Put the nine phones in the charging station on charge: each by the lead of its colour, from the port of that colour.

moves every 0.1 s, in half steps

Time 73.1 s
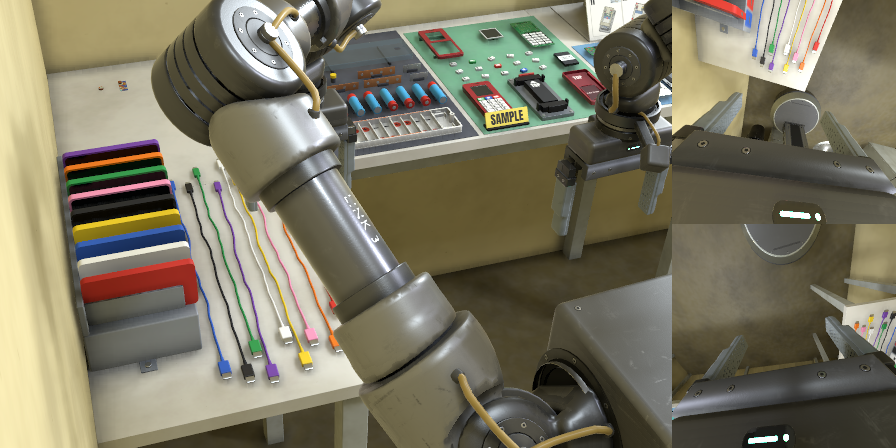C537 R578672475500600500406500465110e638573466 L486673486500600500594500535110e475596425

hold
L504500487500504500500
L507500470500508500500
L513498445500516500500
L519498424500522500500
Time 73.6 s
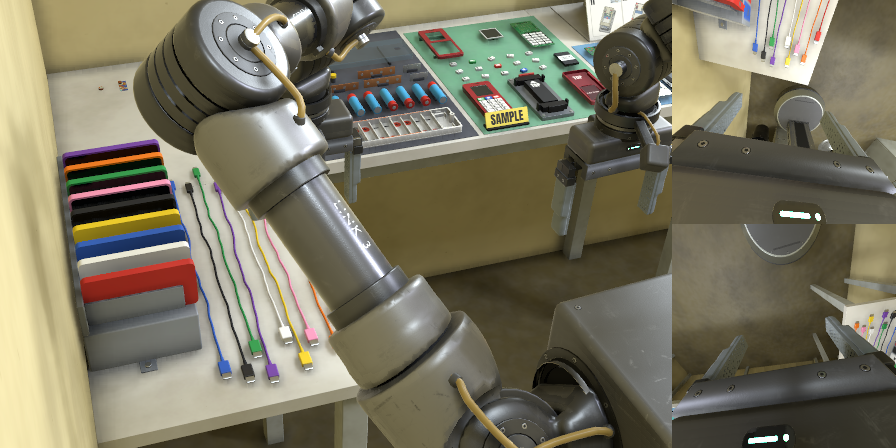C537 R578673475500600500406500465110e638573466 L488673479500600500596500528110e472595421

L524498406500528500500e462488432
L525498400500530500500e463490427
L525500400500530500500e467492429
L527500400498530498500
L525500402498530498500
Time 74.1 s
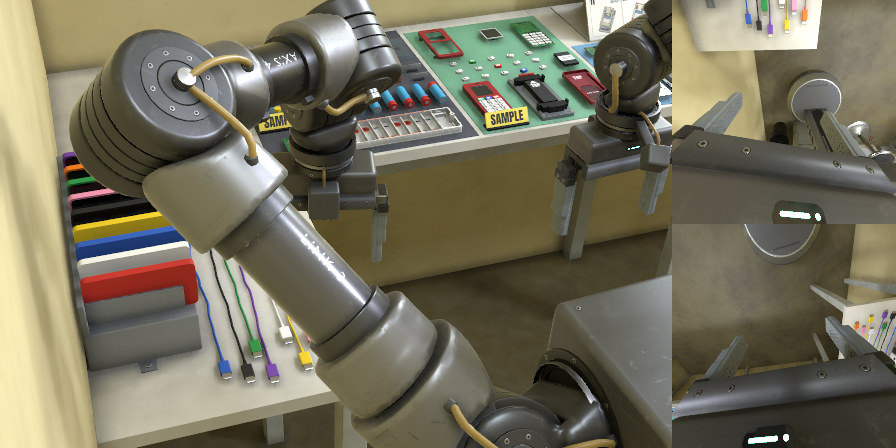C537 R578673475500600500406500465110e638573466 L495673454500600500600500502110e463593403

L524500406498528500500
L521500421498524500500
L516500442498518498500e491498459
L510500466498510498500e496498474
hold
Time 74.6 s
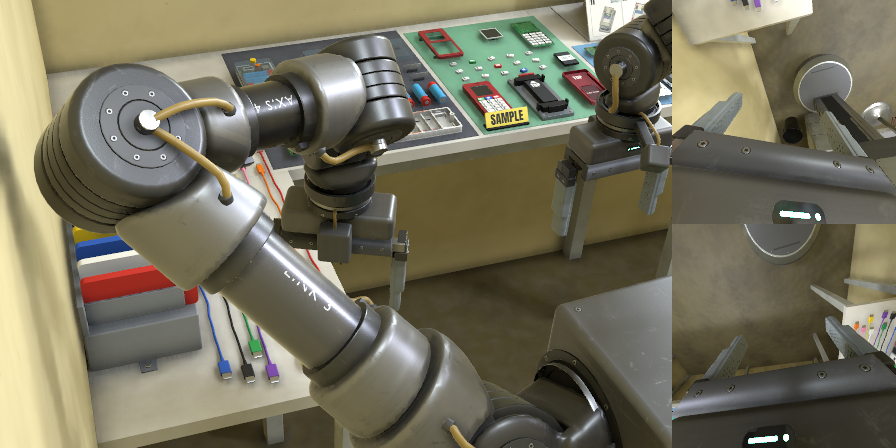C537 R578672474500600500406500465110e638573466 L498673439500600500599500486110e459593391

hold
L500500502500500500500
L500500500
hold
hold
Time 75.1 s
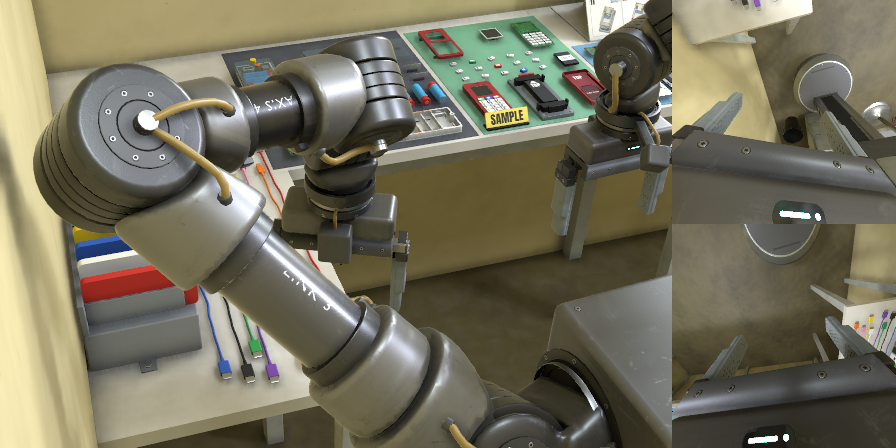C537 R578672475500600500406500465110e638573466 L498673439500600500599500486110e458593391

hold
B500500495
B500500483
B500500465
R504500501 L503498504 B500500449
B500500437
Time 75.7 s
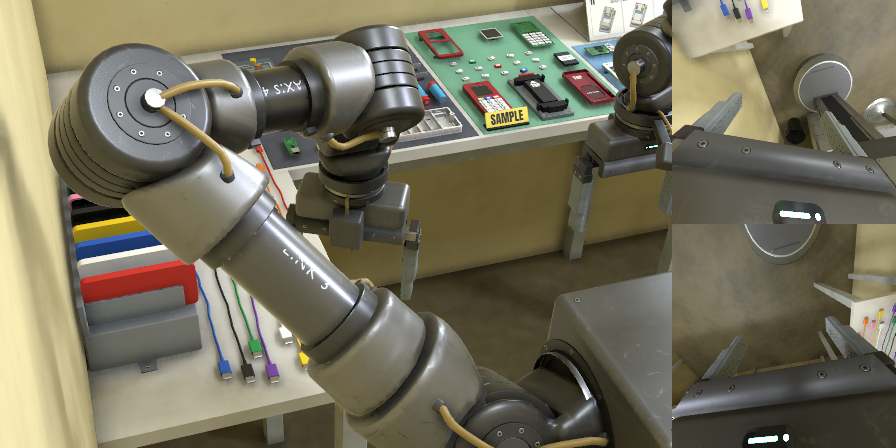C537 R585672476500600500404500473110e645573462 L503673447500600500598500478110e460593402

L505500503 B500500430
L504500499500502500500 B500500429
B500500430
B500500438
B500500450
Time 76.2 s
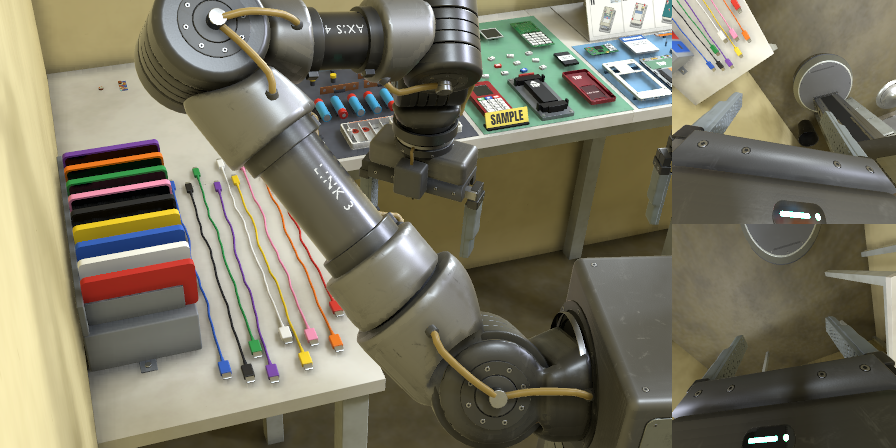C537 R610673475500600500400500497110e663573448 L523673467500600500589500454110e470593435

B500500466
B500500484
L496500499500498500500 B503500496
R496498499 L493500497 B509500501
B518500501
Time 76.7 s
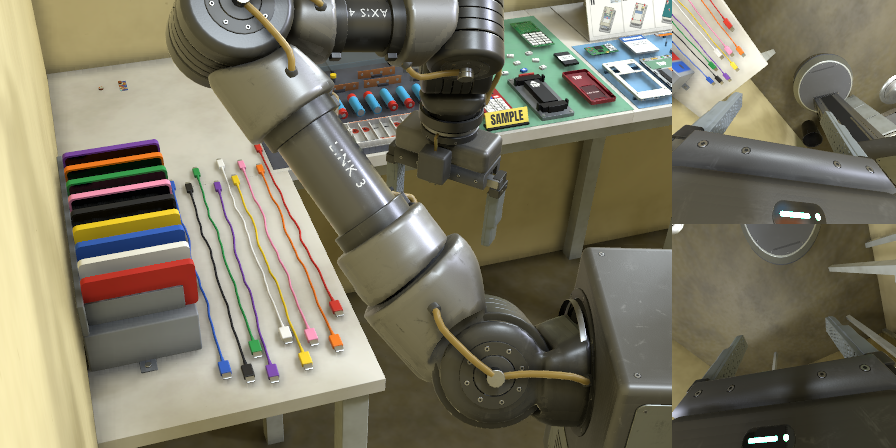C537 R615672475500600500400500504110e668573444 L529672472500600500586500449110e473593444

B527500501
B535500500
B542500500
B548500500
B555500500
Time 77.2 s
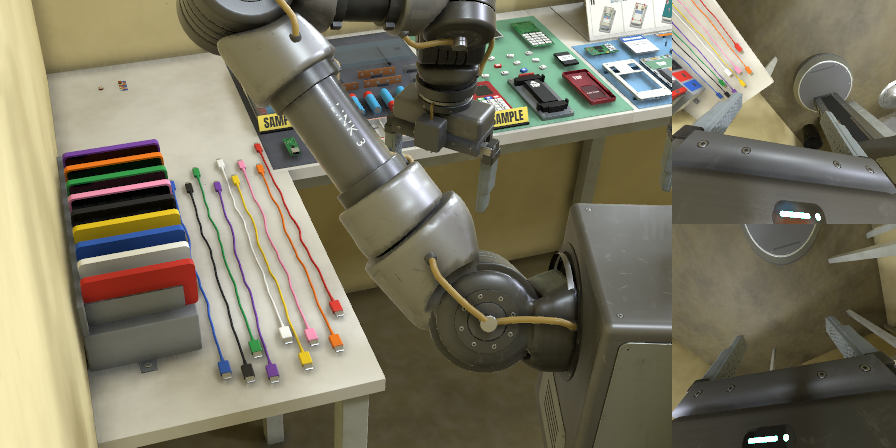C537 R616672494500600500400500504110e668573463 L529673491500600500586500450110e474593462

B561500500
R501502504 B566500500
B569500500
B573500500
B575500500
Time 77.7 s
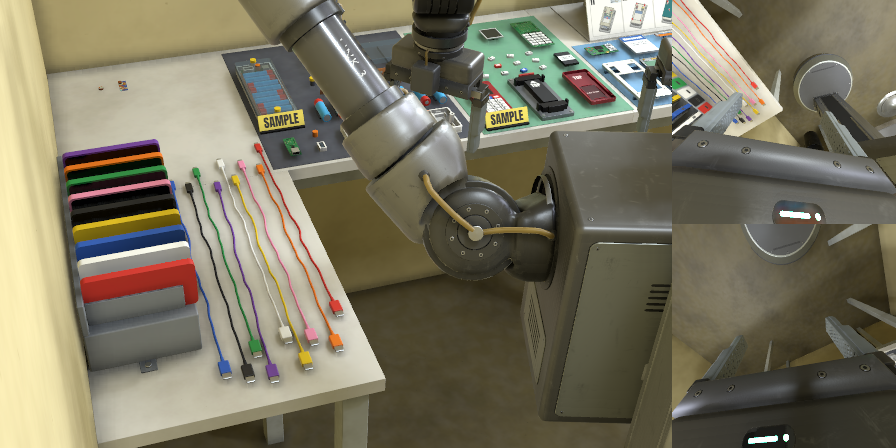C537 R617672527500600500400500504110e669573496 L530673525500600500586500450110e475593495

L500500500 B576500500
B575500500
B575500500
B574500500
B571500500
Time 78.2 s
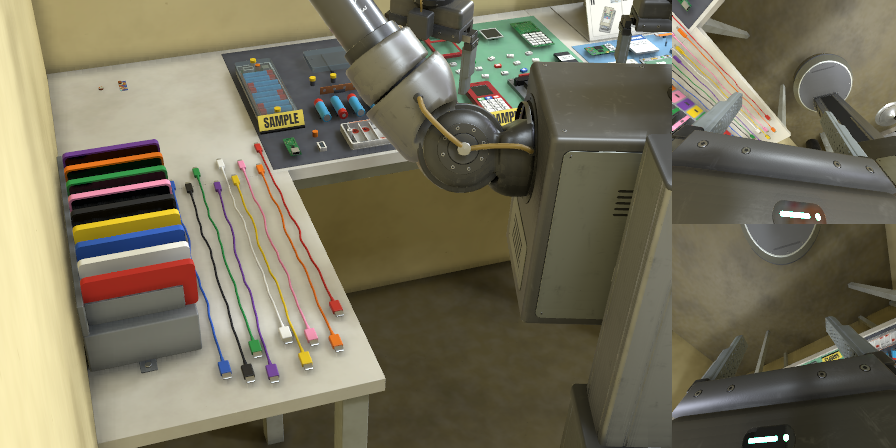C537 R619672566500600500400500504110e671573535 L532673563500600500586500450110e476593534

B567500500
B562500500
B558500499
B552500499
B545500500
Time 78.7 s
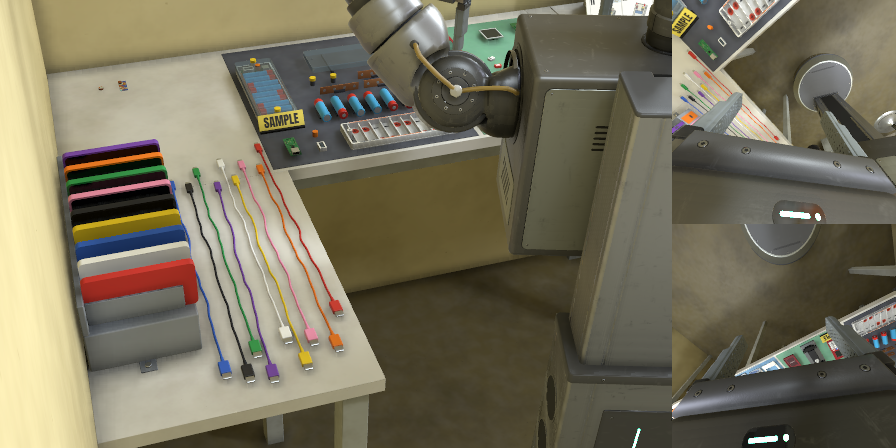C537 R620673597500600500400500504110e672573566 L533673595500600500586500449110e478593565

B538500500
B529500500
B522500500
B513500500
B506500501
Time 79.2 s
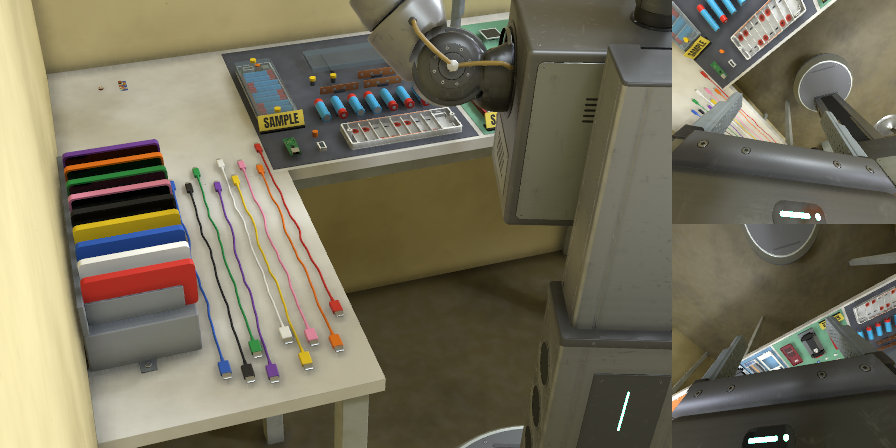C537 R620673612500600500400500504110e672573580 L533673609500600500586500449110e478593580

B501500504
B499500510
B500500517
B500500525
B500500531
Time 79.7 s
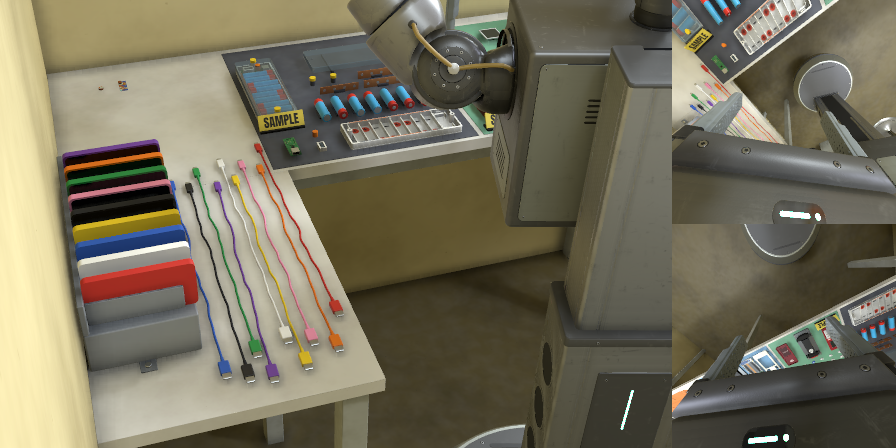C537 R616672612500600500400500499110e670573584 L530673606500600500588500453110e476593575

L498500500 B500500538
R498500498 B500500544
B500500551
B500500557
B500500562
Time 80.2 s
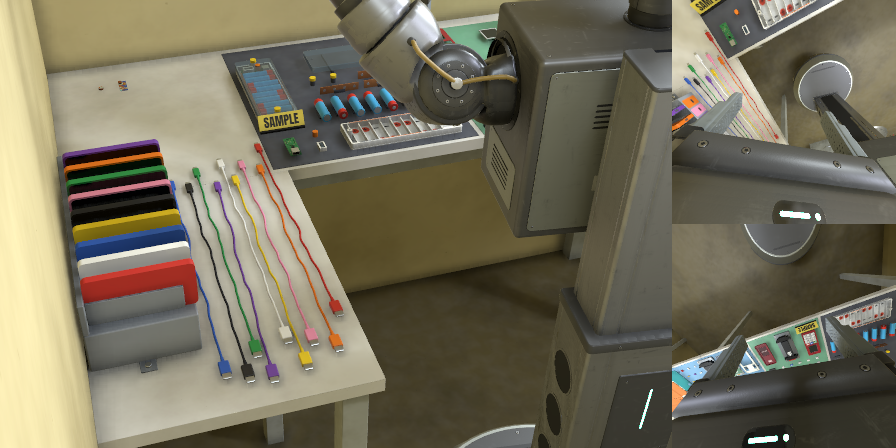C537 R600673614500600500401500483110e658573594 L516673593500600500595500468110e468593553

L500500498 B500500566
L500500498 B500500570
B500500575
B500500580
L500500498 B500500582
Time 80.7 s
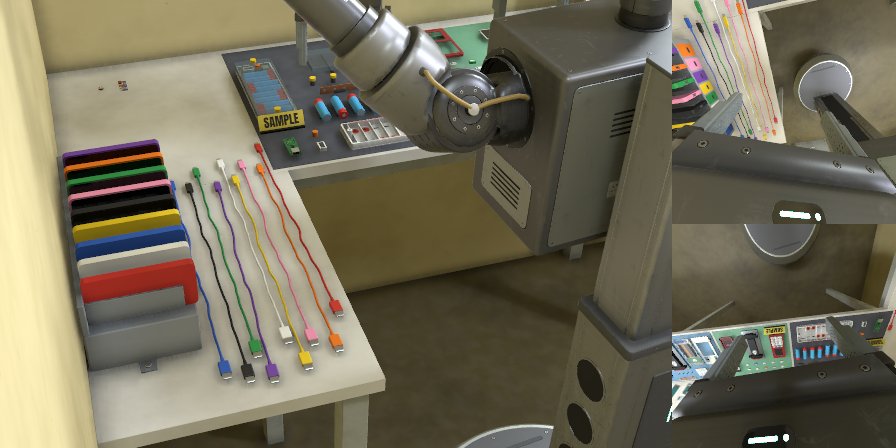C537 R576673610500600500409500459110e636573606 L499673569500600500600500493110e463593518

B500500585
B500500586
B500500588
R500498498 B500500589
B500500590
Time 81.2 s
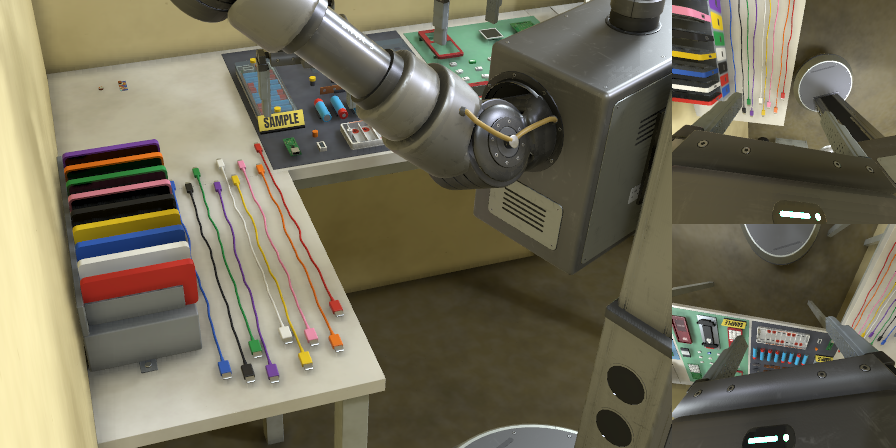C537 R548672598500600500426500433110e607573613 L488673535500600500597500524110e469593476

B500500590
B500500589
B500500589
B500500587
B500500586
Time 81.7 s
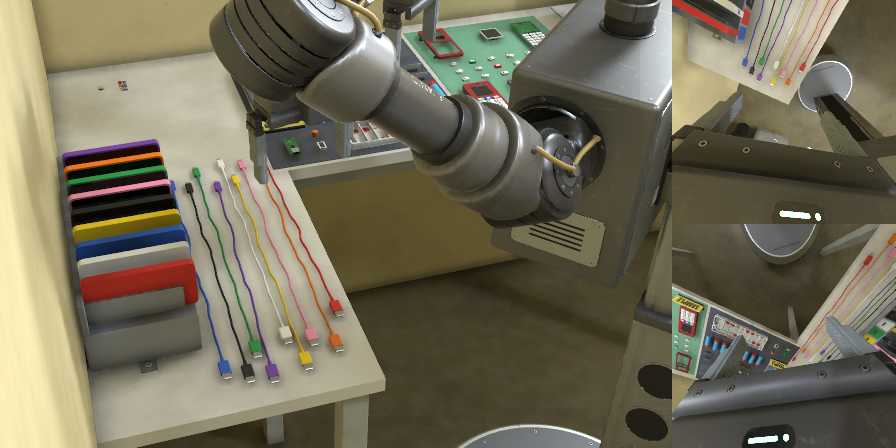C537 R525672578500600500451500413110e577573610 L488673500500600500585500553110e488593437

B500500582
B500500579
B500500574
B500500571
R500500502 B500500566
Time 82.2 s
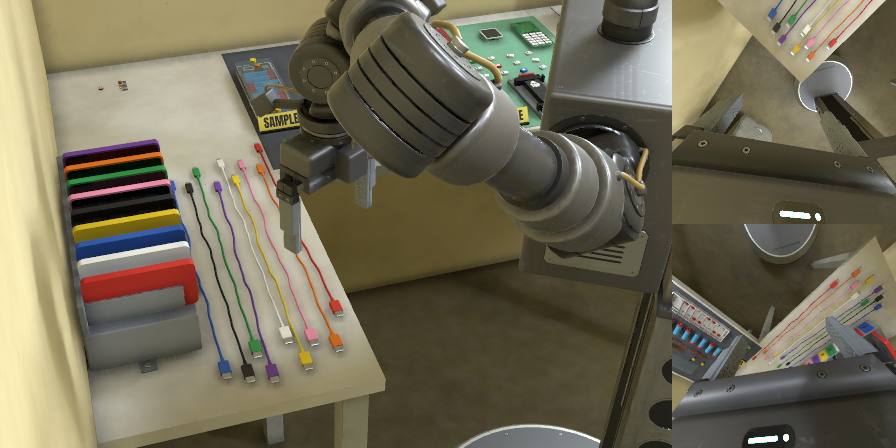C537 R511672555500600500476500403110e552573600 L497673469500600500567500574110e515593409

B500500560
R500500502 B500500554
B500500550
B500500544
L498500502 B500500536
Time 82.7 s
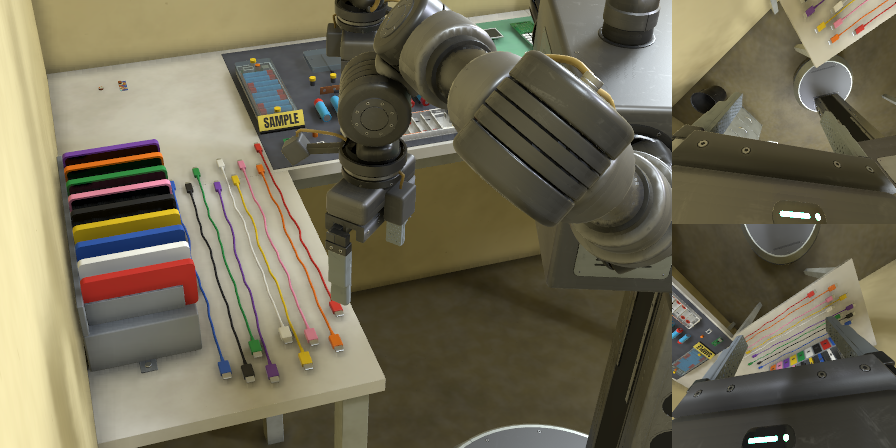C537 R506672537500600500495500400110e537573589 L508673450500600500551500586110e537593395

B500500529
R500500502 B500500523
B500500517
R501500504 L500498502 B500500509
hold
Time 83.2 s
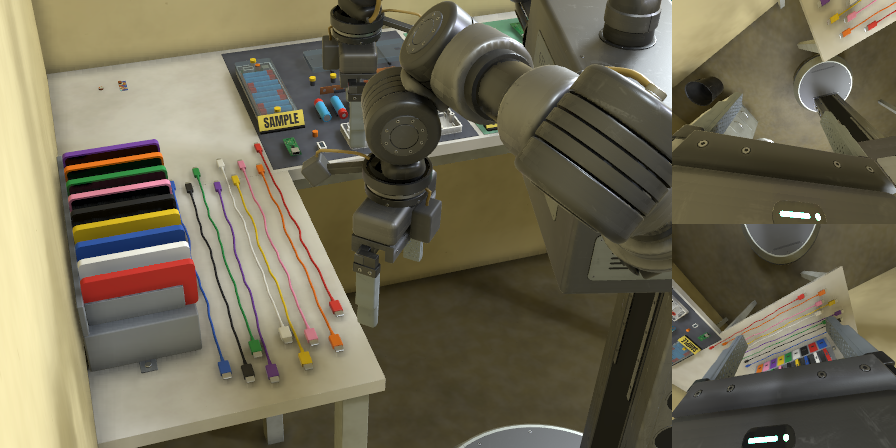C537 R505672530500600500503500400110e532573584 L513673444500600500545500589110e546593390

R500500502
hold
hold
hold
hold
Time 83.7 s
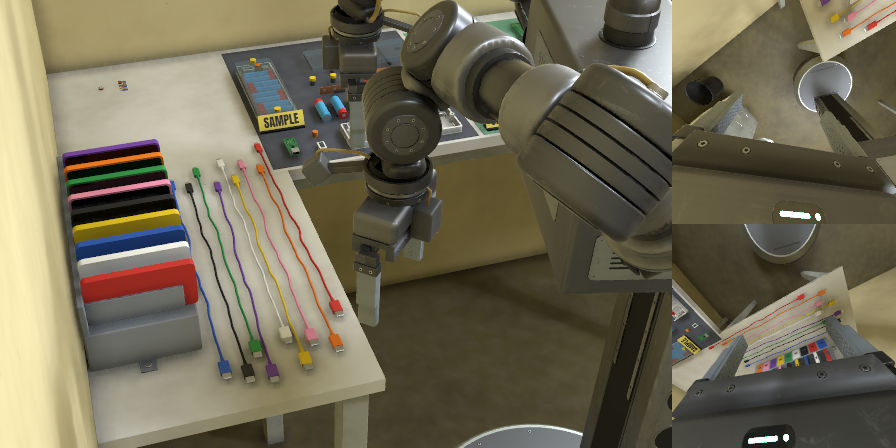C537 R505672530500600500503500400110e532573584 L513673444500600500545500589110e546593390

R500502498498502500500
R494506491494510499500
R489512482487522498500e467522520
R481518471481534495500e447538534
R473522462474548492500e433554544
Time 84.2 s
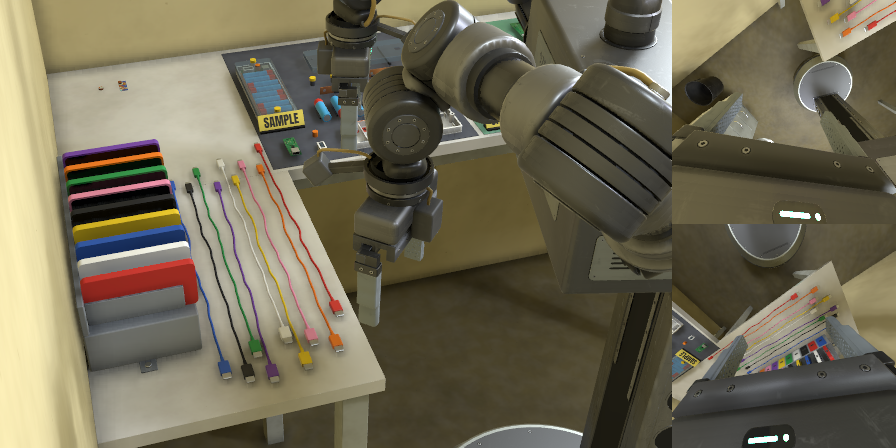C537 R503675527501600492489492401110e526578588 L513673444500600500545500589110e546593390

R466526459468560489500e426568554
R460528458465570484500e422584563
R455528461464580478500e422598566
R446528469463586474500e429608569
R439530478464590470500e437614572
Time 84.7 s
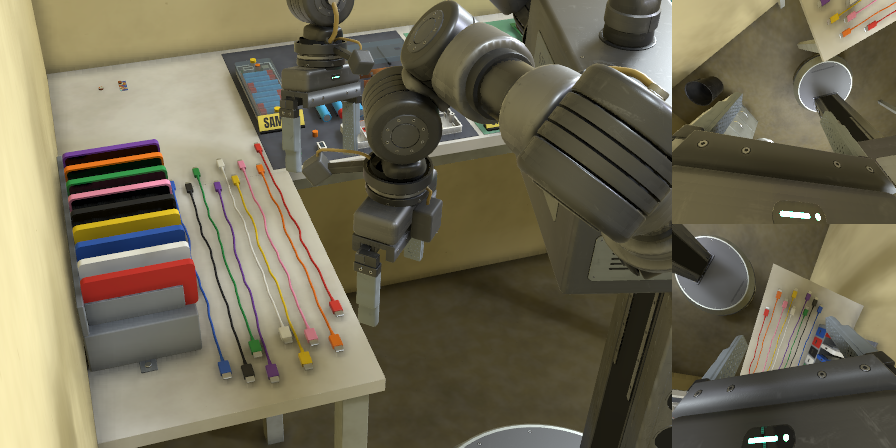C537 R492681517501593462431473433110e507599603 L513673444500600500545500589110e546593390

R435534491466590465500e451614568
R436536503469588465500e463610565
R439534513474580466500e476600559
R448532517478568469500e484588549
R460528517484554476500e492568538
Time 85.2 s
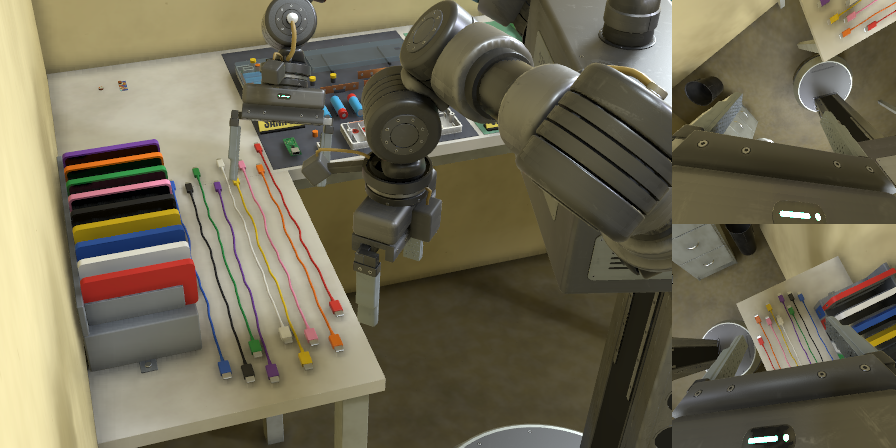C537 R477690518492581442400491502110e499625618 L513673444500600500545500589110e546593390

R472520515489538484500e497548527
R485512509494520491500
R494504503497508496500
hold
hold
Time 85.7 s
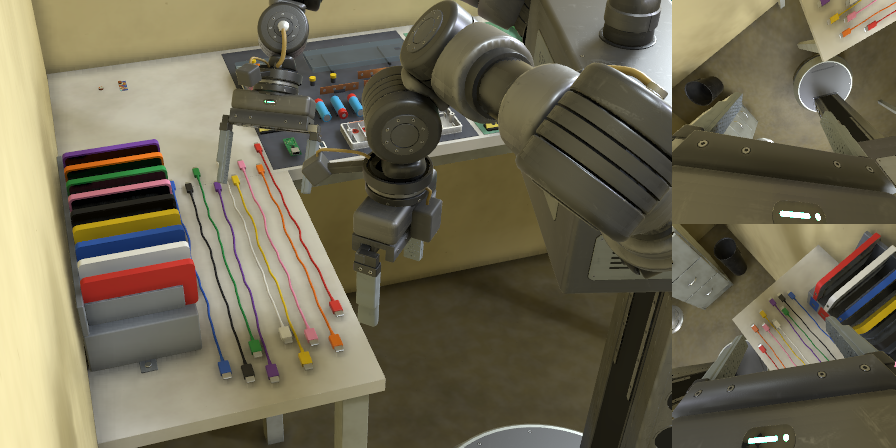C537 R473693520487579440402500521110e498632621 L513673444500600500545500589110e546593390

hold
R497520492500492500460
R493542481500482500460
R486568468500472500460
R483582460500466500460
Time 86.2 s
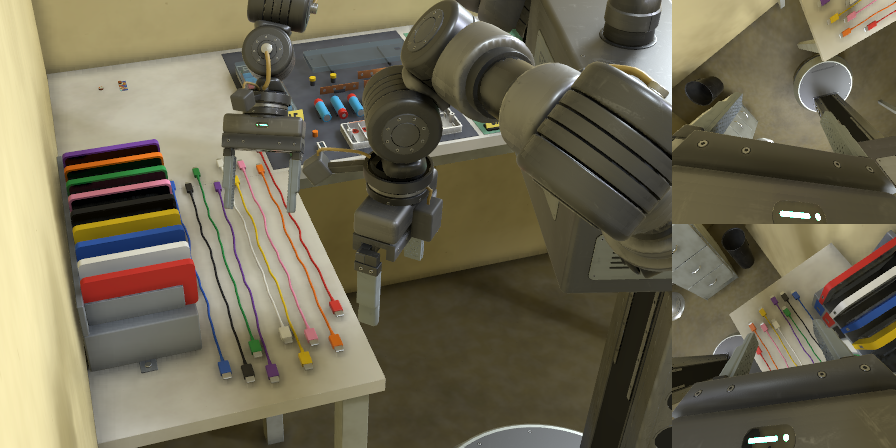C537 R471703515496579439400500507070e495637618 L513672444500600500545500589110e546593390

R482594456500462500460
R482596456500460500460
R485594458500462502473
R487592460498466502500
R492580467498476500500
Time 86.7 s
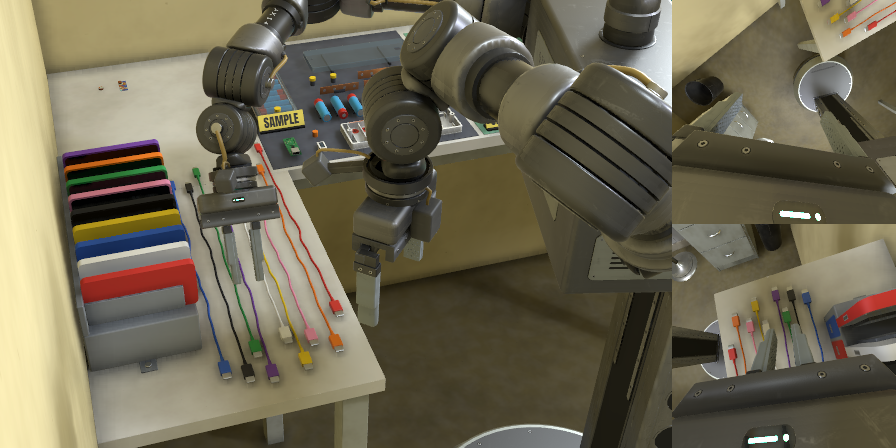C537 R467727505516579440403500474021e488651600 L513673444500600500545500589110e546593391

R498564476500486500500
R502538487
R503518495500498502500
hold
R500500500
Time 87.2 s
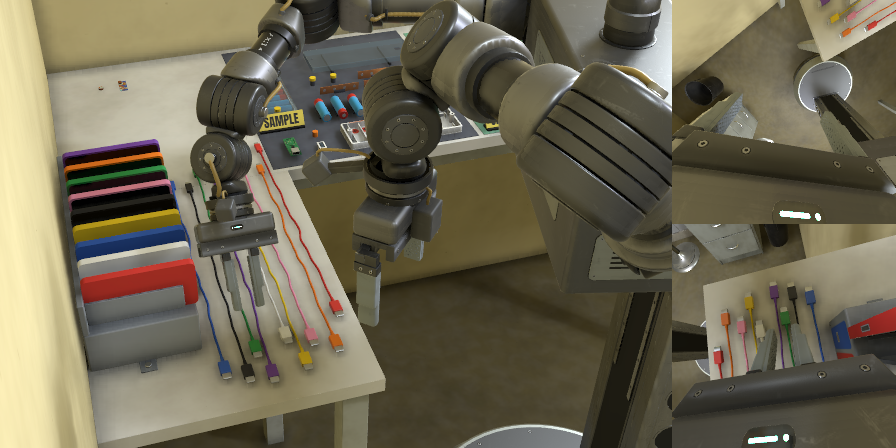C537 R467734502518579441405499470021e487657594 L513673444500600500545500589110e546593390

hold
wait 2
R502510489
R506520479
R509532468
R508538466
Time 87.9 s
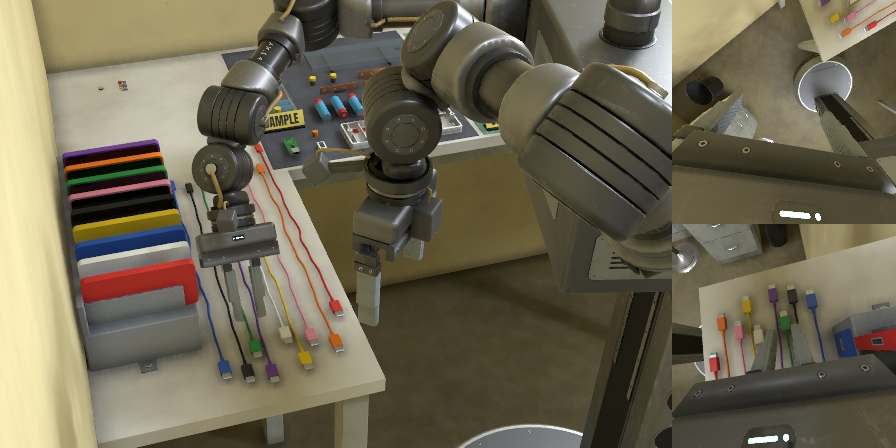C537 R468737498518579441405500470021e487659590 L513673444500600500545500589110e546593390

R509538472
R507530481
R503522491
R500516498
R500508500
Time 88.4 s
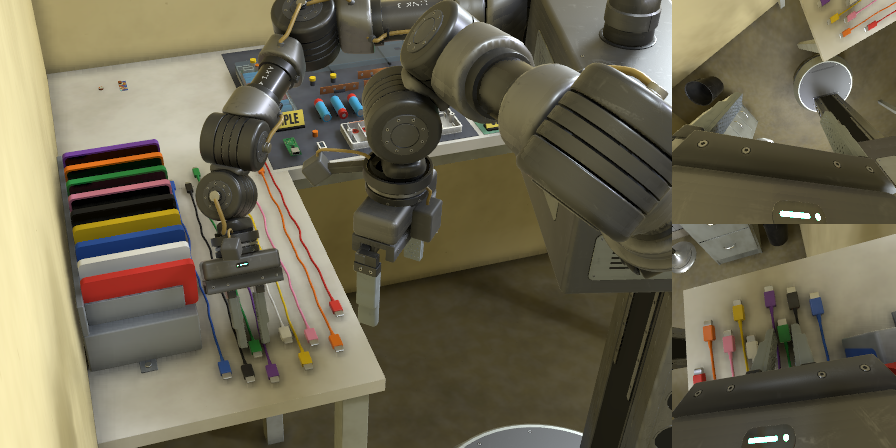C537 R469744494518579441405500470022e487664586 L513672444500600500545500589110e546593390

R500506500
hold
R500506500500500500478
hold
hold
hold
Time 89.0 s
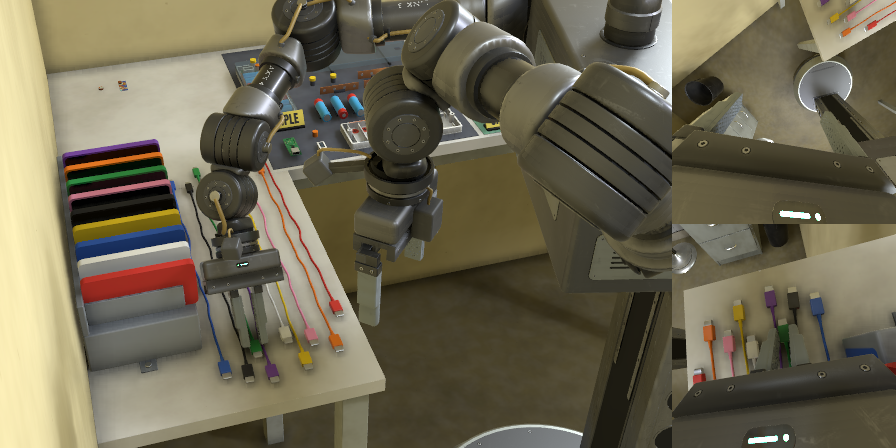C537 R469744494518578441405499470015e487665586 L513672444500600500545500589110e546593390

hold
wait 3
R501486506502504500500
R504466513502508500500
R505454528500520500500e501466553
R505456542500530500500e509474574
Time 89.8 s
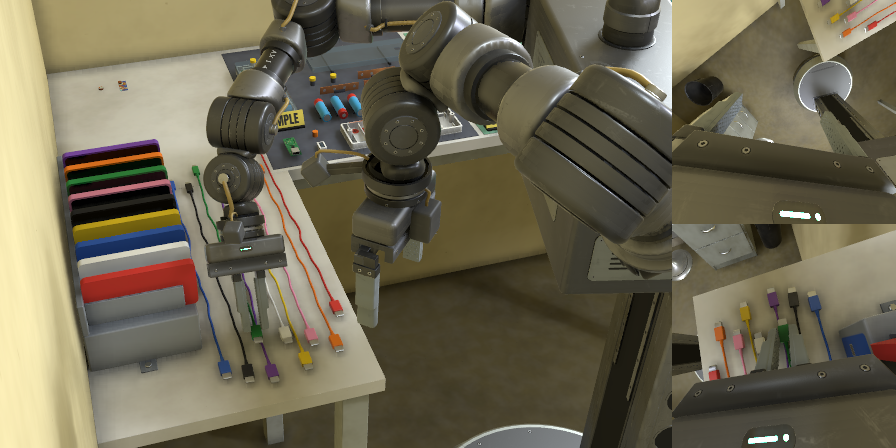C537 R470738498512579440402500480015e487661591 L513673444500600500545500589110e546593390

R504462548500538500500
R502468548500540500500
R500474545500540500500
R498478545500540500500
R496480545500540500500
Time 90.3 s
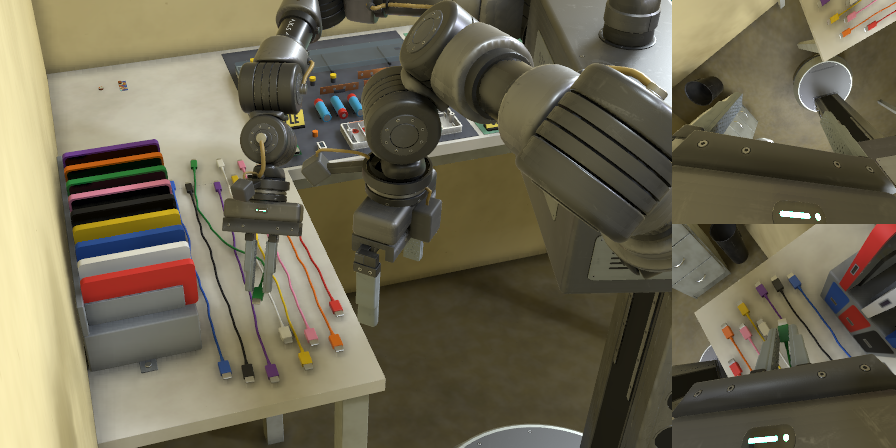C537 R470731510491579439401500515015e490658609 L513673444500600500545500589110e546593390

R494482546500540500500
R492484544500540500500
R490488544500540500500
R485490543500540500500
R483494544500540500500
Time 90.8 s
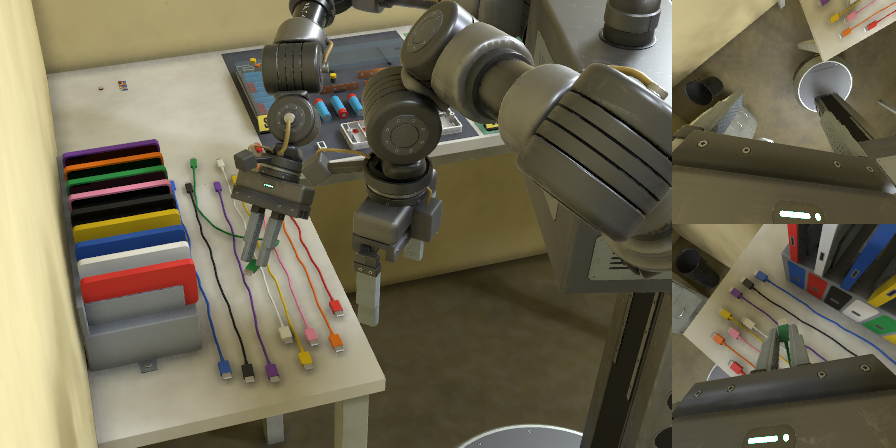C537 R467727521470579446412500548015e494657618 L513673444500600500545500589110e546593390

R481496544500540500500
R479498544500540500500e502484510
R477502543500540500500
R475506541500540500500
R473508541502542500500
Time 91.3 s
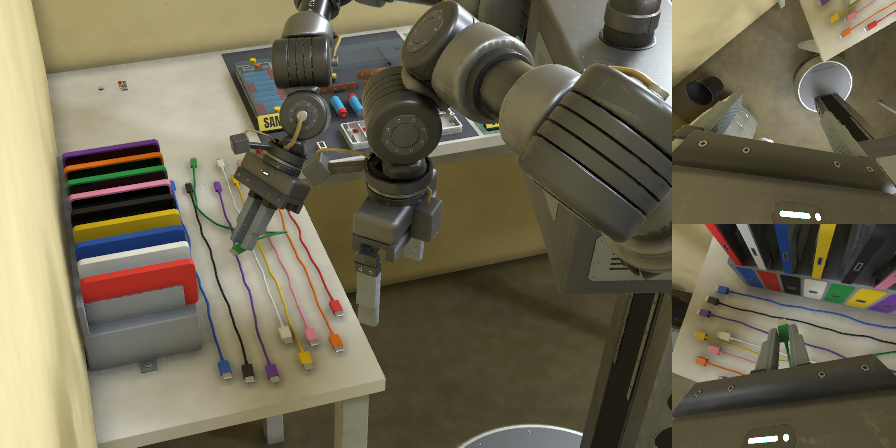C537 R461728532453579459434500575015e495655620 L513673444500600500545500589110e546593391

R471510542502540500500
R467514542500540500500
R465518541500540500500
R456528536500538500500
R448534527502534500500
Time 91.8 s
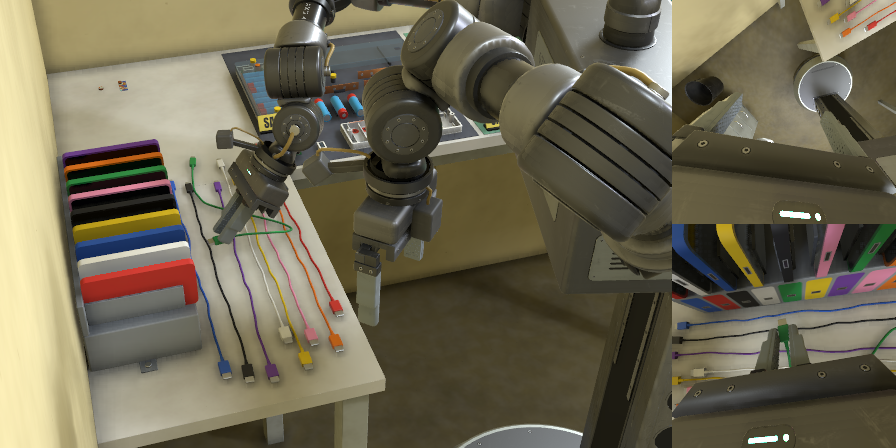C537 R452733542443579477464500593015e493655617 L513672444500600500545500589110e546593391

R447536511502522500500
R453530498500510502500
R468518493
R485506497
R496500499500500500500
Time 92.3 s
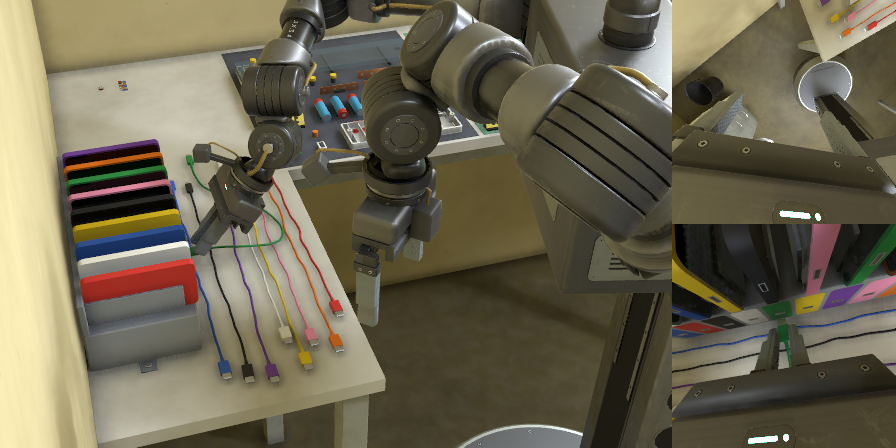C537 R443738542441579482470500596015e492660613 L513673444500600500545500589110e546593391

hold
hold
hold
R495500497
R491502495
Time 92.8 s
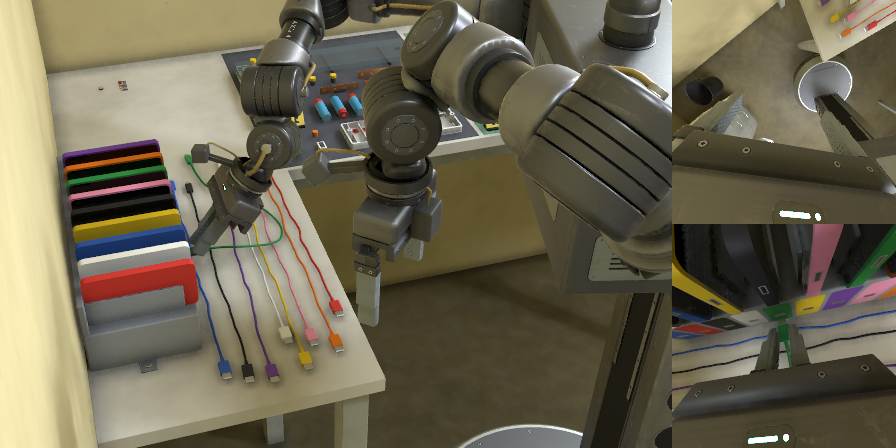C537 R442738541441579482471500596015e492660612 L513673444500600500545500589110e546593391

R489502494
R487500494
R483498495
R479498494
R470498493498502502500e496494489
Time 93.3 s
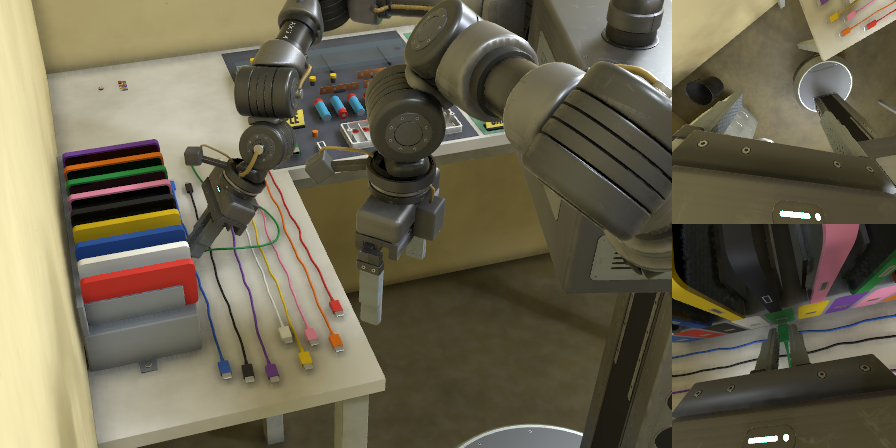C537 R441738541443580483470500596015e491660610 L514672444500600500545500589110e546593391

R464498490
hold
hold
R498504498
R507504503498500502500 L498500498
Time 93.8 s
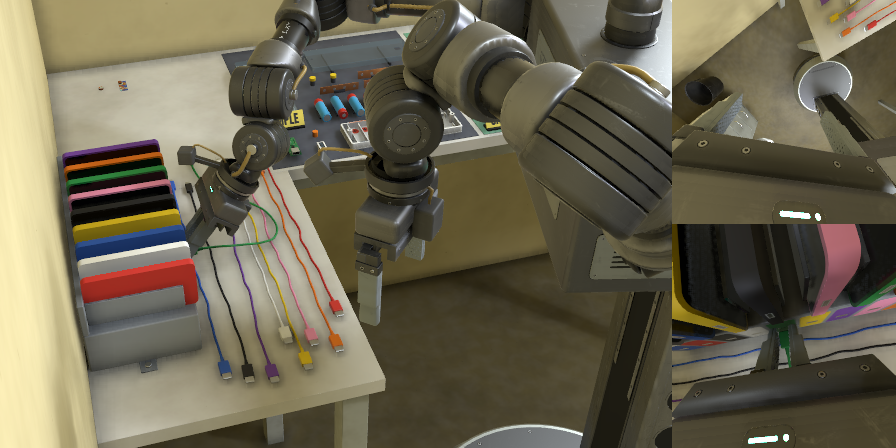C537 R438738540441579482471500596015e491659609 L513672444500600500545500589110e546593390

R509504503
R509504503 L500500500
hold
hold
hold
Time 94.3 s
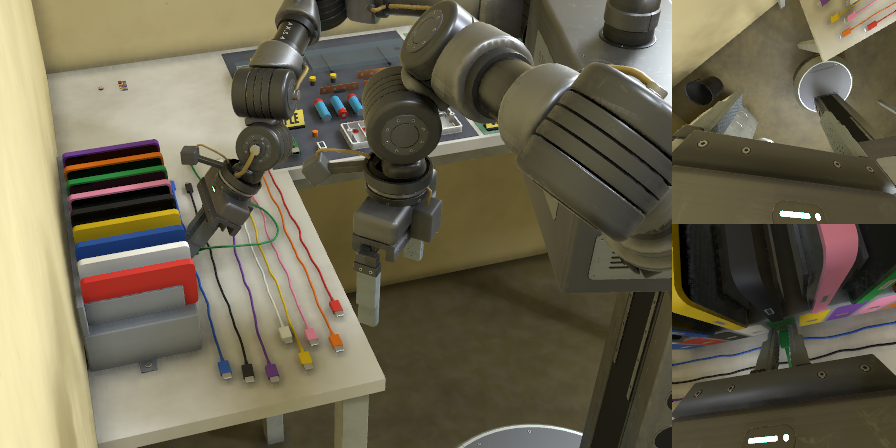C537 R439738540440578482471500596015e491660610 L513673444500600500545500589110e546593390

R496500499
R485498495
R479498494
R479498494
hold
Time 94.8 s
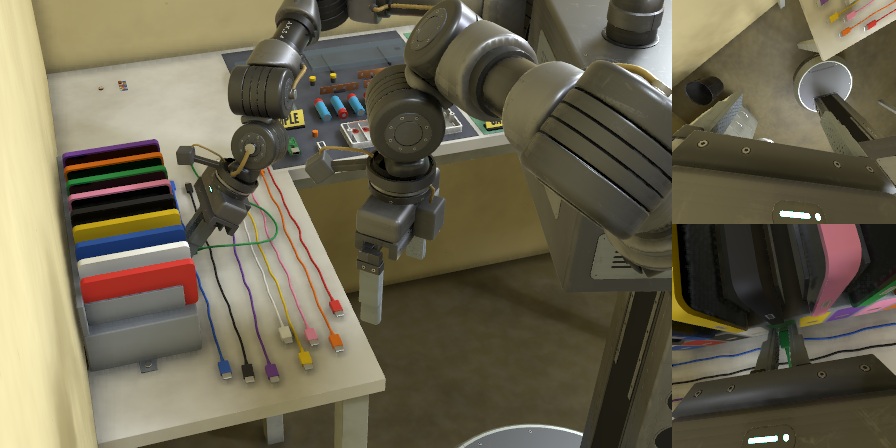C537 R438738540442580483471500596015e491659609 L514672444500600500545500589110e546593391

R483498493
R493498497 L495502497
R506498501
R508498501
L500500500
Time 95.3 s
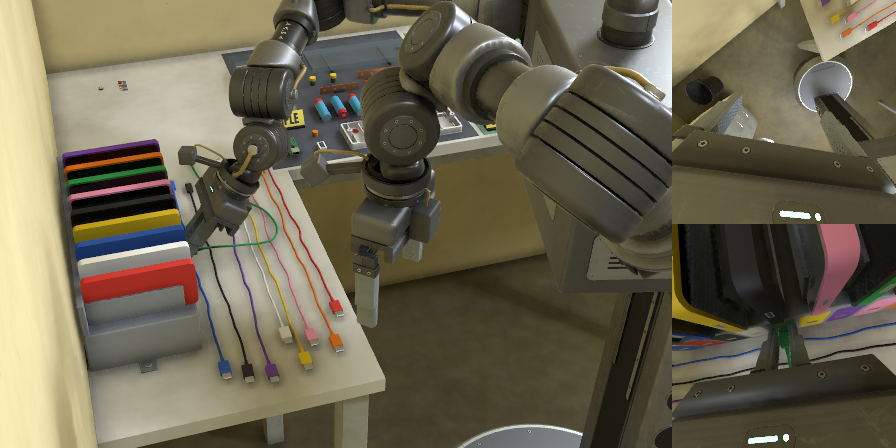C537 R438738540441579482471500596015e491659610 L513673444500600500545500589110e546593390

R506498501
hold
hold
R495498497
R485498495
R476498492
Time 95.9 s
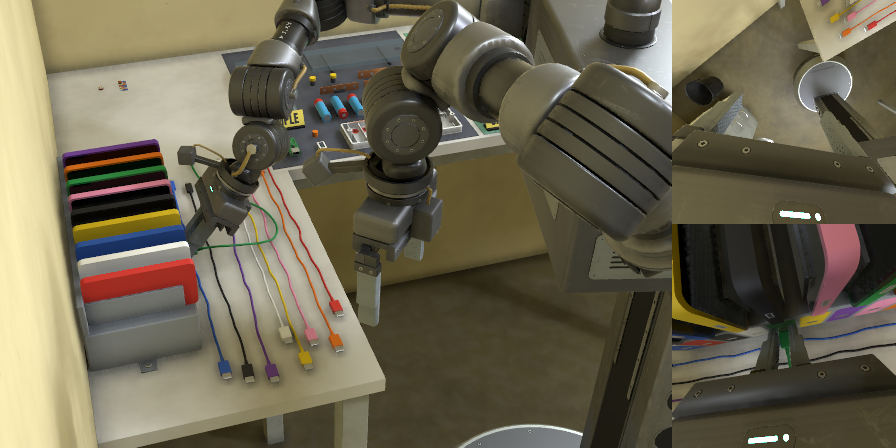C537 R438738540442579482471500596015e491659609 L513672444500600500545500589110e546593390

R472498493
R472498491
R476500492
R491500495
R504500499
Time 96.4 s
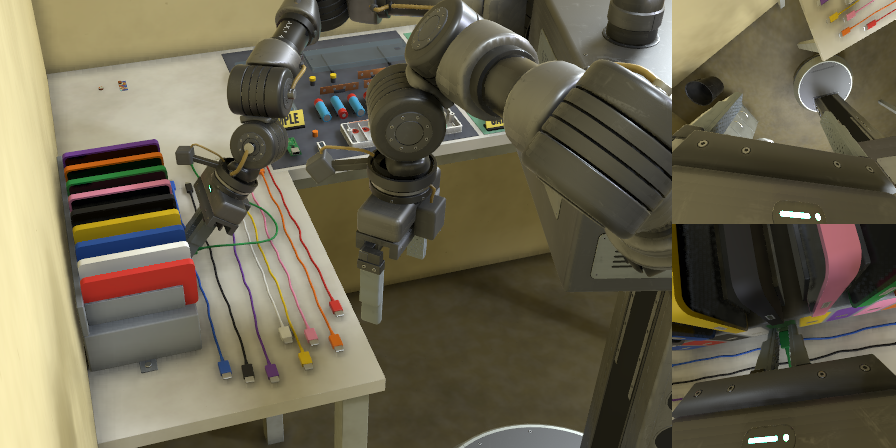C537 R438738540443580483471500596015e491659609 L514672444500600500545500589110e546593390

R508498501
hold
R506498501 L504498501
hold
hold
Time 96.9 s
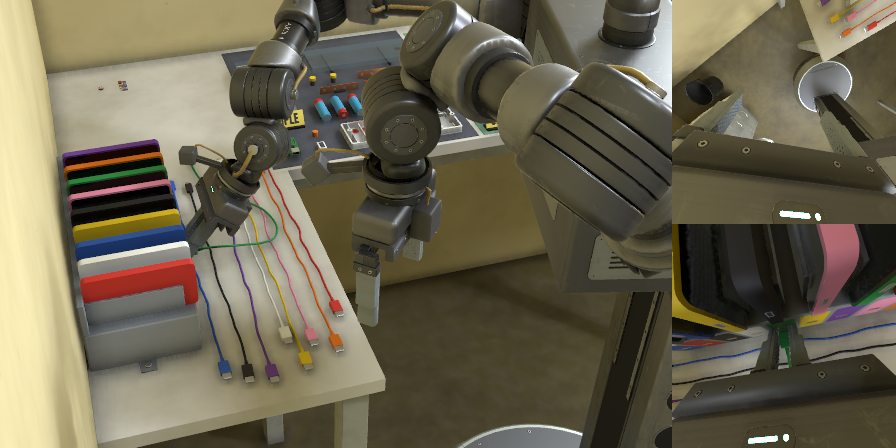C537 R438738540441579482471500596015e491660610 L513673444500600500545500589110e546593390

R497500496499500506500
R491502495496500513500
R485502495495500515500
R481502493495500515500
R481502495496500511500
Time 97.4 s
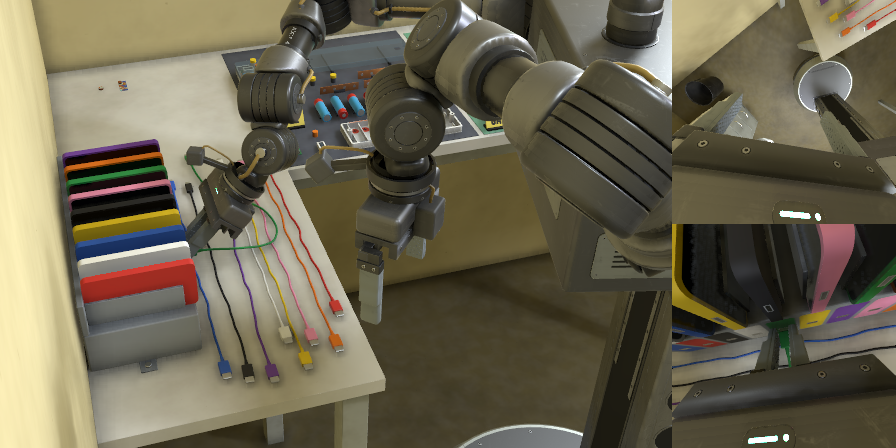C537 R438738540435573480471500596015e492663612 L514672444500600500545500589110e546593391

R483502495 L495502497
R495502497499500504500
R506502501
R510502500
hold
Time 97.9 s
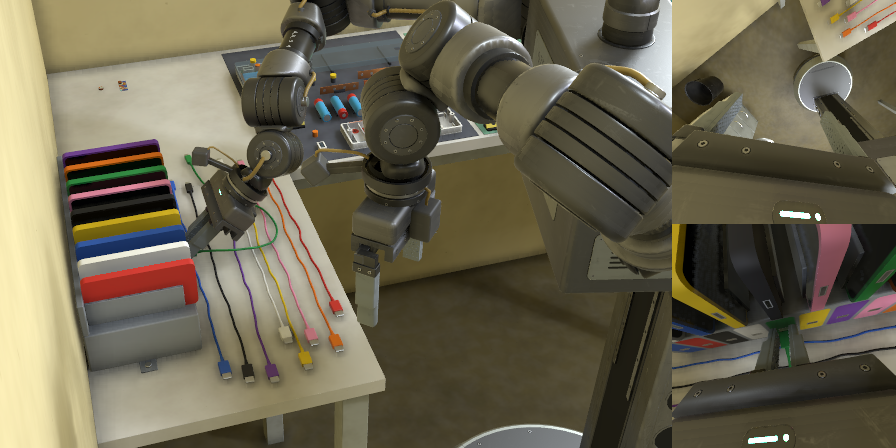C537 R438738540432570480471500596015e492664614 L513673444500600500545500589110e546593390

R508500501
hold
hold
R493498495503500485500
R481494493508500474500 L502500502
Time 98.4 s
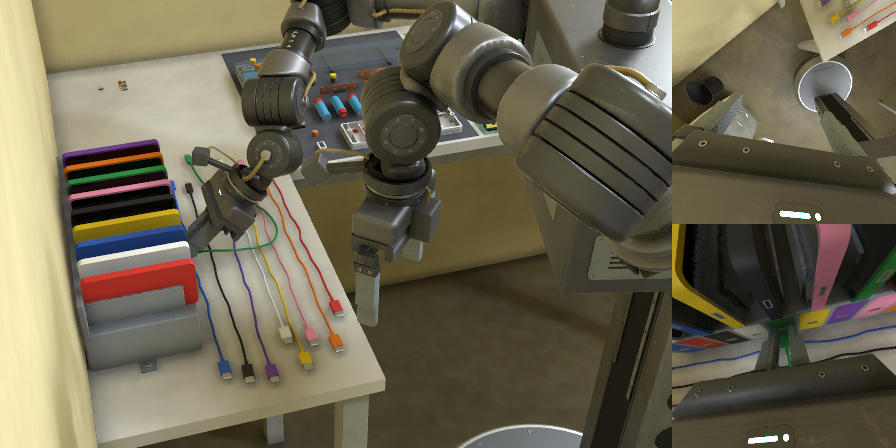C537 R438738540434573480471500596015e492663613 L513672444500600500545500589110e546593390

R472494491507500481500
R468494489
R468496489499500504500
R470496491 L491502497
R487496494e499494504
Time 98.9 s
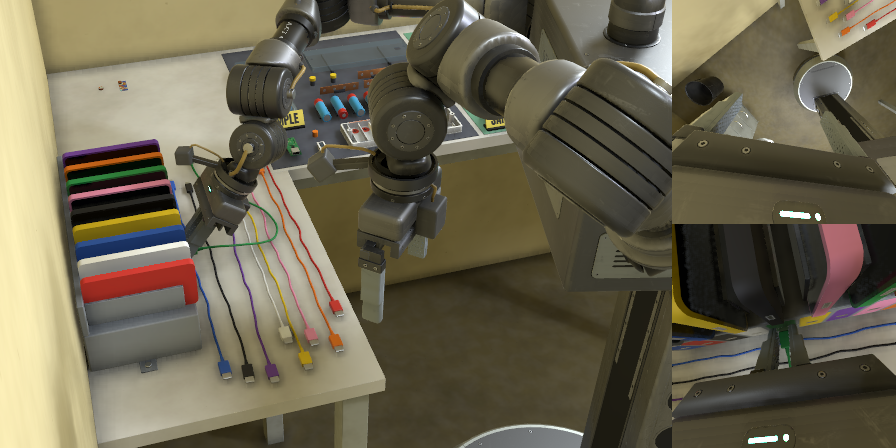C537 R438738540443581483471500596015e491660608 L514672445500600500545501589110e546593391

R504496499e502492512 L493504495
R508496501
hold
R506496501 L504498501
L502498502
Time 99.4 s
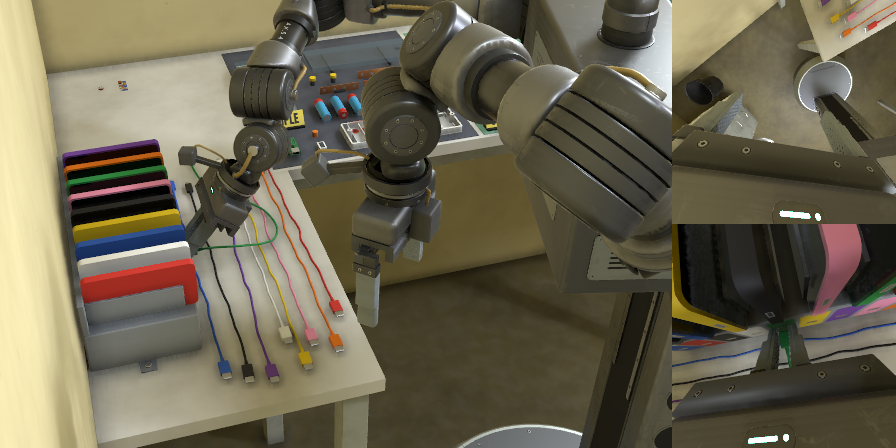C537 R438738540441579483471500596015e490659610 L513673444500600500545500589110e546593390

hold
R495496497
R480498491
R470498489
R463498488
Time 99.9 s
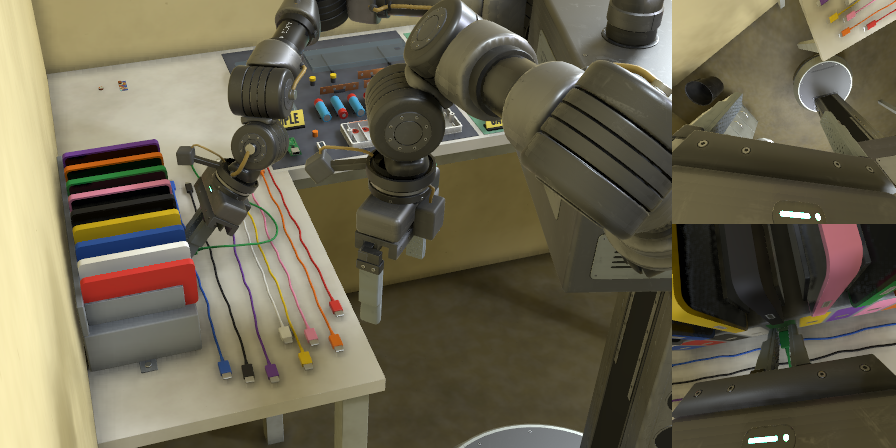C537 R438738540442580483471500596015e491659609 L514672444500600500545500589110e546593391

R462498490
R463500488 L489506496
R474500490
R495500497 L491504495
R506498501
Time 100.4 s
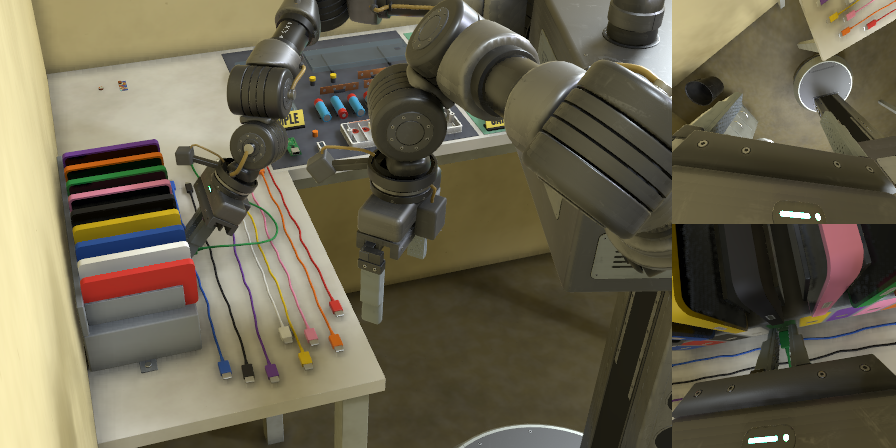C537 R438738540442580483471499596015e490659609 L514672444500600500545500589110e546593390

R508498501
hold
R506498499 L502498502
hold
R508498501
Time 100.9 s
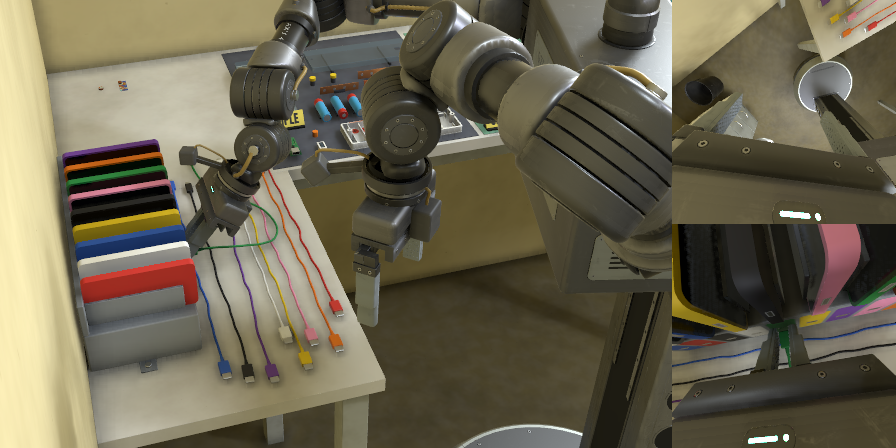C537 R438738540441578482471500596015e491660610 L513673444500600500545500589110e546593390

R517500503
R526502508
R519502507
hold
R494502499
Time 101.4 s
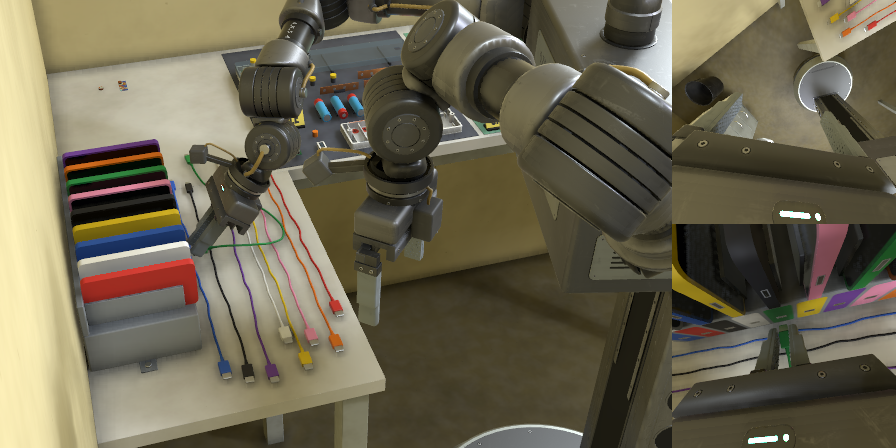C537 R442738541441579482471500596015e491660612 L513672444500600500545500589110e546593390

R487502496 L500500500
R483500495
R481498493
R477498494
R474500492
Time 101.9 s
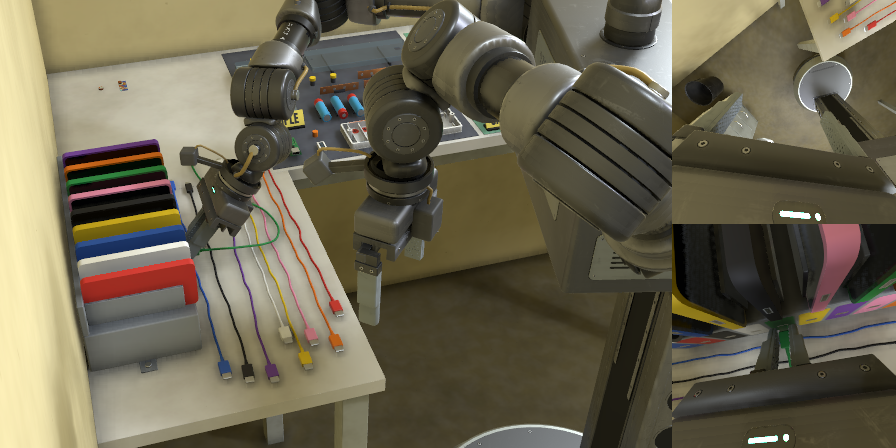C537 R439738540442579482471500596015e491660610 L513672444500600500545500589110e546593390

R474500492
R481500493
R493500497 L493504497
R506500501
R511500502
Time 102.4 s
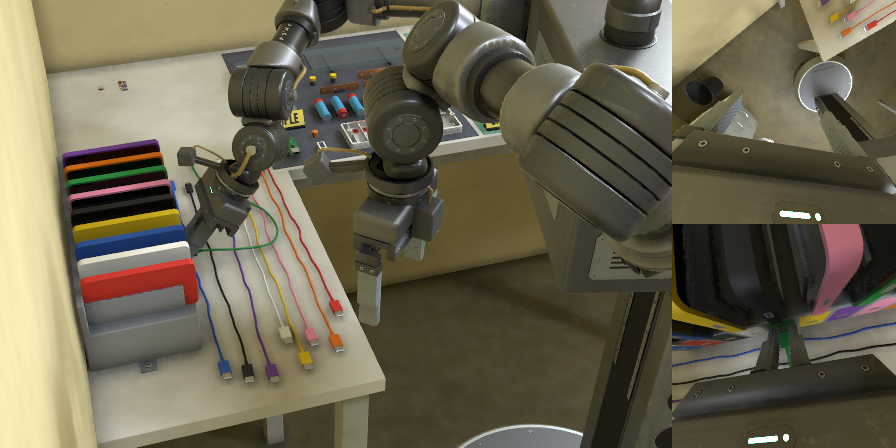C537 R438738540441579483471500596015e491660610 L513673444500600500545500589110e546593390

hold
R509500503 L502498502
L502498502
hold
hold
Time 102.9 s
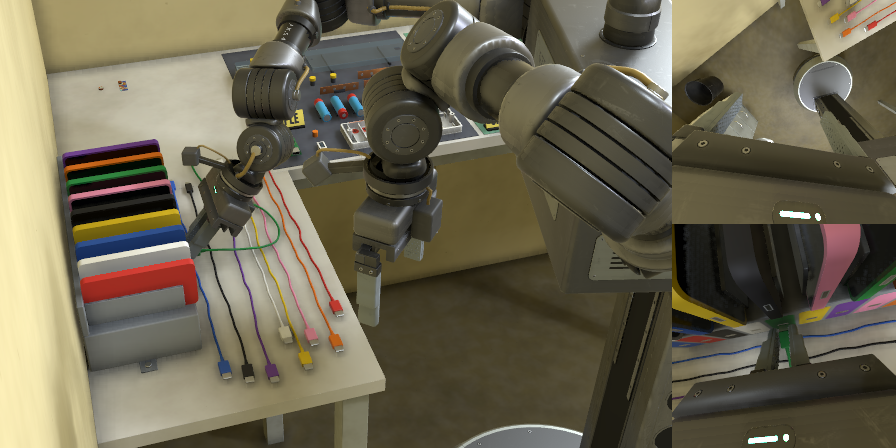C537 R439738540441579482471500596015e491661611 L513672444500600500545500589110e546593390

R491498497
R483498493
R480498491
R479498494
R481500493
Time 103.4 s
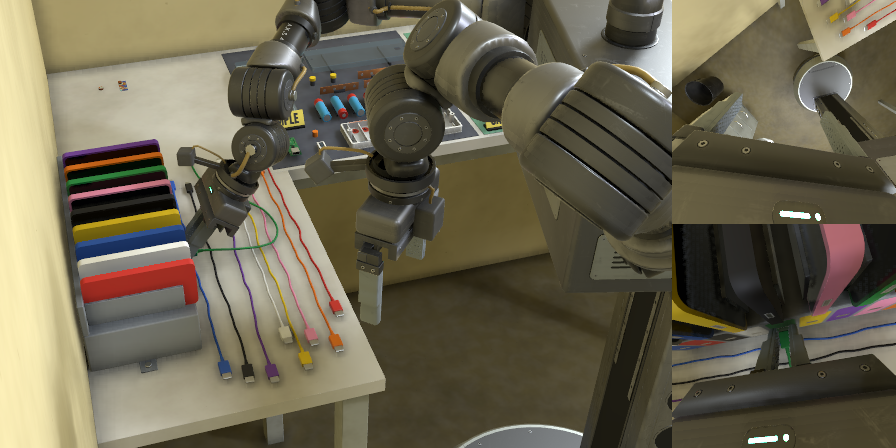C537 R438738540442580483471500596015e491661609 L514672444500600500545500589110e546593391

R483500493
R493500497
R506500499 L495502497
R508500501
hold
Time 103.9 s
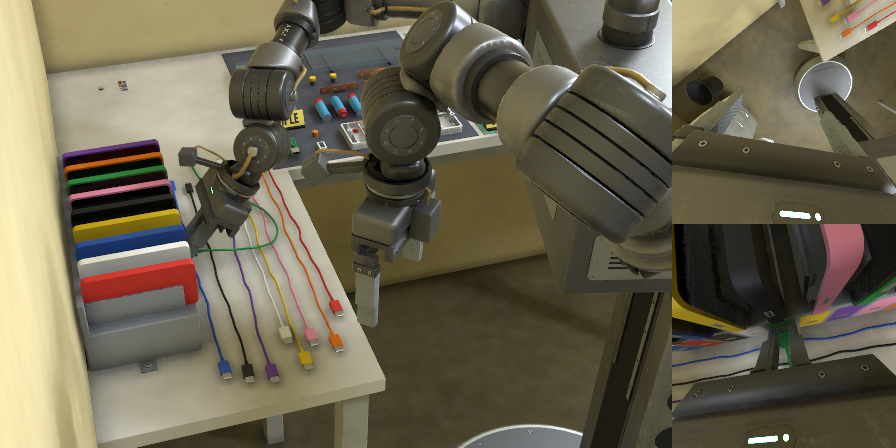C537 R438738540441579483471499596015e491661610 L513673444500600500545500589110e546593390

R506498501 L502498502
Re498492502
hold
hold
hold
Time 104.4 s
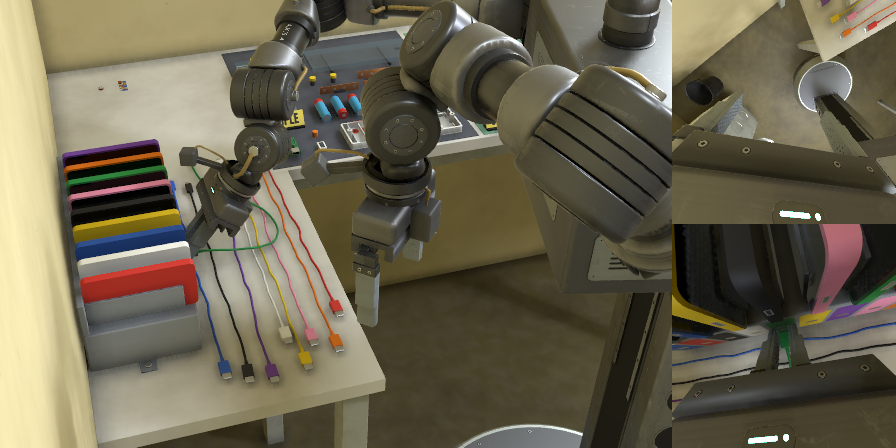C537 R438738540441579482471500596015e491660610 L513673444500600500545500589110e546593390

R493498497 L502500502
R483498493
R476498492
R474498492
R472498491 L495502497
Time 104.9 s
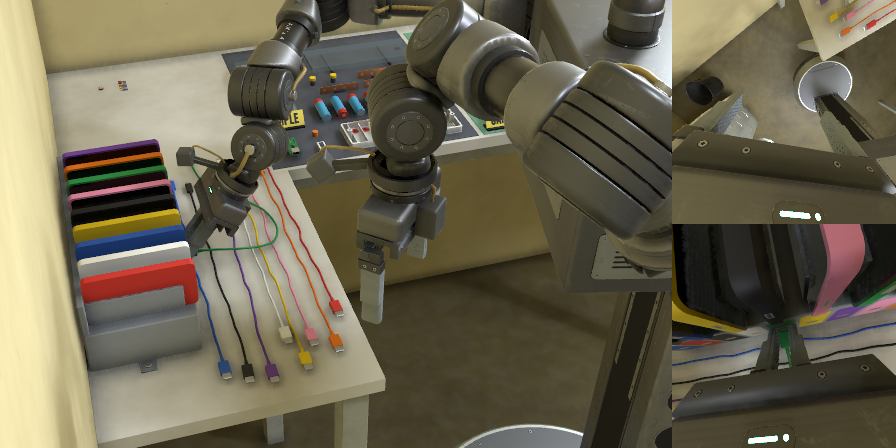C537 R438738540443580483471500596015e491660609 L514672444500600500545500589110e546593391

R476498492
R491498495
R504498499
R508498501
L500500500
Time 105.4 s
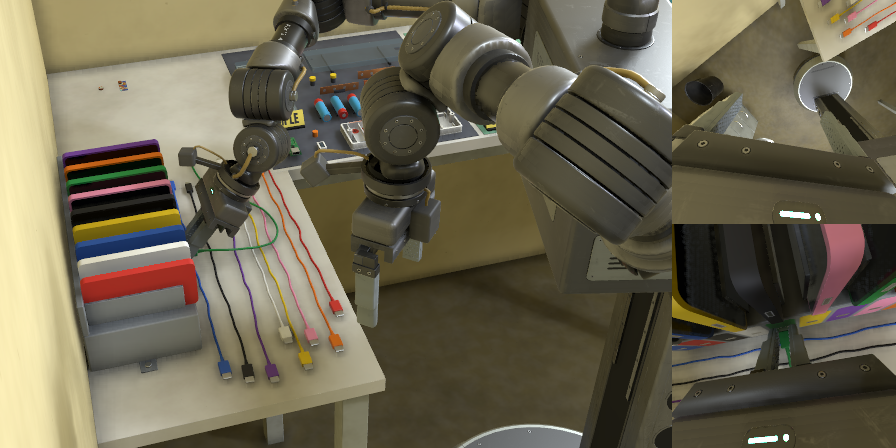C537 R438738540441579483471499596015e491660610 L513673444500600500545500589110e546593390

R506498501
hold
hold
R497500496497500505500
R489500494496500513500
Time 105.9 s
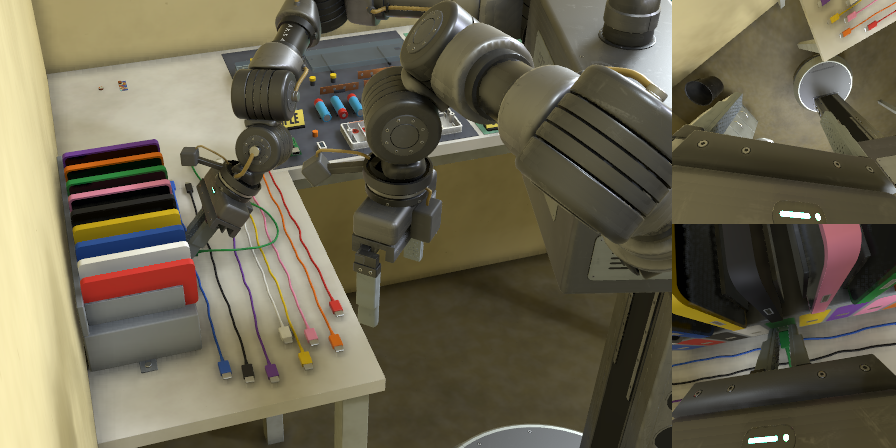C537 R438738540439577482471500596015e491661610 L513672444500600500545500589110e546593390

R483502493495500517500
R479502494495500517500
hold
R483502493497500507500
R493502497
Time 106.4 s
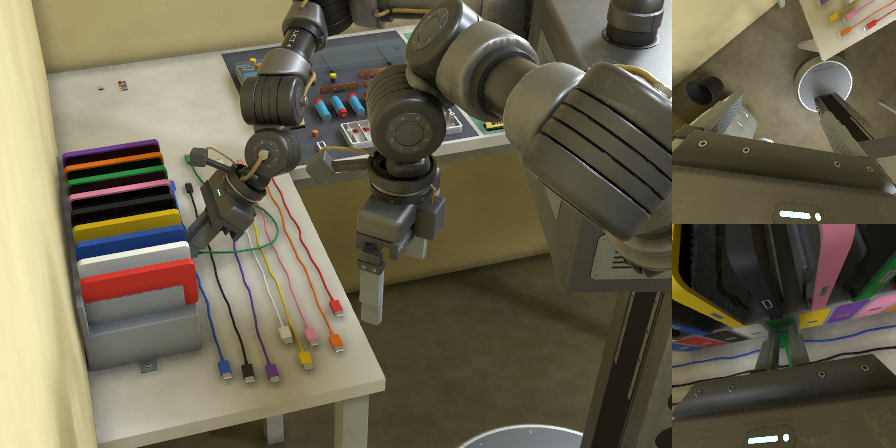C537 R438738540434572480471500596015e492664613 L514672444500600500545500589110e546593390

R506502501
R508502501
hold
R506502501
hold
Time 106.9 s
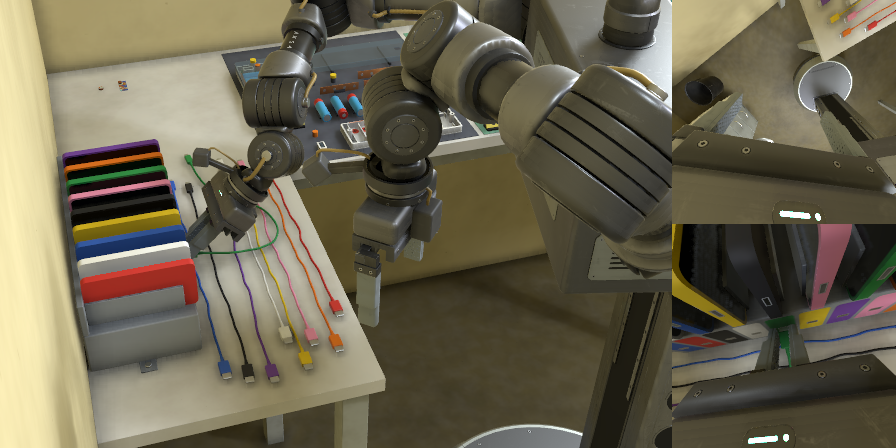C537 R438738540432570480471500596015e492664614 L513673444500600500545500589110e546593390

L500500500
R498500498503500491500
R485496495507500481500
R474494492506500477500
R470494491
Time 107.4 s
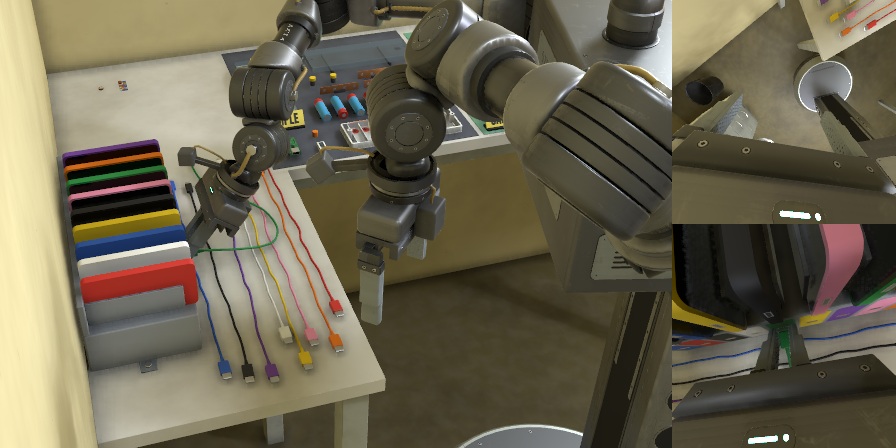C537 R438738540443580483471500596015e491661610 L514672444500600500545500589110e546593390

R468496491
R468496489499500506500
R478496492
R498496498 L493504495
R506496501
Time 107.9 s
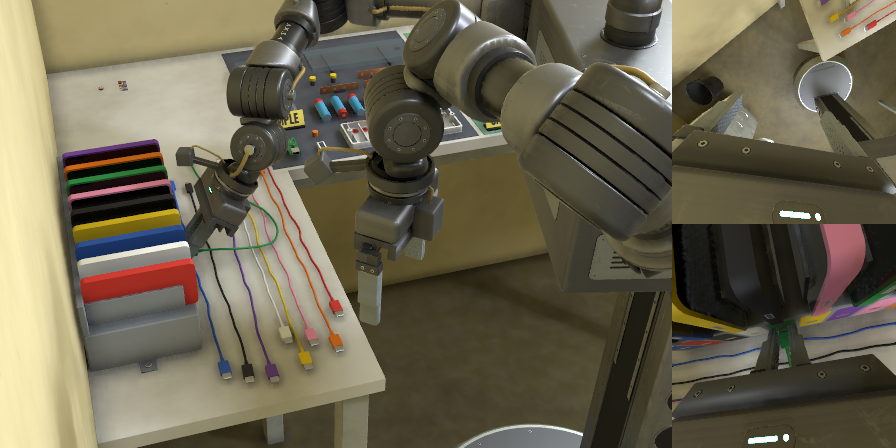C537 R438738540442580483471500596015e491661609 L513673444500600500545500589110e546593390

R508496501
L502498502
R506496501 L503498504
hold
R502496500
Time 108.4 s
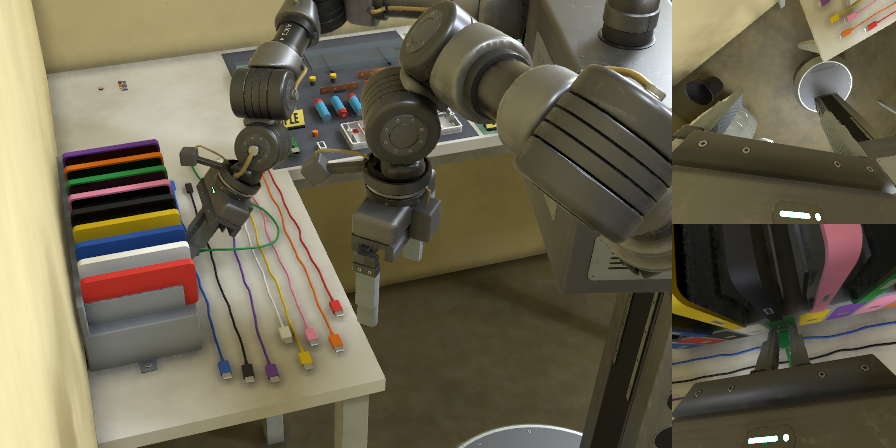C537 R439738540441579482471500596015e491661610 L513673444500600500545500589110e546593390

R485496495e496492490
R468498489
R465498488
R463498488
R461498488 L491504495
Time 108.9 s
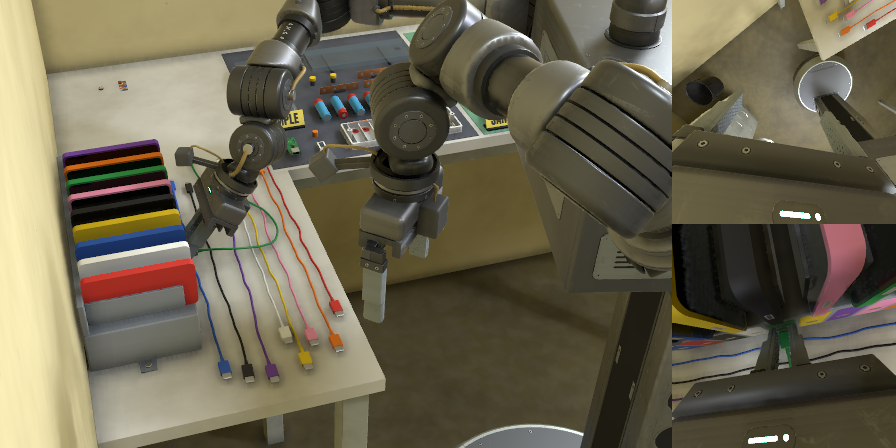C537 R438738540444581483471500596015e491660608 L514672445499600500545501589110e546593391

R466498490
R485498495
R504498499
R508498501
L500500500
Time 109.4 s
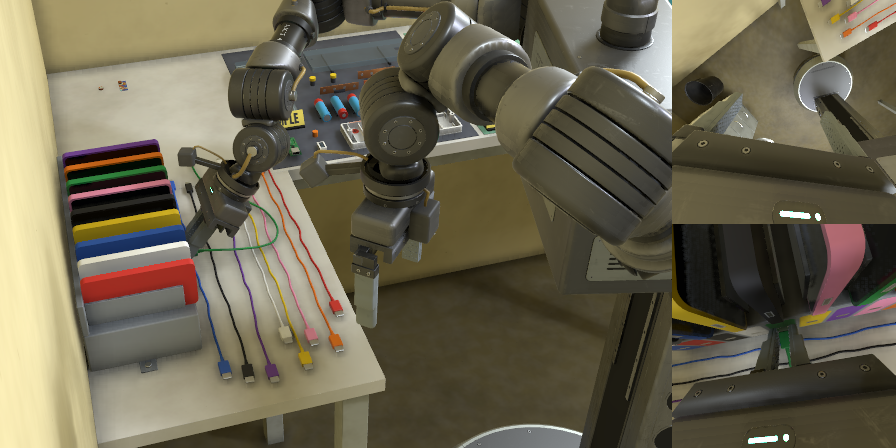C537 R438738540441579483471499596015e491660610 L512673443500600500545500589110e546594390

R506498501 L504498501
L502498502
hold
R511498502
R521498506
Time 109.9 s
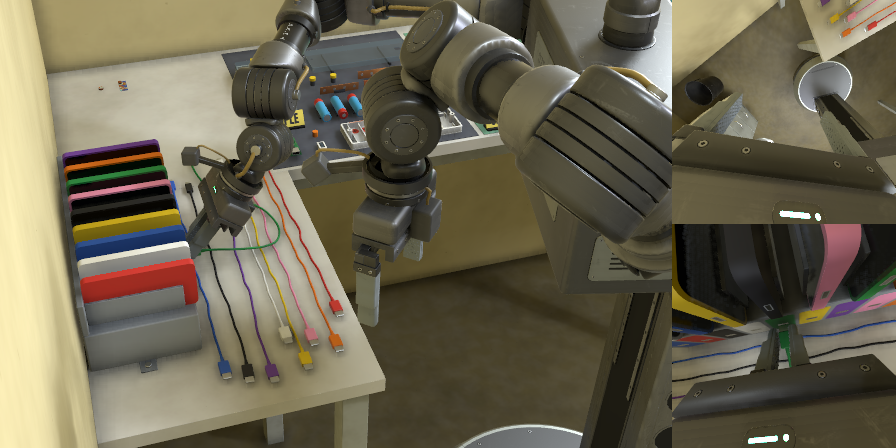C537 R440738540441579482471500596015e491660611 L513672444500600500545500589110e546593390

R536492510
R547482512
R554472505500492500500
R559464492500478500500
R557466478500468500500
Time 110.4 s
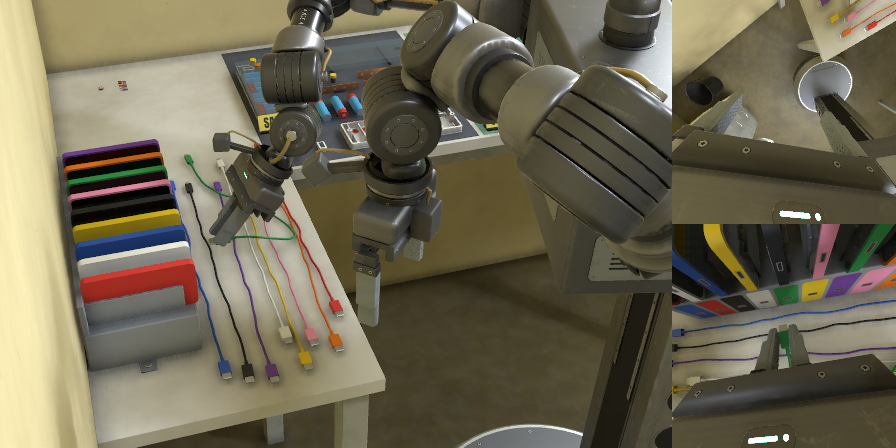C537 R453732541443578476462500592015e493657616 L513673444500600500545500589110e546594390

R547472467500462498500e506480523
R538482461500460498500
R533486458500460500500
R531490458500460500500
R529490458500458500500
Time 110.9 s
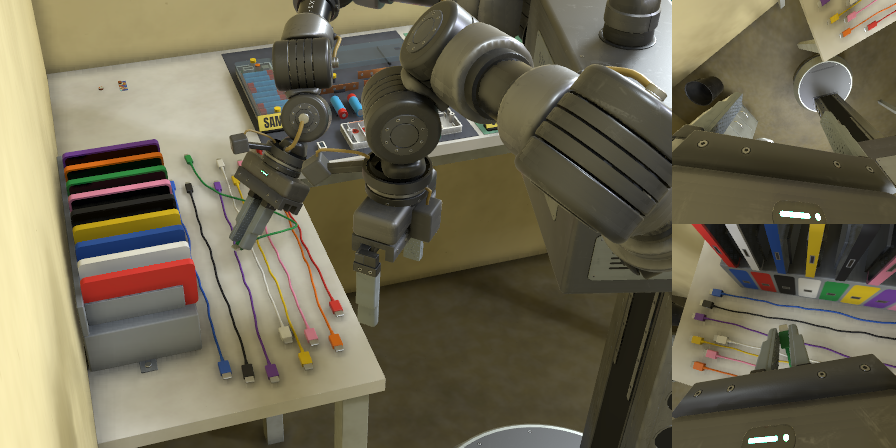C537 R462728531454579459433500574015e494655620 L513673444500600500545500589110e546593390

R525494457500458500500
R523498457500460500500
R521502456498460498500
R519504456498460498500
R517506456500460500500
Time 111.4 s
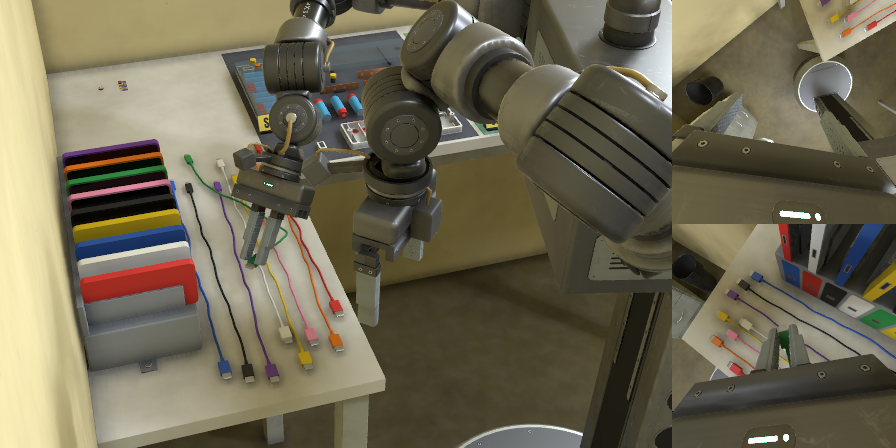C537 R467728520472579445411500546015e494658619 L513673444500600500545500589110e546593390

R515508457500460500500
R510512456500460500500e488504468
R508516456500460500500e488504466
R508518454500460500500e486506458
R506520454500460500500e485508452
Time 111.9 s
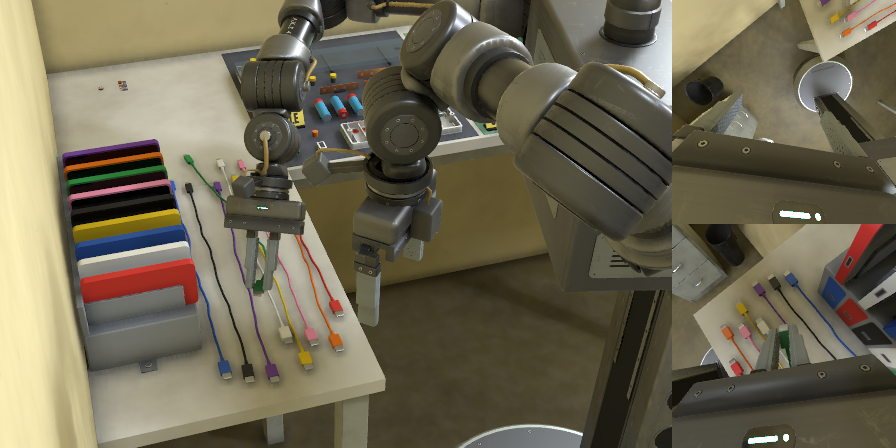C537 R470732508493579439401500512015e491659610 L513673444500600500545500589110e545593390

R502520453500458500500e484508442
R500524455500460500500e485506438
R498528456500462500500
R496532454500462500500
R495536462500468500500
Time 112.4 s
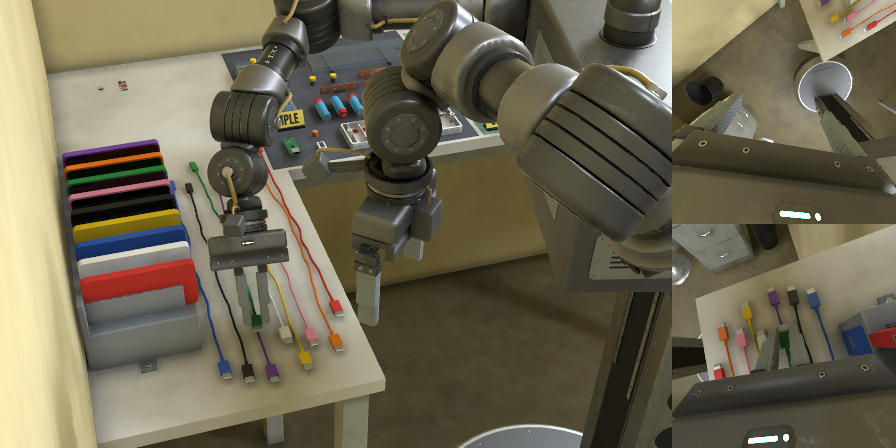C537 R470739497514579440403500477015e487661593 L513672444500600500545500589110e545593390

R495536470500480500500
R497530484500490500510
R499516494
hold
hold
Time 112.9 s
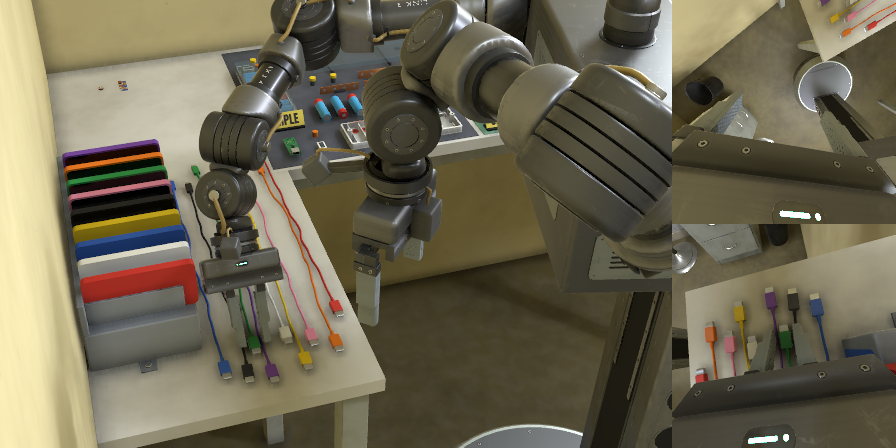C537 R469744494519579441404500470025e487664585 L513672444500600500545500589110e546593390

hold
hold
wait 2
R497490509500500500496
R495478517
R492466526
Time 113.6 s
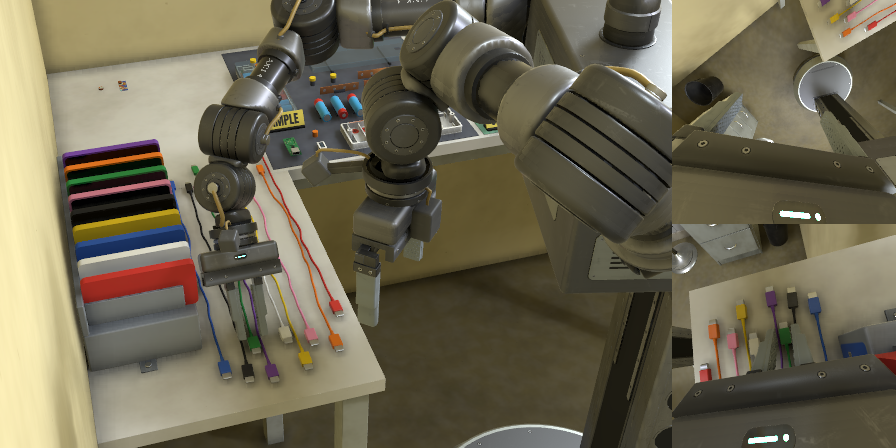C537 R468741496518579441404500471021e487662587 L513673444500600500545500589110e546593390

R493462530
R491464530
R492470524
R495480515
R497488509
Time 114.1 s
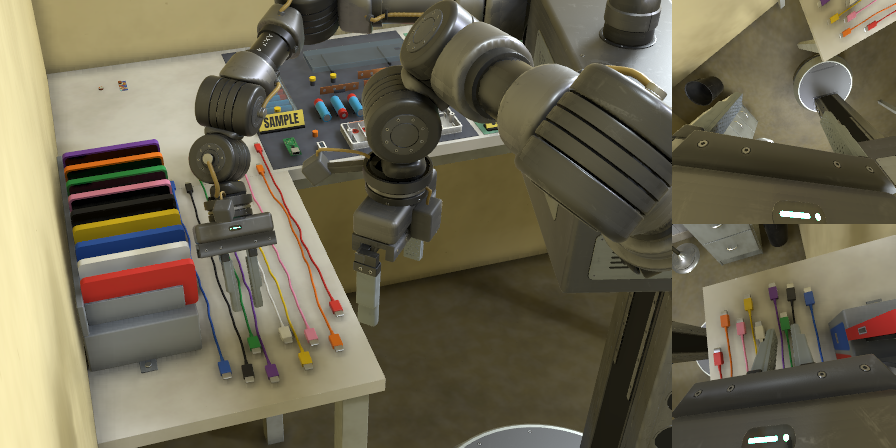C537 R467733502518579441404500471021e487657593 L513672444500600500545500589110e545593390

hold
hold
hold
R504516489
R508530478500502500500
R511544472
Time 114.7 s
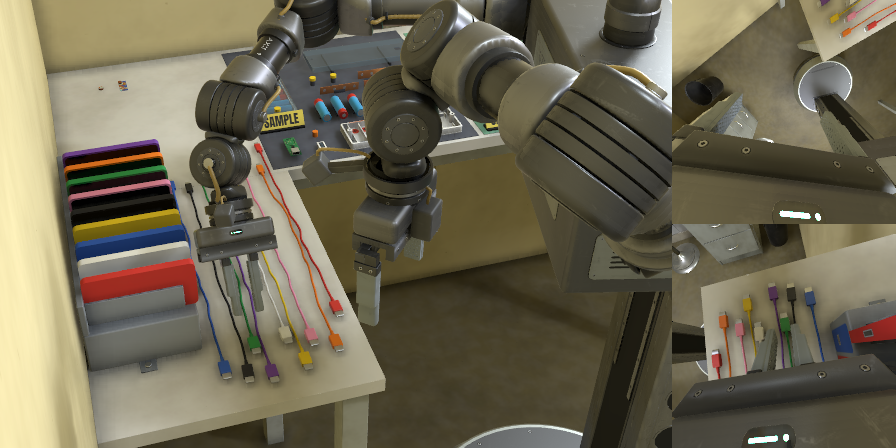C537 R467736500518579441404501471021e487659591 L513672444500600500545500589110e546593390

R509542472
R507538483
R505524491
R502514498
R500504500
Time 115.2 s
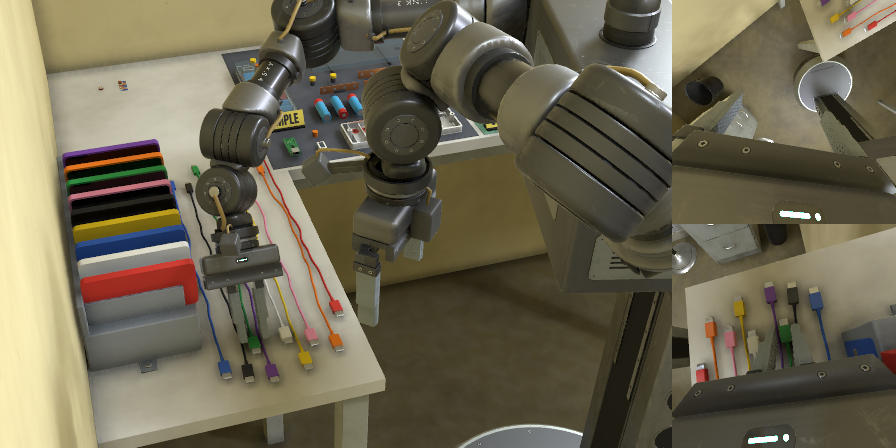C537 R469744496518579441404501471021e487664587 L513672444500600500545500589110e546593390

hold
R500498500500500502479
hold
hold
hold
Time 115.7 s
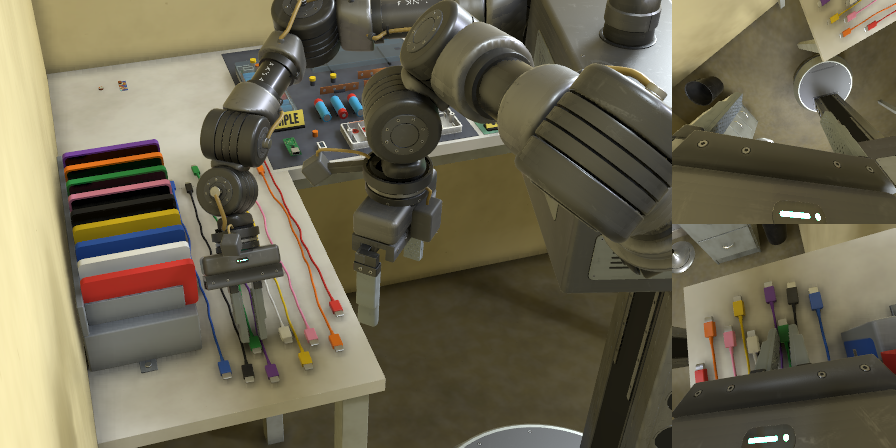C537 R469744496517579441404500471015e487664587 L513672444500600500545500589110e546593390

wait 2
R499480504500500500497
R496462513
R487460541500502500500
R480476569500502498509
R476498573
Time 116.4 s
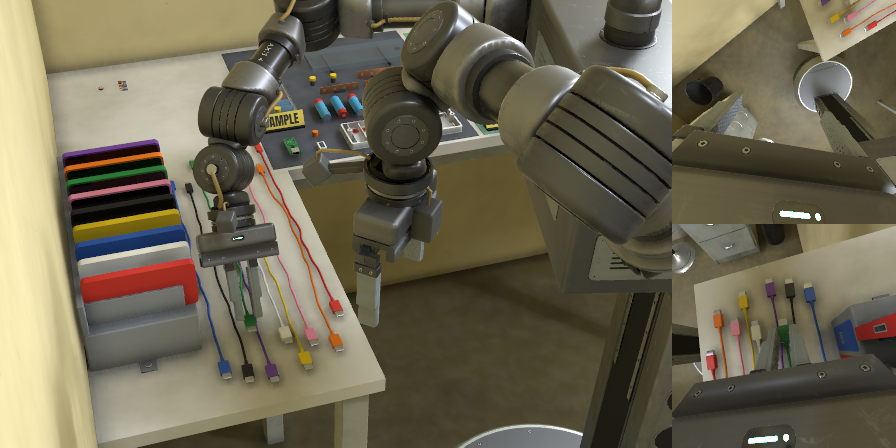C537 R466737503517579441404500472015e487659594 L513673444500600500545500589110e545593390

R482520558
R491534530500500500500
R498534511
R500528500
R500520500
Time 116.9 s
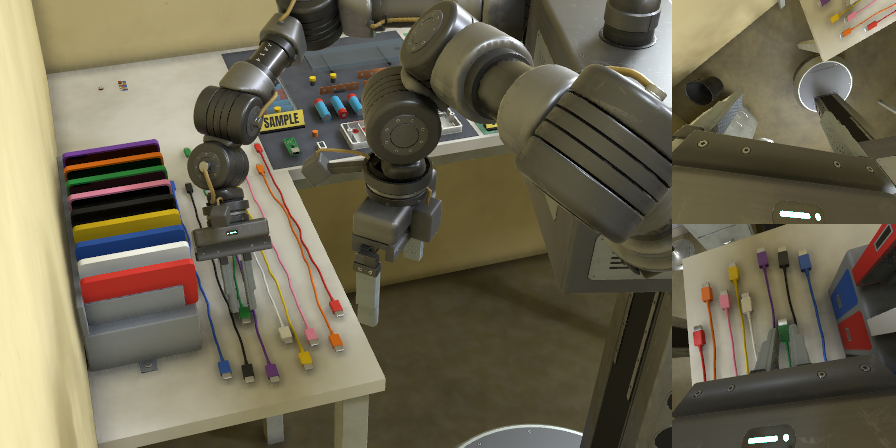C537 R464744511517579441404500472015e488663599 L513673444500600500545500589110e546593390

hold
R500508502
hold
hold
R503488508502504500490
R506468513502508500500
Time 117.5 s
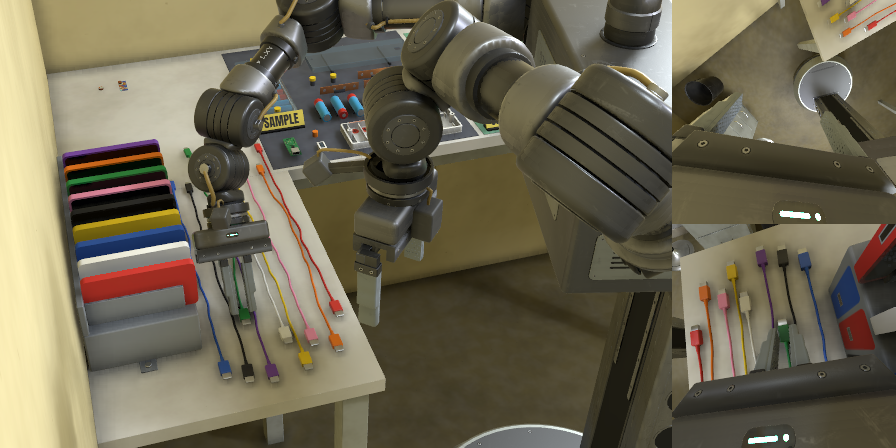C537 R464744511517579441404500473015e488663599 L513673444500600500545500589110e546593390

R508454521500520500500
R509456527500530500500
R508464531500538500500
R505470530500540500500
R503476530500540500500
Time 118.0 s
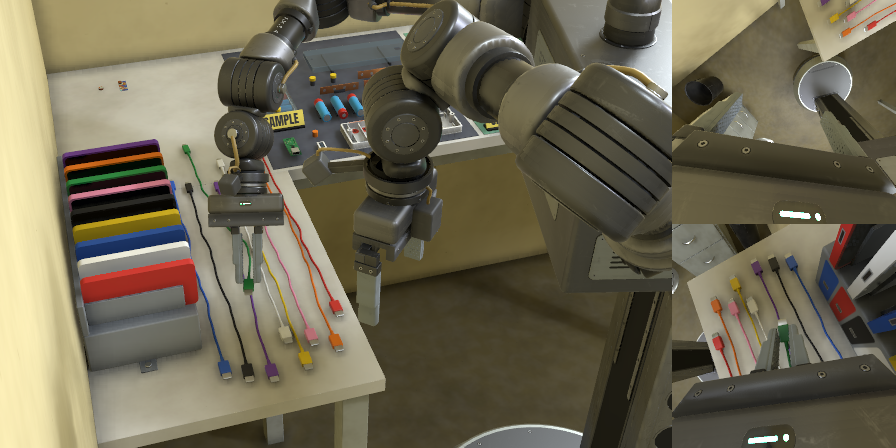C537 R466734518501579439400500499015e492659614 L513672444500600500545500589110e546593390

R501478530500540500500
R501478530500540500500
R499482529500540500500
R497484529500538500500e513492526
R493488530500538500500e510488521 Le502500502
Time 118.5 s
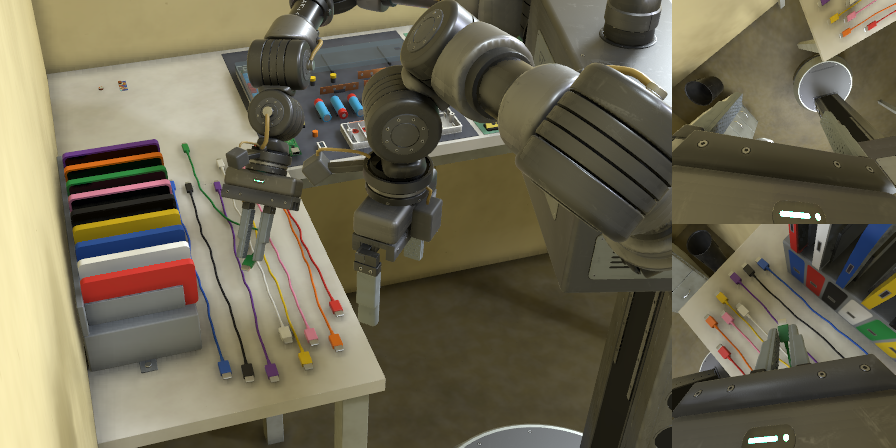C537 R465729526479579442406500534015e496658623 L513672444500600500545500589110e545593390

R491490528500538500500e507490515
R491494528500540500500e504492510
R486490527500540500500
R487498529500540500500
R482502527500540500500
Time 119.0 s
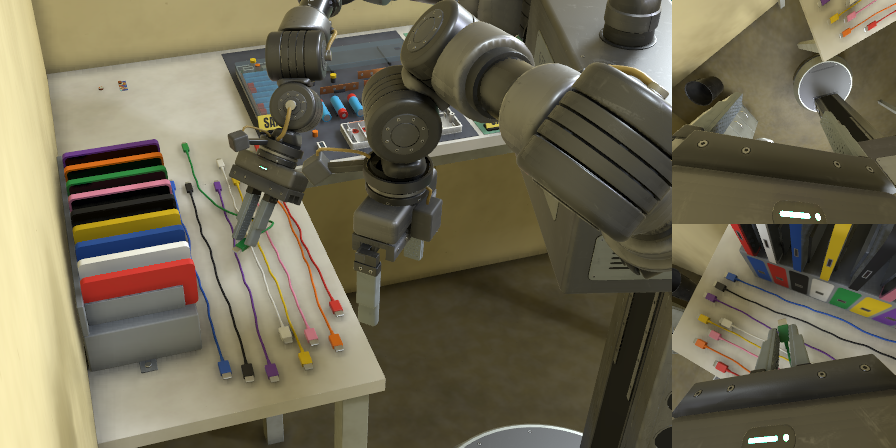C537 R463727533461579452423500564015e497656626 L513672444500600500545500589110e546593391

R481504528500540502500
R478506526502540500500
R476510527502540500500
R470514526500540500500
R468518524500538500500
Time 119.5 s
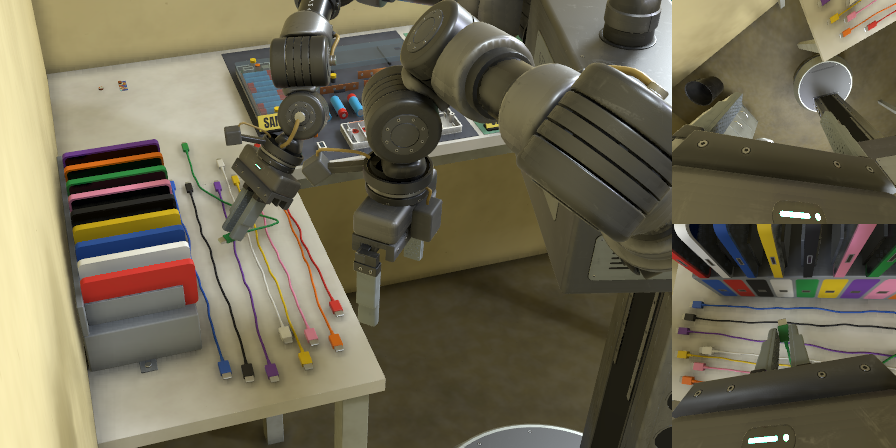C537 R457729540447579469450500586015e495655621 L513672444500600500545500589110e546593391

R459526521500538500500
R452534515500532500500
R450536505500522500500e488518468
R453530496
R468518491
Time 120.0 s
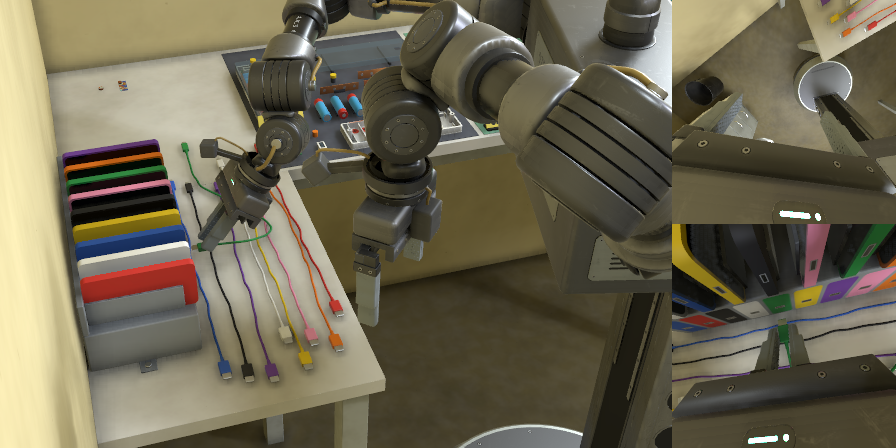C537 R445737542441579482471500596015e492659613 L513673444500600500545500589110e546593391

R485506497500500502500
R498500498
hold
hold
hold
R496500499
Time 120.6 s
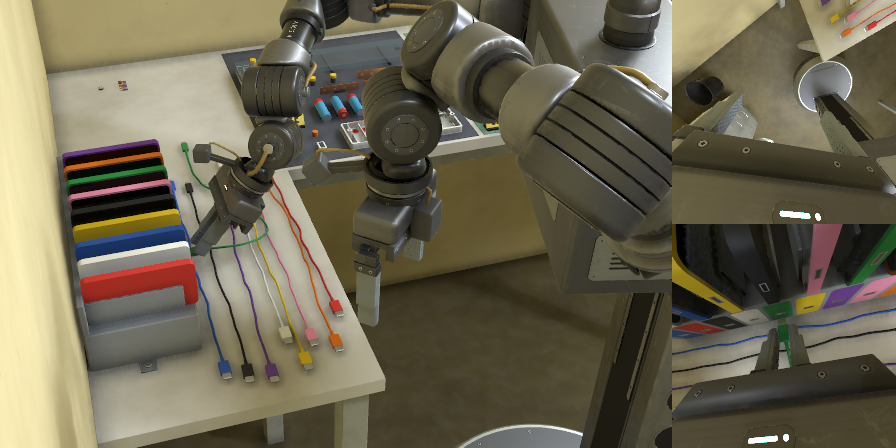C537 R443738542441579482471500596015e492660613 L513672444500600500545500589110e546593391

R491500495
R489500494
R487498494
R483498495
R481498495
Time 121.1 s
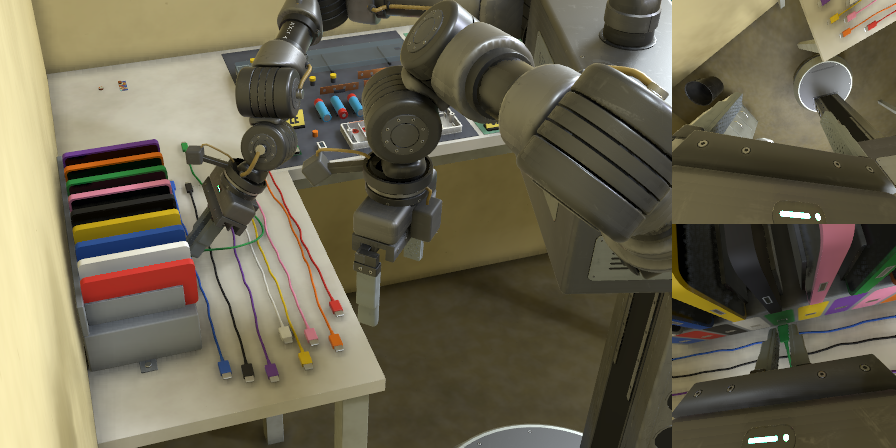C537 R441738541441579482471500596015e491660611 L513672444500600500545500589110e546593391

R477498494
R474500492
R476500492498502502500
L498502498
R493498497
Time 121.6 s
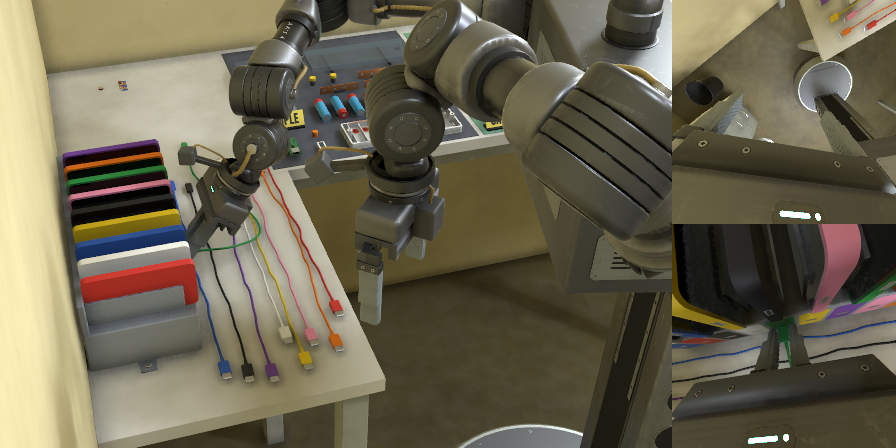C537 R439738540443580483471500596015e491660609 L514672444500600500545500589110e546593391

R504498499
R506500499
R506500499
R504498501 L502498500
hold
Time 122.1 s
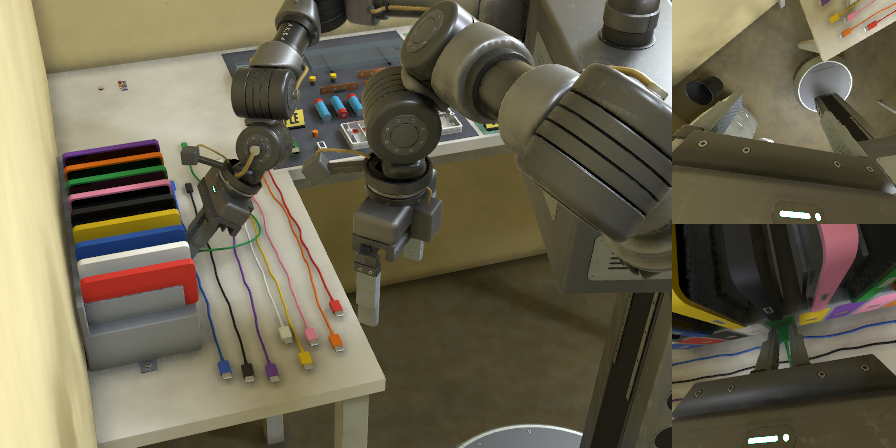C537 R439738540441579482471500596015e491661610 L513672444500600500545500589110e546593390

L500500500
R504498499500500500510
R502500500500500500507
R506490501
R519472507
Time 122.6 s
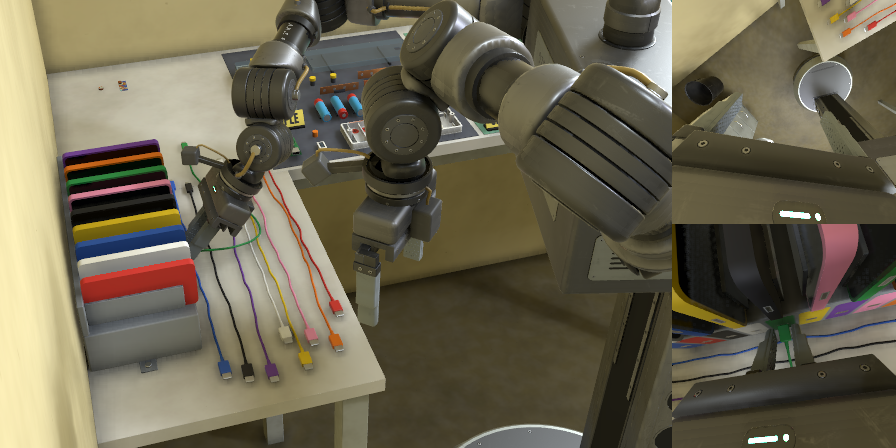C537 R440737540441579482471500596022e491660611 L513673444500600500545500589110e546593391

R537454502500494500500
R553444491502482500500
R558448474500472500500
R556462460500464498500e502470512
R550476451500460498500
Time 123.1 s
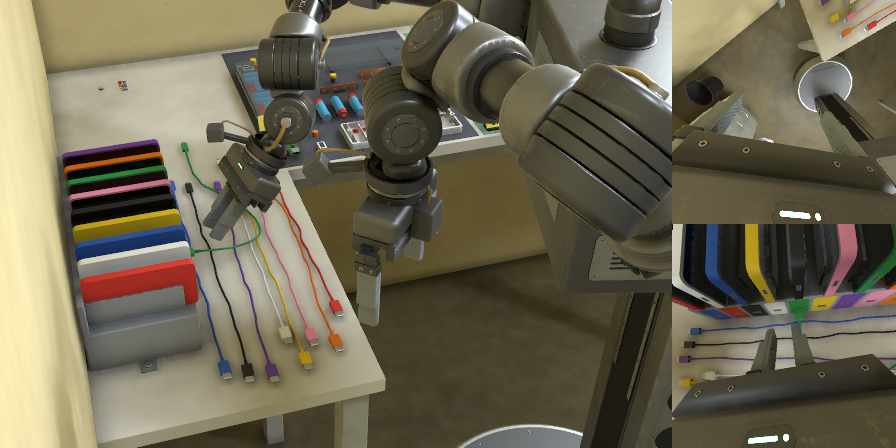C537 R452726536445579473456500590022e492652615 L513672444500600500545500589110e546593391

R546480447500458500500
R542484448500458500500
R539486446500458500500
R535490445500458500500
R531492446500458500500
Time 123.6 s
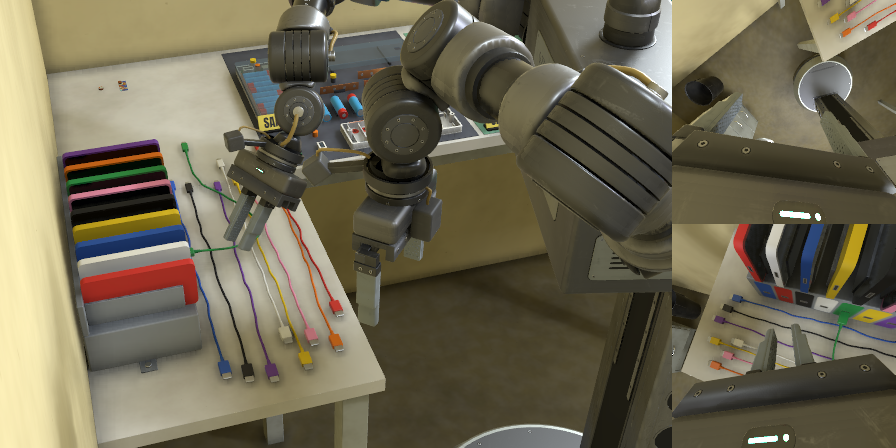C537 R462722523458579455426499568022e492651614 L513672444500600500545500589110e546593390

R527496446500458500500
R523498445500458498500
R519502444500458498500
R514506443498458500500
R510512443498460500500
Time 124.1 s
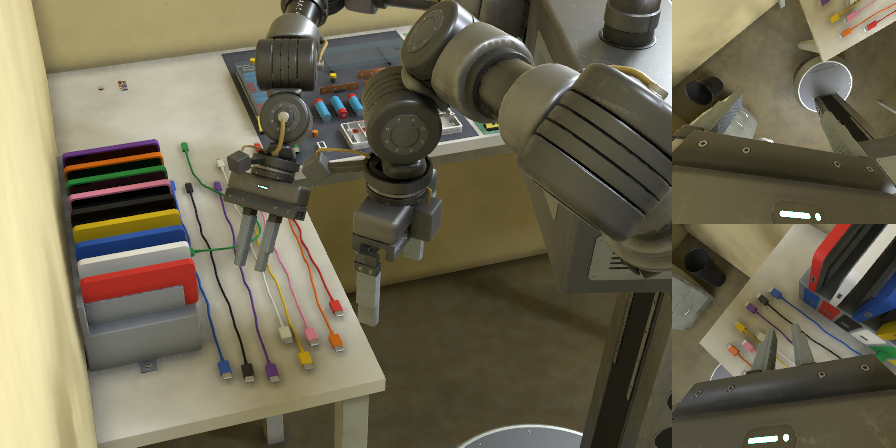C537 R467722509477579443407500537022e490654608 L513673444500600500545500589110e546593390

R504516442500458500500
R498520441500458500500e484504442
R494528440500460500500
R492536444500466500500
R494546454500474500500
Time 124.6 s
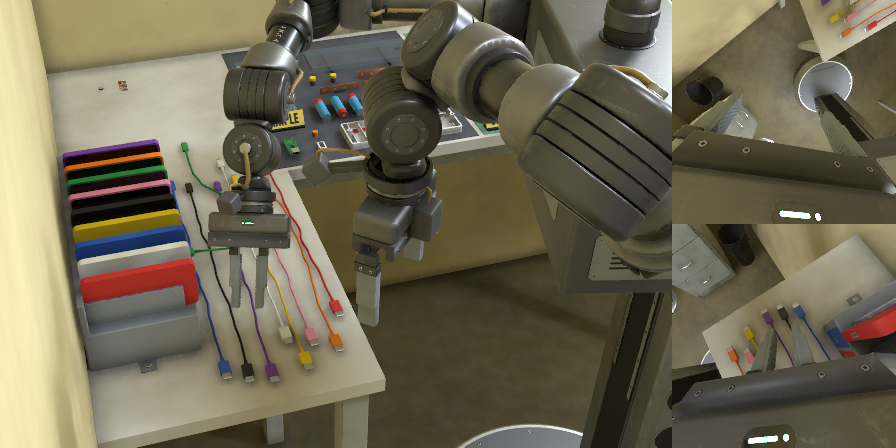C537 R467728494499579439400500502022e487657594 L513673444500600500545500589110e546593391

R499542470500486500500
R502526486
R502508498
hold
hold
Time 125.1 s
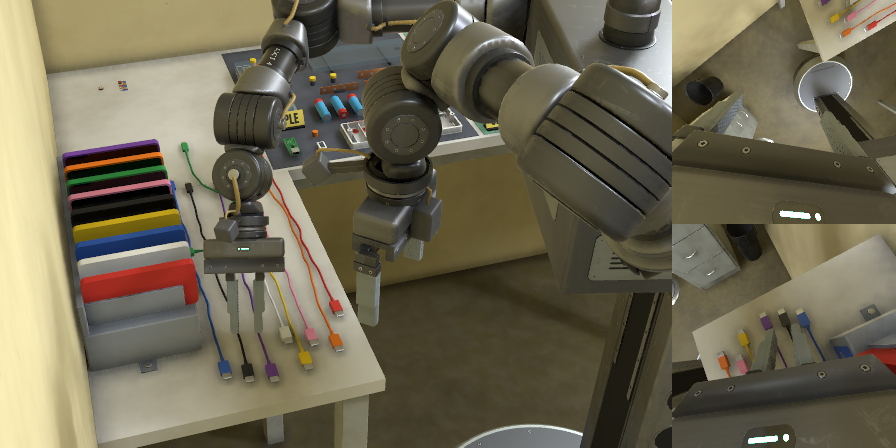C537 R467734490503579439400500496022e487660588 L513672444500600500545500589110e546593391

hold
R501516484500492500500
R503532469500486500500
R503544461500486500500
R504544463500490500500
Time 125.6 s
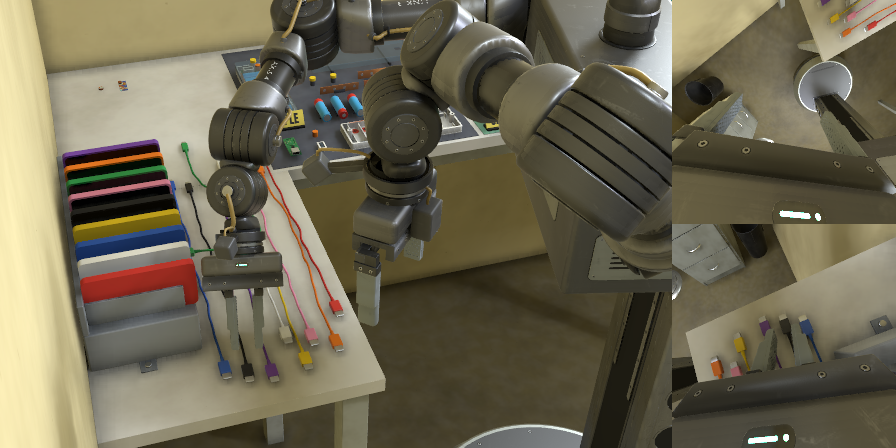C537 R467739485507579439401500489022e487663582 L513673444500600500545500589110e546593391

R504538475498494500500
R502526489
hold
R500504500
hold
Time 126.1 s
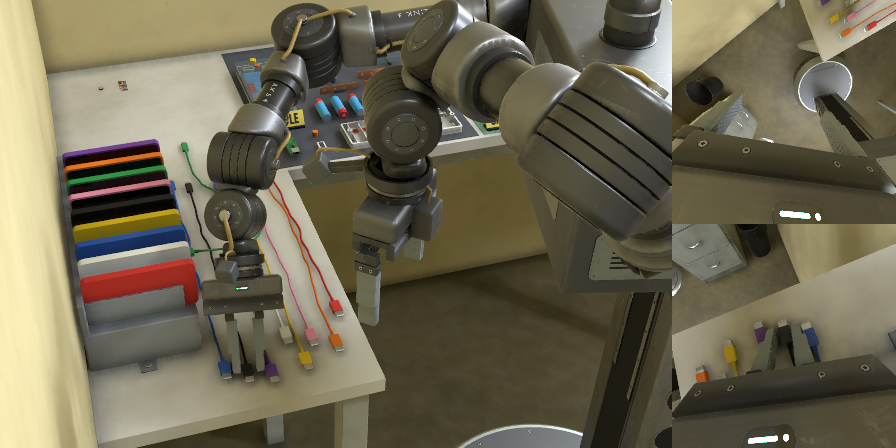C537 R468745482508578439401500486022e487667577 L513672444500600500545500589110e546593390

R500502500502500500478
hold
hold
hold
hold
hold
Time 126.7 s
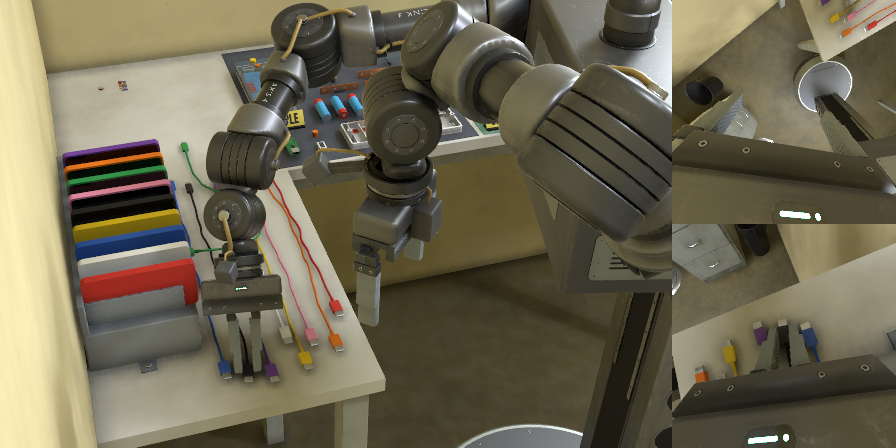C537 R467745482508579439401500486015e487667577 L513673444500600500545500589110e546593390

R505482507500502500500
R509462515500506500500
R511450527500518500500
R513454538500530500500
R512462545500538500500
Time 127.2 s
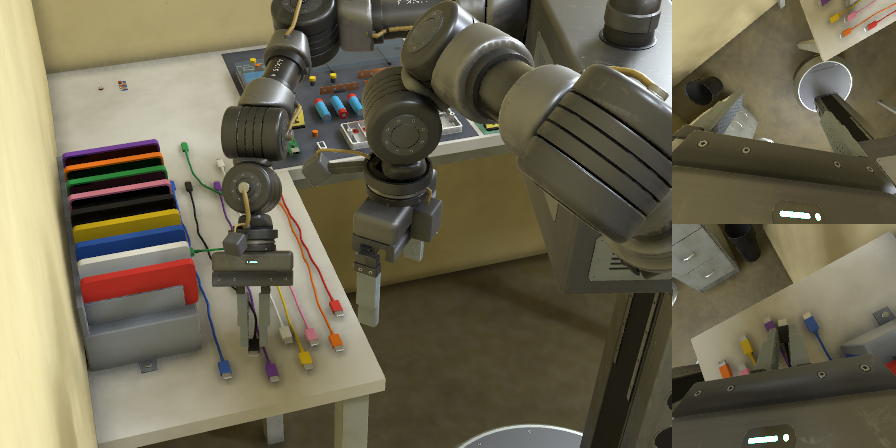C537 R470736488499579439400500502015e487663586 L513673444500600500545500589110e546593390

R510468545500540500500
R510476543500540500500
R506476544500540500500
R504480544500540500500
R499482543500542500500
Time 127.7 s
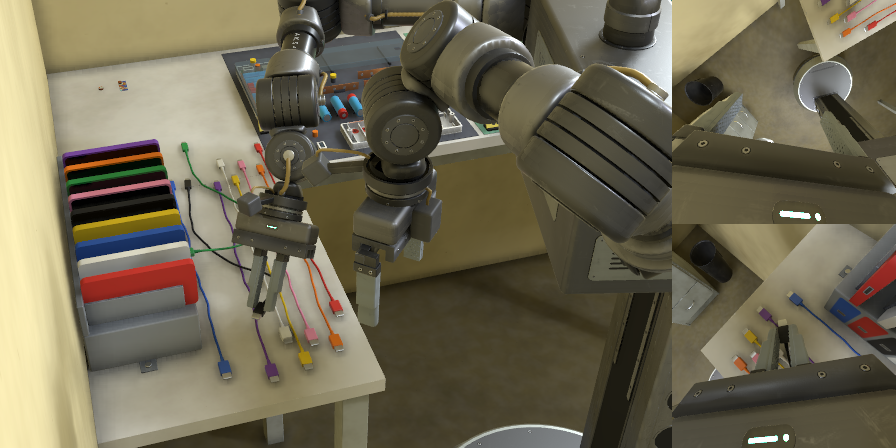C537 R471730499477579443407500536015e488661599 L513673444500600500545500589110e546593390

R497486541500540500500
R493488542500540500500
R489492541500540500500
R487496541500540500500e498478498
R483500542502540500500
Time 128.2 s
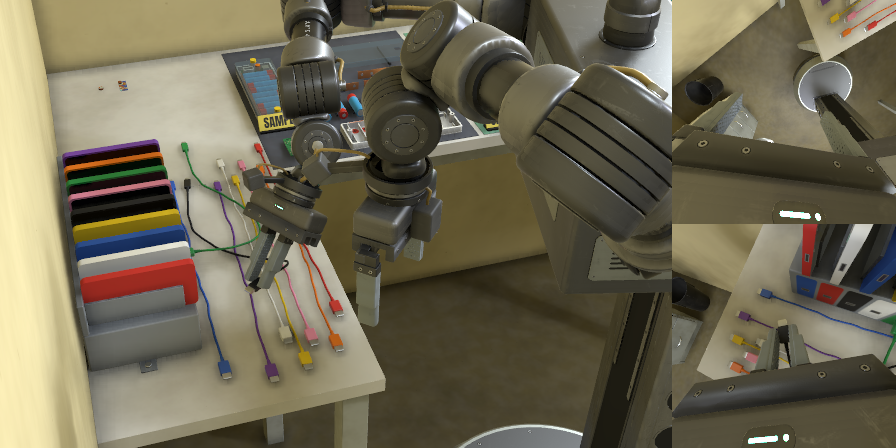C537 R469728509459579454425500566015e488657602 L513673444500600500545500589110e546593390

R481502540502540500500
R476508539500540500500
R472510539500540500500
R468514538500540500500
R462518537500540500500
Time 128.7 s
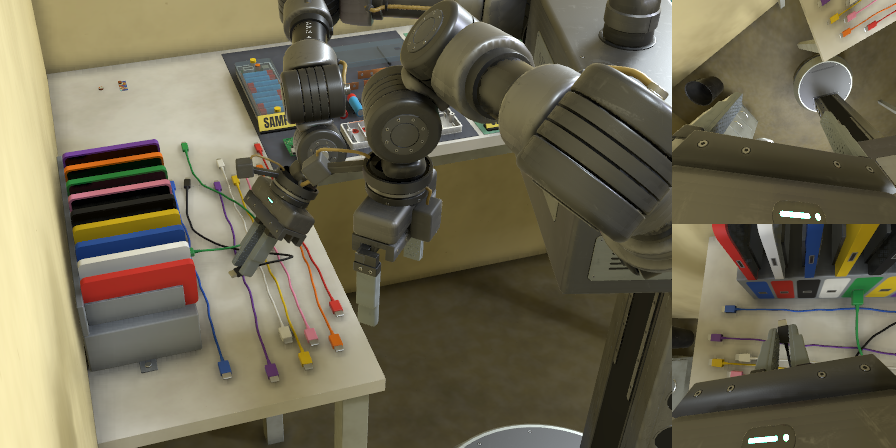C537 R462730519446579471453500588015e488655598 L513672444500600500545500589110e546593391

R455530532502538500500
R447536523502534500500
R447536509500522500500
R453530498
R469518495
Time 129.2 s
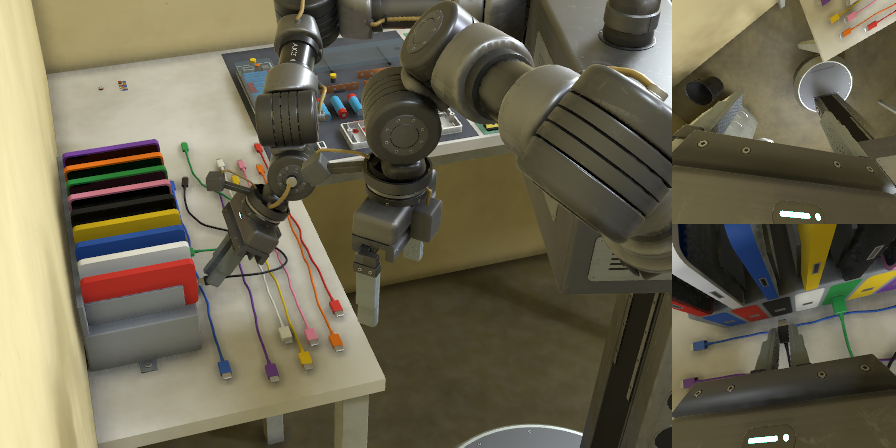C537 R450738523441579482471500596015e487660593 L513673444500600500545500589110e546593391

R485506497
R495500497
hold
hold
hold
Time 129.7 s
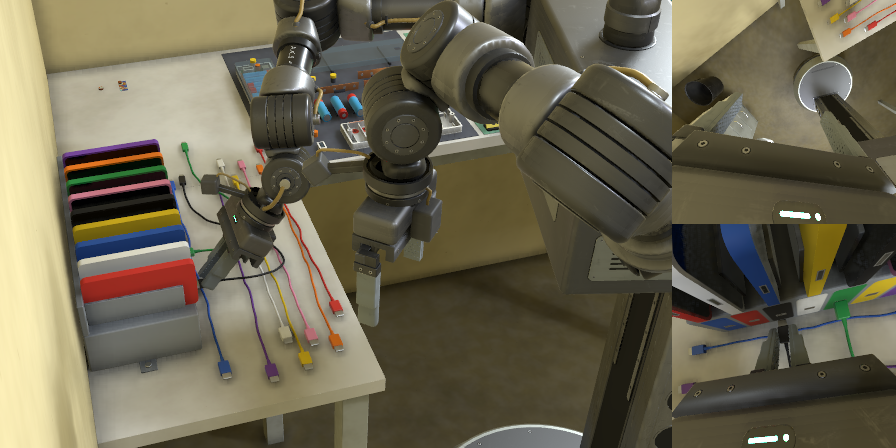C537 R449738522441579482471500596015e487661593 L513673444500600500545500589110e546593391

hold
hold
R496500499
R491500497
R487500496
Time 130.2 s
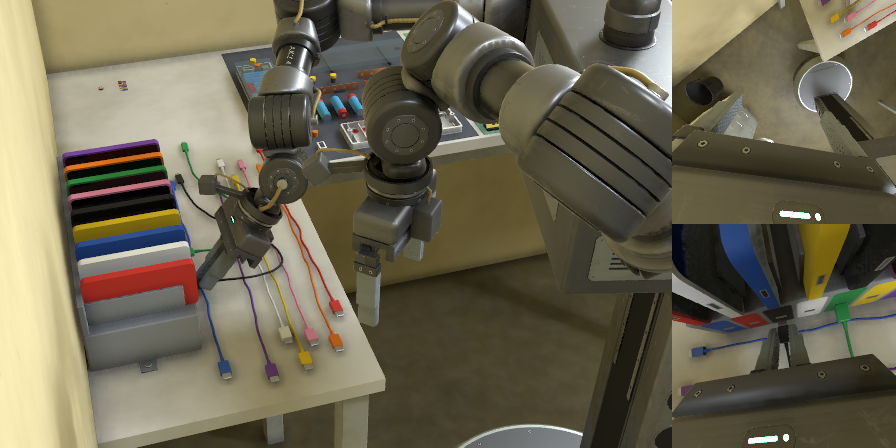C537 R447738522441579482471500596015e487661593 L513673444500600500545500589110e546593391

R487500496
R485500495
R481500493
R476500492
R472500493
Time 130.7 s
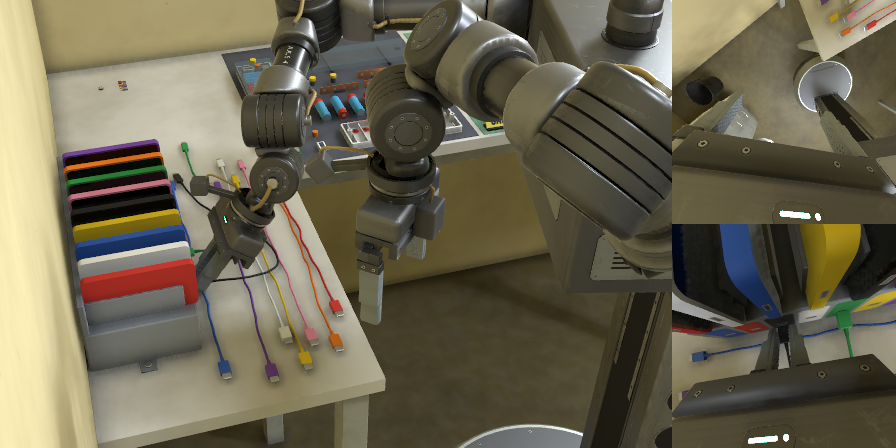C537 R445738521443580482471500596015e487661592 L514672444500600500545500589110e546593391

R472500491
R481502493
R491500497
R502500500
R504500499
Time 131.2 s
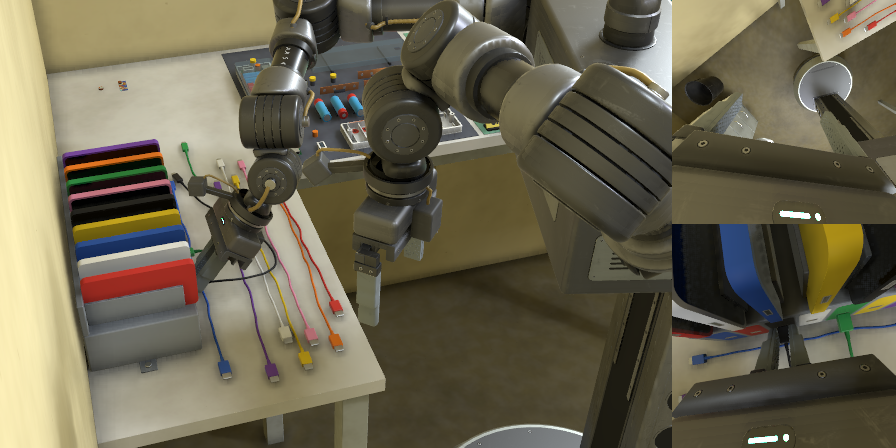C537 R444738521442579482471500596015e487661592 L513673444500600500545500589110e546593391

R502500502
R502500500
hold
hold
R500500500500500500510
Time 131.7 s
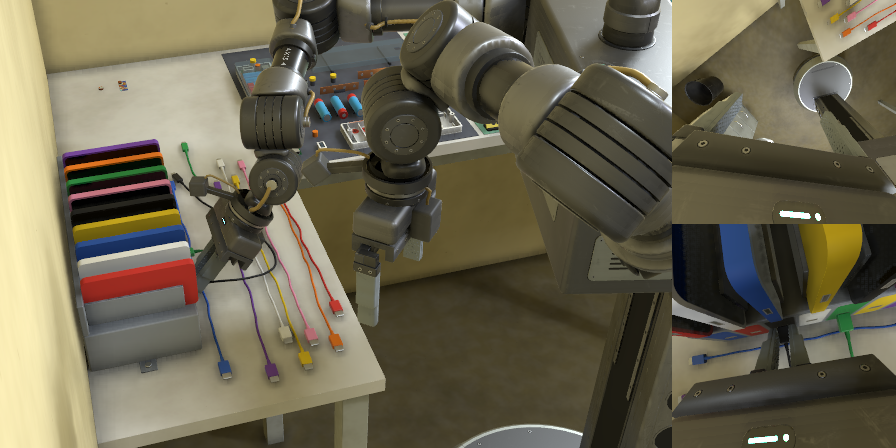C537 R444738521441579482471500596015e487661592 L513673444500600500545500589110e546593390

R502496500500500500507
R511484504e500480500
R523468506e499472504
R541450503498494502500e502462512
R556442496497488505511
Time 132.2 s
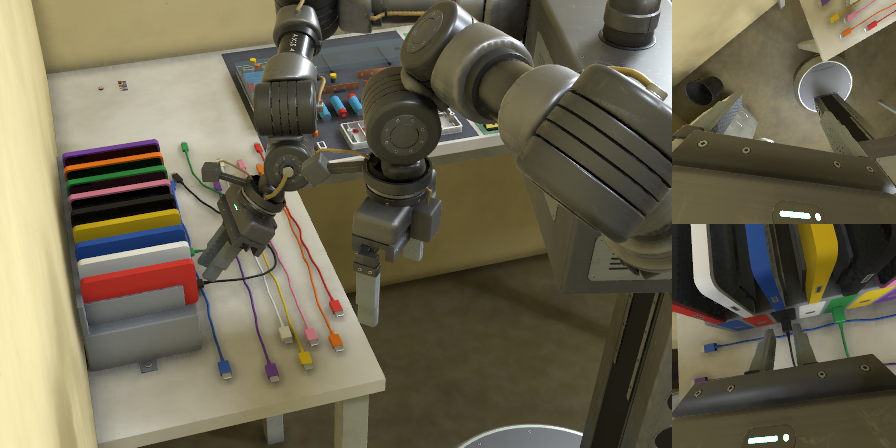C537 R450731521441578480468501595025e487656593 L513673444500600500545500589110e546593391

R560446485495478507500
R558460472492472510500
R551474465490468512500
R544480462490466512500
R540486461490464512500
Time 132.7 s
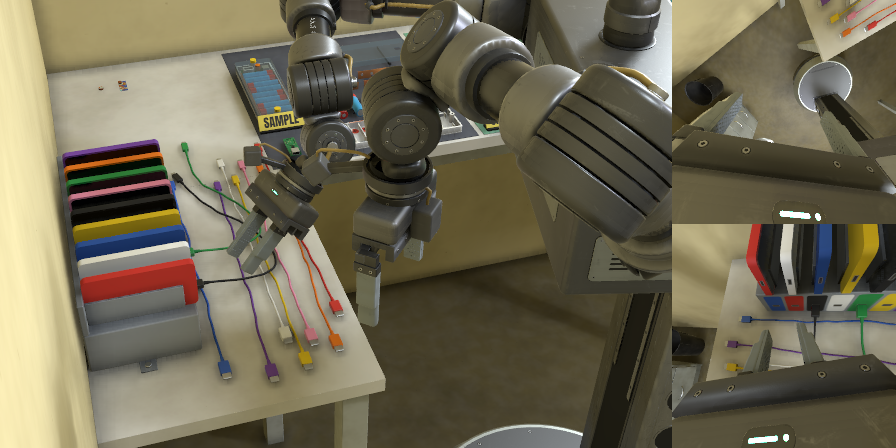C537 R464723514442570459445503583036e488654600 L513673444500600500545500589110e546593391

R534492462490464512500
R526500463490466510500
R517506460490466510500
R507516458490466512500
R499528458488464512500
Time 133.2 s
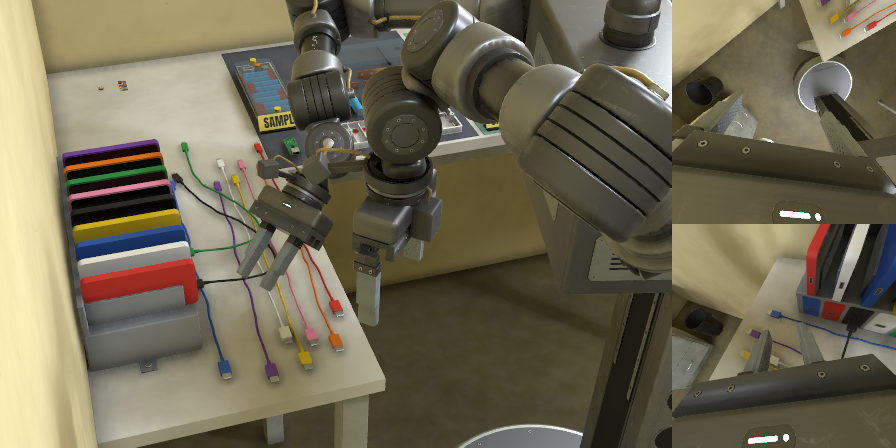C537 R469724504451561438423502563036e491668610 L513673444500600500545500589110e546593390

R488538457488466512500
R480546457490470512500e514560502
R479548459492478510500
R484546464495486505500
R490532477
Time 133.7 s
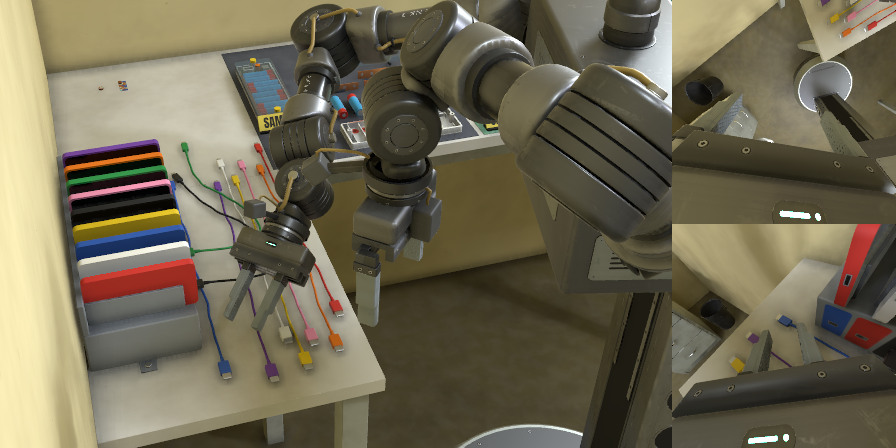C537 R464735494460553425412500547036e495682609 L513673444500600500545500589110e546593390

R496514489
hold
hold
hold
R491508481508492497496
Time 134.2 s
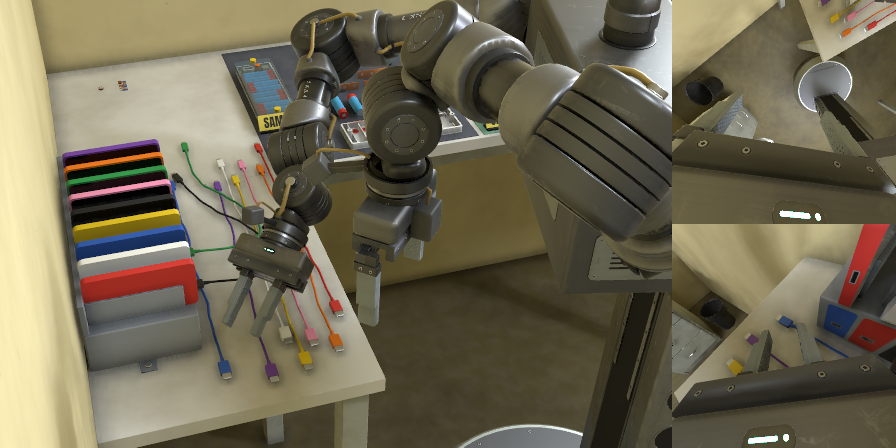C537 R464736493461553425411500546036e495683608 L513673444500600500545500589110e546593390

R483516460513484494500
R477522447517482493500
R477528449517484493500
R484528464513488496500
R493524483
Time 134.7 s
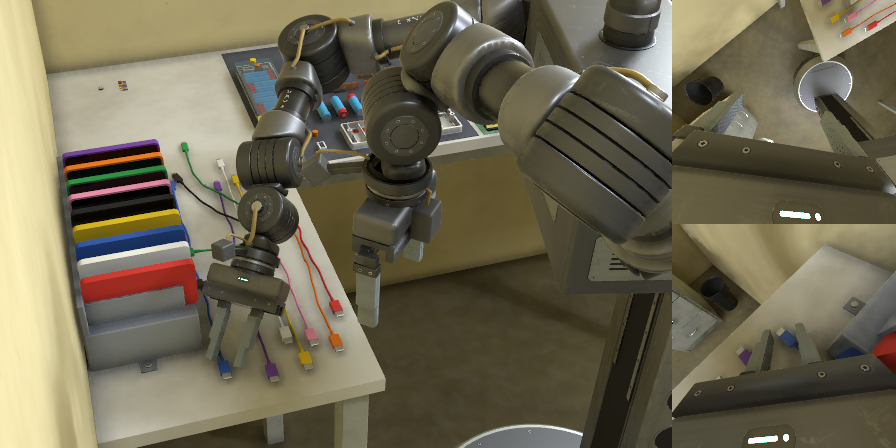C537 R459743482474564428406500534032e490679592 L513673444500600500545500589110e546593391

R499516496
R500504500
hold
R500500502500500500468
hold
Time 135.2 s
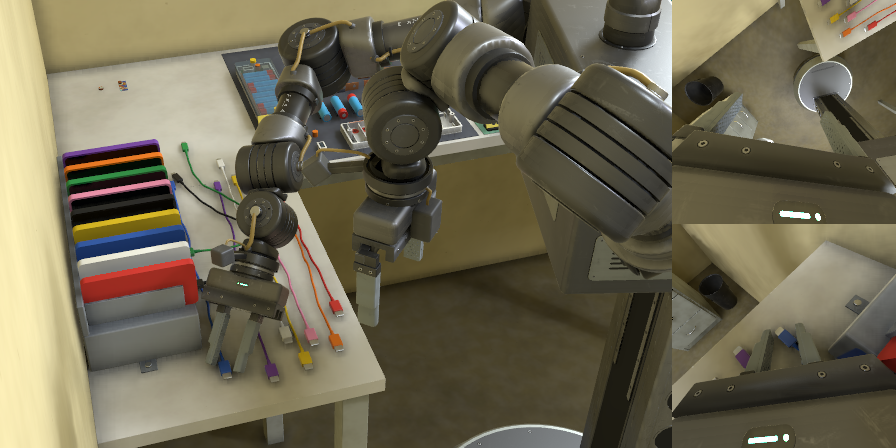C537 R459744482473564428406499534026e490680591 L513673444500600500545500589110e546593390

R500500500
hold
hold
hold
R507490505500496498497
R514480510500492498500
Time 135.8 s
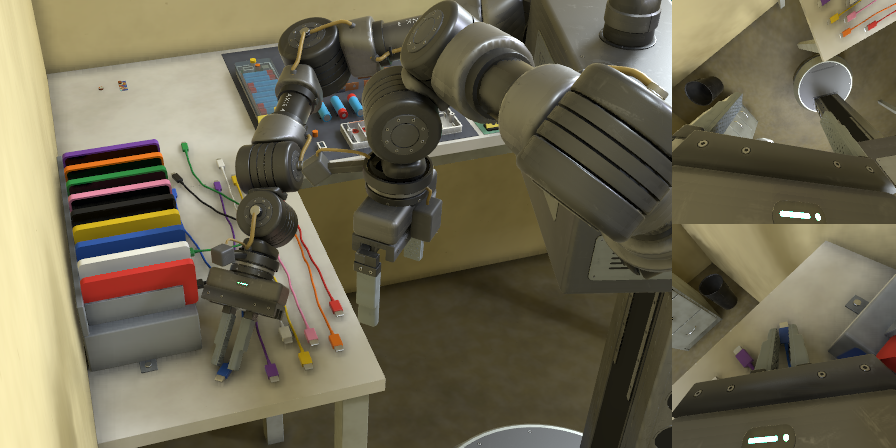C537 R460743482474564428406500533015e490679591 L513673444500600500545500589110e546593390

R516488511500492500500
R514510510502492500509
R509516506508494499500
R500510502515498495500
R500504498523500494500
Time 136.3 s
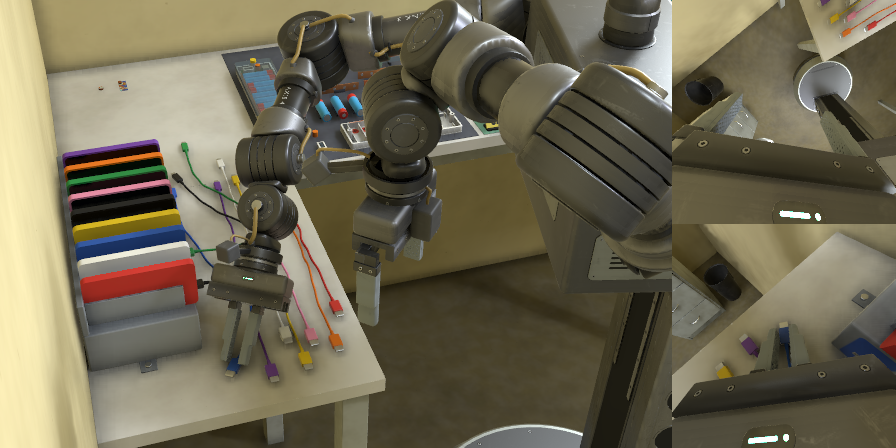C537 R462744484479568430404500528015e489677591 L513672444500600500545500589110e546593391

R499506496525500492500
R502508498521500494500
R500510500513502496500
R500510502
R500508502502500500500
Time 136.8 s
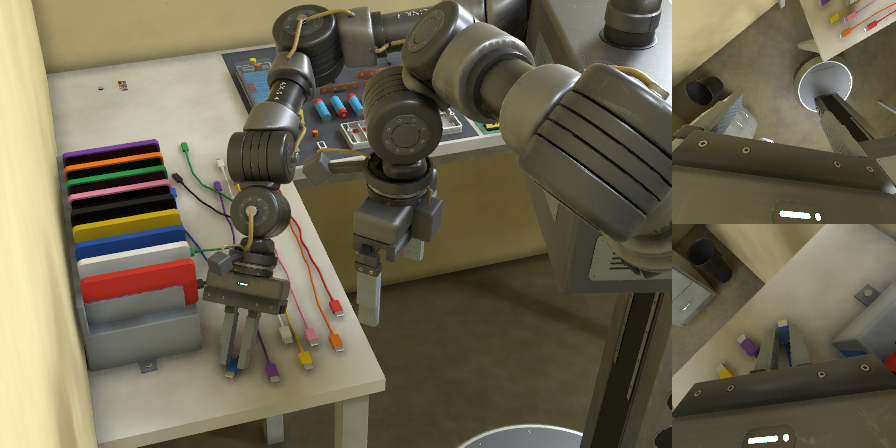C537 R462745484482578441404500529016e488671583 L513672444500600500545500589110e546593391

hold
hold
R505484505502502500490
R510464512502506500500
R520448521500518500500
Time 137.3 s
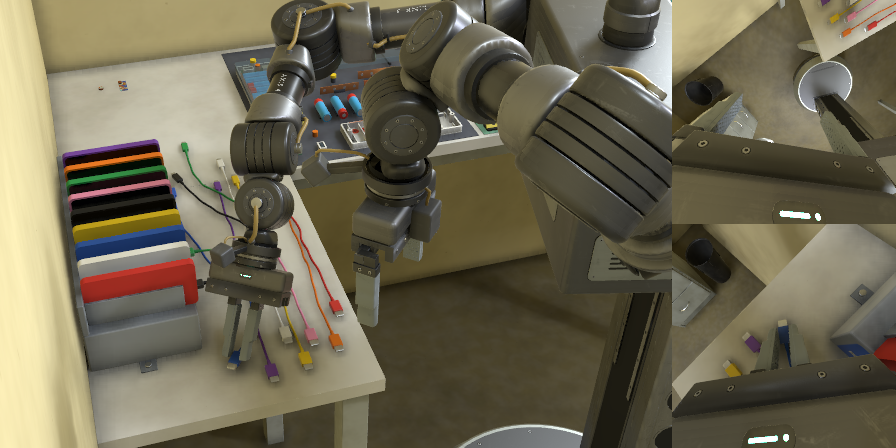C537 R463740485480579442405499531015e487668584 L513673444500600500545500589110e546593390

R530450529500530500500
R533456535498538500500
R529462536500542500500e497466507
R524470532500542498500
R519472529500540500500
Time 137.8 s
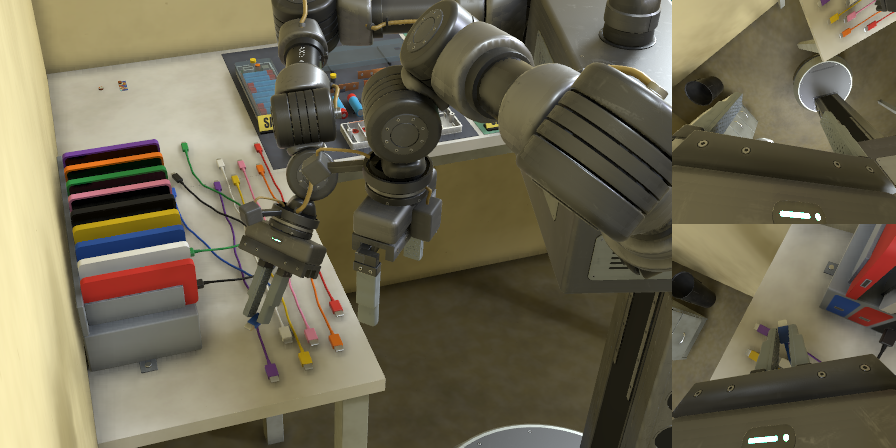C537 R470730494462579451421500561015e487661588 L513673444500600500545500589110e546593390

R513478530500540500500
R506484532502542500500
R497492531502542500500
R488500526502542500500
R478510524500542500500e500480451
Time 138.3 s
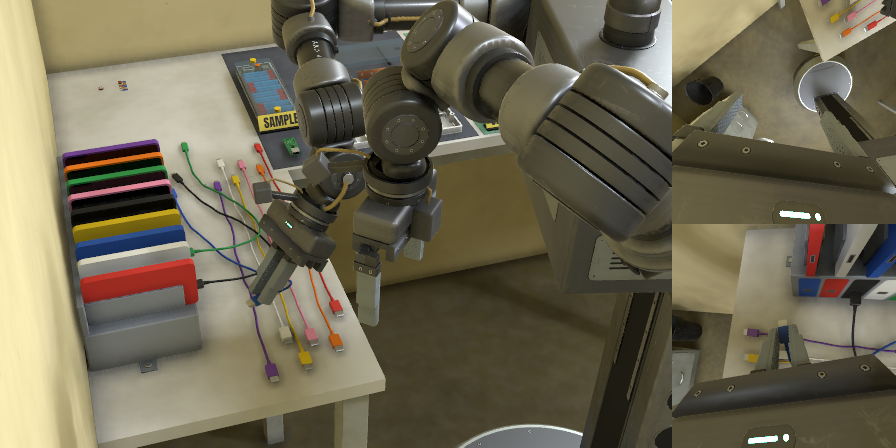C537 R470728501448579468447500585015e486655580 L513673444500600500545500589110e546593391

R465520522500542500500e504476451
R452534518500538500500e503490457
R443544512502530500500
R441542500500518500500
R448532495500508500500
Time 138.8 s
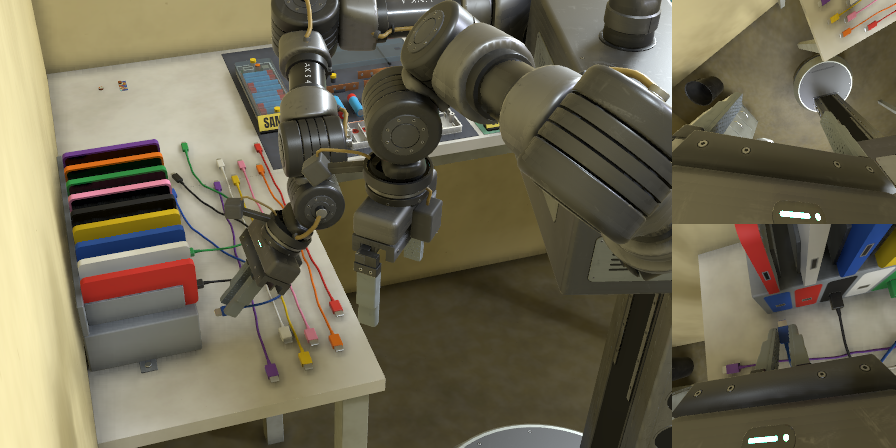C537 R457737504441579482471500596015e487655571 L513673444500600500545500589110e546593391

R468518491
R487506494
R497500496
hold
hold
hold
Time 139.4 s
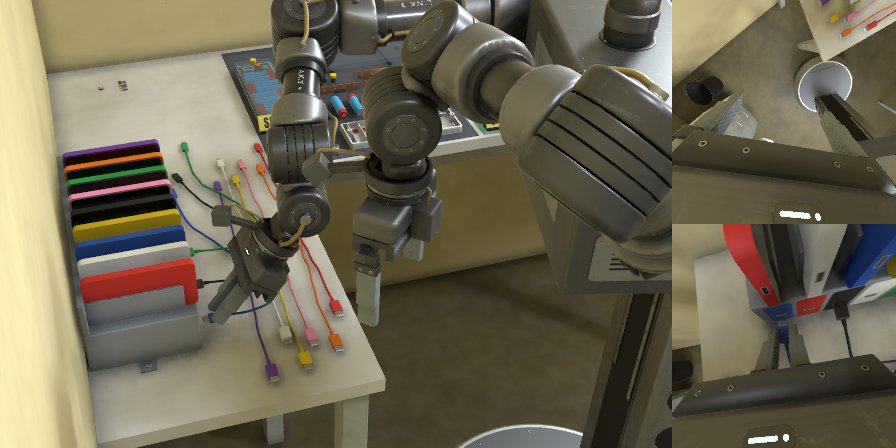C537 R454738503441579482471500596015e487657571 L513673444500600500545500589110e546593391

R496500499
R491500497
R487502496
R487500496
R483500495
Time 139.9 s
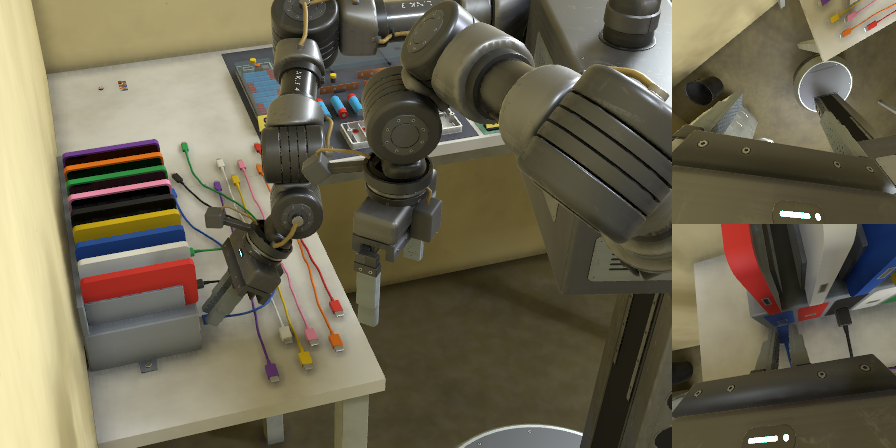C537 R452738502441579482471500596015e487658571 L513673444500600500545500589110e546593391

R481498493
R477500494
R474500492498502502500
hold
R481500495
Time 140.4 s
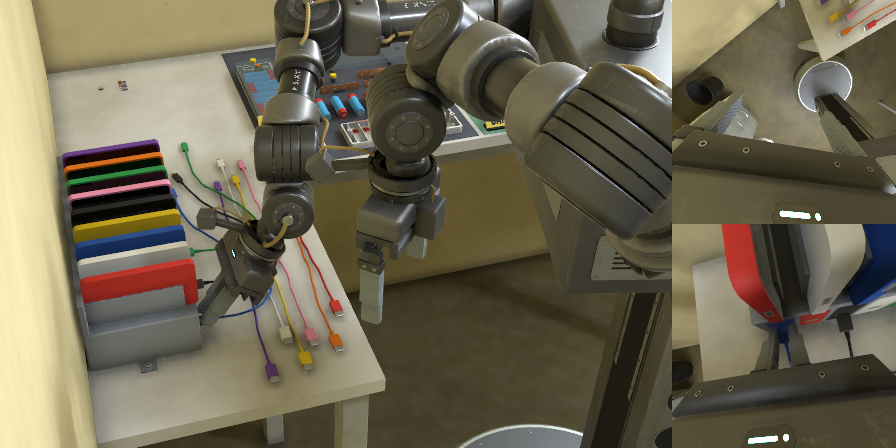C537 R450738502443580483471500596015e487658570 L514672444500600500545500589110e546593391

R491500497
R500500500 L495502497
R502500500
R500500502 L500500500
hold
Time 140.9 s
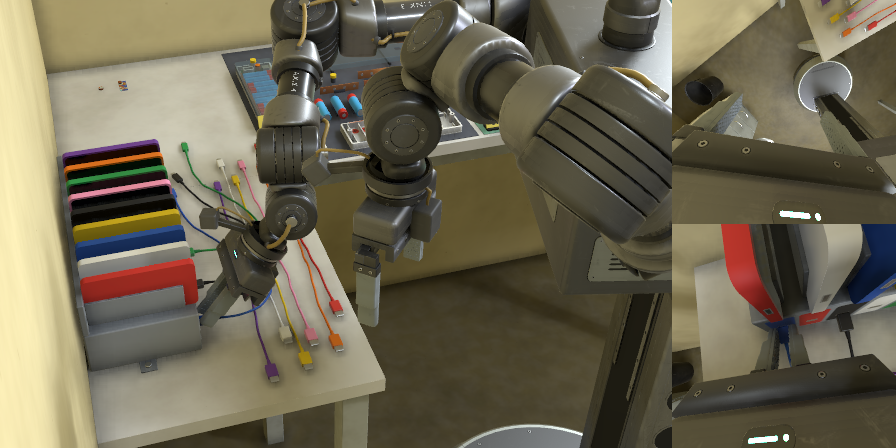C537 R450738502441579482471500596015e487658570 L513673444500600500545500589110e546594390

hold
hold
R500500500500500500510
R500500500500500500507
hold
hold
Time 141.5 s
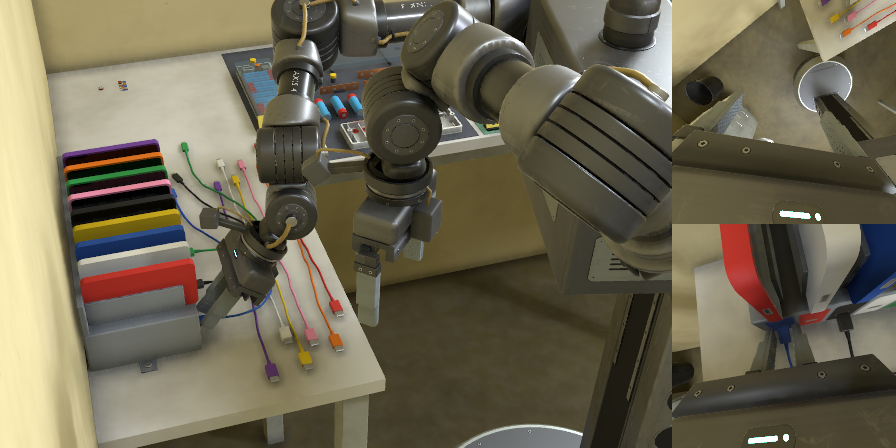C537 R450738502441579482471500596022e487658571 L513673444500600500545500589110e546594391

R507490503
R519474507
R537458512500494500500
R552450517500484500500
R557452523500472500500
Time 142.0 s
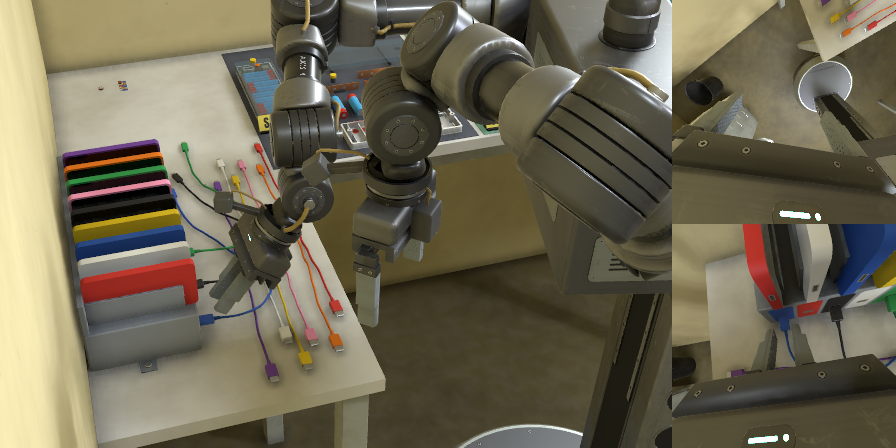C537 R457731504442579479467500594022e487653574 L513673444500600500545500589110e546594391

R552466521500464500500
R548478520500460500500
R544488519502460498500
R542488519500460498500e505496576
R542488517500460500500
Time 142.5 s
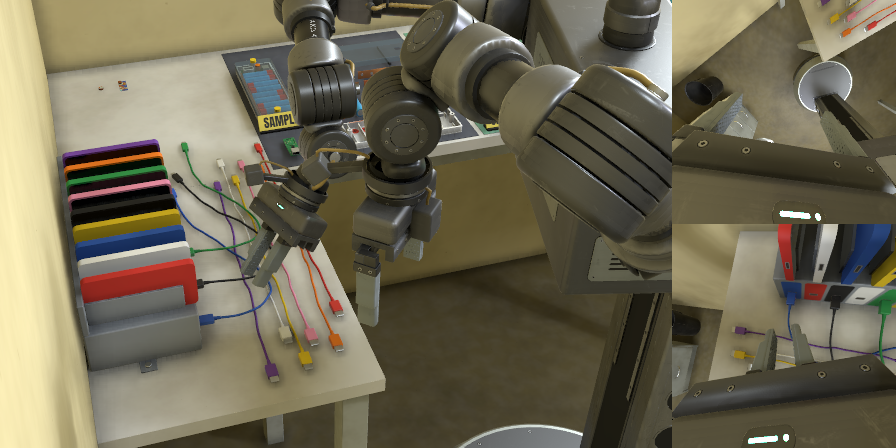C537 R469725509452579462438500578022e487650592 L513673444500600500545500589110e546593390

R542488519500458500500
R544490519500458500500
R542488519500460498500
R542490519500460498500
R540490519500460500500
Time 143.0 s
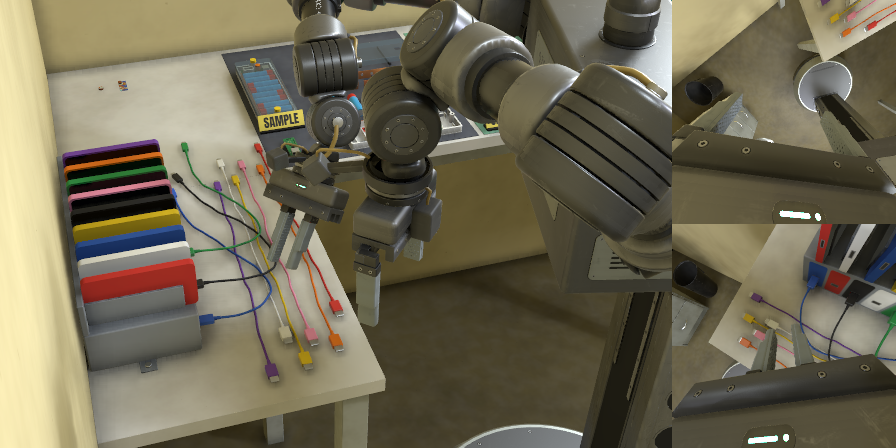C537 R479722514468579448415500552022e491651609 L513673444500600500545500589110e546593390

R540492519500458500500
R538492520500458500500
R536494520500458498500
R534496522500460498500
R532496521500460500500
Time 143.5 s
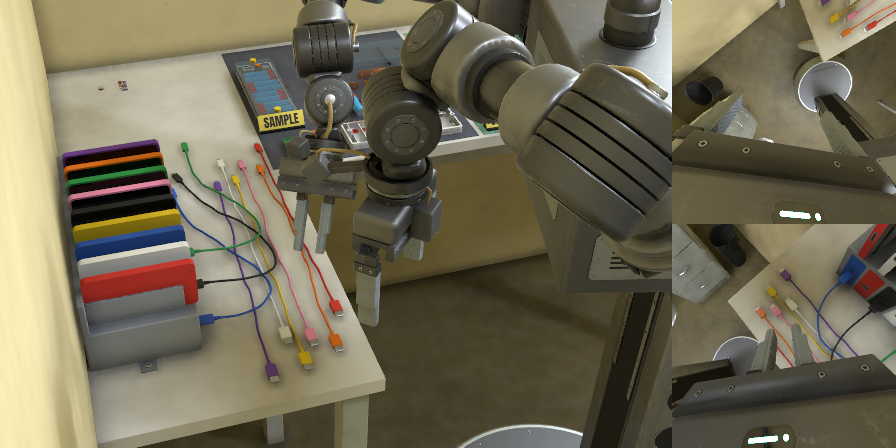C537 R489721519489579440402500518022e495653621 L513673444500600500545500589110e546593390

R530500521500460500500e513498526
R526504522500460500500e510494523
R518514523500460498500
R508524525500458498500
R501540520500464500500
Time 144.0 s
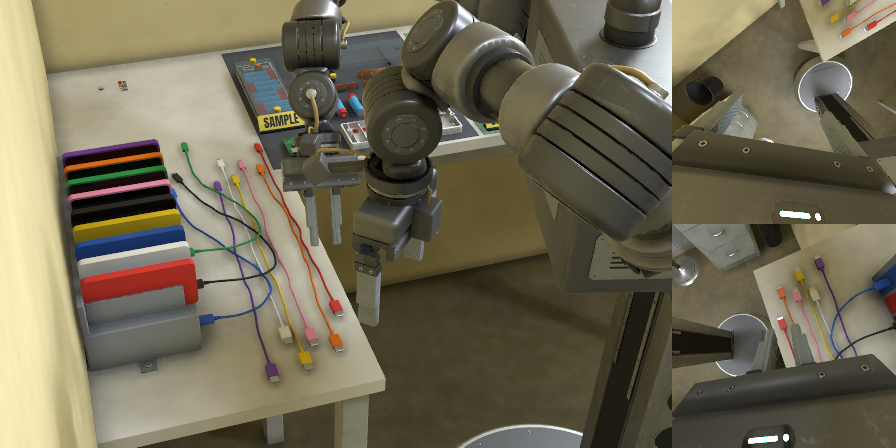C537 R495723524511579439402500483022e498653626 L513673444500600500545500589110e546593390

R502552510500474500500
R504548501500484500500
R504528499
R502510498
hold
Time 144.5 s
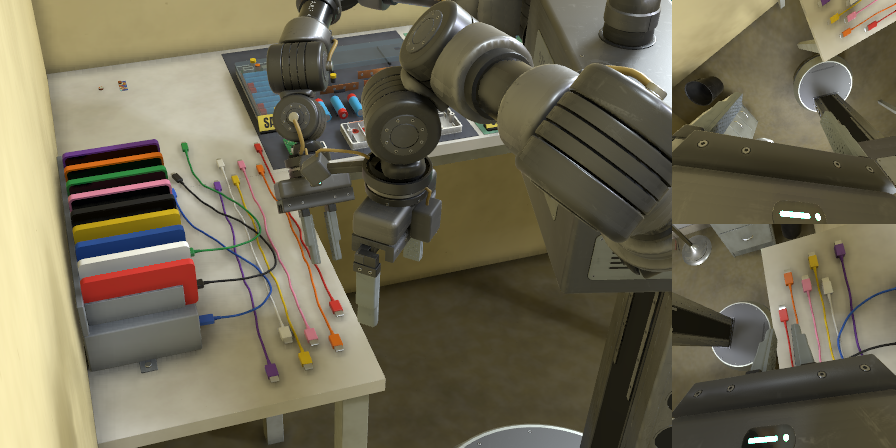C537 R495732526519579441405500470022e497658625 L513673444500600500545500589110e546593390

hold
hold
R505504485
R511508470
R516518454500498500500
R516524453
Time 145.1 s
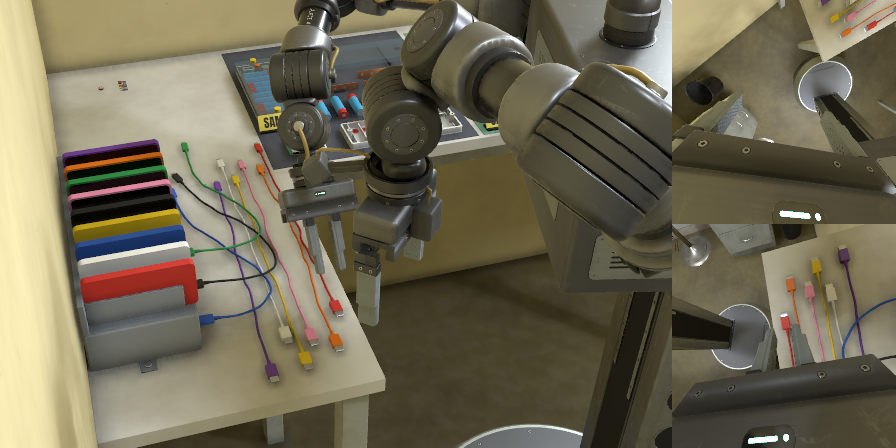C537 R497734520519579441405500470022e495661620 L513672444500600500545500589110e546593390

R512532465
R505534483
R501536494
R502534500
R500530500
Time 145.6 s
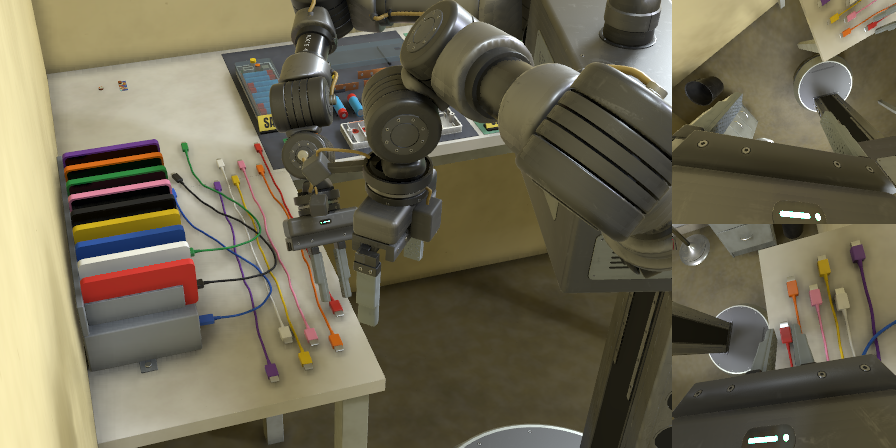C537 R499742515519579441405500469022e493667615 L513673444500600500545500589110e546593390

R500522500
R500512500
hold
hold
R500502500500500500478
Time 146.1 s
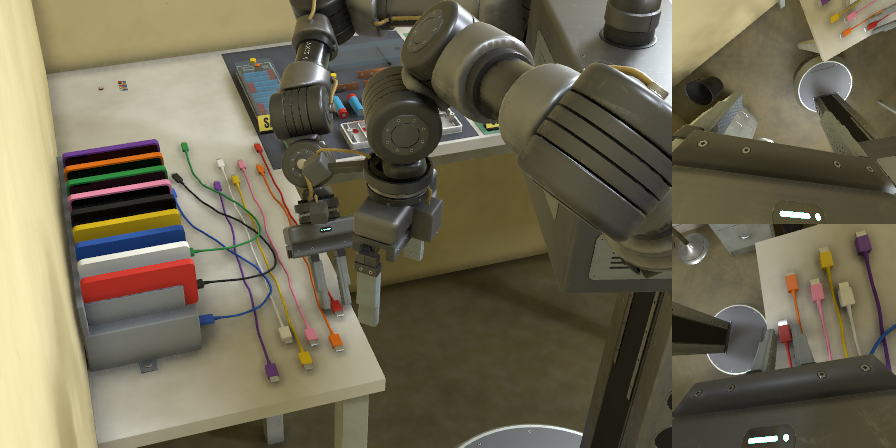C537 R499745515519579441405500469022e493669614 L513673444500600500545500589110e546593390

hold
hold
hold
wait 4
R501480504500502500500e499480506
R501458508500508500500
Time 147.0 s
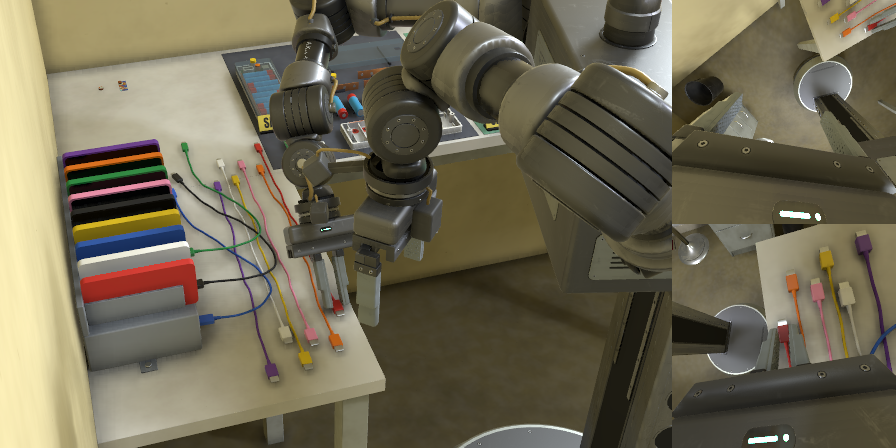C537 R499744516519579441405500469015e493668615 L513673444500600500545500589110e546593390

R500444510500520500500
R495446509500532500500
R489454508500538500500
R483464505500540500500
R478474504500540500500
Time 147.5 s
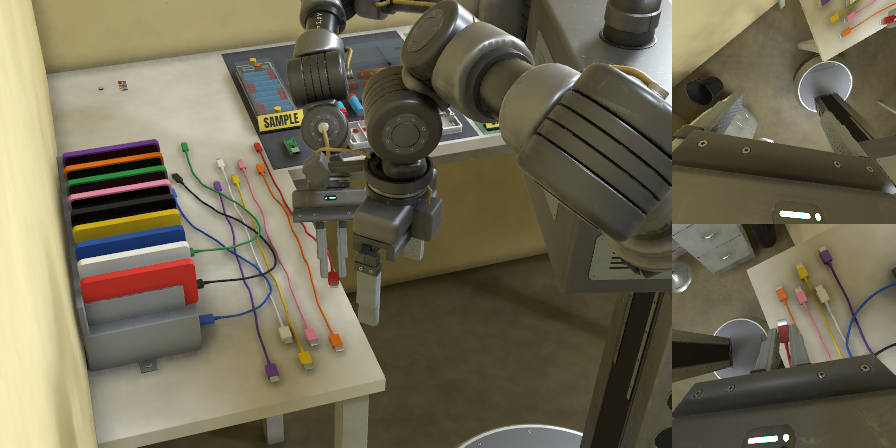C537 R497732518503579438400500496015e495662621 L513672444500600500545500589110e546593390

R476478502500542500500
R472482501500542500500
R469486499500540500500
R467490500500540500500e490478479
R465494498500540500500e487480474
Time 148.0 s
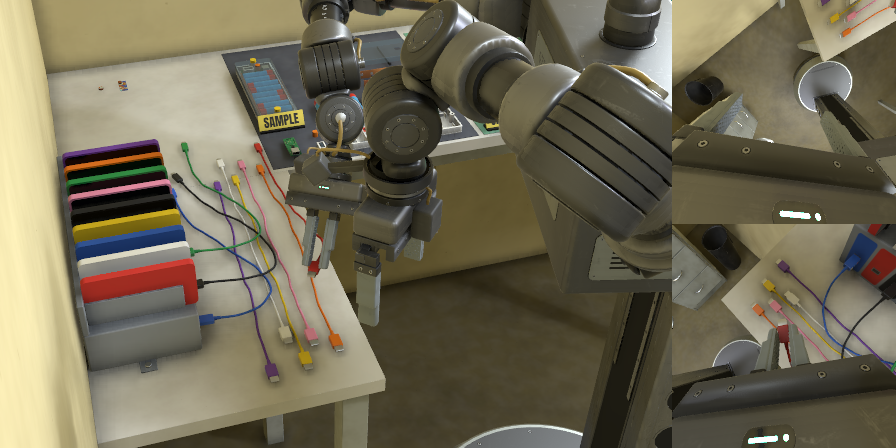C537 R489727518481579441405500531015e494658619 L513673444500600500545500589110e546593390

R463498498500540500500
R461500497500542502500
R459502497500542502500
R459506497502540500500
R457508495502540500500
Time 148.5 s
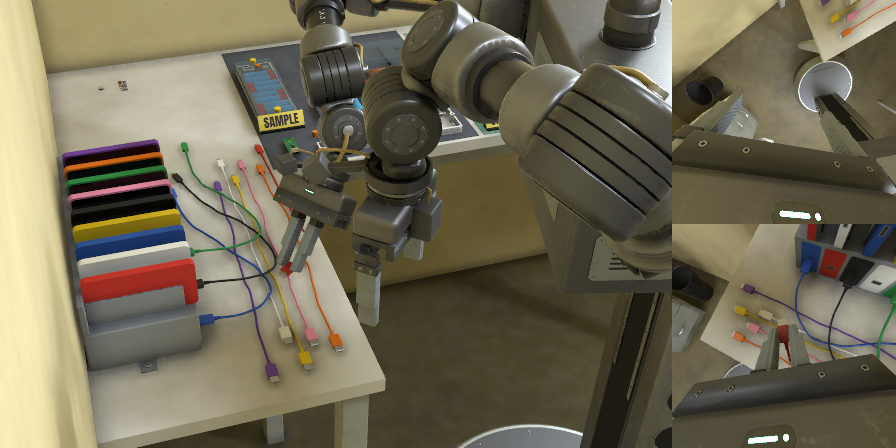C537 R480728517462579452422500562015e490655609 L513672444500600500545500589110e546593391

R455508496500542500500
R454510494500542500500
R455512496500542500500
R452514494500540500500
R450516495500540500500
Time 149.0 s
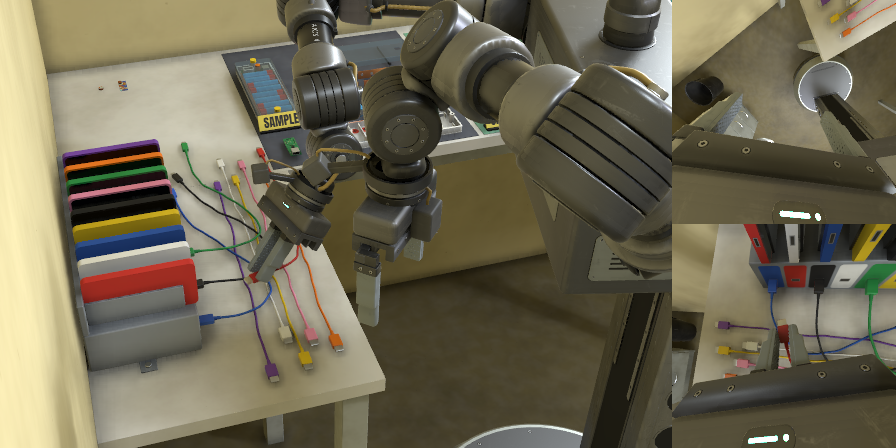C537 R468731516447579468449500586015e487653594 L513673444500600500545500589110e546593391

R446524491500538500500e493504434
R441530490500534502500
R443532488500522502500
R451528488500512500500
R468516491
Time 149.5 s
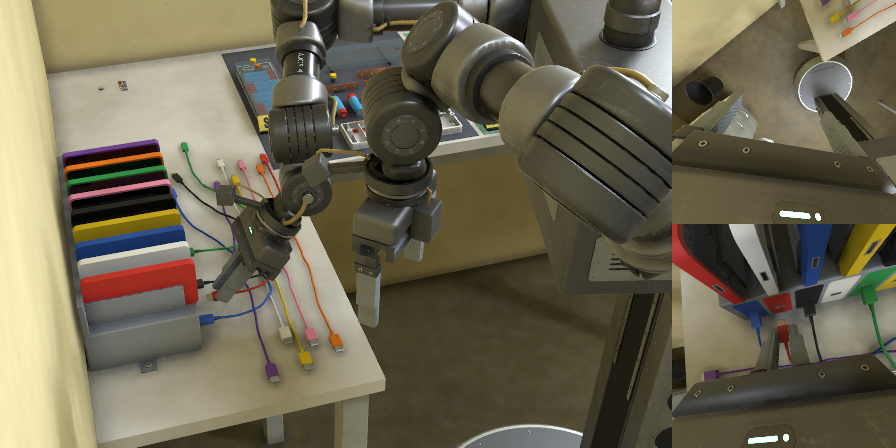C537 R454738513441579482471500596015e486657582 L513673444500600500545500589110e546593391

R485506497500500500500
hold
R500500500
hold
hold
hold
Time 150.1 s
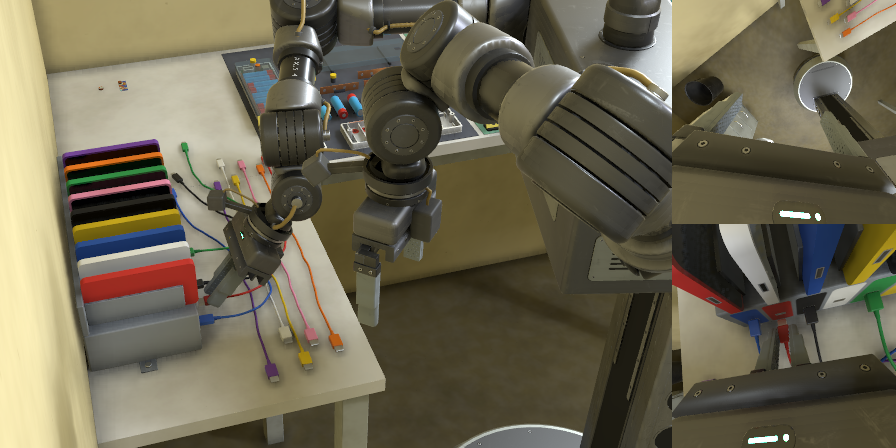C537 R452739513441579482471500596015e486658581 L513673444500600500545500589110e546593390

R496500499
R489500498
R487500496
R487500496
R483500495
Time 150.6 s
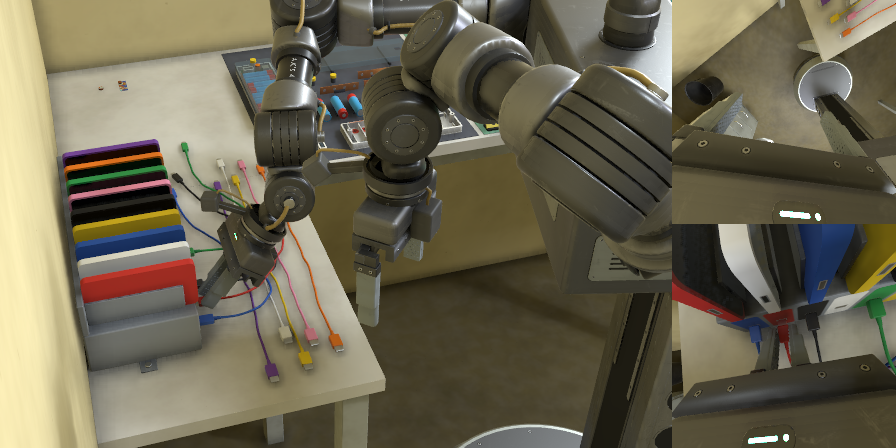C537 R449739512441579482471500596015e486658581 L513673444500600500545500589110e546593390

R479500494
R477500494
R474500492
R479500494
R483500495
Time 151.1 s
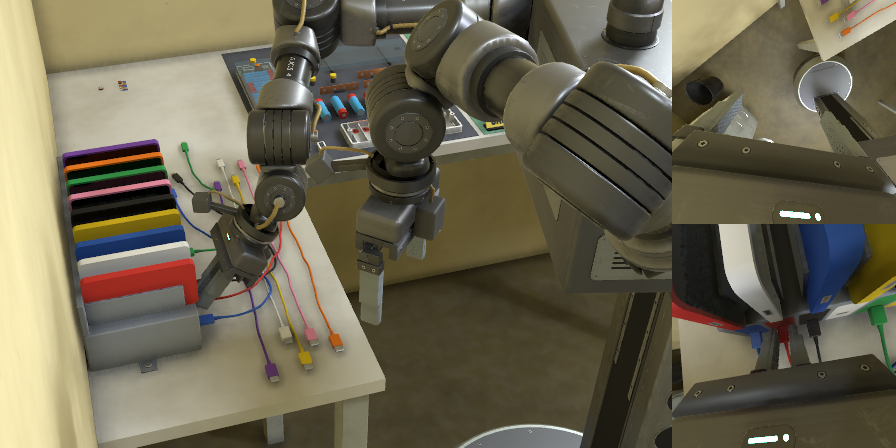C537 R447738511443580483471500596015e486658580 L514672444500600500545500589110e546593391

R491500497
R500500500
R502500500
R502500502
hold
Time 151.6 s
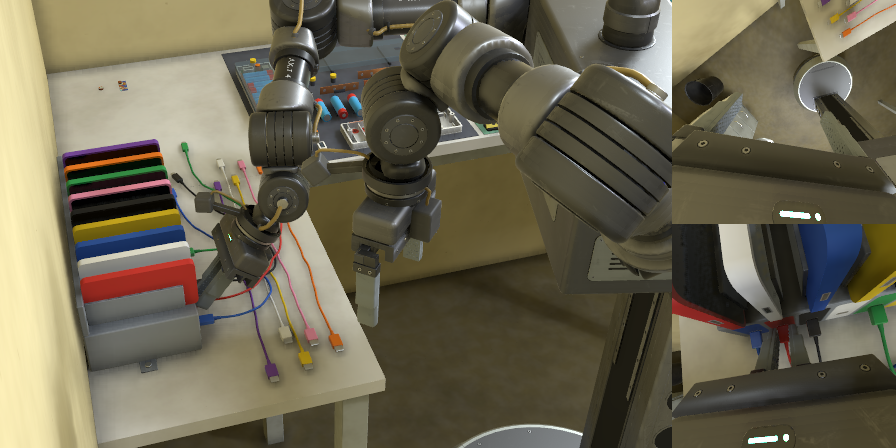C537 R447739511441579482471500596015e486658581 L513673444500600500545500589110e546593390

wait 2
R500500500500500500510
R502496502500500500507
R511482504
R526464512500502500500
R544444529500510500500
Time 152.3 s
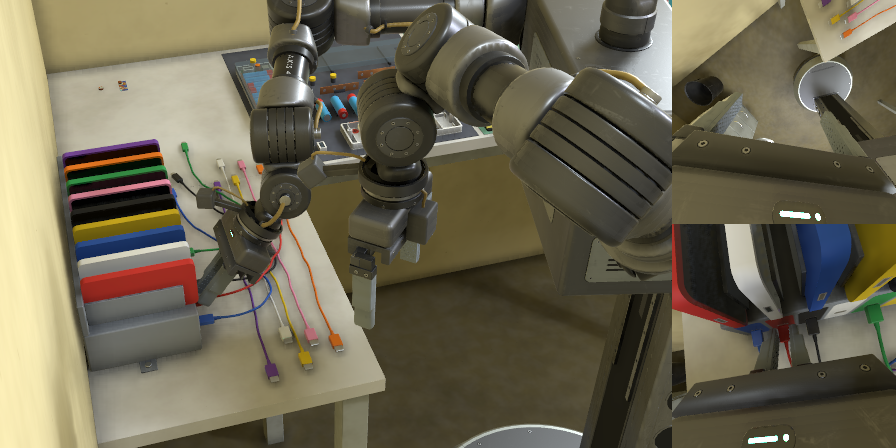C537 R449736512441579482472500596013e486657581 L512673443501600500545500589110e546593390

R557434549500520500508e501430494
R547448561500530502500e505412473
R529472564502538502500e509416460
R518488566502540500500e513426457
R518488568502542500500e515428459
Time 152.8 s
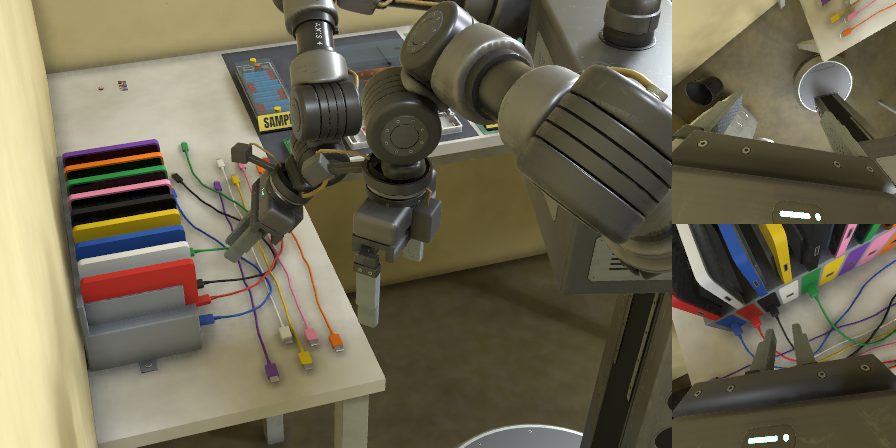C537 R459726528438579499499500600024e488639576 L513673444500600500545500589110e546593391

R522486569502542500500e519432456
R524484569502542500500e521432458
R522486569502542500500e523438459
R520488568502542500500e524442463
R520490566502540500500e517462479
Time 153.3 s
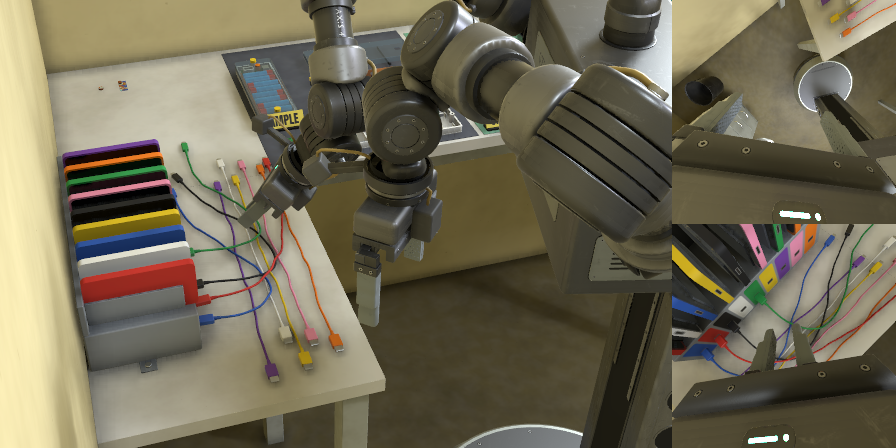C537 R464723545442578522535500594024e493623567 L513673444500600500545500589110e546593391

R520488568500540500500e511474494
R522488569500540500500e511472496
R520490568500540500500e511474496
R516492566502540500500e507484503
R513494565502542500500
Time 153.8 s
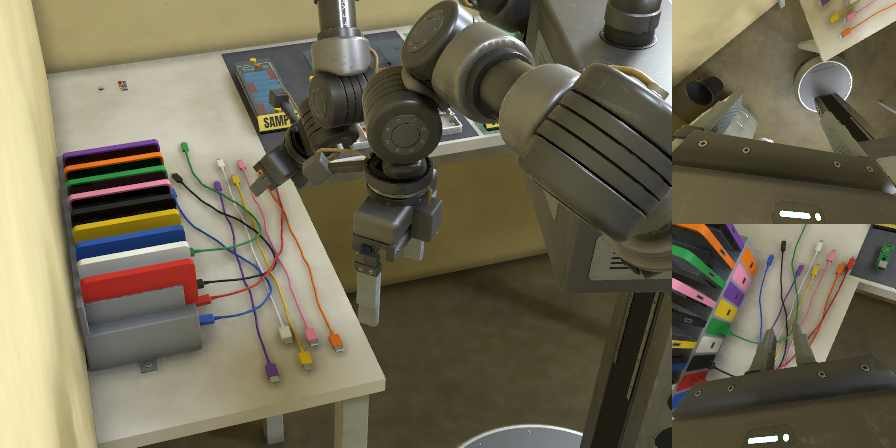C537 R469721561452578540565500576024e496617566 L513673444500600500545500589110e546593390

R509498563500540500500
R507500566500540500500
R507504566500540500500
R505504564502540500500
R501506563502540500500
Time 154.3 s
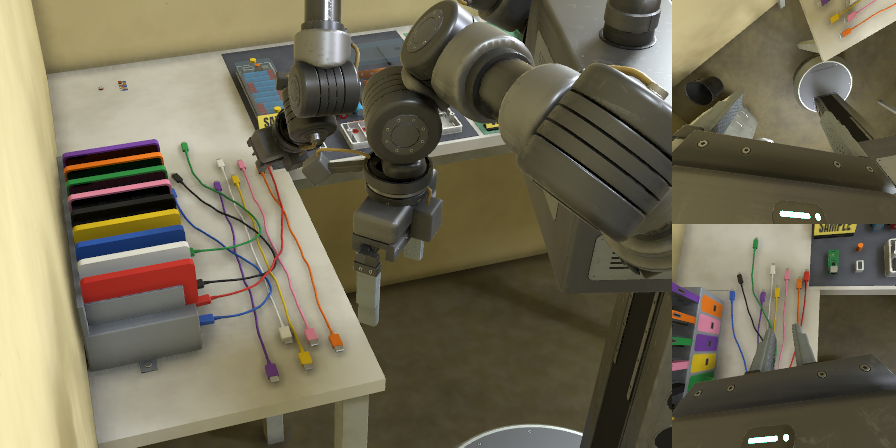C537 R471721578469578555587500549024e494618574 L513673444500600500545500589110e546593390

R497508563500540500500
R495512564500540500500e492514538
R493514564500540500500e494516534
R491516563500540500500
R488518561500540500500
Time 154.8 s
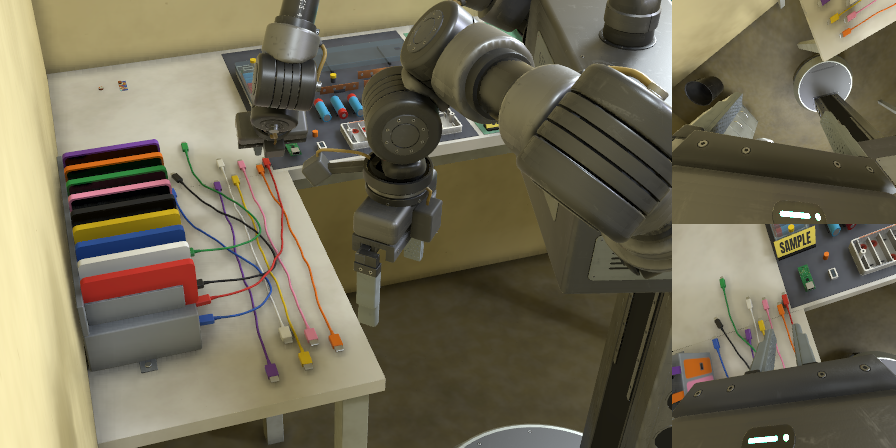C537 R469724594490578562599500516024e492622584 L513673444500600500545500589110e546593390

R486524561500538500500
R484530562502536502500
R487538553502528502500
R491540540500518500500
R496530523500510500500
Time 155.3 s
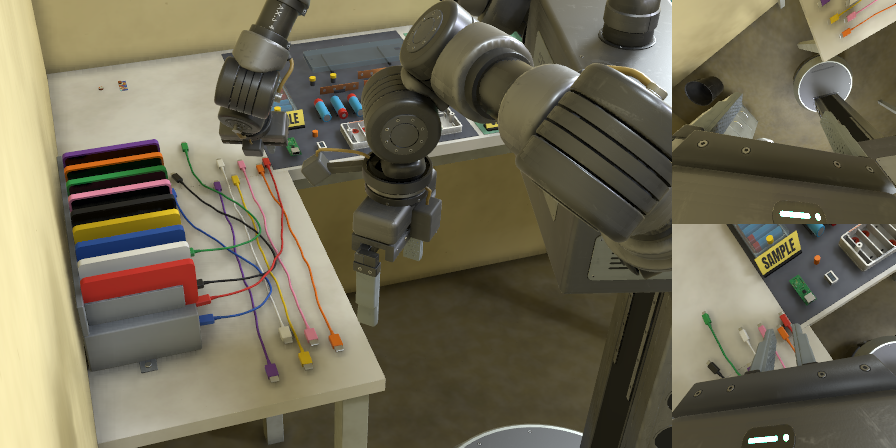C537 R466733607506578562600500491024e489632591 L513673444500600500545500589110e546593390

R500516510
hold
hold
hold
hold
R501514516500502500500
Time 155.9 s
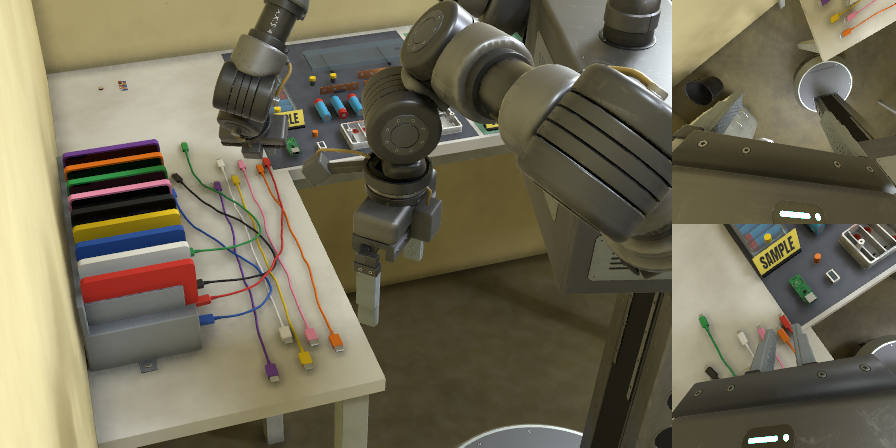C537 R466734607506578563599500490024e489634591 L513673444500600500545500589110e546593390

R503530530500506500500
R505542540500506500500
R505544538498506500500
R504538526
R502526512
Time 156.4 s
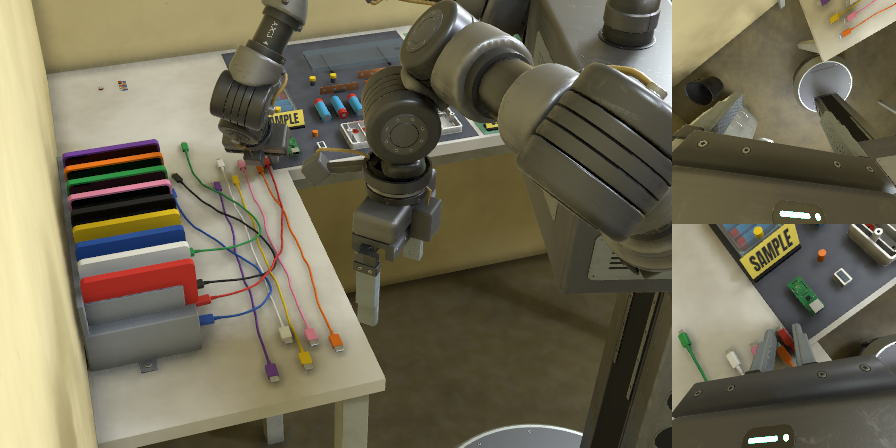C537 R467744615509578562599500485024e488642597 L513672444500600500545500589110e546593390

R500512502
hold
R500506502500500500476
hold
hold
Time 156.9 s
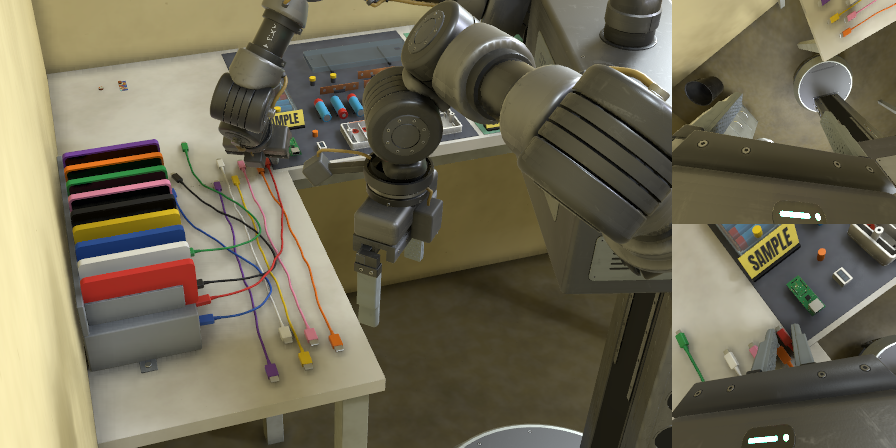C537 R467744615509578562599500485015e488643597 L513673444500600500545500589110e546593390

hold
hold
R505508503
hold
hold
hold
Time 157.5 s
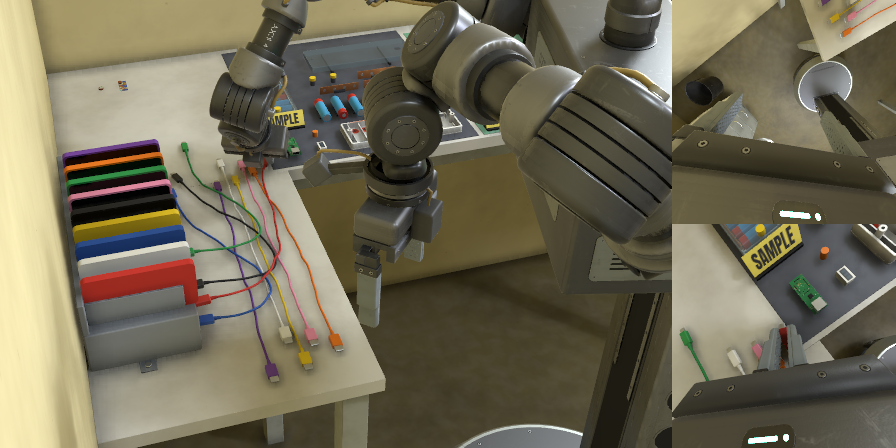C537 R466744615508578563599501486011e488643596 L513673444500600500545500589110e546593390

R510488500498500500500
R515470493496498501500
R522456478489490506500
R523456457484482513500
R524460449479478518500
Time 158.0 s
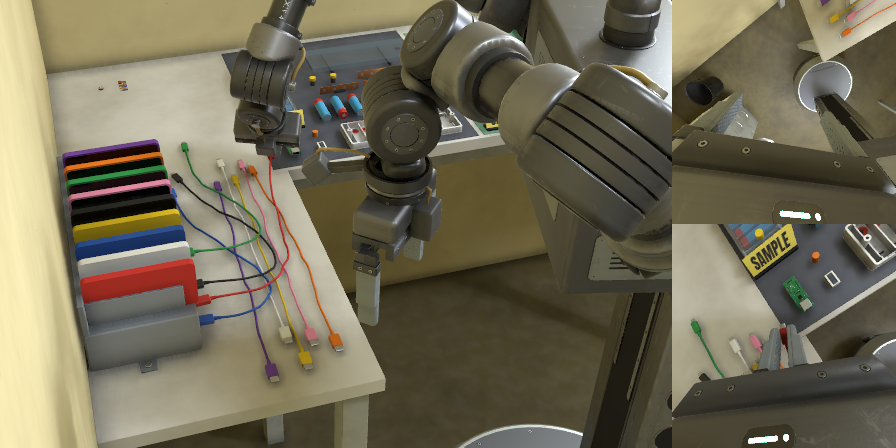C537 R470736610498583556600506494011e491634602 L513672444500600500545500589110e546593391

R521466446477476518500
R519470446477476518500
R519470448479474518500
R519470448479474518500
R519470448477476518500
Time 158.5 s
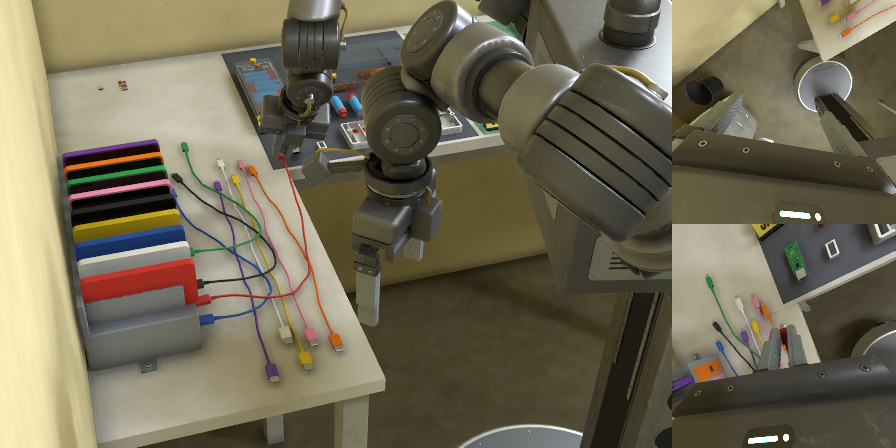C537 R475728596473589536596523513011e497622611 L513673444500600500545500589110e546593390

R517472446477476520500e519490541
R515474447477476520500e516504544
R511478445477476518500
R509480446477476518500
R508482444478476512500
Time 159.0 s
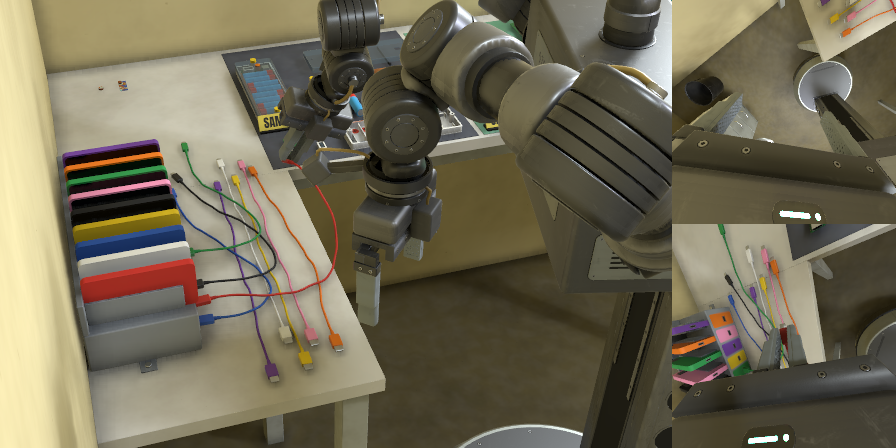C537 R478722582453588510587543526011e501622620 L513673444500600500545500589110e546593390

R506484440477474508500
R500488441476474504500
R498490441475472506500
R496490444473472509500
R494492444472472513500
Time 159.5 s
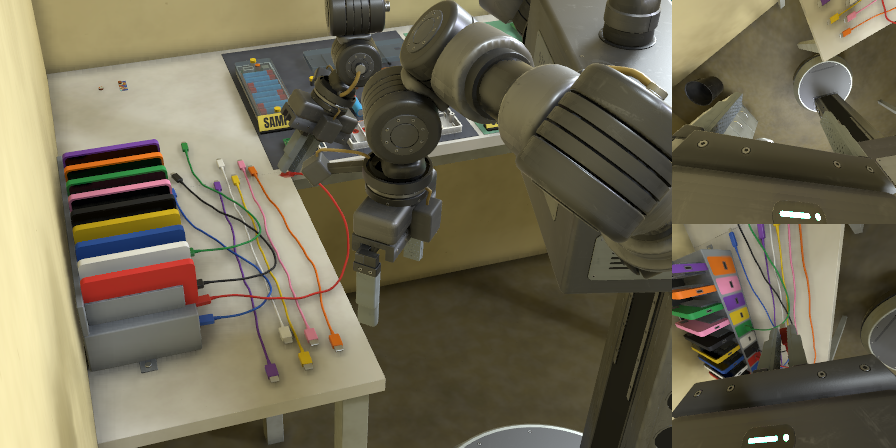C537 R478719567449584481576554535011e506628633 L513673444500600500545500589110e546593390

R492492444473474517500
R492494444475474521500
R492494443476478525500e527580548
R490494443477482528500
R490494441477484530500
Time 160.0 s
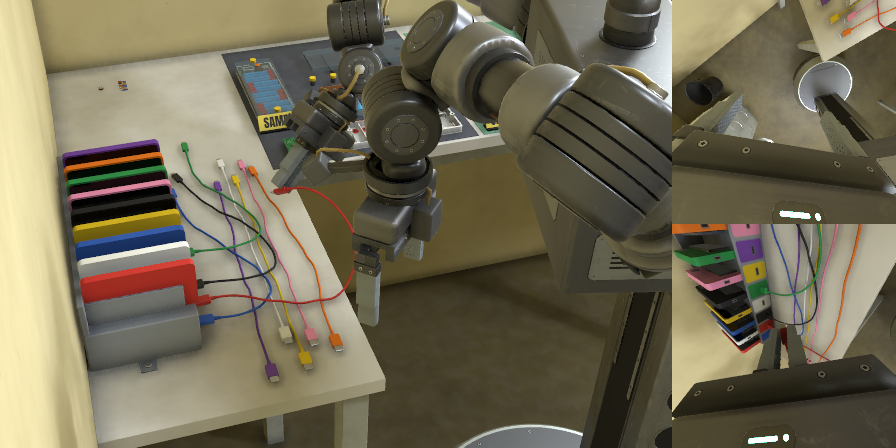C537 R476717553440566455556575535011e512647646 L513673444500600500545500589110e546593390

R488496441479486532500
R483500440479482528500
R479502441478478522500
R477504437475476521500
R476504435475476521500
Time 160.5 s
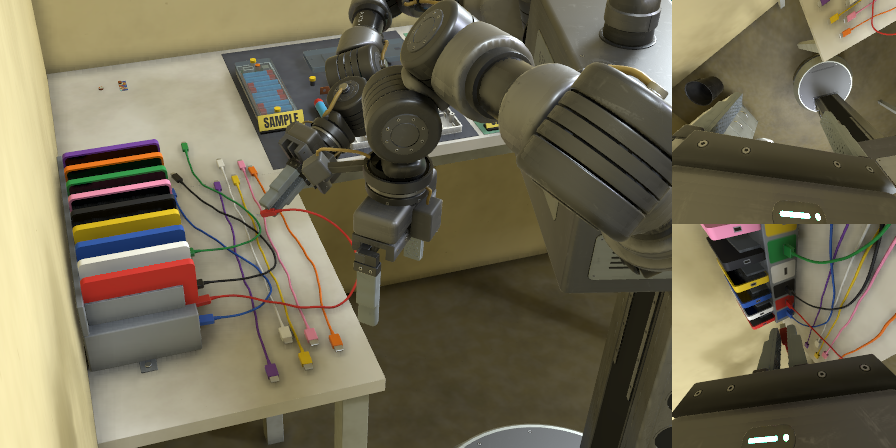C537 R471717538438543434534590526011e518674649 L513672444500600500545500589110e546593390

R478504433476474523500e497566474
R478504435477474520500
R480506432477474520500
R478504433477474520500
R478504433477476518500
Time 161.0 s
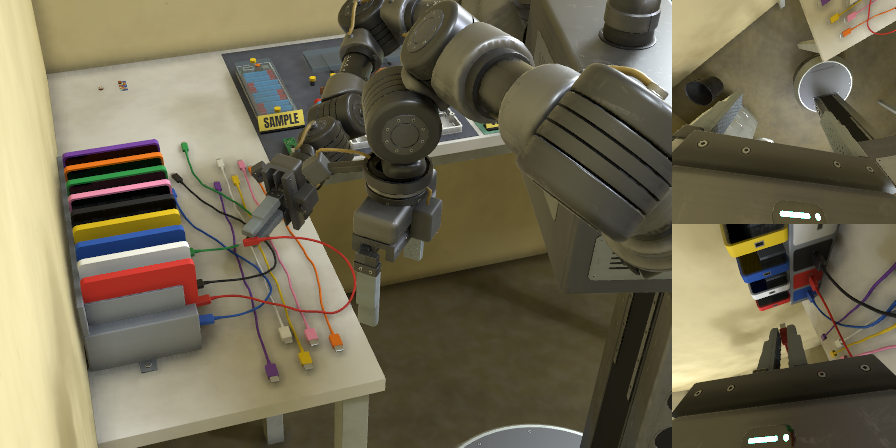C537 R465718521450517415512598513011e515688641 L513673444500600500545500589110e546593390

R476504433479476518500
R470506434480480516500
R465506437484484513500
R460504448489490508500
R461502462495494505500e473504452
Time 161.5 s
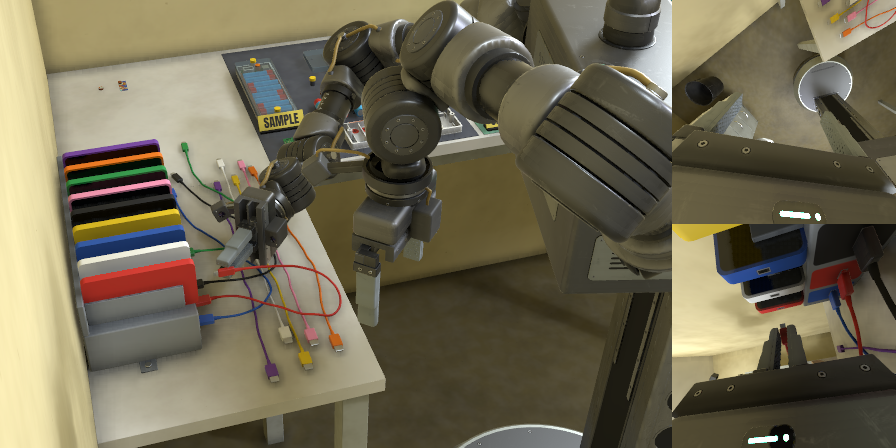C537 R457720506462500408500600500011e509698625 L513673444500600500545500589110e546593390

R470502481
R484502493
hold
hold
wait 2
R496498499499500506500
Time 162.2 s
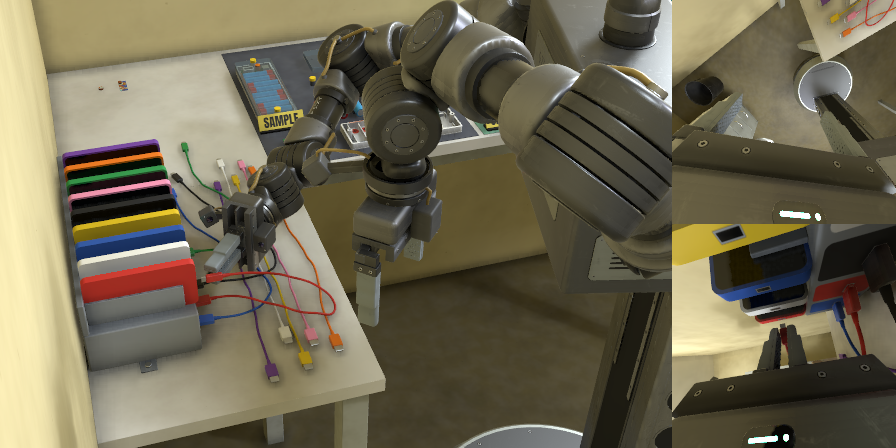C537 R454720504462500407500600500011e506697622 L513673444500600500545500589110e546593390

R491498497496500513500
R487498496496500513500
R489500496497502509500
R489500496
R489502498
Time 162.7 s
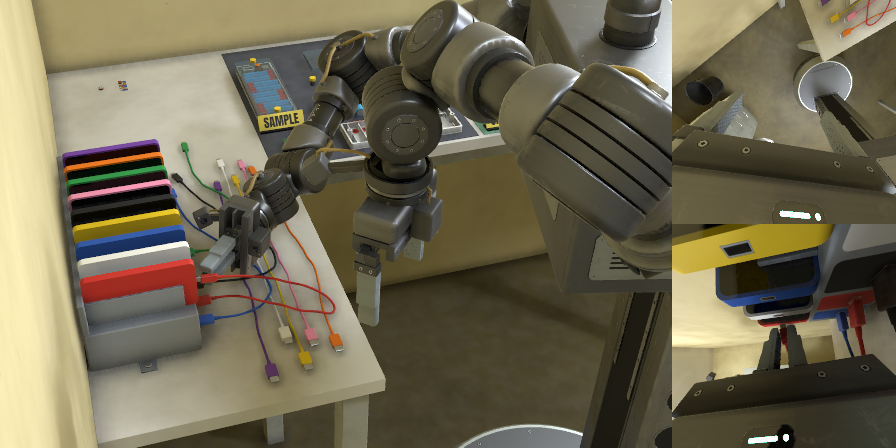C537 R452720504462495407492600498011e506699619 L513672444500600500545500589110e546593390

R489502498
R489506498
R489508496502502498500
R487508496501502496500
R489502498503502491500
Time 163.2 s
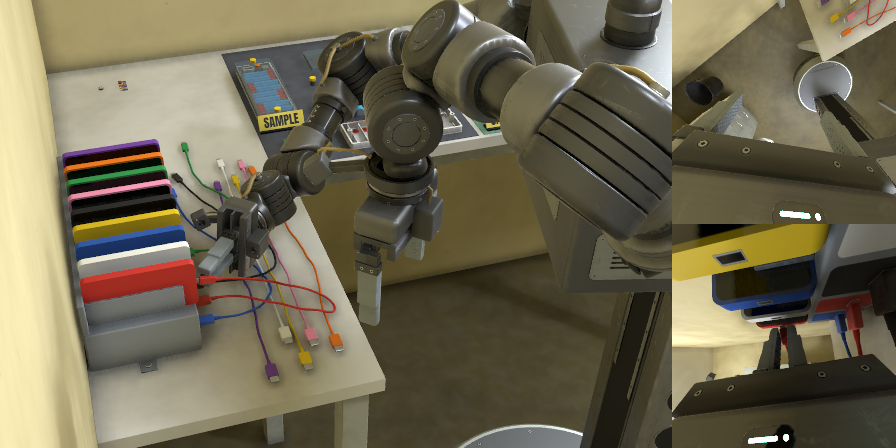C537 R451720503463495407492600497011e506699619 L513672444500600500545500589110e546593390

R485498497506502487500
R481496495506504487500
R479496494
hold
R485498497500504498500
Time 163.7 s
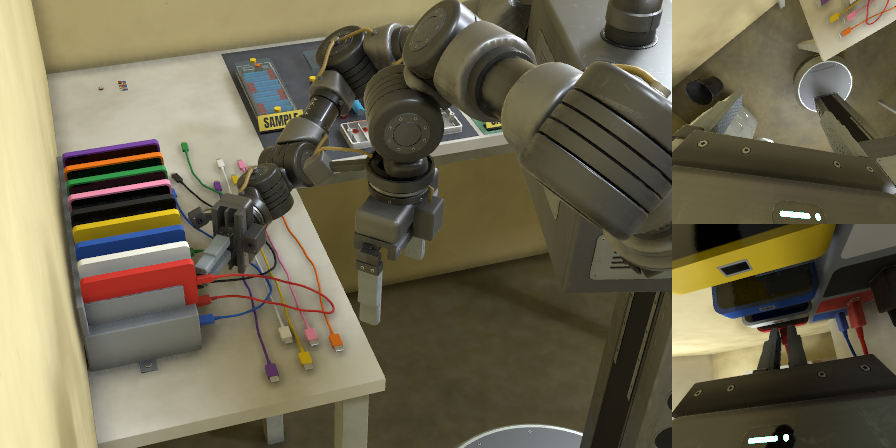C537 R450720503463500407500600500011e505697619 L513672444500600500545500589110e546593390

R489498498
R496498499500504500500
R498498500
hold
hold
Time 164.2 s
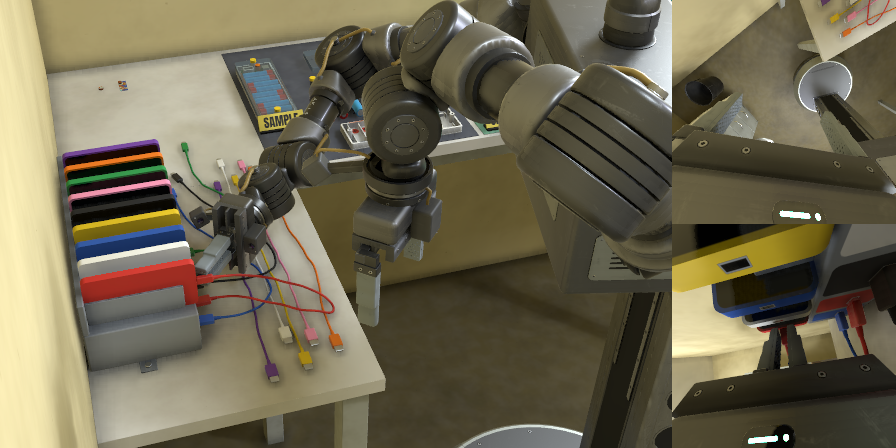C537 R450720503462500407500600500011e505697620 L513673444500600500545500589110e546593390

R498500500500502500510
R500500502500500500507
R510500521
R519498541500500502500
R530490556504494510500
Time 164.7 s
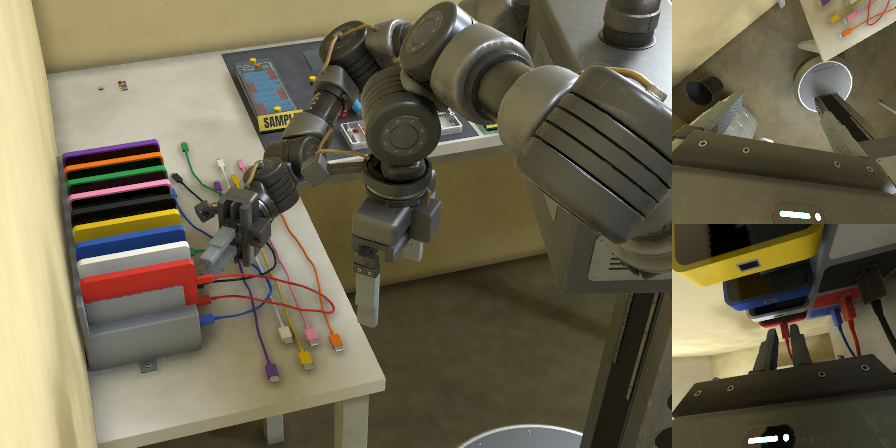C537 R453720508462500407499600501018e507696623 L513673444500600500545500589110e546593390

R534482555509486519503
R531474539514478524500
R528472519515476528500e490442526
R524470508517474529500e484444513
R523472504518474531500e483444509
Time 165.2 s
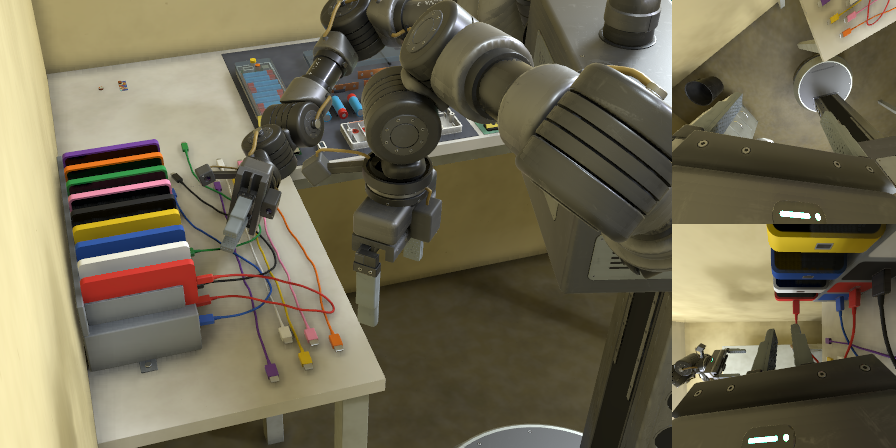C537 R460713516480506402475596511021e507685633 L513673444500600500545500589110e546593390

R521472504517476529500e482446503
R523474502515476530500
R522476500515476530500
R524478498517476529500
R524480496517474529500
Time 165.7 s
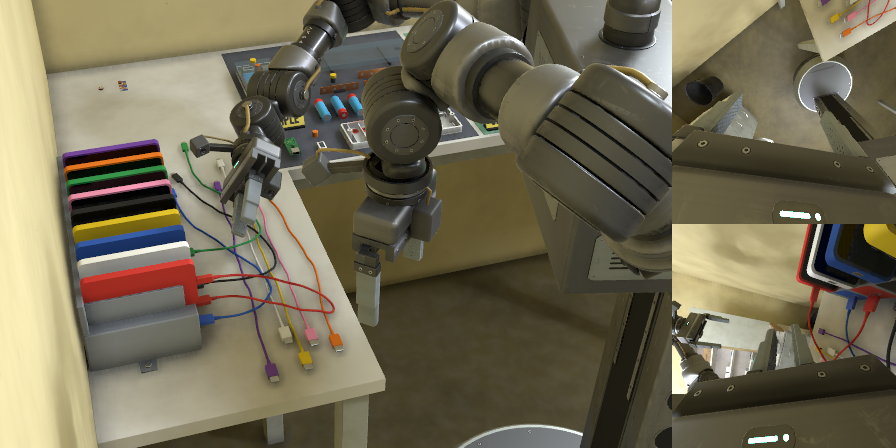C537 R466707516497517402448584516021e504672633 L513673444500600500545500589110e546593390

R525480494517474529500
R527486491517476527500
R527490489515476530500
R524500488515476530500
R522506484517476529500
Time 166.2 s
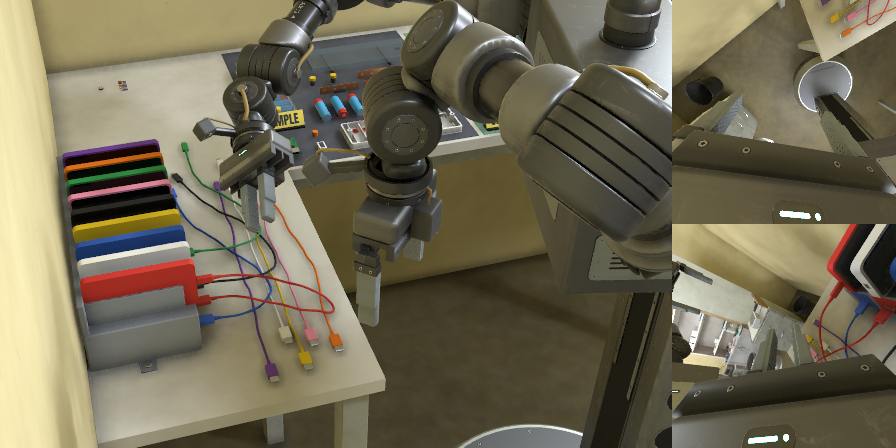C537 R472705513512532406425565513021e500659630 L513673444500600500545500589110e546593390

R518514487517476529500
R515520491517476529500
R510524496517476529500e484458464
R508526497517476529500e483456460
R506528497517474529500e485456460
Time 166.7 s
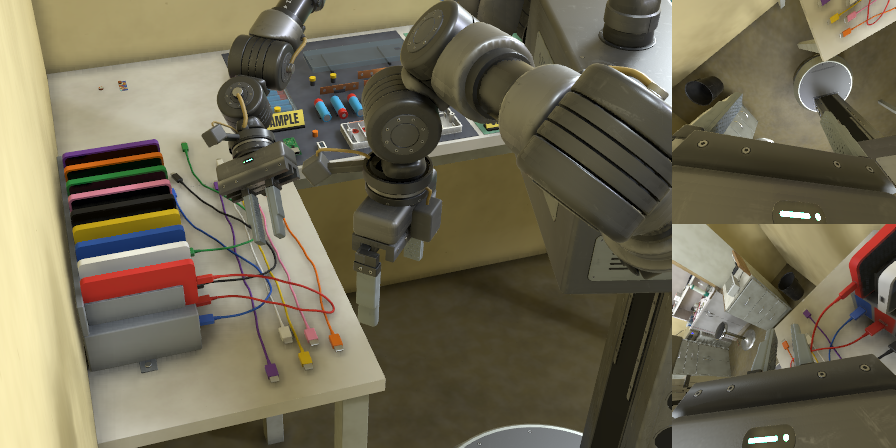C537 R475710511520550416409542503021e495649621 L513672444500600500545500589110e546593391

R506528499517476527500
R504532501515476530500
R502530502515476530500
R503534504517476529500
R503534504517476529500
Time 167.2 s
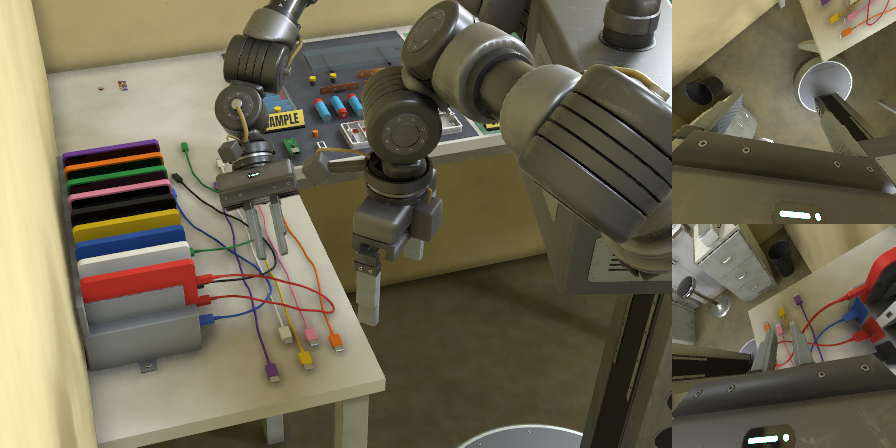C537 R476718512522567429403519488021e492641611 L513672444500600500545500589110e546594391

R502538502517476529500
R504544499517478529500e489494461
R506550497514480524500
R507552495509486519500
R505540495506492509500
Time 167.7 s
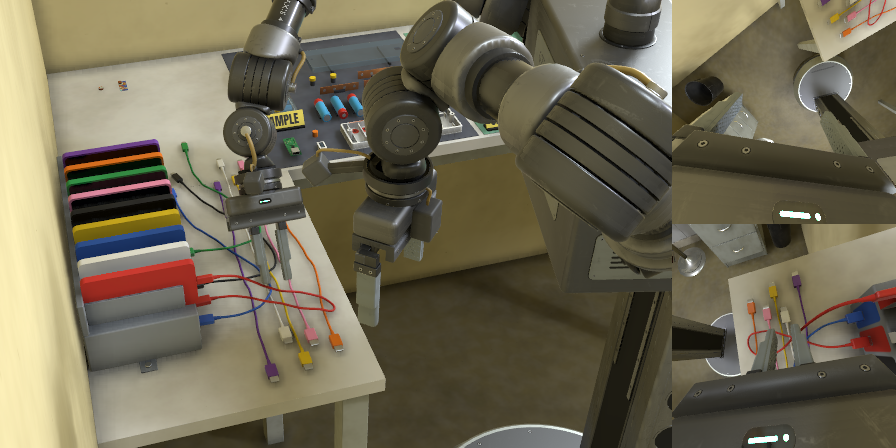C537 R477730511517578440404500472021e490639601 L513673444500600500545500589110e546593390

R502520498e497514494
R500504500500500502500e499514506
Re500506502
R500498500
hold
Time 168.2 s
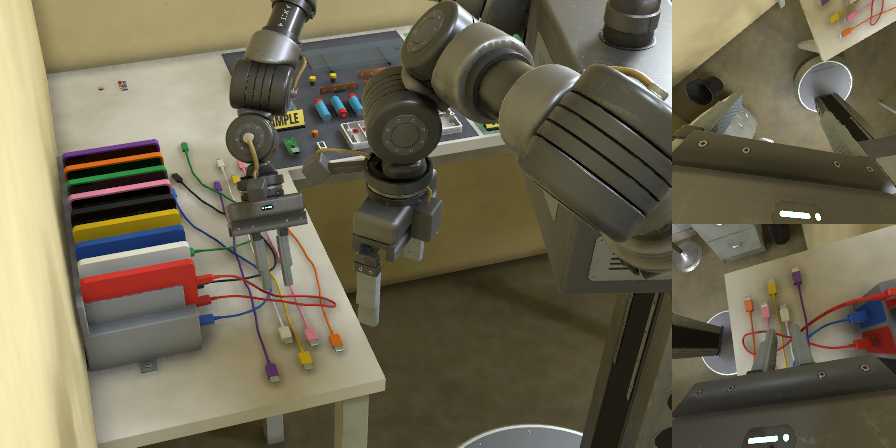C537 R477732511517579441404500472021e489641601 L513673444500600500545500589110e546594390

hold
hold
R505504485
R509510468
R512518453
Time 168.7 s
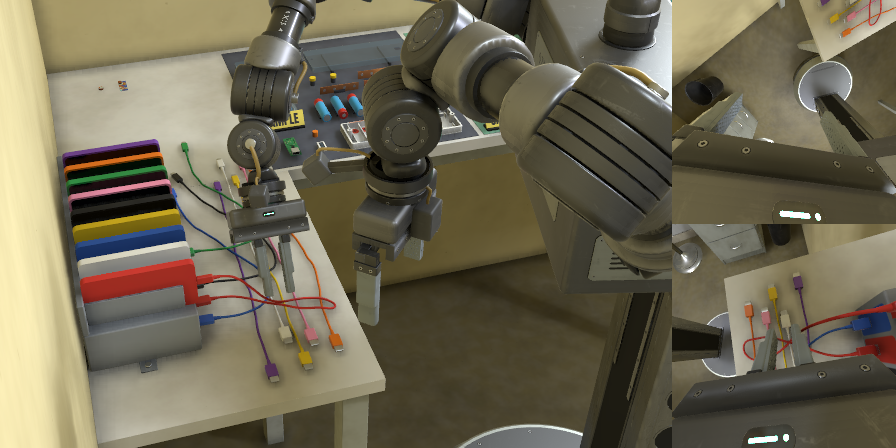C537 R478733507517579441404500472021e489642598 L513672444500600500545500589110e546593391

R512526451500498500500
R510532464
R505536483
R501536496
R500536500
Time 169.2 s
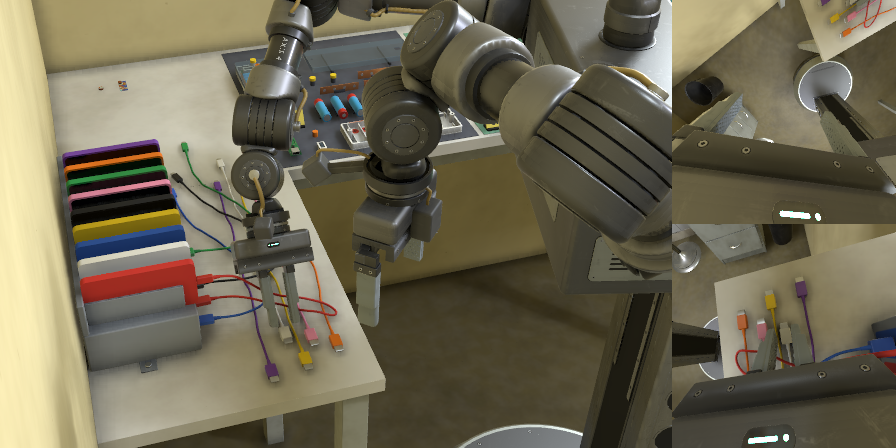C537 R480741501518579441404500471021e487649591 L513673444500600500545500589110e546593391

R500528500
R502522500
R500512500
hold
R500506500500500500490
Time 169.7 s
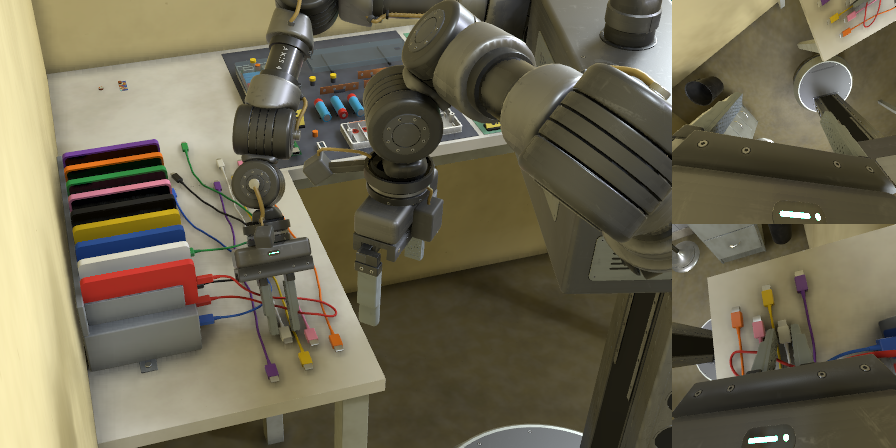C537 R480744501518579441404500471021e487652590 L513672444500600500545500589110e546593391

R500506500502500500490
R500506500502500500490
R498506500500502500492
R498506500500502500492
R498506500500500500492
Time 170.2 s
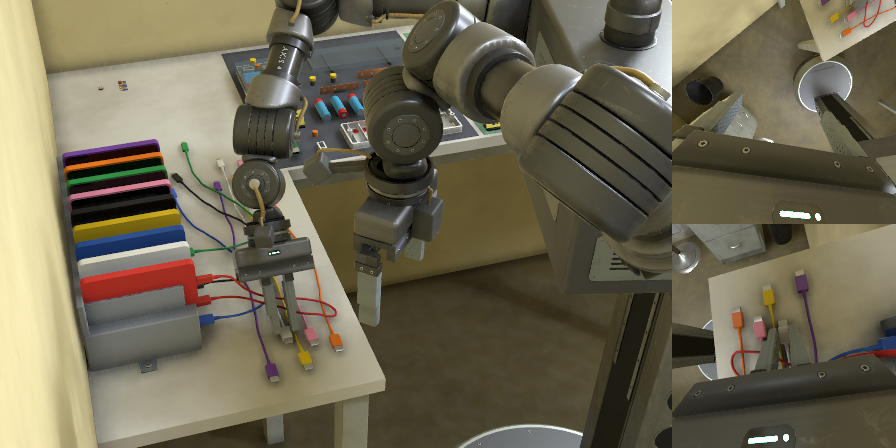C537 R480744501518578441404500471015e487653591 L513672444500600500545500589110e546593391

hold
hold
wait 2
R501488506500502502500
R508470513500506502500
R523458526500516500500
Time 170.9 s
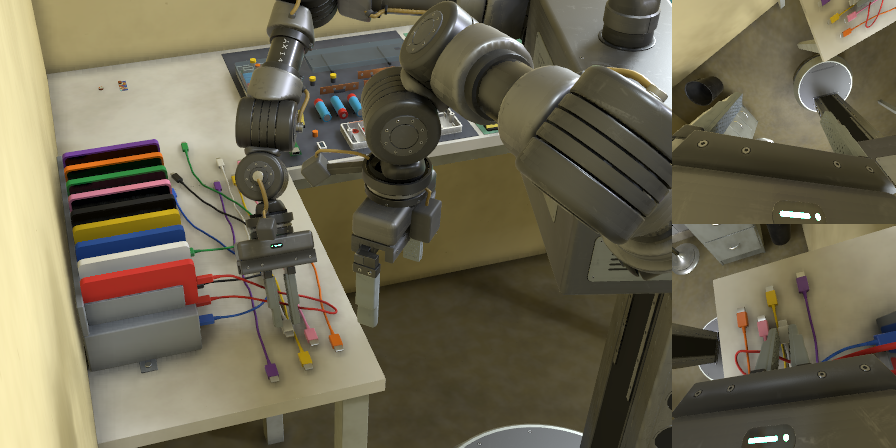C537 R481741502516579440403500474015e487650593 L513673444500600500545500589110e546593390

R538460542500524500500
R547464551500532500500
R550466554500534500500
R546468555500536500500e521472561
R540468556500536500500e522472555
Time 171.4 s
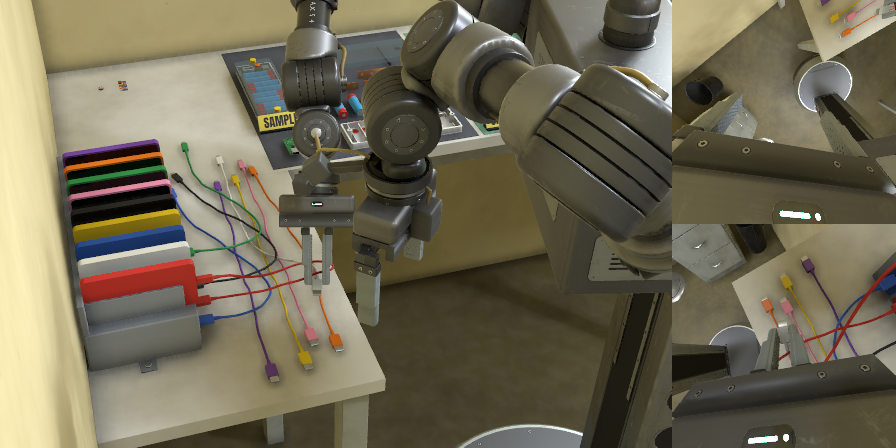C537 R492732515498578438400499503015e491644610 L513673444500600500545500589110e546594390

R536470557500536498500
R528470558500536498500
R517468562502536500500
R505468562502534500500e527476550
R492470560502534498500e530484554
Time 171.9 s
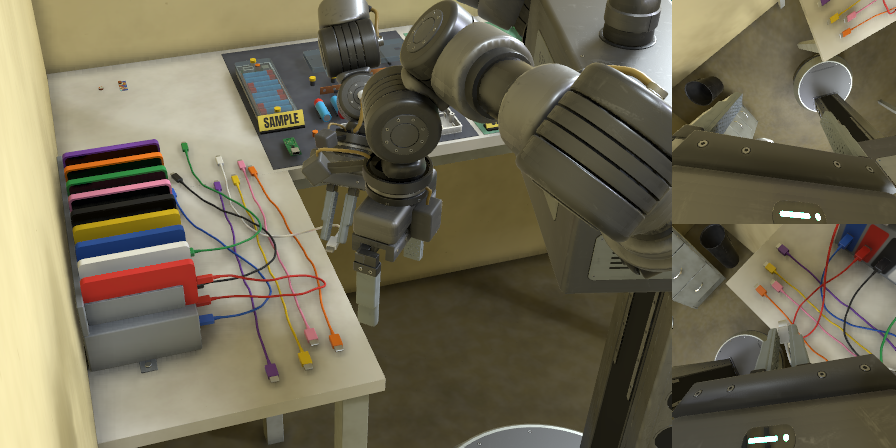C537 R497724531479579442406500533015e498637623 L513672444500600500545500589110e546593390

R481476554499534496500
R469482544500534498500
R462486535500534500500
R455496524502536502500
R450502515503538504500
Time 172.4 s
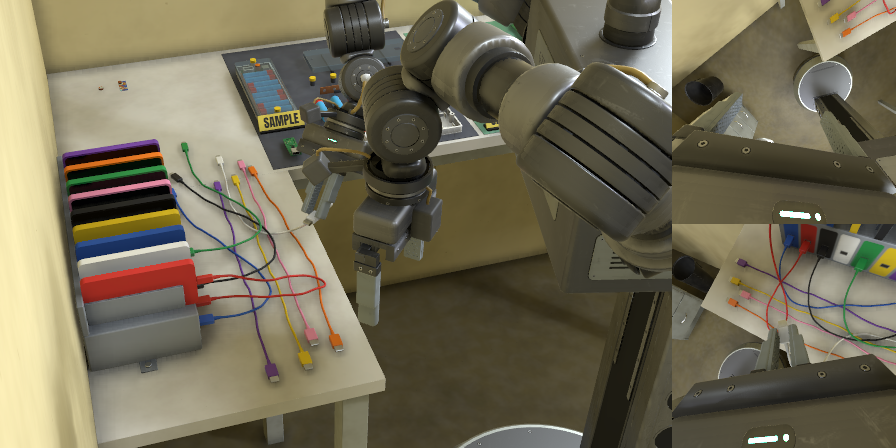C537 R488720540463579451420501561015e502633629 L513672444500600500545500589110e546593390

R442510506500538502500
R437516499500536502500
R434522493500536500500e470514444
R431524488500536500500
R430526484500536500500
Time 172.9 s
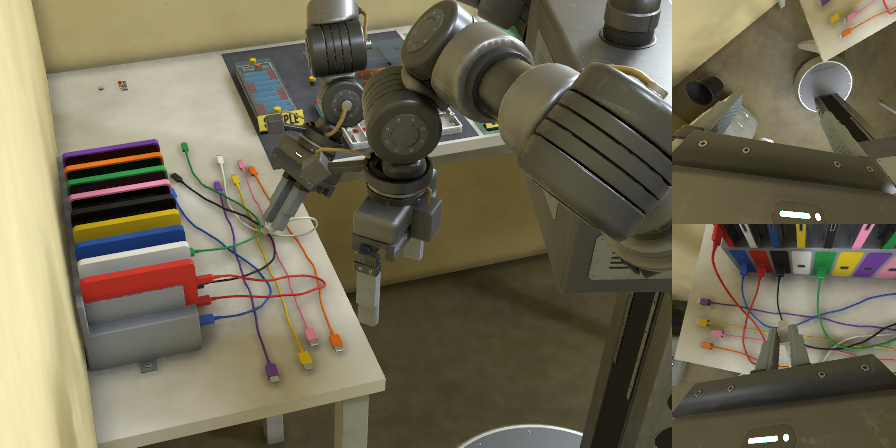C537 R472725539449579465443501582015e496634617 L513672444500600500545500589110e546593390

R428528482502536502500
R427532480502536500500
R429532480500532500500
R432536483500526500500
R438536484500520502500e485530448
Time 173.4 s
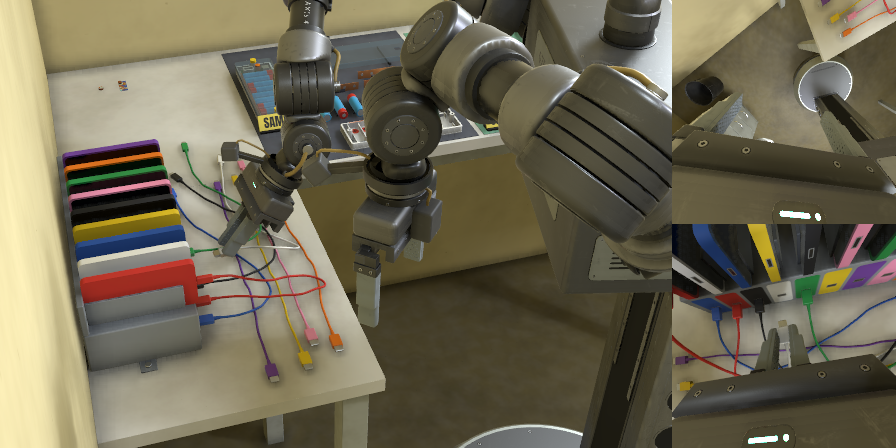C537 R454733534442579480468500595015e489638599 L513673444500600500545500589110e546593390

R447532487500512502500e489528463
R457524487e495522481
R474514492
R487504496
hold
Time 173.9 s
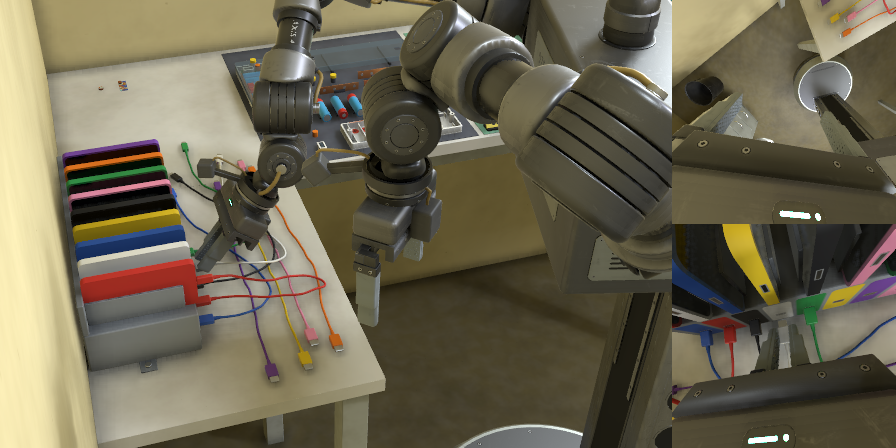C537 R446738532441579482471500596015e488643594 L513673444500600500545500589110e546593390

hold
hold
hold
hold
R494500499
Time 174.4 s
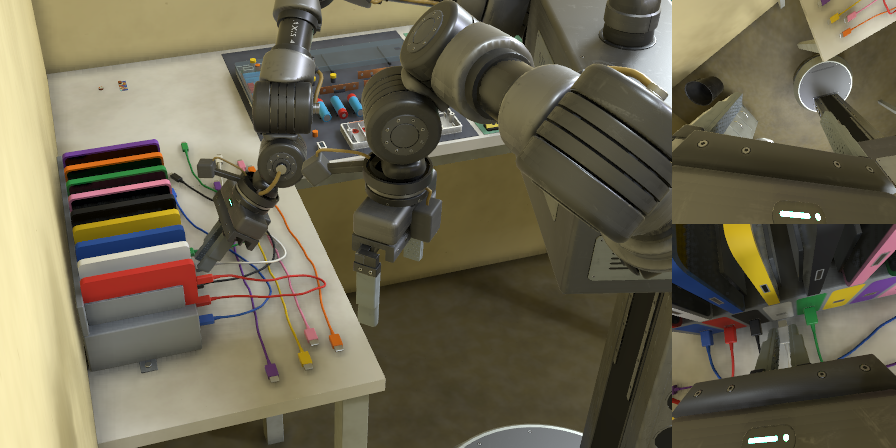C537 R446738532441579482471500596015e488643594 L513673444500600500545500589110e546593390

R489500496
R487500494
R487500494
R483500495
R481498495
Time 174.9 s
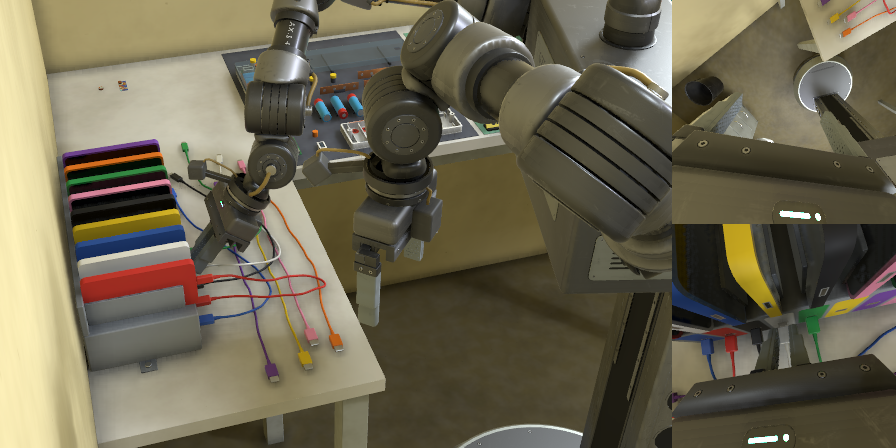C537 R443738531441579482471500596015e488644593 L513672444500600500545500589110e546593390

R479498494
R476500492
R481500493
hold
R493500497
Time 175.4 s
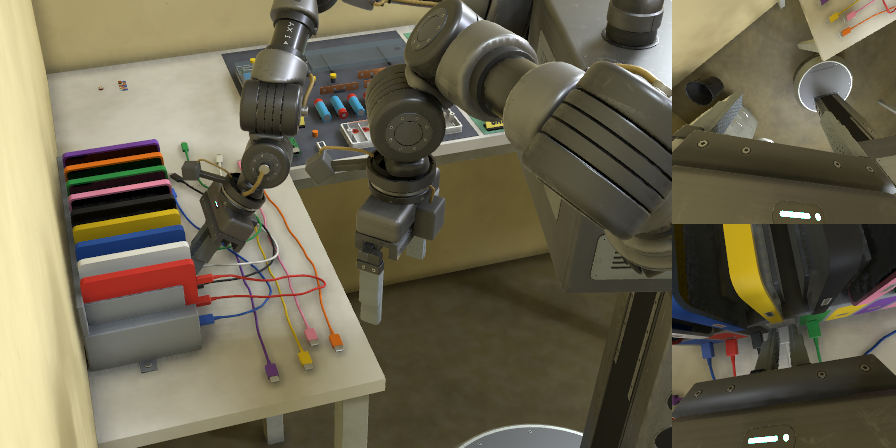C537 R441738530442580483471500596015e488644592 L514672444500600500545500589110e546593391

R502500500
R504500499
R504500499
hold
hold
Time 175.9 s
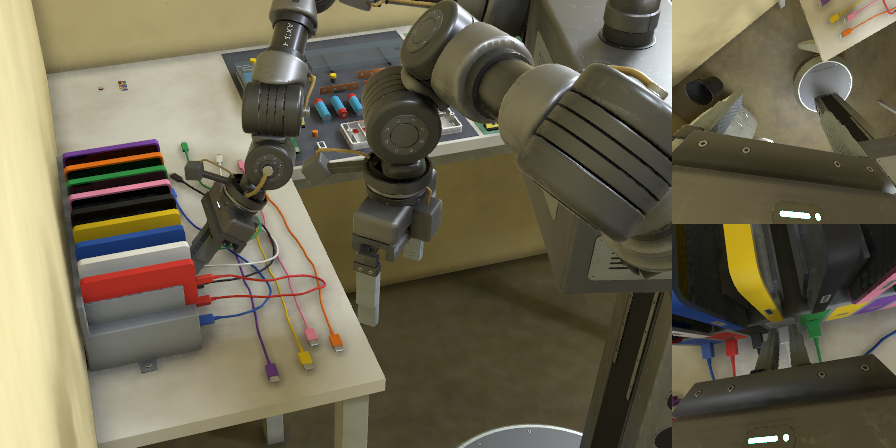C537 R441738530441578482471500596015e487644593 L513673444500600500545500589110e546593390

R504498499500500498500
hold
hold
hold
R502500500500500500510
R502496500500500500507
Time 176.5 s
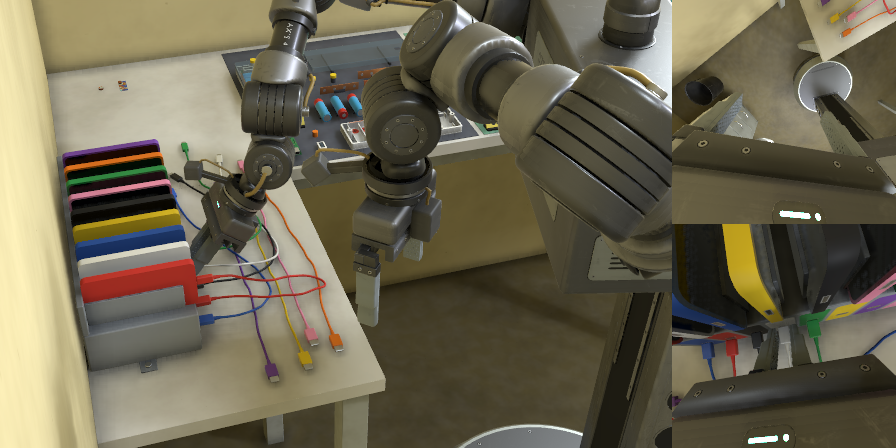C537 R442738530441579483472500596024e488644593 L513673444500600500545500589110e546593390

R513482504
R524464512500502500500
R533450527500510500500e510448510
R536446542500520500495
R528458556500530500500
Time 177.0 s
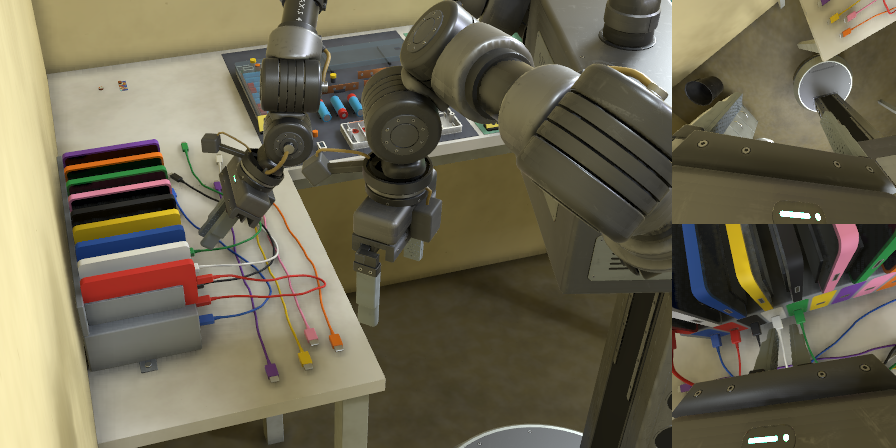C537 R449728537440579488480500598017e489636595 L513673444500600500545500589110e546593390

R515474562500538500500
R506484566500542500500
R503486564502542500500
R505486564502540500500
R507486564502540500500
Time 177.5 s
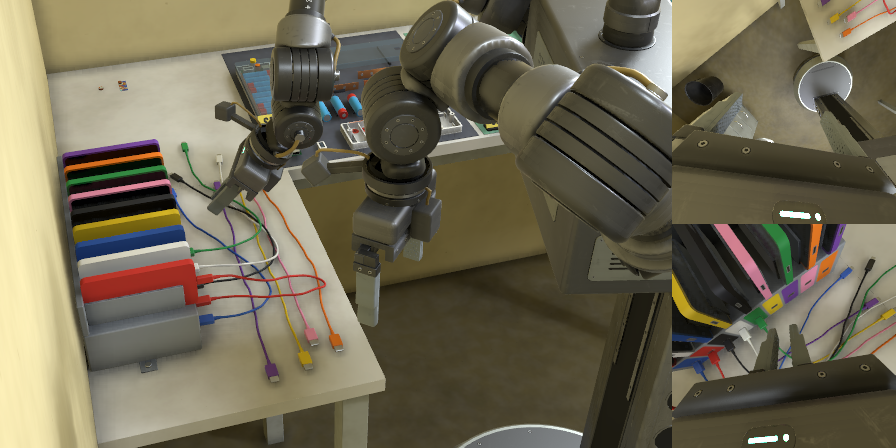C537 R450723553439579509515500599017e490630594 L513673444500600500545500589110e546593390

R507488564502542502500e502484487
R505488564502542502500e502484487
R503490562502540500500e504480489
R501492563500540500500e508472486
R503496562500540500500e506478487
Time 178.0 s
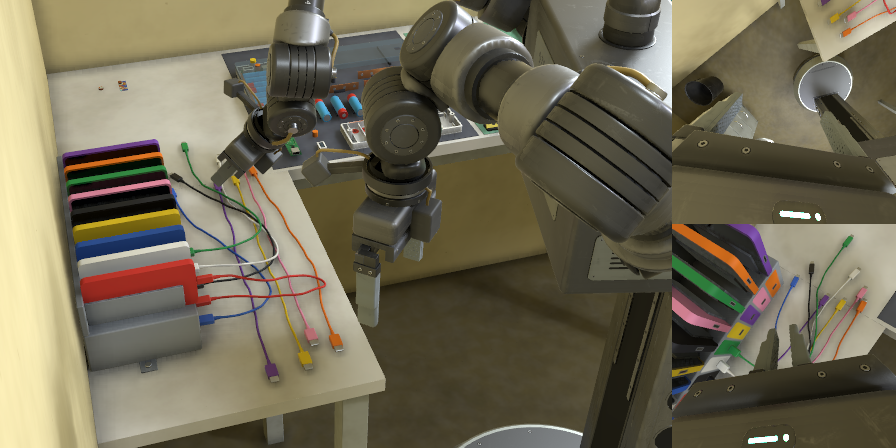C537 R451721569446578530548500588017e491625591 L513673444500600500545500589110e546593390

R501496563500542500500
R501500561502542500500e500498498
R499502561502540500500e503492491
R496504560500540500500e501496494
R496506558500540500500e498506502
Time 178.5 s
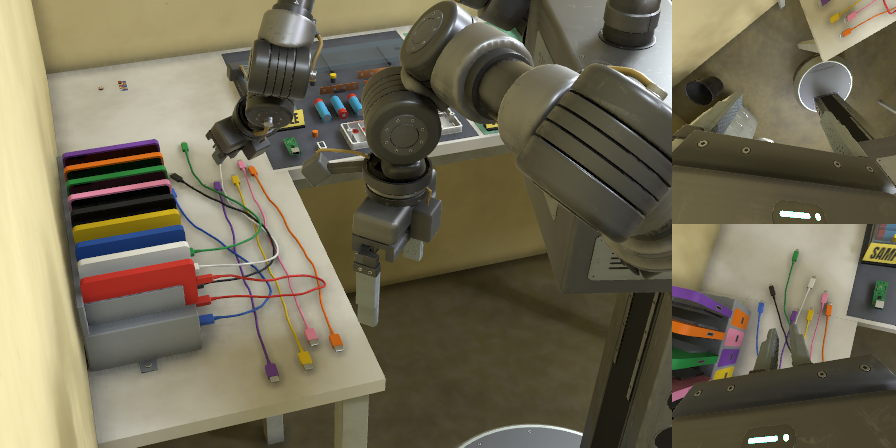C537 R451721584460578547576500565017e492623590 L513673444500600500545500589110e546593390

R496510560500540500500
R492514560500540500500
R490516559500540500500
R490518557502540502500
R490522557502538502500
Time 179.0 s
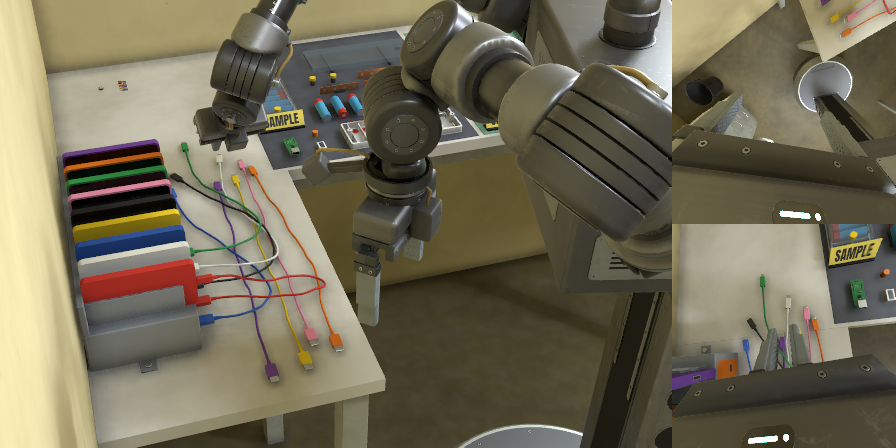C537 R449725599478578559594500534017e490630593 L513673444500600500545500589110e546593390

R487528555500536500500
R487540551500530500500
R488544539500520500500
R494532521
R497514507
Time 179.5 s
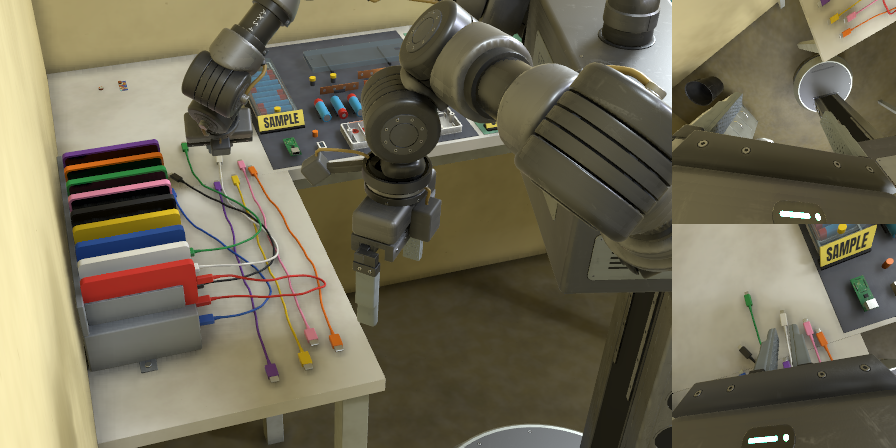C537 R446734609490578562599500516017e488640594 L513673444500600500545500589110e546593390

R500504500
hold
hold
hold
R497514517500502500500
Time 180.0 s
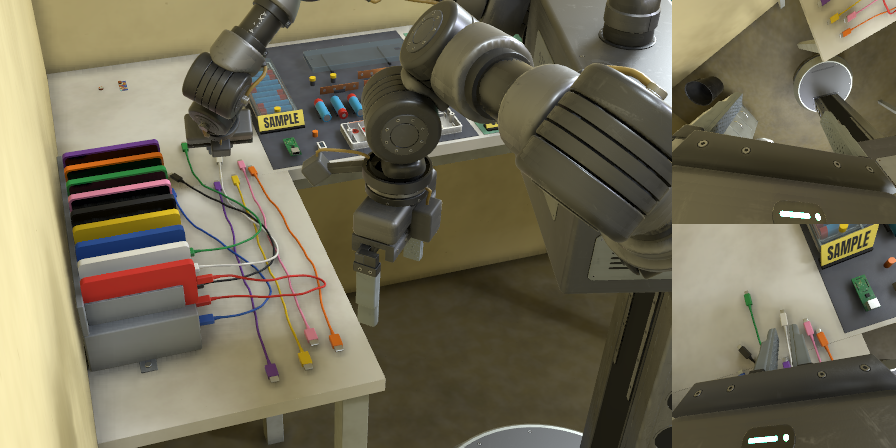C537 R446734609490578562599500517017e488641594 L513673444500600500545500589110e546593390

R495528531
R493542540500502500500
R490544538500502500500
R495538527
R498526513
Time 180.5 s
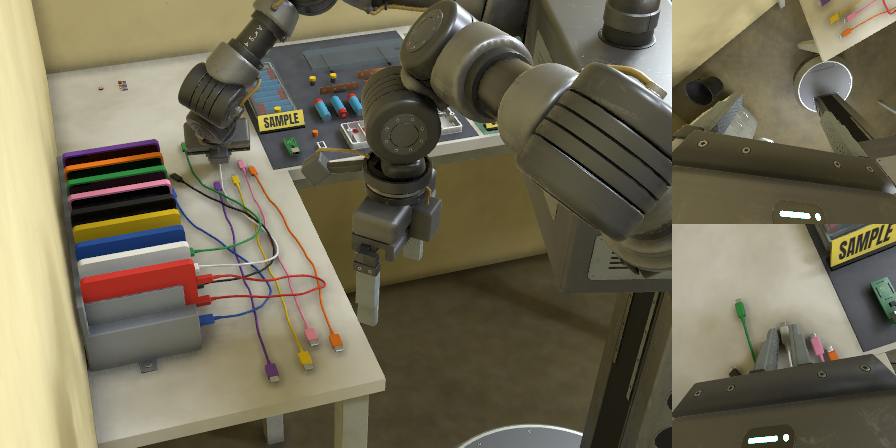C537 R444744617491578562599500515017e488648597 L513673444500600500545500589110e546593390

R500512502500500502500
hold
hold
R500502500500500500483
hold
hold
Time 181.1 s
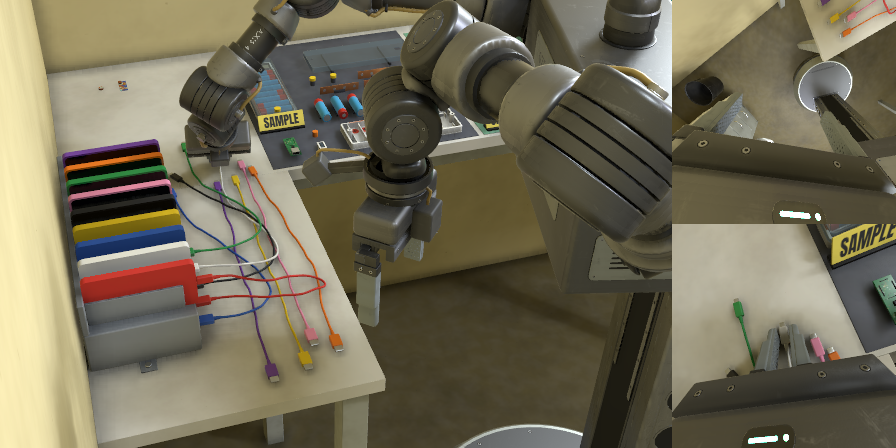C537 R445745617491578563599500515011e488649597 L513673444500600500545500589110e546593390

hold
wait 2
R503480495498498500500
R510460488494496503500
R518450473485488509500
R523456457478482514500
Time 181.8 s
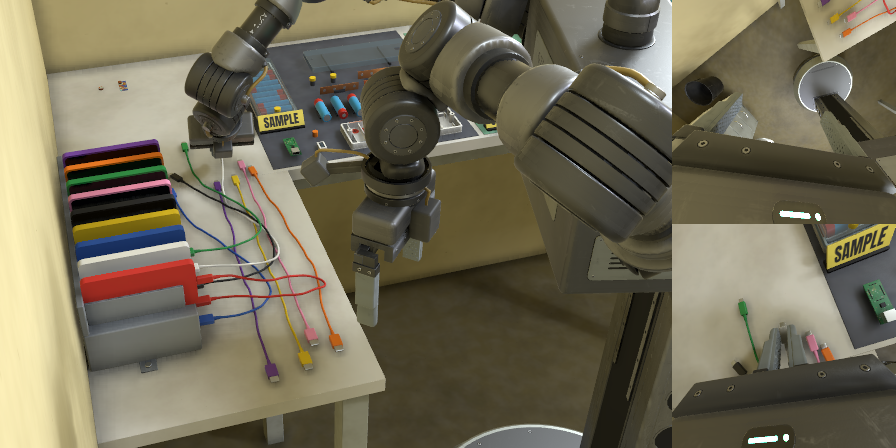C537 R446739614486580559598503518011e489642602 L513673444500600500545500589110e546593390

R523460447474476517500
R523466443473476517500
R521468444470476515500e536472579
R521466444471474517500e539484581
R521468446473474517500
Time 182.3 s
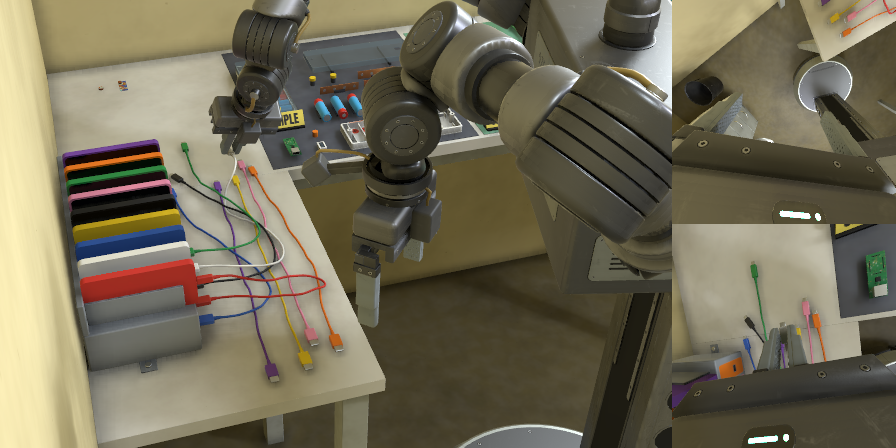C537 R452730600464587533590524535011e498632620 L513673444500600500545500589110e546593390

R521470444473476517500e537500571
R518472442471476517500e537518573
R516474442471476517500
R514478441473474517500
R514480439473474517500
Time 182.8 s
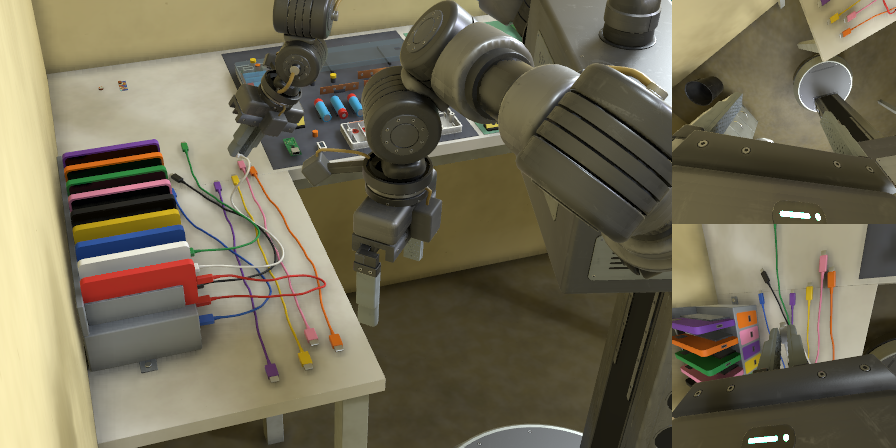C537 R456723586447585502576547545011e507634636 L513673444500600500545500589110e546593390

R513482437471474517500
R513484437471474517500
R509486437471474517500
R509488435471474517500
R507490434471474517500
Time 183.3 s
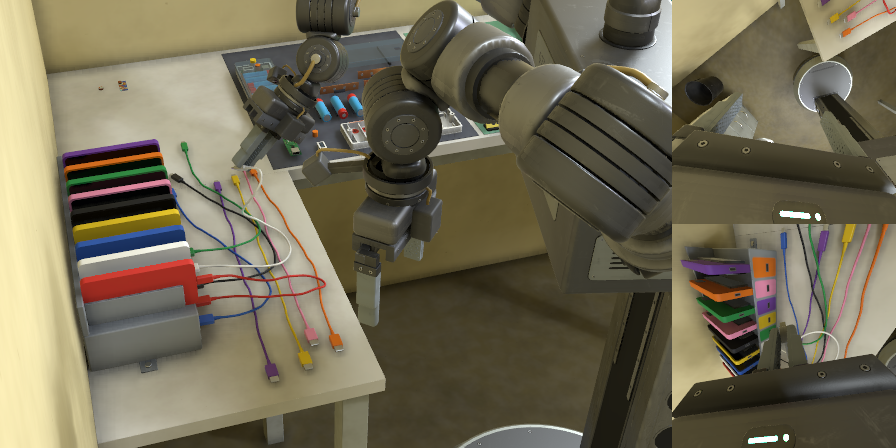C537 R459718570438572470557568545011e515645649 L513673444500600500545500589110e546593390

R506492432471474519500e526560530
R504496432471474519500
R502498433471474517500
R500500431471474517500
R500502431471474519500
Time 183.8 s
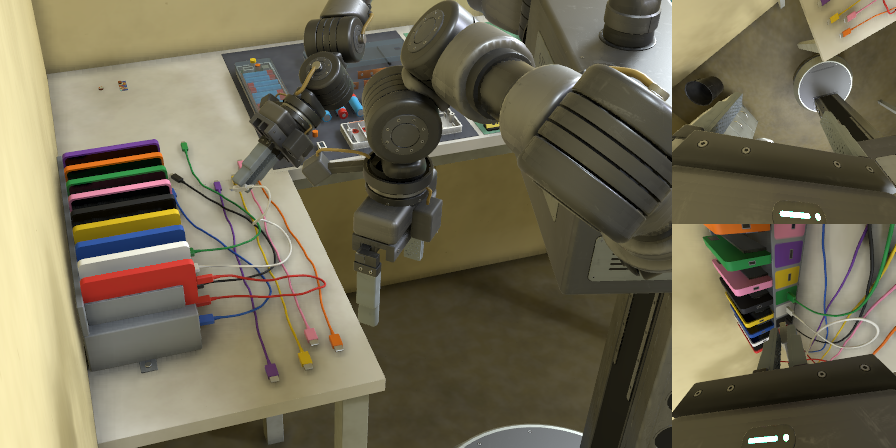C537 R460717553438552441536586537011e519661653 L513672444500600500545500589110e546593390

R500504429471474519500
R497506427471476519500
R497508427471476517500e480562465
R497508427471474517500
R497506427473474517500
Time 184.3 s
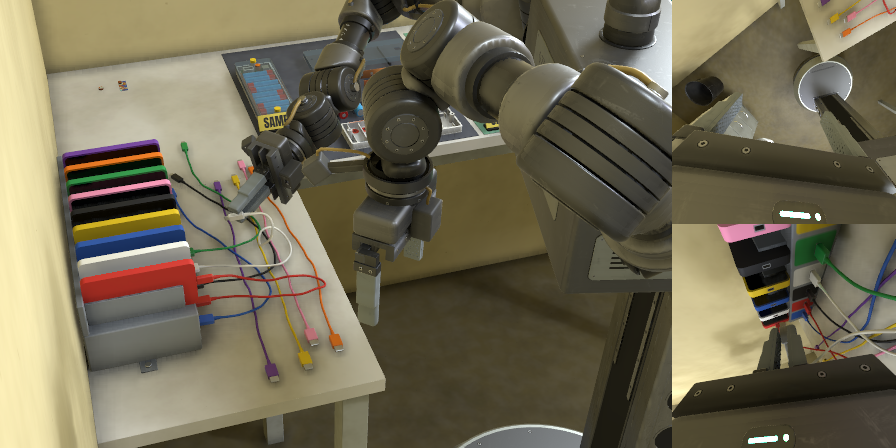C537 R460718535447525419516597519011e516677646 L513672444500600500545500589110e546593390

R497506425473476517500
R489506425474478517500
R479508425476480516500
R467506439486486511500
R461504454e470514446
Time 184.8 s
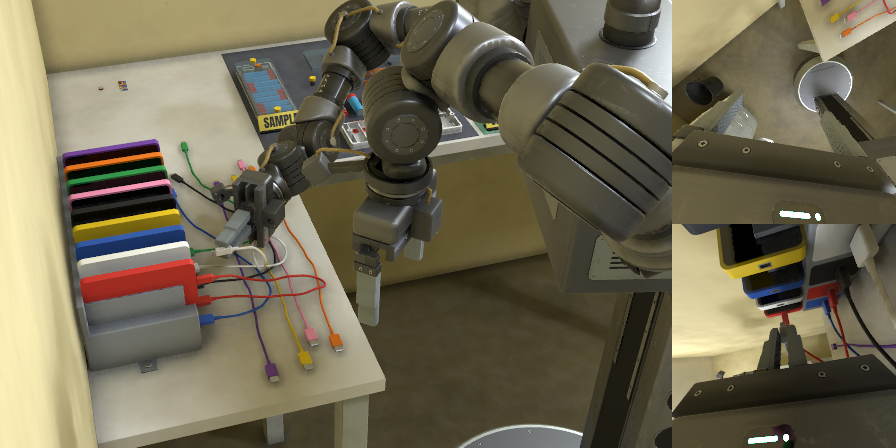C537 R455720516462501408500600501011e509691631 L513673444500600500545500589110e546593390

R470500477498500500500e480500469
R484500491
hold
hold
hold
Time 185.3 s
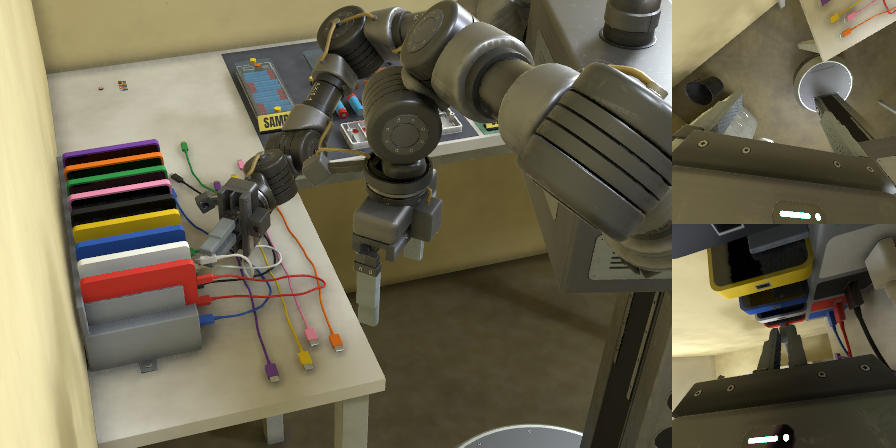C537 R451720513462500408500600500011e506691626 L513673444500600500545500589110e546593390

hold
R496500499499500506500
R492500499497500515500
R489500498496500513500
R489500498497500509500
R489498496
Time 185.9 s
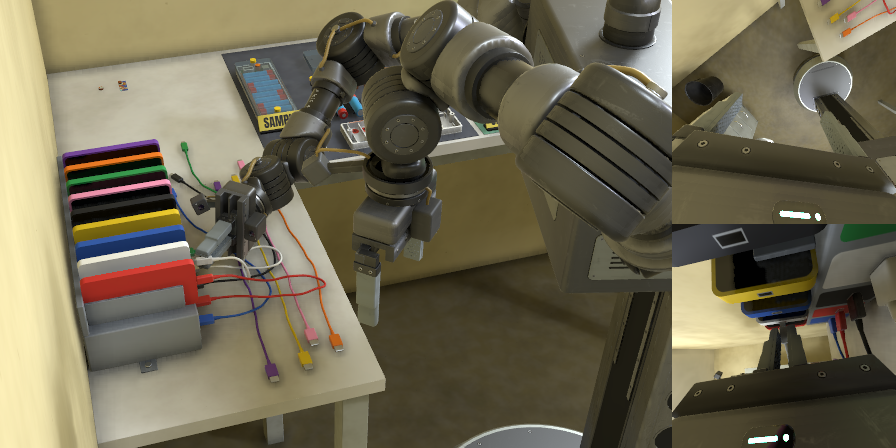C537 R450720513462495407493600498011e506693624 L513673444500600500545500589110e546593390

R489500498
R492502499
R492504499
R492506499500502498500
R492508499501502496500
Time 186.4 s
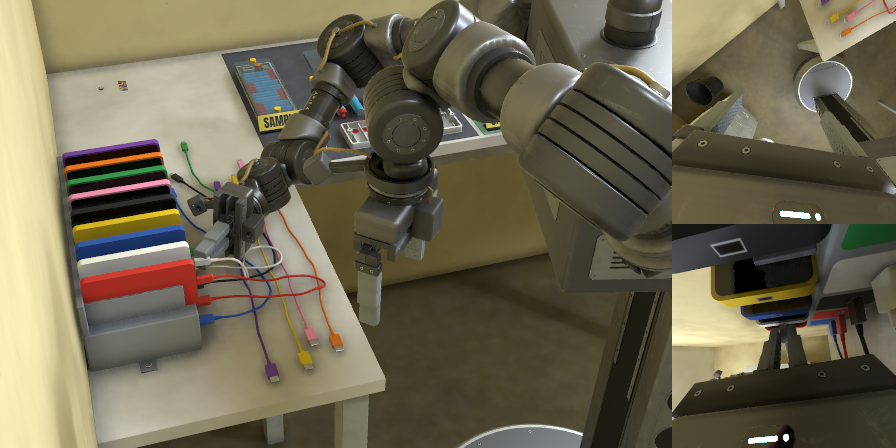C537 R449720513463494407492600497011e506694623 L513672444500600500545500589110e546593390

R489504498505502491500
R485502497506502487500
R481500495506502487500
R479500496503504491500
R481500495501504496500
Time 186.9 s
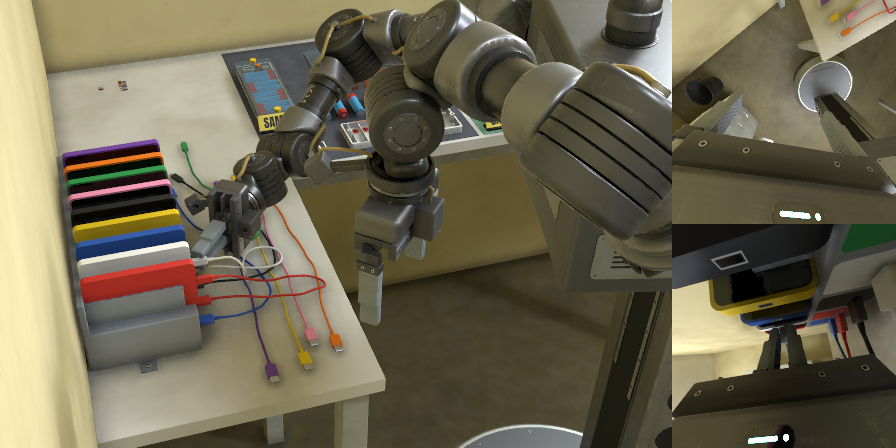C537 R448720512464499407500600500011e505691624 L513672444500600500545500589110e546593390

R486500498
R490500500
R496500501
R498500500
hold
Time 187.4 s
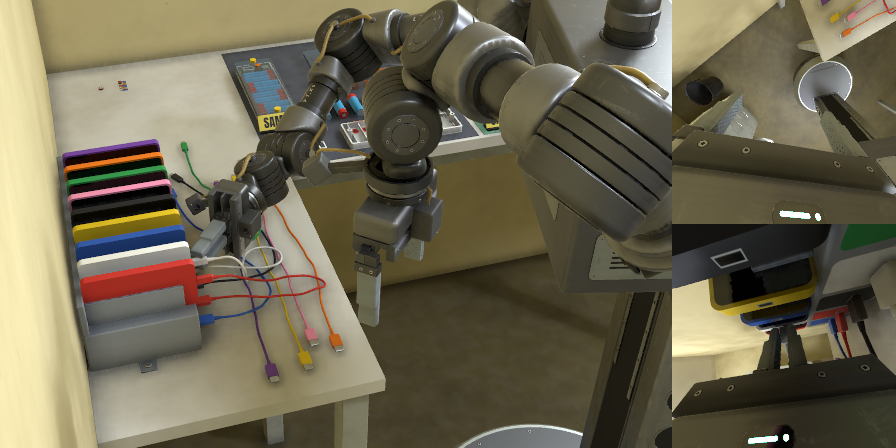C537 R448720512463500407500600500011e505691624 L513673444500600500545500589110e546593390

hold
R498500500500500500510
R501500504500500500507
R508500521
R518500544502502500500
R524500569510506500500
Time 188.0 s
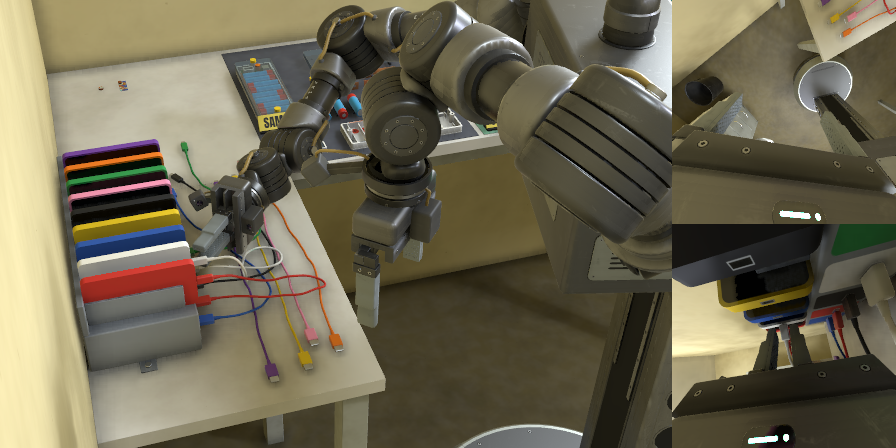C537 R449720516462500407500600500018e507690628 L513673444500600500545500589110e546593390

R526498581518510501509e529452574
R518496578529516501500
R511496565533518500500
R506498558536520500500
R505500554536520500500
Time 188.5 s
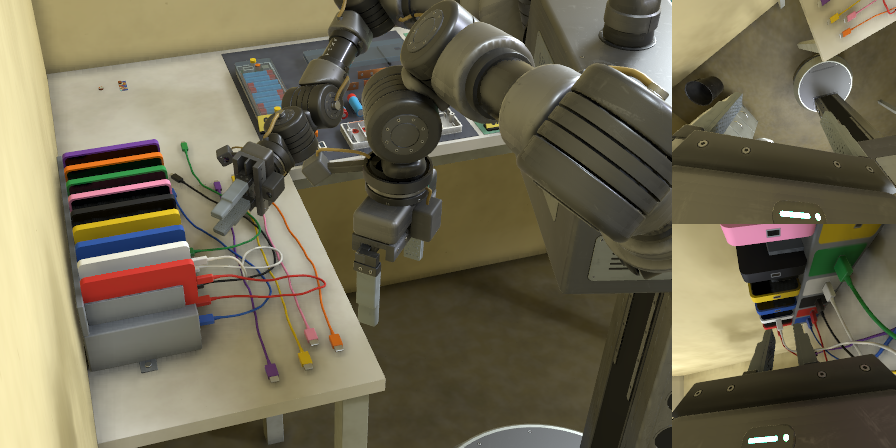C537 R454719534450521416501597524027e513678644 L513673444500600500545500589110e546593390

R505498554537520502500
R503498552535520502500
R501498553535520502500
R500500549536520500500e499452508
R498502549536520500500e492446501
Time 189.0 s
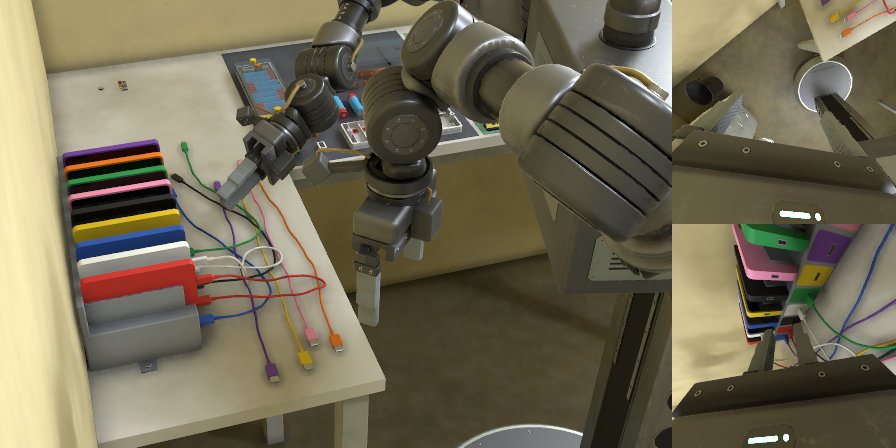C537 R454719548436544437507585552027e516666650 L513672444500600500545500589110e546593390

R498504547536520500500
R496506545536520500500
R493506544536520500500
R490508544536520500500
R489510543536520500500
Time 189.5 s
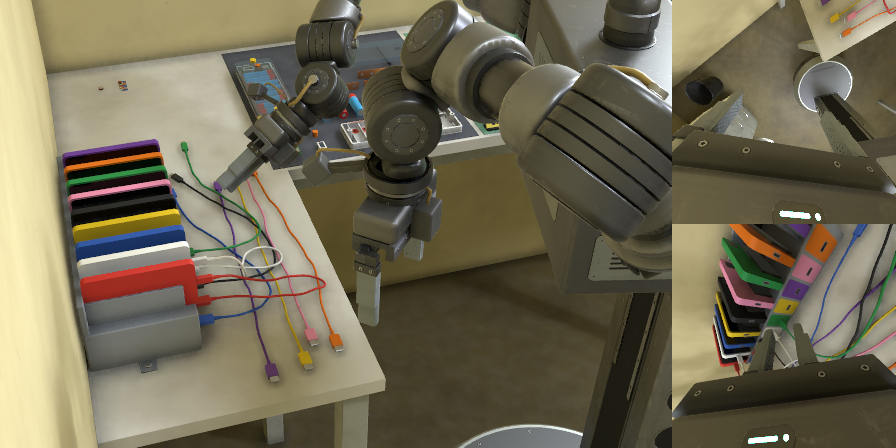C537 R453720560428559465518565574027e511654646 L513673444500600500545500589110e546593391

R487510543536520500500
R485512541536522500500
R483514540536522500500
R480516538537522502500
R476518539537522502500e442472376
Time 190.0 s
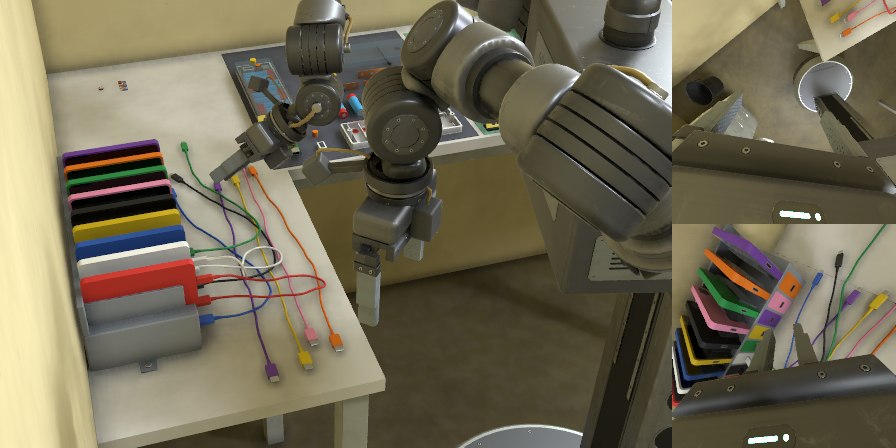C537 R449723570423564497531540586027e498642626 L513673444500600500545500589110e546593391

R476520537536522500500e450484377
R474522537536522500500e457492373
R474526535538522499500e465496368
R467530534536522500500e472502365
R465532533535522500500e479522382
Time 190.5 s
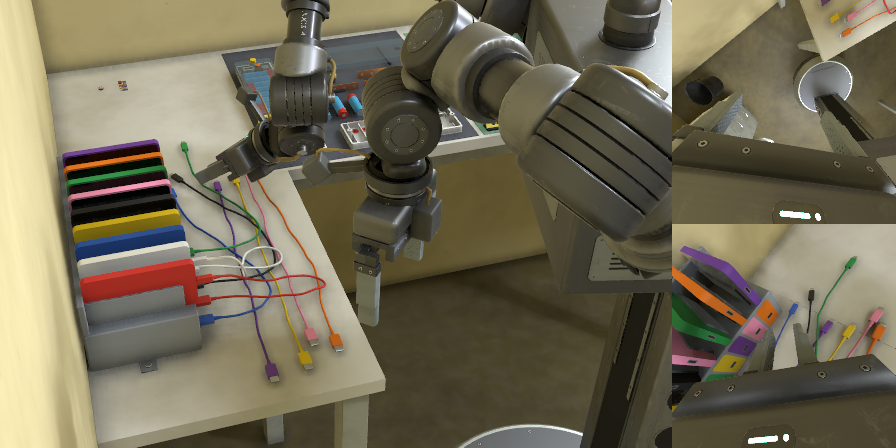C537 R442729579425559530546513588027e489640596 L513672444500600500545500589110e546593391

R465540531529518501500e486542419
R468542526520514500500
R478534516
R489518506
hold
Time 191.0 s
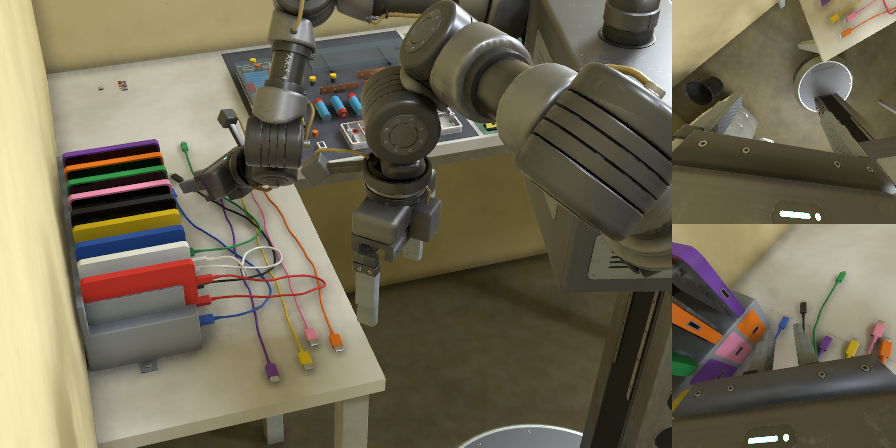C537 R435736585429553546554500584027e487648585 L513673444500600500545500589110e546593390

hold
R502502500
hold
hold
R484506511500498500500
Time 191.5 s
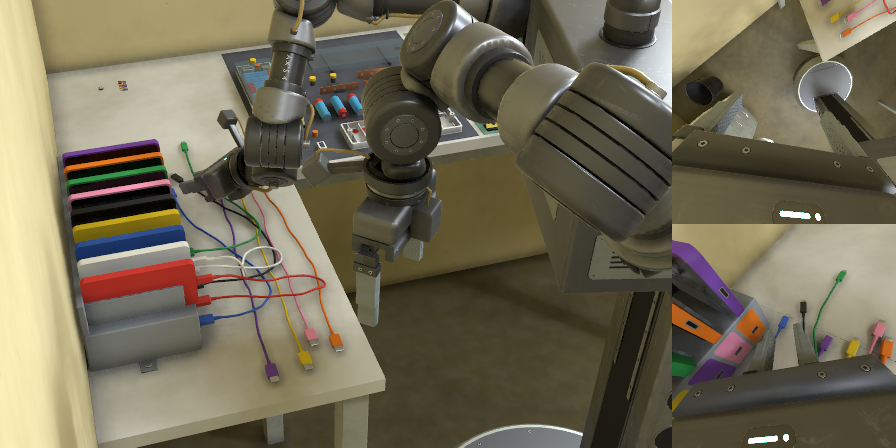C537 R435737585429553546554501584027e487648585 L513673444500600500545500589110e546593390

R465514520500494500500e503510538
R454522528500494500500e503530560
R457528530500494500500e506540568
R469528522e506536546
R484522511e504526524
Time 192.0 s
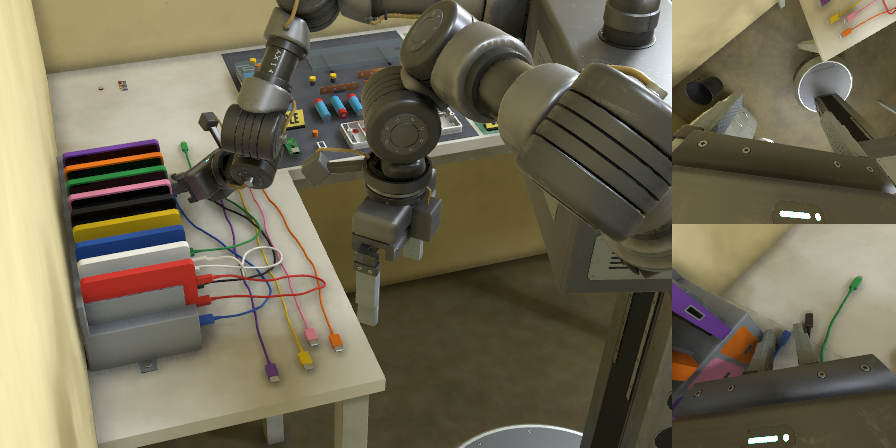C537 R426742591427553543551500586027e488655597 L513672444500600500545500589110e546593390

R496512501e504516510
hold
R500502500
R500502502500500500473
hold
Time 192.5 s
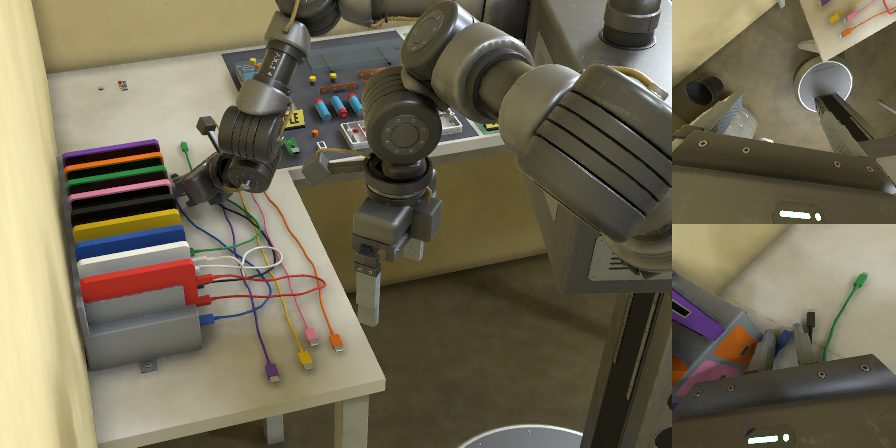C537 R425744591427553543551500586027e488657598 L513673444500600500545500589110e546593390

hold
hold
hold
hold
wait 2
R502482500500504500509e499496504
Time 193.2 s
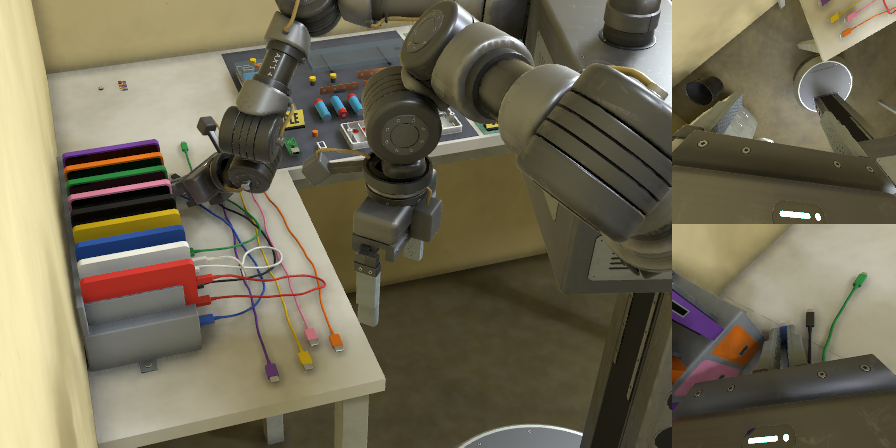C537 R426744591427553543551500586011e488657598 L513673444500600500545500589110e546593390

R508466499500508500500e499492504
R515464495500520498500e496496478
R525476494500530498500e494498442
R531488491500536500500e488490409
R531494492500538500500e493482400
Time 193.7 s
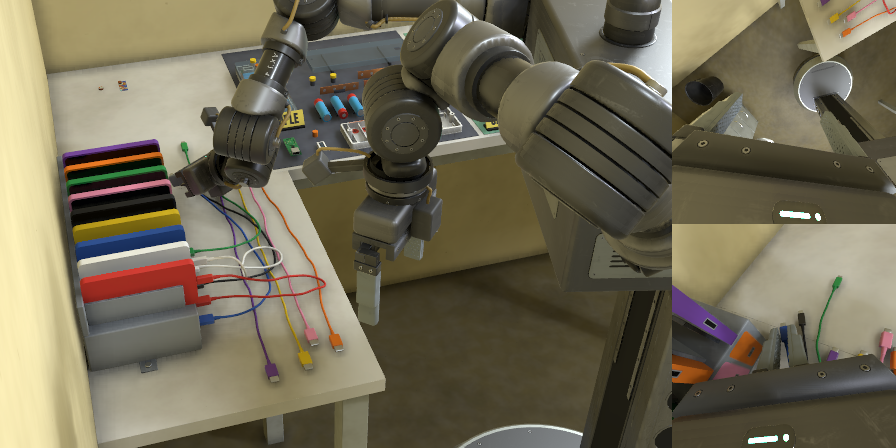C537 R430738590436554555565500576011e487655589 L513673444500600500545500589110e546593390

R531498492495536497500e496482419
R529502493489532494500e500482451
R529516493487530494500e501500471
R525524494489526496500e500514478
R515532495493516497500e500522486
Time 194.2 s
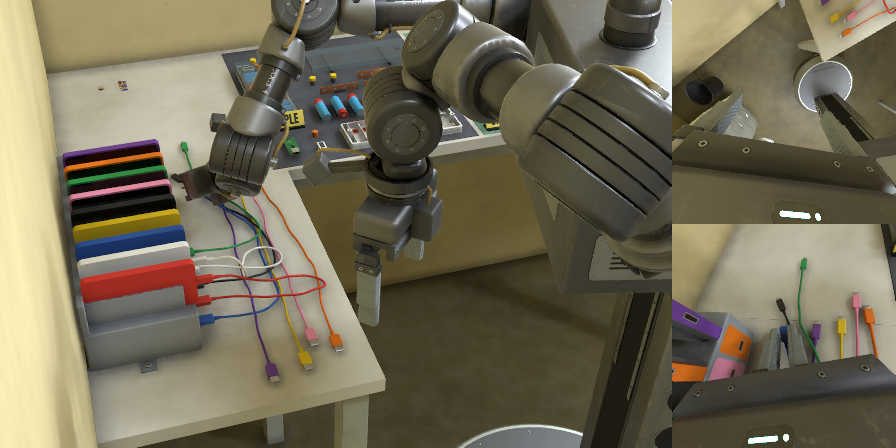C537 R437740588455560566584503555011e486653577 L513672444500600500545500589110e546593390

R506530497498508498500
R502520502499504496500
R503506504497504494500
R503502506492504491500
R501504506486504488500
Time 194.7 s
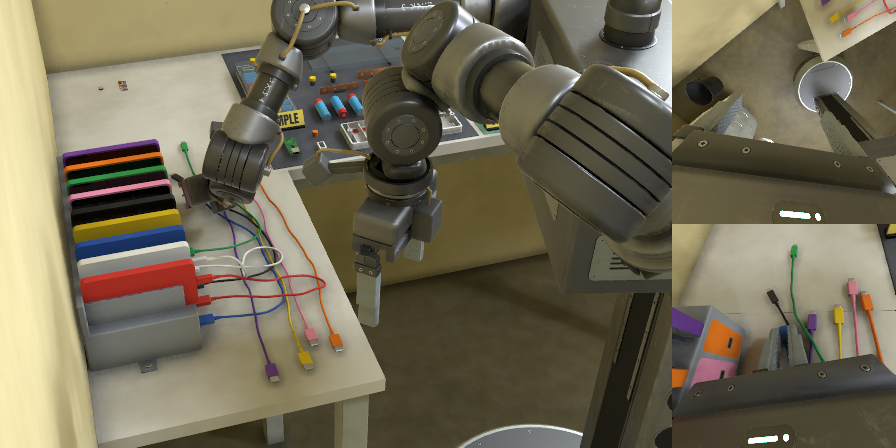C537 R438744588461564566586501550011e486656576 L513673444500600500545500589110e546593390

R499504504481504487500
R498504502478502488500
R500508502480500489500
R500510502484498491500
hold
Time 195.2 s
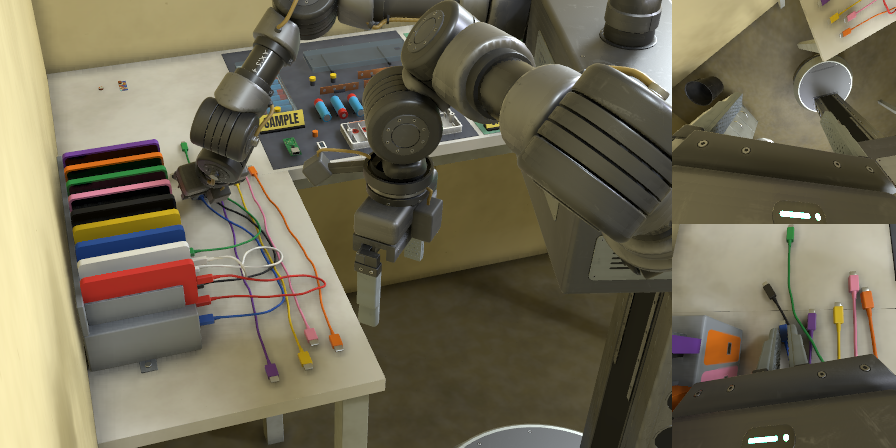C537 R438744588468577556587500549012e486652585 L513672444500600500545500589110e546593390

hold
hold
R506488499496500501490
R511468494492498501500
R520456486485490505500
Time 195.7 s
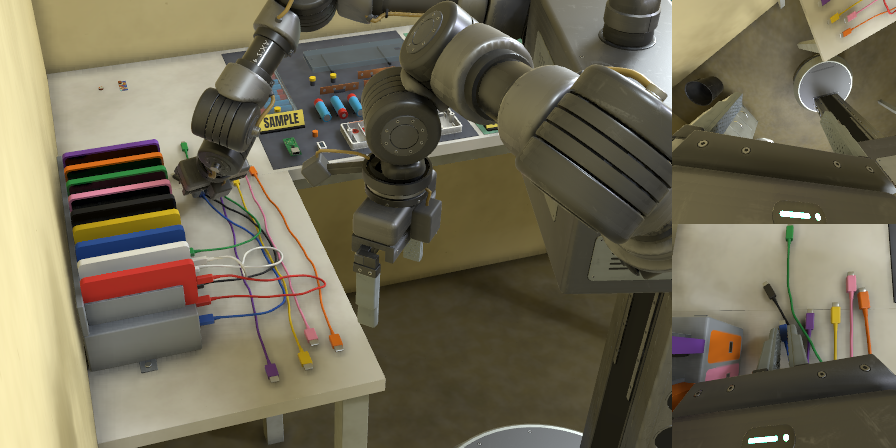C537 R439742588468579553587501550011e487648589 L513673444500600500545500589110e546593390

R526454477477484510500
R532458472470480511500
R531464470468480512500e525454587
R529468470468478512500e529464586
R527470471468478512500e534474587
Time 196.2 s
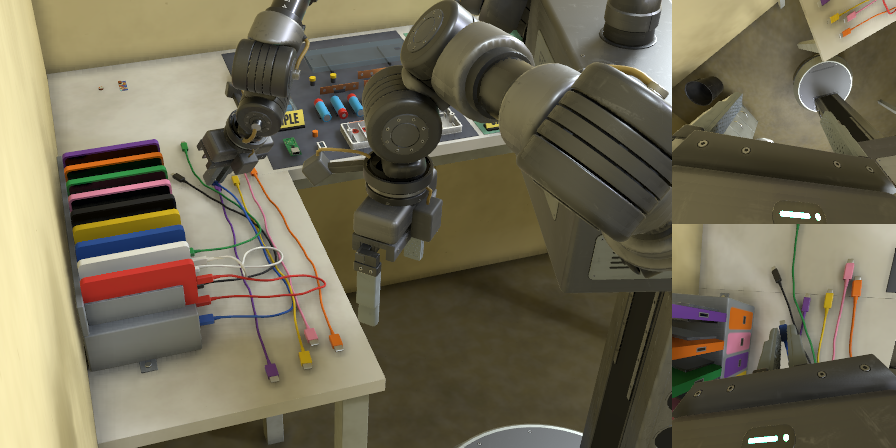C537 R446732581454584527576523560011e492636608 L513672444500600500545500589110e546593390

R525470469468478512500
R525472467468478512500
R522476466468478512500
R522478466468478514500
R520480466468480512500
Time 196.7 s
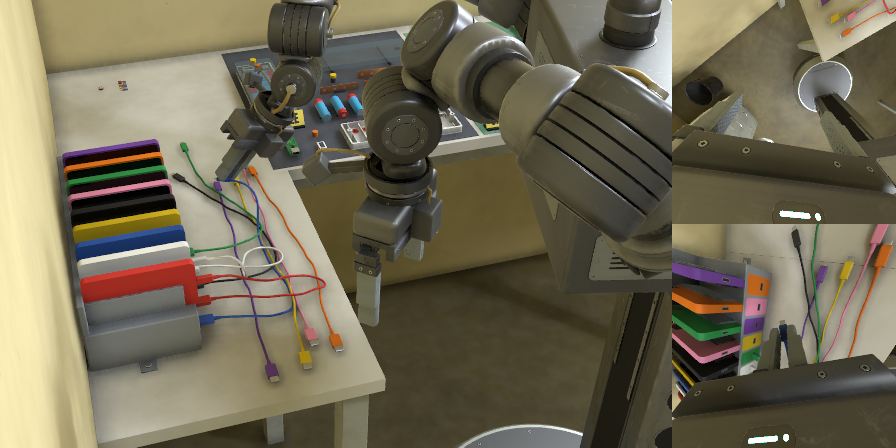C537 R452725573442582494561548564011e502637630 L513672444500600500545500589110e546593390

R518480462468480512500
R515482461468478512500
R515484461468478514500
R513486461468478514500
R511488459468478514500
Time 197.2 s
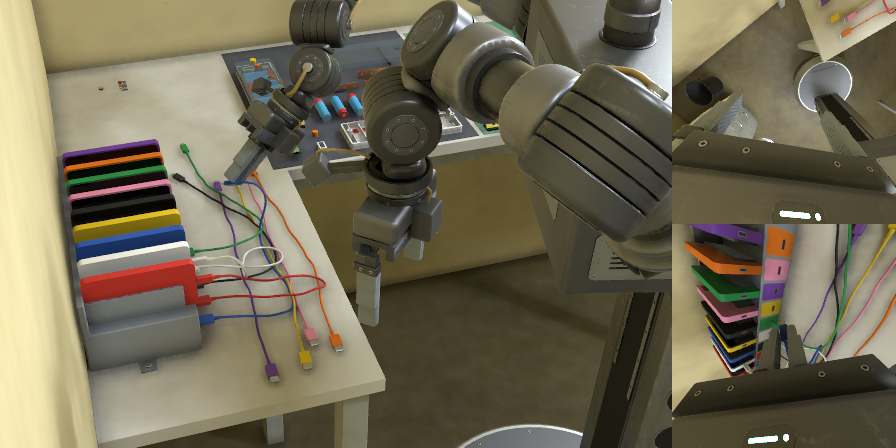C537 R457720563438569462543570557011e513648647 L513673444500600500545500589110e546593390

R510490456468478512500
R508490454468478514500e529554525
R506492452468478514500e519550515
R504496453468478514500
R502500453468478512500
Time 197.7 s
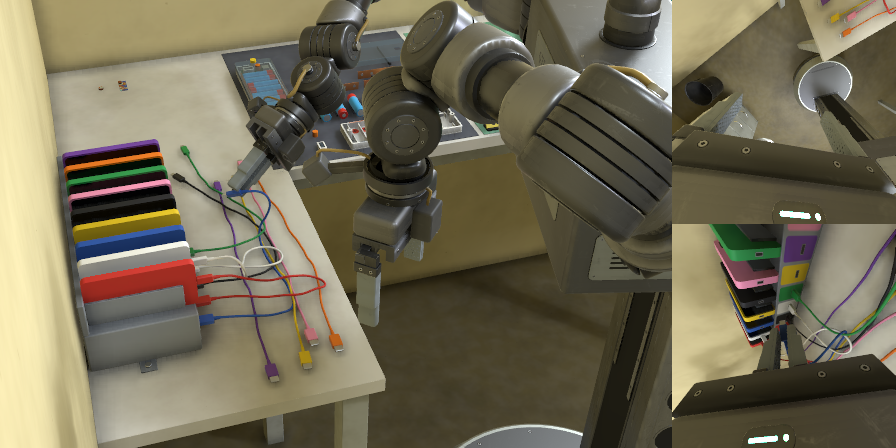C537 R459718552441548435525587542011e519661653 L513673444500600500545500589110e546594390

R502498451466478514500
R501500449468478514500
R499502447468478514500
R494504444468478512500
R490508443468480512500
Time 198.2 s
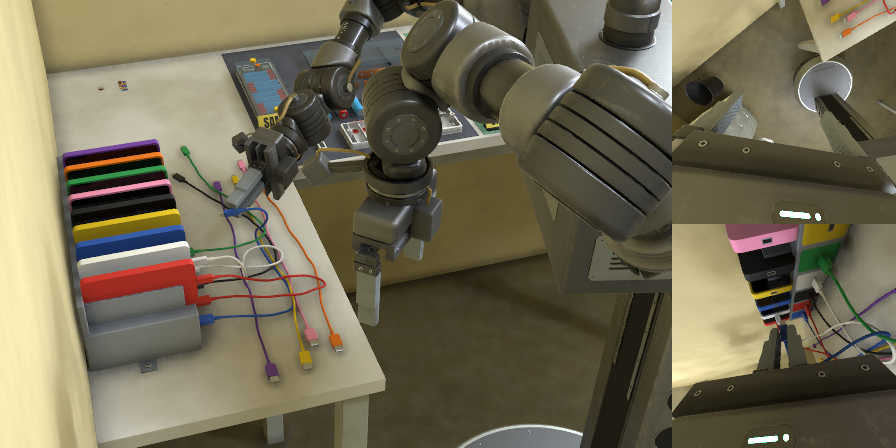C537 R458718539452520415509598518011e517676648 L513672444500600500545500589110e546593390

R483508438470480511500e468558443
R475508437473482511500e464552435
R466506445483488507500
R462506460492496503500
R472502477
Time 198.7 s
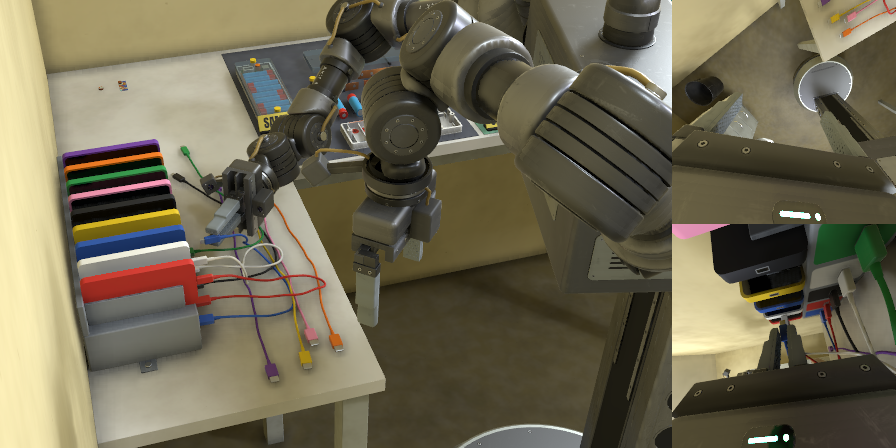C537 R451720525463500407500600500011e510688634 L513673444500600500545500589110e546593390

R484500493
hold
hold
R500500500
hold
hold
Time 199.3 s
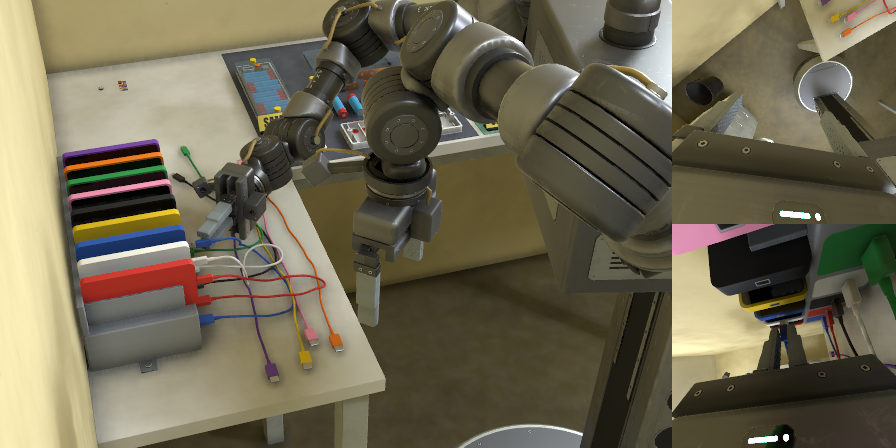C537 R449720524462500407500600500011e509688632 L513673444500600500545500589110e546593390

R496500499497500507500
R489500498494500513500
R487500496496500513500
R487500494497500509500
R491500495
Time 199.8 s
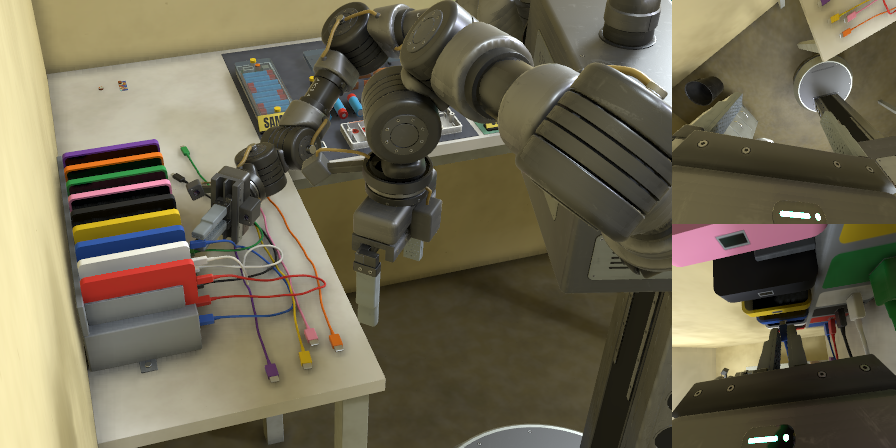C537 R447720523463495407492600497011e508691630 L513672444500600500545500589110e546593390

R491502497
R489504498
R489506498
R491508497502504498500
R491506497503504495500
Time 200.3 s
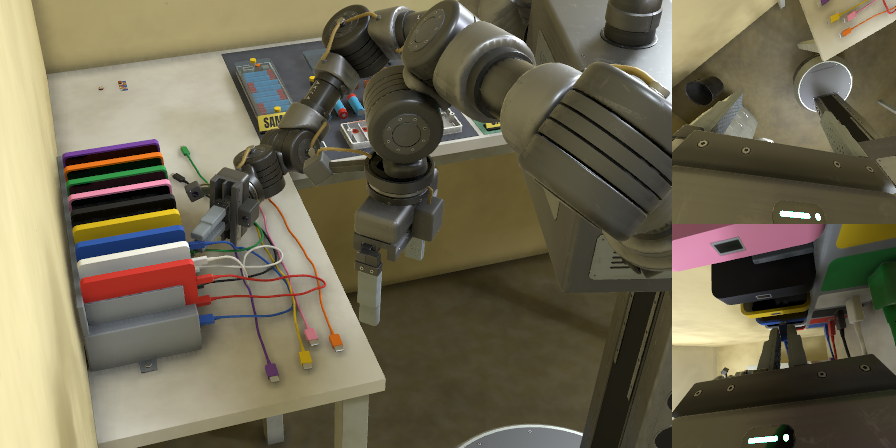C537 R447720523463494407492600497011e508692629 L513672444500600500545500589110e546593390

R489504498505502491500
R485500497506502487500
R481500495504502487500
R479498494503504491500
hold
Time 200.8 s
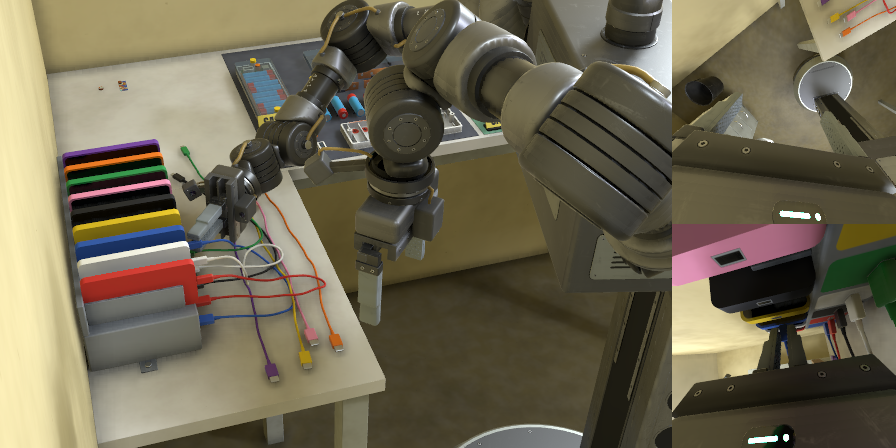C537 R446720523464499407500600499011e507689629 L513672444500600500545500589110e546593390

R485500497502504498500
R489500498
R496500499
hold
R498500498
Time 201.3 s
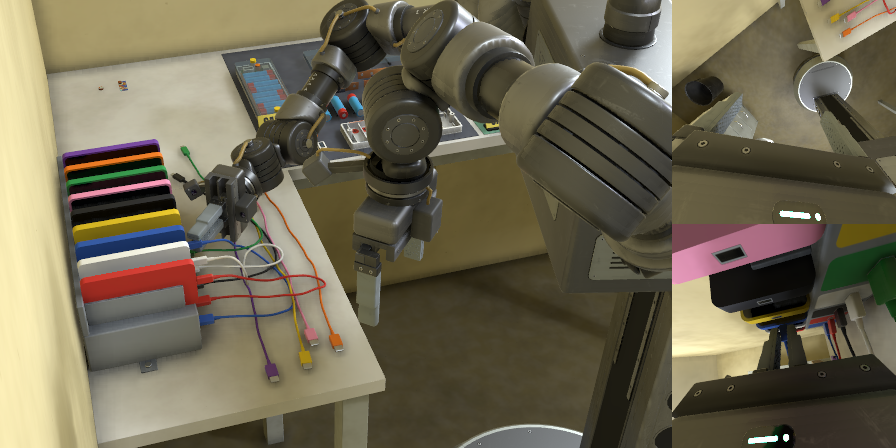C537 R446720522462500407500600500011e507689630 L513672444500600500545500589110e546593390

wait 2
R498500498500500500510
R500500502500500500507
R507500519
R519498539502500502500
R532488557505494507500e523472549
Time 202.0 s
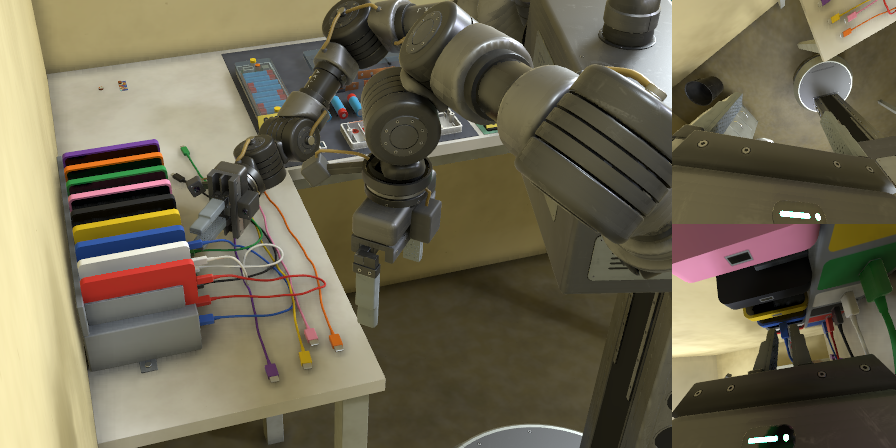C537 R447720526462500407500600500018e509688633 L513673444500600500545500589110e546593390

R541476560509488515503e522456553
R540464544512482520500
R536458520513478526500
R533458500515476528500
R533464492515476528500
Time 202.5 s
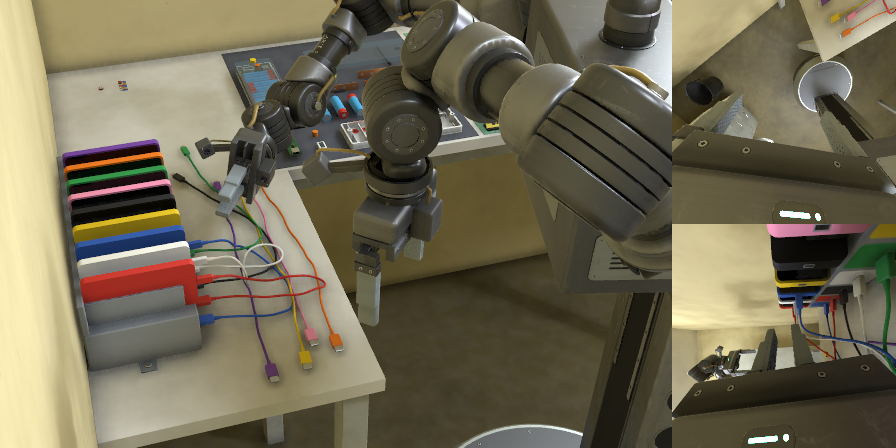C537 R457712535476504403481598509021e512676643 L513673444500600500545500589110e546593390

R532468486515476530500
R531474478515476530500
R531480470517476529500
R530484464517476527500
R530488460515476528500
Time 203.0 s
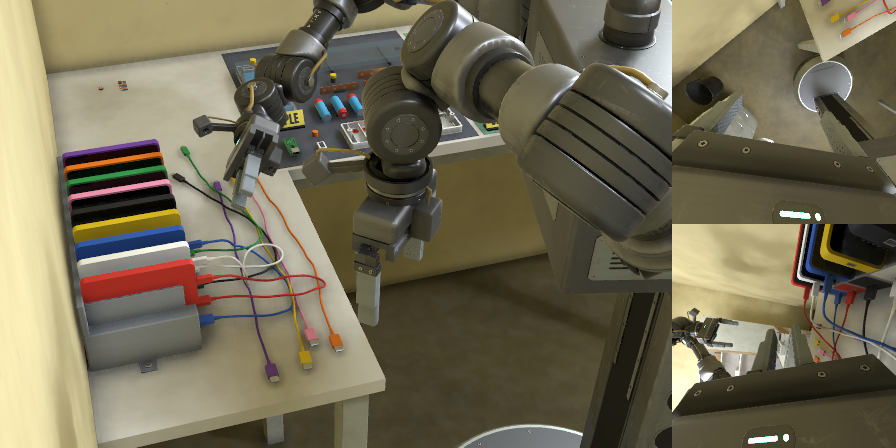C537 R464705529494514401454588515021e508665641 L513673444500600500545500589110e546593391

R529492456515478528500
R528498452515478528500e467454461
R529500448517476527500e465456453
R529500446517476527500e465458449
R529500446515476528500e468458447
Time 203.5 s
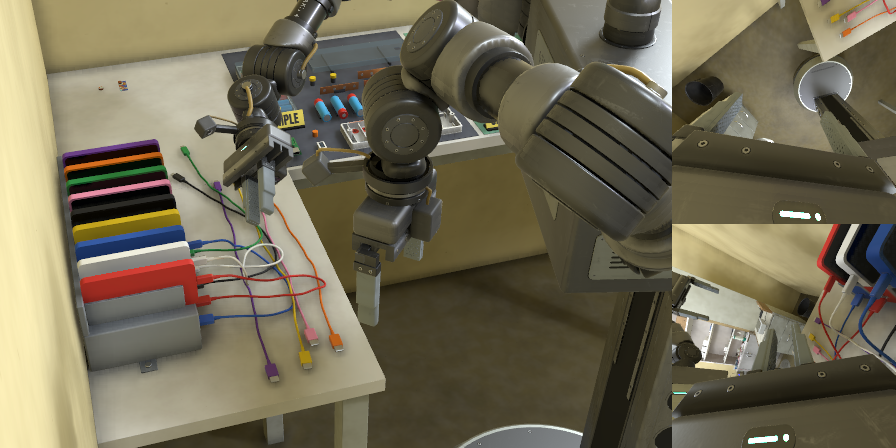C537 R472705517509528404432572515021e500655631 L513673444500600500545500589110e546593391

R529500448515478528500
R530502450515478530500
R527506455517478529500
R525508457517476527500
R522514462517476527500
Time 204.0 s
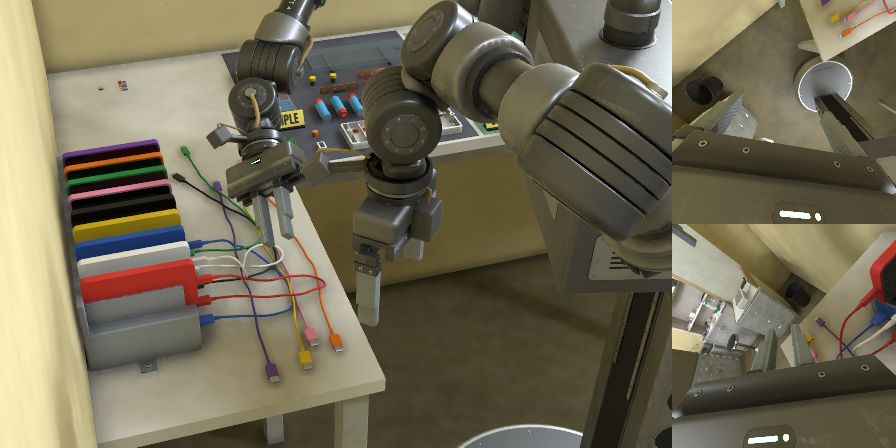C537 R479705504519544412414550507021e494644616 L513673444500600500545500589110e546593391

R520520466515476528500
R516524473515478530500
R514528477515478530500
R513534483515478528500e491482449
R510540488517476527500e492490453
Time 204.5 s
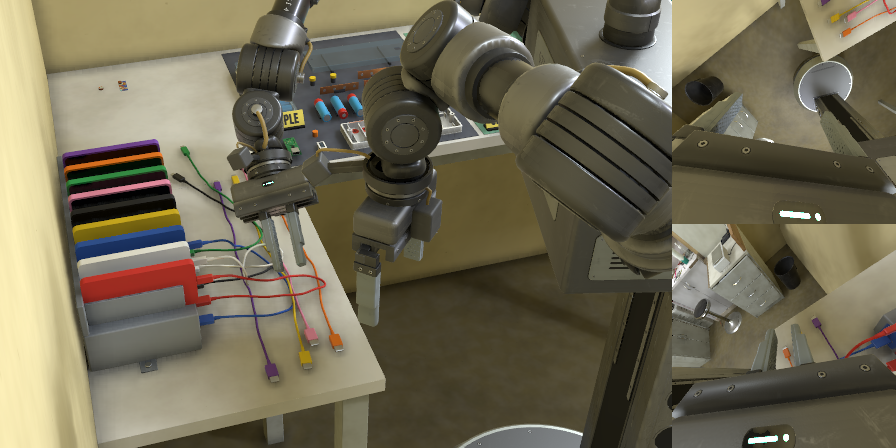C537 R483712497522560423404527494021e490637602 L513673444500600500545500589110e546593391

R507544493517476527500e493488450
R504548497515478528500e492498457
R504558501515478528500e493508459
R504564501515478528500e492512457
R504566499512482522500e492526465
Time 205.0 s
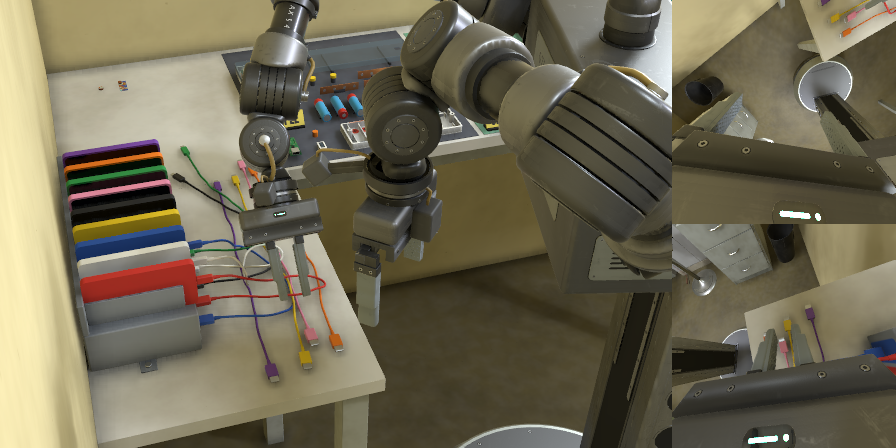C537 R484726497520575437403505476021e488637591 L513673444500600500545500589110e546593390

R503558495509490515500e492538477
R505540495e494534489
R504518497
R502504498500500500500
hold
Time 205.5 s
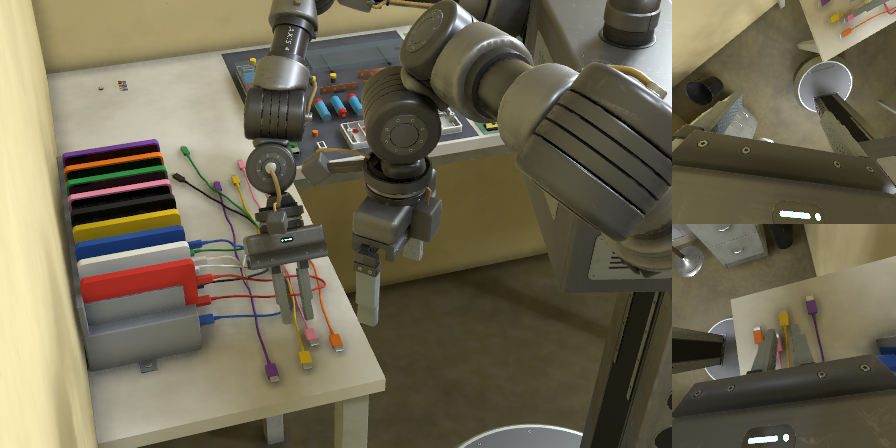C537 R485734496518579441404500472021e487643587 L513673444500600500545500589110e546593390

hold
hold
hold
R506514487500504500500
R510530474500508500500
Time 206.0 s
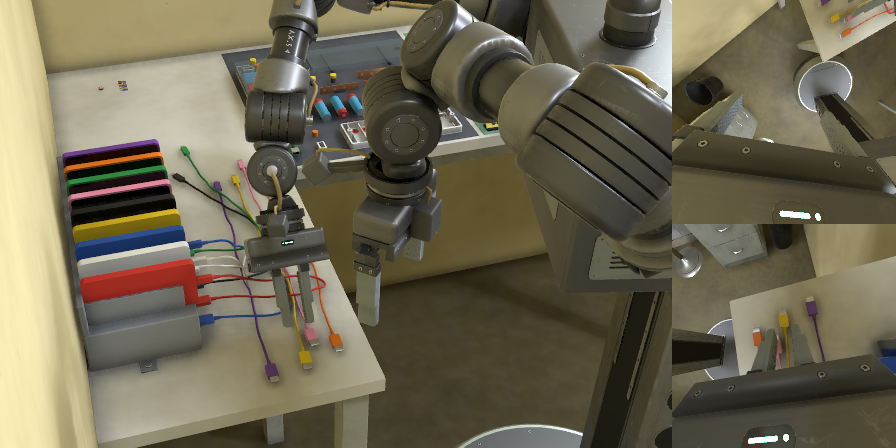C537 R486736494517579441404500473021e487644587 L513672444500600500545500589110e546593390

R514542463500512500500
R510542466500512500500
R508538476
R502528489
hold
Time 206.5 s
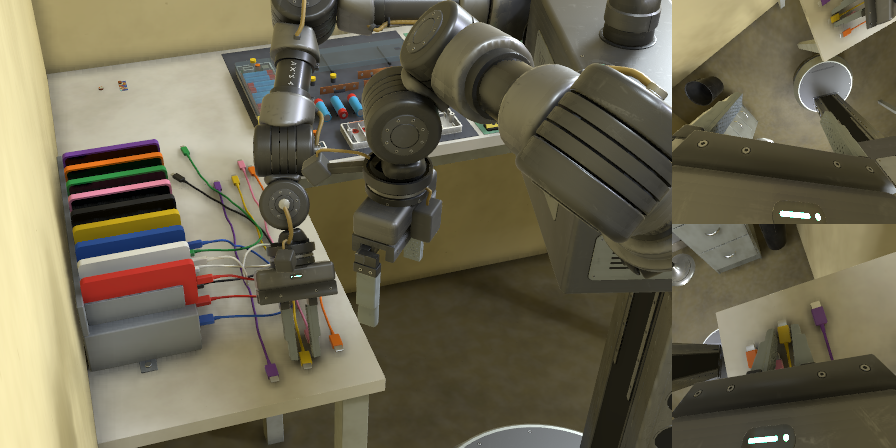C537 R487745488513579440402500479020e486652581 L513673444500600500545500589110e546593390

hold
hold
R502502500500500500479
hold
hold
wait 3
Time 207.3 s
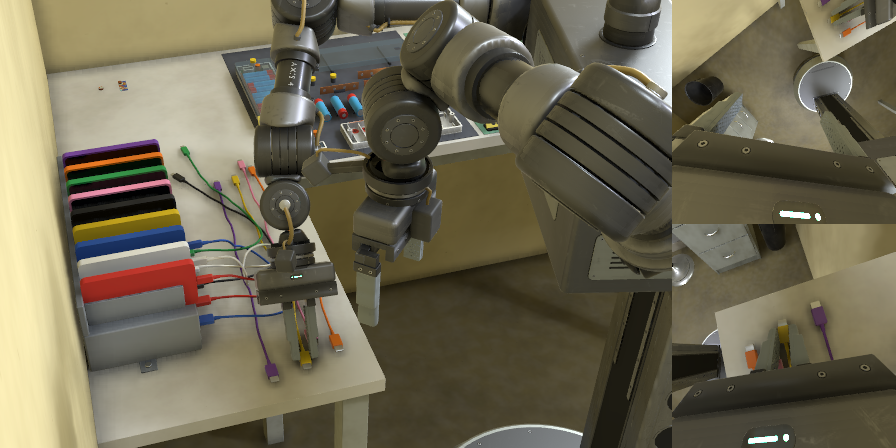C537 R487745488513579440402500479015e486653581 L513673444500600500545500589110e546593390

R505484505500502500500
R513466514500504500500
R526452532500512500500
R541452550500520500500
R550454566500528500500
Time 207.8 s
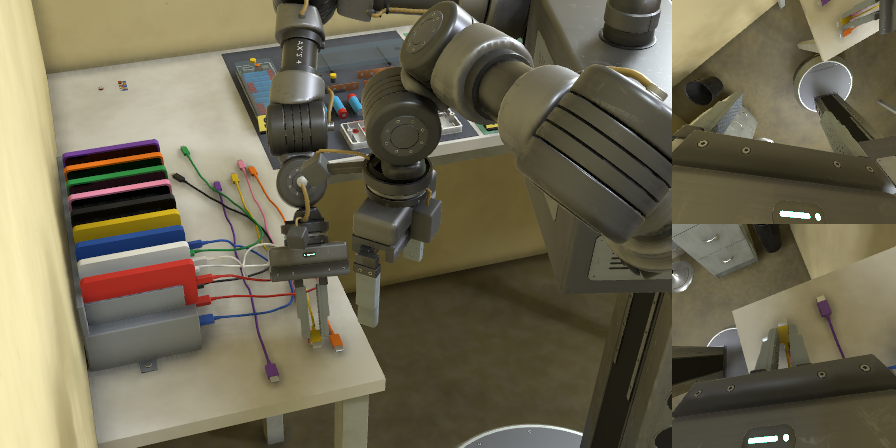C537 R492737494508579439401500487015e487647588 L513673444500600500545500589110e546593390

R550456575500534500500e514458567
R539460581500536500500
R527464585500536500500
R512468589500534500500
R498472594500534498500
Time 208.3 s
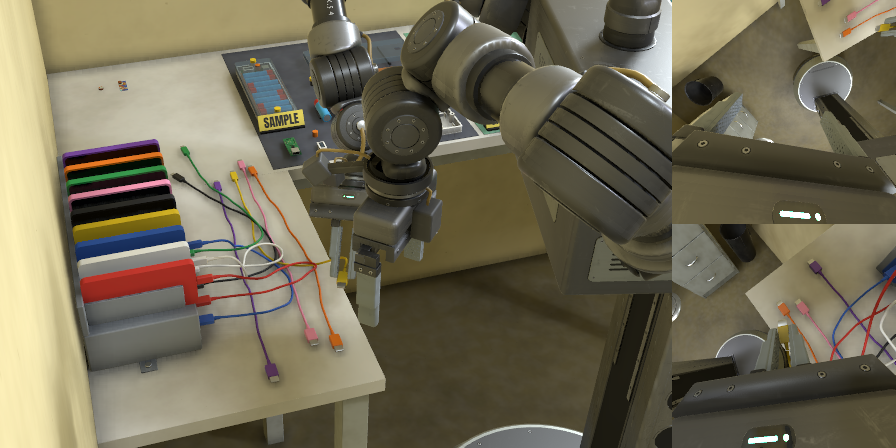C537 R501727514488579439402499518015e492638607 L513673444500600500545500589110e546594390

R485476598501534496500e537488597
R477478600501534496500e544494602
R471480601501532494500e554488600
R468482597501530494500e560494597
R463484592501530494500e561504593
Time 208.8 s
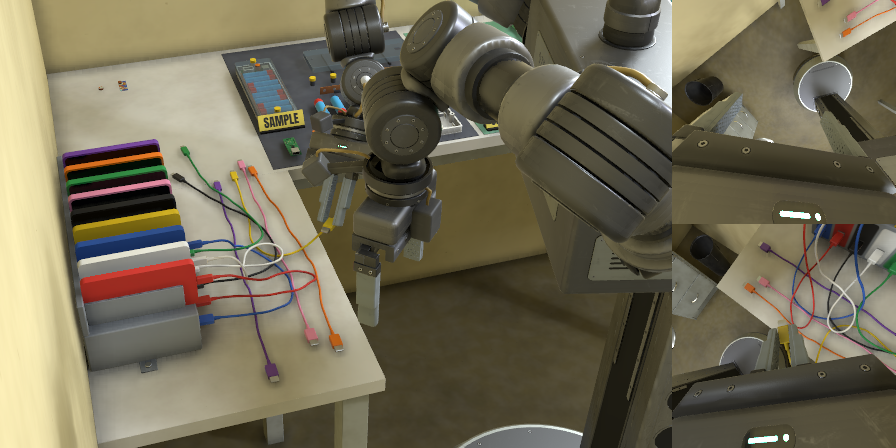C537 R495721539475579445411504545015e504635633 L513673444500600500545500589110e546594390

R458488587502532498500
R452494575502536502500
R448498560503538506500
R444504542503538508500
R438510531503538508500e488514490
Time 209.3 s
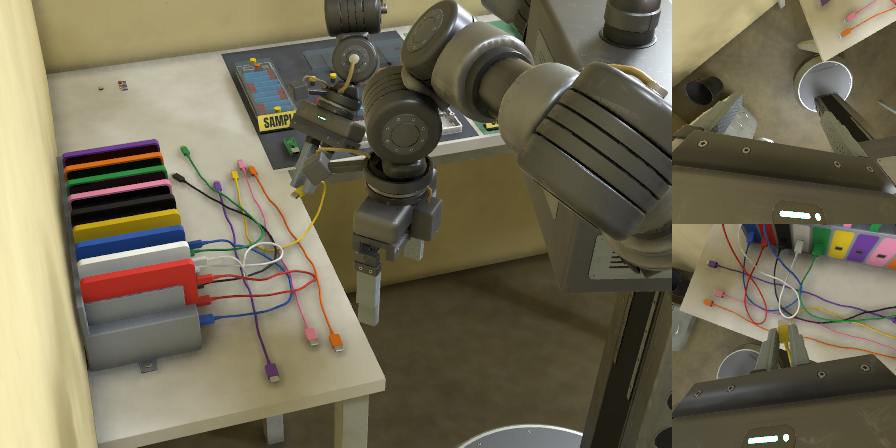C537 R483720557459579456429502570015e513636644 L513673444500600500545500589110e546593390

R430518516501538504500
R419526504500536502500
R411532491500536502500
R409538481502534500500
R410538475500532500500
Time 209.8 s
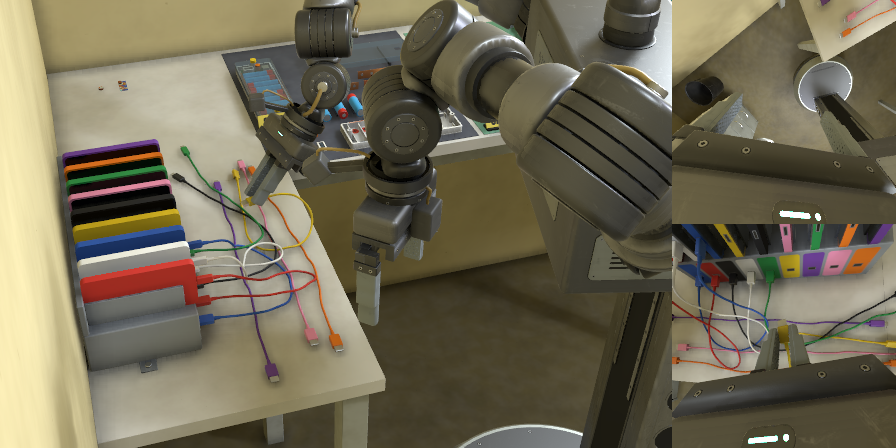C537 R462727557446579472454500589015e502640632 L513672444500600500545500589110e546593391

R415538476500530500500e454516423
R425540479500524502500e461520430
R434538481500516502500
R446534483500508500500
R457526487
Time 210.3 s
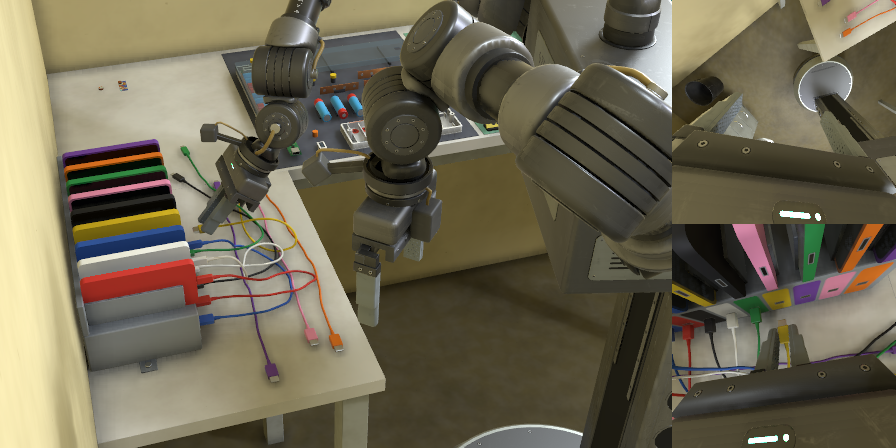C537 R444736552441579482471500596015e494646617 L513673444500600500545500589110e546593390

R472514493
R487504496
R497500496
hold
R500500500
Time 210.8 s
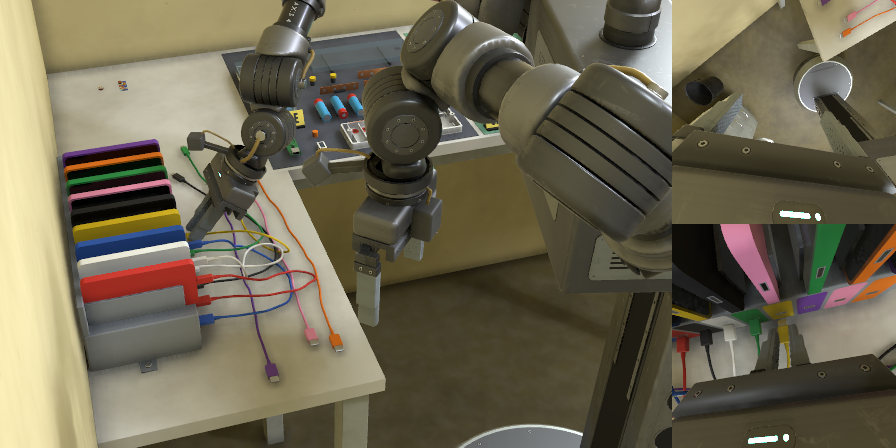C537 R440738551441579482471500596015e493648615 L513673444500600500545500589110e546593390

hold
hold
R494500499
R489500498
R487500496
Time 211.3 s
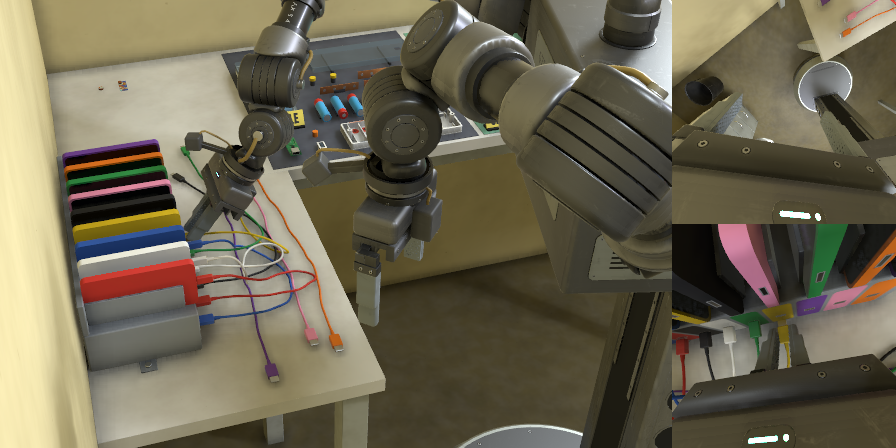C537 R439739551441579482471500596015e493648615 L513673444500600500545500589110e546593390

R485498497
R483498495
R481500495500500502500
R477500494
R472500493
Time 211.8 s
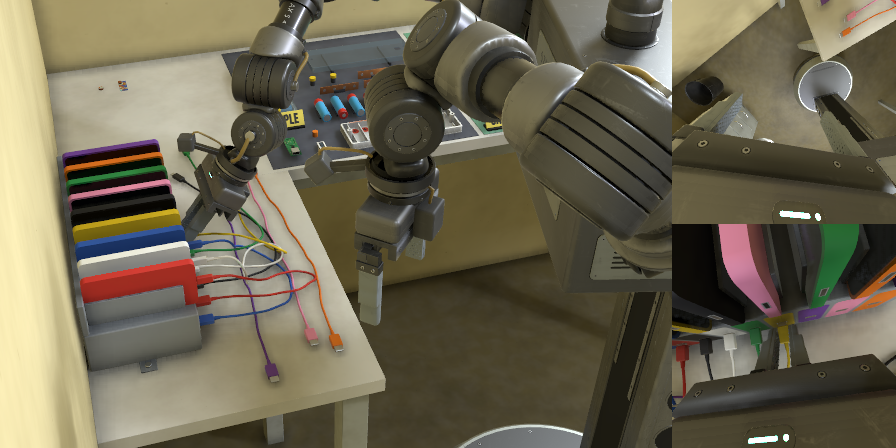C537 R437738550442579482471500596015e492649613 L514672444500600500545500589110e546593391

R472500491 L496502499
R476500492
R493500497
R502500500
R504500499
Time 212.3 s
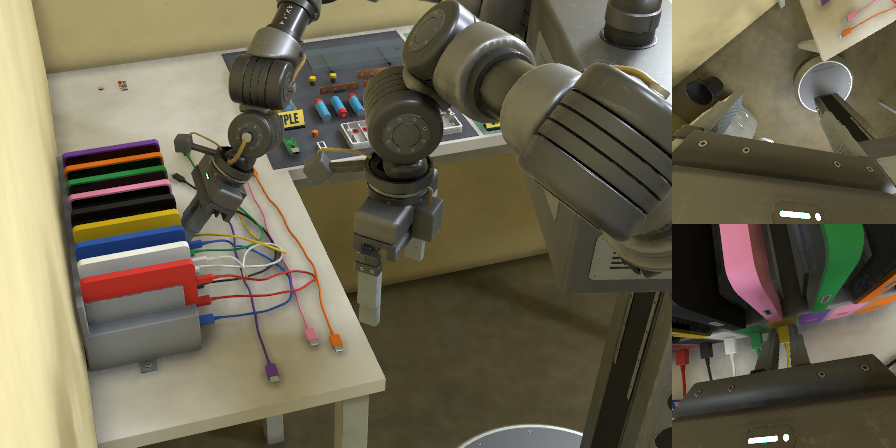C537 R436738550441579483471500596015e492649613 L513673444500600500545500589110e546593390

R504500499
R502500502
hold
L500500500
hold
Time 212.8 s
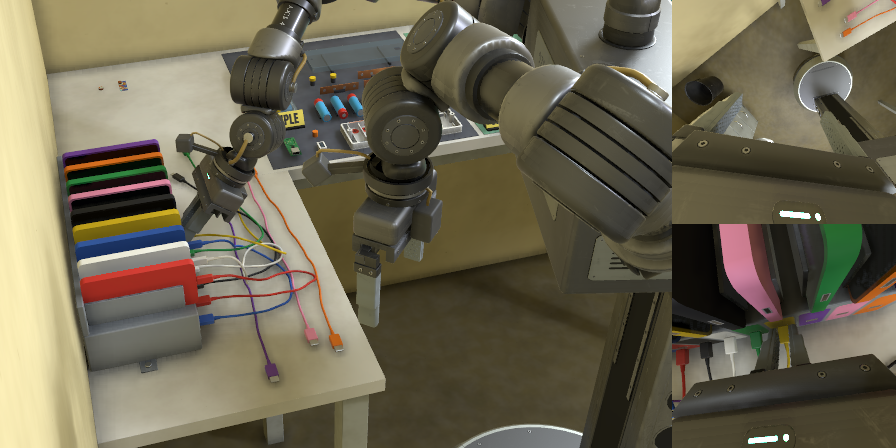C537 R436739550441579482471500596015e492649613 L513673444500600500545500589110e546593390

hold
hold
hold
hold
hold
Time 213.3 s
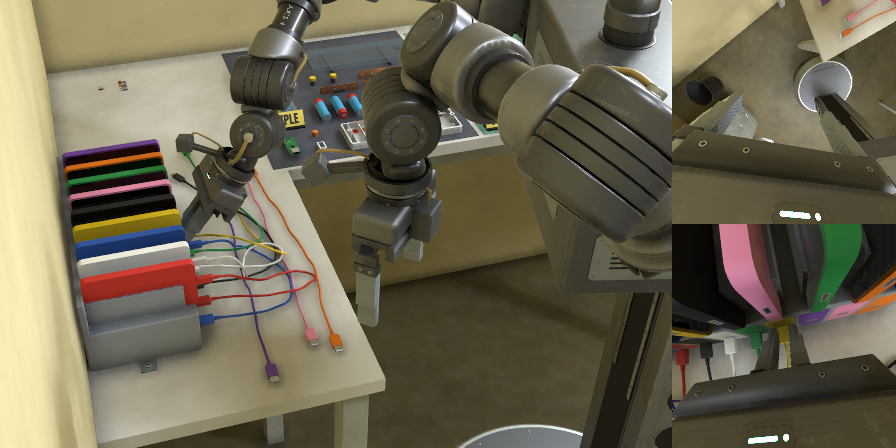C537 R436739550441578482471500596015e492649613 L513673444500600500545500589110e546593390

hold
hold
R504500501
hold
hold
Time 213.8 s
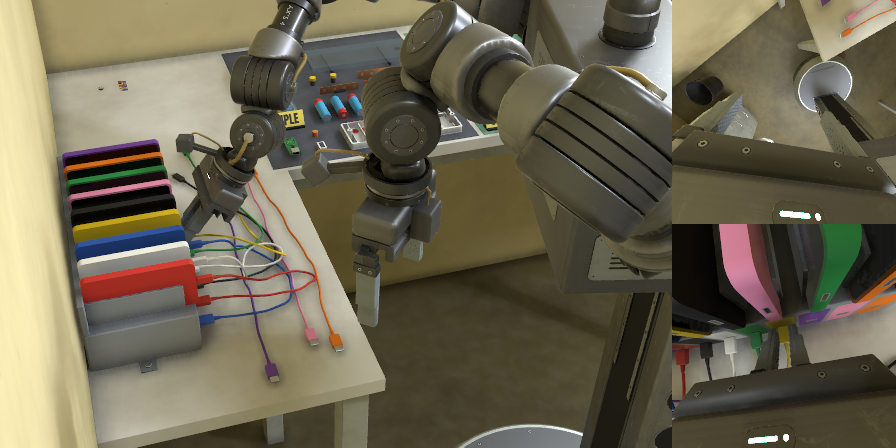C537 R436739550441578482471500596015e492649614 L513673444500600500545500589110e546593390

hold
hold
hold
hold
hold
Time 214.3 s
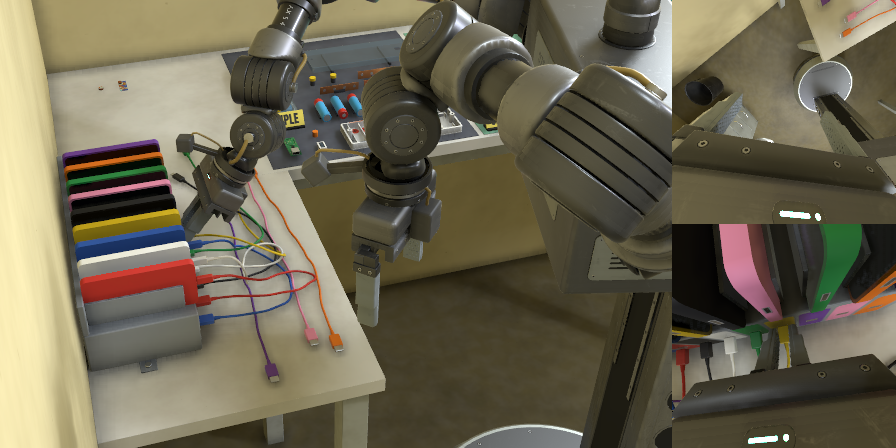C537 R436739550440578482471500596015e492649614 L513673444500600500545500589110e546593390

hold
hold
hold
hold
hold
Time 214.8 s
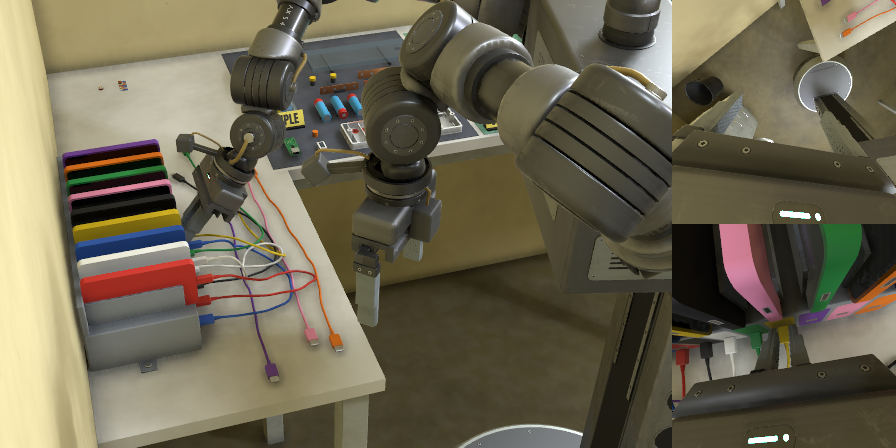C537 R436739550440578482471500596015e492649614 L513673444500600500545500589110e546593390

hold
hold
hold
hold
hold
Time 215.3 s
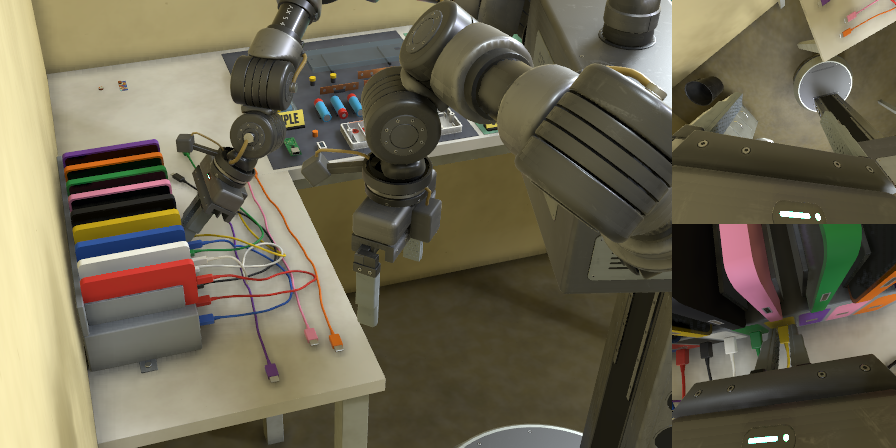C537 R436739550440578482471500596015e492649614 L513673444500600500545500589110e546593390

hold
hold
hold
hold
hold
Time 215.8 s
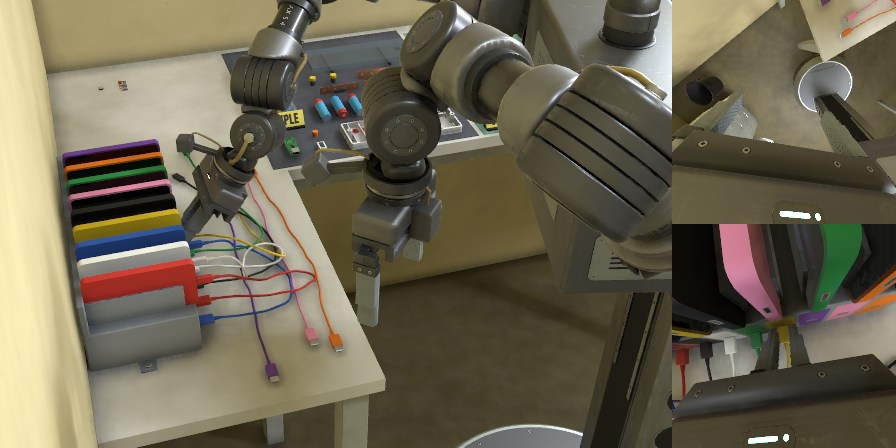C537 R436739550440578482471500596015e492649614 L513673444500600500545500589110e546593390

hold
hold
R502500502500500498510
R502496502500500498507
R513482504
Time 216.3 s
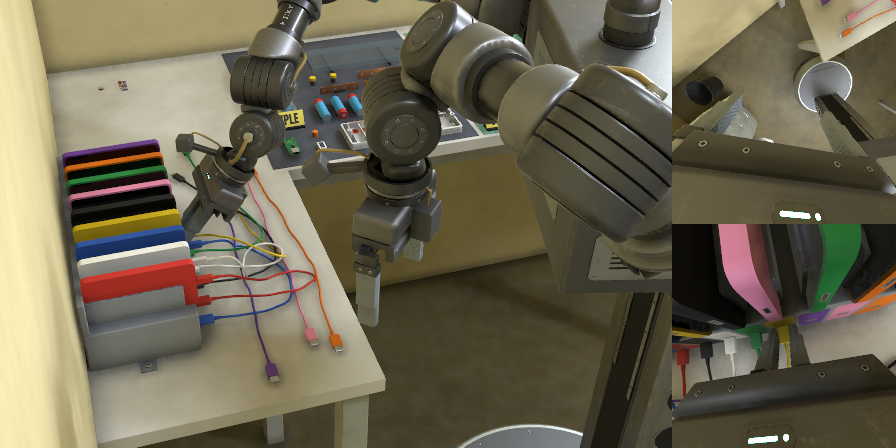C537 R436739550441579482471500596018e492649614 L513673444500600500545500589110e546593390

R526464510500504500500e505466507
R536452520500512500500
R540450530502522500495
R534458535502532500500
R527472536500538500500
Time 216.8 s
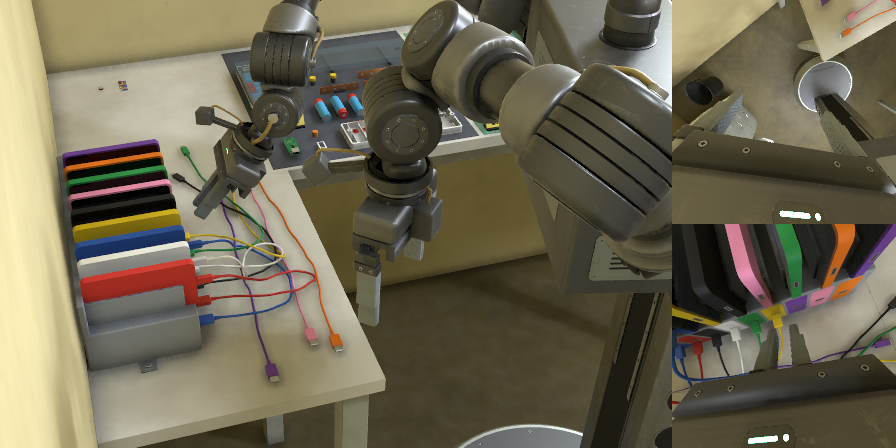C537 R444728555439579490484500599017e494639615 L513672444500600500545500589110e546593391

R520482535500540500500
R516486534502542500500
R514488532502540500500
R514490534502542500500e491476451
R514490536502542500500e493472448
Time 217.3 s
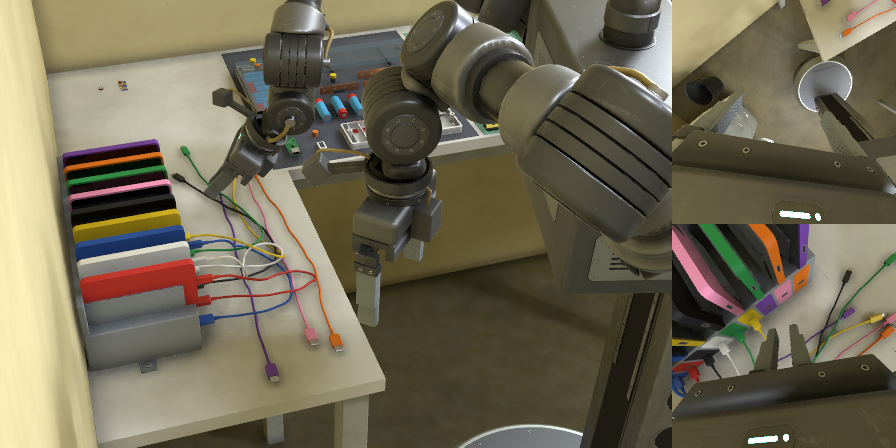C537 R448725564439579512519500598017e492634605 L513673444500600500545500589110e546593391

R514488534502542502500e496462442
R514490534500540502500e499464445
R514492532500540500500e501466449
R512494532500540500500e501476457
R512494532502540500500e503478457
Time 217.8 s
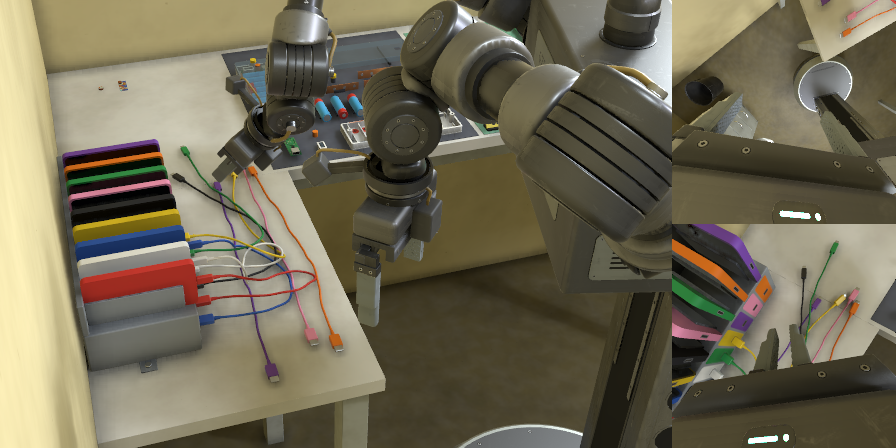C537 R452722572447578532552500586017e491626593 L513673444500600500545500589110e546593390

R512496532502540500500e503480459
R512496532500540500500e502486467
R512498532500540500500e500494476
R510500533500540500500e501492473
R508502531500540500500e500498476
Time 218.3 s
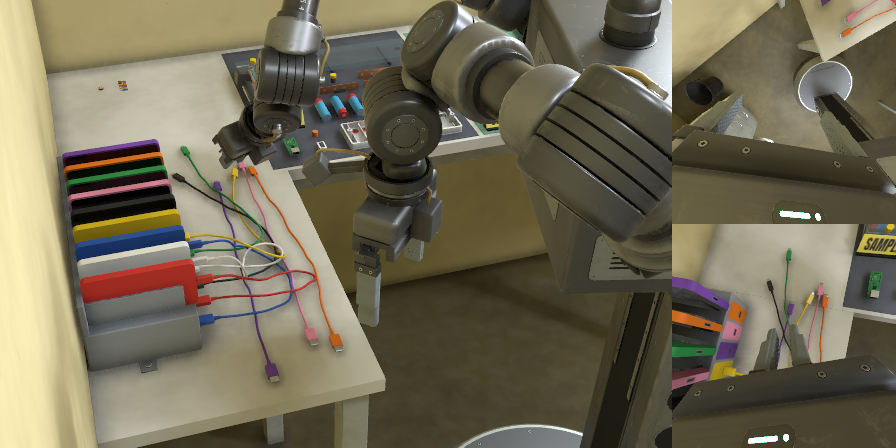C537 R454722581461578549578500563017e492623585 L513673444500600500545500589110e546593390

R508502531502540500500
R508506531502540500500
R505510530500540500500e496514487
R501514528500538500500e497510480
R499518529500540500500e493522483
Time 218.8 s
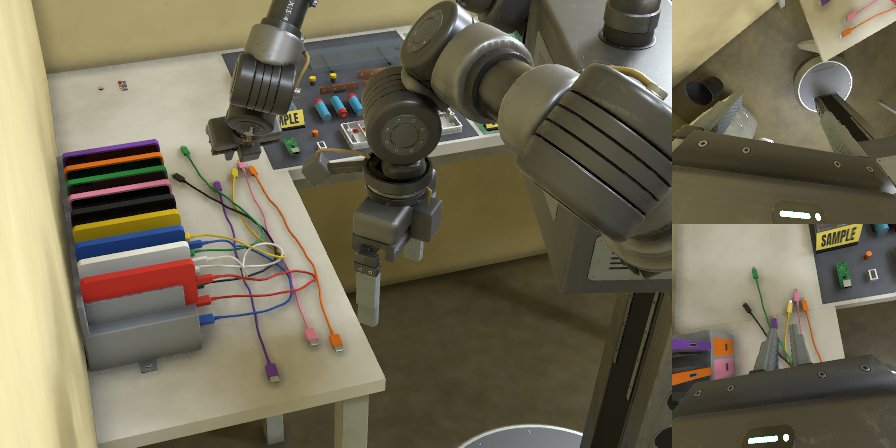C537 R456723588480578560595500532017e491625581 L513673444500600500545500589110e546593390

R497524529500540500500e488536492
R495532531500538500500
R493540530500530500500
R494546525500522500500
R497534517
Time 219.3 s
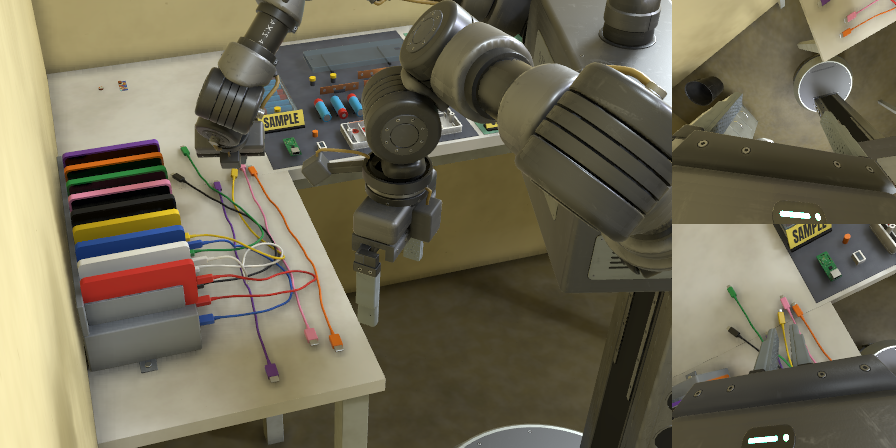C537 R454732595499578563600500503017e488636580 L513673444500600500545500589110e546593390

R497516509
hold
hold
hold
hold
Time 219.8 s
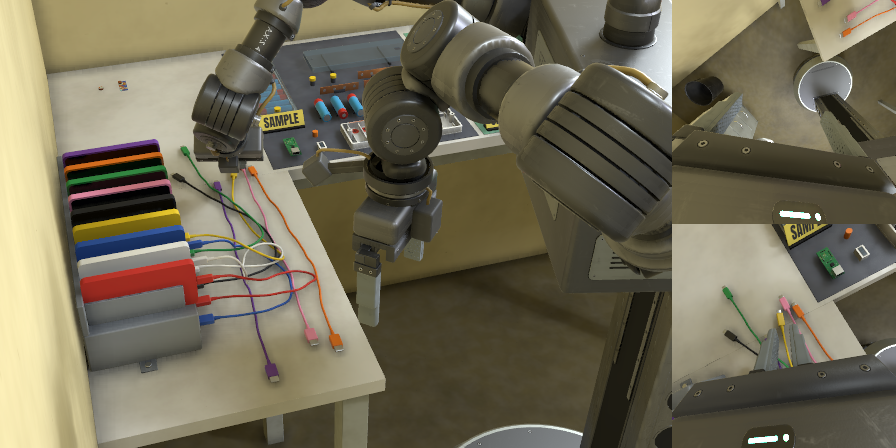C537 R454734596499578563600500502017e488638581 L513673444500600500545500589110e546593390

hold
hold
hold
hold
hold
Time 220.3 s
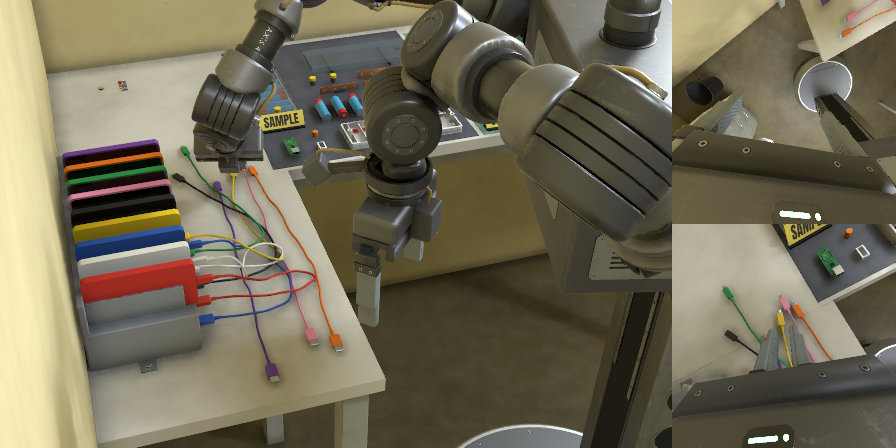C537 R454734596499578563600500502017e488638581 L513673444500600500545500589110e546593390

hold
hold
hold
hold
hold
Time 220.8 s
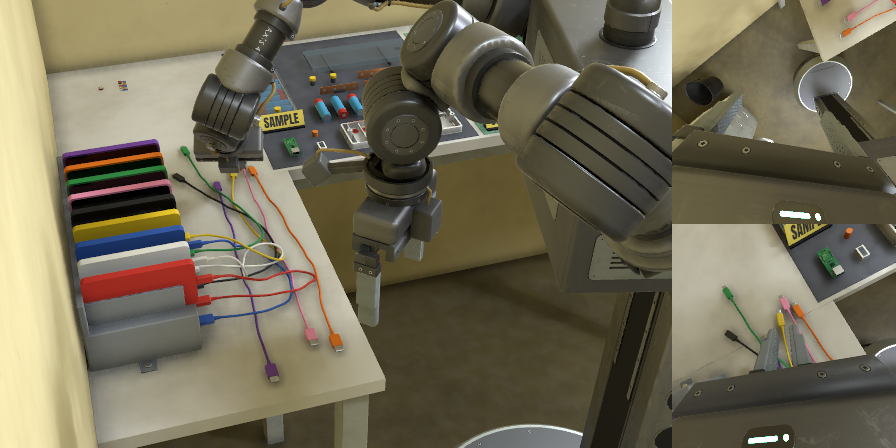C537 R454734596499578563600500502017e488638581 L513673444500600500545500589110e546593390

R497514515
R493530532
R493542542
R493544542
R495538527
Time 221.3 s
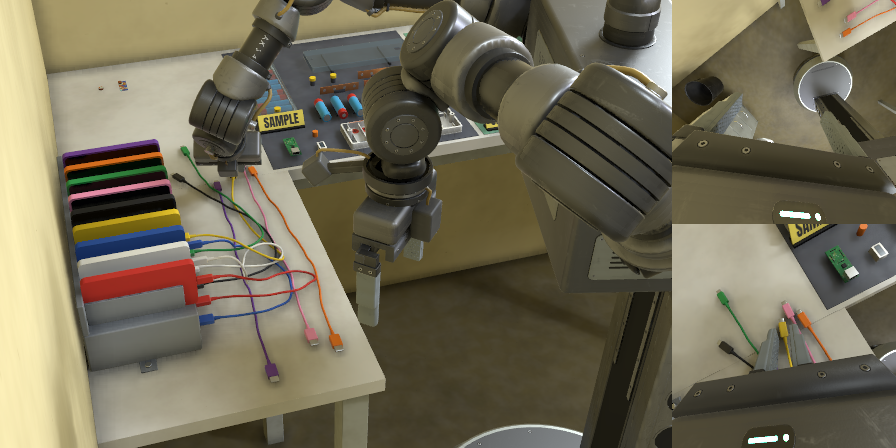C537 R453741604499578563600500502017e487644585 L513673444500600500545500589110e546593390

R498526513
R500512502
hold
R500502500
R500502500500500500483
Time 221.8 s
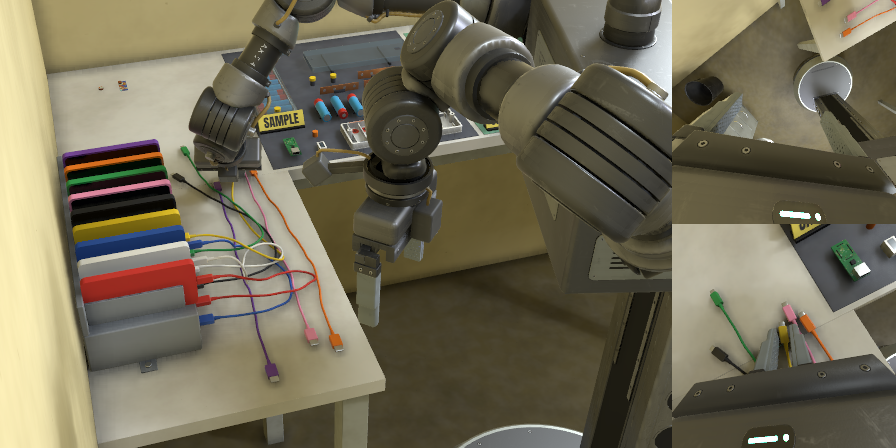C537 R452745605499578563600500502017e487647585 L513673444500600500545500589110e546593390

hold
hold
hold
hold
hold
R506482497498498500500
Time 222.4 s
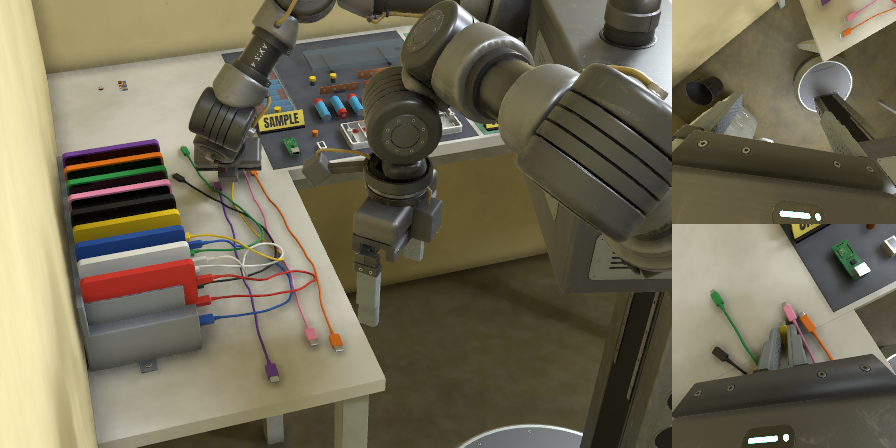C537 R452745605499578563600500502011e487647585 L513673444500600500545500589110e546593390

R511462492494496503500
R513452483488488510500
R516456475480480514500
R517464469474476517500
R516468467474476517500e525462585
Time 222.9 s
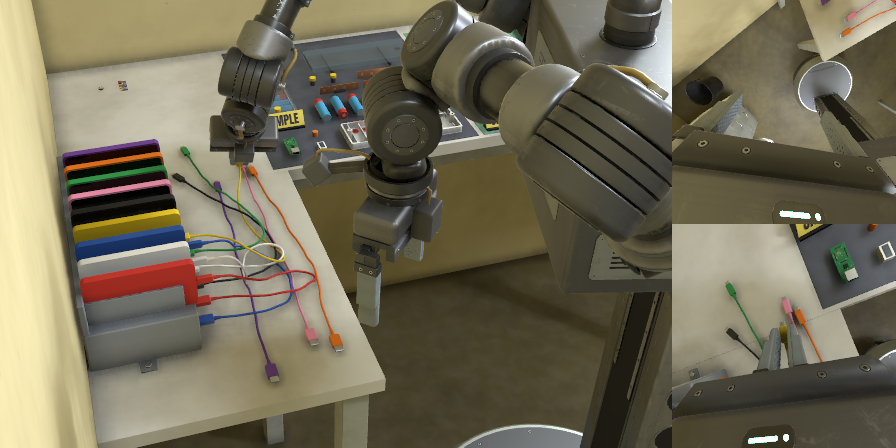C537 R456734600482585550598512516011e490632597 L513673444500600500545500589110e546593390

R513472467475476519500
R511472468475476519500
R510474466475476519500e531490582
R512474465474476517500e533502586
R510476466474476517500e536510587
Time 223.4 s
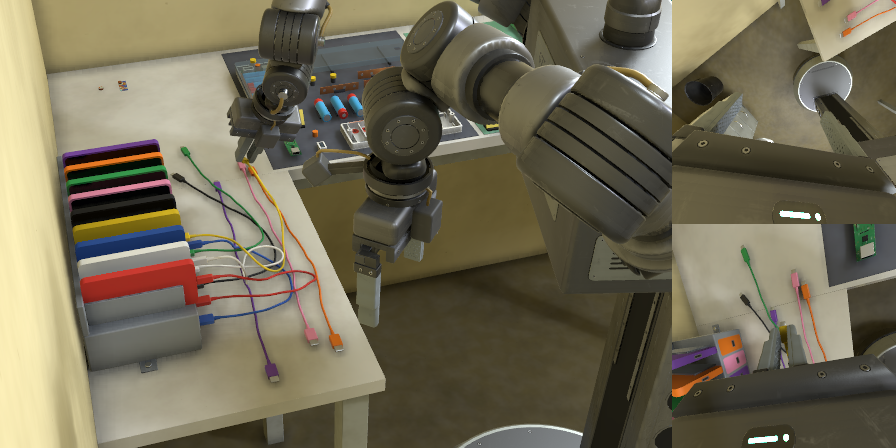C537 R459727591460588524590532531011e498628618 L513673444500600500545500589110e546593390

R508478466475474519500e538522587
R506482464475474519500e539528584
R506482462475476519500
R503482461474476517500
R505484460473474517500
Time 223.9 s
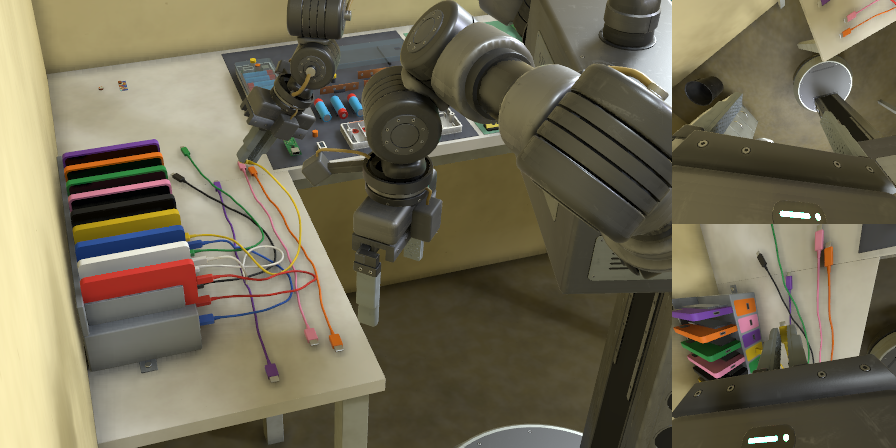C537 R460723581444583495575553540011e507634637 L513673444500600500545500589110e546593390

R503486461473474519500
R501488459473474519500
R499488460473474519500
R499488458473474519500
R499490458475474519500
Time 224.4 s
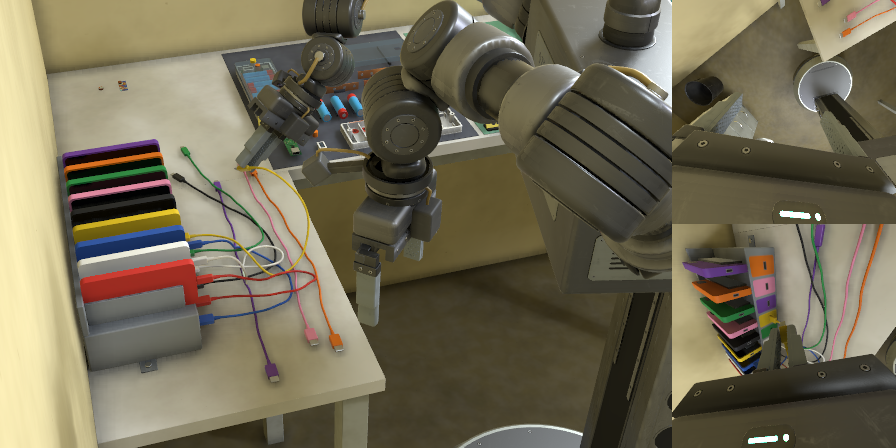C537 R460719571436569465556573540011e519647653 L513673444500600500545500589110e546593390

R496492456475474519500
R496494456473474519500
R494496454473474519500
R492498455473474519500e511546506
R492498453473474519500
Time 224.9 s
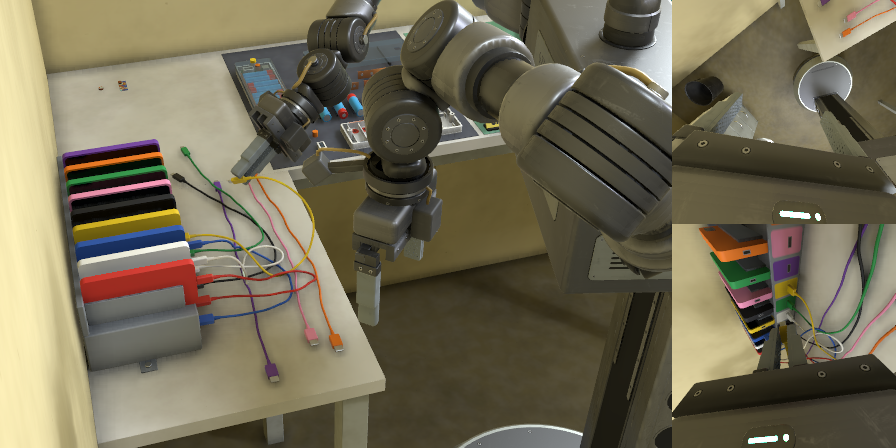C537 R459718560438547438535588532011e526661658 L513672444500600500545500589110e546593390

R492500453473474519500
R492500453473476519500
R492502453475476519500
R489504451475474519500
R487504448475474519500
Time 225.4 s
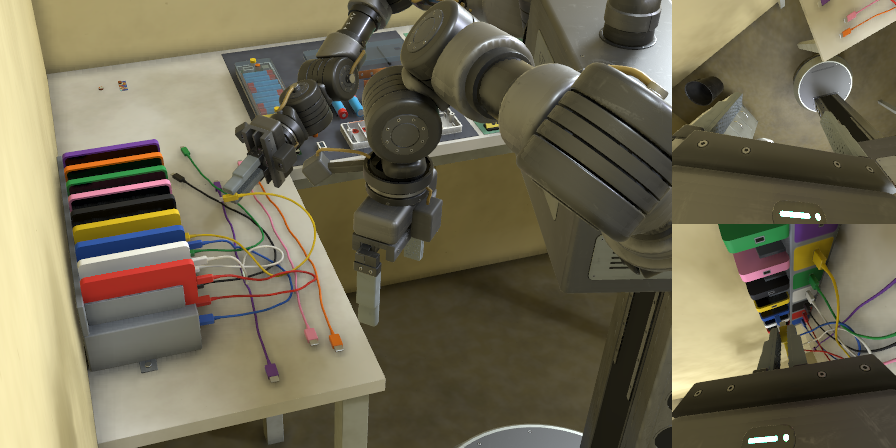C537 R456718548448522417514598517011e523672654 L513673444500600500545500589110e546593390

R483506448475476519500
R476506445474478517500
R470506442478480516500e456548437
R464506447486486511500
R461504460
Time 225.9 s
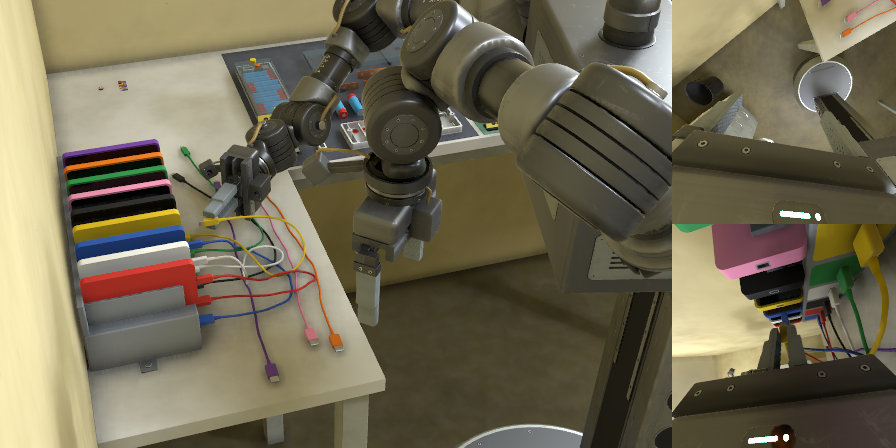C537 R449720535462500408500600500011e513685640 L513673444500600500545500589110e546593390

R470502479498498500500
R484500491
hold
hold
hold
hold
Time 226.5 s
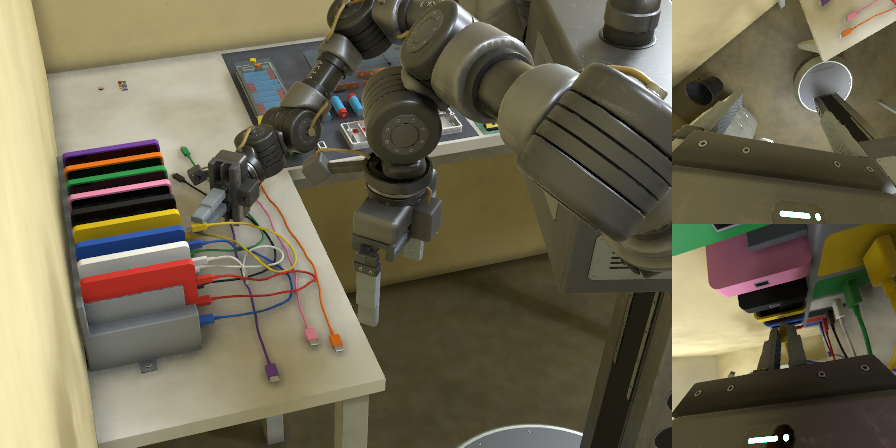C537 R446720533462500407500600500011e510686636 L513673444500600500545500589110e546593390

R496500499497500509500
R489500498497500515500
R487500496496500513500
R487498498497502509500
R489500498
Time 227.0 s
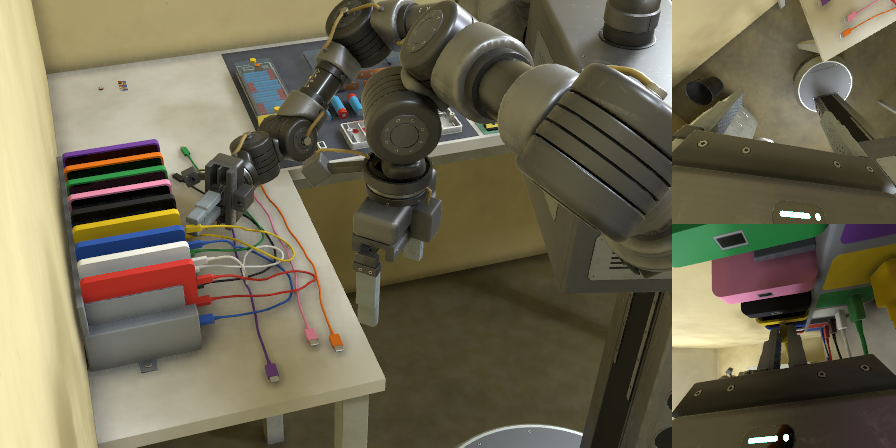C537 R444720532462495408492600498011e510689634 L513673444500600500545500589110e546593390

R491500497
R491502497
R491504497
R491506497502502498500
R491508497501502494500
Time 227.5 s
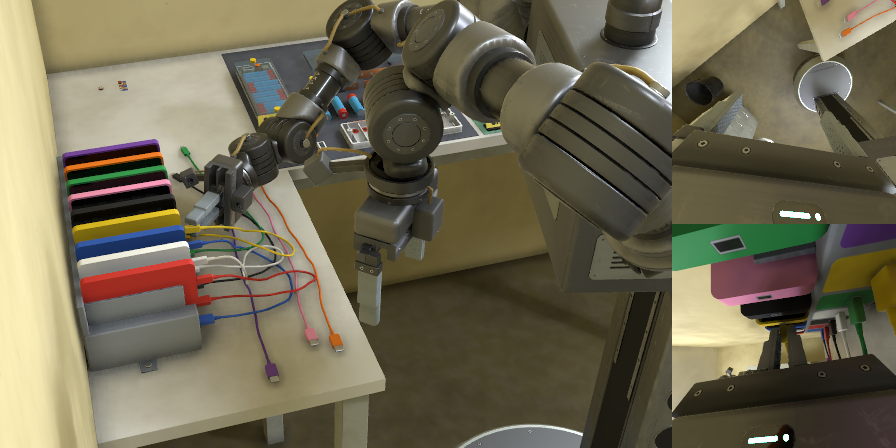C537 R443720532463494407492600497011e510690633 L513672444500600500545500589110e546593390

R489504498504502489500
R487502496506502487500
R483500495506502489500
R479500494503502491500
R479500494
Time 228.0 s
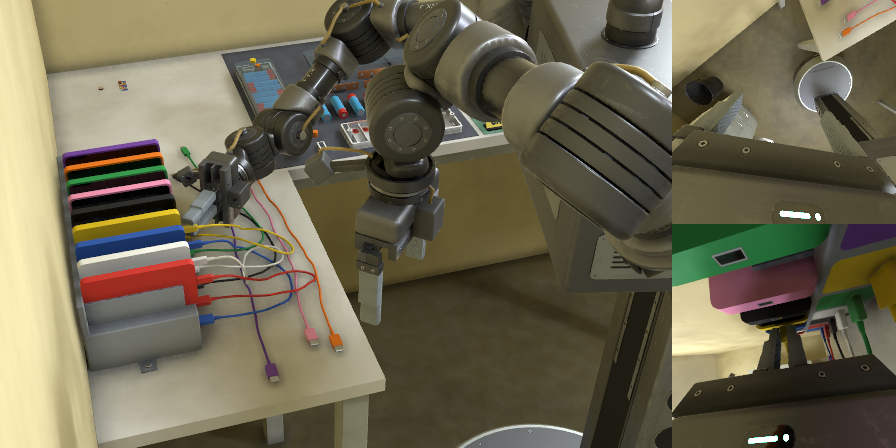C537 R442720531464500407500600500011e509687633 L513672444500600500545500589110e546593390

R485500495
R491500497
R496500499
R498500500
hold
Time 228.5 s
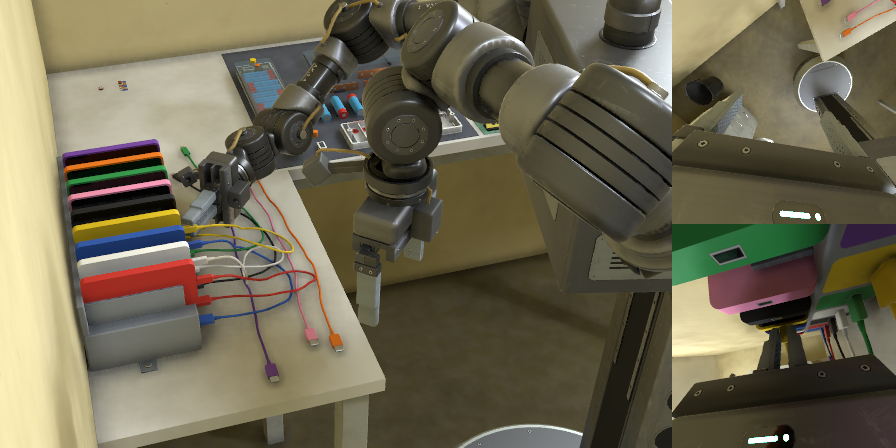C537 R442720531463500407500600500011e509687634 L513673444500600500545500589110e546593390

hold
R498500500500502500510
R500500502500502500507
R507500519
R517500540502500500500
R524500565510504498500e527466552
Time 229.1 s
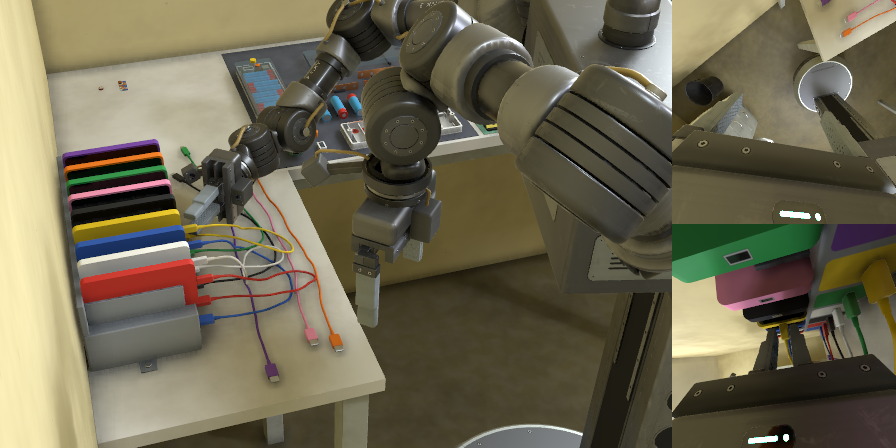C537 R444720535462500408500600500018e511686637 L513673444500600500545500589110e546593390

R526498577518508497500e533448563
R519496574525514494500
R513498563531516492500
R509498551535516492500
R508500547535516492500
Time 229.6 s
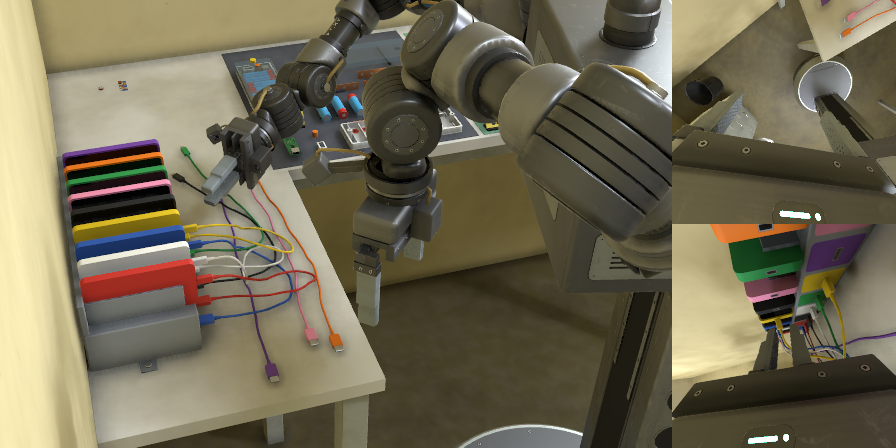C537 R448720552452522415506597522018e519672651 L513673444500600500545500589110e546593390

R506498546535518492500
R504500546535518492500
R502498546535516492500
R502500544535516492500e503446508
R499502543535518492500
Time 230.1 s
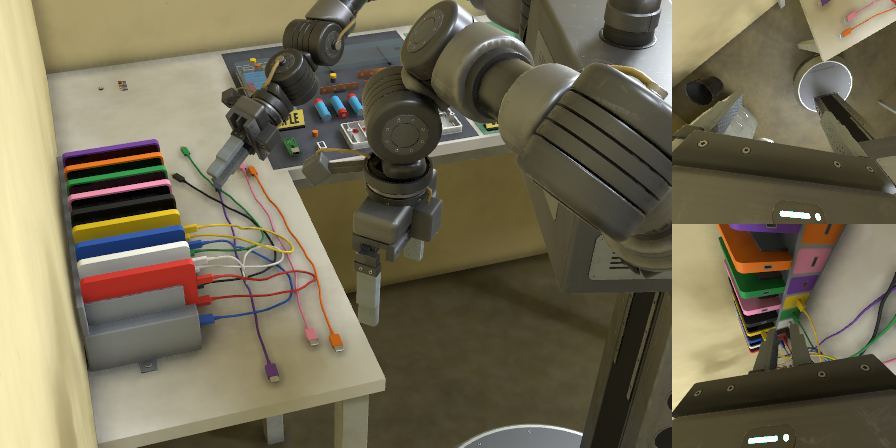C537 R449719564443549434518586548018e523659656 L513673444500600500545500589110e546593390

R497504543535518492500
R497504543535518490500
R495504541535518490500
R492504538535518492500
R490506538535518492500
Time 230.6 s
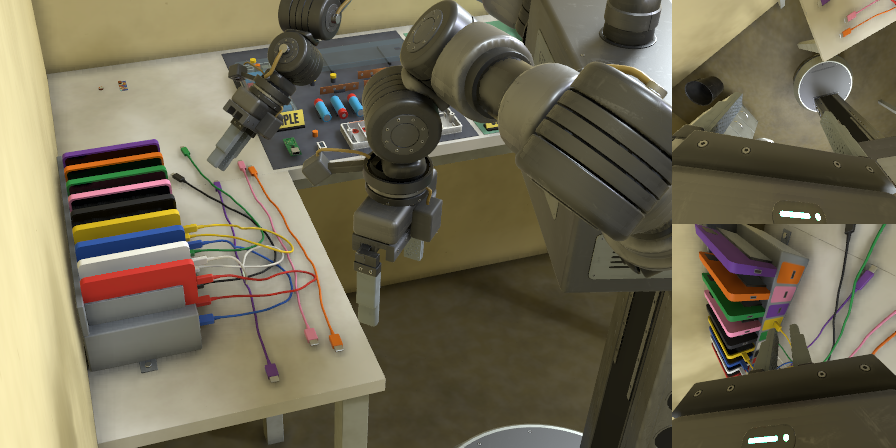C537 R448720575439569462533566567018e519648653 L513673444500600500545500589110e546593390

R488508537535516492500e459450454
R486508537535518492500
R484508535537518491500
R482510534535518492500
R480514534535518492500
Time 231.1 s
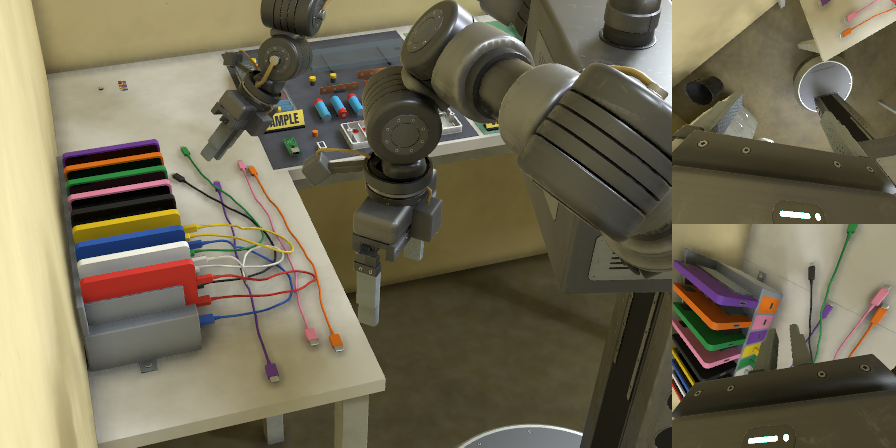C537 R445722584441580494547541578018e508637639 L513673444500600500545500589110e546593391

R479516532535520490500
R477516530535518490500
R473516529535518492500
R470522528535518492500
R470528528535518492500
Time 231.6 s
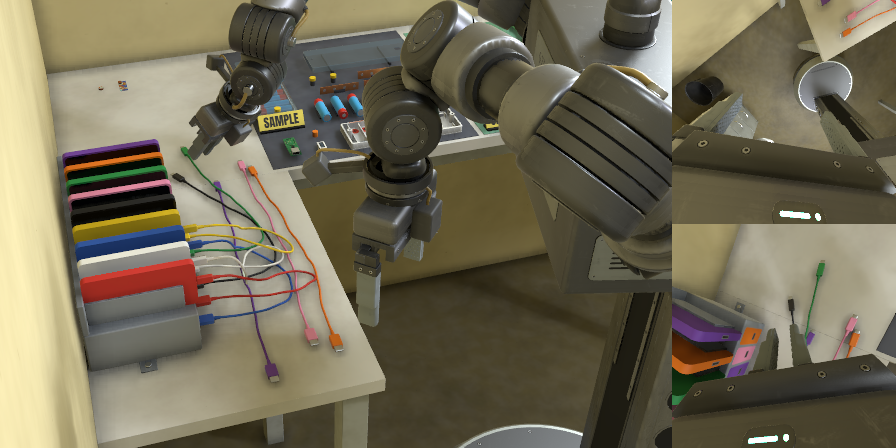C537 R438726592448581527562513578018e496635619 L513673444500600500545500589110e546593391

R472538523527514493500
R475542519520510497500
R484534511
R493518505504502499500
hold
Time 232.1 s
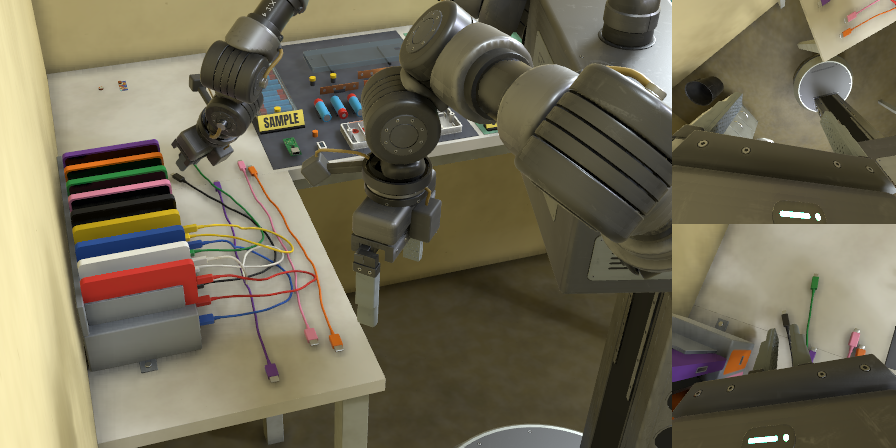C537 R433734596454577543568500574018e491642606 L513673444500600500545500589110e546593390

hold
hold
hold
hold
R490514512
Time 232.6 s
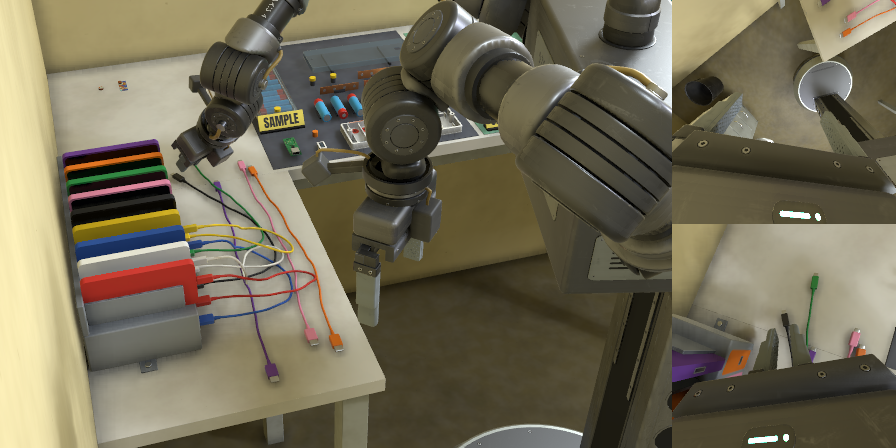C537 R433734596454578543568500574018e490642606 L513673444500600500545500589110e546593390

R479528522
R473542529e498546514
R472544525e501554518
R481538520e501548516
R491524508e499530508
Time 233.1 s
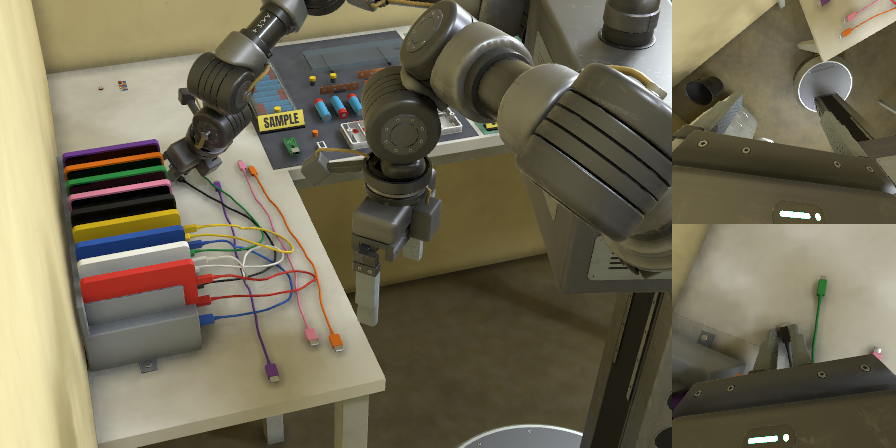C537 R427744602454578543568499573018e490652609 L513672444500600500545500589110e546593390

R498512502
hold
R500502500
R500502500500502500482
hold
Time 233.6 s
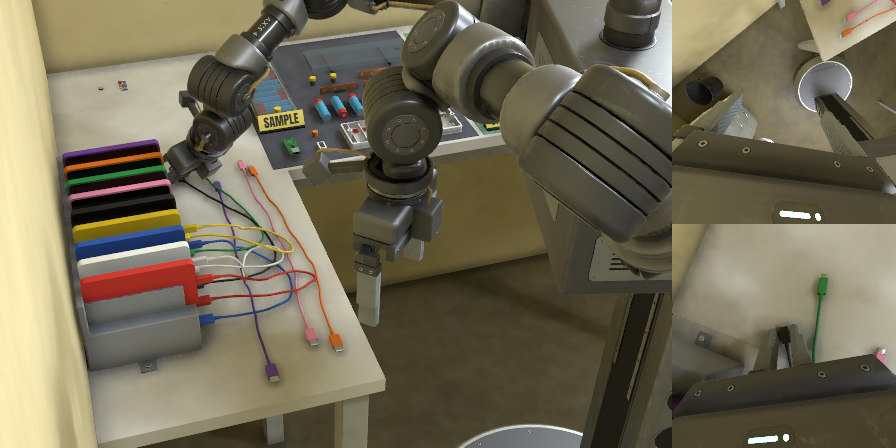C537 R427745602454577543568500573017e491654609 L513672444500600500545500589110e546593390

hold
hold
hold
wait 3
R508482499498498500500
R515462495494496501500
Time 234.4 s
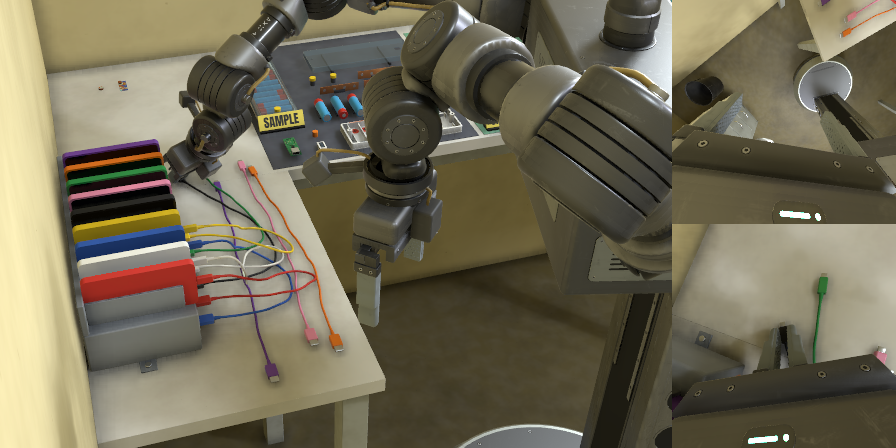C537 R427744602454578543568500573011e491654610 L513673444500600500545500589110e546594390

R524450486482492503500
R533454478472486505500
R538460475467482508500
R540464475465482508500
R538466475465482508500
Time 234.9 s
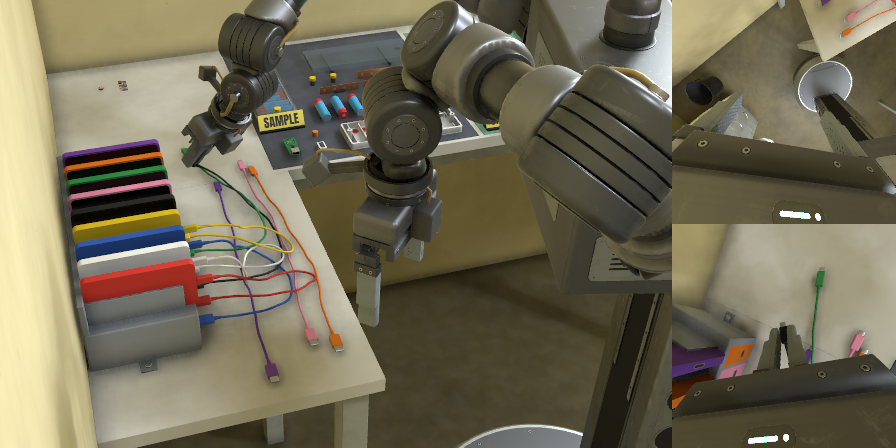C537 R435733597446582520559520578011e500645629 L513673444500600500545500589110e546594390

R538466471463482507500
R535468469463482507500
R533470468463482509500
R531474468465482508500
R529476467465482508500e559520559
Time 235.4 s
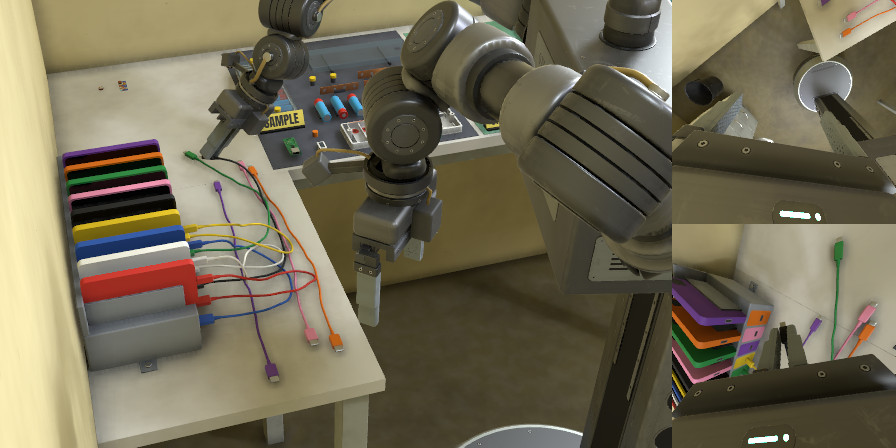C537 R444725590440579486545547576011e515647649 L513673444500600500545500589110e546594390

R526476463463480509500e558522553
R524480463465480508500
R522482462465482508500
R517482460463482509500
R515484459463482509500
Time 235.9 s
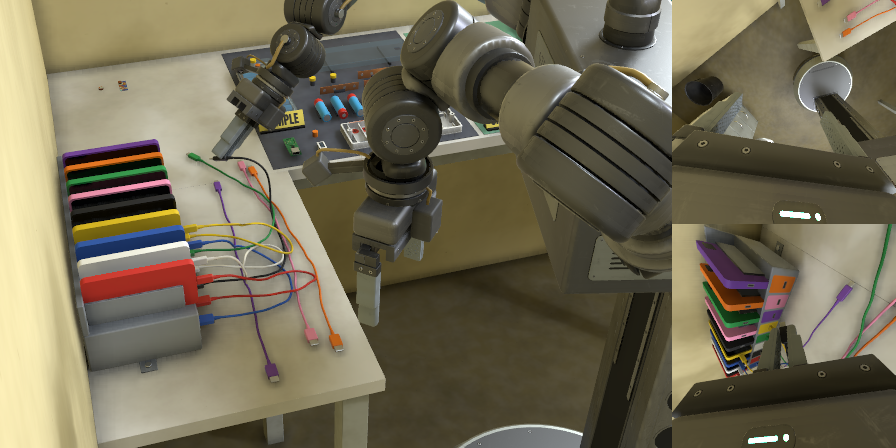C537 R450720580440565454529572563011e528654660 L513673444500600500545500589110e546593390

R513488457465482508500
R512490455465482508500
R510492452465482508500
R506494452465482508500
R503496449465482508500
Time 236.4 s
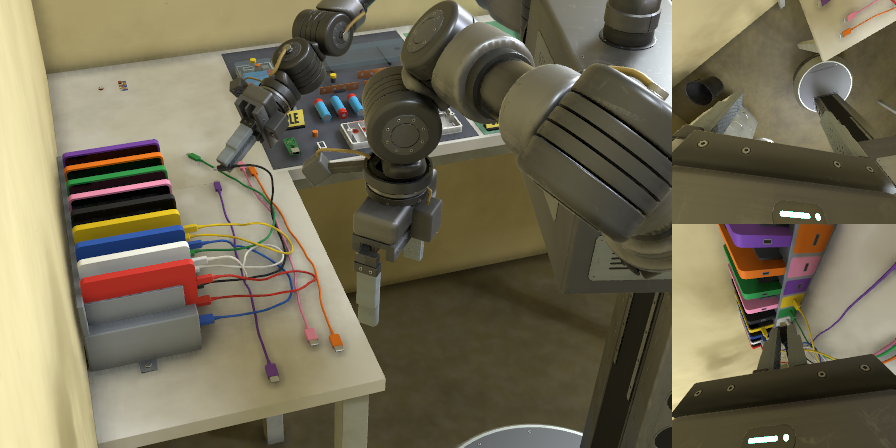C537 R452718568445543428515590542011e530663661 L513673444500600500545500589110e546593390

R501500447465482510500e478542479
R498502443465482508500
R494506442465482508500
R490506441465484508500
R481508436467484508500
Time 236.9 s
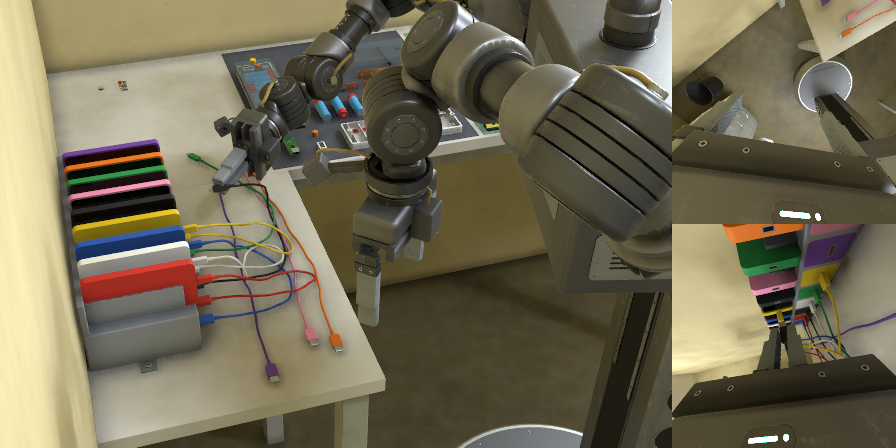C537 R451718554456514411504599514011e523676653 L513673444500600500545500589110e546593390

R472508436471486507500
R464506445481492505500
R462506460492498501500
R472500479498500500500
R484500491
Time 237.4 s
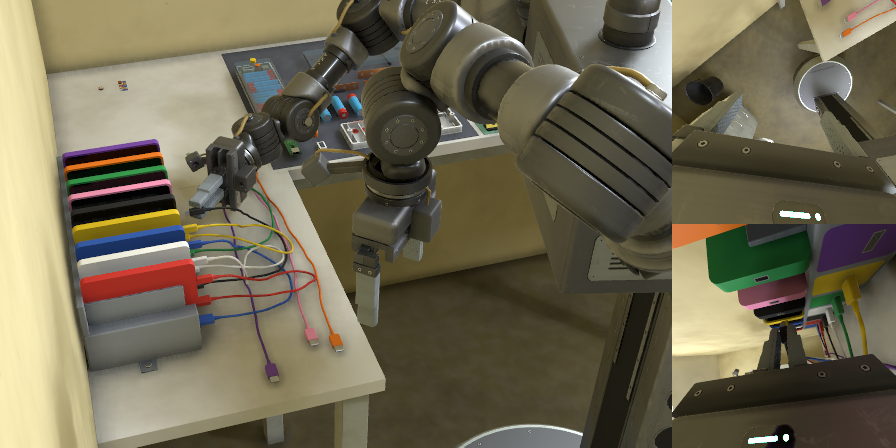C537 R443720542462500407500600500011e515687641 L513673444500600500545500589110e546593390

hold
hold
hold
R494500499499500506500
R489500498496500513500
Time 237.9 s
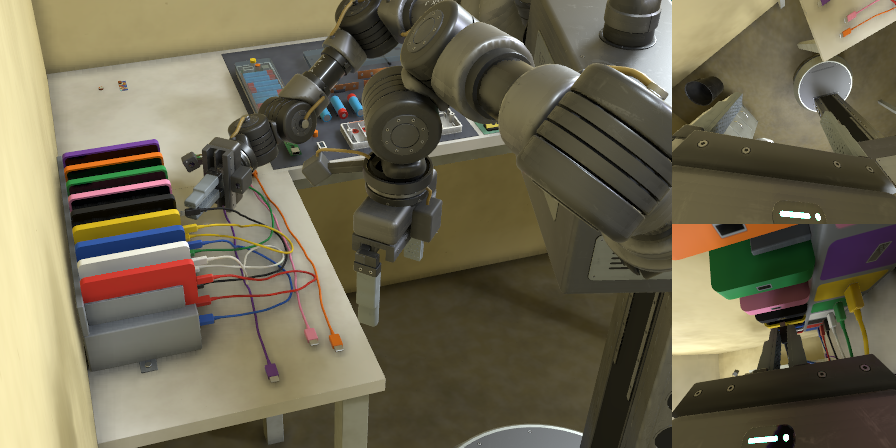C537 R442720542462498407497600499011e514687640 L513673444500600500545500589110e546593390

R487500496496500513500
R487502496497500509500
R489500496
R489500498
R489502498
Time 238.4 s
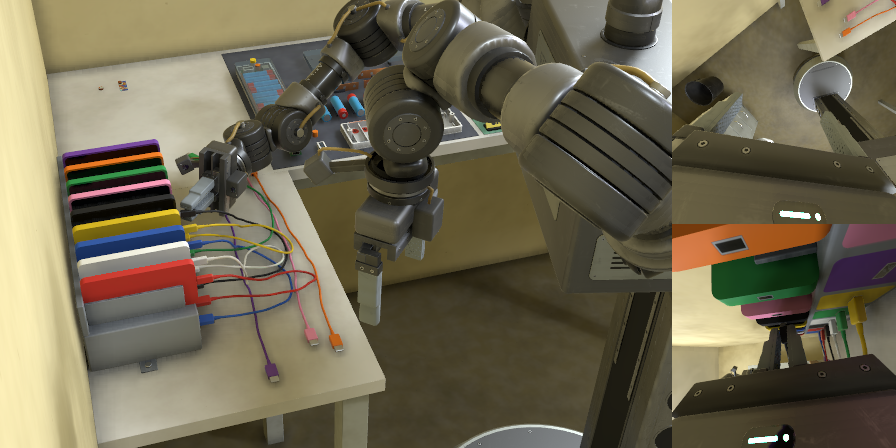C537 R441720541463495407492600497011e513690637 L513672444500600500545500589110e546593390

R489504498
R489506496502504498500
R491506497501502496500
R489504496504502489500
R485502495506502487500
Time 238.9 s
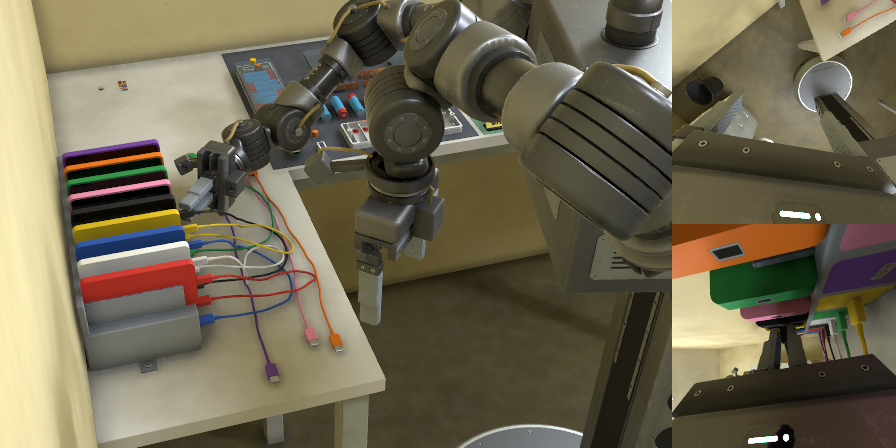C537 R440720541463497407495600498011e513690637 L513672444500600500545500589110e546593390

R481500495506502487500e487478498
R481500495503502491500e486486492
hold
hold
R489500498
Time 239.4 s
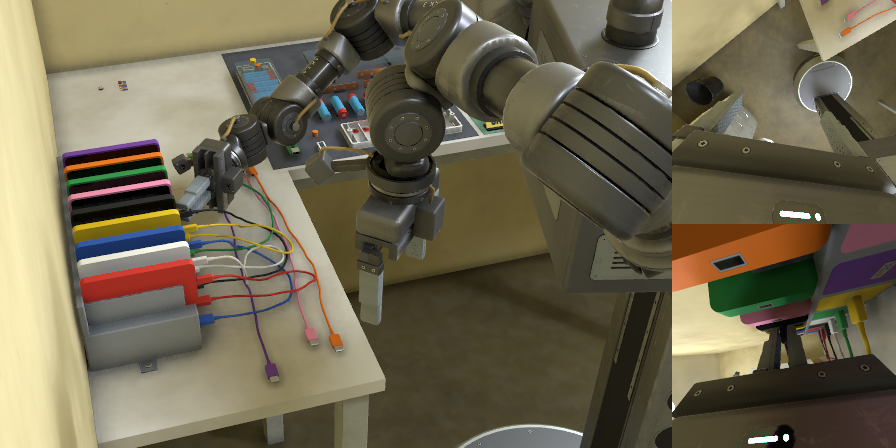C537 R439720541464500407500600500011e511687637 L514672444500600500545500589110e546593390

R494500499
R496500499
hold
hold
R498500500500502500510
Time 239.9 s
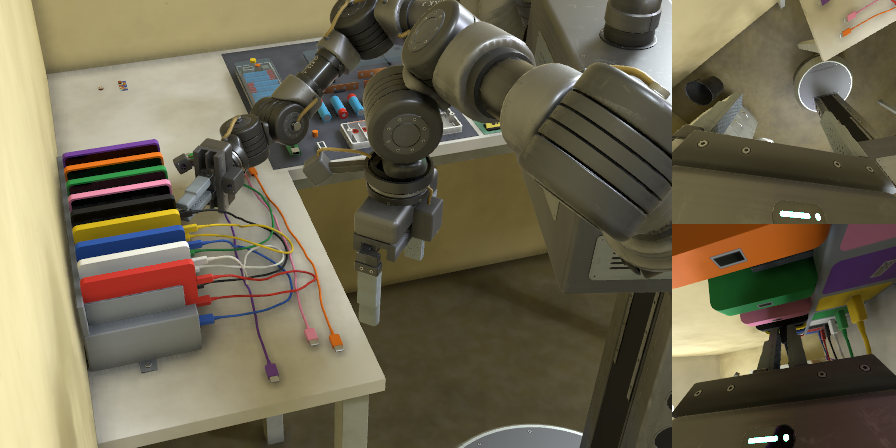C537 R439720541463500407500600500011e511687637 L513672444500600500545500589110e546593390

R501500504500502500507
R510500521
R522496543502500502500
R537482561507496507500
R550466562513490514510
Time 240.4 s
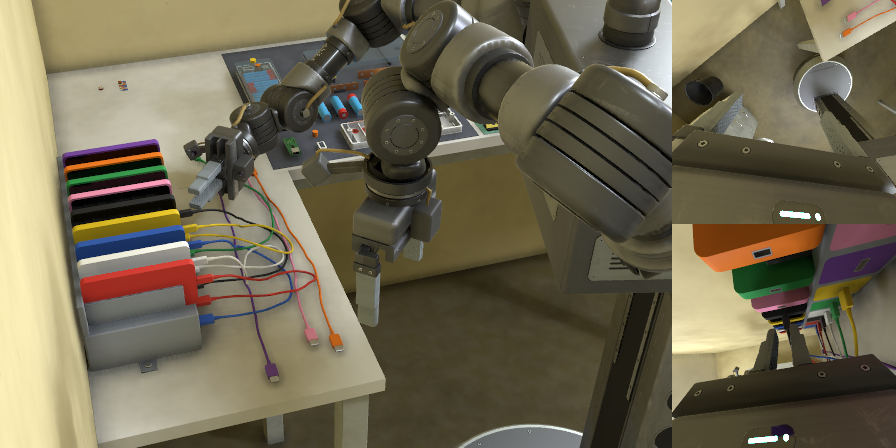C537 R444718550464502407497600503018e516684644 L513673444500600500545500589110e546593390

R552452540518484519500
R549446512521480525500
R544450486523480526500
R540462471525480526500
R536472453525478528500
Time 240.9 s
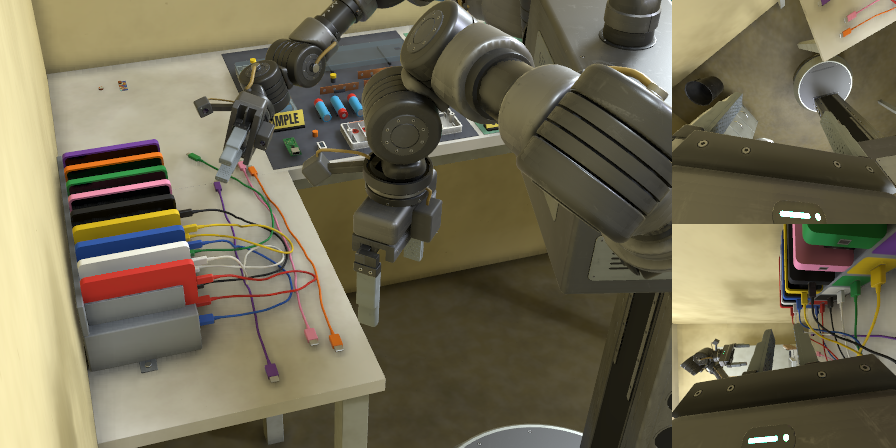C537 R456706550477514404474595520028e520669652 L513673444500600500545500589110e546593390

R532480442525478528500e468452477
R528490430523480526500e460452468
R527494422523480526500e454456457
R526498418525480526500
R526500418525480528500
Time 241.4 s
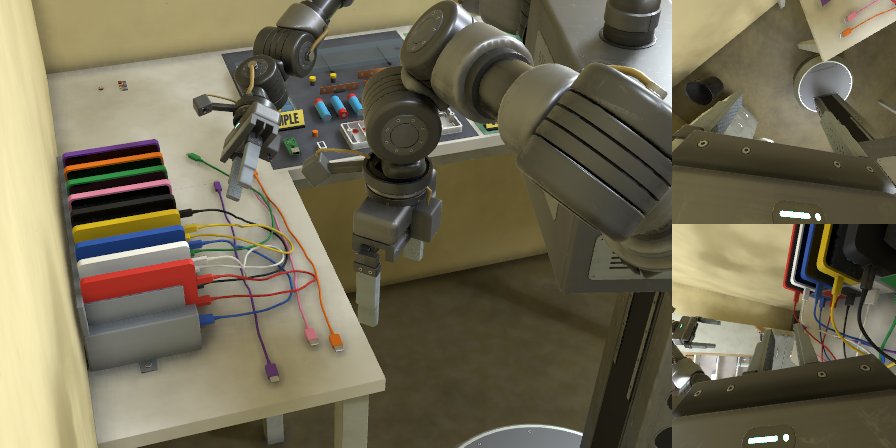C537 R463704531489530405448580531028e510658644 L513673444500600500545500589110e546593390

R526500416525480528500
R526500416523480526500
R528498414523480526500
R528500416525480528500e455450417
R526502418525480528500e461442416
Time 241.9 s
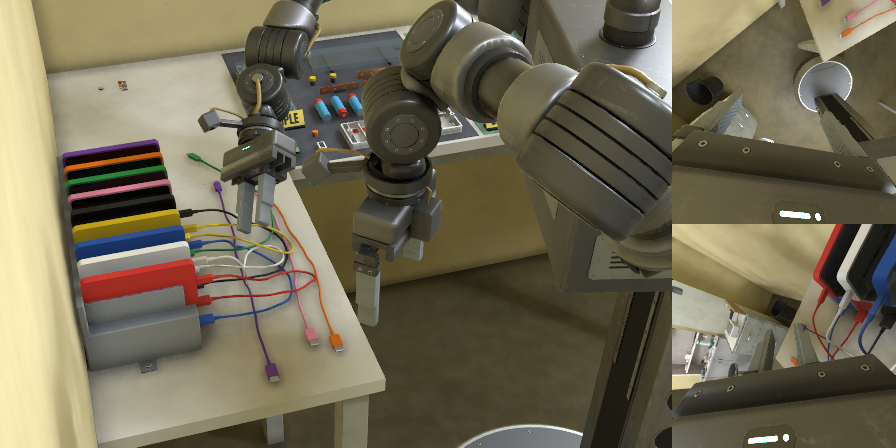C537 R469705510496548412425557534028e498647626 L513673444500600500545500589110e546593390

R525504423523480526500
R524510429523480526500
R520516438523482526500
R517528448525482528500
R515538459525480528500
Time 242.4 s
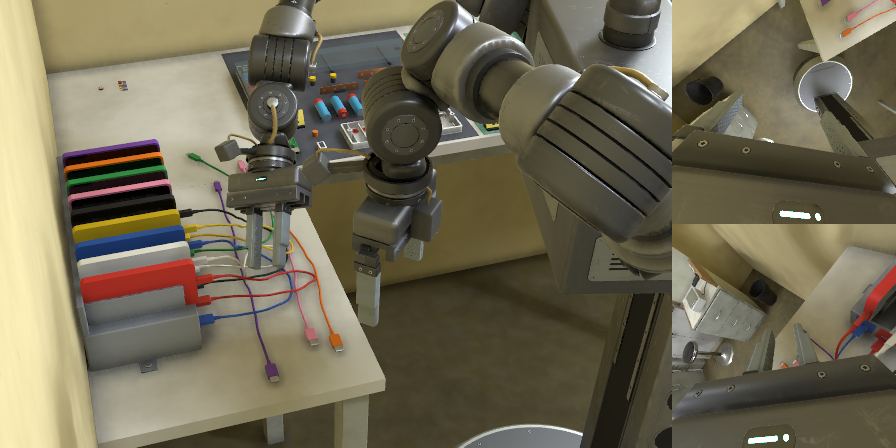C537 R475709494497564423409530529028e491637604 L513673444500600500545500589110e546593391

R511550472525480528500
R509562484523480526500e491488428
R505572493523480526500e493498434
R502580500523482524500
R502580498518488519500
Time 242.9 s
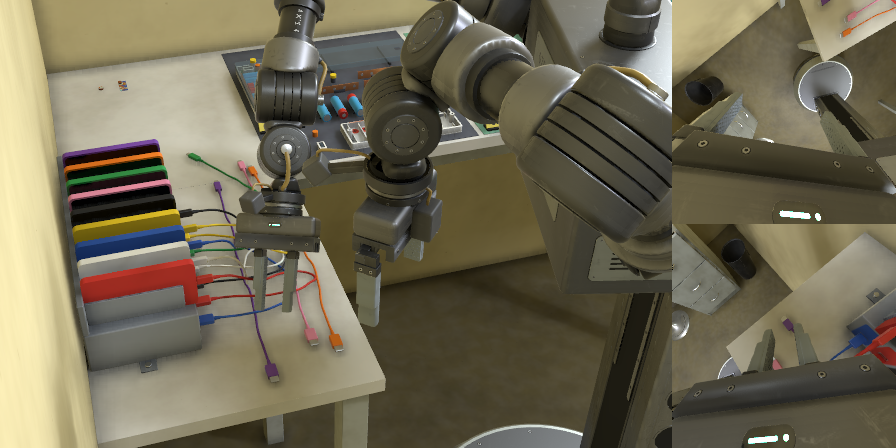C537 R476726490493577437401504516028e488635587 L513673444500600500545500589110e546593391

R501568494510492512500e491544471
R501542494e492544491
R502520498e496528501
Re499512504
hold
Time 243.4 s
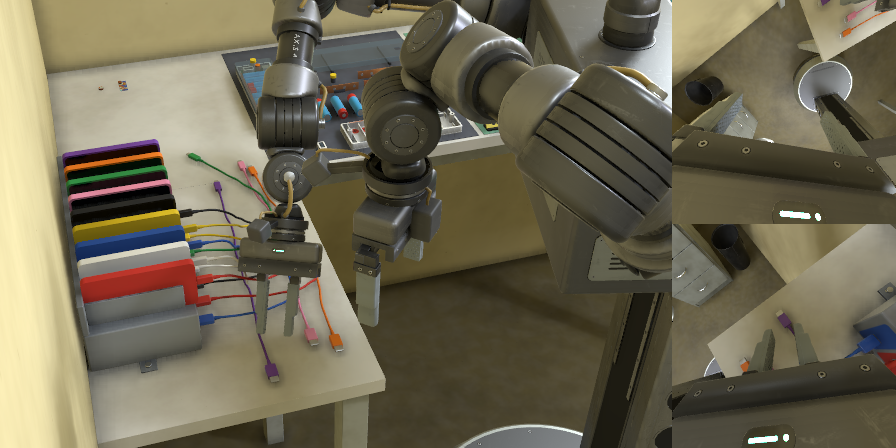C537 R477734489492579439401500514028e487643583 L513673444500600500545500589110e546593390

R500498500
hold
hold
R498514486
R497530470
R497544460500498500500
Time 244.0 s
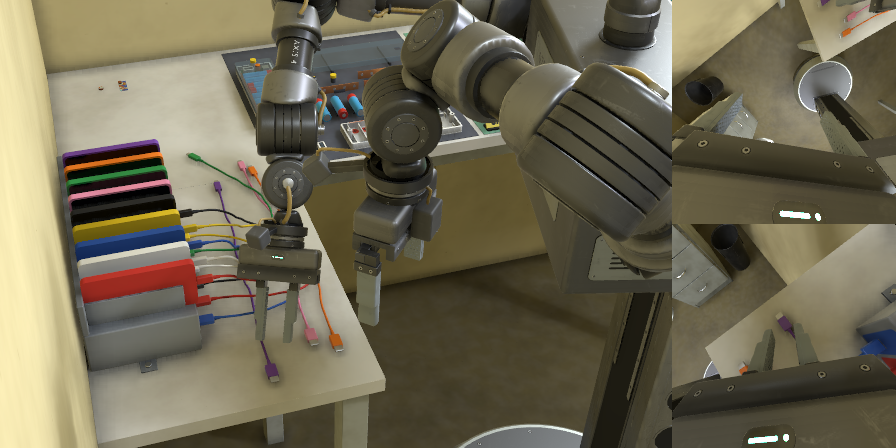C537 R476737487492579439401500514028e487646580 L513672444500600500545500589110e546593391

R495544462
R497538474
R498526488
R500512498
hold
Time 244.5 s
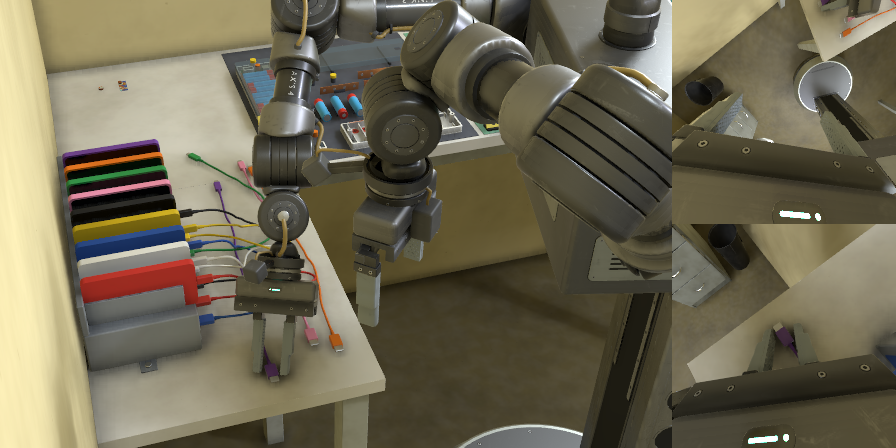C537 R475745481492579439401500513028e487653574 L513673444500600500545500589110e546593391

hold
R500502500500500500472
hold
hold
hold
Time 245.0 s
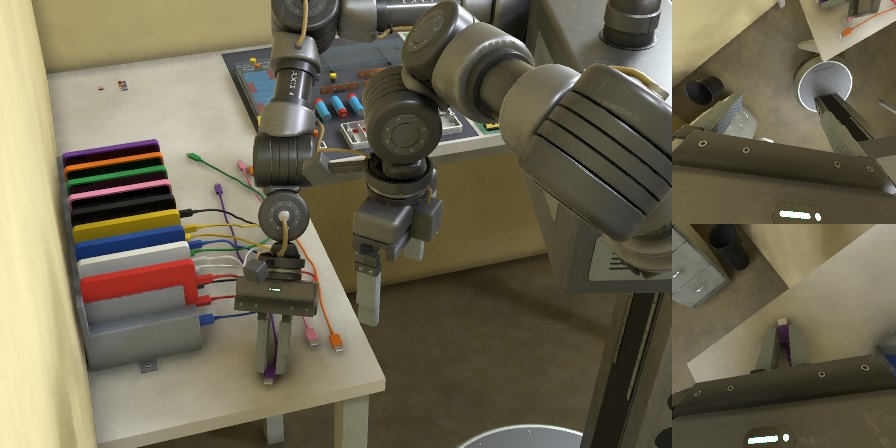C537 R475745481492579439401500513015e487654575 L513673444500600500545500589110e546593390

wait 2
R505484505
R515466514502502500500
R532454533500510500500
R554458551500516500500
R566464564500520500500e503462550
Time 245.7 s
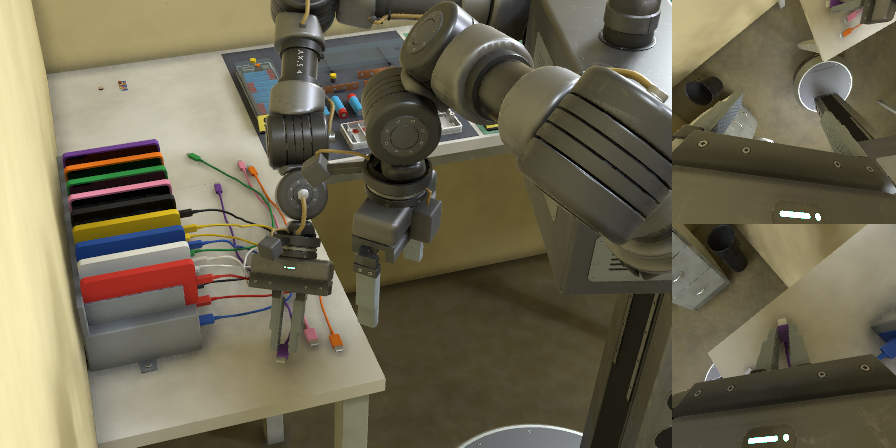C537 R481738487488579439402500519015e487647581 L513673444500600500545500589110e546593390

R569468567500522500500e505460540
R569468571500522500500
R566470574500522500500
R551470584502524500500
R537472593502526498500
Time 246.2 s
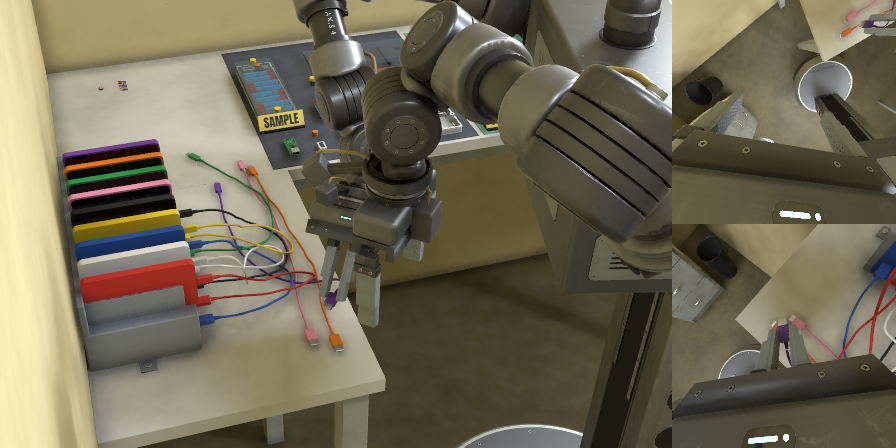C537 R498729506476579443408499538015e488638591 L513673444500600500545500589110e546593390

R515476597501524494500e519458564
R497480600502520489500e526468591
R481484601503516485500e536490622
R474484604503516485500e546502634
R470484605500516488500e557500628
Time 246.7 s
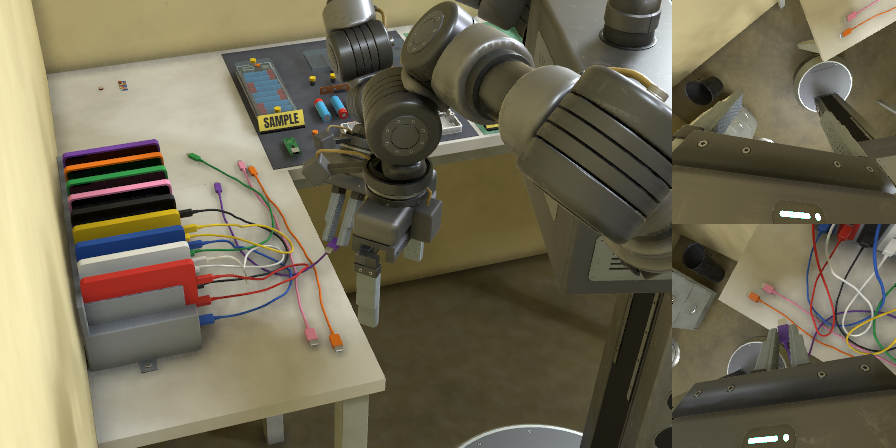C537 R497724531474582449416507554015e496633617 L513673444500600500545500589110e546593390

R469482601499518492500e565506625
R467484601499520496500e572518619
R463486602500524500500
R460486594501528506500
R454490583504532511500
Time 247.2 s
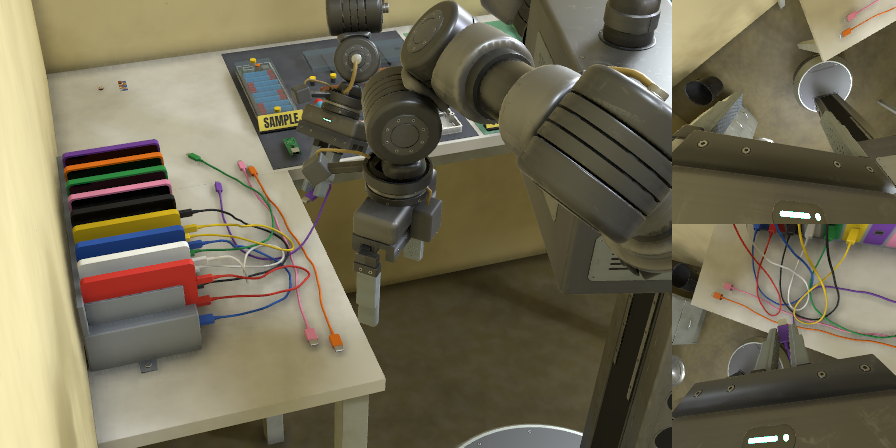C537 R488720557466582454428509569015e514635645 L513672444500600500545500589110e546593390

R447500566504534513500e526520532
R436506552504534513500e506522511
R421516536504534511500
R408526518503532508500
R400534499503530504500
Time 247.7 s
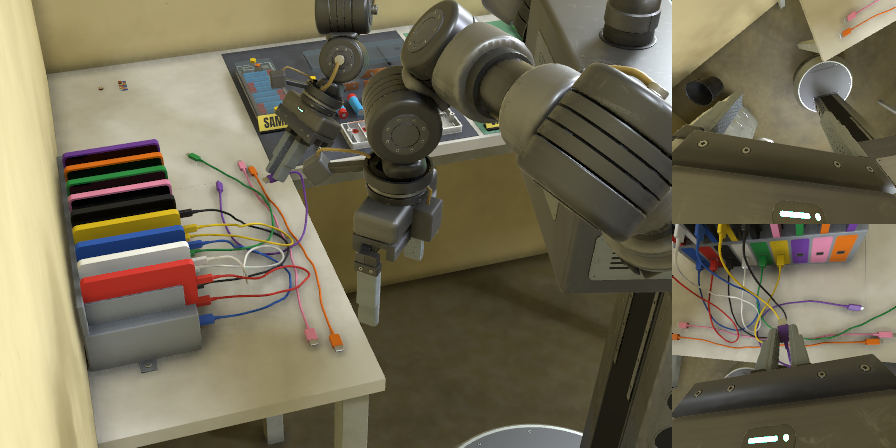C537 R471723569447579469450501587015e514639647 L513672444500600500545500589110e546593390

R402538483502526502500
R406540476500524502500e441518429
R412540473500522502500
R421540475500516500500
R431538478500510500500
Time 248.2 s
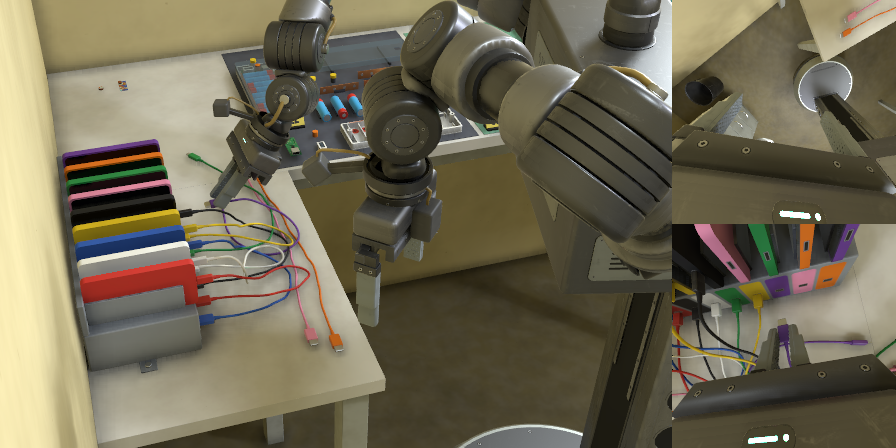C537 R447733564442579481469500595015e500645630 L513673444500600500545500589110e546593391

R444534481500506500500
R454528484
R472514491
R487506494
hold
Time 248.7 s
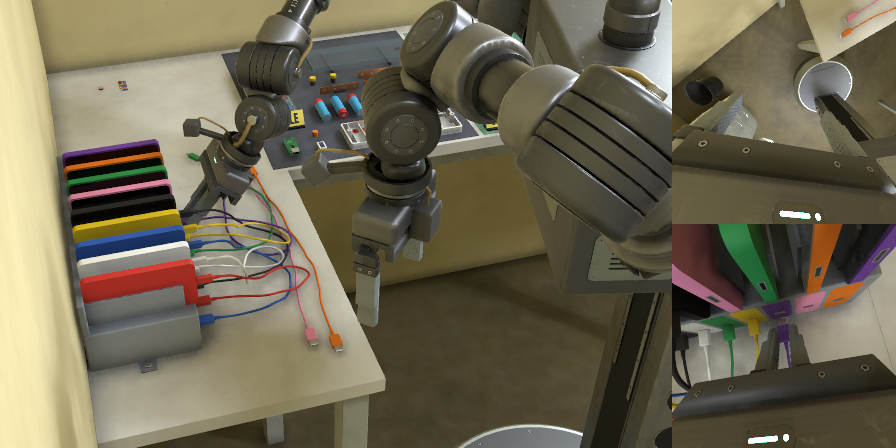C537 R437738561441579483471500596015e496650624 L513673444500600500545500589110e546593390

hold
hold
hold
hold
hold
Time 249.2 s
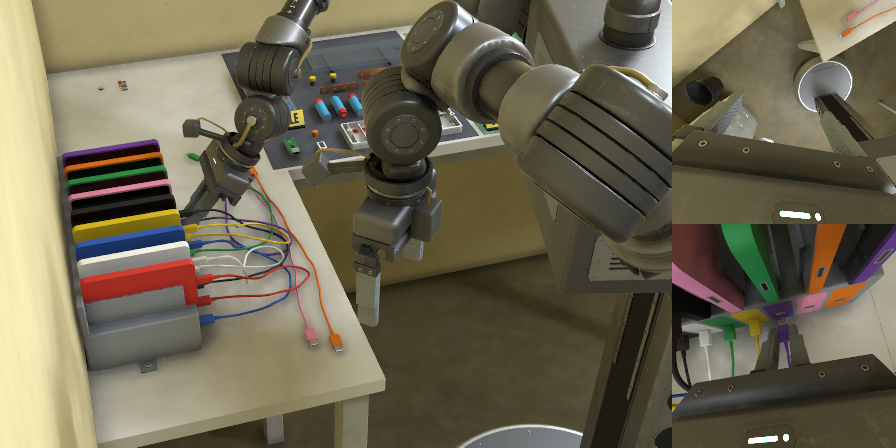C537 R437739560441579483471500596015e496650623 L513673444500600500545500589110e546593390

hold
R494500499
R489500498
R487500496
R487500496
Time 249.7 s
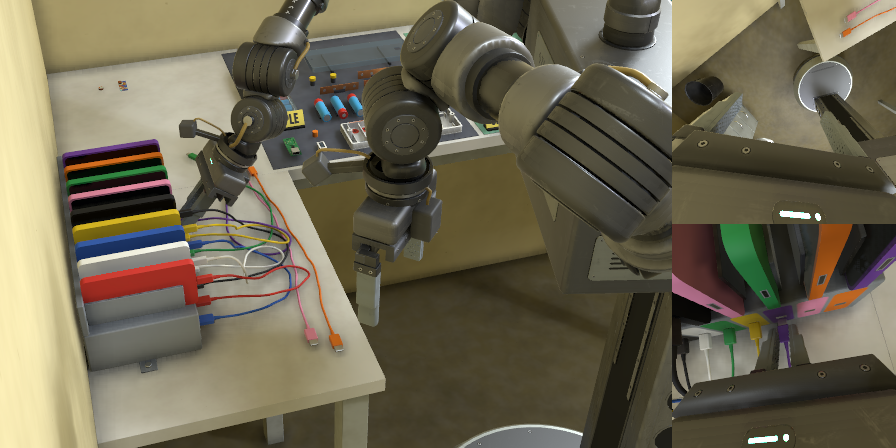C537 R436739560441579483471500596015e496650623 L513673444500600500545500589110e546593390

R485500495
R481500493498500500500
R474500492e493496485
R472500493e491500485
R472500491e493498485
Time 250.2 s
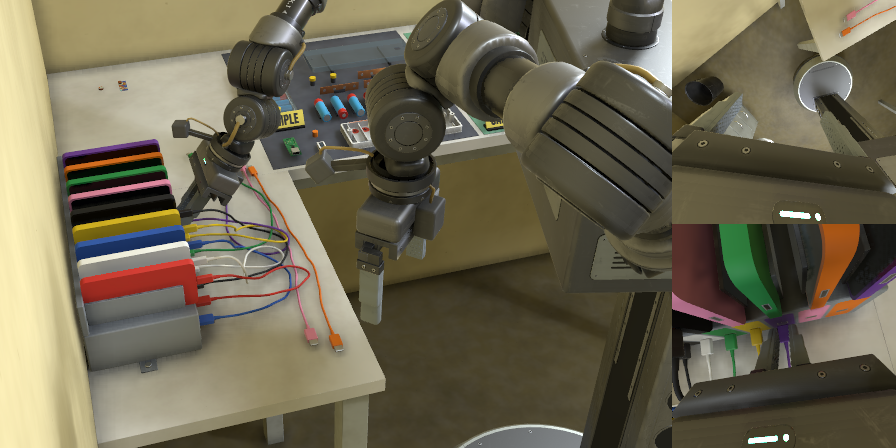C537 R434738559443580482471500596015e495649620 L514672444500600500545500589110e546593391

R478500492e497506494 L495502497
R493500495e500504502
R502500500
R504500499499500504500
hold
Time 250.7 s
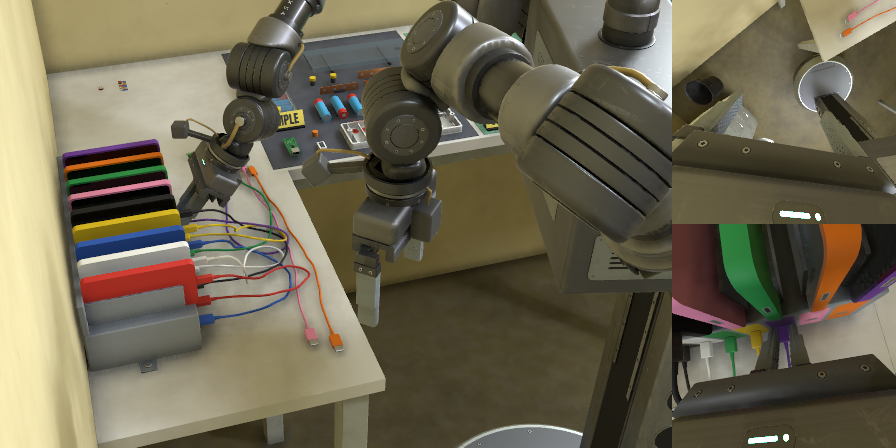C537 R433738559441579482471500596015e495650621 L513673444500600500545500589110e546593390

R502500500 L500500502
L500500502
hold
R502500500500500500510
R500500500500500500507
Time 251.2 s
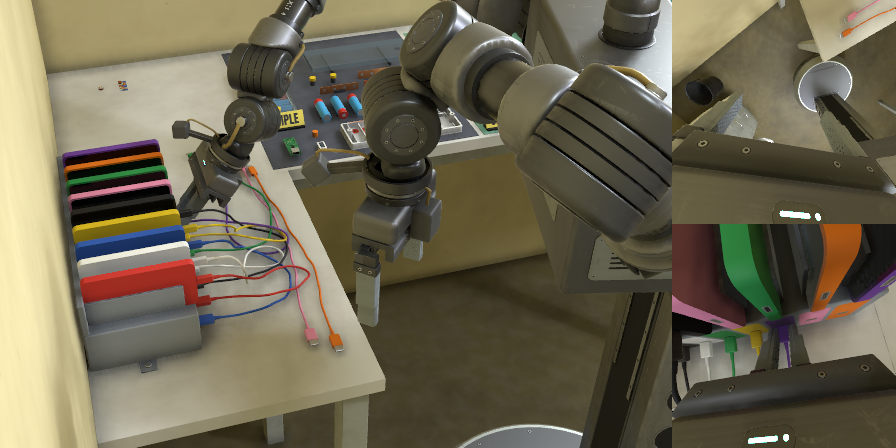C537 R433738559441578482471500596015e495650621 L513673444500600500545500589110e546593390

R506490501
R517474505
R532452511500498500500
R545430514500492500500
R551418515500482500500
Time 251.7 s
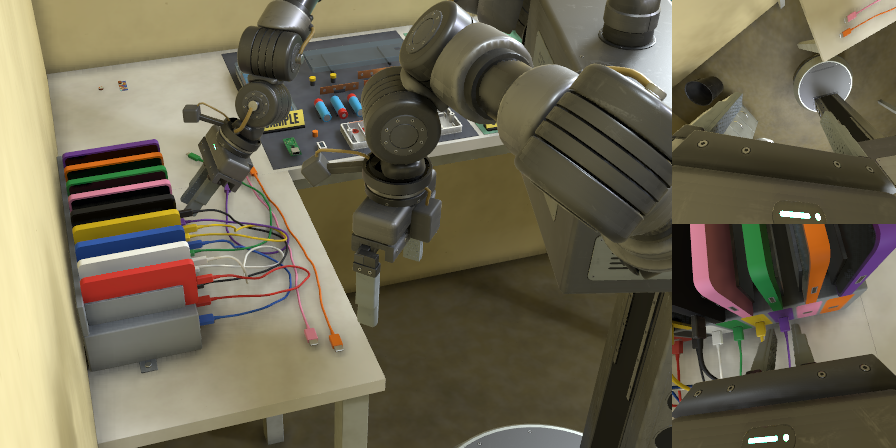C537 R439730561441578481469500595022e498644626 L513673444500600500545500589110e546593390

R551412513500470498500e547440559
R546416508500464498500
R545422500500462500500
R545434488500460500500
R546448474500460500500
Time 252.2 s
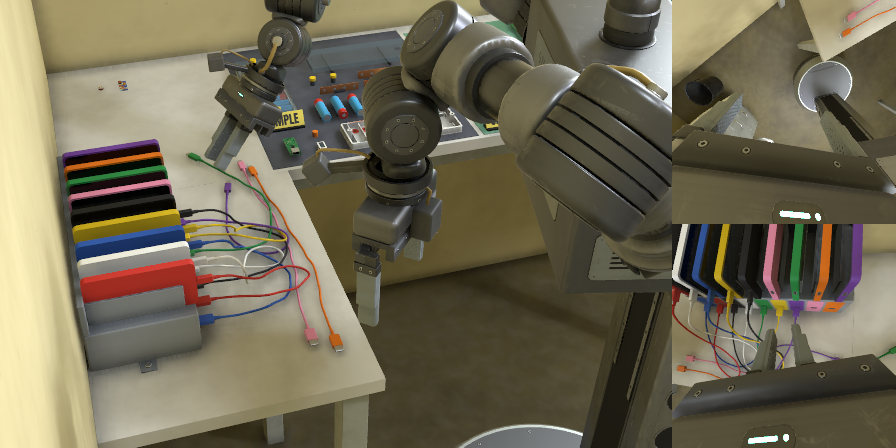C537 R451710562449578465443500582022e510632640 L513673444500600500545500589110e546593390

R547462457500460500500
R547476443500462500500
R546488429500462498500e486486476
R549496418500460498500e475488464
R550500416500460500500
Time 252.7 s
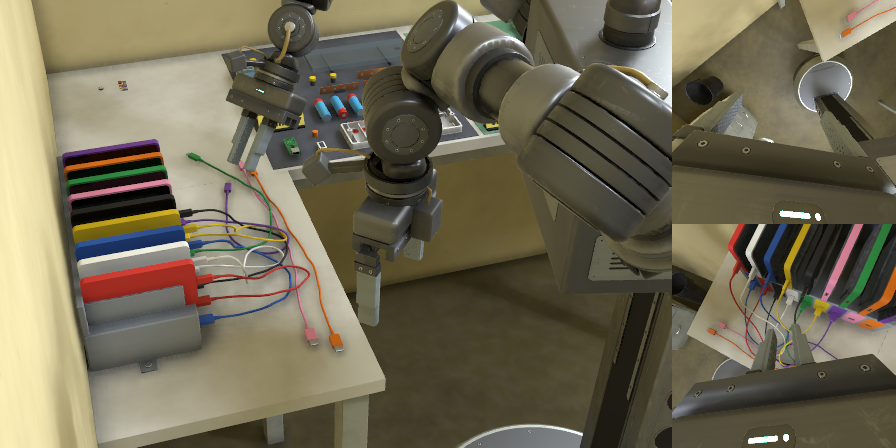C537 R463704547464579450418500558022e509628637 L513673444500600500545500589110e546593391

R552502414500460500500
R552502414500462500500
R550502414500462500500
R550502416500460500500e467498441
R547506421500460498500e469498440
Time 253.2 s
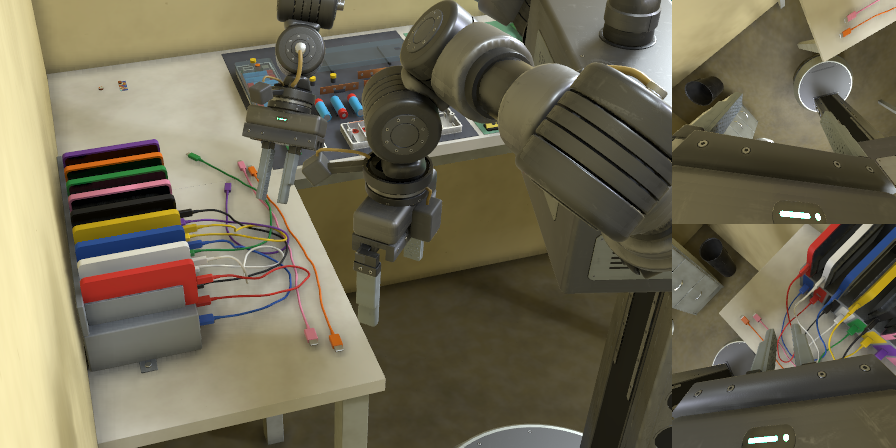C537 R476705526483579441404499527022e500628624 L513673444500600500545500589110e546593391

R544514429500462498500
R538524439498462500500
R529538454498460500500
R521550468500462500500
R513566483500462500500
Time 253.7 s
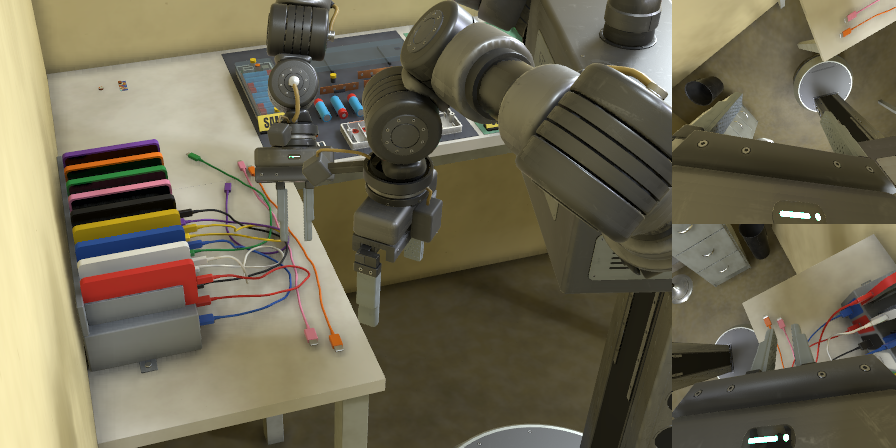C537 R484712511504579439400500493022e494634611 L513673444500600500545500589110e546593390

R507580495500464500500
R504584501500470500500e484550476
R504572499500482500500e488542476
R505552495500492500500
R503528495500498500500
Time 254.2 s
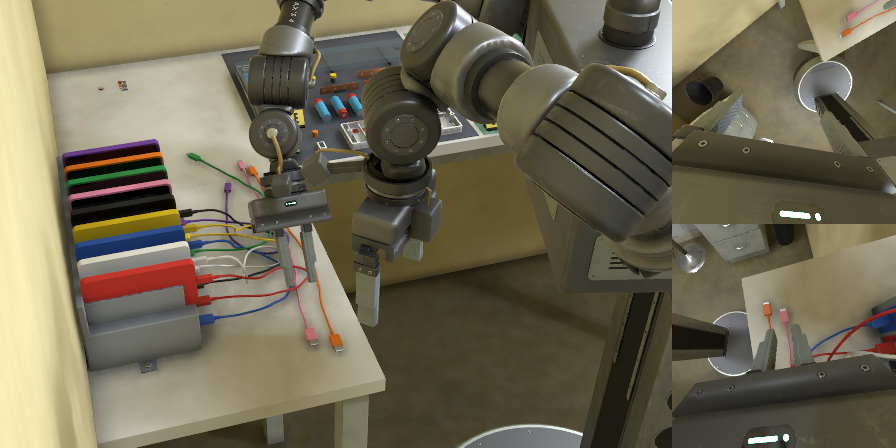C537 R486730510518579441404500472022e490645605 L513673444500600500545500589110e546593390

R500508498
R500502500
hold
hold
hold
R505504485
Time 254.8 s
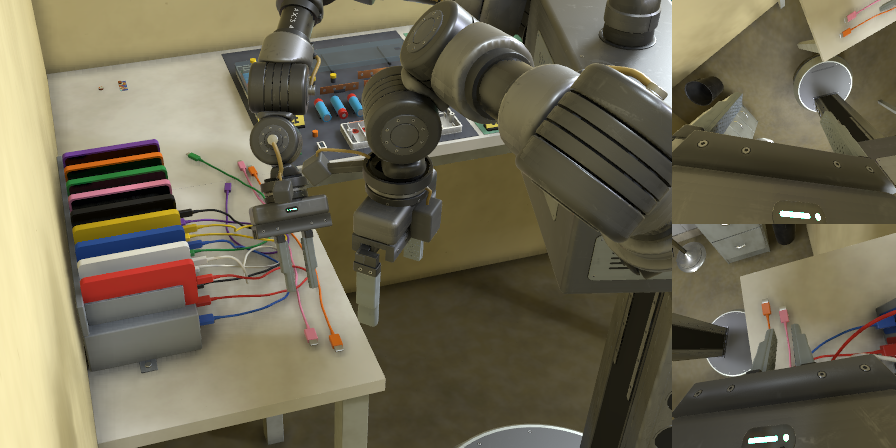C537 R486732510518579441404500471022e490646605 L513673444500600500545500589110e546593390

R511510470500502500500
R515520457
R513526457500502500500
R511532468500502500500
R505534483
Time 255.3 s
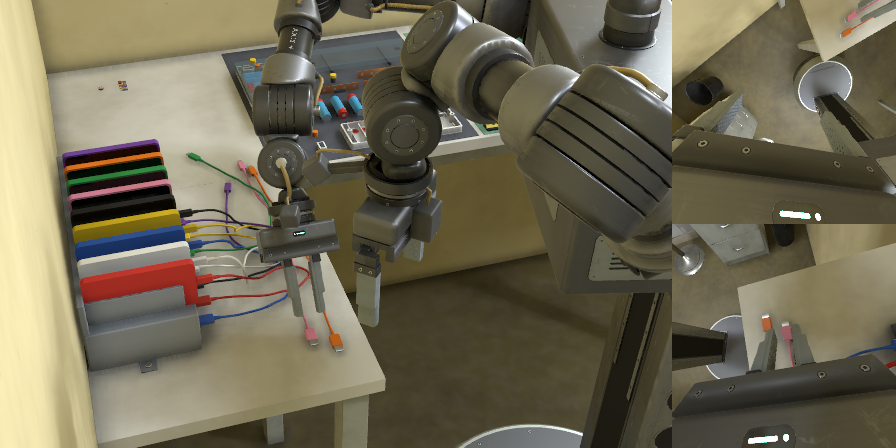C537 R489737501517579441404500473022e488651597 L513673444500600500545500589110e546593391

R501536496
R500534500
R500528500
R500522500
hold
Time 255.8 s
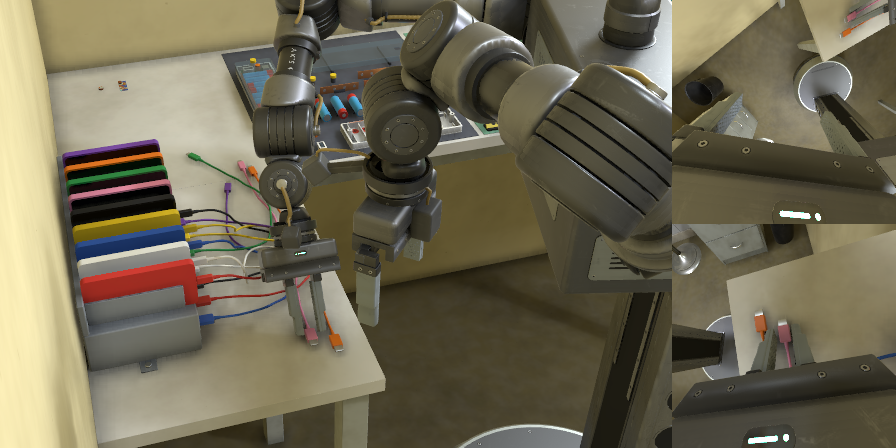C537 R489745500517579441404500473022e487657595 L513673444500600500545500589110e546593391

hold
hold
R500502500500500500478
hold
hold
hold
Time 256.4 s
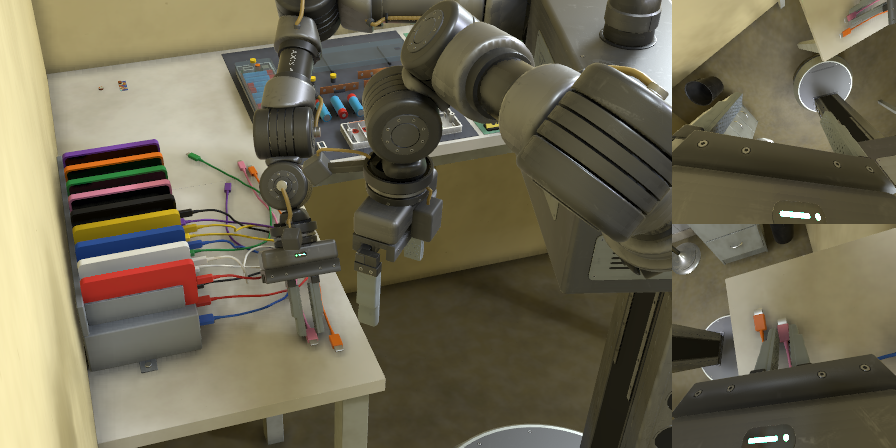C537 R489745500517579441404500473015e487658595 L513673444500600500545500589110e546593390

R500502500
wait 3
R505482505500502500500
R511460514500504500500
R527444536500514500500e509456551
R539444560500526500500e518456578
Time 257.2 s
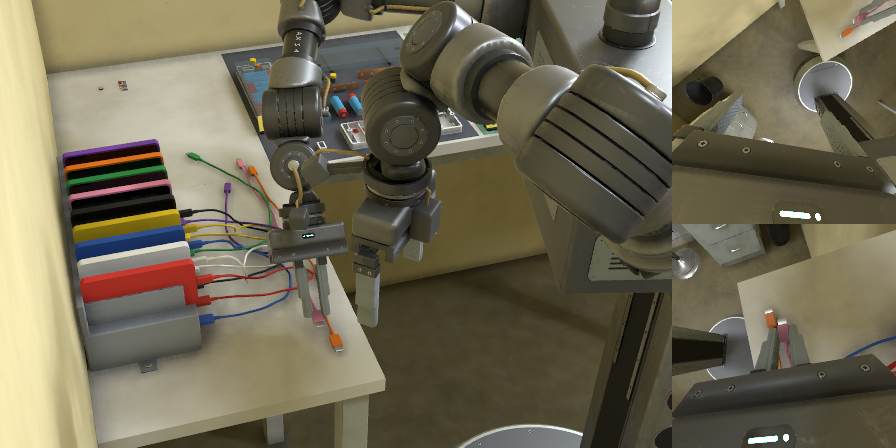C537 R493737505512579440402500480015e488653600 L513673444500600500545500589110e546593390

R543446582500534500500e527458597
R536450591500538500500e535466597
R519456598500540498500e544468600
R505464601500540498500e551472603
R486470604500538500500
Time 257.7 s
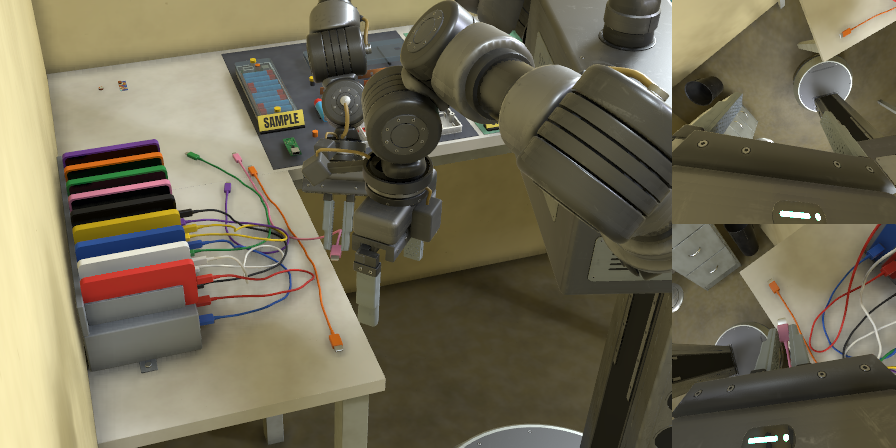C537 R498725529492578439401500514015e498644626 L513672444500600500545500589110e546593391

R474478608500538500500
R466482609500538500500
R466480607500536500500e578486588
R466482609502538500500
R464482610502538500500
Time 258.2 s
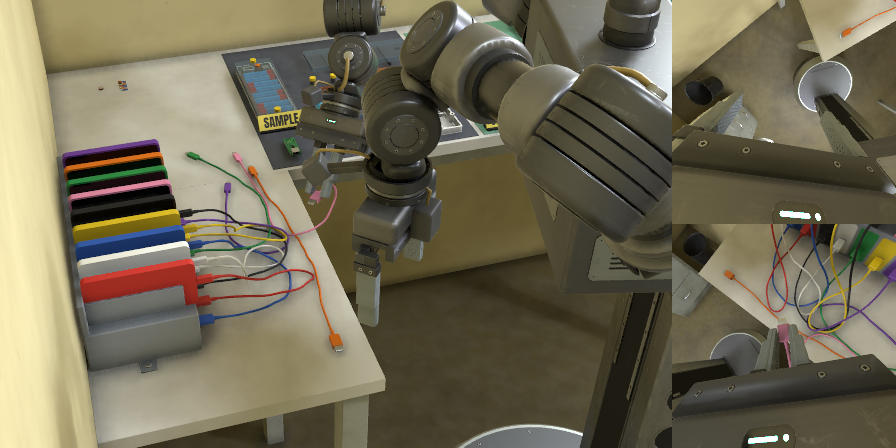C537 R490721557472579445411500546015e517641650 L513673444500600500545500589110e546593390

R461484600500538500500
R453490593500538500500
R445498579502540500500e540514530
R433506560502540500500e512512510
R425516537500540500500e482504489
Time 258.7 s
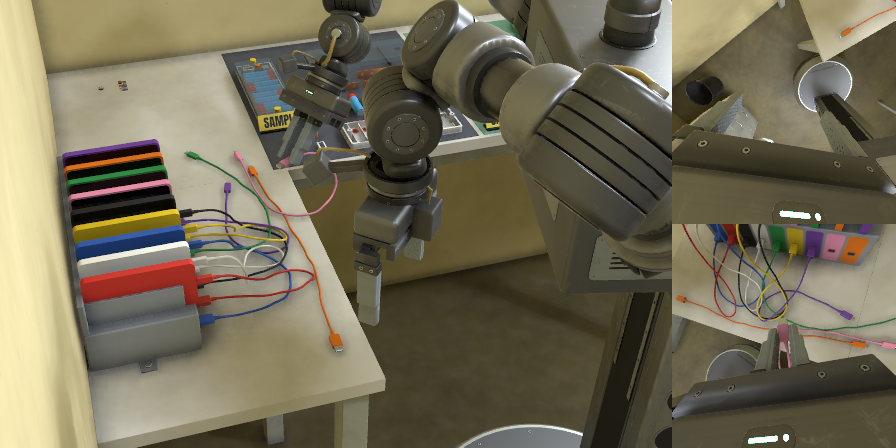C537 R476720577455579457431500573015e531643661 L513672444500600500545500589110e546593390

R416524519500540500500e456502471
R409532500502538500500e432504451
R402536487502538502500e417506433
R400540477500538502500e413508422
R402542473500536502500e416518417
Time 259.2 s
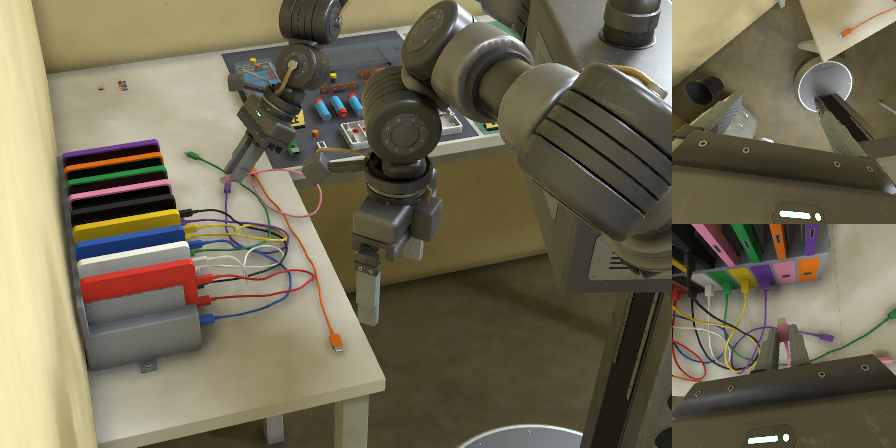C537 R452729576444579475459500591015e514645648 L513673444500600500545500589110e546593391

R414544472500528500500e432524425
R425544477500520500500e444528433
R438538480500512502500
R451530484
R470518489
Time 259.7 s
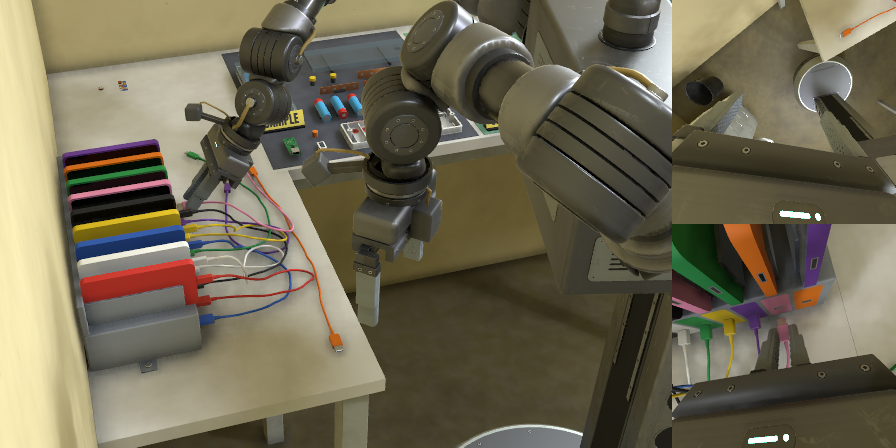C537 R436738571441579482471500596015e502651633 L513673444500600500545500589110e546593391

R484506493
R495500497
hold
hold
hold
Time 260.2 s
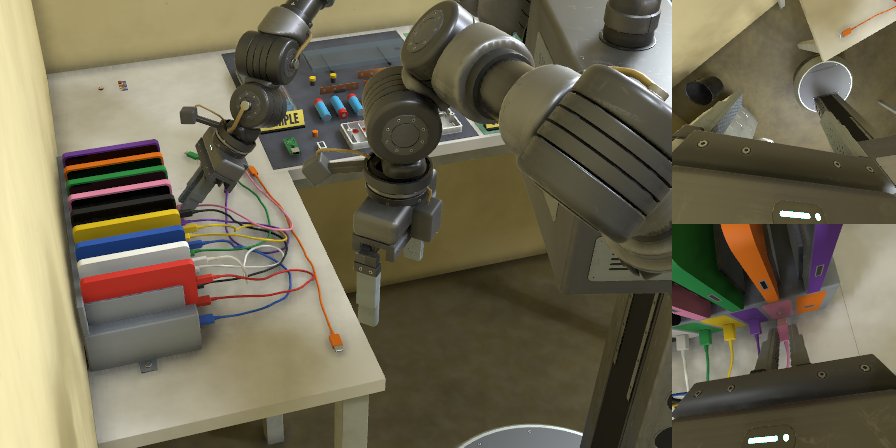C537 R435738570441578482471500596015e501652632 L513673444500600500545500589110e546593391

R494498499
R489498496500500498500
R487500494
R485500495
R483500497
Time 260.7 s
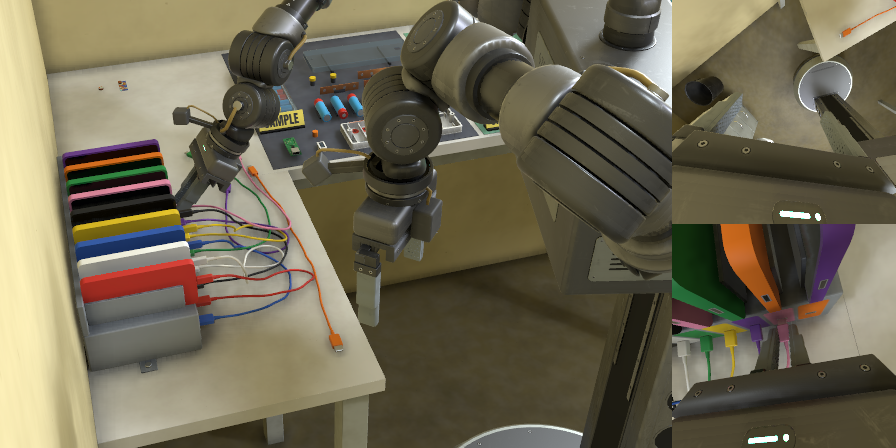C537 R432738569442579482471500596015e500652630 L513673444500600500545500589110e546593391

R479500494
R474500492
R472500491
R472500491 L495502497
R481500493499500504500
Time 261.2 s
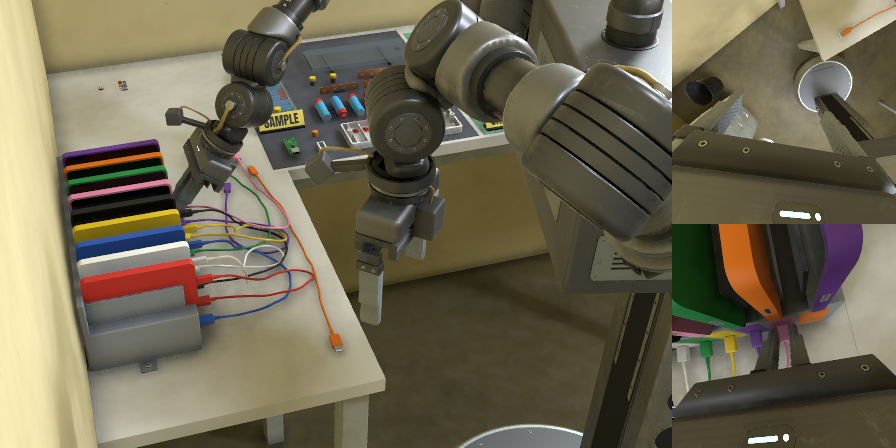C537 R430738569443580483471500596015e498652628 L514672444500600500545500589110e546594391

R491500495
R500500498
R502498498
R502498498
R502498498 L502500502
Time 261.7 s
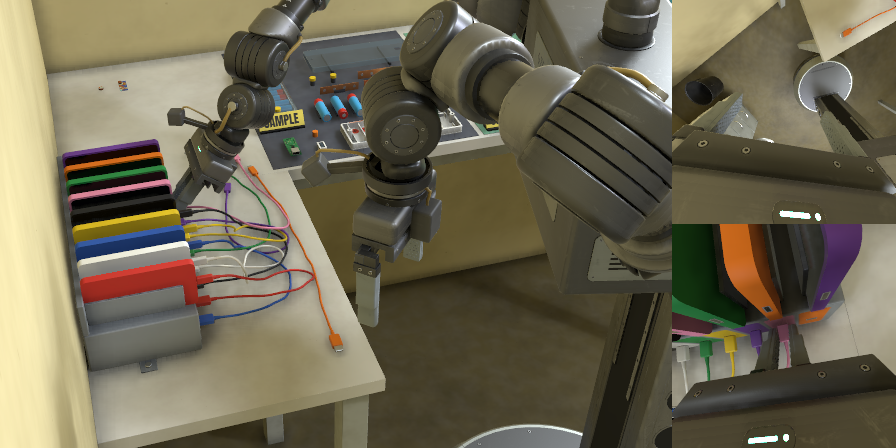C537 R430738569441579482471500596015e499652629 L513673444500600500545500589110e546594390

hold
L500500500
R502498498498500500510
R500498498500500500507
R500500500500500500500
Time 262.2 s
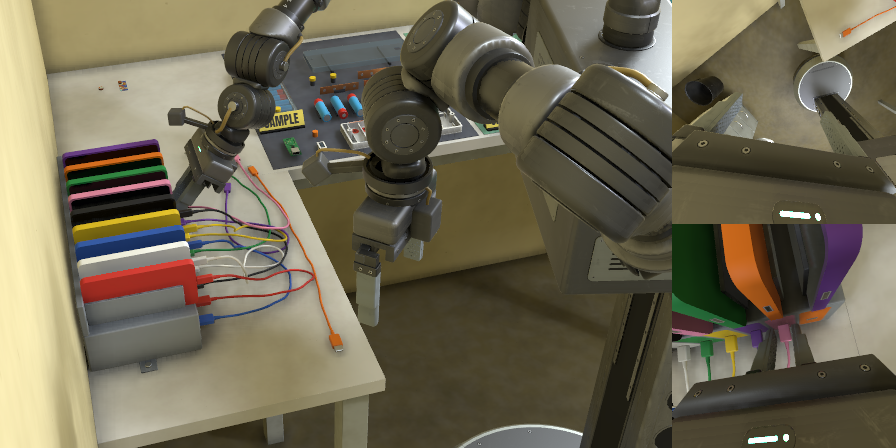C537 R430738569441579482471500596022e499652629 L513673444500600500545500589110e546594390

hold
R500500502
R511484504
R526464510500502500500e513468518
R542448519500510500500
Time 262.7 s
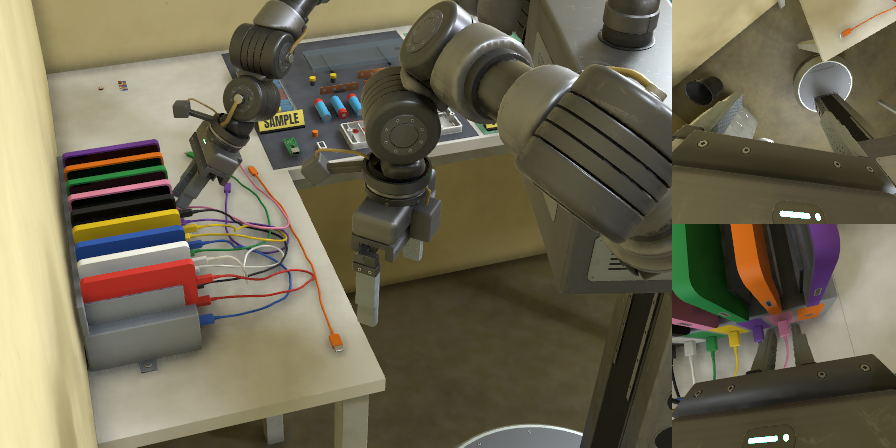C537 R434734570441579483472500596022e500650631 L513673444500600500545500589110e546594390

R550446532500522500495
R545458537500532500500
R536470540500538500500
R529480540500542500500
R527484540502542500500
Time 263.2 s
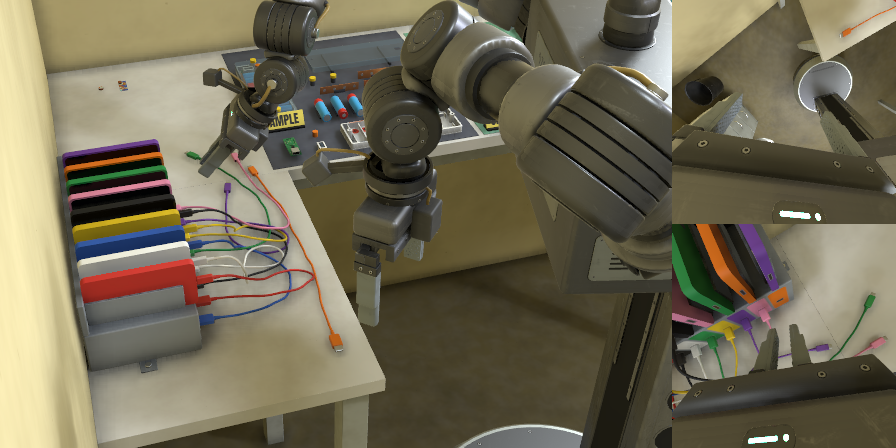C537 R444725580438579500501501600017e503641633 L513673444500600500545500589110e546593390

R527486540502542500500
R527486540502542500500e483470462
R525488538502544500500
R525490538502544500500e481466451
R525494538500544502500e482464446
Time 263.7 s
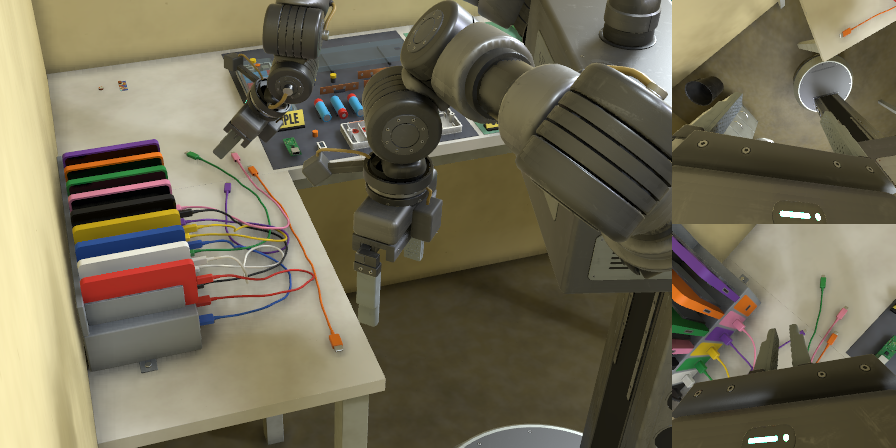C537 R450722589442579523537500593017e499634624 L513673444500600500545500589110e546593390

R523494539500542500500e486460446
R521494539502542500500e489460447
R521496539502542500500e491464451
R519502539502542500500e492470453
R517504538500542500500
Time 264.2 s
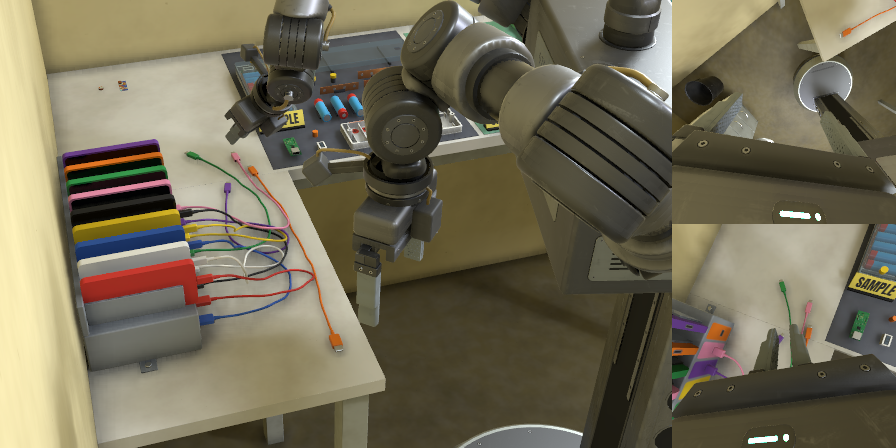C537 R455721599454578542568500574017e496625612 L513673444500600500545500589110e546593390

R512510536500542500500
R509516537500542500500e487512474
R502528536502542500500e486508466
R498536535500540500500e484522468
R493546532500532500500
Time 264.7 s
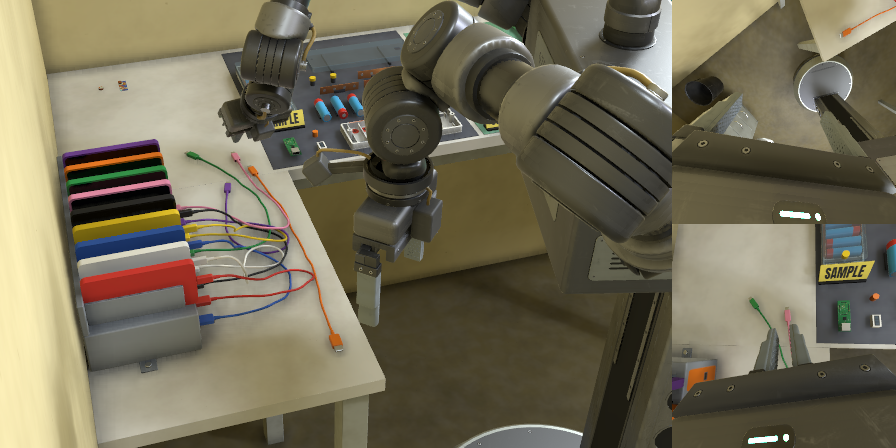C537 R457728608472578556589500545017e493628605 L513673444500600500545500589110e546593390

R491548528500522500500
R493538519500512500500
R497520509
hold
hold
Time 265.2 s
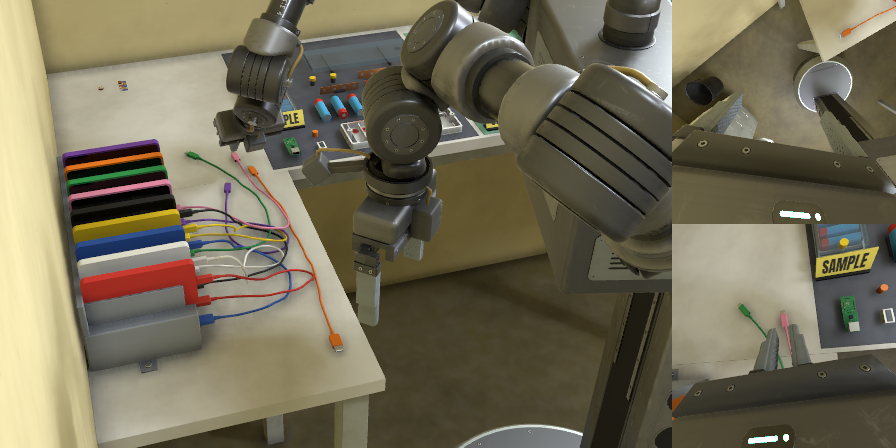C537 R455734611476578558592500538017e491635605 L513673444500600500545500589110e546593390

hold
hold
R493516516
R487530529
R484542537
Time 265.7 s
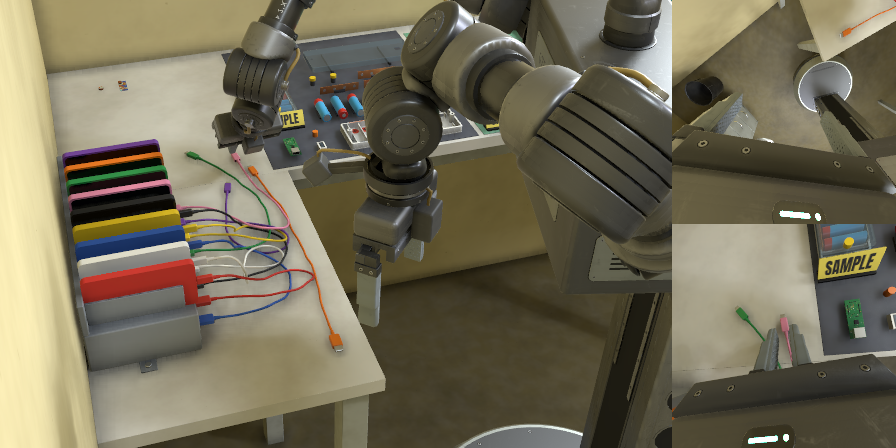C537 R454738615476578558592500538017e491637606 L513673444500600500545500589110e546593390

R484544533e501544528
R490538524e500544522
R496526513e500530514
R500512502
R500504500
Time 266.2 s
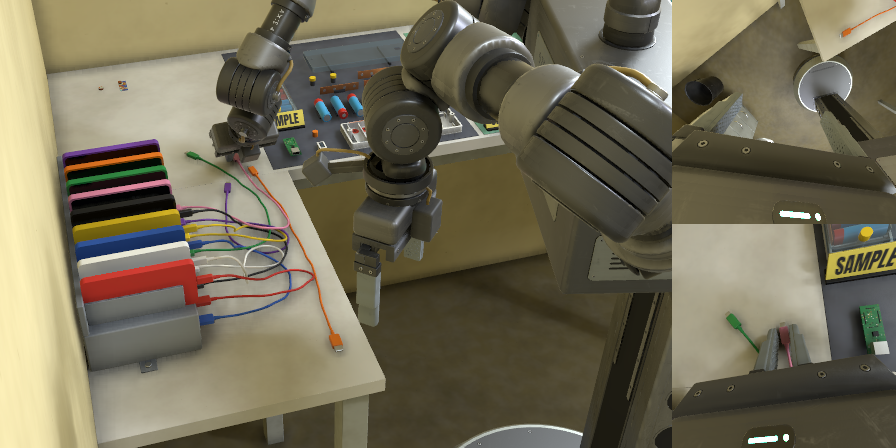C537 R452745619476578558592500538017e491645610 L513673444500600500545500589110e546593390

R500502500
R500502500500500500483
hold
hold
hold
hold
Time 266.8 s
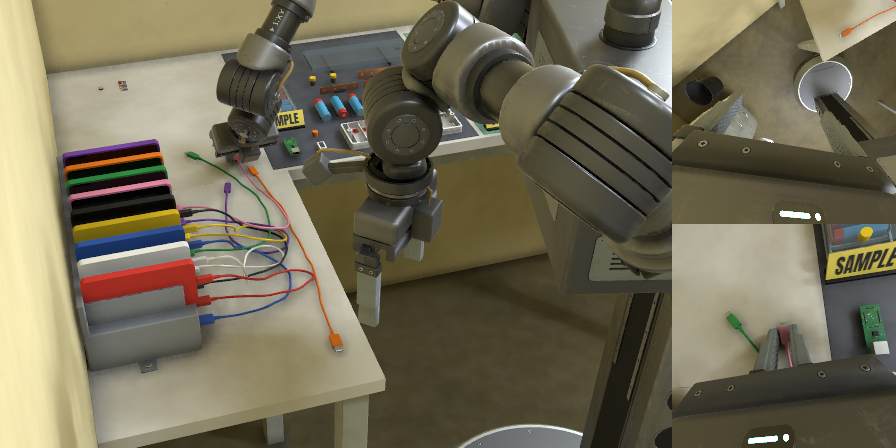C537 R452745619476578558592500538017e491645610 L513673444500600500545500589110e546593390

hold
hold
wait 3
R506480497498498500500
R511460492494494503500
R513448481483488507500
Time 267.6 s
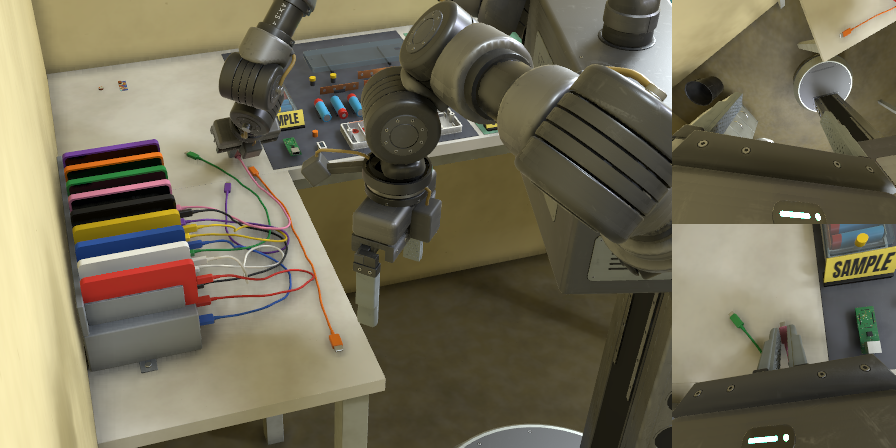C537 R453741618474578557592501540011e492642612 L513673444500600500545500589110e546593390

R517454471475482510500
R518458466470478513500e551468595
R516464465468478516500e556488600
R512468465468478516500e563508605
R510470466468478514500e566516598
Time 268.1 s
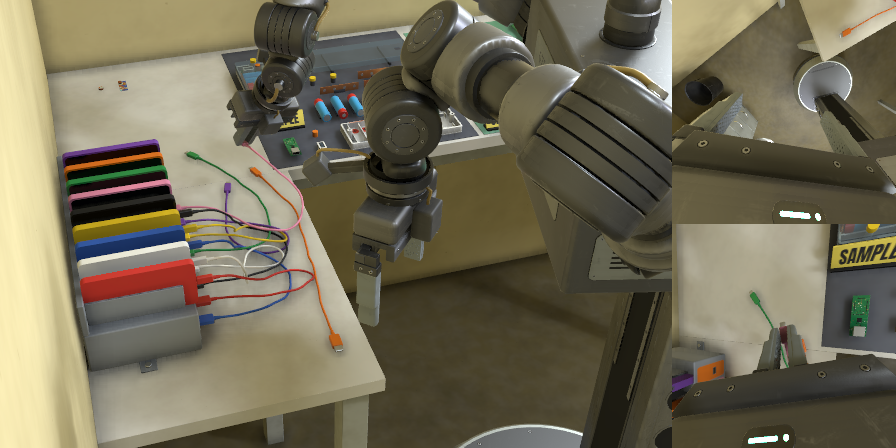C537 R457731610457585530582523552011e505635634 L513673444500600500545500589110e546593390

R510472464468476514500
R508472462470476513500
R506476462470476515500
R503478461468478516500
R503480461466478514500
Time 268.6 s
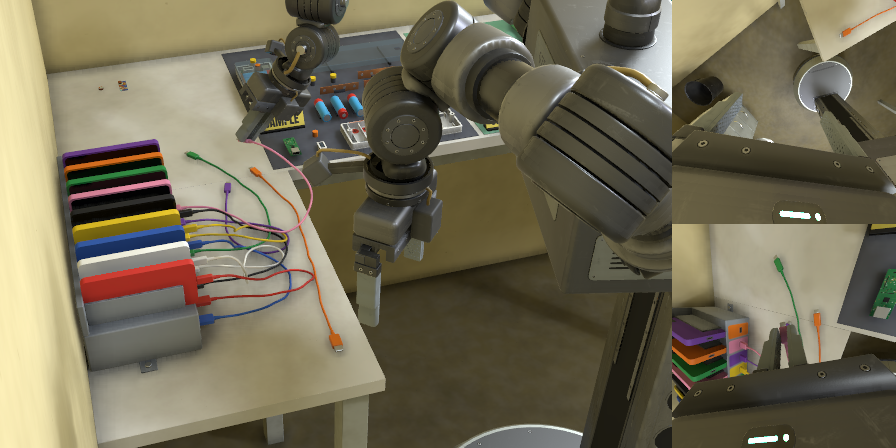C537 R458724601443582498566547558011e521641654 L513673444500600500545500589110e546593390

R503482459468476514500
R501484457468476516500
R498484456468476516500
R496486456468476514500
R494488456468476514500
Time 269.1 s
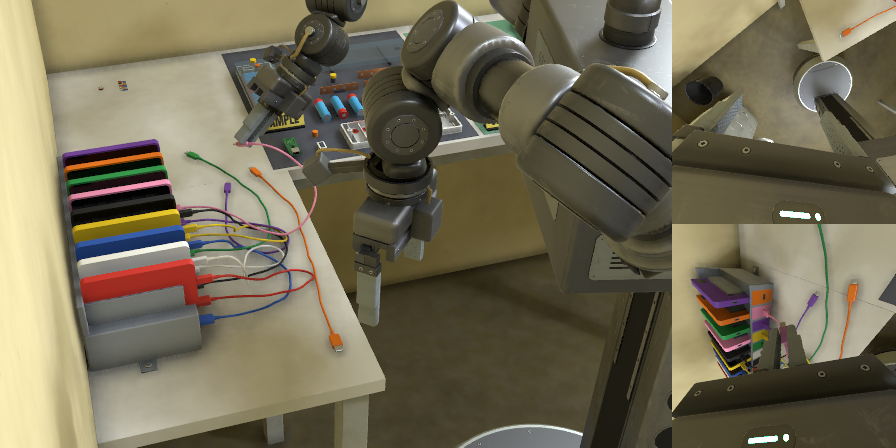C537 R458720590437570465548570554011e535650664 L513673444500600500545500589110e546593390

R492492455468476514500
R490494455468476516500
R490496453468476516500e495528497
R490498453468478516500
R487498451468478514500
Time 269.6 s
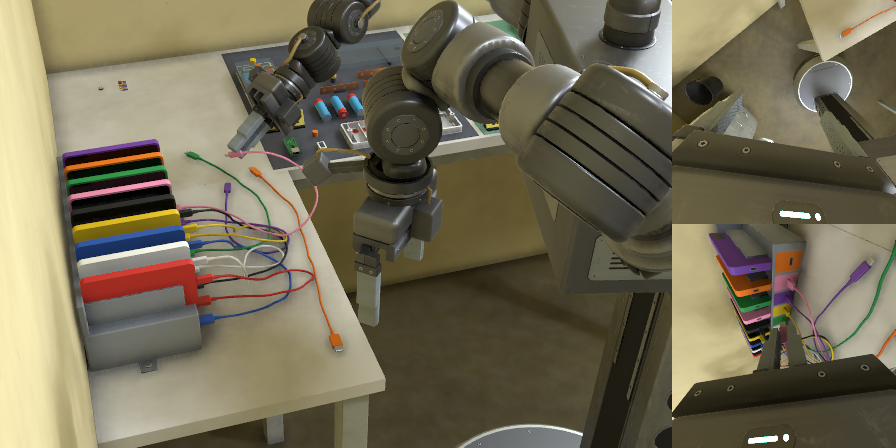C537 R456718579440548436527588540011e537658665 L513673444500600500545500589110e546593390

R485500452468476514500
R483502452468476514500
R481504451470478515500
R478506447470478515500
R476506445470478513500
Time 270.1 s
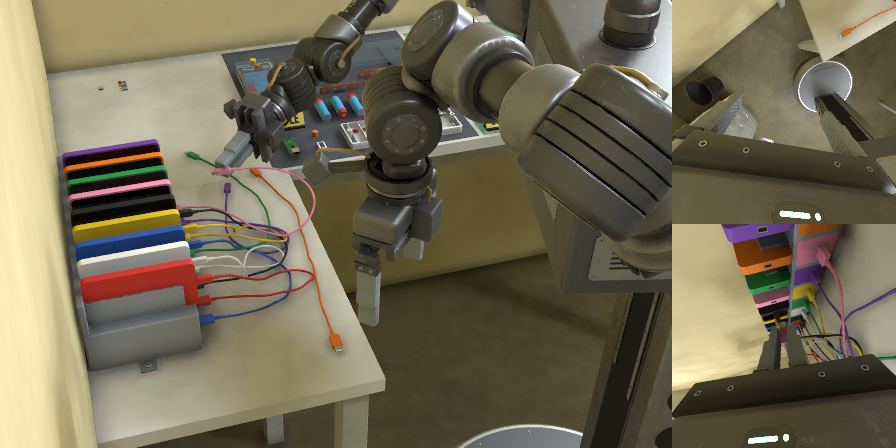C537 R451718566451521416510598518011e528669658 L513673444500600500545500589110e546593390

R469506440470478513500
R463506441474482513500
R458506448481488509500
R457504461
R470502477
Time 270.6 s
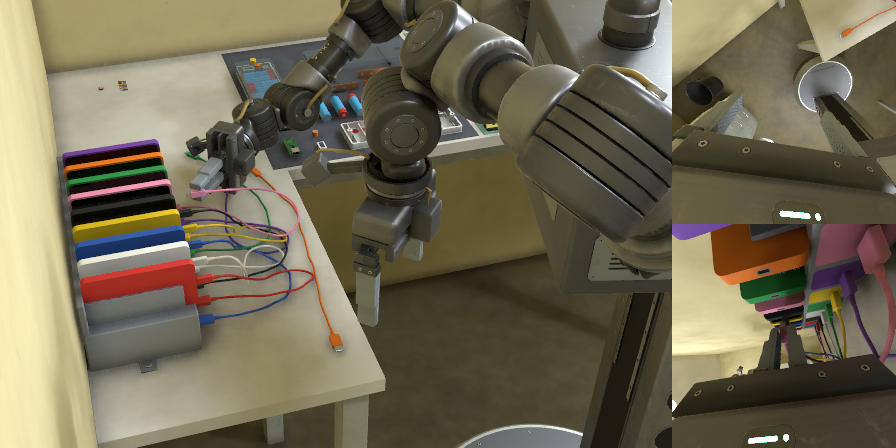C537 R442720553462500407500600500011e516683644 L513673444500600500545500589110e546593390

R484500491500500500500
hold
hold
hold
hold
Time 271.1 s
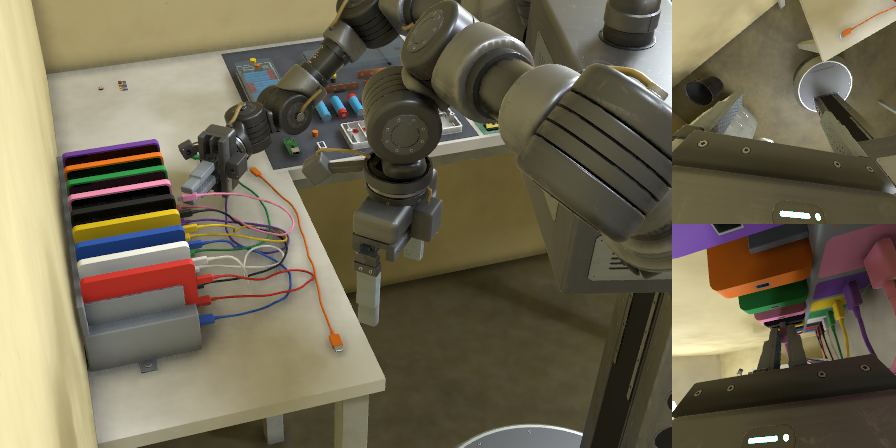C537 R440720552462500407500600500011e515684642 L513673444500600500545500589110e546593390

hold
hold
R494500499497500507500
R489500498496500513500
R487500496496500513500
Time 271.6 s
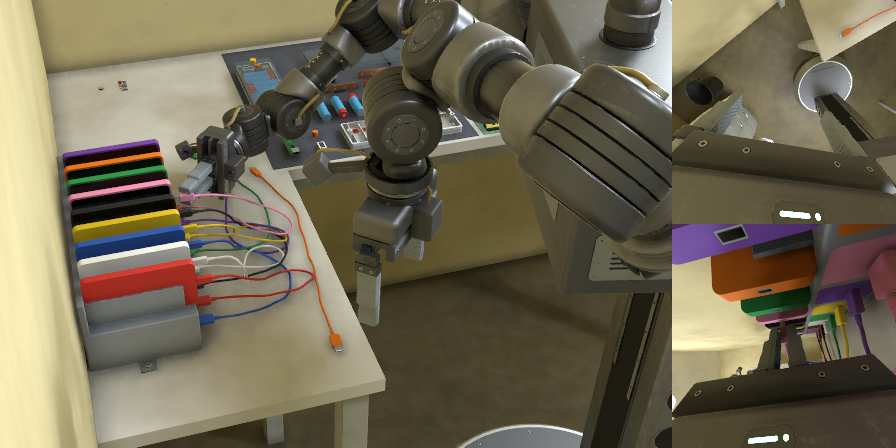C537 R438720552463496407494600498011e514685641 L513673444500600500545500589110e546593390

R489500496497502509500
R491500495
R491500497
R491502497
R491506497
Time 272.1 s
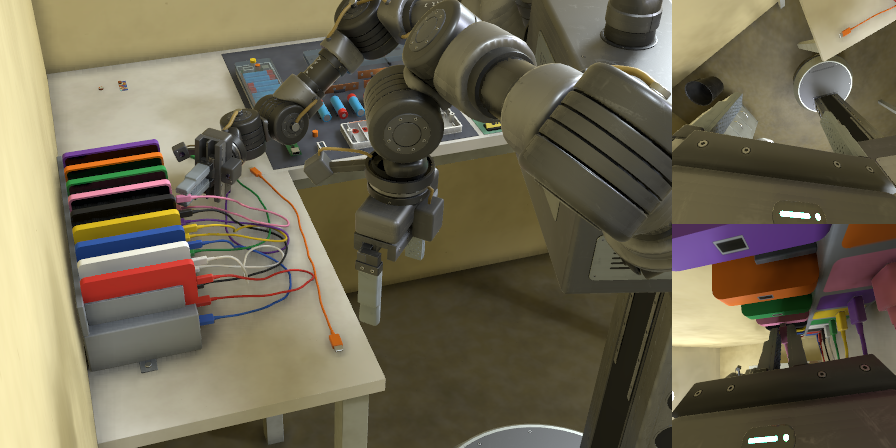C537 R438720551463494407491600497011e513688639 L513672444500600500545500589110e546593390

R491508497500502498500
R491508495501502496500
R489504496504502489500e489482498
R485502495506502487500
R483500493506502487500
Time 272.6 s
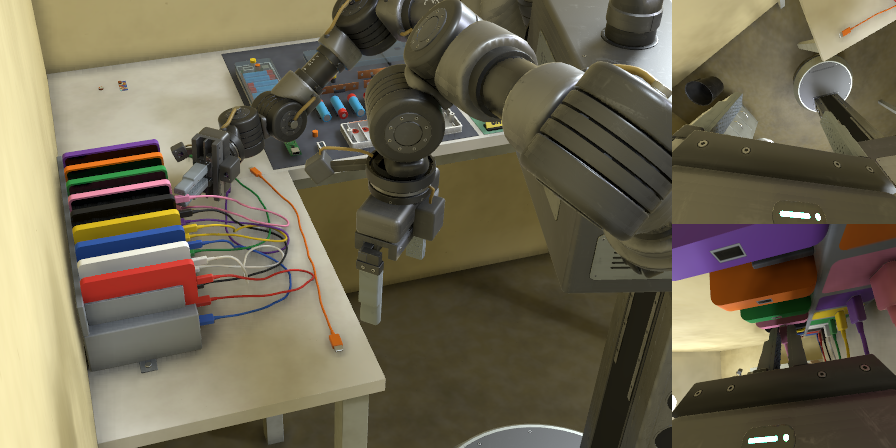C537 R437720551463498407497600499011e512686639 L514672444500600500545500589110e546593390

R481500493503502491500
R485500495
hold
R491500497
R496500499
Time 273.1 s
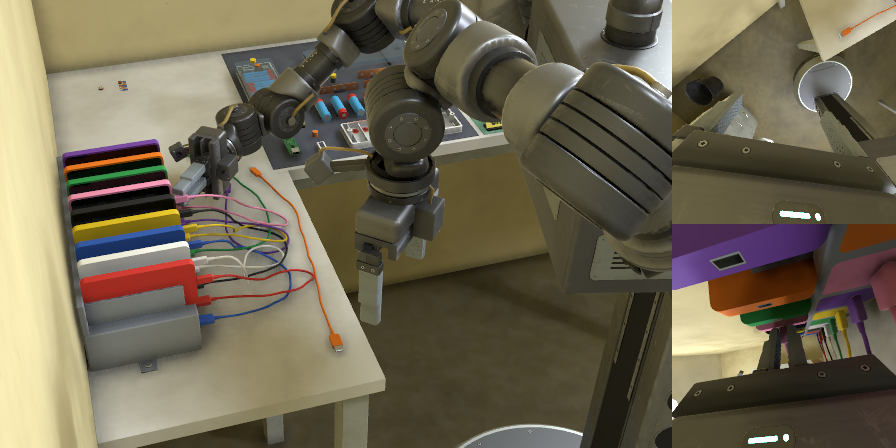C537 R436720551463499407500600499011e512685639 L513672444500600500545500589110e546593390

hold
R498500498
hold
hold
R498500500502500500510
R500500502502500500507
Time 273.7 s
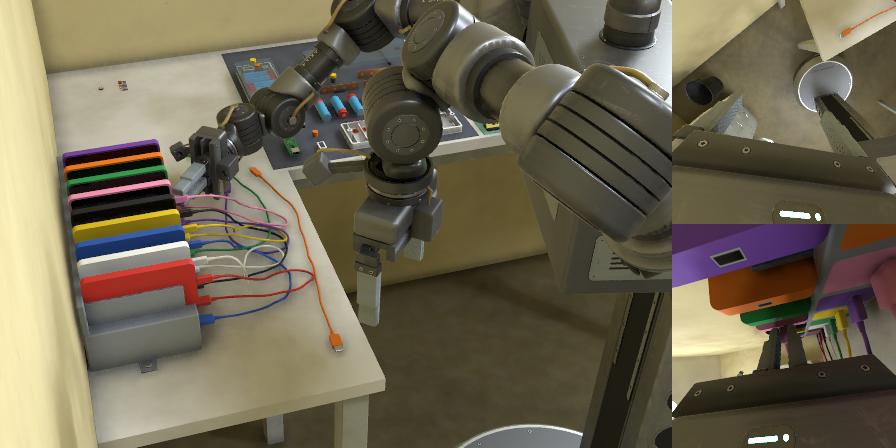C537 R436720551463500407500600500011e512684639 L513673444500600500545500589110e546593390

R508500521
R518500544502502500500
R524500567510506498500
R526498577520510497500
R521496573530514495500
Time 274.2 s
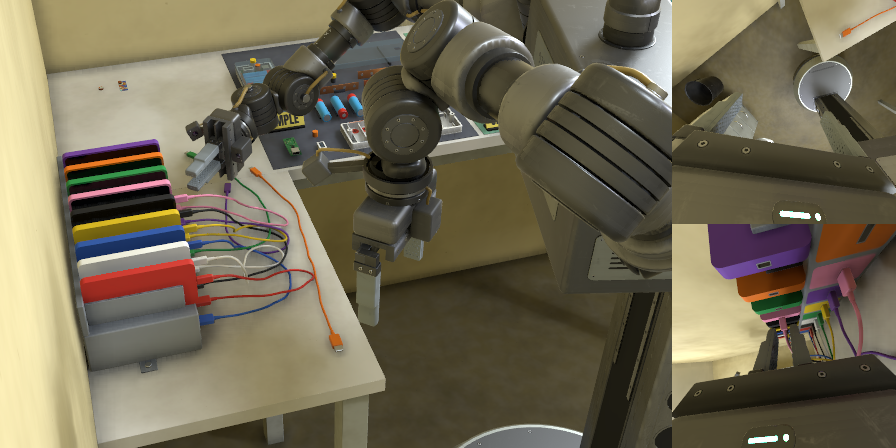C537 R441720564458509410502600509018e518678649 L513673444500600500545500589110e546593390

R515496560535514494500
R511498551537516493500
R508500547537516493500
R508500545537516493500e523436524
R506498546537516493500
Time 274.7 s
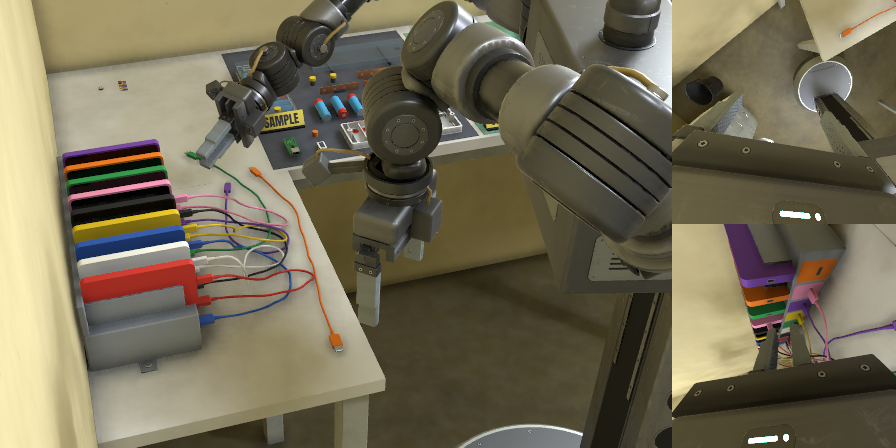C537 R443719577447539424510591539018e527662659 L513673444500600500545500589110e546593390

R504498544537516493500
R504500544537516493500
R504502544537516493500
R504502544537516493500
R501504542537516493500
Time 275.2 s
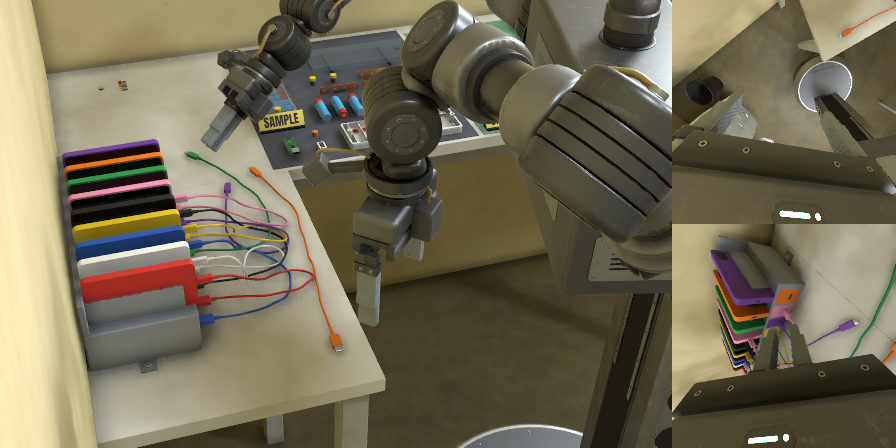C537 R444720589441562449522573564018e530651661 L513673444500600500545500589110e546594391

R499506543539518493500
R499508539537518493500
R499506539537516493500e474478480
R497508539537516491500e467478473
R495510541537518493500e459472465
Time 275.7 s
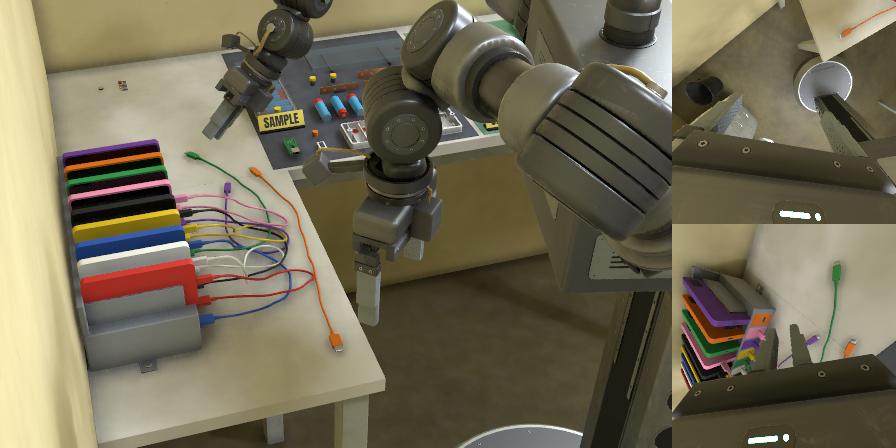C537 R444721599440577481537548580018e525644657 L513673444500600500545500589110e546593390

R495514540539518493500
R492514538539516493500
R490514536537516493500
R490518538537518493500e443498441
R488524537537518493500e440510435
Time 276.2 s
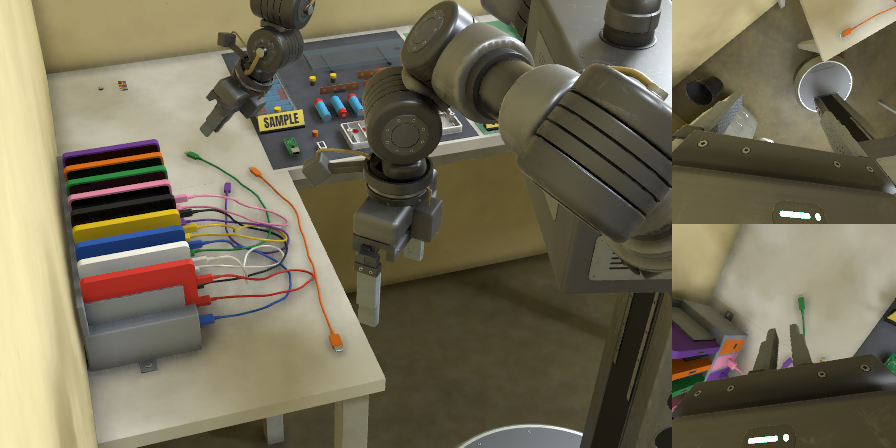C537 R442725609444581516550518584018e512638645 L513673444500600500545500589110e546593390

R486532535535518494500
R481540530530514495500
R482546524522510496500
R488536514512506498500
R495518505
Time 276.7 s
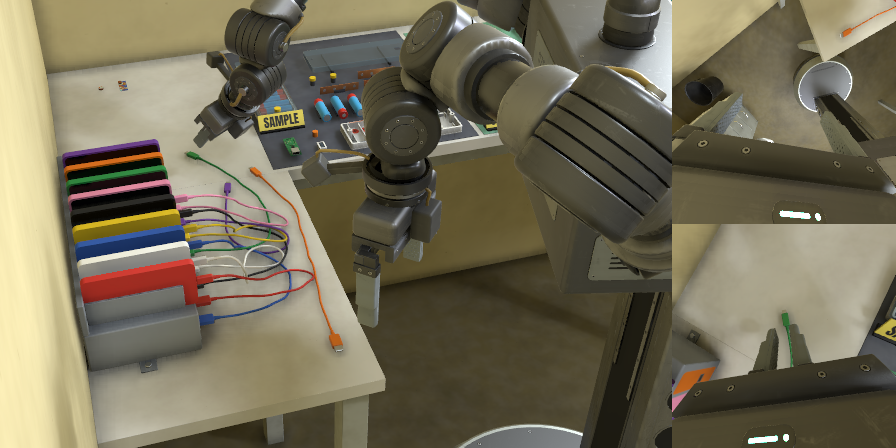C537 R438734615449578537558500581018e501644632 L513673444500600500545500589110e546593390

hold
hold
R502500500
hold
hold
R488514510e501520506
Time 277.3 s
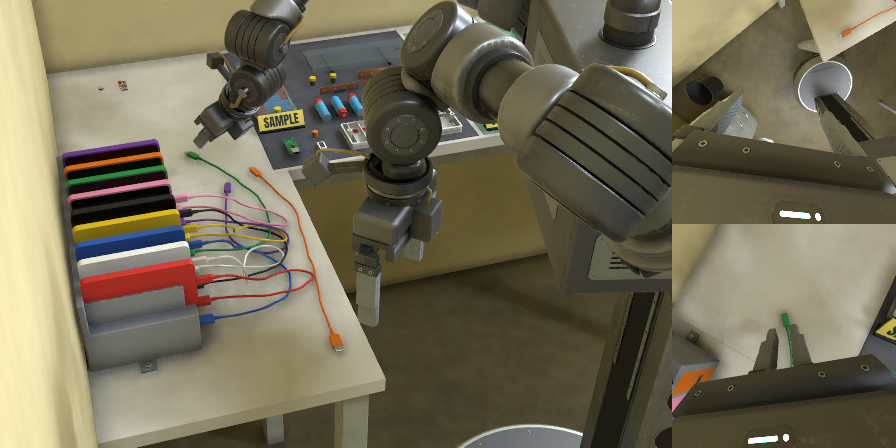C537 R438734615449578537558500581018e501644631 L513673444500600500545500589110e546593390

R475530519e502540510
R468542526
R470544524
R480538516
R491526508500500500500
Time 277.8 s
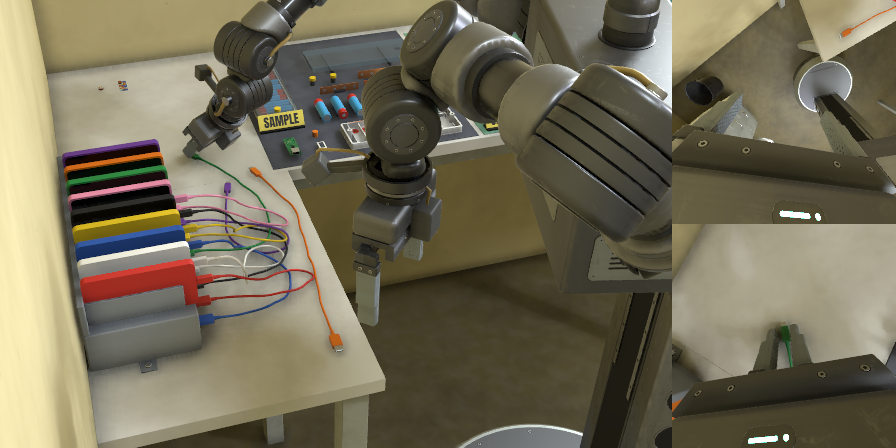C537 R432744620449578537558500581018e501653632 L513673444500600500545500589110e546593390

R496512503
R500504500
hold
R502502500500500500482
hold
hold
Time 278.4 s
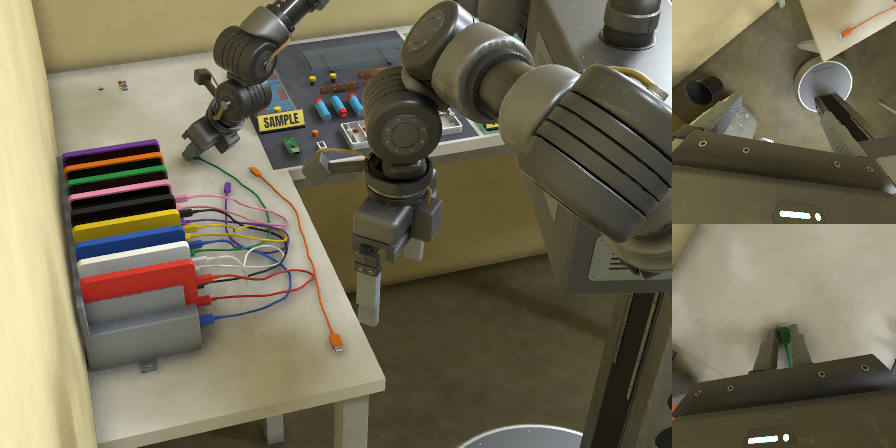C537 R431745621449577537559500581014e501654632 L513673444500600500545500589110e546593390

R500502498
hold
hold
R505480495496498501500
R512460490492496501500
R520448484482492503500
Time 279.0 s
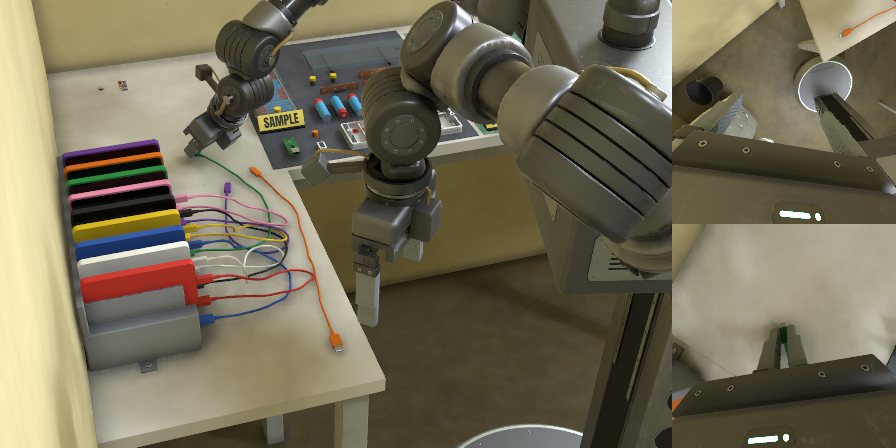C537 R432741619448578534557502582011e503652634 L513673444500600500545500589110e546593390

R526452475470488503500
R527456471462484505500
R529460469461482507500
R525464467463482507500
R524466465463482507500e565498558
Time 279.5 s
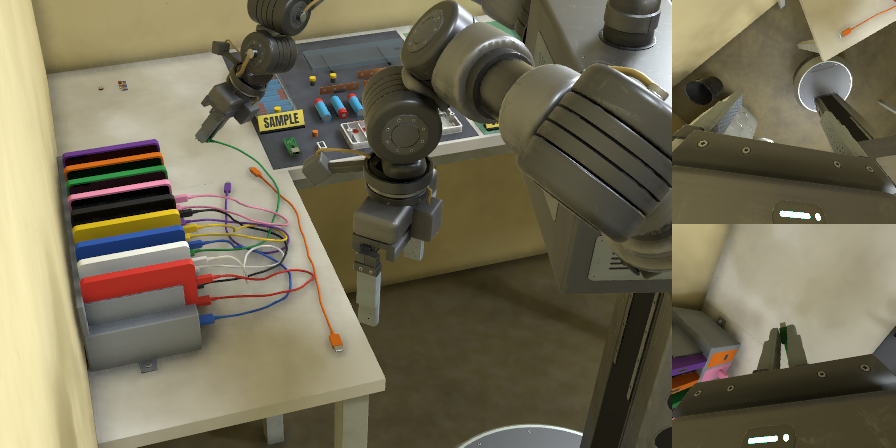C537 R439731612442581504546529584011e518648652 L513673444500600500545500589110e546593390

R522468466461482507500
R520470464461482507500
R518472464463482507500
R518474462463484507500
R515478461461484507500
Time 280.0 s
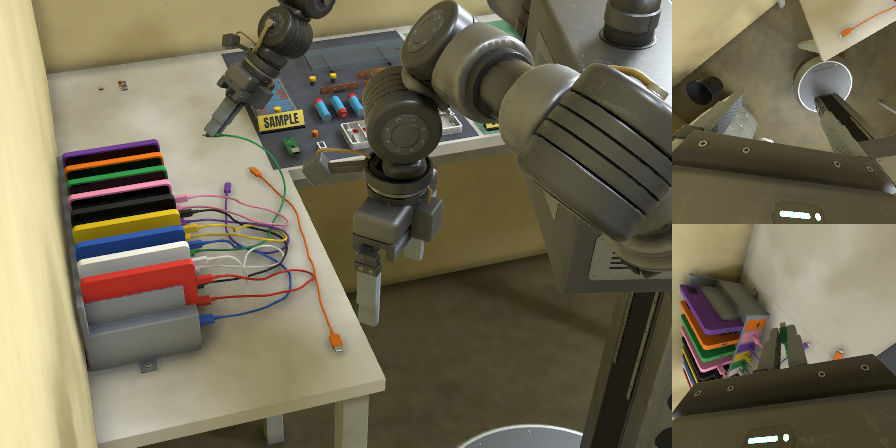C537 R444723603439574470532557576011e531651662 L513673444500600500545500589110e546593390

R513480459461482507500
R511482457463482507500
R508484456463482507500
R507486456463484507500
R506488454461484507500
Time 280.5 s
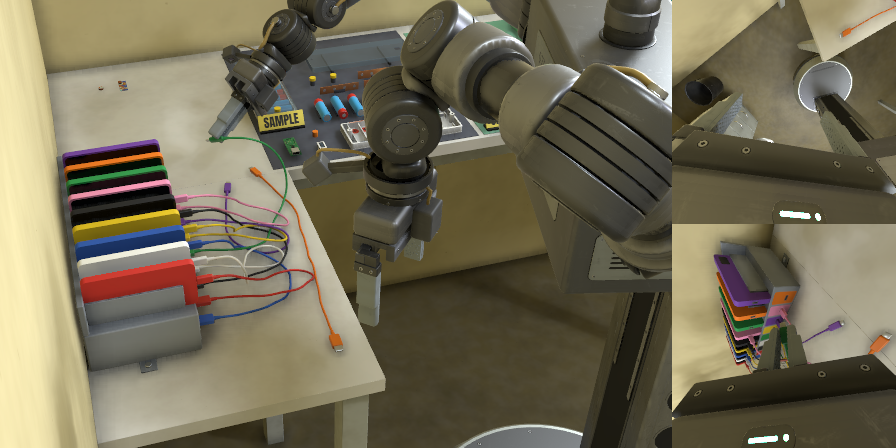C537 R447719592443555439518581556011e537657665 L513673444500600500545500589110e546593390

R504492451461484507500
R501496449463482507500
R499498447463482507500
R497500446463482507500e467542475
R492504444462484505500
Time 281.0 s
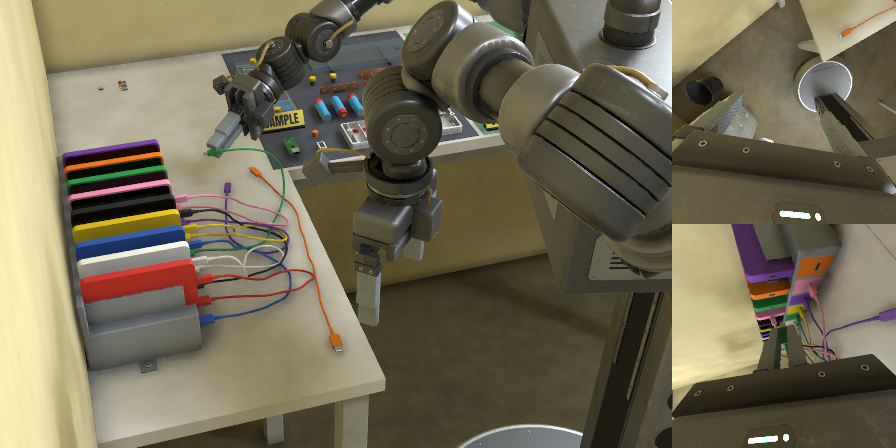C537 R447718579451528417506596529011e532667662 L513673444500600500545500589110e546593390

R488504443463484507500
R481508438465486506500
R472508436468486506500
R462508444478492504500
R458506457490496502500
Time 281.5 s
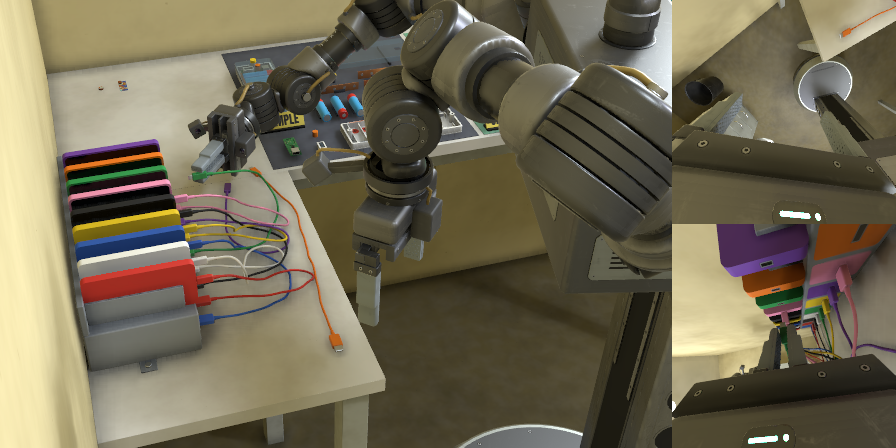C537 R441720564462501407500600501011e521683649 L513673444500600500545500589110e546593390

R469502475
R484500491
hold
hold
hold
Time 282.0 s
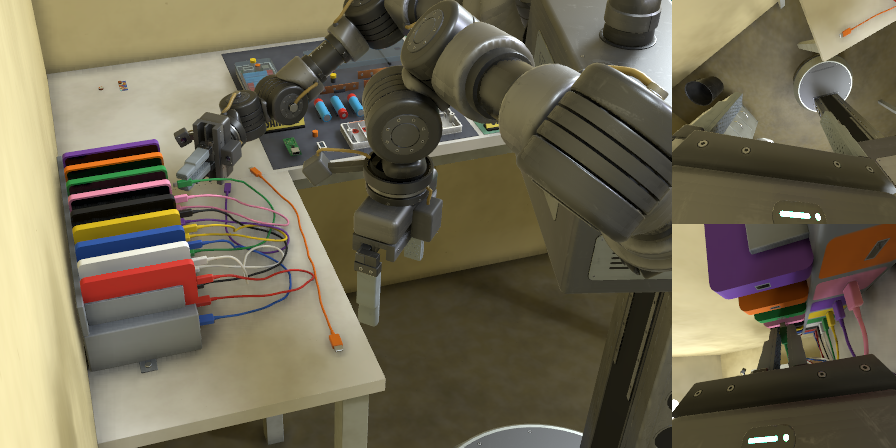C537 R437720561462500407500600500011e518685645 L513673444500600500545500589110e546593390

hold
R496498499497500507500
R491498497494500513500
R489500496494500513500
R487500496497502509500
R489500496
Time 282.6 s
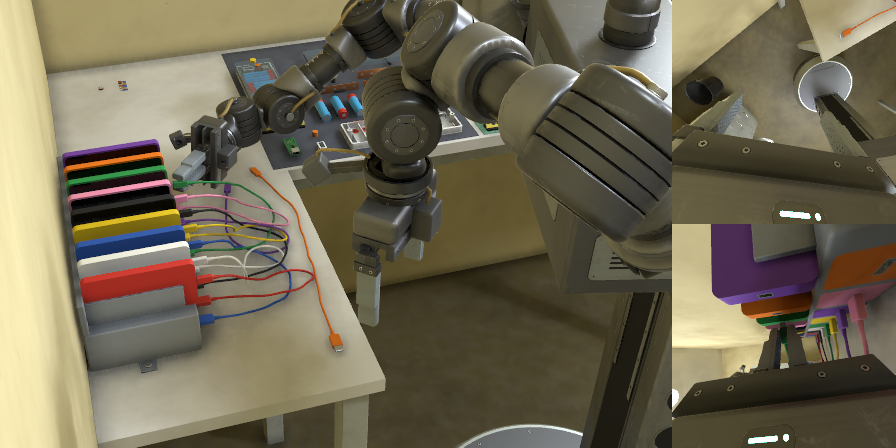C537 R435720561463495407492600497011e517689642 L513673444500600500545500589110e546593390

R489500498
R489502498
R489504498
R489506496500502498500
R489508496501502496500
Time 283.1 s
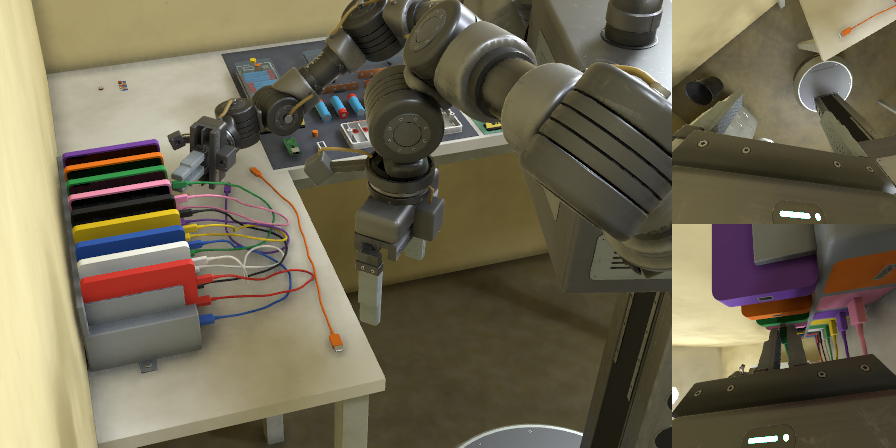C537 R435720561463494407492600497011e516690641 L513672444500600500545500589110e546593390

R487504494505502491500
R485500495506502487500
R481498493504502487500
R478498492503504491500
R479498494
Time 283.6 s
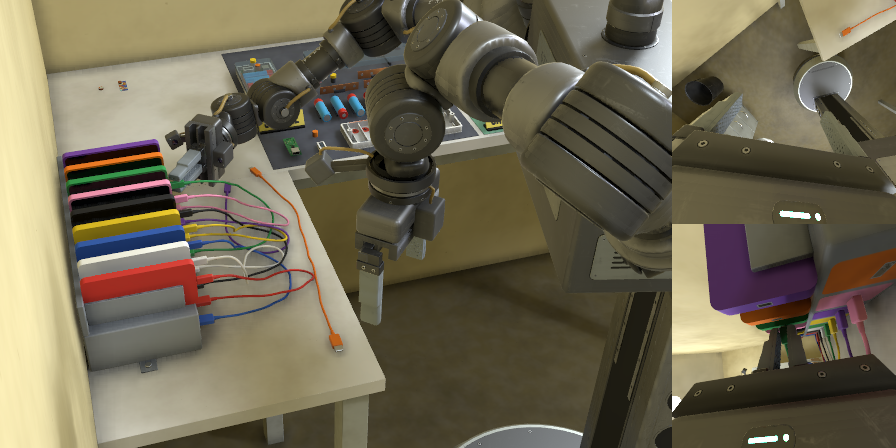C537 R433720560464499407499600499011e515687641 L514672444500600500545500589110e546593390

hold
R489498498
R495498497
R496498499
hold
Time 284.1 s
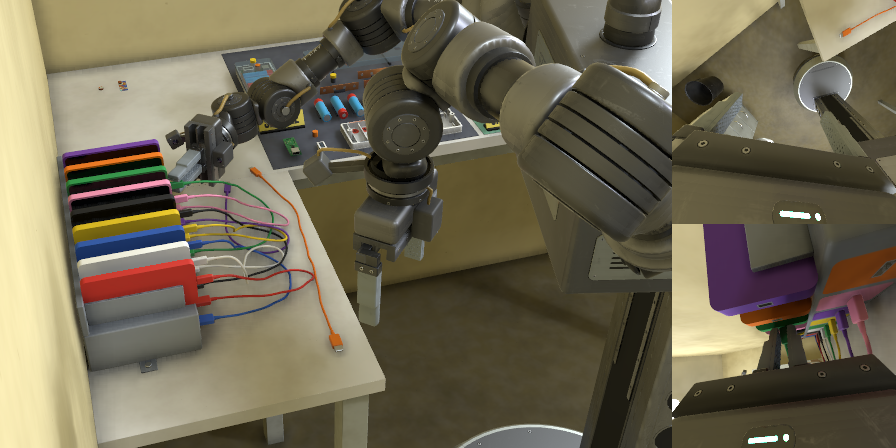C537 R433720560463500407500600500011e515687642 L513672444500600500545500589110e546593390

hold
R498500498500502500510
R500500502500502500507
R507500519
R519496539500500500500
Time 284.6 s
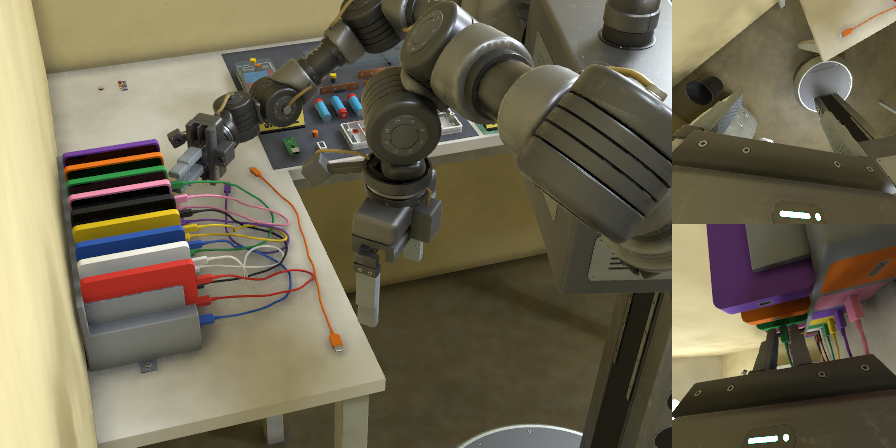C537 R434720562462500408500600500018e516686643 L513673444500600500545500589110e546593390

R535484559503494508500
R548468563509488515503
R550456544512484520500e521444541
R550450518514480524500e511440530
R547452492515476528500
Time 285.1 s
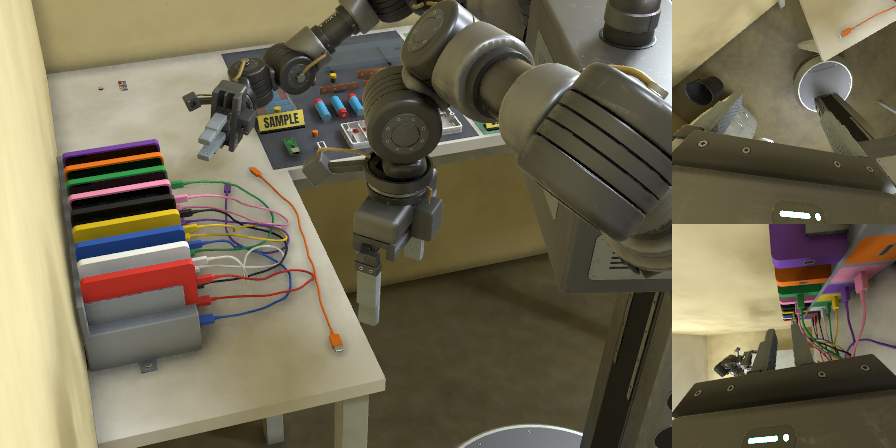C537 R446711573473503404484598508021e523676653 L513673444500600500545500589110e546593390

R545460480517476529500
R547470467517474529500
R546478459517476529500
R546488447515476528500
R544492437515476528500
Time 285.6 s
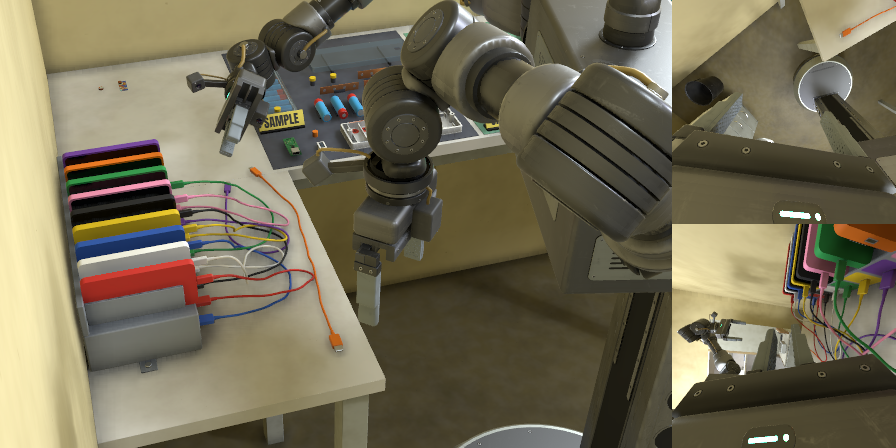C537 R457705563492513401457589515021e521664654 L513673444500600500545500589110e546593390

R545496433515476528500
R545498431517476527500
R545500431517476527500
R547500431517476529500e462452466
R547500431517476529500e465452463
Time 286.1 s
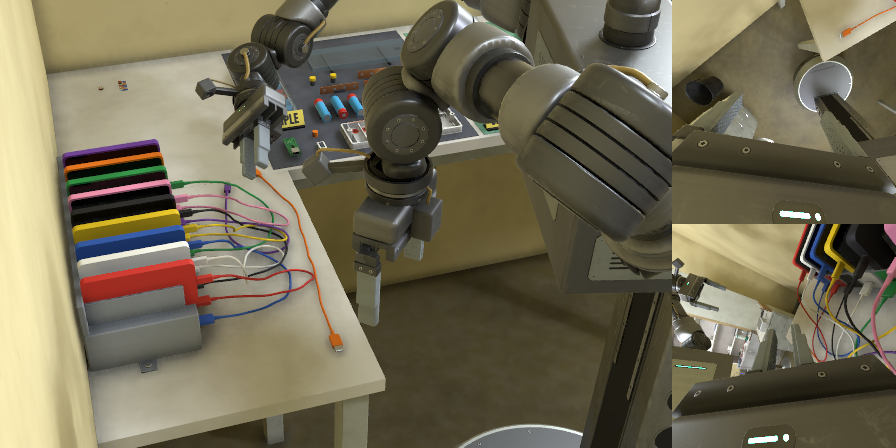C537 R469704545507527404433573515021e513654648 L513673444500600500545500589110e546593390

R545498431517476527500e467466463
R545500431515476528500
R547500431515478530500
R547500433517478529500
R547500433517476527500
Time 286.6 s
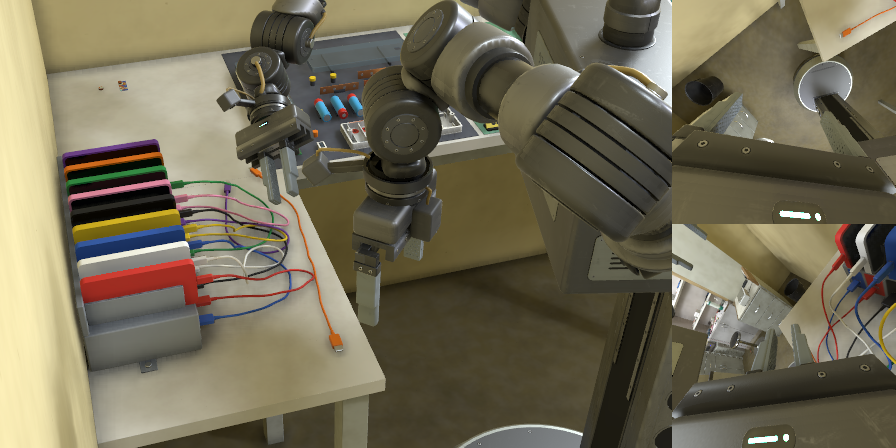C537 R480704528517543411415552509021e505645638 L513673444500600500545500589110e546593391

R545500433517476527500
R543504436515478528500
R541508442515478528500
R537516447515476528500e471458426
R531524456517476529500e474458423
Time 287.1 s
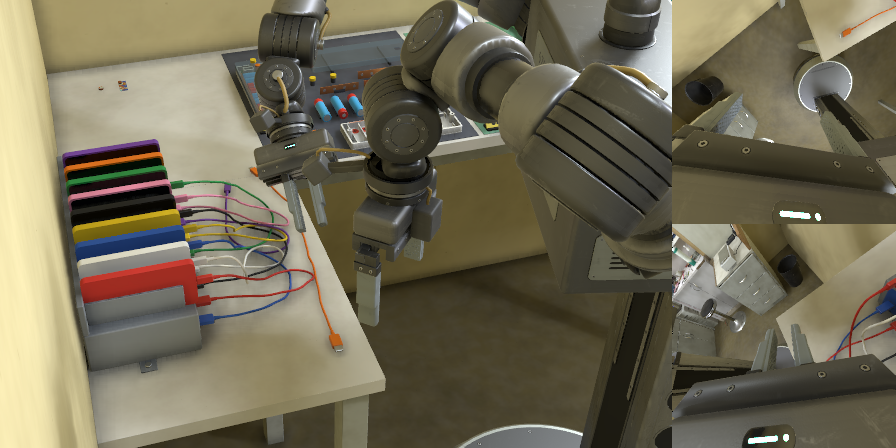C537 R491707513522559423405529495021e497635621 L513672444500600500545500589110e546593390

R528534463517476529500
R520544476515478530500e482494444
R514552485515478528500e482510454
R508566497515478526500e482516454
R502574502515478526500e482524456
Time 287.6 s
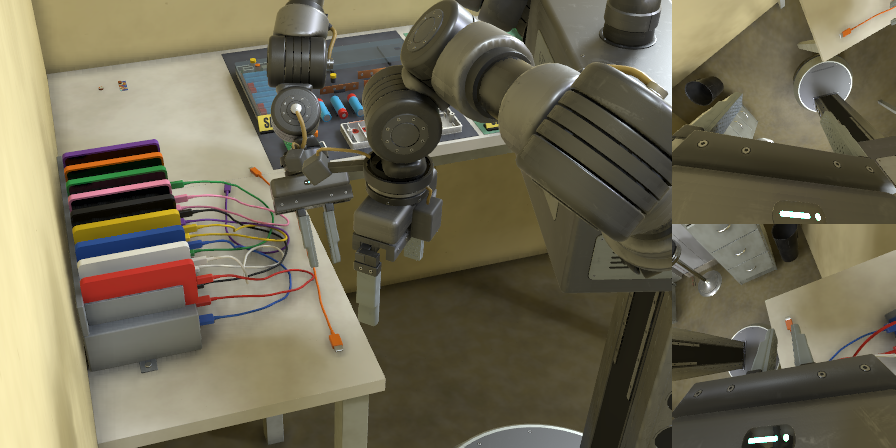C537 R494720508519574436403507478021e492633606 L513672444500600500545500589110e546593390

R502574500512484520500e484540466
R505562493506492513500e486546478
R505540495503498506500e491530485
R504520499
hold
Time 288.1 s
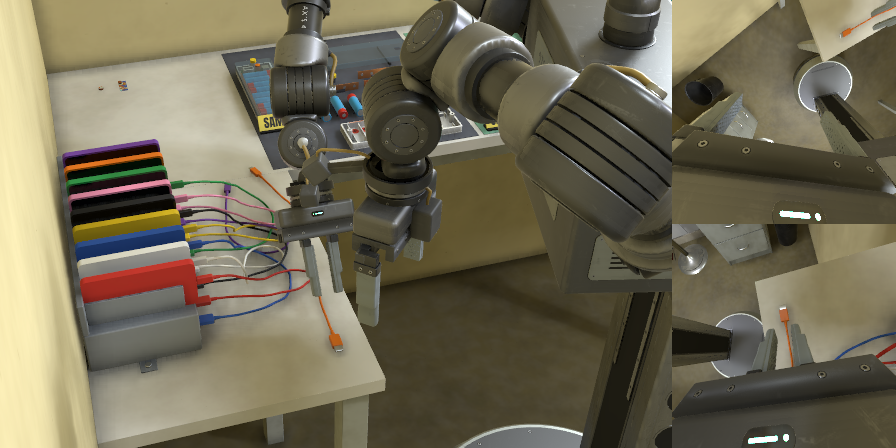C537 R495732507517579441404500473021e489641600 L513673444500600500545500589110e546593390

hold
R500500498
hold
R500500500
R503502491
R508506476
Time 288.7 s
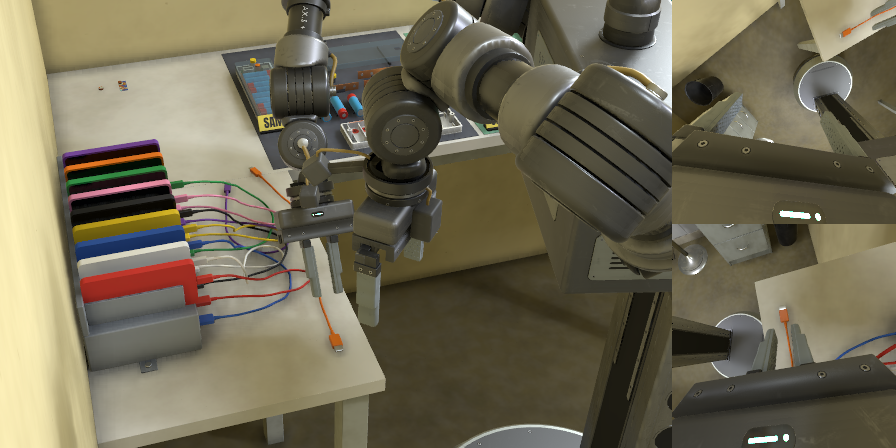C537 R495732507517579441404500473021e489641600 L513673444500600500545500589110e546593390

R512514461
R514522453
R511528459
R508532474
R504536489
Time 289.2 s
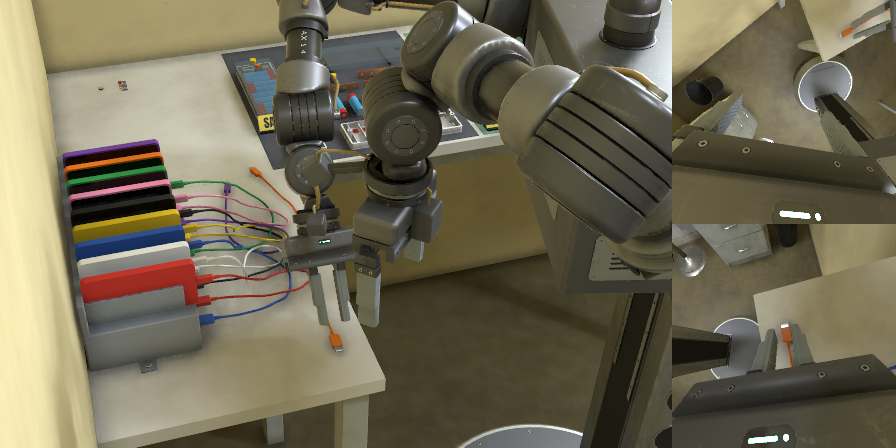C537 R498738497517579441404500473021e487647591 L513673444500600500545500589110e546593390

R502536498
R500532500
R500526500
R500516500
R500508500
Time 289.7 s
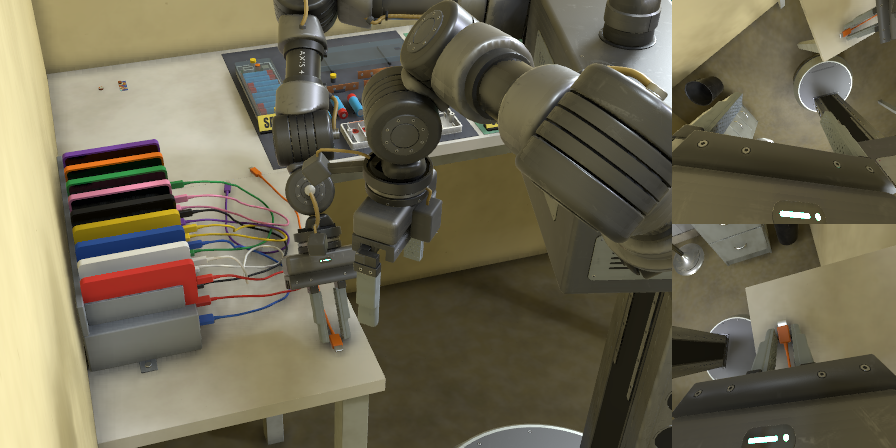C537 R498745497517579441404500473021e487653589 L513673444500600500545500589110e546593390

hold
R500502500500500500479
hold
hold
hold
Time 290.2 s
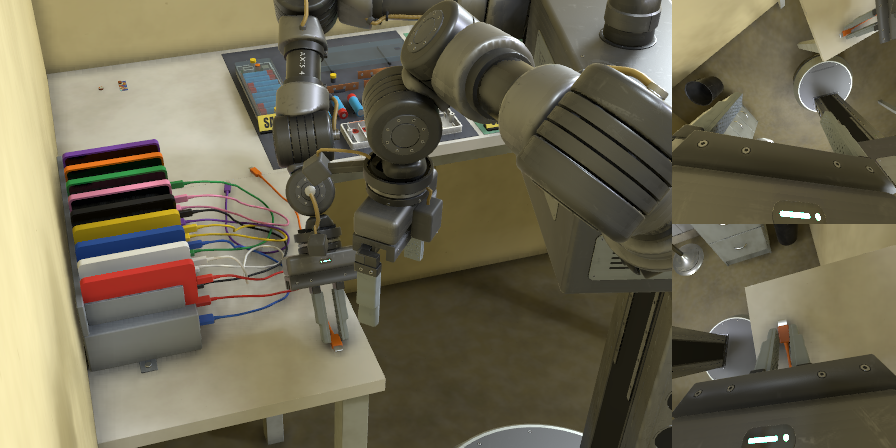C537 R498745497517579440404500473015e487653589 L513673444500600500545500589110e546593390

hold
hold
R505482505500502500500e501476504
R509460515500504500500e503462518
R514440536500514500500e508448547
R521436561500524500500
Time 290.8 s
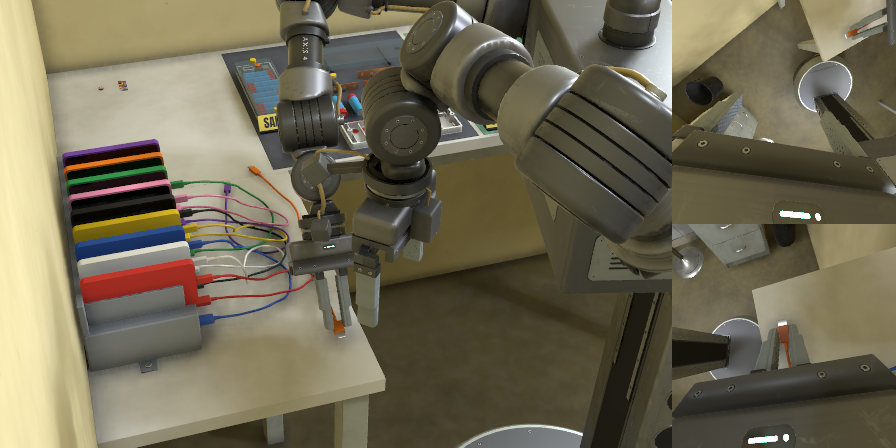C537 R500738500514579440403500477015e487647593 L513673444500600500545500589110e546593390

R517440582500530500500
R506446594500534500500
R493458601500536498500e540478615
R482470605500536498500e549494619
R474480608500534500500e557500618
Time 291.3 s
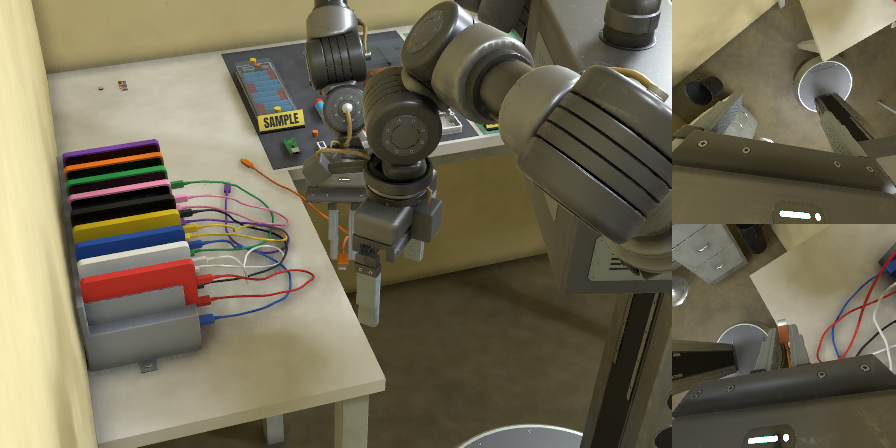C537 R500726523496578438400500507015e496639620 L513673444500600500545500589110e546594390

R468484609502534500500e562498611
R466484607502534500500e570512610
R466486607500534500500e580514608
R466488607500534500500
R464486608500534500500
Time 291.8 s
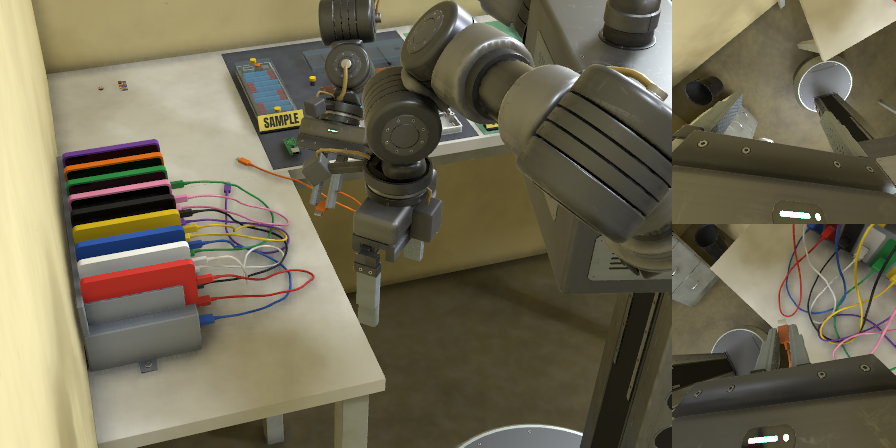C537 R492722551478578442407500536015e515641648 L513673444500600500545500589110e546593390

R464484608500534500500
R464486608502534500500e587518570
R460488607502536500500e581520557
R455492601502538500500e566512541
R444498583500538500500e541506523
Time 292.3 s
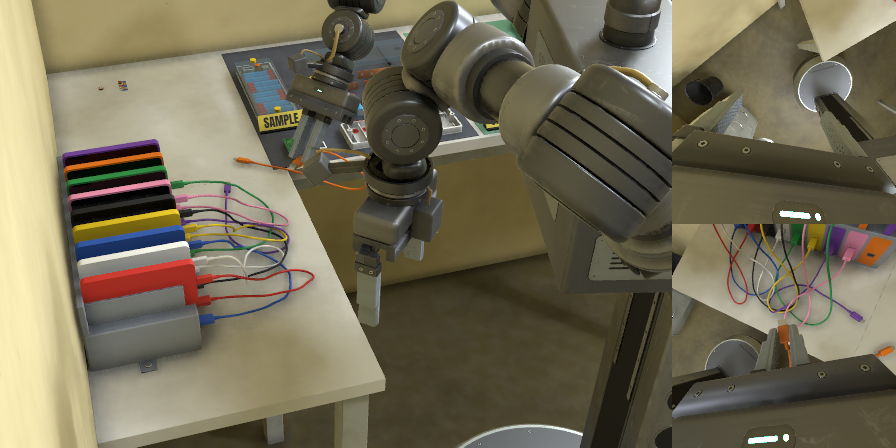C537 R482719578462579452422501563015e536644664 L513673444500600500545500589110e546594390

R432506565500538500500e509500505
R418518543500540500500
R410526522502540502500
R405536501502538502500
R402540485500536500500
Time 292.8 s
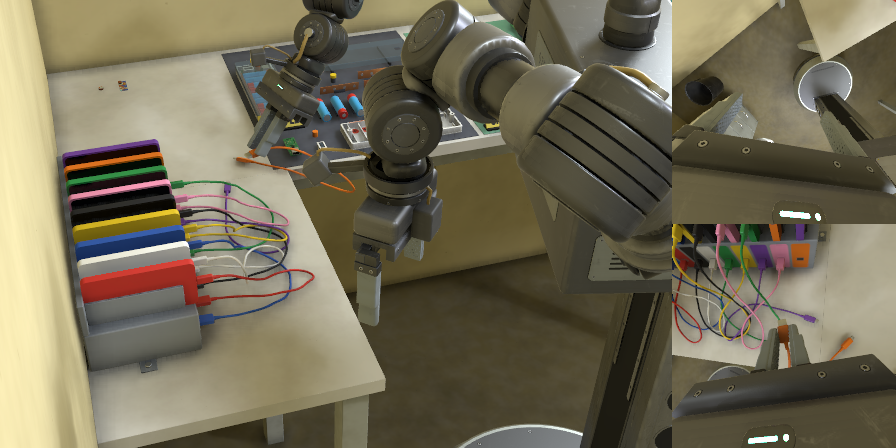C537 R462724588448579467447500585015e529645660 L513673444500600500545500589110e546593390

R400540475500534500500
R403542470500532502500e411510422
R412544471500526502500
R424544475500518500500
R437536479500510500500
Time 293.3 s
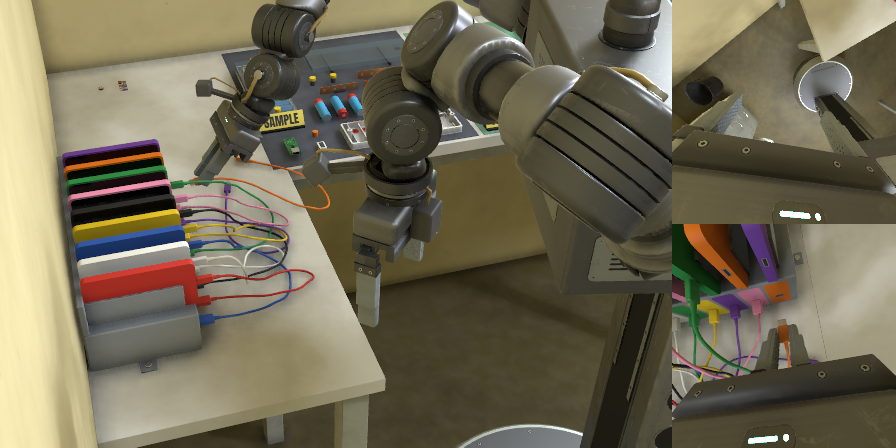C537 R439734582442579481470501595015e509649642 L513673444500600500545500589110e546593391

R453530484
R472518489
R484506493
hold
hold
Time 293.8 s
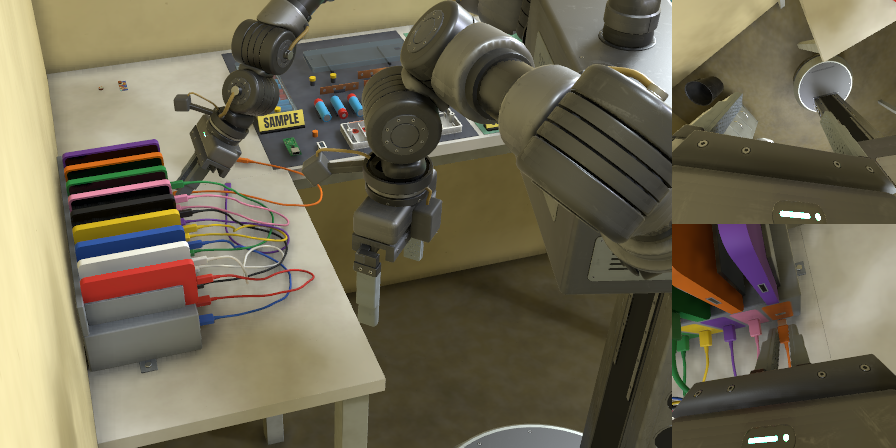C537 R431738580441579482471500596015e504652637 L513673444500600500545500589110e546593391

hold
hold
hold
hold
R496500499
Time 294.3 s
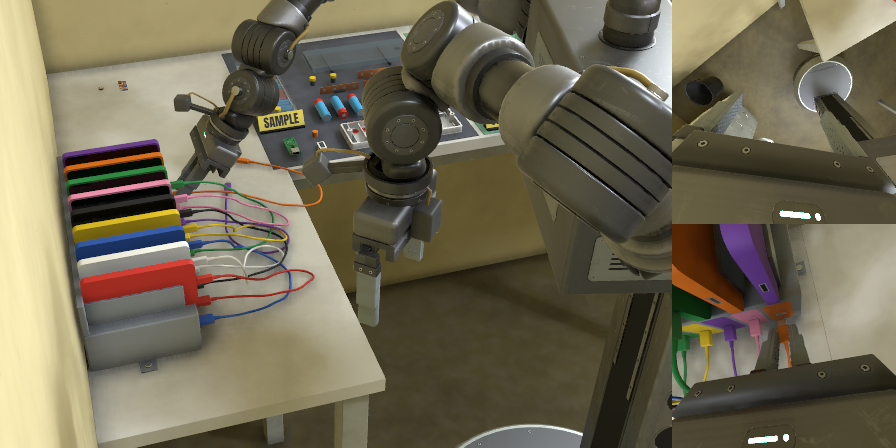C537 R431738580441579482471500596015e504652637 L513673444500600500545500589110e546594390

R491500497
R487500496
R487500496
R483500495
R481500495
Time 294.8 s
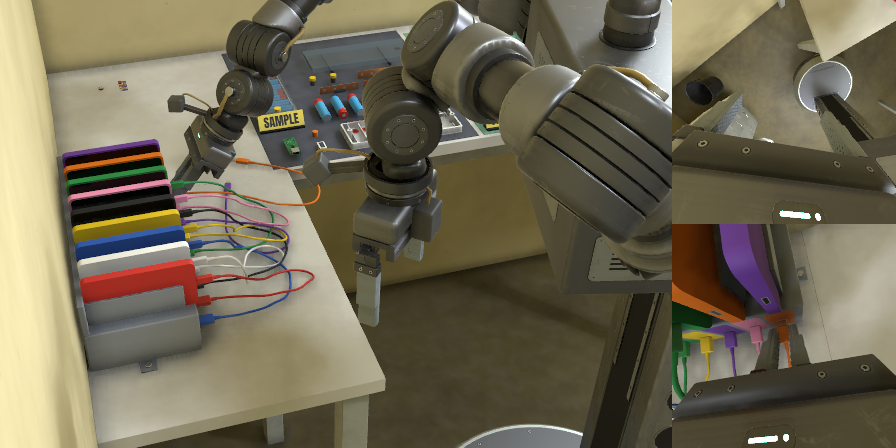C537 R429738579441579482471500596015e503652635 L513673444500600500545500589110e546593390

R477500494
R474500492
R476500492
hold
R493500497
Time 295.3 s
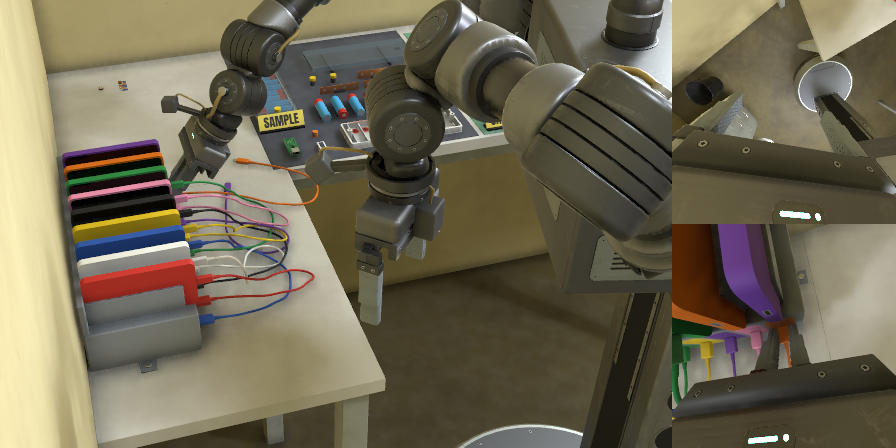C537 R427738578443580482471500596015e502652633 L514672444500600500545500589110e546594391

R504500499
hold
R504500499500500502500
R504500499
hold
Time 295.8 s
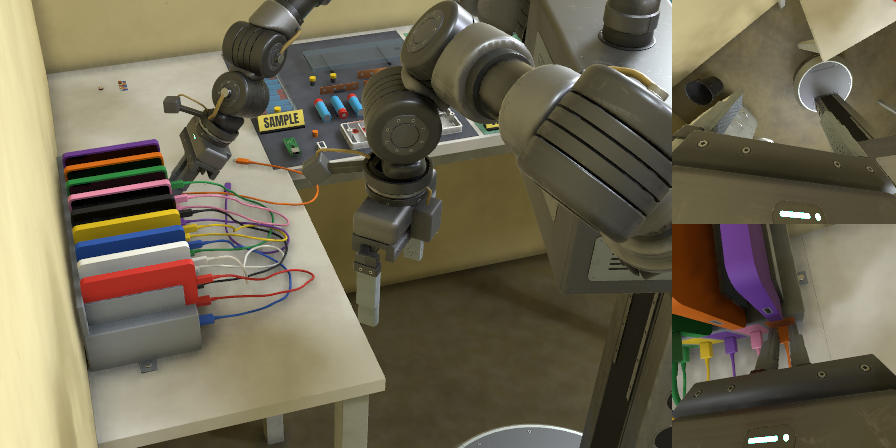C537 R427738578441579483471500596015e502653634 L513673444500600500545500589110e546594390

hold
R502500500500500500510
R502498500500500500507
R513484504
R528466509
R546448520500504500500e529460536
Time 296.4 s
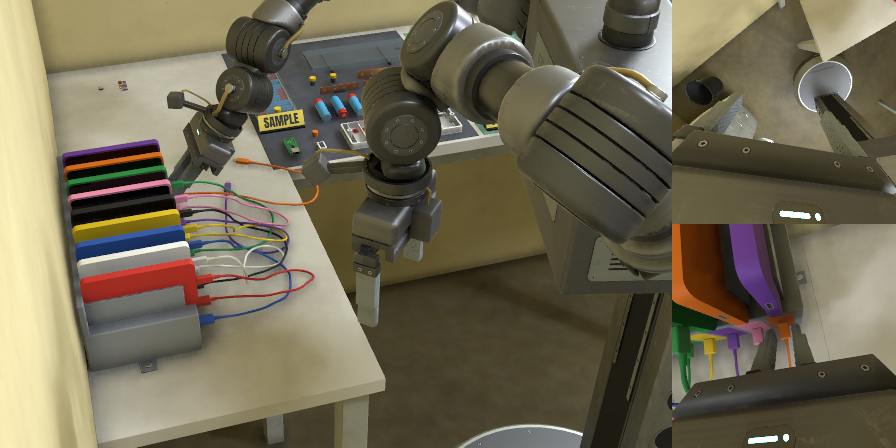C537 R430735579441579482471500596022e504651636 L513673444500600500545500589110e546593390

R563442534500510500495e538454544
R575448548500520500500e545460549
R583462558500528500500e547472549
R585470566500532500500e546470543
R583476571500532500500
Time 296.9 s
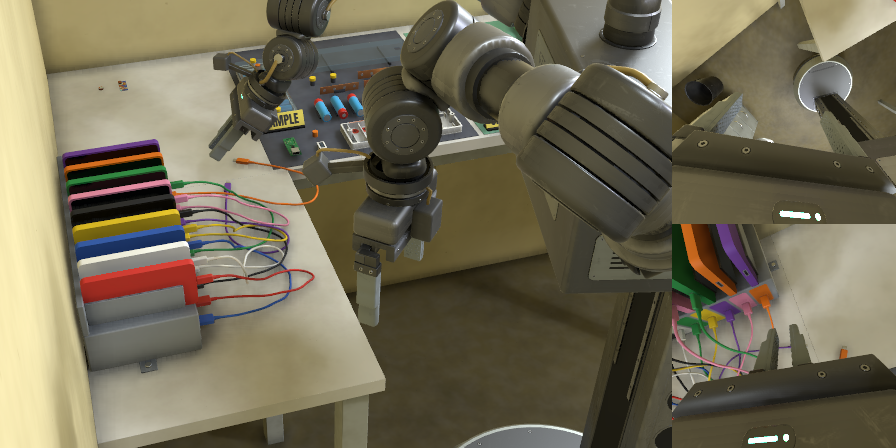C537 R448724591438578493488500599017e515642648 L513673444500600500545500589110e546593390

R583482577500536500500
R577494578500538500500
R556522577500538500500
R533548571502534500500e513542518
R507562552502522500500e502552512
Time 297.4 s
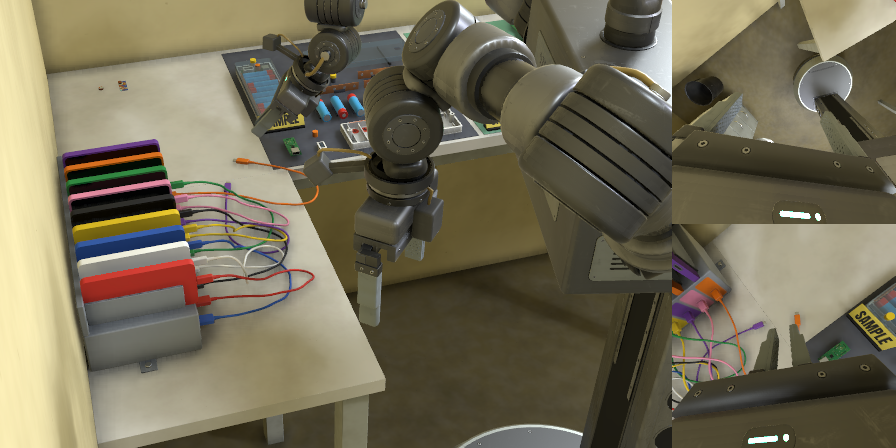C537 R464725610438578511519500598017e523642655 L513672444500600500545500589110e546593390

R493560530502512500500
R490538510
R496518501500502500500
hold
hold
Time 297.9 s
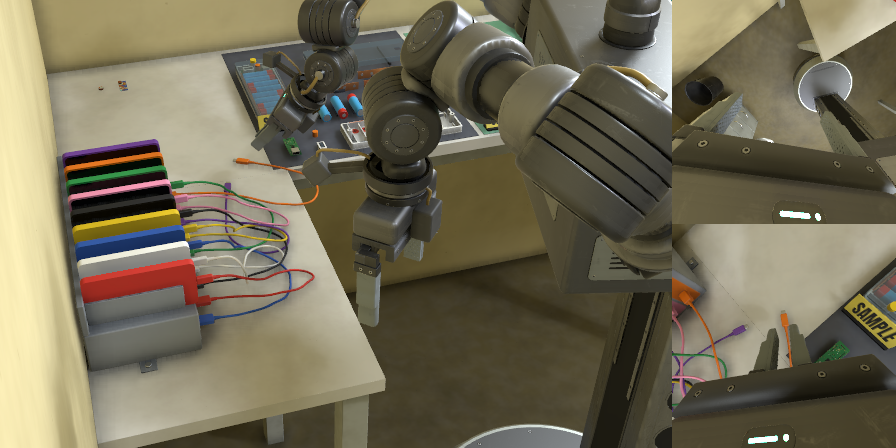C537 R463734613439578515524500597017e522649656 L513673444500600500545500589110e546593390

R500500500
hold
hold
R485514505
R471528507500502500500
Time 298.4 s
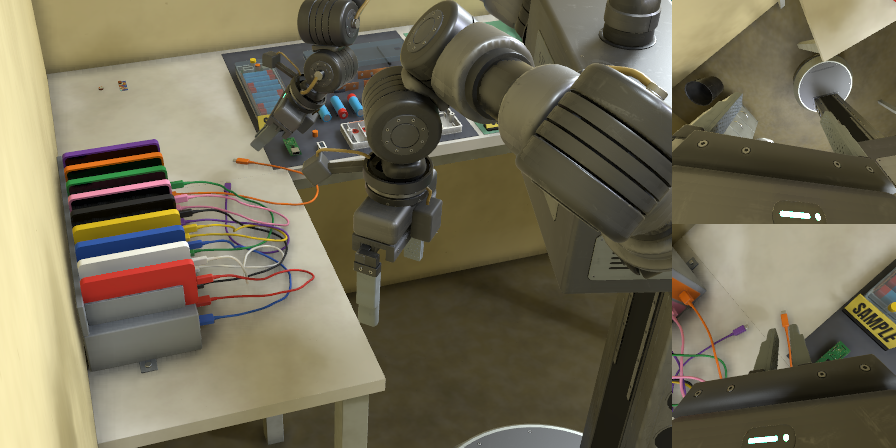C537 R462735614439578515524500597017e522649656 L513673444500600500545500589110e546593390

R461542509
R463542509500502500500
R475538506
R490526502
R498514500
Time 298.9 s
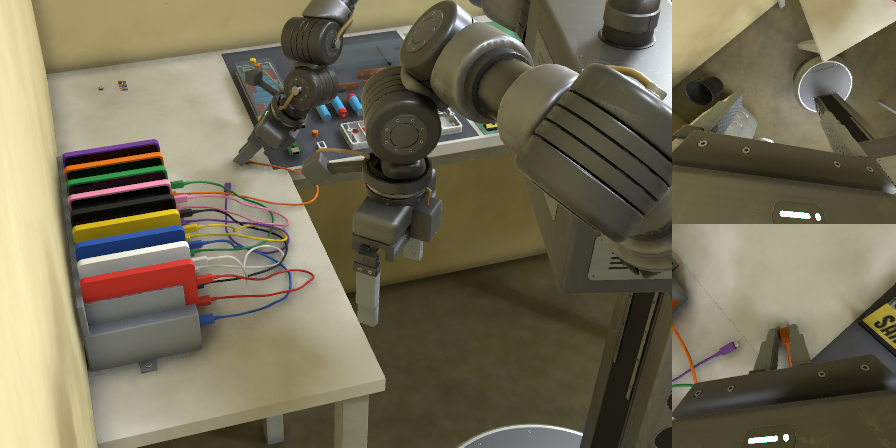C537 R455745615439578517526499597017e520655654 L513673444500600500545500589110e546593390

hold
hold
R500502502500500500483
hold
hold
hold
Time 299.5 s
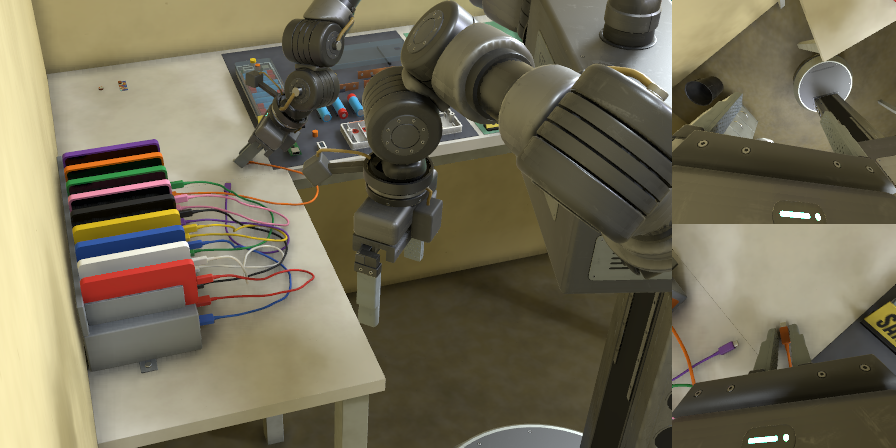C537 R455745615439578516525500597017e520656654 L513673444500600500545500589110e546593390

hold
hold
hold
hold
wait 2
R504482497498500500500
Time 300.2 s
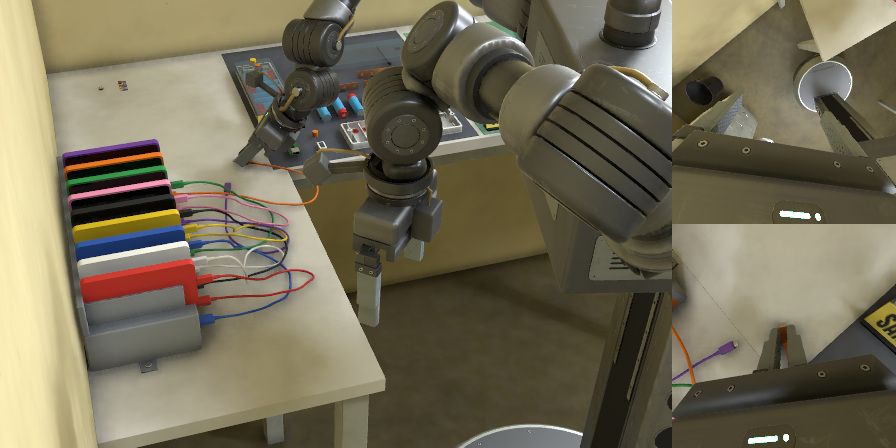C537 R455745615439578516525500597011e520656654 L513673444500600500545500589110e546593390

R509462494494500499500
R514446487482496499500e537468528
R517448481471492499500
R514452477464490500500
R510458476461490499500
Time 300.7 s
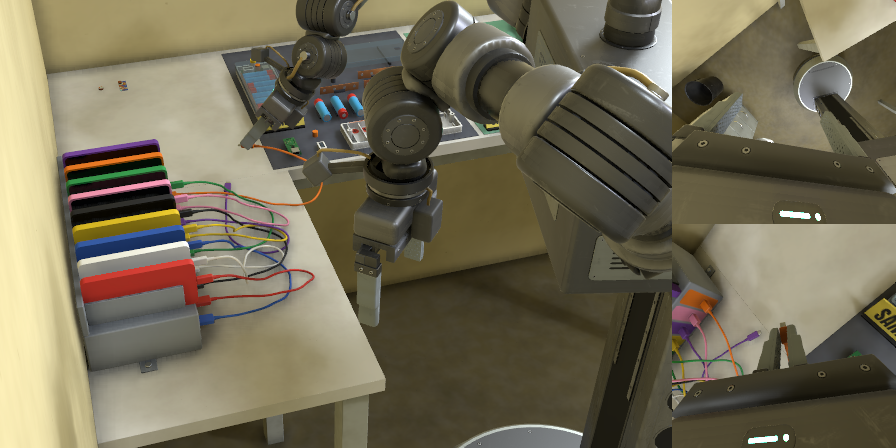C537 R458733611439579497521520596011e530651661 L513673444500600500545500589110e546593390

R506462475461490499500
R505464473462488501500
R503468473462488501500
R501468473462488501500
R499472472461490499500
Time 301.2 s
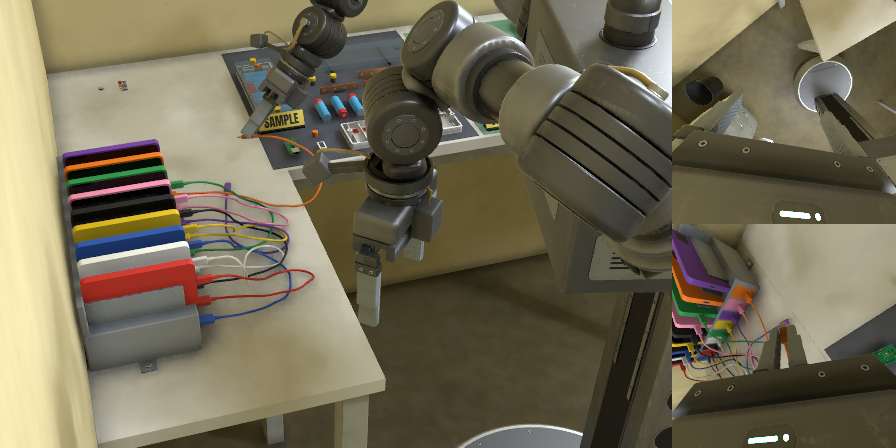C537 R459724605441573465512550585011e543653668 L513673444500600500545500589110e546593390

R497474470461490499500
R493480471462490501500
R491480469464490500500
R488482468464490500500
R486484466461490499500
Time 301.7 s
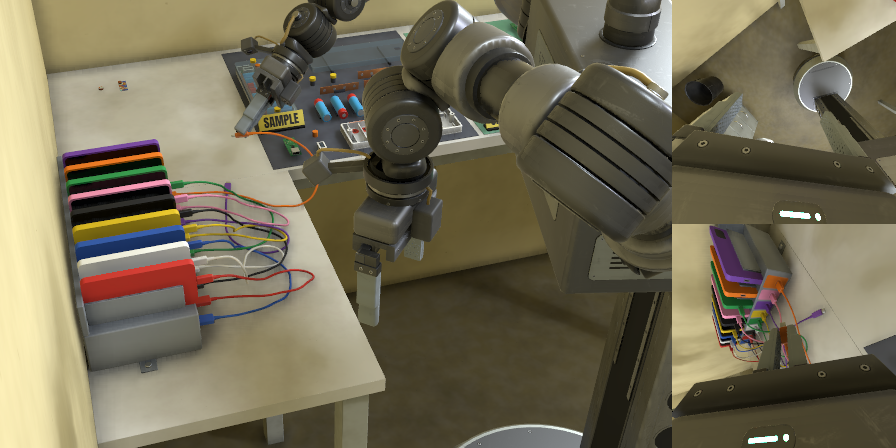C537 R457719597446557439506575565011e546656669 L513673444500600500545500589110e546593390

R484490466461490499500
R482492467462490501500e474518488
R480494465462490501500
R475496464462490501500
R473500462462490501500
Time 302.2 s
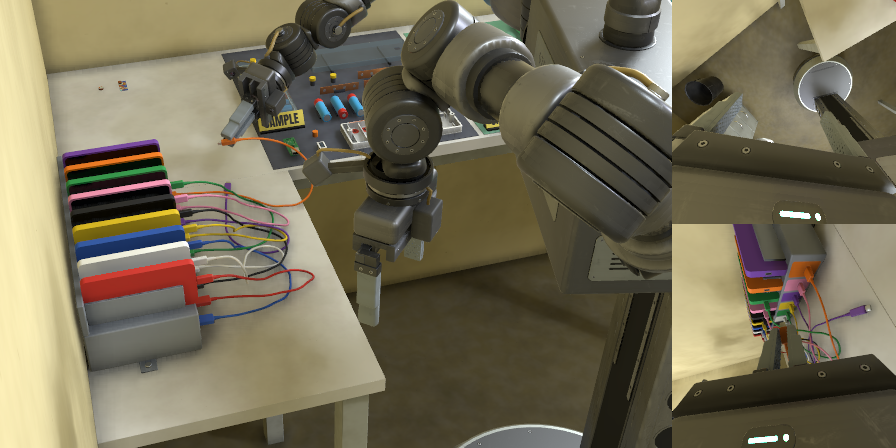C537 R451717588453533418502593537011e539662666 L513673444500600500545500589110e546593390

R471502462464490500500
R466504459463490498500
R462504456462490501500
R457508453465490500500
R453510451469492499500
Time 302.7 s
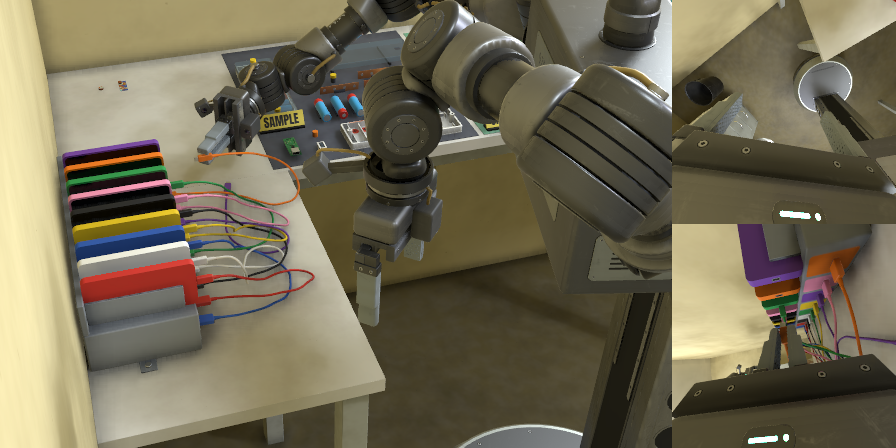C537 R442719577461506408500600507011e527677656 L513673444500600500545500589110e546593390

R452506456480496500500
R457506465
R470500479
R484500493
R494498499
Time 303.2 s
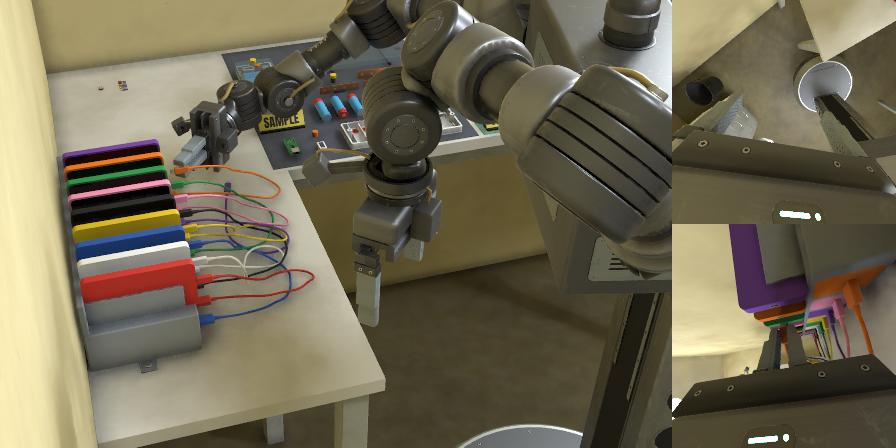C537 R434720571462500407500600500011e519686646 L513673444500600500545500589110e546593390

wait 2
R500500500
hold
R498500498499500504500
R491500497496500511500
R487500496494500513500
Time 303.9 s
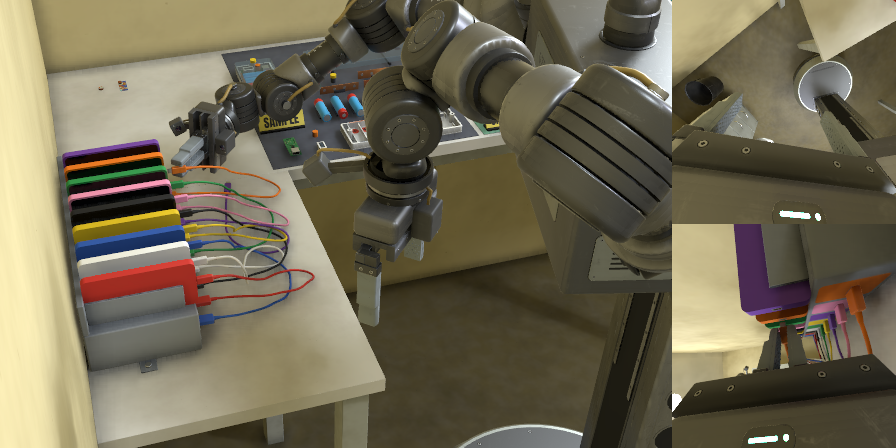C537 R433720570462497407495600499011e518687645 L513673444500600500545500589110e546593390

R489502496496500511500
R489500496
R491500497
R491500497
R491504497
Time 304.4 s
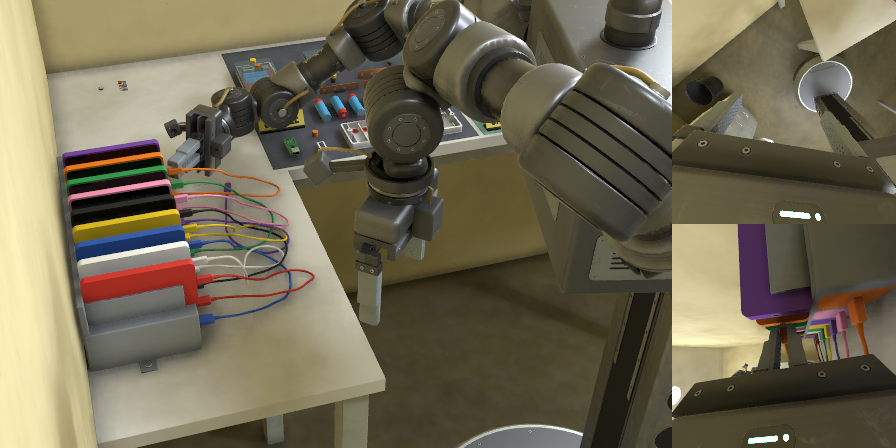C537 R432720570463494407492600497011e517690642 L513672444500600500545500589110e546593391

R491506497
R491508495502502498500
R489506496503502491500
R487502494504502487500
R483500493506502487500
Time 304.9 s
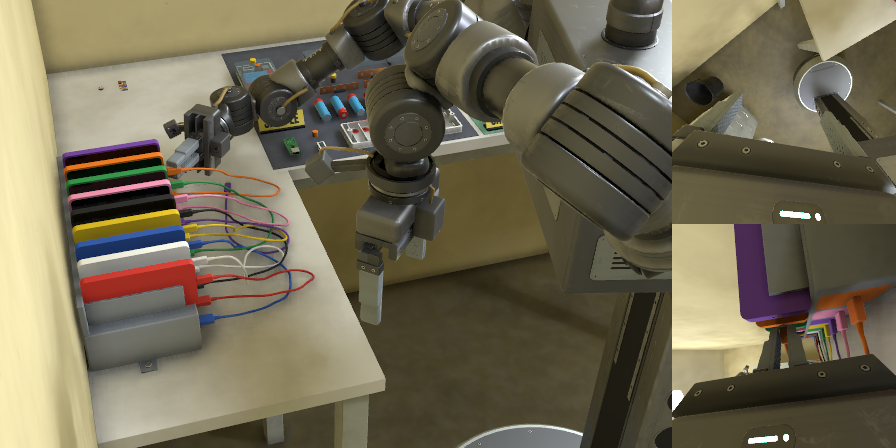C537 R431720570463497407496600498011e517690642 L514672444500600500545500589110e546593390

R480498491504502489500
R480498491503502493500
R483500495
R487500496
R493500497
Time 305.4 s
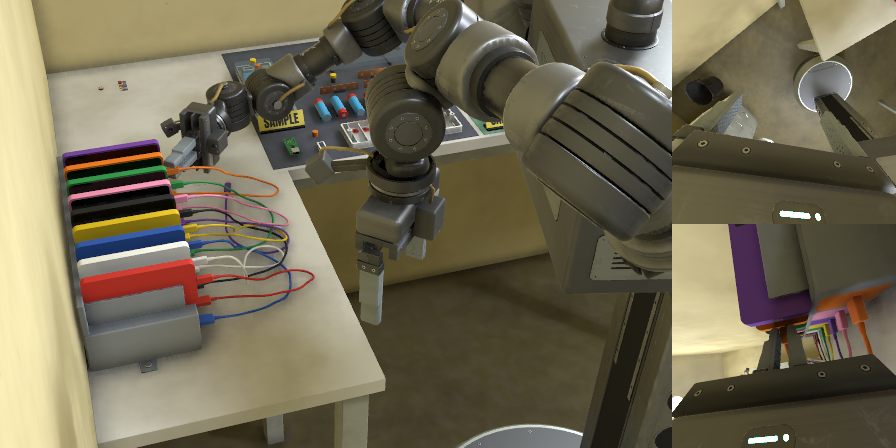C537 R431720570464500407500600500011e516687642 L514672444500600500545500589110e546593391

R495500497
hold
R496500499
hold
hold
R498500498500502500510
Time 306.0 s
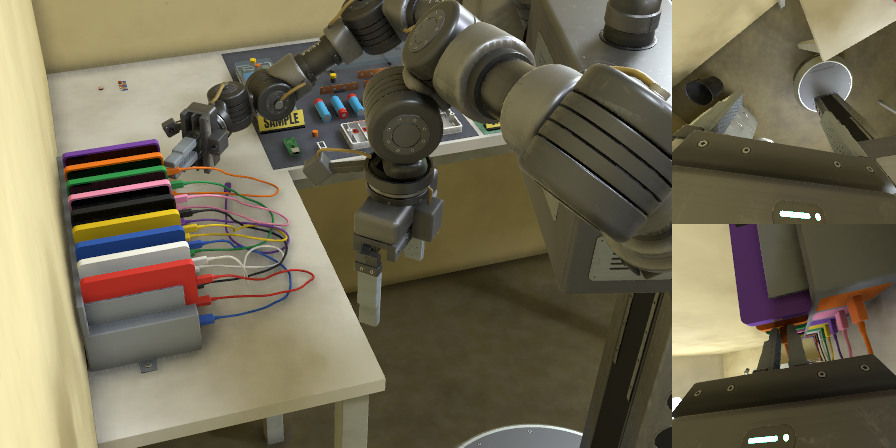C537 R431720570463500407500600500011e516687643 L513672444500600500545500589110e546593390

R500500502500502500507
R507500519
R517500538502502498500
R527500552509508494500
R531498551519514491505
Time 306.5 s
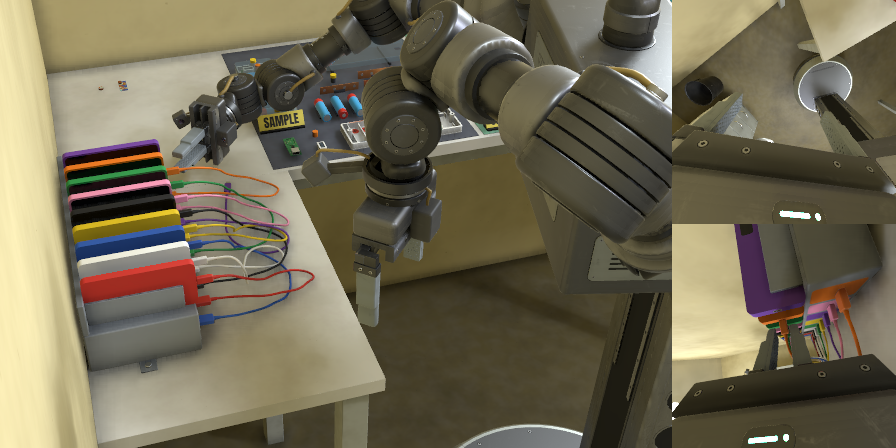C537 R434720577459504409502600504018e520685648 L513673444500600500545500589110e546593390

R532498541527518489500e537420559
R527498524530520489500e533424547
R523498514530520487500e531430539
R522500510530520487500e530444531
R522500508530520487500
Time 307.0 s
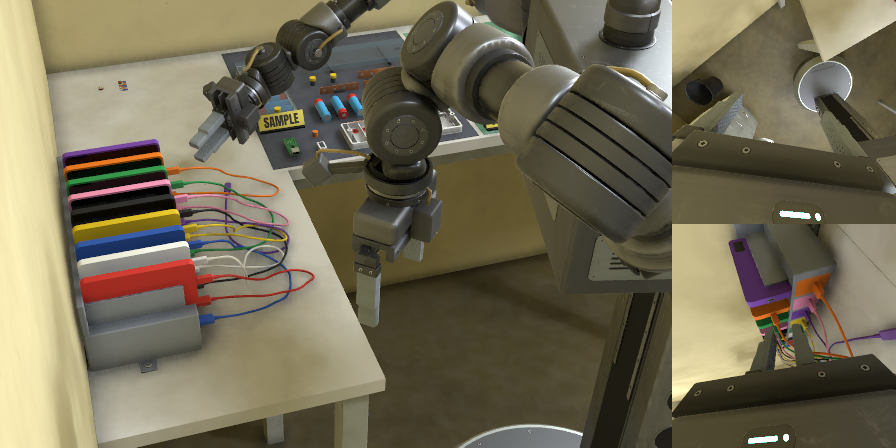C537 R440720583446531422515595527023e529667660 L513673444500600500545500589110e546593390

R519500507532520486500
R519498505532522486500
R517498505530522487500
R519500505530522485500
R517500505530520485500
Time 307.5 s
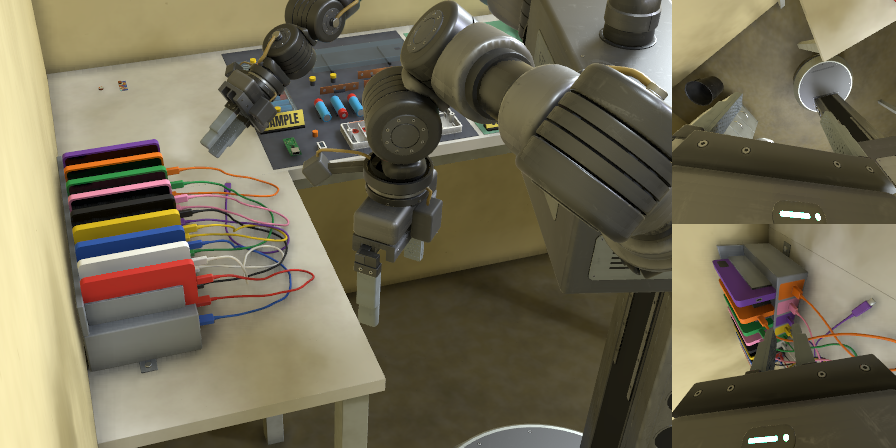C537 R445719584438557445534582546023e532658662 L513673444500600500545500589110e546593390

R517500503532520486500
R517500503530520487500
R516500501530522487500
R516500501530522487500e446452457
R516502501532522486500e437444444
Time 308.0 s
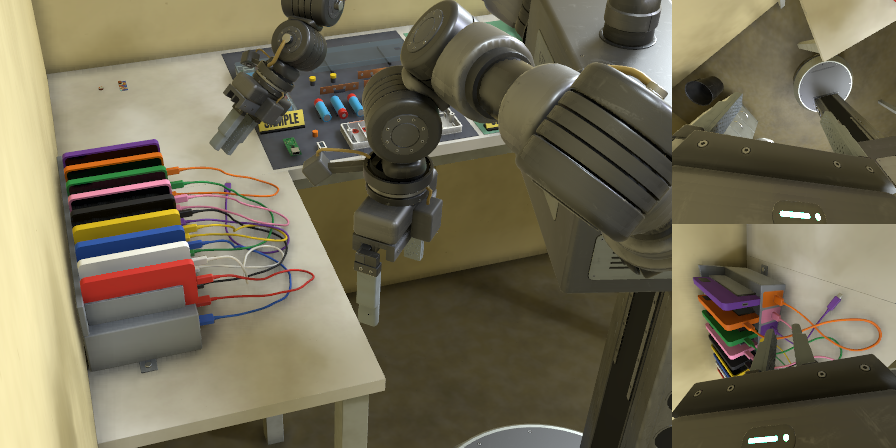C537 R450719585438574474552563558023e523648656 L513673444500600500545500589110e546593390

R514502502532522484500
R513504502532522484500
R514504502532522486500
R514506500530522487500
R512506500530522485500
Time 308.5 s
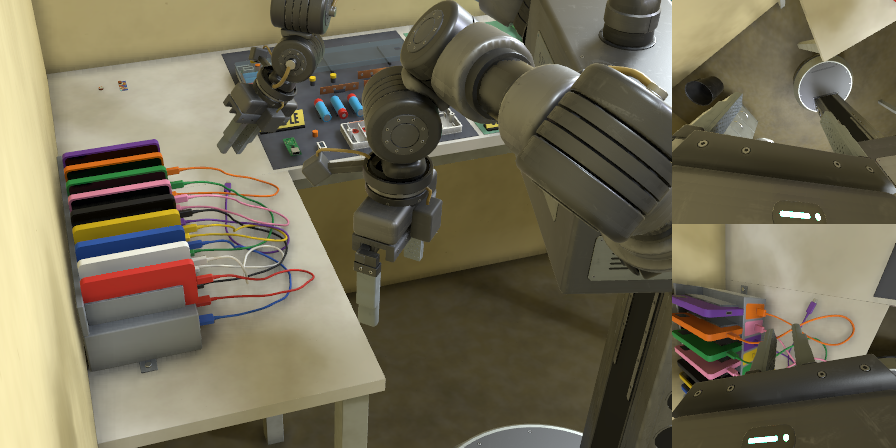C537 R453720586446584506569540561023e507635637 L513673444500600500545500589110e546593391

R510508498532524484500
R510512496532524484500e443464374
R509516494532522484500e452466368
R507518495532522486500e460474367
R505522495532522486500e466490366
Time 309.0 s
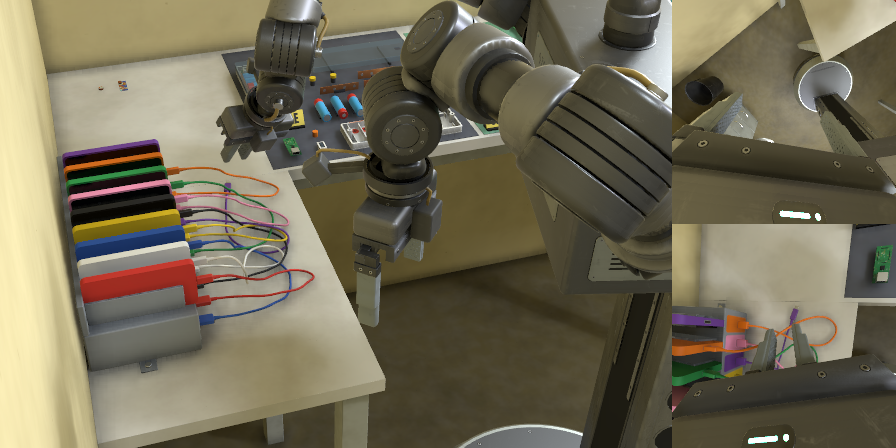C537 R455724585460583538583515553023e494628607 L513673444500600500545500589110e546593391

R504526497530522487500e474504373
R500536500524520488500e479522394
R496542503519516491500e484536420
R497530505511508496500e489534461
R499516504e495518485
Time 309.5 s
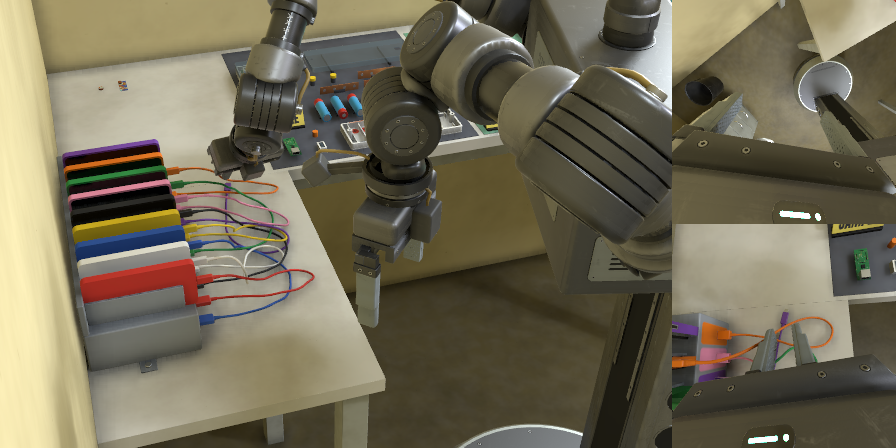C537 R455731585473578557590500543023e489633584 L513673444500600500545500589110e546593390

hold
R500502502
hold
hold
hold
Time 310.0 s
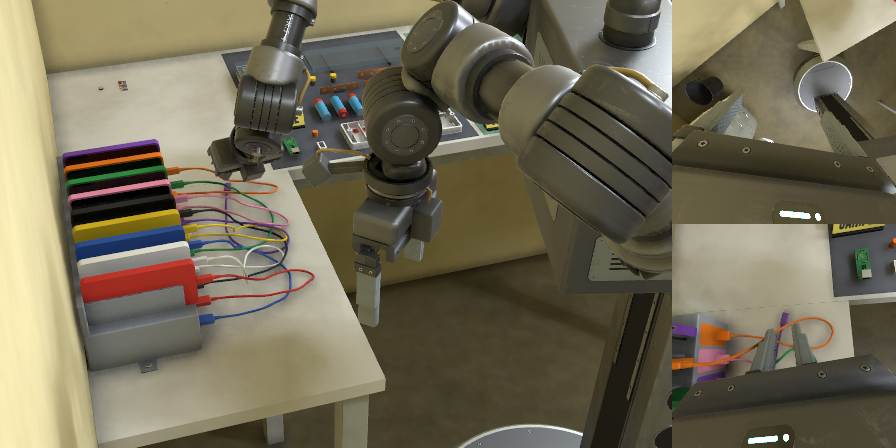C537 R455732586472578557590500544023e489633583 L513673444500600500545500589110e546593390

R493504519
R485508541
R477518557
R477526555
R485534541
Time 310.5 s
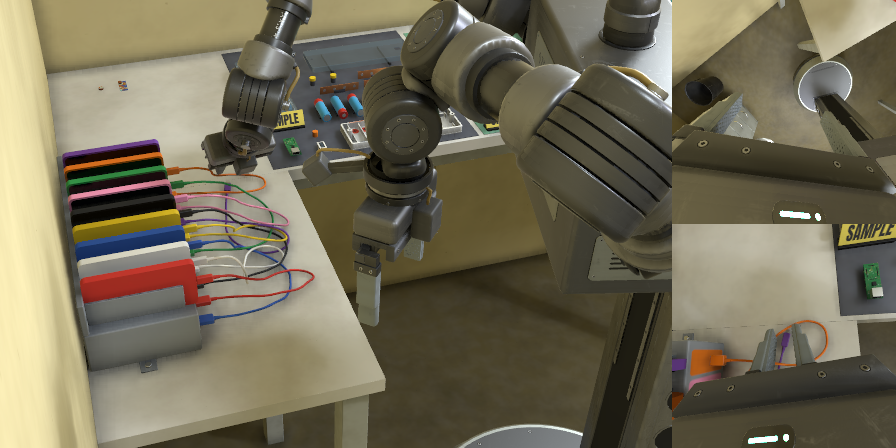C537 R450736596472578557590500544023e489636590 L513673444500600500545500589110e546593390

R491538520
R497542505
R500540498
R502528489
R501514482
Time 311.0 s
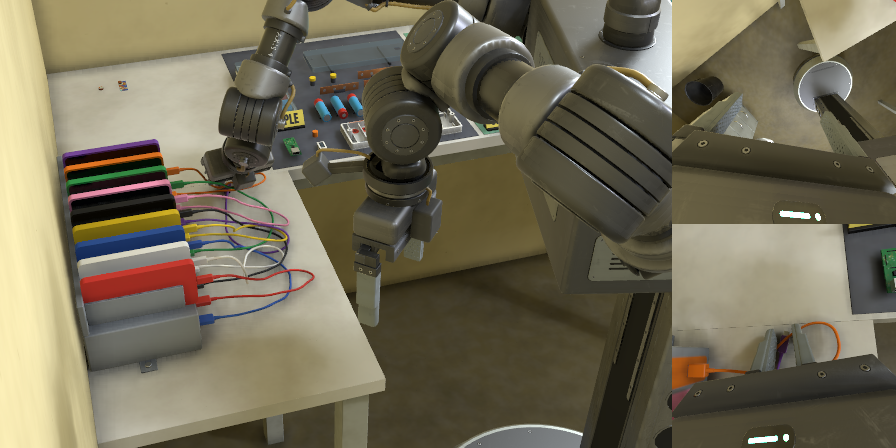C537 R450745597472578557590500544023e487643591 L513673444500600500545500589110e546593390

R501506484
R501502492
hold
R500502498498500498490
R500502498498500498490
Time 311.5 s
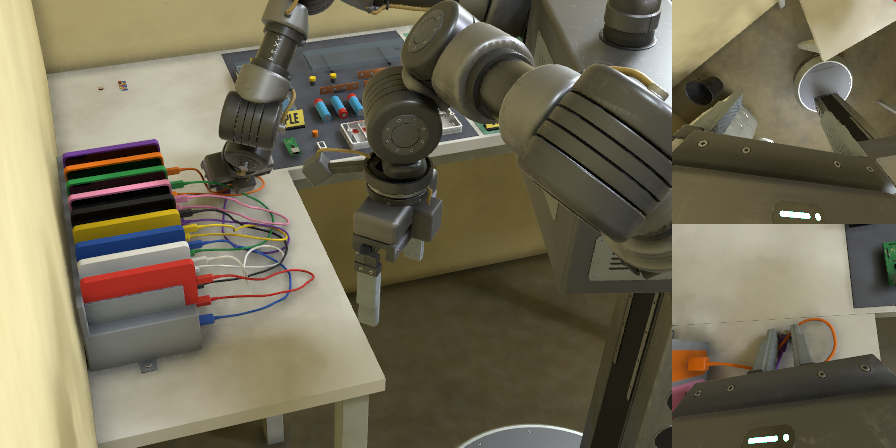C537 R450745595473578557590500544014e487644589 L513673444500600500545500589110e546593390

R500502500500500500490
R500502500500500500493
R500502500500500500494
R500502500500500500494
R500502500500500500494
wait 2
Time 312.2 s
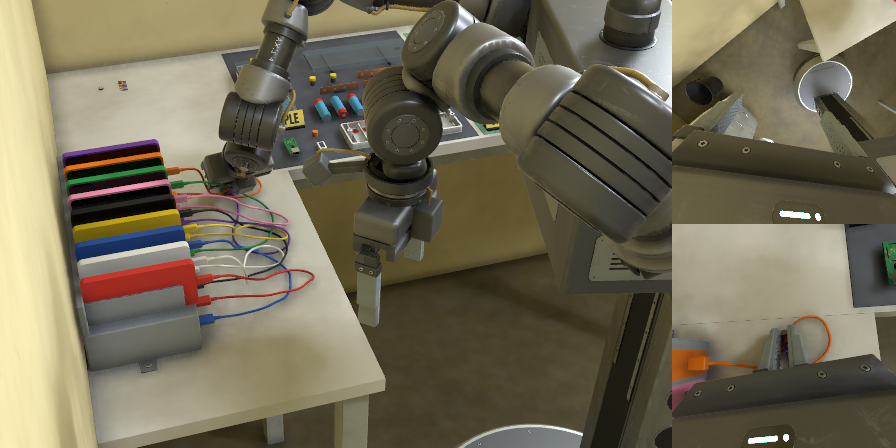C537 R450745595472577557590500544011e487644589 L513673444500600500545500589110e546593390

R504482499496498501500
R508462499492494503500e508454525
R508452499483488507500e517444560
R510458498475482510500e526456599
R508466499470480511500e534474626
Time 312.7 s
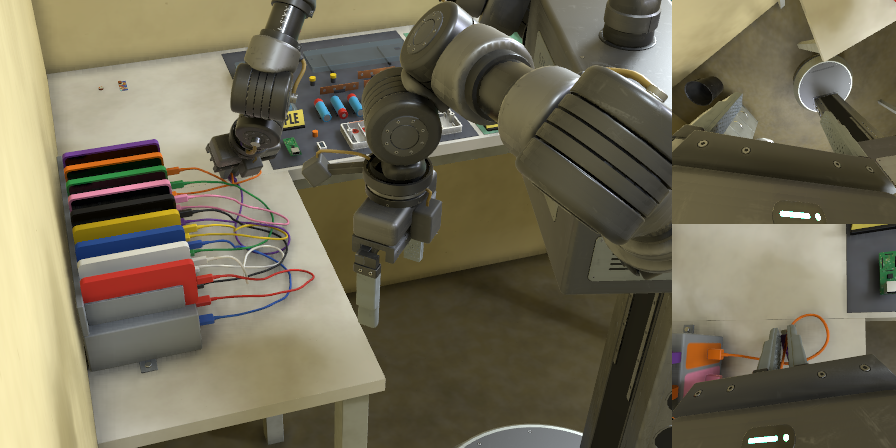C537 R451737594465581546586509550011e490636600 L513673444500600500545500589110e546593390

R504470499468478514500e542494635
R502474500468478514500e551514637
R502474500468478514500e560522634
R504474499468478514500
R502474498468478514500
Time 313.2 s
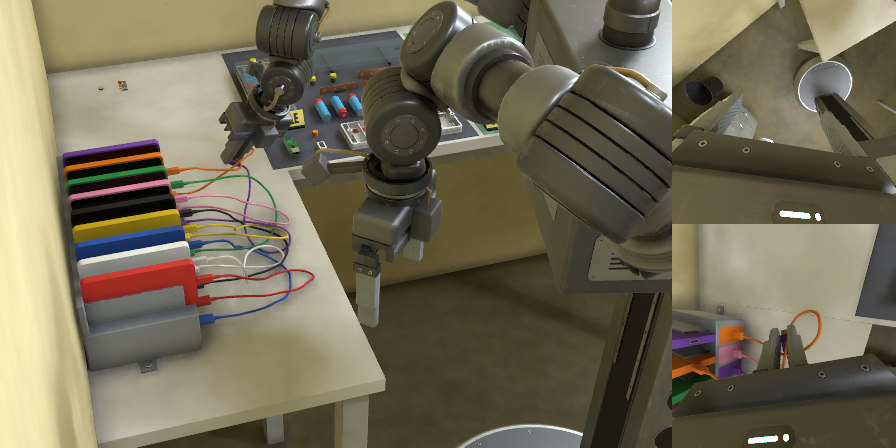C537 R452730594449585515573533559011e503637633 L513673444500600500545500589110e546593390

R501476496470478513500
R501478496470478513500
R499480496468478514500
R499480496468478514500
R497480496468478514500
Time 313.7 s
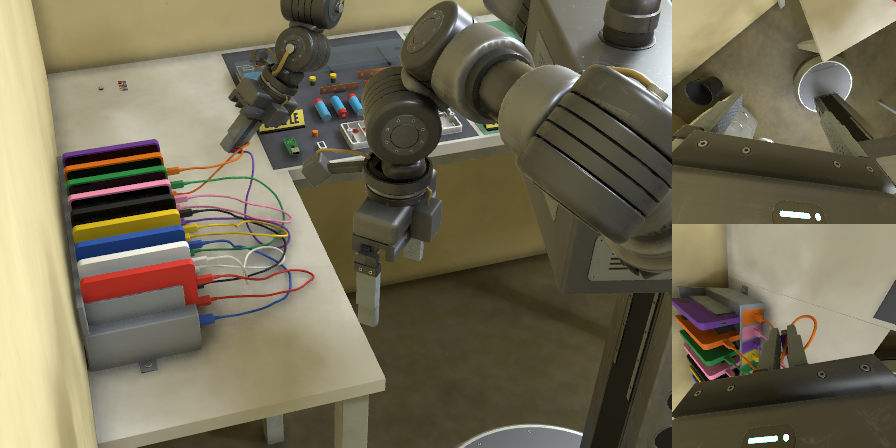C537 R452724593440578483557557560011e523645656 L513673444500600500545500589110e546593390

R497480494468476514500
R495482495468476514500
R495484493468476514500
R493486493468478514500
R493486493468478514500
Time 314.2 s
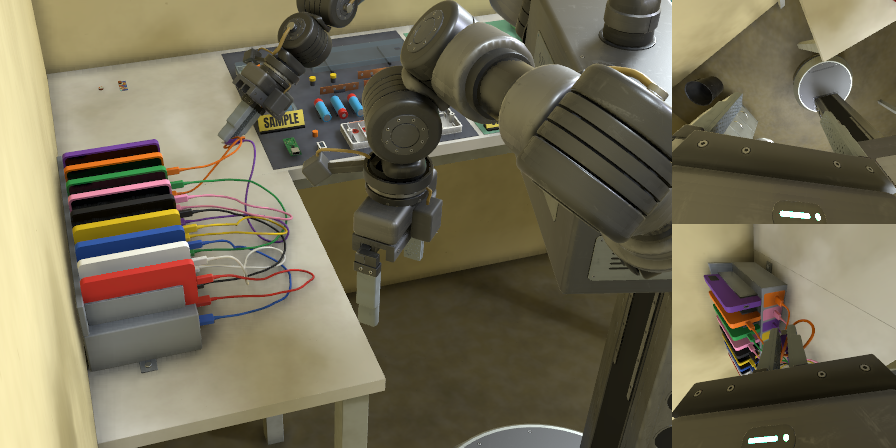C537 R451720592438561452537578550011e537653665 L513673444500600500545500589110e546593390

R490488492468478514500
R488490492468478514500
R486494490470478513500
R484496491470478513500e482528489
R480498487468478514500e468530481
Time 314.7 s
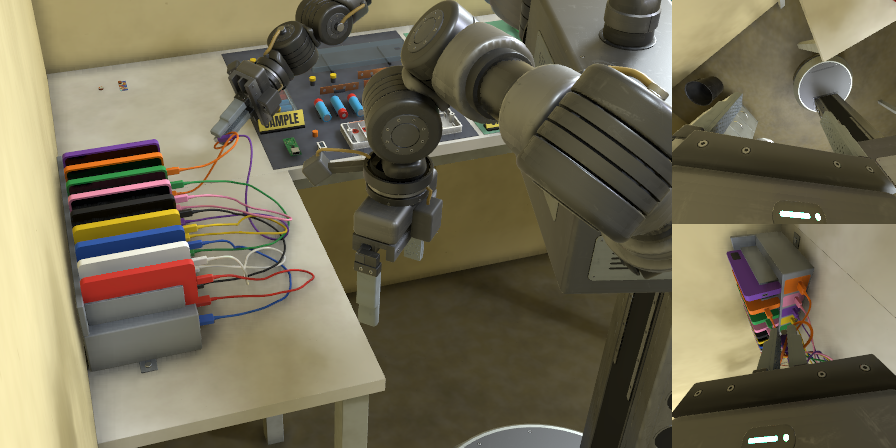C537 R447717590443538427519592533011e538660666 L513673444500600500545500589110e546593390

R478502488468478512500e461540474
R473506484470478513500
R469506483470478513500
R463508476470480513500
R456508471471482511500
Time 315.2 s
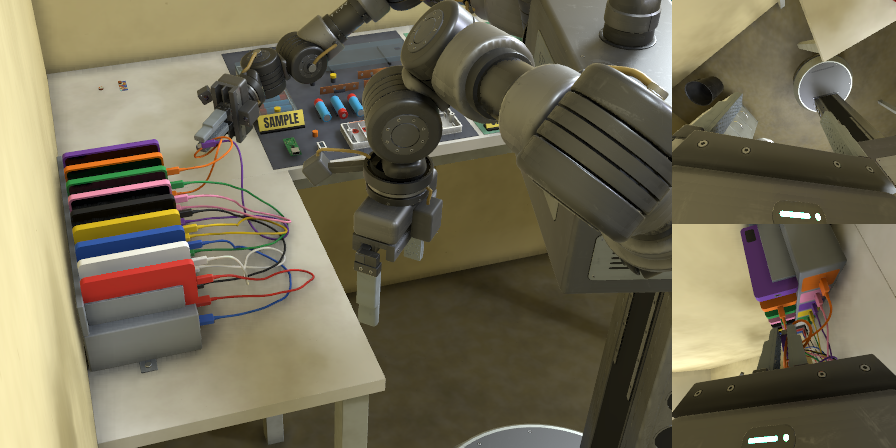C537 R440718586457510410504599509011e526675656 L513673444500600500545500589110e546593390

R454508468481488507500
R456506469490494504500
R470502479
R484500491
hold
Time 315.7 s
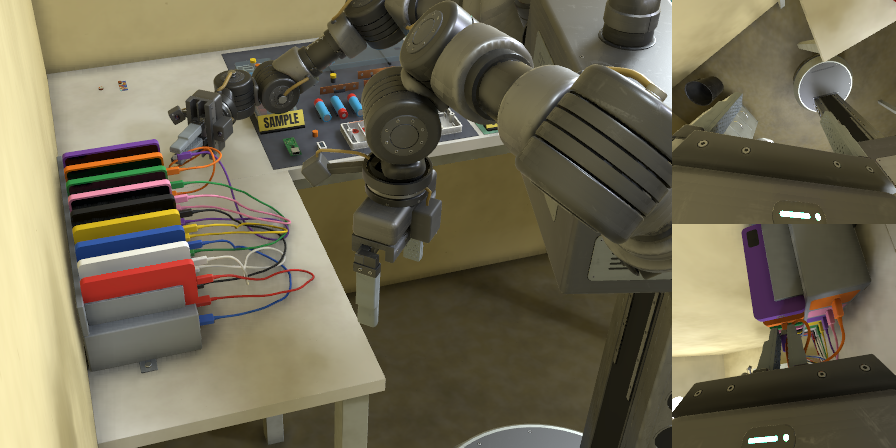C537 R431720580462500407500600500011e518686645 L513673444500600500545500589110e546593390

hold
hold
hold
hold
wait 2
R496500499497500509500
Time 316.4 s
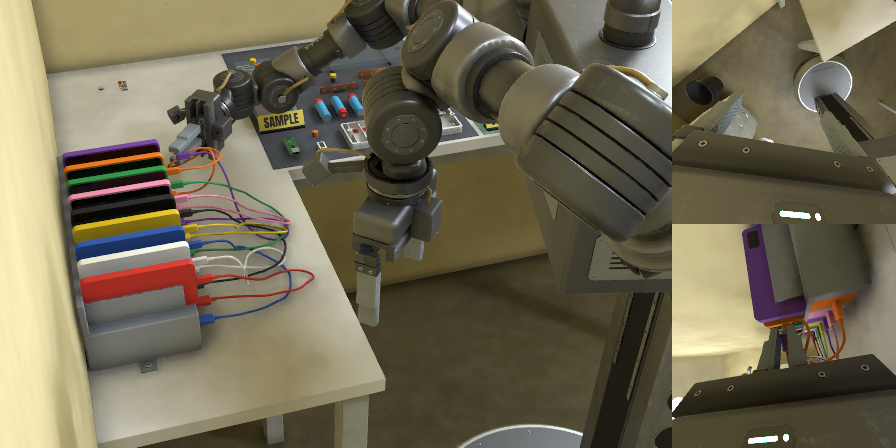C537 R431720580462500407500600500011e518686645 L513673444500600500545500589110e546593390

R489500496495500515500
R487500494494500513500
R487500496497500509500
R489500498
R493500497
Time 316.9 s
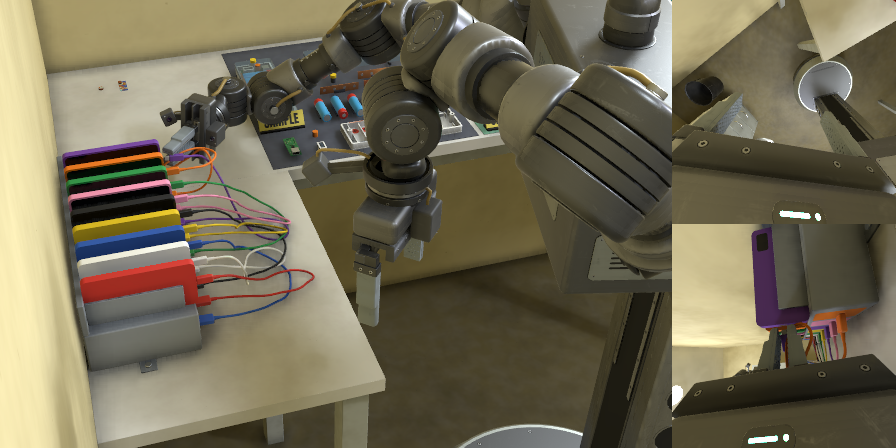C537 R428720579463494407491600498011e516691640 L513673444500600500545500589110e546593390

R496502499
R496506499
R498506498500500498500
R498504498501500496500
R496498499503500491500
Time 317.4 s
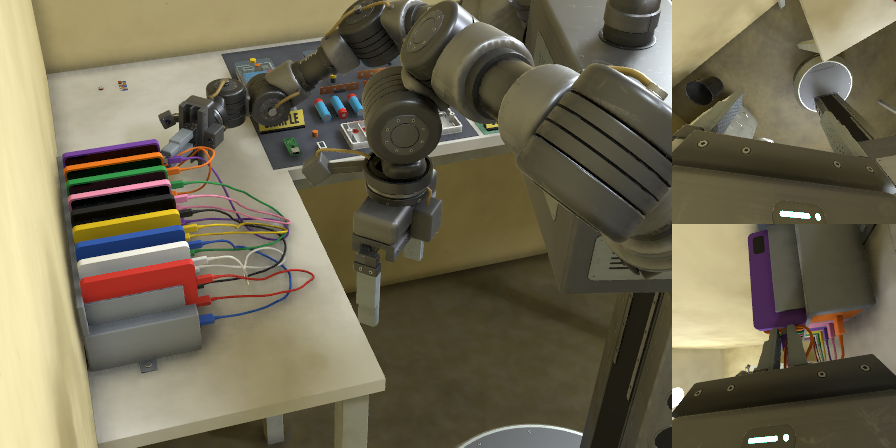C537 R428721579463496407493600498011e516691639 L513673444500600500545500589110e546593390

R494494499504500489500
R491494497504500489500
R491496497
R491496497
R493498497500502500500
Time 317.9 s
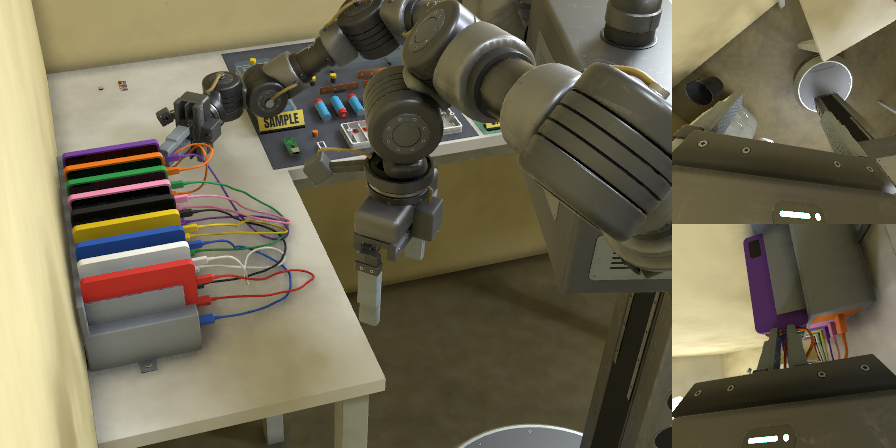C537 R427720579463500407500600500011e515688640 L513672444500600500545500589110e546593390

R500498498
R504498499
R506498499
R504498501
hold
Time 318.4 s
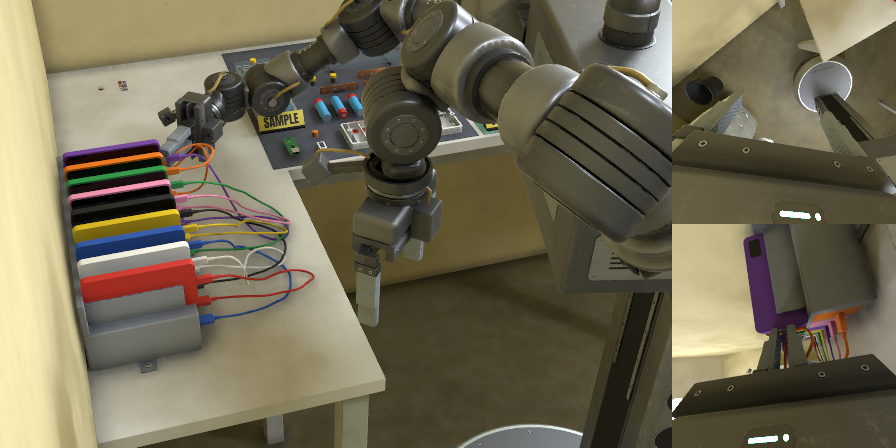C537 R427720579462500407499600500011e515687642 L513673444500600500545500589110e546593390

hold
hold
R498500498
R496500499500500498500
R493498497503500491500
R493498497502500489500
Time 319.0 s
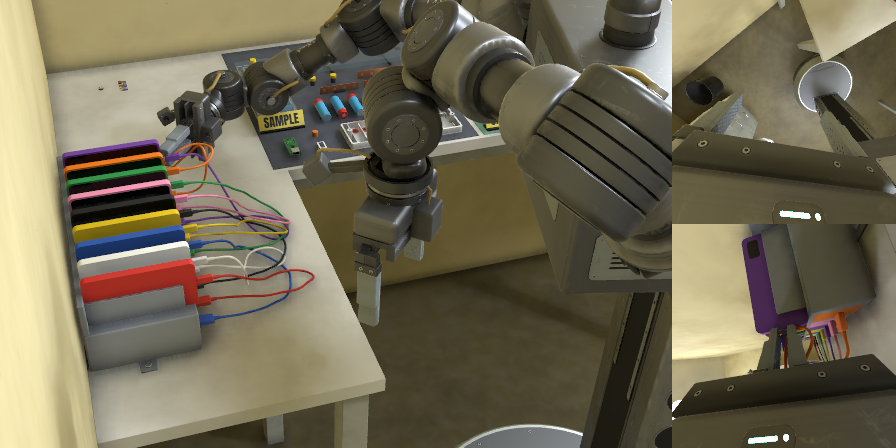C537 R427720579463502407503600501011e515687641 L513672444500600500545500589110e546593390

R491498497498500502500
R489502496495500515500
R489502494499502506500
R489498494505504491500
R489498494503502491500
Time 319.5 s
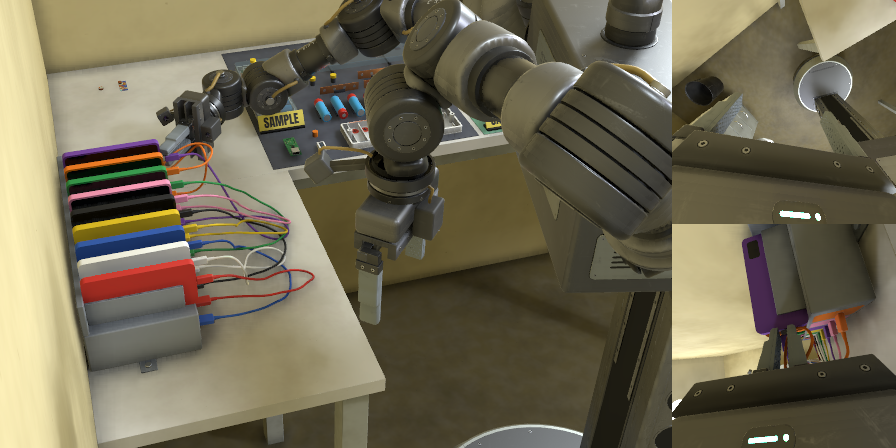C537 R427720579463502407503600501011e515687641 L513672444500600500545500589110e546593391

R489498494498502502500 L497502496
R497500496497502507500
R504500499
hold
R504498501 L498500500
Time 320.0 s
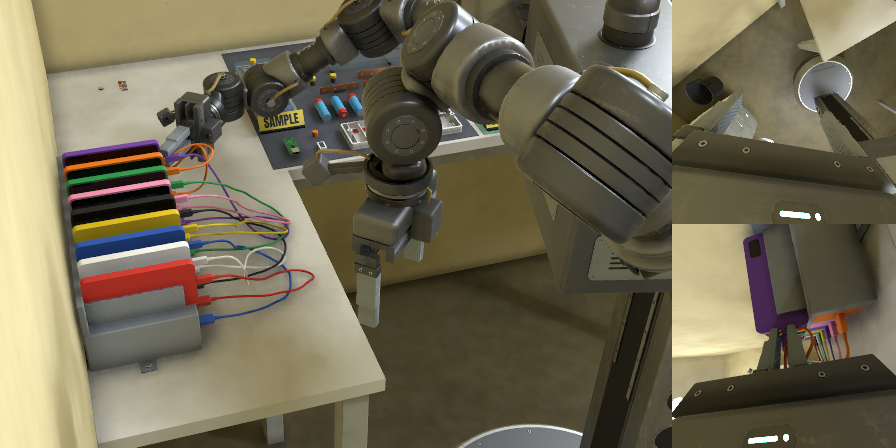C537 R427720579463500407500600500011e515688641 L513673444500600500545500589110e546593390

hold
hold
hold
R493500497
R489500496
R489498494503500493500
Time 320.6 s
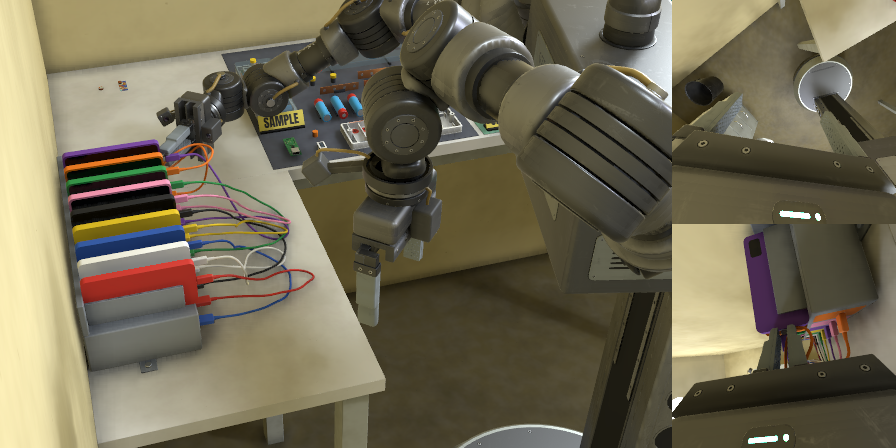C537 R427720579463500407500600500011e515688641 L513672444500600500545500589110e546593390

R487498494504502489500 L500500500
R485498495500502502500
R482500491495502515500
R482500491497502507500 L497502496
R482498491503504491500
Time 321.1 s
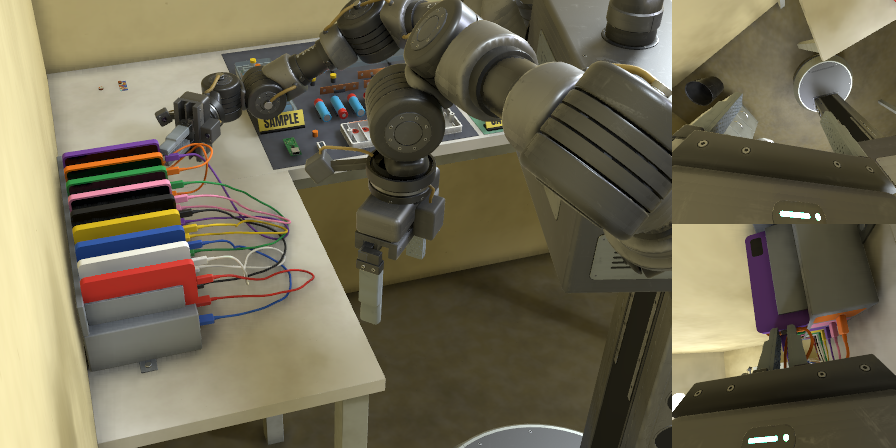C537 R427720579464499407499600499011e514689639 L514672444500600500545500589110e546593390

R482498491503504491500
R484500491498504502500
R493500495
R504500497
R506500497500504502500
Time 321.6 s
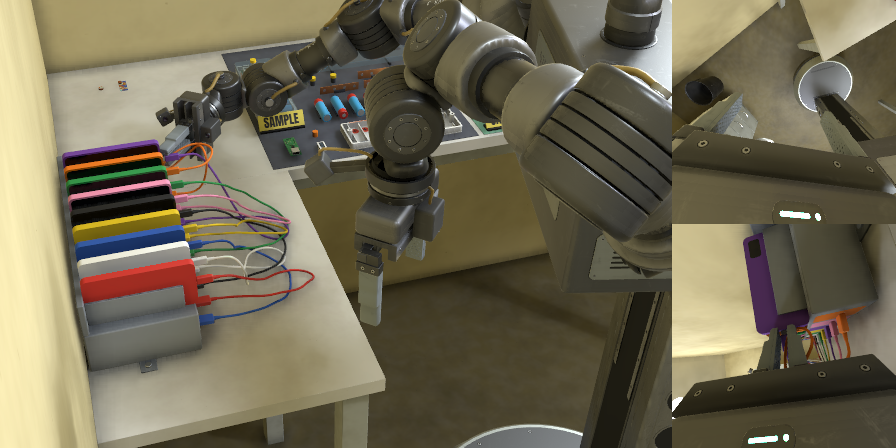C537 R427720579463500407500600500011e515688641 L513672444500600500545500589110e546593390

R506500499 L498500500
hold
hold
hold
R511500502
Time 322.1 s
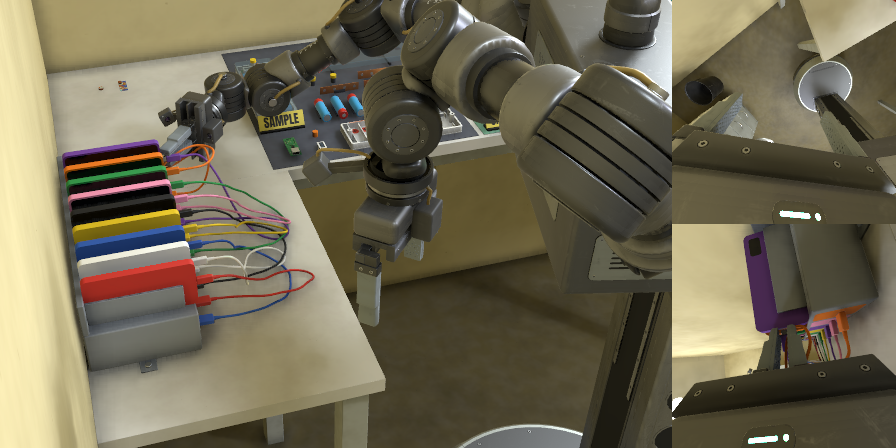C537 R427720579462500407500600500011e516687642 L513672444500600500545500589110e546593390

R517500507
R516498507497500509500
R505498503497500515500
R496500499496500513500
R489500496497500507500
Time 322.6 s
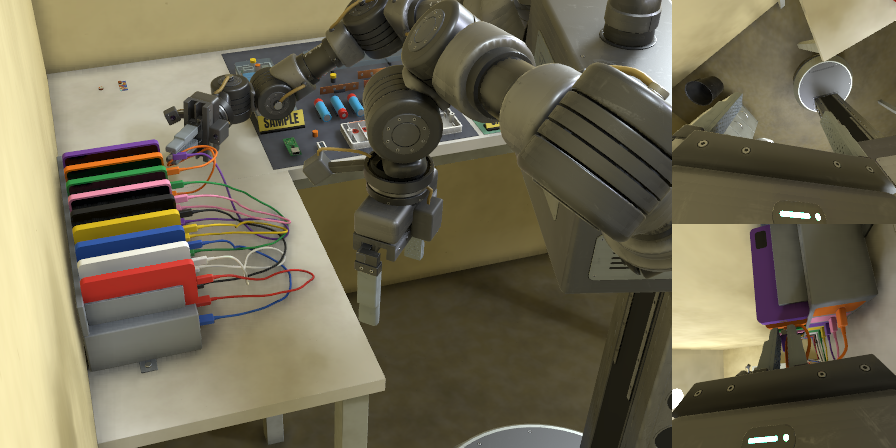C537 R429720580462495407493600498011e517690642 L513672444500600500545500589110e546593390

R489500496
R491500497
R494502499
R498504498
R500504498
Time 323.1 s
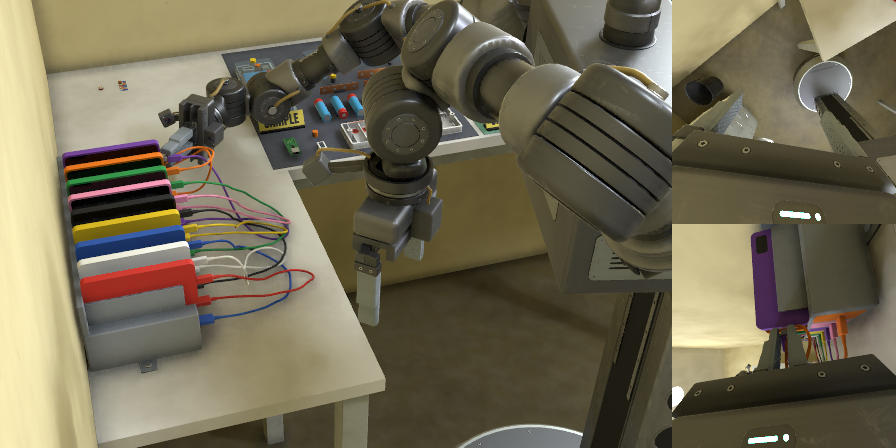C537 R428720579462494408492600497011e516691640 L513672444500600500545500589110e546593390

R498504500502500498500
R496500499503500491500
R491494497504500487500 L500500500
R489492496504500489500
R489496496503500493500
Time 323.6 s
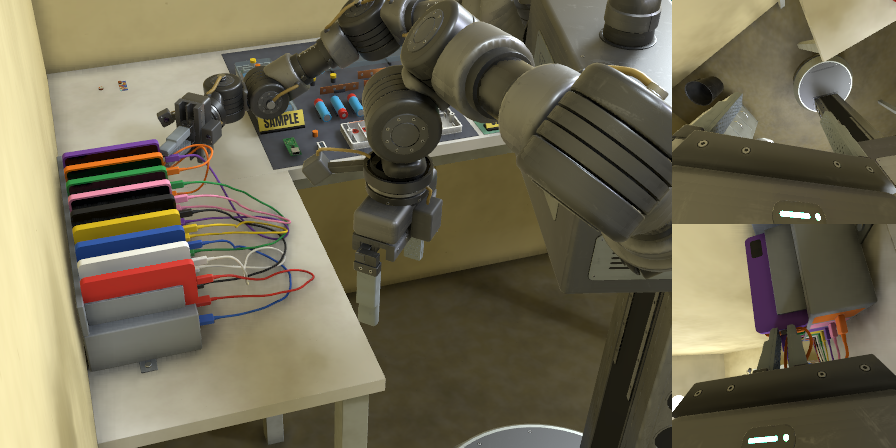C537 R427720579462499407499600500011e515688641 L513672444500600500545500589110e546593390

R489496496
hold
R497498496
R504496499
R506498499 L500500498
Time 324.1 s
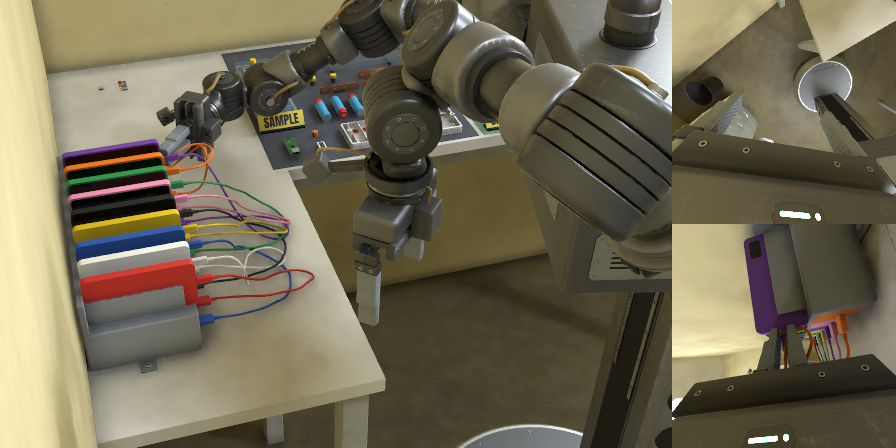C537 R427720579462500407500600500011e515687641 L513672444500600500545500589110e546593390

hold
R504498501 L502500500
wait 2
L500500500
R500500500
R498500498
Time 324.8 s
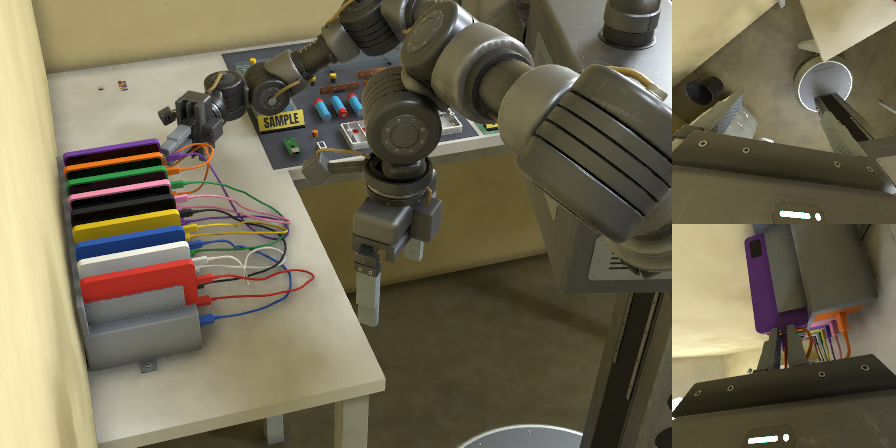C537 R427720579462500407500600500011e516687642 L513673444500600500545500589110e546593390

R495500497500500498500
R493498497503500491500
R493496497504500489500
R491496497499500504500
R491500495495502517500
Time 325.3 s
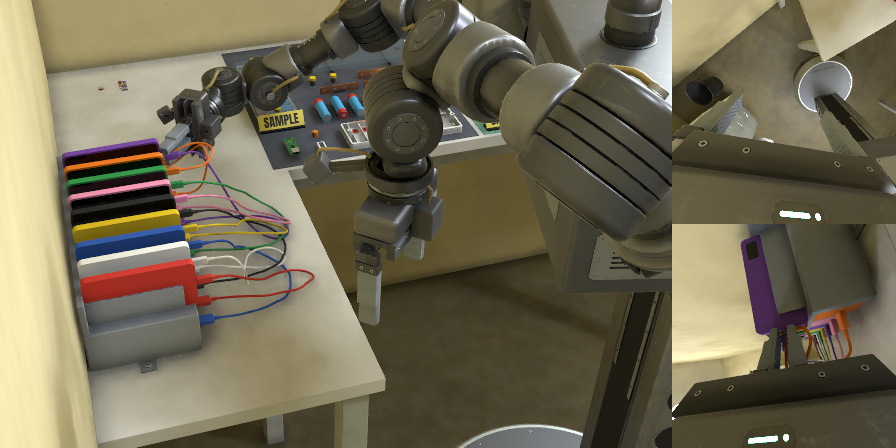C537 R427719579463502407503600501011e515686641 L513672444500600500545500589110e546593390

R489502494497502507500
R489496494502502489500
R489496494503502491500
R491496494499502504500
R497500496e497506492 L497502496
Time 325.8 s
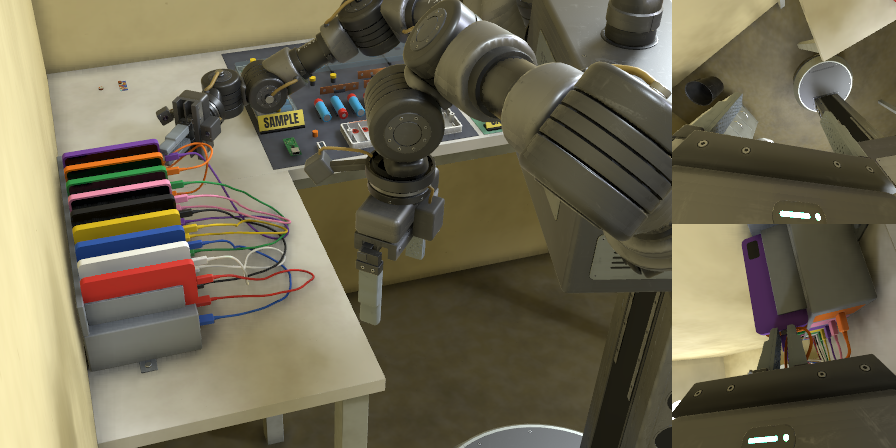C537 R427720579463501407501600501011e515687641 L513672444500600500545500589110e546593390

R504498499
R506496499
R506496499 L500500500
R504498499
hold
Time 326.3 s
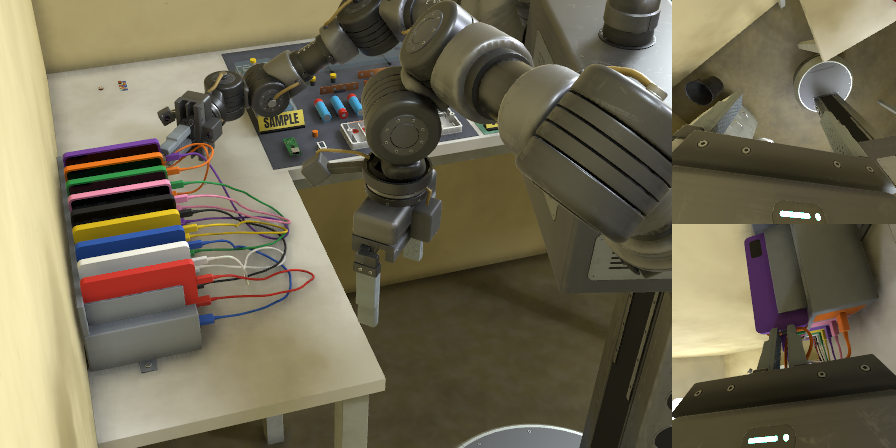C537 R427720579462500407500600500011e515687641 L513673444500600500545500589110e546593390

R502500498500500500500
hold
hold
R495500497
R489500496
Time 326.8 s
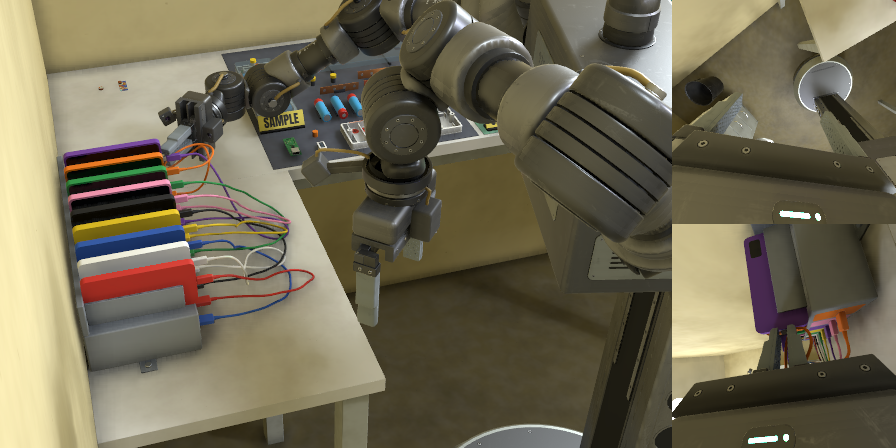C537 R427720579462500407500600500011e515687641 L513673444500600500545500589110e546593390

R487498496503500493500
R487496496504502489500 L500500500
R485496495500502502500
R484500491495502515500
R482500491497502507500 L497502496
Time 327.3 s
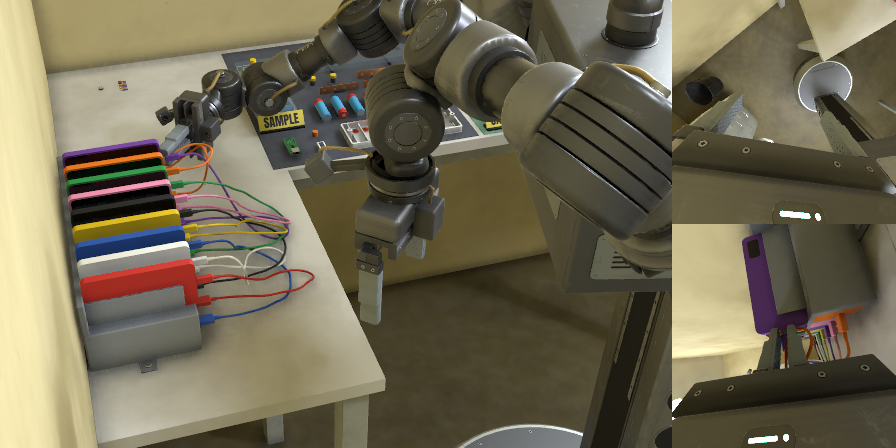C537 R427720579464500407499600500011e514688639 L513672444500600500545500589110e546593391

R483496493503504491500
R483496493503504493500
R484498491498504502500
R493500495497504507500
R504498497
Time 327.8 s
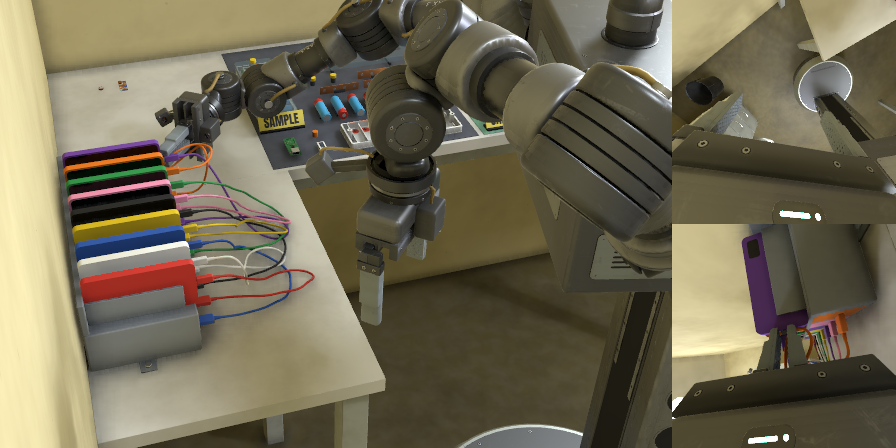C537 R427720579464500407500600500011e514688639 L514672444500600500545500589110e546593390

R506496499
R506496499 L498500500
hold
hold
R502498498
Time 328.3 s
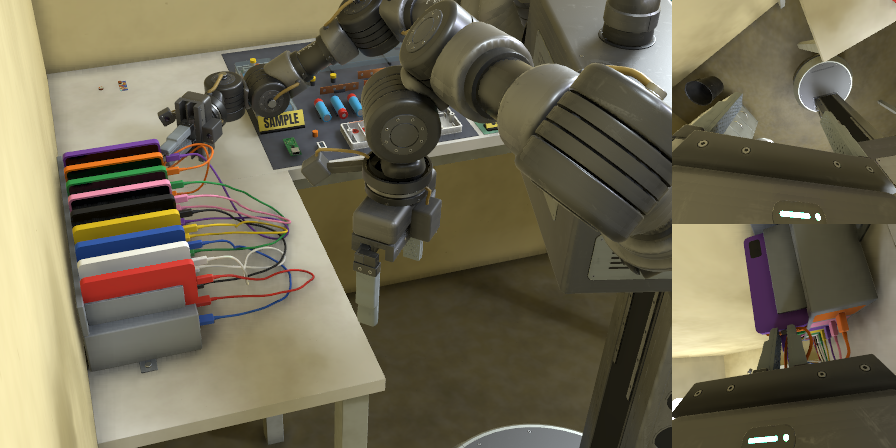C537 R427720579462500407500600500011e515687641 L513672444500600500545500589110e546593390

hold
R508498501
R521498506
R537498516502500500500
R550498528504504497500
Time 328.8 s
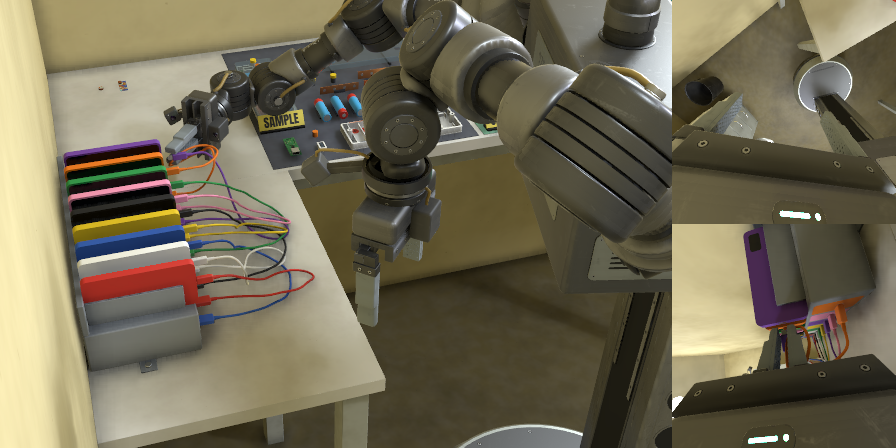C537 R431720580462500407500600500011e518685645 L513673444500600500545500589110e546593390

R553494535509508494500
R550494540516516489500
R543492537524522484500
R538494530527524481500
R531494525527524481500
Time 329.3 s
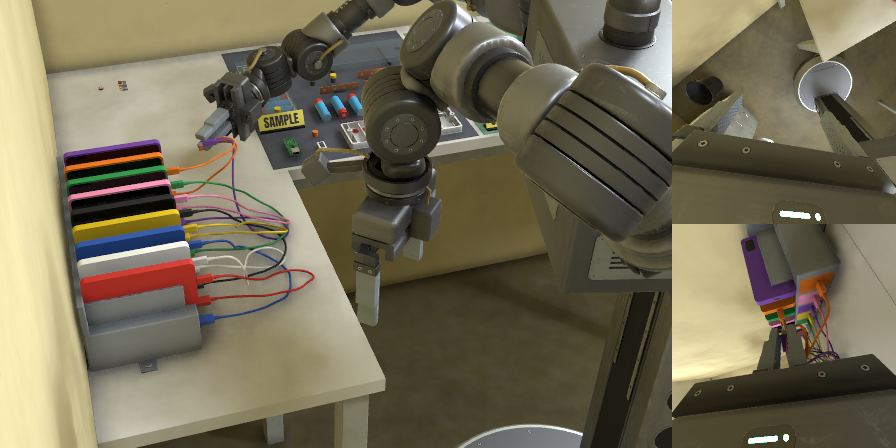C537 R442718589450518415511598514011e531669661 L513673444500600500545500589110e546593390

R526496522527524481500
R524498520527524481500e535448524
R520498519527524481500
R517502517527524481500
R515504516527524481500
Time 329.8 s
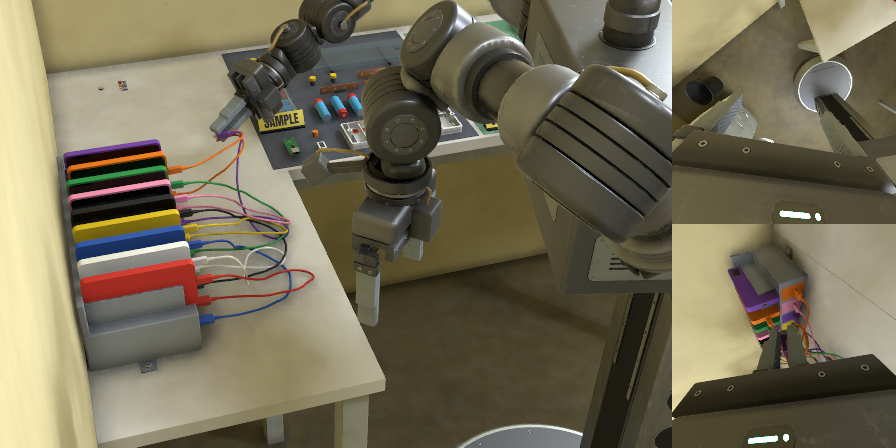C537 R448718594438545435532590531011e540657667 L513673444500600500545500589110e546594391

R513508514527524481500
R508508513527524481500
R508510513527524481500
R508512511525526481500
R506514511527526481500
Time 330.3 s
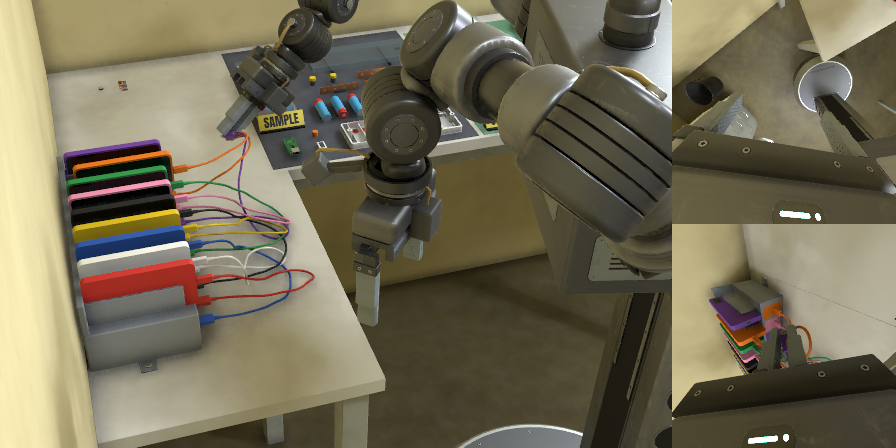C537 R450720597436567462553574541011e537650665 L513673444500600500545500589110e546593391

R506516511527526481500
R504516511527524481500
R502518510527526481500e427454442
R502518510527526481500
R501518508527526481500
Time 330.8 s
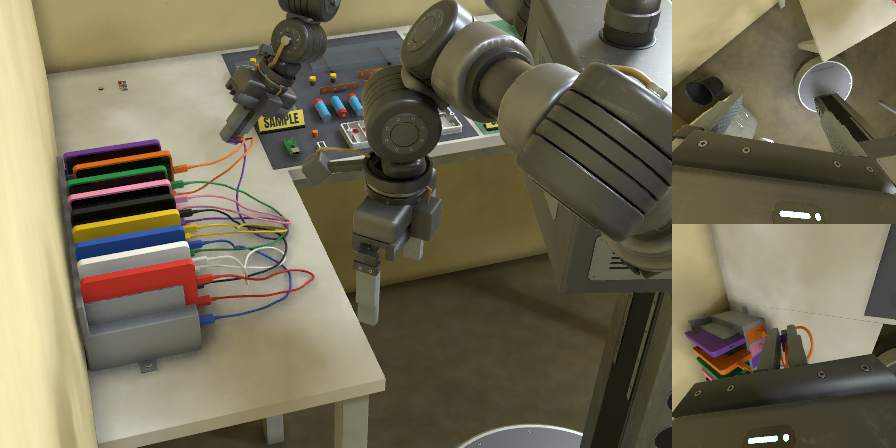C537 R451725600443582493573554542011e521640653 L513672444500600500545500589110e546593391

R501520508527526479500
R499522508527526479500
R499522508529526481500
R499522506527526481500e432502404
R499524504527526481500
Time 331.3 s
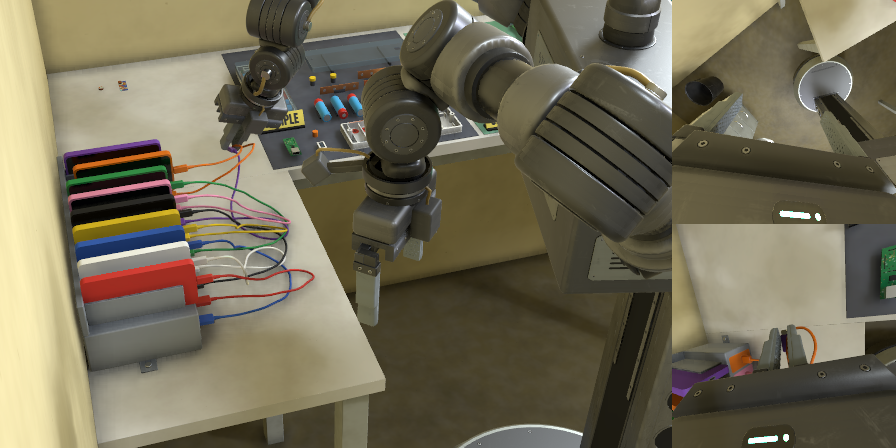C537 R451730602459588525589532534011e503636631 L513673444500600500545500589110e546593391

R497526505527526481500
R497526507527524481500e449514393
R497526505527524481500e457514392
R495526505527524481500e462520387
R495530505527526481500e468536386
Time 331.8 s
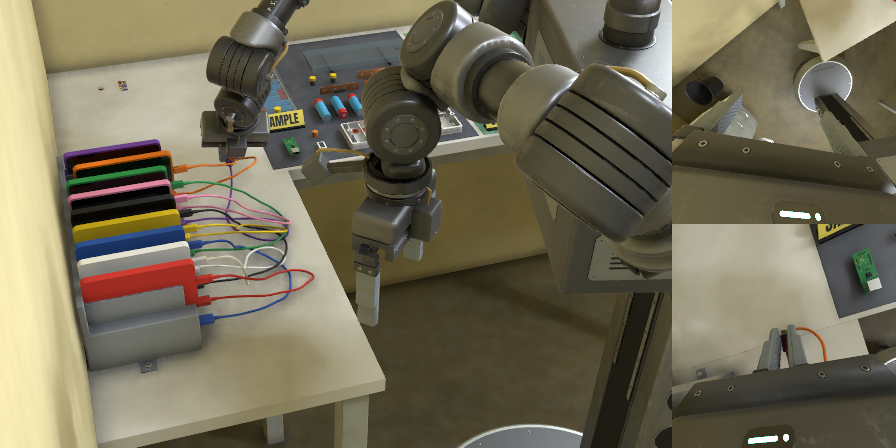C537 R450736604482584552598509518011e490640605 L513673444500600500545500589110e546593391

R493534505522522486500
R490538504517516491500
R492530503509508494510
R497516505504502497509
hold
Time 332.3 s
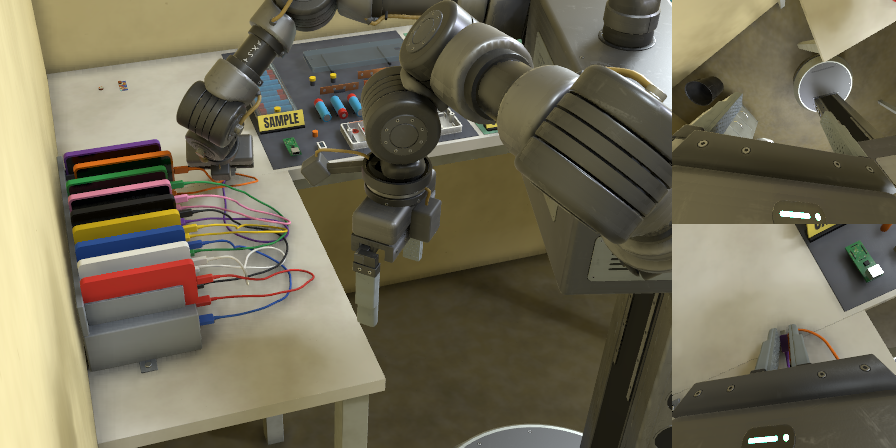C537 R448744605496578563600499506021e487651589 L513673444500600500545500589110e546593391

hold
hold
R500500498
hold
hold
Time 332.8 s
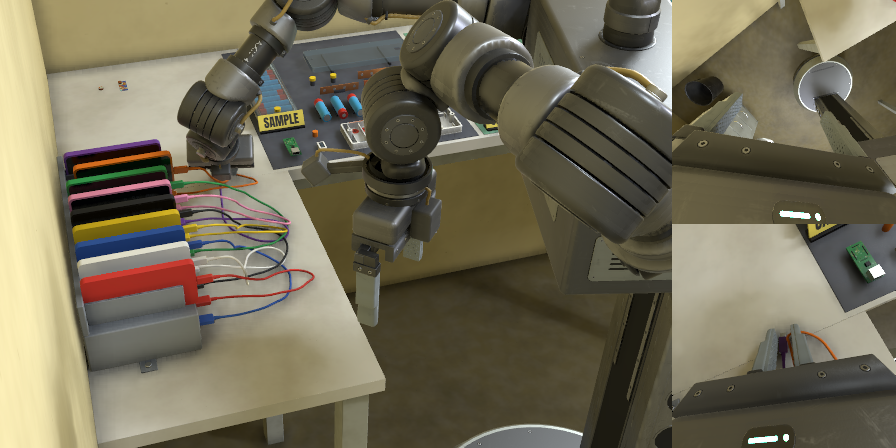C537 R448744605496578563600500507020e487651589 L513673444500600500545500589110e546594391

hold
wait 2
R500488490500500500497
R502474479e501472482
R502458465e501460469
R503452461e504450463
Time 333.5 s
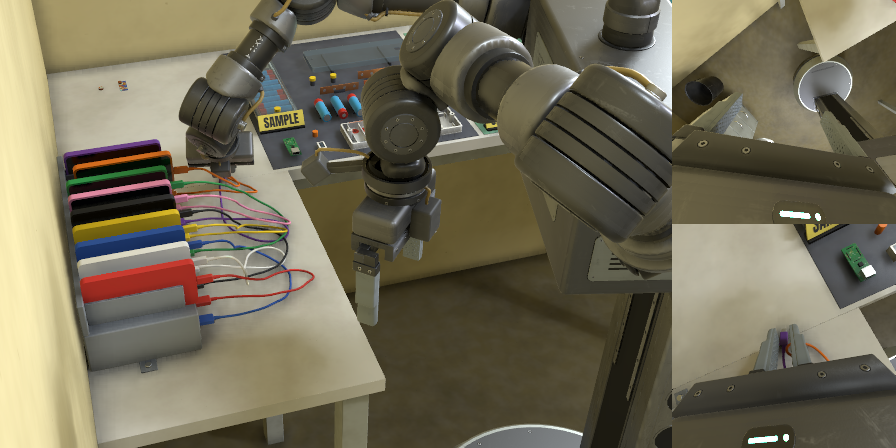C537 R449739601496578563600500507017e487646586 L513673444500600500545500589110e546594391

R503454461e506452462
R503464469e505466469
R501476482
R501488492
R502496498
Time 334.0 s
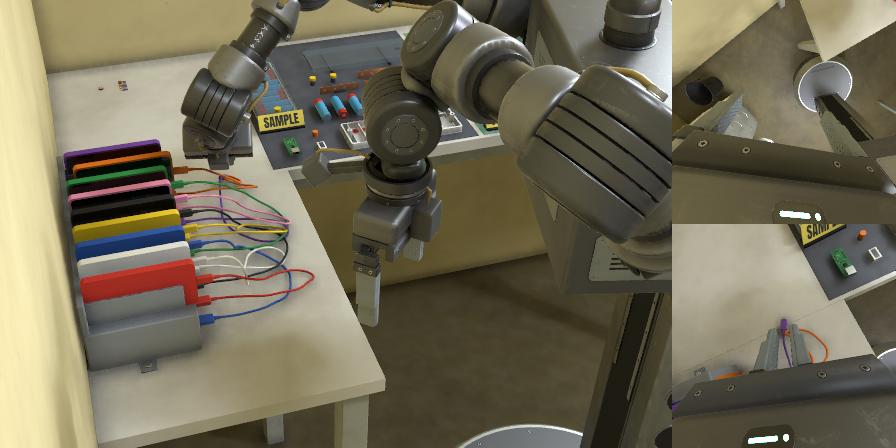C537 R449731594496578563600500507017e488639580 L513673444500600500545500589110e546593391

hold
hold
hold
R497504509492508501500
R495508519484516501500
R495514529476522500500
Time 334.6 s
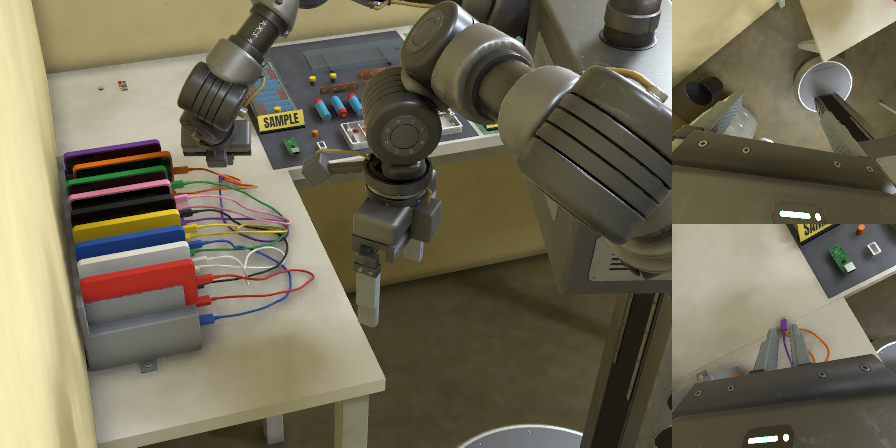C537 R449732596499581559600501502017e488639584 L513673444500600500545500589110e546593390

R495520529474522501500
R497528527476520502500
R497536519482516501500
R498540511490510500500
R498540502
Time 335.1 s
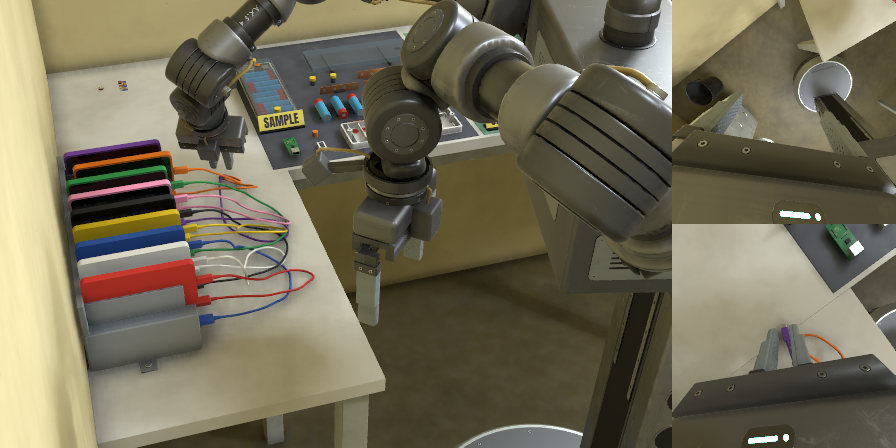C537 R448739602506590544599500486017e488643595 L513672444500600500545500589110e546593390

R500534500
R500526500
R500514500
hold
hold
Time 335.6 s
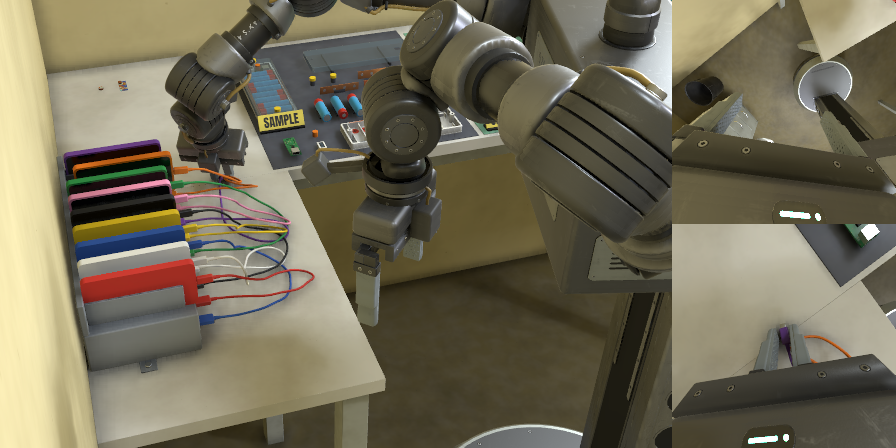C537 R448745602506590543599500486017e487647594 L513673444500600500545500589110e546593390

R500500500500500500483
hold
hold
hold
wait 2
R501488504500494500509
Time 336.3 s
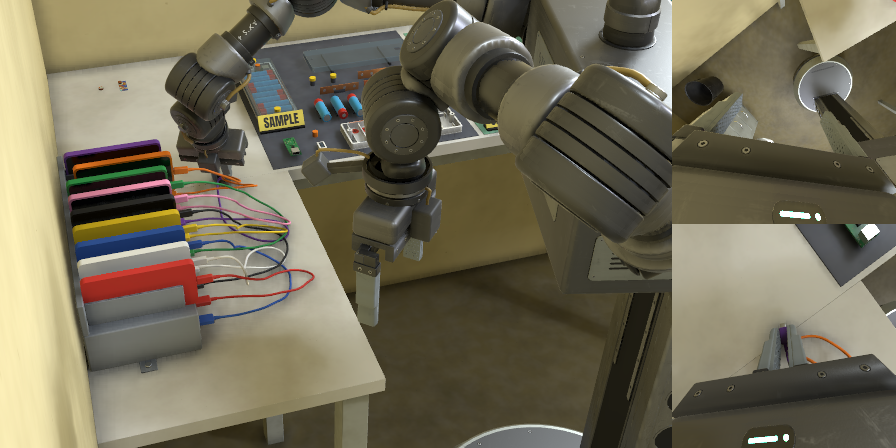C537 R448745602506590543599500486011e487647594 L513673444500600500545500589110e546593391

R499478508500486500500
R498480514500478500500
R501494516500474500500
R498510514500476500500
R500518510500484500500e501514518
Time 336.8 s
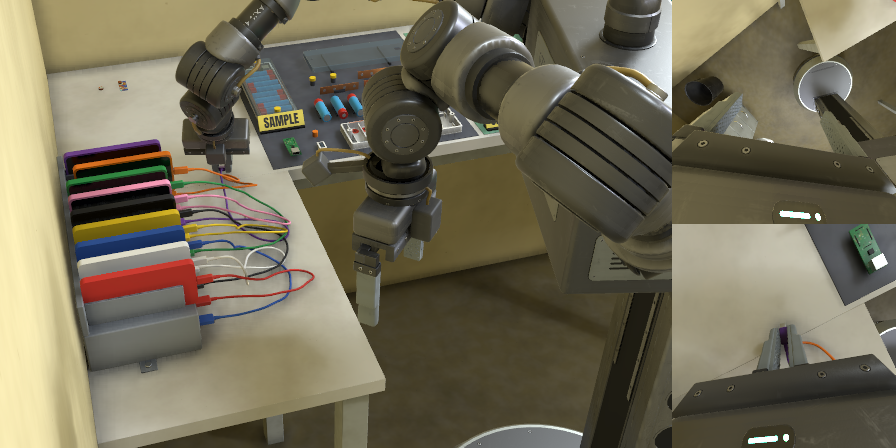C537 R447742604499590544600500503011e489643600 L513672444500600500545500589110e546593391

R499516504508492501500 L500500500
R500508500517498503500
R500500498525500502500
R502500498527500501500
R500502498525500502500
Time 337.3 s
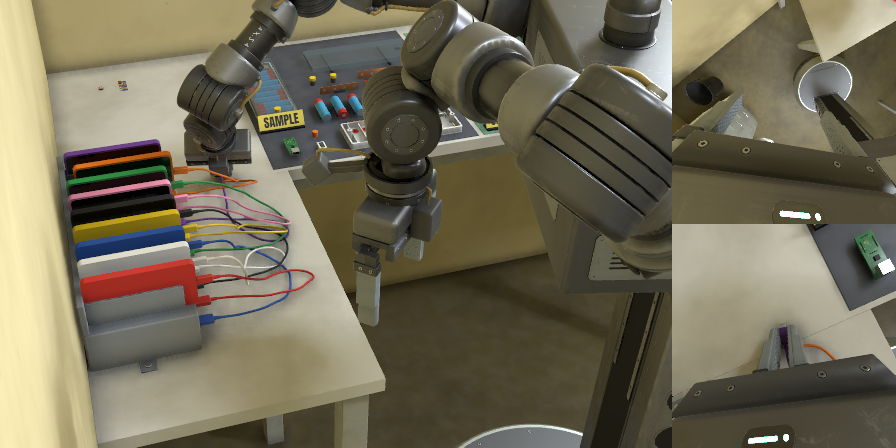C537 R447744605496583556600500507011e487648592 L513673444500600500545500589110e546593390

R500506500516500501500
R500504500508500501500
hold
hold
R504482499498498502490
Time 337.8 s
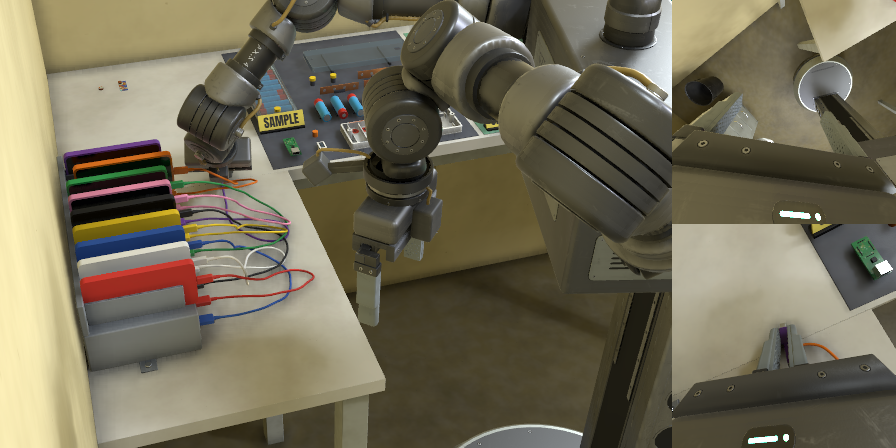C537 R447745605496578563600500507011e487651587 L513673444500600500545500589110e546593390

R510464498495494505500
R510454498485486509500
R510458496476480514500
R508466497473476517500
R507472495473474517500
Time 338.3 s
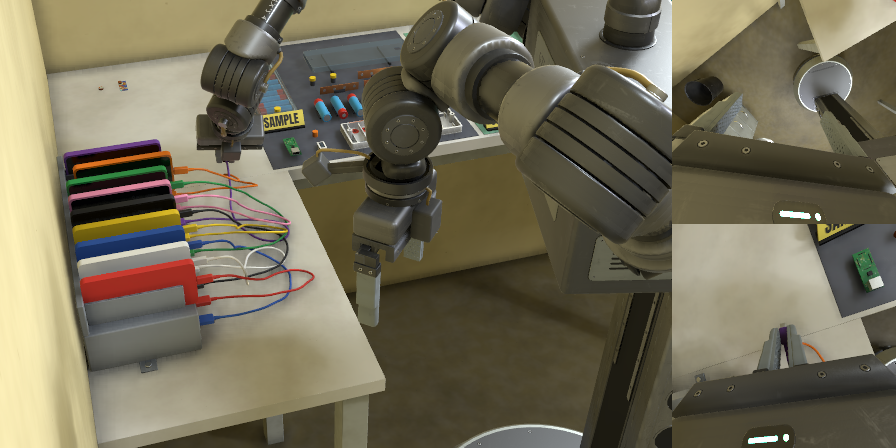C537 R449735604480584550597511519011e491636604 L513673444500600500545500589110e546593390

R505476493473474517500e542478610
R503474491471474519500e550496621
R503476493473476519500e556512622
R503478493473476519500e561522615
R503480493473474519500e566532610
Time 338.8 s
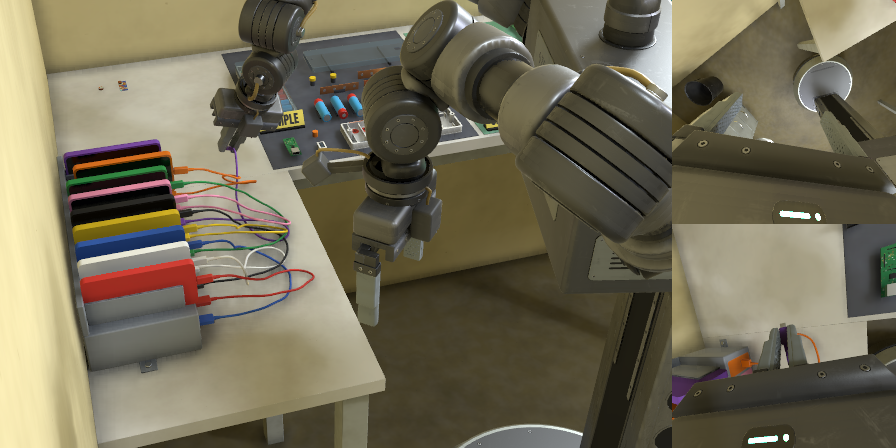C537 R450729602458588523588533535011e503636632 L513672444500600500545500589110e546593390

R501480494473474519500e573530603
R501480492473474519500
R501480492473474517500
R501480492473474517500
R498482490473474519500
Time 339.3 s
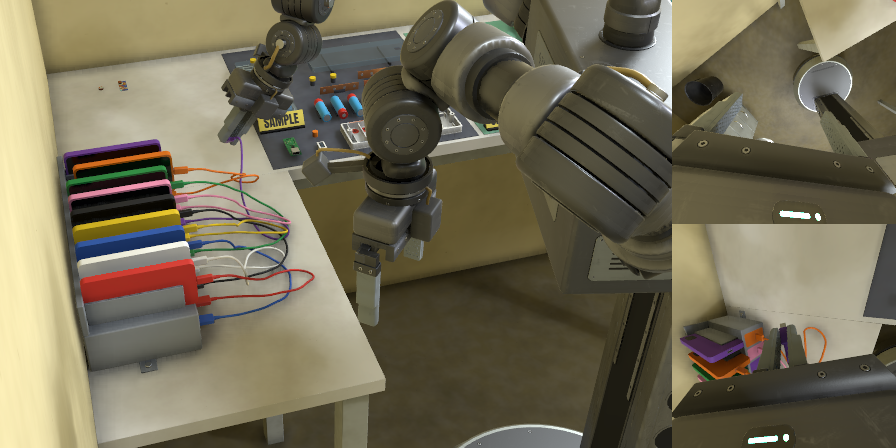C537 R450724600443582491572555542011e522643654 L513672444500600500545500589110e546594390

R498484488473474519500
R496484489471474519500
R496484487471474519500
R494486487471474519500
R494488487473474519500
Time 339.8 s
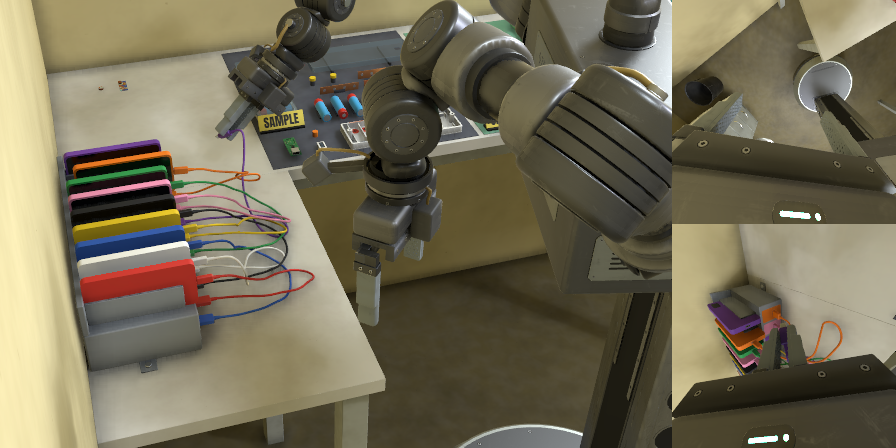C537 R449720597436566460552575541011e537652665 L513672444500600500545500589110e546594390

R492490487473474519500
R491492485473474519500
R489492486473474519500
R487494484473474519500
R485496482473474519500
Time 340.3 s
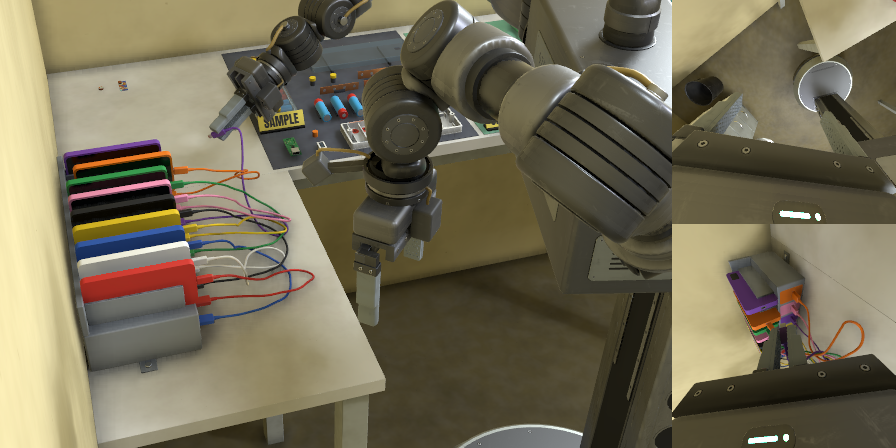C537 R447718594439543433530590531011e540660667 L513672444500600500545500589110e546594390

R482500481473474517500
R480504479473474517500
R478504478473474519500
R473506474471474519500
R466506469473476519500
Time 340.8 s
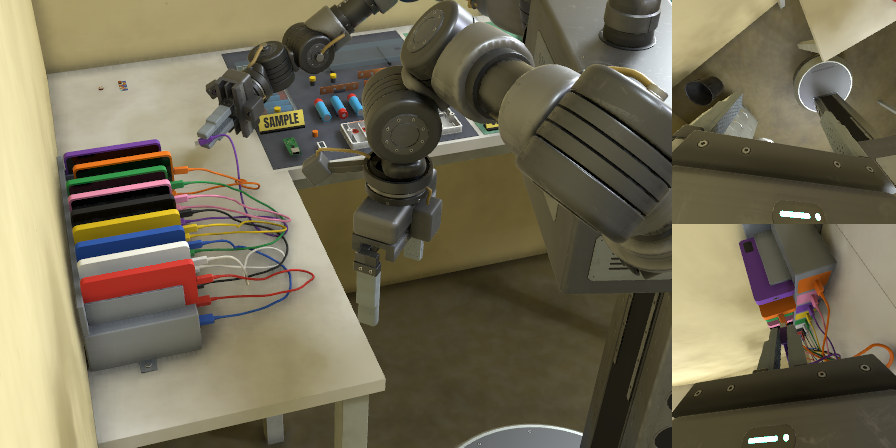C537 R441718589452515413509599512011e530672660 L513672444500600500545500589110e546594390

R461508464474478517500
R457508463482484511500
R458508467491492506500
R468502479
R484498491
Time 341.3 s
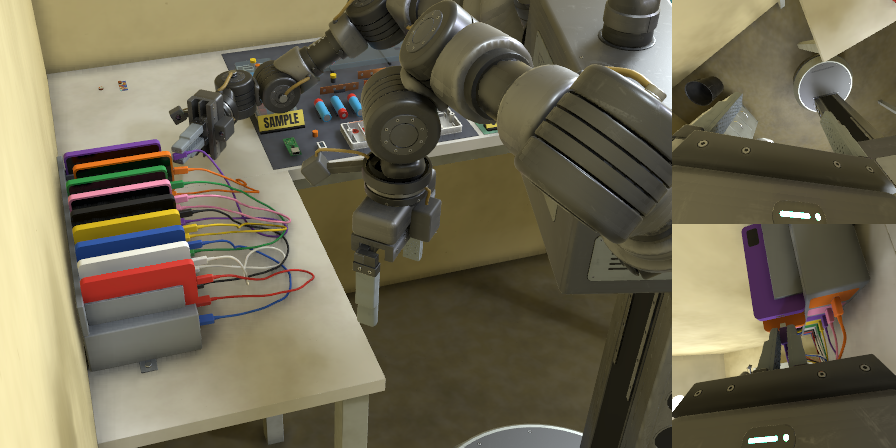C537 R432720580463500407500600500011e519686646 L513673444500600500545500589110e546593390

hold
hold
R498500500
hold
hold
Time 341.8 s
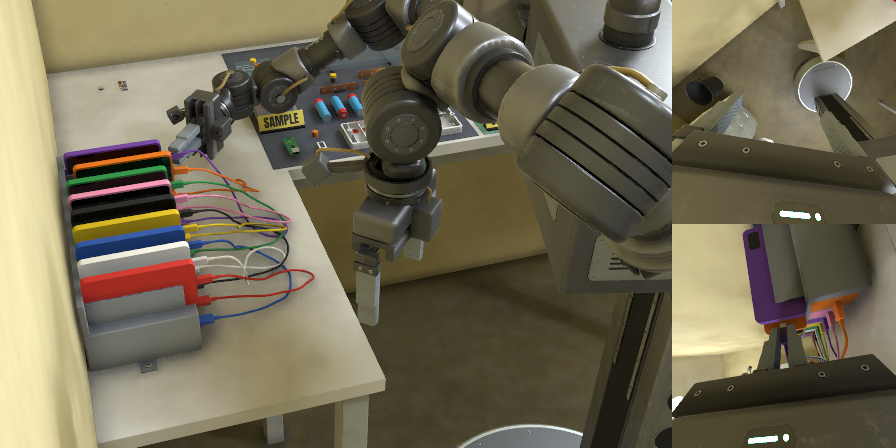C537 R431720580462500407500600500011e518686645 L513673444500600500545500589110e546593391

R495498497497500509500
R489500496497500515500
R487502496496500513500
R487502496497502507500
R489500498
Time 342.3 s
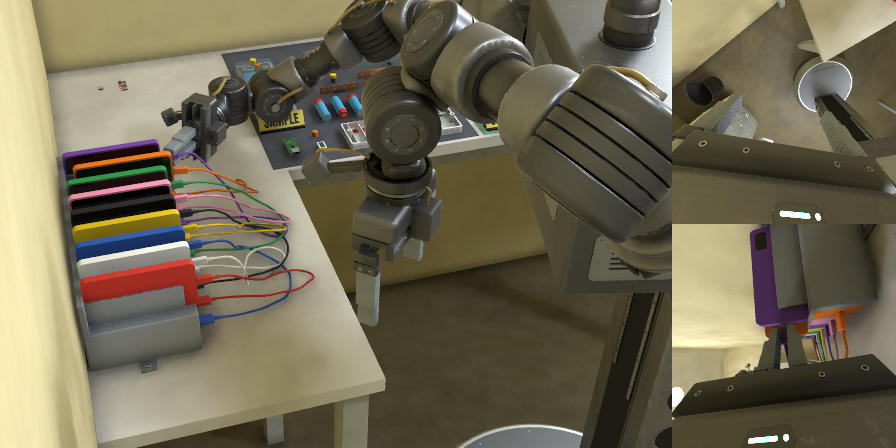C537 R429720580463495407492600498011e517691641 L513673444500600500545500589110e546593391

R491500497
R491502497500500502500
R491504497
R491506495500502498500 L498502498
R489506496501502494500
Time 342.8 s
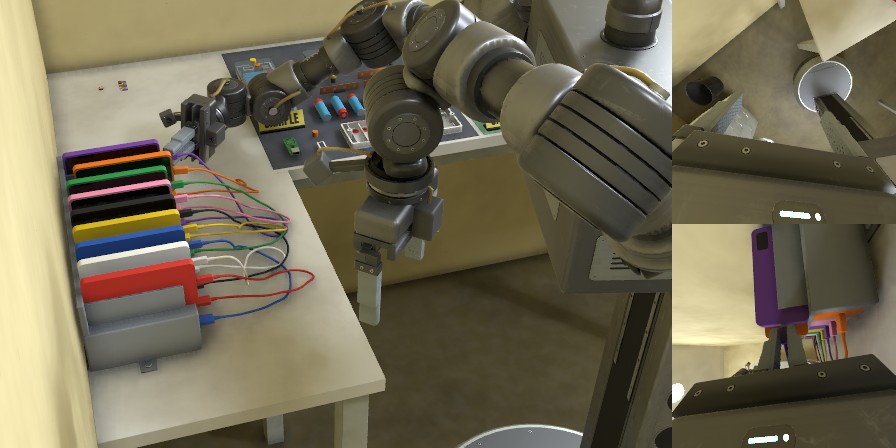C537 R428720580463494407491600497011e516692639 L513672444500600500545500589110e546594390

R487504494504502489500
R485502495506502487500
R481500493506504489500
R476500492503504491500
hold
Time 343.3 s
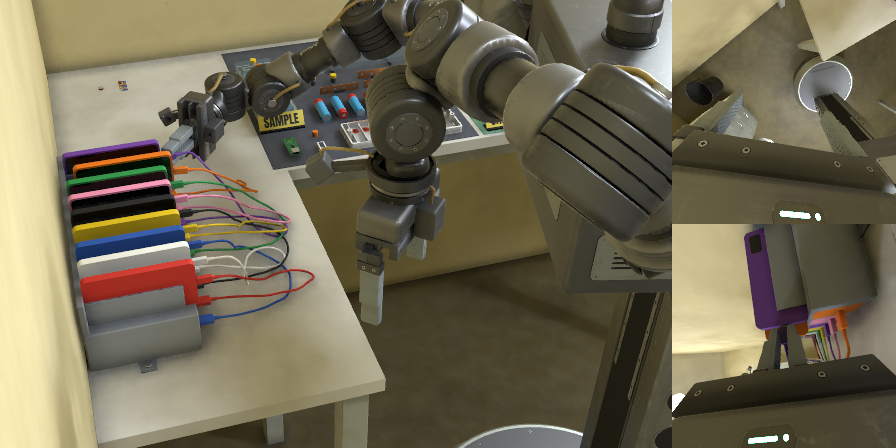C537 R428720579464499407499600499011e515689641 L514672444500600500545500589110e546594390

hold
R485500495 L493502497
R489500496
R491500495
hold
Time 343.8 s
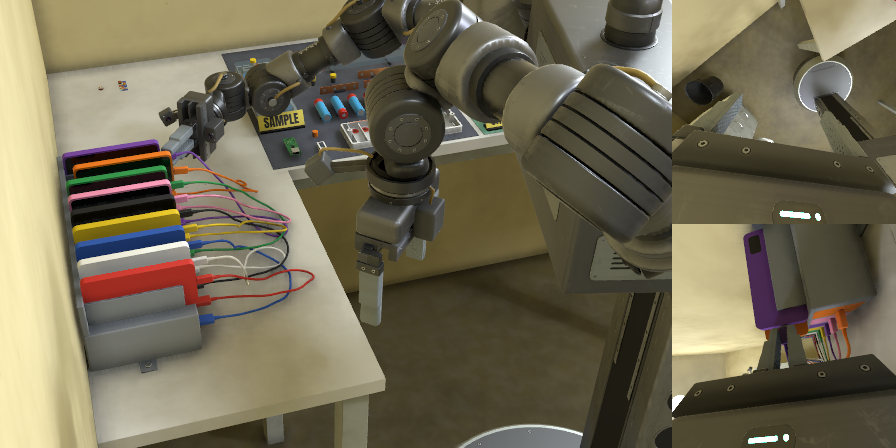C537 R428720579463499407499600499011e516688642 L514672444500600500545500589110e546594390

R489500498 L496502501
hold
hold
R489500494
R484500493502504498500
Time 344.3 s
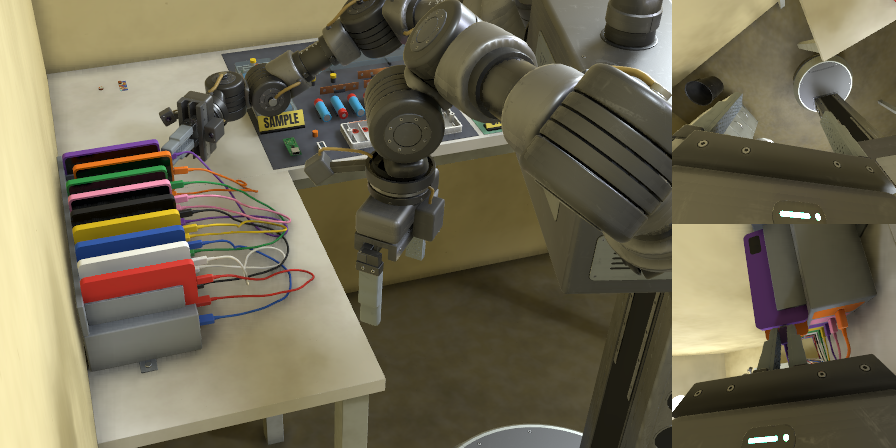C537 R428720579463499407500600499011e516688642 L514672444500600500545500589110e546594390

R483498493503502491500
R481498493504502489500
R478500492500504502500
R476500490495504515500
R476500490497504507500 L493502497
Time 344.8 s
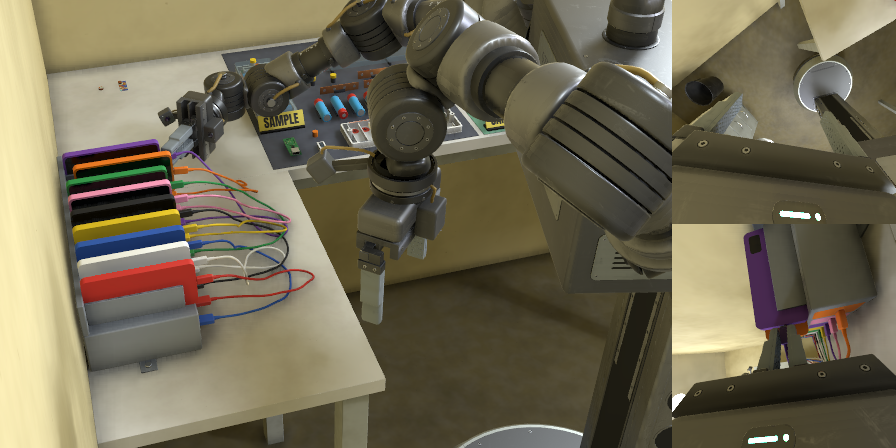C537 R428720579465498407498600499011e515689640 L514672444500600500545500589110e546594391

R476498490505506491500
R476500490505506491500
R476500490500506502500
R483500493e494504491
R489500494e498498498
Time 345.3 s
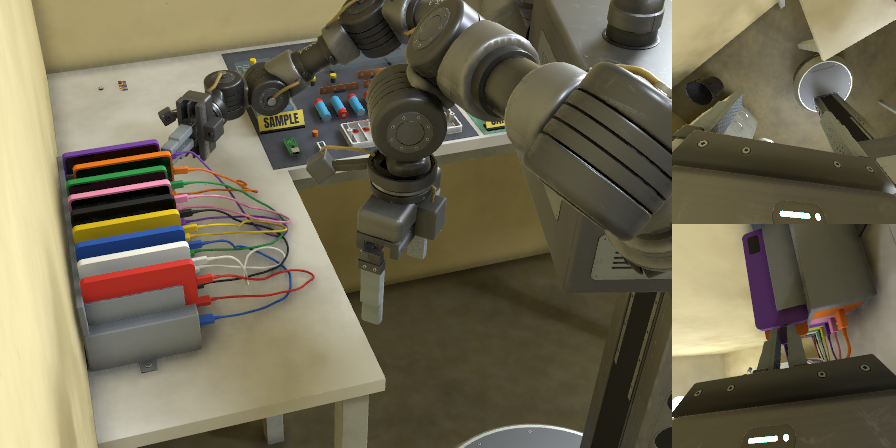C537 R428720579464500407500600500011e515688641 L514672444500600500545500589110e546594390

R491500495e498496500
R491500497
hold
hold
R484500493500502500500
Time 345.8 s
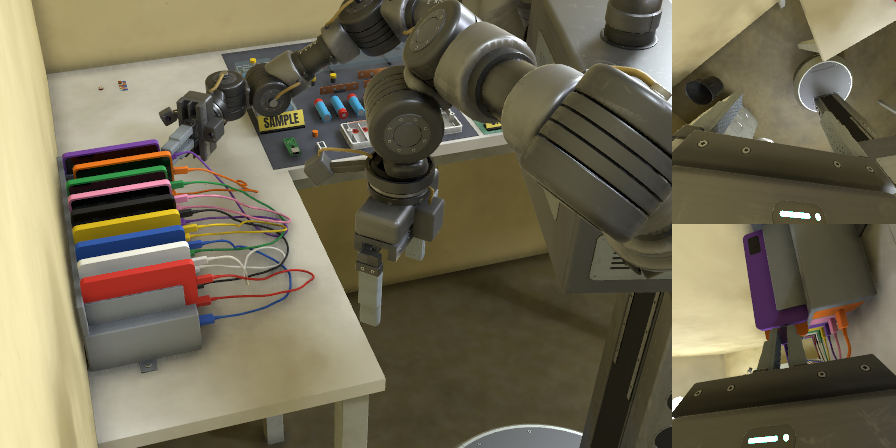C537 R428720579463500407500600500011e515687641 L513672444500600500545500589110e546593390

R478500492
R476498490503504493500
R474498490504504489500
R472500491500504500500
R470502489495504515500
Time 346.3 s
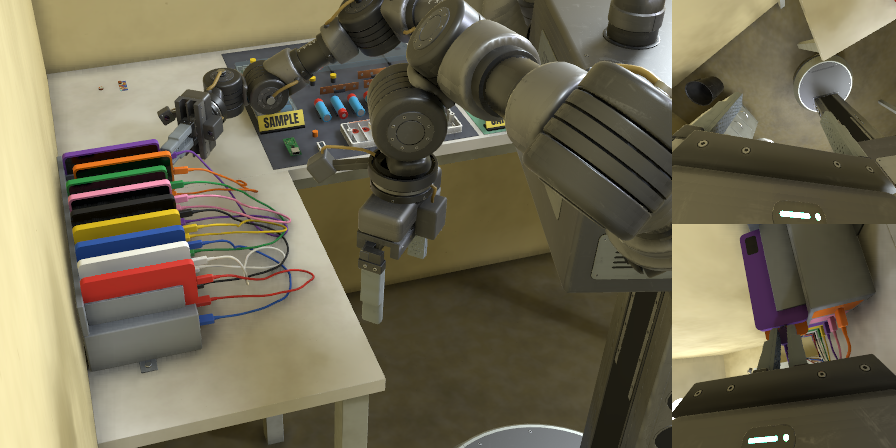C537 R428720579465501406501600500011e514687640 L514672444500600500545500589110e546593390

R469500487497506507500
R469498487504508489500 L491504497
R470498489505508491500
R474500488498508502500
R483500493497506507500
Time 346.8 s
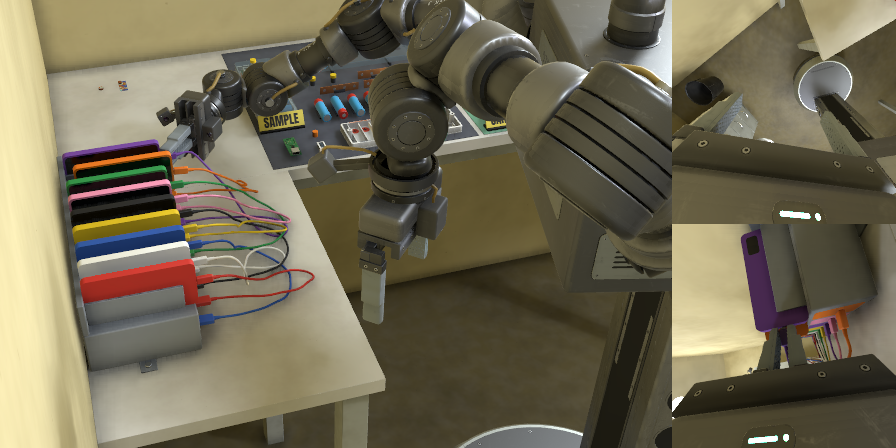C537 R428720579464500407501600500011e514688639 L514672444500600500545500589110e546594390

R493500495
R495500497
R495500497 L496502499
R493500497
hold
hold
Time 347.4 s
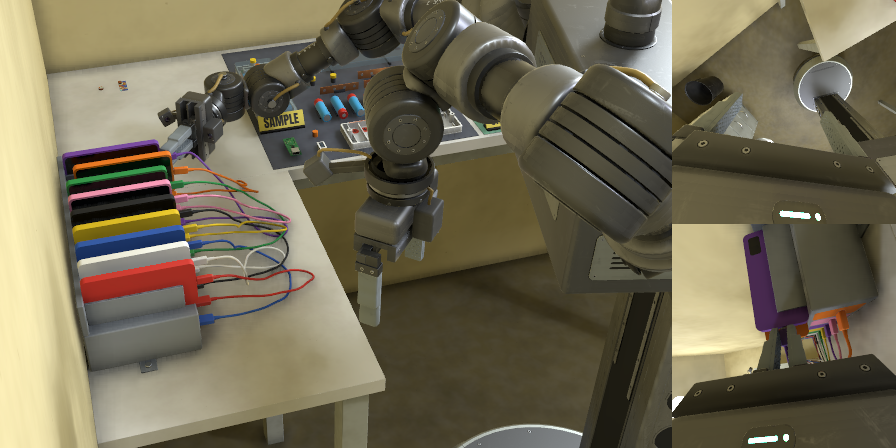C537 R428720579463499407500600499011e515688641 L513672444500600500545500589110e546594390

R505500503 L498500500
R513500506500502502500
R513500504499502506500
R507498503496500513500
R498498498496500513500
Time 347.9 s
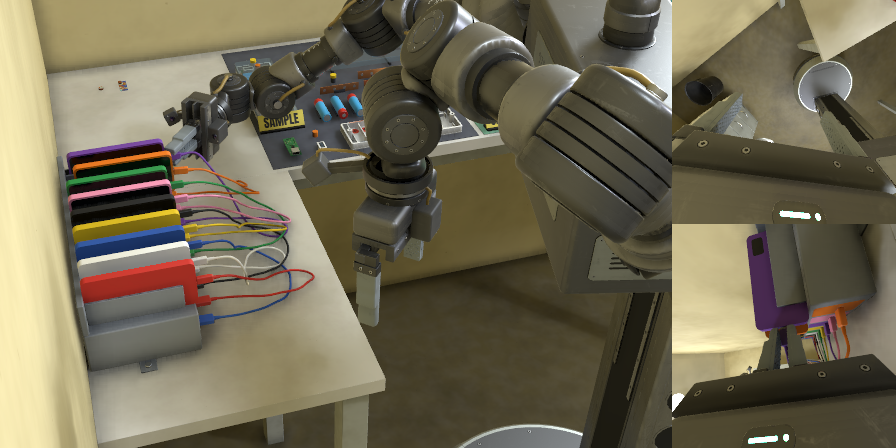C537 R429720580462497408496600498011e517688642 L513672444500600500545500589110e546593390

R491498497497500509500
R489498498499500504500
R489500498
R493502497
R496504499
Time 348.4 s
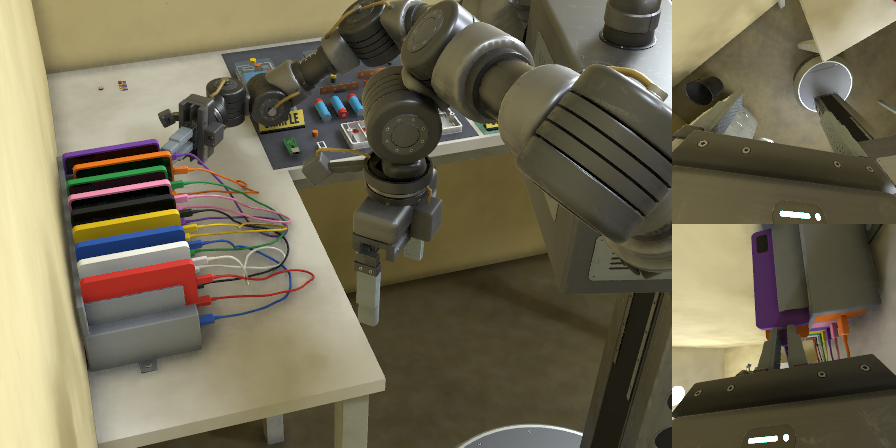C537 R428720579463494407492600497011e515691639 L513672444500600500545500589110e546593390

R496506501502502500500
R496506501503500495500
R492504499505500491500
R487500498504502487500
R483498497504502487500
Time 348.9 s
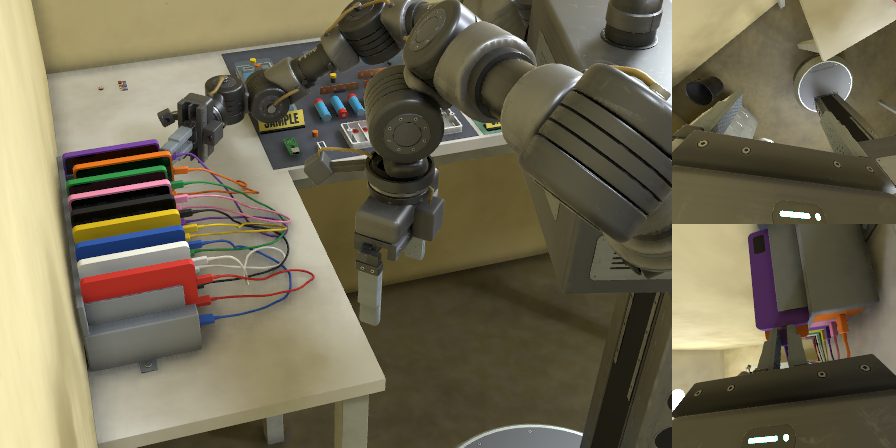C537 R428720579463497407496600498011e515690640 L513672444500600500545500589110e546593390

R479498494
L495502497
hold
R487498496
R496498499
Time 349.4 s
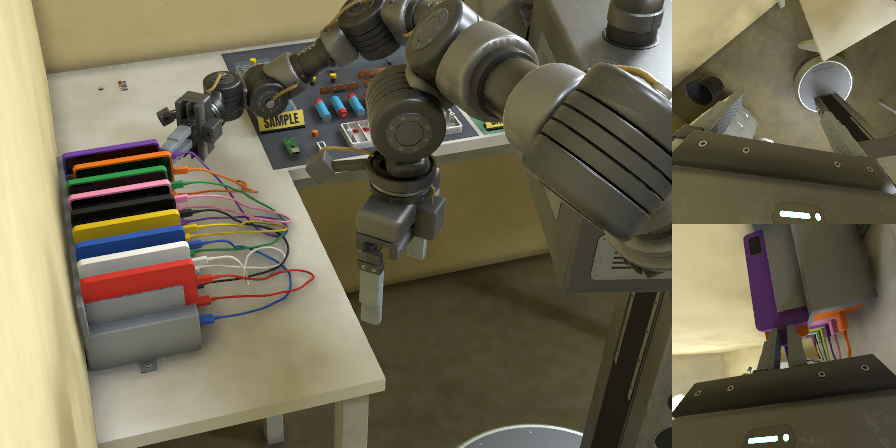C537 R427720579464499407499600500011e515688640 L514672444500600500545500589110e546594390

R496498499500504500500 L496502499
hold
R496498499 L498500500
hold
R496498499500502500500
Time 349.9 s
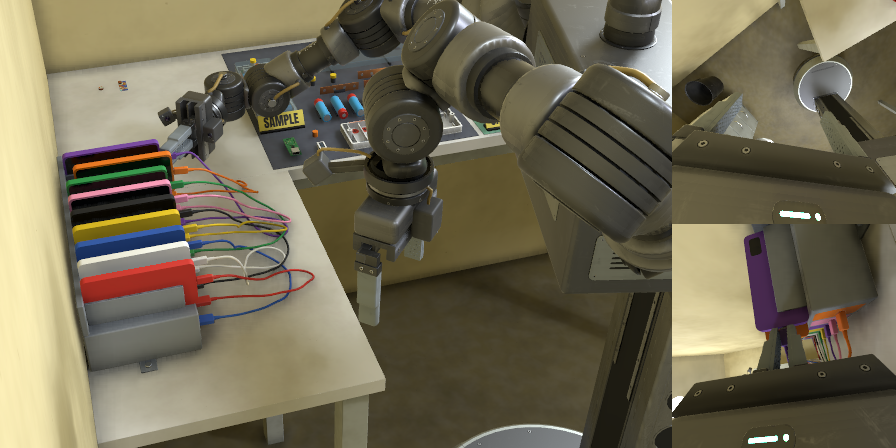C537 R427720579463500407500600500011e515688641 L513672444500600500545500589110e546593390

hold
hold
R493500497
R491500495
R489498494503502491500
R485498495504502487500
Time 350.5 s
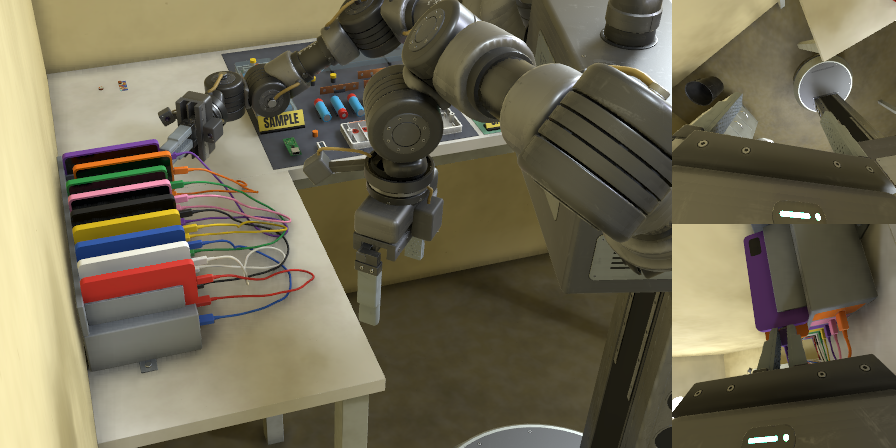C537 R427720579463501407501600500011e515687641 L513672444500600500545500589110e546593390

R483500495500502502500
R483500493495502517500 L498502498
R480500491497502507500
R480498491502504489500 L496502499
R480498491503504491500
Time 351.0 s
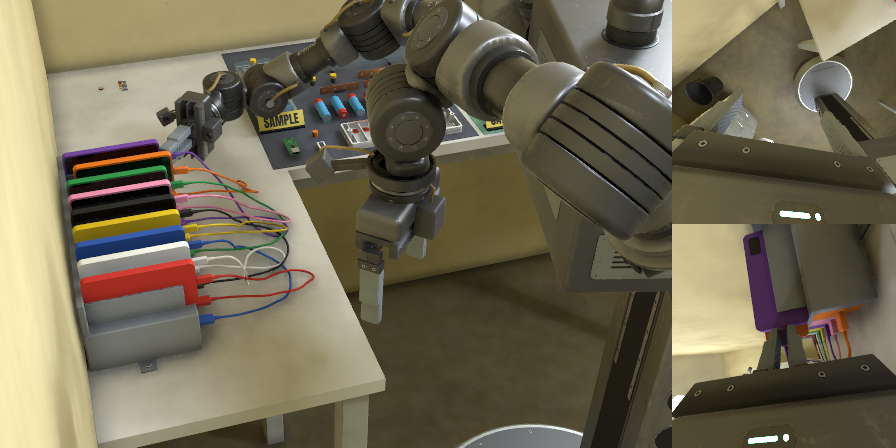C537 R427720579464501407501600500011e514688640 L514672444500600500545500589110e546593390

R483500493500504502500
R489500494497504507500
R495500497
R497500496
hold
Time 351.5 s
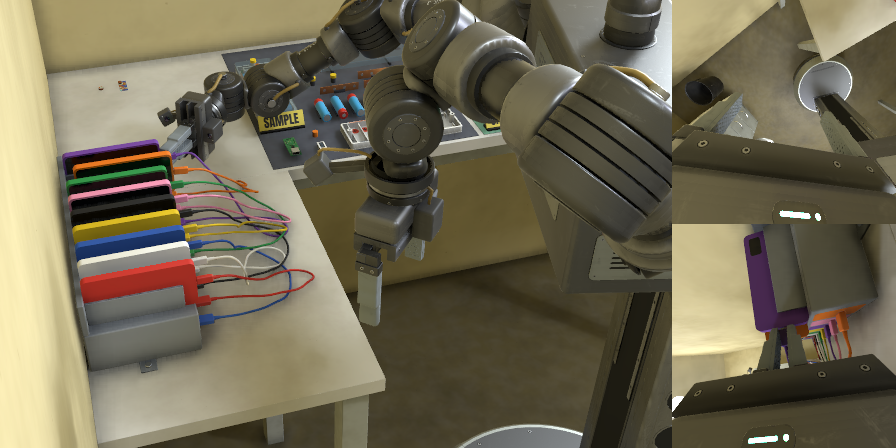C537 R427720579463499407499600500011e515688641 L513672444500600500545500589110e546594390

R496500499
L498500500
hold
R495500497
R491500495
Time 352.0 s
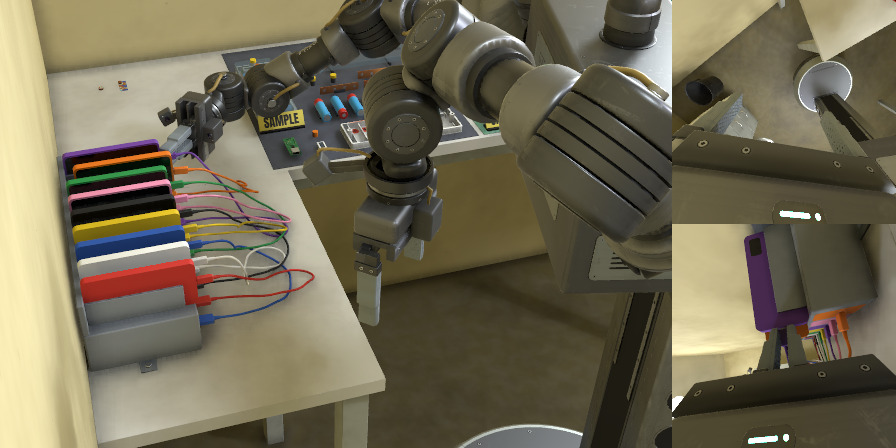C537 R427720579463499407499600500011e515688641 L513672444500600500545500589110e546593390

R486500492502502498500
R482498491503502491500
R480498491504502487500
R478500490500502500500 L495502497
R476500490495504515500
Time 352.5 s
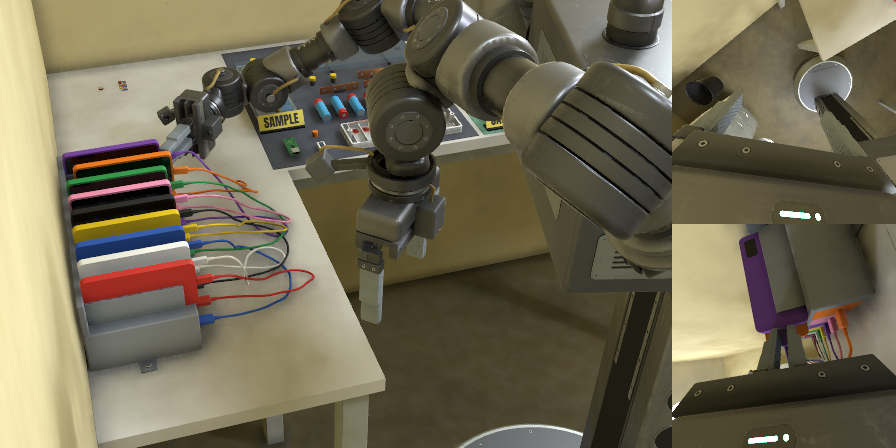C537 R427720579464502407503600501011e514687641 L514672444500600500545500589110e546593391

R476500488497504509500
R474498488503504491500 L493504497
R474498488503504491500
R476500490500506502500
R484500493
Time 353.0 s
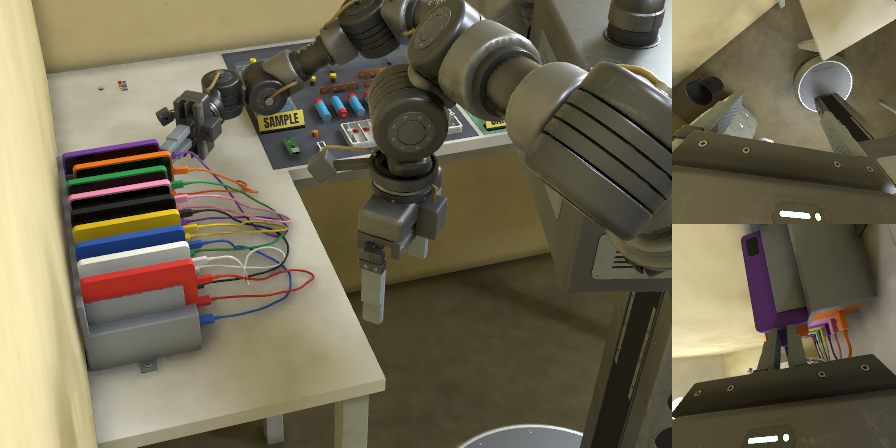C537 R427720579464501407501600500011e514688640 L514672444500600500545500589110e546594390

R495500495
R497500496
R498500498 L496502501
hold
L498500500
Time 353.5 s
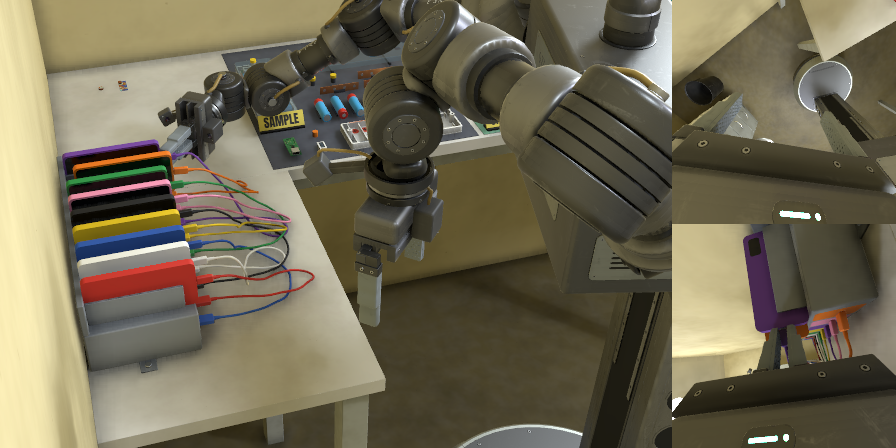C537 R427720579463500407500600500011e515687642 L513673444500600500545500590110e546594390

R498500498
R502500502
R515500503
R533498513e517484526
R549498524502502500500
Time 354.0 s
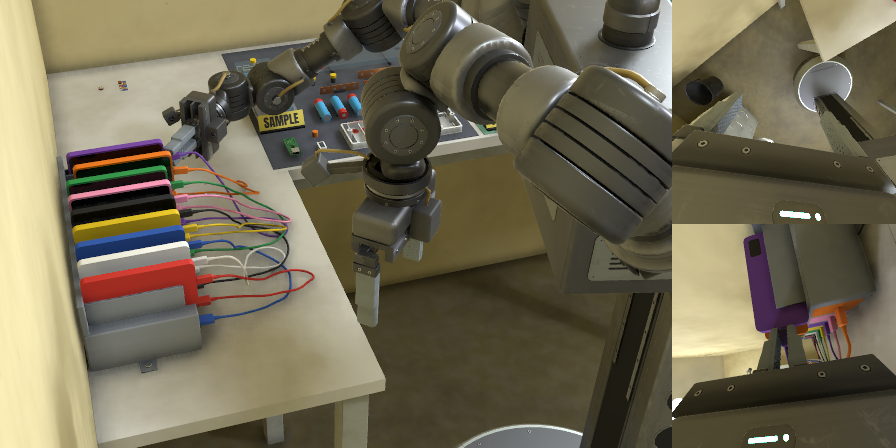C537 R430720580462500408500600500011e517686644 L513673444500600500545500589110e546594390

R553494535507506495500
R550490542514514489500
R547490547522520486500
R542494543527524483500
R531494529527524481500
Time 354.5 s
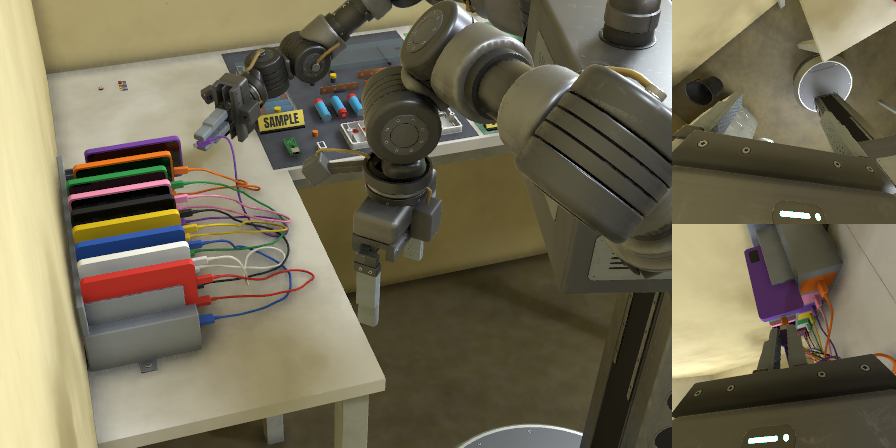C537 R442718589451516415510599513011e530669660 L513672444500600500545500589110e545594390

R524496520527526481500
R521498517527524481500
R519500517529524481500 L500500498
R515502518527524481500
R513506516527526481500
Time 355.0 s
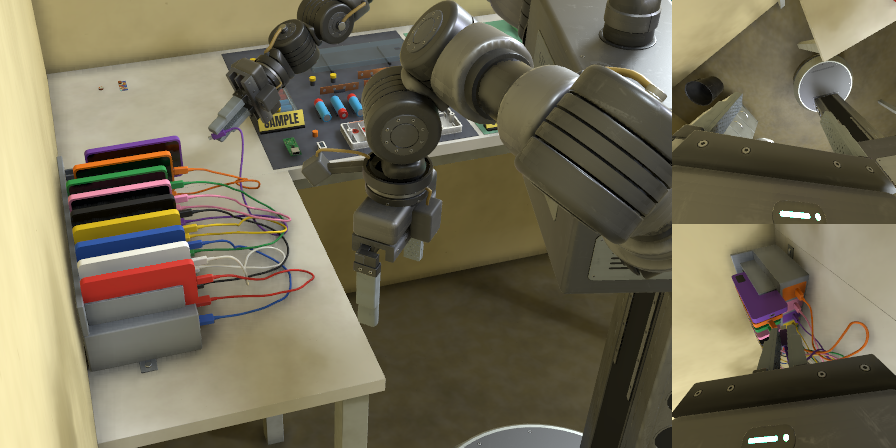C537 R447718594439544434531590531011e539657666 L513673444500600500545500589110e546594390

R511508516527526481500
R508508513527526481500
R508510513527524481500e475466486 L500500500
R506512511527524481500e462462478
R506514511527526481500
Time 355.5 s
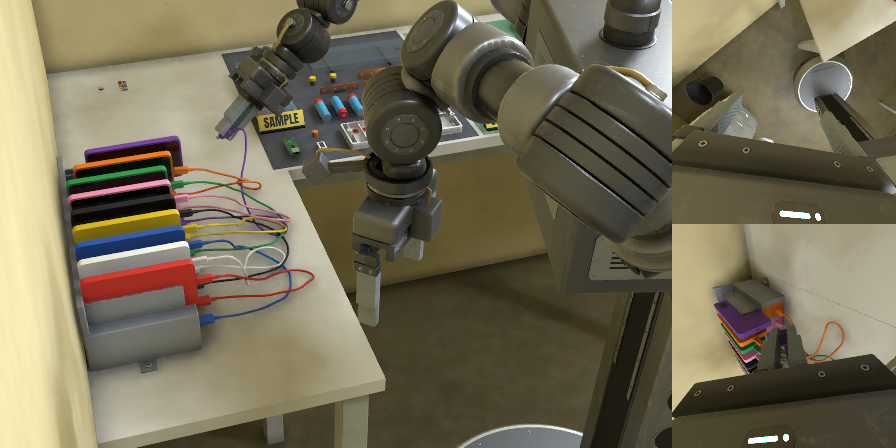C537 R449720597436566461552575541011e536650665 L513672444500600500545500589110e545593390

R506516509527526481500
R504516510527526481500
R502516510527526481500
R500518510527526481500
R499520508527526481500
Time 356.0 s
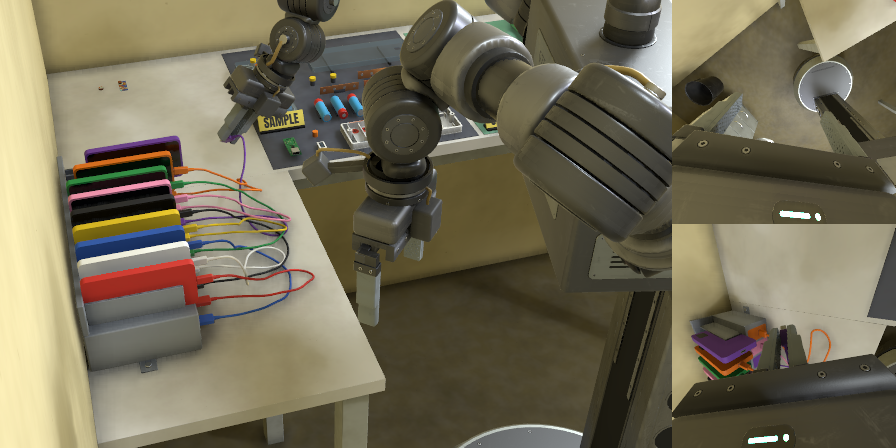C537 R450724600443582492572555542011e521641653 L513673444500600500545500589110e545593390

R499522508527526479500
R499522508527526479500e426488415
R499522506527526481500e430498411
R501524504527526481500e432496402
R499524504527526481500e435494394
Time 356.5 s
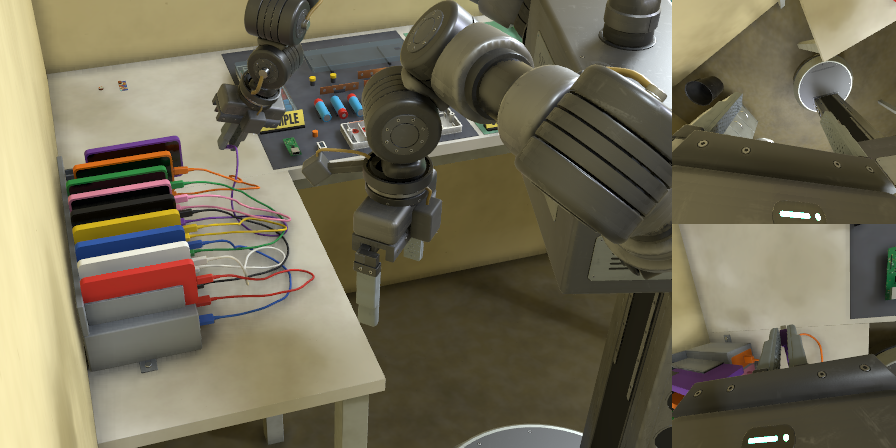C537 R450730602458588524588533535011e503637632 L513673444500600500545500589110e546594390

R497524505527526481500e441506393
R497526505527526481500e450518399
R497528507527526481500e455522394
R497528507527526481500e460524387
R495530505527526481500e467530382
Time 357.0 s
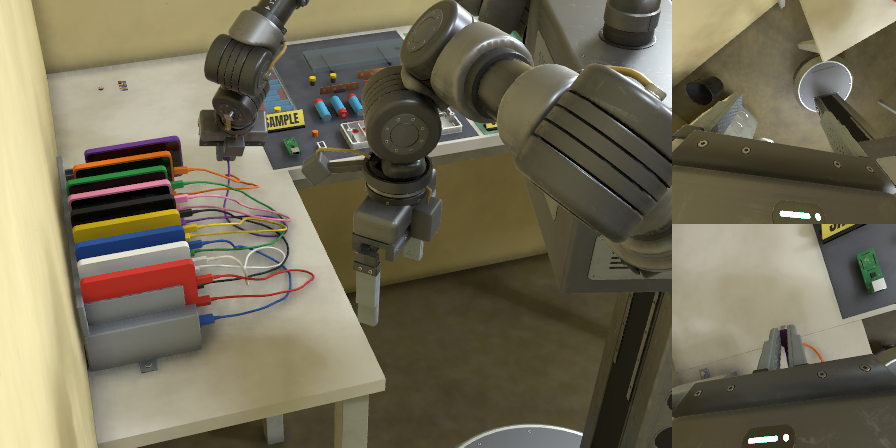C537 R449736604481584551598511518011e490641606 L513672444500600500545500589110e545593390

R492534503524522484500e475544395
R490536502516514489500
R492532503509508494510
R497518505504504497509
hold
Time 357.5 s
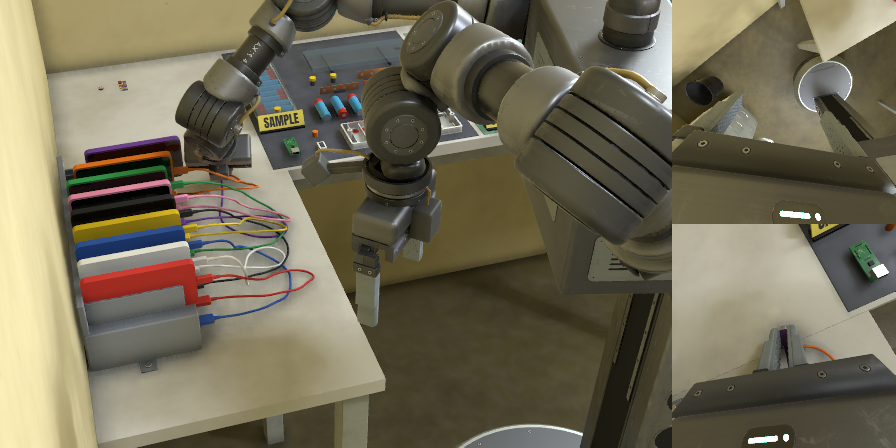C537 R447744605496578563600500507015e487651588 L513673444500600500545500589110e546594390

hold
hold
hold
hold
R500500500
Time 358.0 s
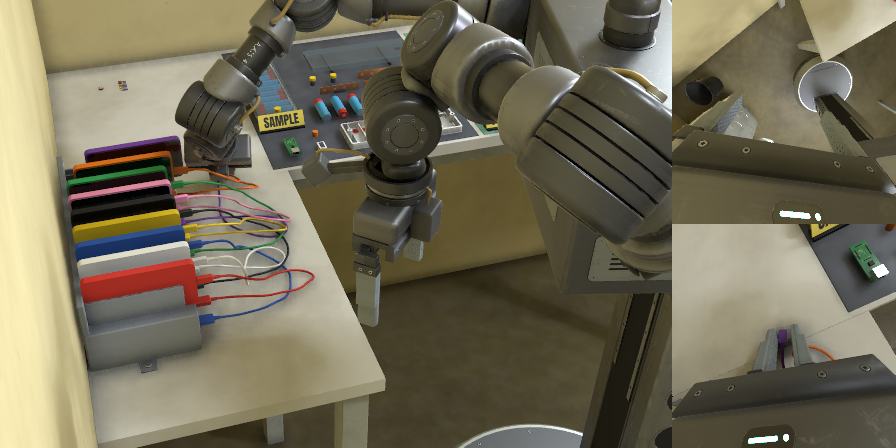C537 R447744605496578563600500507020e487651588 L513673444500600500545500589110e546594390

hold
hold
hold
R500488490500500500497
R502472477e500472480
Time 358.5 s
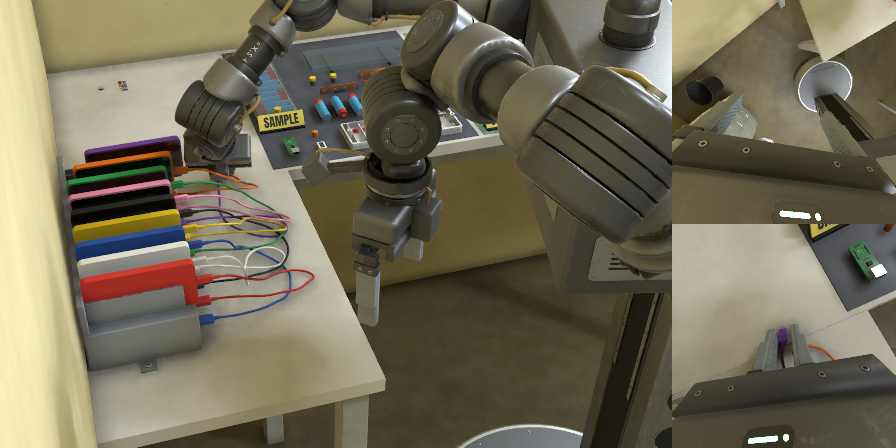C537 R447742604496578563600500507020e487650588 L513673444500600500545500589110e546594390

R502458465e501460471
R503452461e503458469
R504454463e505458469
R503464469e505464469
R500476480e504474477
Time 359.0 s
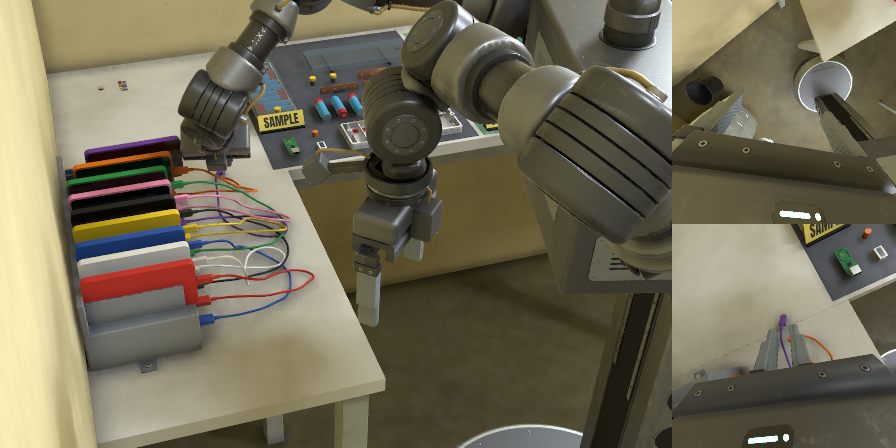C537 R448732595496578563600500507017e487640581 L513672444500600500545500589110e546594390

R500488490
hold
hold
hold
hold
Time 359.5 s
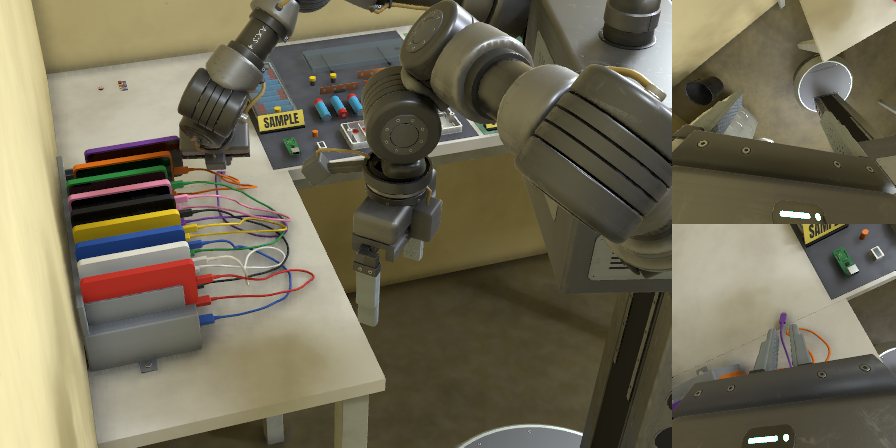C537 R448731594496578563600500507017e488639579 L513673444500600500545500589110e545593390

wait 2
R499502508494508501500
R497504519488518502500
R497508527484524501500
R495510531480528501500
R494516534480530501500
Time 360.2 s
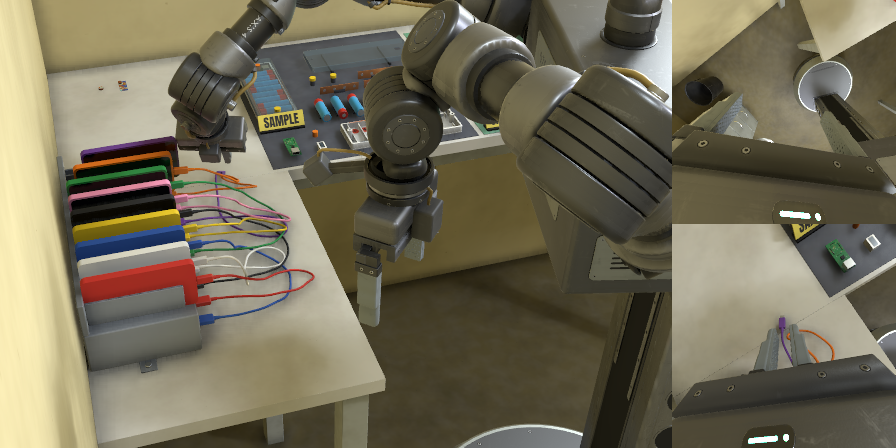C537 R448732598503584555600501493017e488640586 L513672444500600500545500589110e546593390

R492520534480530501500
R494530525484526501500
R497534517488518502500
R501538506492510501500
R500534502
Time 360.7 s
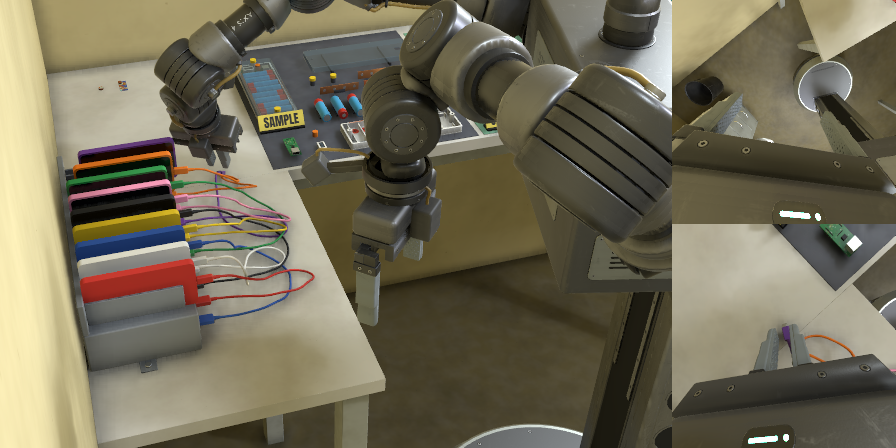C537 R446740604511590543597500474017e487646593 L513673444500600500545500589110e545593390

R500530502
R500524500
R500514500
hold
hold
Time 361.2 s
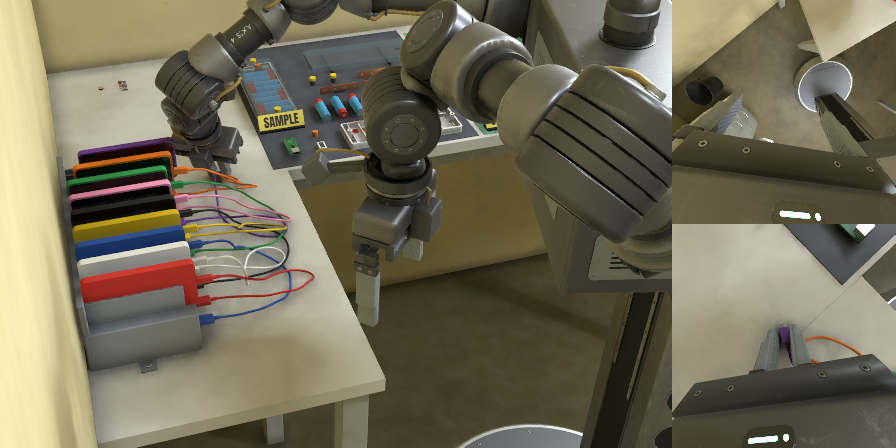C537 R446745604511590542596500473017e487650593 L513673444500600500545500589110e545593390

R502498500500500500483
hold
R500500500
hold
hold
hold
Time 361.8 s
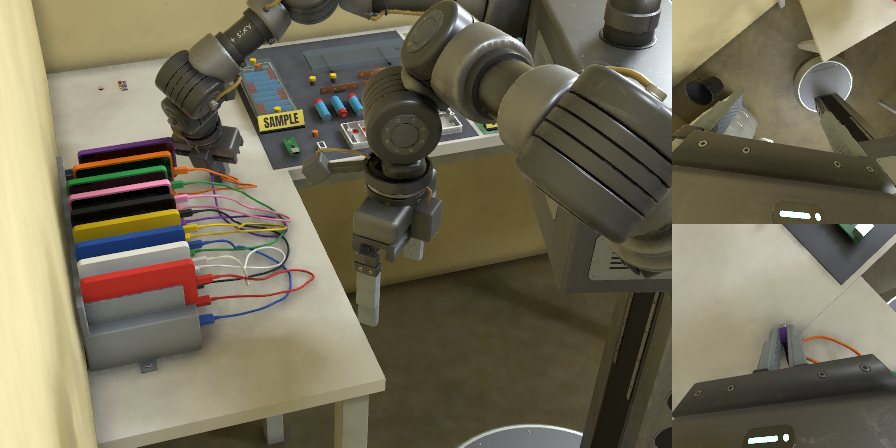C537 R446745604511590542596500473011e487650593 L513673444500600500545500589110e545593390

R498490502500490500509
R499480504500480500500
R497480505500470500500
R497490505500464500500
R495498505500460500500
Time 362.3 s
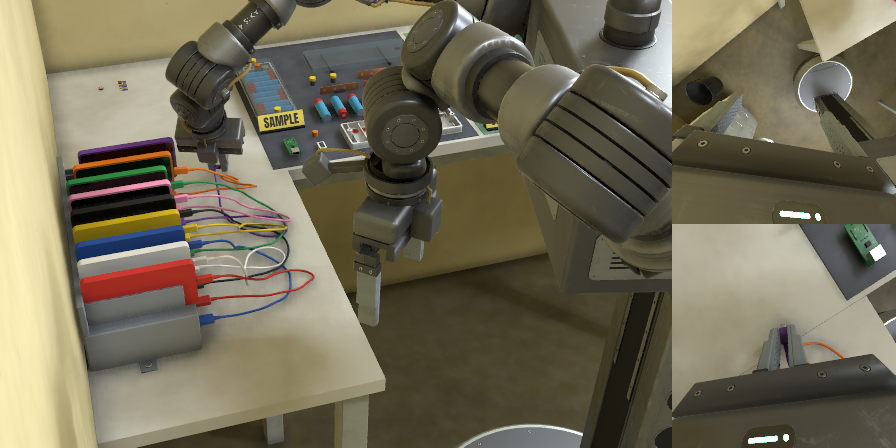C537 R446742605502590544600500496011e488644597 L513673444500600500545500589110e545593390

R495504505500462500500e508488531
R496512503500468500500
R498518502502478500500e504514522
R498514502508488501500e498522502
R498506500517496503500e494522479
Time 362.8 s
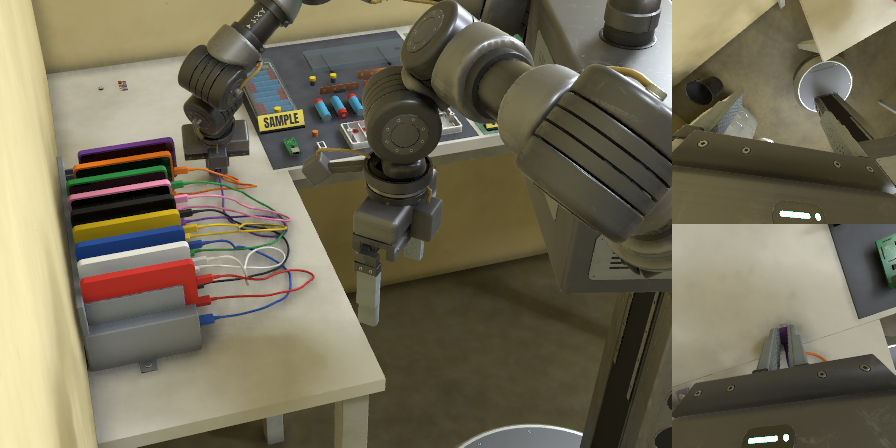C537 R445744606492588546599500516011e489645602 L513672444500600500545500589110e545593390

R498500498525498504500
R502500498527500505500
R500502498523500504500
R500506500517500503500
hold
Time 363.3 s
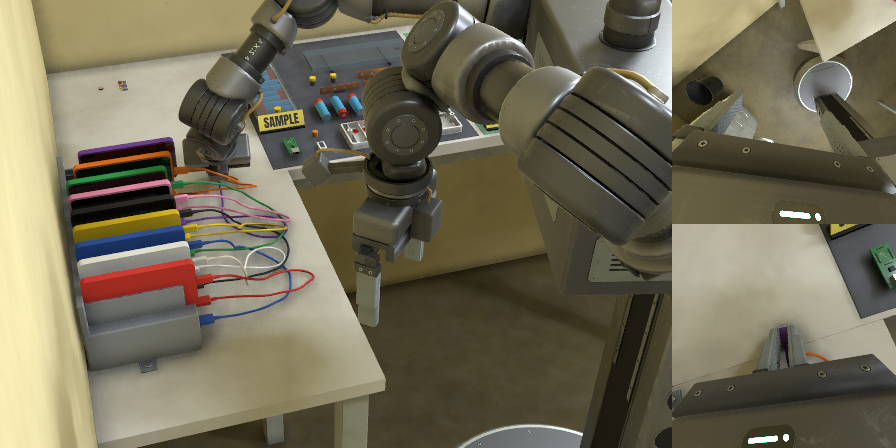C537 R445745605489578562599500517011e487650591 L513673444500600500545500589110e546594390

hold
hold
R506484499496498501490
R510464496492496503500
R510452496485488509500
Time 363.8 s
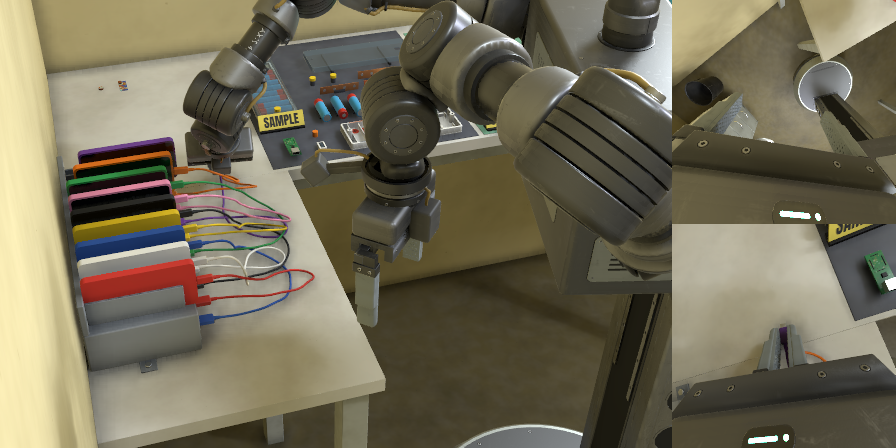C537 R446740605487579559598502519011e487647593 L513673444500600500545500589110e546594390

R510458496478482514500
R510466496473476517500
R507474495473476517500
R505476493471476517500e543476608
R505476491472476515500e549504615
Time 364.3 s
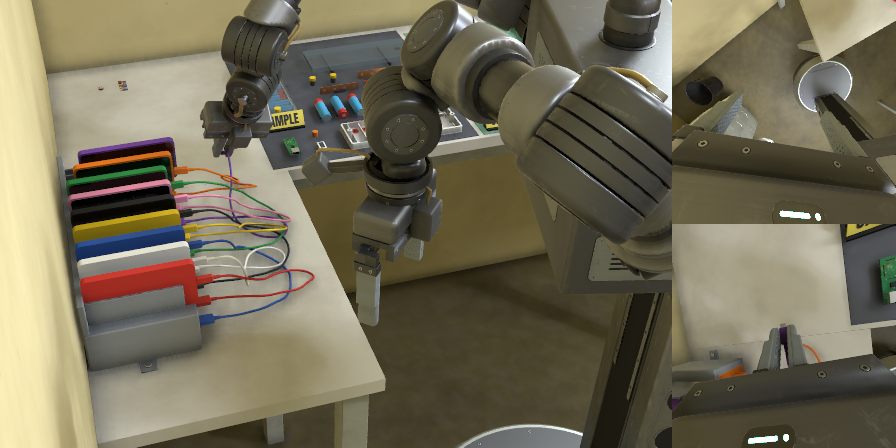C537 R448732603465587535591523535011e495635617 L513672444500600500545500589110e546594390

R505476493473476517500e558518620
R503478495473476517500e562520609
R503478495473476517500e569514602
R503480491473474517500e571516593
R502480489471474517500
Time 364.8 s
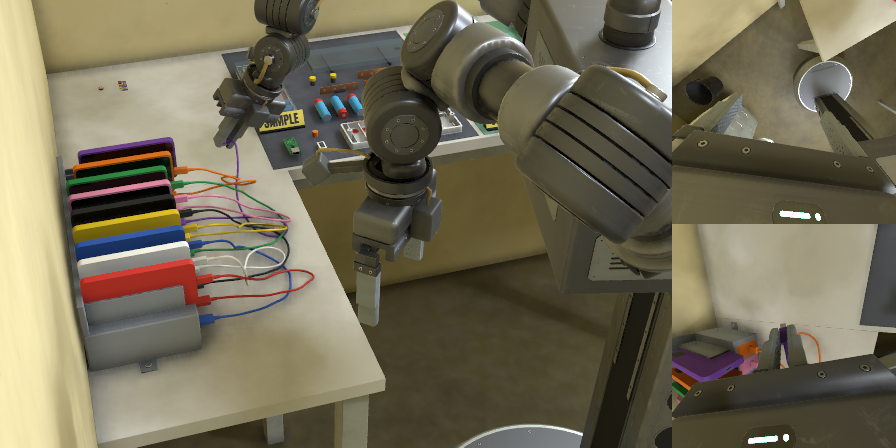C537 R448727601448585505577545546011e511639643 L513673444500600500545500589110e546594390

R500480490471476517500
R501482492473476517500
R501482492473476517500
R500482490471474517500
R500484488471474517500
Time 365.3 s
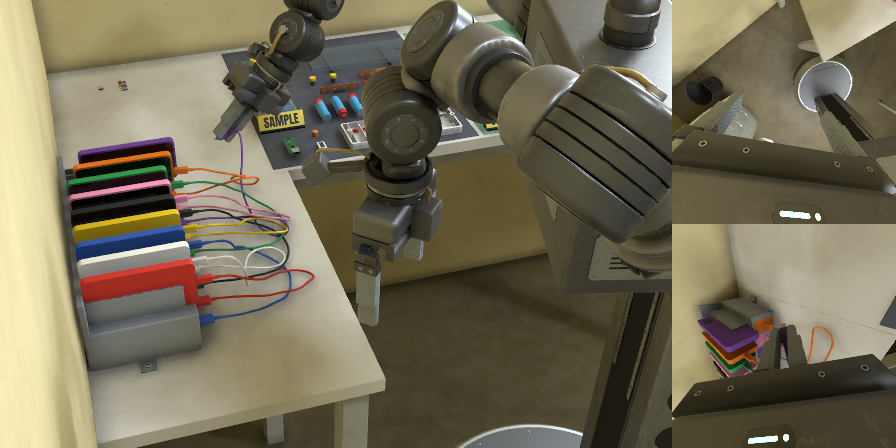C537 R448722599438574473559566546011e529647660 L513673444500600500545500589110e546594390

R498484488471474517500
R496486487473476517500
R494488487473476517500
R496490487473476517500
R494490487471476517500
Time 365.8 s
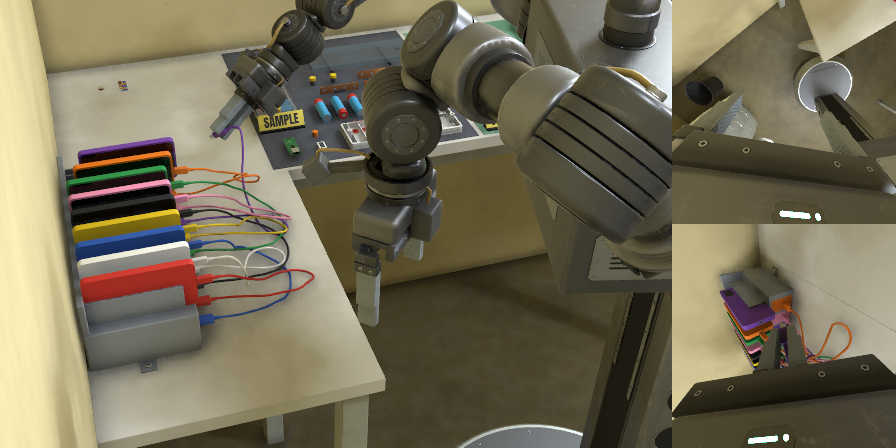C537 R447719596437555445538584539011e539655666 L513673444500600500545500589110e546594390

R493490485471474517500
R489494484473474517500
R487496482473476517500
R484500480473476517500
R482502479473476517500
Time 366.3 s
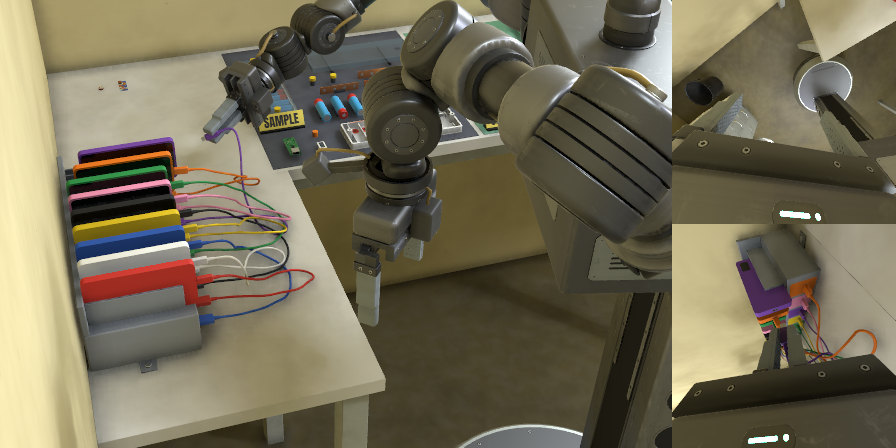C537 R444718592446529421518596523011e536663665 L513673444500600500545500589110e546594390

R480504477473476517500
R475506474471478517500
R468506469473478517500
R463508464474478517500
R459508463484486511500
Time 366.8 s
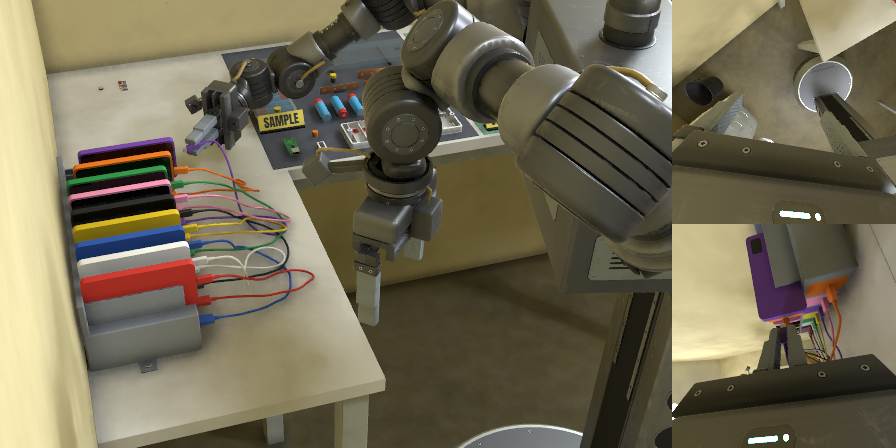C537 R437719584461502408501600502011e524680653 L513673444500600500545500589110e546594390

R460508466491494506500
R470500479
R484500491
R493498497
hold
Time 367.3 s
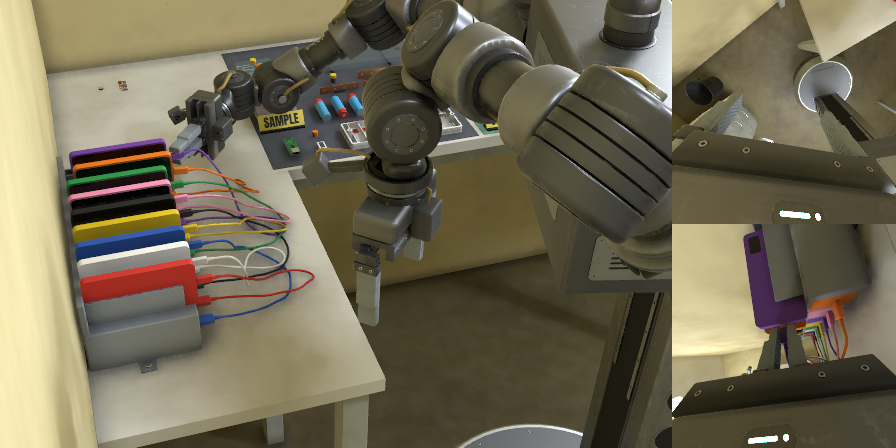C537 R431720580462500408500600500011e518686645 L513673444500600500545500589110e546594390

hold
R500498500
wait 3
R500498498
hold
hold
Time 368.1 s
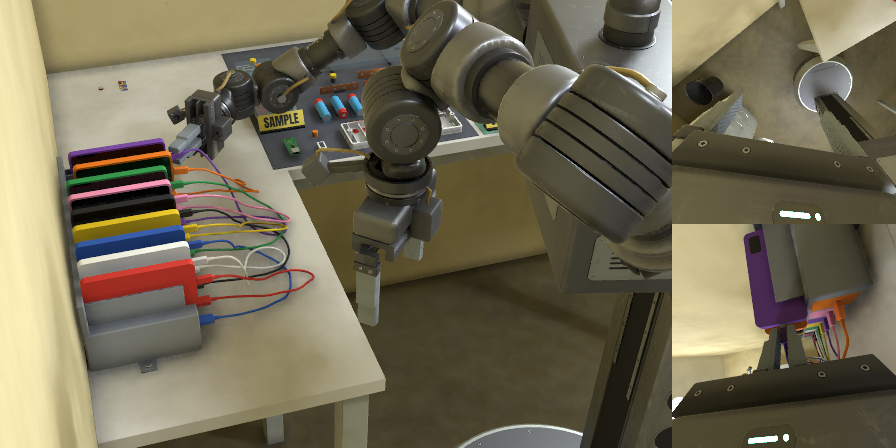C537 R431720580462500408500600500011e518686645 L513673444500600500545500589110e546594390

hold
R495498497497498507500
R489498496494498513500
R487500496496500513500
R487502494497502509500
R489500496
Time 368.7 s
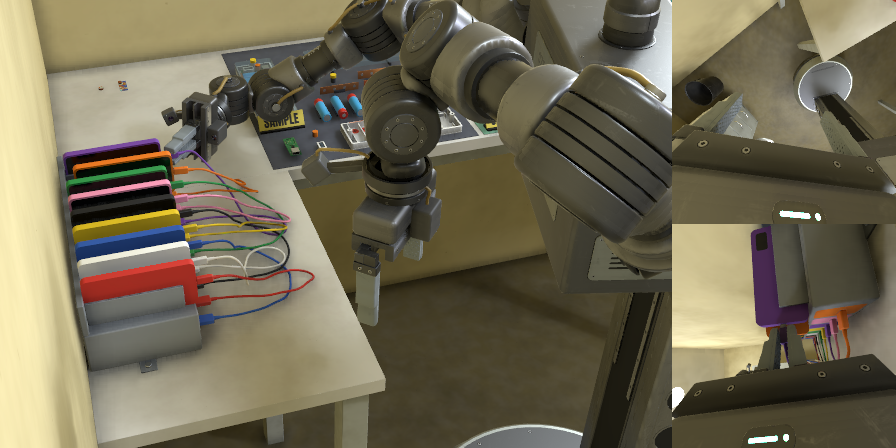C537 R429720580462495407492600498011e517690641 L513673444500600500545500589110e546594390

R491500497
R493500497
R493504497
R493504495
R491506495501500496500
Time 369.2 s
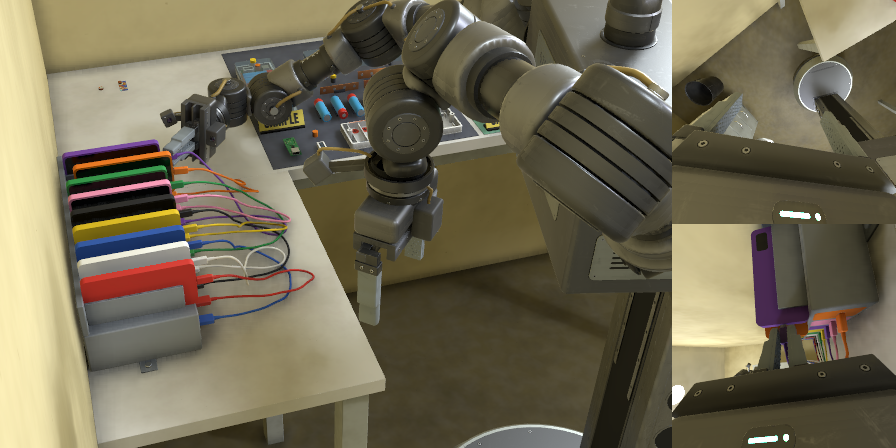C537 R428720580463494407491600497011e516692640 L513672444500600500545500589110e546594390

R489502494505500491500
R484500493506502487500 L498502498
R483498493504502487500
R478498492503504491500
R478498492
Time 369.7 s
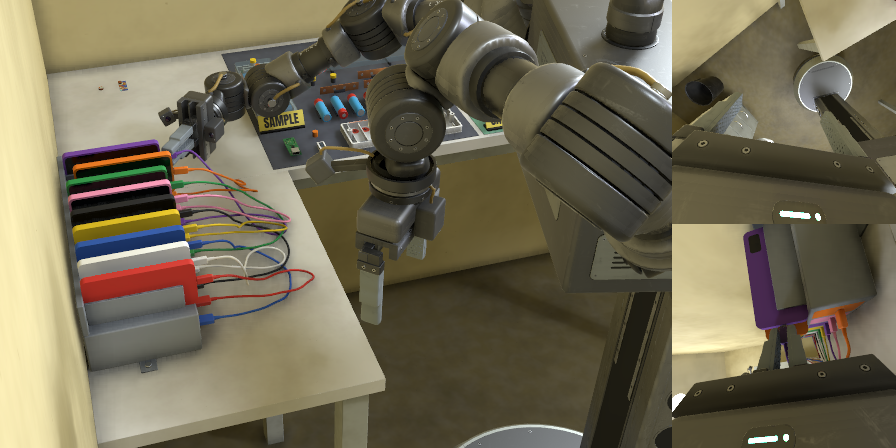C537 R428720579464499407500600499011e515688641 L514672444500600500545500589110e546594390

hold
R484498493
R491498494
R491498495 L495502497
hold
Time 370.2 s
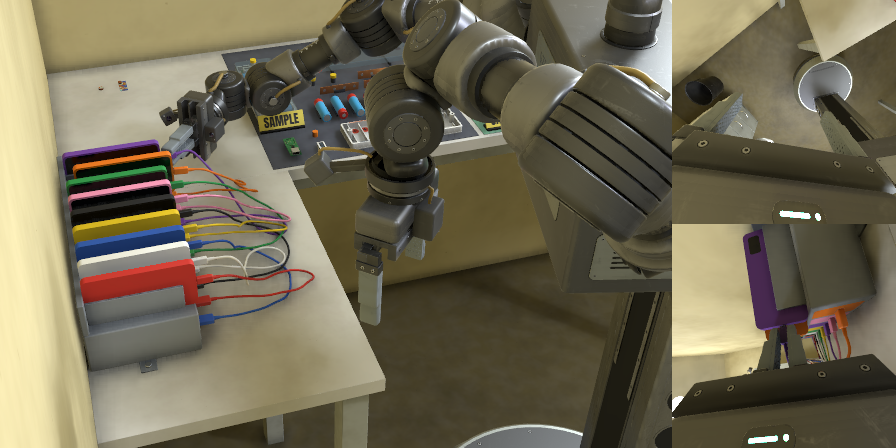C537 R428720579463500407500600500011e516687642 L513672444500600500545500589110e546594390

R491498495
R491498495 L496502499
hold
R489498496
R487498494
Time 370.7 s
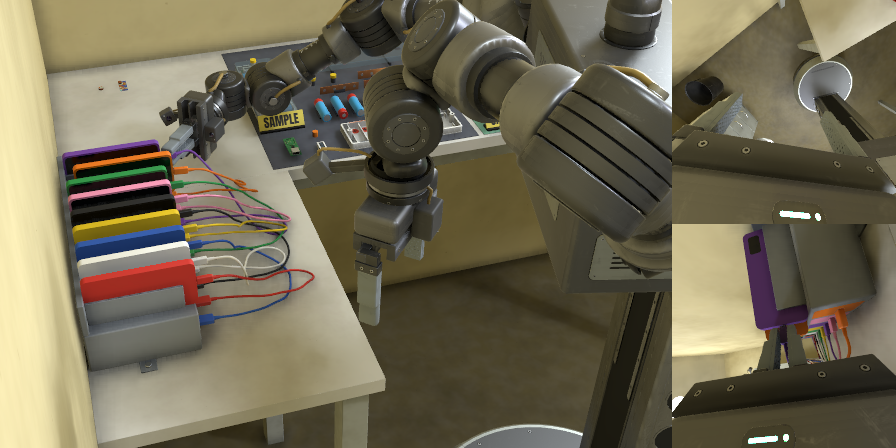C537 R428720579463500407500600500011e516687642 L513672444500600500545500589110e546594390

R484498493501502496500
R482496491504502489500
R480498491501504494500
R478500492496504511500
R476500490 L495502497
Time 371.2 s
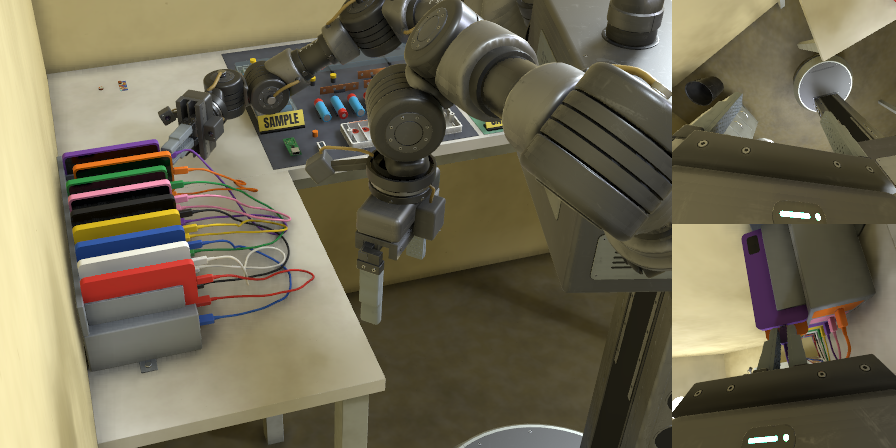C537 R428720580465499406499600499011e515688641 L514672444500600500545500589110e545594390

R476498488502504498500
R476498488504506489500
R476498488500506498500
R480498489497506505500
R488498492e497500496
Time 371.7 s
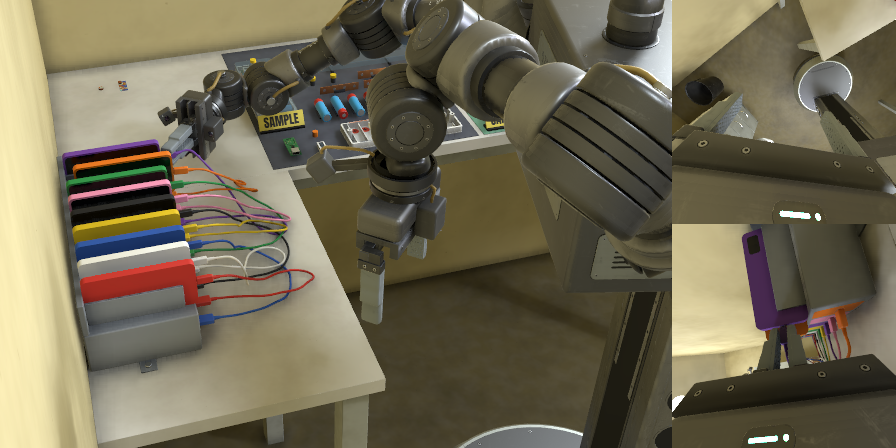C537 R428720579464500407501600500011e515688641 L514672444500600500545500589110e546594390

R493498493500506502500
hold
R491498495 L498502498
hold
hold
R484498493
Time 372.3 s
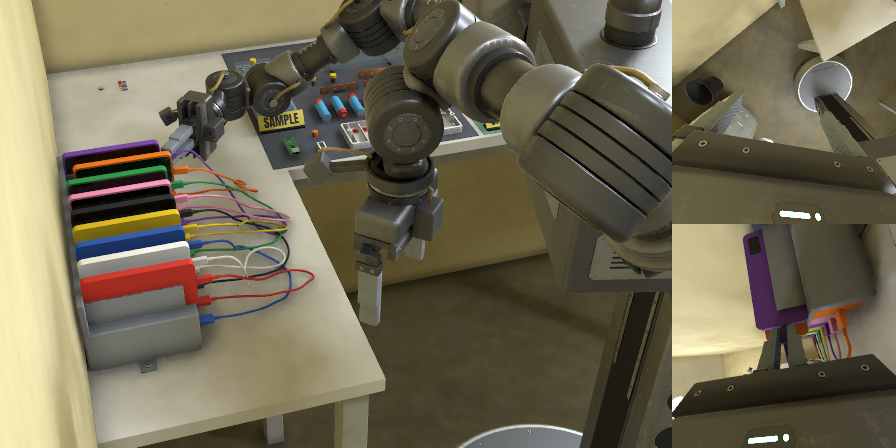C537 R428720579463500407500600500011e515687641 L513672444500600500545500589110e546594390

R480498491500502500500
R476498490503502493500
R474496490502504489500
R474498488498506502500
R471500487495506515500
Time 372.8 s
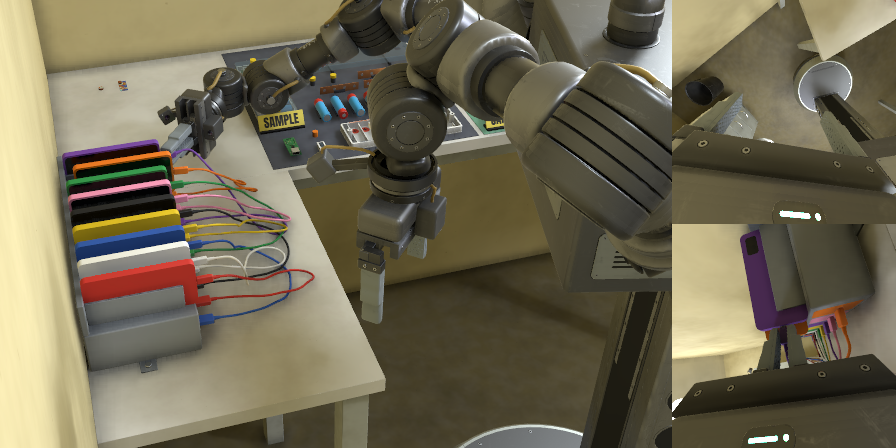C537 R428720579465501406501600500011e514687640 L514672444500600500545500589110e545594390

R471498487497506507500
R469498487505506491500 L493504495
R469498487503506491500 L493504495
R473498486498506502500
R484498491
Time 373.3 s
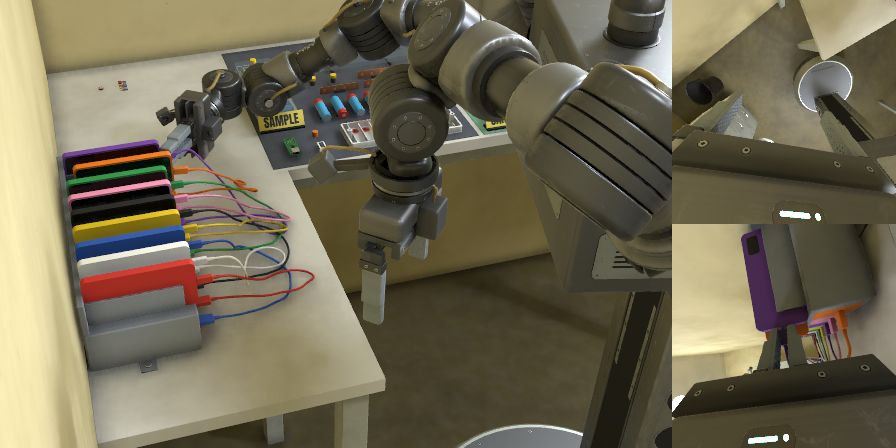C537 R428720579465500406501600500011e514688639 L514672444500600500545500589110e546594390

R493498493
R495498495500506502500
R495498497 L496502499
hold
R495498495500502500500
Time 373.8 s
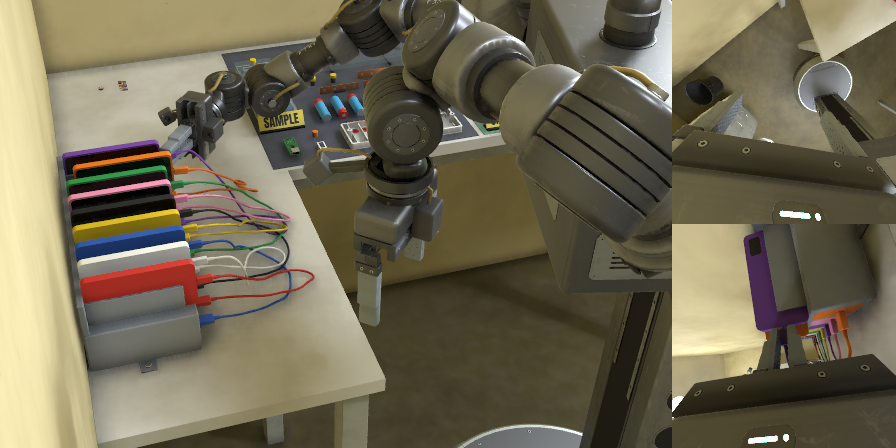C537 R428720579463500407500600500011e515687641 L513672444500600500545500589110e546594390

hold
hold
R506498499
R514498502
R515498503497500507500
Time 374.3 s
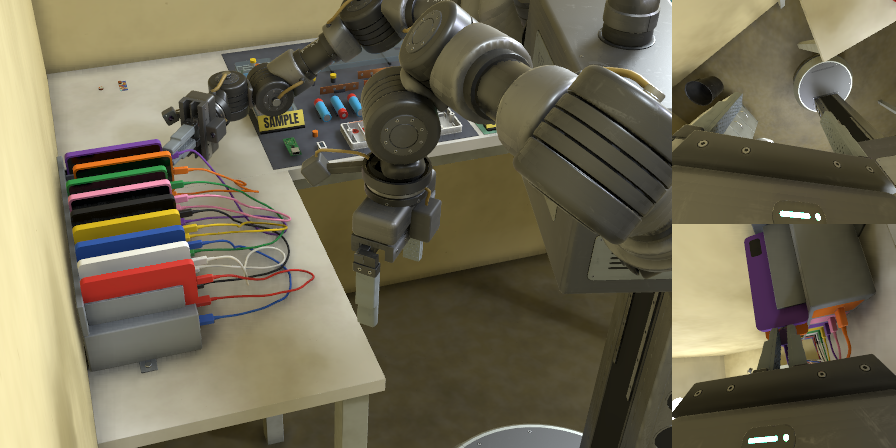C537 R429720580462500408500600500011e516686643 L513673444500600500545500589110e546594390

R506496501497498515500
R498498498497498515500
R491498495497500509500
R489500496
R489500496
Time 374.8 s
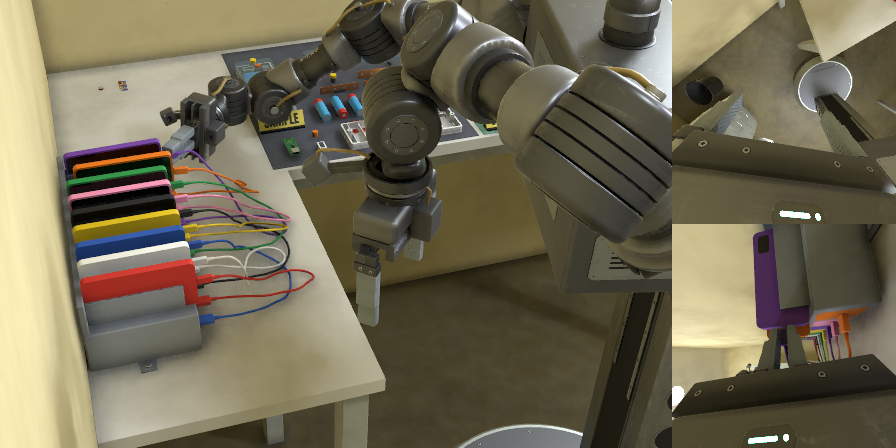C537 R428719579462494408492600497011e516690640 L513673444500600500545500589110e546594390

R493504497
R496504499
R496506499500500498500
R496504499501500496500
R491502497505500491500
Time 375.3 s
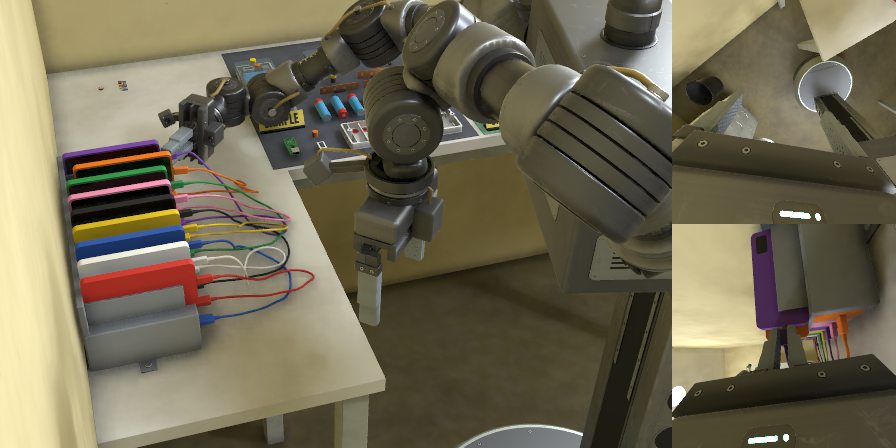C537 R428720579463495407493600497011e515692639 L513672444500600500545500589110e545594390

R487498496506502487500
R483496495504502489500
R480496491501502494500
R480496491 L495502497
R481496493500504498500
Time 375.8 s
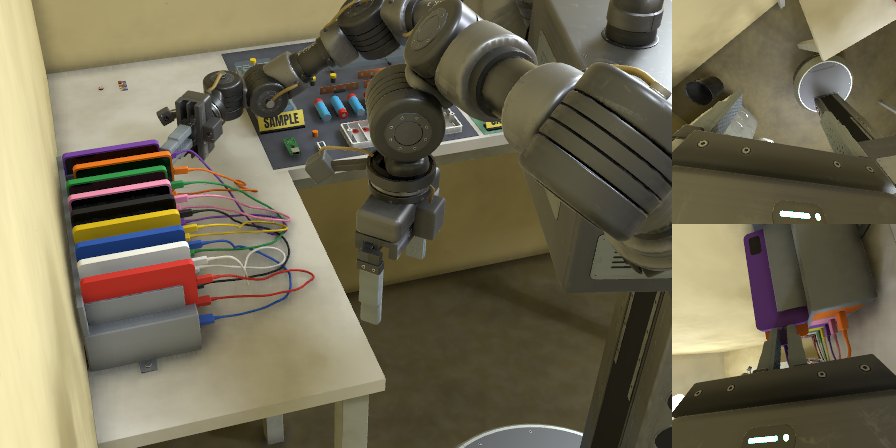C537 R428720579465500406499600500011e514688640 L514672444500600500545500589110e545594390

R487496494 L495502497
R495496497
hold
R495498497
R495496497 L498500500
hold
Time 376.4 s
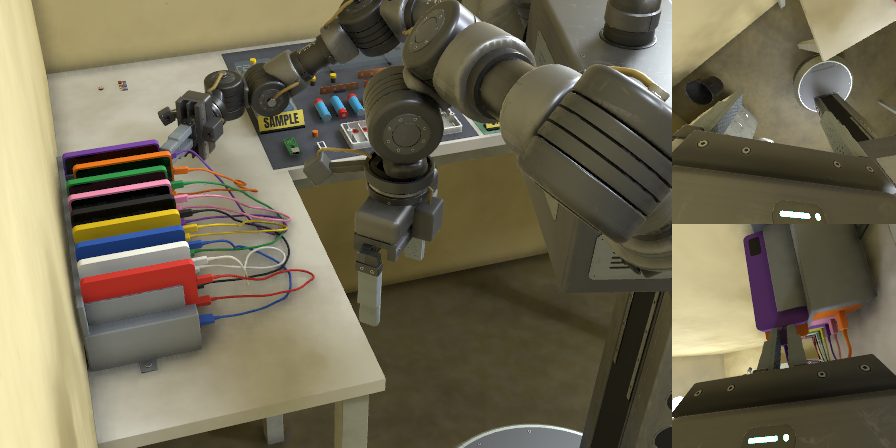C537 R428720579463500407500600500011e515687641 L513672444500600500545500589110e546594390

R495498497500502500500
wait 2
R493498495
R491498495
R487498494501502494500
R485496495502502489500
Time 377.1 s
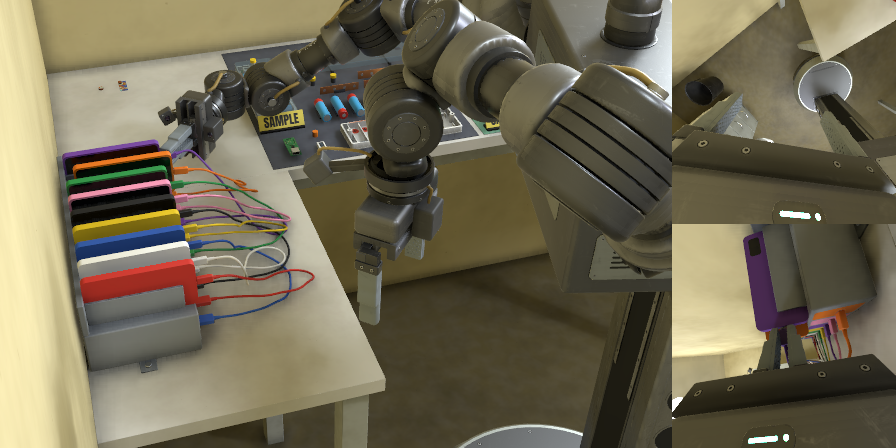C537 R428720579463501407501600500011e515687641 L513672444500600500545500589110e545594390

R483498493500502502500
R482500491495502515500 L497502496
R482498489497504507500
R480498491503504491500
R480498491503504491500
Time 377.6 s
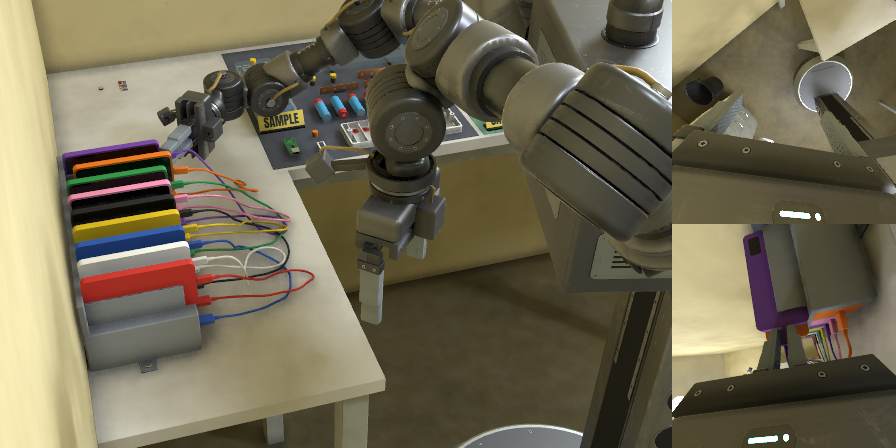C537 R428720579464501407502600500011e514687640 L514672444500600500545500589110e546594390

R482498491498504502500
R489498494
R495498495499504504500
R495498497500504502500
R495498497 L496502501
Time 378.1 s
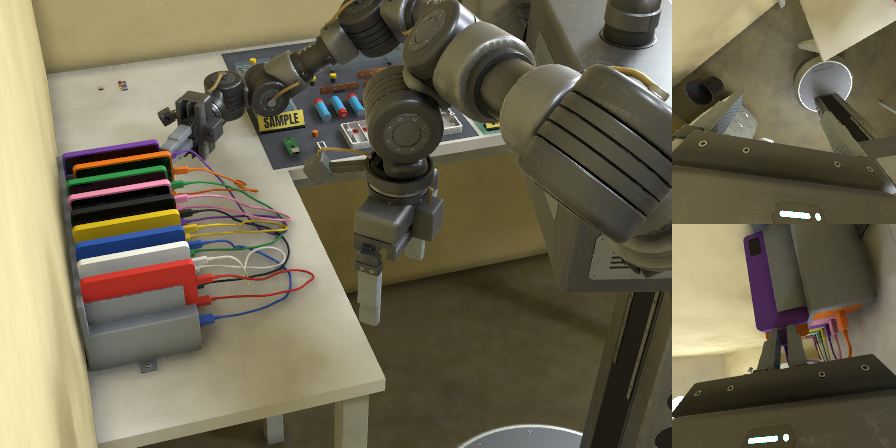C537 R428720579463500407500600500011e515687641 L513672444500600500545500589110e546594390

R495498497
L498500498
L500500498
R493498495
R487498494
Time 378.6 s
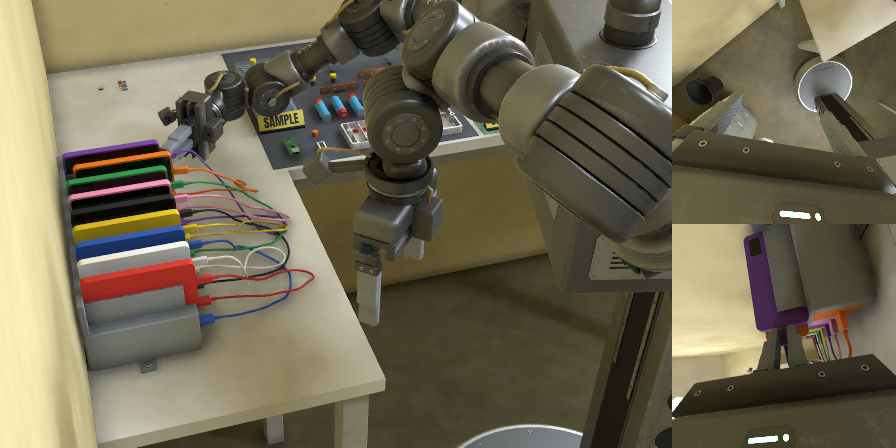C537 R428720579463500407500600500011e515687641 L513672444500600500545500589110e545594390

R483498493501502496500
R480496491502502489500
R478498492501504494500
R476500490496504511500
R474500488
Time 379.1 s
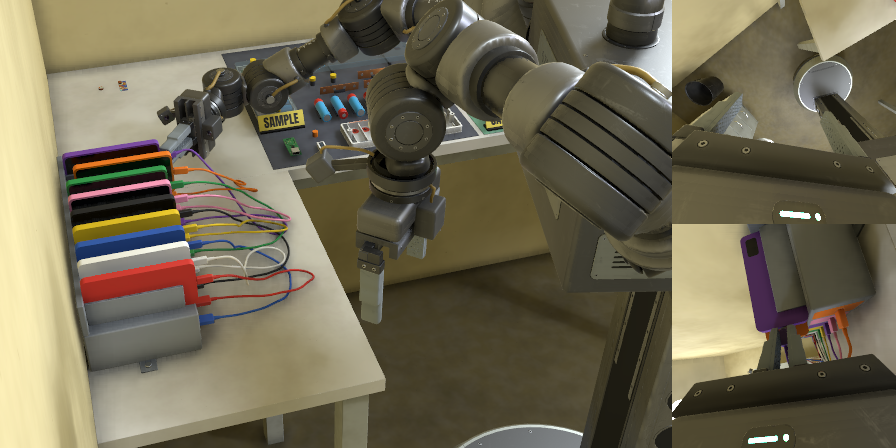C537 R427720579465501406501600500011e514688640 L514672444500600500545500589110e545594390

R474498488502506498500
R474496488504506489500 L493504495
R474498488502506498500 L493504495
R480498491499506506500
R491498494
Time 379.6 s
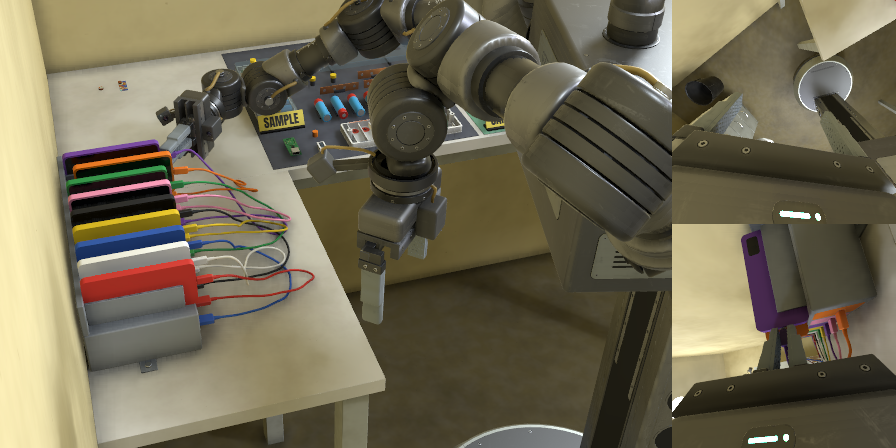C537 R427720579465501406501600500011e514688640 L514672444500600500545500589110e546594390

R495498495498506502500
R497498494
R495498497 L498500498
hold
hold
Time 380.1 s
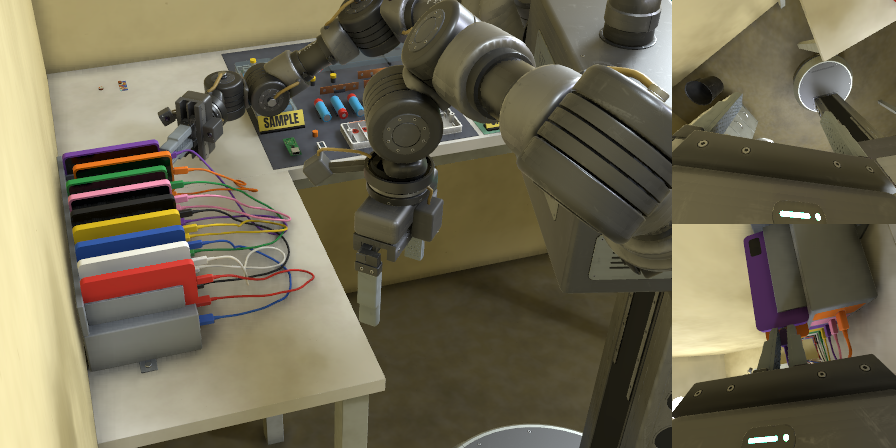C537 R427720579463500407500600500011e515687641 L513672444500600500545500589110e546594390

R508498499 L498502500
R523498506e512482522
R542498517502502500500
R552494527504504497500
R553492537513510494500
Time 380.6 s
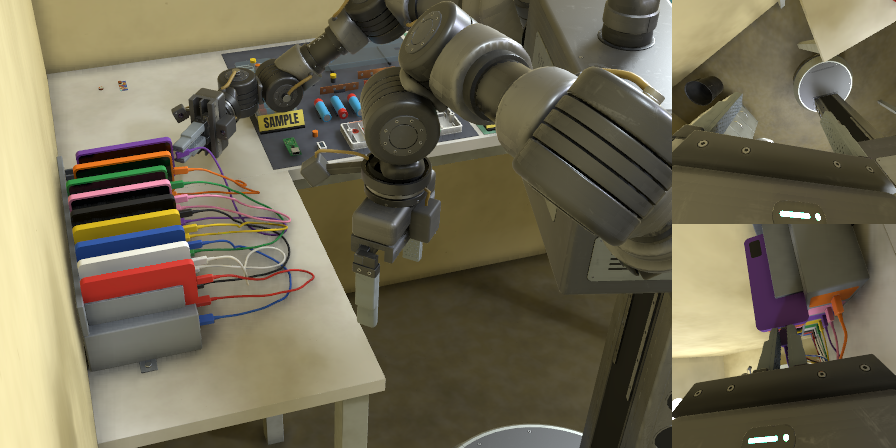C537 R434719582461501408501600501011e520683648 L513673444500600500545500589110e546594390

R548490544520518488500
R539492540526522483500
R532494531527522483500
R525494524529522483500
R522498521527522483500
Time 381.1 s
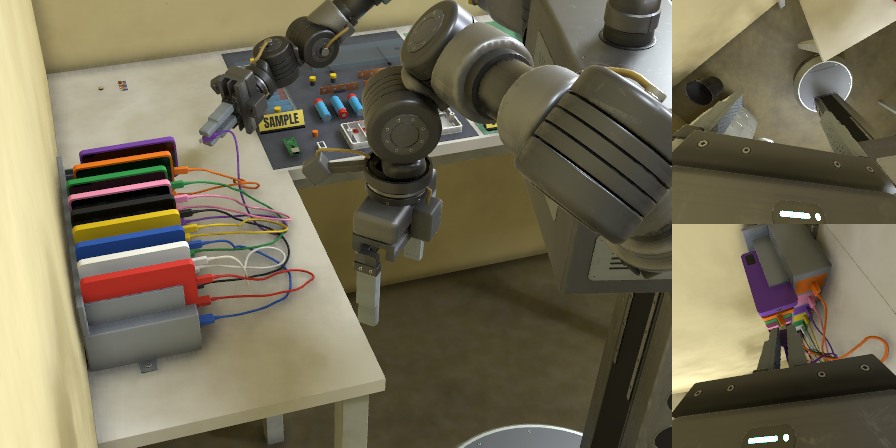C537 R443717591447525419515597520011e533664663 L513673444500600500545500589110e545594390

R518500519527524483500
R516502520527524483500
R511504518527524483500
R509506515527524483500
R506508513527524481500
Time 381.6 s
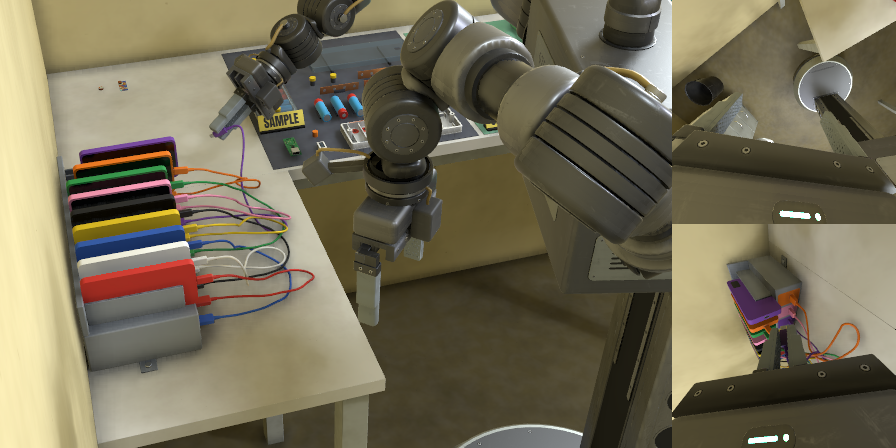C537 R447718596437551441535586537011e539655666 L513673444500600500545500589110e545594390

R506510511527524481500
R504514511527524483500e471464483
R504514511529524483500e461464476
R504516511529524481500e457476473
R502516510527524481500
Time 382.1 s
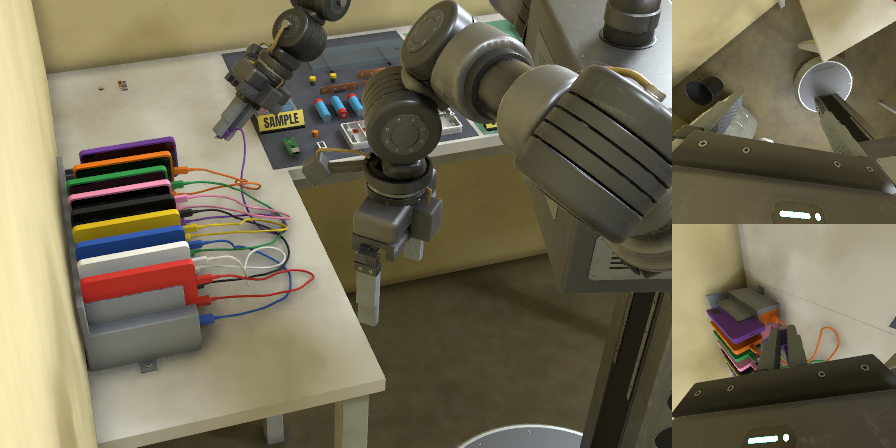C537 R448721599437572469556569546011e532647662 L513673444500600500545500589110e545594390

R502518510527524483500
R500518510527524483500
R499520508527524483500
R499520506527524483500
R499522506529524481500
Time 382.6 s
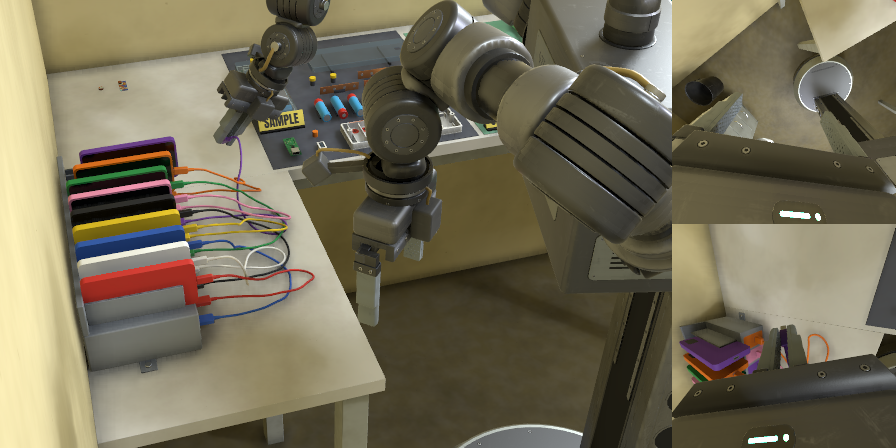C537 R449726601445584500574549546011e516640649 L513673444500600500545500589110e545594390

R497522509529526481500
R497522507529526483500
R499524506527526483500
R497526505527526483500
R497526507527524481500e445504394
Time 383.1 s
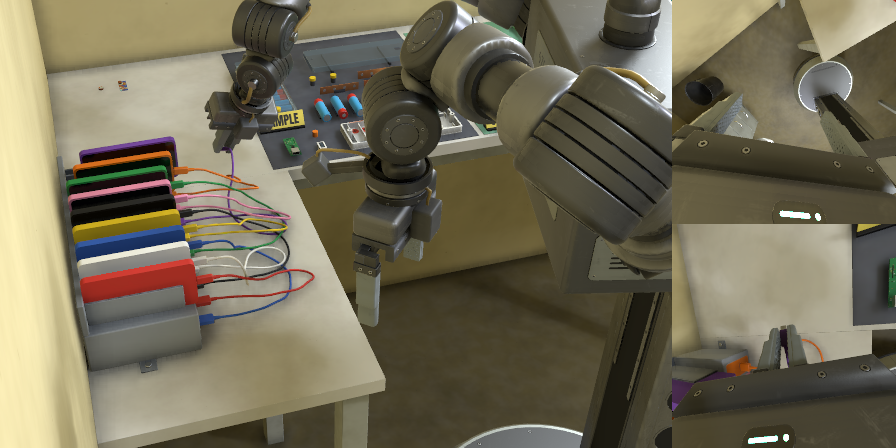C537 R448732603462587531589526537011e499638626 L513673444500600500545500589110e545594390

R497526505527524481500e450510391
R495526505527524483500e457524394
R495528505527524483500
R493532505526524483500
R493536505518518489500
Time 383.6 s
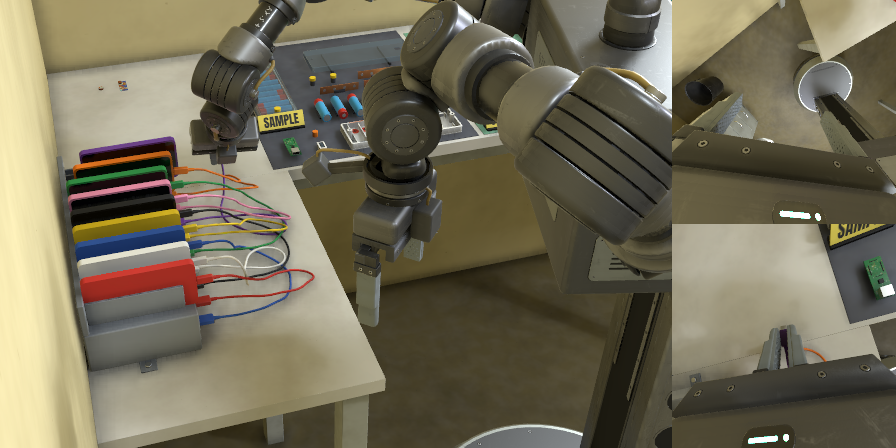C537 R446739605485581557598504521011e488645599 L513673444500600500545500589110e545594390

R490536504511510494510
R494524503506504497509
hold
hold
hold
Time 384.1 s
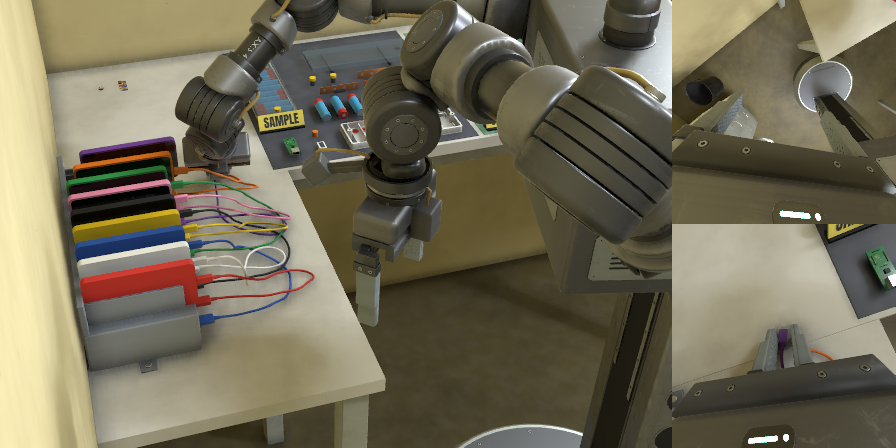C537 R445744605490578562599500516020e487652592 L513673444500600500545500589110e545594390

hold
hold
hold
R500500502
hold
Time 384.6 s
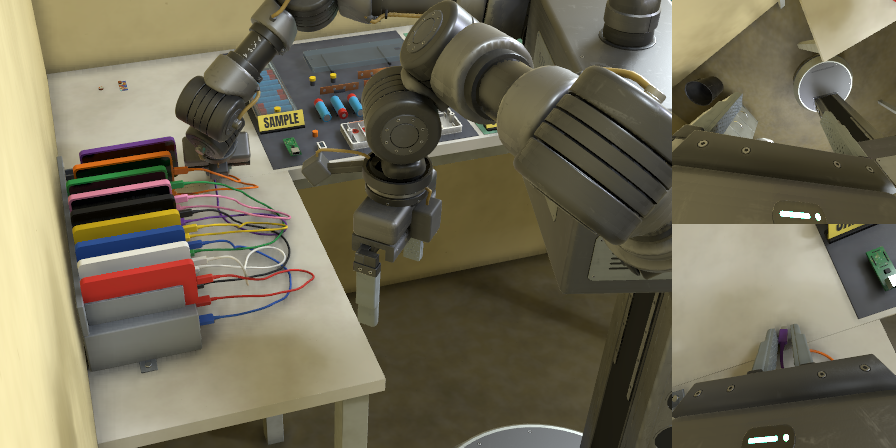C537 R445744605490578562599500516020e487652593 L513673444500600500545500589110e545594390

hold
hold
hold
hold
R502488489500500500497
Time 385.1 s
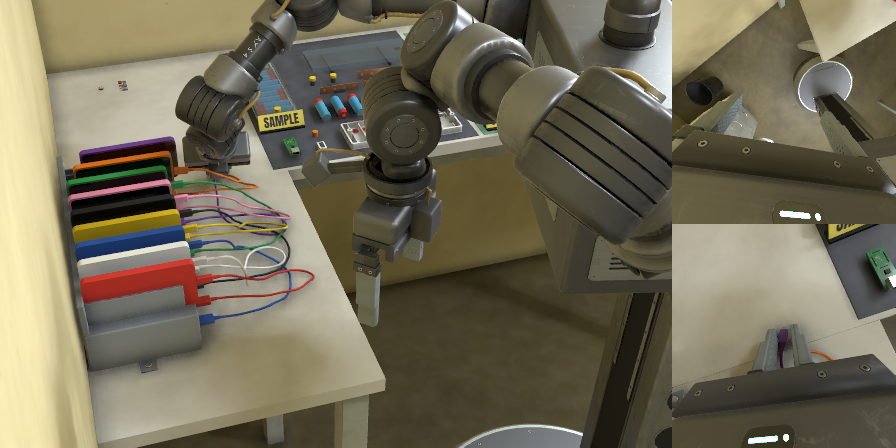C537 R445744605490578562599500516020e487652593 L513673444500600500545500589110e545594390

R504474479e499474480
R504460467e498460468
R506456462e501450461
R507458460e504450463
R506464466e504458465
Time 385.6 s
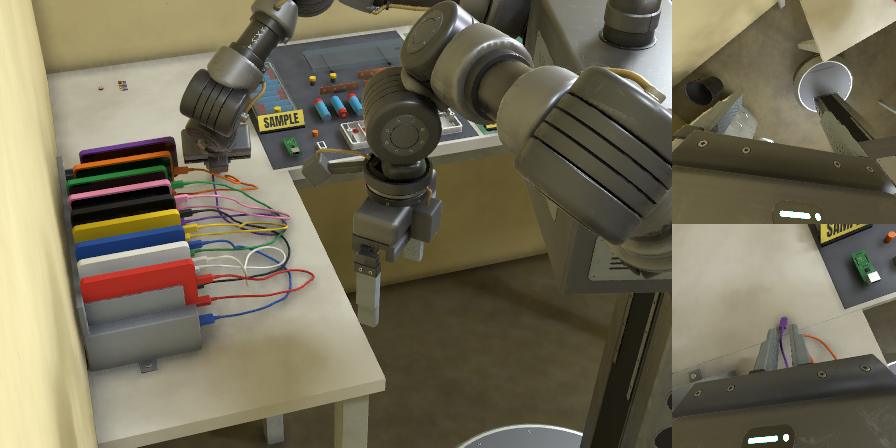C537 R446735598490578562599500516017e487642586 L513673444500600500545500589110e545594390

R504478479e504472475
R501488492e503482483
R500498498
hold
hold
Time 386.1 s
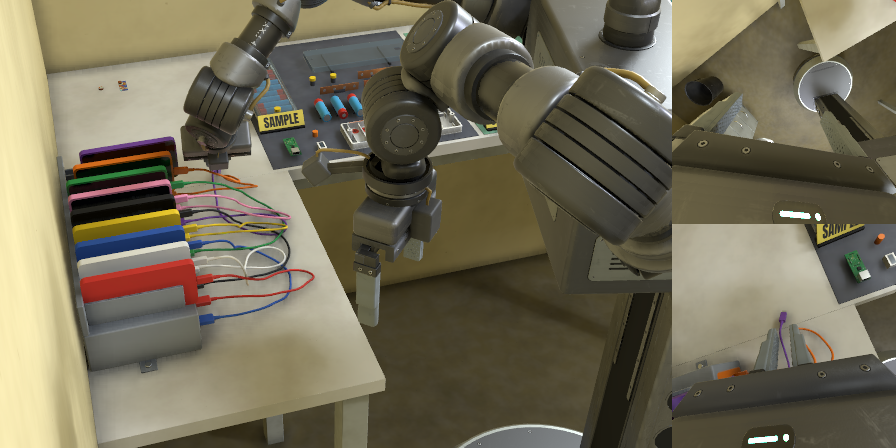C537 R447732595490578562599500516017e488638582 L513673444500600500545500589110e545594390

hold
R497502517500498500506
R492508534
R490516546500498500500
R488526549
R490532536
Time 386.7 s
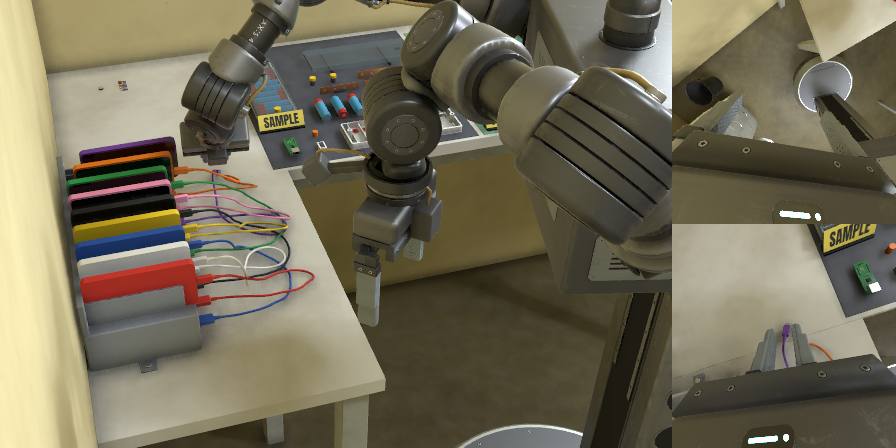C537 R445735603489578562598500517023e488640587 L513673444500600500545500589110e545594390

R496536521500498500500
R497536507
R500534502
R500528500
R500522500
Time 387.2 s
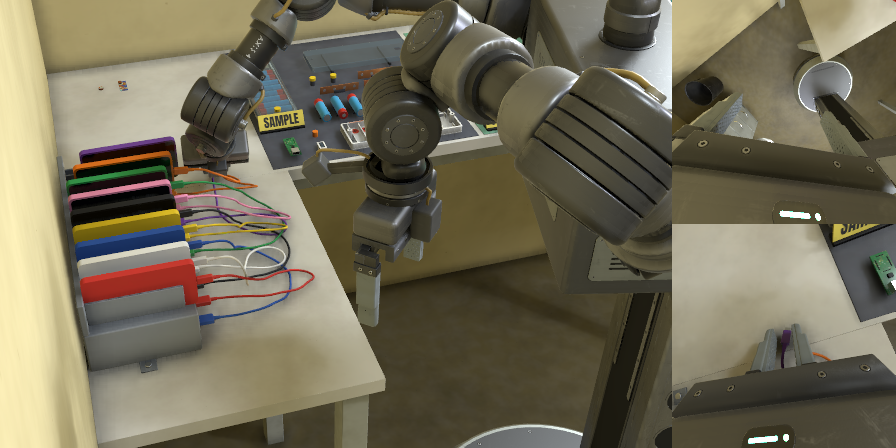C537 R444743606489578562598500518023e487647588 L513673444500600500545500589110e545594390

R500512500
hold
hold
R502502500500500500477
hold
hold
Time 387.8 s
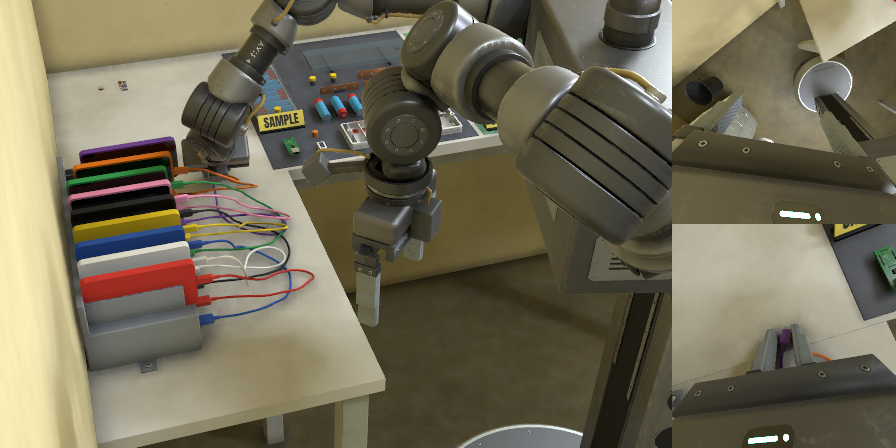C537 R444745606488578562598500518014e487648588 L513673444500600500545500589110e545594390

R500502500
hold
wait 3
R504482499496498503500
R508462497493494505500e507460541
R510452496485488509500e514446571
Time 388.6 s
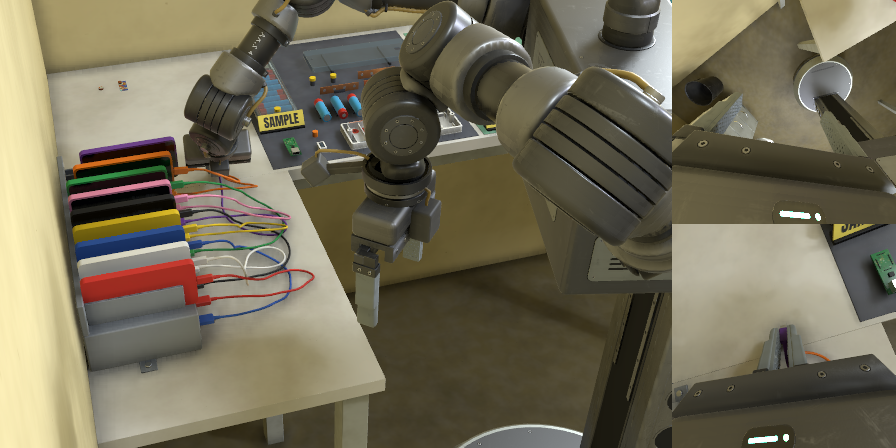C537 R445741605486579560598502520011e487644591 L513673444500600500545500589110e545594390

R511460496478480512500
R510468496472478515500e531458608
R507474495473476517500e539476617
R505476495473476517500e545494620
R505476493473476517500e553498619
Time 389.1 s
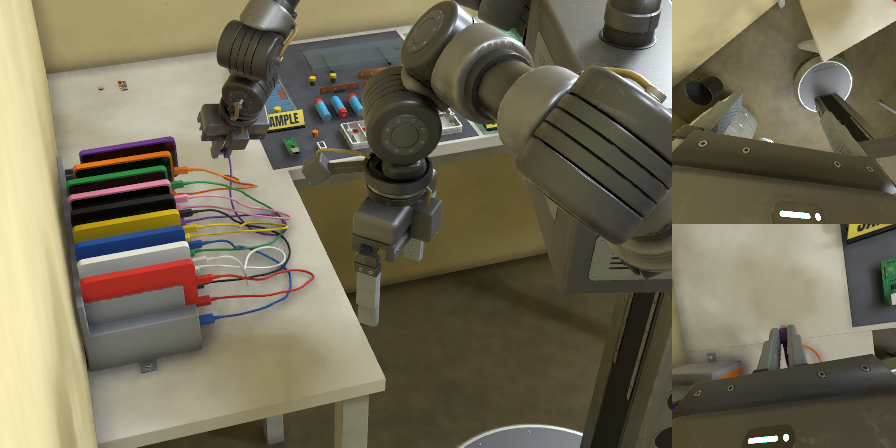C537 R447733604466586537591520536011e496636618 L513673444500600500545500589110e545594390

R505476493473476517500e559512616
R505476493473476517500e564520611
R505478493471476517500
R505480493472476515500
R503482491472476515500
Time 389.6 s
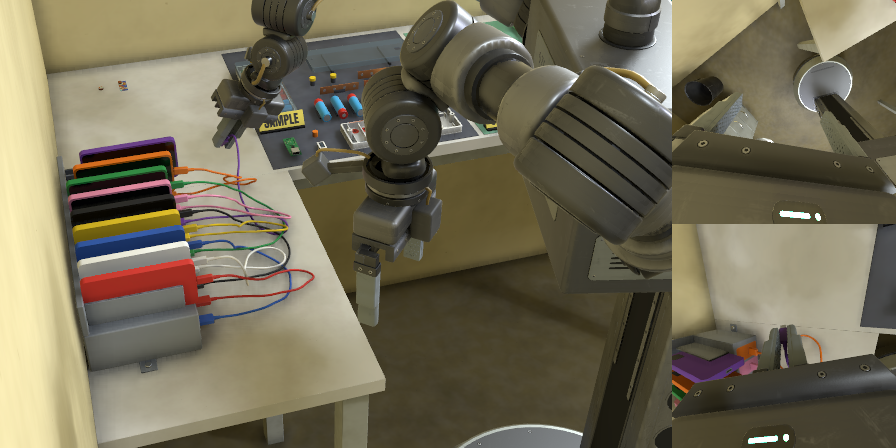C537 R448727602449585507578543546011e512640644 L513673444500600500545500589110e545594390

R502480489473476517500
R502480489471476517500
R502482489471474517500
R500484490471474517500
R498484490471476517500
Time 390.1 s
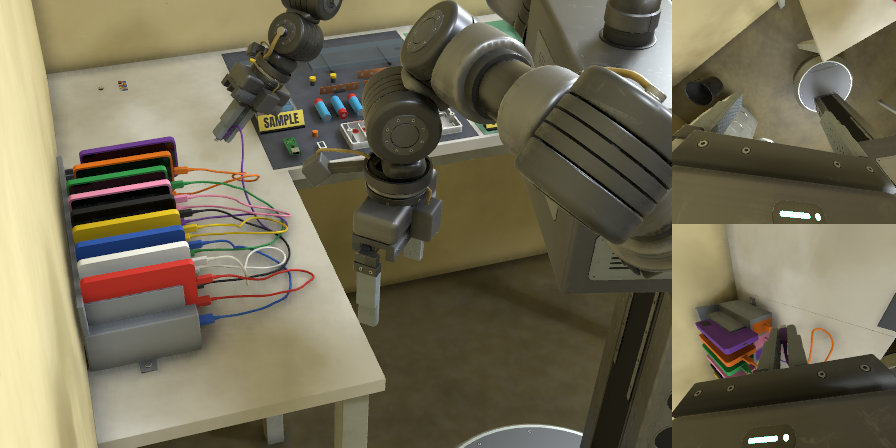C537 R448723599439575476560564547011e529648661 L513673444500600500545500589110e545594390

R498484488471476517500
R498486486473474517500
R496488487473474517500
R496488487473476517500
R494490487473476517500
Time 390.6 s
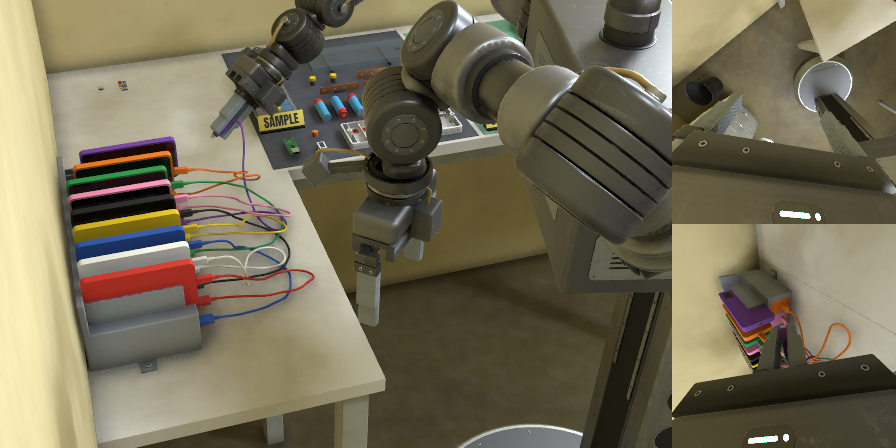C537 R447719596437556446539583540011e539655667 L513673444500600500545500589110e545594390

R493492485473476517500
R491494483471476517500
R489496482471476517500
R484500480473476517500
R482502479473476517500
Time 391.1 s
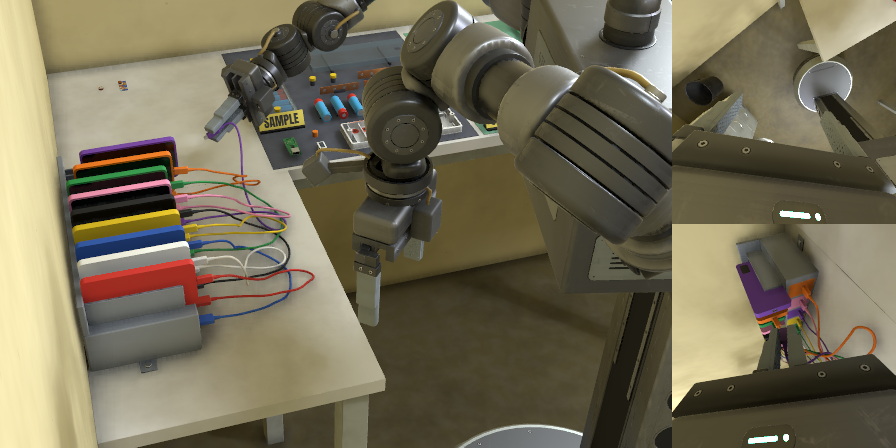C537 R445717592444531423519595525011e537663665 L513673444500600500545500589110e545594390

R477504476472476515500
R475506474472476515500
R468508469473478517500
R463510464474480517500
R459508461482486511500
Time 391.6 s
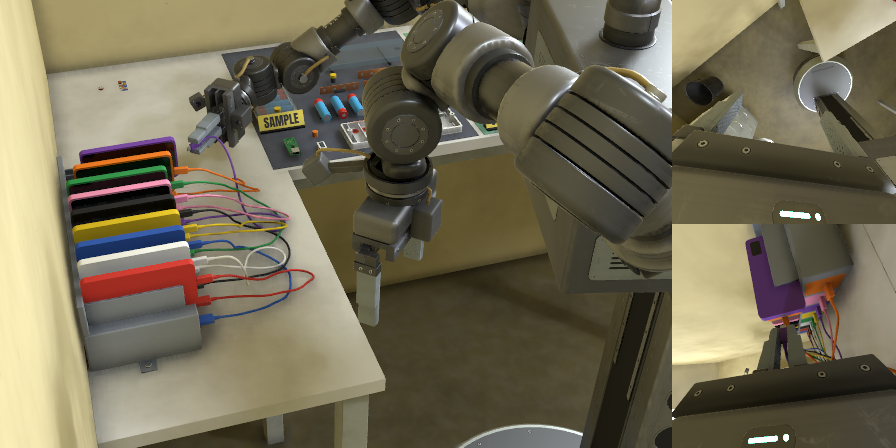C537 R437719585460504409502600504011e524680653 L513673444500600500545500589110e545594390

R460506466
R470502479496498501500
R482500491500500500500
hold
hold
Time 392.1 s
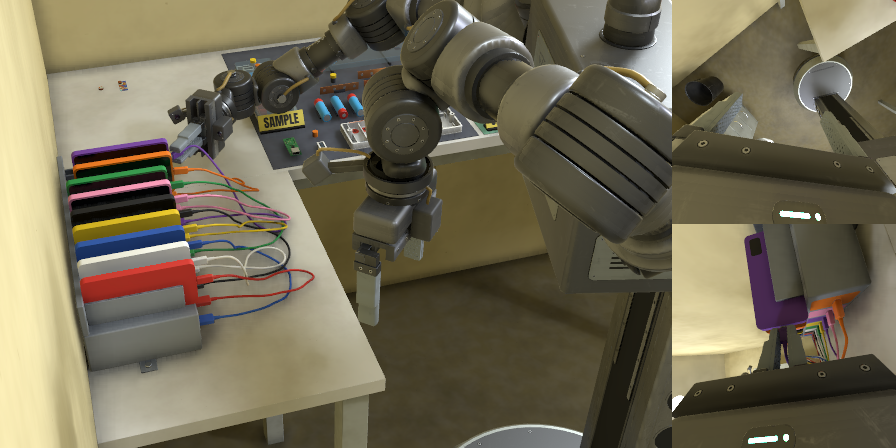C537 R431720581462500407500600500011e519686645 L513673444500600500545500589110e545594390

R499500496 L502500498
hold
hold
R495498493497500507500
R490498492496500513500 L498500500
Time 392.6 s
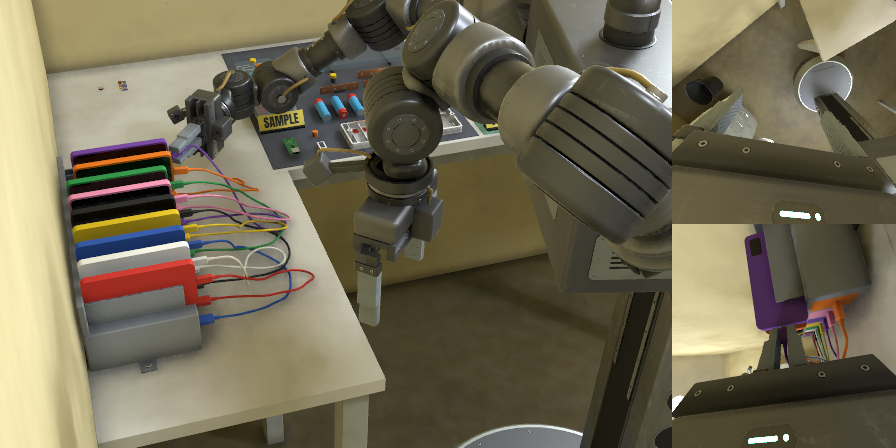C537 R431720581462499407498600499011e518687645 L513673444500600500545500589110e546594390

R488500490496500513500
R488500490497500509500
R490498492
R490498492
R493500493
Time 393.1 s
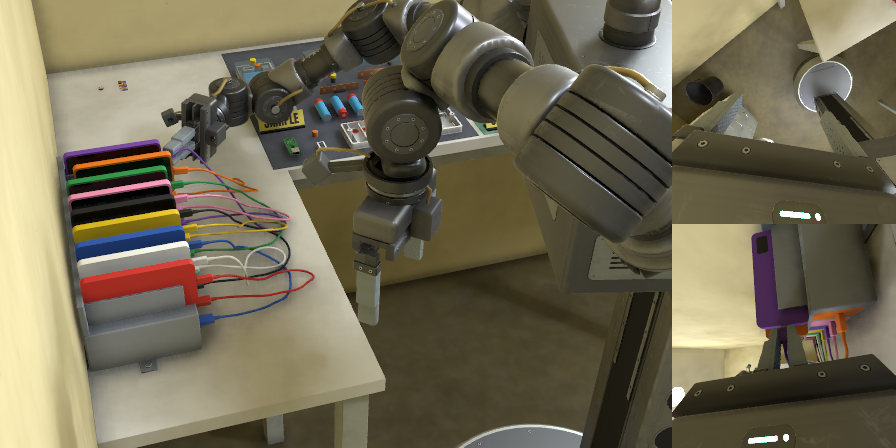C537 R428720580462494408492600497011e517691641 L513672444500600500545500589110e545594390

R497504494
R499506494502500498500
R497506494503500495500
R495504493505498491500
R490500492506498487500
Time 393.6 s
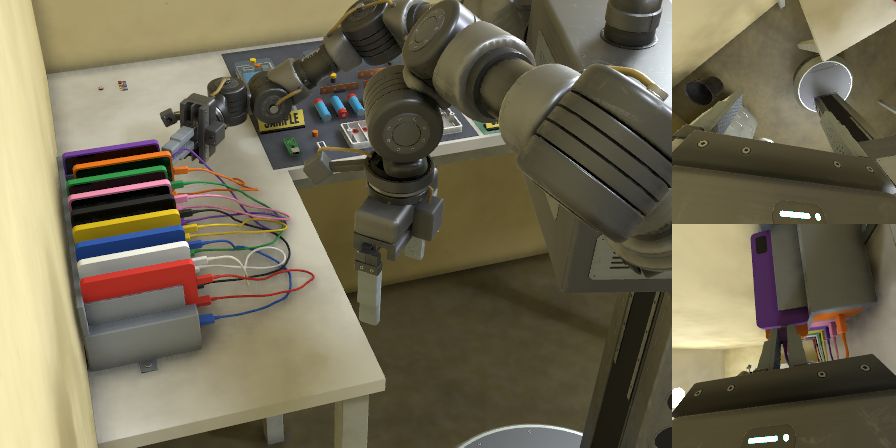C537 R428720580462495407494600497011e516691640 L513672444500600500545500589110e545594390

R486500490506500487500
R484498491
R482500489501502496500 L497502496
R484500489
R490500490
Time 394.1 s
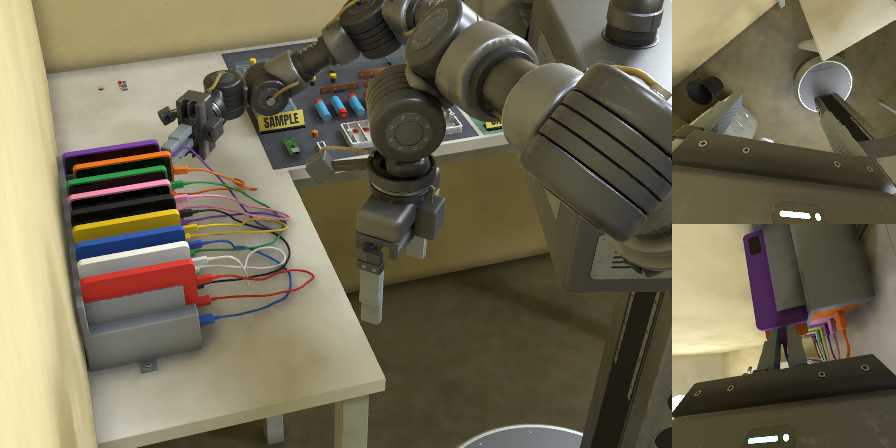C537 R428720580464500407500600500011e515688641 L514672444500600500545500589110e545594390

R494500491
L495502497
R494500491
R494500491
R495500493 L496500499
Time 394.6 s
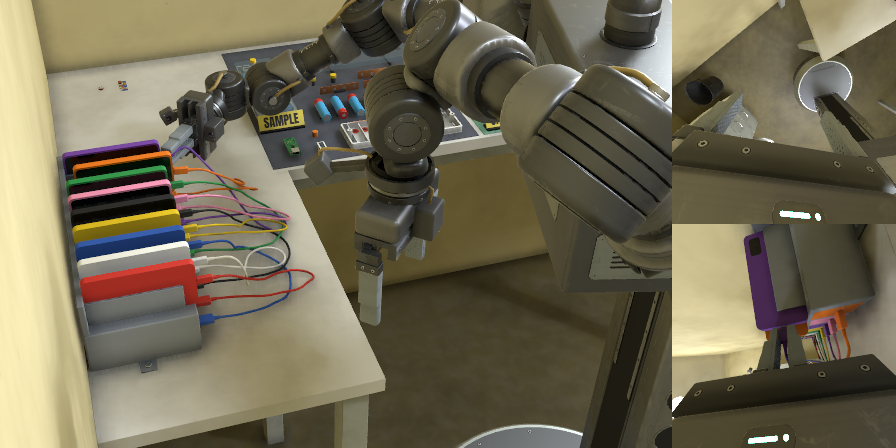C537 R428720580463500407500600500011e516688642 L513672444500600500545500589110e546594390

hold
L498502498
hold
R491500494
R487498494501502496500
R484498493504502489500
R483498493503502493500
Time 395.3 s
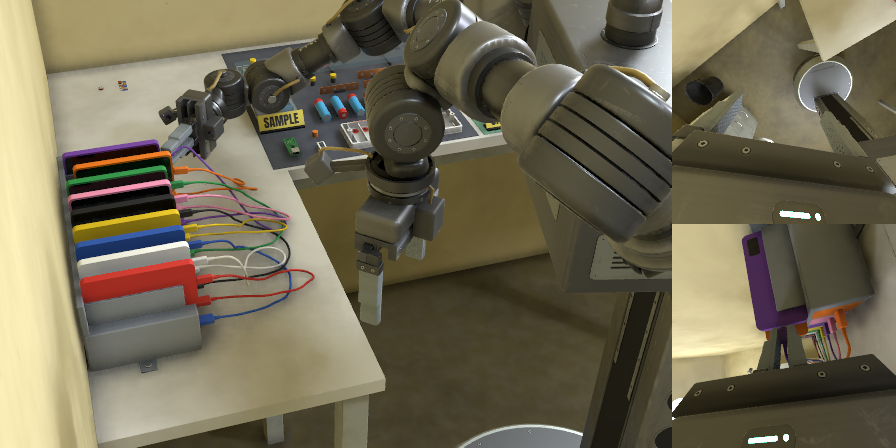C537 R428720580464502407503600501011e515687642 L514672444500600500545500589110e545594390

R480500491496504511500
hold
R478500490499506496500
R478498490504504489500 L495502497
R480498489502504498500
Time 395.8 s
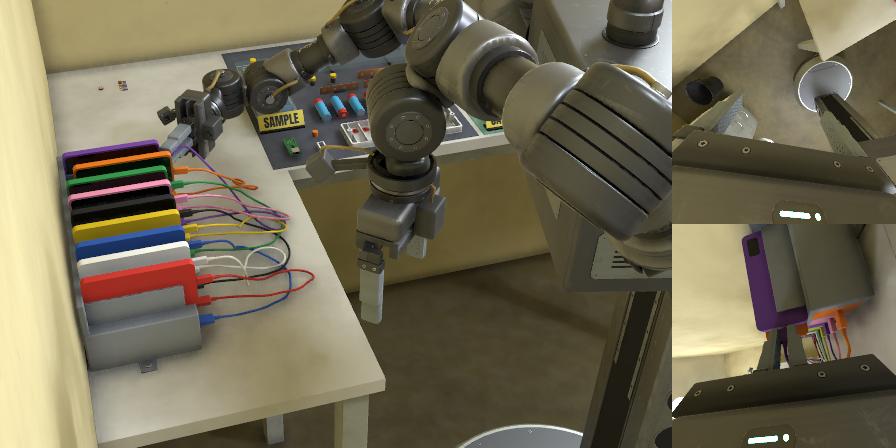C537 R428720580465501407502600501011e515687641 L514672444500600500545500589110e545594390

R484500491499506504500
R493500493
R497500494e499490504
Re496492499
R495500495
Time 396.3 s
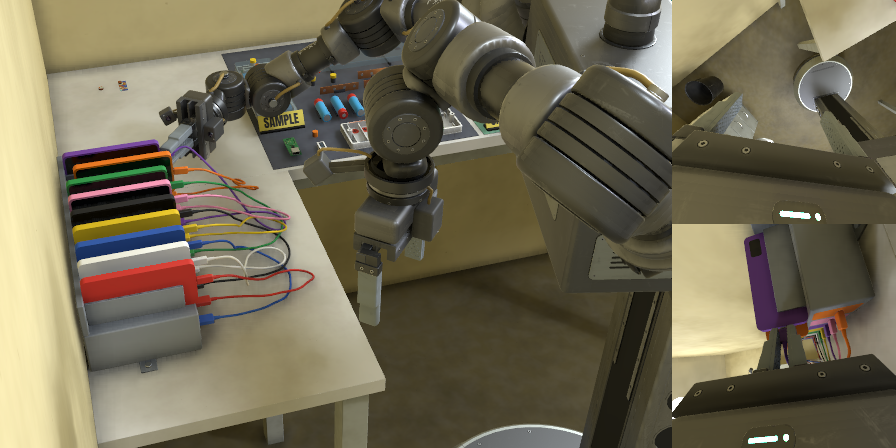C537 R428720580463500407500600499011e515687641 L513672444500600500545500589110e546594390

hold
L498500500
hold
R489500494
R484500493
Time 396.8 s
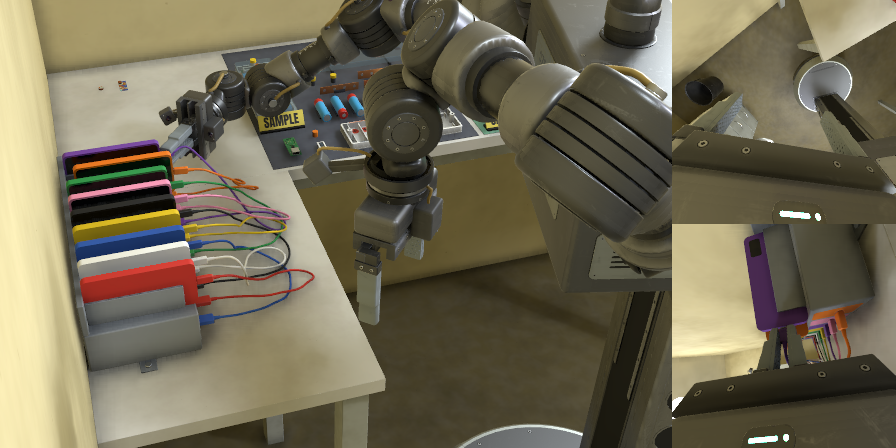C537 R428720580463500407500600500011e515687641 L513672444500600500545500589110e545593390

R480498491503502493500
R478498492504504489500
R476498492500504502500
R474500488495504515500 L495504495
R475500486497506507500
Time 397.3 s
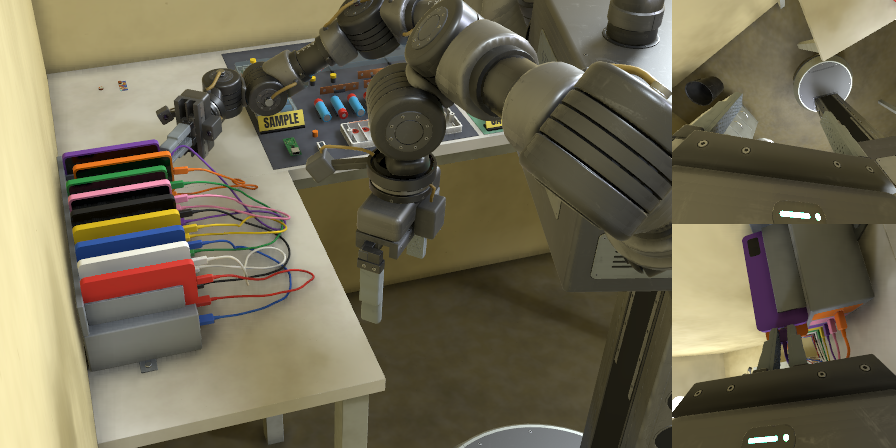C537 R427720580465499406499600499011e514689639 L514672444500600500545500589110e545594390

R476498488504506489500
R478498488505506491500
R480500487498506502500
R490500490
R501500492
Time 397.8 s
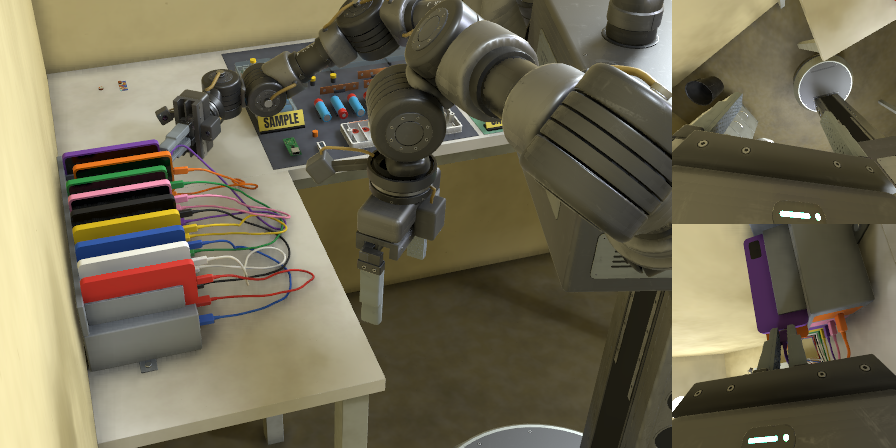C537 R427720580464500407501600500011e514688639 L514672444500600500545500589110e545594390

R503500493
R503500493 L498502498
hold
hold
hold
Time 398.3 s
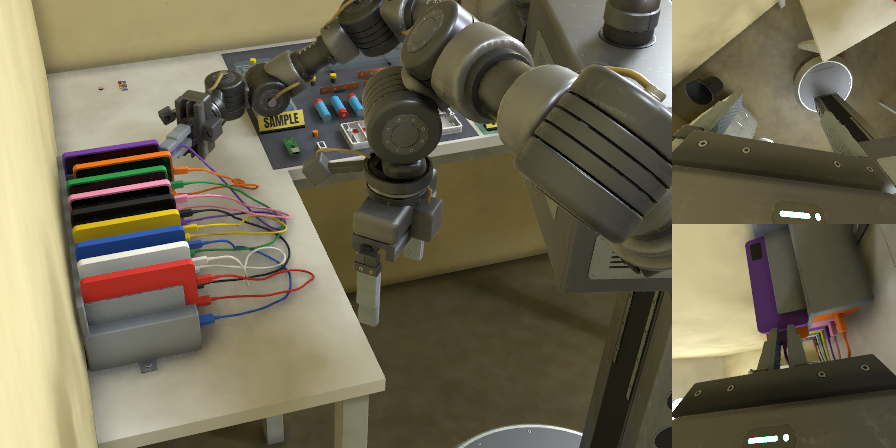C537 R427720580462500408500600500011e515687641 L513673444500600500545500589110e545594390

R513500494
R521500494500498502500
R521498494499498508500
R506494499497500515500
R496498499496500513500
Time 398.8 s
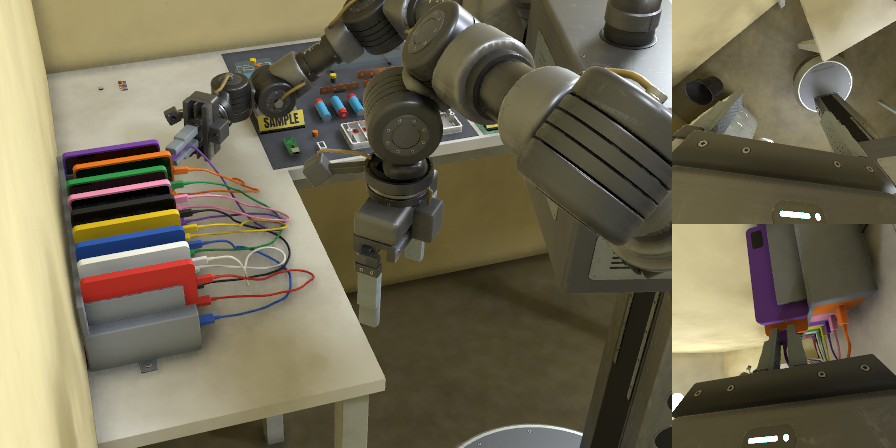C537 R430719579462497407495600499011e517688643 L513673444500600500545500589110e545594390

R491502497
R487500498498500502500
R491500497
R495502497
R496504501
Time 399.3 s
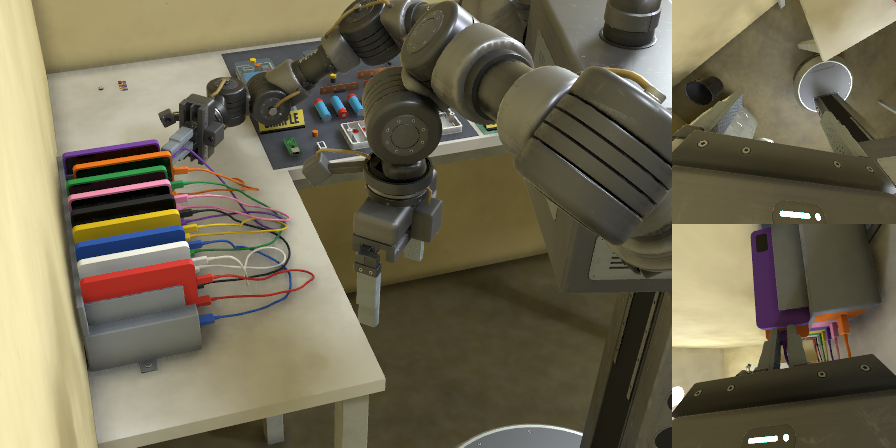C537 R428720579463495407492600497011e516691639 L513673444500600500545500589110e545594390

R498506500
R498504500501500496500
R495498497503500491500
R491492497504500489500
R487492496505502491500
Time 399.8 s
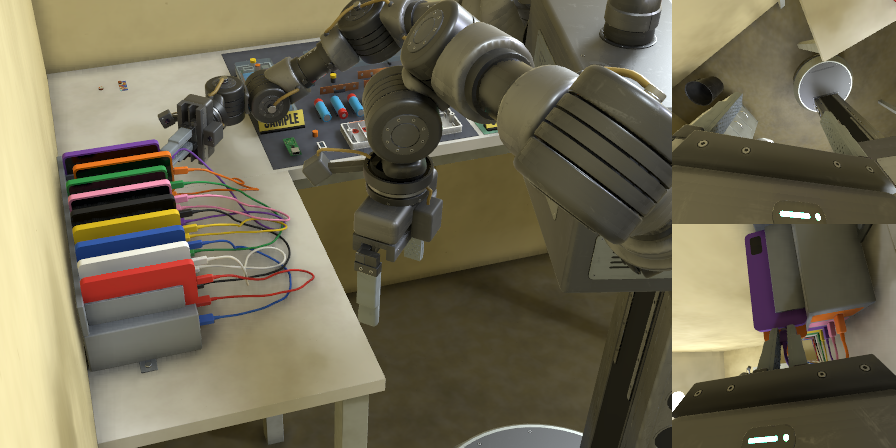C537 R427720579463498407497600499011e515689640 L513673444500600500545500589110e545594390

R483492495503502493500
R483494493 L498500498
R484494493
R491496495
R498494498
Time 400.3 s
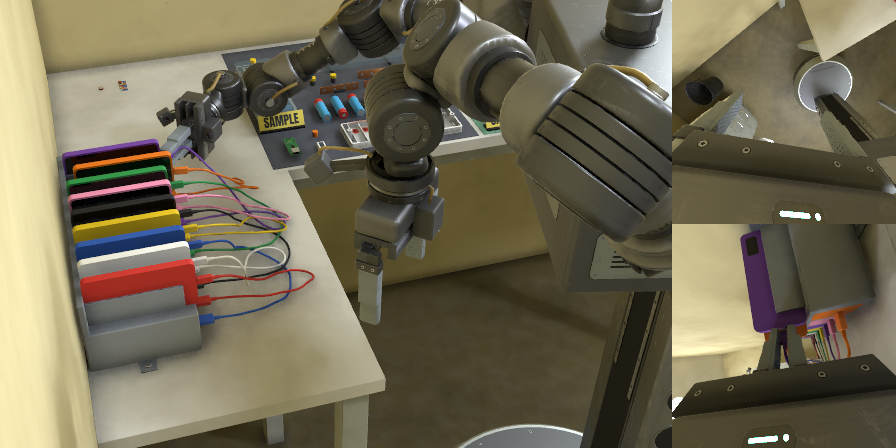C537 R427720579464501407501600501011e514687640 L513672444500600500545500589110e545594390

R500496498
hold
R498498500
hold
hold
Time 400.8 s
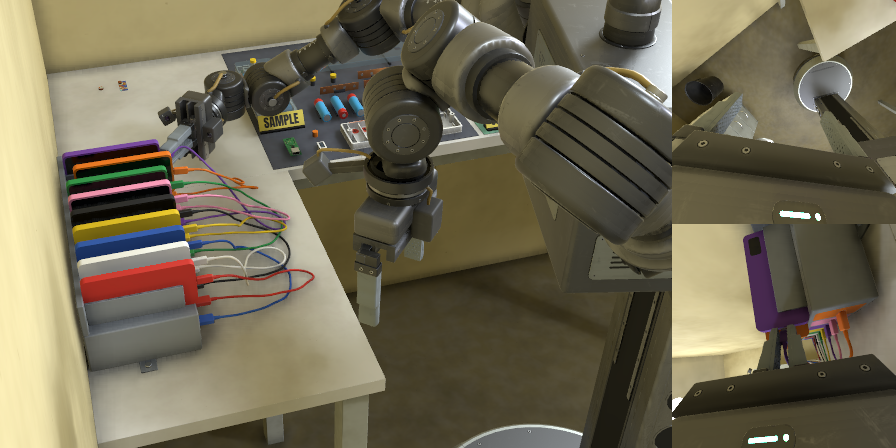C537 R427720579463500407500600500011e515687641 L513672444500600500545500589110e545594390

R495500497
R495500495500502498500
R491498494501502492500
R489498494504502489500
R487500494500500502500
R485500495495502517500
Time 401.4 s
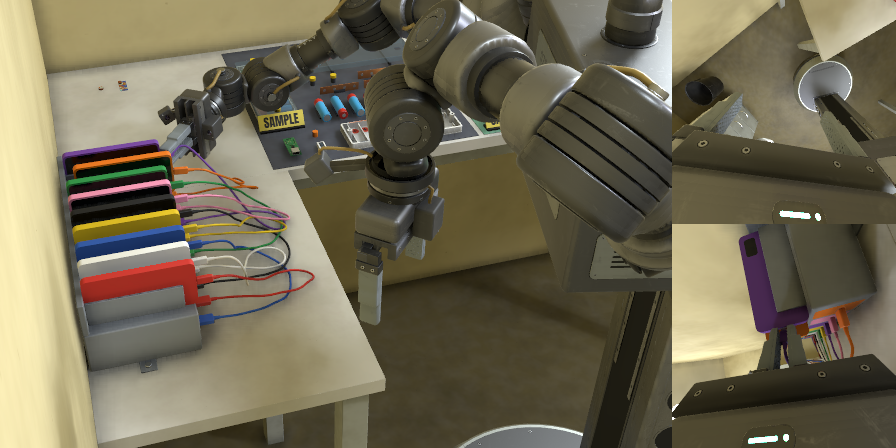C537 R427719579464503407503600502011e515685641 L513672444500600500545500589110e545594390

R484500493497504507500
R483498493502504489500
R483498493503504491500
R484500493499506504500
R491500494497506507500
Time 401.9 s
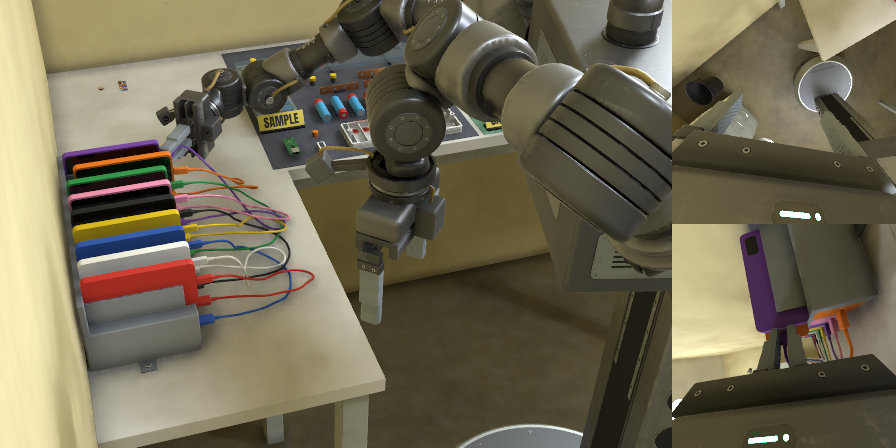C537 R427720579464501407501600501011e514687640 L514672444500600500545500589110e545594390

R497500496
R499500496
R499500496
R500500498
hold
hold
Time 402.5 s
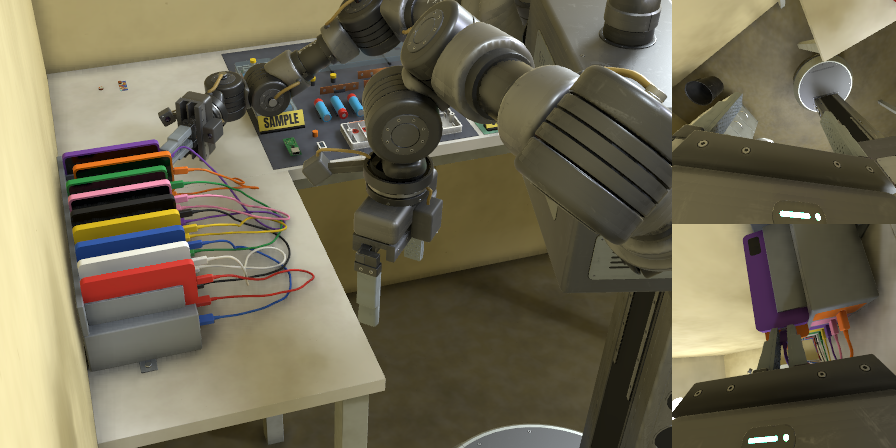C537 R427720579462500407500600500011e515687641 L513672444500600500545500589110e545594390

R493500495
R486500492 L500500500
R484498493503502493500
R483498493504502489500
R481498493500504502500
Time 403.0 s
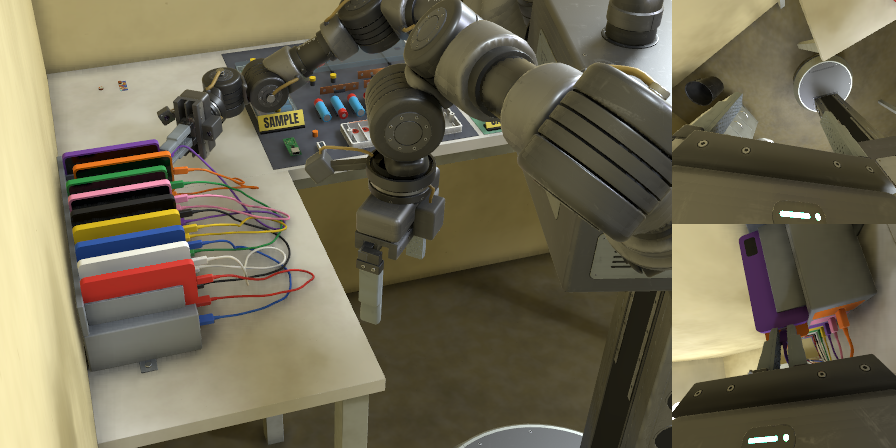C537 R427720579464503407504600502011e515686641 L514672444500600500545500589110e545594390

R478500490495504515500
R478500488497504507500 L495502497
R478498490502506489500
R478498488503506491500
R480500489499506504500
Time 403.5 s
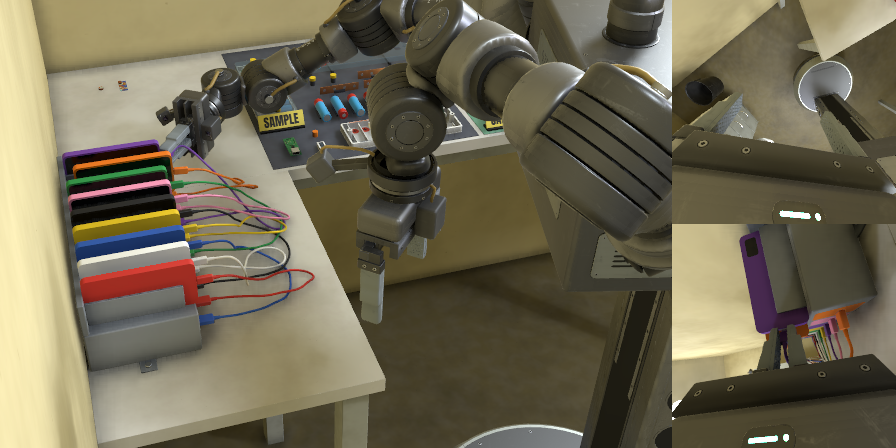C537 R427720579465502407502600501011e514687640 L514672444500600500545500589110e545594390

R490500492
R501500494
R503500493
R501500494
R501500496 L500500500
hold
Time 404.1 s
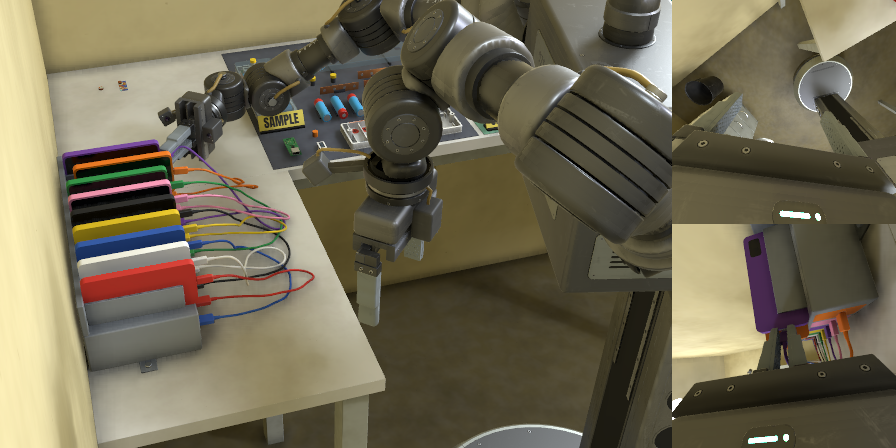C537 R427720579462500408500600500011e515687642 L513672444500600500545500589110e545594390

hold
R514500500
R529500505
R542496519502502500500e525476538
R548494532504504497500
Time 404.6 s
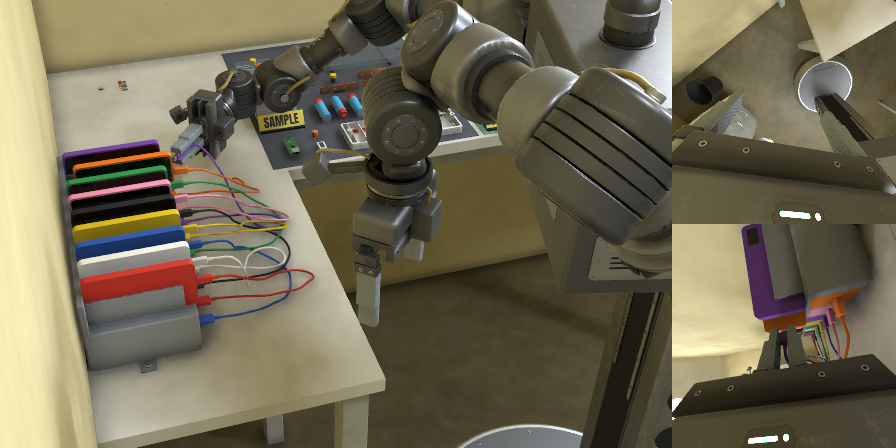C537 R433719581461501408501600501011e518684646 L513673444500600500545500589110e545594390

R548492540511510492500
R546492543520516488500
R539492538526520485500
R532494531527522483500
R525494524529524483500
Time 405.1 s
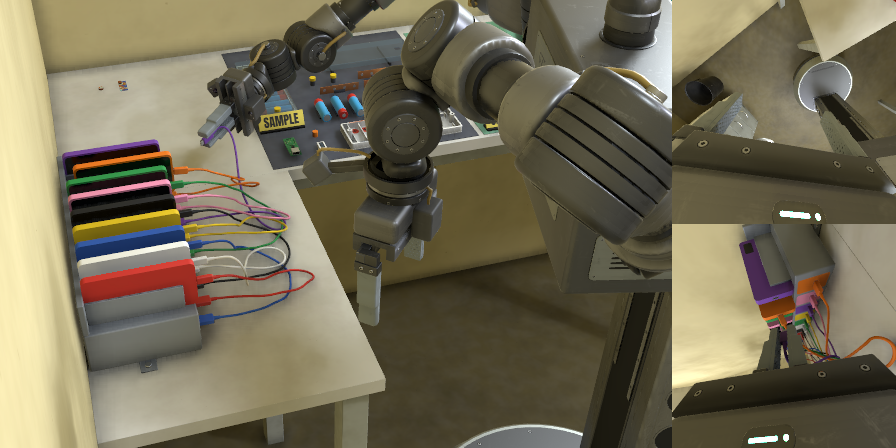C537 R443718590448522417514597518011e531667661 L513672444500600500545500589110e545594390

R520496523529524483500
R518500521527522483500
R514502520527522483500 L500500500
R509506519527524483500
R507506515527524483500
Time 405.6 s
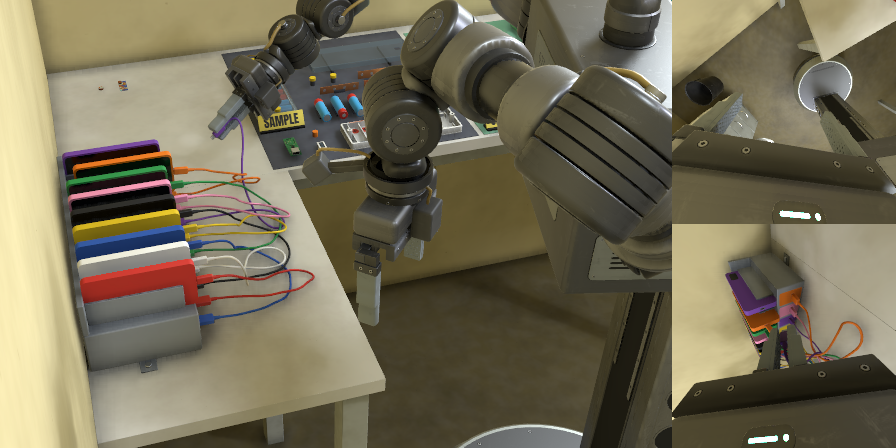C537 R447718596438549438533587536011e539656666 L513672444500600500545500589110e545594390

R507510515527524483500
R504510513527524483500e484464491
R504512513527524481500
R502514512527524481500
R502516512527524483500
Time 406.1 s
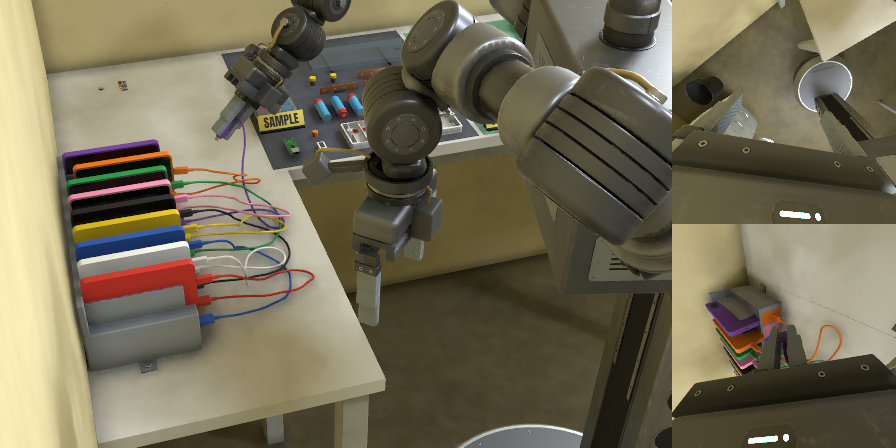C537 R448721599437570466554571545011e535649664 L513672444500600500545500589110e546594390

R502516510529524483500
R500516510529524483500
R497516509527524483500
R498520511527524483500e430476439
R498520511527524483500e427484432
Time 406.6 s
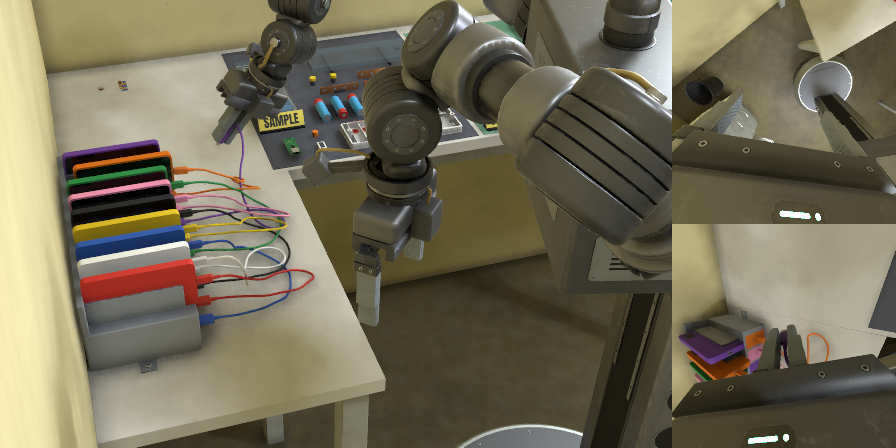C537 R448726602444583497572550547011e520641652 L513672444500600500545500589110e546594390

R497522509527524483500e426488424
R497522507527524483500
R497524507529526483500
R497524507529526481500
R497524505527524481500e437498395
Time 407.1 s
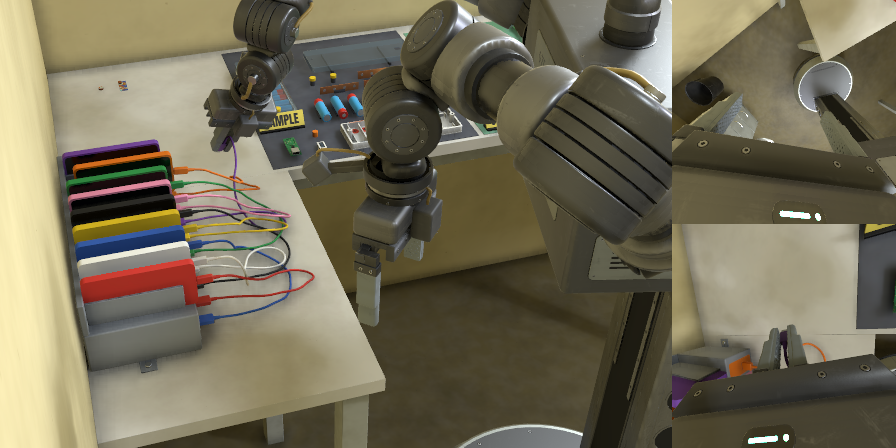C537 R447731604460587528588528539011e502638631 L513673444500600500545500589110e545594390

R497524507527524483500e445502396
R495524507527524483500
R493526507527524483500
R491530506527524483500
R493534505527522483500
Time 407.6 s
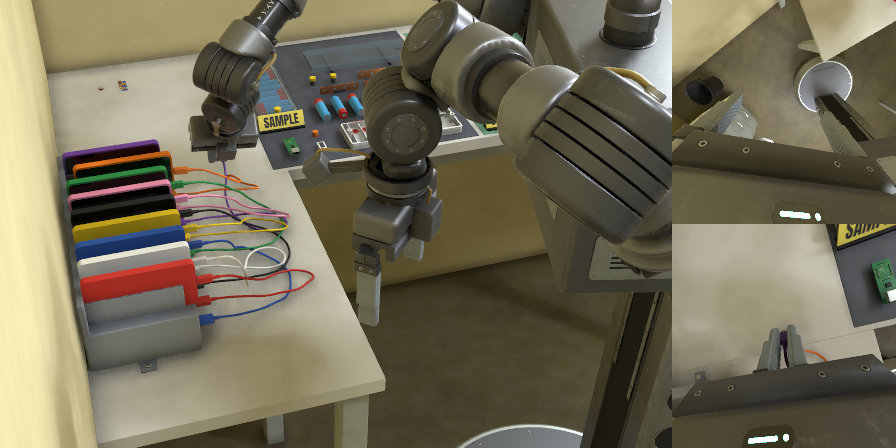C537 R445738606481582555597506524011e490644605 L513673444500600500545500589110e545594390

R492536503520516488500
R492534503511510494510
R495522505506504499509
R499510504502502500500
hold
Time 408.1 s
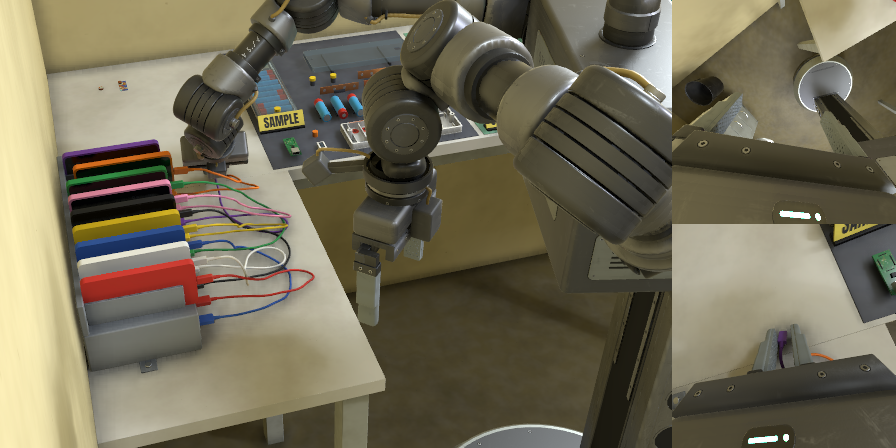C537 R444744606489578562598500517020e487653593 L513672444500600500545500589110e545594390

hold
hold
hold
R498498500490502500505
R498498500479504498500
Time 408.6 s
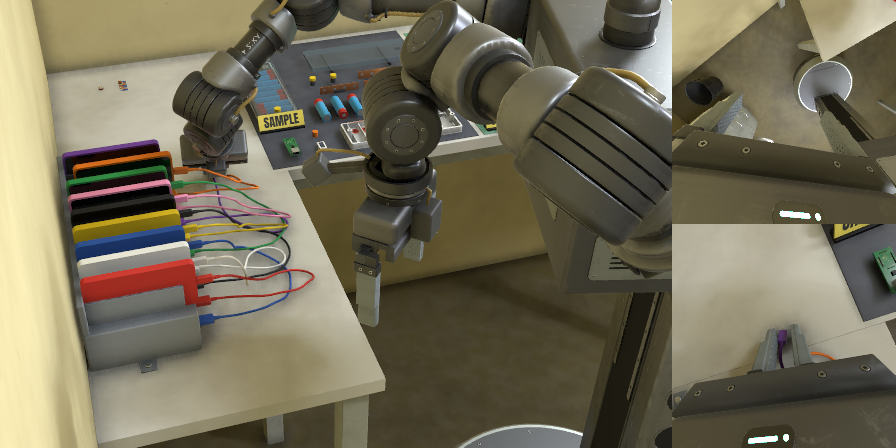C537 R443744606490580559599500516020e487653594 L513673444500600500545500589110e545594390

R498496502471504495500
R500498500465504496500
R500496500463506496500
R500498500463506496500
R500496500465506496500
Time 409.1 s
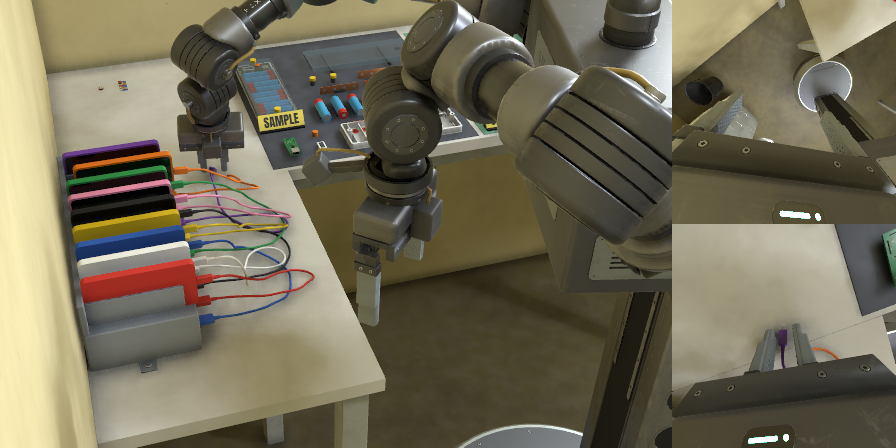C537 R443743606495594533599501512025e491648610 L513673444500600500545500589110e545594390

R500498498465506496500
R500498498462506494500
R500498500464504494500
R498498500469504497500
R500498498475504498500
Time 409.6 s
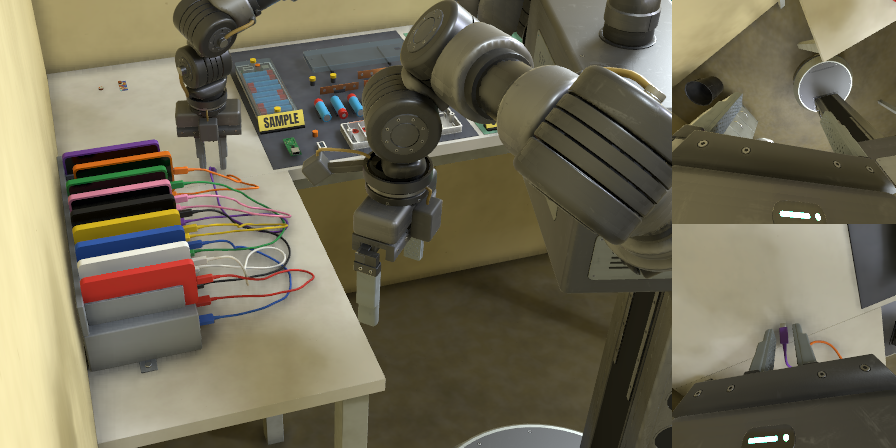C537 R443743606499600504600500507025e496649622 L513672444500600500545500589110e545594390

R500498498486502498500
hold
hold
hold
hold
R500502500500512500500
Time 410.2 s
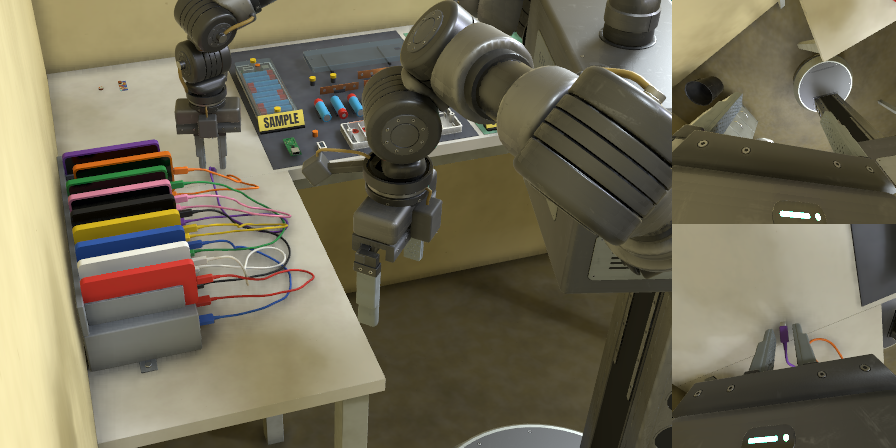C537 R443742606500600500600500507025e497650624 L513673444500600500545500589110e545594390

R500502500500522500497e500498498
R500502500500518500500
hold
R500498498500502500497
hold
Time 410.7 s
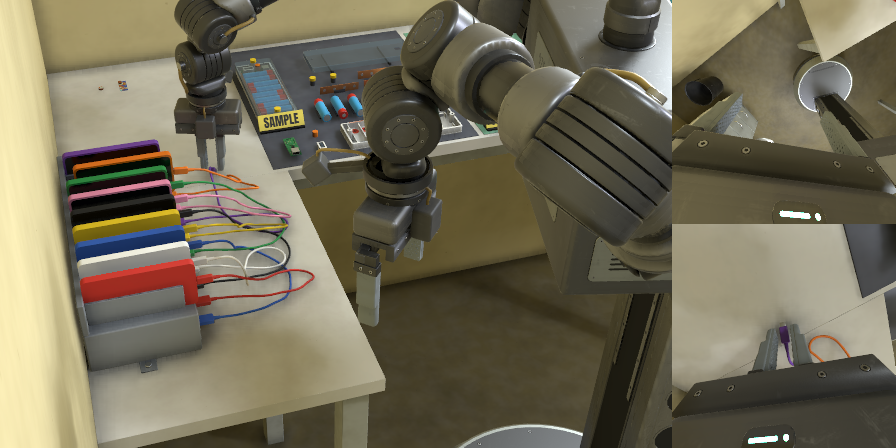C537 R443743606500600500600500496019e497649624 L513672444500600500545500589110e546594390

R500500500500500500497
hold
R500500500500500500497
hold
R500500500500500500497
hold
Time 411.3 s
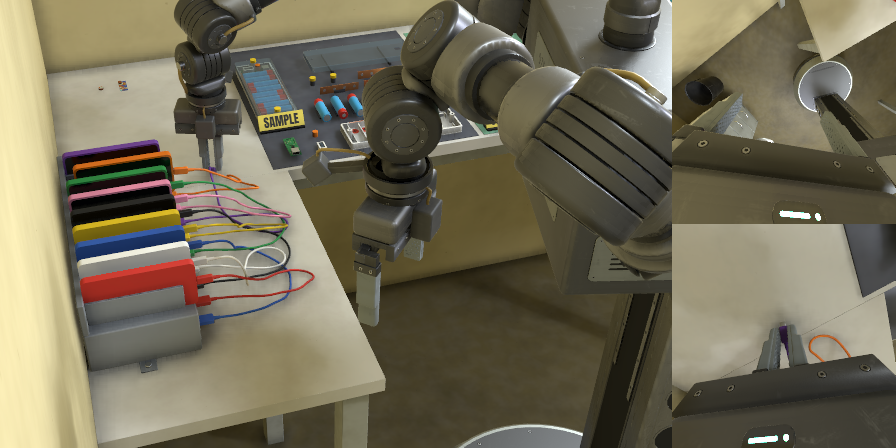C537 R443743606500600500600500496011e497649624 L513673444500600500545500589110e546594390

hold
R500500500502500500500
R500500502514500500500
R500500502530500499500
R500500500538500499500
R500500500538500499500
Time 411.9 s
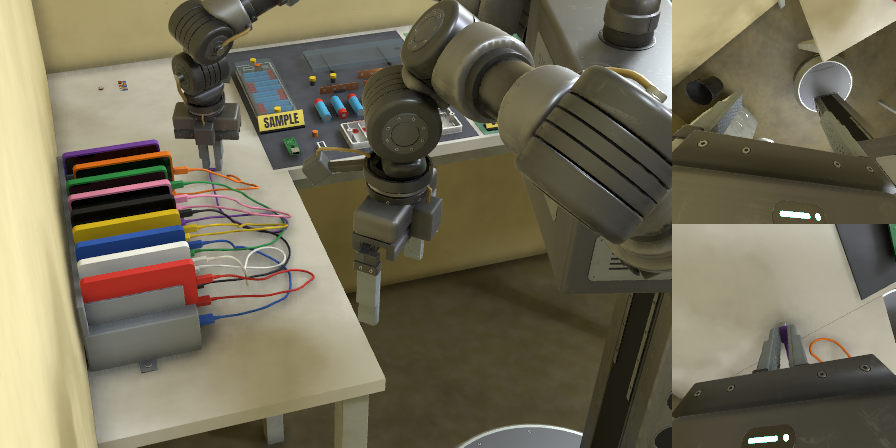C537 R443743606501599516600500496011e493649616 L513672444500600500545500589110e546594390

R500502502538500499500
R501504504538500497500
R501504504540500497500
R500504502540500497500e479522406
R502504500540500499500
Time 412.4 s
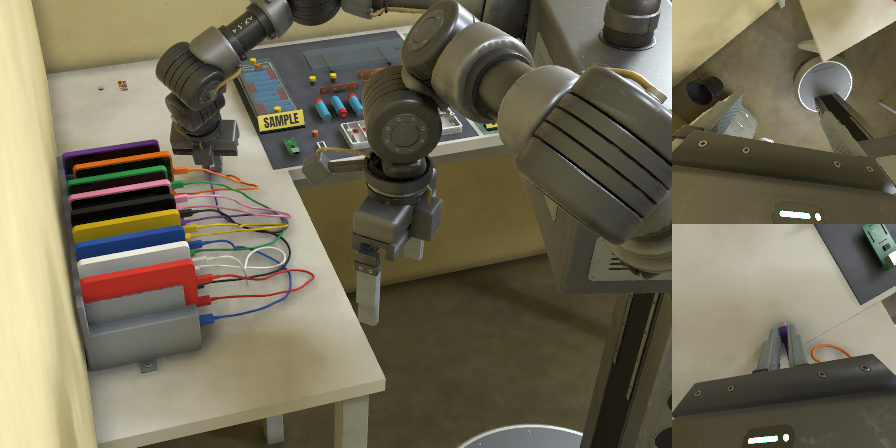C537 R443744607502588548600500496011e488653597 L513672444500600500545500589110e545594390

R500502500536500500500e488528407
R500504500524500500500
R498504500
R500508502
R502508502
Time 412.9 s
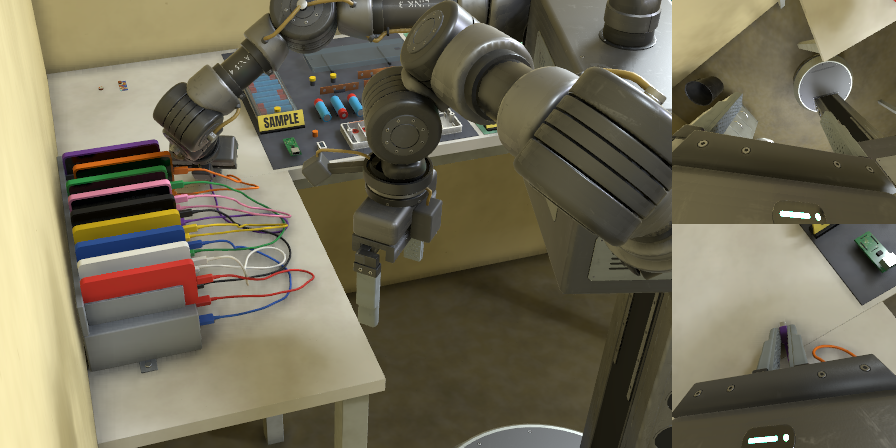C537 R443745606503578563600500496011e486657583 L513673444500600500545500589110e545594390

hold
R500506502
hold
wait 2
R500506502498500500494
R500506502498500500494
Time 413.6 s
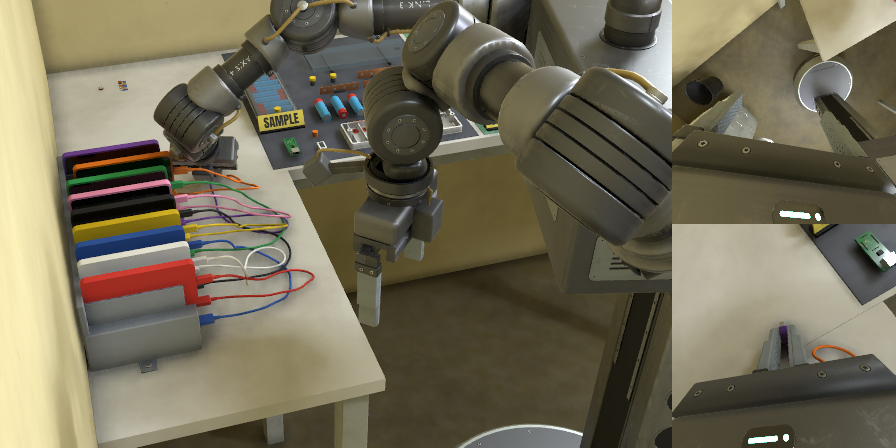C537 R443745606502577563600501496011e486658583 L513673444500600500545500589110e545594390

R500506502500500498494
R500506502500500498500
hold
hold
hold
hold
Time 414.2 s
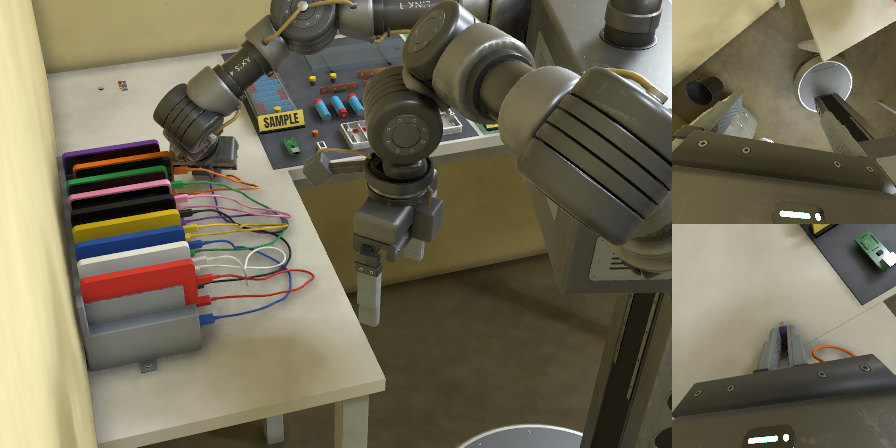C537 R443745606503577563600500496011e486658583 L513672444500600500545500589110e545594390

R506484499496498501500
R510466498494494503500
R510456498488486510500e509420572
R511460496480480516500e518414592
R511466494475476519500
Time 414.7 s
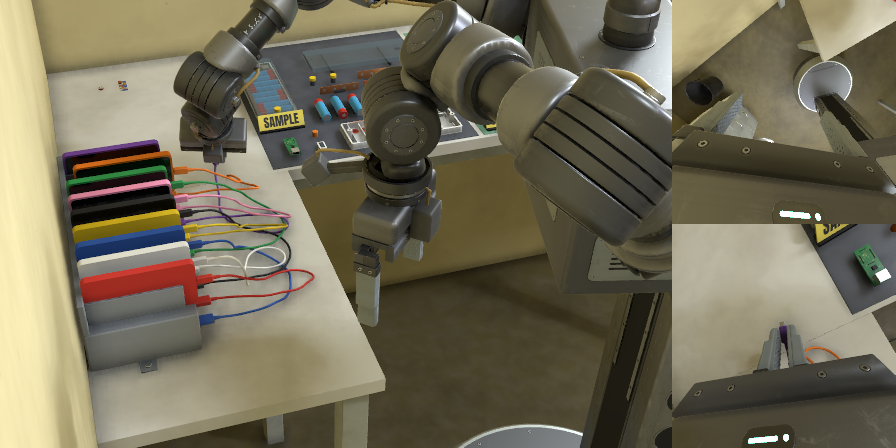C537 R445737606490583555599508506011e488644596 L513673444500600500545500589110e545594390

R509474494473476519500
R507478495473474517500
R505478493474474517500
R505478493475474519500e546486602
R507478493475476519500e551506607
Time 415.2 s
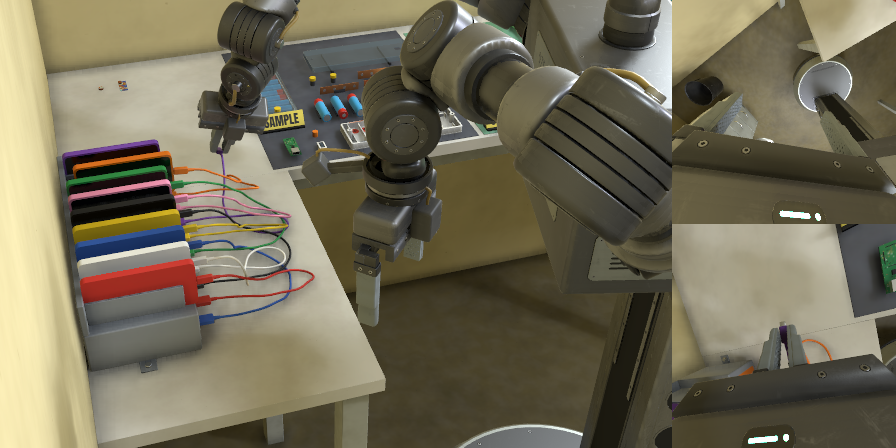C537 R447731604466589530593528524011e497634621 L513673444500600500545500589110e545594390

R505478493475476519500e557518608
R505480493475474519500
R503482493475474521500
R503482491475474521500
R503482491475474519500
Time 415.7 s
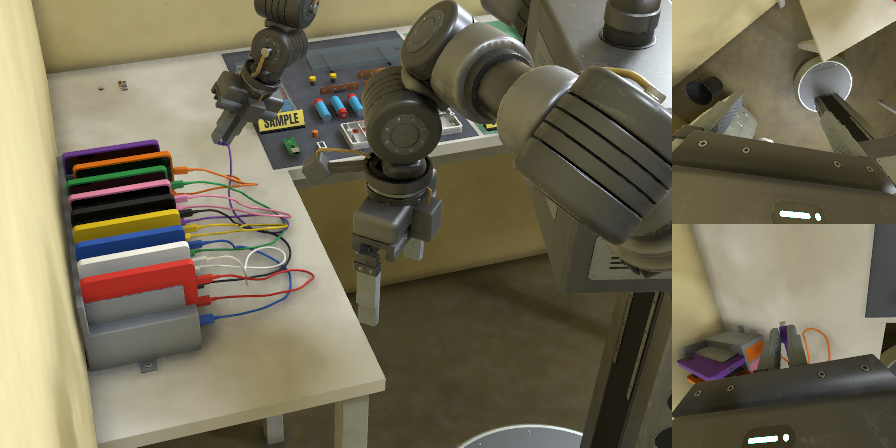C537 R448726602448585502580548535011e513639645 L513673444500600500545500589110e545594390

R503482491475474519500
R502482489473474519500
R502484489473474519500
R500484490475474519500
R500486488475474519500
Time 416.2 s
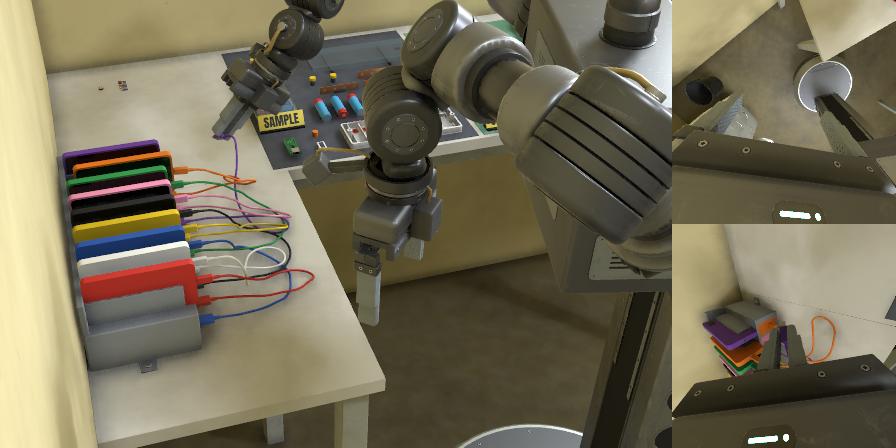C537 R448721600438573472562568538011e530647661 L513672444500600500545500589110e545594390

R498488486475474519500
R498488486475474521500
R496488487475474521500
R496490489473474519500
R494492487473474519500
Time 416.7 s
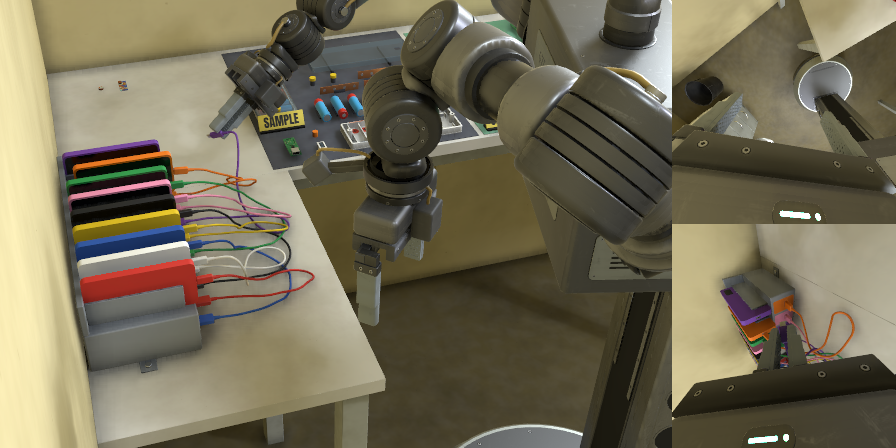C537 R447718596437553443541585533011e539655667 L513672444500600500545500589110e545594390

R493494485475476519500
R491494481475476519500
R488496480475474519500
R486500480475474521500
R484504478475476521500
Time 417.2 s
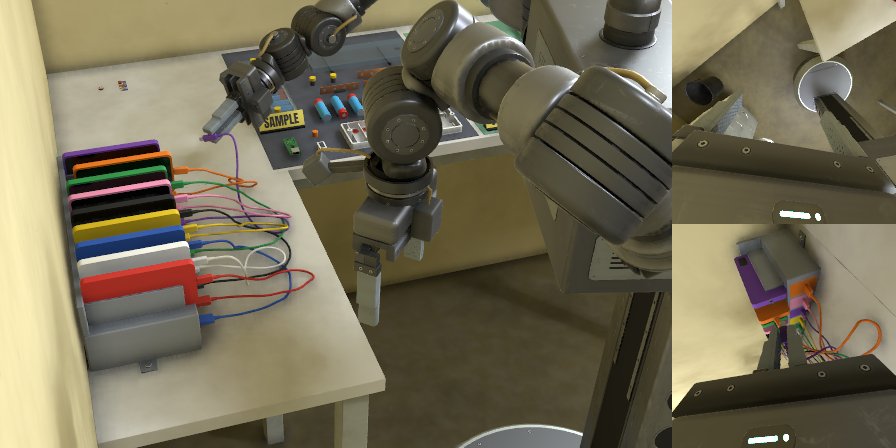C537 R444718592445528421519596520011e536663664 L513672444500600500545500589110e545594390

R480504477475476519500
R477506474475474519500
R470506467475476519500
R465508463476478516500
R459508463484486511500
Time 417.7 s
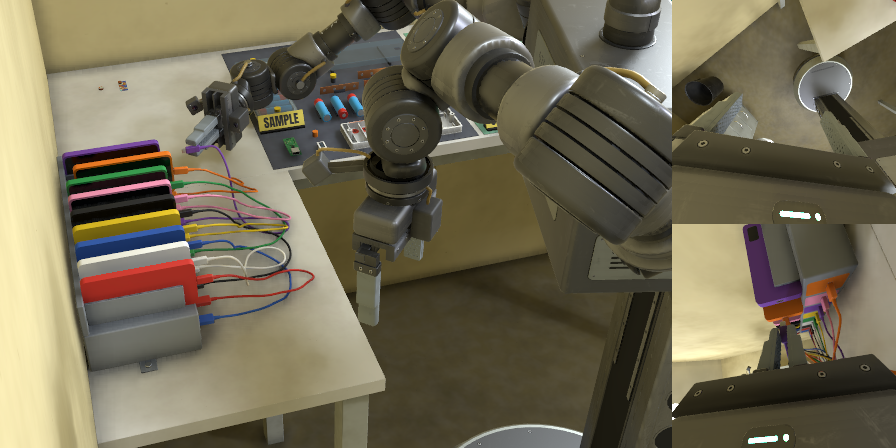C537 R437719584461502408502600502011e524680653 L513672444500600500545500589110e545594390

R460506466493494505500
R470500477498498502500
R484498491
R494500501
R498500500
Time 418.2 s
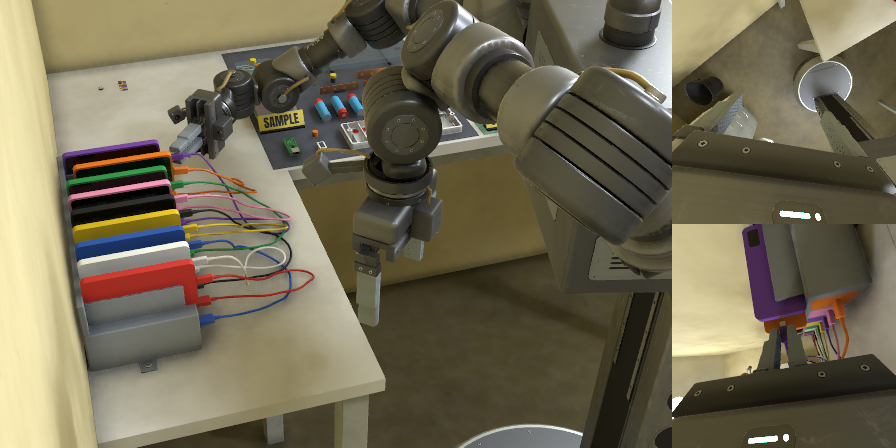C537 R431720580462500407500600500011e518685645 L513672444500600500545500589110e545594390

hold
hold
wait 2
R496500499497500509500
R491500497495500515500
R487502496494500513500
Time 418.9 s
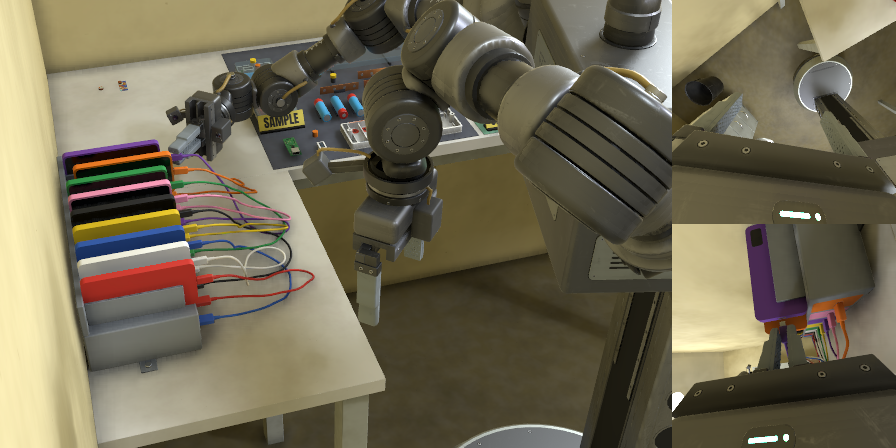C537 R431720580463497407495600499011e518688643 L513672444500600500545500589110e545594390

R487502496497500507500
R489500496
R491500497500502502500
R491502497
R491504497500502500500
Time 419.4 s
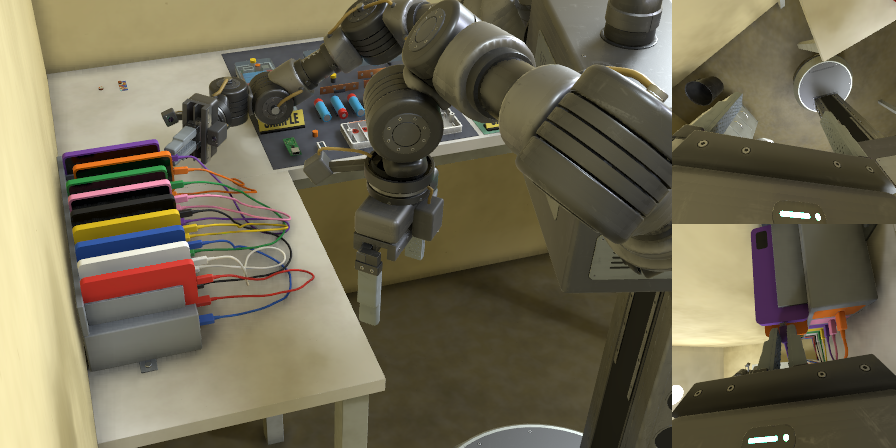C537 R429720580463494407491600497011e516691640 L513672444500600500545500589110e545594390

R491506495
R491506495501502494500
R489504494504502489500
R486500492505502485500 L498502498
R483500493504502487500
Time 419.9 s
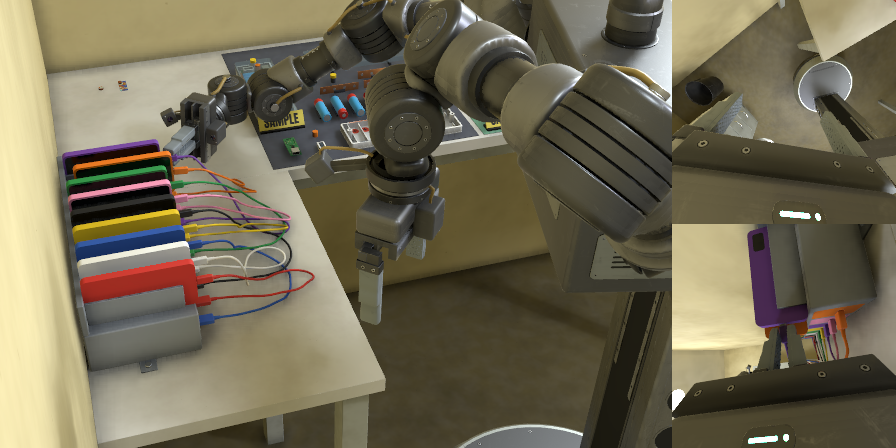C537 R429720580463497407496600499011e516689641 L514672444500600500545500589110e545594390

R480500491503502491500
hold
R485500495
R489500496
R495500497
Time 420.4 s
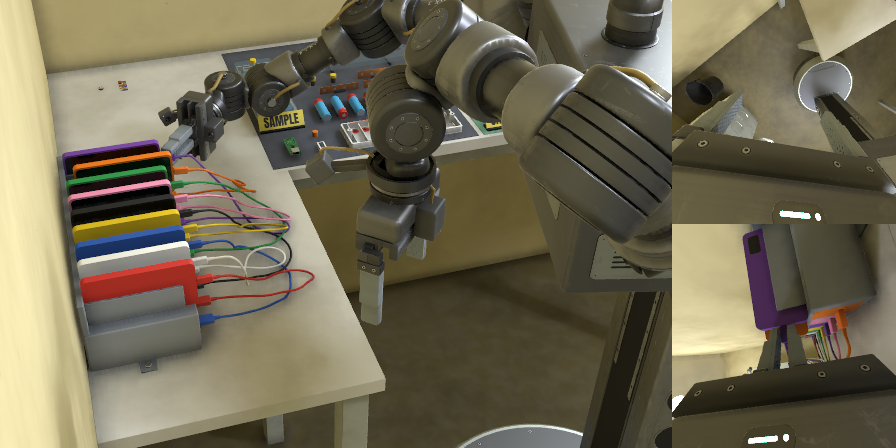C537 R428720579464500407500600500011e515688641 L514672444500600500545500589110e545594390

hold
R498500498 L496500501
L498500500
hold
hold
R498500498500500500510
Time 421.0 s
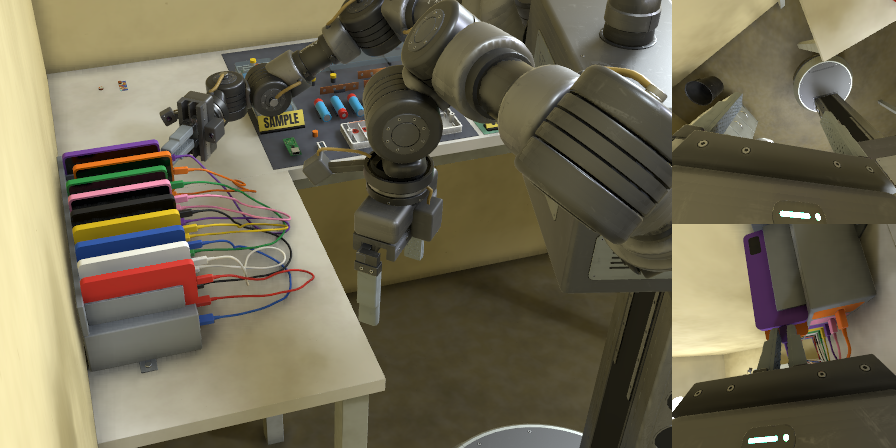C537 R428720579463500407500600500011e516687642 L513672444500600500545500589110e545594390

R500500502500500500507
R507500515
R516498536
R528492556
R540482566e534476545
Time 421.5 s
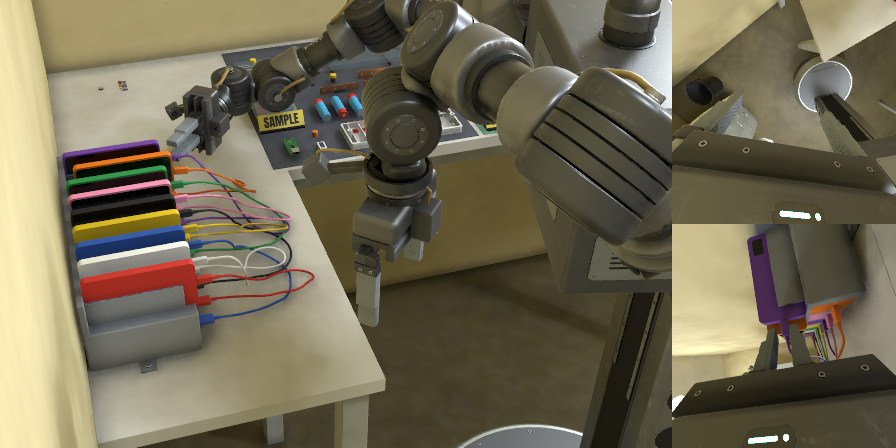C537 R431719585462500407500600500018e519687646 L513673444500600500545500589110e545594390

R552464562e545454559
R559446548500500500500e554442566
R564430531e560430567
R565426521500500500540e561430558
R562426518500500500540
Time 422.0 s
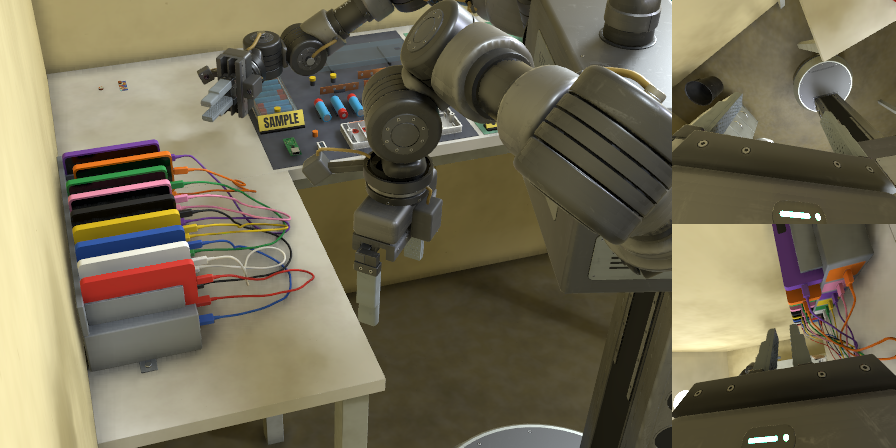C537 R445706597462500408500600500018e532672661 L513672444500600500545500589110e545594390

R558434516500498500540
R543450513500498500528
R530462509
R515482503
hold
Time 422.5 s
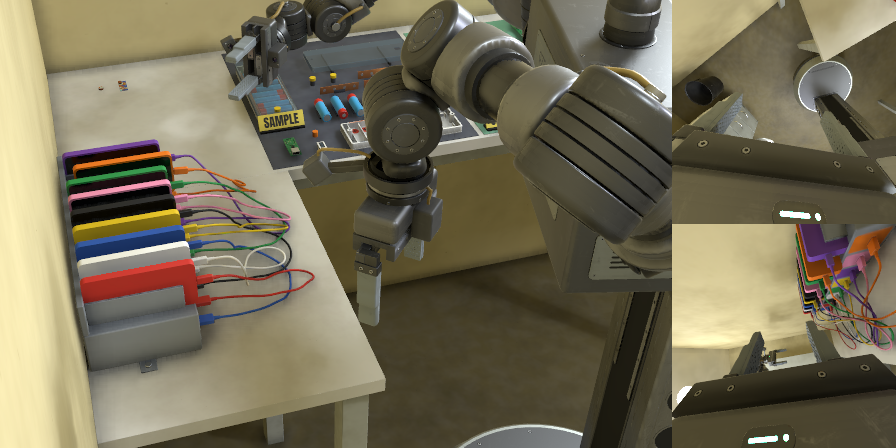C537 R455694600462500408500600500059e544663668 L513672444500600500545500589110e545594390

R500500500
R500500500
hold
hold
hold
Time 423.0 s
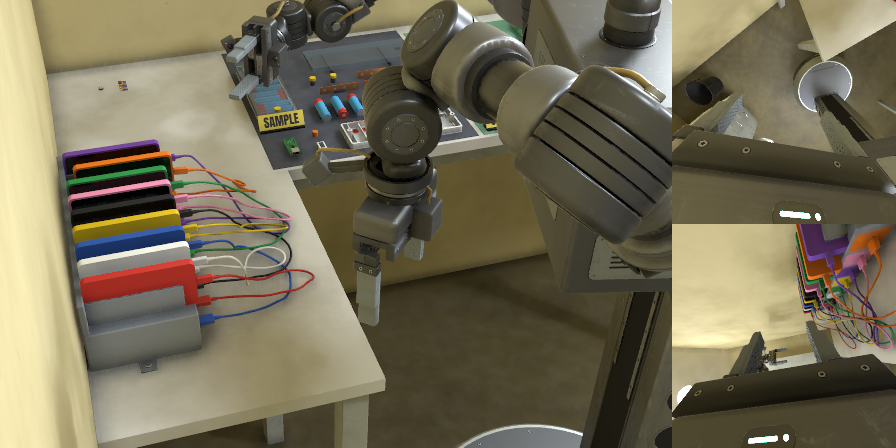C537 R455694600462500407500600500059e544663668 L513672444500600500545500589110e545594390

hold
hold
hold
hold
hold
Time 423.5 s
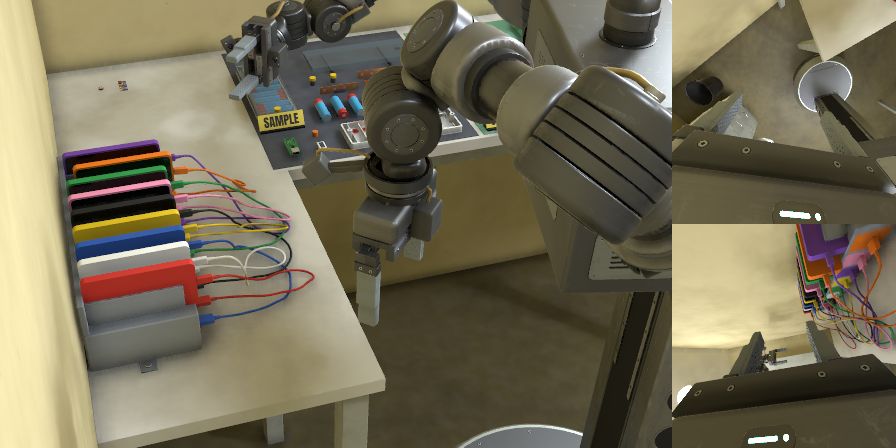C537 R455694600462500407500600500059e544663668 L513673444500600500545500589110e545594390

done
